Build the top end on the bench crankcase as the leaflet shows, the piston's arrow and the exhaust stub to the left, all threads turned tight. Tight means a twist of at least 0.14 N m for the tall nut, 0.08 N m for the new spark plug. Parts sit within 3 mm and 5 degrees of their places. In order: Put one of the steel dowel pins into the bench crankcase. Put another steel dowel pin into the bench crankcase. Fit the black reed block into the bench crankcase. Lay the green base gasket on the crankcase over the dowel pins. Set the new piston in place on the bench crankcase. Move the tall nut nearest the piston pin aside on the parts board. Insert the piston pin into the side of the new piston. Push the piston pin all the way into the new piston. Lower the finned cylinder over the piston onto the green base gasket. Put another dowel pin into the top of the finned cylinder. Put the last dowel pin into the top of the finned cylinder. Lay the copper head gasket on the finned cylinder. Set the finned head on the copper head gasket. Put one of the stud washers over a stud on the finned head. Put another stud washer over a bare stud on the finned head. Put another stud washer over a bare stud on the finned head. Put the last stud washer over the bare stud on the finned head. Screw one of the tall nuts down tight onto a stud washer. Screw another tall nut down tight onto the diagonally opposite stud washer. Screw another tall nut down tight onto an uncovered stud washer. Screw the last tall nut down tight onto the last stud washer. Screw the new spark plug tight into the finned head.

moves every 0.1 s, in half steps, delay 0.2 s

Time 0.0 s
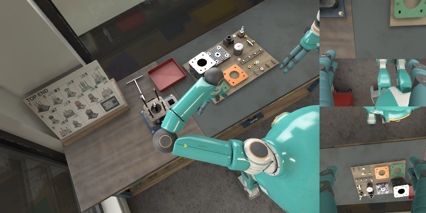C563 R594678375500600500409500458126t500425646i512574647m488574647e661643399 L513731361500600500590500543126t500575645i512426647m488426647e464685307

hold
B500501500
B501504502
B502508504
B503512506
B504516507
B506520509
B507523510
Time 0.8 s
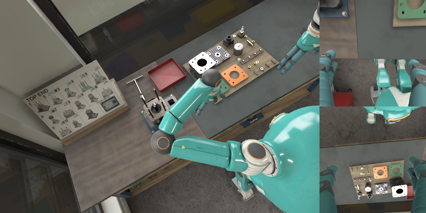C563 R591678375500600500410500457126t500425646i512574647m488574647e657643399 L510731360500600500590500544126t500575645i512426647m488426647e461685305

B507526512
B507529513
B508532514
B509534515
B509536517
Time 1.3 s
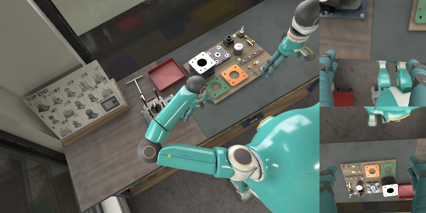C563 R575678372500600500412500453126t500425646i512574647m488574647e640643398 L494731354500600500588500547126t500575645i512426647m488426647e448685297

B509537517
B510538517
B510539517
B510539518
B510539518
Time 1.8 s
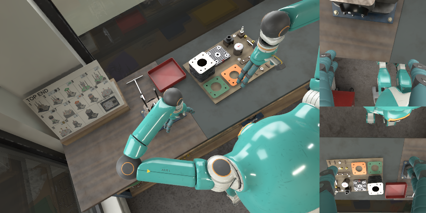C563 R551678365500600500415500448126t500425646i512574647m488574647e614643396 L472731343500600500585500553126t500575645i512426647m488426647e428685283

B510538518
B509537517
B509536516
B509534515
B508532515
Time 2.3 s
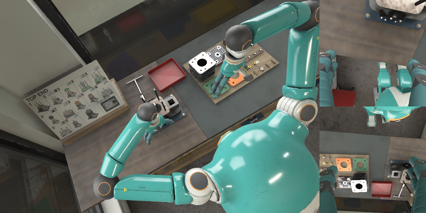C563 R525678358500600500418500443126t500425646i512574647m488574647e587643393 L448731330500600500581500558126t500575645i512426647m488426647e409685267

B508529514
B507526512
B506523510
B505519509
B504516507
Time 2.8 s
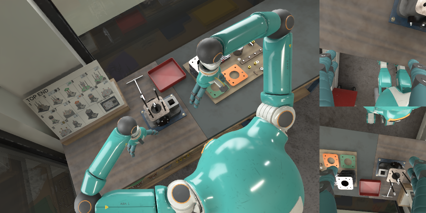C563 R505678350500600500421500438126t500425646i512574647m488574647e565643388 L430731318500600500578500562126t500575645i512426647m488426647e394685254

B503512505
B502508504
B501504502
hold
hold
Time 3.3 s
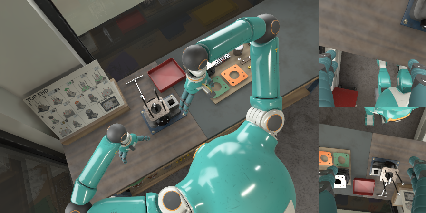C563 R496678346500600500423500436126t500425646i512574647m488574647e555643386 L421731312500600500577500564126t500575645i512426647m488426647e387685247

hold
hold
hold
hold
hold
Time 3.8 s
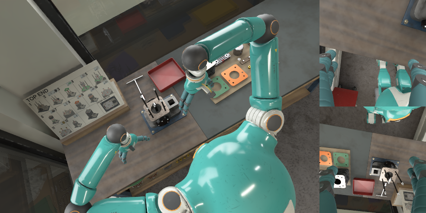C563 R496678346500600500423500436126t500425646i512574647m488574647e554643386 L421731312500600500577500564126t500575645i512426647m488426647e387685247

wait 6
R503502503t500501500i500499500m500499500 L499500496500498500500
R515516521500502500500t500509500i500491500m500491500 L493500480500492500500
R529534541500506500500t500512500i500488500m500488500 L487500456500486500500
R542548559500508500500t500511499i500489499m500489499 L480500436500478500500
R548554569500508500500t500508499i500490499m500490499 L477500420500472500500
R551558572500508500500t500506500i500489500m500489500e581550521 L473500413500468500500
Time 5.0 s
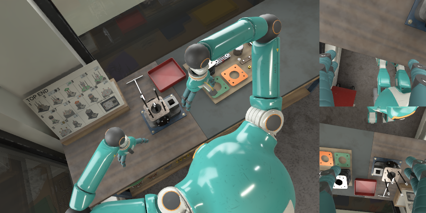C563 R499682350500600500422500438115t500433646i512565647m488565647e559646388 L419731307500600500573500568126t500575645i512426647m488426647e388684241

R551558572502508499500t500506500i500488500m500488500e583548514 L472500408499468498500
R552558571502508499500t500506500i500487499m500487499 L472498411499470498500
R552558574500508500500t500507500i500488494m500488494 L472500414500470500500
R552558574500508500500t500508500i500487488m500487488 L478502427500474500500
R551558572502510499500t500509500i500488486m500488486 L483500446500480500500
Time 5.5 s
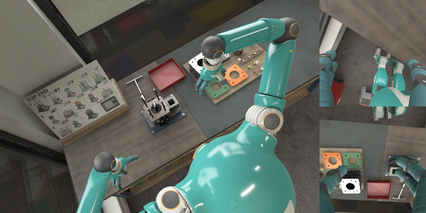C563 R513697369500600500417500444086t500445646i512548646m488548646e580660394 L412731285500600500551500586126t500575645i512426647m488426647e402677211

R551558572502510499500t500509496i500489490m500489490 L490500469
R549558574500508500500t500509491i500490495m500490495 L497500490
R549558574501508502500t500510488i500490499m500490499
R551558572503508500500t500512488i500488500m500488500
R551558572502508499500t500510492i500495500m500495500
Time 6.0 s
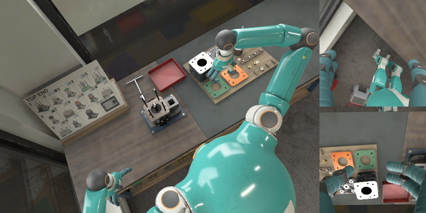C563 R527713389500600499413500451053t500458642i512528631m488528631e599673390 L409731272500600500538500592126t500575645i512426647m488426647e415672198

R551558572502510499500t500507496i500494499m500494499
R551558572502510499500t500505499
R551558572500508500500t500505500i500497500m500497500
R551558572501508502500t500508500i500499500m500499500
R551558572503508500500
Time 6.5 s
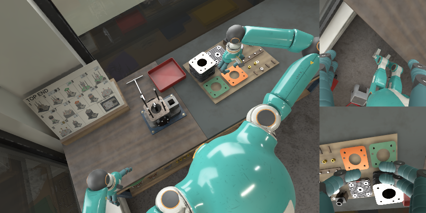C563 R541729408501600500409500458027t500473629i512517630m488517630e610679384 L409731272500600500538500592126t500575645i512426647m488426647e415672198

R551558572502508499500t500506500
R552560574500510500500t500501500i500499500m500499500
R552558574501510502500t500503498i500496498m500496498
R551558572503508500500t500501500i500499500m500499500
R550558571502508499500t500502500i500501500m500501500
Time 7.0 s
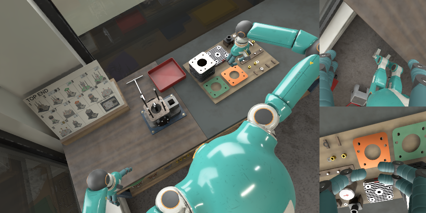C563 R555745428500600499406500465018t500481630i512516630m488516630e612680382 L409731272500600500538500592126t500575645i512426647m488426647e415672198

R547558568502508499500t500501501i500502501m500502501
R534556552503506500500
R520550530
R508530512
R503510503
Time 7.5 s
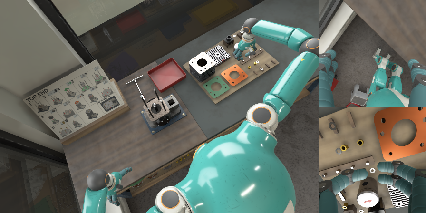C563 R567760446500600499404500472015t500483629i512515630m488515630e608682387 L409731273500600500538500592126t500575645i512426647m488426647e415672198

hold
hold
R500516497
R503530497
R505534496
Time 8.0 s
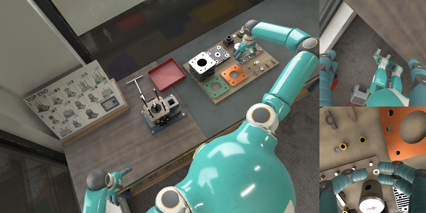C563 R568764447500600500404500472015t500483630i512516630m488516630e607683388 L409731272500600500538500592126t500575645i512426647m488426647e415672198

R505528496
R503520497
R502516499
R500514500
R500512500
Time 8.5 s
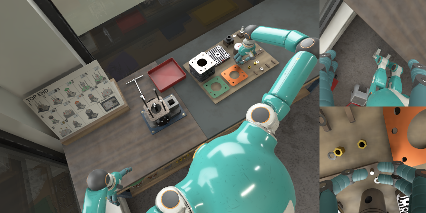C563 R569772446500600500404500472015t500483630i512516630m488516630e607684389 L409731272500600500538500592126t500575645i512426647m488426647e415672198

R500508500
hold
hold
hold
Rt500505500i500495500m500495500
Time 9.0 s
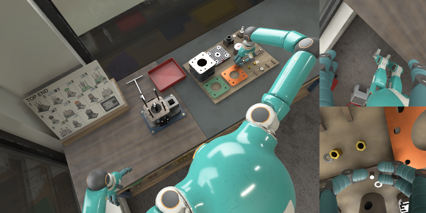C563 R569774446500600500404500472015t500483630i512516630m488516630e606684389 L409731272500600500538500592126t500575645i512426647m488426647e415672198

hold
Rt500505500i500495500m500495500
Rt500504500i500495500m500495500
Rt500503500i500495500m500495500
Rt500504500i500495500m500495500
Rt500500499i500500499m500499499
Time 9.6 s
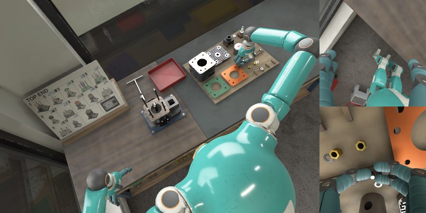C563 R569774446500600500404500472003t500489630i512509631m488509631e606684389 L409731272500600500538500592126t500575645i512426647m488426647e415672198

Rt500500498i500501499
hold
Rt500503499i500499500m500498499
hold
hold
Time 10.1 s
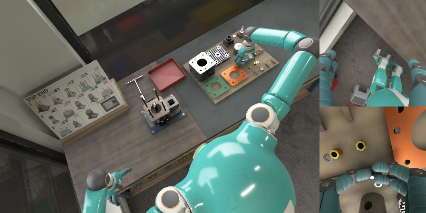C563 R569774446500600500404500472002t500489629i512508630m488509630e606684389 L409731272500600500538500592126t500575645i512426647m488426647e415672198

Rt500502499m500497499
hold
R498498501
R500494500
R500490500
R500486500
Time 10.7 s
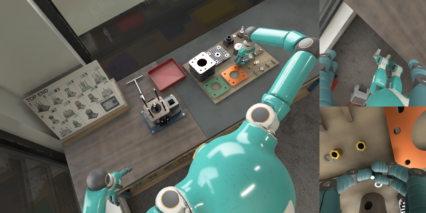C563 R569774446500600500404500472001t500490630i512506630m488509631e606684389 L409731272500600500538500592126t500575645i512426647m488426647e415672198

R500484500
R495476497499494498500
R485462492502480499500
R465454480503466497500
R439454462503456497500
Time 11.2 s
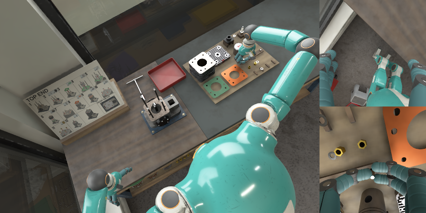C563 R569770446501600500404500471001t500490630i512506630m488509631e607684388 L409731272500600500538500592126t500575645i512426647m488426647e415672198

R422458451502450499500
R416460448502446499500
R415462449503446497500
R413460448504446499500
R413460448503446500500
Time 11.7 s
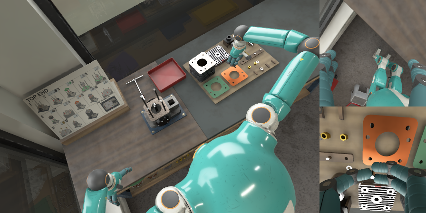C563 R553758436501600503424503435001t500490630i512506630m488509631e607682387 L409731272500600500538500592126t500575645i512426647m488426647e415672198

R415460449503446500500
R415460449503446500500
R416460448501446502500e455488525
R416460448501446502500
R415460449504446502500
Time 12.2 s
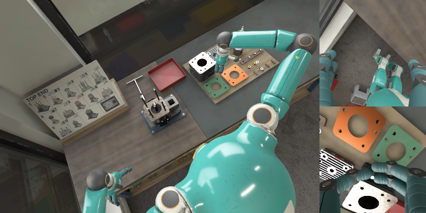C563 R529747423499600508465507407001t500490630i512506630m488509631e600681393 L409731272500600500538500592126t500575645i512426647m488426647e415672198

R415462446503444503500
R415460449503446503500
R416458451503446503500
R415460449501446504500e432486519
R418460449501446504500e425482514
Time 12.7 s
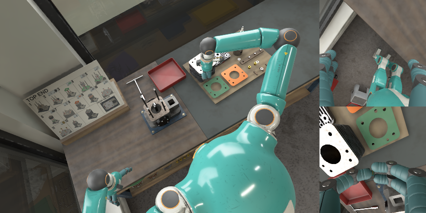C563 R506737409494599509515509402001t500490630i512506630m488509631e585678400 L409731272500600500538500592126t500575645i512426647m488426647e415672198

R418460449501446504500e427480510
R415460449501446504500
R415460449501448504500
R415458449501446504500
R416460451501446504500
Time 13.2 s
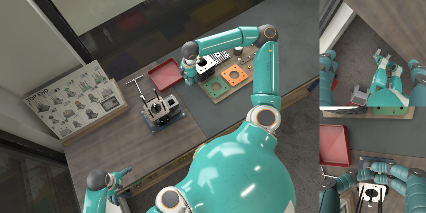C563 R484726395487599505561512422001t500490630i512506630m488509631e565674404 L409731272500600500538500592126t500575645i512426647m488426647e415672198

R416460451501446504500e414488489
R416460451500446506500e418486483
R428474456498454504500e432494484
R449498470500468503500
R471514485500482503500
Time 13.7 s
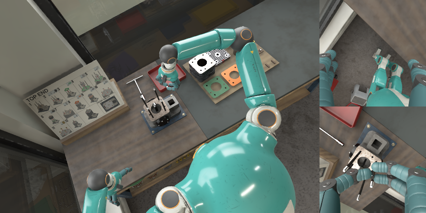C563 R461715381483599497591515461001t500490630i512506630m488508631e542671402 L409731272500600500538500592126t500575645i512426647m488426647e415673198

hold
R499502498
hold
hold
R500514500
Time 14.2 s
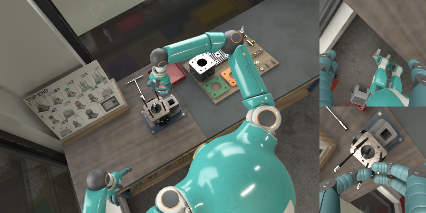C563 R453715377482598494596516476001t500490630i512506630m488508631e534672400 L409731273500600500538500592126t500575645i512426647m488426647e415672198

R500532500
R501550502
R500564500
R498572501e503528510
R500574500e499526508
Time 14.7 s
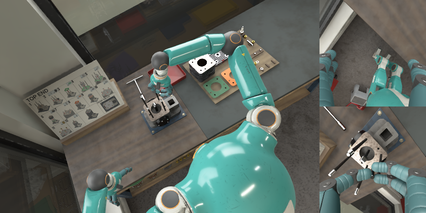C563 R453721377482598494596516476001t500490630i512506630m488508631e534675401 L409731272500600500538500592126t500575645i512426647m488426647e415672198

R500574500
R500574500
R500570500
R500562500
R500536500
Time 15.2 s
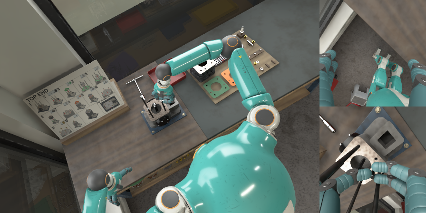C563 R453741377482598494596516476001t500490630i512506630m488508631e534684404 L409731272500600500538500592126t500575645i512426647m488426647e415673198

hold
R500500500500500500500
hold
hold
R501502502
R501506502
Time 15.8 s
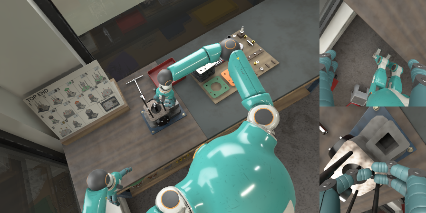C563 R453750377482598494596516476001t500490630i512506630m488508631e534688405 L409731272500600500538500592126t500575645i512426647m488426647e415673198

R503508503
R501508502
R500506500
R500504497
R500504497
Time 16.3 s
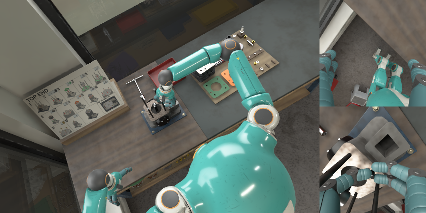C563 R453751377482598494596516476001t500490630i512506630m488508631e534689405 L409731272500600500538500592126t500575645i512426647m488426647e415673198

hold
R499502498
R499502498
R500502500
R503502500
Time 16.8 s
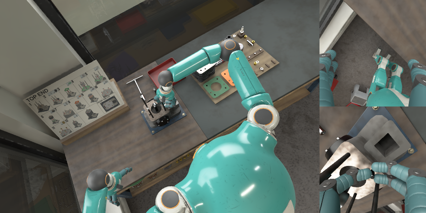C563 R453752377482598494596516476001t500490630i512506630m488508631e534689405 L409731272500600500538500592126t500575645i512426647m488426647e415673198

R501502502
R501502502
R498502501e499496498
R497502500e495492497
R496502498e492496496
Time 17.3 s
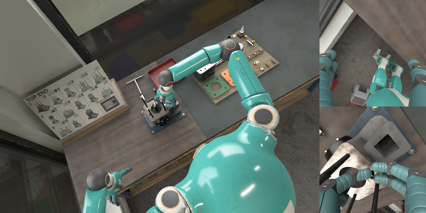C563 R453752377482598494596516476000t500490630i512506630m488508631e534690405 L409731272500600500538500592126t500575645i512426647m488426647e415673198

R497504497
hold
R499504498
hold
hold
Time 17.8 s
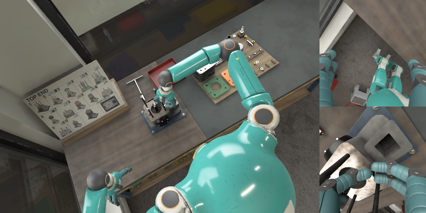C563 R453753377482598494596516476001t500490630i512506630m488509631e534689405 L409731272500600500538500592126t500575645i512426647m488426647e415672198

hold
R497502500t500501500m500498499
Rt500501500m500499500
Rt500498500i500502500m500501500
R500498500t500497500i500503500m500503500
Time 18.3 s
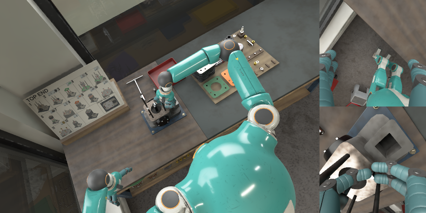C563 R453753377482598494596516476001t500490630i512506630m488509631e533689405 L409731272500600500538500592126t500575645i512426647m488426647e415672198

Rt500496500i500504500m500503500
R501492502i500504500m500503500
R501476502t500499500
R500458500i500502501
R499450498
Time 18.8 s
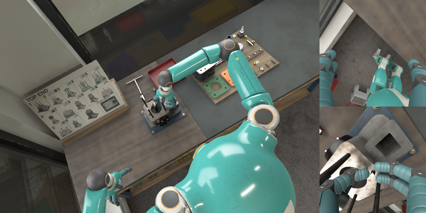C563 R453752377482598494596516476008t500486630i512511630m488512631e534689405 L409731272500600500538500592126t500575645i512426647m488426647e415672198

R500452500
R500470500
hold
R500500500
hold
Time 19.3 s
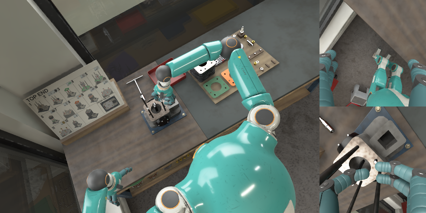C563 R453742377482598494596516476009t500486630i512512631m488513631e534684404 L409731272500600500538500592126t500575645i512426647m488426647e415672198

R500496500t500497500i500504500m500503500
R500472500
R500444500e502468493
R500424500
R501418502
R513430510500506497500
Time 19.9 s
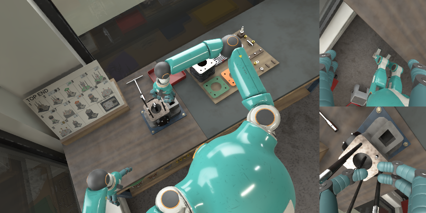C563 R453734377482598494596516476015t500483630i512515631m488515631e534681403 L409731273500600500538500592126t500575645i512426647m488426647e415672198

R530450519500514497500
R557486536500526497500e557488509
R580516548500538497500e585496514
R592530556500542497500e594502512
R592532559500542494500
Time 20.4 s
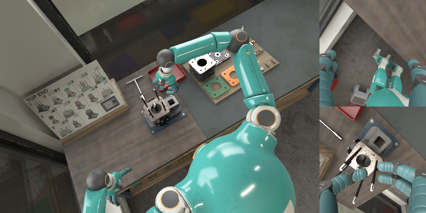C563 R461722382483599497591515462016t500483630i512516631m488516631e541674403 L409731272500600500538500592126t500575645i512426647m488426647e415672198

R590532557500542494500
R589532556499542496500
R590530557499542496500
R589530556499542496500
R589530556499544496500e578506481
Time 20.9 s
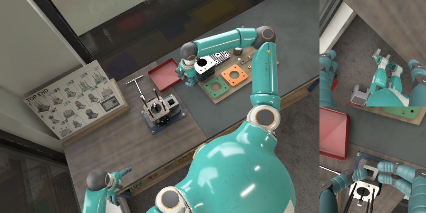C563 R486730398486599503570512430016t500483630i512516631m488516631e566677404 L409731272500600500538500592126t500575645i512426647m488426647e415672198

R589530556499542496500e576500475
R589530556498542494500
R590530557496542495500
R589530558497542497500
R590530557499542496500
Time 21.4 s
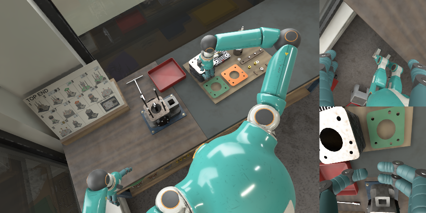C563 R511738413492600505538508408016t500483630i512516631m488516631e587679399 L409731272500600500538500592126t500575645i512426647m488426647e415672198

R590530557499542496500
R589530556497542497500
R590530557497542497500
R589530558497542497500
R590530557496542498500
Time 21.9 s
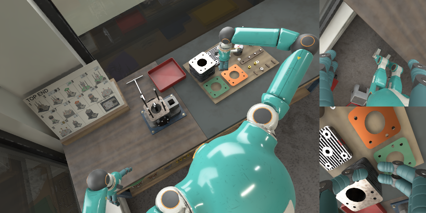C563 R535746428497600505499505400016t500483630i512516631m488516631e602681391 L409731272500600500538500592126t500575645i512426647m488426647e415672198

R589530556496542498500
R590530557497542497500
R589530558499542498500
R590530557497542500500
R585530554497540500500
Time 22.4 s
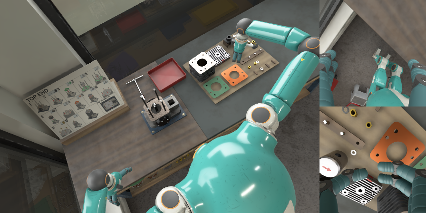C563 R560755443500600502461502408016t500483630i512516631m488516631e607681387 L409731272500600500538500592126t500575645i512426647m488426647e415672198

R563536541499530498500
R538540526499518498500
R518528511500508500500
hold
hold
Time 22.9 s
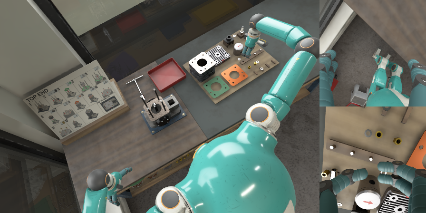C563 R577764454501600499437500422016t500483630i512516631m488516631e606684389 L409731272500600500538500592126t500575645i512426647m488426647e415672198

hold
R500516500
R500532500
R500536500
R500528500
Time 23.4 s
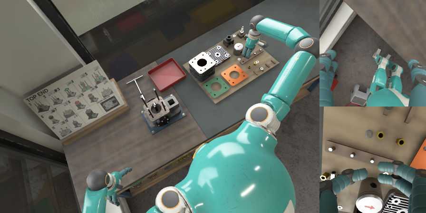C563 R577767454501600500437500422016t500483630i512516631m488516631e606684389 L409731272500600500538500592126t500575645i512426647m488426647e415672198

R500520500
R500514500
R500514500
R500514500
hold
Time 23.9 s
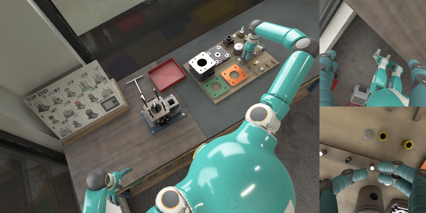C563 R577773454501600500437500422016t500483630i512516631m488516631e605686391 L409731272500600500538500592126t500575645i512426647m488426647e415672198

hold
R500500500
hold
Rt500506500i500496500m500495500
Rt500507500i500495500
Ri500495500m500494500
Rt500504500i500495500m500494500
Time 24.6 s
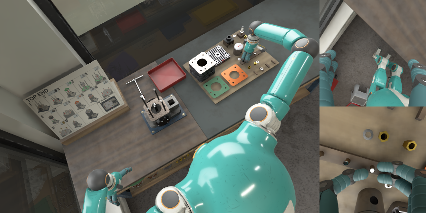C563 R577774454501600500437500422011t500486630i512514631m488514631e604687391 L409731272500600500538500592126t500575645i512426647m488426647e415672198

Rt500503500i500495500m500494500
Rt500501500i500495500m500495500
Rt500500498i500499499m500499499
hold
Rt500503498i500498498m500499499
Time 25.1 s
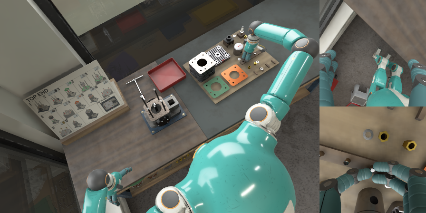C563 R577774454501600500437500422000t500490631i512509632m488506631e604687391 L409731272500600500538500592126t500575645i512426647m488426647e415672198

hold
hold
hold
R500496500i500497499
R500492500
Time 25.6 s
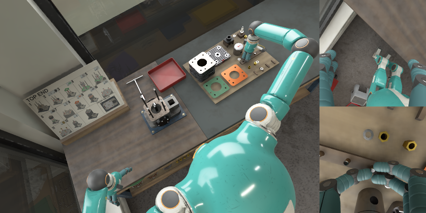C563 R577774454501600500437500422000t500490630i512509631m488505630e604687391 L409731272500600500538500592126t500575645i512426647m488426647e415672198

R500488500
R500484500
R497480500
R486468493
R472456482500498497500
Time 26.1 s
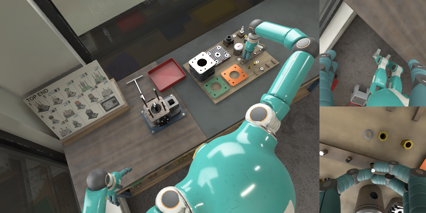C563 R577771454501600500437500422000t500490630i512509631m488505630e605686391 L409731272500600500538500592126t500575645i512426647m488426647e415672198

R447454466502496496500
R423462453502496496500
R413464448500496497500
R412464446500496497500
R412464446500496497500
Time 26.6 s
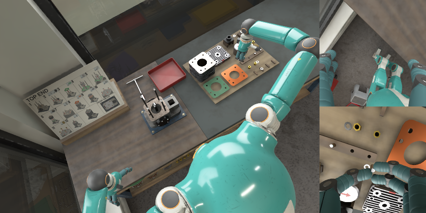C563 R564761446503600501439503421000t500490630i512509631m488505630e606683388 L409731272500600500538500592126t500575645i512426647m488426647e415672198

R411464444500496497500
R409464446500496497500
R411464447500496497500
R411464447500496497500e452498530
R412464446500496497500
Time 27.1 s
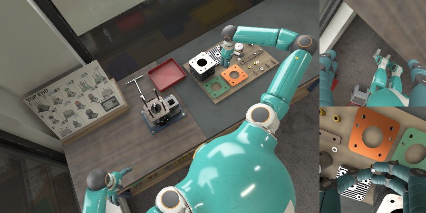C563 R540751432506600503442506419000t500490630i512509631m488505630e602683392 L409731272500600500538500592126t500575645i512426647m488426647e415672198

R412464446500496497500
R411466444500494497500
R412464446500494497500
R412464446500496497500e419488525
R412464446500496497500
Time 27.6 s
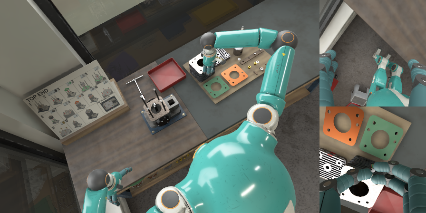C563 R516741417508600505446508416000t500490630i512509631m488505630e587683401 L409731272500600500538500592126t500575645i512426647m488426647e415672198

R411464447500496497500
R411464447500496497500
R412464446503496497500
R411466444503496497500
R411464444502496499500e399476486
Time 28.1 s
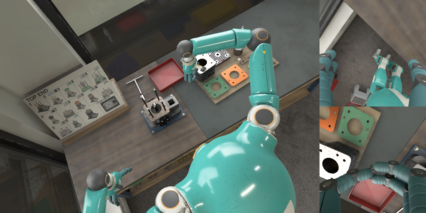C563 R492731403511599506450511414000t500490630i512509631m488505630e562680406 L409731272500600500538500592126t500575645i512426647m488426647e415672198

R411464444500496497500e398470476
R412464446500496497500e402460465
R412466446503496497500e404464458
R411462444502494499500e406460448
R412466446502494499500e410462440
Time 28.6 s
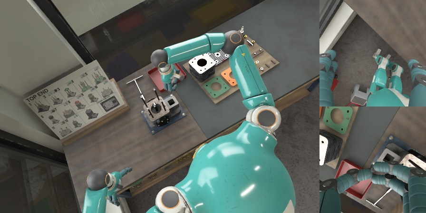C563 R468722388514599508453514413000t500491630i512509631m488505630e535673401 L409731273500600500538500592126t500575645i512426647m488426647e415673198

R412464446502496499500e412468433
R412464446503496497500e411474423
R412464446503496497500e412476412
R412472446502496499500e415490407
R418486449503496500500
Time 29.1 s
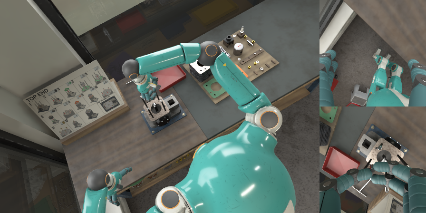C563 R444712374516598510457517411000t500491630i512509631m488505630e510664384 L409731273500600500538500592126t500575645i512426647m488426647e415672198

R446518467503496500500
R478542487
R496534501
R500512503
hold
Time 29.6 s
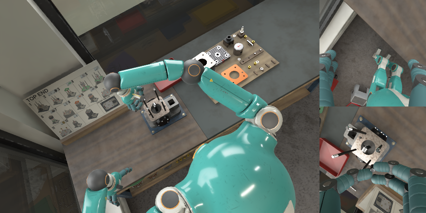C563 R430715365517598512460518410000t500491630i512509631m488505630e494667367 L409731272500600500538500592126t500575645i512426647m488426647e415672198

hold
R500514500
R501532502
R501550502
R500562500e499524517
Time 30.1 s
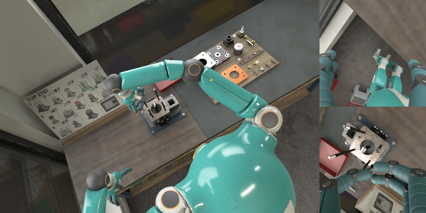C563 R430717365517598512460518410000t500491630i512509631m488505630e494668368 L409731272500600500538500592126t500575645i512426647m488426647e415672198

R500572500e499528517
R500574500e499526514
R501576502
R500574500
R500570500
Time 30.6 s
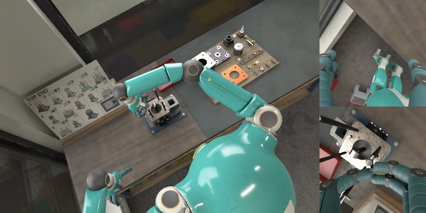C563 R430735365517598512460518410000t500491630i512509631m488505630e494674372 L409731272500600500538500592126t500575645i512426647m488426647e415672198

R500558500
R500534500
R502512499
hold
R500500500
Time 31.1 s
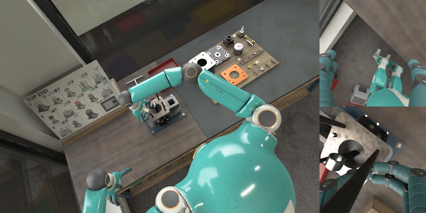C563 R430749365517598512460518410000t500491630i512509631m488505630e493683375 L409731272500600500538500592126t500575645i512426647m488426647e415672198

hold
R500504500
R500506500
R500508500
R500506500
R500506500
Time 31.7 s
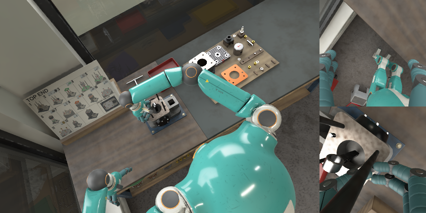C563 R430750365517598512460518410000t500491630i512509631m488505630e493683375 L409731272500600500538500592126t500575645i512426647m488426647e415672198

hold
R500502500
R500502500
R500504500
hold
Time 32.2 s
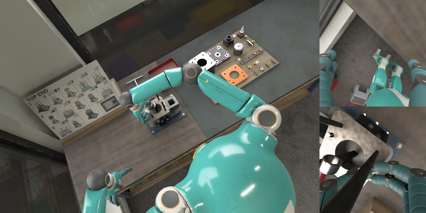C563 R430751365517598512460518410000t500491630i512509631m488505630e493684375 L409731272500600500538500592126t500575645i512426647m488426647e415672198

R499502498
hold
hold
R502502499
R503502500
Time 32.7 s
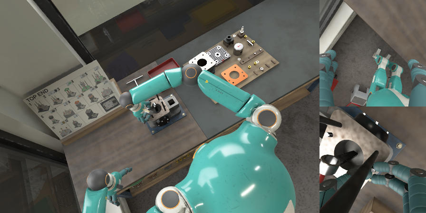C563 R430752365517598512460518410000t500490630i512509631m488505630e492684375 L409731272500600500538500592126t500575645i512426647m488426647e415672198

R501502502
R501504504
R503504503
R503504503
R503504503
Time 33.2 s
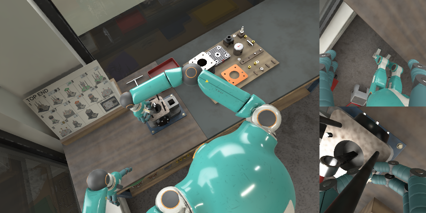C563 R431752365517598512460518410000t500491630i512509631m488505630e493684376 L409731272500600500538500592126t500575645i512426647m488426647e415672198

hold
hold
hold
Rt500501500i500498499
R500502503t500499500i500499500
Rt500498500i500501500m500502500
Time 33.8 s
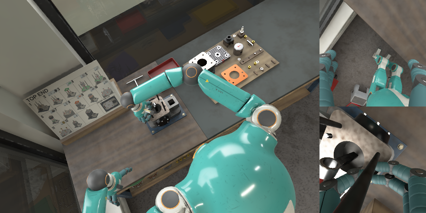C563 R431753365517598512460518410000t500491629i512510631m488505630e493685376 L409731272500600500538500592126t500575645i512426647m488426647e415672198

R500500500t500497500i500503500m500503500
R500498500t500496500i500504500m500505500
R499492498
R499474498t500499500i500501500m500505500e500482494
R500458500e502472493
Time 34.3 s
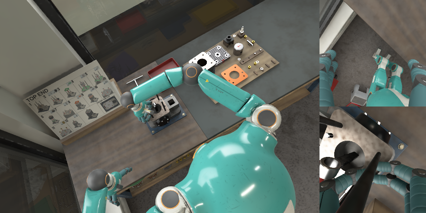C563 R431753366517598512460518410006t500487630i512513631m488508630e493685376 L409731273500600500538500592126t500575645i512426647m488426647e415672198

R500450500
R502454499i500499499
R500470500
hold
hold
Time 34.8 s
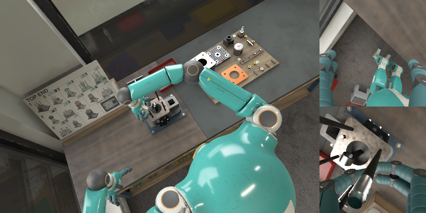C563 R431742366517598512460518410009t500487630i512513631m488512630e494679375 L409731272500600500538500592126t500575645i512426647m488426647e415672198

R500478500
R500452500
R500428500
R502416499e503460482
R500410500e501458476
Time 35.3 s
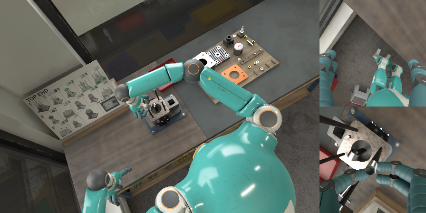C563 R431735366517598512460518410009t500487630i512513631m488512630e494676374 L409731272500600500538500592126t500575645i512426647m488426647e415672198

R500412500e498462473
R500426500e498466473
R500444500e496476477
R500470500
R500488500
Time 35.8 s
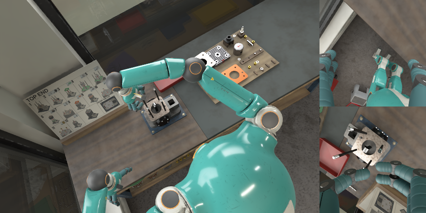C563 R431713366517598512460518410009t500487630i512513631m488512630e495666368 L409731272500600500538500592126t500575645i512426647m488426647e415672198

hold
hold
hold
B499496500
B498491500
B497485500
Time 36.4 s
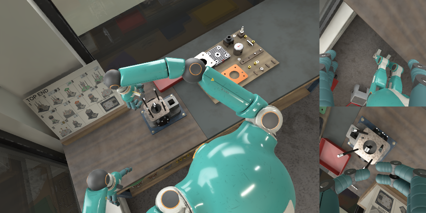C563 R431710366517598512460518410009t500487630i512513631m488512630e495665367 L409731272500600500538500592126t500575645i512426647m488426647e415672198

B497479499
B496473499
B495469500
B494467500
B494465499
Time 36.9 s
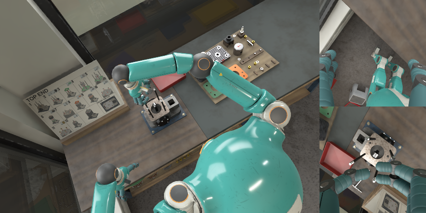C563 R440710371517598512460518410009t500487630i512513631m488512630e502665371 L418731278500600500539500592126t500575645i512426647m488426647e422672203

B493465499
B494466500
B494468500
B495472499
B496476499
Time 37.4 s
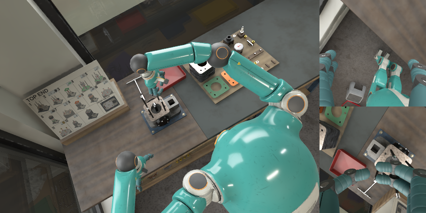C563 R457710381517598512460518410009t500487630i512513631m488512630e519665381 L435731288500600500539500592126t500575645i512426647m488426647e439672212

B497481500
B498487500
B499494500
hold
hold
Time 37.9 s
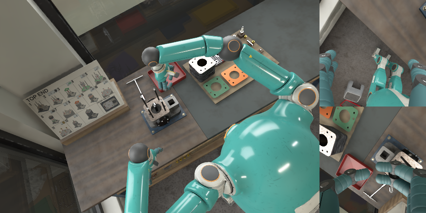C563 R467710386517598512459518410009t500487630i512513631m488512630e530665387 L444731293500600500539500592126t500575645i512426647m488426647e449672218

hold
hold
R504502505500502500500t500499500m500501501
R520510523498514501500t500490500i500509500m500509500
R538518544498528501500t500483500i500516500m500517500
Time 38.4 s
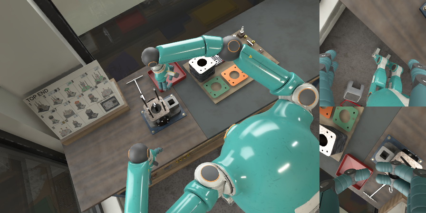C563 R466710386517598512459518410009t500487630i512513631m488512630e530665387 L444731293500600500539500592126t500575645i512426647m488426647e449672218

R553524565498538504500
R562528576498544504500m500509500e570500572
R568530579498548504500
R568530579498548504500
R567532582498548504500
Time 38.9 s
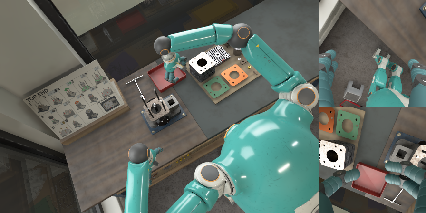C563 R479716401517598506434516427041t500470629i512528631m488528630e541665401 L444731293500600500539500592126t500575645i512426647m488426647e449672218

R566532580498548504500e576510548
R568532579500550503500e576508540
R568530579501548504500e574512537
R568530579501548504500e571512531
R568530579501548504500
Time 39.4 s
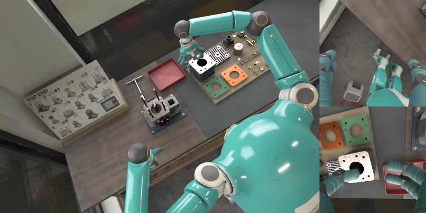C563 R497725422513599498407512464042t500470630i512529631m488529630e562668415 L444731293500600500539500592126t500575645i512426647m488426647e449672218

R566532577501548504500
R565530579503548503500
R568530579503548503500
R568530579504548505500e557516512
R568532579504548505500e549512508
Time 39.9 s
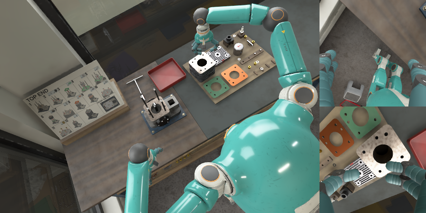C563 R515733443508600495401508508042t500470630i512529631m488529630e580673423 L444731293500600500539500592126t500575645i512426647m488426647e449672218

R566532577504548502500e542516506
R566532577504548502500e536518506
R566530577504548502500e530514504
R568530579504548502500
R568530579504548502500
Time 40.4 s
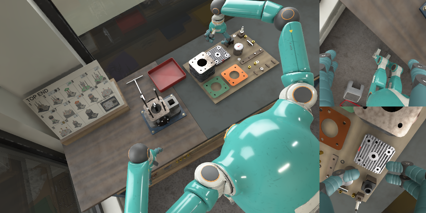C563 R533742464503600496414505551042t500470630i512529631m488529630e593677425 L444731293500600500539500592126t500575645i512426647m488426647e449672218

R566532577506546500500
R562532573506544500500
R547538555506534500500
R527540532503520500500
R512526514502510499500
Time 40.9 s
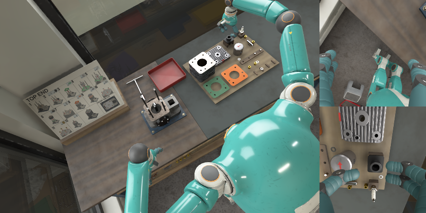C563 R551750484500600499443501582042t500470630i512529631m488529630e597683426 L444731293500600500539500592126t500575645i512426647m488426647e449672218

R501508504
hold
hold
hold
hold
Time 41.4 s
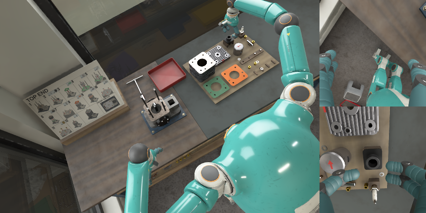C563 R553755487501600500449501586042t500470630i512529631m488529630e596687427 L444731293500600500539500592126t500575645i512426647m488426647e449672218

R500516500
R499532498e500508500
R499534498e496506501
R498526501
R498518501
R500516500
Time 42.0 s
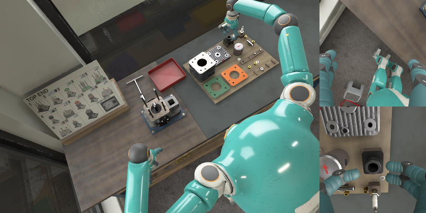C563 R553760487501600500449501586042t500470630i512529631m488529630e596688427 L444731293500600500539500592126t500575645i512426647m488426647e449673218

R500514500
R500514500
R500508500
hold
R500500500
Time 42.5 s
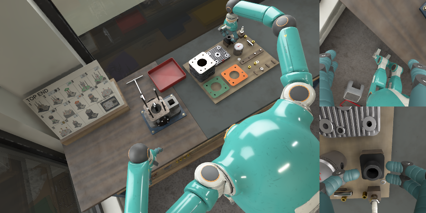C563 R553764487501600500449501586042t500470630i512529631m488529630e595690428 L444731293500600500539500592126t500575645i512426647m488426647e449672218

hold
Rt500507500i500496500m500496500
Rt500508500i500495500m500495500
Rt500506500i500495500m500495500
Ri500495500m500495500
Ri500495500m500495500
Rt500501500i500495500m500495500
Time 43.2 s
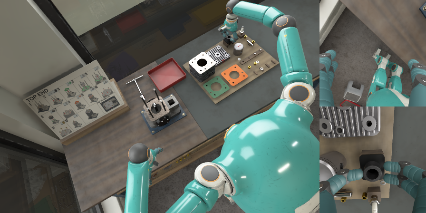C563 R553764487501600500449501586031t500476630i512525631m488524630e595690428 L444731293500600500539500592126t500575645i512426647m488426647e449672218

Rt500502500i500495500m500495500
Rt500503500i500495500m500495500
Rt500499500i500499500m500495500
Rt500502498i500498499m500499499
Rt500505497i500496498m500497498
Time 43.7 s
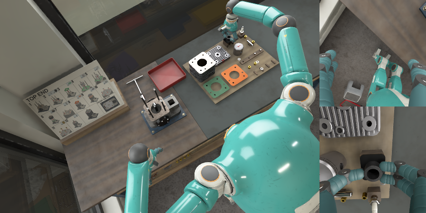C563 R553764487501600500449501586023t500478630i512518631m488518631e595690428 L444731293500600500539500592126t500575645i512426647m488426647e449672218

Rt500507496i500495497
Rt500505498i500497498
Rt500506498i500495498m500495498
hold
hold
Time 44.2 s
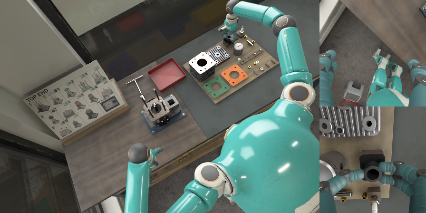C563 R553764487501600500449501586022t500479629i512518630m488517630e595690428 L444731293500600500539500592126t500575645i512426647m488426647e449672218

R500472500i500494498
R500442500t500506498
R499414498
R496402493m500494497
R475410471t500507497i500493497m500493497e504456489
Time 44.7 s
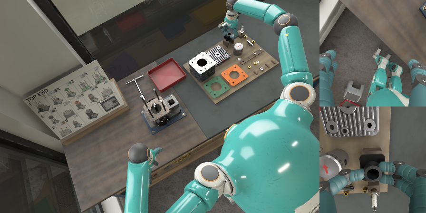C563 R553756487501600500449501586021t500479629i512518631m488517630e596688427 L444731293500600500539500592126t500575645i512426647m488426647e449672218

R452434447500502500500e507456486
R436462428e504464489
R430482418e498478494
R426494416e488482495
R426496416e480484496
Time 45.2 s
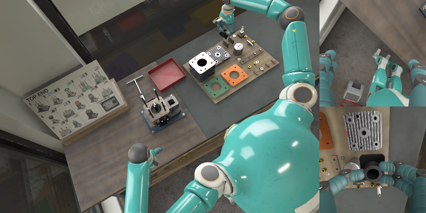C563 R542739475501600501450500586021t500479629i512517631m488517630e597677425 L444731293500600500539500592126t500575645i512426647m488426647e449672218

R426496416498502501500e475484495
R426498416e465486496
R426496416
R427498415
R424496415500502500500
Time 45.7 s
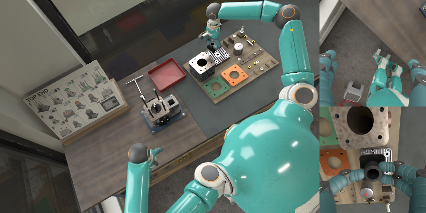C563 R522738452500600500450500587021t500479629i512517631m488517631e591673423 L444731293500600500539500592126t500575645i512426647m488426647e449672218

R424496415e440486488
R426496416e439484484
R426496416e436486481
R426498416498502501500e432492479
R426496416e431492475
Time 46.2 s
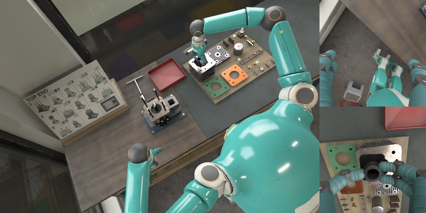C563 R502737430501600501451500587021t500479629i512517631m488517631e577669421 L444731293500600500539500592126t500575645i512426647m488426647e449672218

R426496416e429492469
R426496416
R427498415500502500500
R427496415
R426496416
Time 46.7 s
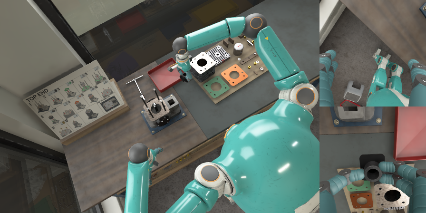C563 R482736407500600500452500588021t500479629i512517631m488517631e557667413 L444731293500600500539500592126t500575645i512426647m488426647e449672219

R428500419e428504443
R437518430e436514450
R454538447e452524465
R475546471e470526483
R491540492e490514495
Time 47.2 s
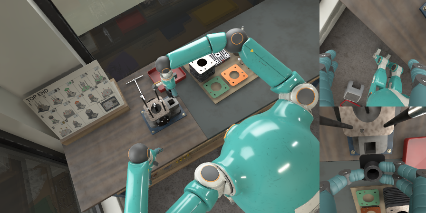C563 R463738386501600501453500588021t500479629i512517631m488517631e538670400 L444731293500600500539500592126t500575645i512426647m488426647e449672218

R498524501e497510503
hold
R500498500t500507498i500492496m500493496
R500500500500502500500
hold
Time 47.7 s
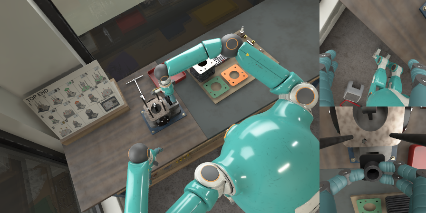C563 R461745384500600501453500588021t500479629i512517631m488517631e533674398 L444731293500600500539500592126t500575645i512426647m488426647e449672218

hold
R500504500501498502500
R502508499503498503500
R502510499
R500510500501498502500
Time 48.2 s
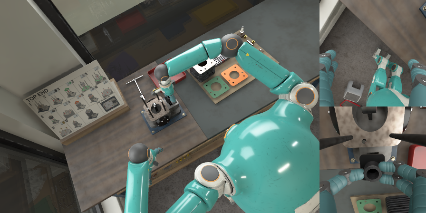C563 R461746384499600501453499588021t500479630i512517631m488517630e533674398 L444731293500600500539500592126t500575645i512426647m488426647e449672218

R500508500
R500508500
R500508500
R500508500
hold
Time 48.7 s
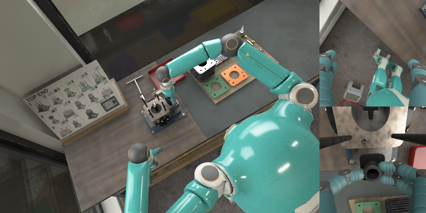C563 R461748384498600502452498588021t500479630i512517631m488517630e534675398 L444731293500600500539500592126t500575645i512426647m488426647e449672218

hold
R500500500
hold
R500502500
R500516500
R500530500
R500530500
R500520500
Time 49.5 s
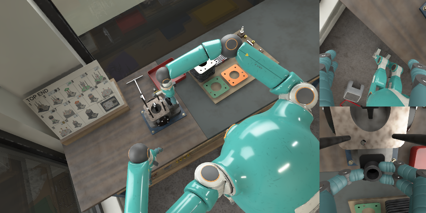C563 R461750384498600502452497588021t500479630i512517631m488517630e533676399 L444731293500600500539500592126t500575645i512426647m488426647e449672218

R500512500
R500510500
hold
hold
hold
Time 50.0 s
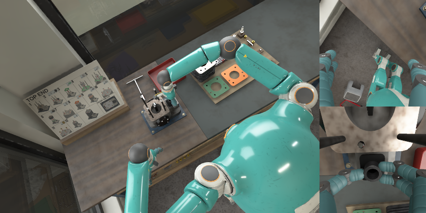C563 R461756384498600502452497588021t500479630i512517631m488517630e533679399 L444731293500600500539500592126t500575645i512426647m488426647e449672218

R500502500t500504499i500496498m500496498
Rt500500499i500499500m500499500
Rt500498500i500502500m500502500
R500498500t500497500i500503500m500503500
Rt500496500i500504500m500504500
R500492500t500492501i500509500m500509500
R502476499t500495500e502482496
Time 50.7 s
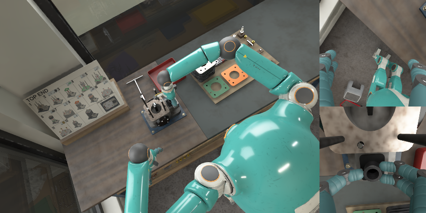C563 R461756384498600502452498588025t500476630i512519631m488519631e533679399 L444731293500600500539500592126t500575645i512426647m488426647e449672218

R502458499m500506500e506474495
R500450500e506474495
R500454500e505476493
R498470501e502482493
Re499498498
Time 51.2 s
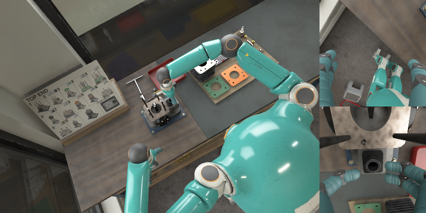C563 R461749384498600502452497588040t500470629i512528631m488527631e534675398 L444731293500600500539500592126t500575645i512426647m488426647e449672218

hold
hold
hold
hold
R500474500
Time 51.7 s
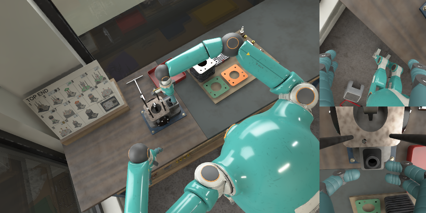C563 R461745384498600502452497588040t500470629i512528631m488528631e534673398 L444731293500600500539500592126t500575645i512426647m488426647e449672218

R500446500
R500422500
R502408499
R500400500e507458478
R500404500e502458472
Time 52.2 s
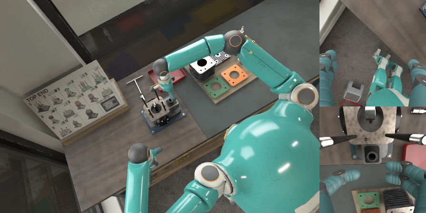C563 R461732384498600502452497588040t500470629i512528631m488528631e535669397 L444731293500600500539500592126t500575645i512426647m488426647e449672218

R502418499
R502436499
R500466500
hold
R498500501
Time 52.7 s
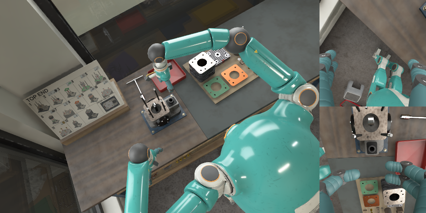C563 R461711384498600502452497588040t500470629i512528631m488528631e536660391 L444731293500600500539500592126t500575645i512426647m488426647e449672218

hold
R500500500
B500501500
B501505500
B502511500
B504519500
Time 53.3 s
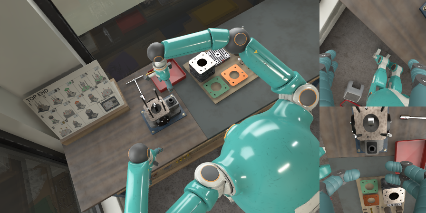C563 R461710384498600502452497588040t500470629i512528631m488528631e536660391 L444731293500600500539500592126t500575645i512426647m488426647e449672218

B505526499
B506530499
B506532499
B506531500
B505527500
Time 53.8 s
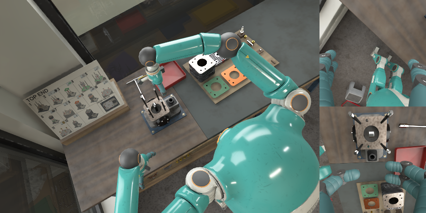C563 R452710379498600502452497588040t500470629i512528631m488528631e527660385 L434731288500600500539500592126t500575645i512426647m488426647e440672213

B504521500
B503515499
B501507499
hold
hold
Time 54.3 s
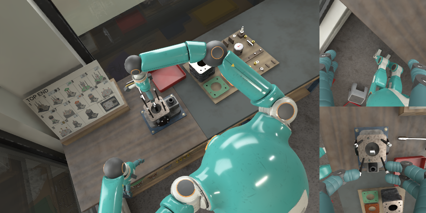C563 R440710372499600502452497588040t500470629i512528631m488528631e515660379 L422731281500600500539500592126t500575645i512426647m488426647e427672207

hold
hold
hold
hold
hold
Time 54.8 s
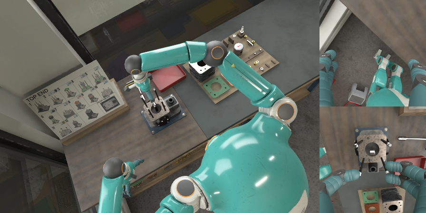C563 R440710372498600502453497588040t500470629i512528631m488528631e515660379 L422731282500600500539500592126t500575645i512426647m488426647e427672207

R526512512t500496501i500506502m500506502
R555526524t500492507i500514513m500514513
R580534537t500480515i500517514m500517514
R591538541500498500500t500474514i500525511m500525511e586494566
R595542540499498498500t500474508i500522505m500522505e589498560
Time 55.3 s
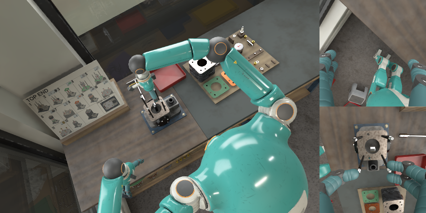C563 R445713375498600502453497588051t500467632i512534636m488534636e520659384 L422731281500600500539500592126t500575645i512426647m488426647e427672207

R596544541499498498500t500481502i500520501m500521502e590504555
R595544542t500488499m500512500e590510549
R598544543499498498500e592514542
R596542541t500496500e591516535
R595542542t500498500i500501500e591520529
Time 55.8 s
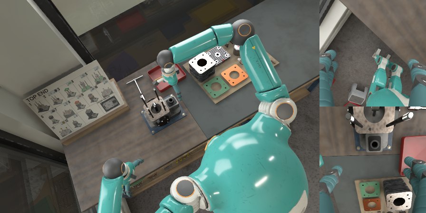C563 R470724386498600502451497587117t500433646i512566647m488567647e544659400 L422731281500600500539500592126t500575645i512426647m488426647e427672207

R595540542t500501500e592522524
R598544543500498497500t500501500e595524518
R595542542e594524511
R596544541e595530506
R593544541499498498500e594530498
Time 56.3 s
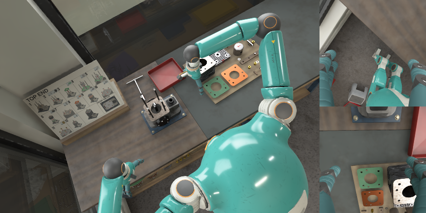C563 R496736397499600502450498587121t500430646i512569647m488568647e570665408 L422731282500600500539500592126t500575645i512426647m488426647e427672207

R592550539e588530492
R578562536
R560574527
R534576515
R511566504
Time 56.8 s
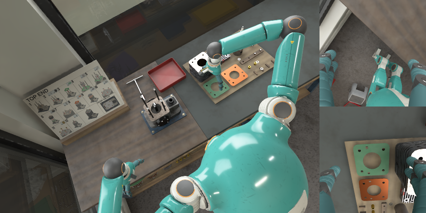C563 R521749407499600501449499586121t500430646i512569647m488568647e594673407 L422731281500600500539500592126t500575645i512426647m488426647e427673207

R500540500
hold
R500500500
hold
R500502500
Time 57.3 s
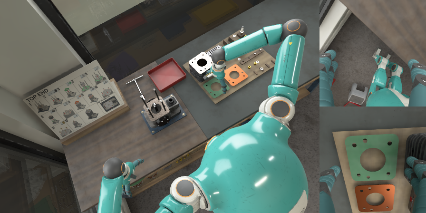C563 R525763409500600501449499586121t500430646i512569647m488568647e595678409 L422731281500600500539500592126t500575645i512426647m488426647e427673207

R498516501
R498530501
R500532500
R500526500
R500520500
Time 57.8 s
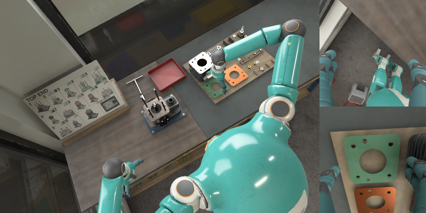C563 R525766409500600501449499586121t500430646i512569647m488568647e594679409 L422731281500600500539500592126t500575645i512426647m488426647e427673207

R500516500
R500514500
R501514502
Re493498501
R500502500
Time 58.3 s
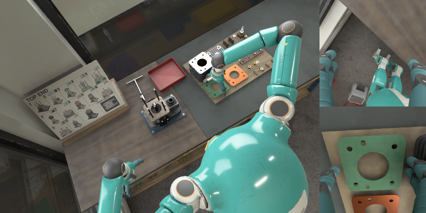C563 R525771409500600501449499586121t500430646i512569647m488568647e593681410 L422731281500600500539500592126t500575645i512426647m488426647e427673207

hold
hold
Rt500505500i500496500m500496500
Ri500495500m500495500
Rt500505500i500495500
Rt500504500i500495500m500496500
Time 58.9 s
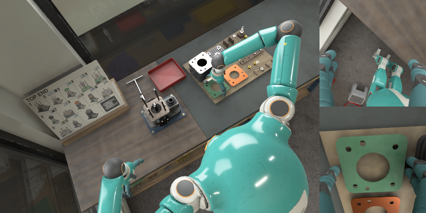C563 R525772409500600501449499586120t500431645i512567647m488567647e592680410 L422731281500600500539500592126t500575645i512426647m488426647e427672207

Rt500504500i500495500m500496500
Rt500499500i500501500m500495500
Rt500504502i500497501m500498501
Rt500509502i500494501m500496501
Rt500514503i500490502m500493502
Rm500492501
Rt500513502i500490501m500490501
hold
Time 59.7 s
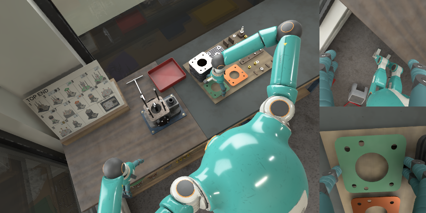C563 R525772409500600501449499586110t500435646i512561647m488561647e592680410 L422731281500600500539500592126t500575645i512426647m488426647e427672207

Rm500491501
hold
R500500500
R500496500
R500484500
R500468500
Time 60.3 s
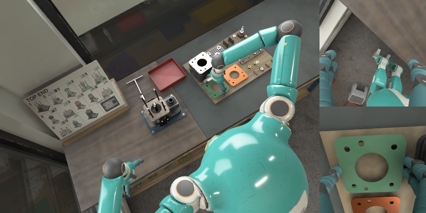C563 R525772409500600501449499586109t500435646i512561647m488561647e592680410 L422731281500600500539500592126t500575645i512426647m488426647e427672207

R500444500
R500422500
R500404500
R497394500
R486394493500502500500e501466486
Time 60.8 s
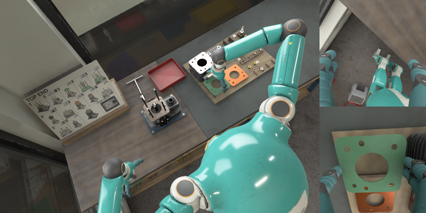C563 R525761410499600501449499586109t500435646i512561647m488561647e596677408 L422731281500600500539500592126t500575645i512426647m488426647e427672207

R470402486
R446414478500502497500
R430428471
R416444464499502498500
R411456461e409462499
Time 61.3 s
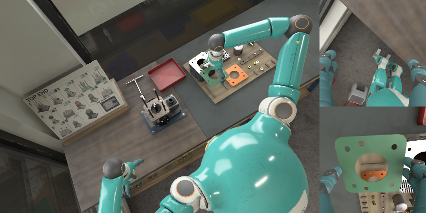C563 R519734407499600501450498587109t500435646i512561647m488561647e593669406 L422731281500600500539500592126t500575645i512426647m488426647e427673207

R407464459
R404470459501502502500
R402478457
R402480457e402482479
R401480456e401484471
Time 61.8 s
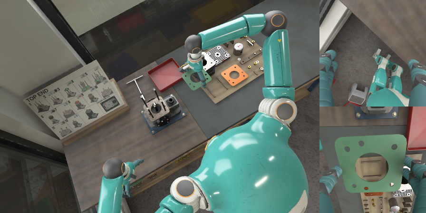C563 R495722397500600501451499587109t500435646i512561647m488561647e569660405 L422731281500600500539500592126t500575645i512426647m488426647e427672207

R401480456498502501500e402488466
R401482456
R402484460501502502500
R402482457
R402482457e407506441
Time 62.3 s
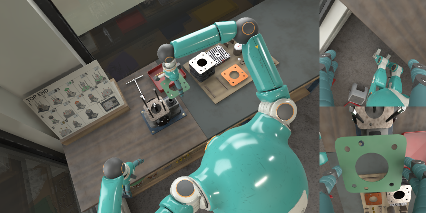C563 R468717385500600501452500588109t500435646i512561647m488561647e542657397 L422731281500600500539500592126t500575645i512426647m488426647e427673207

R408486461e413510435
R419494464500502500500e425516438
R449512478
R481524493
R498522501500500503500
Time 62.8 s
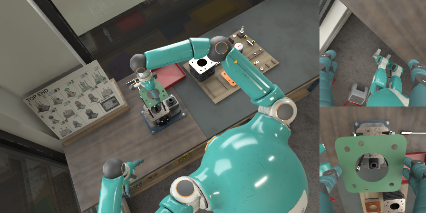C563 R443713374501600501453500589109t500435646i512561647m488561647e517660382 L422731281500600500539500592126t500575645i512426647m488426647e427673207

hold
R500500500
hold
hold
R498504501
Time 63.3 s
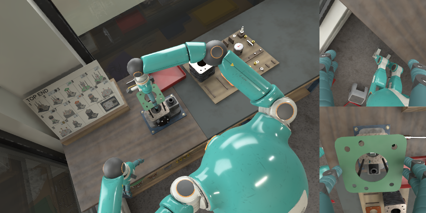C563 R441717373500600501454499589109t500435646i512561647m488561647e515662381 L422731282500600500539500592126t500575645i512426647m488426647e427672207

R498508501
R498512501499500498500
R498510501
R498508501
R500508500
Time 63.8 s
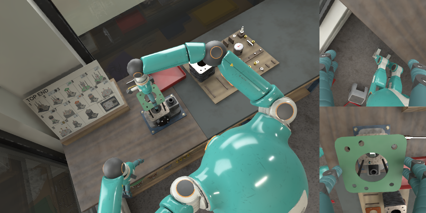C563 R440718373500600500454500589109t500435646i512561647m488561647e515663381 L422731281500600500539500592126t500575645i512426647m488426647e427672207

R500510500
R501508502
hold
R500502500
hold
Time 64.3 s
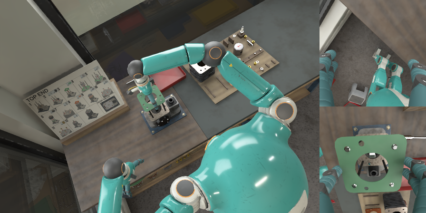C563 R440721374500600500454500589109t500435646i512561647m488561647e514664382 L422731281500600500539500592126t500575645i512426647m488426647e427672207

hold
R500514500
R500528500
R500534500
R500532500
R500534500
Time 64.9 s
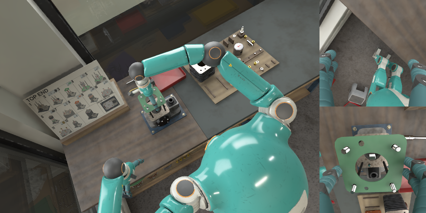C563 R440725374500600500454500589109t500435646i512561647m488561647e514665383 L422731281500600500539500592126t500575645i512426647m488426647e427672207

R500532500
R500532500e497508503
R500534500
R500534500
R500532500
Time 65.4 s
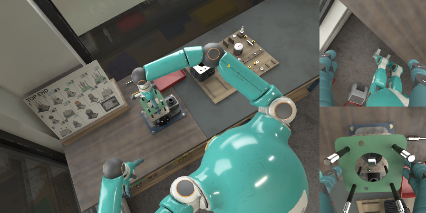C563 R440734374500600500454500589109t500435646i512561647m488561647e514668385 L422731282500600500539500592126t500575645i512426647m488426647e427673207

R500532500
R500534500
R500534500
R500532500t500512502i500489502m500490502
R500530500
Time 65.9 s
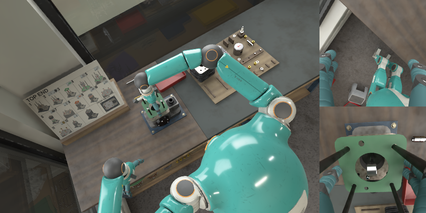C563 R440743374500600500454500589109t500435646i512561647m488561647e513672386 L422731281500600500539500592126t500575645i512426647m488426647e427673207

R500526500
R500518500
R500512500e500502500
R500508500e499500498
Re497498497
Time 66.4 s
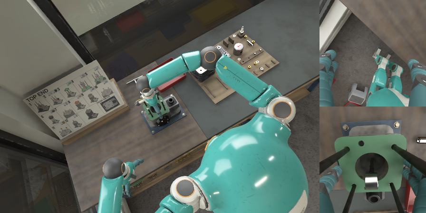C563 R440749373500600500454500589109t500435646i512561647m488561647e512676387 L422731281500600500539500592126t500575645i512426647m488426647e427673207

hold
hold
Rt500510502i500491501m500492501
R500502500t500504501i500496501m500497501
R500500500t500499500i500501500m500501500
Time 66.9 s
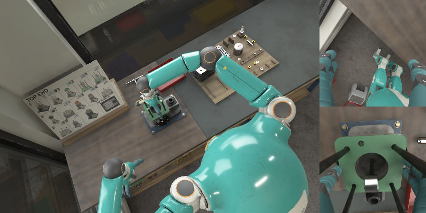C563 R440750373500600500454500589109t500435646i512561647m488561647e512676387 L422731281500600500539500592126t500575645i512426647m488426647e427672207

Rt500498500i500502500m500502500
R502496499t500497500i500503500m500503500
R500490500t500497500i500504500m500504500
R500468500t500494500i500508500m500508500
R500446500t500496500i500507500
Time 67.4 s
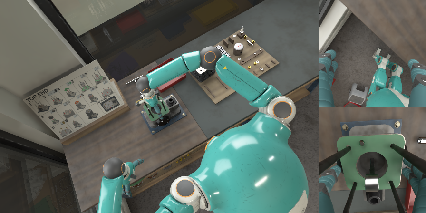C563 R441750373500600500454500589116t500431645i512564647m488564647e512676387 L422731281500600500539500592126t500575645i512426647m488426647e427672207

R500432500m500504500
R500438500
R500460500m500501500
hold
hold
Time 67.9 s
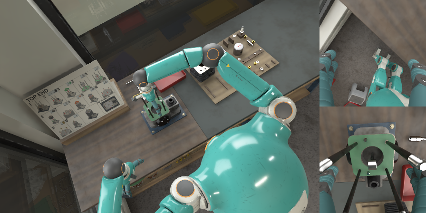C563 R440735373500600500454500589126t500426645i512572647m488572647e514670386 L422731281500600500539500592126t500575645i512426647m488426647e427672207

hold
hold
Ri500501500
Rt500499500m500501500
Ri500502500
Rt500499500m500501500
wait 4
R501474502500490500500t500509500i500491500m500492500e502484493
R504448505500482500500t500513500i500488500m500488500
R517434514500474500500t500512500i500489500m500489500
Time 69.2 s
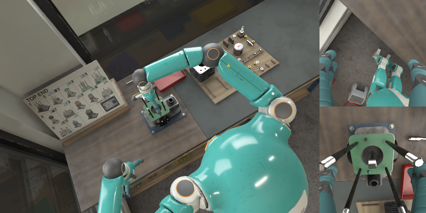C563 R441735373500600500453500588126t500426645i512574647m488573647e514670385 L422731281500600500539500592126t500575645i512426647m488426647e427672207

R535440525500468500500t500508500i500490500m500490500
R556456544500464500500t500506500i500489500m500489500
R571482555500464500500t500505500i500489500m500490500e566484549
R579504561499468498500t500506500i500489500m500490500e578494554
R582514564499470498500t500507500i500490500m500490500e581504554
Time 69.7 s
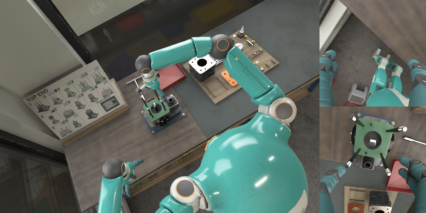C563 R450721381500600500430500572095t500442646i512555647m488554647e522663389 L422731281500600500539500592126t500575645i512426647m488426647e427673207

R583520566502470499500t500507500i500496500m500496500e583508550
R585522564502470499500t500508500i500496500m500496500
R583522563499470498500t500497500i500499500m500499500
R583520563499470498500t500501500i500495499m500495499
R583520566500470500500t500503500i500499500m500498500e583516526
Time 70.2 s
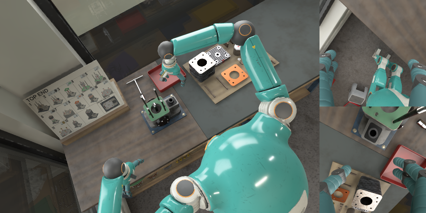C563 R472725398500600501413500549076t500452646i512544647m488545647e544664403 L422731281500600500539500592126t500575645i512426647m488426647e427672207

R585520564500470500500t500506500m500499500e582514519
R583520563502470499500t500502500i500499500m500499500e583514513
R583522563502470499500t500504500i500496500m500496500
R582520564499470498500t500500499i500499500m500499500
R582520564499470498500t500501500i500502500m500502500
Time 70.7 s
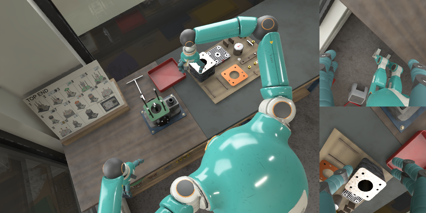C563 R495730415500600501403500523071t500454646i512542647m488542647e567669410 L422731281500600500539500592126t500575645i512426647m488426647e427673207

R582520564502470499500
R583522563502470499500t500501500m500502500
R583520563500470500500e562510489
R585520564500470500500
R582520564500470500500
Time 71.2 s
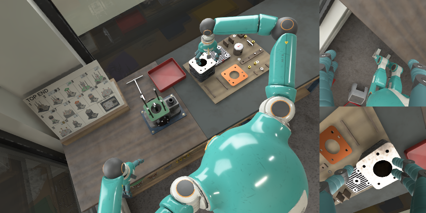C563 R517736432501600500400501495070t500456646i512543647m488543647e586675410 L422731281500600500539500592126t500575645i512426647m488426647e427672207

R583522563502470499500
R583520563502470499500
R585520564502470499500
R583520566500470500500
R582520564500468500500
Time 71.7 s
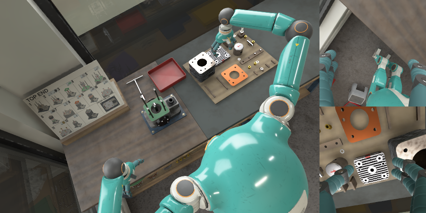C563 R540742449501600500405501467070t500456645i512543647m488543647e600679407 L422731281500600500539500592126t500575645i512426647m488426647e427673207

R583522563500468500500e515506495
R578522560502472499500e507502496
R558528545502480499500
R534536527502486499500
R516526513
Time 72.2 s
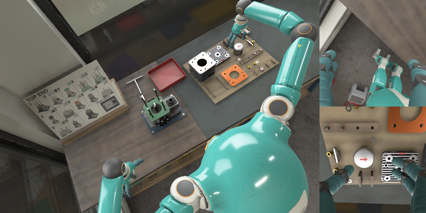C563 R561747465501600500417500444070t500456645i512543647m488543647e605681406 L422731281500600500539500592126t500575645i512426647m488426647e427672207

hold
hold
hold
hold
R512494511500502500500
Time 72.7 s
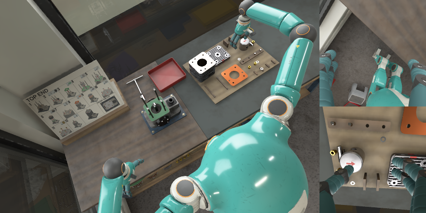C563 R564752468501600500420501440070t500456645i512543647m488543647e605683406 L422731281500600500539500592126t500575645i512426647m488426647e427673207

R528488523500506500500
R540486534500510500500
R543488537500512500500
R532504528500508500500
R519518516500504500500
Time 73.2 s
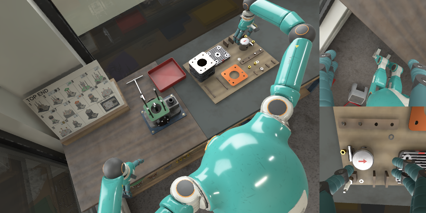C563 R571749473501600500417501444070t500456645i512543647m488543647e604683407 L422731281500600500539500592126t500575645i512426647m488426647e427673207

R509516508
R503506503
hold
hold
R500518500500502500500
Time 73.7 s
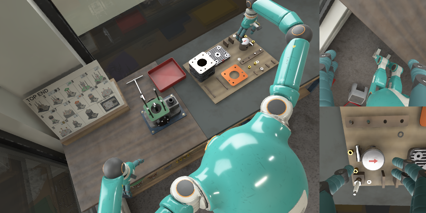C563 R574752476501600500415501447070t500456645i512543647m488543647e602685408 L422731281500600500539500592126t500575645i512426647m488426647e427673207

R502534499500504500500
R502536499
R500526500500502500500
R500520500
R500516500
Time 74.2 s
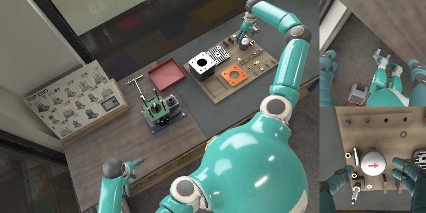C563 R575758476501600500414501448070t500456645i512543647m488543647e603687408 L422731282500600500539500592126t500575645i512426647m488426647e427673207

R500514500
R500514500
hold
hold
hold
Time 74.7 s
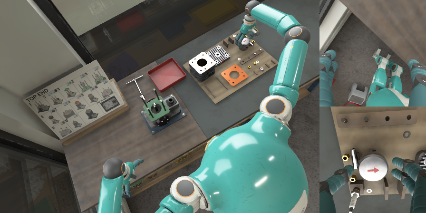C563 R574762476501600500414501449070t500456645i512543647m488543647e602688409 L422731281500600500539500592126t500575645i512426647m488426647e427673207

Rt500505500i500495500m500495500
hold
Rt500505500i500495500m500495500
Rt500505500i500495500m500495500
Rt500505500i500495500m500495500
Rt500505500i500495500m500495500
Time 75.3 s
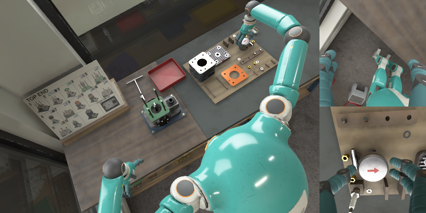C563 R574762476501600500414501449060t500461646i512538647m488538647e602688409 L422731281500600500539500592126t500575645i512426647m488426647e427673207

Rt500505500i500495500m500495500
Rt500500499i500495500m500495500
Rt500502500i500498500m500498500
Rt500508499i500495499m500495499
Rt500514497i500492498m500492498
Rt500515497i500491498m500490498
Rt500515497i500490498m500489498
hold
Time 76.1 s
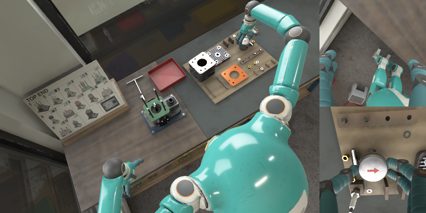C563 R575762476501600500414501449048t500467645i512532647m488532647e602688409 L422731282500600500539500592126t500575645i512426647m488426647e427673207

hold
R500474500
R499444498
R493416495
R484406487e502466490
R461418470
R437436451500502500500
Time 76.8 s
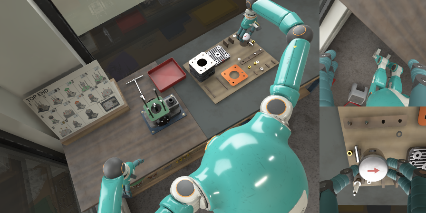C563 R574749475501600500414501449048t500467645i512532647m488532647e603685408 L422731282500600500539500592126t500575645i512426647m488426647e427673207

R422456440
R418466439
R418472436
R417472434
R415472436
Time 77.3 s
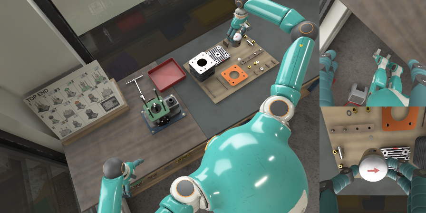C563 R555735462501600501414501450048t500467645i512532647m488532647e604679405 L422731281500600500539500592126t500575645i512426647m488426647e427673207

R415472436498502501500e470482508
R414472434e463478509
R417470434
R417472434
R417472434
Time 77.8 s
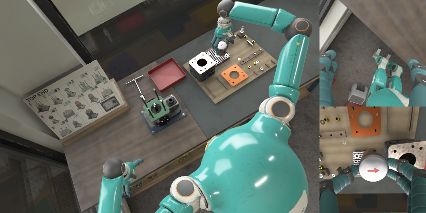C563 R533728444501600501413501451048t500467645i512532647m488532647e598675407 L422731282500600500539500592126t500575645i512426647m488426647e427673207

R417472437
R415472436500502500500e439478505
R418472436e433474502
R417470434e428474499
R417472434498500501500e427474495
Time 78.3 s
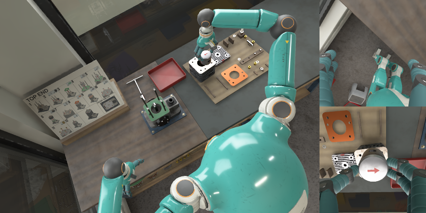C563 R510720427501600501413501451048t500467645i512532647m488532647e584671409 L422731282500600500539500592126t500575645i512426647m488426647e427673207

R417474437
R415470436
R417470434
R417472434500502500500
R418472436e417478468
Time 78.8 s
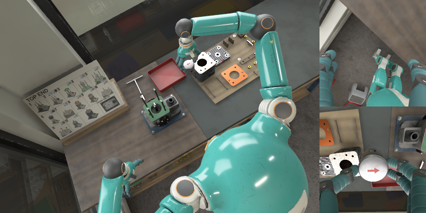C563 R488713410501600500413501452048t500467645i512532647m488532647e563665408 L422731282500600500539500592126t500575645i512426647m488426647e427673207

R418472436e418478463
R418472436e417484458
R415472436e416488451
R415474436e415490444
R417478434500502503500e418490439
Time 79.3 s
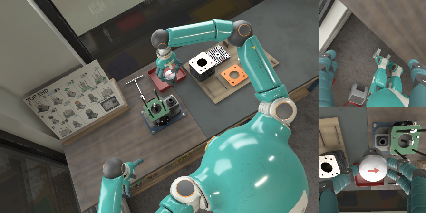C563 R465706392501600501412501452048t500467645i512532647m488532647e540660399 L422731281500600500539500592126t500575645i512426647m488426647e427672207

R417490434
R426520442
R437548451
R465572475
R488580492e493528514
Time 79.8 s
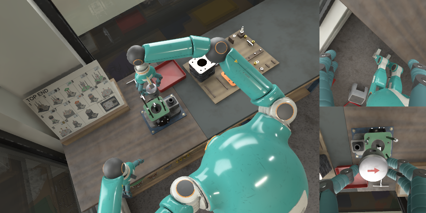C563 R444705375501600500412501453048t500467645i512532647m488532647e518660383 L422731281500600500539500592126t500575645i512426647m488426647e427672207

R501570502
R501546502
R500522500
hold
hold
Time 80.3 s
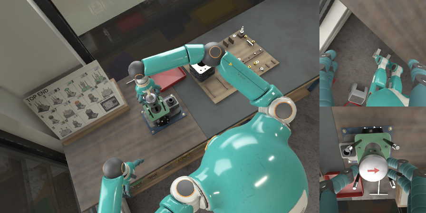C563 R441722373500600501412500453048t500467645i512532647m488532647e514667384 L422731282500600500539500592126t500575645i512426647m488426647e427673207

hold
R500502500
R500508500
R502510499
R502508499
R500506500
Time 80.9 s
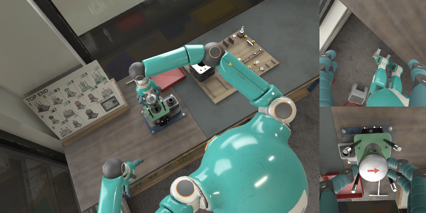C563 R441724373500600500412500453048t500467645i512532647m488532647e514668385 L422731281500600500539500592126t500575645i512426647m488426647e427673207

R500506500
R500506500
R500506500
hold
hold
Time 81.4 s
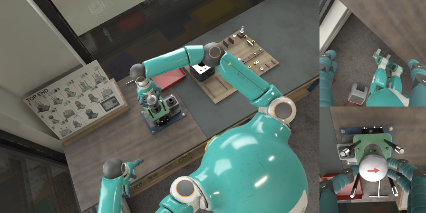C563 R441726373500600500412500453048t500467645i512532647m488532647e514669386 L422731281500600500539500592126t500575645i512426647m488426647e427673207

hold
R500518500
R500536500
R500536500
R500524500
R500516500
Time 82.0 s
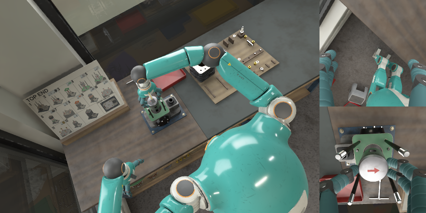C563 R441730373500600500412500453048t500467645i512532647m488532647e514672387 L422731281500600500539500592126t500575645i512426647m488426647e427673207

R500512500e499498498
hold
hold
hold
R502502499t500511498i500492499m500492499
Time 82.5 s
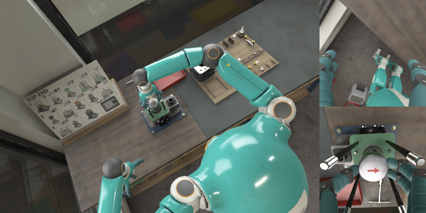C563 R441735373500600501412500453048t500467645i512532647m488532647e514673387 L422731282500600500539500592126t500575645i512426647m488426647e427672207

Rt500504500i500497500m500497500
R500500500t500499500i500501500m500501500
R500500500t500498500i500502500m500502500
R500498500t500497500i500503500m500503500
R500490500t500496500i500504500m500504500
R500464500t500492500i500508500m500507500
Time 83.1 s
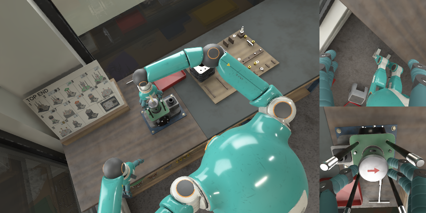C563 R441735373500600500412500453053t500465646i512534647m488535647e514673387 L422731281500600500539500592126t500575645i512426647m488426647e427672207

R500436500t500494500i500506500
R500422500
R500426500
R500454500
hold
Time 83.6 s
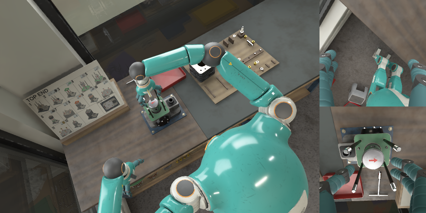C563 R441721373500600500412500453067t500457646i512541647m488541647e514668385 L422731281500600500539500592126t500575645i512426647m488426647e427672207

R500500500
hold
Rt500499500i500501500
Rt500495501i500505501m500505501
Rt500488502i500516502m500516502
Rt500474501i500525501m500521501
Rt500476500i500525499m500526499
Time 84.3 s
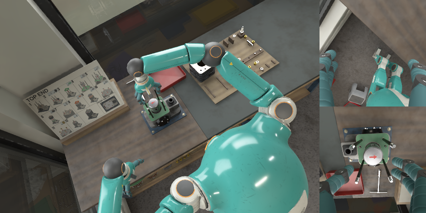C563 R441717373500600500412500453073t500454646i512545648m488544648e514666384 L422731281500600500539500592126t500575645i512426647m488426647e427672207

Rt500482498i500517498m500518498
Rm500510498
Rt500496499i500503499
Rt500498499
R500496500500502500500t500504499i500496499m500496499
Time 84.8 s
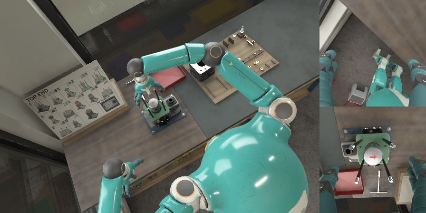C563 R441717373500600500412500453126t500426646i512573647m488573647e514666384 L422731281500600500539500592126t500575645i512426647m488426647e427672207

R504474502500508500500t500512500i500488500m500488500e503482492
R511452506500516500500t500511500e509470489
R532450525500526500500t500510500i500489500m500489500
R556468544500534500500t500507499i500489499m500489499
R575496557500534500500t500506500i500489500m500489500
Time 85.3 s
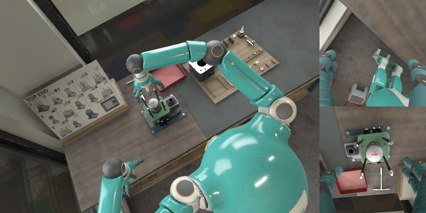C563 R442711374500600500408500461108t500437646i512562647m488562647e515663382 L422731281500600500539500592126t500575645i512426647m488426647e427673207

R583520563500530500500t500505500i500489500m500489500e585492562
R586532563500528500500t500506500i500488497m500488497e589498558
R585532562499528498500t500508500i500488493m500488493e588504550
R586534563499528498500t500509500i500487487m500487487e586508545
R585532564500528500500t500509498i500488487m500488487
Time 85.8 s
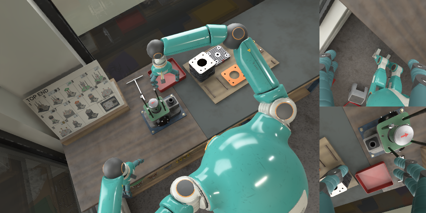C563 R463713390499600501401499489080t500446646i512544645m488544645e535659396 L422731281500600500539500592126t500575645i512426647m488426647e427673207

R586532563500528500500t500509494i500490491m500490491
R586532563499528498500t500509490i500490496m500490496
R585532564499528498500t500510487i500494499m500494499e582514519
R586534563500528497500t500511490i500495500m500495500
R586532563502528499500t500509494i500495500m500495500
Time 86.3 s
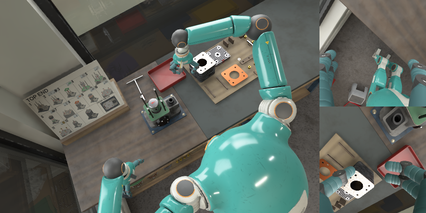C563 R486722407500600500401500515047t500462638i512526631m488526631e559663406 L422731281500600500539500592126t500575645i512426647m488426647e427672207

R586532563500528500500t500507498i500495500m500495500
R585532562500528500500t500505499
R585532562500530500500t500505500e570516495
R583532563500528500500t500504499
R583530563502528499500t500505499i500498499m500498499
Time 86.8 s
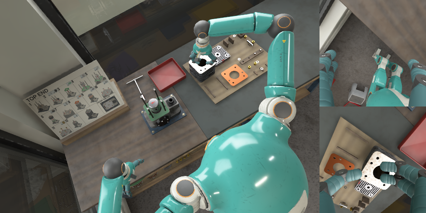C563 R510731424500600500409500541028t500474630i512519631m488519631e581669409 L422731282500600500539500592126t500575645i512426647m488426647e427672207

R586532563500528497500t500500499i500499500m500499500
R586532563500528500500t500502499i500497499m500497499
R585532562500528500500t500502501i500501500m500501500
R586532563502528499500t500502501e539512487
R585532564502528499500
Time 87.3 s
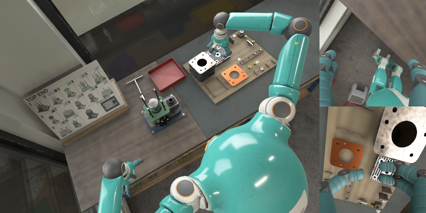C563 R533739440500600500423500563022t500478628i512517630m488517630e598675407 L422731282500600500539500592126t500575645i512426647m488426647e427673207

R583532563500528500500
R586534563500528500500
R586532563500528500500
R585532562502528499500
R585532562502530499500
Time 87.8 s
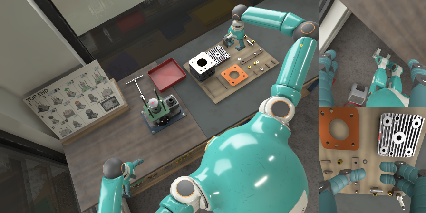C563 R556748457500600500442500581022t500480629i512519630m488519630e606679404 L422731281500600500539500592126t500575645i512426647m488426647e427673207

R585532564502530499500
R585532564500528500500e482512513
R585532562500526500500e476516515
R579532558502526499500e469526522
R562540544502520499500e470532520
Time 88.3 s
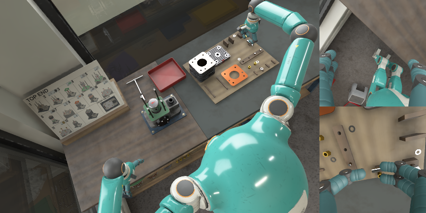C563 R579756474500600499466501594022t500480629i512519630m488519630e606683406 L422731282500600500539500592126t500575645i512426647m488426647e427673207

R537542531503514500500
R517528514
R505508503
hold
hold
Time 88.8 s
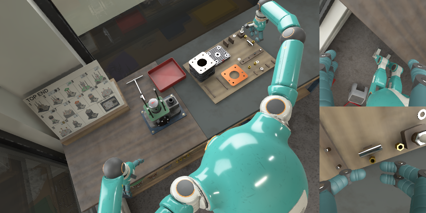C563 R591765483500600500479500598022t500480629i512519630m488519630e599690410 L422731282500600500539500592126t500575645i512426647m488426647e427673207

R498518501
R500534500
R500534500
R500526500
R500520500
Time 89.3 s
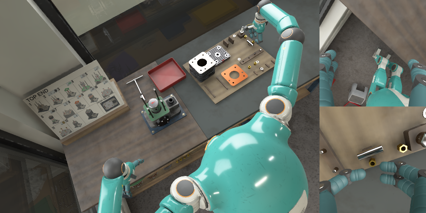C563 R591769482501600500478500598022t500480629i512519630m488519630e599691411 L422731282500600500539500592126t500575645i512426647m488426647e427673207

R500516500
R501514502
R500512500
R500508500
hold
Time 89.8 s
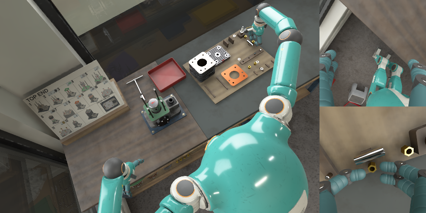C563 R591774483501600500478500598022t500480629i512519630m488519630e598694411 L422731281500600500539500592126t500575645i512426647m488426647e427673207

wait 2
Rt500505500i500495500m500495500
R500500500
Ri500495500m500495500
Rt500503500i500495500m500495500
Rt500503500i500495500m500495500
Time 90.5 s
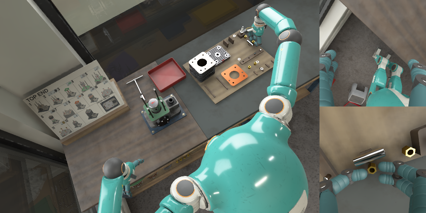C563 R591775483501600500478500598016t500483629i512516630m488516630e598695411 L422731281500600500539500592126t500575645i512426647m488426647e427673207

Rt500503500i500495500m500495500
Rt500499500i500500501m500495500
Ri500501500m500495500
Rm500495500
Rt500502499i500497499m500500499
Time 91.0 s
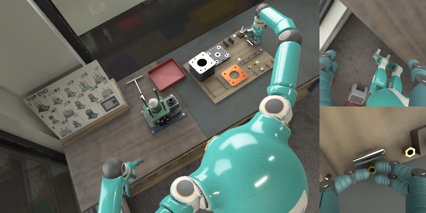C563 R591775483501600500478500598007t500486630i512511631m488509630e598695411 L422731281500600500539500592126t500575645i512426647m488426647e427673207

Rt500505498i500495498m500500499
Rt500507497i500494497m500499498
hold
Ri500494497m500498499
hold
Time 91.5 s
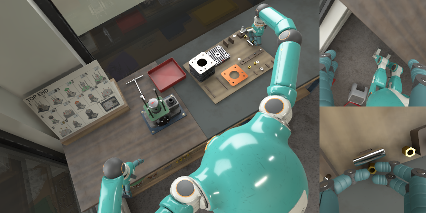C563 R591775483501600500478500598005t500487629i512511631m488505629e598695411 L422731281500600500539500592126t500575645i512426647m488426647e427673207

hold
R500482500499492498500
R499464498499478498500
R493462495500452500500
R484472490500426500500
R472486482500414500500e513480491
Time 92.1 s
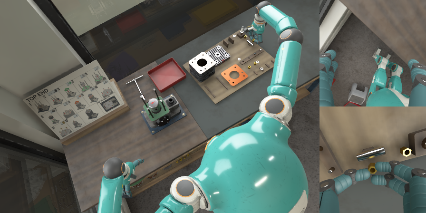C563 R591770482501600500467501594004t500487629i512512631m488504628e598693411 L422731282500600500539500592126t500575645i512426647m488426647e427673207

R459498474500412500500e515482493
R457504471500412500500e513484491
R457506471498412501500
R458506473498412501500
R458508473500412500500
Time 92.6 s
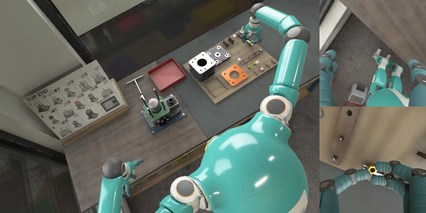C563 R581768477501600500409501542004t500487629i512512631m488504628e602688409 L422731281500600500539500592126t500575645i512426647m488426647e427672207

R461508476500420500500
R467510481500432500500
R480520486498460501500
R492526494498486501500
R499518498500498500500
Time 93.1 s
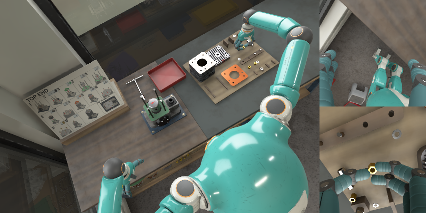C563 R571771470501600500404501473004t500487629i512512631m488504628e604688408 L422731281500600500539500592126t500575645i512426647m488426647e427672207

hold
hold
hold
R498502501
R500506503498500501500
R501508502497500503500
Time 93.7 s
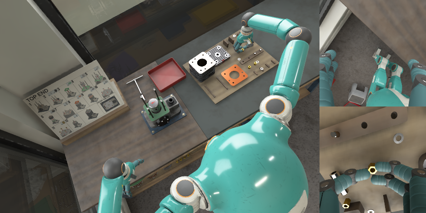C563 R571774470501600500404501470004t500487629i512512631m488504628e604689408 L422731281500600500539500592126t500575645i512426647m488426647e427672207

R500506500
hold
hold
Rt500503498i500495497
Rt500501499i500498499
R500498500t500499500i500501500m500501500
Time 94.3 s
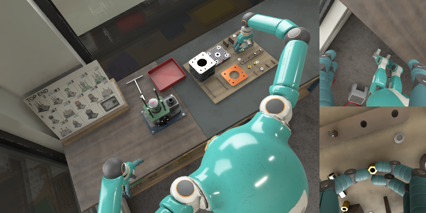C563 R571775470500600499404499470004t500487629i512512631m488504628e603690409 L422731281500600500539500592126t500575645i512426647m488426647e427672207

R500496500t500498500i500502500m500502500
R500486500t500496500i500504500m500504500e499490498
R500476500t500495500i500505500m500505500e502486496
R500464500t500495500i500506500m500512501e505486496
R500460500m500511502
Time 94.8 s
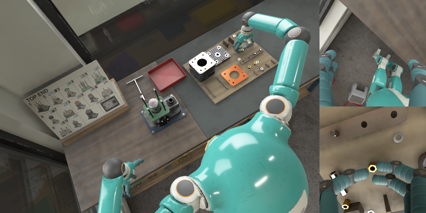C563 R571773470500600499404499470009t500484629i512514631m488507628e603689409 L422731282500600500539500592126t500575645i512426647m488426647e427673207

R500472500
Rm500504501
hold
Ri500500499
R503500500500496500500
R514494504503482500500
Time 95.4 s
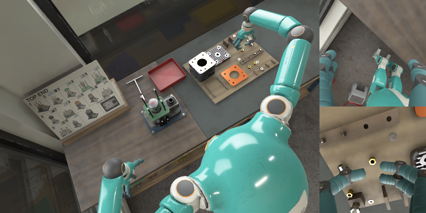C563 R571767470500600499404499471022t500480629i512519631m488518630e604686407 L422731281500600500539500592126t500575645i512426647m488426647e427672207

R529488506507464499500
R543482510511446498500
R554478514516434500500
R557478514515432503500
R554480514514436504500
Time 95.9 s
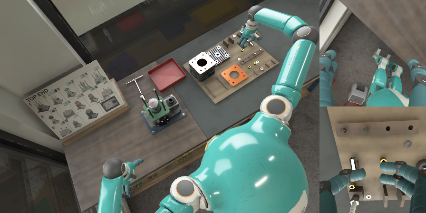C563 R578764472500600504418502443022t500480629i512519630m488518630e608686405 L422731281500600500539500592126t500575645i512426647m488426647e427672207

R538494510511454504500
R521508506507472502500
R508510503
hold
R500500500500500500500
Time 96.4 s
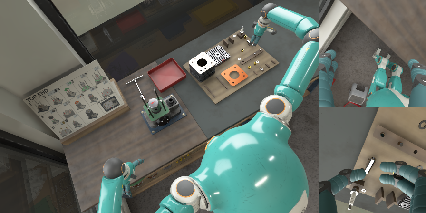C563 R588762475493599513450508414022t500480629i512519630m488518630e616684400 L422731281500600500539500592126t500575645i512426647m488426647e427672207

hold
Ri500500501m500501501
Rt500494506i500506506m500507506
Rt500479515i500523516m500523516
Rt500459517i500542516m500542516
Rt500455509i500546508m500546508
Rt500470502
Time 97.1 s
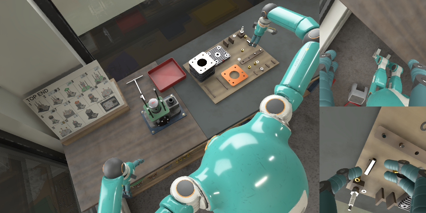C563 R588762475493599513450508414050t500467641i512534643m488534643e616685400 L422731281500600500539500592126t500575645i512426647m488426647e427672207

Rt500483497i500515498m500515498
Rt500493498m500505499
hold
Rt500504500i500496500m500495500
R500506500t500513500i500488500m500488500
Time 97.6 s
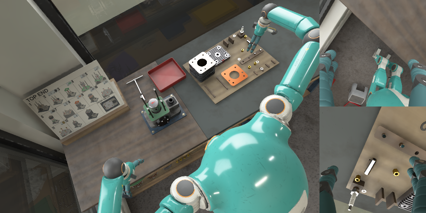C563 R588762475493599513450508414126t500426646i512574647m488574646e616685400 L422731281500600500539500592126t500575645i512426647m488426647e427672207

R498514501i500488500m500488500
R498518501t500510500i500489500m500489500
R498520501t500506500i500489500m500489500
R498520501t500505500i500489500m500489500
R498516501t500505500i500489500m500489500
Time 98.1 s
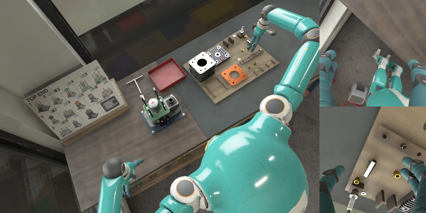C563 R588765475493599513450508414102t500440646i512559647m488559647e616685400 L422731281500600500539500592126t500575645i512426647m488426647e427672207

R500512503t500506500i500489500m500489500
R501510502t500508500i500489500m500489500
R500508500t500509500i500489500m500488500
R499508498t500509500i500489500m500488500
R499506498t500509500i500488500m500488500
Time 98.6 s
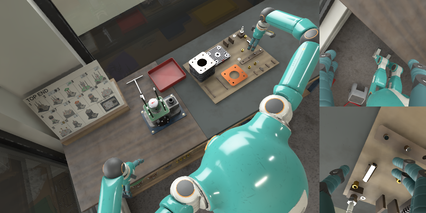C563 R588769475493599513450508414075t500449646i512542647m488541647e615686401 L422731281500600500539500592126t500575645i512426647m488426647e427672207

R500506500t500508500i500488500m500488500
R498506501t500510500i500487500m500488500
R498506501t500511500i500494500m500494500
R500506500t500512500i500494500m500495500
R502506499t500513500
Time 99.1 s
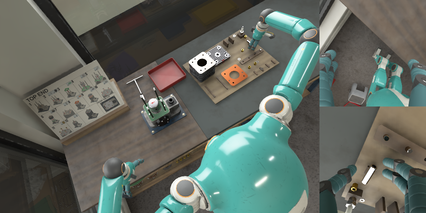C563 R588770475493599513450508414044t500463646i512525647m488524647e614687402 L422731281500600500539500592126t500575645i512426647m488426647e427672207

R500508500t500503499i500495499m500496499
R500506500t500505498i500494498m500495498
R501506502t500507497i500493498m500493498
hold
hold
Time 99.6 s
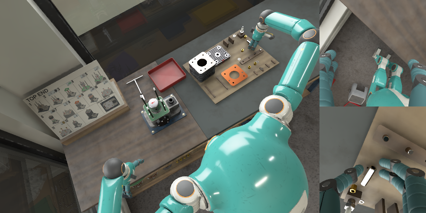C563 R588771475493599512450507414025t500476645i512518646m488518646e614687402 L422731281500600500539500592126t500575645i512426647m488426647e427672207

Rt500498502i500505502m500506502
Rt500499503i500500502m500500502
Rt500501502i500499502m500498501
Rt500504500i500498501m500495500
Rt500506500i500496501m500495500
Rt500505500m500495500
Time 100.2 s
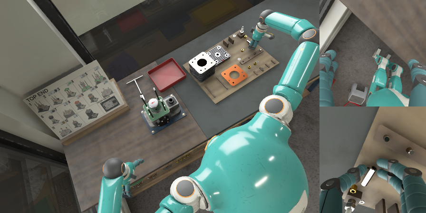C563 R588771475493599512450507414017t500481646i512515646m488515647e614687402 L422731281500600500539500592126t500575645i512426647m488426647e427672207

Rt500505500i500496500m500495500
Rt500500499i500494500m500499500
Rt500499500
Ri500495500
Ri500494500
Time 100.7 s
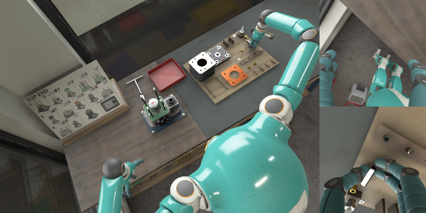C563 R588771475493599512450507414010t500484646i512512647m488511647e614687402 L422731281500600500539500592126t500575645i512426647m488426647e427672207

Ri500494500
Rt500504499i500497499m500496499
Rt500512495i500492496m500491496
Rt500519491i500487493m500485493
Rt500519491i500488494m500483492
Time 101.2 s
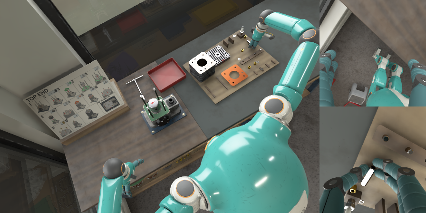C563 R588771475493599512450507414007t500485646i512507647m488511647e614687402 L422731281500600500539500592126t500575645i512426647m488426647e427672207

Rt500517492m500482492
Rt500515493m500481491
hold
hold
R500496500
R500492500
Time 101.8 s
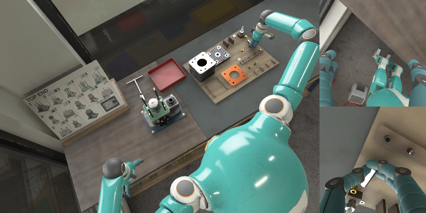C563 R588772476493599513450508414000t500489644i512497642m488511647e614687402 L422731281500600500539500592126t500575645i512426647m488426647e427672207

R500488500t500513494i500498499m500482492
R500486500t500512495
R498486501
R498486501
R500486500
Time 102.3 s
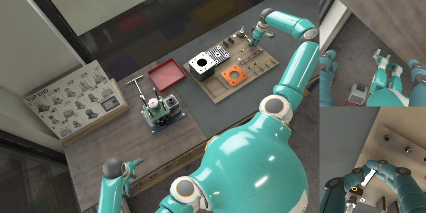C563 R588769475493599513450508414000t500488644i512497642m488511647e615687401 L422731281500600500539500592126t500575645i512426647m488426647e427672207

R500488500
R500492500
hold
hold
hold
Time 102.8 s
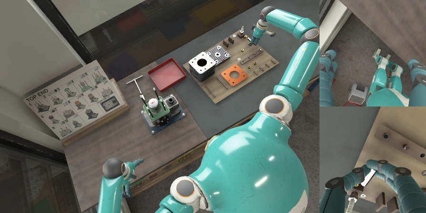C563 R588766476493599513450508414000t500488644i512497642m488511647e615686401 L422731281500600500539500592126t500575645i512426647m488426647e427672207

R499472498
R493448492500500497500
R467444468503500495500
R441456440503500495500
R426466427503500495500
R422476422502500493500t500513494m500481491
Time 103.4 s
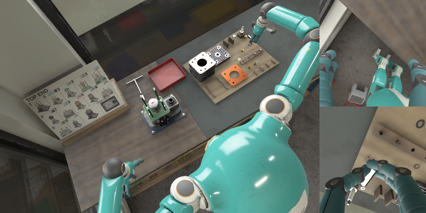C563 R585758473495599514450509414000t500488644i512497642m488511647e618684398 L422731282500600500539500592126t500575645i512426647m488426647e427672207

R419480422500500494500t500515493i500496498m500479490
R422480422500500494500
R421480420502500496500
R421480420502500496500
R419482422500500494500e469494522
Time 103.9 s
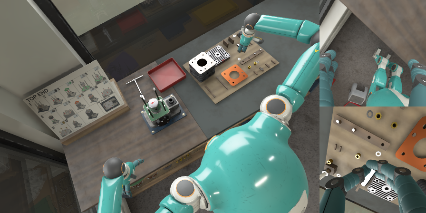C563 R565751452501599516450515414000t500489644i512497642m488511647e621681395 L422731282500600500539500592126t500575645i512426647m488426647e427672207

R419482422500500494500e457488527
R419478422503500495500
R421480420503502495500
R421482420500502494500
R421482420500500494500
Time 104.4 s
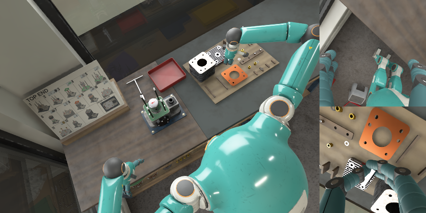C563 R543746431506598520451520415000t500489644i512497642m488511647e611679401 L422731282500600500539500592126t500575645i512426647m488426647e427673207

R421480420502500496500
R421480420502500496500
R421480420500500494500e391474518
R421482420502500493500e386470509
R419480422503500495500
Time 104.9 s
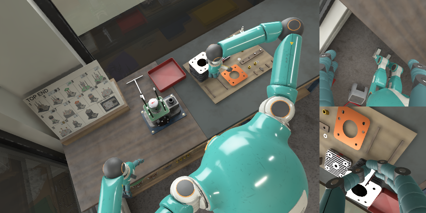C563 R522740410510597522452524416000t500489644i512497642m488511647e589675410 L422731282500600500539500592126t500575645i512426647m488426647e427673207

R421482420502500496500m500478489
R421478420502500496500
R421480420500500494500e383478469
R421480420503500495500e385480459
R421482420503500495500e390482449
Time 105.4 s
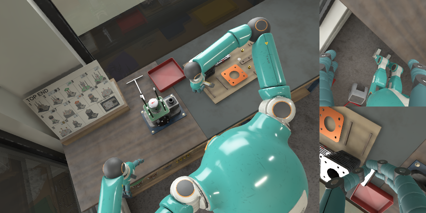C563 R500735389516596524453529417000t500489644i512497642m488511647e557669409 L422731281500600500539500592126t500575645i512426647m488426647e427673207

R421482420502500496500e394488441
R419480422502500496500e401490435
R421480420502500496500e406494428
R421480420503500495500e412496420
R421480420503500495500e417496410
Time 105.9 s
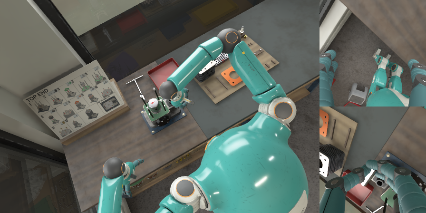C563 R479730367521594527455533417000t500489644i512497642m488511647e527664394 L422731281500600500539500592126t500575645i512426647m488426647e427673207

R423484423502500496500e429488400
R433498441503500497500t500514494m500477489e447492411
R449514462502500499500
R467526489
R481536511
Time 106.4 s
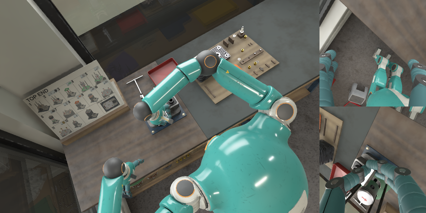C563 R459726348526592529456538419000t500488644i512497642m488511647e507663370 L422731281500600500539500592126t500575645i512426647m488426647e427673207

R489534520
R490530522
R490526522
R488526523
R488526523
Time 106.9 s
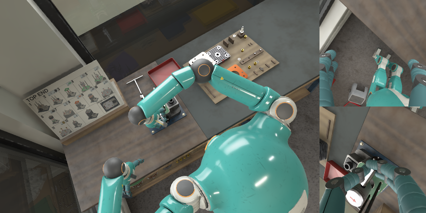C563 R453734349526592529456538419000t500488645i512497642m488511647e502669368 L422731282500600500539500592126t500575645i512426647m488426647e427672207

R490526522
R493516514
hold
hold
hold
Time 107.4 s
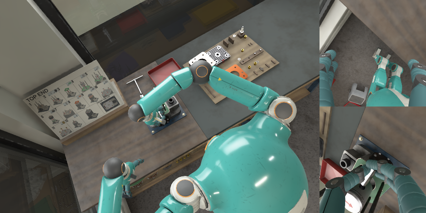C563 R450740355526592529456538418000t500488645i512497642m488511647e501674370 L422731282500600500539500592126t500575645i512426647m488426647e427672207

R498500504
R495500510
R494500511502500499500
R495500510
R497500508
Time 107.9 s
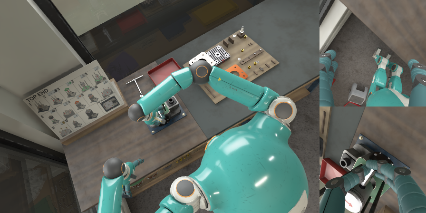C563 R450740355526592529456538418000t500488645i512497642m488511647e501674370 L422731281500600500539500592126t500575645i512426647m488426647e427672207

R497500508
R497500505
R498500504
R498498504t500514494m500477488
hold
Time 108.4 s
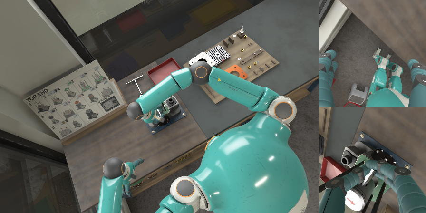C563 R449740357527592529456539419000t500488645i512497642m488511647e501675370 L422731281500600500539500592126t500575645i512426647m488426647e427672207

hold
hold
R502500499e500494497
R503500495e500490494
R503500492
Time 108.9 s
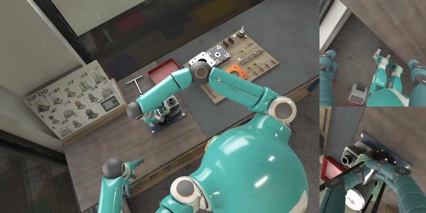C563 R449740357527592529456539419000t500488645i512497642m488511647e501675370 L422731281500600500539500592126t500575645i512426647m488426647e427672207

R503500492
hold
R500500497
hold
hold
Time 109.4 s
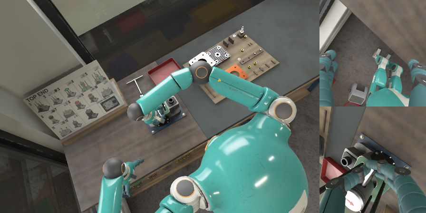C563 R449740356526592530456539419000t500488645i512497642m488511647e501673369 L422731282500600500539500592126t500575645i512426647m488426647e427673207

R500502503
R498502507
R497502508
R497500505
R498500504i500496498m500476487
R498500504
R498500504
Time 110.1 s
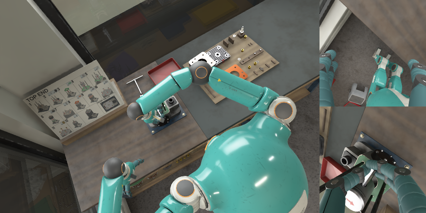C563 R449740357526592529456539419000t500488645i512497642m488511647e501674369 L422731282500600500539500592126t500575645i512426647m488426647e427673207

hold
hold
R500500500
R502500496
R503500492
R505500490
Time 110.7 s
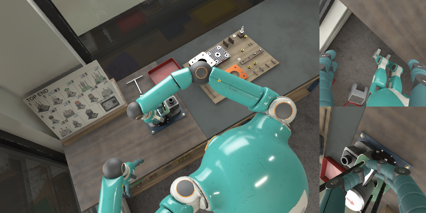C563 R449740357527592529456539419000t500488645i512496642m488510647e501674369 L422731281500600500539500592126t500575645i512426647m488426647e427673207

hold
hold
hold
R498498504
R497496505
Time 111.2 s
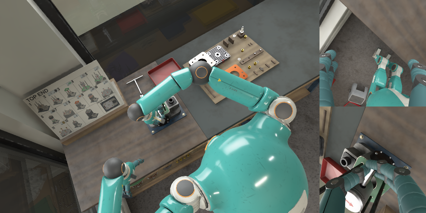C563 R449740356526592529456539419000t500488645i512496641m488510647e501674369 L422731281500600500539500592126t500575645i512426647m488426647e427673207

R497496505
R497498505
R497500505
R497500505
hold
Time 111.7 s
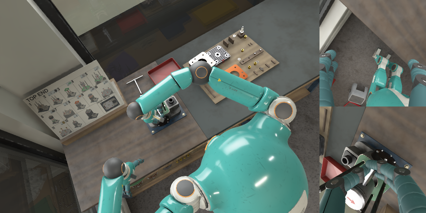C563 R449740357526592529456539419000t500488645i512496641m488510647e501674369 L422731281500600500539500592126t500575645i512426647m488426647e427673207

hold
hold
R498500504
R497500508
R496500511
R495500510
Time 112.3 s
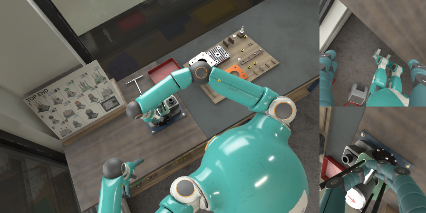C563 R448740358526592529456539419000t500488645i512496641m488510647e501674369 L422731281500600500539500592126t500575645i512426647m488426647e427673207

R495500507
hold
hold
hold
Rt500507497i500498499m500487494
Rt500501500i500499500m500499500
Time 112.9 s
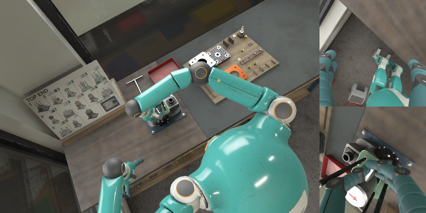C563 R447740360527592529456539419000t500488645i512496641m488510647e501675369 L422731281500600500539500592126t500575645i512426647m488426647e427673207

Rt500499500i500502500m500501500
Rt500498500i500503500m500503500
Rt500497499i500504500m500503499
Rt500493499i500513502m500506499
Rt500495500i500515504m500505500
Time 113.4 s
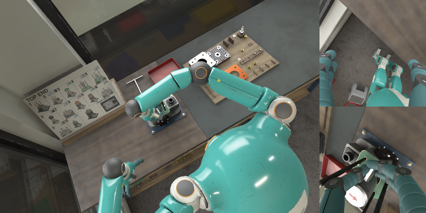C563 R447740360526592530456539419003t500485645i512498642m488513647e501675369 L422731281500600500539500592126t500575645i512426647m488426647e427673207

Rt500498501i500514504
Ri500510503
hold
hold
R502498499i500502500
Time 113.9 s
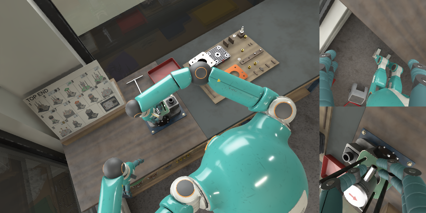C563 R447740360526592530456539419019t500481646i512515646m488518647e501675369 L422731281500600500539500592126t500575645i512426647m488426647e427673207

R503498497
Ri500501500
hold
hold
R505488490
R511474480498496501500
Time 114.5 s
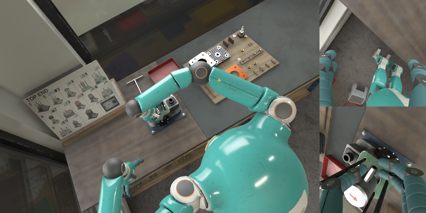C563 R448740360526592529456539419020t500481646i512518646m488518647e501675370 L422731281500600500539500592126t500575645i512426647m488426647e427673207

R511472480495482504500
R509478487491466508500e525470523
R508478491486448512500e535470538
R508474491483436514500e547474552
R509472492481432511500e547486555
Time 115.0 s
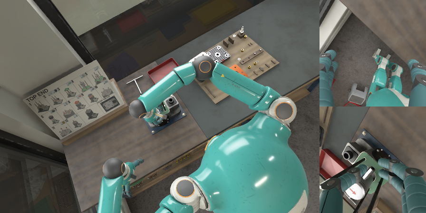C563 R450734356517594529470533410020t500481646i512518646m488518647e504670372 L422731281500600500539500592126t500575645i512426647m488426647e427673207

R508472493478434508500e540496550
R505476493481442506500
R503482495485454505500
R503492497491476502500
R502498499497492500500
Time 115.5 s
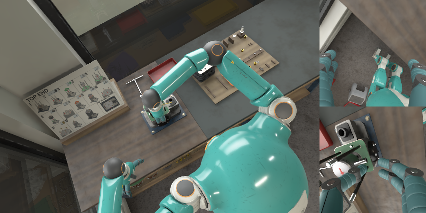C563 R451727353495599516524516404020t500481646i512518646m488518647e515666385 L422731282500600500539500592126t500575645i512426647m488426647e427672207

hold
hold
R492500515t500492500i500508500m500508500
R484500530t500483500i500517500m500517500
R477500544t500477500i500524500m500523500
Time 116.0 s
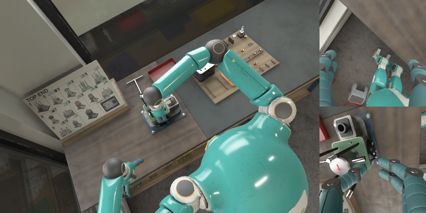C563 R451727353493599513531514406020t500481646i512518646m488518647e517667387 L422731281500600500539500592126t500575645i512426647m488426647e427673207

R472500550t500474500i500527500m500526500
R472502550t500474500i500527500m500527500e496508501
R475504545500500500500t500480500i500520500m500521500e493506498
R481512533t500488499m500512499
R487522522
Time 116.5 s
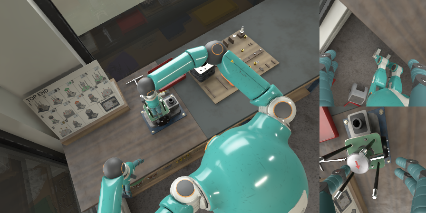C563 R444727365494599513530514406091t500446646i512554647m488553647e516670388 L422731282500600500539500592126t500575645i512426647m488426647e427672207

R492526512
R497528505
R498530501
R500530500
R502530499
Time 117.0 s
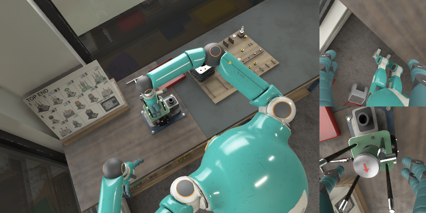C563 R442733370494599513530514406106t500438645i512561647m488561647e515674389 L422731281500600500539500592126t500575645i512426647m488426647e427673207

R500528500
R500518500
hold
hold
hold
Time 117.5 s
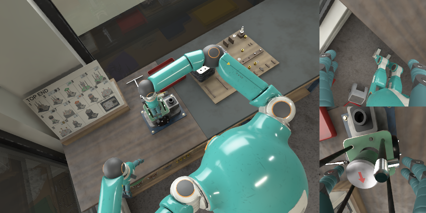C563 R442739370494599513530514406106t500438645i512561647m488561647e515678390 L422731282500600500539500592126t500575645i512426647m488426647e427673207

R497500503t500510500i500493500m500491500
R495498507t500513500i500489500m500488500
R495498507t500511500i500489500m500488500
R494498508t500506500i500501500m500488500
R494500508t500504500m500488500
R494500508t500504500m500490500
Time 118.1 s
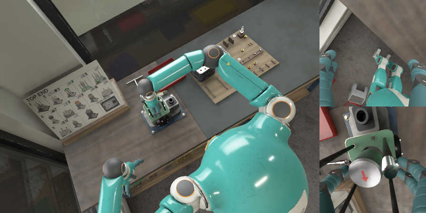C563 R441739371494599513530514406083t500450646i512551647m488549646e514678390 L422731281500600500539500592126t500575645i512426647m488426647e427673207

R494500505t500506500m500495500
R494502505t500508500m500497500
R495502504t500508500
R495502504t500500499i500495500m500495500
Rt500508499i500486500m500489499
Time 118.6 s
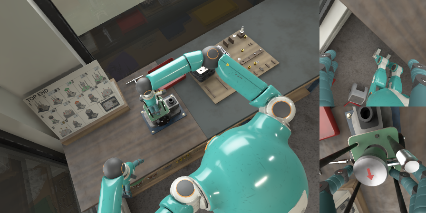C563 R439739373494599513530514406072t500458646i512556647m488538647e514678390 L422731281500600500539500592126t500575645i512426647m488426647e427673207

Rt500517497i500479499m500484497
Rt500520496i500480499m500486497
Rt500496501i500493500m500508501
Rt500497501i500498500m500502501
Ri500495500
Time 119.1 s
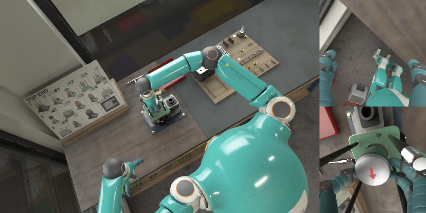C563 R439739373494599513530514406047t500469644i512535646m488530646e513679389 L422731281500600500539500592126t500575645i512426647m488426647e427673207

Ri500495500m500499500
Ri500495500
Rt500501500i500499500m500499500
Rt500506499i500497499m500495499
Rt500510499i500493499m500492499
Rt500511498i500492498m500492498
Rt500511498i500490498m500491498
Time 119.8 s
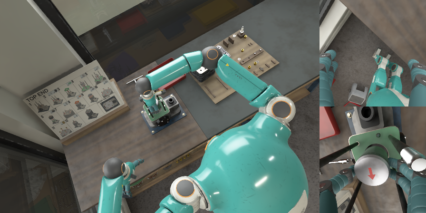C563 R439739373494599513530514406049t500466645i512532646m488532646e513679389 L422731281500600500539500592126t500575645i512426647m488426647e427673207

hold
hold
R501500502t500506499i500495499m500495499
R504498502t500501500i500499500m500499500e504494502
R504490502t500499500i500501500m500502500e506488500
R504478502t500497500i500503500m500503500e503484497
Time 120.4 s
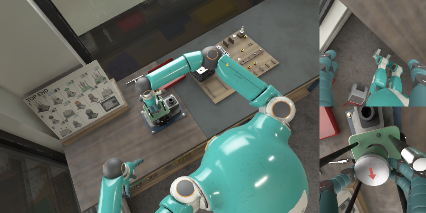C563 R439739373494599513530514406046t500468645i512532646m488530646e513679389 L422731281500600500539500592126t500575645i512426647m488426647e427673207

R501456502t500496500i500504500m500503500e502480493
R500438500t500493500i500507500m500507500e504470489
R500426500t500489500i500512500m500512500e504466486
R500416500i500509500m500510500e503460482
R500428500i500505500
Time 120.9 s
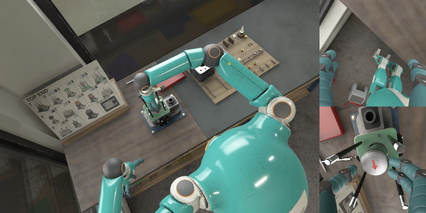C563 R439729373494599513530514406059t500461645i512538646m488537646e514674388 L422731282500600500539500592126t500575645i512426647m488426647e427673207

R500442500t500498500
R500470500
hold
hold
hold
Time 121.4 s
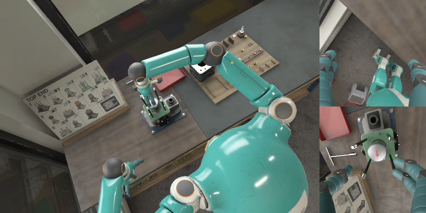C563 R439714373494599513530514406074t500454645i512545647m488545646e515667384 L422731281500600500539500592126t500575645i512426647m488426647e427672207

R500482500
R500466500
R499472498
R499490498
R500498500
hold
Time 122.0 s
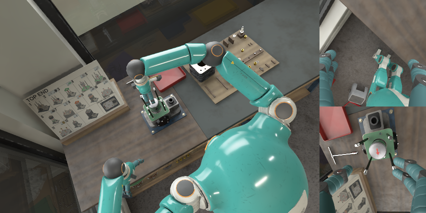C563 R439710373494599513530514406074t500454645i512545647m488545646e514665383 L422731281500600500539500592126t500575645i512426647m488426647e427672207

hold
B500497493
B501493481
B501489468
B501485456
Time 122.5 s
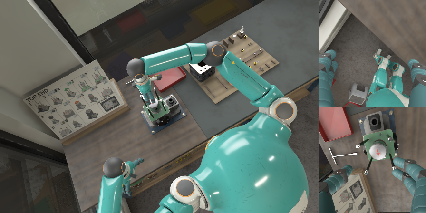C563 R441709375494599513529514405074t500454645i512545647m488545646e515665383 L422731283500600500540500591126t500575645i512426647m488426647e427673208

B501481445
B501478436
B501476430
B501475426
B501475424
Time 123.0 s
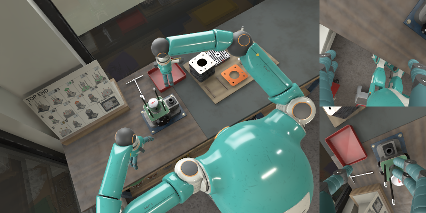C563 R468709398497599514510514401074t500454645i512545647m488545646e540665391 L432731312500600500557500582126t500575645i512426647m488426647e422673234

B501475425
B502475428
B502477434
B501481442
B501484452
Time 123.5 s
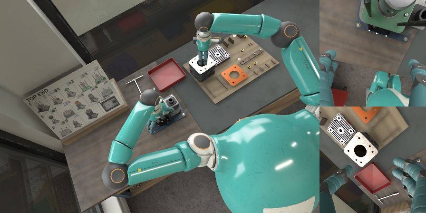C563 R513709421500599514483514403074t500454645i512545647m488545646e580665395 L455731348500600500578500563126t500575645i512426647m488426647e424673276

B501488464
B500492477
B500497490
hold
hold
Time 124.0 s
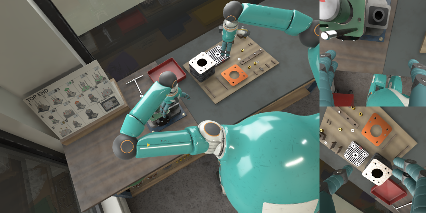C563 R538710428502599514469514406074t500454645i512545647m488545646e604665391 L470731364500600500586500551126t500575645i512426647m488426647e430673300

hold
hold
hold
hold
hold
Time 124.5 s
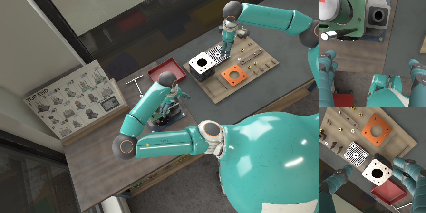C563 R538709428502599514469514406074t500454645i512545647m488545646e604665391 L470731363500600500586500552126t500575645i512426647m488426647e430673300

Rt500493500i500507500m500508500 L500472500498500500500
Rt500484500i500515500m500516500 L503440505497500497500
Rt500477500i500518500m500523500 L508418520495498497500
Rt500479500i500518501m500517501 L516412539493498496500
Rt500486499m500510500 L526436566491498496500
Rt500494500i500509500m500507500 L536470591489498495500
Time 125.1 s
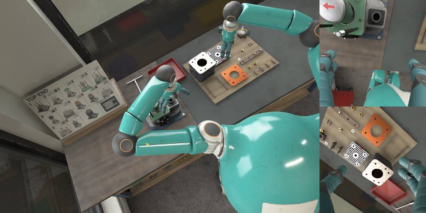C563 R538709428502599514469514406103t500439646i512559647m488560647e604665391 L470720365501600498585500552126t500575645i512426647m488426647e429673305

Rt500498500i500505499 L542504602491498496500
L542526602493498496500e524534625
L540538600495498497500
R498502500500502500500 L541542598496500499500
R487514503499510504500 L541546598497500497500e545520589
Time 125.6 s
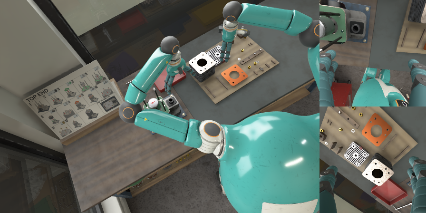C563 R538710428503599514469514406126t500425646i512574647m488574647e604665391 L479714388506599490584500554126t500575645i512426647m488426647e430682341

R476530507498518508500 L541546598497498497500e547508579
R465544508498526510500 L538544599497498497500e551500572
R457554508499532514500 L538544599497498497500
R455560510501534515500 L539544597497498497500
R453554509501534515500 L539542597499498498500
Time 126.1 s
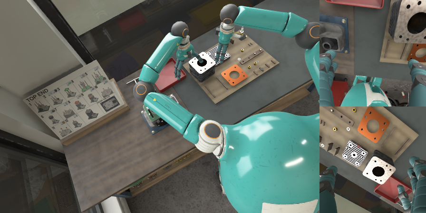C563 R533715429500599513457511410126t500425646i512574647m488574647e601668392 L490725414509598484584501554126t500575645i512426647m488426647e443687365

R453558509503534515500 L538544599499498498500
R453558509503534515500 L535544595499498498500
R453560509503534515500e474526498 L529546570499500498500
R455558508505532514500 L517546543
R466554504504524509500 L503530521
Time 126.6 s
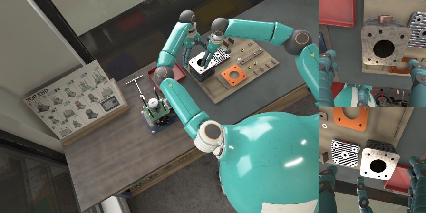C563 R520731431491598515430505429126t500425646i512574647m488574647e594678393 L501737440513597480583501556126t500575645i512426647m488426647e465693384

R481550502503514505500
R493528503
R500508500501502502500 L500500500
R500500500
hold
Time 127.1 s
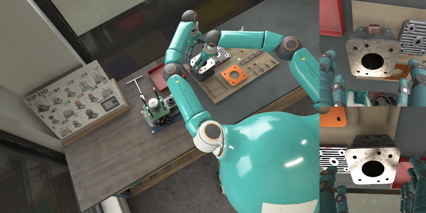C563 R512744433487597520418501443126t500425646i512574647m488574647e589684393 L503743446513597480583500556126t500575645i512426647m488426647e471695388

R500502500 L500502500
R500516500 L500518500
R500530500 L500534500
R498534500 L500536500
R498526500 L500528500500500498500
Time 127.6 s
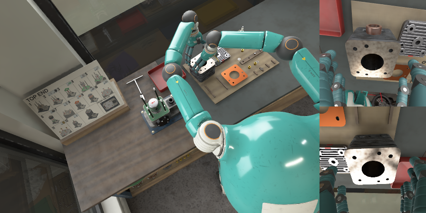C563 R512745433487597520417500444126t500425646i512574647m488574647e590684394 L503745446513597480583500556126t500575645i512426647m488426647e471696387

R500520500 L500522500
R500516500 L500518500
R500514500 L500516500
R500512500 L498514500
R500508500
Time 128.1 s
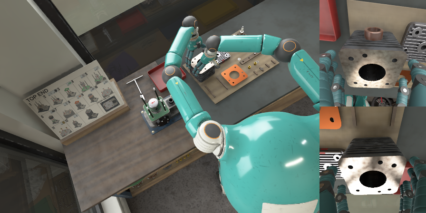C563 R512752433487597520417500444126t500425646i512574647m488574647e589688394 L503752446514597480583500556126t500575645i512426647m488426647e470700387

L500502500
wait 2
Rt500505500i500495500m500495500 Lt500495500i500505500m500505500
hold
Rt500504500i500495500 Lt500495500i500505500m500505500
Rt500504500i500496500m500497500 Lt500496500i500504500m500504500
Ri500496500m500496500 Lt500496500i500504500m500504500
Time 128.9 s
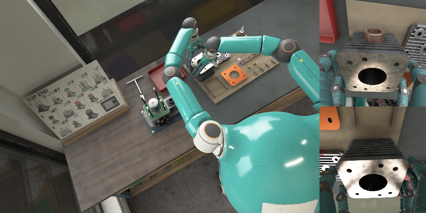C563 R512754433487597520417500444123t500429646i512569647m488569647e589689394 L503754445514597480583500556122t500570646i512431647m488431647e470701387

Rt500503500i500496500 Li500504500m500504500
Rt500503499i500496499m500497499 Lt500497500i500504500m500504500
Rt500501500i500501500m500497500 Lt500502500i500499500m500501500
Rt500498500m500496500 Lt500491503i500507502m500507502
Rt500510503i500491502m500493502 Lt500478504i500516503m500516503
Rt500522503i500481502m500484502 Lt500469502i500524502m500524502
Rt500532502i500475502m500476503
Lt500470501i500524502m500525502
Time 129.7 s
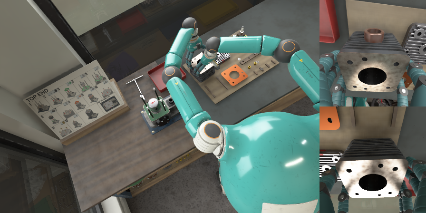C563 R512754433487597520417500444114t500433646i512564647m488563647e589689394 L503754445514597480583499556112t500565647i512437647m488437647e470701387

Rt500531501i500475502m500475502 Li500524502
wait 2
R500494500 L500494500
R500488500 L500488500
R500482500 L500482500
R500474500 L500474500500500500500
R500466498 L500464498
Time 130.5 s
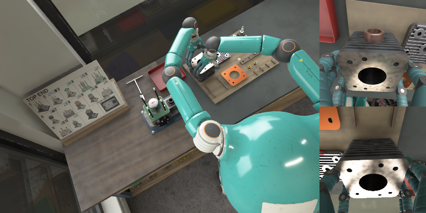C563 R512753433487597520417500443110t500436646i512563647m488563647e590689394 L503754446514597480583500556110t500564646i512437647m488437647e470701387

R503460497500498500500e503474495 L503460497500496500500
R511444496500490500500e513468499 L506444493500490500500
R522434495500482500500e526464504 L513434489500484500500
R537428490502478500500e547462509 L526426484500476500500
R552428488500474500500e563460511 L538428478500474500500
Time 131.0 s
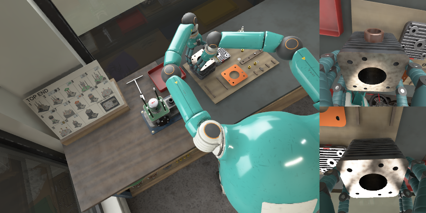C563 R513744433486597519420500439110t500436646i512563647m488563647e591685394 L503745445515597480580500560110t500564646i512437647m488437647e470697387

R558422489500472500500e568458508 L544420478502472500500
R559424487500472500500e563466505 L545422476500470500500e501478496
R556422489500472500500e562468500 L545420476500470500500e502468492
R557426487498472500500e558472499 L545426474498472500500e505462495
R558418489500472500500e555468494 L547418474500472500500e508456494
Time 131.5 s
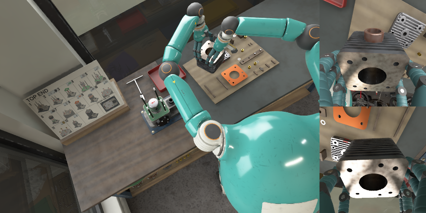C563 R527726431481597516438501422110t500436646i512563647m488563647e606675396 L514726440519597485562500578110t500564646i512437647m488437647e468689385

R559422487500472500500e549472493 L550420473500472500500e510450492
R559424487500472500500e547474491 L550422473500472500500e513446489
R556422489500472500500e544474488 L548420472500472500500e517448490
R556424489500472500500e538476488 L550424473500472500500e523456491
R556424489500472500500e536478488 L550424473500472500500e527458492
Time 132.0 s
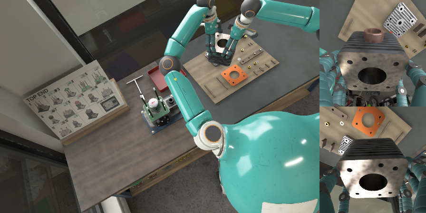C563 R542707428478597510461501408110t500436646i512563647m488563647e621668395 L527708434522597490539500592110t500564646i512437647m488437647e471678384

R552430490500474500500e530480487 L547428474500474498500e526462494
R545438490500478500500e524480487 L540436477500478498500e524466493
R530464493498484500500e516490493 L529462482500484500500e518480494
R517486496500492500500i500474502e513498497 L515484489500490500500e505492495
R507500497e508502500 L505496495e500500498
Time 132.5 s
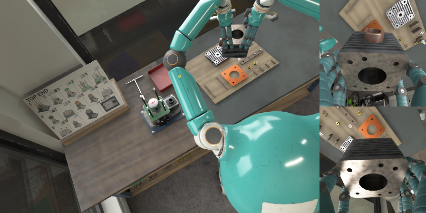C563 R555691426476597504484500401110t500436646i512563647m488563647e630663392 L539691428524597496517500599110t500564646i512437647m488437647e477667382

R502496499500500500500e502502500 Le500498498
Re498498500
hold
L499492496
hold
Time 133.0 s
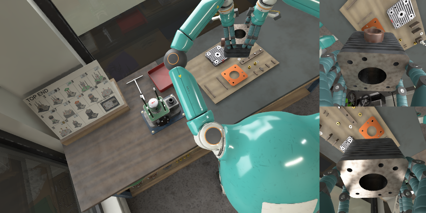C563 R556691425476597503487500401110t500436646i512563647m488563647e632663392 L540692427524597496514500599110t500564646i512437647m488437647e478667382

B500501503
B499506512
B498512525
B497518539
B496522551
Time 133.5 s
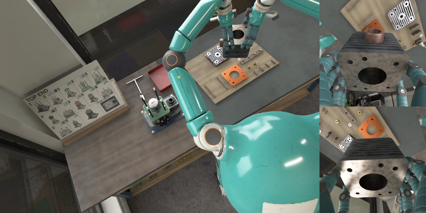C563 R553691425476597503489500401110t500436646i512563647m488563647e630663392 L537692427524597497512501599110t500565646i512437647m488437647e476667381

B495527560
B494530567
B494532572
B493534576
B493534576
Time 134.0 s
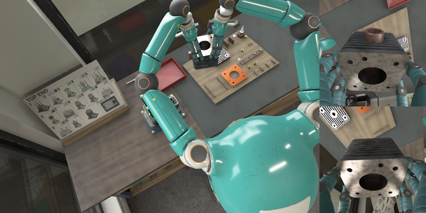C563 R512691416476597498510500401110t500436646i512563647m488563647e598663400 L496692414524597502490501600110t500564646i512437647m488437647e449667359

B493533574
B494531570
L505490497 B495528562
B496523553
B496519542
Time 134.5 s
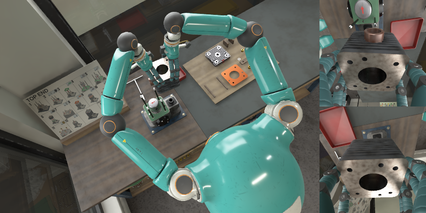C563 R464691391478597491537500407110t500436646i512563647m488563647e551663399 L449692385523597508464500593110t500564646i512437647m488437647e419667319

B497513530
B499507517
hold
hold
hold
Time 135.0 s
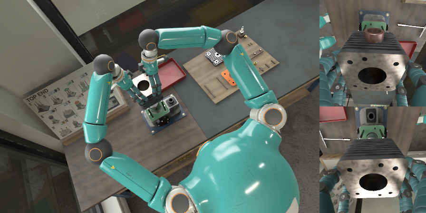C563 R446691376479597489548500412110t500436646i512563647m488563647e528663394 L432692368522597511453500588110t500564646i512437647m488437647e409667296

hold
hold
hold
hold
hold
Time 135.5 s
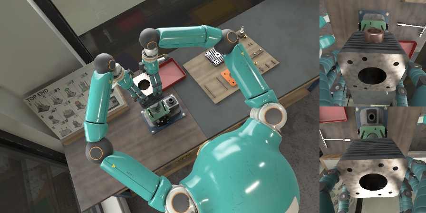C563 R447691377479597489547500412110t500436646i512563647m488563647e528663394 L433692369522597511453500588110t500564646i512437647m488437647e409667296

hold
hold
R503500497 L503500497
R506510498 L503510497
R506516498502502499500 L505516496502502499500
R505512496 L505512496
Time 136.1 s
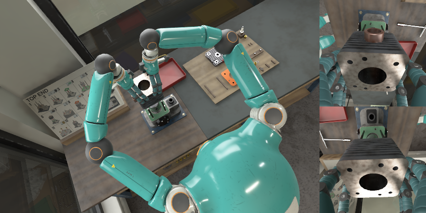C563 R447693377479597489547500412110t500436646i512563647m488563647e528664394 L433693369521597511453500588110t500564646i512437647m488437647e409667296

R505504496 L502504496
R503496497501500502500
Rt500529502i500473502
hold
hold
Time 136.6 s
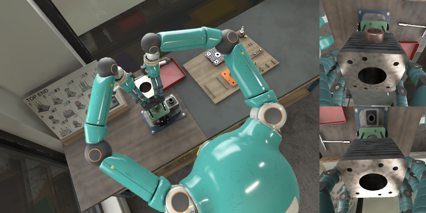C563 R448696377479597490547501412110t500436646i512563647m488563647e529665396 L433697369522597511454500589110t500564646i512437647m488437647e407669295

hold
R503490497 L502490496
R505490496 L503490495
hold
L503490497
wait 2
R502496499 L502494499
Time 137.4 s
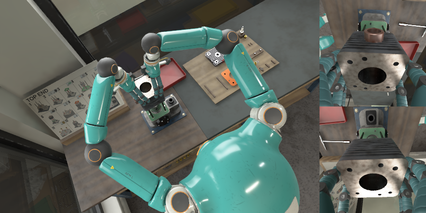C563 R448696376479597490547501412110t500436646i512563647m488563647e529665396 L434696369522597511454500589110t500564646i512437647m488437647e407669295

R503500500501500502500 L502498499501500502500
R503502500 L502500499
R503500500 L502500499
R502500499 L500500497
R502500499 L500500497
R502500499 L502498496
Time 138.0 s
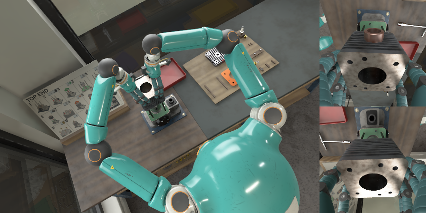C563 R448698377478597490547502412110t500436646i512563647m488563647e529666397 L434698369521597512454499589110t500564646i512437647m488437647e406670295

R503500497 L502498496
hold
hold
hold
R502512499 L502512499
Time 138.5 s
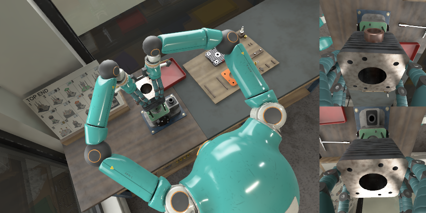C563 R448700377478597490547501412110t500436646i512563647m488563647e529667397 L434700369521597512454500589110t500564646i512437647m488437647e406671294

R502534499 L502534499
R503546500e509522513 L502546499
R502540499e512516511 L500538497
R503526497e505510506 L502526496
R503516497e504508505 L502514496
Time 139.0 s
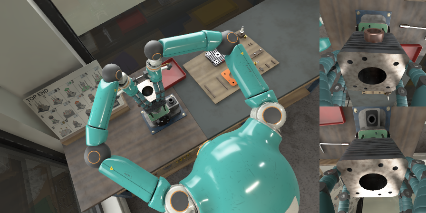C563 R448707377478597490547501412110t500436646i512563647m488563647e530671399 L434707369521597512454499589110t500564646i512437647m488437647e404674293

R503510497e503504503 L503508497
R502514499e507508505 L502512499
R503528500e504516507 L502528499
R502538499e505520509 L500538497
R502542499e505520509 L502542496
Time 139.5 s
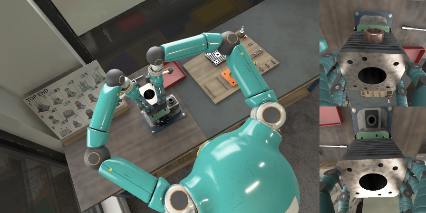C563 R448714377478597490547502412110t500436646i512563647m488563647e531674401 L434715369521597512454499589110t500564646i512437647m488437647e402678293

R503544497e502520509 L502542496
R502528499e502512506 L502528499
R502518499e501508504 L502518499
R503508497e503504503 L502508496
R503504497e501504502 L502504496e500500500
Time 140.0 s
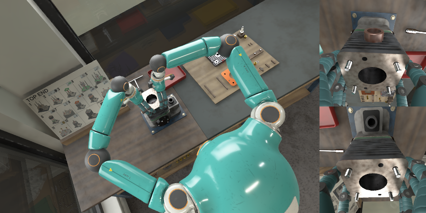C563 R448727377478597490547501412110t500436646i512563647m488563647e532679403 L434727369522597512454499589110t500564646i512437647m488437647e400684292

R502504499e501504502 L500502497e500496497
R502502499e500500500 L502502499
R503502497e501504502
Rt500530500i500476500e500500500 Lt500470500i500523501m500523501
hold
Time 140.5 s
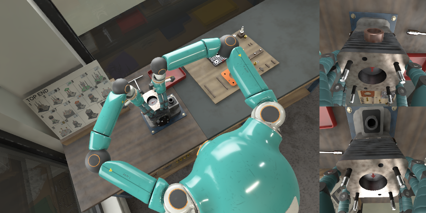C563 R448730377478597490547501411105t500438647i512560648m488560648e532681403 L434730369522597512453499588105t500561647i512440648m488440648e399685291

Ri500476500m500478501 Li500523501m500523501
R503506500t500531500m500476501 L500506497t500470500i500524501m500524501
Rt500524502i500480502m500481502 Lt500476502i500519502m500519502
Rt500507504i500496504m500496503 L497506497t500494504i500504503m500504503
Rt500493501i500508501m500510500 Lt500507501i500490500m500490500
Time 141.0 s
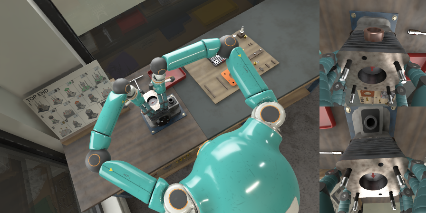C563 R447730377478597490546501411105t500439646i512560647m488560647e531682403 L434731369522597512453500588105t500561646i512439647m488440647e400685292

Rt500488499i500512500m500513499 L497504497t500512499i500487499m500487499
R502502499i500511498 L500504497
R502498499t500494499 L502498499t500506499
R502470499i500502499 L502472499
R502438499e501466492 L500438500
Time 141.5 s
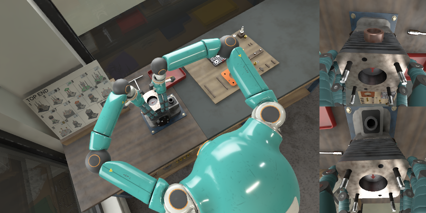C563 R448731377478597490547501412126t500427646i512572647m488573647e532682403 L434731369522597512454499589126t500573646i512427647m488427647e399685291

R500418500e498456486 L500416500e508478503
R500416500e496458483 L502414499e514460507
R500440500 L500442500t500499500
L500470500
R500498500 L500498500
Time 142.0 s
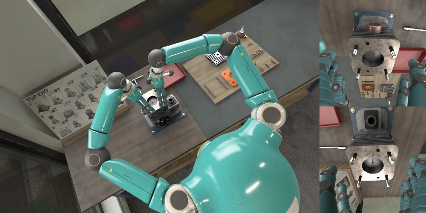C563 R448715377478597490547502412126t500424646i512574646m488574647e531674401 L434716368522597512454499589126t500576646i512426647m488426647e402679292

hold
hold
hold
hold
R498500501 L497500503
hold
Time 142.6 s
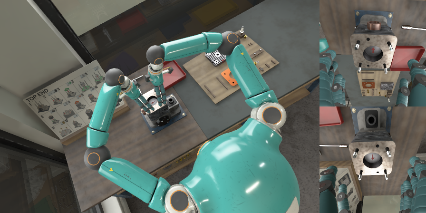C563 R448712377478597490547502412126t500424646i512574646m488574647e531672400 L434712368521597512454499589126t500575646i512426647m488426647e403677293

hold
hold
hold
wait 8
R527510516500514500500t500506500i500494500m500494500 L505500472498500501500
R556520534500528497500t500513500i500488500m500488500 L509500443498502504500
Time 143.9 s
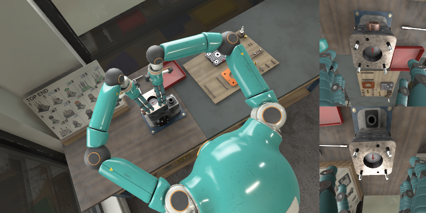C563 R448712377478597490547502412126t500424646i512574646m488574647e531673400 L434712369521597512454499589126t500575646i512426647m488426647e403677293

R579526546502538496500t500511499i500488500m500489499 L512500416498504507500
R588528551500544494500t500509499i500489500m500490499e588502522 L515498400495506507500
R591532554500548494500t500506500i500489500m500489500e597500517 L514498393494506508500
R592532555499548496500t500506500i500488500m500488500 L515498392494506508500
R592532555499546496500t500506500i500489500m500488500 L515498392495506507500
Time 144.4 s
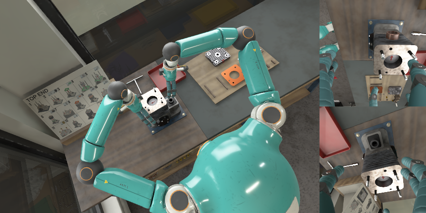C563 R465718387479598498518502402103t500439646i512559647m488559647e547674405 L436712349517598509457499590126t500575646i512426647m488426647e398676281

R592532555499546493500t500507499i500488496m500488496 L514500390495506507500
R591532554499548493500t500507499i500488491m500488491 L516500389494506508500
R591532554499548496500t500508500i500487485m500487485e586508490 L516500389492506507500
R591532554499546496500t500509498i500489488m500488488e584504484 L515498392492504507500
R592532555498546494500t500510494i500489493m500489493 L515498392495504507500
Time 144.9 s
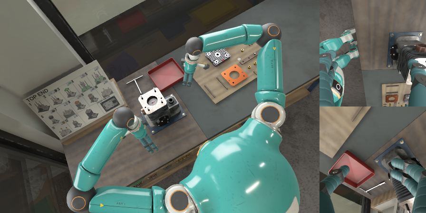C563 R490727402484599506473501404072t500449645i512538640m488538640e571676407 L440713320509599505461499592126t500575646i512426647m488426647e395673259

R592532555498548494500t500510490i500490498m500490498 L514498390495506507500
R585530553496544495500t500513486i500489499m500488499 L515498398495506507500
R562520539497532497500t500511490m500493500 L511498430495504504500
R538512523500520497500t500508495i500495500m500495500 L504500465497502503500
R524510516500514497500t500506499i500496500m500496500 L500500482
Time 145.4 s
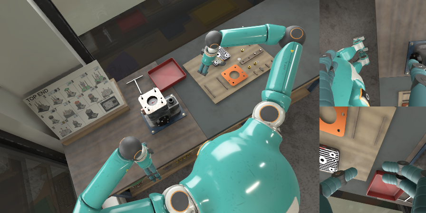C563 R514735416490599508437500423037t500467633i512521631m488521631e592679401 L444712292502600502465499594126t500575646i512426647m488426647e398672236

R521510516499512498500t500505500i500497500 L501498483497502500500e500508494
R523508515499512498500t500508500 L503498482498502501500e495516504
R525508513500512500500 L504500483497502503500e483528523
R523506515500512500500t500506500 L504500483497502503500e473542539
R534512521499516498500t500500499m500499500 L501500486500500500500e474550538
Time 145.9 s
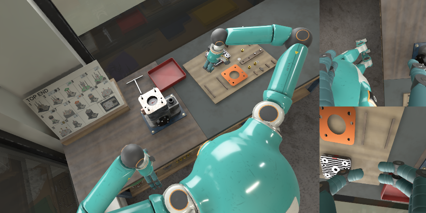C563 R521737421493599509427501432022t500478630i512516631m488516631e598680399 L444712287500600501466500594126t500575646i512426647m488426647e399674231

R558522537497530497500t500502498i500497499m500497499 Le483536520
R583528550496542498500t500500499i500499500m500499500
R592532555496548498500t500504499i500497499m500498499
R594532557496548498500t500502501i500501500m500502500
R591532557496546498500
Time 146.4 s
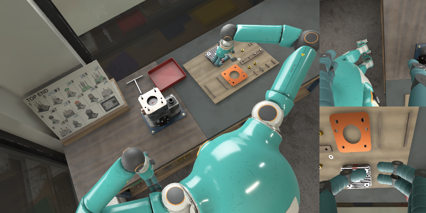C563 R536743430496600508412500453016t500481629i512515630m488514630e605681395 L445712284500600500467500594126t500575646i512426647m488426647e394682237

R591532557496546498500i500502501
R592532555496548498500
R592532555497548500500
R592532555497546500500
R591530557496546501500
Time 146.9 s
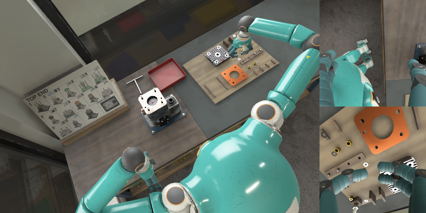C563 R561751445500600504400500496016t500483630i512516631m488516630e612681390 L445712284500600500467500594126t500575646i512426647m488426647e394682237

R589532555496546501500
R580534550497542500500
R557540536497530500500
R534538521500518500500
R513522510
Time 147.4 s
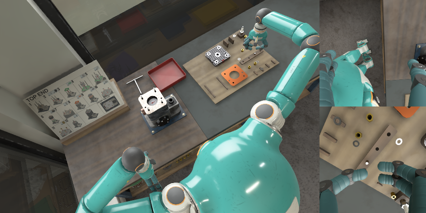C563 R585760459500600500407501536016t500483630i512516631m488516630e611683391 L445712284500600500467500594126t500575646i512426647m488426647e394682237

R504506502
hold
hold
R502516499
R502532499
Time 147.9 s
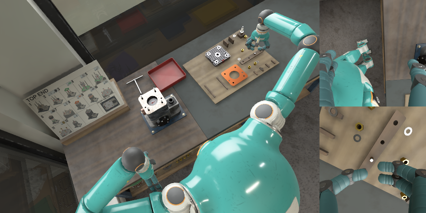C563 R588764461500600500409500541016t500483630i512516631m488516630e610685392 L445712284500600500467500594126t500575646i512426647m488426647e394682238

R500534497
R500526497
R499520498
R500516500
R501514502
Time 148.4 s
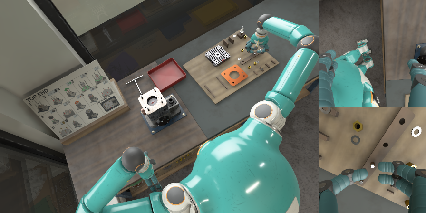C563 R588771460501600500409500541016t500483630i512516631m488516630e610686393 L445712284500600500467500594126t500575646i512426647m488426647e394682238

R500514500
R500508500
hold
hold
hold
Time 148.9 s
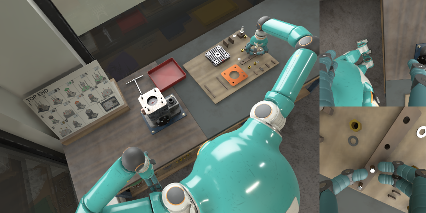C563 R588774460501600500409500541016t500483630i512516631m488516630e609688394 L445712284500600500467500594126t500575646i512426647m488426647e394682238

Rt500505500i500495500m500495500
hold
Rt500505500i500495500
Rt500504500i500495500m500495500
Rt500503500i500495500m500495500
Rt500503500i500495500m500495500
Rt500499499i500500499m500495500
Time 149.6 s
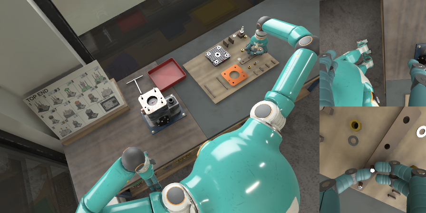C563 R588774460501600500409500540005t500489630i512510631m488511630e609687394 L445712284500600500467500594126t500575646i512426647m488426647e394682238

Rt500501499i500498499m500500499
Ri500498498
Rt500502499i500497499m500501500
hold
hold
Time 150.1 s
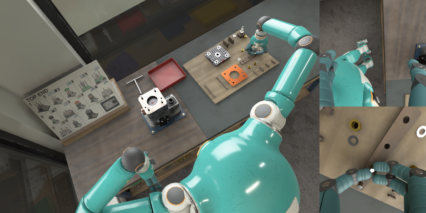C563 R588774460500600500409500540001t500489630i512509631m488507630e609687394 L445712284500600500467500594126t500575646i512426647m488426647e394682238

hold
R500496500
R500492500
R500488500
R500484500
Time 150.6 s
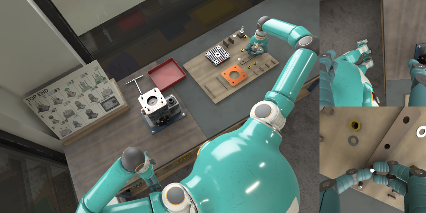C563 R588774460501600500409500540001t500490630i512509631m488507630e609687394 L445712284500600500467500594126t500575646i512426647m488426647e394682238

R499478498
R484466490
R466456479500496500500
R442456463503494500500
R421462451503494500500
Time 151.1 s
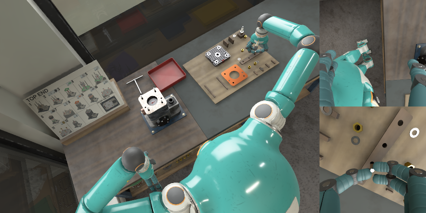C563 R587769459500600500409500541001t500490630i512509631m488507630e610686393 L445712284500600500467500594126t500575646i512426647m488426647e394682238

R411466445503492500500
R409466443501492502500
R412466444501494502500
R412466444503494500500
R409466443503492500500
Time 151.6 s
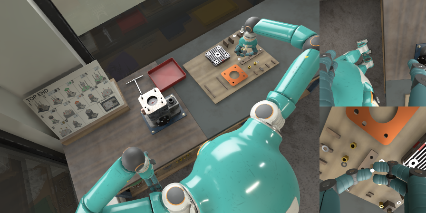C563 R566758447500600503406499534001t500490630i512509631m488507630e613682389 L445712284500600500467500594126t500575646i512426647m488426647e394682238

R408466445501492502500
R411466445501492502500
R409466443501492502500
R411466442501494502500e457498529
R409466443503494503500e449494530
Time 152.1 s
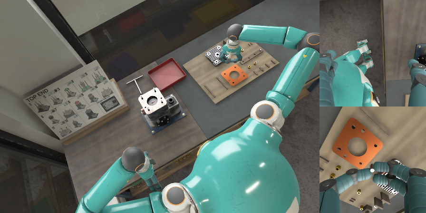C563 R542749432499600506404497528001t500490630i512509631m488507630e608682393 L445712284500600500467500594126t500575646i512426647m488426647e394682238

R409464443504492502500
R412468444503492500500
R411466445501492502500
R411466445501492502500
R409466443501492502500e412486523
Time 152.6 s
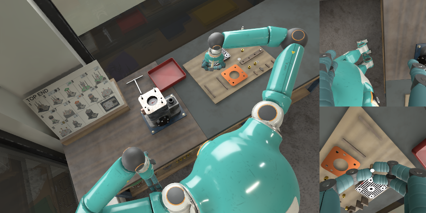C563 R518739417498600510402496522001t500490630i512509631m488507630e593682402 L445712284500600500467500594126t500575646i512426647m488426647e394682238

R409466443501494502500
R409464443503494503500
R411466445503492503500
R411466445504492502500
R409466443504492502500
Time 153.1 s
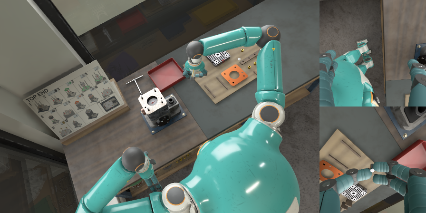C563 R493730402495599511401494515001t500490630i512509631m488507630e569679408 L445712284500600500467500594126t500575646i512426647m488426647e394682238

R409466443503494503500e402476481
R412466444503494503500
R412464444503492503500 L500500500
R413470445501492502500
R427490455501494502500
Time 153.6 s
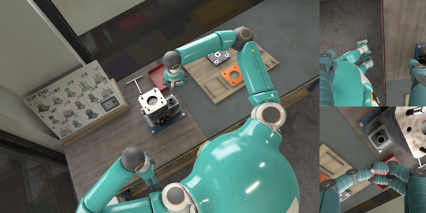C563 R469721387493599514401492508001t500490630i512509631m488507630e542674404 L445712284500600500467500594126t500575646i512426647m488426647e394682238

R449514468503496503500
R474530485
R492536497e492508499
R500524500e501502502
Re501502502
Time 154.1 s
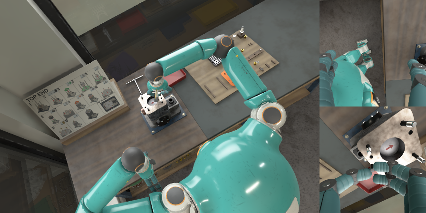C563 R452720377491598515401491504001t500490630i512509631m488507630e525674398 L445712284500600500467500594126t500575646i512426647m488426647e394682237

R502502499
hold
hold
R500504500
R500508500
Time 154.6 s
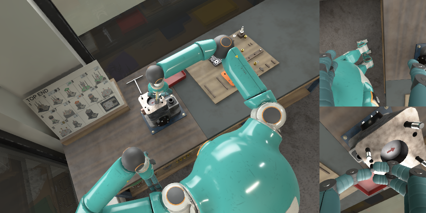C563 R452723377491598515401490504001t500490630i512509631m488507630e525674398 L445712284500600500467500594126t500575646i512426647m488426647e394682238

R502510499
R500510497
R499510498502500499500
R499510498
R500506500
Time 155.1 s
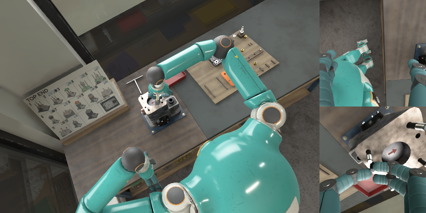C563 R452725376491598515401490503001t500490630i512509631m488507630e525675398 L445712284500600500467500594126t500575646i512426647m488426647e394682238

R501504502t500501500i500497498
R500502503
R500502503
R498502501
R498502501
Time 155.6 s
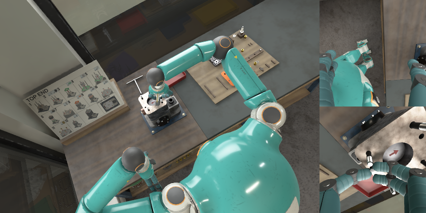C563 R452727376492598516400491503001t500489630i512508631m488507630e525676398 L445712284500600500467500594126t500575646i512426647m488426647e394682238

R500502500
R503502497
hold
R499500498
hold
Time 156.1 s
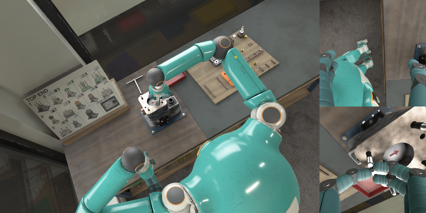C563 R453727376491598516400491503001t500489630i512509631m488507630e525676399 L445712284500600500467500594126t500575646i512426647m488426647e394682238

R498502501
hold
R498504504
R498504504
R500504503
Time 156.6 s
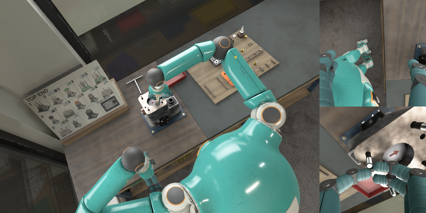C563 R452728377491598516400491503001t500489630i512508631m488507630e525677399 L445712284500600500467500594126t500575646i512426647m488426647e394682238

hold
R500502500
hold
hold
Ri500498499
R500502500t500501500i500499500
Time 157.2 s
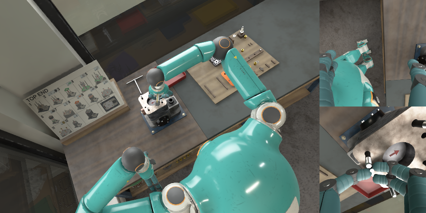C563 R452729377491598516400491503001t500489630i512508631m488507630e525677399 L445712284500600500467500594126t500575646i512426647m488426647e394682238

Rt500499500i500501500m500501500
R500498500t500497500i500502500m500503500
R500496500t500496500i500504500m500504500
R500492500t500496500i500505500m500506500
R500476500
R500458500
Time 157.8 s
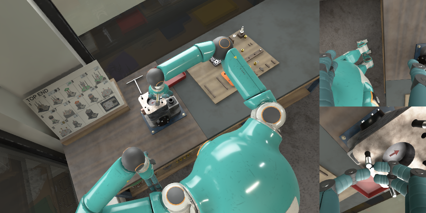C563 R452728377491598516400491503006t500487630i512510631m488509630e525677399 L445712284500600500467500594126t500575646i512426647m488426647e394682238

R500450500t500500499
R500452500
R500470500
R500490500
hold
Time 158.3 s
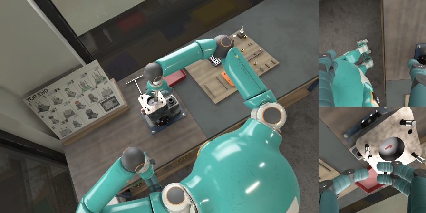C563 R452718377491598516400491503012t500485629i512514631m488514630e525673397 L445712284500600500467500594126t500575646i512426647m488426647e394682238

hold
hold
R527508516499506498500t500498500i500502499m500502500e526496512
R554516533497512500500
R576522546497516500500
R585526553496520498500i500501500
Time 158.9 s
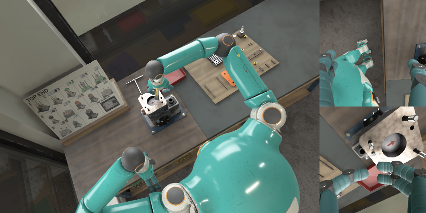C563 R456718379493598516401491506014t500484629i512515630m488515630e527672398 L444712284500600500467500594126t500575646i512426647m488426647e394682238

R589526555496522498500
R589526555497520497500
R589528555497520497500e592510516
R589528555496522498500
R589526555497522500500
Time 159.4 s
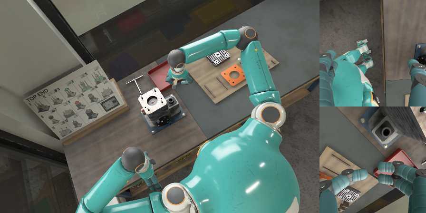C563 R479725393496599514403492524016t500483629i512516630m488516630e550676407 L445712284500600500467500594126t500575646i512426647m488426647e394682237

R588526554497520500500
R588526554496520498500
R589526555497520497500
R589526555499520498500
R588526554497520500500
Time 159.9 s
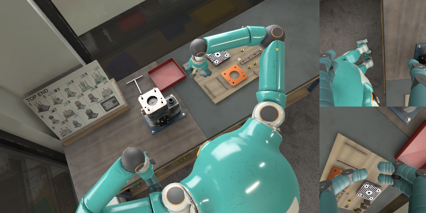C563 R503732408499599511410494543016t500483629i512516630m488516630e576680407 L445712284500600500467500594126t500575646i512426647m488426647e394682237

R589526555497522500500
R589526555496522498500
R589528555497522500500
R588526554497520500500
R589526555497520500500
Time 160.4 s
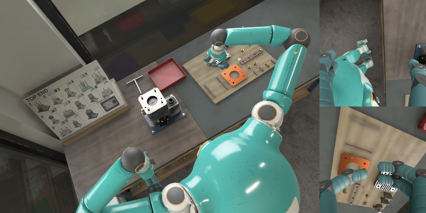C563 R527739422501600508420496560016t500483629i512516630m488516630e597682400 L445712284500600500467500594126t500575646i512426647m488426647e394682237

R589526555497520500500
R589528555497520500500
R589526555498520501500
R589526555498522501500
R591526554497522500500
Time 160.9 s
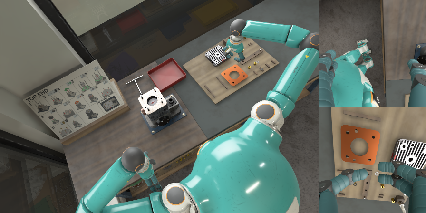C563 R552747437502600505433498574016t500483629i512516630m488516630e610681391 L445712284500600500467500594126t500575646i512426647m488426647e394682237

R588526554497520500500
R589528555498520501500
R588526554498520501500
R589526555498522501500
R588526554498520501500
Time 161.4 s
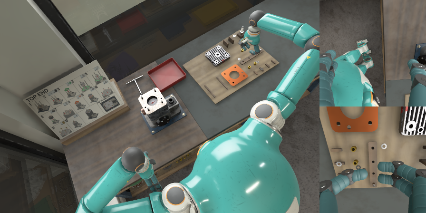C563 R576754452501600502449499586016t500483629i512516630m488516630e614681388 L445712284500600500467500594126t500575646i512426647m488426647e394682237

R584530552498520501500
R562536539500514500500
R539538524502508499500
R519524510500504497500
hold
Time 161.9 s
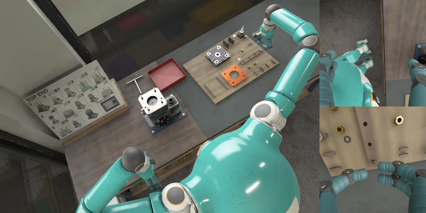C563 R596762464500600500463501593016t500483629i512516630m488516630e610686392 L445712284500600500467500594126t500575646i512426647m488426647e394682237

R500500500
R500500500
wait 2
R500518500
R500534500
R500534500
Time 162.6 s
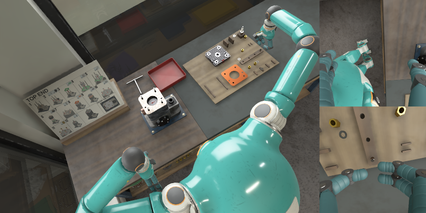C563 R598764465501600500464501593016t500483629i512516630m488516630e610687394 L445712284500600500467500594126t500575646i512426647m488426647e394682237

R500526500
R500520500
R500516500
R500514500
R500514500
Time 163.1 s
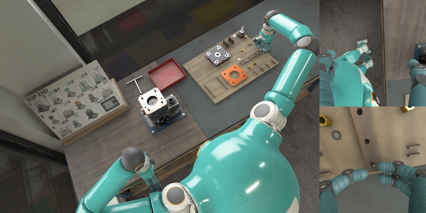C563 R598772465501600500464501593016t500483629i512516630m488516630e608689395 L445712284500600500467500594126t500575646i512426647m488426647e394682237

hold
hold
hold
Rt500505500i500496500m500495500
hold
Rt500505500i500495500m500495500
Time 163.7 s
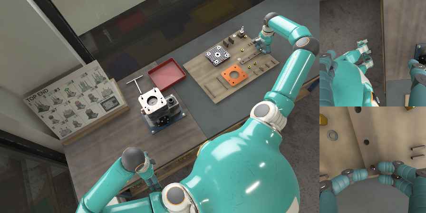C563 R598774465501600500464501593016t500483629i512516630m488516630e608690395 L445712284500600500467500594126t500575646i512426647m488426647e394682237

Rt500503500i500495500m500495500
Rt500503500i500495500m500495500
Rt500503500i500495500m500495500
Rt500499500i500500501m500498500
Rt500500499i500499499m500500499
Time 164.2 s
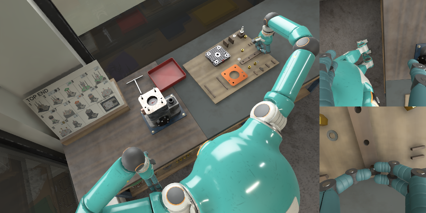C563 R598774465501600500464501593003t500489629i512510630m488508630e608690395 L445712284500600500467500594126t500575646i512426647m488426647e394682237

hold
Rt500502499i500498499m500499500
Rm500499500
hold
hold
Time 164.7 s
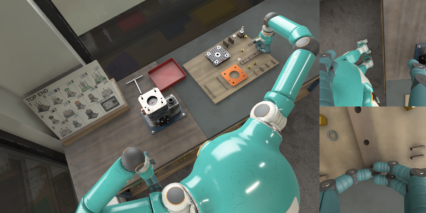C563 R598774465501600500464501593001t500489629i512509630m488506630e608690395 L445712284500600500467500594126t500575646i512426647m488426647e394682237

hold
R500498500
R500492500
R498488501
R500484500
R499480498
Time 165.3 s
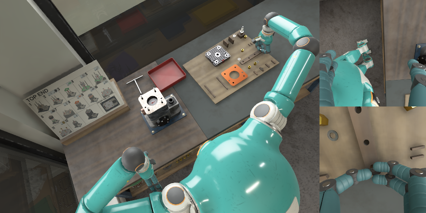C563 R598774465501600500464501593001t500490629i512509631m488506630e608690395 L445712284500600500467500594126t500575646i512426647m488426647e394682237

R487468490501494502500
R469458482501486502500
R442458466502480499500
R420468453502478499500
R409472446502478499500
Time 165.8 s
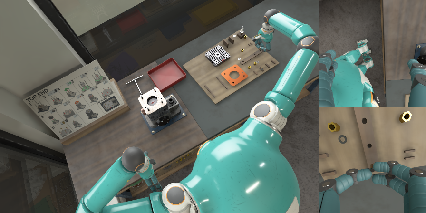C563 R595766463501600501460500591001t500490629i512509631m488506630e610686393 L445712284500600500467500594126t500575646i512426647m488426647e394682237

R408472445502476499500
R409472443502476499500
R409470443502476499500
R409472446502476499500
R409472446501476502500
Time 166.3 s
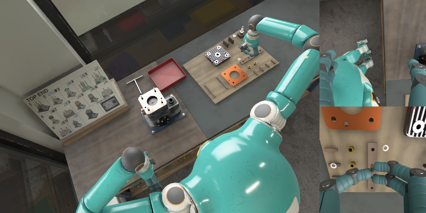C563 R571758449502600503441499581001t500490629i512509631m488506630e613682389 L445712284500600500467500594126t500575646i512426647m488426647e394682237

R409472446501478502500
R408472445500478500500
R408472445502476499500
R409472446503476500500e458506531
R411472445503476500500e454504532
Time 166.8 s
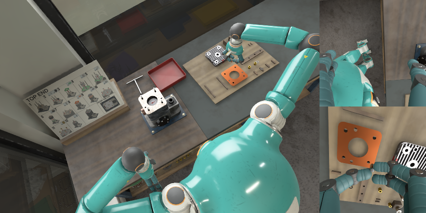C563 R547750434502600506425497566001t500490629i512509631m488506630e609683393 L445712284500600500467500594126t500575646i512426647m488426647e394682237

R409470443501476502500t500501500i500497498e443508535
R408472445500478500500e436506536
R409472446501478502500e428508536
R408472445503476500500e421508534
R411472445503476500500e417504529
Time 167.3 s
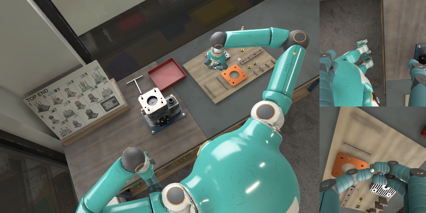C563 R522743420500600508412496548001t500489629i512509630m488506630e595685402 L445712284500600500467500594126t500575646i512426647m488426647e394682237

R409472446501476502500e412498523
R409472446501476502500
R408472445501476502500
R411472445501478502500
R411472445503476503500
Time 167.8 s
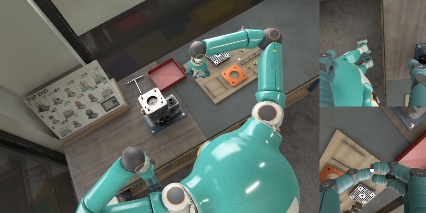C563 R497735405497599511404495527001t500489629i512509630m488506630e572685409 L445712284500600500467500594126t500575646i512426647m488426647e394682238

R409472446504476502500
R408470445504476502500e401482482
R408472445501476502500e405480476
R409472446503476503500
R412474446503478503500
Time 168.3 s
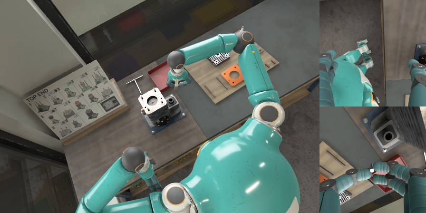C563 R473727390494599512400494505001t500489629i512509630m488506630e545683408 L445712284500600500467500594126t500575646i512426647m488426647e394682238

R411470445503476503500
R409472443503476503500
R409472446503478503500
R413476448503478503500
R429496458500482503500e443488452
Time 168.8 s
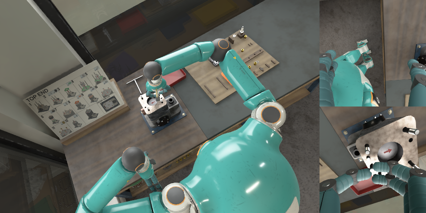C563 R448720376490599512402492483001t500489629i512509630m488506630e521679397 L445712284500600500467500594126t500575646i512426647m488426647e394682237

R450518469500486503500e463502469
R475532487
R493536495501498502500
R500522500
hold
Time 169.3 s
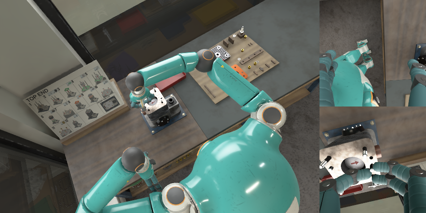C563 R432721366487599511405491469001t500489629i512509630m488506630e507679386 L445712284500600500467500594126t500575646i512426647m488426647e394682238

hold
R500504500
R500508500
R500510500
R502510499
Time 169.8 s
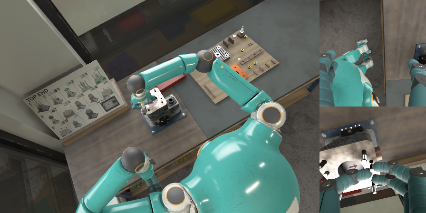C563 R432724366487598512405491469001t500489629i512509630m488506630e507680387 L445712284500600500467500594126t500575646i512426647m488426647e394682238

R502510499
R500508500
R500506500
R498506501
hold
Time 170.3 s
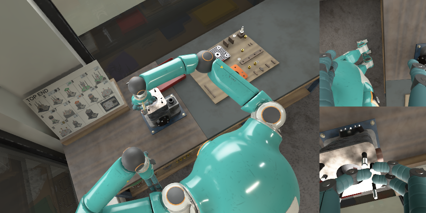C563 R432726366487598512405491469001t500489629i512509630m488506630e507682388 L445712284500600500467500594126t500575646i512426647m488426647e394682238

R500502503
hold
R500502500
R500502500
R502502499
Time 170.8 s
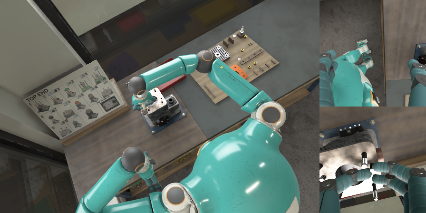C563 R432727366487598512405491469001t500489629i512509630m488506630e507682388 L445712284500600500467500594126t500575646i512426647m488426647e394682238

hold
R500500497
R499502498
R497502500
R497502503
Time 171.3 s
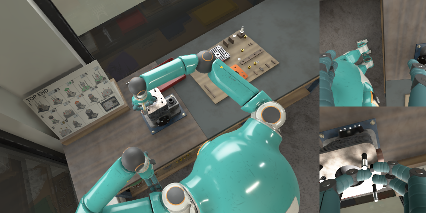C563 R432728366487598512405491469001t500489629i512509630m488506630e507682388 L445712284500600500467500594126t500575646i512426647m488426647e394682238

R498504504
hold
R498504501
hold
hold
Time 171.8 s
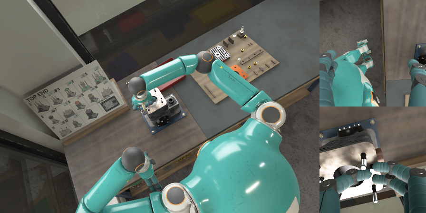C563 R431728366487598512405491469001t500489630i512508630m488506630e507683388 L445712284500600500467500594126t500575646i512426647m488426647e394682238

hold
R500502500i500499500
Rt500499500i500499500
Rt500498500i500502500m500502500
R500498500t500497500i500503500m500503500
R500496500t500496500i500505500m500505500
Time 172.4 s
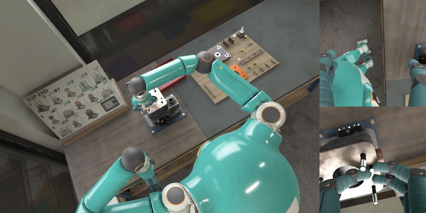C563 R431729366487598512405491469001t500489630i512509631m488506630e507683388 L445712284500600500467500594126t500575646i512426647m488426647e394682238

R500492500t500497500m500506500
R500476500
R500458500m500504501
R500448500
R500454500
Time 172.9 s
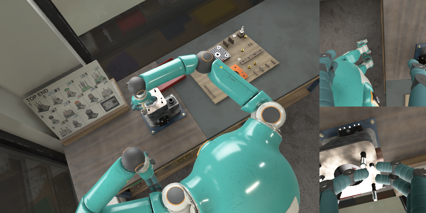C563 R431726366487598512405491469011t500485630i512513631m488512630e507682388 L445712284500600500467500594126t500575646i512426647m488426647e394682238

R499470498
hold
hold
hold
hold
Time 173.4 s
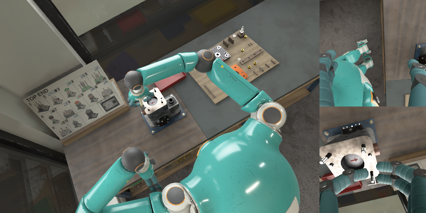C563 R431717366487598512405491469012t500485630i512514631m488514631e506678386 L445712284500600500467500594126t500575646i512426647m488426647e394682238

R508478503499508498500t500497500i500504500m500504500
R521462509499516498500t500488501i500513500m500512500
R547478521499524498500t500487500i500513500m500513500e536480524
R576508533497528497500
R592528540497530497500
R595538540496528498500
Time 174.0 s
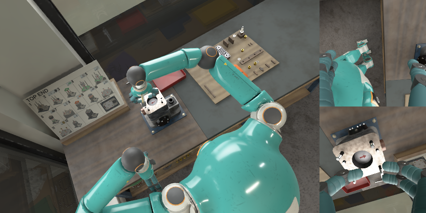C563 R438713369489599512402492482034t500474630i512525631m488525631e510674387 L444712284500600500467500594126t500575646i512426647m488426647e394682237

R594538538496526498500
R594538538496526495500
R594538538496528495500e586516539
R595538540495528497500e595514534
R594538538496528498500e594516527
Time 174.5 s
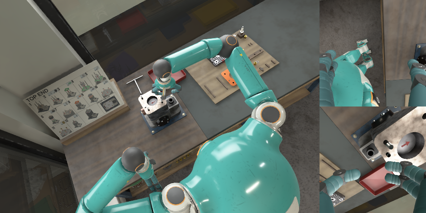C563 R464722380494599512401493508040t500471630i512527631m488528631e531680403 L445712284500600500467500594126t500575646i512426647m488426647e394682237

R592538540497528497500e598516522
R592540540496526498500e598518513
R595540540496526498500e603514506
R594536538496526498500
R594538538496528498500
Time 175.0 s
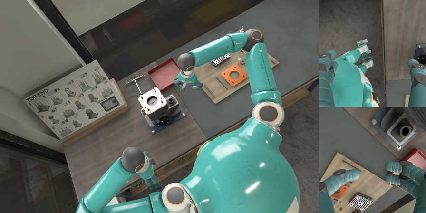C563 R489733390497600509406494533040t500471630i512527631m488528631e558684409 L445712284500600500467500594126t500575646i512426647m488426647e394682237

R592536540496528498500
R594538538496528498500
R594538538496526498500
R595538540497526500500
R595538540497528500500
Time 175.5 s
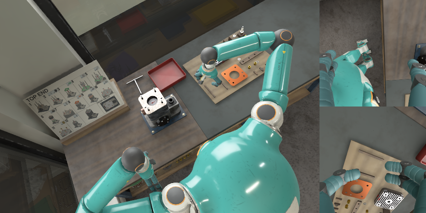C563 R515743400500600506418497556040t500471630i512527631m488528631e586686406 L445712284500600500467500594126t500575646i512426647m488426647e394682237

R594538538497528500500
R594538538496526501500
R594538538496526501500
R594538538497528500500
R588540538498526501500
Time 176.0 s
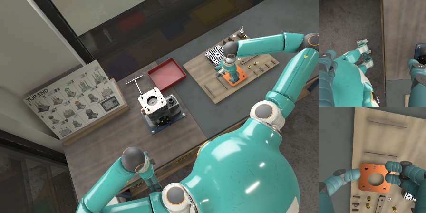C563 R540754411501600502434499575040t500471630i512527631m488528631e609682392 L445712284500600500467500594126t500575646i512426647m488426647e394682237

R566542528498518501500
R541542517500512500500
R518528508
hold
hold
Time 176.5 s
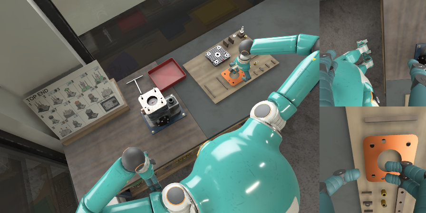C563 R558764418500600500449500586040t500471630i512527631m488528631e617678383 L445712284500600500467500594126t500575646i512426647m488426647e394682237

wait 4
R498500501
hold
hold
hold
R499518498
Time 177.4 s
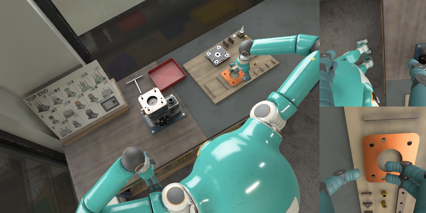C563 R558765418501600500448500586040t500471630i512527631m488528631e617678383 L445712284500600500467500594126t500575646i512426647m488426647e394682238

R500534497
R502534499
R500526500
R500520500
R500516500
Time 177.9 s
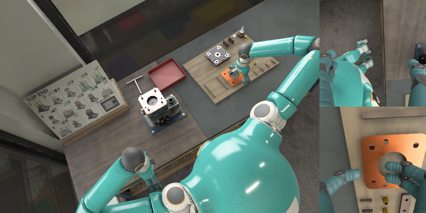C563 R558771418501600500448500586040t500471630i512527631m488528631e616679385 L445712284500600500467500594126t500575646i512426647m488426647e394682238

R500514500
R500514500
hold
hold
R500500500
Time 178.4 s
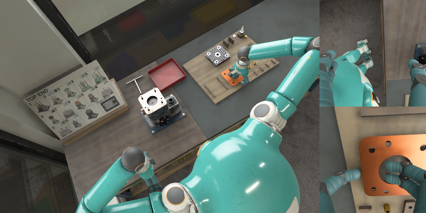C563 R558775418501600500448500586040t500471630i512527631m488528631e615681386 L445712284500600500467500594126t500575646i512426647m488426647e394682238

hold
Rt500506500i500496500m500496500
Ri500495500m500495500
Rt500505500i500495500m500495500
Rt500498500i500495500m500495500
Ri500495500m500495500
Ri500498500m500495500
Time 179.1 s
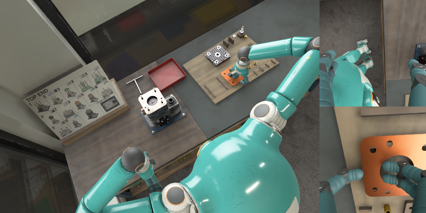C563 R558775418501600500448500586030t500476630i512523631m488523631e615681386 L445712284500600500467500594126t500575646i512426647m488426647e394682238

Ri500501500m500495500
Rm500495500
Rt500504499i500498499m500499499
Rt500505499i500496499m500499499
Rm500500499
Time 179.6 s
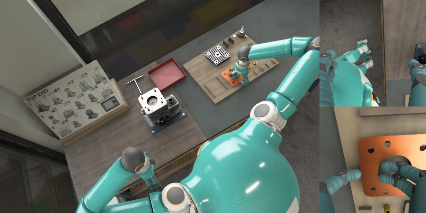C563 R558775418500600501448500586029t500473630i512521631m488517631e615681386 L445712284500600500467500594126t500575646i512426647m488426647e394682238

Rm500498499
Rt500504499i500497500m500497499
Ri500497499
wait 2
R500502500
R500498500
R501486502
R498468501t500504499i500496499m500497499
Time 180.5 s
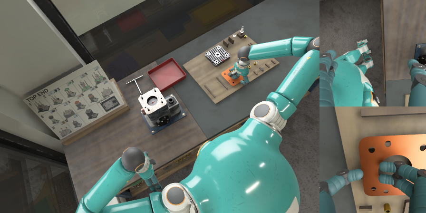C563 R558774418501600500448500586024t500476629i512518630m488517630e615681386 L445712284500600500467500594126t500575646i512426647m488426647e394682238

R495442497500500500500m500496499
R485422492
R457424481m500496498
R430434468500502500500i500496498
R414446461
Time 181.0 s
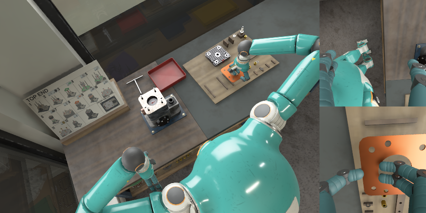C563 R555761417501600500449500586024t500476630i512518631m488517631e617678383 L445712284500600500467500594126t500575646i512426647m488426647e394682238

R408452458
R408454455e443520554
R410454456500502500500e431514554
R408454458e421508552
R408456458e411510550
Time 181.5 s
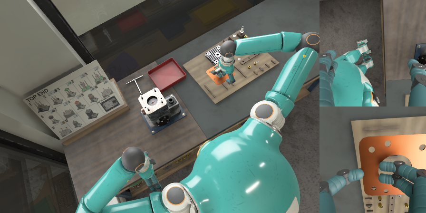C563 R532747406501600501450500586024t500476630i512518631m488517631e607683394 L445712284500600500467500594126t500575646i512426647m488426647e394682238

R407454456e406504544
R407454456e398502538
R410454456500502500500e396498529
R408454458e395490519
R408454458
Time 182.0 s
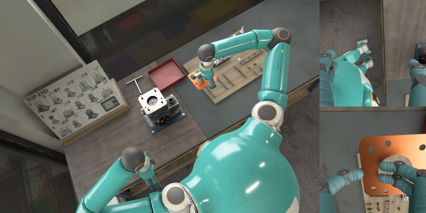C563 R507735394501600501450500587024t500476630i512518631m488517631e583684406 L445712284500600500467500594126t500575646i512426647m488426647e394682237

R408454455
R410454456500502503500
R410454456
R408454458
R408454458e401466464
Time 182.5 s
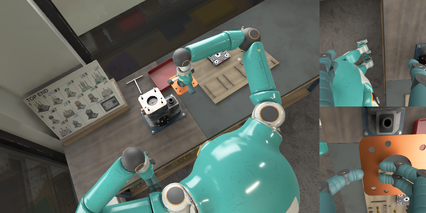C563 R483723383500600500452500588024t500476630i512518631m488517631e553681408 L445712284500600500467500594126t500575646i512426647m488426647e394682237

R410454456500502500500e413450454
R408454455e418452447
R410460456e412464441
R411468458501500502500
R430508468t500503499i500495497
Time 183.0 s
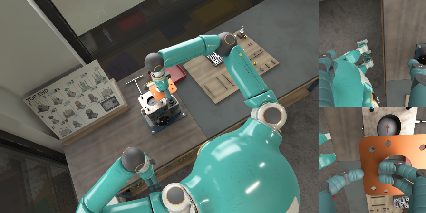C563 R458711371501600500453500588024t500476630i512518631m488517631e528671398 L445712284500600500467500594126t500575646i512426647m488426647e394682238

R456546480
R481556493
R496544498
R500524500
hold
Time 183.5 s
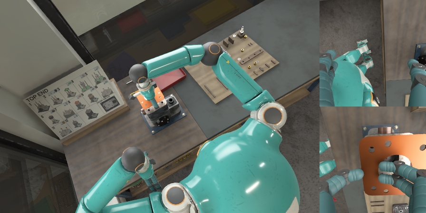C563 R444717365501600500453500588024t500476630i512518631m488517631e513672389 L445712284500600500467500594126t500575646i512426647m488426647e394682237

hold
hold
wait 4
R503504500
R503508500
R500510500
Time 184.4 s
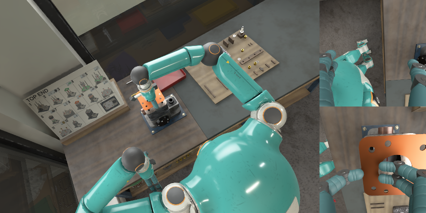C563 R445719365500600500453500588024t500476630i512518631m488517631e513674390 L445712284500600500467500594126t500575646i512426647m488426647e394682237

R500510500
R500508500
R500506500
R500508500
R500508500
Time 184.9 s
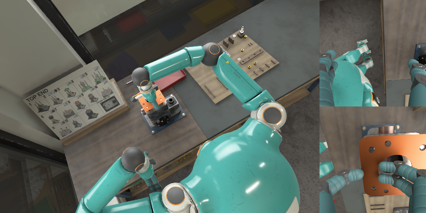C563 R445721365500600500453500588024t500476630i512518631m488517631e513675391 L445712284500600500467500594126t500575646i512426647m488426647e394682237

R500504500
hold
hold
R500512500
R500526500
R500526500
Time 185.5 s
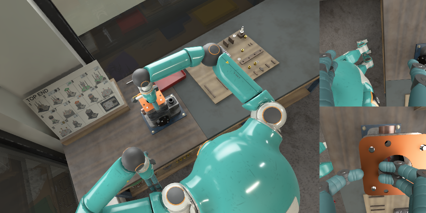C563 R445723365500600500453500588024t500476630i512518631m488517631e513676391 L445712284500600500467500594126t500575646i512426647m488426647e394682237

R500516500
R500510500
R500510500
hold
R500502500
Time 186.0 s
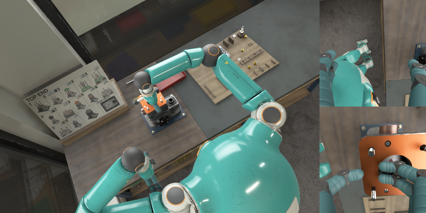C563 R445728365500600500453500588024t500476630i512518631m488517631e513679392 L445712284500600500467500594126t500575646i512426647m488426647e394682237

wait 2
R500500500t500502500i500498499m500499500
R500502500t500500501i500499500m500499500
R500500500t500498500i500502500m500502500
Rt500497500i500503500m500503500
R500496500t500495500i500505500m500505500
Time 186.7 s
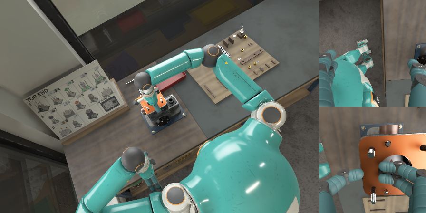C563 R445729365500600500453500588024t500476630i512518631m488517631e513679392 L445712284500600500467500594126t500575646i512426647m488426647e394682237

R500490500t500493499i500510499m500511499
R500474500499500498500t500493500i500512499m500514499
R500456500t500496501i500508500m500509500
R502448499500500500500t500499501m500504500e501470489
R502450499e504468489
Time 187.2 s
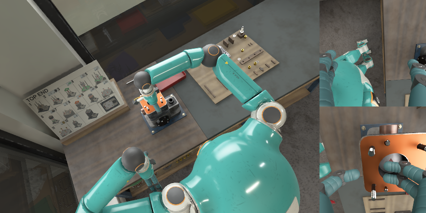C563 R445727365501600500453500588041t500469630i512527631m488527631e513678392 L445712284500600500467500594126t500575646i512426647m488426647e394682237

R501470502t500500499
R500490500t500500499
hold
hold
R508476509t500497503i500505505m500505505
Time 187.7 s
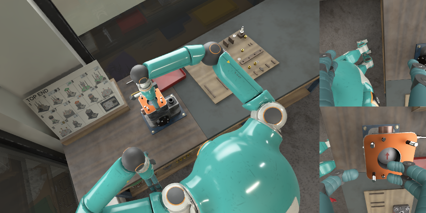C563 R445717365501600500453500588046t500468630i512531631m488531631e514673390 L445712284500600500467500594126t500575646i512426647m488426647e394682237

R518460521t500493510i500513516m500513516
R540480547t500481515i500520514m500520514
R561512569500498500500t500475512i500522509m500522509
R569532580t500473506i500525502m500525502
R570536582t500480502i500518501m500518501e584522549
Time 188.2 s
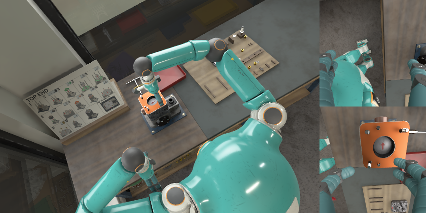C563 R451713372501600500453500588077t500454643i512548646m488548645e518671392 L445712284500600500467500594126t500575646i512426647m488426647e394682237

R571538579t500487500i500511500m500511500e583522542
R572538578500498500500t500492499i500507499m500507499e587522536
R572538581t500495499
R569536580i500503500m500503500
R569538580
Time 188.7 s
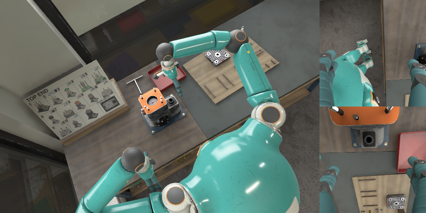C563 R470722393500600500452500587126t500427646i512572647m488572647e540677405 L445712284500600500467500594126t500575646i512426647m488426647e394682237

R571538579
R572538581502498499500
R572538581e569514504
R569538580e562510499
R571538579e558512497
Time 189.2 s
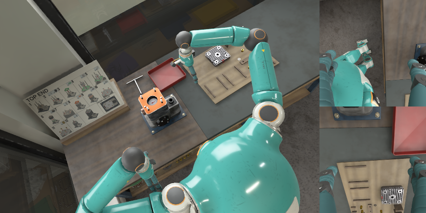C563 R489733415500600500451500587126t500425645i512574647m488574647e561684409 L445712284500600500467500594126t500575646i512426647m488426647e394682237

R571536579500498500500e553512497
R571536579e546512495
R570538582e540512495
R570540582
R571536579
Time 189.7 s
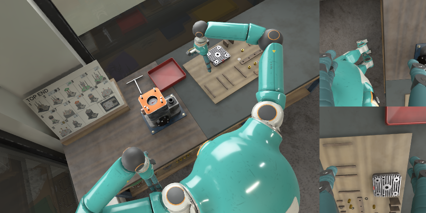C563 R509743436500600500450500586126t500425645i512574647m488574647e576687409 L445712284500600500467500594126t500575646i512426647m488426647e394682237

R571536579
R571538579502498499500
R565540576
R548542556
R530542535
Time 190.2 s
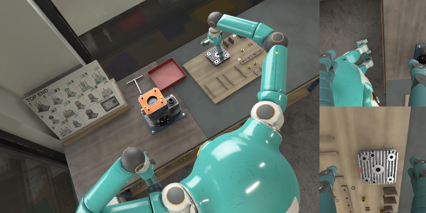C563 R528753458501600500449501586126t500425645i512574647m488574647e582691408 L445712284500600500467500594126t500575646i512426647m488426647e394682237

R513528515
hold
R500500500501500502500
hold
hold
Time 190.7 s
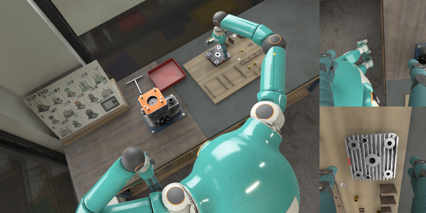C563 R534760464501600500449501586126t500425645i512574647m488574647e582695409 L445712284500600500467500594126t500575646i512426647m488426647e394682238

R500518500
R500534500e496502501
R499534498e496504501
R499524498
R502524499
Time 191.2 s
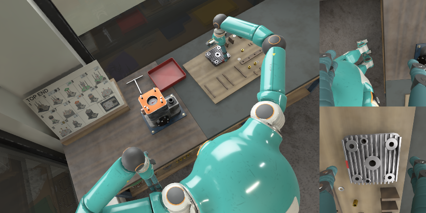C563 R534765464501600500449500586126t500425645i512574647m488574647e582696409 L445712284500600500467500594126t500575646i512426647m488426647e394682237

R501514502
R500514500
R500514500
hold
hold
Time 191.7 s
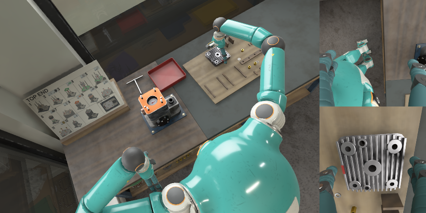C563 R534770464500600500449500586126t500425645i512574647m488574647e582698409 L445712284500600500467500594126t500575646i512426647m488426647e394682237

hold
Rt500506500i500495500m500495500
R500500500
Rt500505500m500496500
Rt500504500i500496500m500496500
Ri500496500m500496500
Rt500503500i500496500m500496500
Rt500503500i500497499m500496499
Rt500498500i500497499
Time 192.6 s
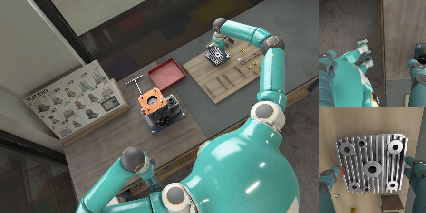C563 R534770464500600500449500586116t500433646i512566647m488565647e582698409 L445712284500600500467500594126t500575646i512426647m488426647e394682237

Rt500500501i500501500m500501500
Rt500512503i500493502m500492502
Rt500524503i500483503m500483503
Rt500531502i500476503m500476503
hold
Rt500531501i500475502m500475502
Ri500476502
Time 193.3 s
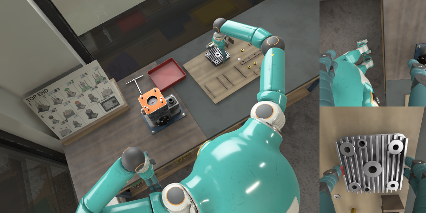C563 R534770464500600500449500586110t500436647i512563647m488563647e582698409 L445712284500600500467500594126t500575646i512426647m488426647e394682237

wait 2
R500474500
R499444498
R492412497
R485396486
R466406466
R446426446500502500500
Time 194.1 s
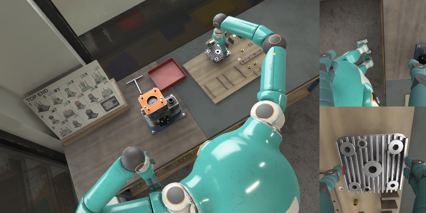C563 R533760464500600500449500586110t500436646i512563647m488563647e582695408 L445712285500600500467500594126t500575646i512426647m488426647e394682237

R431446432e486476502
R428452428e481480503
R426458426e475484505
R426460426e468488506
R426458426500502500500e461486507
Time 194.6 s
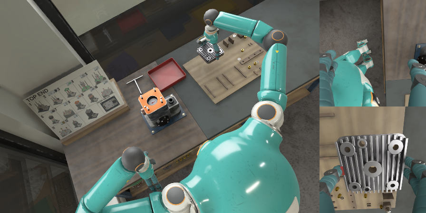C563 R519742450501600501450500586110t500436646i512563647m488563647e580688408 L445712284500600500467500594126t500575646i512426647m488426647e394682237

R426460426e456486507
R425458428e451484505
R426460426497500500500e444484503
R426458426e438482501
R428460428500502500500e435482498
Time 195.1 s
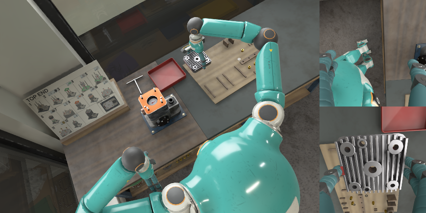C563 R499732431501600501451499587110t500436646i512563647m488563647e570684409 L445712284500600500467500594126t500575646i512426647m488426647e394682237

R426458426e434478494
R428460428e430478489 Le500504506
R428460428498500501500e423476484
R426460426e424476479
R426454426
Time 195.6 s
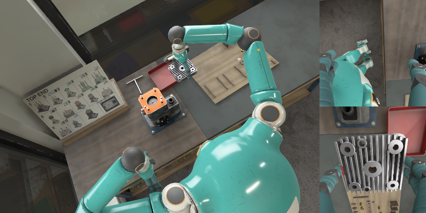C563 R479722411500600501452499587110t500436646i512563647m488563647e552679408 L445712284500600500467500594126t500575646i512426647m488426647e394682237

R426460426500502500500
R428460428
R428460428
R428460428
R428462428e425472440
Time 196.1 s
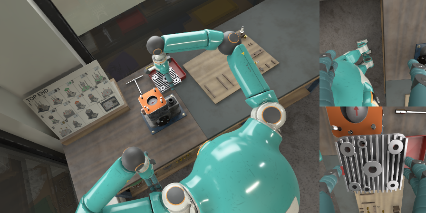C563 R459712392500600500453500588110t500436646i512563647m488563647e530673400 L445712284500600500467500594126t500575646i512426647m488426647e394682238

R438486437501502502500e441484450
R451512449e454502465
R474530475e477514488
R491532492e495516504
R501520502e505512509
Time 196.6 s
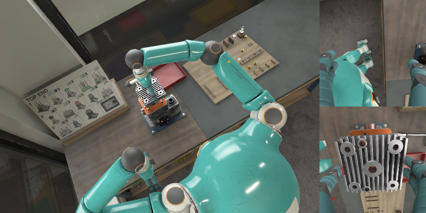C563 R442708374500600501453499589110t500436646i512563647m488563647e512670387 L444712284500600500467500594126t500575646i512426647m488426647e394682238

R503506500e501506504
Re504500502
hold
R500498500
R500502500
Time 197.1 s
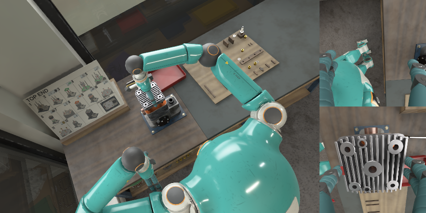C563 R440712373500600501453499588110t500436646i512563647m488563647e512672388 L445712284500600500467500594126t500575646i512426647m488426647e394682237

R502506499
R502506499
R500504500
R500502500
R502504499
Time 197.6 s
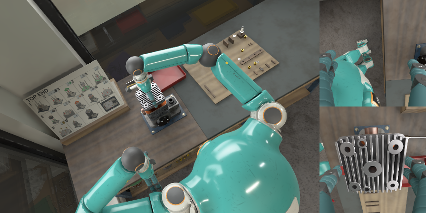C563 R441714373500600501453499588110t500436646i512563647m488563647e512673388 L445712284500600500467500594126t500575646i512426647m488426647e394682237

R502504499
R500504500
hold
hold
hold
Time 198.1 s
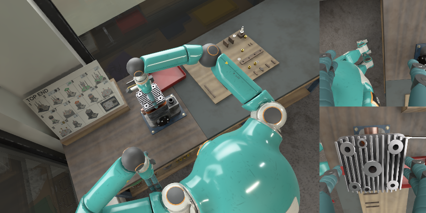C563 R441716373500600501453499589110t500436646i512563647m488563647e512674389 L445712284500600500467500594126t500575646i512426647m488426647e394682237

R502510499
R500522500
R501522502
R500510500e504502505
R502506499e503500503
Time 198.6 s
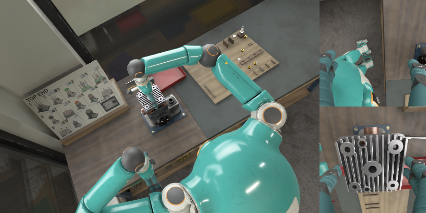C563 R440719373500600501453499588110t500436646i512563647m488563647e512676390 L445712284500600500467500594126t500575646i512426647m488426647e394682237

R502506499e503500503
R500506500e503502503
R500504500e501500502
hold
hold
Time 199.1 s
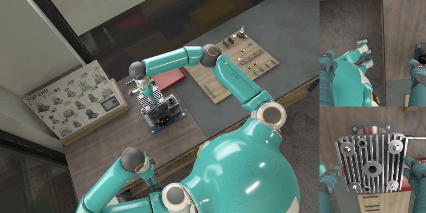C563 R441723373500600501453499588110t500436646i512563647m488563647e512677391 L445712284500600500467500594126t500575646i512426647m488426647e394682237

R502504499t500515502i500488502m500488502
Rt500499500i500500501m500500501
Rt500499500i500501500m500501500
R500502500t500497500i500502500m500502500
R500500500t500497500i500503500m500503500
R500494500t500492500i500507500m500507500
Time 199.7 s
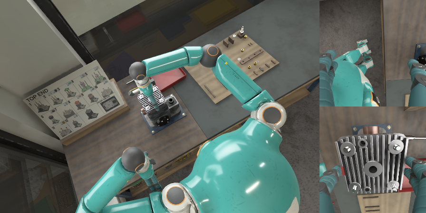C563 R441723373500600501453499588114t500434646i512565647m488565647e512677391 L445712284500600500467500594126t500575646i512426647m488426647e394682237

R500476500i500507500m500507500
R500458500
R499450498t500498500
R499454498
R500470500
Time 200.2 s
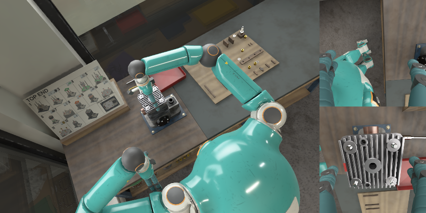C563 R441718373500600501453499588126t500426646i512574647m488574647e512675390 L445712284500600500467500594126t500575646i512426647m488426647e394682238

hold
hold
R500500500
R500496500500498500500t500505500i500496500m500496500
R507478505500492500500t500512500i500488500m500488500
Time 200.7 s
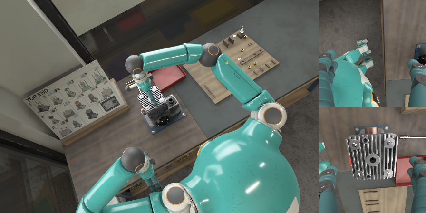C563 R441712373500600501453499588126t500425646i512574647m488574647e512672388 L445712284500600500467500594126t500575646i512426647m488426647e394682238

R519464513501484502500t500511499
R546480532501478502500t500509499i500490499m500490499e547490531
R573512548500476500500t500507499i500490499m500489499e572506554
R585534559500476500500t500506500i500489500m500489500
R585538559500476500500t500506500i500488500m500488500
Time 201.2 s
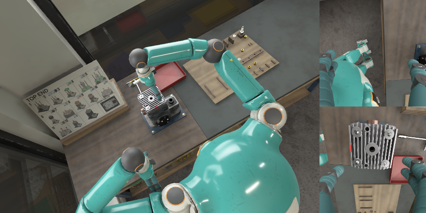C563 R447708378499600501442498582104t500438646i512560647m488559647e516670390 L444712284500600500467500594126t500575646i512426647m488426647e394682237

R584540557500476500500t500507500i500488498m500487497
R585540556500476500500t500508500i500488494m500488493
R585540556500476497500t500508500i500487487m500486486e590524531
R585540556500476497500t500508498i500488486m500488487e592522524
R582540556500476500500t500509494i500490490m500490491e592524518
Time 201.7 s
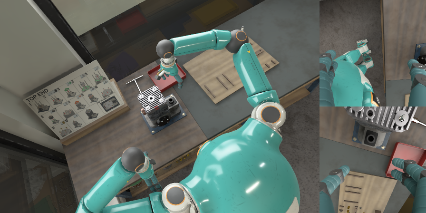C563 R470718393498600501426498567073t500449646i512540643m488539642e540677405 L445712284500600500467500594126t500575646i512426647m488426647e394682237

R584540557500476500500t500509491i500490496m500490497e594522511
R584540557500476500500t500511487i500490499m500489499e590518504
R584540557500476500500t500511489i500495500m500495500e590514497
R584540557500476500500t500509493i500495500m500495500
R585540556502476499500t500507498i500496500
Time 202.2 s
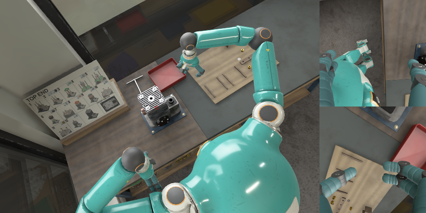C563 R493729409498600501412498548040t500465634i512523631m488522631e566683409 L445712284500600500467500594126t500575646i512426647m488426647e394682237

R585540556502476499500t500506500
R584540557500476500500t500505500
R584540557500476500500
R584540557501476502500t500506497i500496498m500496498
R584540557501476502500t500501500i500499500m500499500
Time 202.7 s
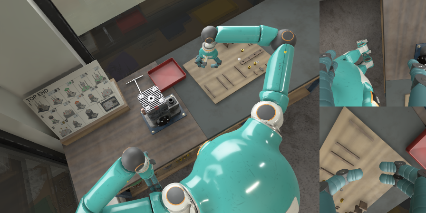C563 R516740424497600500404497527026t500476630i512519631m488518631e588686405 L445712284500600500467500594126t500575646i512426647m488426647e394682237

R585540556500478500500t500504499i500496499m500497499
R585540556500476500500t500502501i500502501m500502501
R582540556500476500500
R582540556503476500500t500500501
R584540557503476500500
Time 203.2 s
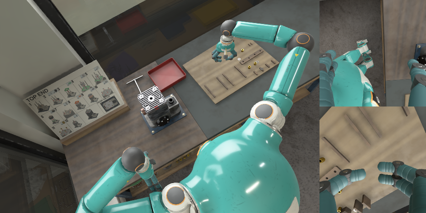C563 R539751439497600499400497505019t500480629i512517630m488517630e602687399 L445712284500600500467500594126t500575646i512426647m488426647e394682237

R585538556500476500500
R580540553500478500500
R558544540501482502500
R535544525502488499500e495506504
R515528511
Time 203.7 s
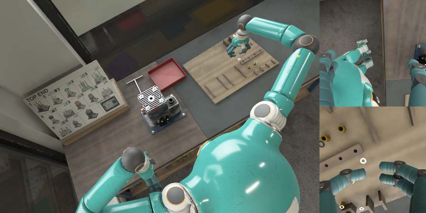C563 R561762454496600499401496485021t500480629i512518631m488518631e607688396 L445712284500600500467500594126t500575646i512426647m488426647e394682238

hold
R502502499500500500500
hold
hold
R498516501
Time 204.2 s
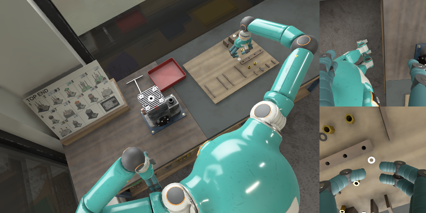C563 R564767456497600499402496481021t500480629i512518631m488518631e606689397 L445712284500600500467500594126t500575646i512426647m488426647e394682237

R498532501
R500534500
R500526500
R500520500
R500516500
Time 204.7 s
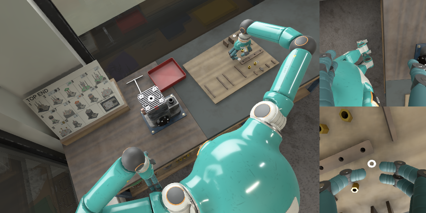C563 R564772456497600499402496481021t500480629i512518631m488518631e605690397 L445712284500600500467500594126t500575646i512426647m488426647e394682237

R500514500
R500514500
hold
R500504500
hold
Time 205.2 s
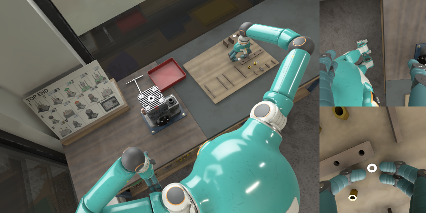C563 R564776456497600499402497481021t500481629i512518631m488518631e604692398 L445712284500600500467500594126t500575646i512426647m488426647e394682237

hold
Rt500505501i500495500m500495500
hold
Ri500495500m500495500
Rt500503501i500495500m500495500
Ri500495500m500495500
Rt500503500i500495500m500495500
Rt500499500i500499500m500495500
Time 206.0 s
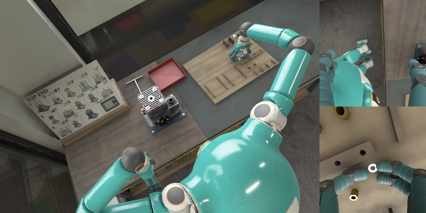C563 R564776456497600499402497481011t500485629i512513631m488513631e605692398 L445712284500600500467500594126t500575646i512426647m488426647e394682237

Ri500500499m500495500
Rt500501499i500498498m500500499
Rt500504499i500497499m500500499
Ri500496499m500500499
hold
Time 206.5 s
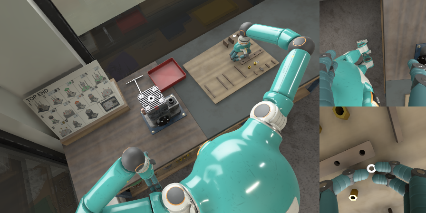C563 R564776456497600499402497481007t500485629i512511631m488506630e604692398 L445712284500600500467500594126t500575646i512426647m488426647e394682237

hold
R497492500
R497482500
R500474500t500504498i500494497m500499499
R500474500
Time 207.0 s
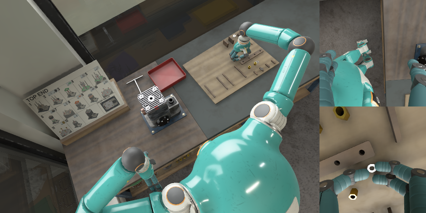C563 R564775456497600499402496481006t500486629i512511632m488506630e605692398 L445712284500600500467500594126t500575646i512426647m488426647e394682237

R500484500
hold
hold
R499474498500496500500
R496444498500490500500
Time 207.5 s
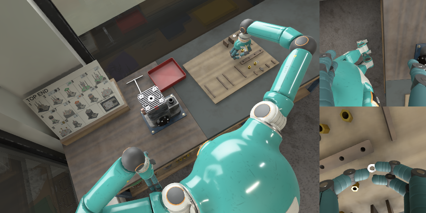C563 R564771456497600499402496481006t500486629i512511632m488506629e605690397 L445712284500600500467500594126t500575646i512426647m488426647e394682237

R485420492500486500500
R470410484500482500500
R450414472500480500500
R435426464500480500500
R420444456500480500500
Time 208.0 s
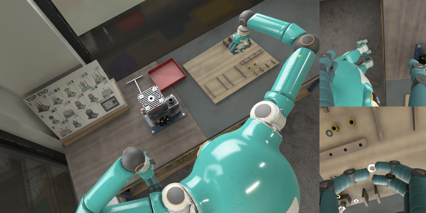C563 R559753454496600499405496470006t500486629i512511632m488506629e607686396 L445712284500600500467500594126t500575646i512426647m488426647e394682237

R413458451500482500500
R409470449497484500500e464496520
R408474448497484500500e457496524
R408474448500482500500e456504525
R408474448500482500500
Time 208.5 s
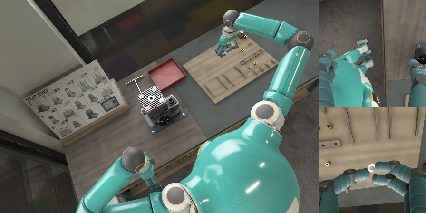C563 R537741441497600498411496454006t500486629i512511632m488506629e601685399 L445712284500600500467500594126t500575646i512426647m488426647e394682238

R408476448498484501500
R408474448498484501500
R408474448500484500500
R408474448500484500500
R408474448498484501500e419494517
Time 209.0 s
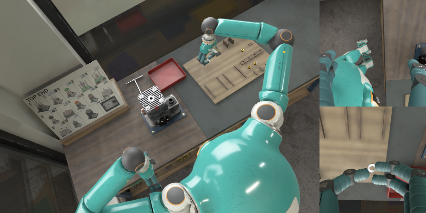C563 R512734427497600498420496440006t500486629i512511632m488506629e586686406 L445712284500600500467500594126t500575646i512426647m488426647e394682238

R408474448498482501500e417490511
R408474448500482500500e410490506
R408476448500484500500e408490500
R408474448498484501500
R408474448500484503500
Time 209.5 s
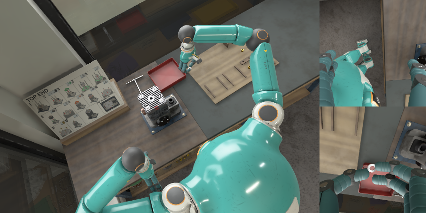C563 R487727413497600497430496428006t500486629i512511632m488506629e563685410 L445712284500600500467500594126t500575646i512426647m488426647e394682238

R408474448501482502500
R408474448500482500500
R408474448500484500500
R408474448501484502500
R408474448501484502500e408474448
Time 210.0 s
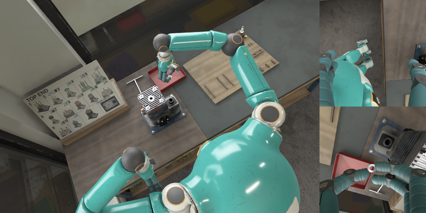C563 R462719399498600496442495418006t500486629i512511632m488506629e537682405 L445712284500600500467500594126t500575646i512426647m488426647e394682237

R408474448501484502500
R408474448501484502500
R410478448498484501500
R420496453498484501500
R433516462501486502500
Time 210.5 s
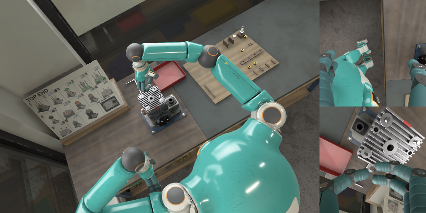C563 R437712384498600496455496411006t500486629i512511632m488506629e511677390 L445712284500600500467500594126t500575646i512426647m488426647e394682238

R462532480
R486536493
R498526501
hold
Rt500503499i500493496
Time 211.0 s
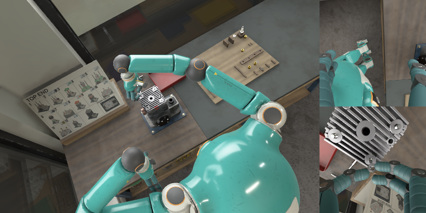C563 R425718378498600496462496407006t500486629i512511632m488506629e498679377 L445712284500600500467500594126t500575646i512426647m488426647e394682238

R500500500
hold
R503504500
R504508499502500499500
R504510499
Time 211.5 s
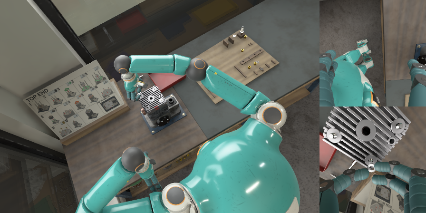C563 R425719378498600496462496408006t500485630i512511631m488506629e498680377 L445712284500600500467500594126t500575646i512426647m488426647e394682237

R504508499502500499500
R504506499
R503506500
R500506500
R499506498
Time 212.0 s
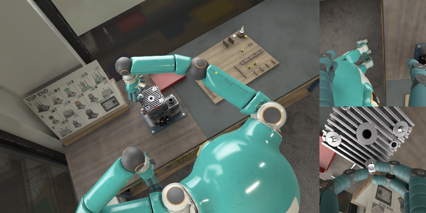C563 R426721378499600497462497408006t500485630i512511631m488506629e499681379 L445712284500600500467500594126t500575646i512426647m488426647e394682237

R499510498
R500510500
R501506502
hold
hold
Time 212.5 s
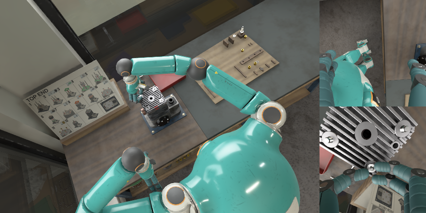C563 R426723377499600497462497407006t500485630i512511631m488506629e499682380 L445712284500600500467500594126t500575646i512426647m488426647e394682237

R500502500t500502499i500497499
Rt500500499i500499500
Rt500498500i500502500m500502500
R500498500t500497500i500503500m500503500
R500496500t500495500i500505499m500505500
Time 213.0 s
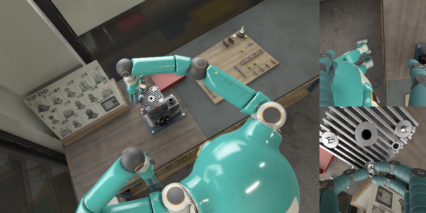C563 R426723378499600497462497408006t500485630i512511632m488506629e500682380 L445712284500600500467500594126t500575646i512426647m488426647e394682238

R500492500t500497500i500505500m500509501
R500478500i500504500e501478492
R500464500t500501500i500502500e498472486
R500456500m500503501
R499460498
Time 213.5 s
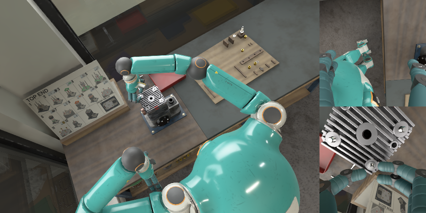C563 R426720378499600497462497407018t500481630i512517631m488515630e500680379 L445712284500600500467500594126t500575646i512426647m488426647e394682238

R500476500
hold
R501500502
L500500500
R501496502500502500500t500498499i500502499m500502500
R508476503500514500500
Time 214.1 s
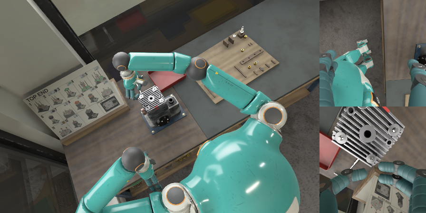C563 R426713378499600497462497408018t500482630i512517631m488517630e499676376 L445712284500600500467500594126t500575646i512426647m488426647e394682237

R522462507500530500500i500501500
R548476516500538500500
R573504524500540500500e579496580
R590522531500542500500e597494585
R598530532499544498500e600500577
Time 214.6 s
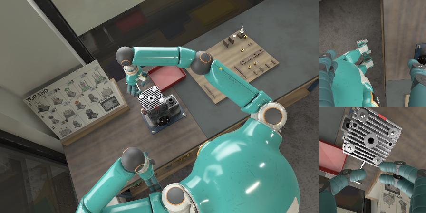C563 R434708380498600498443497418021t500480629i512518631m488518630e503673381 L444712284500600500467500594126t500575646i512426647m488426647e394682237

R601532532497544500500e605512570
R601534532497544500500e603514559
R600534533499544498500e603510546
R598534532499544498500
R600534533499544498500
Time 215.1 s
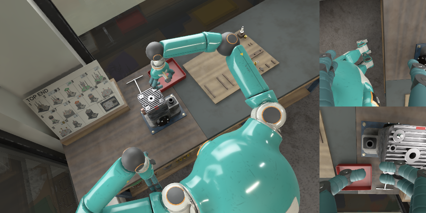C563 R460716389496600499415496447021t500480629i512518631m488518630e531675401 L445712284500600500467500594126t500575646i512426647m488426647e394682237

R600534533499544498500
R597532533500544500500
R600532533500544500500
R600532533499544498500
R600532533499544498500
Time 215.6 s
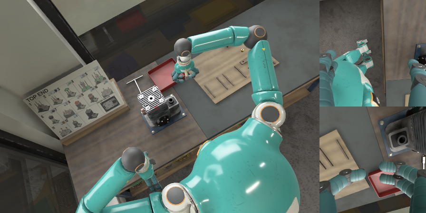C563 R487725397496600501401496486021t500480629i512518631m488518630e559678408 L445712284500600500467500594126t500575646i512426647m488426647e394682237

R598534532499544498500
R600534533500544500500
R600534533500544500500
R600532533500544500500
R598532532499544498500
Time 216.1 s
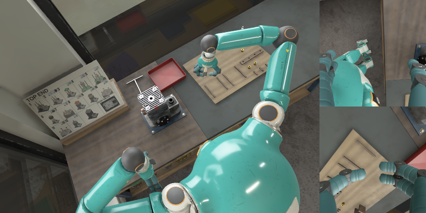C563 R514734406496600502404496527021t500480629i512518631m488518630e588681404 L445712284500600500467500594126t500575646i512426647m488426647e394682237

R598532532499544498500
R598532534500544500500
R600534533500544500500
R600534533500544500500
R597532533502544499500e548494446
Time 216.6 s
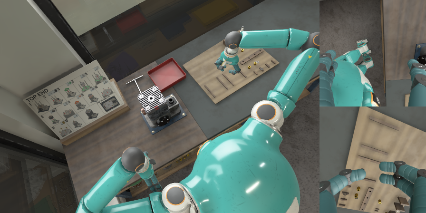C563 R541743415497600503423496564021t500480629i512518631m488518630e611679390 L445712284500600500467500594126t500575646i512426647m488426647e394682237

R597532533502544499500
R598532532500544500500
R601532532500544500500
R600534533500542500500
R597534533502542499500
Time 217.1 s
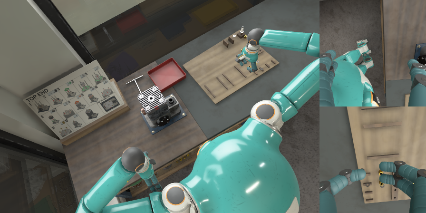C563 R567752424498600503455496589021t500480629i512518631m488518630e623677376 L445712284500600500467500594126t500575646i512426647m488426647e394682237

R595532531502542499500e511498480
R577536526500536500500e508504491
R551542517500524500500
R526534509502512499500
R508514503
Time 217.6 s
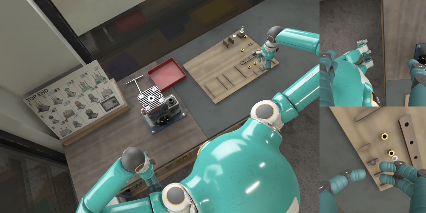C563 R591762431500600504490496599021t500480629i512518631m488518630e627675369 L445712284500600500467500594126t500575646i512426647m488426647e394682237

hold
hold
R500516500
R500532500
R500536500
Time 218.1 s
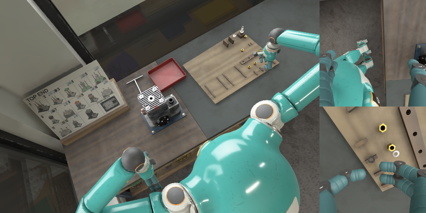C563 R593765432500600504493496600021t500480629i512518631m488518630e626676370 L445712284500600500467500594126t500575646i512426647m488426647e394682237

R500528500
R500520500
R500516500
R500514500
R500512500
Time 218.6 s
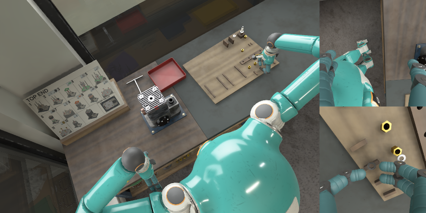C563 R593773432500600504493496600021t500480629i512518631m488518630e625677373 L445712284500600500467500594126t500575646i512426647m488426647e394682237

hold
R500502500t500500501
R500502500
hold
Rt500504501i500496500m500496500
Ri500495500m500495500
Rt500504501i500495500m500495500
Rt500503500i500495500m500495500
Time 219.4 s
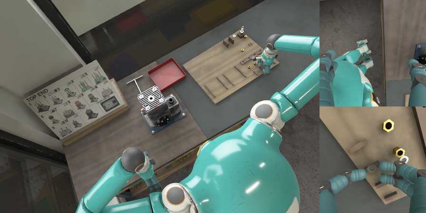C563 R593774432500600504493496600020t500481629i512518631m488518630e624677374 L445712284500600500467500594126t500575646i512426647m488426647e394682237

Rt500503500i500495500m500495500
Rt500503500i500495500m500495500
Rt500504500i500495500m500495500
Rt500499500i500499500m500495500
Rt500501500i500499499m500500499
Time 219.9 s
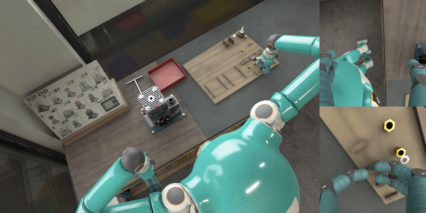C563 R593774432500600504493496600009t500484629i512510631m488510631e624677374 L445712284500600500467500594126t500575646i512426647m488426647e394682237

Rt500503499i500497498m500500499
Rt500504499m500500499
Ri500496498m500499499
hold
Rm500499500
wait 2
R500494503
R500482503
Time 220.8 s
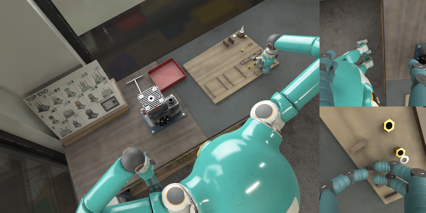C563 R593774432500600504493496600007t500484629i512510631m488506629e624677374 L445712284500600500467500594126t500575646i512426647m488426647e394682237

R500474500
R499476498
R499486498
R500494500
hold
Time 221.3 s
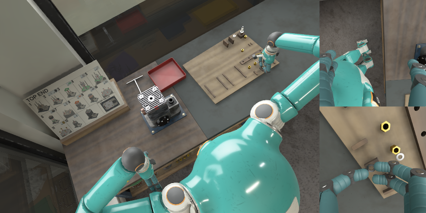C563 R593770432500600504493496600006t500485630i512510631m488506629e625676372 L445712284500600500467500594126t500575646i512426647m488426647e394682237

hold
R497474500500494500500
R489444496500486500500
R466428485500480500500
R440430473500476500500e508502488
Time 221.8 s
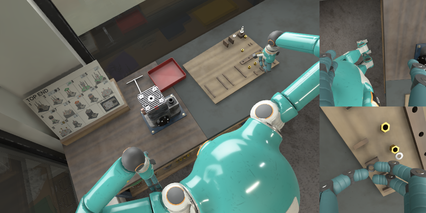C563 R593767432500600504491496600006t500485630i512510631m488506629e626675371 L445712284500600500467500594126t500575646i512426647m488426647e394682237

R419444464500474500500
R407460459499474498500
R400470457497476500500
R400470457498478501500
R398470455498476501500
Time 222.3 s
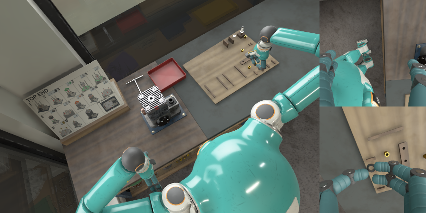C563 R576751424500600505470495595006t500485630i512510631m488506629e627675369 L445712284500600500467500594126t500575646i512426647m488426647e394682237

R398470455500476500500t500504498m500499500
R400472457500478500500
R400472457498476501500
R401470456498476501500
R401470456498476501500
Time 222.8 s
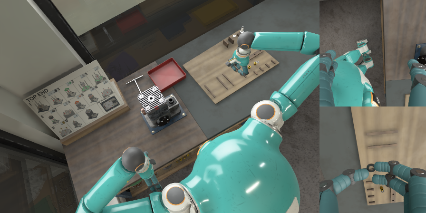C563 R549743413499600504450496587006t500485630i512510631m488505629e618677382 L445712284500600500467500594126t500575646i512426647m488426647e394682237

R400470457498476501500
R400472457500476500500e409504560
R400470457500478500500e400496552
R398468455500478500500
R400472454498476501500
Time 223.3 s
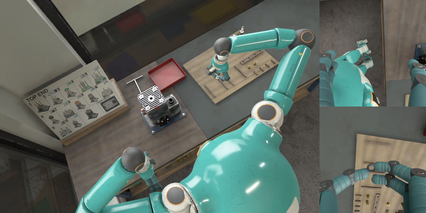C563 R522735401498600503432496573006t500485630i512510631m488505629e598681399 L445712284500600500467500594126t500575646i512426647m488426647e394682237

R401472456498476501500
R400470457500476500500
R398470455500476500500e386486505
R400470457501476502500e390482494
R403470457501478502500e393484486
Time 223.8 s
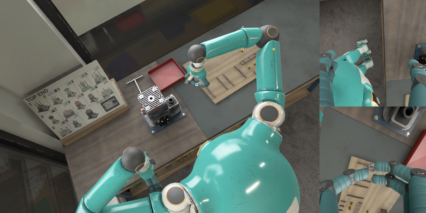C563 R495727389497600503418496557006t500485630i512510631m488505629e567680408 L445712284500600500467500594126t500575646i512426647m488426647e394682237

R401470456498478501500e394484478
R398472455498476501500
R400470457501476502500
R401470456501476502500
R400470454501476502500
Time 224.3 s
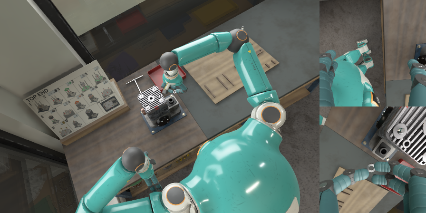C563 R468719377497600501408497538006t500485630i512510631m488505629e538675404 L445712284500600500467500594126t500575646i512426647m488426647e394682238

R401474456501478502500
R411490461500480503500
R426512466498482501500
R456530482e465512475
R485538495501496502500e494514500
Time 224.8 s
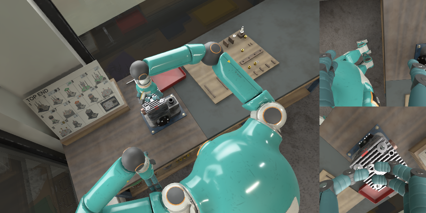C563 R442712365497600501402496518006t500485630i512510631m488505629e512673389 L445712284500600500467500594126t500575646i512426647m488426647e394682238

R500526500e504508507
R501510502
hold
hold
R502504499
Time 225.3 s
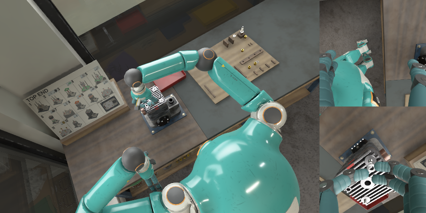C563 R436719363496600501401496512006t500485630i512510631m488505629e507676386 L445712284500600500467500594126t500575646i512426647m488426647e394682237

R502508496
R500510494499500498500
R500508494500500497500
R500506497
R499506498
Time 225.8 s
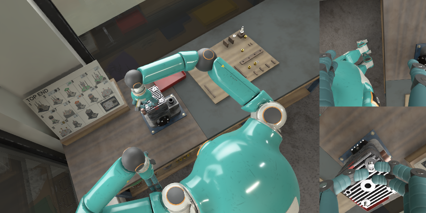C563 R436720362497600500401497513006t500485630i512510631m488505629e507676386 L445712284500600500467500594126t500575646i512426647m488426647e394682237

R499506498
R500506500
R500508500
R500510500
hold
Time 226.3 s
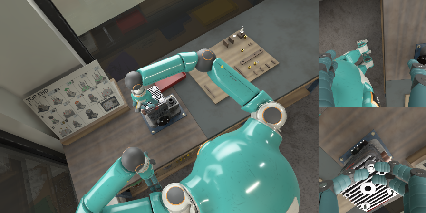C563 R436722362497600501401497513006t500485630i512510631m488505629e507677386 L445712284500600500467500594126t500575646i512426647m488426647e394682237

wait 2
R500500500t500502499i500498499
R500502500t500500501i500499500
Rt500498500i500502500m500502500
R500498500t500497500i500503500m500503500
R500496500t500495499i500505500m500505500
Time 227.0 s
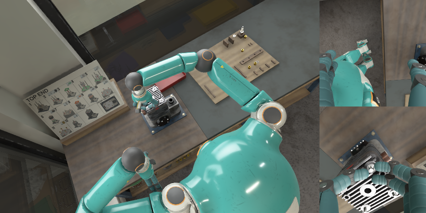C563 R436723362497600501401497512006t500485630i512510632m488505629e507678386 L445712284500600500467500594126t500575646i512426647m488426647e394682237

R500492500t500497500i500506500m500510501
R500478500t500499500i500504499
R500464500t500501500
R500458500
R500460500
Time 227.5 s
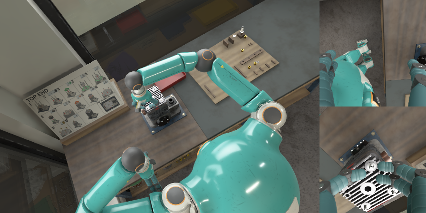C563 R436721362497600501401497513018t500481630i512516631m488514630e507677386 L445712284500600500467500594126t500575646i512426647m488426647e394682237

R502474499m500501500
hold
R500500500
hold
R501496502t500499500i500502500m500502500
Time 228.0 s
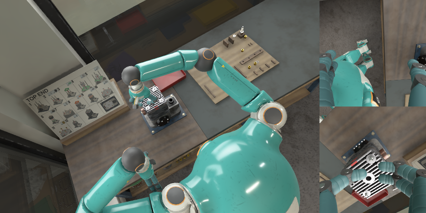C563 R436713362497600501401497513018t500482630i512517631m488517630e506673384 L445712284500600500467500594126t500575646i512426647m488426647e394682237

R510478505500506500500
R522462513500510500500i500501500m500501500
R550478528500514500500e548486535
R577508544500516500500e572498559
R592528552500516500500
R592532552500514500500
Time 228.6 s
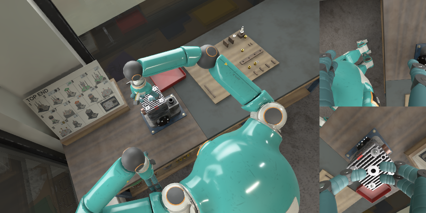C563 R441708365497600501402497519021t500481630i512519631m488518631e511670387 L444712284500600500467500594126t500575646i512426647m488426647e394682237

R591534551499514498500
R591534551499516498500
R591534551499516498500e601514537
R591534551500514500500e598514529
R593534550500514500500e605520524
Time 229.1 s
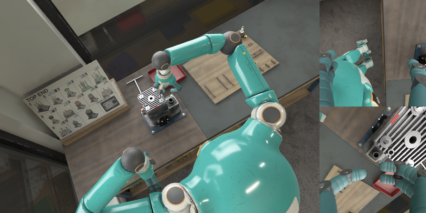C563 R466716379497600502406496533021t500481630i512519631m488518631e536676403 L445712284500600500467500594126t500575646i512426647m488426647e394682237

R591534551499516498500e602520515
R591534551499516498500e602514505
R591534551499514498500e605510497
R591534551502514499500
R591534551502514499500
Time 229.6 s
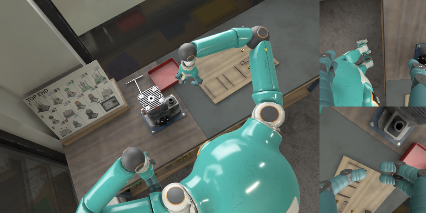C563 R491726392497600502411496546021t500481630i512519631m488518631e564680408 L445712284500600500467500594126t500575646i512426647m488426647e394682237

R591534551500514500500
R591534551500516500500
R591534551500516500500
R591534551500514500500
R591534551500514500500
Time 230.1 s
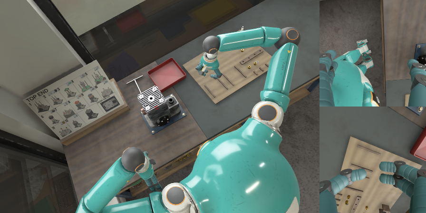C563 R516735406497600502418496558021t500481630i512519631m488518631e592682403 L445712284500600500467500594126t500575646i512426647m488426647e394682237

R591534551502516499500
R591534551502516499500
R591534551500514500500
R592534552500514500500
R591534551500516500500
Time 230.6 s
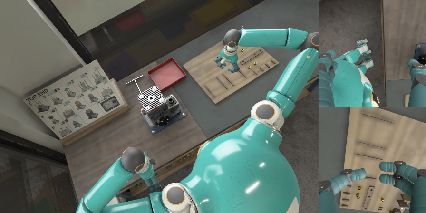C563 R540744419497600503427496568021t500481630i512519631m488518631e611680390 L445712284500600500467500594126t500575646i512426647m488426647e394682237

R591534551502516499500
R591534551502514499500
R591534551500514500500
R591534551500516500500e511504491
R591534551502516499500
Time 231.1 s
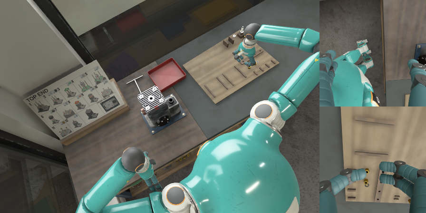C563 R565753433498600503437496578021t500481630i512519631m488518631e619677381 L445712284500600500467500594126t500575646i512426647m488426647e394682237

R586534548502514499500
R567540535502510499500
R541542523502506499500
R518528511
R505510503
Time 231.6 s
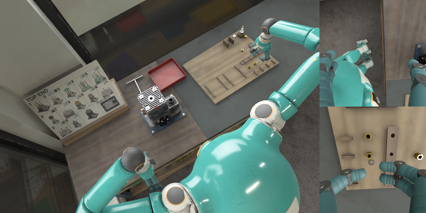C563 R588763445498600503448496585021t500481630i512519631m488518631e620678381 L445712284500600500467500594126t500575646i512426647m488426647e394682237

hold
hold
hold
R499516498
R499532498
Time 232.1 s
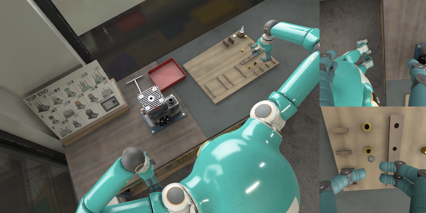C563 R590767447499600503448496586021t500481630i512519631m488518631e619679382 L445712284500600500467500594126t500575646i512426647m488426647e394682237

R499536498
R500528500
R500520500
R500516500
R500514500
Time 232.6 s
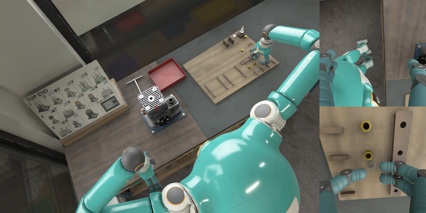C563 R590774447499600503448497586021t500481630i512519631m488518631e618680384 L445712284500600500467500594126t500575646i512426647m488426647e394682237

R500514500
hold
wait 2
Rt500505500i500495500m500495500
hold
Ri500495500m500495500
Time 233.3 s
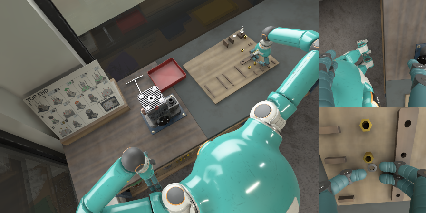C563 R590776447499600504448496586021t500481629i512518631m488518630e617681385 L445712284500600500467500594126t500575646i512426647m488426647e394682237

Rt500503501i500495500m500495500
Ri500495500m500495500
Rt500503500i500495500m500495500
Rt500504500i500494500m500494500
Rt500499500i500499499m500495500
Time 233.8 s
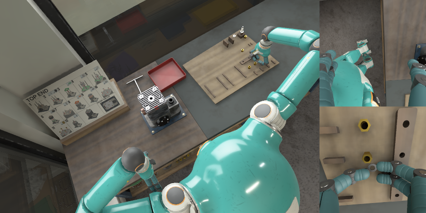C563 R590776447499600504448496586010t500486630i512513631m488513631e617681385 L445712284500600500467500594126t500575646i512426647m488426647e394682237

Rm500495500
Rt500501499i500496498m500499499
Rt500504498i500495498m500499498
hold
hold
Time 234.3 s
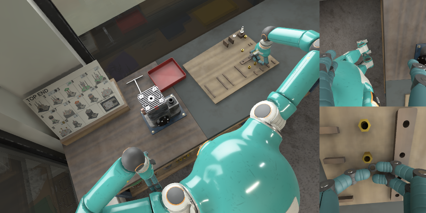C563 R590776447498600504448496586005t500487629i512513631m488506631e617681385 L445712284500600500467500594126t500575646i512426647m488426647e394682237

hold
R502494499
R502484499
R500476500
R499476498
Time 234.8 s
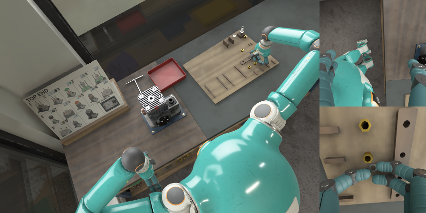C563 R590776447499600504448496586005t500488629i512513632m488506629e617681385 L445712284500600500467500594126t500575646i512426647m488426647e394682237

R500484500
R500494500
hold
hold
R471488488500494500500
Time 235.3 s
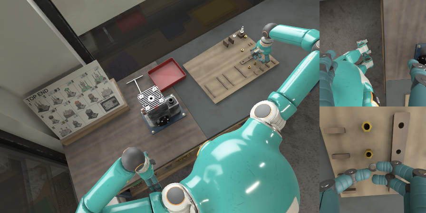C563 R590771447499600504448496586005t500488629i512513632m488506629e618680383 L445712284500600500467500594126t500575646i512426647m488426647e394682237

R441476477500486500500
R417468468500480500500
R408464463500476500500
R402462460500476500500
R402462460498476501500
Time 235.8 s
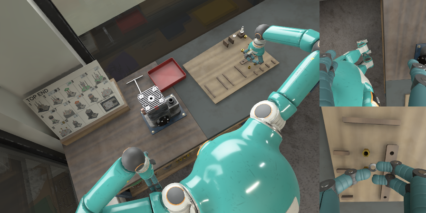C563 R577766441498600504439496579005t500488629i512513632m488506629e618679383 L445712284500600500467500594126t500575646i512426647m488426647e394682237

R402462460498476501500t500503499i500494497
R401462461498476501500
R401462461500476500500
R401462461500476500500
R404462461500476500500
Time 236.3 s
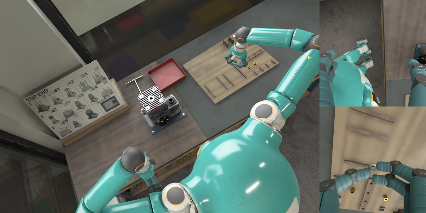C563 R550755431497600503423496564005t500488630i512513632m488506629e614681388 L445712284500600500467500594126t500575646i512426647m488426647e394682237

R404462461498476501500e443506541
R402464460498476501500
R401462461501474502500
R402462460500476500500
R401462461498476501500
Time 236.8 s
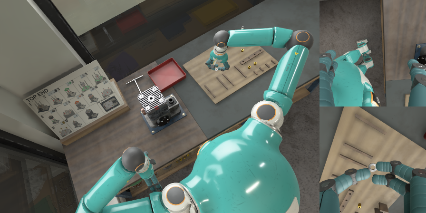C563 R524745420496600503411496545005t500488630i512513632m488506629e600683399 L445712284500600500467500594126t500575646i512426647m488426647e394682238

R401462461498476501500
R404462461501476502500e409494523
R402462460501476502500e408488516
R404462461498476501500e403488510
R401462461498474501500e396486502
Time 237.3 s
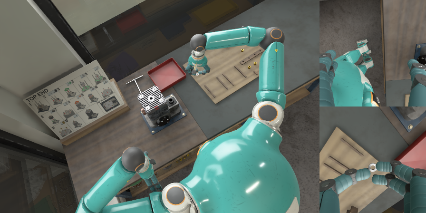C563 R497735410495600502403495523005t500488630i512513632m488506629e577684408 L445712284500600500467500594126t500575646i512426647m488426647e394682238

R401462461501476502500
R402462460501476502500
R404462461500476500500
R402462460500476500500
R402462460501476502500
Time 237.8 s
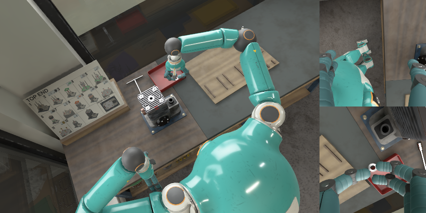C563 R471724399495600500400495501005t500488630i512513632m488506629e549680408 L445712284500600500467500594126t500575646i512426647m488426647e394682238

R406464462501476502500
R413472466500480503500e414484455
R441496477501486502500e444494469
R472518489501492502500e477504488
R493520498
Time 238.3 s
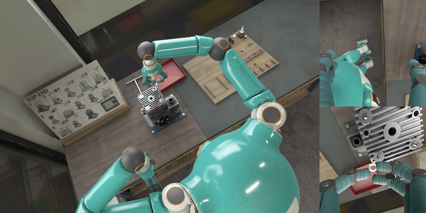C563 R446716389494600499402494480005t500488630i512513632m488506629e523677398 L445712284500600500467500594126t500575646i512426647m488426647e394682237

R498506501
hold
hold
R500504497
R502508496500500497500
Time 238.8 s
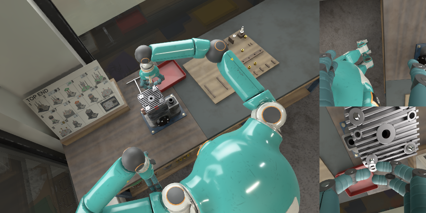C563 R444719389494600499403494478005t500488630i512513632m488506629e520677396 L445712284500600500467500594126t500575646i512426647m488426647e394682237

R503508495
R500508494500500497500
R499508496
R500506497
R500506500
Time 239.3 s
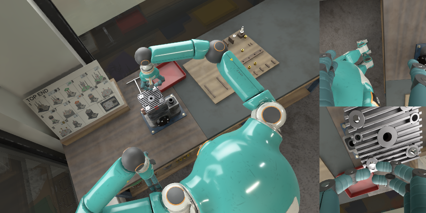C563 R444721388496600500403496478005t500488630i512513632m488506629e519678396 L445712284500600500467500594126t500575646i512426647m488426647e394682237

R500506500
R500508500
R500508500
hold
R500502500
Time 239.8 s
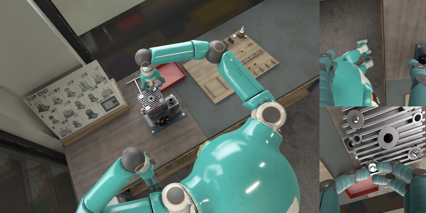C563 R444722387496600500403496478005t500488630i512513632m488506629e519679396 L445712284500600500467500594126t500575646i512426647m488426647e394682237

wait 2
R500502500t500502499i500497499
Rt500500499i500499500
Rt500498500i500502500m500502500
R500498500t500497500i500503500m500503500
R500496500t500495500i500505499m500507500
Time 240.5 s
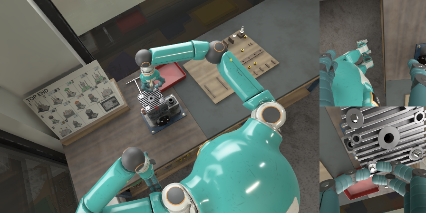C563 R444723387496600500403496478005t500487630i512513632m488506629e519680396 L445712284500600500467500594126t500575646i512426647m488426647e394682237

R500492500t500495500m500509501
R500478500i500502499m500508501
R500464500t500499500m500505501
R500456500
R502460499
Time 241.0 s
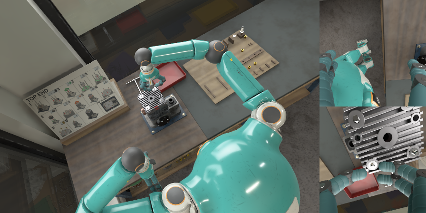C563 R444720388496600500403496478018t500482630i512517631m488515630e519679396 L445712284500600500467500594126t500575646i512426647m488426647e394682237

R500474500
hold
hold
hold
B500499501
B499495503
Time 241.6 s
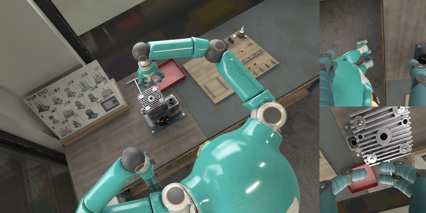C563 R444713388496600500403496478018t500482630i512517631m488516630e518675394 L445712284500600500467500594126t500575646i512426647m488426647e394682237

B497489507
B495483510
B493478513
B492474516
B492470519
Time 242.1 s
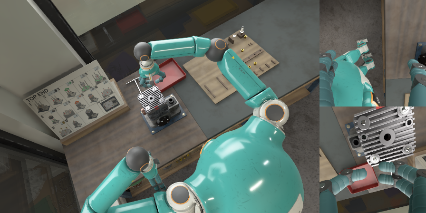C563 R447713388496600500403496476018t500482630i512517631m488516630e520675396 L449712285500600500464500593126t500575646i512426647m488426647e399682237

B491467521
B490465522
B490464523
B490463523
B490464523
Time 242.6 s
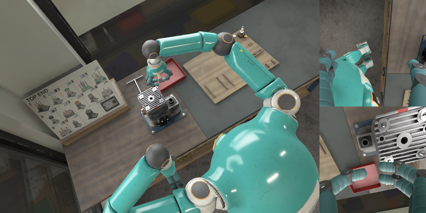C563 R455713389496600499405496469018t500482630i512517631m488516630e527675402 L466712286500600500457500591126t500575646i512426647m488426647e418682234

B491466521
B492469519
B492472517
B493476515
B495481512
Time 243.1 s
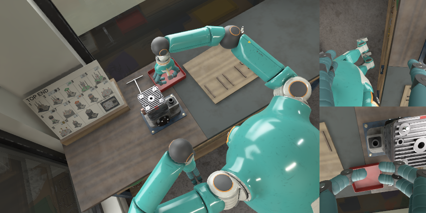C563 R464713391496600499408496461018t500482630i512517631m488516630e534675410 L482712289500600500450500587126t500575646i512426647m488426647e439682234

B496487509
B498493505
hold
hold
hold
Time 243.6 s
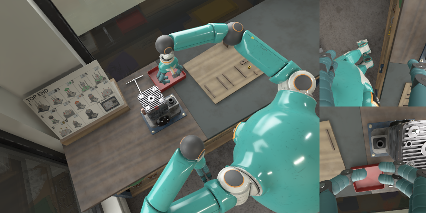C563 R467713392496600499409496458018t500482630i512517631m488516630e538675414 L489712291500600500447500585126t500575646i512426647m488426647e450682234

hold
hold
R521510523500510500500t500499499i500501500m500502500
R542522548500522500500
R560530568500530500500t500499500
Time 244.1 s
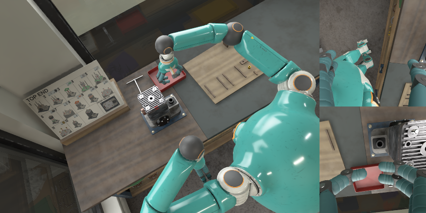C563 R467713392496600499409496459018t500482630i512518631m488517630e538675414 L489712291500600500448500585126t500575646i512426647m488426647e449682234

R568532575500532500500
R570536578500534500500e582512558
R570536578499536498500
R570536578499536498500
R571536580500536500500
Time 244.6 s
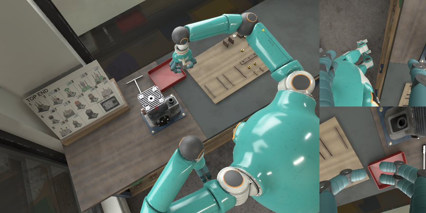C563 R484722411496600500401496486021t500481630i512518631m488518630e555679428 L489712291500600500447500585126t500575646i512426647m488426647e449682234

R571534580500536500500
R571534580500536500500
R570536578500534500500e578508517
R570536578500534500500e575506512
R570534578499536498500e573508508
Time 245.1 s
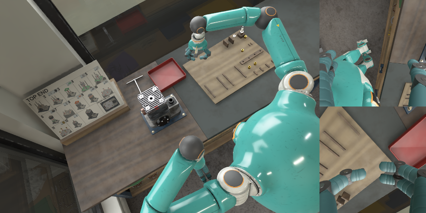C563 R503731432496600501402496520021t500481630i512518631m488518630e577684438 L489712291500600500447500585126t500575646i512426647m488426647e449682234

R570536578499536498500e568508504
R570534578500536500500
R570536578500534500500
R571534580500534500500
R571536580502536499500
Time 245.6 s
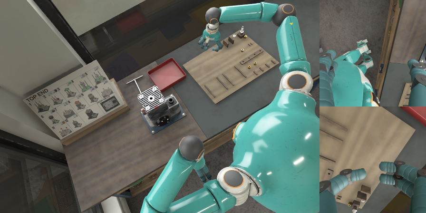C563 R522741453497600502414496551021t500481630i512518631m488518630e596686440 L489712291500600500447500585126t500575646i512426647m488426647e449682234

R570536578502536499500
R570536578500536500500
R570534578500536500500
R570534578502534499500
R570536578502534499500e514504497
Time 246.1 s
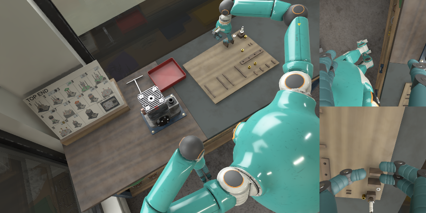C563 R541750475498600503435496576021t500481630i512518631m488518630e608688439 L489712291500600500447500585126t500575646i512426647m488426647e449682234

R570536578501536502500e505506502
R568534579501536502500e499512503
R566538576502532499500
R548540556502524499500
R529542532502516499500
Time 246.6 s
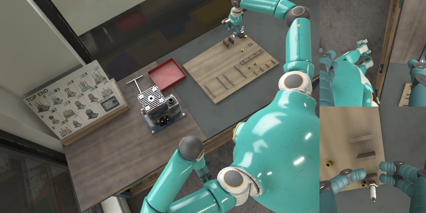C563 R560760496499600504463496593021t500481630i512518631m488518630e611691439 L489712291500600500447500585126t500575646i512426647m488426647e450682234

R512528514
hold
R500500500500500500500
hold
hold
hold
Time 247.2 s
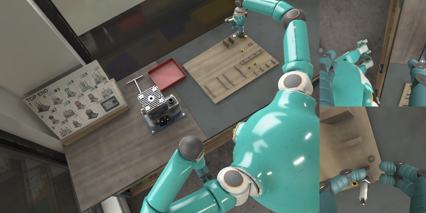C563 R566767502500600504473496596021t500481630i512518631m488518630e609695440 L489712291500600500447500585126t500575646i512426647m488426647e450682234

hold
R499498498
R497500499
hold
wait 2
R500516500
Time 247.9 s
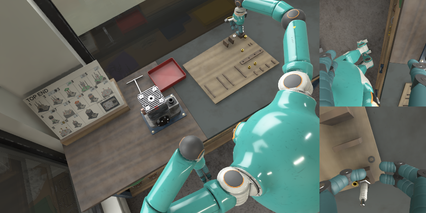C563 R566767502500600504473496596021t500481630i512518631m488518630e609695440 L489712291500600500448500585126t500575646i512426647m488426647e450682234

R500532500
R500534500
R500526500
R500520500
R502516499
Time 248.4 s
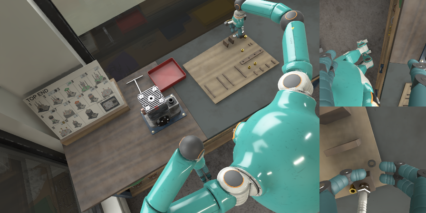C563 R566772502500600504473496596021t500481630i512518631m488518630e608697440 L489712291500600500448500585126t500575646i512426647m488426647e450682234

R500514500
R500512500
R500508500
hold
hold
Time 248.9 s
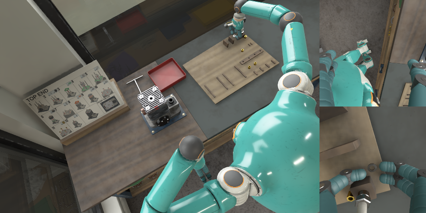C563 R566776502500600504473496596021t500481629i512518631m488518630e607699440 L489712291500600500447500585126t500575646i512426647m488426647e450682234

Rt500505500i500495500m500495500
hold
Ri500495500
Rt500503501i500495500m500495501
Ri500495500
Rt500503500i500495500m500495500
Rt500498500i500500499m500494499
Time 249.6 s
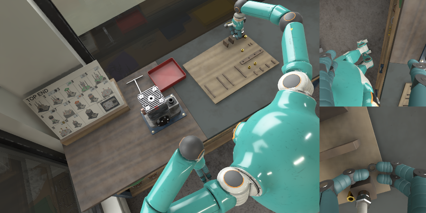C563 R566776502500600504473496596011t500485629i512513631m488513631e607699440 L489712291500600500447500585126t500575646i512426647m488426647e450682234

Ri500500499m500494500
Rt500501500i500498499m500500499
Rt500503499i500496499m500500499
Rt500504499
Ri500495498m500499499
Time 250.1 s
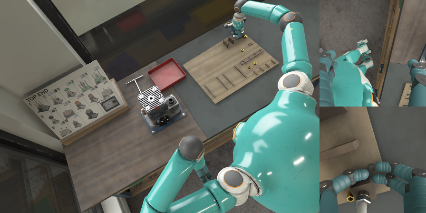C563 R566776502500600504473496596007t500485629i512511631m488506631e607699440 L489712291500600500447500585126t500575646i512426647m488426647e450682234

hold
hold
R501492502
R501482502
R500474500
R499474498
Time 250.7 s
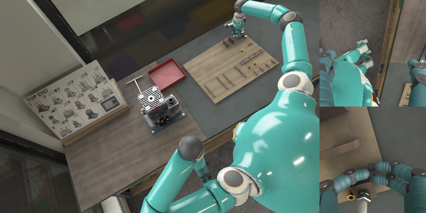C563 R566775502500600504473496596006t500486629i512511632m488506629e608699440 L489712291500600500448500585126t500575646i512426647m488426647e450682234

R500484500
hold
hold
hold
R495474496500494500500
R488450486500486500500
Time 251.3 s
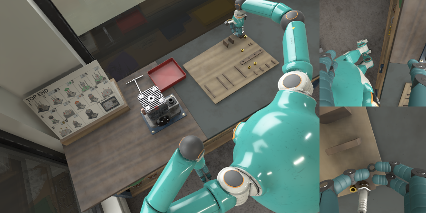C563 R566771502500600504473496596006t500486629i512511632m488506629e608697440 L489712291500600500448500585126t500575646i512426647m488426647e450682234

R467444461500480500500
R446452438500478500500e513470491
R435460426500476500500e504472495
R432466421500478500500
R431470419499478498500
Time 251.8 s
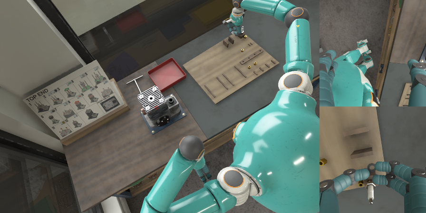C563 R559761494499600505460495592006t500486629i512511632m488506629e611691439 L489712291500600500447500585126t500575646i512426647m488426647e450682234

R431470419498478501500
R431472419498476501500
R432470421500476500500
R432470421499478498500
R429470420497478499500e456490503
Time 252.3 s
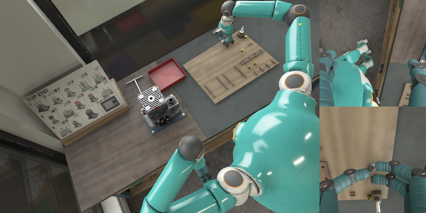C563 R541752473498600504442495581006t500486629i512511632m488506629e609688439 L489712291500600500448500585126t500575646i512426647m488426647e450682234

R429470420498478501500
R431470419500478500500
R431470419500478500500
R432470421498478501500
R431470419498476501500
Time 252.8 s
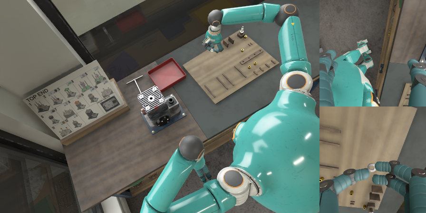C563 R522744451497600504426495567006t500486629i512511632m488506629e597686440 L489712291500600500448500585126t500575646i512426647m488426647e449682234

R431470419500476500500e425492493
R432470421500478500500e423488487
R430470422498478501500e422488483
R432470421498478501500e420488478
R431472419500476500500e418486471
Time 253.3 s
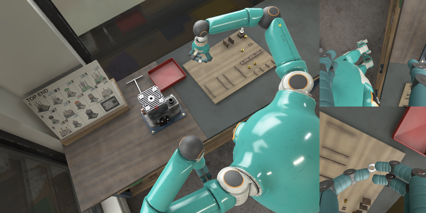C563 R503736430497600503413495550006t500486629i512511632m488506629e579685438 L489712291500600500448500585126t500575646i512426647m488426647e449682234

R431472419500476500500
R432470421500478500500
R432470421500478500500
R432470421500478500500
R429470420499478503500e425480441
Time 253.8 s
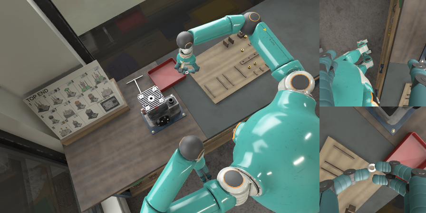C563 R485728408496600502405496531006t500486629i512511632m488506629e557682430 L489712291500600500447500585126t500575646i512426647m488426647e449682234

R432470421501478502500
R432470421501478502500
R431470419500476500500
R433472423500478500500
R439478429501480502500
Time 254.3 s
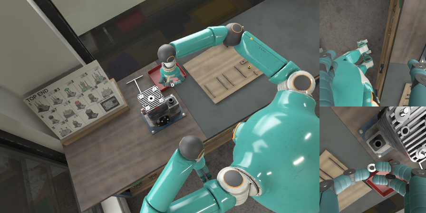C563 R466720387496600501401496510006t500486629i512511632m488506629e536677413 L489712291500600500448500585126t500575646i512426647m488426647e449682235

R459502454499486503500
R481522478
R495520496
hold
R500500500
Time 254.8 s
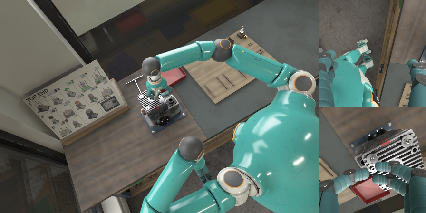C563 R453718372496600500400496495006t500486629i512511632m488506629e524677396 L489712291500600500448500585126t500575646i512426647m488426647e449682234

hold
hold
R499504498502500499500
R500508496
R499510494501500497500
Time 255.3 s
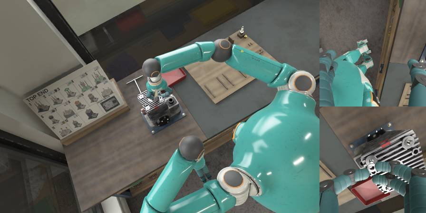C563 R453719372495600500400495495006t500486629i512511632m488506629e524677396 L489712291500600500447500585126t500575646i512426647m488426647e449682234

R500508496e497498495
R501508497e499496498
hold
R500506500
R500508500
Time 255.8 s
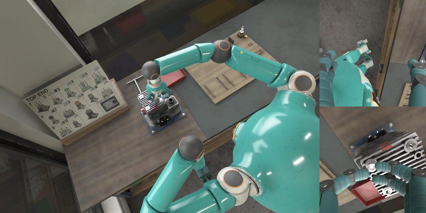C563 R453721371497600501400497495006t500486629i512511632m488506629e523678395 L489712291500600500447500585126t500575646i512426647m488426647e449682234

R500508500i500494496
R500508500
R500506500
hold
hold
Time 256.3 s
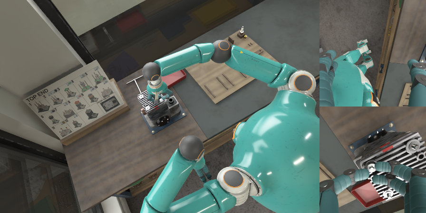C563 R453723371497600501400497495006t500486630i512511631m488506629e523678396 L489712291500600500447500585126t500575646i512426647m488426647e449682234

R500502500t500503499i500496498
Rt500501499i500499499
Rt500499500i500501500m500501500
R500498500t500498500i500502500m500503500
R500496500t500496500i500504500m500504500
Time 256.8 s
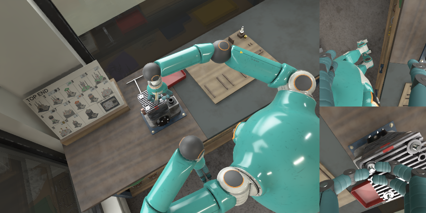C563 R453723371497600501400497495006t500486630i512511631m488506629e523679396 L489712291500600500447500585126t500575646i512426647m488426647e449682234

R500492500t500496500i500505500m500509501
R500480500t500498500m500508501
R500464500m500506501
R500456500
R500458500
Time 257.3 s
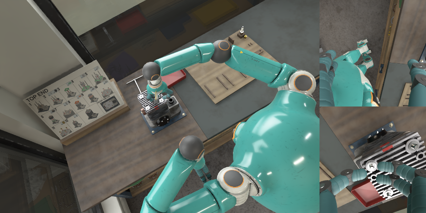C563 R453721371497600501400497495016t500482630i512516631m488514630e523678395 L489712291500600500447500585126t500575646i512426647m488426647e449682234

R500476500
R500490500
hold
hold
B500501500
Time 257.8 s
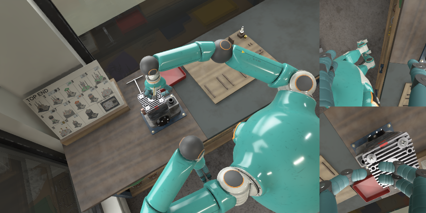C563 R453713371497600501400497495018t500482630i512517631m488516630e523674392 L489712291500600500448500585126t500575646i512426647m488426647e449682234

B502504500
B504510500
B507517500
R496502497 B510524500
B512529500
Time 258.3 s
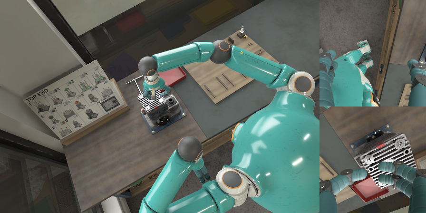C563 R451713370497600501400497495018t500482630i512517631m488516630e522674391 L487712290500600500447500585126t500575646i512426647m488426647e448682233

B513532500
B514533500
B514533500
B513531500
B511528500
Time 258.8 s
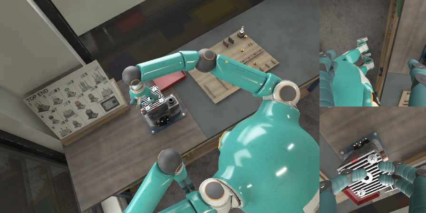C563 R435713361497600501400497495018t500482630i512517631m488516630e507674383 L471712281500600500448500585126t500575646i512426647m488426647e433682225

B510524500
B507518500
B505511500
hold
hold
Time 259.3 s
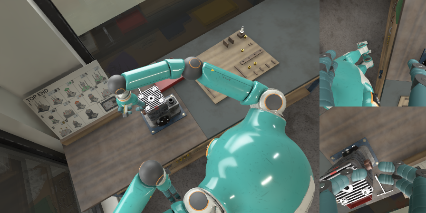C563 R422713354497600501400497495018t500482630i512517631m488516630e494674376 L458712274500600500447500585126t500575646i512426647m488426647e420682218

hold
hold
hold
hold
hold
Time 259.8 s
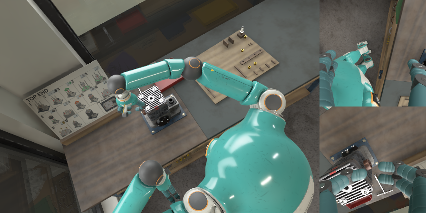C563 R422713354497600501400497495018t500482630i512517631m488516630e493674375 L458712274500600500447500585126t500575646i512426647m488426647e419682217

R503496501
R509478504500494500500t500498499i500502499m500503500
R520460512500486500500
R550476530500482500500i500502500
R579504546500480500500
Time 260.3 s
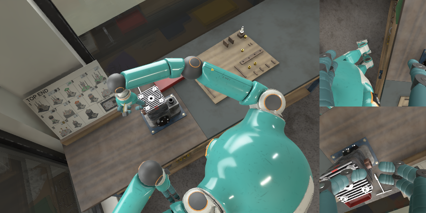C563 R423710354497600501400497492020t500481629i512518631m488518630e493673376 L458712274500600500447500585126t500575646i512426647m488426647e419682217

R593524554499480498500e575504605
R594530551499480498500e582498592
R596532550501480497500e584506584
R596534550499480498500e585516577
R592532552499480498500
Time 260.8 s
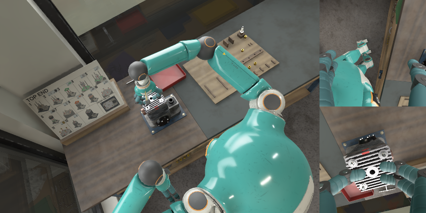C563 R445713366496600501403497474022t500480629i512519631m488519630e509672397 L458712274500600500448500585126t500575646i512426647m488426647e419682217

R593534554500480496500
R592532552501482497500
R593532550499482498500
R593530550499480498500
R592532552501480497500e604514528
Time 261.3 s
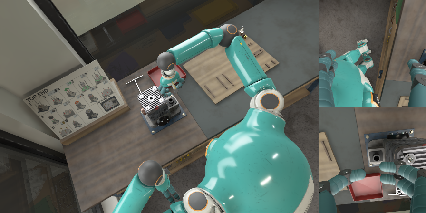C563 R470722380497600500410497457022t500480629i512519631m488519630e533678415 L458712274500600500447500585126t500575646i512426647m488426647e419682217

R592532552501480497500e611508520
R591532551499480498500e612506510
R591530551499482498500
R591532551501482497500
R592532552501480497500
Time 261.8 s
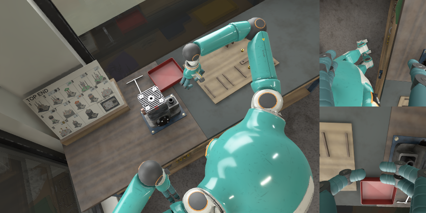C563 R495730394498600499419498441022t500480629i512519631m488519630e562681422 L458712274500600500447500585126t500575646i512426647m488426647e419682217

R594532551500480500500
R594532551500480500500
R591530551502480499500
R591530551501482497500
R591532551501482497500
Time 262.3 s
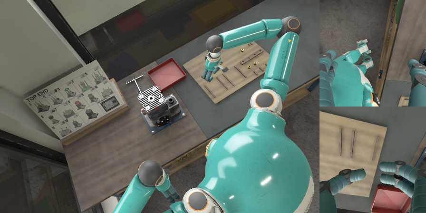C563 R521739408499600499431499427022t500480629i512519631m488519630e593680415 L458712274500600500447500585126t500575646i512426647m488426647e419682217

R591532551502480499500
R592530552500480500500
R594530551500480500500e549482444
R594532551502480499500e541490450
R591532551502480499500
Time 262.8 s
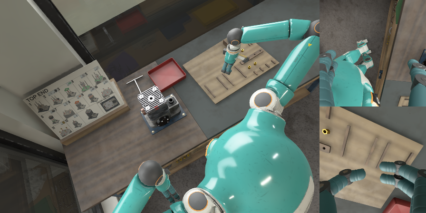C563 R546747421500600499445499417022t500480629i512519631m488519630e613673399 L458712274500600500447500585126t500575646i512426647m488426647e419682217

R591532551502480499500
R588538550502480499500
R578546544502482499500
R549556528
R519556510502496499500
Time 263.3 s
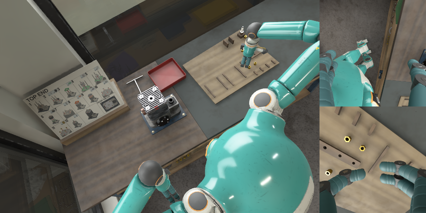C563 R570757435500600500461500408022t500480629i512519631m488519630e621671389 L458712274500600500448500585126t500575646i512426647m488426647e419682217

R503536501
hold
hold
R500500500
R500504500
R500516500
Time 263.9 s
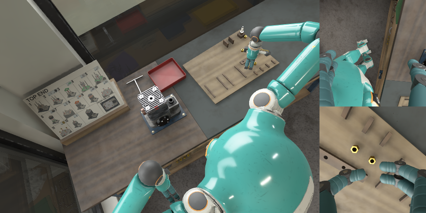C563 R574766437500600500464500407022t500480629i512519631m488519630e620671391 L458712274500600500447500585126t500575646i512426647m488426647e419682217

R500530500
R501532502
R500526500
R500520500
R500516500
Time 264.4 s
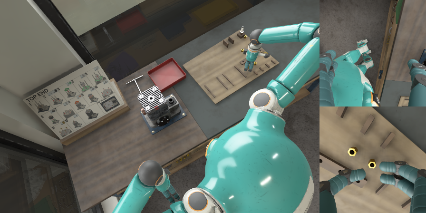C563 R574771437500600500464500407022t500480629i512519631m488519630e619672393 L458712274500600500448500585126t500575646i512426647m488426647e419682217

R500514500
R500512500
R500508500
hold
hold
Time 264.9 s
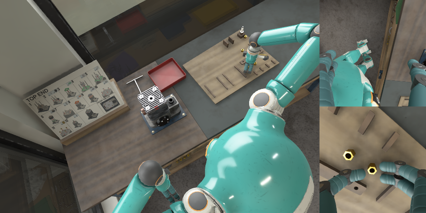C563 R574775437500600500464500407022t500480629i512519631m488519630e617673395 L458712274500600500448500585126t500575646i512426647m488426647e419682217

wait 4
R503500501
hold
hold
hold
Rt500506500i500495500m500495500
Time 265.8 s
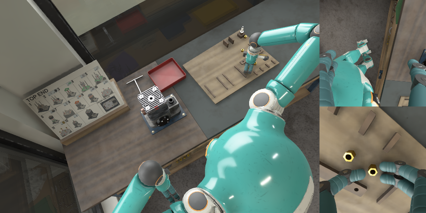C563 R575776437500600500464500407022t500480629i512519631m488519630e617673395 L458712274500600500447500585126t500575646i512426647m488426647e419682217

hold
Ri500495500m500495500
Rt500503500i500495500m500495500
Ri500495500m500495500
Rt500503500i500495500m500495500
Rt500498500i500500499m500495500
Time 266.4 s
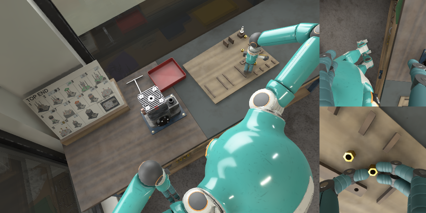C563 R575776437500600500464500407010t500486629i512513631m488513630e617673395 L458712274500600500447500585126t500575646i512426647m488426647e419682217

Ri500500499m500495500
Rm500495500
Rt500502499i500498499m500500499
Rt500505499i500496499m500500499
Rt500507497i500495498m500499498
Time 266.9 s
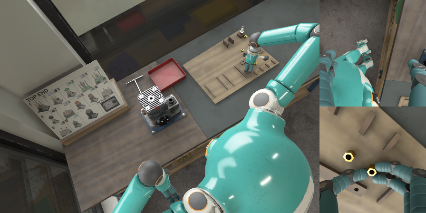C563 R575776437500600500464500407007t500484629i512512631m488506631e617673395 L458712274500600500447500585126t500575646i512426647m488426647e419682217

Rt500505498i500495498
Rt500505498i500494497m500498499
hold
Ri500493497
hold
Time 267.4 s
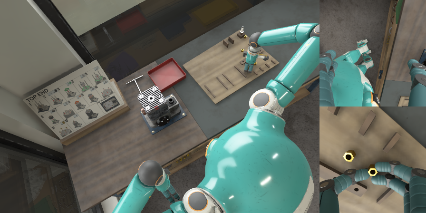C563 R575776437500600500464500407004t500487629i512511631m488505629e617673395 L458712274500600500447500585126t500575646i512426647m488426647e419682217

R500484500499498498500e508504493
R500458500499492498500
R496434497500482500500
R491418496500472500500
R472416490498466501500
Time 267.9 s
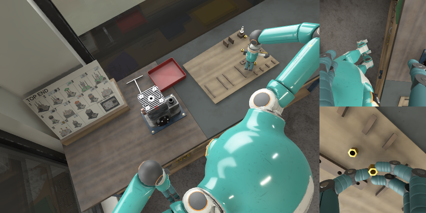C563 R575770437501600500468500405004t500487629i512512631m488504628e619673393 L458712274500600500447500585126t500575646i512426647m488426647e419682217

R447426478498464501500
R423442467500464500500
R408456461500468500500
R400464459500468500500
R400468459498468501500
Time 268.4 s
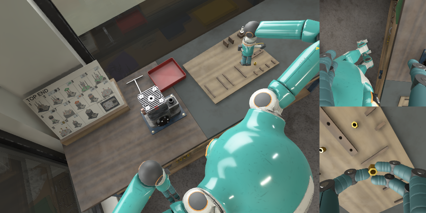C563 R562751432501600500499500400004t500487629i512512631m488504628e621671390 L458712274500600500447500585126t500575646i512426647m488426647e419682217

R399470457498468501500
R399470457500466500500
R399468457500466500500
R399468457498466501500
R399470457498468501500
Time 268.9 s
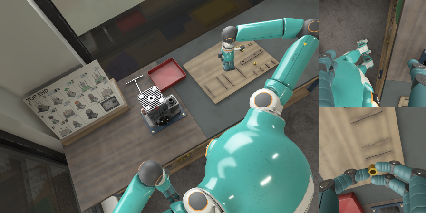C563 R535742420501600501529500404004t500487629i512512631m488504628e609676404 L458712274500600500447500585126t500575646i512426647m488426647e419682217

R399470457500466500500e399520553
R399470457500466500500e391512543
R400468459500466500500e388510533
R399470457500466500500e388508524
R399470457500466500500e381502512
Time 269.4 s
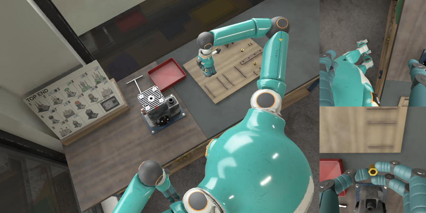C563 R507733409501600500557500418004t500487629i512512631m488504628e584682419 L458712274500600500448500585126t500575646i512426647m488426647e419682217

R399470457500468500500
R402470458499468503500
R401468456499466503500i500492496m500499500
R401468456501466502500
R399470457500466500500e391486463
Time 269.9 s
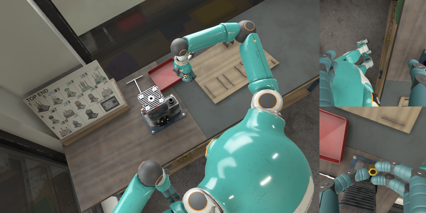C563 R480725397500600500580500440004t500487629i512512631m488504628e552683422 L458712274500600500448500585126t500575646i512426647m488426647e419682217

R399470457500466500500e401472456
R400468459501466502500e407466446
R399468457501466502500e408474439
R399468457501468502500e410478426
R400472459501468502500
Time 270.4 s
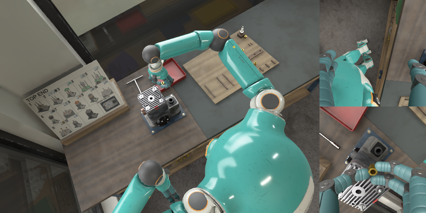C563 R453716386501600500595499468003t500487629i512512631m488503628e524678411 L458712274500600500447500585126t500575646i512426647m488426647e419682217

R408482461501470502500
R420502466501472502500
R444522476499480503500
R475536491
R494536501
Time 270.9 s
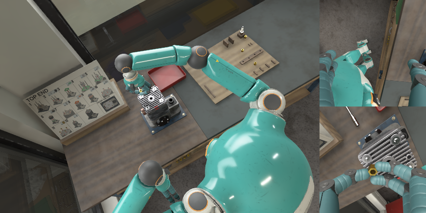C563 R429713375501600500600499495003t500487629i512512631m488503628e501675389 L458712274500600500447500585126t500575646i512426647m488426647e419682217

R501518502501500502500
hold
hold
hold
R500504504
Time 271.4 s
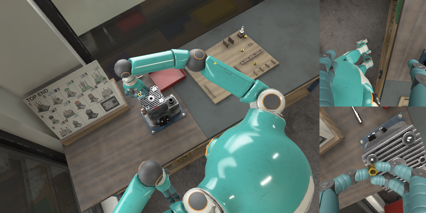C563 R428718375500600500600500497003t500487630i512512631m488503628e499678388 L458712274500600500448500585126t500575646i512426647m488426647e419682217

R499508507
R499510507502500499500
R499508507
R500508504
R501508502
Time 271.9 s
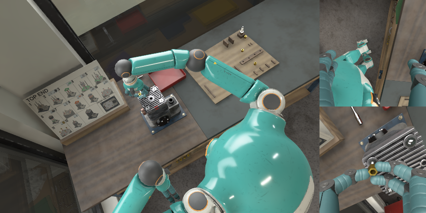C563 R428720376500600501600500497003t500487630i512512631m488503628e499679388 L458712274500600500447500585126t500575646i512426647m488426647e419682217

R500506500
R500506500
hold
hold
R498502501500548500500t500506497i500491495m500499500e502496499
R496502502498596501500t500508496i500489494m500497499
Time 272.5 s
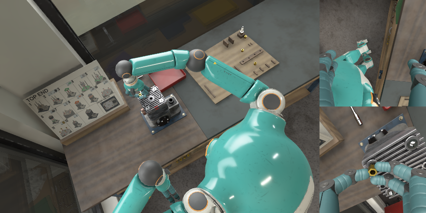C563 R428721376500600501600500497003t500487630i512511631m488503628e499680389 L458712274500600500447500585126t500575646i512426647m488426647e419682217

R496502502498616501500t500509496
R497502504500616500500e501492497
R497502504500616500500i500488493
R498502505500618500500
R498504505500618500500e502496499
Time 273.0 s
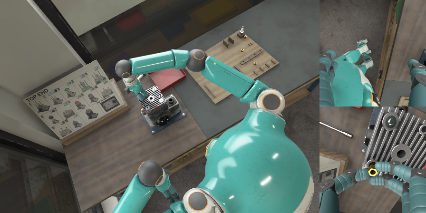C563 R427721377500600501570500429002t500487630i512512631m488501627e499679388 L458712274500600500448500585126t500575646i512426647m488426647e419682217

R500504504500616500500
R500502504500616500500
R501502506498616501500e502492504
R503502505500616500500
R503502505500616500500
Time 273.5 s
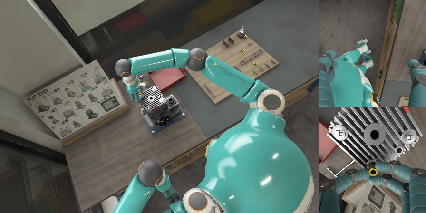C563 R427721378500600501470501405001t500488630i512512631m488500627e499678388 L458712274500600500448500585126t500575646i512426647m488426647e419682217

R504502503500618500500e506492506
R504502503500618500500
R504502503500616500500
R504502503500616500500e505492504
R503502501500616500500
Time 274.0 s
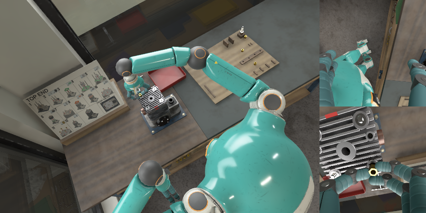C563 R428721378500600500402500482001t500488630i512512632m488500627e500675389 L458712274500600500447500585126t500575646i512426647m488426647e419682217

R504502500500616500500e507486501 Le502498499
R504502498500616500500
R504502498500618500500
R502502499500616500500e503486496
R502502499500616500500
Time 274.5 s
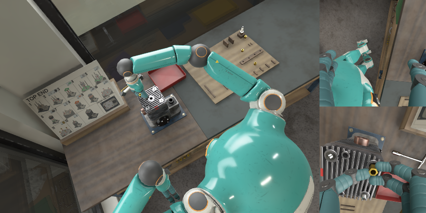C563 R429721378500600500437500578001t500488630i512512632m488500627e502673389 L458712274500600500447500585126t500575646i512426647m488426647e419682217

R501502497500618500500
R501502497499616498500
R499502498499616498500e500490491
R499502498500610500500
R500502500500570500500
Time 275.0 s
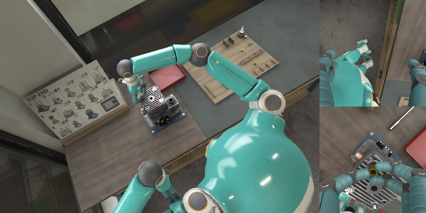C563 R429721377500600500538500592001t500488630i512512632m488500627e502670388 L458712274500600500447500585126t500575646i512426647m488426647e419682217

hold
R503502501500504500500
hold
hold
Rt500506497i500490495
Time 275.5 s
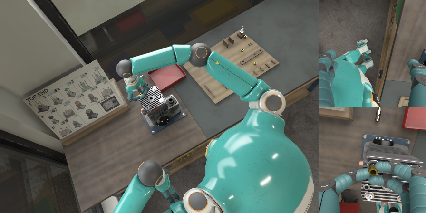C563 R428721376500600500580500560001t500488630i512512632m488500627e502669387 L458712274500600500447500585126t500575646i512426647m488426647e419682217

R504502500499496498500t500502499i500496499
Rt500499500i500501500m500501500
R503502501500494500500t500498500i500503500m500502500
R503500501500490500500t500497500i500505500m500504500
R501500502500482500500t500496499i500505500m500505500
R502500504500444500500t500495500i500503500m500511502e499502503
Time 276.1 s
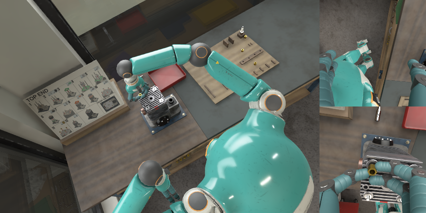C563 R429722376500600500578500562004t500486630i512512632m488501627e502669387 L458712274500600500448500585126t500575646i512426647m488426647e419682217

R502500504500404500500t500498499i500500499m500511502
R502498504500386500500t500501499m500508502
R500500504500384500500m500504502e500508504
R498500505500382500500m500502501
R498500505500384500500
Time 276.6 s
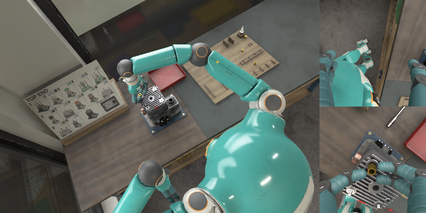C563 R429722377501600500528499596016t500482629i512516631m488513629e502671389 L458712274500600500448500585126t500575646i512426647m488426647e419682217

R497502504500382500500
R497500504500382500500e498508501
R496500502500382500500
R495500503500382500500
R494502501500384500500e495506496
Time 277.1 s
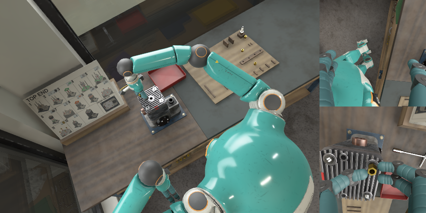C563 R429722378500600501428500570015t500483629i512516631m488515630e501674389 L458712274500600500447500585126t500575646i512426647m488426647e419682217

R496502500500382500500
R495498498500382500500
R495502498500382500500
R496500497500382500500e496506497
R497500495500382500500
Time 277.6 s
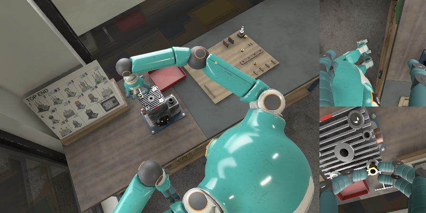C563 R427722379500600500405500469015t500483629i512516631m488515630e500676389 L458712274500600500448500585126t500575646i512426647m488426647e419682217

R497498495500382500500
R497502495500382500500e495502496
R500502496500382500500
R502500495500382500500
R502500495500382500500
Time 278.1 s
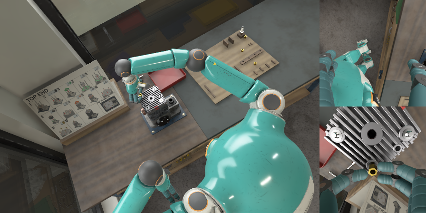C563 R426722378500600500484500401015t500483629i512516631m488515630e499678388 L458712274500600500447500585126t500575646i512426647m488426647e419682217

R503500496500382500500e501500502
R505500497500384500500
R505498497501390502500
R504502498500430500500
R500500500500474500500
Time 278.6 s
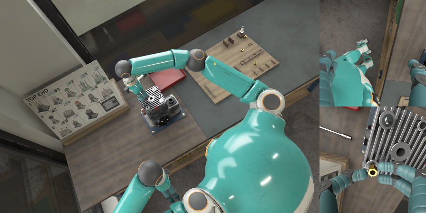C563 R427722376501600500580500439015t500483629i512516631m488515630e499679388 L458712274500600500448500585126t500575646i512426647m488426647e419681217

hold
hold
R500500500500502500500t500504500i500496500m500496500
R500500500500504500500t500505500i500495500m500495500
R500500500500504500500i500495500
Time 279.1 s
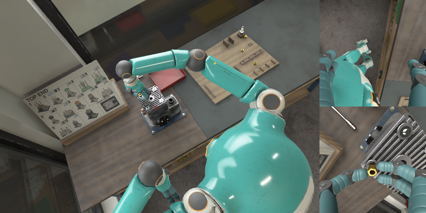C563 R427722376500600501594500467015t500483629i512516631m488515630e499680389 L458712274500600500447500585126t500575646i512426647m488426647e419681217

R500500500500504500500t500499500i500495500m500495500
R500500500500506500500t500498500i500499500m500495500
R500500500500510500500i500500499m500495500
R498502501500524500500t500501500i500498499m500501500
R498502501500546500500t500504498i500496498m500499499
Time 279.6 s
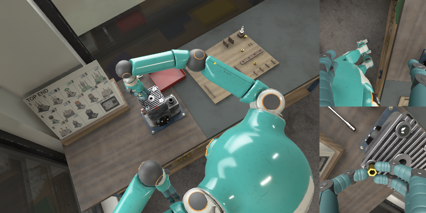C563 R427722376500600501593500462007t500485629i512511631m488508630e499680389 L458712274500600500447500585126t500575646i512426647m488426647e419681217

R496500502500576500500t500507496i500493497m500497497e500490496
R496500502500600500500t500506497
R495500503500612500500t500504498i500494498m500498499
R497500504500614500500t500505498i500493497
R497500504500614500500t500506497i500492496m500499500e501492497
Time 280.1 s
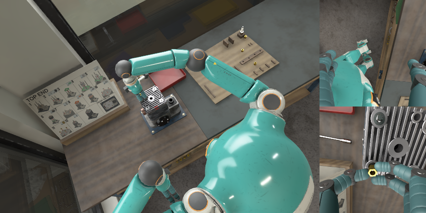C563 R427722377500600501552500415004t500487629i512511631m488504628e499678388 L458712274500600500448500585126t500575646i512426647m488426647e419682217

R498500505500612500500t500507496i500492495m500498499
R498500505500614500500i500491495
R498500505500614500500
R500500504500614500500t500509495i500489494m500497499e506488503
R501500506501614502500
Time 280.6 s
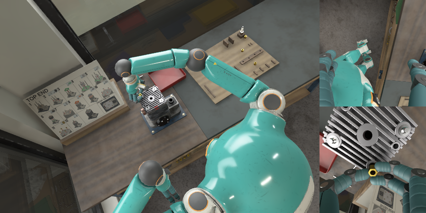C563 R427722378501600500452501412003t500487629i512511631m488503628e499678388 L458712274500600500448500585126t500575646i512426647m488426647e419681217

R503500505500614500500
R503500505500614500500
R502502504500614500500e504492503
R504502503502614499500 Le498502501
R504502503500614500500
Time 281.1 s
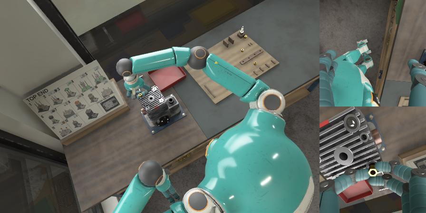C563 R428722378500600500400500498001t500487629i512511631m488500627e500676389 L458712274500600500447500585126t500575646i512426647m488426647e419682217

R504502503500614500500e503490501
R503500501500614500500
R504502500500614500500
R504502500500614500500e504486500
R504502498499614498500
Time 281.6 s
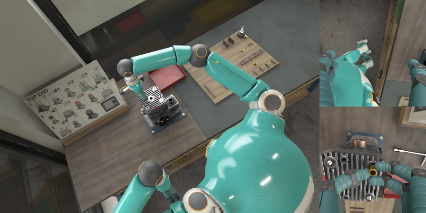C563 R429722378500600500449500586001t500487629i512511632m488500627e502673389 L458712274500600500448500585126t500575646i512426647m488426647e419682217

R502502499499614498500
R502502499499614498500
R501502497500614500500e501486493
R501502497500606500500
R502502499500566500500
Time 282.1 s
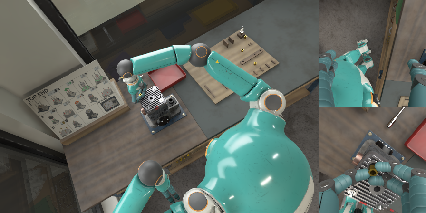C563 R428722377500600500549500587001t500487629i512511632m488500627e502671389 L458712274500600500447500585126t500575646i512426647m488426647e419682217

R503502501499526498500
hold
hold
R504502500500490500500t500506496i500491495
R504502500500476500500t500502499i500497499
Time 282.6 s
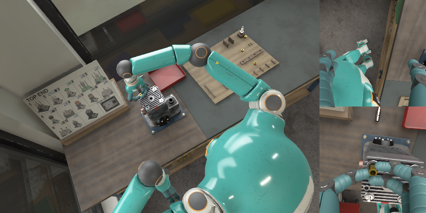C563 R428722376500600500580500560001t500487629i512511632m488500627e502669387 L458712274500600500447500585126t500575646i512426647m488426647e419682217

R505502502500442500500t500499500i500501500m500501500
R505500504500408500500t500498500i500502500m500502500e501504506
R503500505500390500500t500497500i500504500m500504500
R501500506500388500500t500496500i500505500m500505501
R501502506500388500500t500496500m500511502
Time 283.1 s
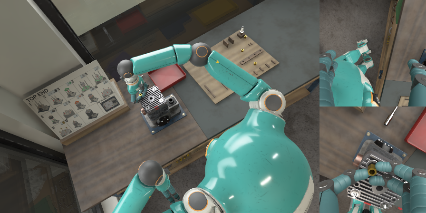C563 R429722377500600500541500591005t500485630i512513632m488501627e502670388 L458712274500600500448500585126t500575646i512426647m488426647e419682217

R498500505500388500500t500498500i500501500m500511503e498506501
R497500504500388500500t500501500i500499499
R496498502500390500500i500499499m500505502
R497500504500390500500
R496502505500388500500e494506497
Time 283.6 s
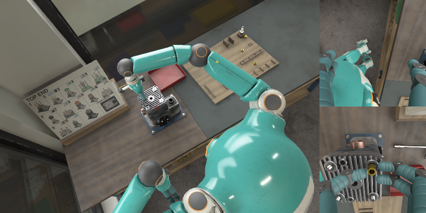C563 R429722378500600500443500582015t500482630i512516631m488513629e502673389 L458712274500600500447500585126t500575646i512426647m488426647e419682217

R495502503500388500500
R495498498500388500500
R495500498500390500500
R495500498500390500500
R496502497500388500500e495502496
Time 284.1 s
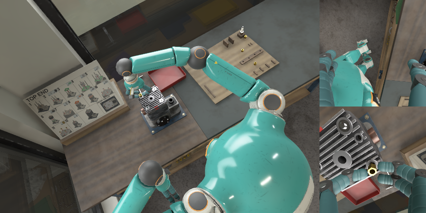C563 R427722379501600500400501493015t500483630i512516631m488515630e500675389 L458712274500600500447500585126t500575646i512426647m488426647e419682217

R496500497500388500500
R497498495501388502500
R497502495500388500500
R498500496500390500500e499502498
R500500496500390500500
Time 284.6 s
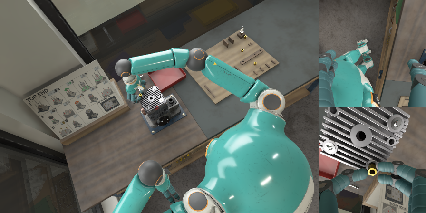C563 R426722378500600501454501411015t500483630i512516631m488515630e499677388 L458712274500600500448500585126t500575646i512426647m488426647e419682217

R502500495500388500500
R502500495500388500500
R503500496500388500500e501500502
R505500497500388500500
R505500497500388500500
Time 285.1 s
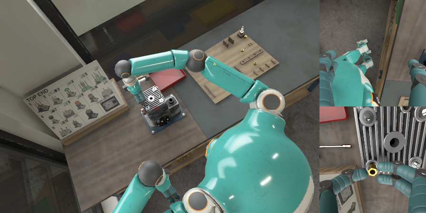C563 R427722377500600500553500415015t500483630i512516631m488515630e498679388 L458712274500600500447500585126t500575646i512426647m488426647e419682217

R504502498500396500500
R502500499500436500500
R502500499500476500500
R500500500
hold
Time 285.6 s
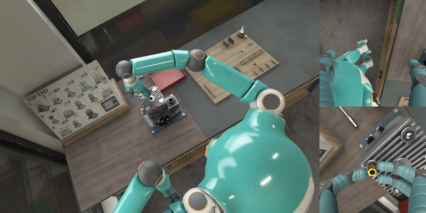C563 R428722376501600500598500479015t500483630i512516631m488515630e499680389 L458712274500600500448500585126t500575646i512426647m488426647e419682217

Rt500505500i500496500m500496501
R500500500500502500500t500506500i500495500
R500500500500504500500i500495500m500495500
R500500500500504500500t500499500i500495500m500494500
R500500500500504500500i500500499m500494499
R500500500500506500500t500499499i500500499m500495500
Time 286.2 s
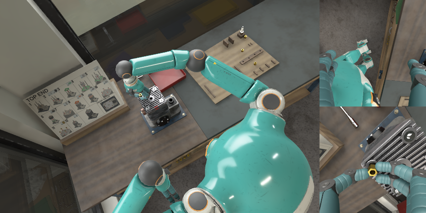C563 R427722376500600500598500478008t500487630i512512631m488511631e499680389 L458712274500600500447500585126t500575646i512426647m488426647e419682217

R500500500500510500500t500503498i500498499m500499499
R500500500500524500500t500507497i500494498m500498498e503494501
R498500501500546500500t500508496i500493497m500497497
R496500502500576500500t500505497i500495498m500499499
R497500504500602500500i500494497e498494496
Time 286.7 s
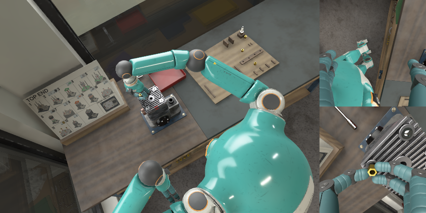C563 R427722376500600500595500468005t500487630i512511631m488506630e499680389 L458712274500600500448500585126t500575646i512426647m488426647e419682217

R497500504500614500500
R497500504500618500500t500505497
R498502505500618500500t500506496i500493496m500499499e502494499
R498502505500616500500t500507496i500492496
R500500504500616500500t500508495i500491495m500498498
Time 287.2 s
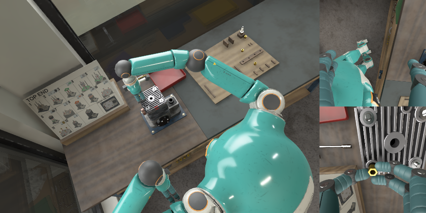C563 R427722377500600500534500406004t500487630i512512631m488504629e498679388 L458712274500600500448500585126t500575646i512426647m488426647e419682217

R500500504500616500500m500498499e505492502
R500500504500618500500t500509495i500489495m500497499
R502500504500618500500
R502500504500616500500
R502502504500616500500e505492504
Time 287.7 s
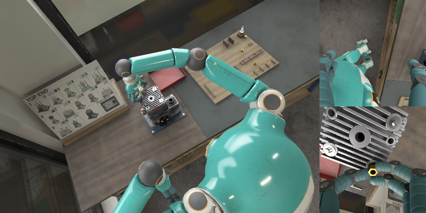C563 R427722378501600500433501426002t500487630i512512631m488502627e499677388 L458712274500600500447500585126t500575646i512426647m488426647e419682217

R504502503500616500500
R504502503500618500500e507488505
R504502503500618500500
R503502501502618499500
R504502500500616500500e506488499
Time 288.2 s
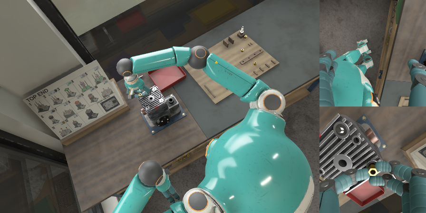C563 R428722378500600500403500524002t500487630i512512632m488501627e501675390 L458712274500600500447500585126t500575646i512426647m488426647e419682217

R504502500500618500500
R502502499500618500500
R502502499499616498500
R502502499499616498500e502488495
R501502497500616500500
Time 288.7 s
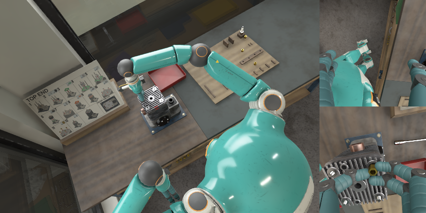C563 R429722377500600500475500597002t500487630i512512632m488501627e502672390 L458712274500600500448500585126t500575646i512426647m488426647e419682217

R501502497502616499500
R499502498499610498500e499488489
R500502500499570498500
R503502501500526500500
hold
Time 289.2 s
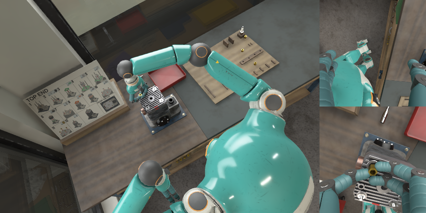C563 R428722376500600500572500569002t500487630i512512632m488501627e502669388 L458712274500600500447500585126t500575646i512426647m488426647e419682217

hold
R503502501500492500500t500507496i500492495
R504502503500476500500t500502499i500497499
R505502504499438498500t500499500i500501500m500501500
R505502504501402497500t500498500i500502500m500502500
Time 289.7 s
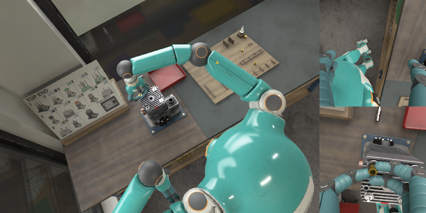C563 R428722376500600500579500562002t500487630i512512632m488501627e502669387 L458712274500600500447500585126t500575646i512426647m488426647e419682217

R503502505500384500500t500497500i500504500m500504500
R501500506500382500500t500496499i500505500m500505500e501510506
R499500507500382500500t500496499i500504499m500511502
R498498505500380500500i500501499m500510503e498506501
R497500504500380500500t500501500m500508503
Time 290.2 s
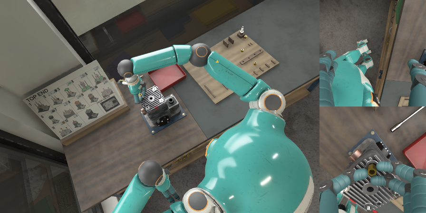C563 R429722378501600500506500600009t500483630i512515632m488504626e502672389 L458712274500600500448500585126t500575646i512426647m488426647e419682217

R496500502500380500500
R495502503500380500500
R495500503500380500500m500502501e496506497
R494500501500382500500m500501501
R495500498500380500500
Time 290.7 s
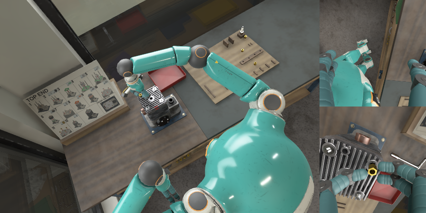C563 R428722379500600501413500550015t500483630i512516631m488514630e501675390 L458712274500600500448500585126t500575646i512426647m488426647e419682217

R496502497500380500500
R495500498500382500500e495502496
R496500497500382500500
R497498495500382500500
R497498495500380500500
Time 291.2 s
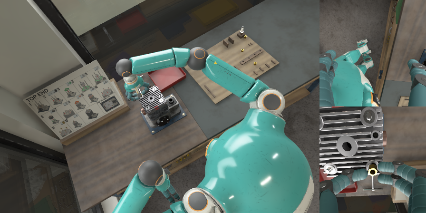C563 R427722378500600500416500445016t500483630i512516631m488515631e500677389 L458712274500600500447500585126t500575646i512426647m488426647e419682217

R498500496500380500500e495500496
R500502496500380500500
R502500495500380500500
R503504494500380500500
R503500496500382500500e501500502
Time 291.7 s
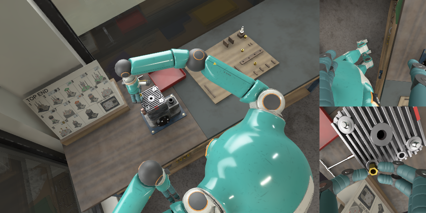C563 R426722377500600500511500401016t500483630i512516631m488515631e499678388 L458712274500600500447500585126t500575646i512426647m488426647e419682217

R504500498500380500500
R505498497501388502500
R504500498500430500500
R500500500500474500500
hold
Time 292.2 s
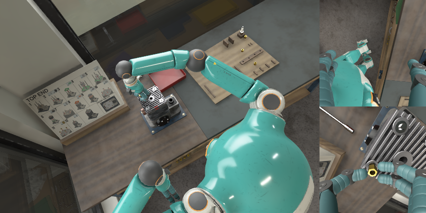C563 R427722376500600500593500463016t500483630i512516631m488515631e499680389 L458712274500600500447500585126t500575646i512426647m488426647e419682217

R500500500
Rt500505500i500496500m500496500
R502500499500502500500i500495500m500495500
R502500499500504500500t500505500i500495500m500495500
R500500500500504500500t500499500i500495500m500495500
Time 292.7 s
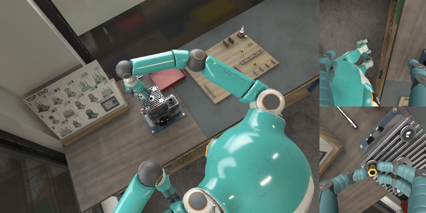C563 R427722376500600500597500474012t500485630i512514631m488514631e499680389 L458712274500600500447500585126t500575646i512426647m488426647e419682217

R500500500500504500500i500495500m500495500
R500500500500506500500i500500499m500495500
R500500500500510500500t500503498i500498498m500499499
R498502501500526500500t500507496i500496497m500498497
R498500501500546500500t500509495i500493497m500497497
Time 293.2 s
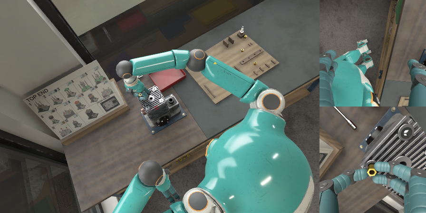C563 R427722376500600500595500469007t500485630i512511631m488506631e499680389 L458712274500600500448500585126t500575646i512426647m488426647e419682217

R496500502500576500500t500505497i500495498m500499499e500492496
R496500502500600500500t500503498i500496498
R497500504500612500500t500504497i500495497
R497500504500616500500t500505497i500494497e498494496
R498500505500616500500t500506497i500493497m500499500
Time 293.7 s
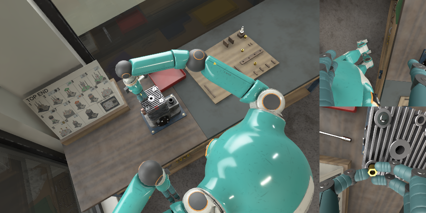C563 R427722377500600500558500419004t500487629i512511631m488505628e499679389 L458712274500600500448500585126t500575646i512426647m488426647e419682217

R498500505500614500500t500507496i500492496m500498499
R500500504500616500500t500508496e503494501
R500500504500616500500t500508495i500491495
R501500506500616500500t500509495i500489495m500497499
R503500505500614500500e507492505
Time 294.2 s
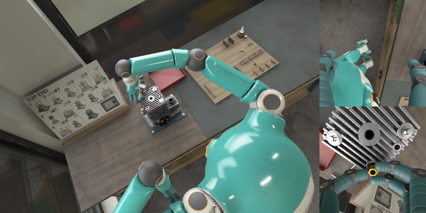C563 R427722378500600500456500410003t500487629i512512631m488503628e499678388 L458712274500600500448500585126t500575646i512426647m488426647e419682217

R503500505500614500500
R502502504500616500500
R504502503500616500500e506490506
R504502503502614499500
R504502503502616499500
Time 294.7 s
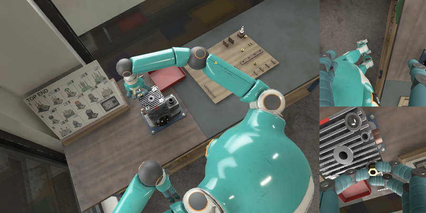C563 R428722378500600500400500495002t500487630i512512631m488501627e500677389 L458712274500600500448500585126t500575646i512426647m488426647e419682217

R504502500500616500500e507490501
R504502500500616500500
R504502500500614500500
R502502499500616500500e503486496
R502502499499616498500
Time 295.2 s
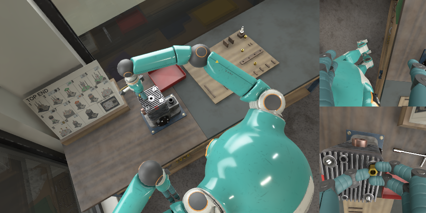C563 R429722378500600501447499585002t500487630i512512632m488501627e502674390 L458712274500600500447500585126t500575646i512426647m488426647e419682217

R502502499499616498500
R501502497500616500500
R501502497500616500500e502486495
R501502497500608500500
R502502499499568498500
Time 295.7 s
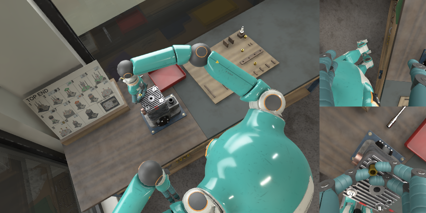C563 R429722377500600501548500588002t500487630i512512631m488501627e502671389 L458712274500600500448500585126t500575646i512426647m488426647e419682217

R503502501499526498500
hold
hold
R503502501500490500500t500507496i500491495
R504502503500476500500t500502499i500497499
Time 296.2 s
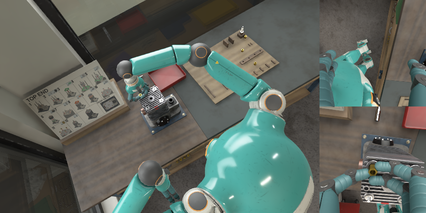C563 R428722376500600500580499560002t500487630i512512632m488501627e502669387 L458712274500600500447500585126t500575646i512426647m488426647e419682217

R505502504500442500500t500499500i500501500m500501500
R505502504500408500500t500498500i500502500m500502500e503510510
R504502507500390500500t500496500i500504500m500504500
R501500506500388500500t500496500i500505500m500505501e500506504
R500500504500388500500t500496499i500503499m500511502
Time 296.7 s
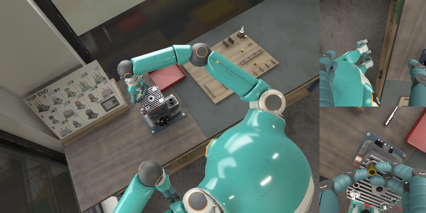C563 R429723377500600501541499591005t500485630i512513632m488502627e502671389 L458712274500600500448500585126t500575646i512426647m488426647e419682217

R499500503500388500500t500498499i500501499m500510503
R497502504500388500500t500501499m500508502
R496500505500386500500m500504502e497508499
R496500505500386500500t500502500
R496498502500388500500m500502501
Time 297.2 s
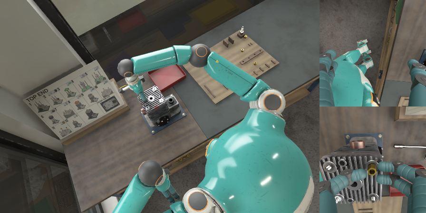C563 R429723378500600500442500582016t500482629i512516631m488513629e502674390 L458712274500600500448500585126t500575646i512426647m488426647e419682217

R496500502500388500500
R494500501500388500500m500501500e495504496
R495500498500388500500
R496500497500388500500
R496502497500388500500
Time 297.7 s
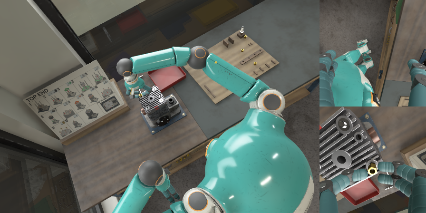C563 R427722379500600500400500491015t500483629i512516631m488515631e500676390 L458712274500600500447500585126t500575646i512426647m488426647e419682217

R496500497500388500500e495504496
R495500496500388500500
R497500495501388502500
R499500494501388502500e501504502
R500500496500388500500
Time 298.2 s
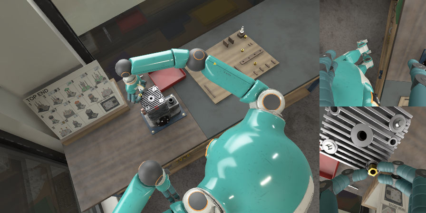C563 R426723378500600500457500410015t500483629i512516631m488516630e499678388 L458712274500600500448500585126t500575646i512426647m488426647e419682217

R502500495500388500500
R503502496500388500500e502504504
R503500496500388500500
R503498496500390500500
R504498495500388500500e501500502
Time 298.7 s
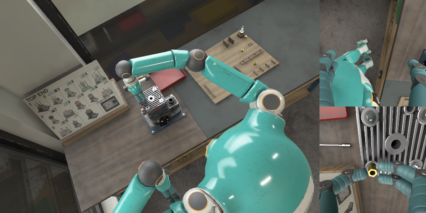C563 R427723377500600500556500417015t500483629i512516631m488516630e499679389 L458712274500600500448500585126t500575646i512426647m488426647e419682217

R504500500501396502500
R503500501501434502500
hold
R500500500500496500500
hold
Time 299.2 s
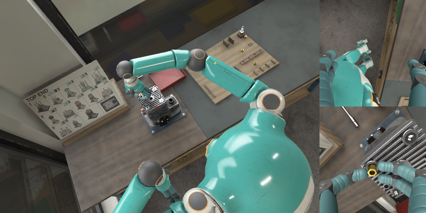C563 R428722376500600500599500483015t500483629i512516631m488516630e499680390 L458712274500600500447500585126t500575646i512426647m488426647e419682217

hold
R500500500500502500500t500504500i500496500m500496500
R500500500500504500500t500505500i500495500m500495500
R500500500500504500500i500495500m500495500
R500500500500504500500t500499500i500495500m500495500
R502500499500504500500i500499500m500495500
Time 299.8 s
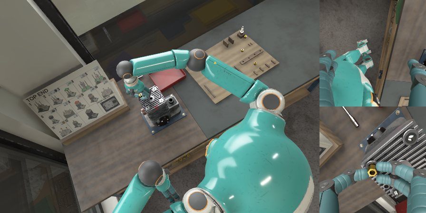C563 R427722376500600500598500482009t500486630i512512631m488512631e499680390 L458712274500600500447500585126t500575646i512426647m488426647e419682217

R500500500500510500500m500495500
R498500501499526498500t500501499i500499499m500500499
R497500499499546498500t500505498i500496498m500499499
R496500500500576500500t500508496i500493497m500497497e500492496
R496500502500602500500t500509495i500492496m500495497
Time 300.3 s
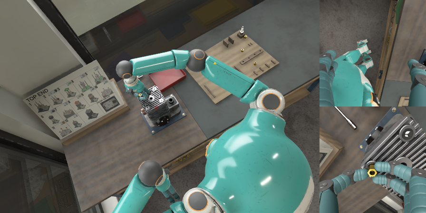C563 R427722376501600500595500467007t500485629i512511631m488507630e499680389 L458712274500600500447500585126t500575646i512426647m488426647e419682217

R496500502500616500500
R497500504500616500500t500509495i500490495m500496499
R497500504500616500500e501490497
R498502505500618500500
R498502505502620499500i500489495
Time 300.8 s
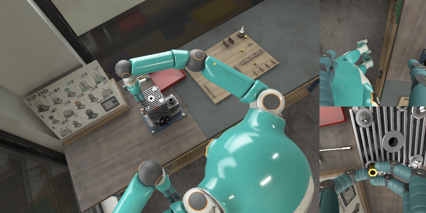C563 R427722377500600500527500404002t500487629i512511631m488502627e499680389 L458712274500600500448500585126t500575646i512426647m488426647e419682217

R500502504502618499500
R500502504500618500500e504492503
R501502506500618500500
R503502505500618500500
R503502505500618500500e508492507
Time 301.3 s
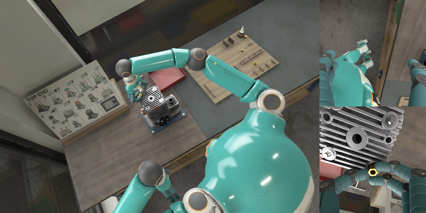C563 R427722378500600500427500432002t500487630i512511632m488501627e499678389 L458712274500600500448500585126t500575646i512426647m488426647e419682217

R504502503500618500500
R504502503502618499500
R504502503502618499500e504492503
R505502502500618500500
R504502500500618500500e507488501 Le502498499
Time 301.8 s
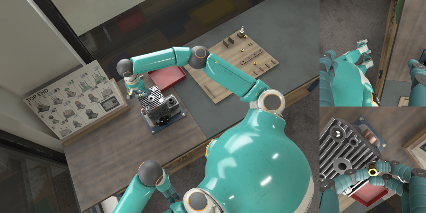C563 R428722378500600500405500532002t500487630i512511632m488501627e501676390 L458712274500600500447500585126t500575646i512426647m488426647e419682217

R504502500499618498500
R504502500499618498500
R504502498500618500500e504486498
R504502498500618500500
R501502497499618498500
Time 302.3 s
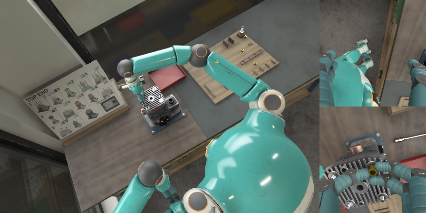C563 R429723377500600500485500599002t500487630i512511632m488501627e502673390 L458712274500600500447500585126t500575646i512426647m488426647e419682217

R501502497499618498500e498490492
R501502497500610500500
R502502499500570500500
hold
hold
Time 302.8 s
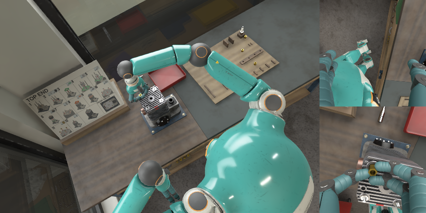C563 R428723376500600501577500564002t500487630i512511632m488501627e502670388 L458712274500600500447500585126t500575646i512426647m488426647e419682217

hold
R503502501499492498500t500504498i500494497
R503502501499478498500t500501500i500499500
R504502503500442500500t500498500i500502500m500502500
R505502504500406500500t500497500i500503500m500503500e505506509
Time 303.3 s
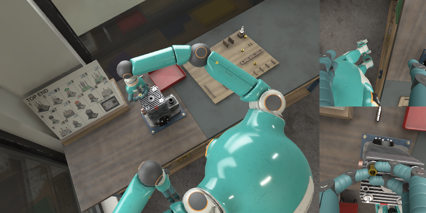C563 R428723376500600500577499564002t500487630i512511632m488501627e502670388 L458712274500600500447500585126t500575646i512426647m488426647e419682217

R503500505500390500500t500496500i500504500m500505501 Le496504502
R501498506500388500500t500495500i500504500m500511502
R501502506500388500500t500497499i500502499m500511502
R498500505500388500500t500501499m500508502e499508503
R497500504500386500500m500505501
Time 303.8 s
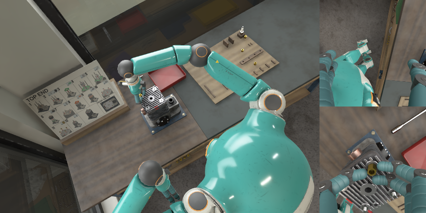C563 R429723378501600501500499600013t500482630i512516632m488508628e502672389 L458712274500600500448500585126t500575646i512426647m488426647e419682217

R496500502500386500500m500503501
R496500502500386500500e498510501
R495500503500388500500m500501501
R495500503500388500500e494506497
R496502500500388500500
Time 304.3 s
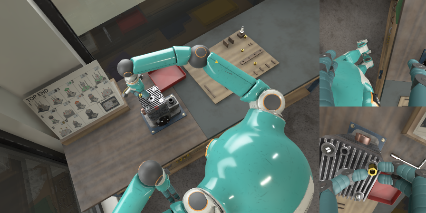C563 R428723379500600501413500550015t500483629i512516631m488515630e501675390 L458712274500600500448500585126t500575646i512426647m488426647e419682217

R495500498500386500500
R495500498500386500500e495506496
R496500497500388500500
R496500497500388500500
R497500495500388500500e495504496
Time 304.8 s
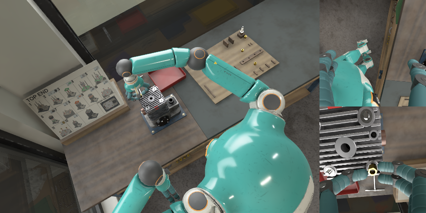C563 R427723379500600500414500450015t500483629i512516631m488516631e500677389 L458712274500600500447500585126t500575646i512426647m488426647e419682217

R497500495500388500500
R499500494500388500500
R500502496500386500500e500504500
R502500495501388502500
R503498496501388502500
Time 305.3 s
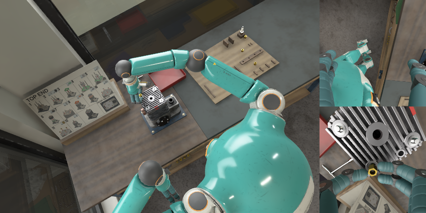C563 R426723377500600500499500400015t500483629i512516631m488516631e499679388 L458712274500600500448500585126t500575646i512426647m488426647e419682217

R503500496500386500500e504502503
R503500496500386500500
R505498497500388500500
R506500499500394500500
R503502501502434499500
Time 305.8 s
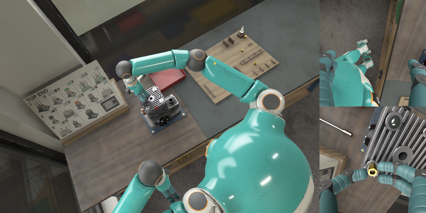C563 R427723376500600500586500450015t500483629i512516631m488516631e499680389 L458712274500600500447500585126t500575646i512426647m488426647e419682217

R500502500500476500500
hold
hold
R500500500500502500500t500504500i500495500m500496500
R500500500500504500500t500505500m500495500
Ri500495500m500495500
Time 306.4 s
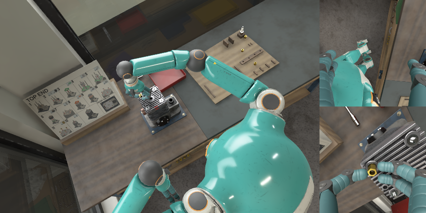C563 R428723376500600500599500487015t500483629i512516631m488516631e499681390 L458712274500600500447500585126t500575646i512426647m488426647e419682217

R500500500500504500500t500499500i500495500m500495500
R500500500502506499500t500498500i500499500m500495500
R500500500500510500500i500500499m500495500
R498500501500524500500t500501500i500498499m500500499e501490497
R498500501500546500500t500507497i500493497m500497498
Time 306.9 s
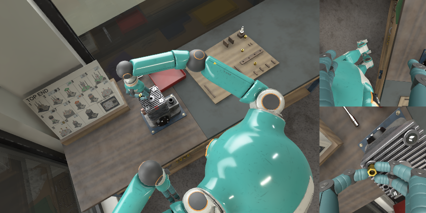C563 R428723376500600500599500484008t500485630i512511632m488509631e499681390 L458712274500600500448500585126t500575646i512426647m488426647e419682217

R496498500500578500500t500510494i500491495m500495496
R496502502500604500500t500508495i500492495m500496497
R495502503500614500500i500491495m500497498
R496502505500618500500t500509495i500490495m500498499e501494497
R497502504500620500500t500510494i500488494m500497499
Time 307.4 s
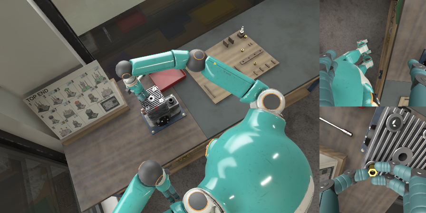C563 R427723377500600500575500434003t500487629i512511631m488503628e499680389 L458712274500600500448500585126t500575646i512426647m488426647e419682217

R497502504500618500500t500512492i500487493m500496498
R498502505500618500500t500513491i500485492m500496498e503494501
R498502505500618500500i500485491m500497498
R500502504500618500500t500515490i500482490m500496498
R500502504500620500500e504492503
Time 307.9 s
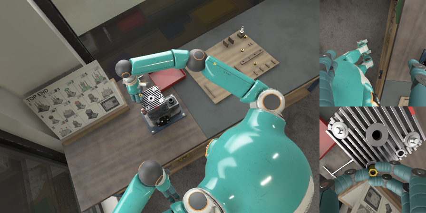C563 R427723378500600500476500403001t500487629i512512631m488499626e499679388 L458712274500600500448500585126t500575646i512426647m488426647e419682217

R501502506500620500500
R503502505502618499500
R503502505502618499500e504490503
R502502504500620500500
R504502503500618500500
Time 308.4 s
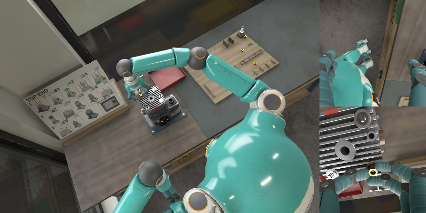C563 R428723378500600500403500477000t500488629i512512631m488498625e500677389 L458712274500600500447500585126t500575646i512426647m488426647e419682217

R504502503500618500500e504492503
R504502503502620499500
R503502501500620500500e506488499
R503502501500620500500
R503502501499618498500
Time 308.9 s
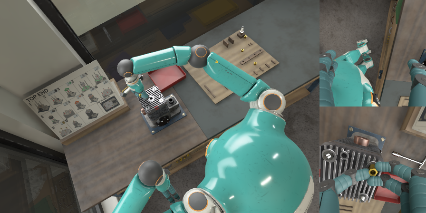C563 R428723378500600501435500576000t500488630i512511632m488498625e501675390 L458712274500600500447500585126t500575646i512426647m488426647e419682217

R502502499499618498500e504488495
R502502499500618500500
R502502499500620500500
R501502497499610498500e500488491
R502502499499570498500
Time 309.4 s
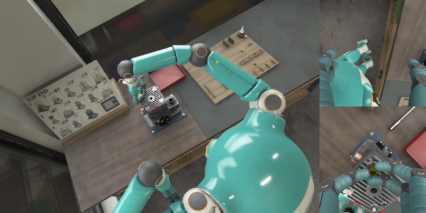C563 R428723377500600501538499593000t500488630i512512632m488498625e502671389 L458712274500600500447500585126t500575646i512426647m488426647e419682217

hold
R503502501500504500500
hold
Rt500512493i500486492m500498499
Rt500504498i500495498m500499500
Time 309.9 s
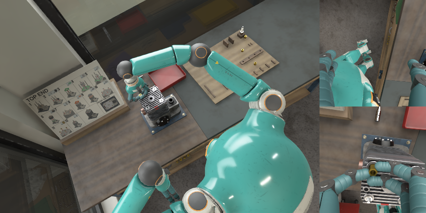C563 R428723376500600501580500560000t500488630i512511632m488498625e502670388 L458712274500600500448500585126t500575646i512426647m488426647e419682218

R504502500500496500500t500499500i500501500m500501500
Rt500498500i500502500m500502500
R503502501499496498500t500496500i500504500m500504500
R501500502500492500500t500496500i500505500m500505500
R501500502500482500500t500495500i500503500m500513503
R502500504500450500500t500499499i500501499m500512503
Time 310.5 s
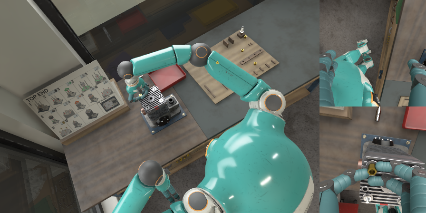C563 R429723376501600501579499562004t500485630i512513632m488500626e502670388 L458712274500600500448500585126t500575646i512426647m488426647e419682218

R502500504500418500500m500510504
R502500504500402500500t500502500m500506502
R500500504500400500500m500503502e500506504
R500502504500400500500m500502501
R499500503500400500500
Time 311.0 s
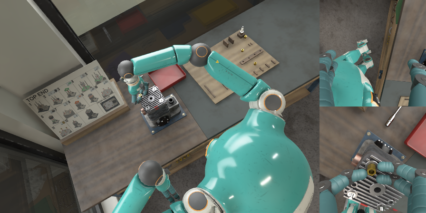C563 R429723377500600501536499593015t500482629i512516631m488514630e502672389 L458712274500600500448500585126t500575646i512426647m488426647e419682217

R498502505500400500500
R497500504500400500500e496508500
R497500504500400500500
R496498502500400500500
R496500502500400500500e495504498
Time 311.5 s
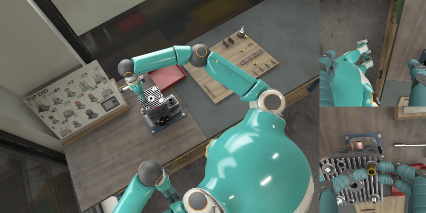C563 R429723378500600501447500585015t500483630i512516631m488515631e502674390 L458712274500600500447500585126t500575646i512426647m488426647e419682217

R496502502500406500500
R496500502500440500500
hold
hold
R499500498500500500500
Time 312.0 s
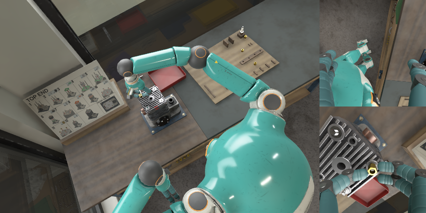C563 R428723379500600500402500520015t500483630i512516631m488515631e501676390 L458712274500600500448500585126t500575646i512426647m488426647e419682217

hold
R500500500t500505500i500496500m500496500
Ri500495500m500495500
R502500499500502500500t500505500i500495500m500495500
R500500500500504500500t500499500i500495500m500495500
R500500500500504500500i500500499m500495500
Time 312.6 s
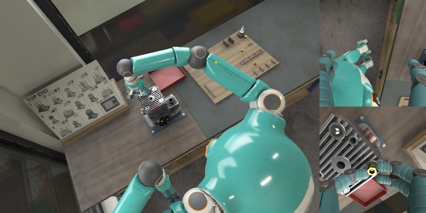C563 R428723379500600500402500519008t500487630i512512631m488512631e501676390 L458712274500600500448500585126t500575646i512426647m488426647e419682217

R500500500500504500500t500498499i500500499m500495500
R500500500500504500500t500503498i500497498m500499499
R500500500500506500500t500509495i500491496m500495496
R502500499500510500500t500514492i500487494m500492494
R502500499500524500500t500514491i500487493m500492495
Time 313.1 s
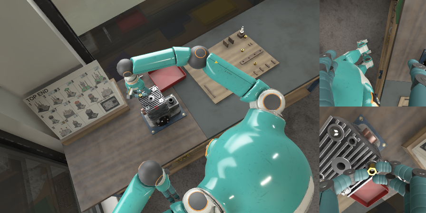C563 R428723379500600500403500523005t500486629i512511631m488506630e501676390 L458712274500600500447500585126t500575646i512426647m488426647e419682217

R502500499500542500500t500509494i500489495m500498499
R502502499500570500500t500506495i500491495m500503502e500490500
R502502499500590500500t500506496i500491496
R502500499500586500500i500491495
R502500499499572498500t500509495i500490495m500499500
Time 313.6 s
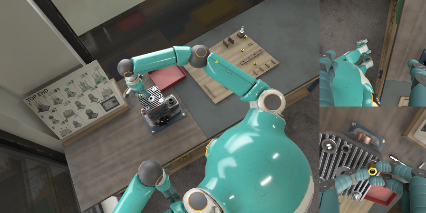C563 R429723379500600500420500560002t500487629i512512631m488501627e501675390 L458712274500600500448500585126t500575646i512426647m488426647e419682217

R501500497499552498500t500510494i500489494m500498499
R499502498500536500500t500512492i500487493m500497498
R498502501500518500500t500513491i500486492m500497498
R498502501500506500500t500514490i500484491m500496498
hold
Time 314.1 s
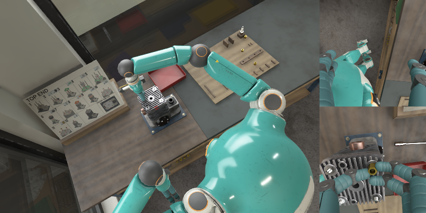C563 R429723378500600500460500592002t500488630i512512631m488500626e502674390 L458712274500600500448500585126t500575646i512426647m488426647e419682217

Rm500498499
R498502501500504500500
R498502501500516500500e503492496
R498502501500526500500
R498502501500520500500
hold
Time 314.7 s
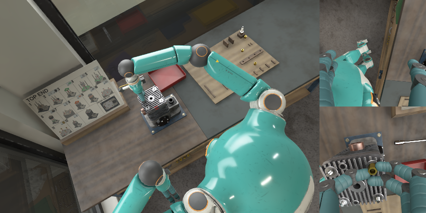C563 R429723378500600500465500594001t500488630i512512631m488498625e502674390 L458712274500600500447500585126t500575646i512426647m488426647e419682217

hold
R498502501500516500500
R498502501499530498500
R498502501499524498500
hold
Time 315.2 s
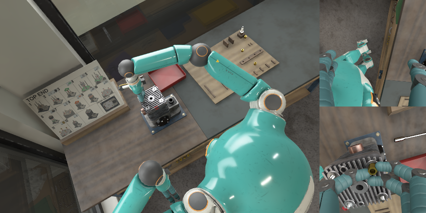C563 R429723378500600500478500597001t500488630i512512631m488498625e502673390 L458712274500600500447500585126t500575646i512426647m488426647e419682217

hold
R498502501500516500500
R498502501500528500500
R498502501500522500500
hold
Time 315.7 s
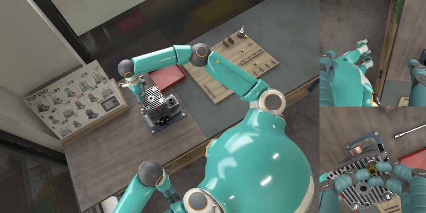C563 R429723377500600500492500600001t500488630i512512632m488498625e502673390 L458712274500600500448500585126t500575646i512426647m488426647e419682217

hold
Rt500511493i500487493m500499499
R499504503t500504498i500495498
R499502503t500499500i500501500m500501500
Rt500498500i500502500m500502500
R499500503t500496500i500504500m500504500
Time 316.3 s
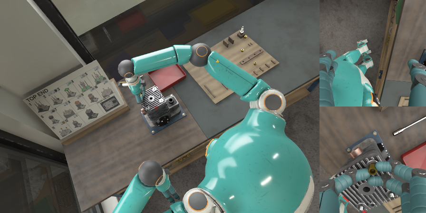C563 R429723377500600500501500600001t500487630i512512632m488498625e502673390 L458712274500600500448500585126t500575646i512426647m488426647e419682217

R498494501t500495500i500505500m500505500
R500480500t500493499i500505499m500514503
R500468500t500496499i500502499m500514504
R500460500t500499500m500511504
R500462500t500502500m500506502
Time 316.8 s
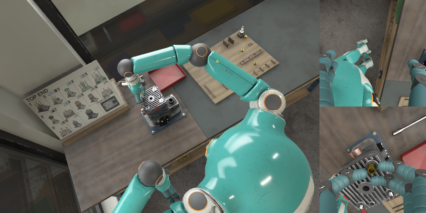C563 R429721378500600500502500600013t500481630i512517631m488505626e502672390 L458712274500600500447500585126t500575646i512426647m488426647e419682217

R500478500m500503502
Rm500502501
hold
hold
R505478502500492500500t500498500i500501500m500502500
R517460507500482500500
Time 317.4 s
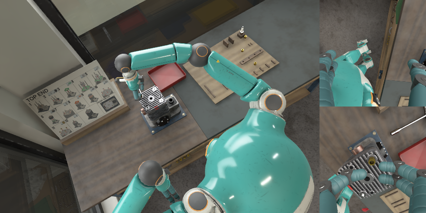C563 R429714378500600500502500600019t500481629i512518631m488517630e502669387 L458712274500600500448500585126t500575646i512426647m488426647e419682217

R546474518500476500500e541474534
R574504532502472499500e571486568
R591522542500470500500e583500582
R593528541500470500500
R594532540499470498500
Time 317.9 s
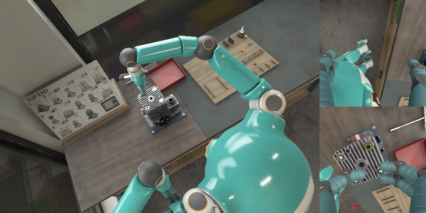C563 R438710381500600501485499599022t500480629i512519631m488519631e510666395 L458712274500600500448500585126t500575646i512426647m488426647e419682217

R592532539499472498500
R593534541499472498500
R594534540499470498500
R594534540499472498500e594516535
R593534541499472498500e597514527
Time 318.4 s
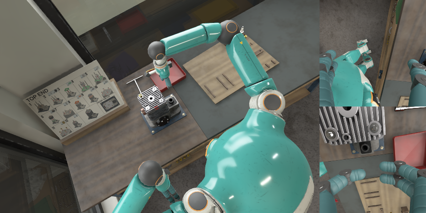C563 R463718392500600501459499591022t500480629i512519631m488519631e534670413 L458712274500600500447500585126t500575646i512426647m488426647e419682217

R593534541499472498500e600516521
R593534541500472500500
R594534540500470500500
R593532541499470498500
R593532541499472498500
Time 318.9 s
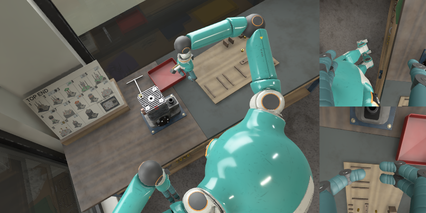C563 R489728403500600501436499577022t500480629i512519631m488519631e561675420 L458712274500600500448500585126t500575646i512426647m488426647e419682217

R593532541499472498500
R592534539502472499500
R594534540502472499500
R594532540500470500500
R592532539500470500500
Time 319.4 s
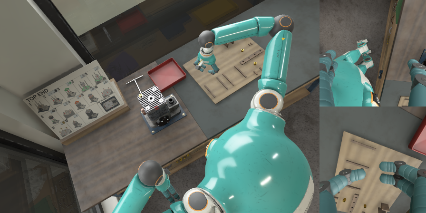C563 R514737414500600500418500557022t500480629i512519631m488519631e589679416 L458712274500600500447500585126t500575646i512426647m488426647e419682217

R592534539499472498500
R593534541499472498500
R593532541502470499500e562502450
R594534540502470499500e557506451
R593534541500470500500e548502454
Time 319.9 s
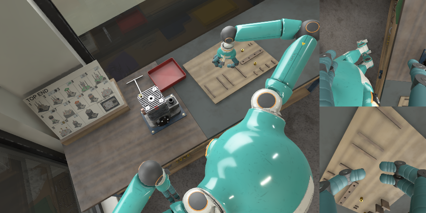C563 R539745424500600500406500533022t500480629i512519631m488519631e610678404 L458712274500600500447500585126t500575646i512426647m488426647e419682217

R593532541500472500500e541500457
R594532540500472500500e534500461
R593534538502470499500e527500465
R592534539502470499500e520504473
R586534537500472500500
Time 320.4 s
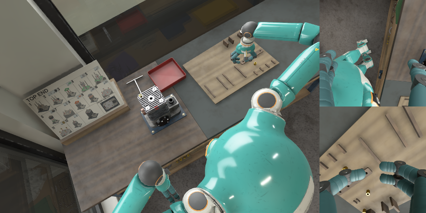C563 R565754435500600500400500507022t500480629i512519631m488519631e623679392 L458712274500600500447500585126t500575646i512426647m488426647e419682217

R566538530500480500500
R541540517502488499500
R517526507502494499500
hold
R500502500
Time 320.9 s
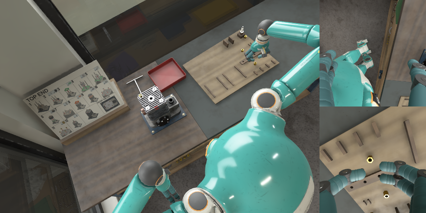C563 R584764443500600500401500486022t500480629i512519631m488519631e626680388 L458712274500600500447500585126t500575646i512426647m488426647e419682217

hold
R500502500
R498516501
R498532501
R500534500
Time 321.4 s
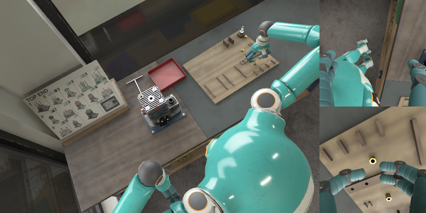C563 R585766444500600500401500485022t500480629i512519631m488519631e626680388 L458712274500600500447500585126t500575646i512426647m488426647e419682217

R500526500
R500520500
R500516500
R500514500
R500514500
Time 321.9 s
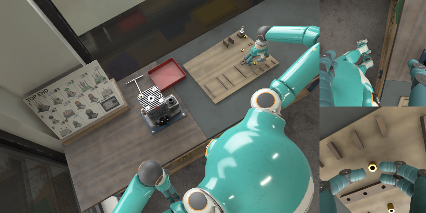C563 R585774443500600500401500485022t500480629i512519631m488519631e624680391 L458712274500600500448500585126t500575646i512426647m488426647e419682217

hold
hold
hold
Rt500506500i500495500m500495500
hold
Ri500495500m500495500
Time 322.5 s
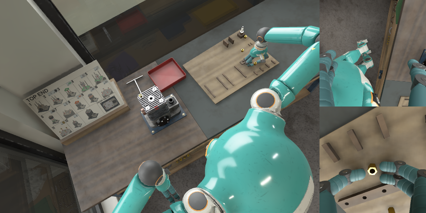C563 R585776444500600500401500485022t500480629i512519631m488519631e623680392 L458712274500600500447500585126t500575646i512426647m488426647e419682217

Rt500503500i500495500m500495500
Rt500502500i500495500m500495500
Rt500503500i500495500m500495500
Rt500499500i500500499m500495500
Rm500495500
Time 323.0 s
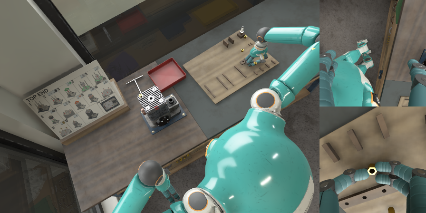C563 R585776444500600500401500485008t500486630i512511631m488511631e623680392 L458712274500600500447500585126t500575646i512426647m488426647e419682217

Rt500501499i500498499m500500499
Rt500503499i500496499m500500499
Rt500505497i500495498m500499498
Rt500505497i500494497m500497498
Rm500498499
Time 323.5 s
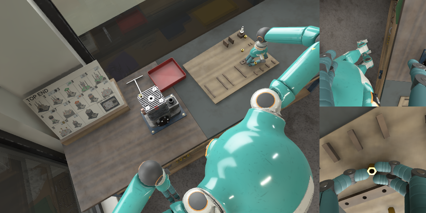C563 R585776444500600500401500485006t500486629i512511631m488507630e623680392 L458712274500600500447500585126t500575646i512426647m488426647e419682217

Rt500505498
Rm500499500
Ri500493497
hold
R497486499500492500500
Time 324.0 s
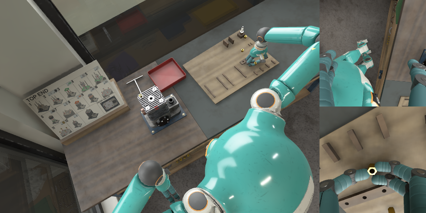C563 R585776444500600500401500485004t500487629i512511631m488505629e623680392 L458712274500600500447500585126t500575646i512426647m488426647e419682217

R493462495500480500500e511506487
R472448481500466500500
R440450464500450500500
R417458452499438498500
R407460446500434500500
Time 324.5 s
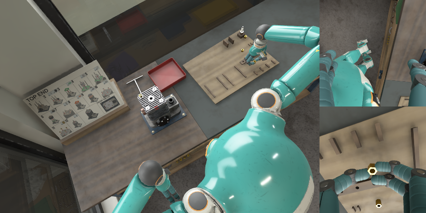C563 R580768441500600500406500467004t500487630i512511632m488504628e625680389 L458712274500600500447500585126t500575646i512426647m488426647e419682217

R407462446500436500500e484508525
R409462445498436501500
R410462447498436501500
R409462445500434500500
R409460445500434500500t500505498i500492496m500499500
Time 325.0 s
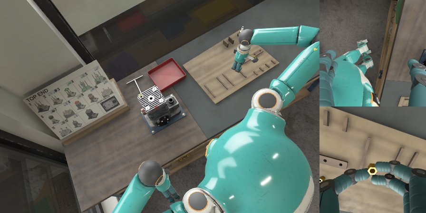C563 R556757427500600500441501419004t500487630i512511632m488504628e622681394 L458712274500600500447500585126t500575646i512426647m488426647e419682217

R409460445498436501500
R409462445498436501500
R409462445500436500500
R407462446500434500500
R408462448500436500500
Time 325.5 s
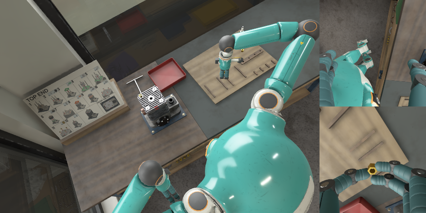C563 R531746412500600501499501400003t500487630i512512632m488504628e607679407 L458712274500600500448500585126t500575646i512426647m488426647e419682217

R410462447498436501500e398484535
R409460445497436499500e392478527
R409460445500436500500
R409462445500436500500
R410462447500436500500
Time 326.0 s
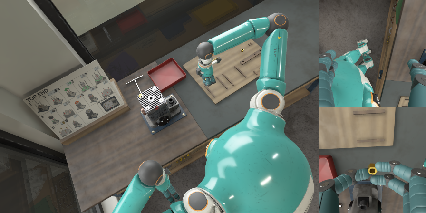C563 R506736397501600500556500417003t500487630i512512632m488504628e580676418 L458712274500600500448500585126t500575646i512426647m488426647e419682218

R407460446498434501500e391480491
R409462445498434501500
R410462447501436502500
R409460445501436502500
R409460445499434503500e398486460
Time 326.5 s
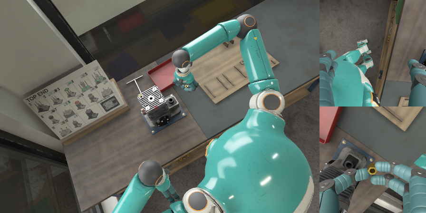C563 R481725383501600500593499464003t500487630i512512632m488504628e550671418 L458712274500600500448500585126t500575646i512426647m488426647e419682218

R410462447498436501500e404486452
R412464447500440500500e411490448
R432484459501452502500e431498458
R461508478501470502500e464510481
R485522492501488502500e485516497
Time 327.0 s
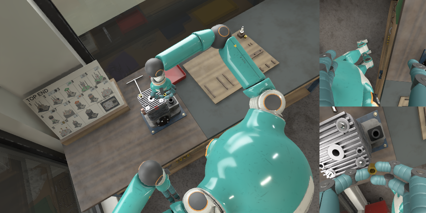C563 R457715368501600500598499521003t500487630i512512632m488504628e523668406 L458712274500600500447500585126t500575646i512426647m488426647e419682217

R497512499499496503500e499506503
Ri500491495
R500500500
hold
hold
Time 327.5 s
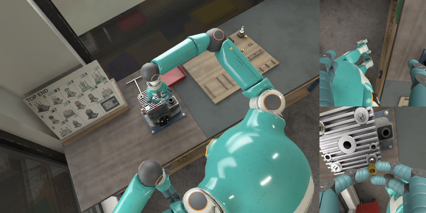C563 R454718367500600500595500531003t500487630i512511632m488504628e518670404 L458712274500600500447500585126t500575646i512426647m488426647e419682217

R501504502
R500508504
R498510505501500497500
R498508505
R499508503
R501506502
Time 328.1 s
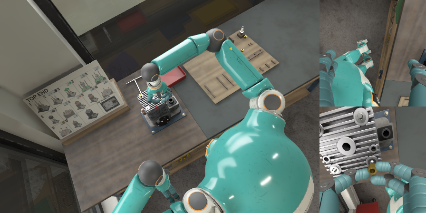C563 R454720367500600500595500530003t500487630i512511632m488504628e518671404 L458712274500600500447500585126t500575646i512426647m488426647e419682217

R500506500
R500506500
hold
R500504500
hold
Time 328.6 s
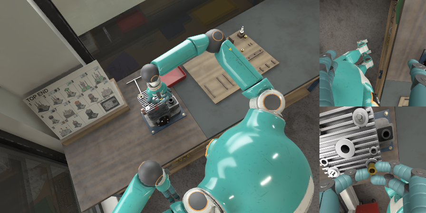C563 R454721368501600501595499530003t500487630i512511631m488504628e518671404 L458712274500600500447500585126t500575646i512426647m488426647e419682217

hold
R497504499500548500500t500507496i500489494m500498499
R495504498500596500500t500509495i500488493e501484493
R494504501500616500500
R494504501500618500500m500498499
R495504503500616500500m500499499e502482492
R496504505500618500500
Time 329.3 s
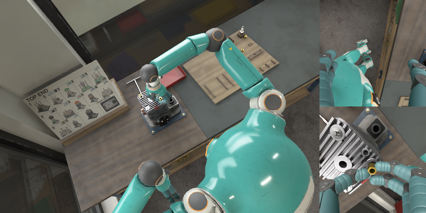C563 R453721368500600500594500465002t500487630i512511631m488502628e518669403 L458712274500600500447500585126t500575646i512426647m488426647e419682217

R496502505500616500500e507478492
R497502506500616500500
R499502507500616500500e507478492
R499504507500618500500
R501502506500616500500
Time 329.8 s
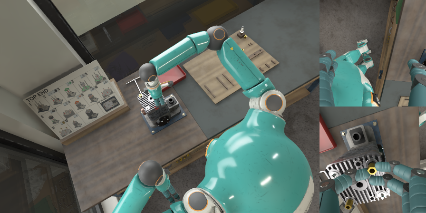C563 R452721369500600500514500401002t500487630i512511631m488501627e519664401 L458712274500600500447500585126t500575646i512426647m488426647e419682217

R504502507500616500500e509478491
R504502507500616500500e512472489
R505502504500616500500e509474488
R506502503500618500500
R506502503500618500500e508476486
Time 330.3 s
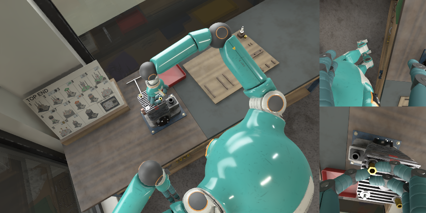C563 R452721370500600500420500441002t500487630i512512631m488501627e521658399 L458712274500600500448500585126t500575646i512426647m488426647e419682217

R507502501500616500500
R507502501500616500500e507474483
R506502499500616500500
R505502497500616500500e505470477
R504502495500614500500
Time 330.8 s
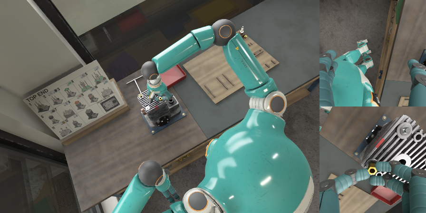C563 R454721371500600500410500543002t500487630i512512631m488501627e524651395 L458712274500600500447500585126t500575646i512426647m488426647e419682217

R504502495499612498500
R503502496499610498500e501488488
R502502495500610500500e499498498
R502502495500610500500e498506505
R500502496500610500500
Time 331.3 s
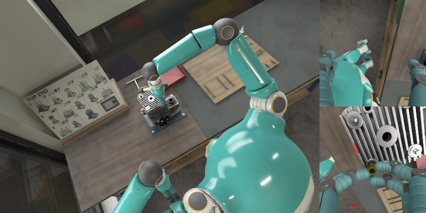C563 R455721369500600500492500600002t500487630i512512631m488501627e524645390 L458712274500600500447500585126t500575646i512426647m488426647e419682217

R500502496500580500500
R499502498500534500500
hold
hold
Rt500507496i500489493e498508508
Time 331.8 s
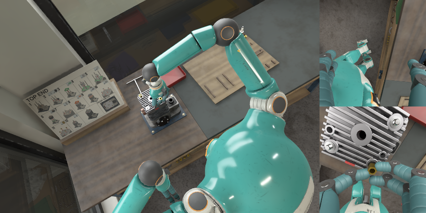C563 R455721368500600500555500583002t500487630i512512631m488501627e524644389 L458712274500600500447500585126t500575646i512426647m488426647e419682217

R499502503500498500500t500503498i500495497
R499502503500496500500t500499500i500500501e498514513
R499502503500494500500t500498500i500502500m500502500e498514513
R498500501500492500500t500497500i500504500m500504500e498510508
R498498501500482500500t500496500i500505500m500505500
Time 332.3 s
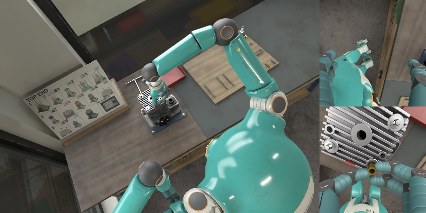C563 R455722369500600500554500584003t500487630i512512632m488501627e524646391 L458712274500600500447500585126t500575646i512426647m488426647e419682217

R501500502500444500500t500496500i500503500m500510502
R502500504500404500500t500499500m500510503
R501500506500386500500i500500499m500508503e498526522
R498500505500382500500t500501499m500505502
R497500504500382500500e496524518
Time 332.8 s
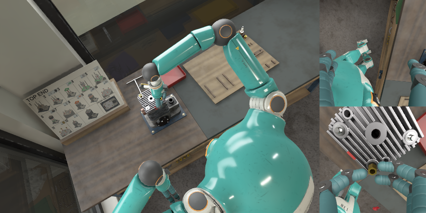C563 R455722369500600500505500600014t500482630i512516631m488512629e524651395 L458712274500600500448500585126t500575646i512426647m488426647e419682217

R496500505500382500500
R496500505500382500500e494524515
R496502505500382500500
R496500500500382500500e492524511
R496502500500382500500
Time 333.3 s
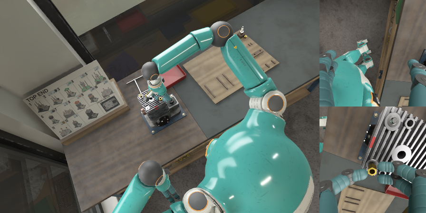C563 R454722371500600500414500551015t500483629i512516631m488515630e523657399 L458712274500600500447500585126t500575646i512426647m488426647e419682217

R495500498500382500500e490522507
R495500498500382500500
R495500496500382500500e491518505
R495502496500382500500
R497500495500382500500
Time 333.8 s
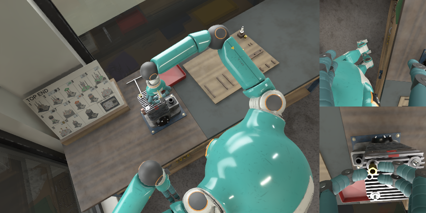C563 R453722370500600500415500447015t500483629i512516631m488515630e520664402 L458712274500600500447500585126t500575646i512426647m488426647e419682217

R498502496500382500500e492514502
R500500496501382502500e497502499
R501500493501382502500
R502500495502382499500e493518504
R503500496502382499500
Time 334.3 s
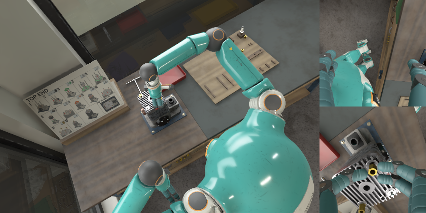C563 R452722369500600500508500400015t500483629i512516631m488515630e518668403 L458712274500600500447500585126t500575646i512426647m488426647e419682217

R503500496500382500500e498514505
R504502495500382500500
R505500497500382500500
R504500500500390500500e497512504
R503500501500430500500
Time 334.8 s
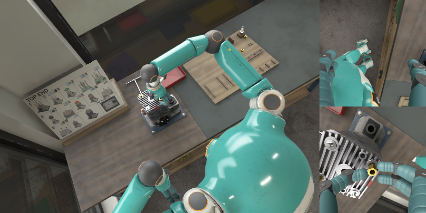C563 R453722368500600500592500461015t500483629i512516631m488515630e517673404 L458712274500600500448500585126t500575646i512426647m488426647e419682217

R502500499500474500500
hold
hold
R500500500500502500500t500505500i500496500m500496500
R500500500500504500500i500495500
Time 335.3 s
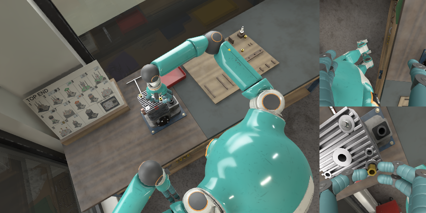C563 R453722368500600500600500503015t500483629i512516631m488515630e517675405 L458712274500600500447500585126t500575646i512426647m488426647e419682217

R500500500500504500500t500505500i500495500m500496500
R500500500500504500500t500499500i500495500m500496500
R500500500500506500500i500499500m500496501
R500500500500510500500m500495501
R498500501500524500500i500501499m500495500
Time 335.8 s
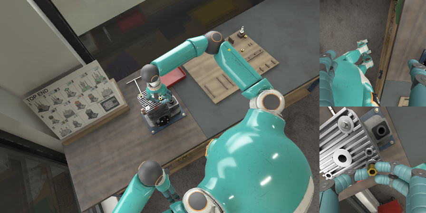C563 R453722368500600500600500500008t500486630i512511631m488510630e517675405 L458712274500600500447500585126t500575646i512426647m488426647e419682217

R497500499500546500500t500503499i500497499m500499499
R496500500500576500500t500506497i500495497m500498497
R496500502500600500500t500509495i500492496m500496496e503480494
R496500502500612500500i500491496
R497500504500614500500t500509495i500490495m500496498
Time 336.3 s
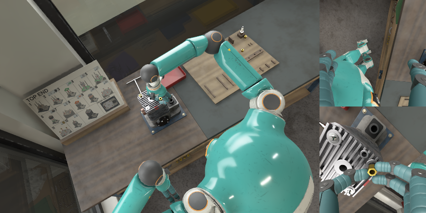C563 R453722368500600500590500457005t500486629i512512631m488505629e517674405 L458712274500600500447500585126t500575646i512426647m488426647e419682217

R497500504500614500500e504484495
R497500504500614500500t500509495m500499500
R500500504500614500500e506480494
R500500504500616500500i500489495
R500500504500614500500e505480493
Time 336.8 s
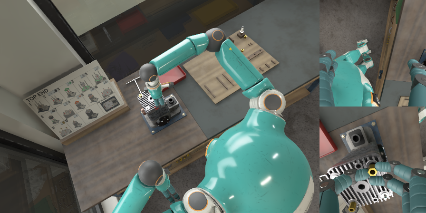C563 R452722369500600500507500400002t500487630i512512631m488501627e518669403 L458712274500600500448500585126t500575646i512426647m488426647e419682217

R502502504500614500500
R502502504501614502500e511478494
R504502503500614500500
R504502503500614500500
R504502503500614500500e509476491
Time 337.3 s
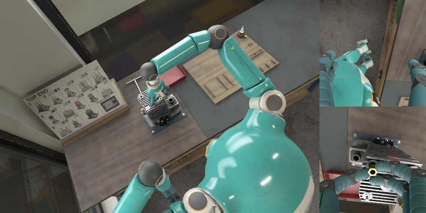C563 R453722370500600501416500445002t500487630i512512632m488501627e520664402 L458712274500600500447500585126t500575646i512426647m488426647e419682217

R504502500500614500500
R504502500500614500500
R504502500500614500500e506476485
R504502498500616500500
R504502498502614499500e506472481
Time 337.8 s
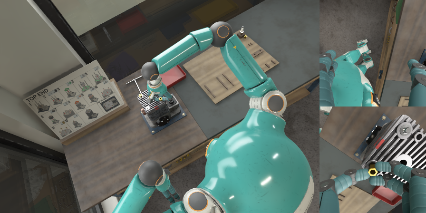C563 R454722370500600500411500546002t500487630i512512632m488501627e522658400 L458712274500600500447500585126t500575646i512426647m488426647e419682217

R504502498500614500500
R503502496500614500500e502472478
R501502497499614498500
R501502497499614498500e500474475
R501502497500608500500
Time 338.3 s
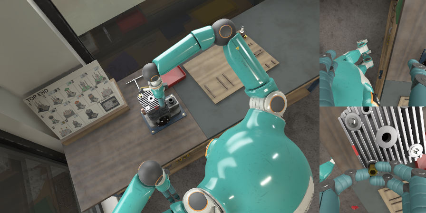C563 R454722369500600501496499600002t500487630i512512632m488501627e524651395 L458712274500600500447500585126t500575646i512426647m488426647e419682217

R501502497500568500500
R502502499500524500500
R503502501500504500500
hold
hold
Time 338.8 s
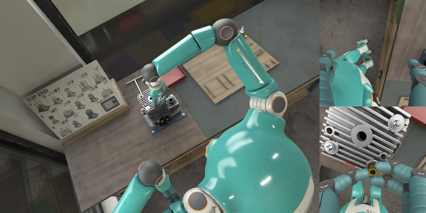C563 R454722369500600500555500583002t500487630i512512632m488501627e524646390 L458712274500600500447500585126t500575646i512426647m488426647e419682217

R503502501499490498500t500506496i500491495
R503502501499476498500t500502499i500497499e499516514
R504502503500442500500t500499500i500501500m500501500
R503500505500408500500t500498500i500502500m500502500
R501500506500390500500t500496500i500504500m500504500
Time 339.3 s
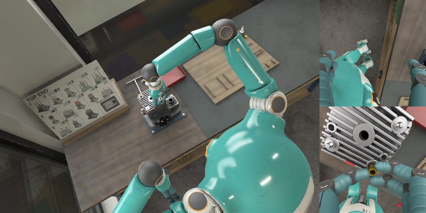C563 R454722369500600500545500590002t500487630i512512632m488501627e524647391 L458712274500600500448500585126t500575646i512426647m488426647e419682217

R498500505500388500500t500496500i500505500m500505500
R498500505500388500500t500496499i500504499m500510502e496524518
R496500505500388500500t500499500i500501499m500510503
R495500503500388500500t500501500
R495502503500388500500i500499500m500504502e493524513
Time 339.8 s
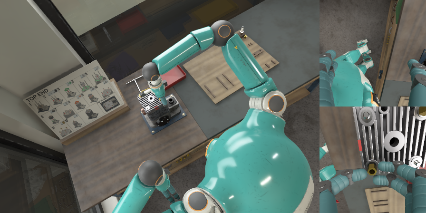C563 R455722370500600501449500586014t500482629i512517631m488509628e523655398 L458712274500600500448500585126t500575646i512426647m488426647e419682217

R495500503500388500500m500502501
R496498500500390500500i500499500e493520508
R495500498500388500500
R495500498500388500500e492520507
R496502497500388500500
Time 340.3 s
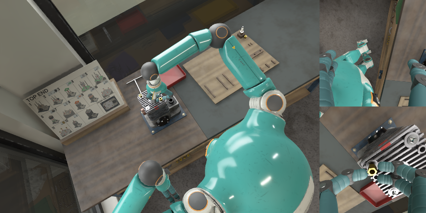C563 R453722371500600500400500500015t500483630i512516631m488515630e521661401 L458712274500600500447500585126t500575646i512426647m488426647e419682217

R496500497500388500500e491518505
R498500496500388500500
R497500495500388500500e489516501
R497502495500390500500e496508500
R500500496500390500500
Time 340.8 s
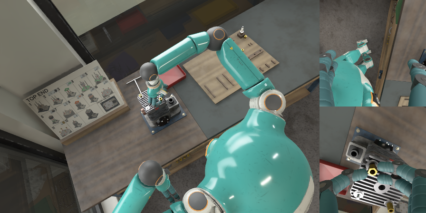C563 R452722370500600500450500414015t500483630i512516631m488515630e519667403 L458712274500600500448500585126t500575646i512426647m488426647e419682217

R502498495500388500500e494510501
R502502495500388500500
R503500496501388502500
R503502496500388500500e497512504
R504500498500388500500
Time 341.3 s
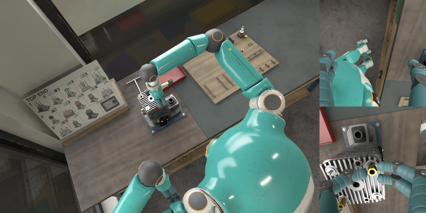C563 R452722368500600500548500412015t500483630i512516631m488515630e518670404 L458712274500600500447500585126t500575646i512426647m488426647e419682217

R505498497500388500500
R506500499500388500500e499518507
R504500500500396500500
R502500499501434502500
R500502500500476500500
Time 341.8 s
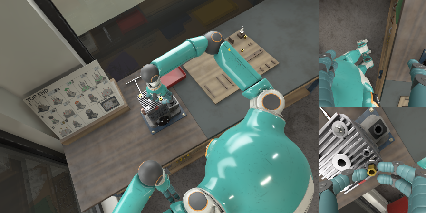C563 R453722368500600500600500496015t500483630i512516631m488515630e517675405 L458712274500600500447500585126t500575646i512426647m488426647e419682217

hold
hold
R500500500500502500500t500505500i500496500m500496501
R500500500500504500500i500495500
Rt500505500i500495500m500495500
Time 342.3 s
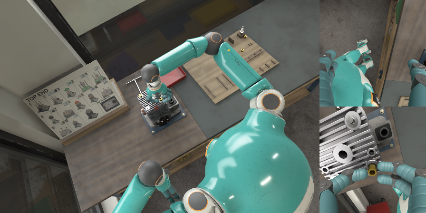C563 R454722368500600500599500516015t500483630i512515631m488515630e517676406 L458712274500600500447500585126t500575646i512426647m488426647e419682217

R500500500500504500500t500499500i500495500m500494500
R500500500500506500500i500499500m500495500
R500500500500510500500i500500499m500495500
R498500501500524500500t500504498i500497498m500499498
R498500501500546500500t500508496i500494497m500497497e504490498
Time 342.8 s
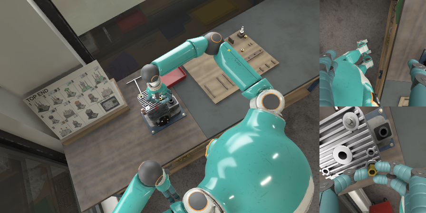C563 R454722368500600500599500511007t500485630i512511632m488507631e517676405 L458712274500600500447500585126t500575646i512426647m488426647e419682217

R496500500500578500500t500510494i500492496m500496496
R496500500500604500500e503480494
R496500502500614500500i500490495m500497498
R496500502500616500500t500509495m500498500
R497500504500616500500e503480494
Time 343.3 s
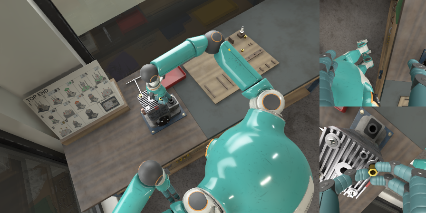C563 R453722368500600500586500449003t500487630i512512631m488502627e517673405 L458712274500600500448500585126t500575646i512426647m488426647e419682217

R497500504500618500500
R497500504500618500500
R499500503500618500500e507484496
R500500504500618500500
R500500504500616500500e510474493
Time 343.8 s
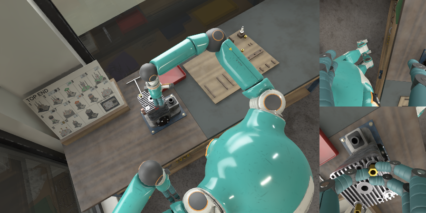C563 R452722369500600500495500400002t500488630i512512631m488501627e518669403 L458712274500600500448500585126t500575646i512426647m488426647e419682217

R502500504500616500500
R502500504500618500500
R502500504500618500500e505482493
R504500503500616500500
R503500501500618500500e508474489
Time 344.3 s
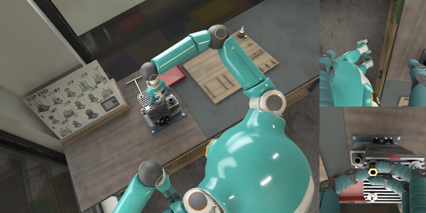C563 R453722370500600500409500458002t500488630i512512632m488501627e520664402 L458712274500600500448500585126t500575646i512426647m488426647e419682217

R503500501500618500500
R503500501502618499500e508472485
R503500501502618499500
R502500499500616500500e508474485
R502502499500616500500
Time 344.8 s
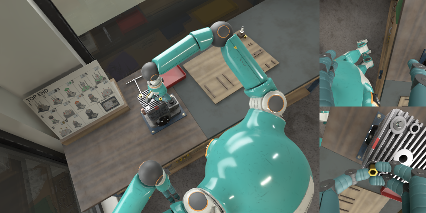C563 R454722370500600500420500560002t500487630i512512632m488501627e522657399 L458712274500600500447500585126t500575646i512426647m488426647e419682217

R502502499500618500500e505472479
R501502497500618500500
R501502497500618500500
R501502497500610500500e500474475
R502500499499570498500
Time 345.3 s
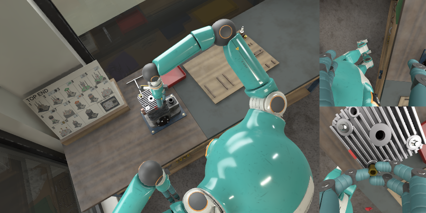C563 R454722369500600500516500599002t500488630i512512632m488501627e524650394 L458712274500600500447500585126t500575646i512426647m488426647e419682217

hold
hold
R503500501502500499500
hold
hold
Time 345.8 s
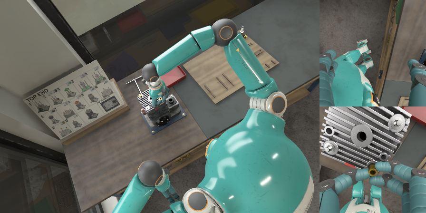C563 R454722368500600500555500583002t500488630i512512632m488501627e524647391 L458712274500600500448500585126t500575646i512426647m488426647e419682217

R504500503500490500500t500507496i500492496
R504500503500476500500t500502499i500497499
R503502505500442500500t500499500i500501500m500501500
R503502505500408500500t500498500i500502500m500502500e500520521
R501500506500390500500t500496500i500504500m500504500
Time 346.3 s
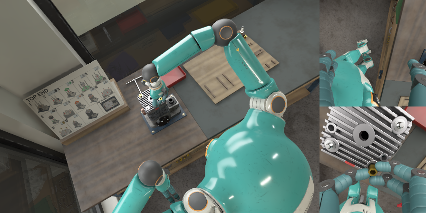C563 R454722369500600501545499589002t500487630i512512632m488501627e524647391 L458712274500600500448500585126t500575646i512426647m488426647e419682217

R500500504500388500500t500496500i500505500m500505501
R498502505500390500500t500496499i500504499m500511502e497526520
R498500505500390500500t500499499i500501499m500510502
R497498504500388500500t500501499i500499499m500508502e493522513
R495500503500388500500
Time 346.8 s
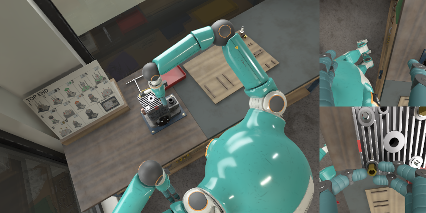C563 R454722370500600500449500586014t500482630i512517631m488509628e523654397 L458712274500600500447500585126t500575646i512426647m488426647e419682217

R494500501500388500500t500501500
R496502500502390499500m500501501e491522509
R496500500502390499500
R495500498500388500500e492518507
R495500498500388500500
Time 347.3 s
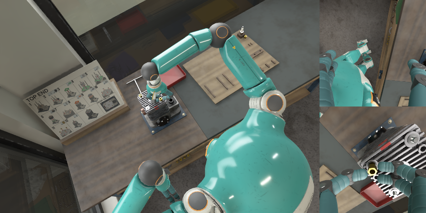C563 R453722371500600501400500501015t500483629i512516631m488515630e522660401 L458712274500600500447500585126t500575646i512426647m488426647e419682217

R495500496500390500500
R498502496500390500500e491518505
R498500496500390500500
R498500496500388500500
R499500494500388500500e493518504
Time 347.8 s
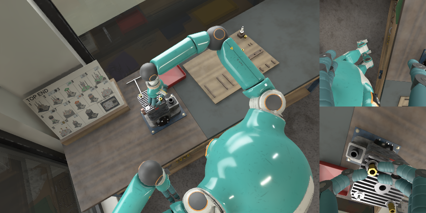C563 R452722370500600500447500415015t500483629i512516631m488515631e519666403 L458712274500600500448500585126t500575646i512426647m488426647e419682217

R500500496500388500500
R502498495500390500500e495514503
R503500496502390499500
R504502495500388500500e496516505
R503502496500390500500
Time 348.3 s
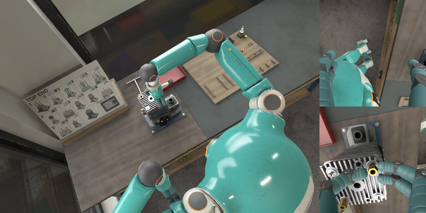C563 R452722369500600500546500411015t500483629i512516631m488515631e518671404 L458712274500600500447500585126t500575646i512426647m488426647e419682218

R504500498500388500500e497512504
R505500497500388500500
R504498500500396500500
R503500501500436500500
R501502502500478500500
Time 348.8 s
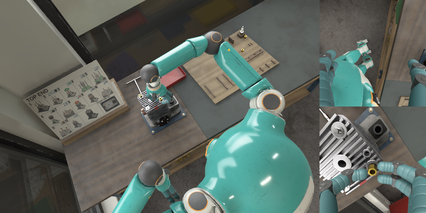C563 R453722368500600500600500493015t500483629i512516631m488515631e517675405 L458712274500600500447500585126t500575646i512426647m488426647e419682217

R500500500
hold
Rt500504500i500496500m500496500
Rt500505500i500495500m500495500
R500500500500502500500t500505500i500495500m500495500
R500500500500504500500t500499500i500495500m500495500
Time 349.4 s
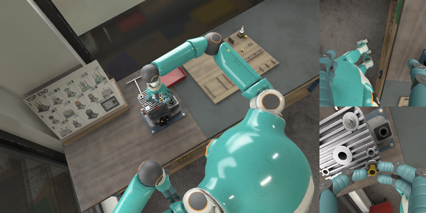C563 R453722368500600500599500512014t500484629i512515631m488514631e516677405 L458712274500600500447500585126t500575646i512426647m488426647e419682217

R500500500500504500500i500500499m500495500
R500500500500506500500m500495500
R500500500500510500500t500502499i500498499m500499499e504490498
R498500501500524500500t500506497i500495498m500499498
R498500501500546500500t500508496i500493497m500497497
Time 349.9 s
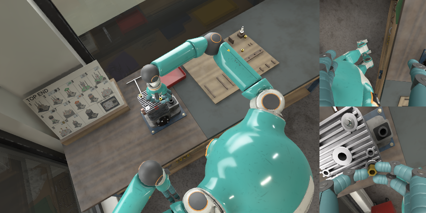C563 R453722368500600500600500508007t500485630i512512630m488507631e516677405 L458712274500600500447500585126t500575646i512426647m488426647e419682217

R497500499500576500500i500493497
R496500500500602500500t500508495i500492496m500497498e501482493
R496500502500614500500i500491496m500497499
R496500502500618500500t500509495
R497500504500616500500i500490495e505486497
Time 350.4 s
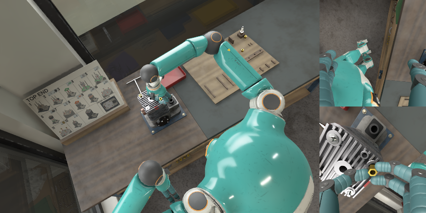C563 R453722368501600500590500456004t500487629i512512631m488503628e517673404 L458712274500600500448500585126t500575646i512426647m488426647e419682217

R497502504500616500500i500489495m500499500
R497502504500616500500e506480494
R497502504501616502500
R500502504501618502500
R500502504500618500500e509480495
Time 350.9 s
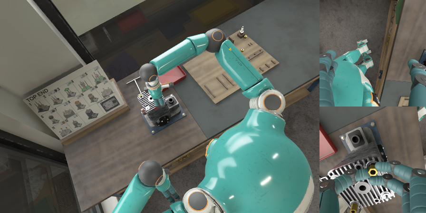C563 R452722369501600500504500400002t500487630i512512631m488501627e518669403 L458712274500600500448500585126t500575646i512426647m488426647e419682217

R500502504500616500500
R502502504500616500500e510476493
R502502504500618500500
R502502504500616500500
R504502503500616500500e509476491
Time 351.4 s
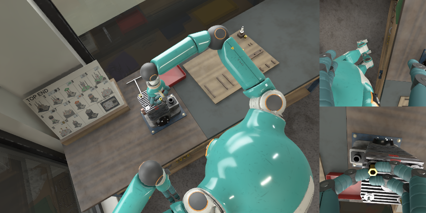C563 R453722370500600500414500450002t500487630i512512631m488501627e520664402 L458712274500600500447500585126t500575646i512426647m488426647e419682217

R504502503500616500500
R503502501500618500500
R504502500500618500500e506474485
R504502498500616500500
R504502498501618497500e502472478
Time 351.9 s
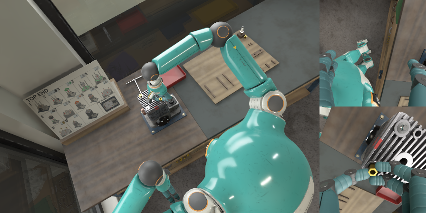C563 R454722370500600500415500552002t500487630i512512631m488501627e522658400 L458712274500600500447500585126t500575646i512426647m488426647e419682217

R504502498499618498500
R501502497500616500500
R501502497500616500500e503472476
R501502497500608500500
R502502499502568499500
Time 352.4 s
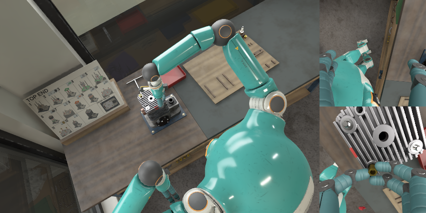C563 R454722369500600500506500600002t500487630i512512631m488501627e524651395 L458712274500600500447500585126t500575646i512426647m488426647e419682217

R503502501499526498500
R503502501
hold
Rt500507497i500491496
R503502501500490500500t500502499i500497499
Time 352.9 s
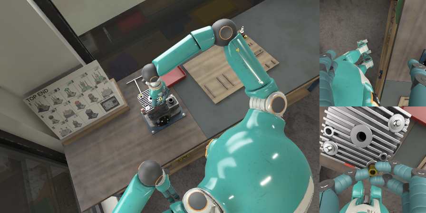C563 R454722369500600500555500583002t500487630i512511631m488501627e524647391 L458712274500600500448500585126t500575646i512426647m488426647e419682217

R504502503500476500500t500499500i500501500m500501500
R502502504500442500500t500498500i500502500m500502500e499510510
R500502504500408500500t500496500i500504500m500504500
R500500504500394500500t500496499i500505500m500505500
R501500506500390500500t500496499m500511502e498526522
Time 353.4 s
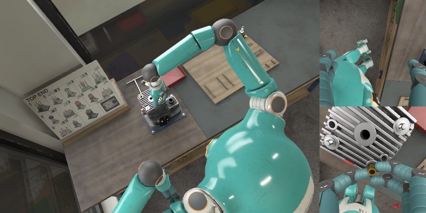C563 R455723369500600500536500593004t500486630i512512631m488502627e524649393 L458712274500600500448500585126t500575646i512426647m488426647e419682217

R498500505500390500500t500499500i500501500m500510503
R497500504500388500500t500501500i500500499
R495500503500388500500i500499499m500504502e493522513
R495500503500388500500
R496500500500390500500
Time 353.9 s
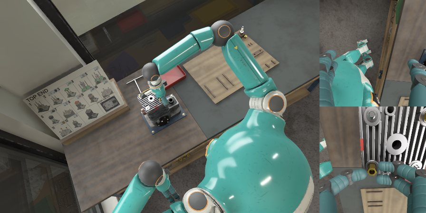C563 R454723370500600500441500580016t500482630i512516631m488513630e523656398 L458712274500600500447500585126t500575646i512426647m488426647e419682217

R496500502500390500500m500501500e492524511
R496500500500388500500
R495500498500388500500e489520506
R495500498500390500500
R495500496500388500500e490516503
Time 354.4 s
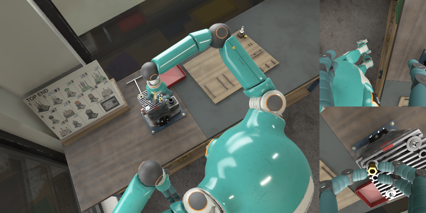C563 R453722371500600500400500490015t500483629i512516631m488515630e521662401 L458712274500600500448500585126t500575646i512426647m488426647e419682217

R496502497500390500500
R498500496500390500500
R500502496500390500500e493516504
R499500494500388500500
R499500494500388500500
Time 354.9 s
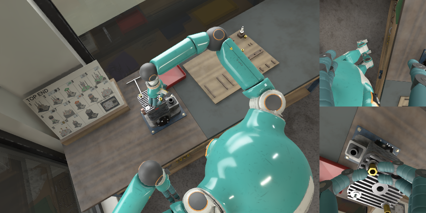C563 R452723370500600500456500410016t500483629i512516631m488515630e519668403 L458712274500600500448500585126t500575646i512426647m488426647e419682217

R500500496500388500500e495514503
R503500496500388500500
R504500495501388502500
R505502497500390500500e499518507
R505500497500390500500
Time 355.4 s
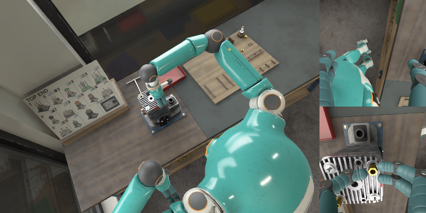C563 R452722369500600500555500417016t500483629i512516631m488515630e517672404 L458712274500600500447500585126t500575646i512426647m488426647e419682217

R504500498500390500500e501514506
R504500500500396500500
R503500501500434500500
R501502502500476500500
R500498500
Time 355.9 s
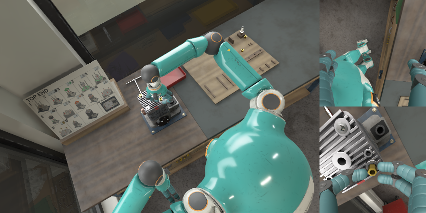C563 R453722368500600500600500502016t500483629i512516631m488515630e517676405 L458712274500600500448500585126t500575646i512426647m488426647e419682217

hold
Rt500504500i500496500m500496500
R500500500500502500500t500505500i500495500m500495500
R500500500500504500500t500505500i500495500m500495500
R500500500500504500500t500499500i500495500m500495500
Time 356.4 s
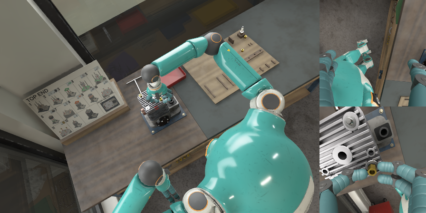C563 R454722368500600500599500513014t500484629i512515631m488515630e517677406 L458712274500600500447500585126t500575646i512426647m488426647e419682217

R500500500500504500500i500500499m500495500
R500502500500504500500i500500499m500495500
R500502500500510500500t500502499i500498499m500500499
R498500501500526500500t500505497i500495498m500498498e500490496
R497500499500546500500t500508496i500493497m500496497
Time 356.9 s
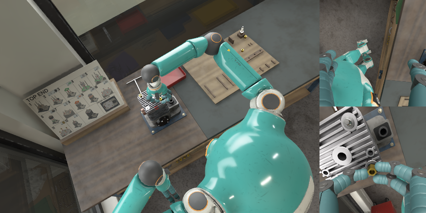C563 R453722368500600500600500509007t500485630i512512630m488507631e517677406 L458712274500600500447500585126t500575646i512426647m488426647e419682217

R496500500500576500500t500509495i500492496m500495497
R496500500500602500500t500508496m500497498e501482493
R496500502500614500500i500491496
R496500502500616500500t500508495i500490495m500499500
R497500504500616500500e503480494
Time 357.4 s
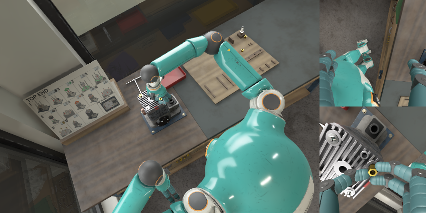C563 R453723368500600500589500455003t500487629i512512631m488503627e517674405 L458712274500600500448500585126t500575646i512426647m488426647e419682217

R497500504500616500500t500509495i500489495m500498500
R497500504500616500500
R500500504500616500500e510482497
R500502504500616500500
R500502504500616500500
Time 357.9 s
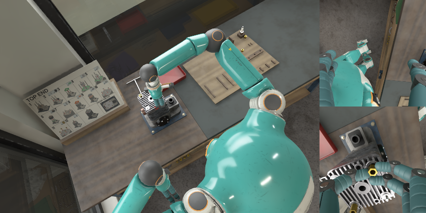C563 R452723369500600500504500400002t500487630i512512631m488501627e518670403 L458712274500600500448500585126t500575646i512426647m488426647e419682217

R502502504500618500500e509480495
R502502504500618500500
R504502503500616500500e510476493
R504502503500616500500
R503502501500616500500
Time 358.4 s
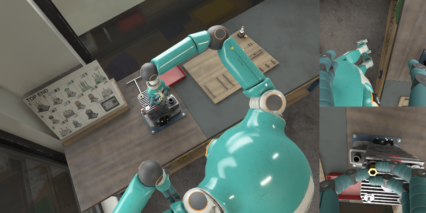C563 R453723370500600500413500450002t500487630i512512631m488500627e520664402 L458712274500600500448500585126t500575646i512426647m488426647e419682217

R504502500502616499500e508476489
R504502500502616499500
R504502498500616500500e508472485
R504502498500616500500
R504502498500618500500
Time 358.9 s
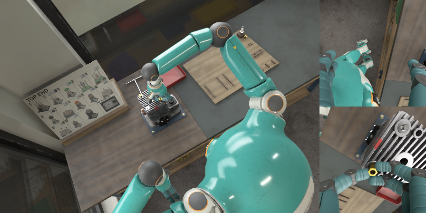C563 R454723370500600501415500552002t500487630i512512631m488500627e522658400 L458712274500600500447500585126t500575646i512426647m488426647e419682217

R503502496500618500500e503474480
R501502497500616500500
R501502497500616500500i500488494e500472475
R501502497500610500500
R501502497500570500500
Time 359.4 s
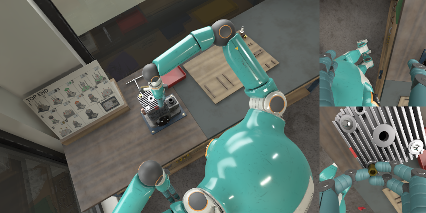C563 R454723369500600501506499600002t500487630i512512631m488500627e523651395 L458712274500600500447500585126t500575646i512426647m488426647e419682218

hold
hold
hold
R501502502499492498500t500504498i500494497
R501502502499478498500t500499500i500499500
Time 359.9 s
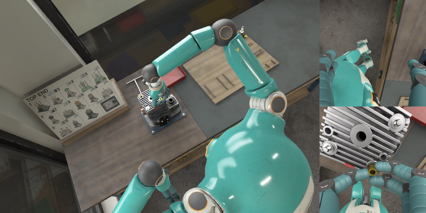C563 R454723369500600501555499583002t500487630i512512631m488500627e524648392 L458712274500600500448500585126t500575646i512426647m488426647e419682217

R502502504500440500500t500498500i500502500m500502500e500512513
R503500505500402500500t500497500i500503500m500503500
R501500506500384500500t500496500i500505500m500505500e499526523
R498500505500380500500t500496500i500505500m500510502
R497500504500380500500i500502500m500511503e496526518
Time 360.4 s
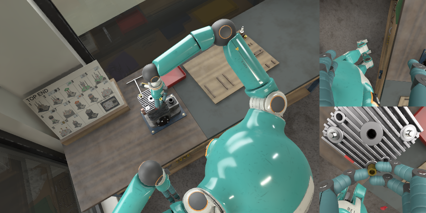C563 R455723369500600501517499599006t500485630i512513632m488502627e523650394 L458712274500600500447500585126t500575646i512426647m488426647e419682217

R497500504500382500500t500501499i500500499
R495500503500382500500m500505502e494524515
R495500503500382500500m500503501
R494500501500382500500i500499500e492524511
R496502500499382498500
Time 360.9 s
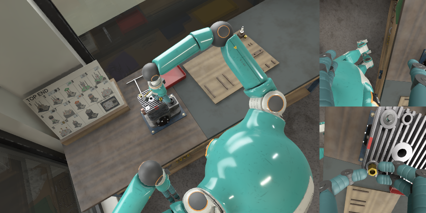C563 R454723370500600501420500559015t500483629i512516631m488513630e522658399 L458712274500600500448500585126t500575646i512426647m488426647e419682217

R496500500500382500500e490522507
R495500498500380500500
R495500496500382500500e491518505
R497500495500382500500
R497500495500382500500
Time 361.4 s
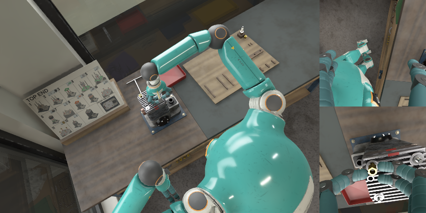C563 R453723370500600500410500456015t500483629i512515631m488515630e520664402 L458712274500600500447500585126t500575646i512426647m488426647e419682218

R498502496502382499500e490518503
R498500496500380500500
R500498496500382500500e496516505
R502502495500382500500
R503500494500382500500e498516505
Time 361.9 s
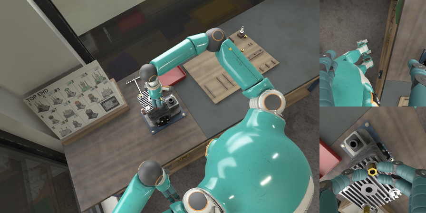C563 R452723369500600500499500400015t500483629i512515631m488515630e518669403 L458712274500600500447500585126t500575646i512426647m488426647e419682217

R504502495500382500500
R505500497500380500500e497512504
R504498498500382500500
R504500500500390500500
R504502500500430500500
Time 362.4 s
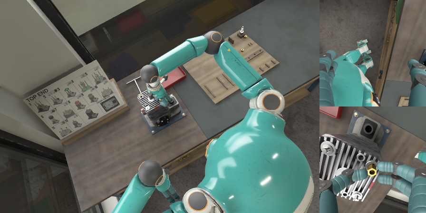C563 R453723368500600500588500453015t500483629i512515631m488515630e517674405 L458712274500600500447500585126t500575646i512426647m488426647e419682217

hold
hold
hold
Rt500505501i500495500m500495501
R500500500500502500500
R500500500500504500500i500495500m500495500
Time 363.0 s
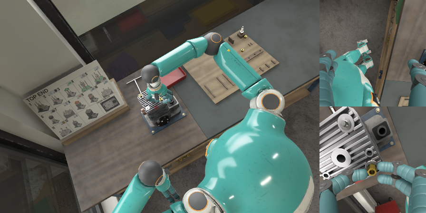C563 R453723368500600500600500504015t500483629i512515631m488515630e516677406 L458712274500600500447500585126t500575646i512426647m488426647e419682217

R500500500500506500500t500498500i500495500m500494500
R500500500500506500500t500498499i500500499m500494499
R500500500500508500500i500500499
R498500501500524500500t500507496i500495497m500497497e504490498
R497500499500546500500t500513493i500490495m500494495
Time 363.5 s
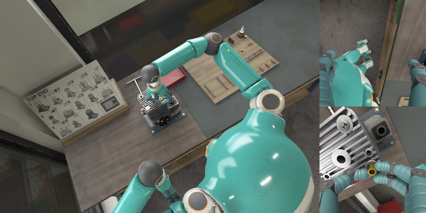C563 R453723368500600500600500500007t500485630i512511631m488507631e516677406 L458712274500600500447500585126t500575646i512426647m488426647e419682217

R496500500500576500500t500514492i500488494m500493495
R496500502500600500500t500510494i500490494m500497498e503488496
R496502502500612500500i500489494
R497502504500616500500t500511493i500487493e506478494
R497500504500616500500t500512492i500486492m500499499
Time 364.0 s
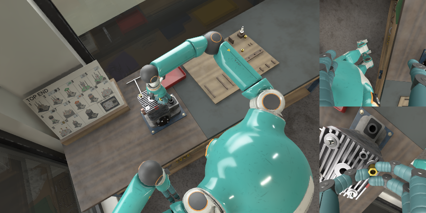C563 R452723368500600500586500449002t500487629i512512631m488500626e517674405 L458712274500600500447500585126t500575646i512426647m488426647e419682217

R499502503500614500500t500513490i500485491m500497498
R499502503500614500500t500514490i500484491
R500502504500614500500t500516490i500482491m500496499e506480494
R502500504500616500500i500482490
R502502504500614500500
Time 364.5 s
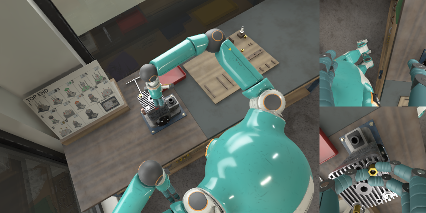C563 R452723369500600500497500400001t500488629i512512631m488499625e518670404 L458712274500600500448500585126t500575646i512426647m488426647e419682217

R501502502500614500500e505480493
R503502501500614500500
R503502501501616502500e510476493
R503502501500616500500
R503502501500614500500
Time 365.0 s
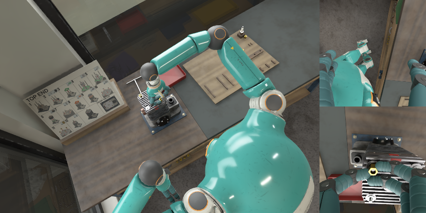C563 R453723370500600500412500453000t500488630i512512632m488498626e520664402 L458712274500600500447500585126t500575646i512426647m488426647e419682217

R503502501500614500500e505476488
R502502499502614499500
R502502499502614499500e505474484
R502502499500614500500
R501502497500616500500e505474484
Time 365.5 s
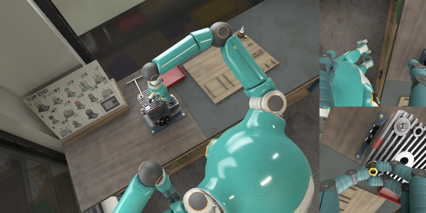C563 R454723370500600500416500555000t500488630i512512632m488498626e522658400 L458712274500600500447500585126t500575646i512426647m488426647e419682217

R501502497500614500500
R501502497500616500500e505472479
R499502498500614500500
R499502498500606500500
R500502500500568500500e500482484
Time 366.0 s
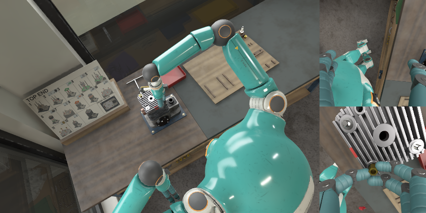C563 R455723369500600500507500600000t500488630i512512632m488498626e523651395 L458712274500600500447500585126t500575646i512426647m488426647e419682217

R501502502500526500500i500481489m500496498
hold
hold
Rt500512492i500485492m500498498
R502502504499498498500t500504498i500495498m500499500
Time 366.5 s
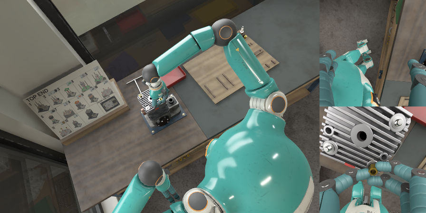C563 R454723368500600500555500583000t500488630i512512632m488497626e523648392 L458712274500600500447500585126t500575646i512426647m488426647e419682217

R502502504499496498500t500499500i500501500m500501500
R501502502500494500500t500498500i500502500m500502500
R501502502500492500500t500497500i500504500m500504500
R501502502500482500500t500496500i500505500m500505500
R502500504500444500500t500494499i500504499m500513502
R502500504500404500500t500497499i500501499m500513503e498520517
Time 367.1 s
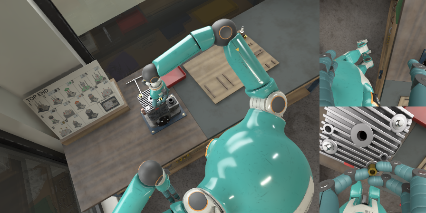C563 R455723369500600500552500585004t500486630i512514632m488499626e523648392 L458712274500600500448500585126t500575646i512426647m488426647e419682217

R500500504500386500500t500500499i500499499m500510503
R498500505500384500500t500502500m500506503
R498500505500384500500e496526518
R497500504500382500500
R495500503500382500500m500501500e493524513
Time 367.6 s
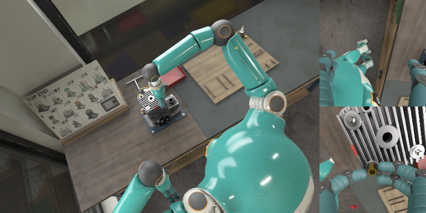C563 R455723370500600500474500596015t500482629i512516631m488514630e523654397 L458712274500600500447500585126t500575646i512426647m488426647e419682217

R495500503500384500500
R494500501500384500500
R496502500500392500500e491522509
R497502499500430500500
hold
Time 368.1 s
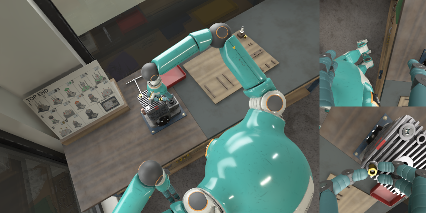C563 R453723371500600500402500521015t500483630i512516631m488515630e521661401 L458712274500600500447500585126t500575646i512426647m488426647e419682218

hold
hold
Rt500504500i500496500m500496500
R500500500500502500500t500505500i500495500m500495500
R500500500500504500500t500505500i500495500m500495500
R500500500500504500500t500499500i500495500m500495500
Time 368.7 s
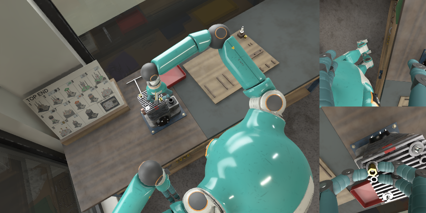C563 R453723370500600500400500491014t500484630i512515631m488515630e521663402 L458712274500600500448500585126t500575646i512426647m488426647e419682217

R500500500500504500500i500500499m500495500
R500500500500504500500i500500499m500495500
R500500500500506500500t500501499i500498499m500500499
R501500502500510500500t500507496i500493497m500497497
R501500502500524500500t500512493i500489495m500493495
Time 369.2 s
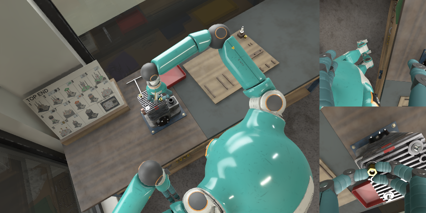C563 R453723370500600500400500494007t500485630i512512631m488507631e521662402 L458712274500600500447500585126t500575646i512426647m488426647e419682217

R503500501500542500500t500515490i500486492m500490494
R503500501500560500500e508482493
R502500499500574500500t500515490i500484491m500495498
R502500499500576500500t500515490i500483491
R502500499500568500500
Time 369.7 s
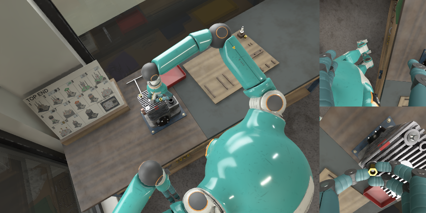C563 R454723370500600500403500524001t500488629i512512631m488499625e522661401 L458712274500600500447500585126t500575646i512426647m488426647e419682217

R500502500500552500500
R500502500500534500500e501490493
R498502501500518500500
hold
hold
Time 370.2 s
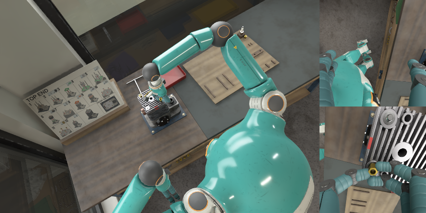C563 R454723370500600500429500570000t500488630i512512632m488498625e523657399 L458712274500600500447500585126t500575646i512426647m488426647e419682217

R498502501500516500500
R500502500500528500500
R498502501499522498500
hold
R498502501500502500500
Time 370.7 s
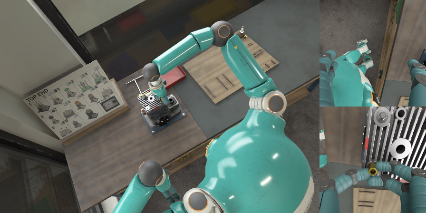C563 R454723370500600501439499579000t500488630i512512632m488498625e523656399 L458712274500600500447500585126t500575646i512426647m488426647e419682217

hold
hold
R498502501500516500500i500482489
R498502501500528500500
R498502501500522500500
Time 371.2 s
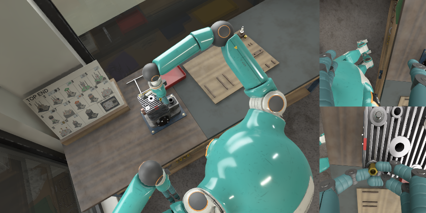C563 R455723370500600501442500581000t500488630i512512632m488498625e523656399 L458712274500600500448500585126t500575646i512426647m488426647e419682218

hold
hold
hold
R498502501500516500500
R498502501500528500500e501490493
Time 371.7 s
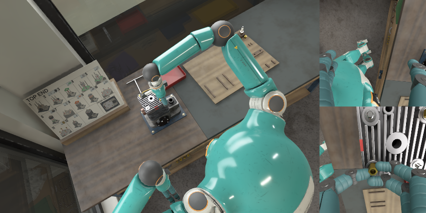C563 R455723370500600501454499589000t500488630i512512632m488498625e523656398 L458712274500600500448500585126t500575646i512426647m488426647e419682218

R498502501499522498500
hold
hold
R498502501500516500500
R498502501500530500500
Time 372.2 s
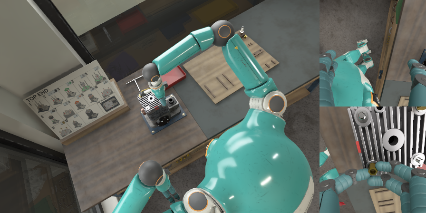C563 R455723370500600500466500594000t500488630i512512632m488498625e523654397 L458712274500600500448500585126t500575646i512426647m488426647e419682217

R498502501500522500500
hold
hold
R499502503500502500500t500511493i500486492m500498499
R499504503t500504498i500495498m500499500
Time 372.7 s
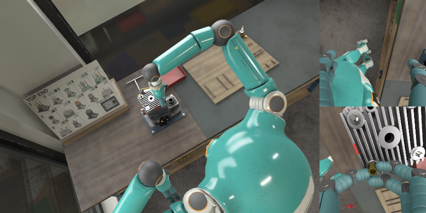C563 R455723369500600500479500598000t500488630i512513632m488498626e523654397 L458712274500600500447500585126t500575646i512426647m488426647e419682217

Rt500499500i500501500m500501500
R498502501t500498500i500502500m500502500
R498500501t500496500i500504500m500504500
R498494501t500495500i500505500m500505500
R500480500t500493499i500505499m500514502
R500466500t500496499i500502499m500514504
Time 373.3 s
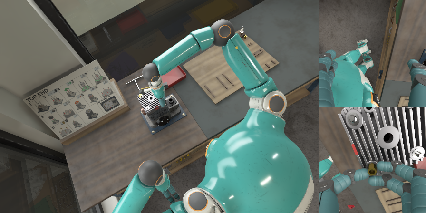C563 R455723370500600500480500598006t500484630i512515632m488501626e523654397 L458712274500600500447500585126t500575646i512426647m488426647e419682217

R500460500t500499500m500512504
R500464500t500501500
R500478500e502488492
Rt500501500m500502501
hold
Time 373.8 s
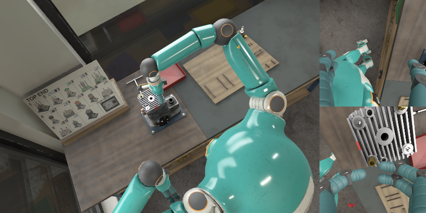C563 R455714370500600500480500598019t500480630i512518631m488516630e524652396 L458712274500600500447500585126t500575646i512426647m488426647e419682217

hold
hold
R524510519500490500500t500499500i500501499m500502500
R546518539500482500500
R563526557500476500500
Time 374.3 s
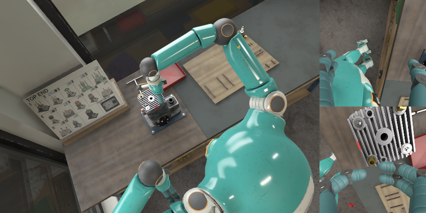C563 R455714370500600500479500598019t500481630i512518631m488517631e524651395 L458712274500600500447500585126t500575646i512426647m488426647e419682217

R574530565500470500500e574518549
R577532567500468500500e582520546
R577530567500468500500e583528544
R577532567499468498500e582530538
R577532567501470497500
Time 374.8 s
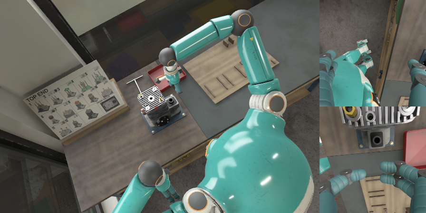C563 R473722386500600500455500589022t500480630i512519630m488519631e542655407 L458712274500600500447500585126t500575646i512426647m488426647e419682217

R577532567502470499500
R575532566500468500500
R576532568500468500500
R577530567502468499500
R577530567502468499500
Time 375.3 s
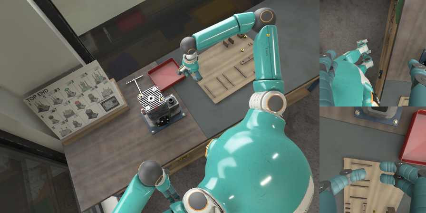C563 R494730404500600500431500572022t500480630i512519630m488519631e565664416 L458712274500600500447500585126t500575646i512426647m488426647e419682217

R576532565499470498500
R576532565499470498500
R575530566502468499500
R576530568502468499500
R577532567500468500500
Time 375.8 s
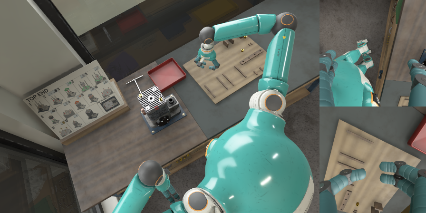C563 R515739422500600500413500550022t500480630i512519630m488519631e587674416 L458712274500600500447500585126t500575646i512426647m488426647e419682217

R577532567500468500500
R576532568502468499500
R576532568502468499500
R577532567502468499500
R576532565500468500500e527516487
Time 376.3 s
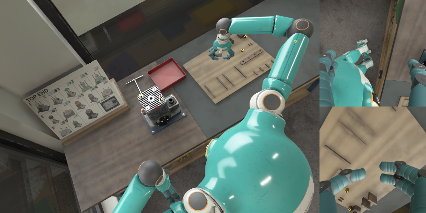C563 R536747440500600500402500522022t500480630i512519630m488519631e602680411 L458712274500600500447500585126t500575646i512426647m488426647e419682217

R577532567500468500500e523514488
R576530568502468499500e514510492
R576532565502468499500
R575532566502468499500
R573532563502470499500
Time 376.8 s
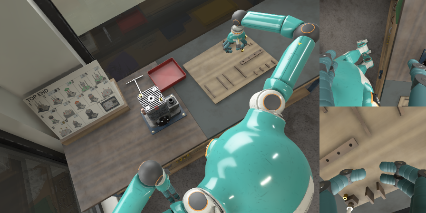C563 R557756458501600500400501493022t500480630i512519630m488519631e609684407 L458712274500600500448500585126t500575646i512426647m488426647e419682217

R553536547502478499500
R531540528500486500500
R514526513
hold
R500500500
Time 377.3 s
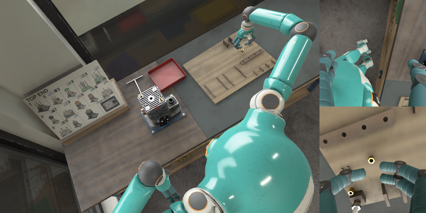C563 R571766470501600499404500473022t500480630i512519630m488519631e606684409 L458712274500600500447500585126t500575646i512426647m488426647e419682217

hold
R500504500
R500518500
R499532498
R499532498
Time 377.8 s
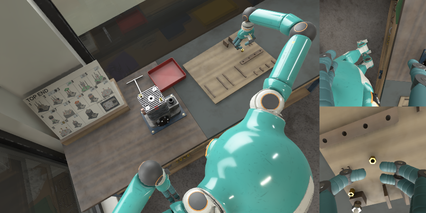C563 R571766470501600500404500473022t500480630i512519630m488519631e606683409 L458712274500600500448500585126t500575646i512426647m488426647e419682217

R500526500
R500520500
R500516500
R500514500
R500514500
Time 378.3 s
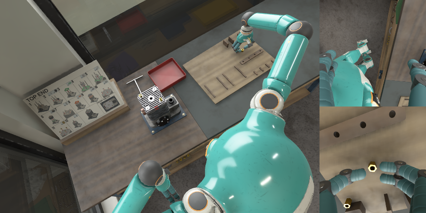C563 R571774470501600499404501473022t500480630i512519630m488519631e603684411 L458712274500600500448500585126t500575646i512426647m488426647e419682217

hold
hold
hold
Rt500506500i500495500m500495500
hold
Ri500495500m500495500
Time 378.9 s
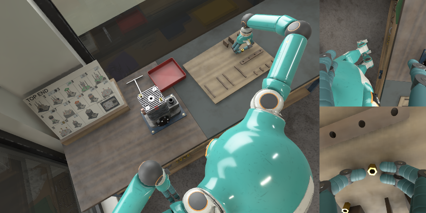C563 R571776470501600500404501473021t500480630i512519630m488519631e602684412 L458712274500600500447500585126t500575646i512426647m488426647e419682217

Rt500503500i500495500m500495500
Rt500502500i500495500m500495500
Rt500503500i500495500m500495500
Rt500498500i500501500m500495500
Rm500495500
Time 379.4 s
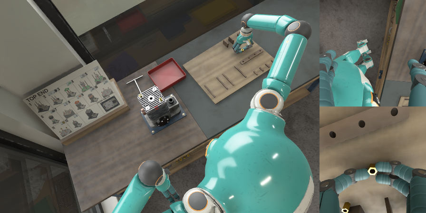C563 R571776470501600500404501473008t500487630i512512631m488511631e602684412 L458712274500600500447500585126t500575646i512426647m488426647e419682217

Rt500500499i500499499m500500499
Rt500504498i500496499m500500499
Rt500506497i500495498m500499498
Rt500506497i500495498m500497498
hold
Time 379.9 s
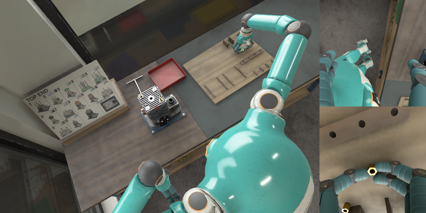C563 R571776470501600500404501473006t500487629i512512631m488508630e602684412 L458712274500600500447500585126t500575646i512426647m488426647e419682217

Ri500494497
Rm500499500
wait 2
R496476497500490500500
R487452489500480500500
R462446468500466500500
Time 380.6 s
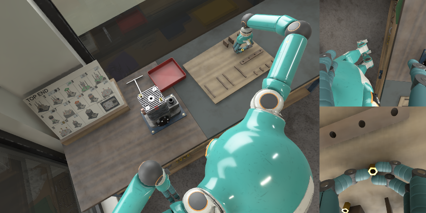C563 R571776470501600500404501473004t500487629i512512631m488505628e602684411 L458712274500600500447500585126t500575646i512426647m488426647e419682217

R436454446500454500500
R422458436500448500500
R421460434500448500500
R421462434500448500500
R420462432500448500500
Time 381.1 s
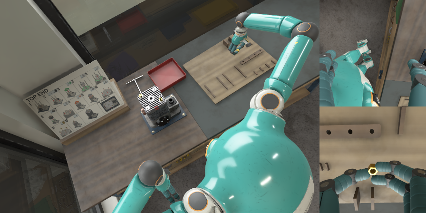C563 R559763460500600500418501442004t500487629i512512631m488505628e607683408 L458712274500600500447500585126t500575646i512426647m488426647e419682217

R420460432497448499500
R420460432497448499500
R420462432498448501500
R420462432500448500500
R421462434500448500500
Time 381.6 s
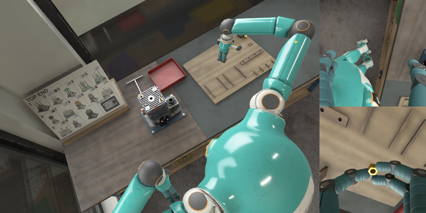C563 R537753442501600500455501411004t500487629i512512631m488505628e603681410 L458712274500600500447500585126t500575646i512426647m488426647e419682218

R421462434498448501500
R420462432498448501500
R421460434500448500500
R421460434500448500500e425472513
R423462433497448499500e421468509
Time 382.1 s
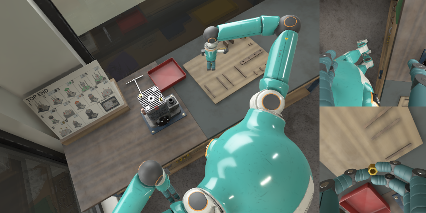C563 R516743424500600501502501400004t500487629i512512631m488505628e590677416 L458712274500600500448500585126t500575646i512426647m488426647e419682218

R420460432498448501500
R421462434500448500500
R420462432500448500500
R420460432500448500500t500505498i500493496e410474490
R421460434498448501500e411474482
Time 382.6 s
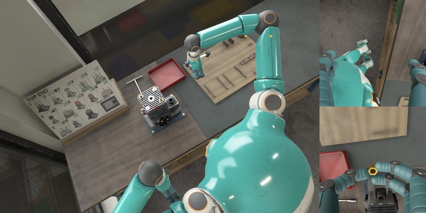C563 R494732406501600501549500413004t500487629i512512631m488505628e568670418 L458712274500600500447500585126t500575646i512426647m488426647e419682218

R421460434498448501500e411478478
R421464434500448500500e410482472
R420462432501448502500e410482465
R420460432501448502500e412486459
R423460433500448500500e413488454
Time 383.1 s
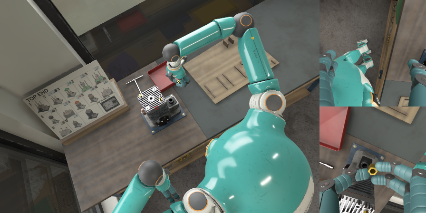C563 R473721388501600500584500446004t500488630i512512631m488505628e543664413 L458712274500600500448500585126t500575646i512426647m488426647e419682217

R423462433498448501500e417488447
R421462434498448501500
R421466434500450500500
R421474434501452502500
R437510448501460502500e442512447
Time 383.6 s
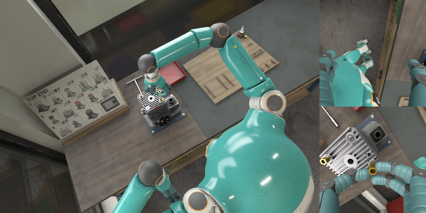C563 R452711370501600500600499492004t500488630i512512631m488505628e519661399 L458712274500600500447500585126t500575646i512426647m488426647e419682217

R458544464501470502500e461520471
R480554484499484503500e479524495
R494546497498494501500e492520507
R501526502
R500508500
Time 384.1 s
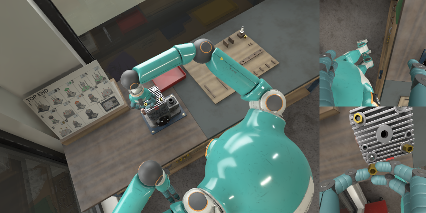C563 R437715358500600501597500524004t500488630i512512631m488505628e505665388 L458712274500600500448500585126t500575646i512426647m488426647e419682217

hold
hold
R499504503
R498508505502500499500
R498508505
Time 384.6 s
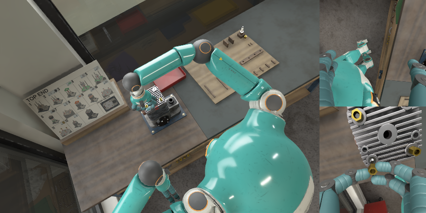C563 R437718358500600500597500524004t500488630i512512631m488505628e505666389 L458712274500600500447500585126t500575646i512426647m488426647e419682217

R497508504
R499508503
R501506502
R500506500
R500506500
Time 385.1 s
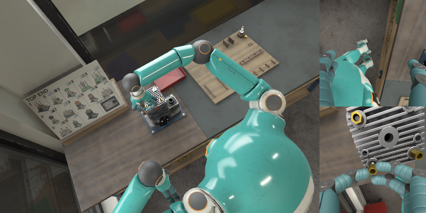C563 R437721359501600501597499525004t500488630i512512631m488505628e504668389 L458712274500600500447500585126t500575646i512426647m488426647e419682217

hold
hold
R497502499500548500500t500507496i500491495m500498499
R496502500498596501500t500508495i500490494m500497498e498488492
R494502501498614501500t500509495i500489494
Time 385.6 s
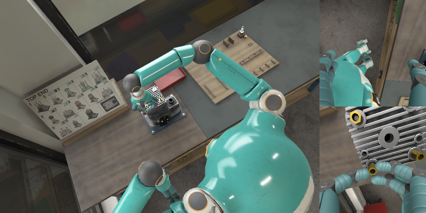C563 R437721359501600501598499521004t500488630i512512631m488504628e504668389 L458712274500600500447500585126t500575646i512426647m488426647e419682217

R495502503500616500500m500498499e503482489
R496502505500616500500
R497502504500618500500e503480489
R498502505500618500500
R498502505500616500500e506480490
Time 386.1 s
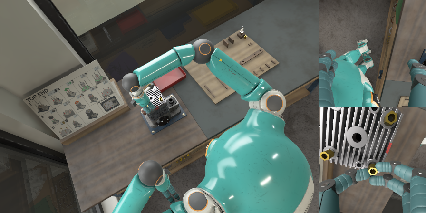C563 R435721360500600500566500425002t500488630i512512631m488501627e505664387 L458712274500600500447500585126t500575646i512426647m488426647e419682218

R500502504500616500500
R500502504500616500500e505480488
R503502505500616500500
R503502505500616500500e507478487
R504502503500616500500
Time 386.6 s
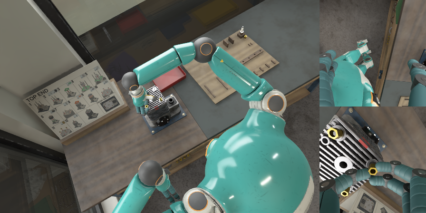C563 R435721361500600500466500406002t500488630i512512631m488501627e506659384 L458712274500600500448500585126t500575646i512426647m488426647e419682217

R504502503500618500500e507476483
R505502502500616500500
R504502500500616500500e507474480
R504502500500614500500
R504502498500612500500e504488491
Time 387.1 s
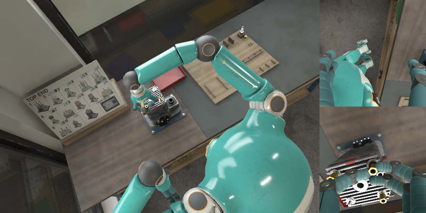C563 R436721362500600500401500486002t500488630i512512631m488501627e508653381 L458712274500600500447500585126t500575646i512426647m488426647e419682218

R504502498500612500500e502498499
R504502498500612500500
R503502496500610500500e500498500
R503502496500610500500e499504507
R502502495500612500500
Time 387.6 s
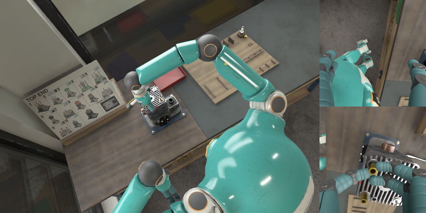C563 R438721361500600500437500578002t500488630i512512631m488501627e509650378 L458712274500600500447500585126t500575646i512426647m488426647e419682218

R500502496500612500500e497502499
R500500496500612500500e494508506
R498500496499610498500
R499500498500586500500
R500500500500542500500
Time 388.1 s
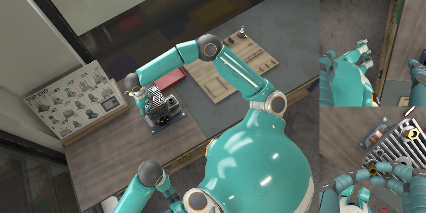C563 R438721360500600501534499594002t500488630i512512631m488501627e509650379 L458712274500600500447500585126t500575646i512426647m488426647e419682217

R500500500500512500500
hold
hold
R501502502500498500500t500504497i500494497
Rt500500499i500499500e500506509
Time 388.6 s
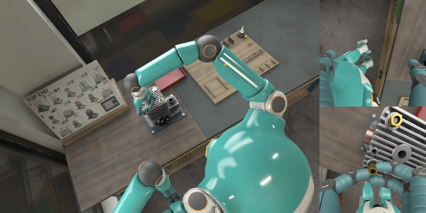C563 R438721360500600501560499580002t500488630i512512631m488501627e509649377 L458712274500600500448500585126t500575646i512426647m488426647e419682217

R501500502500496500500t500498500i500502500m500502500
Rt500497500i500503500m500503500e500510513
R501500502500492500500t500496500i500505500m500505500
R501500502500482500500t500496500m500509502
R499500503500444500500t500498500i500501500m500510503
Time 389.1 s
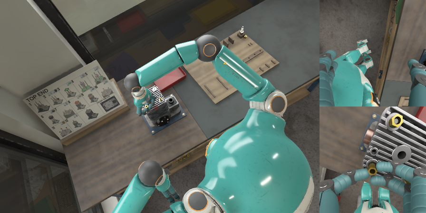C563 R438721360500600501558499582006t500485630i512514631m488503627e509651379 L458712274500600500447500585126t500575646i512426647m488426647e419682217

R500500504500404500500m500508503e497520520
R500502504500386500500m500505502
R500500504500384500500t500501500i500499500e497522520
R498500505500382500500m500502501
R496500505500382500500e494522515
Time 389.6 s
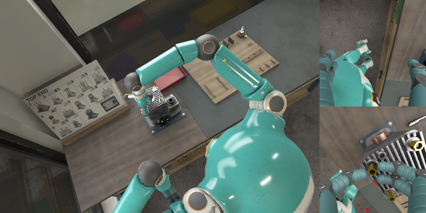C563 R438722361500600501489499599015t500483630i512516631m488514630e508655383 L458712274500600500447500585126t500575646i512426647m488426647e419682217

R496502505499382498500
R496500502500382500500e490522510
R496500500500382500500
R496500500500382500500e489520506
R494502501500382500500
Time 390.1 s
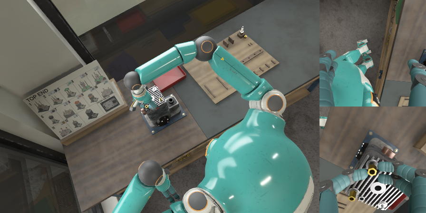C563 R437722362500600501407500536015t500484630i512516631m488515630e507661388 L458712274500600500447500585126t500575646i512426647m488426647e419682217

R495500498500382500500e490518503
R495502496500382500500
R495500496500382500500
R496500497500382500500e496510500
R498500496500382500500
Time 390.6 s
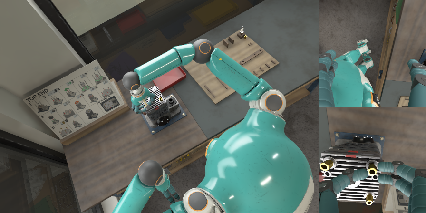C563 R435722361500600500425500434015t500484630i512516631m488515630e505667389 L458712274500600500447500585126t500575646i512426647m488426647e419682217

R499500494500382500500e497506499
R501502493500382500500
R502498495501382502500
R503500496503382501500e498514505
R504500498502380499500
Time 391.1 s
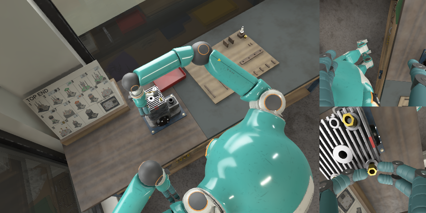C563 R435722360500600500524500403015t500484630i512516631m488515630e503670390 L458712274500600500447500585126t500575646i512426647m488426647e419682217

R504500495500380500500e497510504
R504502498500382500500
R504500500500392500500
R504500498500430500500
R502500499500474500500
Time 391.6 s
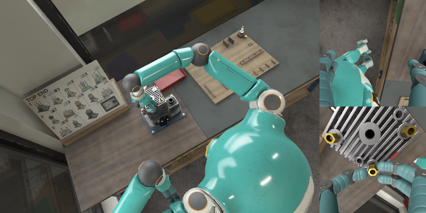C563 R436722359500600501597500477015t500484630i512516631m488515630e503674391 L458712274500600500447500585126t500575646i512426647m488426647e419682217

hold
hold
R500502500500502500500t500504500i500496500m500496500e501492497
R500500500500504500500t500505500i500495500m500495500
R499498498500504500500t500505500i500495500m500495500
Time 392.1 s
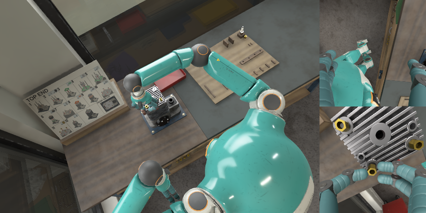C563 R436722359500600500600500498015t500484630i512515631m488515630e502675392 L458712274500600500447500585126t500575646i512426647m488426647e419682217

R500500500500504500500t500499500i500495500m500495500
R500500500500506500500t500498499i500499499m500495500
R500500500500510500500i500500499m500495500
R498500501500524500500t500501499i500498499m500500499
R496500500500546500500t500505497i500495498m500499498
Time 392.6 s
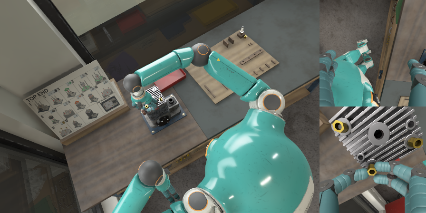C563 R436722359500600500600500493007t500485630i512511631m488508631e503674391 L458712274500600500448500585126t500575646i512426647m488426647e419682218

R496500500500576500500t500508496i500493497m500497497
R496500500500600500500t500508496i500492496m500496498e502488495
R496500502500612500500i500491495m500496498
R496502502500614500500t500508495e501484493
R496502502500614500500t500509495i500489495m500497499
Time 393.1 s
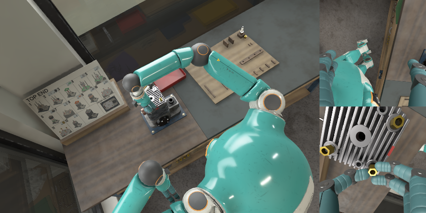C563 R436722360500600501576500435004t500487629i512512631m488504628e503673391 L458712274500600500448500585126t500575646i512426647m488426647e419682218

R497500504500614500500e503482494
R497500504500614500500
R499502503501614502500
R500502504501614502500e505484497
R500502504500616500500
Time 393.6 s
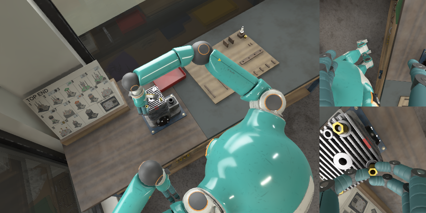C563 R435722361500600501480501402002t500487630i512512632m488501627e503669389 L458712274500600500448500585126t500575646i512426647m488426647e419682217

R502502504500616500500e507484496
R502502504498614501500
R502502504500614500500e508480493
R503502501500614500500
R503502501500614500500e509476491
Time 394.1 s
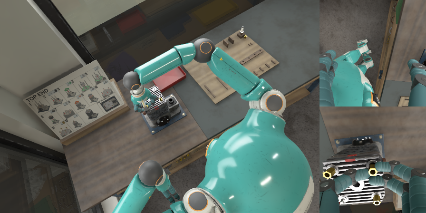C563 R436722362500600500405500469002t500487630i512512632m488501627e505665389 L458712274500600500447500585126t500575646i512426647m488426647e419682217

R503502501500614500500
R504502498502614499500
R504502498500614500500e504478486
R504502498500614500500
R503502496500614500500e504476482
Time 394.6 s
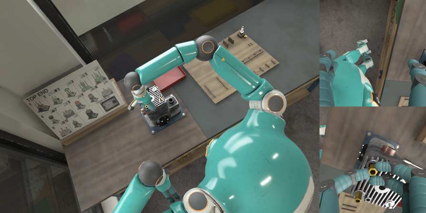C563 R437722361500600501426500568002t500487630i512512632m488501627e507659386 L458712274500600500447500585126t500575646i512426647m488426647e419682217

R501502497500616500500
R501502497500616500500i500488493e504476478
R500502496499614498500
R500502496499606498500e500480475
R501502497500566500500
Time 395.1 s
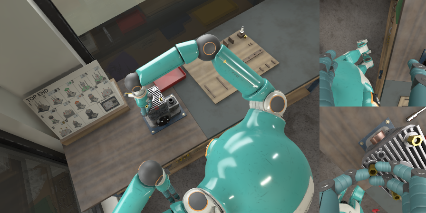C563 R438722360500600501524499597002t500487630i512512632m488501627e509653381 L458712274500600500447500585126t500575646i512426647m488426647e419682217

R502502499500526500500
hold
hold
R503502501500490500500t500506496i500491495
R503502501500476500500t500502499i500497498e500514516
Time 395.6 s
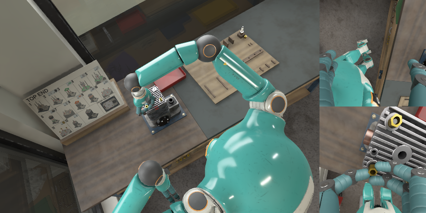C563 R437722360500600500561500579002t500487630i512512632m488501627e509650378 L458712274500600500447500585126t500575646i512426647m488426647e419682217

R504502503500442500500t500499500i500501500m500501500
R503502505500408500500t500498500i500502500m500502500
R501500506500390500500t500496500i500504500m500504500
R498500505500388500500t500496500i500505500m500505500e495524521
R498500505500388500500t500496500m500511502
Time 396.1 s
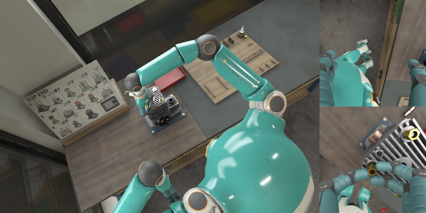C563 R438722360500600501515499599005t500485630i512513632m488502627e509654382 L458712274500600500447500585126t500575646i512426647m488426647e419682218

R497500504500388500500t500499500i500501499m500510503
R497500504500390500500t500501500i500499499m500508503e493522513
R495500503500390500500
R495500503500388500500e492518507
R496502500502388499500m500502501
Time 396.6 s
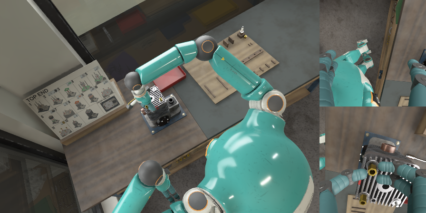C563 R437722362500600500423500563015t500483630i512516631m488513629e507660387 L458712274500600500448500585126t500575646i512426647m488426647e419682218

R496500500500390500500
R496500500500390500500e491518505
R495500498500390500500
R495500496500388500500
R495502496500388500500e492518502
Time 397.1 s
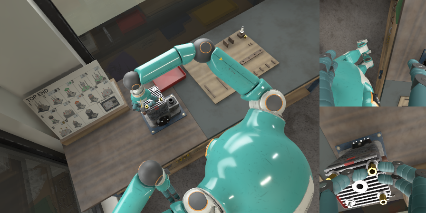C563 R436722362500600500406500466016t500483630i512516631m488515631e505666389 L458712274500600500448500585126t500575646i512426647m488426647e419682217

R498500496500388500500e494504497
R498500496500390500500
R500500496501390502500e496508502
R500500496500388500500
R502498495502390499500
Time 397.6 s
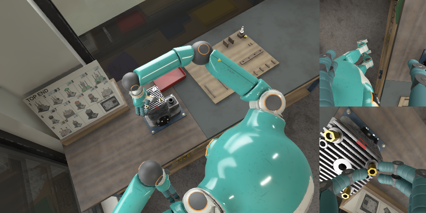C563 R435722361500600500481500402016t500483630i512516631m488516631e504669390 L458712274500600500447500585126t500575646i512426647m488426647e419682217

R502500495500390500500e496510502
R503502496500388500500
R504500498500388500500
R505502497500388500500e498512505
R505500497500388500500
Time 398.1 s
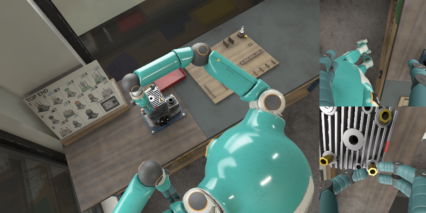C563 R435722359500600500574500433016t500483630i512516631m488516631e503673390 L458712274500600500447500585126t500575646i512426647m488426647e419682217

R504498498501398502500
R503502501500436500500
R501500502500474500500
R500500500
hold
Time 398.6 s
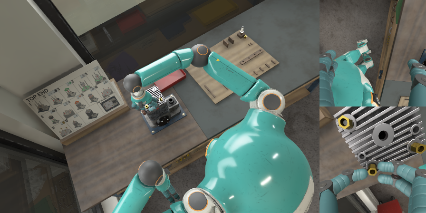C563 R436722359500600500600500507016t500483630i512516631m488516631e502676392 L458712274500600500448500585126t500575646i512426647m488426647e419682217

R500500500500502500500t500505500i500496500m500496500
Ri500495500m500495500e500494500
R500500500500504500500t500505500i500495500m500495500
Rt500499500i500495500m500495500
R500500500500504500500i500500499m500495500
R500500500500506500500i500500499m500495500
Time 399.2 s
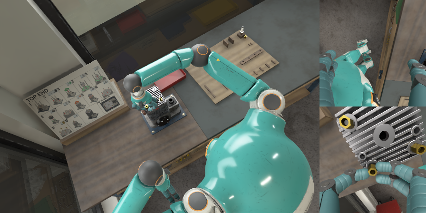C563 R436722359500600500600500506008t500487630i512512631m488511631e502676392 L458712274500600500447500585126t500575646i512426647m488426647e419682217

R500500500500510500500t500501499i500498499m500500499
R500500500500526500500t500505497i500495498m500499498
R497500499500546500500t500508496i500493497m500497497
R496500500500576500500t500509495i500492496m500495497e502490495
R496500500500602500500
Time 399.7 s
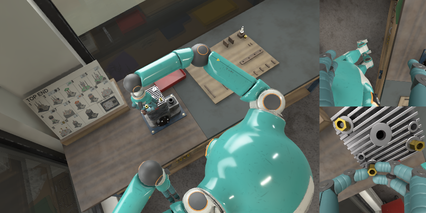C563 R436722359500600500600500496006t500486630i512511631m488507630e502675392 L458712274500600500447500585126t500575646i512426647m488426647e419682217

R496500502500614500500t500509494i500490495m500497499e503482494
R496500502500616500500
R497500504500616500500
R497500504500616500500t500510494i500489495m500499500e504486495
R498500505500616500500
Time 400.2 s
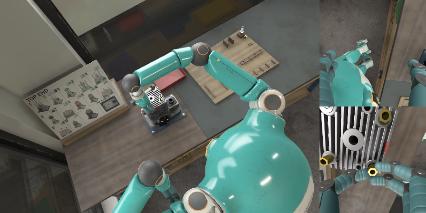C563 R435722360500600501558501419003t500487630i512512631m488502627e503672390 L458712274500600500448500585126t500575646i512426647m488426647e419682217

R500500504500616500500e504482495
R500502504500618500500
R502502504501618502500
R502502504501616502500e508484498
R504502503500616500500
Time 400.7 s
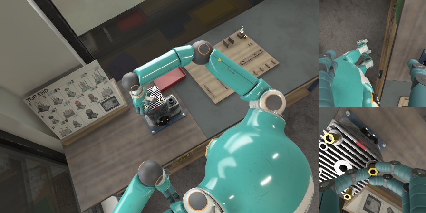C563 R435722361501600501456501410002t500488630i512512631m488501627e504668389 L458712274500600500448500585126t500575646i512426647m488426647e419682217

R503502501500616500500e511478494
R503502501500616500500
R503502501500616500500e510478493
R504502500500618500500
R504502498500618500500e508478489
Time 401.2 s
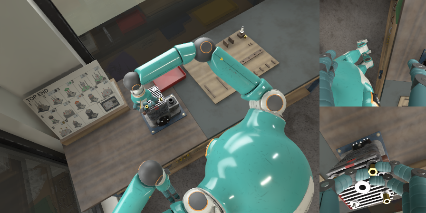C563 R436722362500600501400500496002t500488630i512512631m488501627e506663388 L458712274500600500448500585126t500575646i512426647m488426647e419682217

R504502498500618500500
R503502496500616500500e505476484
R501502497500616500500
R501502497500616500500e503476480
R500502496500616500500
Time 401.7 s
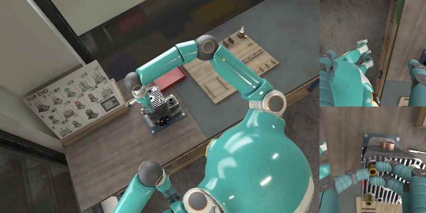C563 R438722361500600501450499587002t500488630i512512631m488501627e508657385 L458712274500600500447500585126t500575646i512426647m488426647e419682217

R500502496500616500500e502476474
R498502496500610500500t500509495i500488494
R499502498500570500500
R500502500500526500500
hold
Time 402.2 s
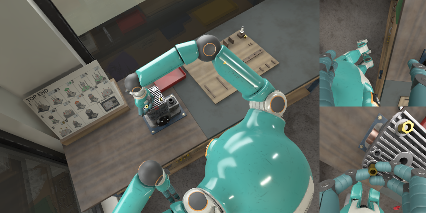C563 R437722360500600501550499586002t500488630i512512632m488501627e508651379 L458712274500600500447500585126t500575646i512426647m488426647e419682217

hold
R501502502499490498500t500506496i500491495
R501502502499476498500t500502499i500497499
R502502504500440500500t500499500i500501500m500501500e501510515
R503502505500402500500t500498500i500502500m500502500
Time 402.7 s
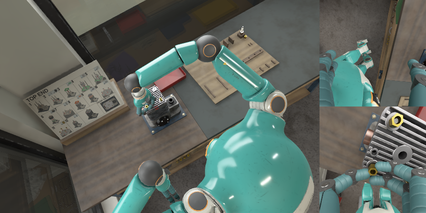C563 R437722360500600501558499581002t500488630i512512632m488501627e508651379 L458712274500600500447500585126t500575646i512426647m488426647e419682217

R501500506500384500500t500496500i500504500m500504500e500522525
R499500507500382500500t500496500i500505500m500505500
R498498505500380500500t500496499i500504499m500510502e497522520
R497500504499382498500t500498499i500501499m500510503
R495500503500382500500t500501500m500508503e493522513
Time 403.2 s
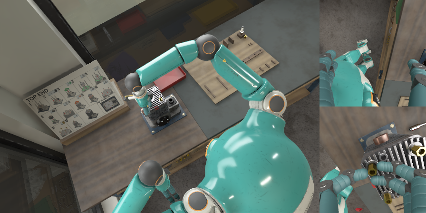C563 R438722361500600501479499598009t500484630i512515632m488504627e508656384 L458712274500600500447500585126t500575646i512426647m488426647e419682217

R495502503500382500500i500499500
R495500503500382500500t500501500i500499500e491522509
R494500501500382500500i500499500
R495500498500382500500e489522506
R496502497500380500500
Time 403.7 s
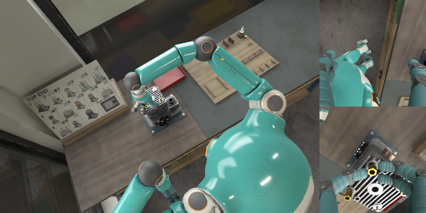C563 R437722362500600501403500525015t500483630i512516631m488515630e506662388 L458712274500600500447500585126t500575646i512426647m488426647e419682217

R496500497500380500500e492514502
R495500496502382499500
R497500495502382499500
R497502495500382500500e493520504
R498500496500380500500
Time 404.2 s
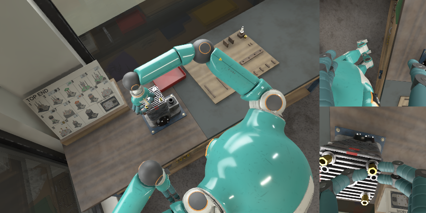C563 R435722361500600501434501425015t500483629i512516631m488515630e504667389 L458712274500600500448500585126t500575646i512426647m488426647e419682217

R502500495500382500500e497512504
R502498495500382500500
R503500496500382500500
R503502496500380500500e497512504
R504500495500382500500
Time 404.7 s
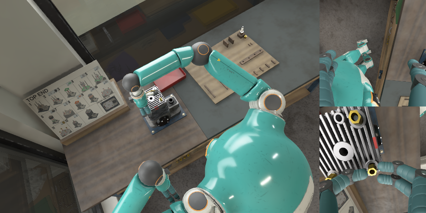C563 R435722360500600500536500407015t500483629i512516631m488515630e503672390 L458712274500600500447500585126t500575646i512426647m488426647e419682217

R505500497500382500500
R506500499500390500500e501510506
R503500501500430500500
R500500500500474500500
hold
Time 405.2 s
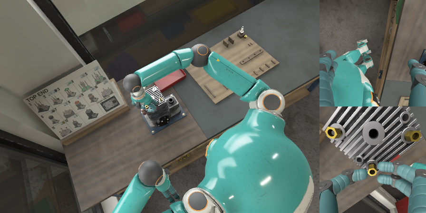C563 R436722359500600500599500488015t500483629i512516631m488515630e502675392 L458712274500600500447500585126t500575646i512426647m488426647e419682218

hold
Rt500504500i500496500m500496501
R500500500500504500500t500505500i500495500
Ri500495500m500495500
R500500500500504500500t500499500i500495500m500494500
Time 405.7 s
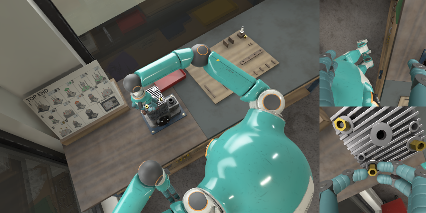C563 R436722359500600500600500499012t500485629i512514631m488513631e502676392 L458712274500600500447500585126t500575646i512426647m488426647e419682218

R502500499500506500500i500500499m500495500
R500500500500510500500i500500499m500495500
R497500499500524500500t500504498i500497498m500499498
R497500499500546500500t500507496i500494497m500498497
R496500500500576500500t500505498i500494498m500499498e503490496
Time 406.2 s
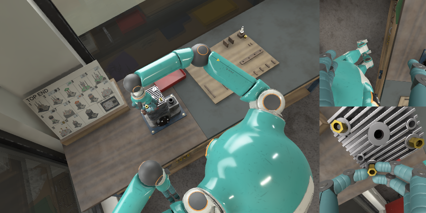C563 R436722359500600500600500491007t500485630i512512631m488506631e502675392 L458712274500600500447500585126t500575646i512426647m488426647e419682218

R496500502500600500500t500505497
R496500502500612500500t500505497i500493497m500499499
R496500502500616500500t500506496i500492496m500498499e503482494
R497500504500616500500t500507496i500491496
R497500504500614500500t500508495i500491495m500497499
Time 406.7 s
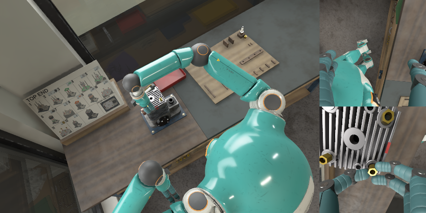C563 R435722360500600500562500421005t500487629i512512631m488505628e502674391 L458712274500600500447500585126t500575646i512426647m488426647e419682217

R498500505500614500500t500509495i500490495e504484495
R500500504500614500500m500498499
R500500504500616500500i500489495
R502502504500614500500e505484497
R502502504500614500500
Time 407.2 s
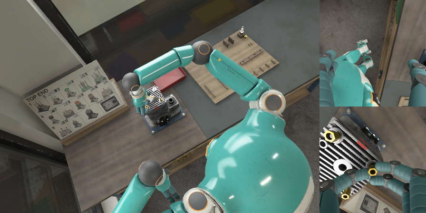C563 R435722361500600500461500408003t500487629i512512631m488501627e504669390 L458712274500600500447500585126t500575646i512426647m488426647e419682218

R504502503500616500500e506480494
R503502501500616500500
R503502501500616500500e507478492
R504502500500614500500
R504502500500614500500
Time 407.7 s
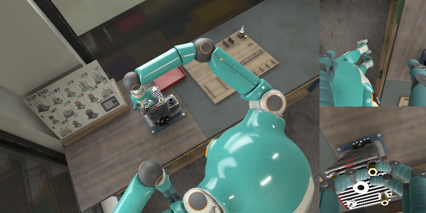C563 R436722362500600500401500490002t500487629i512512632m488501627e506665389 L458712274500600500448500585126t500575646i512426647m488426647e419682218

R504502498500614500500e505478488
R504502498502614499500
R503502496500614500500e502476483
R503502496500616500500
R501502497500614500500e503476480
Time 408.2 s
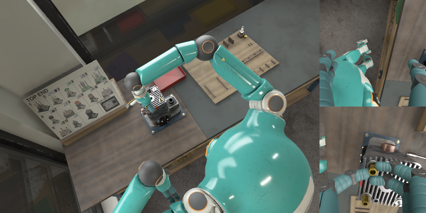C563 R437722361500600501442499581002t500487629i512512632m488501627e507659386 L458712274500600500447500585126t500575646i512426647m488426647e419682218

R501502497499614498500
R500502496500614500500e501478477
R500502496500608500500
R501502497500568500500i500488493
hold
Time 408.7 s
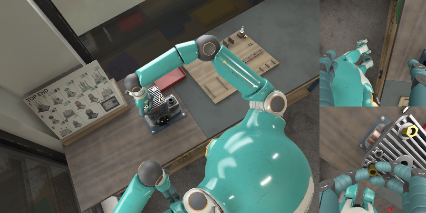C563 R437722360500600501542499591002t500487629i512512632m488501627e508653381 L458712274500600500447500585126t500575646i512426647m488426647e419682217

R503500501500504500500
hold
hold
R503500501499490498500t500506497i500491495
R503500501499476498500t500502499i500497498
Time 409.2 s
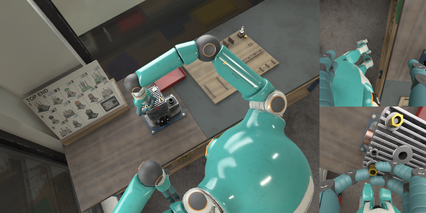C563 R437722360500600501560499580002t500487629i512512632m488501627e508651379 L458712274500600500447500585126t500575646i512426647m488426647e419682217

R502502504500442500500t500499500i500501500m500501500e501508511
R503502505500408500500t500498500i500502500m500502500
R500500504500390500500t500496500i500504500m500504500e501520522
R498500505500388500500t500496500i500505500m500505500
R498498505500388500500t500496499m500510502e497522520
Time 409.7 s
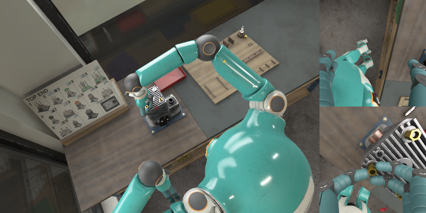C563 R438723360500600501514499599005t500485630i512513632m488502627e508653382 L458712274500600500448500585126t500575646i512426647m488426647e419682217

R498500505500388500500t500499500i500501499m500510503
R497500504500388500500t500501500i500499499e497522515
R495502503500388500500m500504502
R494500501500388500500e493520508
R496500500500388500500
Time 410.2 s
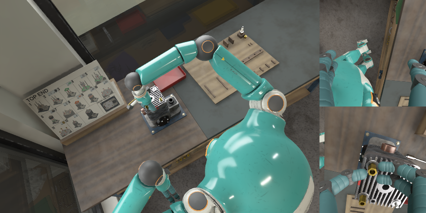C563 R437723362500600501421500562015t500483629i512516631m488514629e507659387 L458712274500600500447500585126t500575646i512426647m488426647e419682217

R496500500500386500500m500501501e491518505
R496500500500388500500
R495500498500388500500
R496500497502388499500e489518501
R497500495502388499500
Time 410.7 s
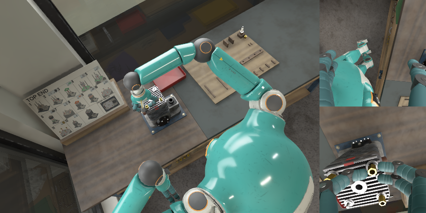C563 R436722362500600500407500464015t500483629i512516631m488515631e506665389 L458712274500600500448500585126t500575646i512426647m488426647e419682218

R497500495500388500500e493510499
R498502496500388500500
R500500496500388500500
R500500496500388500500e495516503
R502500495500388500500
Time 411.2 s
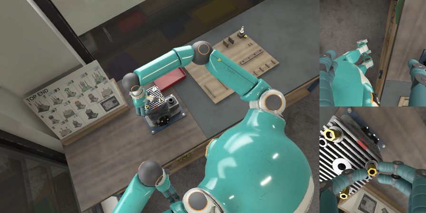C563 R435723360500600500484500401015t500483629i512516631m488515631e504669390 L458712274500600500447500585126t500575646i512426647m488426647e419682217

R502500495500388500500e496508500
R503500496500388500500
R504500498500388500500
R505502497500386500500e497510504
R505500497500386500500
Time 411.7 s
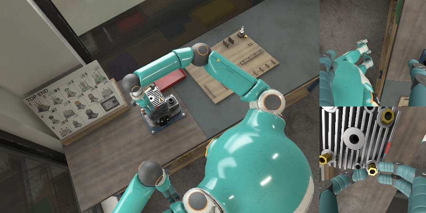C563 R436722359500600500577500436015t500483629i512516631m488515631e503673391 L458712274500600500447500585126t500575646i512426647m488426647e419682217

R504498500501396502500
R503502501500434500500
hold
R500500500500496500500
hold
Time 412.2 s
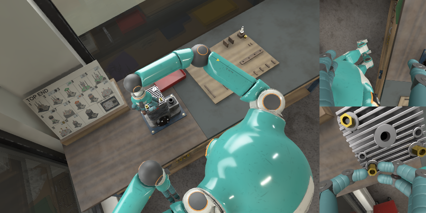C563 R437723359500600500599500513015t500483629i512516631m488515631e502676392 L458712274500600500448500585126t500575646i512426647m488426647e419682217

Rt500504500i500496500m500496500
R500500500500502500500t500505500i500495500m500495500
R500500500500504500500t500505500i500495500m500495500
R500500500500504500500t500499500i500495500m500495500
R500500500500504500500i500499500m500495500
R500500500500506500500m500495500
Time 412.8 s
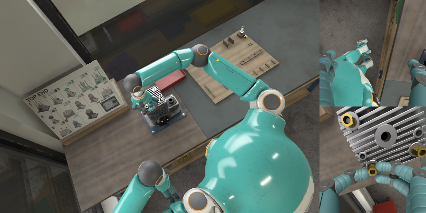C563 R436722359500600500599500512008t500487630i512512631m488511631e502677392 L458712274500600500447500585126t500575646i512426647m488426647e419682217

R500500500500510500500t500503499i500498499m500499499
R497502499500524500500t500506497i500495497m500498497
R497502499500546500500t500509495i500492496m500496496e498492496
R496500500500578500500t500506497i500494497m500498499
R496500500500602500500t500504497e501486493
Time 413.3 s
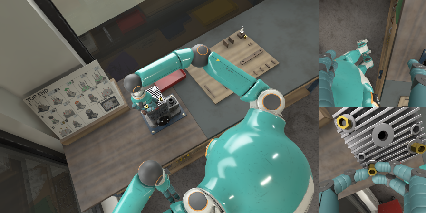C563 R436722359500600500600500501005t500487629i512511631m488506630e502676392 L458712274500600500447500585126t500575646i512426647m488426647e419682217

R496500502500614500500t500503498i500495497m500502501
R496500502500618500500t500504497i500494497m500501500e503482494
R497500504500618500500t500505497i500493497
R497500504500618500500t500506496i500493496m500499499
R498500505500618500500t500507496i500492496m500498499e504484495
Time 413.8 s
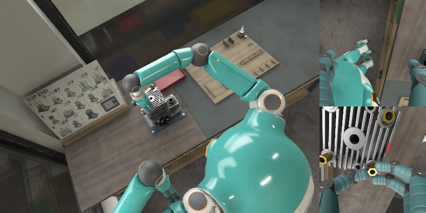C563 R435723360500600501563500422004t500487629i512512631m488505629e503673390 L458712274500600500447500585126t500575646i512426647m488426647e419682217

R500500504500618500500t500508495i500491495m500497498
R500500504500618500500m500498499
R502500504500618500500t500509495i500490495m500498499e508484498
R502500504500618500500
R504500503500618500500e510480497
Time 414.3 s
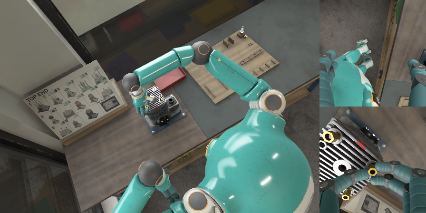C563 R435723361500600500459501409003t500487629i512512631m488502627e504669390 L458712274500600500448500585126t500575646i512426647m488426647e419682217

R504500503500616500500
R503500501500618500500e508478493
R504502500500618500500
R504502498500618500500
R504502498500618500500e504476486
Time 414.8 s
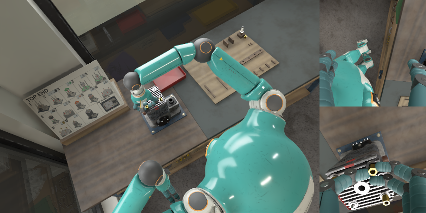C563 R436723362500600500400500494002t500487629i512512631m488501627e506664389 L458712274500600500447500585126t500575646i512426647m488426647e419682217

R504502498500618500500
R503500496500618500500
R501502497500618500500e504476482
R500502496500618500500
R500502496500618500500
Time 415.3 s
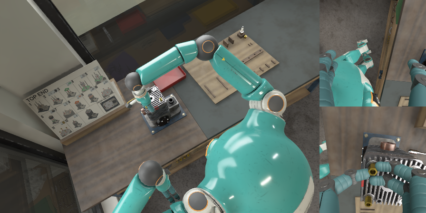C563 R438723361500600500449500586002t500488629i512512631m488501627e508658386 L458712274500600500447500585126t500575646i512426647m488426647e419682217

R498502496499618498500e500476475
R498502496499610498500
R499502498500570500500
hold
hold
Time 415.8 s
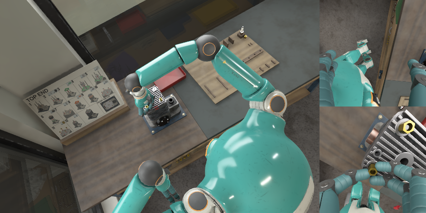C563 R437723360500600500550500586002t500488629i512512631m488501627e508652380 L458712274500600500447500585126t500575646i512426647m488426647e419682217

hold
R501500502502492499500t500504497i500494497
R501500502500478500500t500500499i500499500
R502502504500440500500t500498500i500502500m500502500
R503500505500402500500t500497500i500503500m500503500e500518521
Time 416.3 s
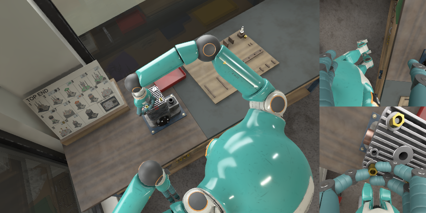C563 R437723360500600501558499581002t500488629i512512631m488501627e508652380 L458712274500600500447500585126t500575646i512426647m488426647e419682217

R501500506500384500500t500496500i500505500m500505500
R498500505500382500500t500496500m500509502e496522518
R497500506500380500500i500501500m500510503
R497500504500380500500t500501500i500500499m500508503e492524515
R496500505500380500500t500501500i500499499m500505502
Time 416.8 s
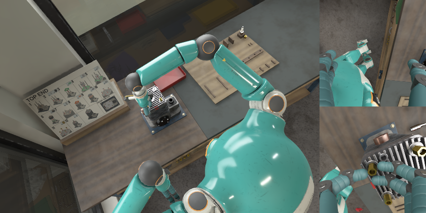C563 R438723361500600501478499598011t500483629i512516632m488507627e508656385 L458712274500600500447500585126t500575646i512426647m488426647e419682217

R495500503500382500500e491522509
R496502502500382500500
R495500498500380500500e492520507
R495500498502382499500
R495500498500382500500
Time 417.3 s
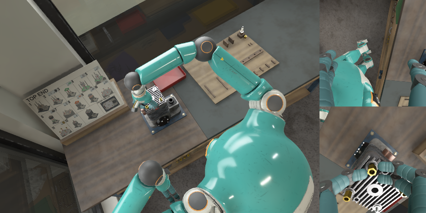C563 R437723362500600500403500524015t500483629i512516631m488515630e506663388 L458712274500600500447500585126t500575646i512426647m488426647e419682218

R496502497500382500500e490518503
R496500497500380500500m500501501
R496498493500380500500
R497502495500380500500e493512499
R498500496501380502500
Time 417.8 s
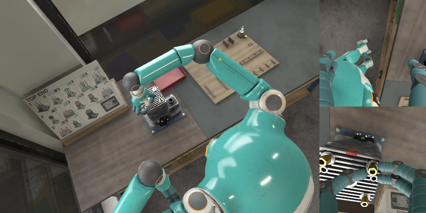C563 R435723361500600500434500425015t500483629i512516631m488515630e504668390 L458712274500600500447500585126t500575646i512426647m488426647e419682217

R500500496501380502500
R502500495500380500500e496518505
R504500495502382499500
R504500495502380499500e496512502
R504500495500380500500
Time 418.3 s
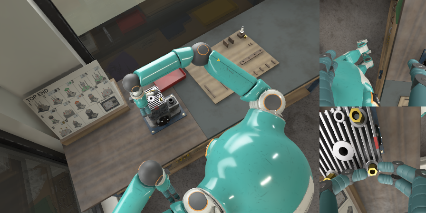C563 R435723360500600500538500407016t500483629i512516631m488515631e503673391 L458712274500600500447500585126t500575646i512426647m488426647e419682217

R505500497500382500500e501510506
R504500500500390500500
R503500501500430500500
R500502500500474500500
R500500500
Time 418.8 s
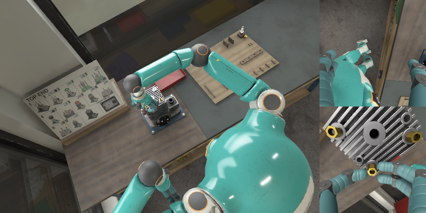C563 R436723359500600500599500490016t500483629i512516631m488515631e502676392 L458712274500600500448500585126t500575646i512426647m488426647e419682217

hold
Rt500504500i500496500m500496500
Rt500505500i500495500m500495500
R500500500500502500500t500505500i500495500m500495500
R500500500500504500500t500501500i500495500m500495500
R500500500500504500500t500498500i500500499m500495500
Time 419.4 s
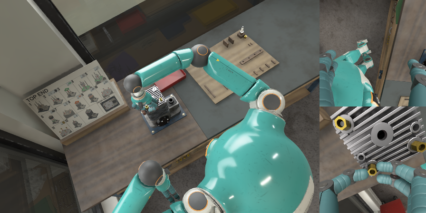C563 R436723359500600500600500501010t500486629i512513631m488513631e502677392 L458712274500600500447500585126t500575646i512426647m488426647e419682217

R500500500500506500500m500495500
R500500500500510500500t500503498i500497498m500498498
R498500501500526500500t500510495i500491496m500495496
R498500501500546500500t500514491i500487493m500492493e498492496
R496500500500576500500t500515490i500486492m500491494
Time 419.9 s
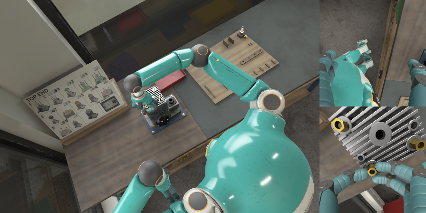C563 R436723359500600500600500496006t500486629i512512630m488506631e502676392 L458712274500600500447500585126t500575646i512426647m488426647e419682217

R496500502500600500500t500515490i500484492e503484494
R496502502500612500500t500515490m500496499
R497502504500616500500i500483491
R499502503500616500500t500515490i500482491e502484495
R499502503500614500500m500497499
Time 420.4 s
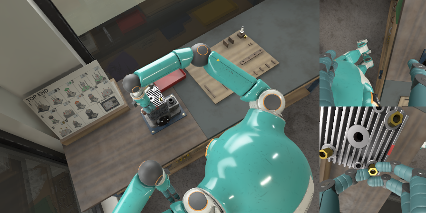C563 R435723360500600501571500430000t500488630i512512631m488498625e502674391 L458712274500600500447500585126t500575646i512426647m488426647e419682217

R499502503500614500500
R500502504500616500500t500516489i500482490e506488499
R502502504500616500500
R502502504500614500500e511482499
R503502501501614502500
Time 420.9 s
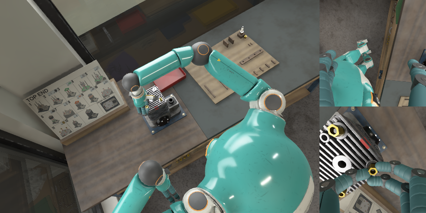C563 R435723361501600501472501404000t500488630i512512632m488498626e503670390 L458712274500600500448500585126t500575646i512426647m488426647e419682217

R503502501501616502500
R503502501500614500500e509480495
R503504501500614500500
R502504499500616500500e507478492
R504504498500616500500
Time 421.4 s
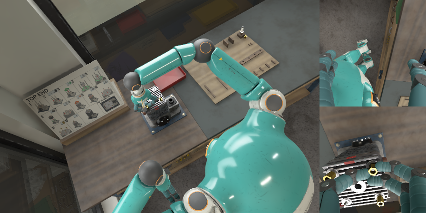C563 R436723362500600501403500478000t500488630i512512632m488498626e505665389 L458712274500600500447500585126t500575646i512426647m488426647e419682218

R504504498500616500500
R501504497500614500500e507478487
R501502497500616500500
R501504497500616500500
R500504496500614500500e503476480
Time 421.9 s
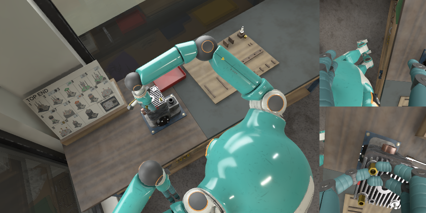C563 R438723361500600501433500575000t500488630i512512632m488498626e507660387 L458712274500600500447500585126t500575646i512426647m488426647e419682217

R500504496500614500500
R498504496500614500500e501478477
R499504498499608498500i500481489m500496498
R499504498499568498500
R500504500500526500500
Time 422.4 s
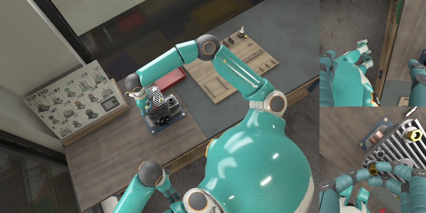C563 R438723360500600501533499594000t500488630i512512632m488498626e508653382 L458712274500600500447500585126t500575646i512426647m488426647e419682217

hold
hold
Rt500512492i500485492m500498498
R501502502499496498500t500504498i500494498m500499500
Rt500499500i500501500m500501500
R501504502500494500500t500498500i500502500m500502500
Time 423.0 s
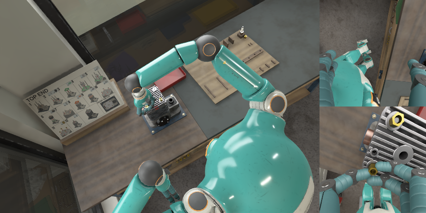C563 R437723360500600501560499580000t500488630i512512632m488497626e508652380 L458712274500600500448500585126t500575646i512426647m488426647e419682217

R501502502500492500500t500497500i500504500m500504500
R501500502500482500500t500496500i500505500m500505500
R501500502500446500500t500494500m500513503e500508509
R502500504500408500500t500496499i500501499m500513503
R500500504500390500500t500500499i500499499m500511503e500520521
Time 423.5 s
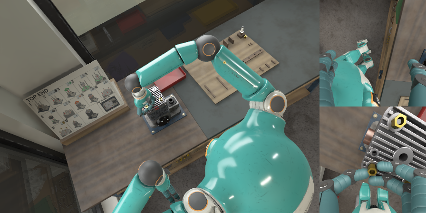C563 R438723360500600501554499584006t500485630i512515632m488501626e508653381 L458712274500600500448500585126t500575646i512426647m488426647e419682217

R498500505500388500500m500506502
R498500505500388500500t500502500e496522518
R498502505500388500500
R497500504500386500500e492520511
R495502503500386500500
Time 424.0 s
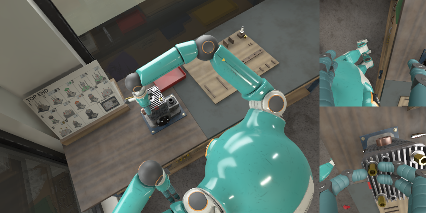C563 R438723361500600501462499593016t500483629i512516631m488515630e508658386 L458712274500600500447500585126t500575646i512426647m488426647e419682217

R494500501500388500500
R496500502500394500500e492518507
R498500501500434500500
R497500499500474500500
R500500500
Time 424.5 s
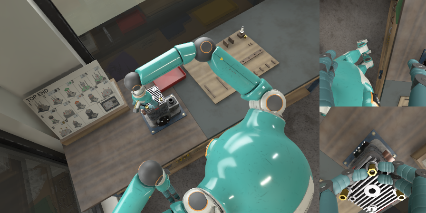C563 R436723362500600500401500516015t500483630i512516631m488515630e506664389 L458712274500600500447500585126t500575646i512426647m488426647e419682217

hold
R500500500t500504500i500495500m500496501
R500500500500502500500t500505500
R500500500500504500500t500505500i500495500m500495500
Rt500499500i500495500m500494500
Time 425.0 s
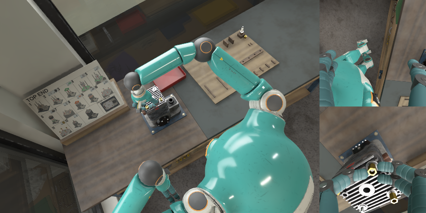C563 R436723362500600500400500505011t500485630i512514631m488513631e506664389 L458712274500600500447500585126t500575646i512426647m488426647e419682217

R498500501500504500500i500499500m500495500
Ri500500499m500495500
R500502500500504500500t500504498i500497498m500498498
R502500499500506500500t500511494i500492495m500495495
R502500499500510500500t500514491i500488493m500492493
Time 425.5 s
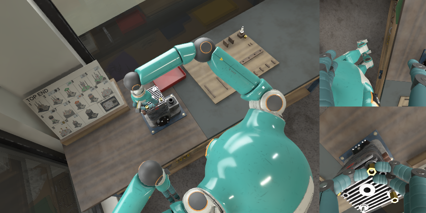C563 R436723362500600500400500508007t500485630i512511631m488506631e506664389 L458712274500600500447500585126t500575646i512426647m488426647e419682217

R500500500500524500500t500510494i500490495m500496497
R500500500500542500500t500506496i500492496m500501501
R502500499500568500500i500491496e502484492
R502500499500588500500t500508495i500490495m500501501
R502500499500586500500t500510493i500489494m500498499
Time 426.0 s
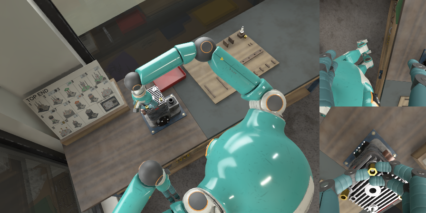C563 R437723362500600500405500532002t500487629i512512631m488501626e506664389 L458712274500600500448500585126t500575646i512426647m488426647e419682218

R501500497500572500500t500508495i500490495m500499500
R499500498500552500500t500510493i500489494m500498499e501486490
R500500500500534500500t500511492i500488493m500498499
R500500500500518500500t500513491i500486492m500497498
R498500501t500514490i500485491m500497498
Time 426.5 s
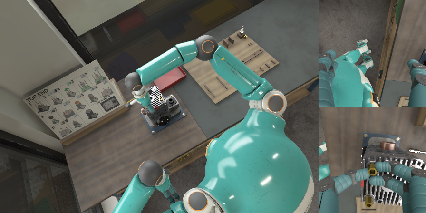C563 R438723361500600501444500583002t500487630i512512631m488501626e507659387 L458712274500600500447500585126t500575646i512426647m488426647e419682217

hold
hold
R498500501500516500500
R500500500500528500500
R498500501500522500500
R498500501
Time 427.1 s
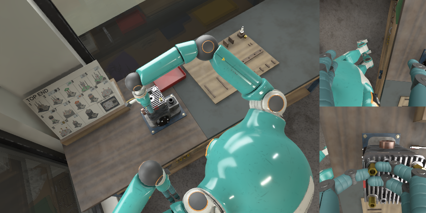C563 R438723361500600500451500587001t500487630i512512631m488499625e508659386 L458712274500600500447500585126t500575646i512426647m488426647e419682217

hold
hold
R498500501500516500500
R498500501500530500500
R498500501500522500500
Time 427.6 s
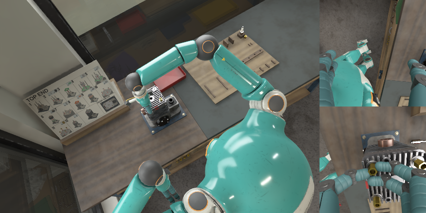C563 R438723361500600500460500592001t500488630i512512631m488499625e508658386 L458712274500600500447500585126t500575646i512426647m488426647e419682217

R498500501500510500500
hold
hold
R498500501500516500500
R498500501500528500500
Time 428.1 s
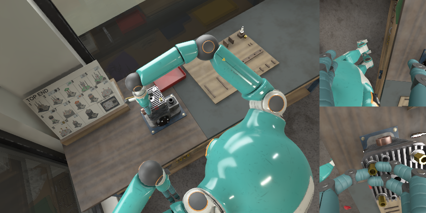C563 R438723361500600501473499596001t500487630i512512631m488499625e508658386 L458712274500600500447500585126t500575646i512426647m488426647e419682217

R498500501500522500500e500492491
hold
hold
hold
R498500501500518500500
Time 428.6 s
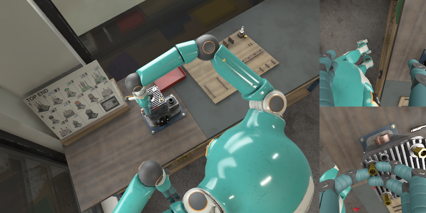C563 R438723361500600501486499599001t500488630i512512632m488499625e508656384 L458712274500600500448500585126t500575646i512426647m488426647e419682218

R498500501500530500500
R498500501500522500500
hold
hold
R498500501500516500500
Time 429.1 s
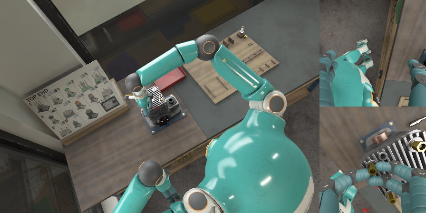C563 R438723360500600501500499600001t500487630i512512632m488499625e508656384 L458712274500600500447500585126t500575646i512426647m488426647e419682218

R498500501500530500500
R498500501500524500500i500484489
hold
hold
R496500502500516500500
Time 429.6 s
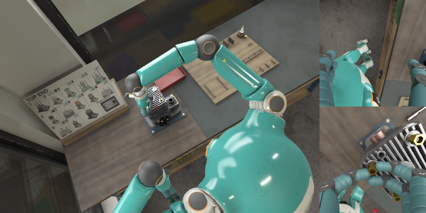C563 R438723360500600501514499599001t500487630i512512632m488499625e508655383 L458712274500600500447500585126t500575646i512426647m488426647e419682218

R498500501500528500500
R496500502500522500500e501492493
hold
R497500504500504500500
hold
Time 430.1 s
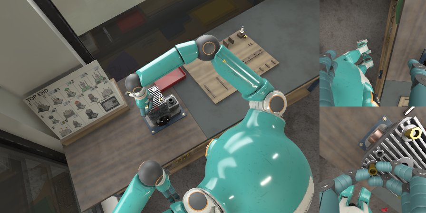C563 R438723360500600501527499596001t500488630i512513632m488499625e508654382 L458712274500600500448500585126t500575646i512426647m488426647e419682217

R497500504500504500500
R498500501500516500500
R498500501500528500500
R498500501500522500500
R499500503
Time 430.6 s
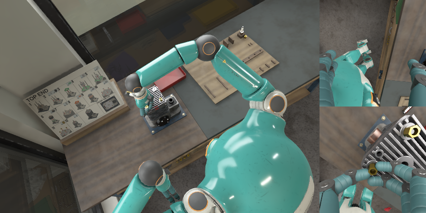C563 R438723360500600501532499595001t500488630i512513632m488499625e508654382 L458712274500600500448500585126t500575646i512426647m488426647e419682217

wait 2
Rt500507496i500491495
R499500503498498501500t500500501i500499500m500499500
Rt500498500i500501500m500502500
R499502503500496500500t500497500i500503500m500503500
R499502503500492500500t500496499i500505500m500505500
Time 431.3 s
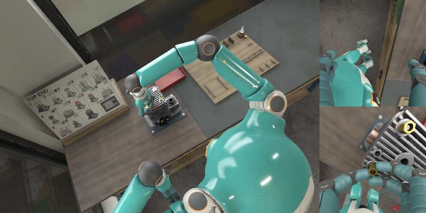C563 R438723360500600501541499591001t500487630i512513632m488499625e508653382 L458712274500600500447500585126t500575646i512426647m488426647e419682217

R500500500500484500500t500496499m500511502
R501500502499454498500i500501499m500512503
R502500504499424498500t500499500m500510504e497514511
R500500504500410500500t500501500m500506503
R499500503501408502500m500504502
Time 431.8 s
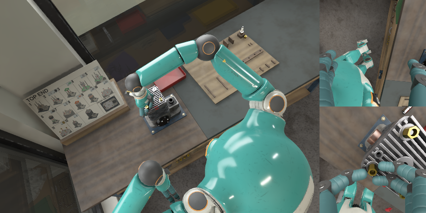C563 R438723360500600500524499597014t500482629i512517632m488509627e508655383 L458712274500600500447500585126t500575646i512426647m488426647e419682217

R497500504500406500500e495518512
R497500504500406500500t500501500
R497500504500406500500m500501501
R497502504500414500500e496516509
R498500501500446500500
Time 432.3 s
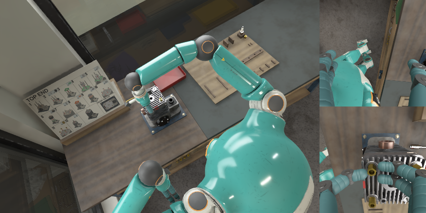C563 R437723361500600500443500582016t500483629i512516631m488515630e507659387 L458712274500600500447500585126t500575646i512426647m488426647e419682217

hold
R500500500
hold
R500500500500500500500
R500500500
Rt500505500i500495500m500495500
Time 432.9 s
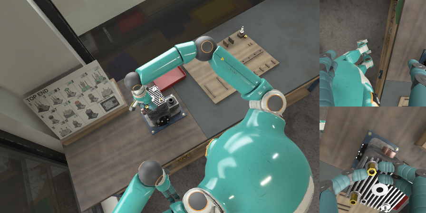C563 R437723362500600500415500552016t500483629i512516631m488516631e507662388 L458712274500600500448500585126t500575646i512426647m488426647e419682217

R500500500500502500500
R500500500500504500500i500495500m500495500
Rt500498500i500495500m500495500
R498500501500504500500i500499500m500495500
Ri500500499m500495500
R500500500500504500500t500503498i500497498m500498498
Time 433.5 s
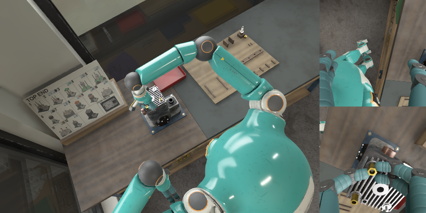C563 R437723362500600500416500554008t500485630i512511631m488509631e507661388 L458712274500600500447500585126t500575646i512426647m488426647e419682217

R502500499500506500500t500510495i500492496m500495496
R502500499500518500500t500515491i500488493m500492493
R502500499500532500500t500515490i500486492m500491494
R500500500500534500500t500515490i500484491
R498500501500520500500m500497499
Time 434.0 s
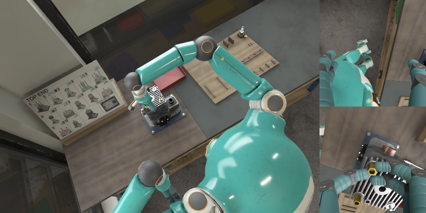C563 R437723362500600500422500562002t500487629i512511631m488501626e507661388 L458712274500600500447500585126t500575646i512426647m488426647e419682217

R497502499500508500500m500498500
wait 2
Rt500511493i500486493
Rt500504498i500495498m500499500
Rt500499500i500501500m500501500
Rt500498500i500502500m500503500
R498500501t500496500i500504500m500504500
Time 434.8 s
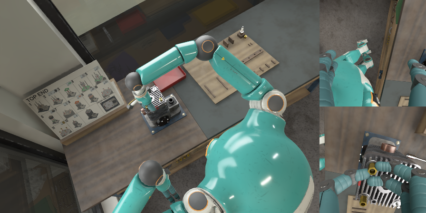C563 R437723362500600500430499572001t500487630i512512632m488498625e507660388 L458712274500600500448500585126t500575646i512426647m488426647e419682217

R500494500t500496500i500505500m500505500
R500480500t500493500i500505499m500514503
R500468500t500497499i500503499m500514504
R500462500t500500499m500512504
R500464500t500502500e502482487
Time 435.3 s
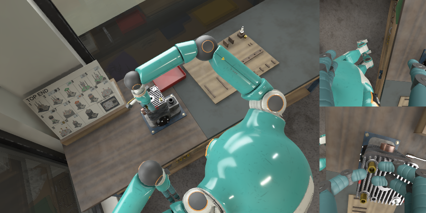C563 R437720362500600500430500572015t500480630i512517631m488508627e507660387 L458712274500600500447500585126t500575646i512426647m488426647e419682217

R500476500m500503502
Rm500502501
hold
hold
R493502508500476500500i500499500
R487502518500450500500
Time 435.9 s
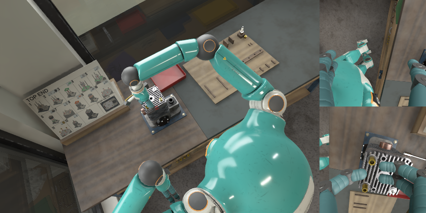C563 R437714362500600500430500572019t500481630i512518631m488517630e508657385 L458712274500600500448500585126t500575646i512426647m488426647e419682217

R482504526500428500500
R480502531502414499500e488524502
R480504534502408499500e486522499
R478502535500406500500e486522499
R477504537500404500500e483524498
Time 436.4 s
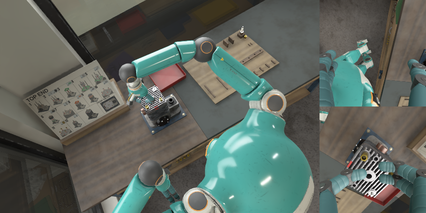C563 R434715367500600500405500531019t500482630i512517631m488517630e505662386 L458712274500600500447500585126t500575646i512426647m488426647e419682217

R475506538500406500500e483524493
R479510532500410500500
R485512522501420502500
R492522514501450502500
R497530506502480499500
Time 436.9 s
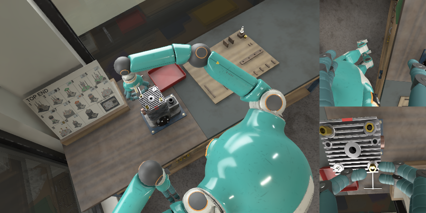C563 R428716376500600500415500448019t500482630i512517631m488517630e501668385 L458712274500600500448500585126t500575646i512426647m488426647e419682217

R499530503
R498524501
hold
R500504500
hold
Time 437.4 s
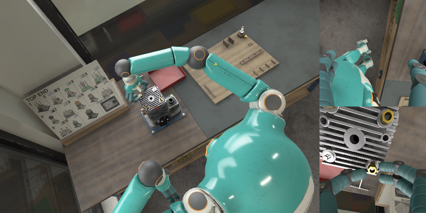C563 R427723378501600501429501430019t500482630i512517631m488517630e500673387 L458712274500600500448500585126t500575646i512426647m488426647e419682217

hold
Rt500505500i500495500m500495500
R500500500500502500500
Ri500495500m500495500
R500500500500504500500t500504500i500495500m500495500
Rt500498500i500495500m500495500
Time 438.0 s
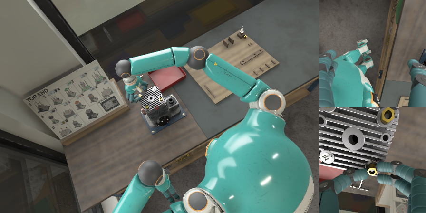C563 R427723378501600501428501430011t500485630i512513631m488514630e500673387 L458712274500600500447500585126t500575646i512426647m488426647e419682217

R500500500500504500500i500500499m500495500
R500500500500506500500i500500499m500495500
R501500502500510500500t500501499i500499499m500498500
R503500501500524500500t500506497i500495498m500498498
R503500501500538500500t500510495i500491496m500495496e504492500
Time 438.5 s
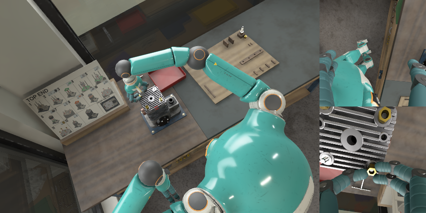C563 R426723378501600501425501434008t500484630i512511631m488507631e500673387 L458712274500600500447500585126t500575646i512426647m488426647e419682217

R501500502500546500500t500511494i500489495m500494496
R501500502500546500500t500508495i500491495m500497498
R502500499500538500500t500509494i500489494m500498499
R502500499500530500500t500510493i500487492m500498499
R500500500501518502500t500510494i500488493m500499500
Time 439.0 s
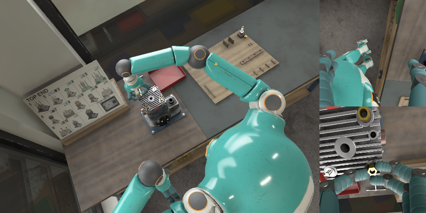C563 R427723379501600501407501464003t500487629i512512632m488502627e500672387 L458712274500600500447500585126t500575646i512426647m488426647e419682218

Rt500507496i500489494m500501501
Rt500509495i500488493m500501500
Rt500510494i500487492m500499499
Rt500508495i500489494
Rt500503498i500496498m500499500
R498500501500498500500t500499500i500501500m500501501
Rt500498500i500502500m500503501
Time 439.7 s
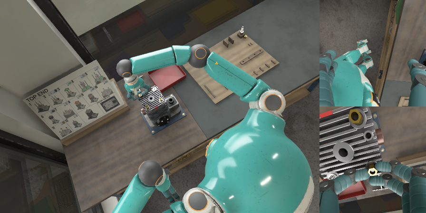C563 R427723379500600501403500474002t500487629i512512632m488500626e501671388 L458712274500600500447500585126t500575646i512426647m488426647e419682218

R500502500499496498500t500496500i500504500m500505501
R499502498499492498500t500495500i500505500m500506500
R499500498500484500500i500503499m500510502
R499500498500452500500t500501500i500501499m500510503e501496497
R497500499500426500500t500502500i500499499
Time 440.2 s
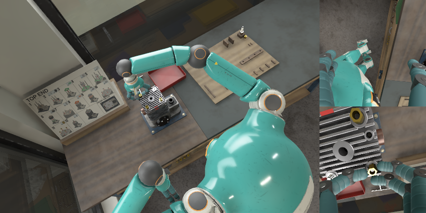C563 R427723379500600500404500470010t500483629i512516632m488504627e501672387 L458712274500600500447500585126t500575646i512426647m488426647e419682218

R497498499500444500500m500505502
R500502500
hold
hold
Rt500505500i500495499m500495500
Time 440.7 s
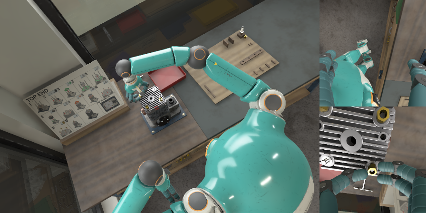C563 R427723378501600500424501436015t500483629i512516631m488515630e500672387 L458712274500600500448500585126t500575646i512426647m488426647e419682217

R500500500500502500500i500495500
R500500500500504500500t500505500i500495500m500495500
R500500500500504500500t500499500i500495500m500495500
R499500498500504500500t500498500i500501500m500495500
Ri500501499m500495500
R500500500500506500500t500503498i500497498m500499499
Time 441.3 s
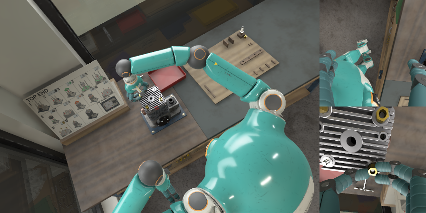C563 R427723378500600500422501437007t500487630i512512631m488510630e500672387 L458712274500600500447500585126t500575646i512426647m488426647e419682217

R501500502500510500500t500509495i500492496m500496497
R501500502500524500500t500510495i500491497m500496497
R501500502500538500500t500507496i500493497m500498498
R500500500500536500500t500508496i500491496m500498499
R502500499500528500500t500509495i500489495m500498499
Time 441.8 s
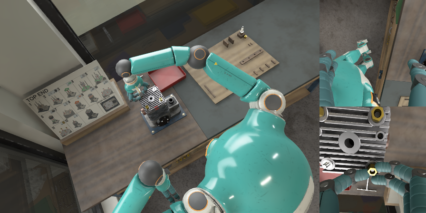C563 R427723378500600500416501446004t500487629i512512631m488504628e500672387 L458712274500600500447500585126t500575646i512426647m488426647e419682217

R502502499500526500500t500511493i500487493m500497498
R501502497500526500500t500512492i500486492m500496498
R499502498500518500500t500513491i500484491m500496498
Rt500514490i500483490m500496498
hold
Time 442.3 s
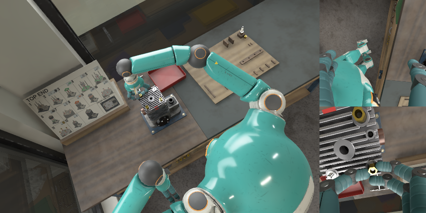C563 R427723379500600500404500471002t500488630i512513632m488500626e501672388 L458712274500600500448500585126t500575646i512426647m488426647e419682217

hold
Rt500507495i500491495m500499499
R498504496t500499500i500499500m500501500
R498502496t500498500i500501500m500502500
Rt500497500i500503500m500503500
R499498498t500496500i500505500m500504500
R500494500t500493500i500507500m500513502
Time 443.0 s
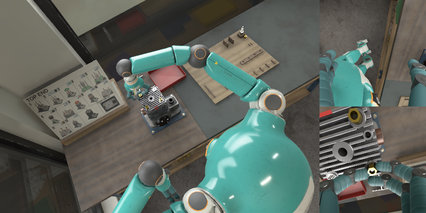C563 R427723379500600500403500474003t500486629i512513632m488499625e501672388 L458712274500600500447500585126t500575646i512426647m488426647e419682217

R500480500i500503499m500514504
R500466500t500499500m500512504e499478485
R502460499m500507503e499478485
R502462499m500504502e500482487
R500478500t500501500e498492492
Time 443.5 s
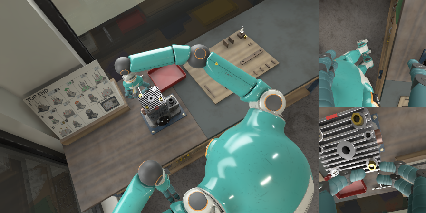C563 R427718378500600500403500474019t500480630i512518631m488514629e501670386 L458712274500600500447500585126t500575646i512426647m488426647e419682217

R499492503
hold
R500500500m500501500
R500496500
R500480500
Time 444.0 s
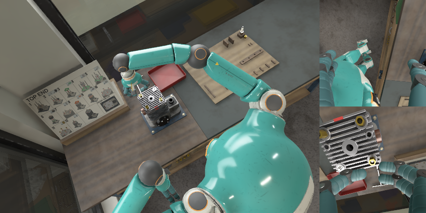C563 R427714379500600500403500474019t500481629i512518631m488517630e501668384 L458712274500600500448500585126t500575646i512426647m488426647e419682217

R500466500
R500474500
hold
R500500500
hold
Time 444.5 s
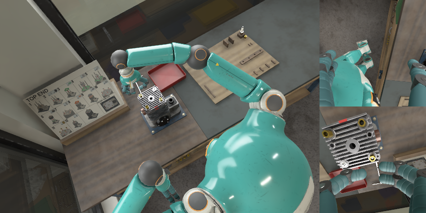C563 R427709379500600500403500474020t500481629i512518631m488518630e500666382 L458712274500600500447500585126t500575646i512426647m488426647e419682217

B500499500
B498495500
B494487500
B491479499
B489474499
B488472499
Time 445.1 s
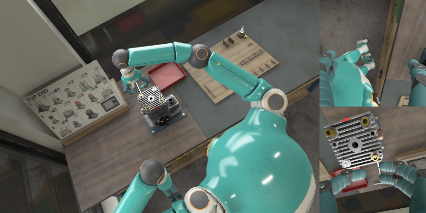C563 R430709380501600500403501474020t500481629i512518631m488518630e502666383 L461713275500600500448500585126t500575646i512426647m488426647e421682219

B488473499
B490478499
B494485499
hold
hold
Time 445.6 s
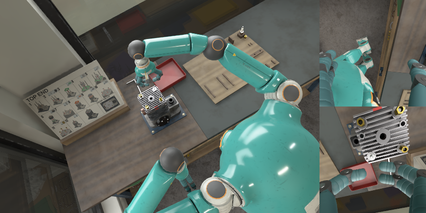C563 R444709388500600500403500474020t500481629i512518631m488518630e516666391 L475712283500600500448500585126t500575646i512426647m488426647e434682226

hold
hold
hold
hold
hold
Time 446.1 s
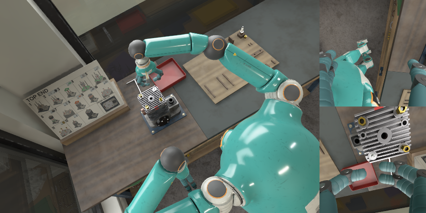C563 R444709388500600500403500474020t500481629i512518631m488518630e517666392 L475712283500600500448500585126t500575646i512426647m488426647e435682227

hold
hold
R505502504500502500500t500499500m500501500
R525510521500516500500i500501500
R549520539500532500500m500501500
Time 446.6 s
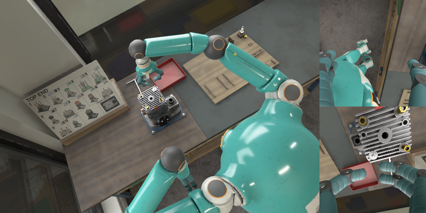C563 R445709388500600500403500475020t500481629i512518631m488518630e517666392 L475712283500600500448500585126t500575646i512426647m488426647e435682227

R569526556500546500500
R579530561500552500500e584494577
R586532565500556500500e589492570
R586532565497556499500e589500563
R584532566497554499500e587506555
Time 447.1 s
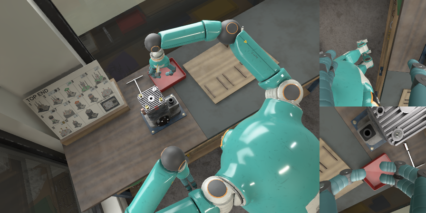C563 R460715401500600501401500510021t500480629i512519631m488519631e532665407 L475712284500600500448500585126t500575646i512426647m488426647e435682227

R584534566499554498500e584506545
R583532564500556500500e584502536
R583532564500556500500
R583530564500554500500
R584534566499554498500
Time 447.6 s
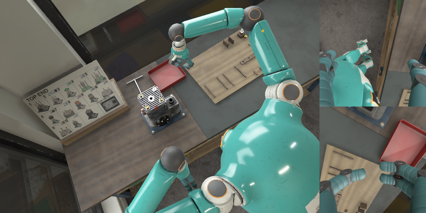C563 R483724418499600500419499558021t500480629i512519631m488519631e556665421 L475712284500600500448500585126t500575646i512426647m488426647e435682227

R584534566499556498500
R584532566499556498500e575514511
R584530566500554500500e574510505
R583532564500554500500
R583532564502554499500
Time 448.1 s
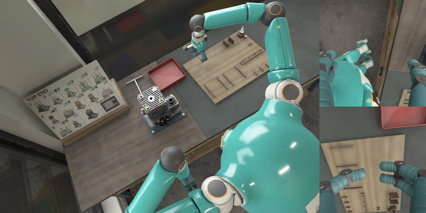C563 R506733436500600500458500591021t500480629i512519631m488519631e578670427 L475712284500600500448500585126t500575646i512426647m488426647e435682227

R582532567502554499500
R584534566499556498500
R584534566499556498500
R584532566500554500500
R583532564500554500500
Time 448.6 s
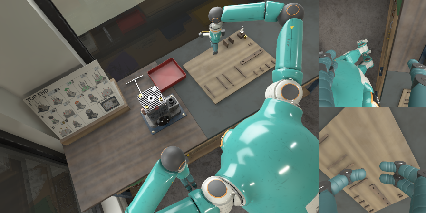C563 R528742453501600500509500600021t500480629i512519631m488519631e596675427 L475712283500600500448500585126t500575646i512426647m488426647e435682227

R583532564502554499500
R584532566502556499500
R584532566500556500500
R584534566500554500500
R583534564502554499500
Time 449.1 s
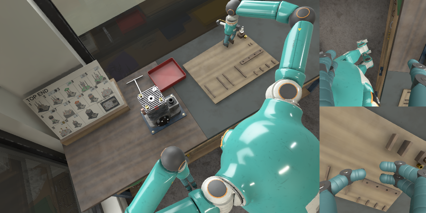C563 R551750470500600500557500582021t500480629i512519631m488519631e608679425 L475712283500600500448500585126t500575646i512426647m488426647e435682227

R581532565502554499500
R581532565500554500500e491506505
R579534561500552500500e481506511
R560536547502540499500
R537542530502524499500
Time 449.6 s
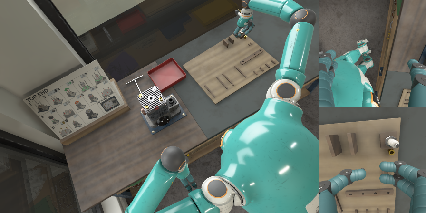C563 R574759488500600499590500544021t500480629i512519631m488519631e610682425 L475712284500600500448500585126t500575646i512426647m488426647e435682227

R517528514502510499500
hold
hold
R500500500500500500500
R500500500
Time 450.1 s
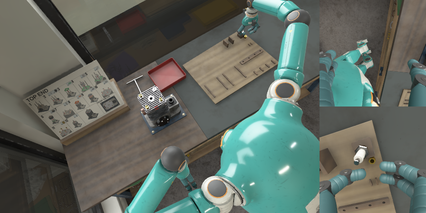C563 R581766493501600500595499530021t500480629i512519631m488519631e606684427 L475712284500600500448500585126t500575646i512426647m488426647e435682227

R500502500
R500516500500502500500
R498532501500504500500
R498534501500504500500
R500526500
R500520500
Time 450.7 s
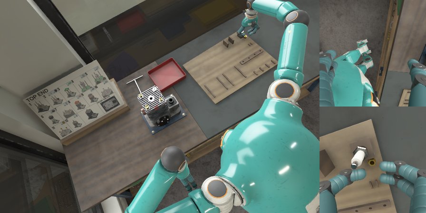C563 R581769493501600500596499528021t500480629i512519631m488519631e605686428 L475712283500600500448500585126t500575646i512426647m488426647e435682227

R500516500
R500514500
R498512501
R500508500500502500500
hold
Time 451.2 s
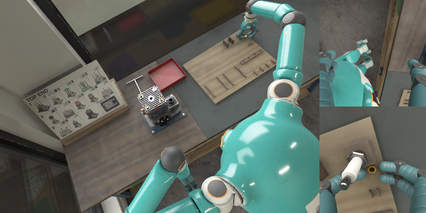C563 R581775493501600500596499527021t500480629i512519631m488519631e603687429 L475712283500600500448500585126t500575646i512426647m488426647e435682227

hold
hold
Rt500505500i500494499m500495500
hold
Rt500505500i500495500m500495500
Rt500503500i500495500m500495500
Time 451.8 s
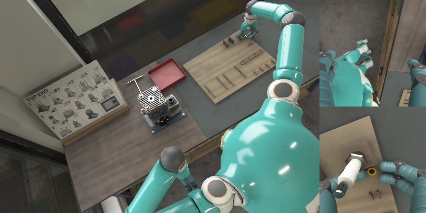C563 R581776493501600500596499527019t500481629i512518631m488518631e603688429 L475712283500600500448500585126t500575646i512426647m488426647e435682227

Rt500503500i500495500m500495500
Rt500503500i500495500m500495500
Rt500498500i500501500m500495500
Rm500495500
Rt500501499i500498499m500500499
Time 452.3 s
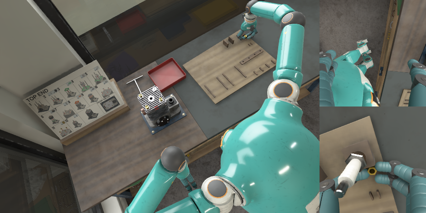C563 R581776493501600500596499527008t500486630i512512631m488510631e603688429 L475712283500600500448500585126t500575646i512426647m488426647e435682227

Rt500504498i500496498m500500499
Rt500506497i500494497m500499498
Rt500506497
Rm500498499
Ri500494497
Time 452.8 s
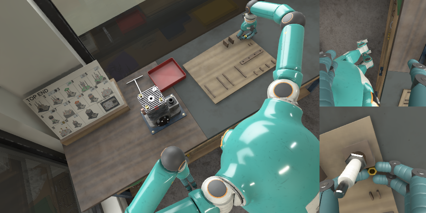C563 R581776493501600500596499527006t500486629i512512631m488507630e603688429 L475712283500600500448500585126t500575646i512426647m488426647e435682227

Ri500493497
Rm500499500
hold
R501494497
R504484491
R507468480
R510454469
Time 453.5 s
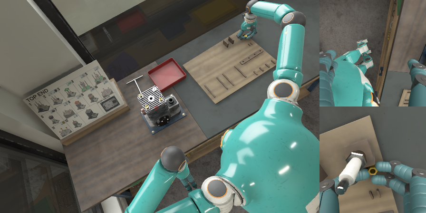C563 R581775493501600500596499527004t500487629i512512631m488505629e603688429 L475712284500600500448500585126t500575646i512426647m488426647e435682227

R506442465500486500500
R497430470500464500500
R475434466500442500500
R444454453500422500500
R425468443497410499500
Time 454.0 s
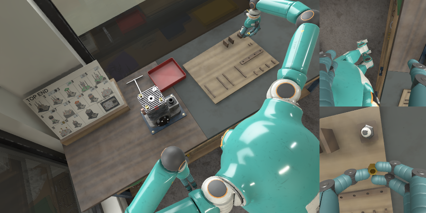C563 R581760485500600501590499543004t500487629i512512631m488504629e615683423 L475712283500600500448500585126t500575646i512426647m488426647e435682227

R420474441497408499500
R420474441500408500500
R419474440500408500500
R422474440498408501500
R420476441498408501500
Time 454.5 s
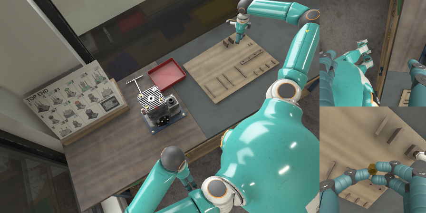C563 R561752470501600501529499596004t500487629i512512631m488504629e617681421 L475712284500600500448500585126t500575646i512426647m488426647e435682227

R422476440499408498500e463484511
R422474440500408500500
R420472441498408501500
R423476442497408499500
R420476441500406500500
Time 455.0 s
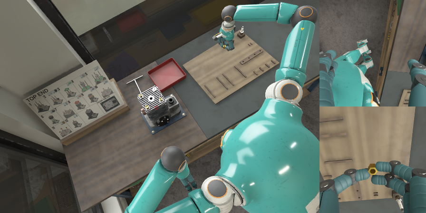C563 R540745454500600501446499584004t500487629i512512631m488504629e609678424 L475712283500600500448500585126t500575646i512426647m488426647e435682227

R420474441500408500500e441480509
R422474440500410500500e438478507
R422474440498408501500e437482505
R422476440498408501500e431486504
R421474443500408500500e428488501
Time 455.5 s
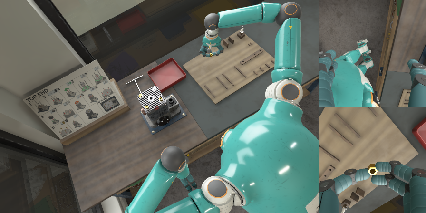C563 R518738438501600501401501514004t500487629i512512631m488504629e593673427 L475712283500600500448500585126t500575646i512426647m488426647e435682227

R420472441500406500500e423486497
R423474442498408501500e423486492
R422474440498408501500
R422476440501408502500
R420476441501408502500
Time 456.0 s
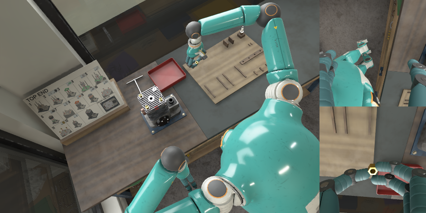C563 R497731423501600500425500434004t500487629i512512631m488504629e573670427 L475712283500600500448500585126t500575646i512426647m488426647e435682227

R421474443500408500500e418494475
R421474443500406500500e415490467
R422474440501406502500
R422474440501408502500t500505498i500492496
R422476440500408500500
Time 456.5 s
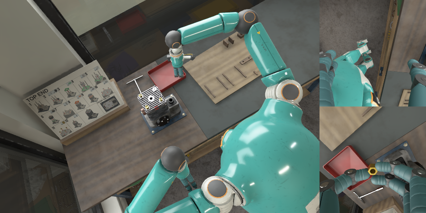C563 R475724407501600500502500400004t500487629i512512631m488504629e551668421 L475712283500600500448500585126t500575646i512426647m488426647e435682227

R420474441500408500500e416502443
R420474441501408502500e419500435
R424476444501410502500e426504431
R427482446501412502500e425508425
R442492457501430502500e446510439
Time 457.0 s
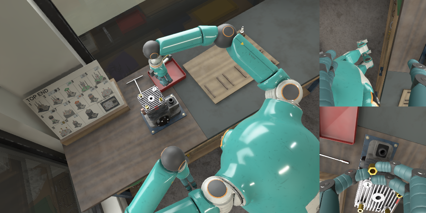C563 R454717391500600500577500436004t500487630i512512631m488504629e528669407 L475712283500600500448500585126t500575646i512426647m488426647e435682227

R469516476501462502500e473512472
R489520492499486503500
R500514500
R501504502500500500500
hold
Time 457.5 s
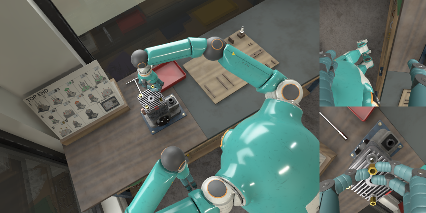C563 R444718383500600500596500473004t500487630i512512631m488504629e517672395 L475712284500600500448500585126t500575646i512426647m488426647e435682227

hold
R501504502
R500508504501500497500
R500510504
R500510504
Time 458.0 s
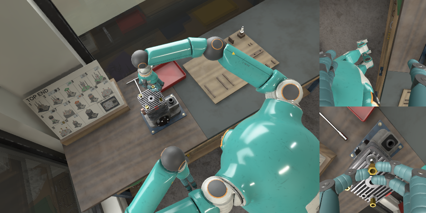C563 R444719384500600500596500473004t500487630i512512631m488504629e517672395 L475712283500600500448500585126t500575646i512426647m488426647e435682227

R500508504502500499500
R501506502
R500504500
R500504500
R500504500
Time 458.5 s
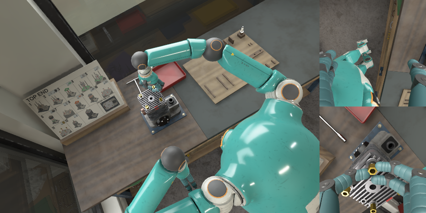C563 R444721385502600501596499473004t500487630i512512631m488504629e516673395 L475712284500600500448500585126t500575646i512426647m488426647e435682227

hold
hold
R498504501498546501500t500507496i500490495m500498499
R496504502499592503500t500509495i500489494m500497498
R495504503499610503500m500497498e504490498
R496504505500612500500
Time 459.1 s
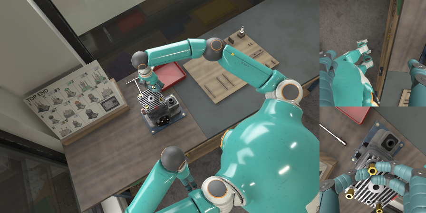C563 R444721385501600501588499453003t500487630i512512631m488504628e516674395 L475712283500600500448500585126t500575646i512426647m488426647e435682227

R497502504500612500500i500488494
R498502505500614500500
R500502504500612500500e504492498
R500502504500612500500
R503502505500612500500e502490499
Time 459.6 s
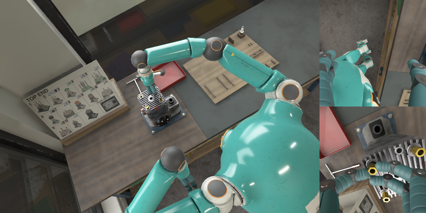C563 R443721386500600501505501400002t500488630i512512631m488501627e516672395 L475712284500600500448500585126t500575646i512426647m488426647e435682227

R503502505500612500500
R504502503500612500500e508484498
R504502503500612500500
R505502502500610500500
R505502502500612500500e507488501
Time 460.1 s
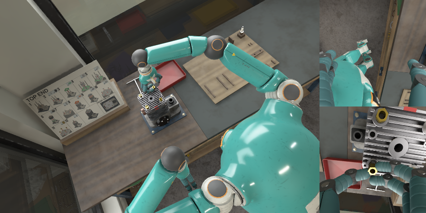C563 R444721387500600501417501445002t500488630i512512631m488501627e517669394 L475712284500600500448500585126t500575646i512426647m488426647e435682227

R506502499500610500500
R506502499500610500500
R505502497500612500500e507482496
R504502495500612500500
R504502495500610500500
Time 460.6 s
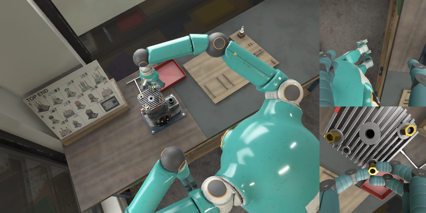C563 R445721387500600500410500543002t500488630i512512631m488501627e519666394 L475712283500600500448500585126t500575646i512426647m488426647e435682227

R503502496500612500500e503484489
R502502495500612500500
R502502495500610500500
R500502496500610500500e499484485
R499502494500612500500
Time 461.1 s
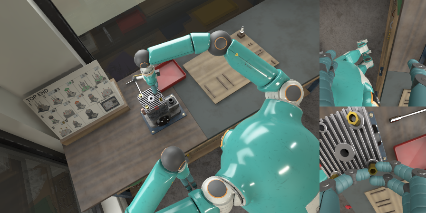C563 R446721386500600500491500600002t500488630i512512631m488501627e520661392 L475712283500600500448500585126t500575646i512426647m488426647e435682227

R497502495500612500500
R498502496499604498500
R499502498500566500500
R500502500500524500500
hold
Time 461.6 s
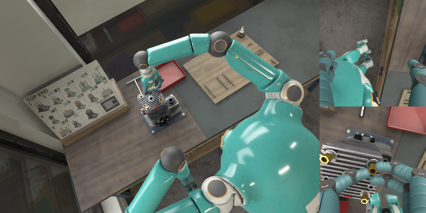C563 R445721385501600500577499564002t500488630i512512631m488501627e520658388 L475712283500600500448500585126t500575646i512426647m488426647e435682227

hold
Rt500506496i500491495
R501502502500496500500t500502499i500497499
R501502502500494500500t500499500i500501500m500501500
R501502502500494500500t500498500i500502500m500502500
R501500502500492500500t500496500i500504500m500504500
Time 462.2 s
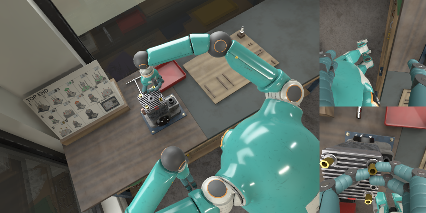C563 R445721385500600500579499561002t500488630i512512631m488501627e520658388 L475712283500600500448500585126t500575646i512426647m488426647e435682227

R501498502500482500500t500495500i500505500m500505500
R501500502500444500500i500502499m500510502
R502500504500404500500t500499499m500509503
R501500506500384500500m500507503
R501500506500382500500m500504502e501514515
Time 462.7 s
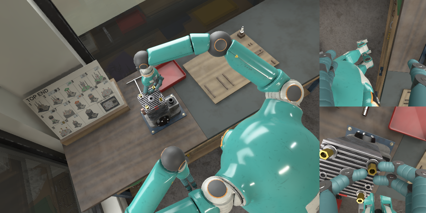C563 R446722385500600501557499582014t500482630i512516631m488509628e520659389 L475712283500600500448500585126t500575646i512426647m488426647e435682227

R498500505500380500500t500501500m500503501
R497500504500382500500m500502501
R497502504500382500500e498514508
R497500504500380500500
R495498503500382500500
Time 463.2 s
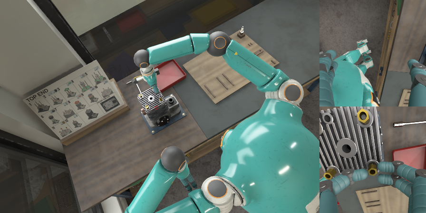C563 R446722387500600501453500588015t500483629i512516631m488515630e520664394 L475712283500600500448500585126t500575646i512426647m488426647e435682227

R495500503500382500500e494512501
R494502501500380500500
R495500498500380500500
R495502498500382500500
R495500498500382500500e496508497
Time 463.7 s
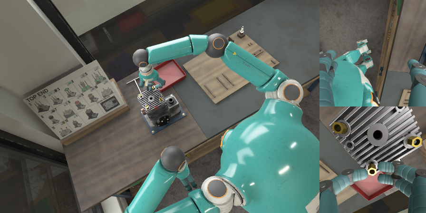C563 R444721387500600500400500498015t500483629i512516631m488515631e519668395 L475712283500600500448500585126t500575646i512426647m488426647e435682227

R496500497500382500500
R497500495500380500500
R499504494500380500500
R499500494501382502500e498502501
R500500496500382500500
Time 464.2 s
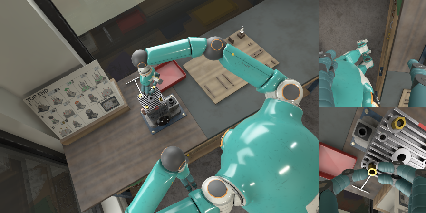C563 R443722386500600500457500410015t500483629i512516631m488515631e517672395 L475712283500600500448500585126t500575646i512426647m488426647e435682227

R502498495500382500500
R503502496500380500500
R504500498501380502500e501504506
R504500498500382500500
R504500495500390500500
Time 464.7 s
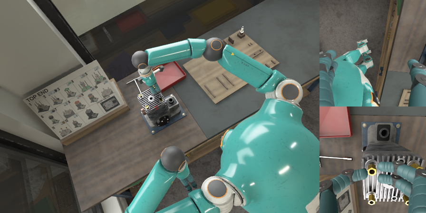C563 R444722385500600500561500421015t500483629i512516631m488515631e516674396 L475712283500600500448500585126t500575646i512426647m488426647e435682227

R504500498500430500500
Re503496501
R500498500500496500500
hold
hold
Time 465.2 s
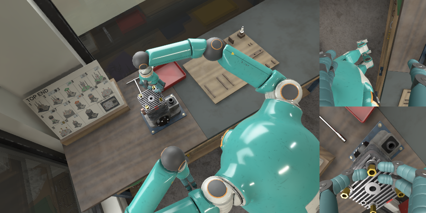C563 R444722385500600500596500473015t500483629i512516631m488515631e517675397 L475712284500600500448500585126t500575646i512426647m488426647e435682227

R500502500500502500500t500504500i500496500m500496500
R500502500500504500500t500505500i500495500m500495500
R500500500500504500500t500505500i500495500m500495500
R500500500500504500500t500499500i500495500m500495500
R500500500500504500500i500499500m500495500
R500500500500510500500m500495500
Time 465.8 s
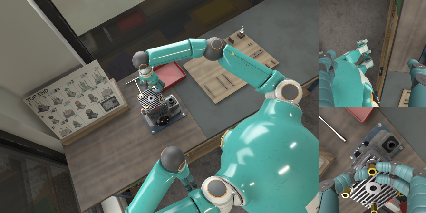C563 R444722385500600500596500471008t500487630i512512631m488511631e517675397 L475712283500600500448500585126t500575646i512426647m488426647e435682227

R498500501500526500500t500502499i500498499m500499499
R496500502500546500500t500506497i500495498m500498498
R496500502500576500500t500508495i500493496m500496496
R496500502500600500500t500509495i500492496e498488492
R497500504500612500500t500509495i500490495m500496498
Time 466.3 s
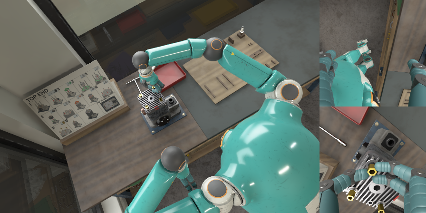C563 R444722385500600500588500453006t500486629i512511631m488506630e517675397 L475712283500600500448500585126t500575646i512426647m488426647e435682227

R497500504500616500500
R500500504500616500500t500509495
R500500504500614500500e501490497
R500502504500614500500
R502502504500614500500
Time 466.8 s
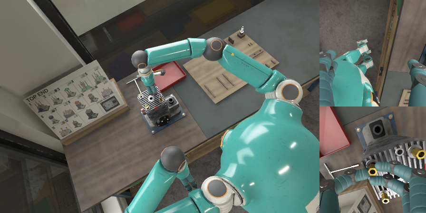C563 R443722386500600500507500400002t500487630i512512631m488501627e517673396 L475712284500600500448500585126t500575646i512426647m488426647e435682227

R502502504500616500500e504488498
R504502503500616500500
R504502503500614500500
R503502501500614500500e505486497
R504502500500616500500
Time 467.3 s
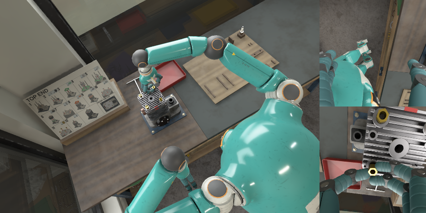C563 R444722387500600501416500445002t500487630i512512631m488501627e518670395 L475712284500600500448500585126t500575646i512426647m488426647e435682227

R504502500500616500500
R504502498499614498500e506486494
R504502498500614500500
R503502496500616500500
R503502496500616500500e502484492
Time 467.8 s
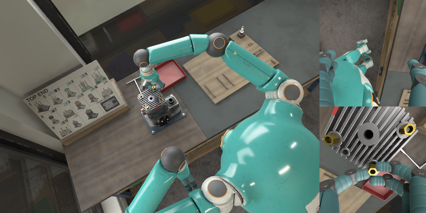C563 R445722387500600500411500546002t500487630i512512631m488501627e519667395 L475712284500600500448500585126t500575646i512426647m488426647e435682227

R503502496500614500500
R500502496500614500500
R500502496499616498500e499486485
R500502496499616498500
R498502496500616500500
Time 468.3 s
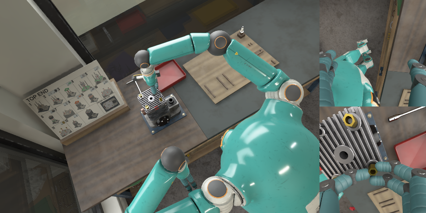C563 R446722386500600500497500600002t500488630i512512631m488501627e520663393 L475712283500600500448500585126t500575646i512426647m488426647e435682227

R498502496500608500500e500486484
R499502498500568500500
hold
hold
hold
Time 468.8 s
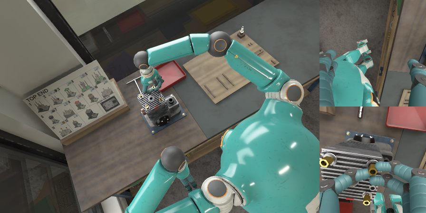C563 R445722385500600501579500562002t500488630i512512631m488501627e520659389 L475712283500600500448500585126t500575646i512426647m488426647e435682227

R503502501499492498500t500504498i500494497
R503502501499478498500t500501500i500499500
R504502503500440500500t500498500i500502500m500502500
R503500505500402500500t500497500i500503500m500503500e504508511
R501500506500384500500t500496500i500504500m500505500
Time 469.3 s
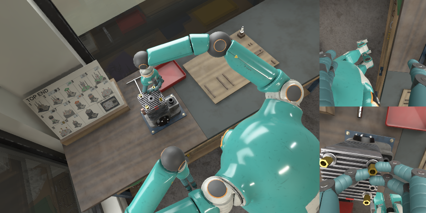C563 R445722385501600500575499566002t500487630i512512631m488501627e520660389 L475712283500600500448500585126t500575646i512426647m488426647e435682227

R500500504500382500500t500496500i500504500m500509502
R498500505500382500500i500502500m500510503e501516513
R498498505500382500500t500500499i500500499m500508503
R497498504500382500500m500505502
R497500504500382500500e498514508
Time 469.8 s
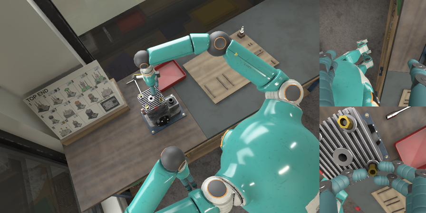C563 R446722386501600501484499599014t500482630i512517632m488510628e520663393 L475712284500600500448500585126t500575646i512426647m488426647e435682227

R496500505500380500500t500501500m500502501
R495500503500380500500e495514503
R494502501500382500500
R495500498500382500500e491514500
R495500498500380500500
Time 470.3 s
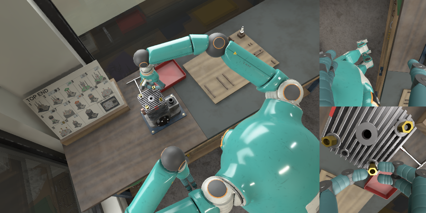C563 R445722387500600501405500531015t500483629i512516631m488515630e519668395 L475712283500600500448500585126t500575646i512426647m488426647e435682227

R495500498500382500500e495510498
R496500497500382500500
R497502495500382500500
R497502495500380500500e495508498
R499500494502382499500
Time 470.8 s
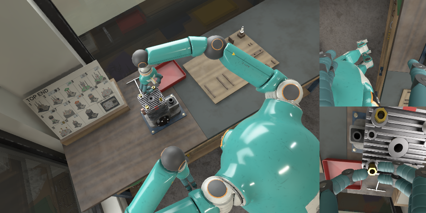C563 R444722387500600500429500430015t500483629i512516631m488515630e517671395 L475712284500600500448500585126t500575646i512426647m488426647e435682227

R502498495502382499500
R502502495500380500500e500508504
R503500496500380500500
R503500496500382500500
R503500496500380500500e500508504
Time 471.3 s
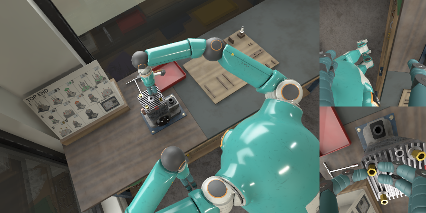C563 R443722385500600501531500405015t500483629i512516631m488515630e517673396 L475712283500600500448500585126t500575646i512426647m488426647e435682227

R504500498500390500500
R504498498500430500500
R502500499
R500500500500496500500
hold
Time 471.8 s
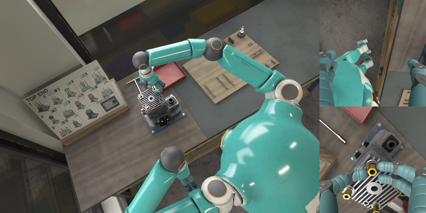C563 R444722385500600500595500470015t500483629i512516631m488515630e517675397 L475712283500600500448500585126t500575646i512426647m488426647e435682227

hold
R500500500500502500500t500504500i500496500m500496500
R500500500500504500500t500505500i500495500m500495500
R500500500500504500500i500495500m500495500
R500500500500504500500t500499500i500495500m500495500
R500500500500504500500i500499500m500495500
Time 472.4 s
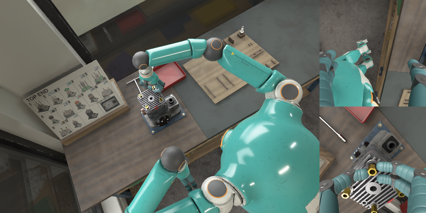C563 R444722385500600501596500471010t500486629i512513631m488513631e517676397 L475712283500600500448500585126t500575646i512426647m488426647e435682227

R500500500500510500500m500495500
R498500501500526500500t500502499i500498499m500499499
R498502501500546500500t500505497i500495497m500498498e500492496
R496500502500576500500t500508496i500493496m500496497
R496500502500600500500t500509495i500492496m500496497
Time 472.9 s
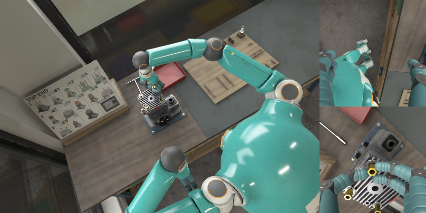C563 R444722385500600501592500461006t500485629i512511631m488506630e517676397 L475712283500600500448500585126t500575646i512426647m488426647e435682227

R496500502500612500500t500509495i500490495m500496498e499494494
R497500504500614500500
R497500504500616500500e504490495
R499500503500616500500
R499500503500614500500
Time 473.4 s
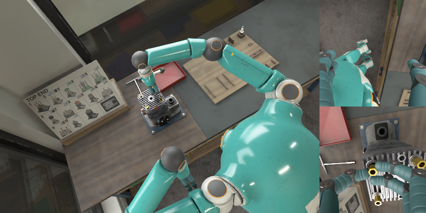C563 R443722386500600501528500404003t500487629i512512631m488502627e516674396 L475712284500600500448500585126t500575646i512426647m488426647e435682227

R500500504500614500500e506490499
R502500504500614500500
R502500504500614500500
R502502504500616500500e505484497
R504502503501614502500
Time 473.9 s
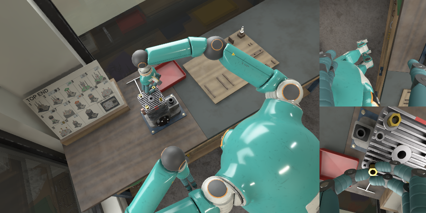C563 R444722387501600500430501429002t500487629i512512631m488501627e517671395 L475712284500600500448500585126t500575646i512426647m488426647e435682227

R503502501502616499500
R503502501500616500500
R504502500500616500500e506486499
R504502498500616500500
R504500498500614500500e502482492
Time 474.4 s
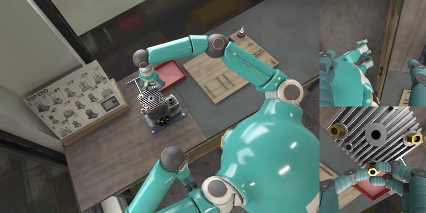C563 R445722387500600500404500527002t500487629i512512631m488501627e519668395 L475712283500600500448500585126t500575646i512426647m488426647e435682227

R504500498500614500500
R503500496500614500500
R501502497500616500500e500484488
R501502497499616498500
R500502496499616498500
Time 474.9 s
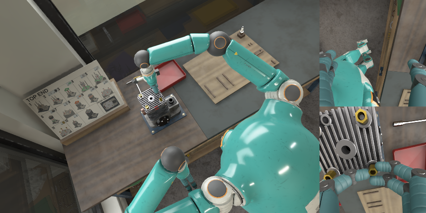C563 R446722386500600501476499597002t500487629i512512631m488501627e520664394 L475712283500600500448500585126t500575646i512426647m488426647e435682227

R500502496500614500500e499484485
R500502496500606500500
R501502497500568500500
R502500499500526500500
hold
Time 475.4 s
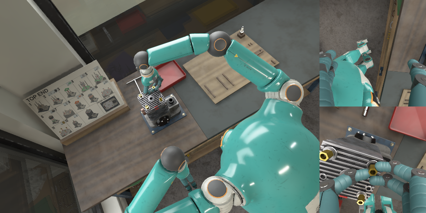C563 R445722385500600501572499569002t500487629i512512631m488501627e520660390 L475712284500600500448500585126t500575646i512426647m488426647e435682227

hold
R503500501499490498500t500506497i500492496
R503500501499476498500t500502499i500497499
R504502503500442500500t500499500i500501500m500501500e502504508
R505502504500408500500t500498500i500502500m500502500
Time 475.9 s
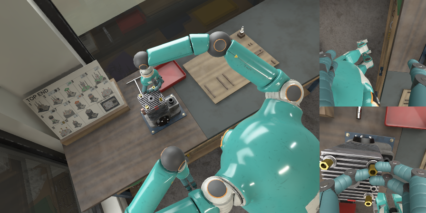C563 R445722385500600501579499562002t500487629i512512631m488501627e520660390 L475712283500600500448500585126t500575646i512426647m488426647e435682227

R503500505500392500500t500496500i500504500m500504500
R500500504500388500500t500496500i500505500m500505501e502512512
R500500504500388500500t500496500m500510502
R500500504500388500500t500499500i500501500m500510503
R497500504500388500500t500501500i500499499e498514508
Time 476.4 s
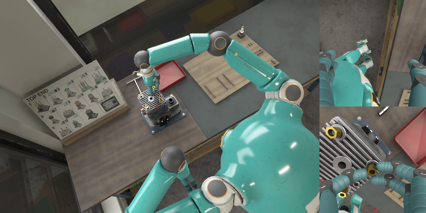C563 R446722386500600501511499599010t500483630i512515632m488505627e520662393 L475712284500600500448500585126t500575646i512426647m488426647e435682227

R496500505500390500500m500504502
R495500503500390500500m500502501
R495500503500388500500e495514503
R496500502500388500500
R496500500500388500500
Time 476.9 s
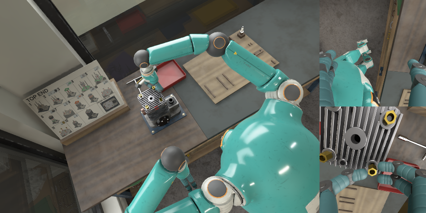C563 R445722387500600501420500560015t500483630i512516631m488514630e519667395 L475712283500600500448500585126t500575646i512426647m488426647e435682227

R495500498500388500500e490512499
R495502498500390500500
R496500497500388500500
R496502497502388499500e493506495
R495500496500388500500
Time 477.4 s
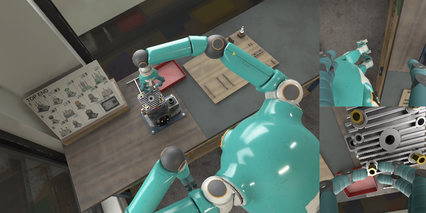C563 R444722387500600500407500462015t500483630i512516631m488515630e518670396 L475712284500600500448500585126t500575646i512426647m488426647e435682227

R497498495500390500500
R500500496500390500500
R500500496500388500500e497504499
R500500496500388500500
R502500495500388500500
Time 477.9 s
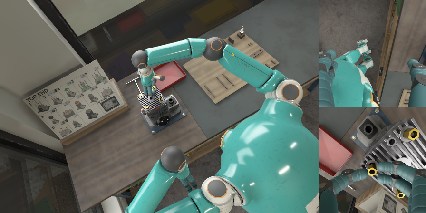C563 R443722386500600500485500401015t500483630i512516631m488515630e517673396 L475712283500600500448500585126t500575646i512426647m488426647e435682227

R504500495500388500500e500504504
R505500497500390500500
R504500498501390502500
R504502498500396500500
R502500499500434500500
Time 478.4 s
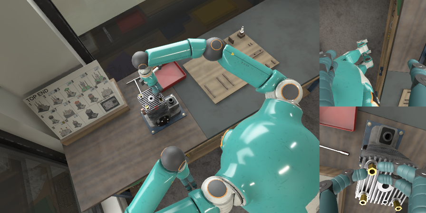C563 R444722385500600500577500436015t500483630i512516631m488515630e517674396 L475712284500600500448500585126t500575646i512426647m488426647e435682227

R502500499500476500500
hold
hold
R500500500500502500500t500505500i500496500m500496500
R500500500500504500500i500495500m500495500
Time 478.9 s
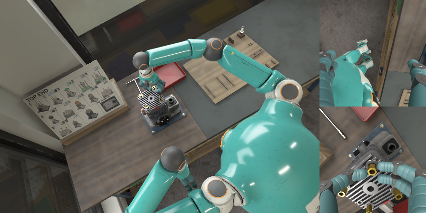C563 R444722385500600500598500481015t500483630i512516631m488515630e517676398 L475712283500600500448500585126t500575646i512426647m488426647e435682227

R500500500500504500500t500505500i500495500m500495500
R500500500500504500500t500499500i500495500m500495500e499492498
R500500500500504500500i500499499m500495500
R500500500500508500500i500500499m500495500
R498502501500526500500t500503498i500498498m500500499
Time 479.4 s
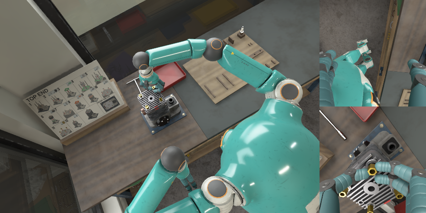C563 R444722385500600500598500479007t500487630i512511631m488510630e517676397 L475712284500600500448500585126t500575646i512426647m488426647e435682227

R496500502500546500500t500506497i500495498m500498498
R496500502500576500500t500508495i500493497m500497497
R496500502500602500500t500506496m500498498e500492496
R496500502500614500500t500507496i500492497m500498499
R497500504500618500500t500508496m500498500e501490493 Le502498499
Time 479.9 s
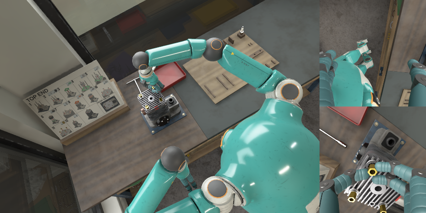C563 R444722385500600501584500446005t500487630i512512631m488505629e517675397 L475712283500600500448500585126t500575646i512426647m488426647e435682227

R497500504500618500500t500509495i500491496m500498499
R500500504500616500500i500490495m500498499
R500500504500616500500e503488496
R502500504500618500500
R502500504500616500500
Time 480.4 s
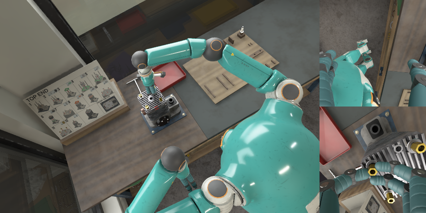C563 R443722386500600501493501400003t500487630i512512631m488502627e516673396 L475712284500600500448500585126t500575646i512426647m488426647e436682227

R502500504500616500500e504492500
R504500503500616500500
R503500501501618502500e507484501
R504502500500618500500
R504502500500618500500e506486499
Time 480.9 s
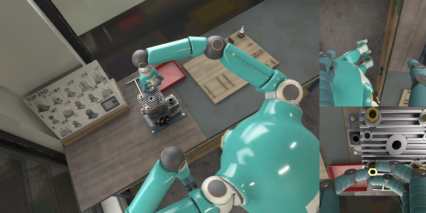C563 R444722387501600500409501459002t500487630i512512631m488502627e518671395 L475712283500600500448500585126t500575646i512426647m488426647e435682227

R504502498500618500500
R504500498500618500500e506482494
R504500498500616500500
R503500496500616500500
R503500496500618500500e500484491
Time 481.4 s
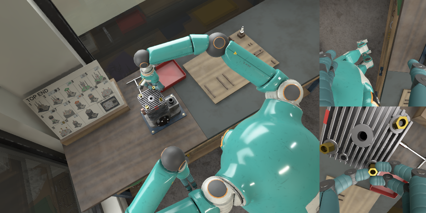C563 R445722387500600500421500562002t500487630i512512631m488502627e520666395 L475712283500600500448500585126t500575646i512426647m488426647e435682227

R500502496500618500500
R500502496500616500500t500510495i500488494m500499500e499482485
R500502496500618500500
R498502496499618498500
R499502498499608498500e498488483
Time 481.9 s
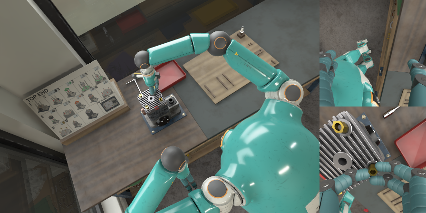C563 R446722386500600501518499598002t500488630i512512632m488501627e520662393 L475712283500600500448500585126t500575646i512426647m488426647e435682227

R499502498500568500500
R502502499500526500500
hold
hold
R503502501500492500500t500507496i500490495
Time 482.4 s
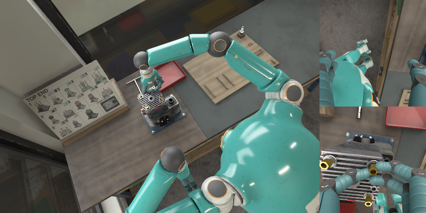C563 R445722385500600501580500561001t500488630i512512632m488501627e520660389 L475712283500600500448500585126t500575646i512426647m488426647e435682227

R503502501500478500500t500502499i500497499
R504502503499442498500t500499500i500501500m500501500
R505502504499408498500t500498500i500503500m500502500
R503502505500392500500t500496500i500504500m500504500e502510512
R501500506501390502500t500496500i500505500m500505500
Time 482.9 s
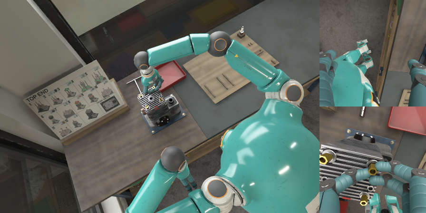C563 R446722385500600500566500575002t500488630i512512632m488501627e520661391 L475712283500600500448500585126t500575646i512426647m488426647e435682227

R498498505500390500500t500495499i500503499m500511502
R498500505500390500500t500498499i500500499m500510503e497516511
R497500504500390500500t500500499m500508503
R497500504500390500500t500502500
R496502502500388500500e496514505
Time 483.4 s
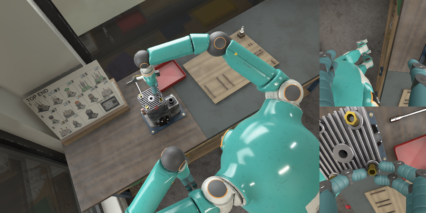C563 R446723387500600500471500596015t500482630i512517631m488511628e520664394 L475712284500600500448500585126t500575646i512426647m488426647e435682227

R495500503500388500500t500501500
R494498501500390500500
R496500500500390500500e494512501
R496502500500390500500
R495500498500388500500m500501500
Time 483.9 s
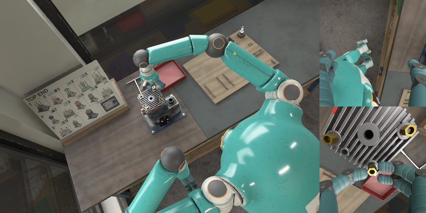C563 R445722387500600500403500525015t500483630i512516631m488515630e519669395 L475712283500600500448500585126t500575646i512426647m488426647e435682227

R496502497500390500500e495508498
R496500497500390500500
R498498496500388500500
R497500495500388500500e497508499
R497500495500390500500
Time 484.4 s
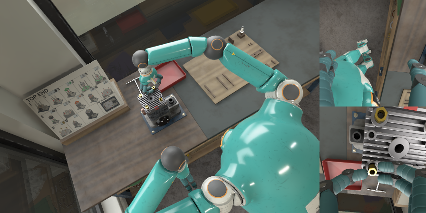C563 R444723387500600500428501430015t500483630i512516631m488515630e517671395 L475712283500600500448500585126t500575646i512426647m488426647e435682227

R500500496500390500500
R502502495500388500500e500510504
R503500496500388500500
R503500496500390500500e502504504
R503500496500390500500
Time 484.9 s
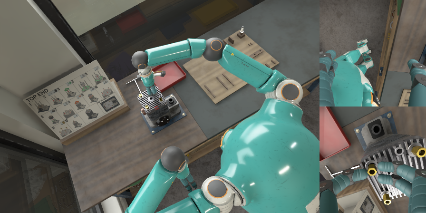C563 R443723386500600500523500403015t500483630i512516631m488515630e516674396 L475712283500600500448500585126t500575646i512426647m488426647e435682227

R504500495500390500500
R505502497500398500500e502506508
R503500501501434502500
R500500500
R500500500500496500500
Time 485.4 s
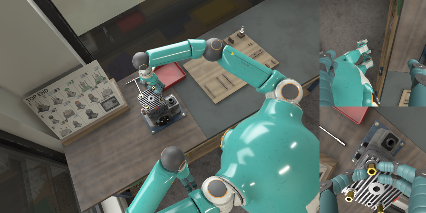C563 R444723385500600500594500467015t500483630i512516631m488515630e517676397 L475712283500600500448500585126t500575646i512426647m488426647e436682227

R500500500
hold
Rt500504500i500495499m500496500
R500500500500502500500t500505500i500494499
R500500500500504500500m500495500
R500500500500504500500t500499500i500495500m500495500
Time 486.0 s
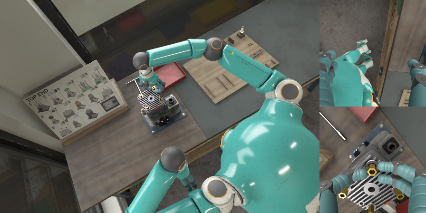C563 R444723385500600501597500477014t500484630i512515631m488515630e517676397 L475712283500600500448500585126t500575646i512426647m488426647e436682227

R500500500500504500500i500501500m500495500
R500500500500506500500m500495500
R498500501500510500500i500501499m500495500
R498500501500524500500t500504498i500496499m500499499
R498500501500546500500t500507496i500493497m500498497
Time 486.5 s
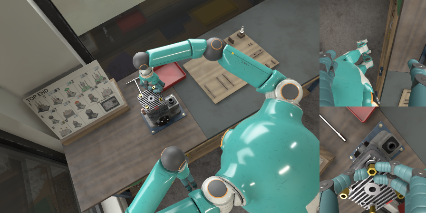C563 R444722385500600501596500473008t500485630i512512631m488507630e517676397 L475712283500600500448500585126t500575646i512426647m488426647e436682227

R498500501500576500500t500510494i500491496m500496496e498492496
R496500502500602500500t500509495 Le497504504
R496500502500614500500i500491496m500497499
R496500502500614500500t500509495i500490495e501492493
R497500504500616500500
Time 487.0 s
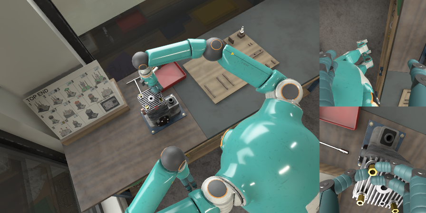C563 R444722385500600501568500427003t500487629i512512631m488502627e516675396 L475712284500600500448500585126t500575646i512426647m488426647e435682227

R499500503500616500500
R499502503500616500500e505490497
R499502503500616500500
R502500504501616502500
R502502504501616502500e505486502
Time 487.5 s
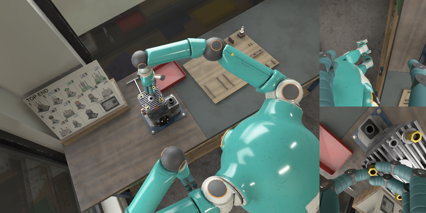C563 R443722387501600500469501405002t500487629i512512631m488501627e517673395 L475712284500600500448500585126t500575646i512426647m488426647e435682227

R501502502500616500500
R503502501500616500500
R503502501500616500500e506488499
R503502501500616500500
R504502500500616500500
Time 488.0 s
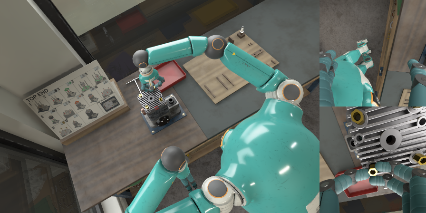C563 R444723387500600501402501482002t500487630i512512631m488501627e518670396 L475712284500600500448500585126t500575646i512426647m488426647e435682227

R504502498500616500500e505486497
R504502498500616500500
R503502496500616500500e504480491
R501502497500616500500
R501502497500616500500
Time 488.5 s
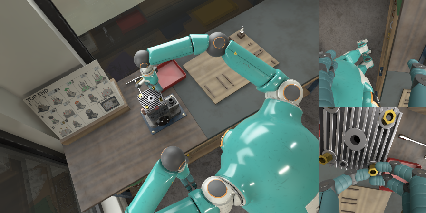C563 R446723387500600500437500578002t500487629i512512631m488501627e520666395 L475712283500600500448500585126t500575646i512426647m488426647e435682227

R501502497500616500500e501486490
R500502496499618498500
R500502496499616498500e497484481
R498502496500608500500
R499502498500570500500
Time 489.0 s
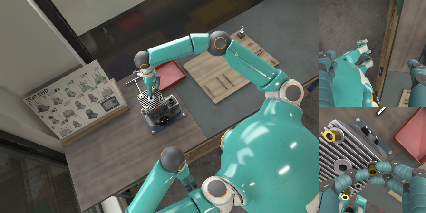C563 R446723386500600500539499592002t500488629i512512631m488501627e520662392 L475712283500600500448500585126t500575646i512426647m488426647e435682227

hold
hold
hold
R503502501500492500500t500504498i500494497
R503502501500478500500t500500499i500499500
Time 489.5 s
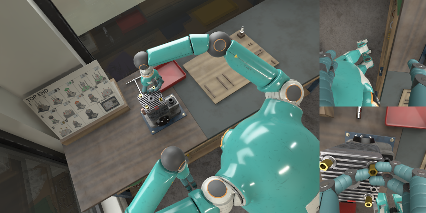C563 R445723385500600500580500560002t500487629i512512631m488501627e520660390 L475712283500600500448500585126t500575646i512426647m488426647e435682227

R504502503500442500500t500498500i500502500m500502500
R505500504500406500500t500497500i500503500m500503500e502508512
R503500505500390500500t500496500i500505500m500505500
R500498504500388500500t500496500m500510502
R498500505500386500500t500498500i500501500m500510503e499514510
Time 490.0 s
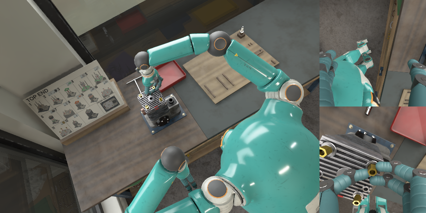C563 R446723386500600500550500587006t500485630i512513631m488502627e520661392 L475712284500600500448500585126t500575646i512426647m488426647e435682227

R498500505500386500500t500501500m500508503
R497500504500388500500t500501500m500505502
R497500504500388500500e497514506
R496500505500388500500
R495500503500388500500
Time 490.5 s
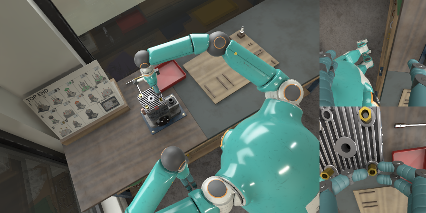C563 R446723387500600500450500586015t500483629i512516631m488514630e520666395 L475712283500600500448500585126t500575646i512426647m488426647e435682227

R496500500500386500500e494512501
R495500498500386500500
R495500498500386500500
R496502500500388500500e495510498
R496500500500388500500
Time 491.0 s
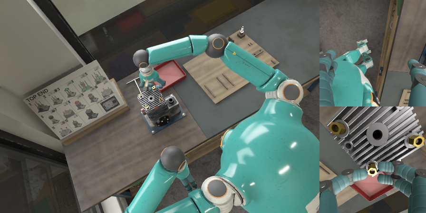C563 R444722387500600500400500500015t500483629i512516631m488515630e518669396 L475712284500600500448500585126t500575646i512426647m488426647e435682227

R495498496500386500500
R497500495500388500500
R499502494501388502500e499504503
R500502496500388500500
R500498496500386500500
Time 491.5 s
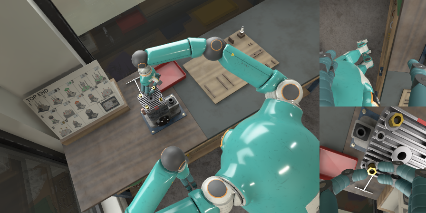C563 R443723387501600500450500414015t500483629i512516631m488515630e517673395 L475712283500600500448500585126t500575646i512426647m488426647e435682227

R502502495500386500500
R502500495500388500500e503502501
R503500496500388500500
R504498495500388500500
R505502497500386500500
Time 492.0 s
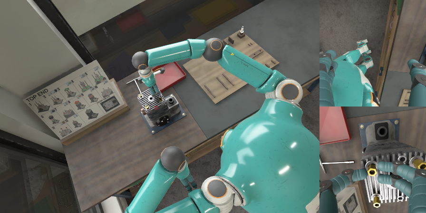C563 R443723385501600500549500413015t500483629i512516631m488515630e516675396 L475712284500600500448500585126t500575646i512426647m488426647e435682227

R504500500501394502500e503502510
R503500501500434500500
R500498500500476500500
R500500500500496500500
hold
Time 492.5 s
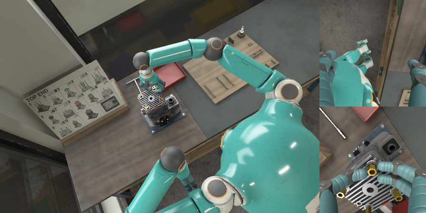C563 R444723385500600500599500485015t500483629i512516631m488515630e517676398 L475712284500600500448500585126t500575646i512426647m488426647e435682227

Rt500505500i500495499m500496500
R500500500500502500500t500506500i500494499
R500500500500504500500m500495500
R500500500500504500500t500499500i500495500m500495500
R500500500500504500500i500501500m500495500
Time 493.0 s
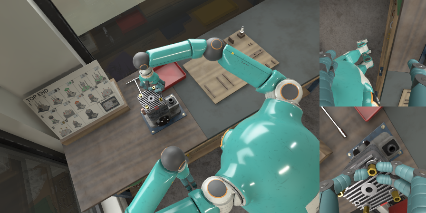C563 R444723385500600500599500487009t500486630i512512631m488512630e517676398 L475712284500600500448500585126t500575646i512426647m488426647e435682227

R500500500500506500500m500495500
R500500500500510500500t500501499i500499499m500501500
R497500499500524500500t500507496i500493497m500497498
R498500501500546500500t500512493i500489495m500493495
R496500502500578500500t500515490i500486492m500490493e498494496
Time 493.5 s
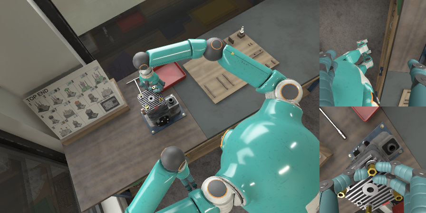C563 R444723385500600500598500481007t500485630i512512631m488507630e517676398 L475712283500600500448500585126t500575646i512426647m488426647e435682227

R496500502500604500500
R496500502500616500500t500515490i500484492m500495498e497492495
R497502504500616500500t500516490i500483491
R499502503500618500500e503490496 Le501500502
R499502503500618500500t500516489i500482490m500496499
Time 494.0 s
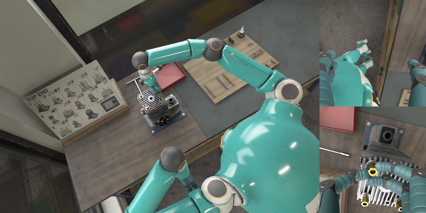C563 R443723385500600500559500419000t500488629i512512631m488499625e516675396 L475712284500600500448500585126t500575646i512426647m488426647e435682227

R501502502500618500500
R501502502500618500500e506488499
R501502502500618500500
R503502501500618500500
R503502501500618500500e507488501
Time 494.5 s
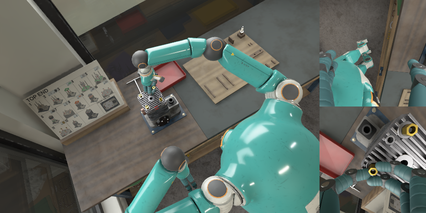C563 R443723387500600500455501411000t500488630i512512632m488497626e517673396 L475712284500600500448500585126t500575646i512426647m488426647e435682227

R503502501500618500500
R504502500500618500500
R504502498500618500500e508484498
R504502498500620500500
R504502498500620500500
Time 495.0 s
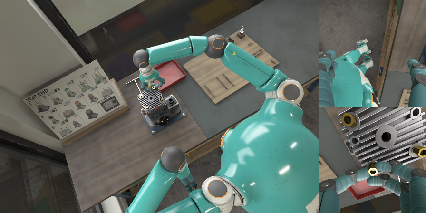C563 R445723387500600500400500498000t500488630i512512632m488497626e518670396 L475712283500600500448500585126t500575646i512426647m488426647e436682227

R501502497500618500500e503486494
R501502497500618500500
R500502496500618500500
R500502496500618500500e499482487
R500502496499618498500
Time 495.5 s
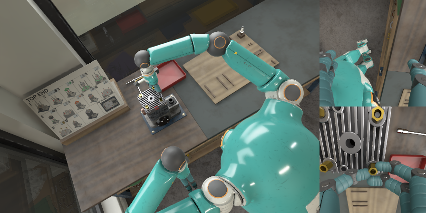C563 R446723387500600500453500588000t500488630i512512632m488497626e520666395 L475712283500600500448500585126t500575646i512426647m488426647e436682227

R498502496499618498500
R498502496500620500500e499484485
R498502496500612500500t500516489i500480489
R499502498500570500500
R500502500500526500500
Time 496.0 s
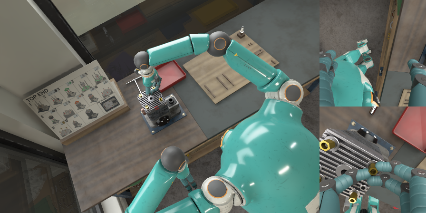C563 R446723385500600500557500582000t500488630i512512632m488497626e520661391 L475712283500600500448500585126t500575646i512426647m488426647e435682227

hold
hold
R503504501499498498500t500513492i500485492
R503504501499496498500t500505498i500494498m500499500
Rt500499500i500501500m500501500
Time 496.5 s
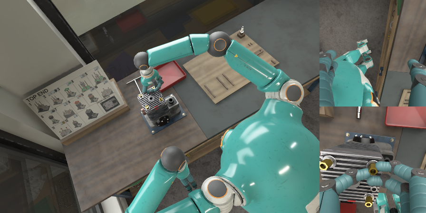C563 R445723385500600501580500560000t500488630i512512632m488497626e520660390 L475712283500600500448500585126t500575646i512426647m488426647e436682227

R503504501500496500500t500498500i500502500m500502500
R501502502500492500500t500496500i500504500m500504500
R501500502500480500500t500496500i500505500m500505500
R501500502500446500500t500494499i500504499m500513502e502502504
R502500504500410500500t500498499i500501499m500513503
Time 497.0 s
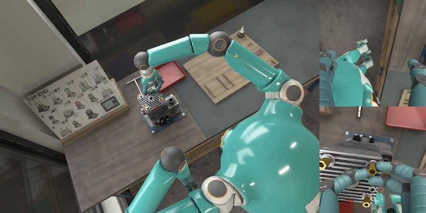C563 R446723385501600501576499565005t500485631i512515632m488500626e520661391 L475712283500600500448500585126t500575646i512426647m488426647e436682227

R502500504500390500500t500500499i500499499m500511503
R501500506500388500500m500506502e501514513
R499500507500388500500t500501500
R498498505500388500500
R497500504500386500500m500501501e498514508
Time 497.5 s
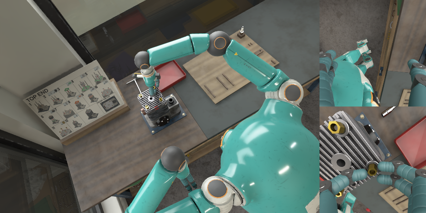C563 R446723386501600501500499600016t500483629i512516631m488514630e520663393 L475712284500600500448500585126t500575646i512426647m488426647e435682227

R497502504500386500500
R496500502500388500500
R495500503500396500500e492514502
R496500502500434500500
R500502500500476500500
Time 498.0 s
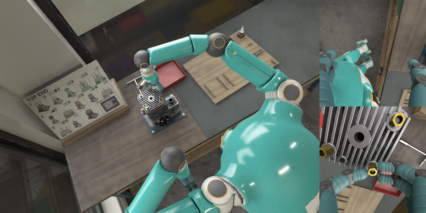C563 R445723387500600501414500551016t500483630i512516631m488515631e519668396 L475712284500600500448500585126t500575646i512426647m488426647e435682227

hold
hold
Rt500504500i500495500m500496500
R500498500500502500500t500505500m500495500
R500498500500504500500t500505500i500495500m500495500
R500500500500504500500t500504500i500494500m500495500
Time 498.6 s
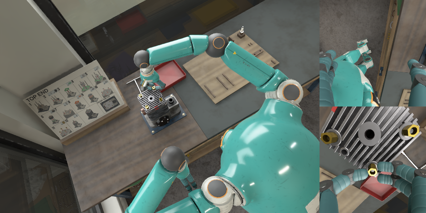C563 R445723387500600501406500533012t500485630i512514631m488514631e519669396 L475712283500600500448500585126t500575646i512426647m488426647e435682227

R500500500500504500500t500498500i500499499m500495500
R500500500500504500500i500500499m500495500
R500502500500506500500t500503498i500496498m500498499
R500502500500510500500t500510495i500491496m500496497
R502500499500524500500t500510494i500490495m500495496
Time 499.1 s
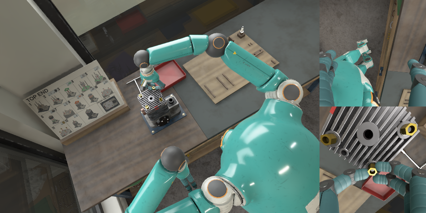C563 R445723387500600501407500537007t500485630i512512631m488506631e519668396 L475712283500600500448500585126t500575646i512426647m488426647e435682227

R502500499500540500500m500496497
R502500499500554500500t500510494i500489494m500497498e500490496
R502500499500562500500
R502500499500566500500i500488494
R502500499500568500500t500511493m500498500e502488495
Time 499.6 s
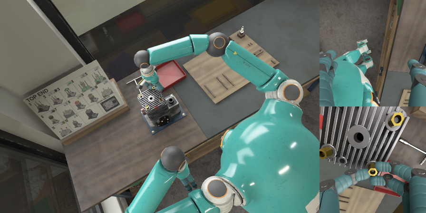C563 R445723387500600501424500565002t500488630i512512632m488501627e519667396 L475712283500600500448500585126t500575646i512426647m488426647e435682227

R502500499500566500500i500487493
R502502499500564500500t500512492i500486492m500498499
R500502500500550500500t500513491i500485492
R500502500499534498500t500514490i500484491m500497498
R500500500499518498500t500515489i500483490m500497498
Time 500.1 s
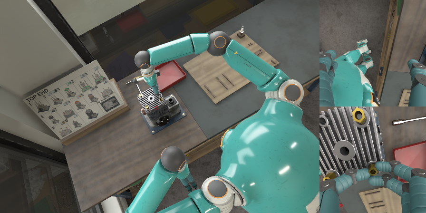C563 R446723386500600501474499597001t500488630i512512632m488500626e520665395 L475712283500600500448500585126t500575646i512426647m488426647e436682227

hold
hold
R501502502500516500500
R500502500500530500500e504492495
R500502500500522500500
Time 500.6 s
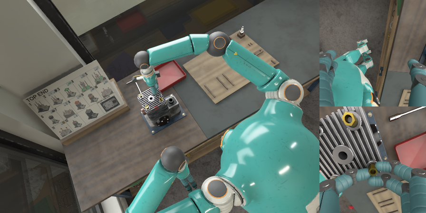C563 R446723386501600501486499599000t500488630i512512632m488499626e520665394 L475712283500600500448500585126t500575646i512426647m488426647e436682227

hold
R501500502498502501500
hold
hold
R501502502500516500500
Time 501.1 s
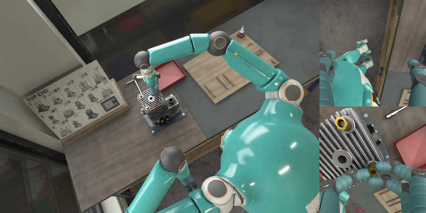C563 R446723386500600500499500600000t500488630i512512632m488499626e520664394 L475712283500600500448500585126t500575646i512426647m488426647e436682227

R500502500500530500500
R500500500500524500500
hold
hold
R501500502500516500500
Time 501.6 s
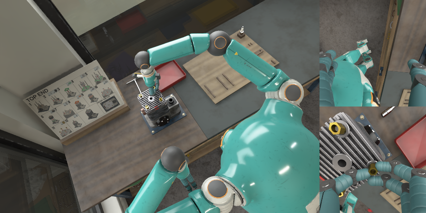C563 R446723386500600500513500599000t500488630i512512632m488499626e520663394 L475712283500600500448500585126t500575646i512426647m488426647e436682227

R500502500500528500500
R500502500500522500500
hold
hold
R501500502499518498500
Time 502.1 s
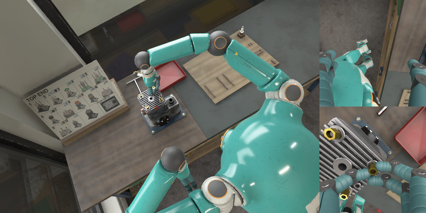C563 R446723386500600501526499597000t500488630i512512632m488499626e520663393 L475712283500600500448500585126t500575646i512426647m488426647e436682227

R500500500499530498500
R498502501500524500500
Re502494495
hold
hold
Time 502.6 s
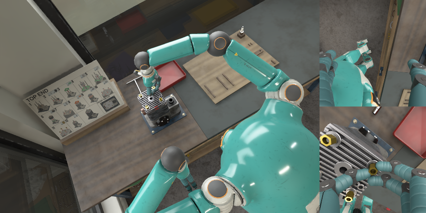C563 R446723385500600501539499592001t500488630i512513632m488499626e520663393 L475712283500600500448500585126t500575646i512426647m488426647e436682227

Rt500512492i500486492
R499504503t500504498i500495498m500499500
R499502503t500499500i500501500m500501500
Rt500498500i500502500m500502500
R501500502t500496500i500504500m500504500
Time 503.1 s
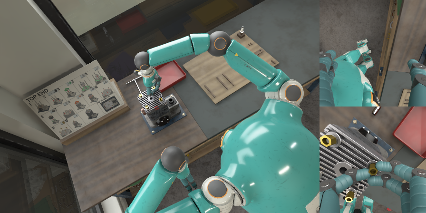C563 R446723385500600501539499592001t500488630i512513632m488499626e520662392 L475712283500600500448500585126t500575646i512426647m488426647e435682227

R500494500t500495500i500505500m500505500
R500480500t500493499i500505499m500514502
R499466498t500495499i500502499m500514504
R499460498t500499500m500511504
R499464498t500501500i500499499m500506502
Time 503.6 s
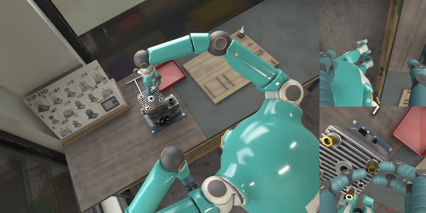C563 R446720386500600501540499592015t500481630i512518632m488508627e520661392 L475712284500600500448500585126t500575646i512426647m488426647e435682227

R500478500m500503501
hold
Rt500501500
hold
R505502504500498500500t500496500i500504500m500505501
R525508521500490500500t500495500i500505500m500506501
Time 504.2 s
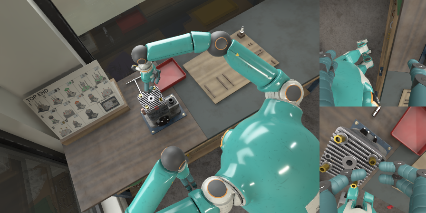C563 R446714386500600501540499592019t500481630i512518631m488517630e520660390 L475712284500600500448500585126t500575646i512426647m488426647e435682227

R546516543500480500500m500505500
R565520560500472500500e565486565
R576524568500466500500t500499500e574490569
R580524570500464500500i500501500e579498569
R580528570499464498500e578508562
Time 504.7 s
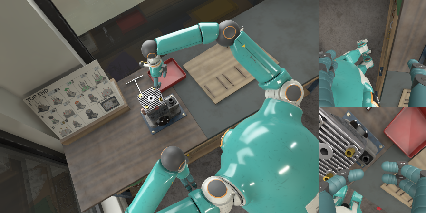C563 R457717395500600501524499597029t500477630i512522631m488522630e529658400 L475712284500600500448500585126t500575646i512426647m488426647e436682227

R580526570499464498500e578510555
R580526570499466498500e578514551
R581524572500466500500e580516545
R580526570500464500500e578518539
R580528570500464500500
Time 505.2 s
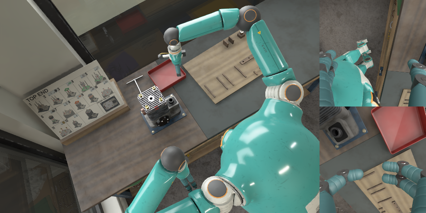C563 R478724414500600500491500600030t500476630i512523631m488523630e550659416 L475712284500600500448500585126t500575646i512426647m488426647e436682227

R578524571500464500500
R581528572501464497500
R580526570501464497500
R580526570500466500500e570520512
R578524571500466500500
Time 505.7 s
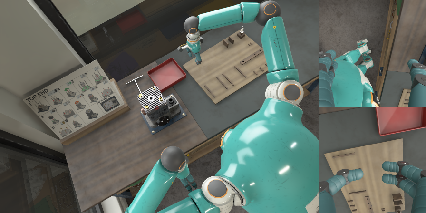C563 R500732433500600500459500591030t500476630i512523631m488523630e572666425 L475712284500600500448500585126t500575646i512426647m488426647e436682227

R580524570500464500500
R580526570502464499500
R578526571502464499500
R578526571500464500500
R580526570500464500500e541512496
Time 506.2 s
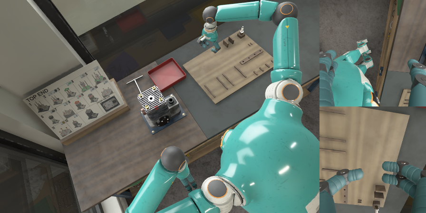C563 R521739452500600500432500573030t500476630i512523631m488523630e590672427 L475712284500600500448500585126t500575646i512426647m488426647e436682227

R581526572502464499500
R578524571502464499500
R580526570500464500500
R580526570500464500500
R580526570502464499500
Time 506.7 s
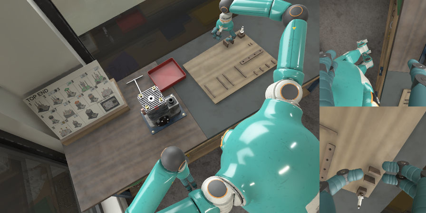C563 R543745471500600500411500546030t500476630i512523631m488523630e601677427 L475712283500600500448500585126t500575646i512426647m488426647e436682227

R578526571502464499500
R578526571502464499500
R578526571500464500500
R576528568500466500500e472518511
R556534549502474499500
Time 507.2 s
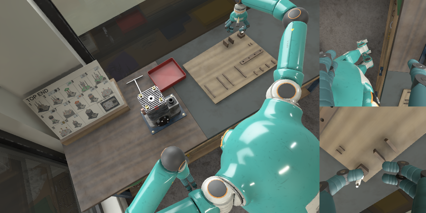C563 R564752490500600500401500515030t500476630i512523631m488523630e603681427 L475712283500600500448500585126t500575646i512426647m488426647e436682227

R532536530502484499500
R514526513502492499500
hold
hold
hold
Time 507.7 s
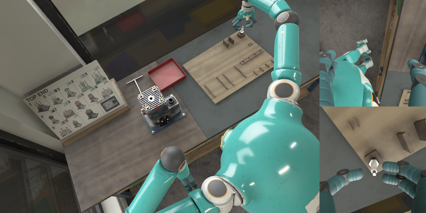C563 R575760500501600500400501498030t500476630i512523631m488523630e597687430 L475712284500600500448500585126t500575646i512426647m488426647e435682227

hold
hold
R501518502
R501534502
R500534500
R500526500
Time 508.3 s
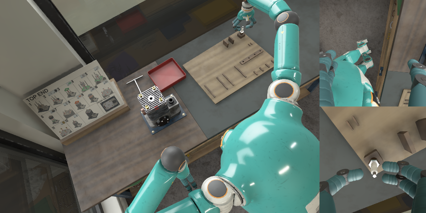C563 R575762500501600500400501498030t500476630i512523631m488523630e597687430 L475712283500600500448500585126t500575646i512426647m488426647e435682227

R500520500
R500516500
R500514500
R500514500
hold
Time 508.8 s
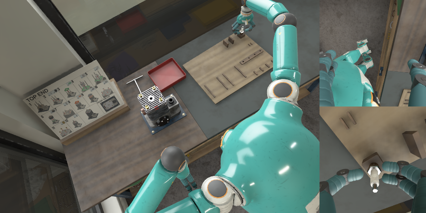C563 R575769500501600500400501498030t500476630i512523631m488523630e596690431 L475712283500600500448500585126t500575646i512426647m488426647e435682227

hold
hold
Rt500506500i500495500m500492500
Rm500490500
Ri500495500m500495500
Rt500503500i500495500m500496500
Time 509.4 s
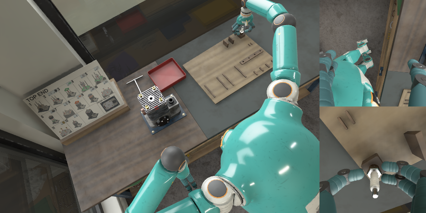C563 R575770500501600500400501498024t500479630i512521631m488519631e596691431 L475712283500600500448500585126t500575646i512426647m488426647e435682227

Ri500495500m500499500
Rt500498500i500499500
Rt500500498i500499498m500498498
Rt500503497i500498498m500496498
Ri500497498
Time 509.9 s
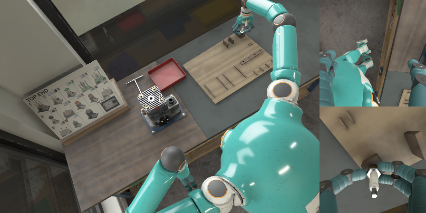C563 R575770500501600500400501498017t500481630i512516631m488515631e596691431 L475712283500600500448500585126t500575646i512426647m488426647e435682227

Rt500505498i500496499m500495499
Ri500495499
R500500500
Rt500505498i500495498m500495498
R500486500500498500500t500506498i500495498m500494498
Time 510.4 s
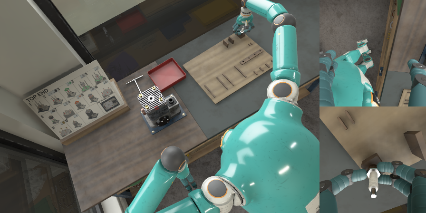C563 R575770500501600500400501498014t500483629i512515630m488513630e596691431 L475712284500600500448500585126t500575646i512426647m488426647e435682227

R500460500500496500500
R489442488500486500500i500494498
R466440466500468500500t500506497
R443448447500454500500t500507497i500494497m500494497
R429458434499452498500e524468485
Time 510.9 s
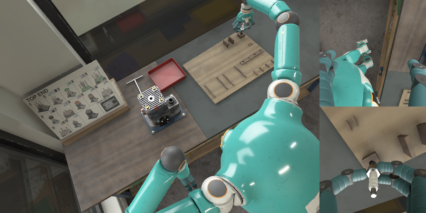C563 R573761498501600500400501490013t500483629i512514631m488512631e598688430 L475712284500600500448500585126t500575646i512426647m488426647e435682227

R425466430499452498500
R424470428498452501500
R426470427498454501500
R424470428498454501500
R424470428500454500500
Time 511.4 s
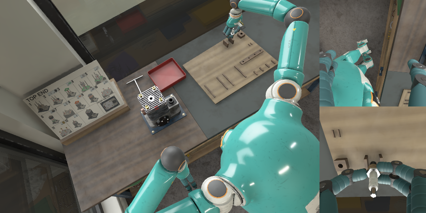C563 R554751480501600500415501448013t500483629i512514631m488512631e604680427 L475712283500600500448500585126t500575646i512426647m488426647e435682227

R424470428500452500500t500506497
R424468428498452501500e472484504
R424470428497454499500e463480504
R424470428499454498500e459482504
R424470428500454500500e455484504
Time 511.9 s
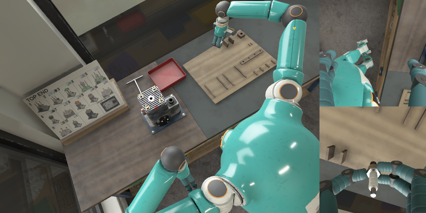C563 R534743461501600501445501417013t500483629i512514631m488512631e601677427 L475712284500600500448500585126t500575646i512426647m488426647e435682227

R424470428498454501500e449482503
R424470428498452501500e444480501
R423470426498452501500e438482500
R424468428500454500500e436482496
R424470428500454500500e433482494
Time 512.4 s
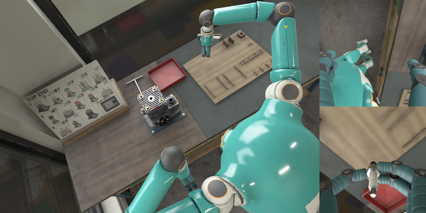C563 R513735441501600501486501401013t500483629i512514631m488512631e588672428 L475712284500600500448500585126t500575646i512426647m488426647e435682227

R424468428498452501500e428482489
R424470428498452501500e423482485
R425470430500454500500e424486482
R424468428500454500500e423484476
R426472427500454500500e420486471
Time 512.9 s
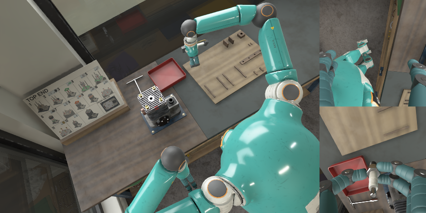C563 R492727422501600500529500404013t500483629i512514631m488512631e569668425 L475712283500600500448500585126t500575646i512426647m488426647e435682227

R424470428499454503500e420488466
R424468428499454503500e422488461
R424470428500452500500
R424470428500452500500
R427472429500454500500
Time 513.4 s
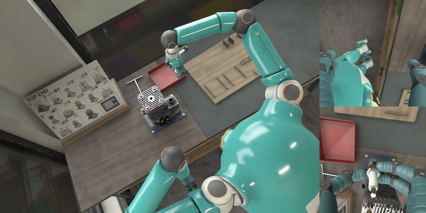C563 R472718402500600500567500426013t500483629i512514631m488512631e547664417 L475712284500600500448500585126t500575646i512426647m488426647e435682227

R424470428501454502500e422496433
R424470428501454502500e424496423
R426470427500454500500e425502413
R431482433500456500500e430512413
R438504441501462502500e441518421
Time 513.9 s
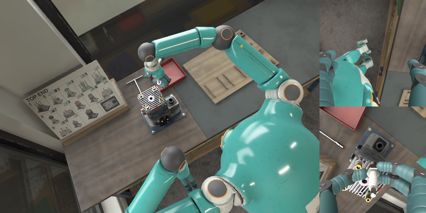C563 R451710383501600500592500461013t500483629i512514631m488512631e525664400 L475712283500600500448500585126t500575646i512426647m488426647e435682227

R456524461501474502500
R479534482499486503500
R495532498
R501516502
hold
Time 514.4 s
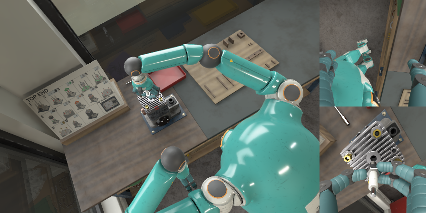C563 R440714372500600500599500486013t500483629i512514631m488512631e512668384 L475712283500600500448500585126t500575646i512426647m488426647e435682227

hold
hold
R501502506494500501500
R503504510488500502500
R503506510483502502500
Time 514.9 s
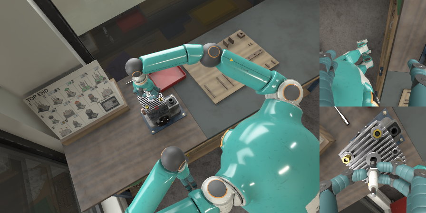C563 R440715372500600500599500485013t500483629i512514631m488512631e512669385 L475712283500600500448500585126t500575646i512426647m488426647e435682227

R502506508483500502500
R501506506490500503500
R501504502494500501500
R501502502
hold
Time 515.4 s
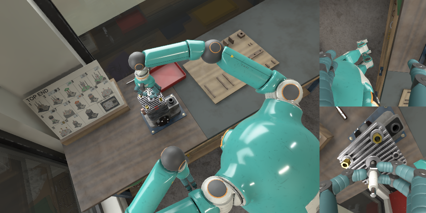C563 R440717374497599488599501485013t500483629i512514631m488512631e515672391 L475712284500600500448500585126t500575646i512426647m488426647e435682227

R501502502
R501502502t500505498
R501502502503500501500
R500502500504500500500
R499502498508500498500
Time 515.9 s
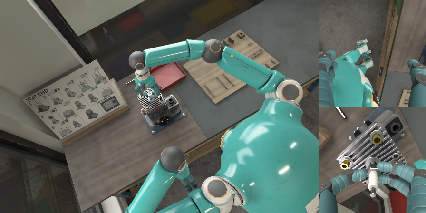C563 R440718374497599487599501485013t500483629i512514631m488512631e515672392 L475712283500600500448500585126t500575646i512426647m488426647e435682227

R498502496511500499500t500505499i500495498
R499502498509500500500t500504499m500497499
Rt500503499i500496499
Ri500497499m500498500
R500502500t500502499m500499500
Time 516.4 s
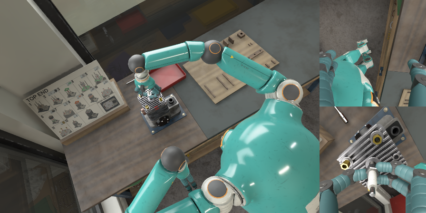C563 R440718374498600494599501485010t500484629i512513630m488509629e514671390 L475712283500600500448500585126t500575646i512426647m488426647e435682227

Rt500502500i500497499
R499496498504500498500t500502500i500497499m500499500
R500490496507500496500
R499486489508500498500i500497499m500500499
R499484489509500500500t500503498
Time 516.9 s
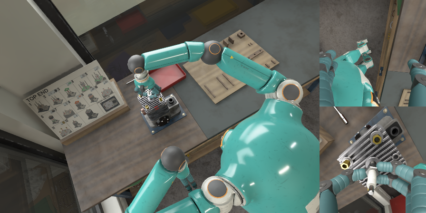C563 R440717374499600496599500485013t500482631i512514631m488510630e514671390 L475712284500600500448500585126t500575646i512426647m488426647e435682227

R498490492506500499500
Rm500499500
Rt500504498i500496498
Rm500498500
Rm500498499
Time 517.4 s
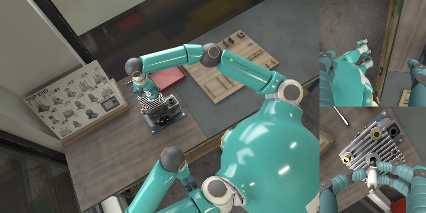C563 R440715372500600501599500485013t500482630i512514631m488511630e512669385 L475712283500600500448500585126t500575646i512426647m488426647e435682227

R502502504496500500500
R503506505492500502500
R502508508490500503500e513504523
R502508508490500503500e511500519
R503506505494500501500
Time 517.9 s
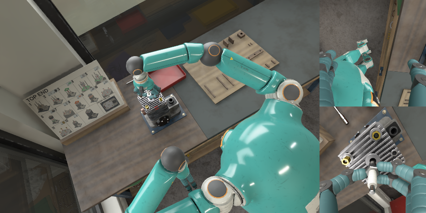C563 R440716373499600497599500485013t500482630i512514631m488510630e513670387 L475712283500600500448500585126t500575646i512426647m488426647e435682227

R501504502496500500500
R500504500
hold
R501502502
hold
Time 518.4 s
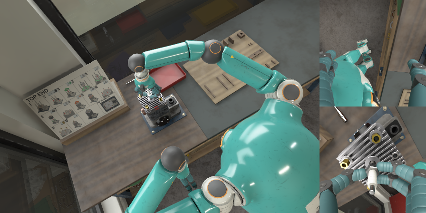C563 R441717374498600492599500485013t500482630i512514631m488510630e514670390 L475712283500600500448500585126t500575646i512426647m488426647e436682227

R501500502503500501500
R500500500504500500500
R499502498508500498500m500499500
R498504496512500498500i500498499
Rt500501499
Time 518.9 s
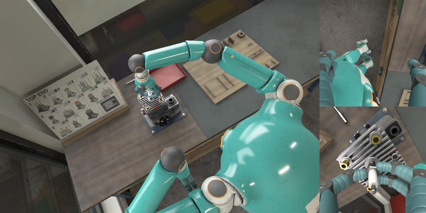C563 R441717374499600494599501485010t500484629i512513631m488509630e514670390 L475712284500600500448500585126t500575646i512426647m488426647e436682227

Rt500501500
Ri500499500m500500501
Rt500501500
R500502500502500499500
R499504498506500499500
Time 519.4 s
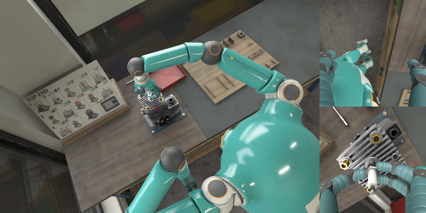C563 R441718374499600499599501485011t500484630i512513631m488509630e514670388 L475712284500600500448500585126t500575646i512426647m488426647e436682227

R498506496511500499500
R500508496511500499500
R501510497506500499500
R500512500m500500499
R500512500
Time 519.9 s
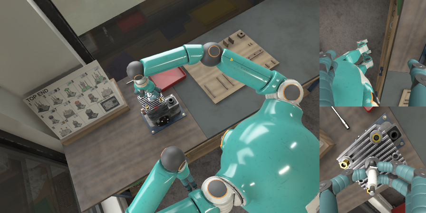C563 R440718373500600506599501485012t500483630i512514631m488510631e513669386 L475712283500600500448500585126t500575646i512426647m488426647e436682227

R500508500
Rt500503499i500496499m500499500
Rt500504498i500496498
Rt500503499
hold
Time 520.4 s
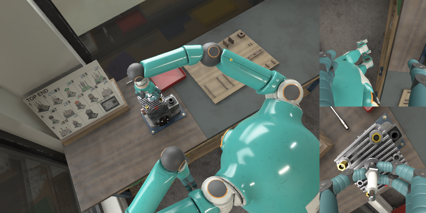C563 R440720373500600506599501485011t500483630i512514631m488509630e513670386 L475712283500600500448500585126t500575646i512426647m488426647e435682227

R500498500i500497499
R500496500t500501499
hold
R499496498
R498498496t500501500m500501500
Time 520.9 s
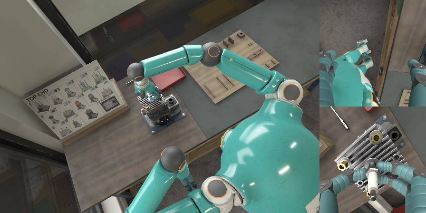C563 R440719373500600506599501485011t500484630i512514631m488509630e513670386 L475712284500600500448500585126t500575646i512426647m488426647e436682227

R498498496
Ri500498499
hold
hold
R502500499505500497500
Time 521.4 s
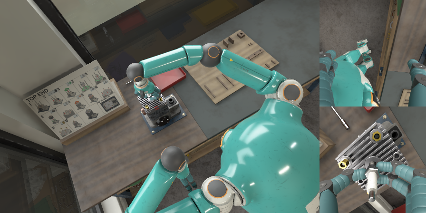C563 R440719373500600506599501485012t500483630i512514631m488510630e512670386 L475712283500600500448500585126t500575646i512426647m488426647e436682227

R501502497510500497500
R501502497511500499500
R501502497509500500500
R499502498506500499500
R499502498
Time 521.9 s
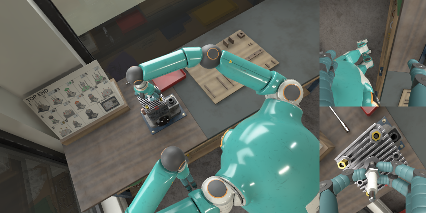C563 R440719372502599512599500485012t500483630i512514631m488510630e512669384 L475712283500600500448500585126t500575646i512426647m488426647e436682227

R499502498
hold
hold
R501500497
R501502497497500499500
R500502500496500500500
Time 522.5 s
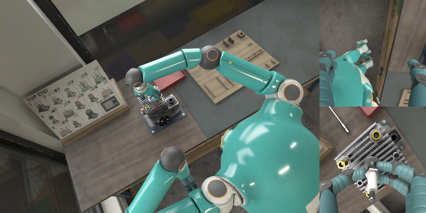C563 R440720372502599514599500485012t500483630i512514631m488510630e511669383 L475712284500600500448500585126t500575646i512426647m488426647e436682227

R499502503494500501500
R499502503492500502500
R501500502494500501500t500501499
R501500502
hold
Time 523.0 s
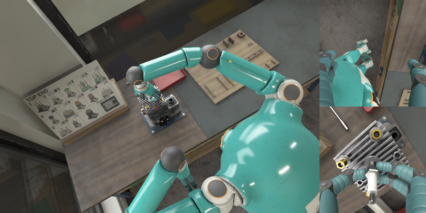C563 R440720372501600509599500485011t500484630i512513631m488510630e511670384 L475712284500600500448500585126t500575646i512426647m488426647e436682227

hold
R501500502496500500500t500502499
R501500502491500500500m500499500
R501502502488500500500i500497499
R501502502491500500500
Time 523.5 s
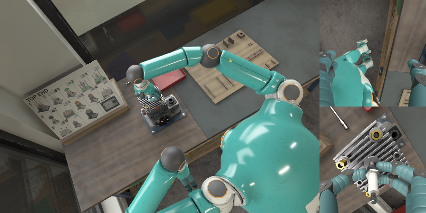C563 R440720372501600506599500485012t500483630i512514631m488510630e512670385 L475712283500600500448500585126t500575646i512426647m488426647e436682227

R499502503491500500500
R499502503491500500500i500498499
hold
R500502500
hold
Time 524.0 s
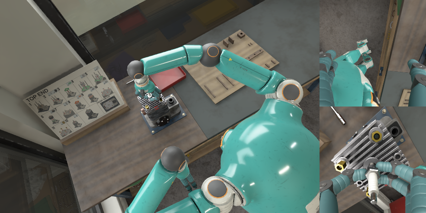C563 R440721373501600498599498485011t500484630i512513631m488509630e512672388 L475712283500600500448500585126t500575646i512426647m488426647e436682227

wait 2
R500502500
R500504500
R500506500
R500504500
hold
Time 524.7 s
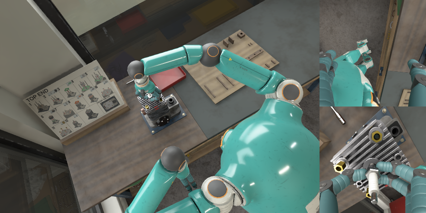C563 R440722373501600498599498485011t500484630i512514631m488509631e512673388 L475712283500600500448500585126t500575646i512426647m488426647e436682227

hold
Rt500501500
Ri500499500
Rt500499500i500501500m500501500
Rt500498500i500502500m500503500
Rt500496500i500504500m500504500
Rt500495500i500505500m500505500
Rt500495499i500506499m500509500
Rt500498499i500504499
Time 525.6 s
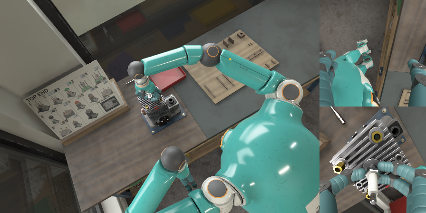C563 R440722373501600498599498485017t500480630i512517631m488512631e512673389 L475712284500600500448500585126t500575646i512426647m488426647e436682227

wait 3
Rm500501500
Rm500502500
R499498503500502500500
R498496505503506501500t500500501
R497492506504506503500
R498490505504506503500t500500501m500499500e502486495
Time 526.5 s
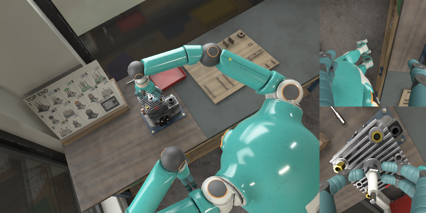C563 R440722373501600498599499485026t500478629i512521631m488521630e512673389 L475712283500600500448500585126t500575646i512426647m488426647e436682227

R499492503m500499500
R500496500502502499500
hold
Rt500500499
hold
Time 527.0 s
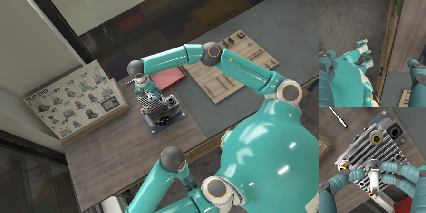C563 R440720374500600501598500481026t500478630i512521631m488521630e513671388 L475712284500600500448500585126t500575646i512426647m488426647e435683228

hold
Rt500505500i500495500m500495500
R500500500500502500500
R500500500500504500500i500495500m500495500
R500500500500504500500t500503500i500495500m500496500
R500500500500506500500t500498500i500499500m500500501
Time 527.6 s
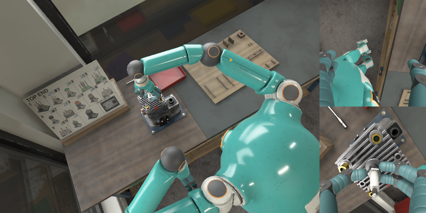C563 R440720374500600501598500480018t500482629i512518631m488517630e513671387 L475712283500600500448500585126t500575646i512426647m488426647e435683228

R500500500500508500500t500501498i500498499m500498499
R500502500500520500500t500505496i500496497m500496497
R500502500500540500500t500507495i500494496m500494496
R501500502500572500500t500506497
R501498502500600500500t500507498i500493498m500494498e503488496
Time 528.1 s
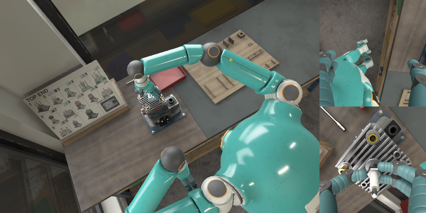C563 R440720374500600501594500467015t500483628i512515630m488515630e513671387 L475712284500600500448500585126t500575646i512426647m488426647e435683228

R501498502500614500500
R501498502500616500500t500507497m500494498e506484494
R503500501498616501500t500508496i500492496m500493497
R503500501500616500500i500492497
R503500501500616500500e505488497
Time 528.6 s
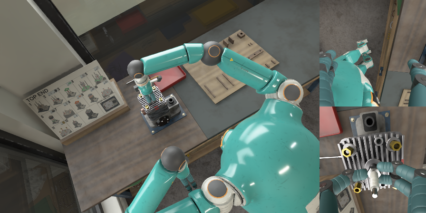C563 R440720374500600501529500404013t500484629i512515630m488514630e513668387 L475712284500600500448500585126t500575646i512426647m488426647e435682227

R502500499500616500500t500507497i500493497m500494498
R502500499500616500500e504484491
R502500499500616500500t500506497
R502500499500618500500i500494497m500495498
R501502497500616500500e504486491
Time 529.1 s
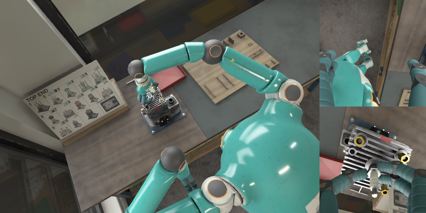C563 R441720374500600501429501429013t500484629i512515631m488514630e514665385 L475712283500600500448500585126t500575646i512426647m488426647e435682227

R501502497500616500500t500505497m500496498
R501500497500616500500e501484486
R501502497500616500500
R499500498500616500500
R499500498500616500500
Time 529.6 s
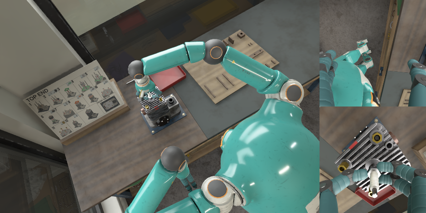C563 R441720373500600501404500528013t500484629i512514630m488514630e515661383 L475712284500600500448500585126t500575646i512426647m488426647e436682227

R499502498500616500500
R499502498500616500500e502500499
R497500499500616500500
R497500499500616500500t500506497m500495498e497504499
R498500501500616500500
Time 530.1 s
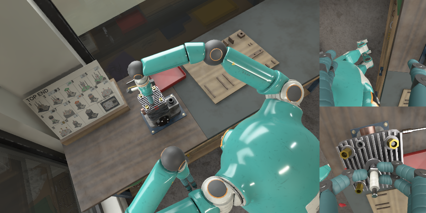C563 R441721373501600500479500598013t500484629i512514630m488514630e515660381 L475712283500600500448500585126t500575646i512426647m488426647e435682227

R498502501500616500500e499504503
R498500501500610500500
R498500501500570500500
hold
hold
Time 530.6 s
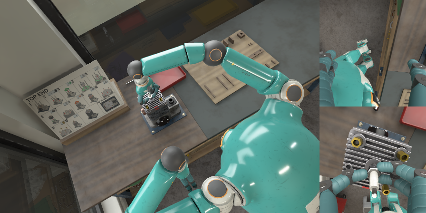C563 R440721373501600500572500569013t500484629i512514630m488513630e514661381 L475712284500600500448500585126t500575646i512426647m488426647e436682227

R500500500500500500500
hold
Rt500505498i500495498m500497499
R500500500500492500500t500502499i500498499m500499499
R500500500500478500500t500499500i500501500m500501500
R500502500500442500500t500498500i500502500m500502500
R502502499500406500500t500497500i500503500m500503500e503506510
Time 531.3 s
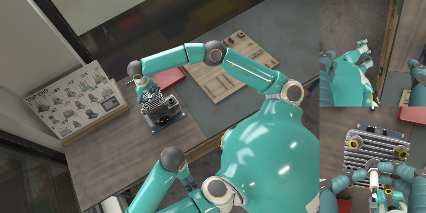C563 R440721373501600500572499569014t500483629i512515631m488514630e514661380 L475712283500600500448500585126t500575646i512426647m488426647e436682227

R502500499500386500500t500496500i500504500m500504500
R501498497500382500500i500504500m500505500
R502500499500384500500m500505500e500510512
R503502501500384500500m500503500
R501500502500384500500m500501500e500508509
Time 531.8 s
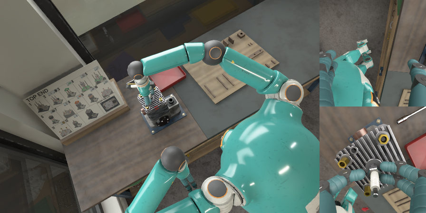C563 R441721373501600501490499599024t500479629i512520631m488519630e514663383 L475712283500600500448500585126t500575646i512426647m488426647e435682227

R501500502500382500500
R501500502500382500500
R502502504500384500500e497512511
R502500504500384500500
R501498502500384500500
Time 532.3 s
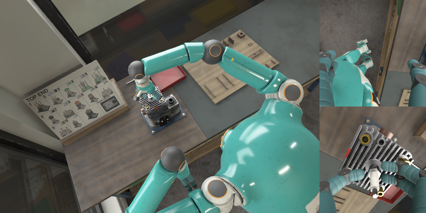C563 R441721373500600501408500538026t500478629i512521631m488521630e514666386 L475712283500600500448500585126t500575646i512426647m488426647e435682227

R499500503499384498500e497514504
R498500501500382500500
R498500501500382500500e498506501
R498500501500384500500
R498500501500384500500
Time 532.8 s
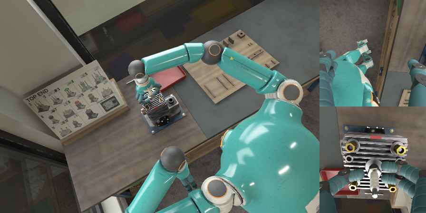C563 R441721374500600500423500436026t500478629i512521631m488521630e514669388 L475712283500600500448500585126t500575646i512426647m488426647e435682227

R498502501500382500500
R498500501500384500500e497506499
R497500499500384500500
R496498497500382500500
R497502499500382500500e495510498
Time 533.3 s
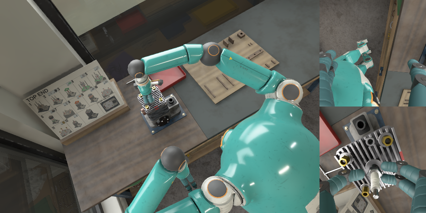C563 R440721374500600500519500402026t500478629i512521631m488521630e513672389 L475712284500600500448500585126t500575646i512426647m488426647e435682227

R499502498501382502500
R499500498501384502500
R499500498500384500500e495506496
R499500498500392500500
R499500498500432500500
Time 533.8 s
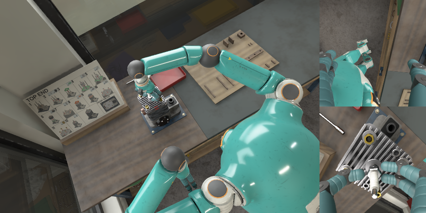C563 R440721374500600500596500472026t500478629i512521631m488521630e512675389 L475712284500600500448500585126t500575646i512426647m488426647e436682227

R500498500500476500500
R500500500500496500500
hold
R500500500t500504501i500495500m500496500
R500500500500502500500t500505501m500495500
R502500499500504500500i500495499m500495500
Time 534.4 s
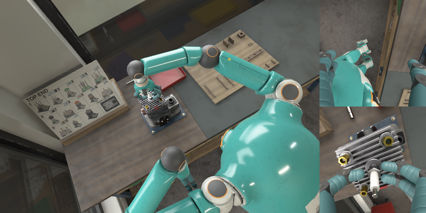C563 R440721373500600500599500513026t500478629i512521631m488521630e511676389 L475712283500600500448500585126t500575646i512426647m488426647e435682227

R502500499500504500500t500503500i500495500m500495500
R499500498500504500500t500503500i500499500
R499500498500506500500t500500498i500499499m500499499
R499500498500508500500t500503497i500496497m500497498
R500500500500520500500t500506496i500493496m500495497
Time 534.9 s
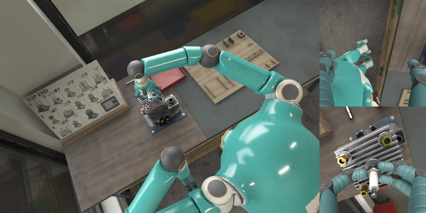C563 R440721373500600500600500510015t500483630i512516631m488515631e512676389 L475712284500600500448500585126t500575646i512426647m488426647e435682227

R498500501500540500500t500506496i500493496
R498498501500570500500t500507497i500492497m500494498e503492496
R501498502500598500500i500492497
R501498502500612500500m500494498e504486498
R501500502500614500500
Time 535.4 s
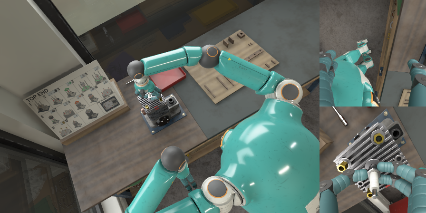C563 R440721373500600500598500478013t500485628i512515630m488514630e512675389 L475712284500600500448500585126t500575646i512426647m488426647e435682227

R501500502500614500500t500506497i500493497m500495498
R501500502500614500500t500505497m500496498
R503500501502614499500t500504498i500494497e503488496
R503500501500614500500m500497498
R502500499500614500500e503488496
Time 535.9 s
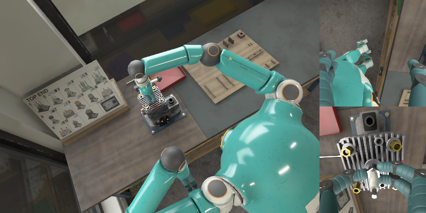C563 R440721374500600500530500405012t500485629i512515630m488513630e513673389 L475712283500600500448500585126t500575646i512426647m488426647e435682227

R503500501499614498500t500504498i500495498
R502500499499614498500e506488494
R502500499500614500500
R504498498500614500500
R504500498500614500500e505486497
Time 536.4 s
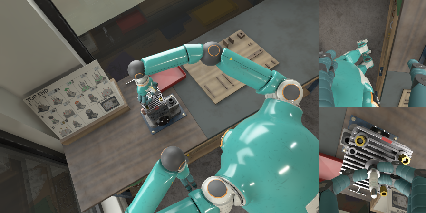C563 R441721374501600500432501426013t500484629i512515630m488514630e513670388 L475712283500600500448500585126t500575646i512426647m488426647e435682227

R501500497500614500500
R501500497500614500500
R501500497500614500500e502488492
R501500497500612500500
R500500496500614500500
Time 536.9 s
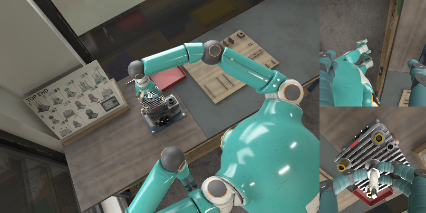C563 R441721373501600500403501523013t500484629i512515631m488514630e514667387 L475712283500600500448500585126t500575646i512426647m488426647e436682227

R500500496500614500500e503486489
R499500498500614500500
R499500498500614500500i500494497
R499500498500614500500e501484486
R499500498502612499500
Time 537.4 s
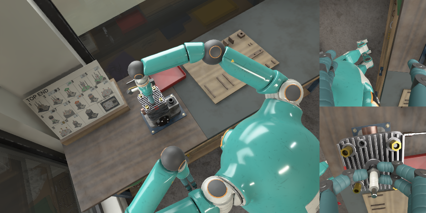C563 R441721373501600500471500596013t500484629i512515631m488514630e514664384 L475712284500600500448500585126t500575646i512426647m488426647e435682227

R497500499502614499500
R497500499500606500500
R499500498501568502500
R499500498500526500500
R499500498500504500500
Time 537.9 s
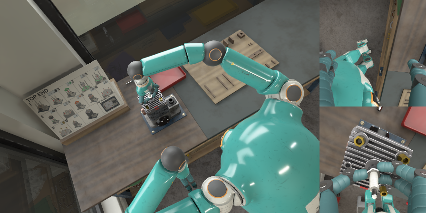C563 R440721373501600500567499574013t500484629i512515630m488514630e514662381 L475712284500600500448500585126t500575646i512426647m488426647e435682227

hold
hold
R499500498500490500500t500503499m500497499
R499500498500476500500t500501499i500498499m500499499e501498497
R501500497500440500500t500499500i500501500m500501500
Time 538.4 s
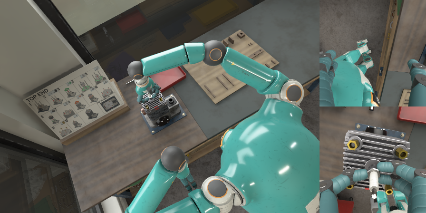C563 R440721373500600500576500565013t500484629i512515630m488514630e514661381 L475712284500600500448500585126t500575646i512426647m488426647e435682227

R501500497500404500500t500498500i500502500m500502500
R502500499500386500500t500496500i500503500m500503500e500510512
R502500499500384500500t500495500i500503500m500505500
R500500500500384500500i500504499m500506500
R501500502500382500500i500502499m500505500e499510510
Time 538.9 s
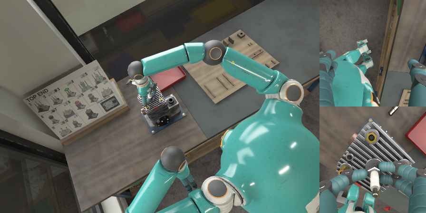C563 R441721373501600500522500598018t500482629i512518631m488516630e514662383 L475712284500600500448500585126t500575646i512426647m488426647e435682227

R502500504500384500500i500501500m500502501
R503500501500384500500t500499501
R501502502500382500500e501512511
R501500502500382500500
R501500502500384500500
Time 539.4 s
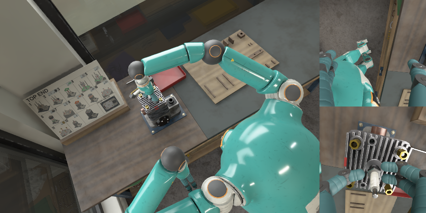C563 R441721373500600500425500566026t500478629i512521630m488522631e514666386 L475712283500600500448500585126t500575646i512426647m488426647e435682227

R501500502500384500500e499510507
R500500504500382500500
R499498503500384500500
R499500503500384500500e497510504
R496500502500384500500
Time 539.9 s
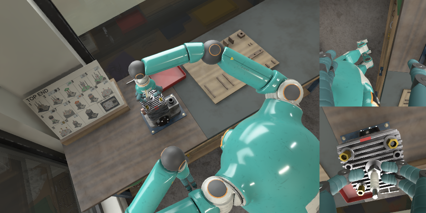C563 R441721373500600500407500464027t500478630i512521631m488521631e514669388 L475712284500600500448500585126t500575646i512426647m488426647e435682227

R496500502500384500500
R498502501500384500500e496508500
R497502499500382500500
R497498499501382502500
R499500498500384500500e496510500
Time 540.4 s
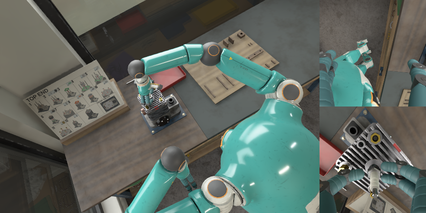C563 R441721374501600500487500401027t500478630i512521631m488521631e513672389 L475712283500600500448500585126t500575646i512426647m488426647e435682227

R499500498500384500500
R498500496500384500500e496506497
R499500498500382500500
R499500498500384500500
R499502498500392500500e498506501
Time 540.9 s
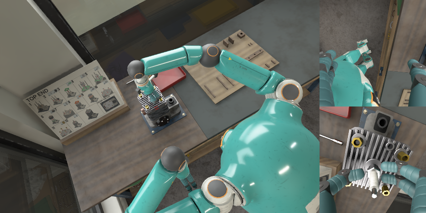C563 R440721373500600500582500442027t500478630i512521631m488521631e512674389 L475712283500600500448500585126t500575646i512426647m488426647e435682227

R499500498501430502500
hold
R501500502500496500500
hold
hold
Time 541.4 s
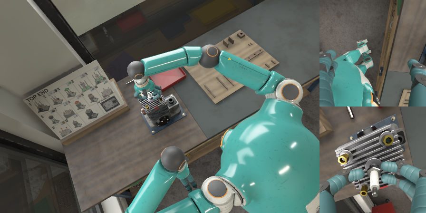C563 R440721373500600501599500513027t500478630i512521631m488521631e512675389 L475712283500600500448500585126t500575646i512426647m488426647e436682227

R500500500500502500500t500505500i500496500m500495500
R500500500500504500500t500506500i500495500
R500500500500504500500i500495500m500495500
R500500500500504500500t500503500i500495500m500495500
R500500500500506500500t500502500i500500499
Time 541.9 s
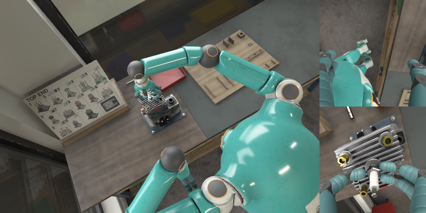C563 R440721373500600500599500512020t500481630i512518631m488518631e512676389 L475712283500600500448500585126t500575646i512426647m488426647e436682227

R498500501500510500500t500500499i500498499m500499499
R498500501500520500500t500502497i500497498m500498498
R500500500500538500500t500504496i500494497m500496497
R500500500500570500500i500495498e500494500
R501500502500598500500t500505498i500494498m500495498 Le497504504
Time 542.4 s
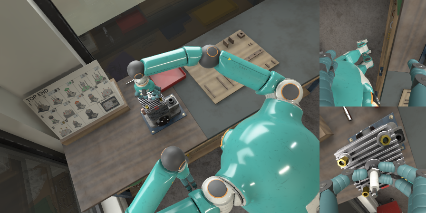C563 R440721373500600500600500502015t500483629i512517631m488515631e512676389 L475712283500600500448500585126t500575646i512426647m488426647e436682227

R501498502500612500500e503486496
R501498502500614500500t500506498i500493498
R501498502500614500500t500507497i500493497m500495498
R501500502500614500500
R503500501500612500500e502490499
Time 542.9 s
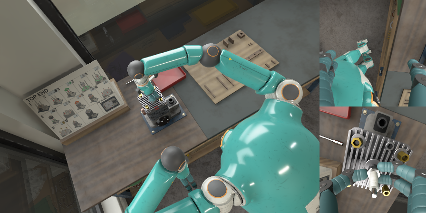C563 R440721374500600501567500425013t500484629i512515630m488513630e512673389 L475712283500600500448500585126t500575646i512426647m488426647e435682227

R503500501500612500500t500505497
R503500501500614500500i500494497m500496498e505484497
R503500501500614500500
R504500498500616500500m500497499
R504500498500614500500t500504498e504490498
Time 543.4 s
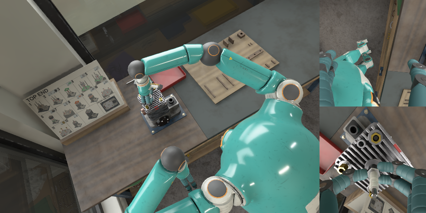C563 R441721374500600501469501405013t500484629i512515630m488513630e513671389 L475712283500600500448500585126t500575646i512426647m488426647e435682227

R504500498500614500500
R501500497500614500500e505486493
R501500497498614501500
R501500497500614500500
R501500497500614500500e500488491
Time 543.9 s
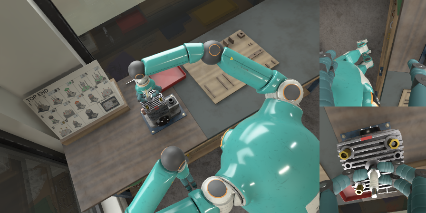C563 R441721374500600501402501480013t500484629i512515630m488513630e514668388 L475712284500600500448500585126t500575646i512426647m488426647e435682227

R501500497500614500500
R500500496500614500500
R498500496500614500500e499488487
R498500496500612500500
R499500498500612500500
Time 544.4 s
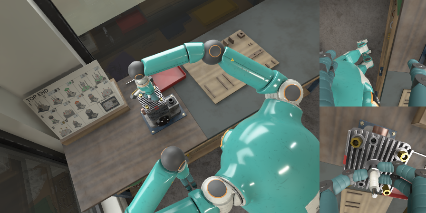C563 R441721373501600501435500576013t500484629i512515630m488513630e514666386 L475712283500600500448500585126t500575646i512426647m488426647e435682227

R499500498500614500500e502486487
R497500499501614502500
R497500499501614502500
R497500499500606500500e501490486
R497500499500568500500
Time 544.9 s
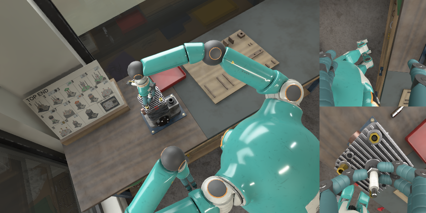C563 R440721373501600501533499594013t500484629i512515630m488513630e514662382 L475712284500600500448500585126t500575646i512426647m488426647e435682227

R499500498500526500500
hold
hold
R499500498500490500500t500503499i500495498m500498499
R499500498500476500500t500501500i500498500m500499500
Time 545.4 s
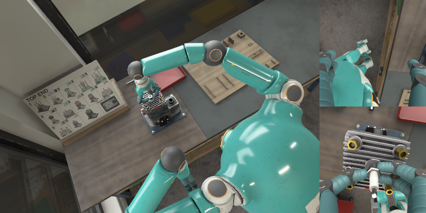C563 R440721373500600500576499565013t500484629i512515630m488513630e514661381 L475712284500600500448500585126t500575646i512426647m488426647e435682227

R499500498500442500500t500499500i500501500m500501500
R501500497500406500500t500498500i500502500m500502500
R502500499500388500500t500496500i500503500m500503500e501508511
R502500499500384500500t500495500i500503500m500504500
R500500500500384500500i500503499m500506500
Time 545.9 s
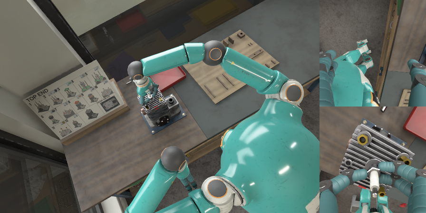C563 R440721373501600500544499590016t500483629i512518631m488515631e514663382 L475712284500600500448500585126t500575646i512426647m488426647e435682227

R501500502500384500500m500506500e500510512
R502500504500384500500m500505500
R503500501500386500500m500501500
R503504501500386500500e499512510
R501500502500386500500
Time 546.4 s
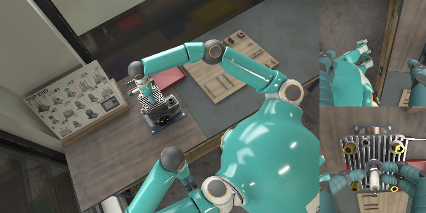C563 R441721373500600501442500581026t500478629i512521630m488522631e514665385 L475712284500600500448500585126t500575646i512426647m488426647e435682227

R499498503500384500500m500499500
R500500504500384500500e499510507
R500502504500386500500i500499500
R499500503500386500500
R498500501500384500500e497512504
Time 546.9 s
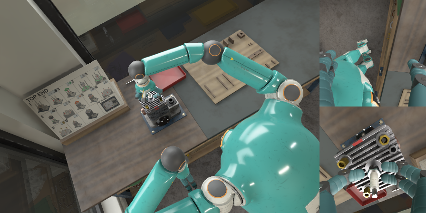C563 R441721373500600500401500489027t500478629i512522630m488521631e514668388 L475712283500600500448500585126t500575646i512426647m488426647e435682227

R498500501500384500500
R498500501500386500500e496508500
R498500501500386500500
R498500501500386500500
R497502499500384500500e496506497
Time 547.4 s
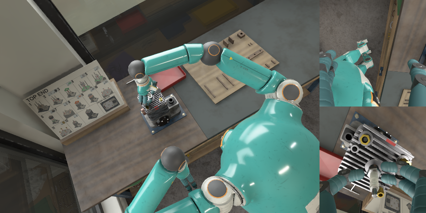C563 R441721374500600500461500408026t500478629i512521630m488521631e513672389 L475712283500600500448500585126t500575646i512426647m488426647e435682227

R497500499500384500500
R499500498501386502500
R499502498500386500500
R497500499500392500500e495506496
R499500498500432500500
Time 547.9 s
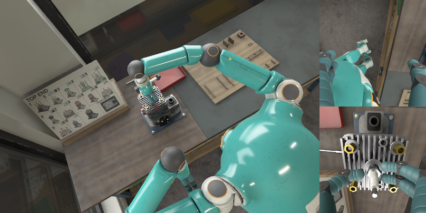C563 R440721374500600500562500421026t500478629i512521630m488521631e512674389 L475712283500600500448500585126t500575646i512426647m488426647e435682227

R500498500501474502500
hold
hold
R500500500500502500500t500504500i500496500m500496500
R500500500500504500500m500495500
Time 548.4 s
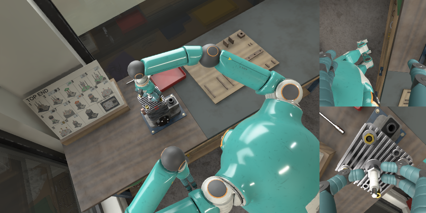C563 R440721374500600500593500462026t500478629i512521630m488521631e512675389 L475712283500600500448500585126t500575646i512426647m488426647e435682227

R500500500500504500500t500504500i500495500m500495500
R500500500500504500500t500503500i500495500m500495500
R500500500500506500500t500503500i500499500m500499500
R498500501500508500500t500503500i500501500
R498500501500522500500t500501499i500498499m500497499
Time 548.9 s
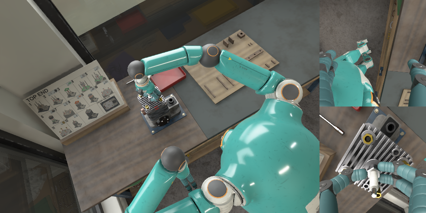C563 R440721373500600500591500459016t500483629i512516631m488516631e512675389 L475712283500600500448500585126t500575646i512426647m488426647e435682227

R500500500500540500500t500503497i500494497m500493497
R501500502500570500500t500506496i500491496m500491496e501490497
R501500502500596500500m500493496
R501500502500608500500t500507497i500492497m500493497
R501500502499610498500
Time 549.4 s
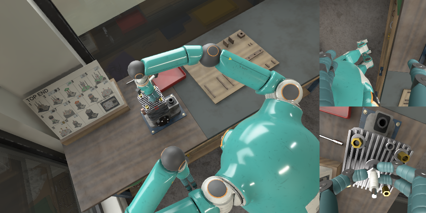C563 R440721374500600501568501426013t500485628i512515630m488514630e512674389 L475712283500600500448500585126t500575646i512426647m488426647e435682227

R501500502499612498500e504488495
R503500501500614500500
R503500501500612500500t500506497i500493498m500494498
R502500499500612500500t500505498i500494498m500495498
R502500499500612500500t500504498e503488496
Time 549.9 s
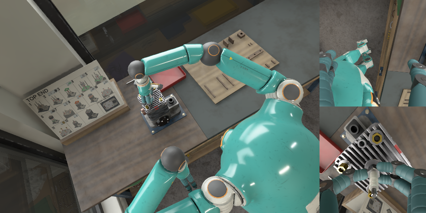C563 R441721374500600501472501404012t500485629i512514630m488513630e513672389 L475712283500600500448500585126t500575646i512426647m488426647e435682227

R502500499500612500500i500495498m500496498
R502500499500612500500t500503498e507486496
R502500499500612500500i500496498
R502500499500612500500m500497499
R501500497500612500500t500503499e503488494
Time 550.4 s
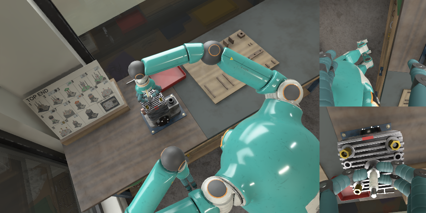C563 R441721373500600501403500475013t500484629i512514631m488514631e514669388 L475712283500600500448500585126t500575646i512426647m488426647e435682227

R501500497500612500500
R501500497500612500500e502488492
R501502497500612500500
R498500496500612500500e503488489
R498500496500610500500
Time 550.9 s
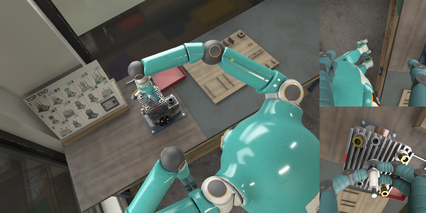C563 R441721373501600501429500571013t500484629i512514631m488514631e514666386 L475712284500600500448500585126t500575646i512426647m488426647e435682227

R498500496500612500500e501486486
R499502498500612500500
R499500498501612502500
R497500499500612500500e502488487
R497500499500604500500
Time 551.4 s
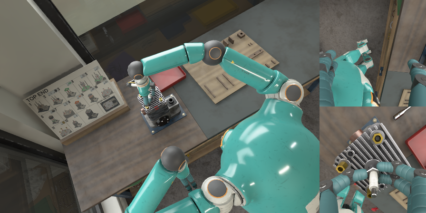C563 R440721373501600500525499597013t500484629i512514631m488514631e514663383 L475712284500600500448500585126t500575646i512426647m488426647e435682227

R497500499500564500500
R499500498500522500500
R499500498500504500500
hold
Ri500496499
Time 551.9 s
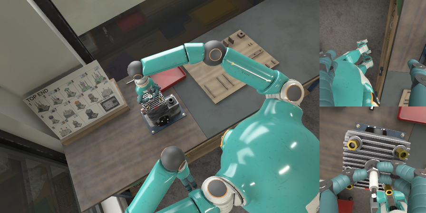C563 R440721373501600500575499566013t500484629i512514631m488514631e514661381 L475712284500600500448500585126t500575646i512426647m488426647e435682227

R499500498500490500500t500501500i500499500m500499500
R499500498500476500500t500499500i500501500m500501500
R499502498500440500500t500498500i500502500m500502500
R501502497500404500500t500496500i500503500m500503500e499508507
R500502500501388502500t500495500i500504500m500504500
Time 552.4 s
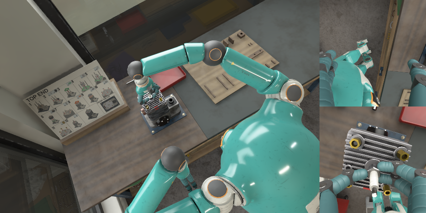C563 R440721373501600500566499575015t500483629i512516631m488515631e514662381 L475712284500600500448500585126t500575646i512426647m488426647e435682227

R500500500501386502500i500504500m500507500
R501500502500384500500i500503499m500506499e500510512
R503500501500382500500m500503499
R503500501500384500500m500500499
R504500503500384500500m500499500e498508508
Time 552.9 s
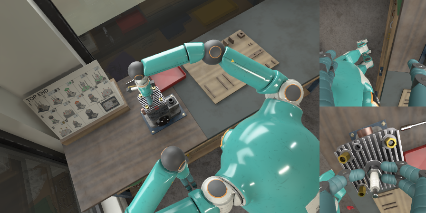C563 R440721373500600501469499595026t500478629i512521631m488522631e514664384 L475712284500600500448500585126t500575646i512426647m488426647e435682227

R502500504500384500500
R501500502500384500500
R501500502500384500500e497510506
R499502503502384499500
R499500503500384500500
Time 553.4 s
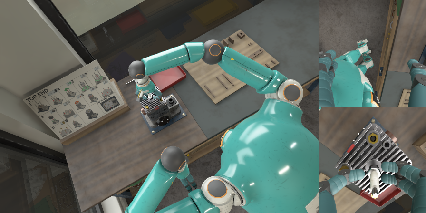C563 R441721373500600500402500518026t500478629i512521630m488521630e514667387 L475712283500600500448500585126t500575646i512426647m488426647e435682227

R499502503500384500500e499512507
R499500503500384500500
R498500501500384500500
R497500499500384500500e495508498
R498500501500384500500
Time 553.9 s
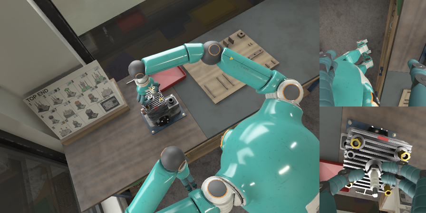C563 R441721374500600500438500422026t500478629i512521630m488521630e514670389 L475712284500600500448500585126t500575646i512426647m488426647e435682227

R496502502500384500500
R497502499500384500500e495508498
R497500499500384500500
R499498498500384500500
R499502498500384500500
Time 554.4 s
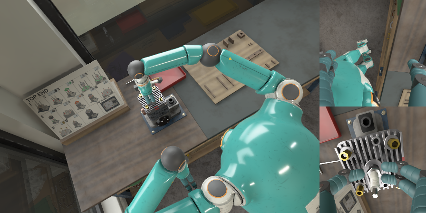C563 R440721374500600500539500408026t500478629i512521630m488521630e512673389 L475712284500600500448500585126t500575646i512426647m488426647e435682227

R499500498501384502500e499502503
R499500498500384500500
R498500496500390500500
R499502498500432500500
R500498500500474500500
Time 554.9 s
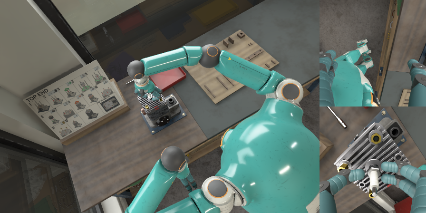C563 R440721373501600500599499490026t500478629i512521630m488521630e512675389 L475712284500600500448500585126t500575646i512426647m488426647e435682227

R500498500500496500500
R500500500
Rt500504500i500496500m500496500
R500500500500502500500i500495500m500495500
R500500500500504500500t500504500m500495500
R500500500500504500500t500503500i500495500m500495500
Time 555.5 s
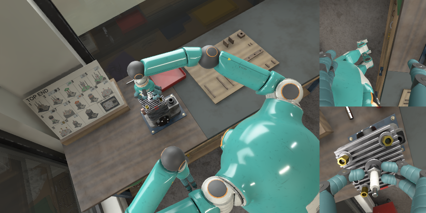C563 R440721373500600501599500511025t500479629i512521630m488521631e511676389 L475712283500600500448500585126t500575646i512426647m488426647e435682227

R500500500500504500500i500500501m500499500
R500500500500504500500t500503500i500501500m500501500
R500500500500508500500t500501499i500497499m500497499
R500500500500522500500t500503497i500494497m500494497e503494501
R500500500500540500500t500506495i500492496m500491496
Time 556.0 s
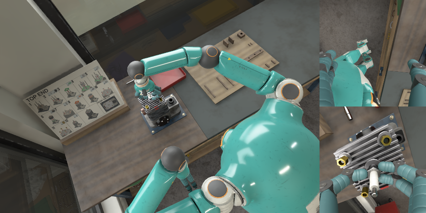C563 R440721373500600501600500507016t500483630i512517631m488517631e511676389 L475712283500600500448500585126t500575646i512426647m488426647e435682227

R500500500500570500500t500505497i500494497m500495497
R499500503500596500500t500504498i500495498m500496499e503492501
R501498502500610500500t500505498i500494498
R501498502500614500500m500495499
R501500502500614500500t500506496i500493497m500494497e504490498 Le501500502
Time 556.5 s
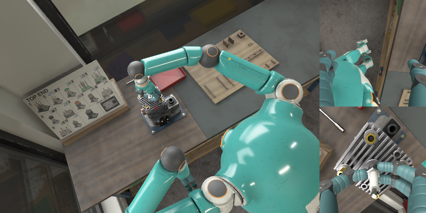C563 R440721373500600500591500458013t500484628i512515630m488513630e512675389 L475712284500600500448500585126t500575646i512426647m488426647e435682227

R501500502500614500500t500506497
R503500501500614500500t500505497i500494497m500496498
R503500501500614500500t500505498e504486498
R503500501500614500500t500504498i500495498
R502500499500614500500m500497499
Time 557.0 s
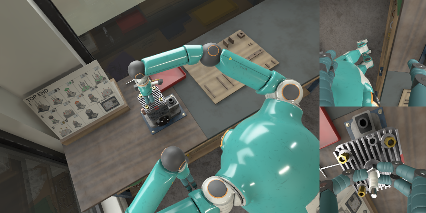C563 R440721374500600501509501400012t500484628i512515630m488513630e513673389 L475712283500600500448500585126t500575646i512426647m488426647e436682227

R502500499500614500500
R504500498500614500500e505486497
R504500498500612500500
R503500496500612500500
R501500497498614501500e504486495
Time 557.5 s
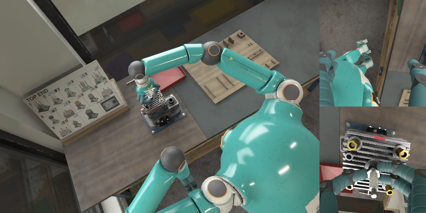C563 R441721374500600501418501443013t500484629i512515630m488513630e514670389 L475712284500600500448500585126t500575646i512426647m488426647e435682227

R501500497498614501500i500496498
R501500497500612500500
R500500496500612500500e501488490
R500500496500614500500
R500500496500614500500
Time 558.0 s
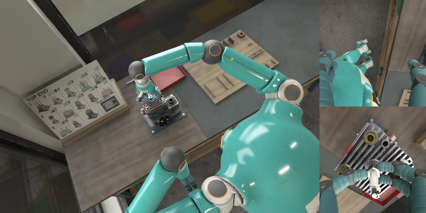C563 R441722373500600501410500543013t500484629i512515630m488513630e514667387 L475712284500600500448500585126t500575646i512426647m488426647e436682227

R498500496500612500500e500488488
R498500496500614500500
R499500498500614500500e501486486
R497500499500614500500
R497500499500614500500
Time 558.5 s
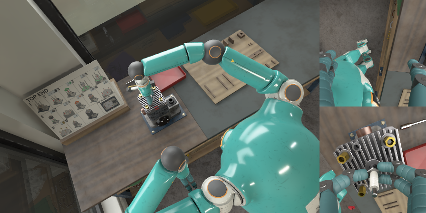C563 R441722373500600501492499600013t500484629i512515630m488514631e514664384 L475712284500600500448500585126t500575646i512426647m488426647e436681227

R497500499500606500500e501488486
R497500499500566500500
R499500498500524500500
hold
hold
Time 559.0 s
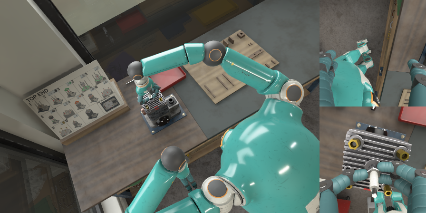C563 R440722373501600500574499567013t500485629i512515630m488514630e514661381 L475712284500600500448500585126t500575646i512426647m488426647e435682227

R499500498501492502500t500503499m500497499
R499500498501478502500t500501500i500498500m500499500
R499500498500440500500t500499500i500501500m500501500
R501500497500402500500t500498500i500502500m500502500
R502502499500386500500t500496500i500503500m500503500e501510513
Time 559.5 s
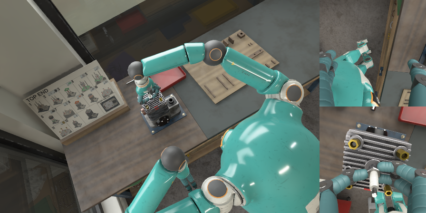C563 R440722373500600501571500570013t500484629i512516631m488514631e514661381 L475712284500600500448500585126t500575646i512426647m488426647e435682227

R503502501500382500500t500495500i500503500m500504500
R501500502500382500500i500504499m500506500
R501500502500382500500m500506499e500512512
R501500502500384500500i500501500m500503500
R503500501500382500500m500501500e499508507
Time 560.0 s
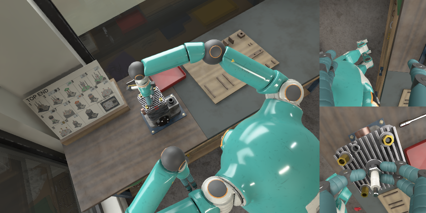C563 R441722373500600500479500598023t500479629i512520631m488519631e514665385 L475712283500600500448500585126t500575646i512426647m488426647e436682227

R501502502500384500500m500499500
R501500502500384500500
R501498502500384500500e499510507
R503504505500384500500t500499501
R500500504500382500500
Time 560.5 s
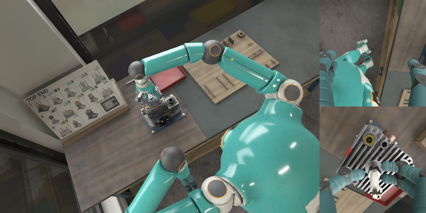C563 R441721373500600500404500528026t500479629i512521631m488521630e514668387 L475712283500600500448500585126t500575646i512426647m488426647e435682227

R499500503500382500500e497510504
R498500501500384500500
R498500501501384502500
R498502501500384500500e493510499
R496500502500384500500
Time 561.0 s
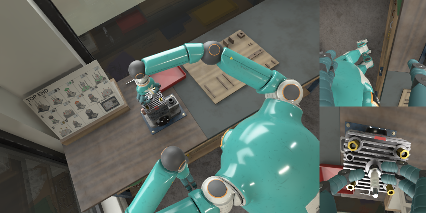C563 R441721374500600500430500428026t500478629i512521631m488521630e513671389 L475712284500600500448500585126t500575646i512426647m488426647e435682227

R495502503500384500500
R497502499500384500500e497506499
R499500498500382500500
R499498498500382500500
R499502498500382500500e497508499
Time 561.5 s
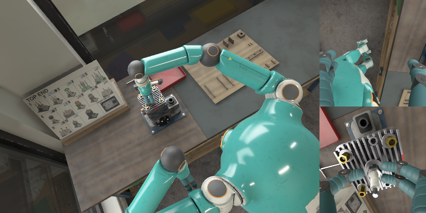C563 R440722374500600500530500405026t500478629i512521631m488521630e512674389 L475712284500600500448500585126t500575646i512426647m488426647e436682227

R496500497500384500500
R499500498501384502500
R500502496500390500500e498506501
R500502500500432500500
R499500498500474500500
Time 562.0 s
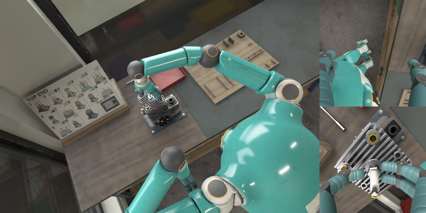C563 R440721373500600500598500482026t500478629i512521631m488521630e512676389 L475712283500600500448500585126t500575646i512426647m488426647e436682227

R500500500
hold
Rt500504500i500496500m500496500
R500500500500502500500t500505500i500495500m500495500
R500500500500504500500i500495500m500495500
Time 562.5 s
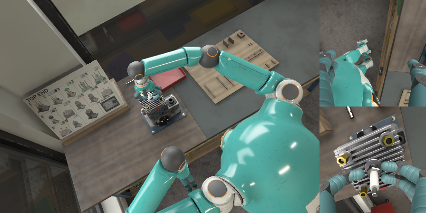C563 R440722373500600500599500513026t500478630i512521631m488521630e512676389 L475712283500600500448500585126t500575646i512426647m488426647e436682227

R500500500500504500500t500503500i500495500m500495500
R498500501500504500500t500503500i500500499
R498500501500506500500t500498500i500499499m500501500
R500500500500510500500t500501498i500496498m500498499
R501500502500522500500t500504496i500493497m500496497
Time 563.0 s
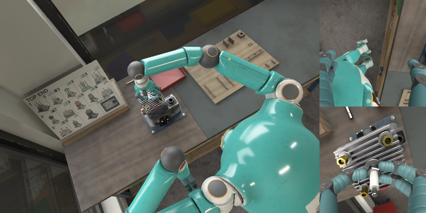C563 R440722373500600500600500510015t500484630i512517631m488515631e511676389 L475712283500600500448500585126t500575646i512426647m488426647e436682227

R501500502500538500500t500502498i500496498m500497498
R498500501500570500500t500502499i500496498
R499498503500598500500t500503498m500498499e502490499
R501498502500612500500t500504498i500495498m500497499 Le496506505
R501500502500614500500t500505498m500496499
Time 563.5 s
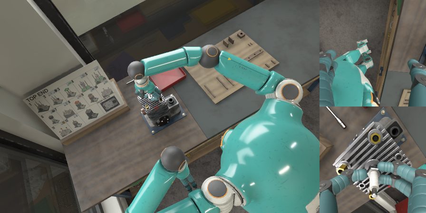C563 R440722373500600500595500469014t500483628i512516630m488514629e512676389 L475712283500600500448500585126t500575646i512426647m488426647e436682227

R501500502500612500500t500506497i500494497m500496498e504490498
R503498501500612500500m500496498
R503500501500614500500t500507497i500492497m500494498
R503500501500616500500e506488499
R504500500500614500500
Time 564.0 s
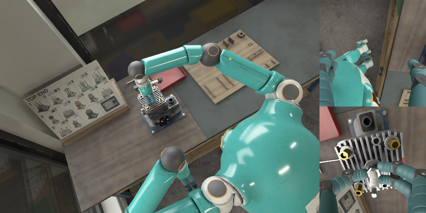C563 R440722374500600501521501402013t500484628i512515630m488513629e512673389 L475712283500600500448500585126t500575646i512426647m488426647e435682227

R504500500500614500500
R504500498497614499500e502492499
R504500498500614500500t500506498i500493497m500496499
R504500498500614500500e505486497
R503500496500614500500t500505498i500494497
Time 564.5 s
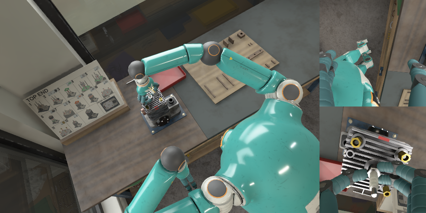C563 R441722374500600500425500434013t500484629i512515631m488513630e513671389 L475712284500600500448500585126t500575646i512426647m488426647e435682227

R503500496500612500500m500497498
R500500496500614500500t500504498e503490494
R500500496500614500500m500497499
R500500496500614500500e503484489
R500502496500614500500
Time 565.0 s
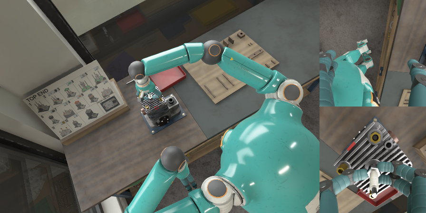C563 R441722373501600501405500533013t500484629i512515631m488513630e514668388 L475712284500600500448500585126t500575646i512426647m488426647e435682227

R498500496500614500500
R498500496500614500500e503488489
R496502497500614500500
R496500497500614500500
R497500499500614500500e499488487
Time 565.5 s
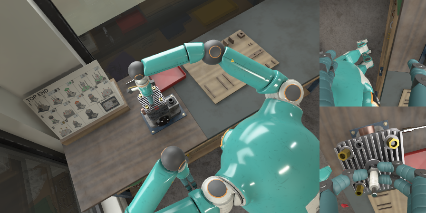C563 R441722373501600500482500598013t500484629i512515631m488513630e514665385 L475712284500600500448500585126t500575646i512426647m488426647e435682227

R497502499500614500500
R497500499501606502500
R497500499500566500500
R498500501500524500500
hold
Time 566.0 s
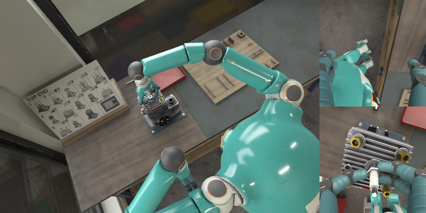C563 R440722373500600500572500569013t500484629i512515631m488513630e514662382 L475712283500600500448500585126t500575646i512426647m488426647e435682227

hold
R499500498500492500500t500503499i500496498m500498499
R499500498500478500500t500501500i500498500m500499500
R499502498500442500500t500499500i500501500m500501500e497502499
R500502500500408500500t500498500i500502500m500502500
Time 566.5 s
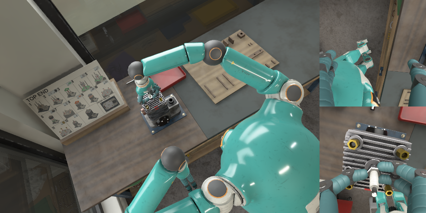C563 R440722373500600500573500568013t500484629i512516631m488513630e514662382 L475712284500600500448500585126t500575646i512426647m488426647e435682227

R502502499500390500500t500496500i500503500m500504500
R502502499500388500500t500495500i500503500m500504500
R500500500500388500500i500503499m500506500e499508507
R501500502500388500500m500506500
R503500501500388500500m500504500
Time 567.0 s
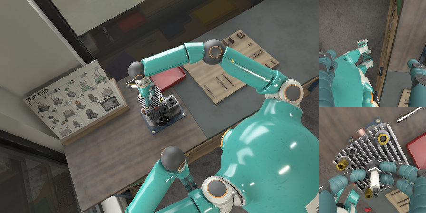C563 R441722373500600500495500600022t500479629i512520631m488518631e514664385 L475712284500600500448500585126t500575646i512426647m488426647e435682227

R503502501500390500500m500501500
R501500502500390500500m500499500e501508506
R501500502500390500500
R501498502500388500500
R501504506502388499500e501510506
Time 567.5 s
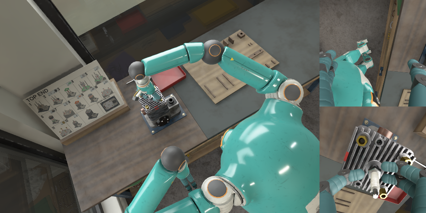C563 R441722373500600500412500547026t500478629i512521630m488522631e514667387 L475712284500600500448500585126t500575646i512426647m488426647e435682227

R501504506501390502500t500499501
R499500503500390500500
R498500501500390500500
R498502501500388500500e496508502
R499500503500388500500
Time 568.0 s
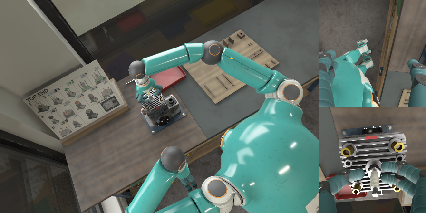C563 R441722374500600501414501449026t500478630i512521630m488521631e514670389 L475712284500600500448500585126t500575646i512426647m488426647e435682227

R498498501500390500500
R497500499500388500500e497508499
R495504503500396500500
R496502502500434500500
R500500500500476500500
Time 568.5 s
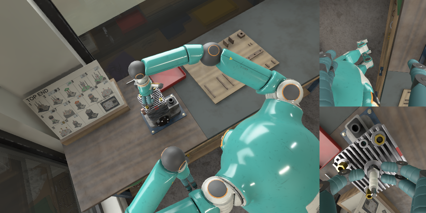C563 R441722374500600501499501400026t500478630i512521630m488521631e513673389 L475712283500600500448500585126t500575646i512426647m488426647e435682227

R502500499500496500500
hold
Rt500504500i500496500m500496500
R500500500500502500500t500508500i500492500m500493500
Rt500504498i500497499m500497499
R500500500500504500500t500501500i500498500m500497500
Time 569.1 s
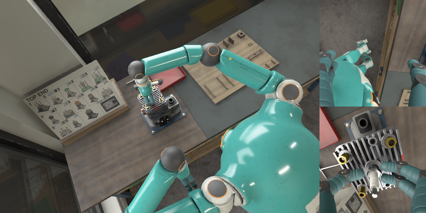C563 R440722374500600500519500402025t500478630i512521630m488520631e513673389 L475712284500600500448500585126t500575646i512426647m488426647e435682227

Rt500497500i500495500m500499500
R500500500500504500500i500496500m500500501
R500500500500504500500i500498500
R500500500500506500500t500507497i500497498m500495498
R500500500500510500500t500513493i500492495m500490494
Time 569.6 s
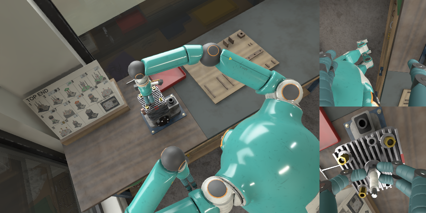C563 R440722374500600500516500401018t500481630i512514631m488517631e513673389 L475712283500600500448500585126t500575646i512426647m488426647e435682227

R501500502500524500500t500516491i500489493m500487492
R501500502500542500500t500510495i500492496m500491495
R500498500500570500500t500509496m500491496e503490496
R500498500500594500500
R502498499500604500500t500510495i500491496m500490496
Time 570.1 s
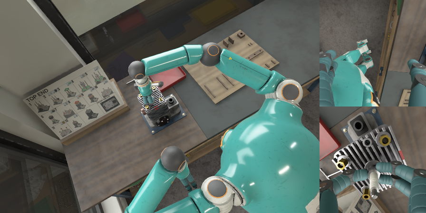C563 R441722374500600500497500400012t500485628i512513629m488515630e513673390 L475712283500600500448500585126t500575646i512426647m488426647e435682227

R502498499500604500500t500511494i500490495m500489495e503486496
R502500499500606500500t500513492i500489494m500487494
R502500499500606500500m500487493
R502500499500608500500t500514492i500488494m500486493
R500498500500606500500e503486494
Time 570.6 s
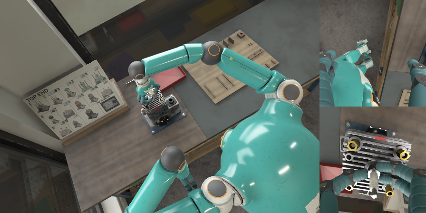C563 R441722373500600500419501442012t500485628i512512630m488515630e514670389 L475712283500600500448500585126t500575646i512426647m488426647e435682227

R500498500500606500500
R500498500500608500500
R499500503500608500500t500513493i500494496e501488493
R500500504501608497500t500511494i500498498m500485493
R503500505500610500500t500508495i500502500m500486494
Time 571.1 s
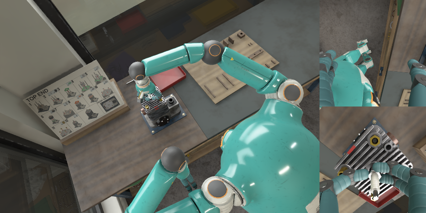C563 R441722372500600500406500535008t500486628i512507629m488517631e514668388 L475712283500600500448500585126t500575646i512426647m488426647e435682227

R504500507500606500500t500507496i500504502m500486494e503486494
R505500509500592500500t500506496i500506502m500485493e503486494
R504500507499576498500i500506503e504492495
R506500506500554500500t500505497i500507504
R506500506500536500500m500485492
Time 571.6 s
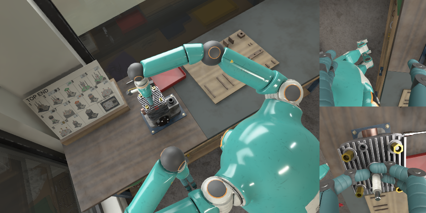C563 R440722372500600501472499596007t500487628i512504627m488519633e514665384 L475712283500600500448500585126t500575646i512426647m488426647e435682227

R507500505500518500500t500504498i500508504m500486493
Rt500503498
R509500504499502498500i500508504m500487493
hold
Ri500509504m500486492
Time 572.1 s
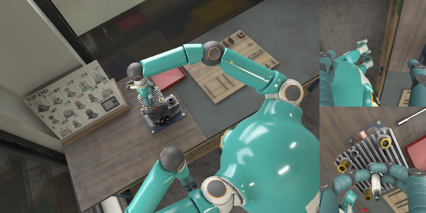C563 R439722372500600501500499600007t500488628i512504627m488518632e514664383 L475712283500600500448500585126t500575646i512426647m488426647e435682227

R510500501500502500500
R508500502500510500500
R508500502500518500500
R510500501500514500500t500504498i500508505m500485491
Rm500484491
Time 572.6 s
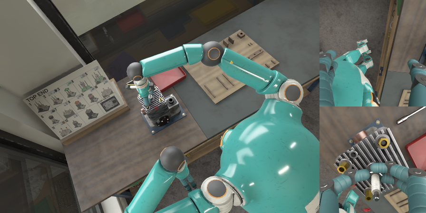C563 R439722373500600501505499600007t500487628i512505628m488518632e513665383 L475712283500600500448500585126t500575646i512426647m488426647e435682227

Rt500505498
Rm500485492
Rt500503498i500506503m500489494
R510502501t500501499i500502501m500496498
Rt500499500i500501500m500501500
Rt500498500i500503500m500502500
R510500501t500497500i500505501m500503500
R510498501t500496500i500507501m500504500
R510490501t500492501i500515502m500507499
R510464501500494500500t500491503i500518503m500504499
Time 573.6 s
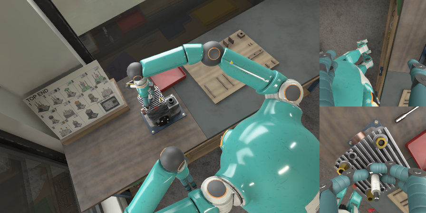C563 R439722373500600501510499600012t500484628i512505627m488521632e513664383 L475712283500600500448500585126t500575646i512426647m488426647e435682227

R511436503500486500500t500493501i500522503m500500499
R512418500499480503500t500498500i500517502
R512414498500478504500i500504501m500498500e517462486
R527434494504480511500i500497500
R545458491507484517500i500495500
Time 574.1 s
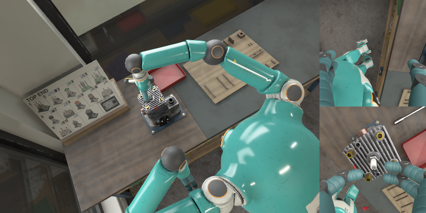C563 R441708373499600501499499600033t500476629i512528630m488524631e515661382 L475712284500600500448500585126t500575646i512426647m488426647e435682227

R559468491507484521500
R568466490506482524500
R569466489505482525500e593466561
R565468489504482523500e579490561
R551476493503486519500e554508553
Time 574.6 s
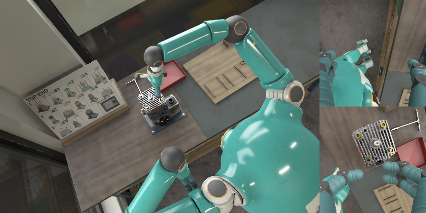C563 R455696371481598505484492598030t500476629i512523630m488523631e533646392 L475712284500600500448500585126t500575646i512426647m488426647e435682227

R526488497
hold
R499502498
hold
hold
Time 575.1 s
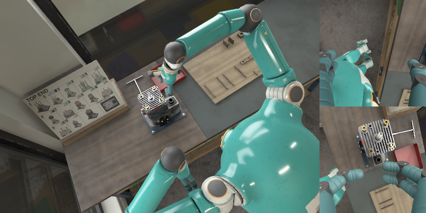C563 R463692369469595505477487597030t500476629i512523630m488523631e546646402 L475712284500600500448500585126t500575646i512426647m488426647e435682227

hold
hold
hold
hold
hold
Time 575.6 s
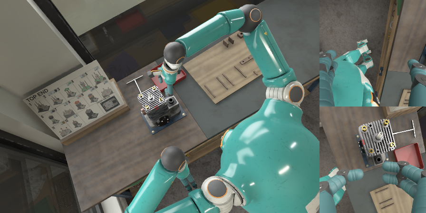C563 R463692369470595505477488597030t500476629i512523630m488523631e545646402 L475712283500600500448500585126t500575646i512426647m488426647e435682227

hold
hold
hold
hold
hold
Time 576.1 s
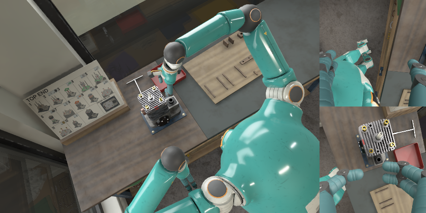C563 R463692369470595505477488597030t500476629i512523630m488523631e545646402 L475712284500600500448500585126t500575646i512426647m488426647e435682227

done
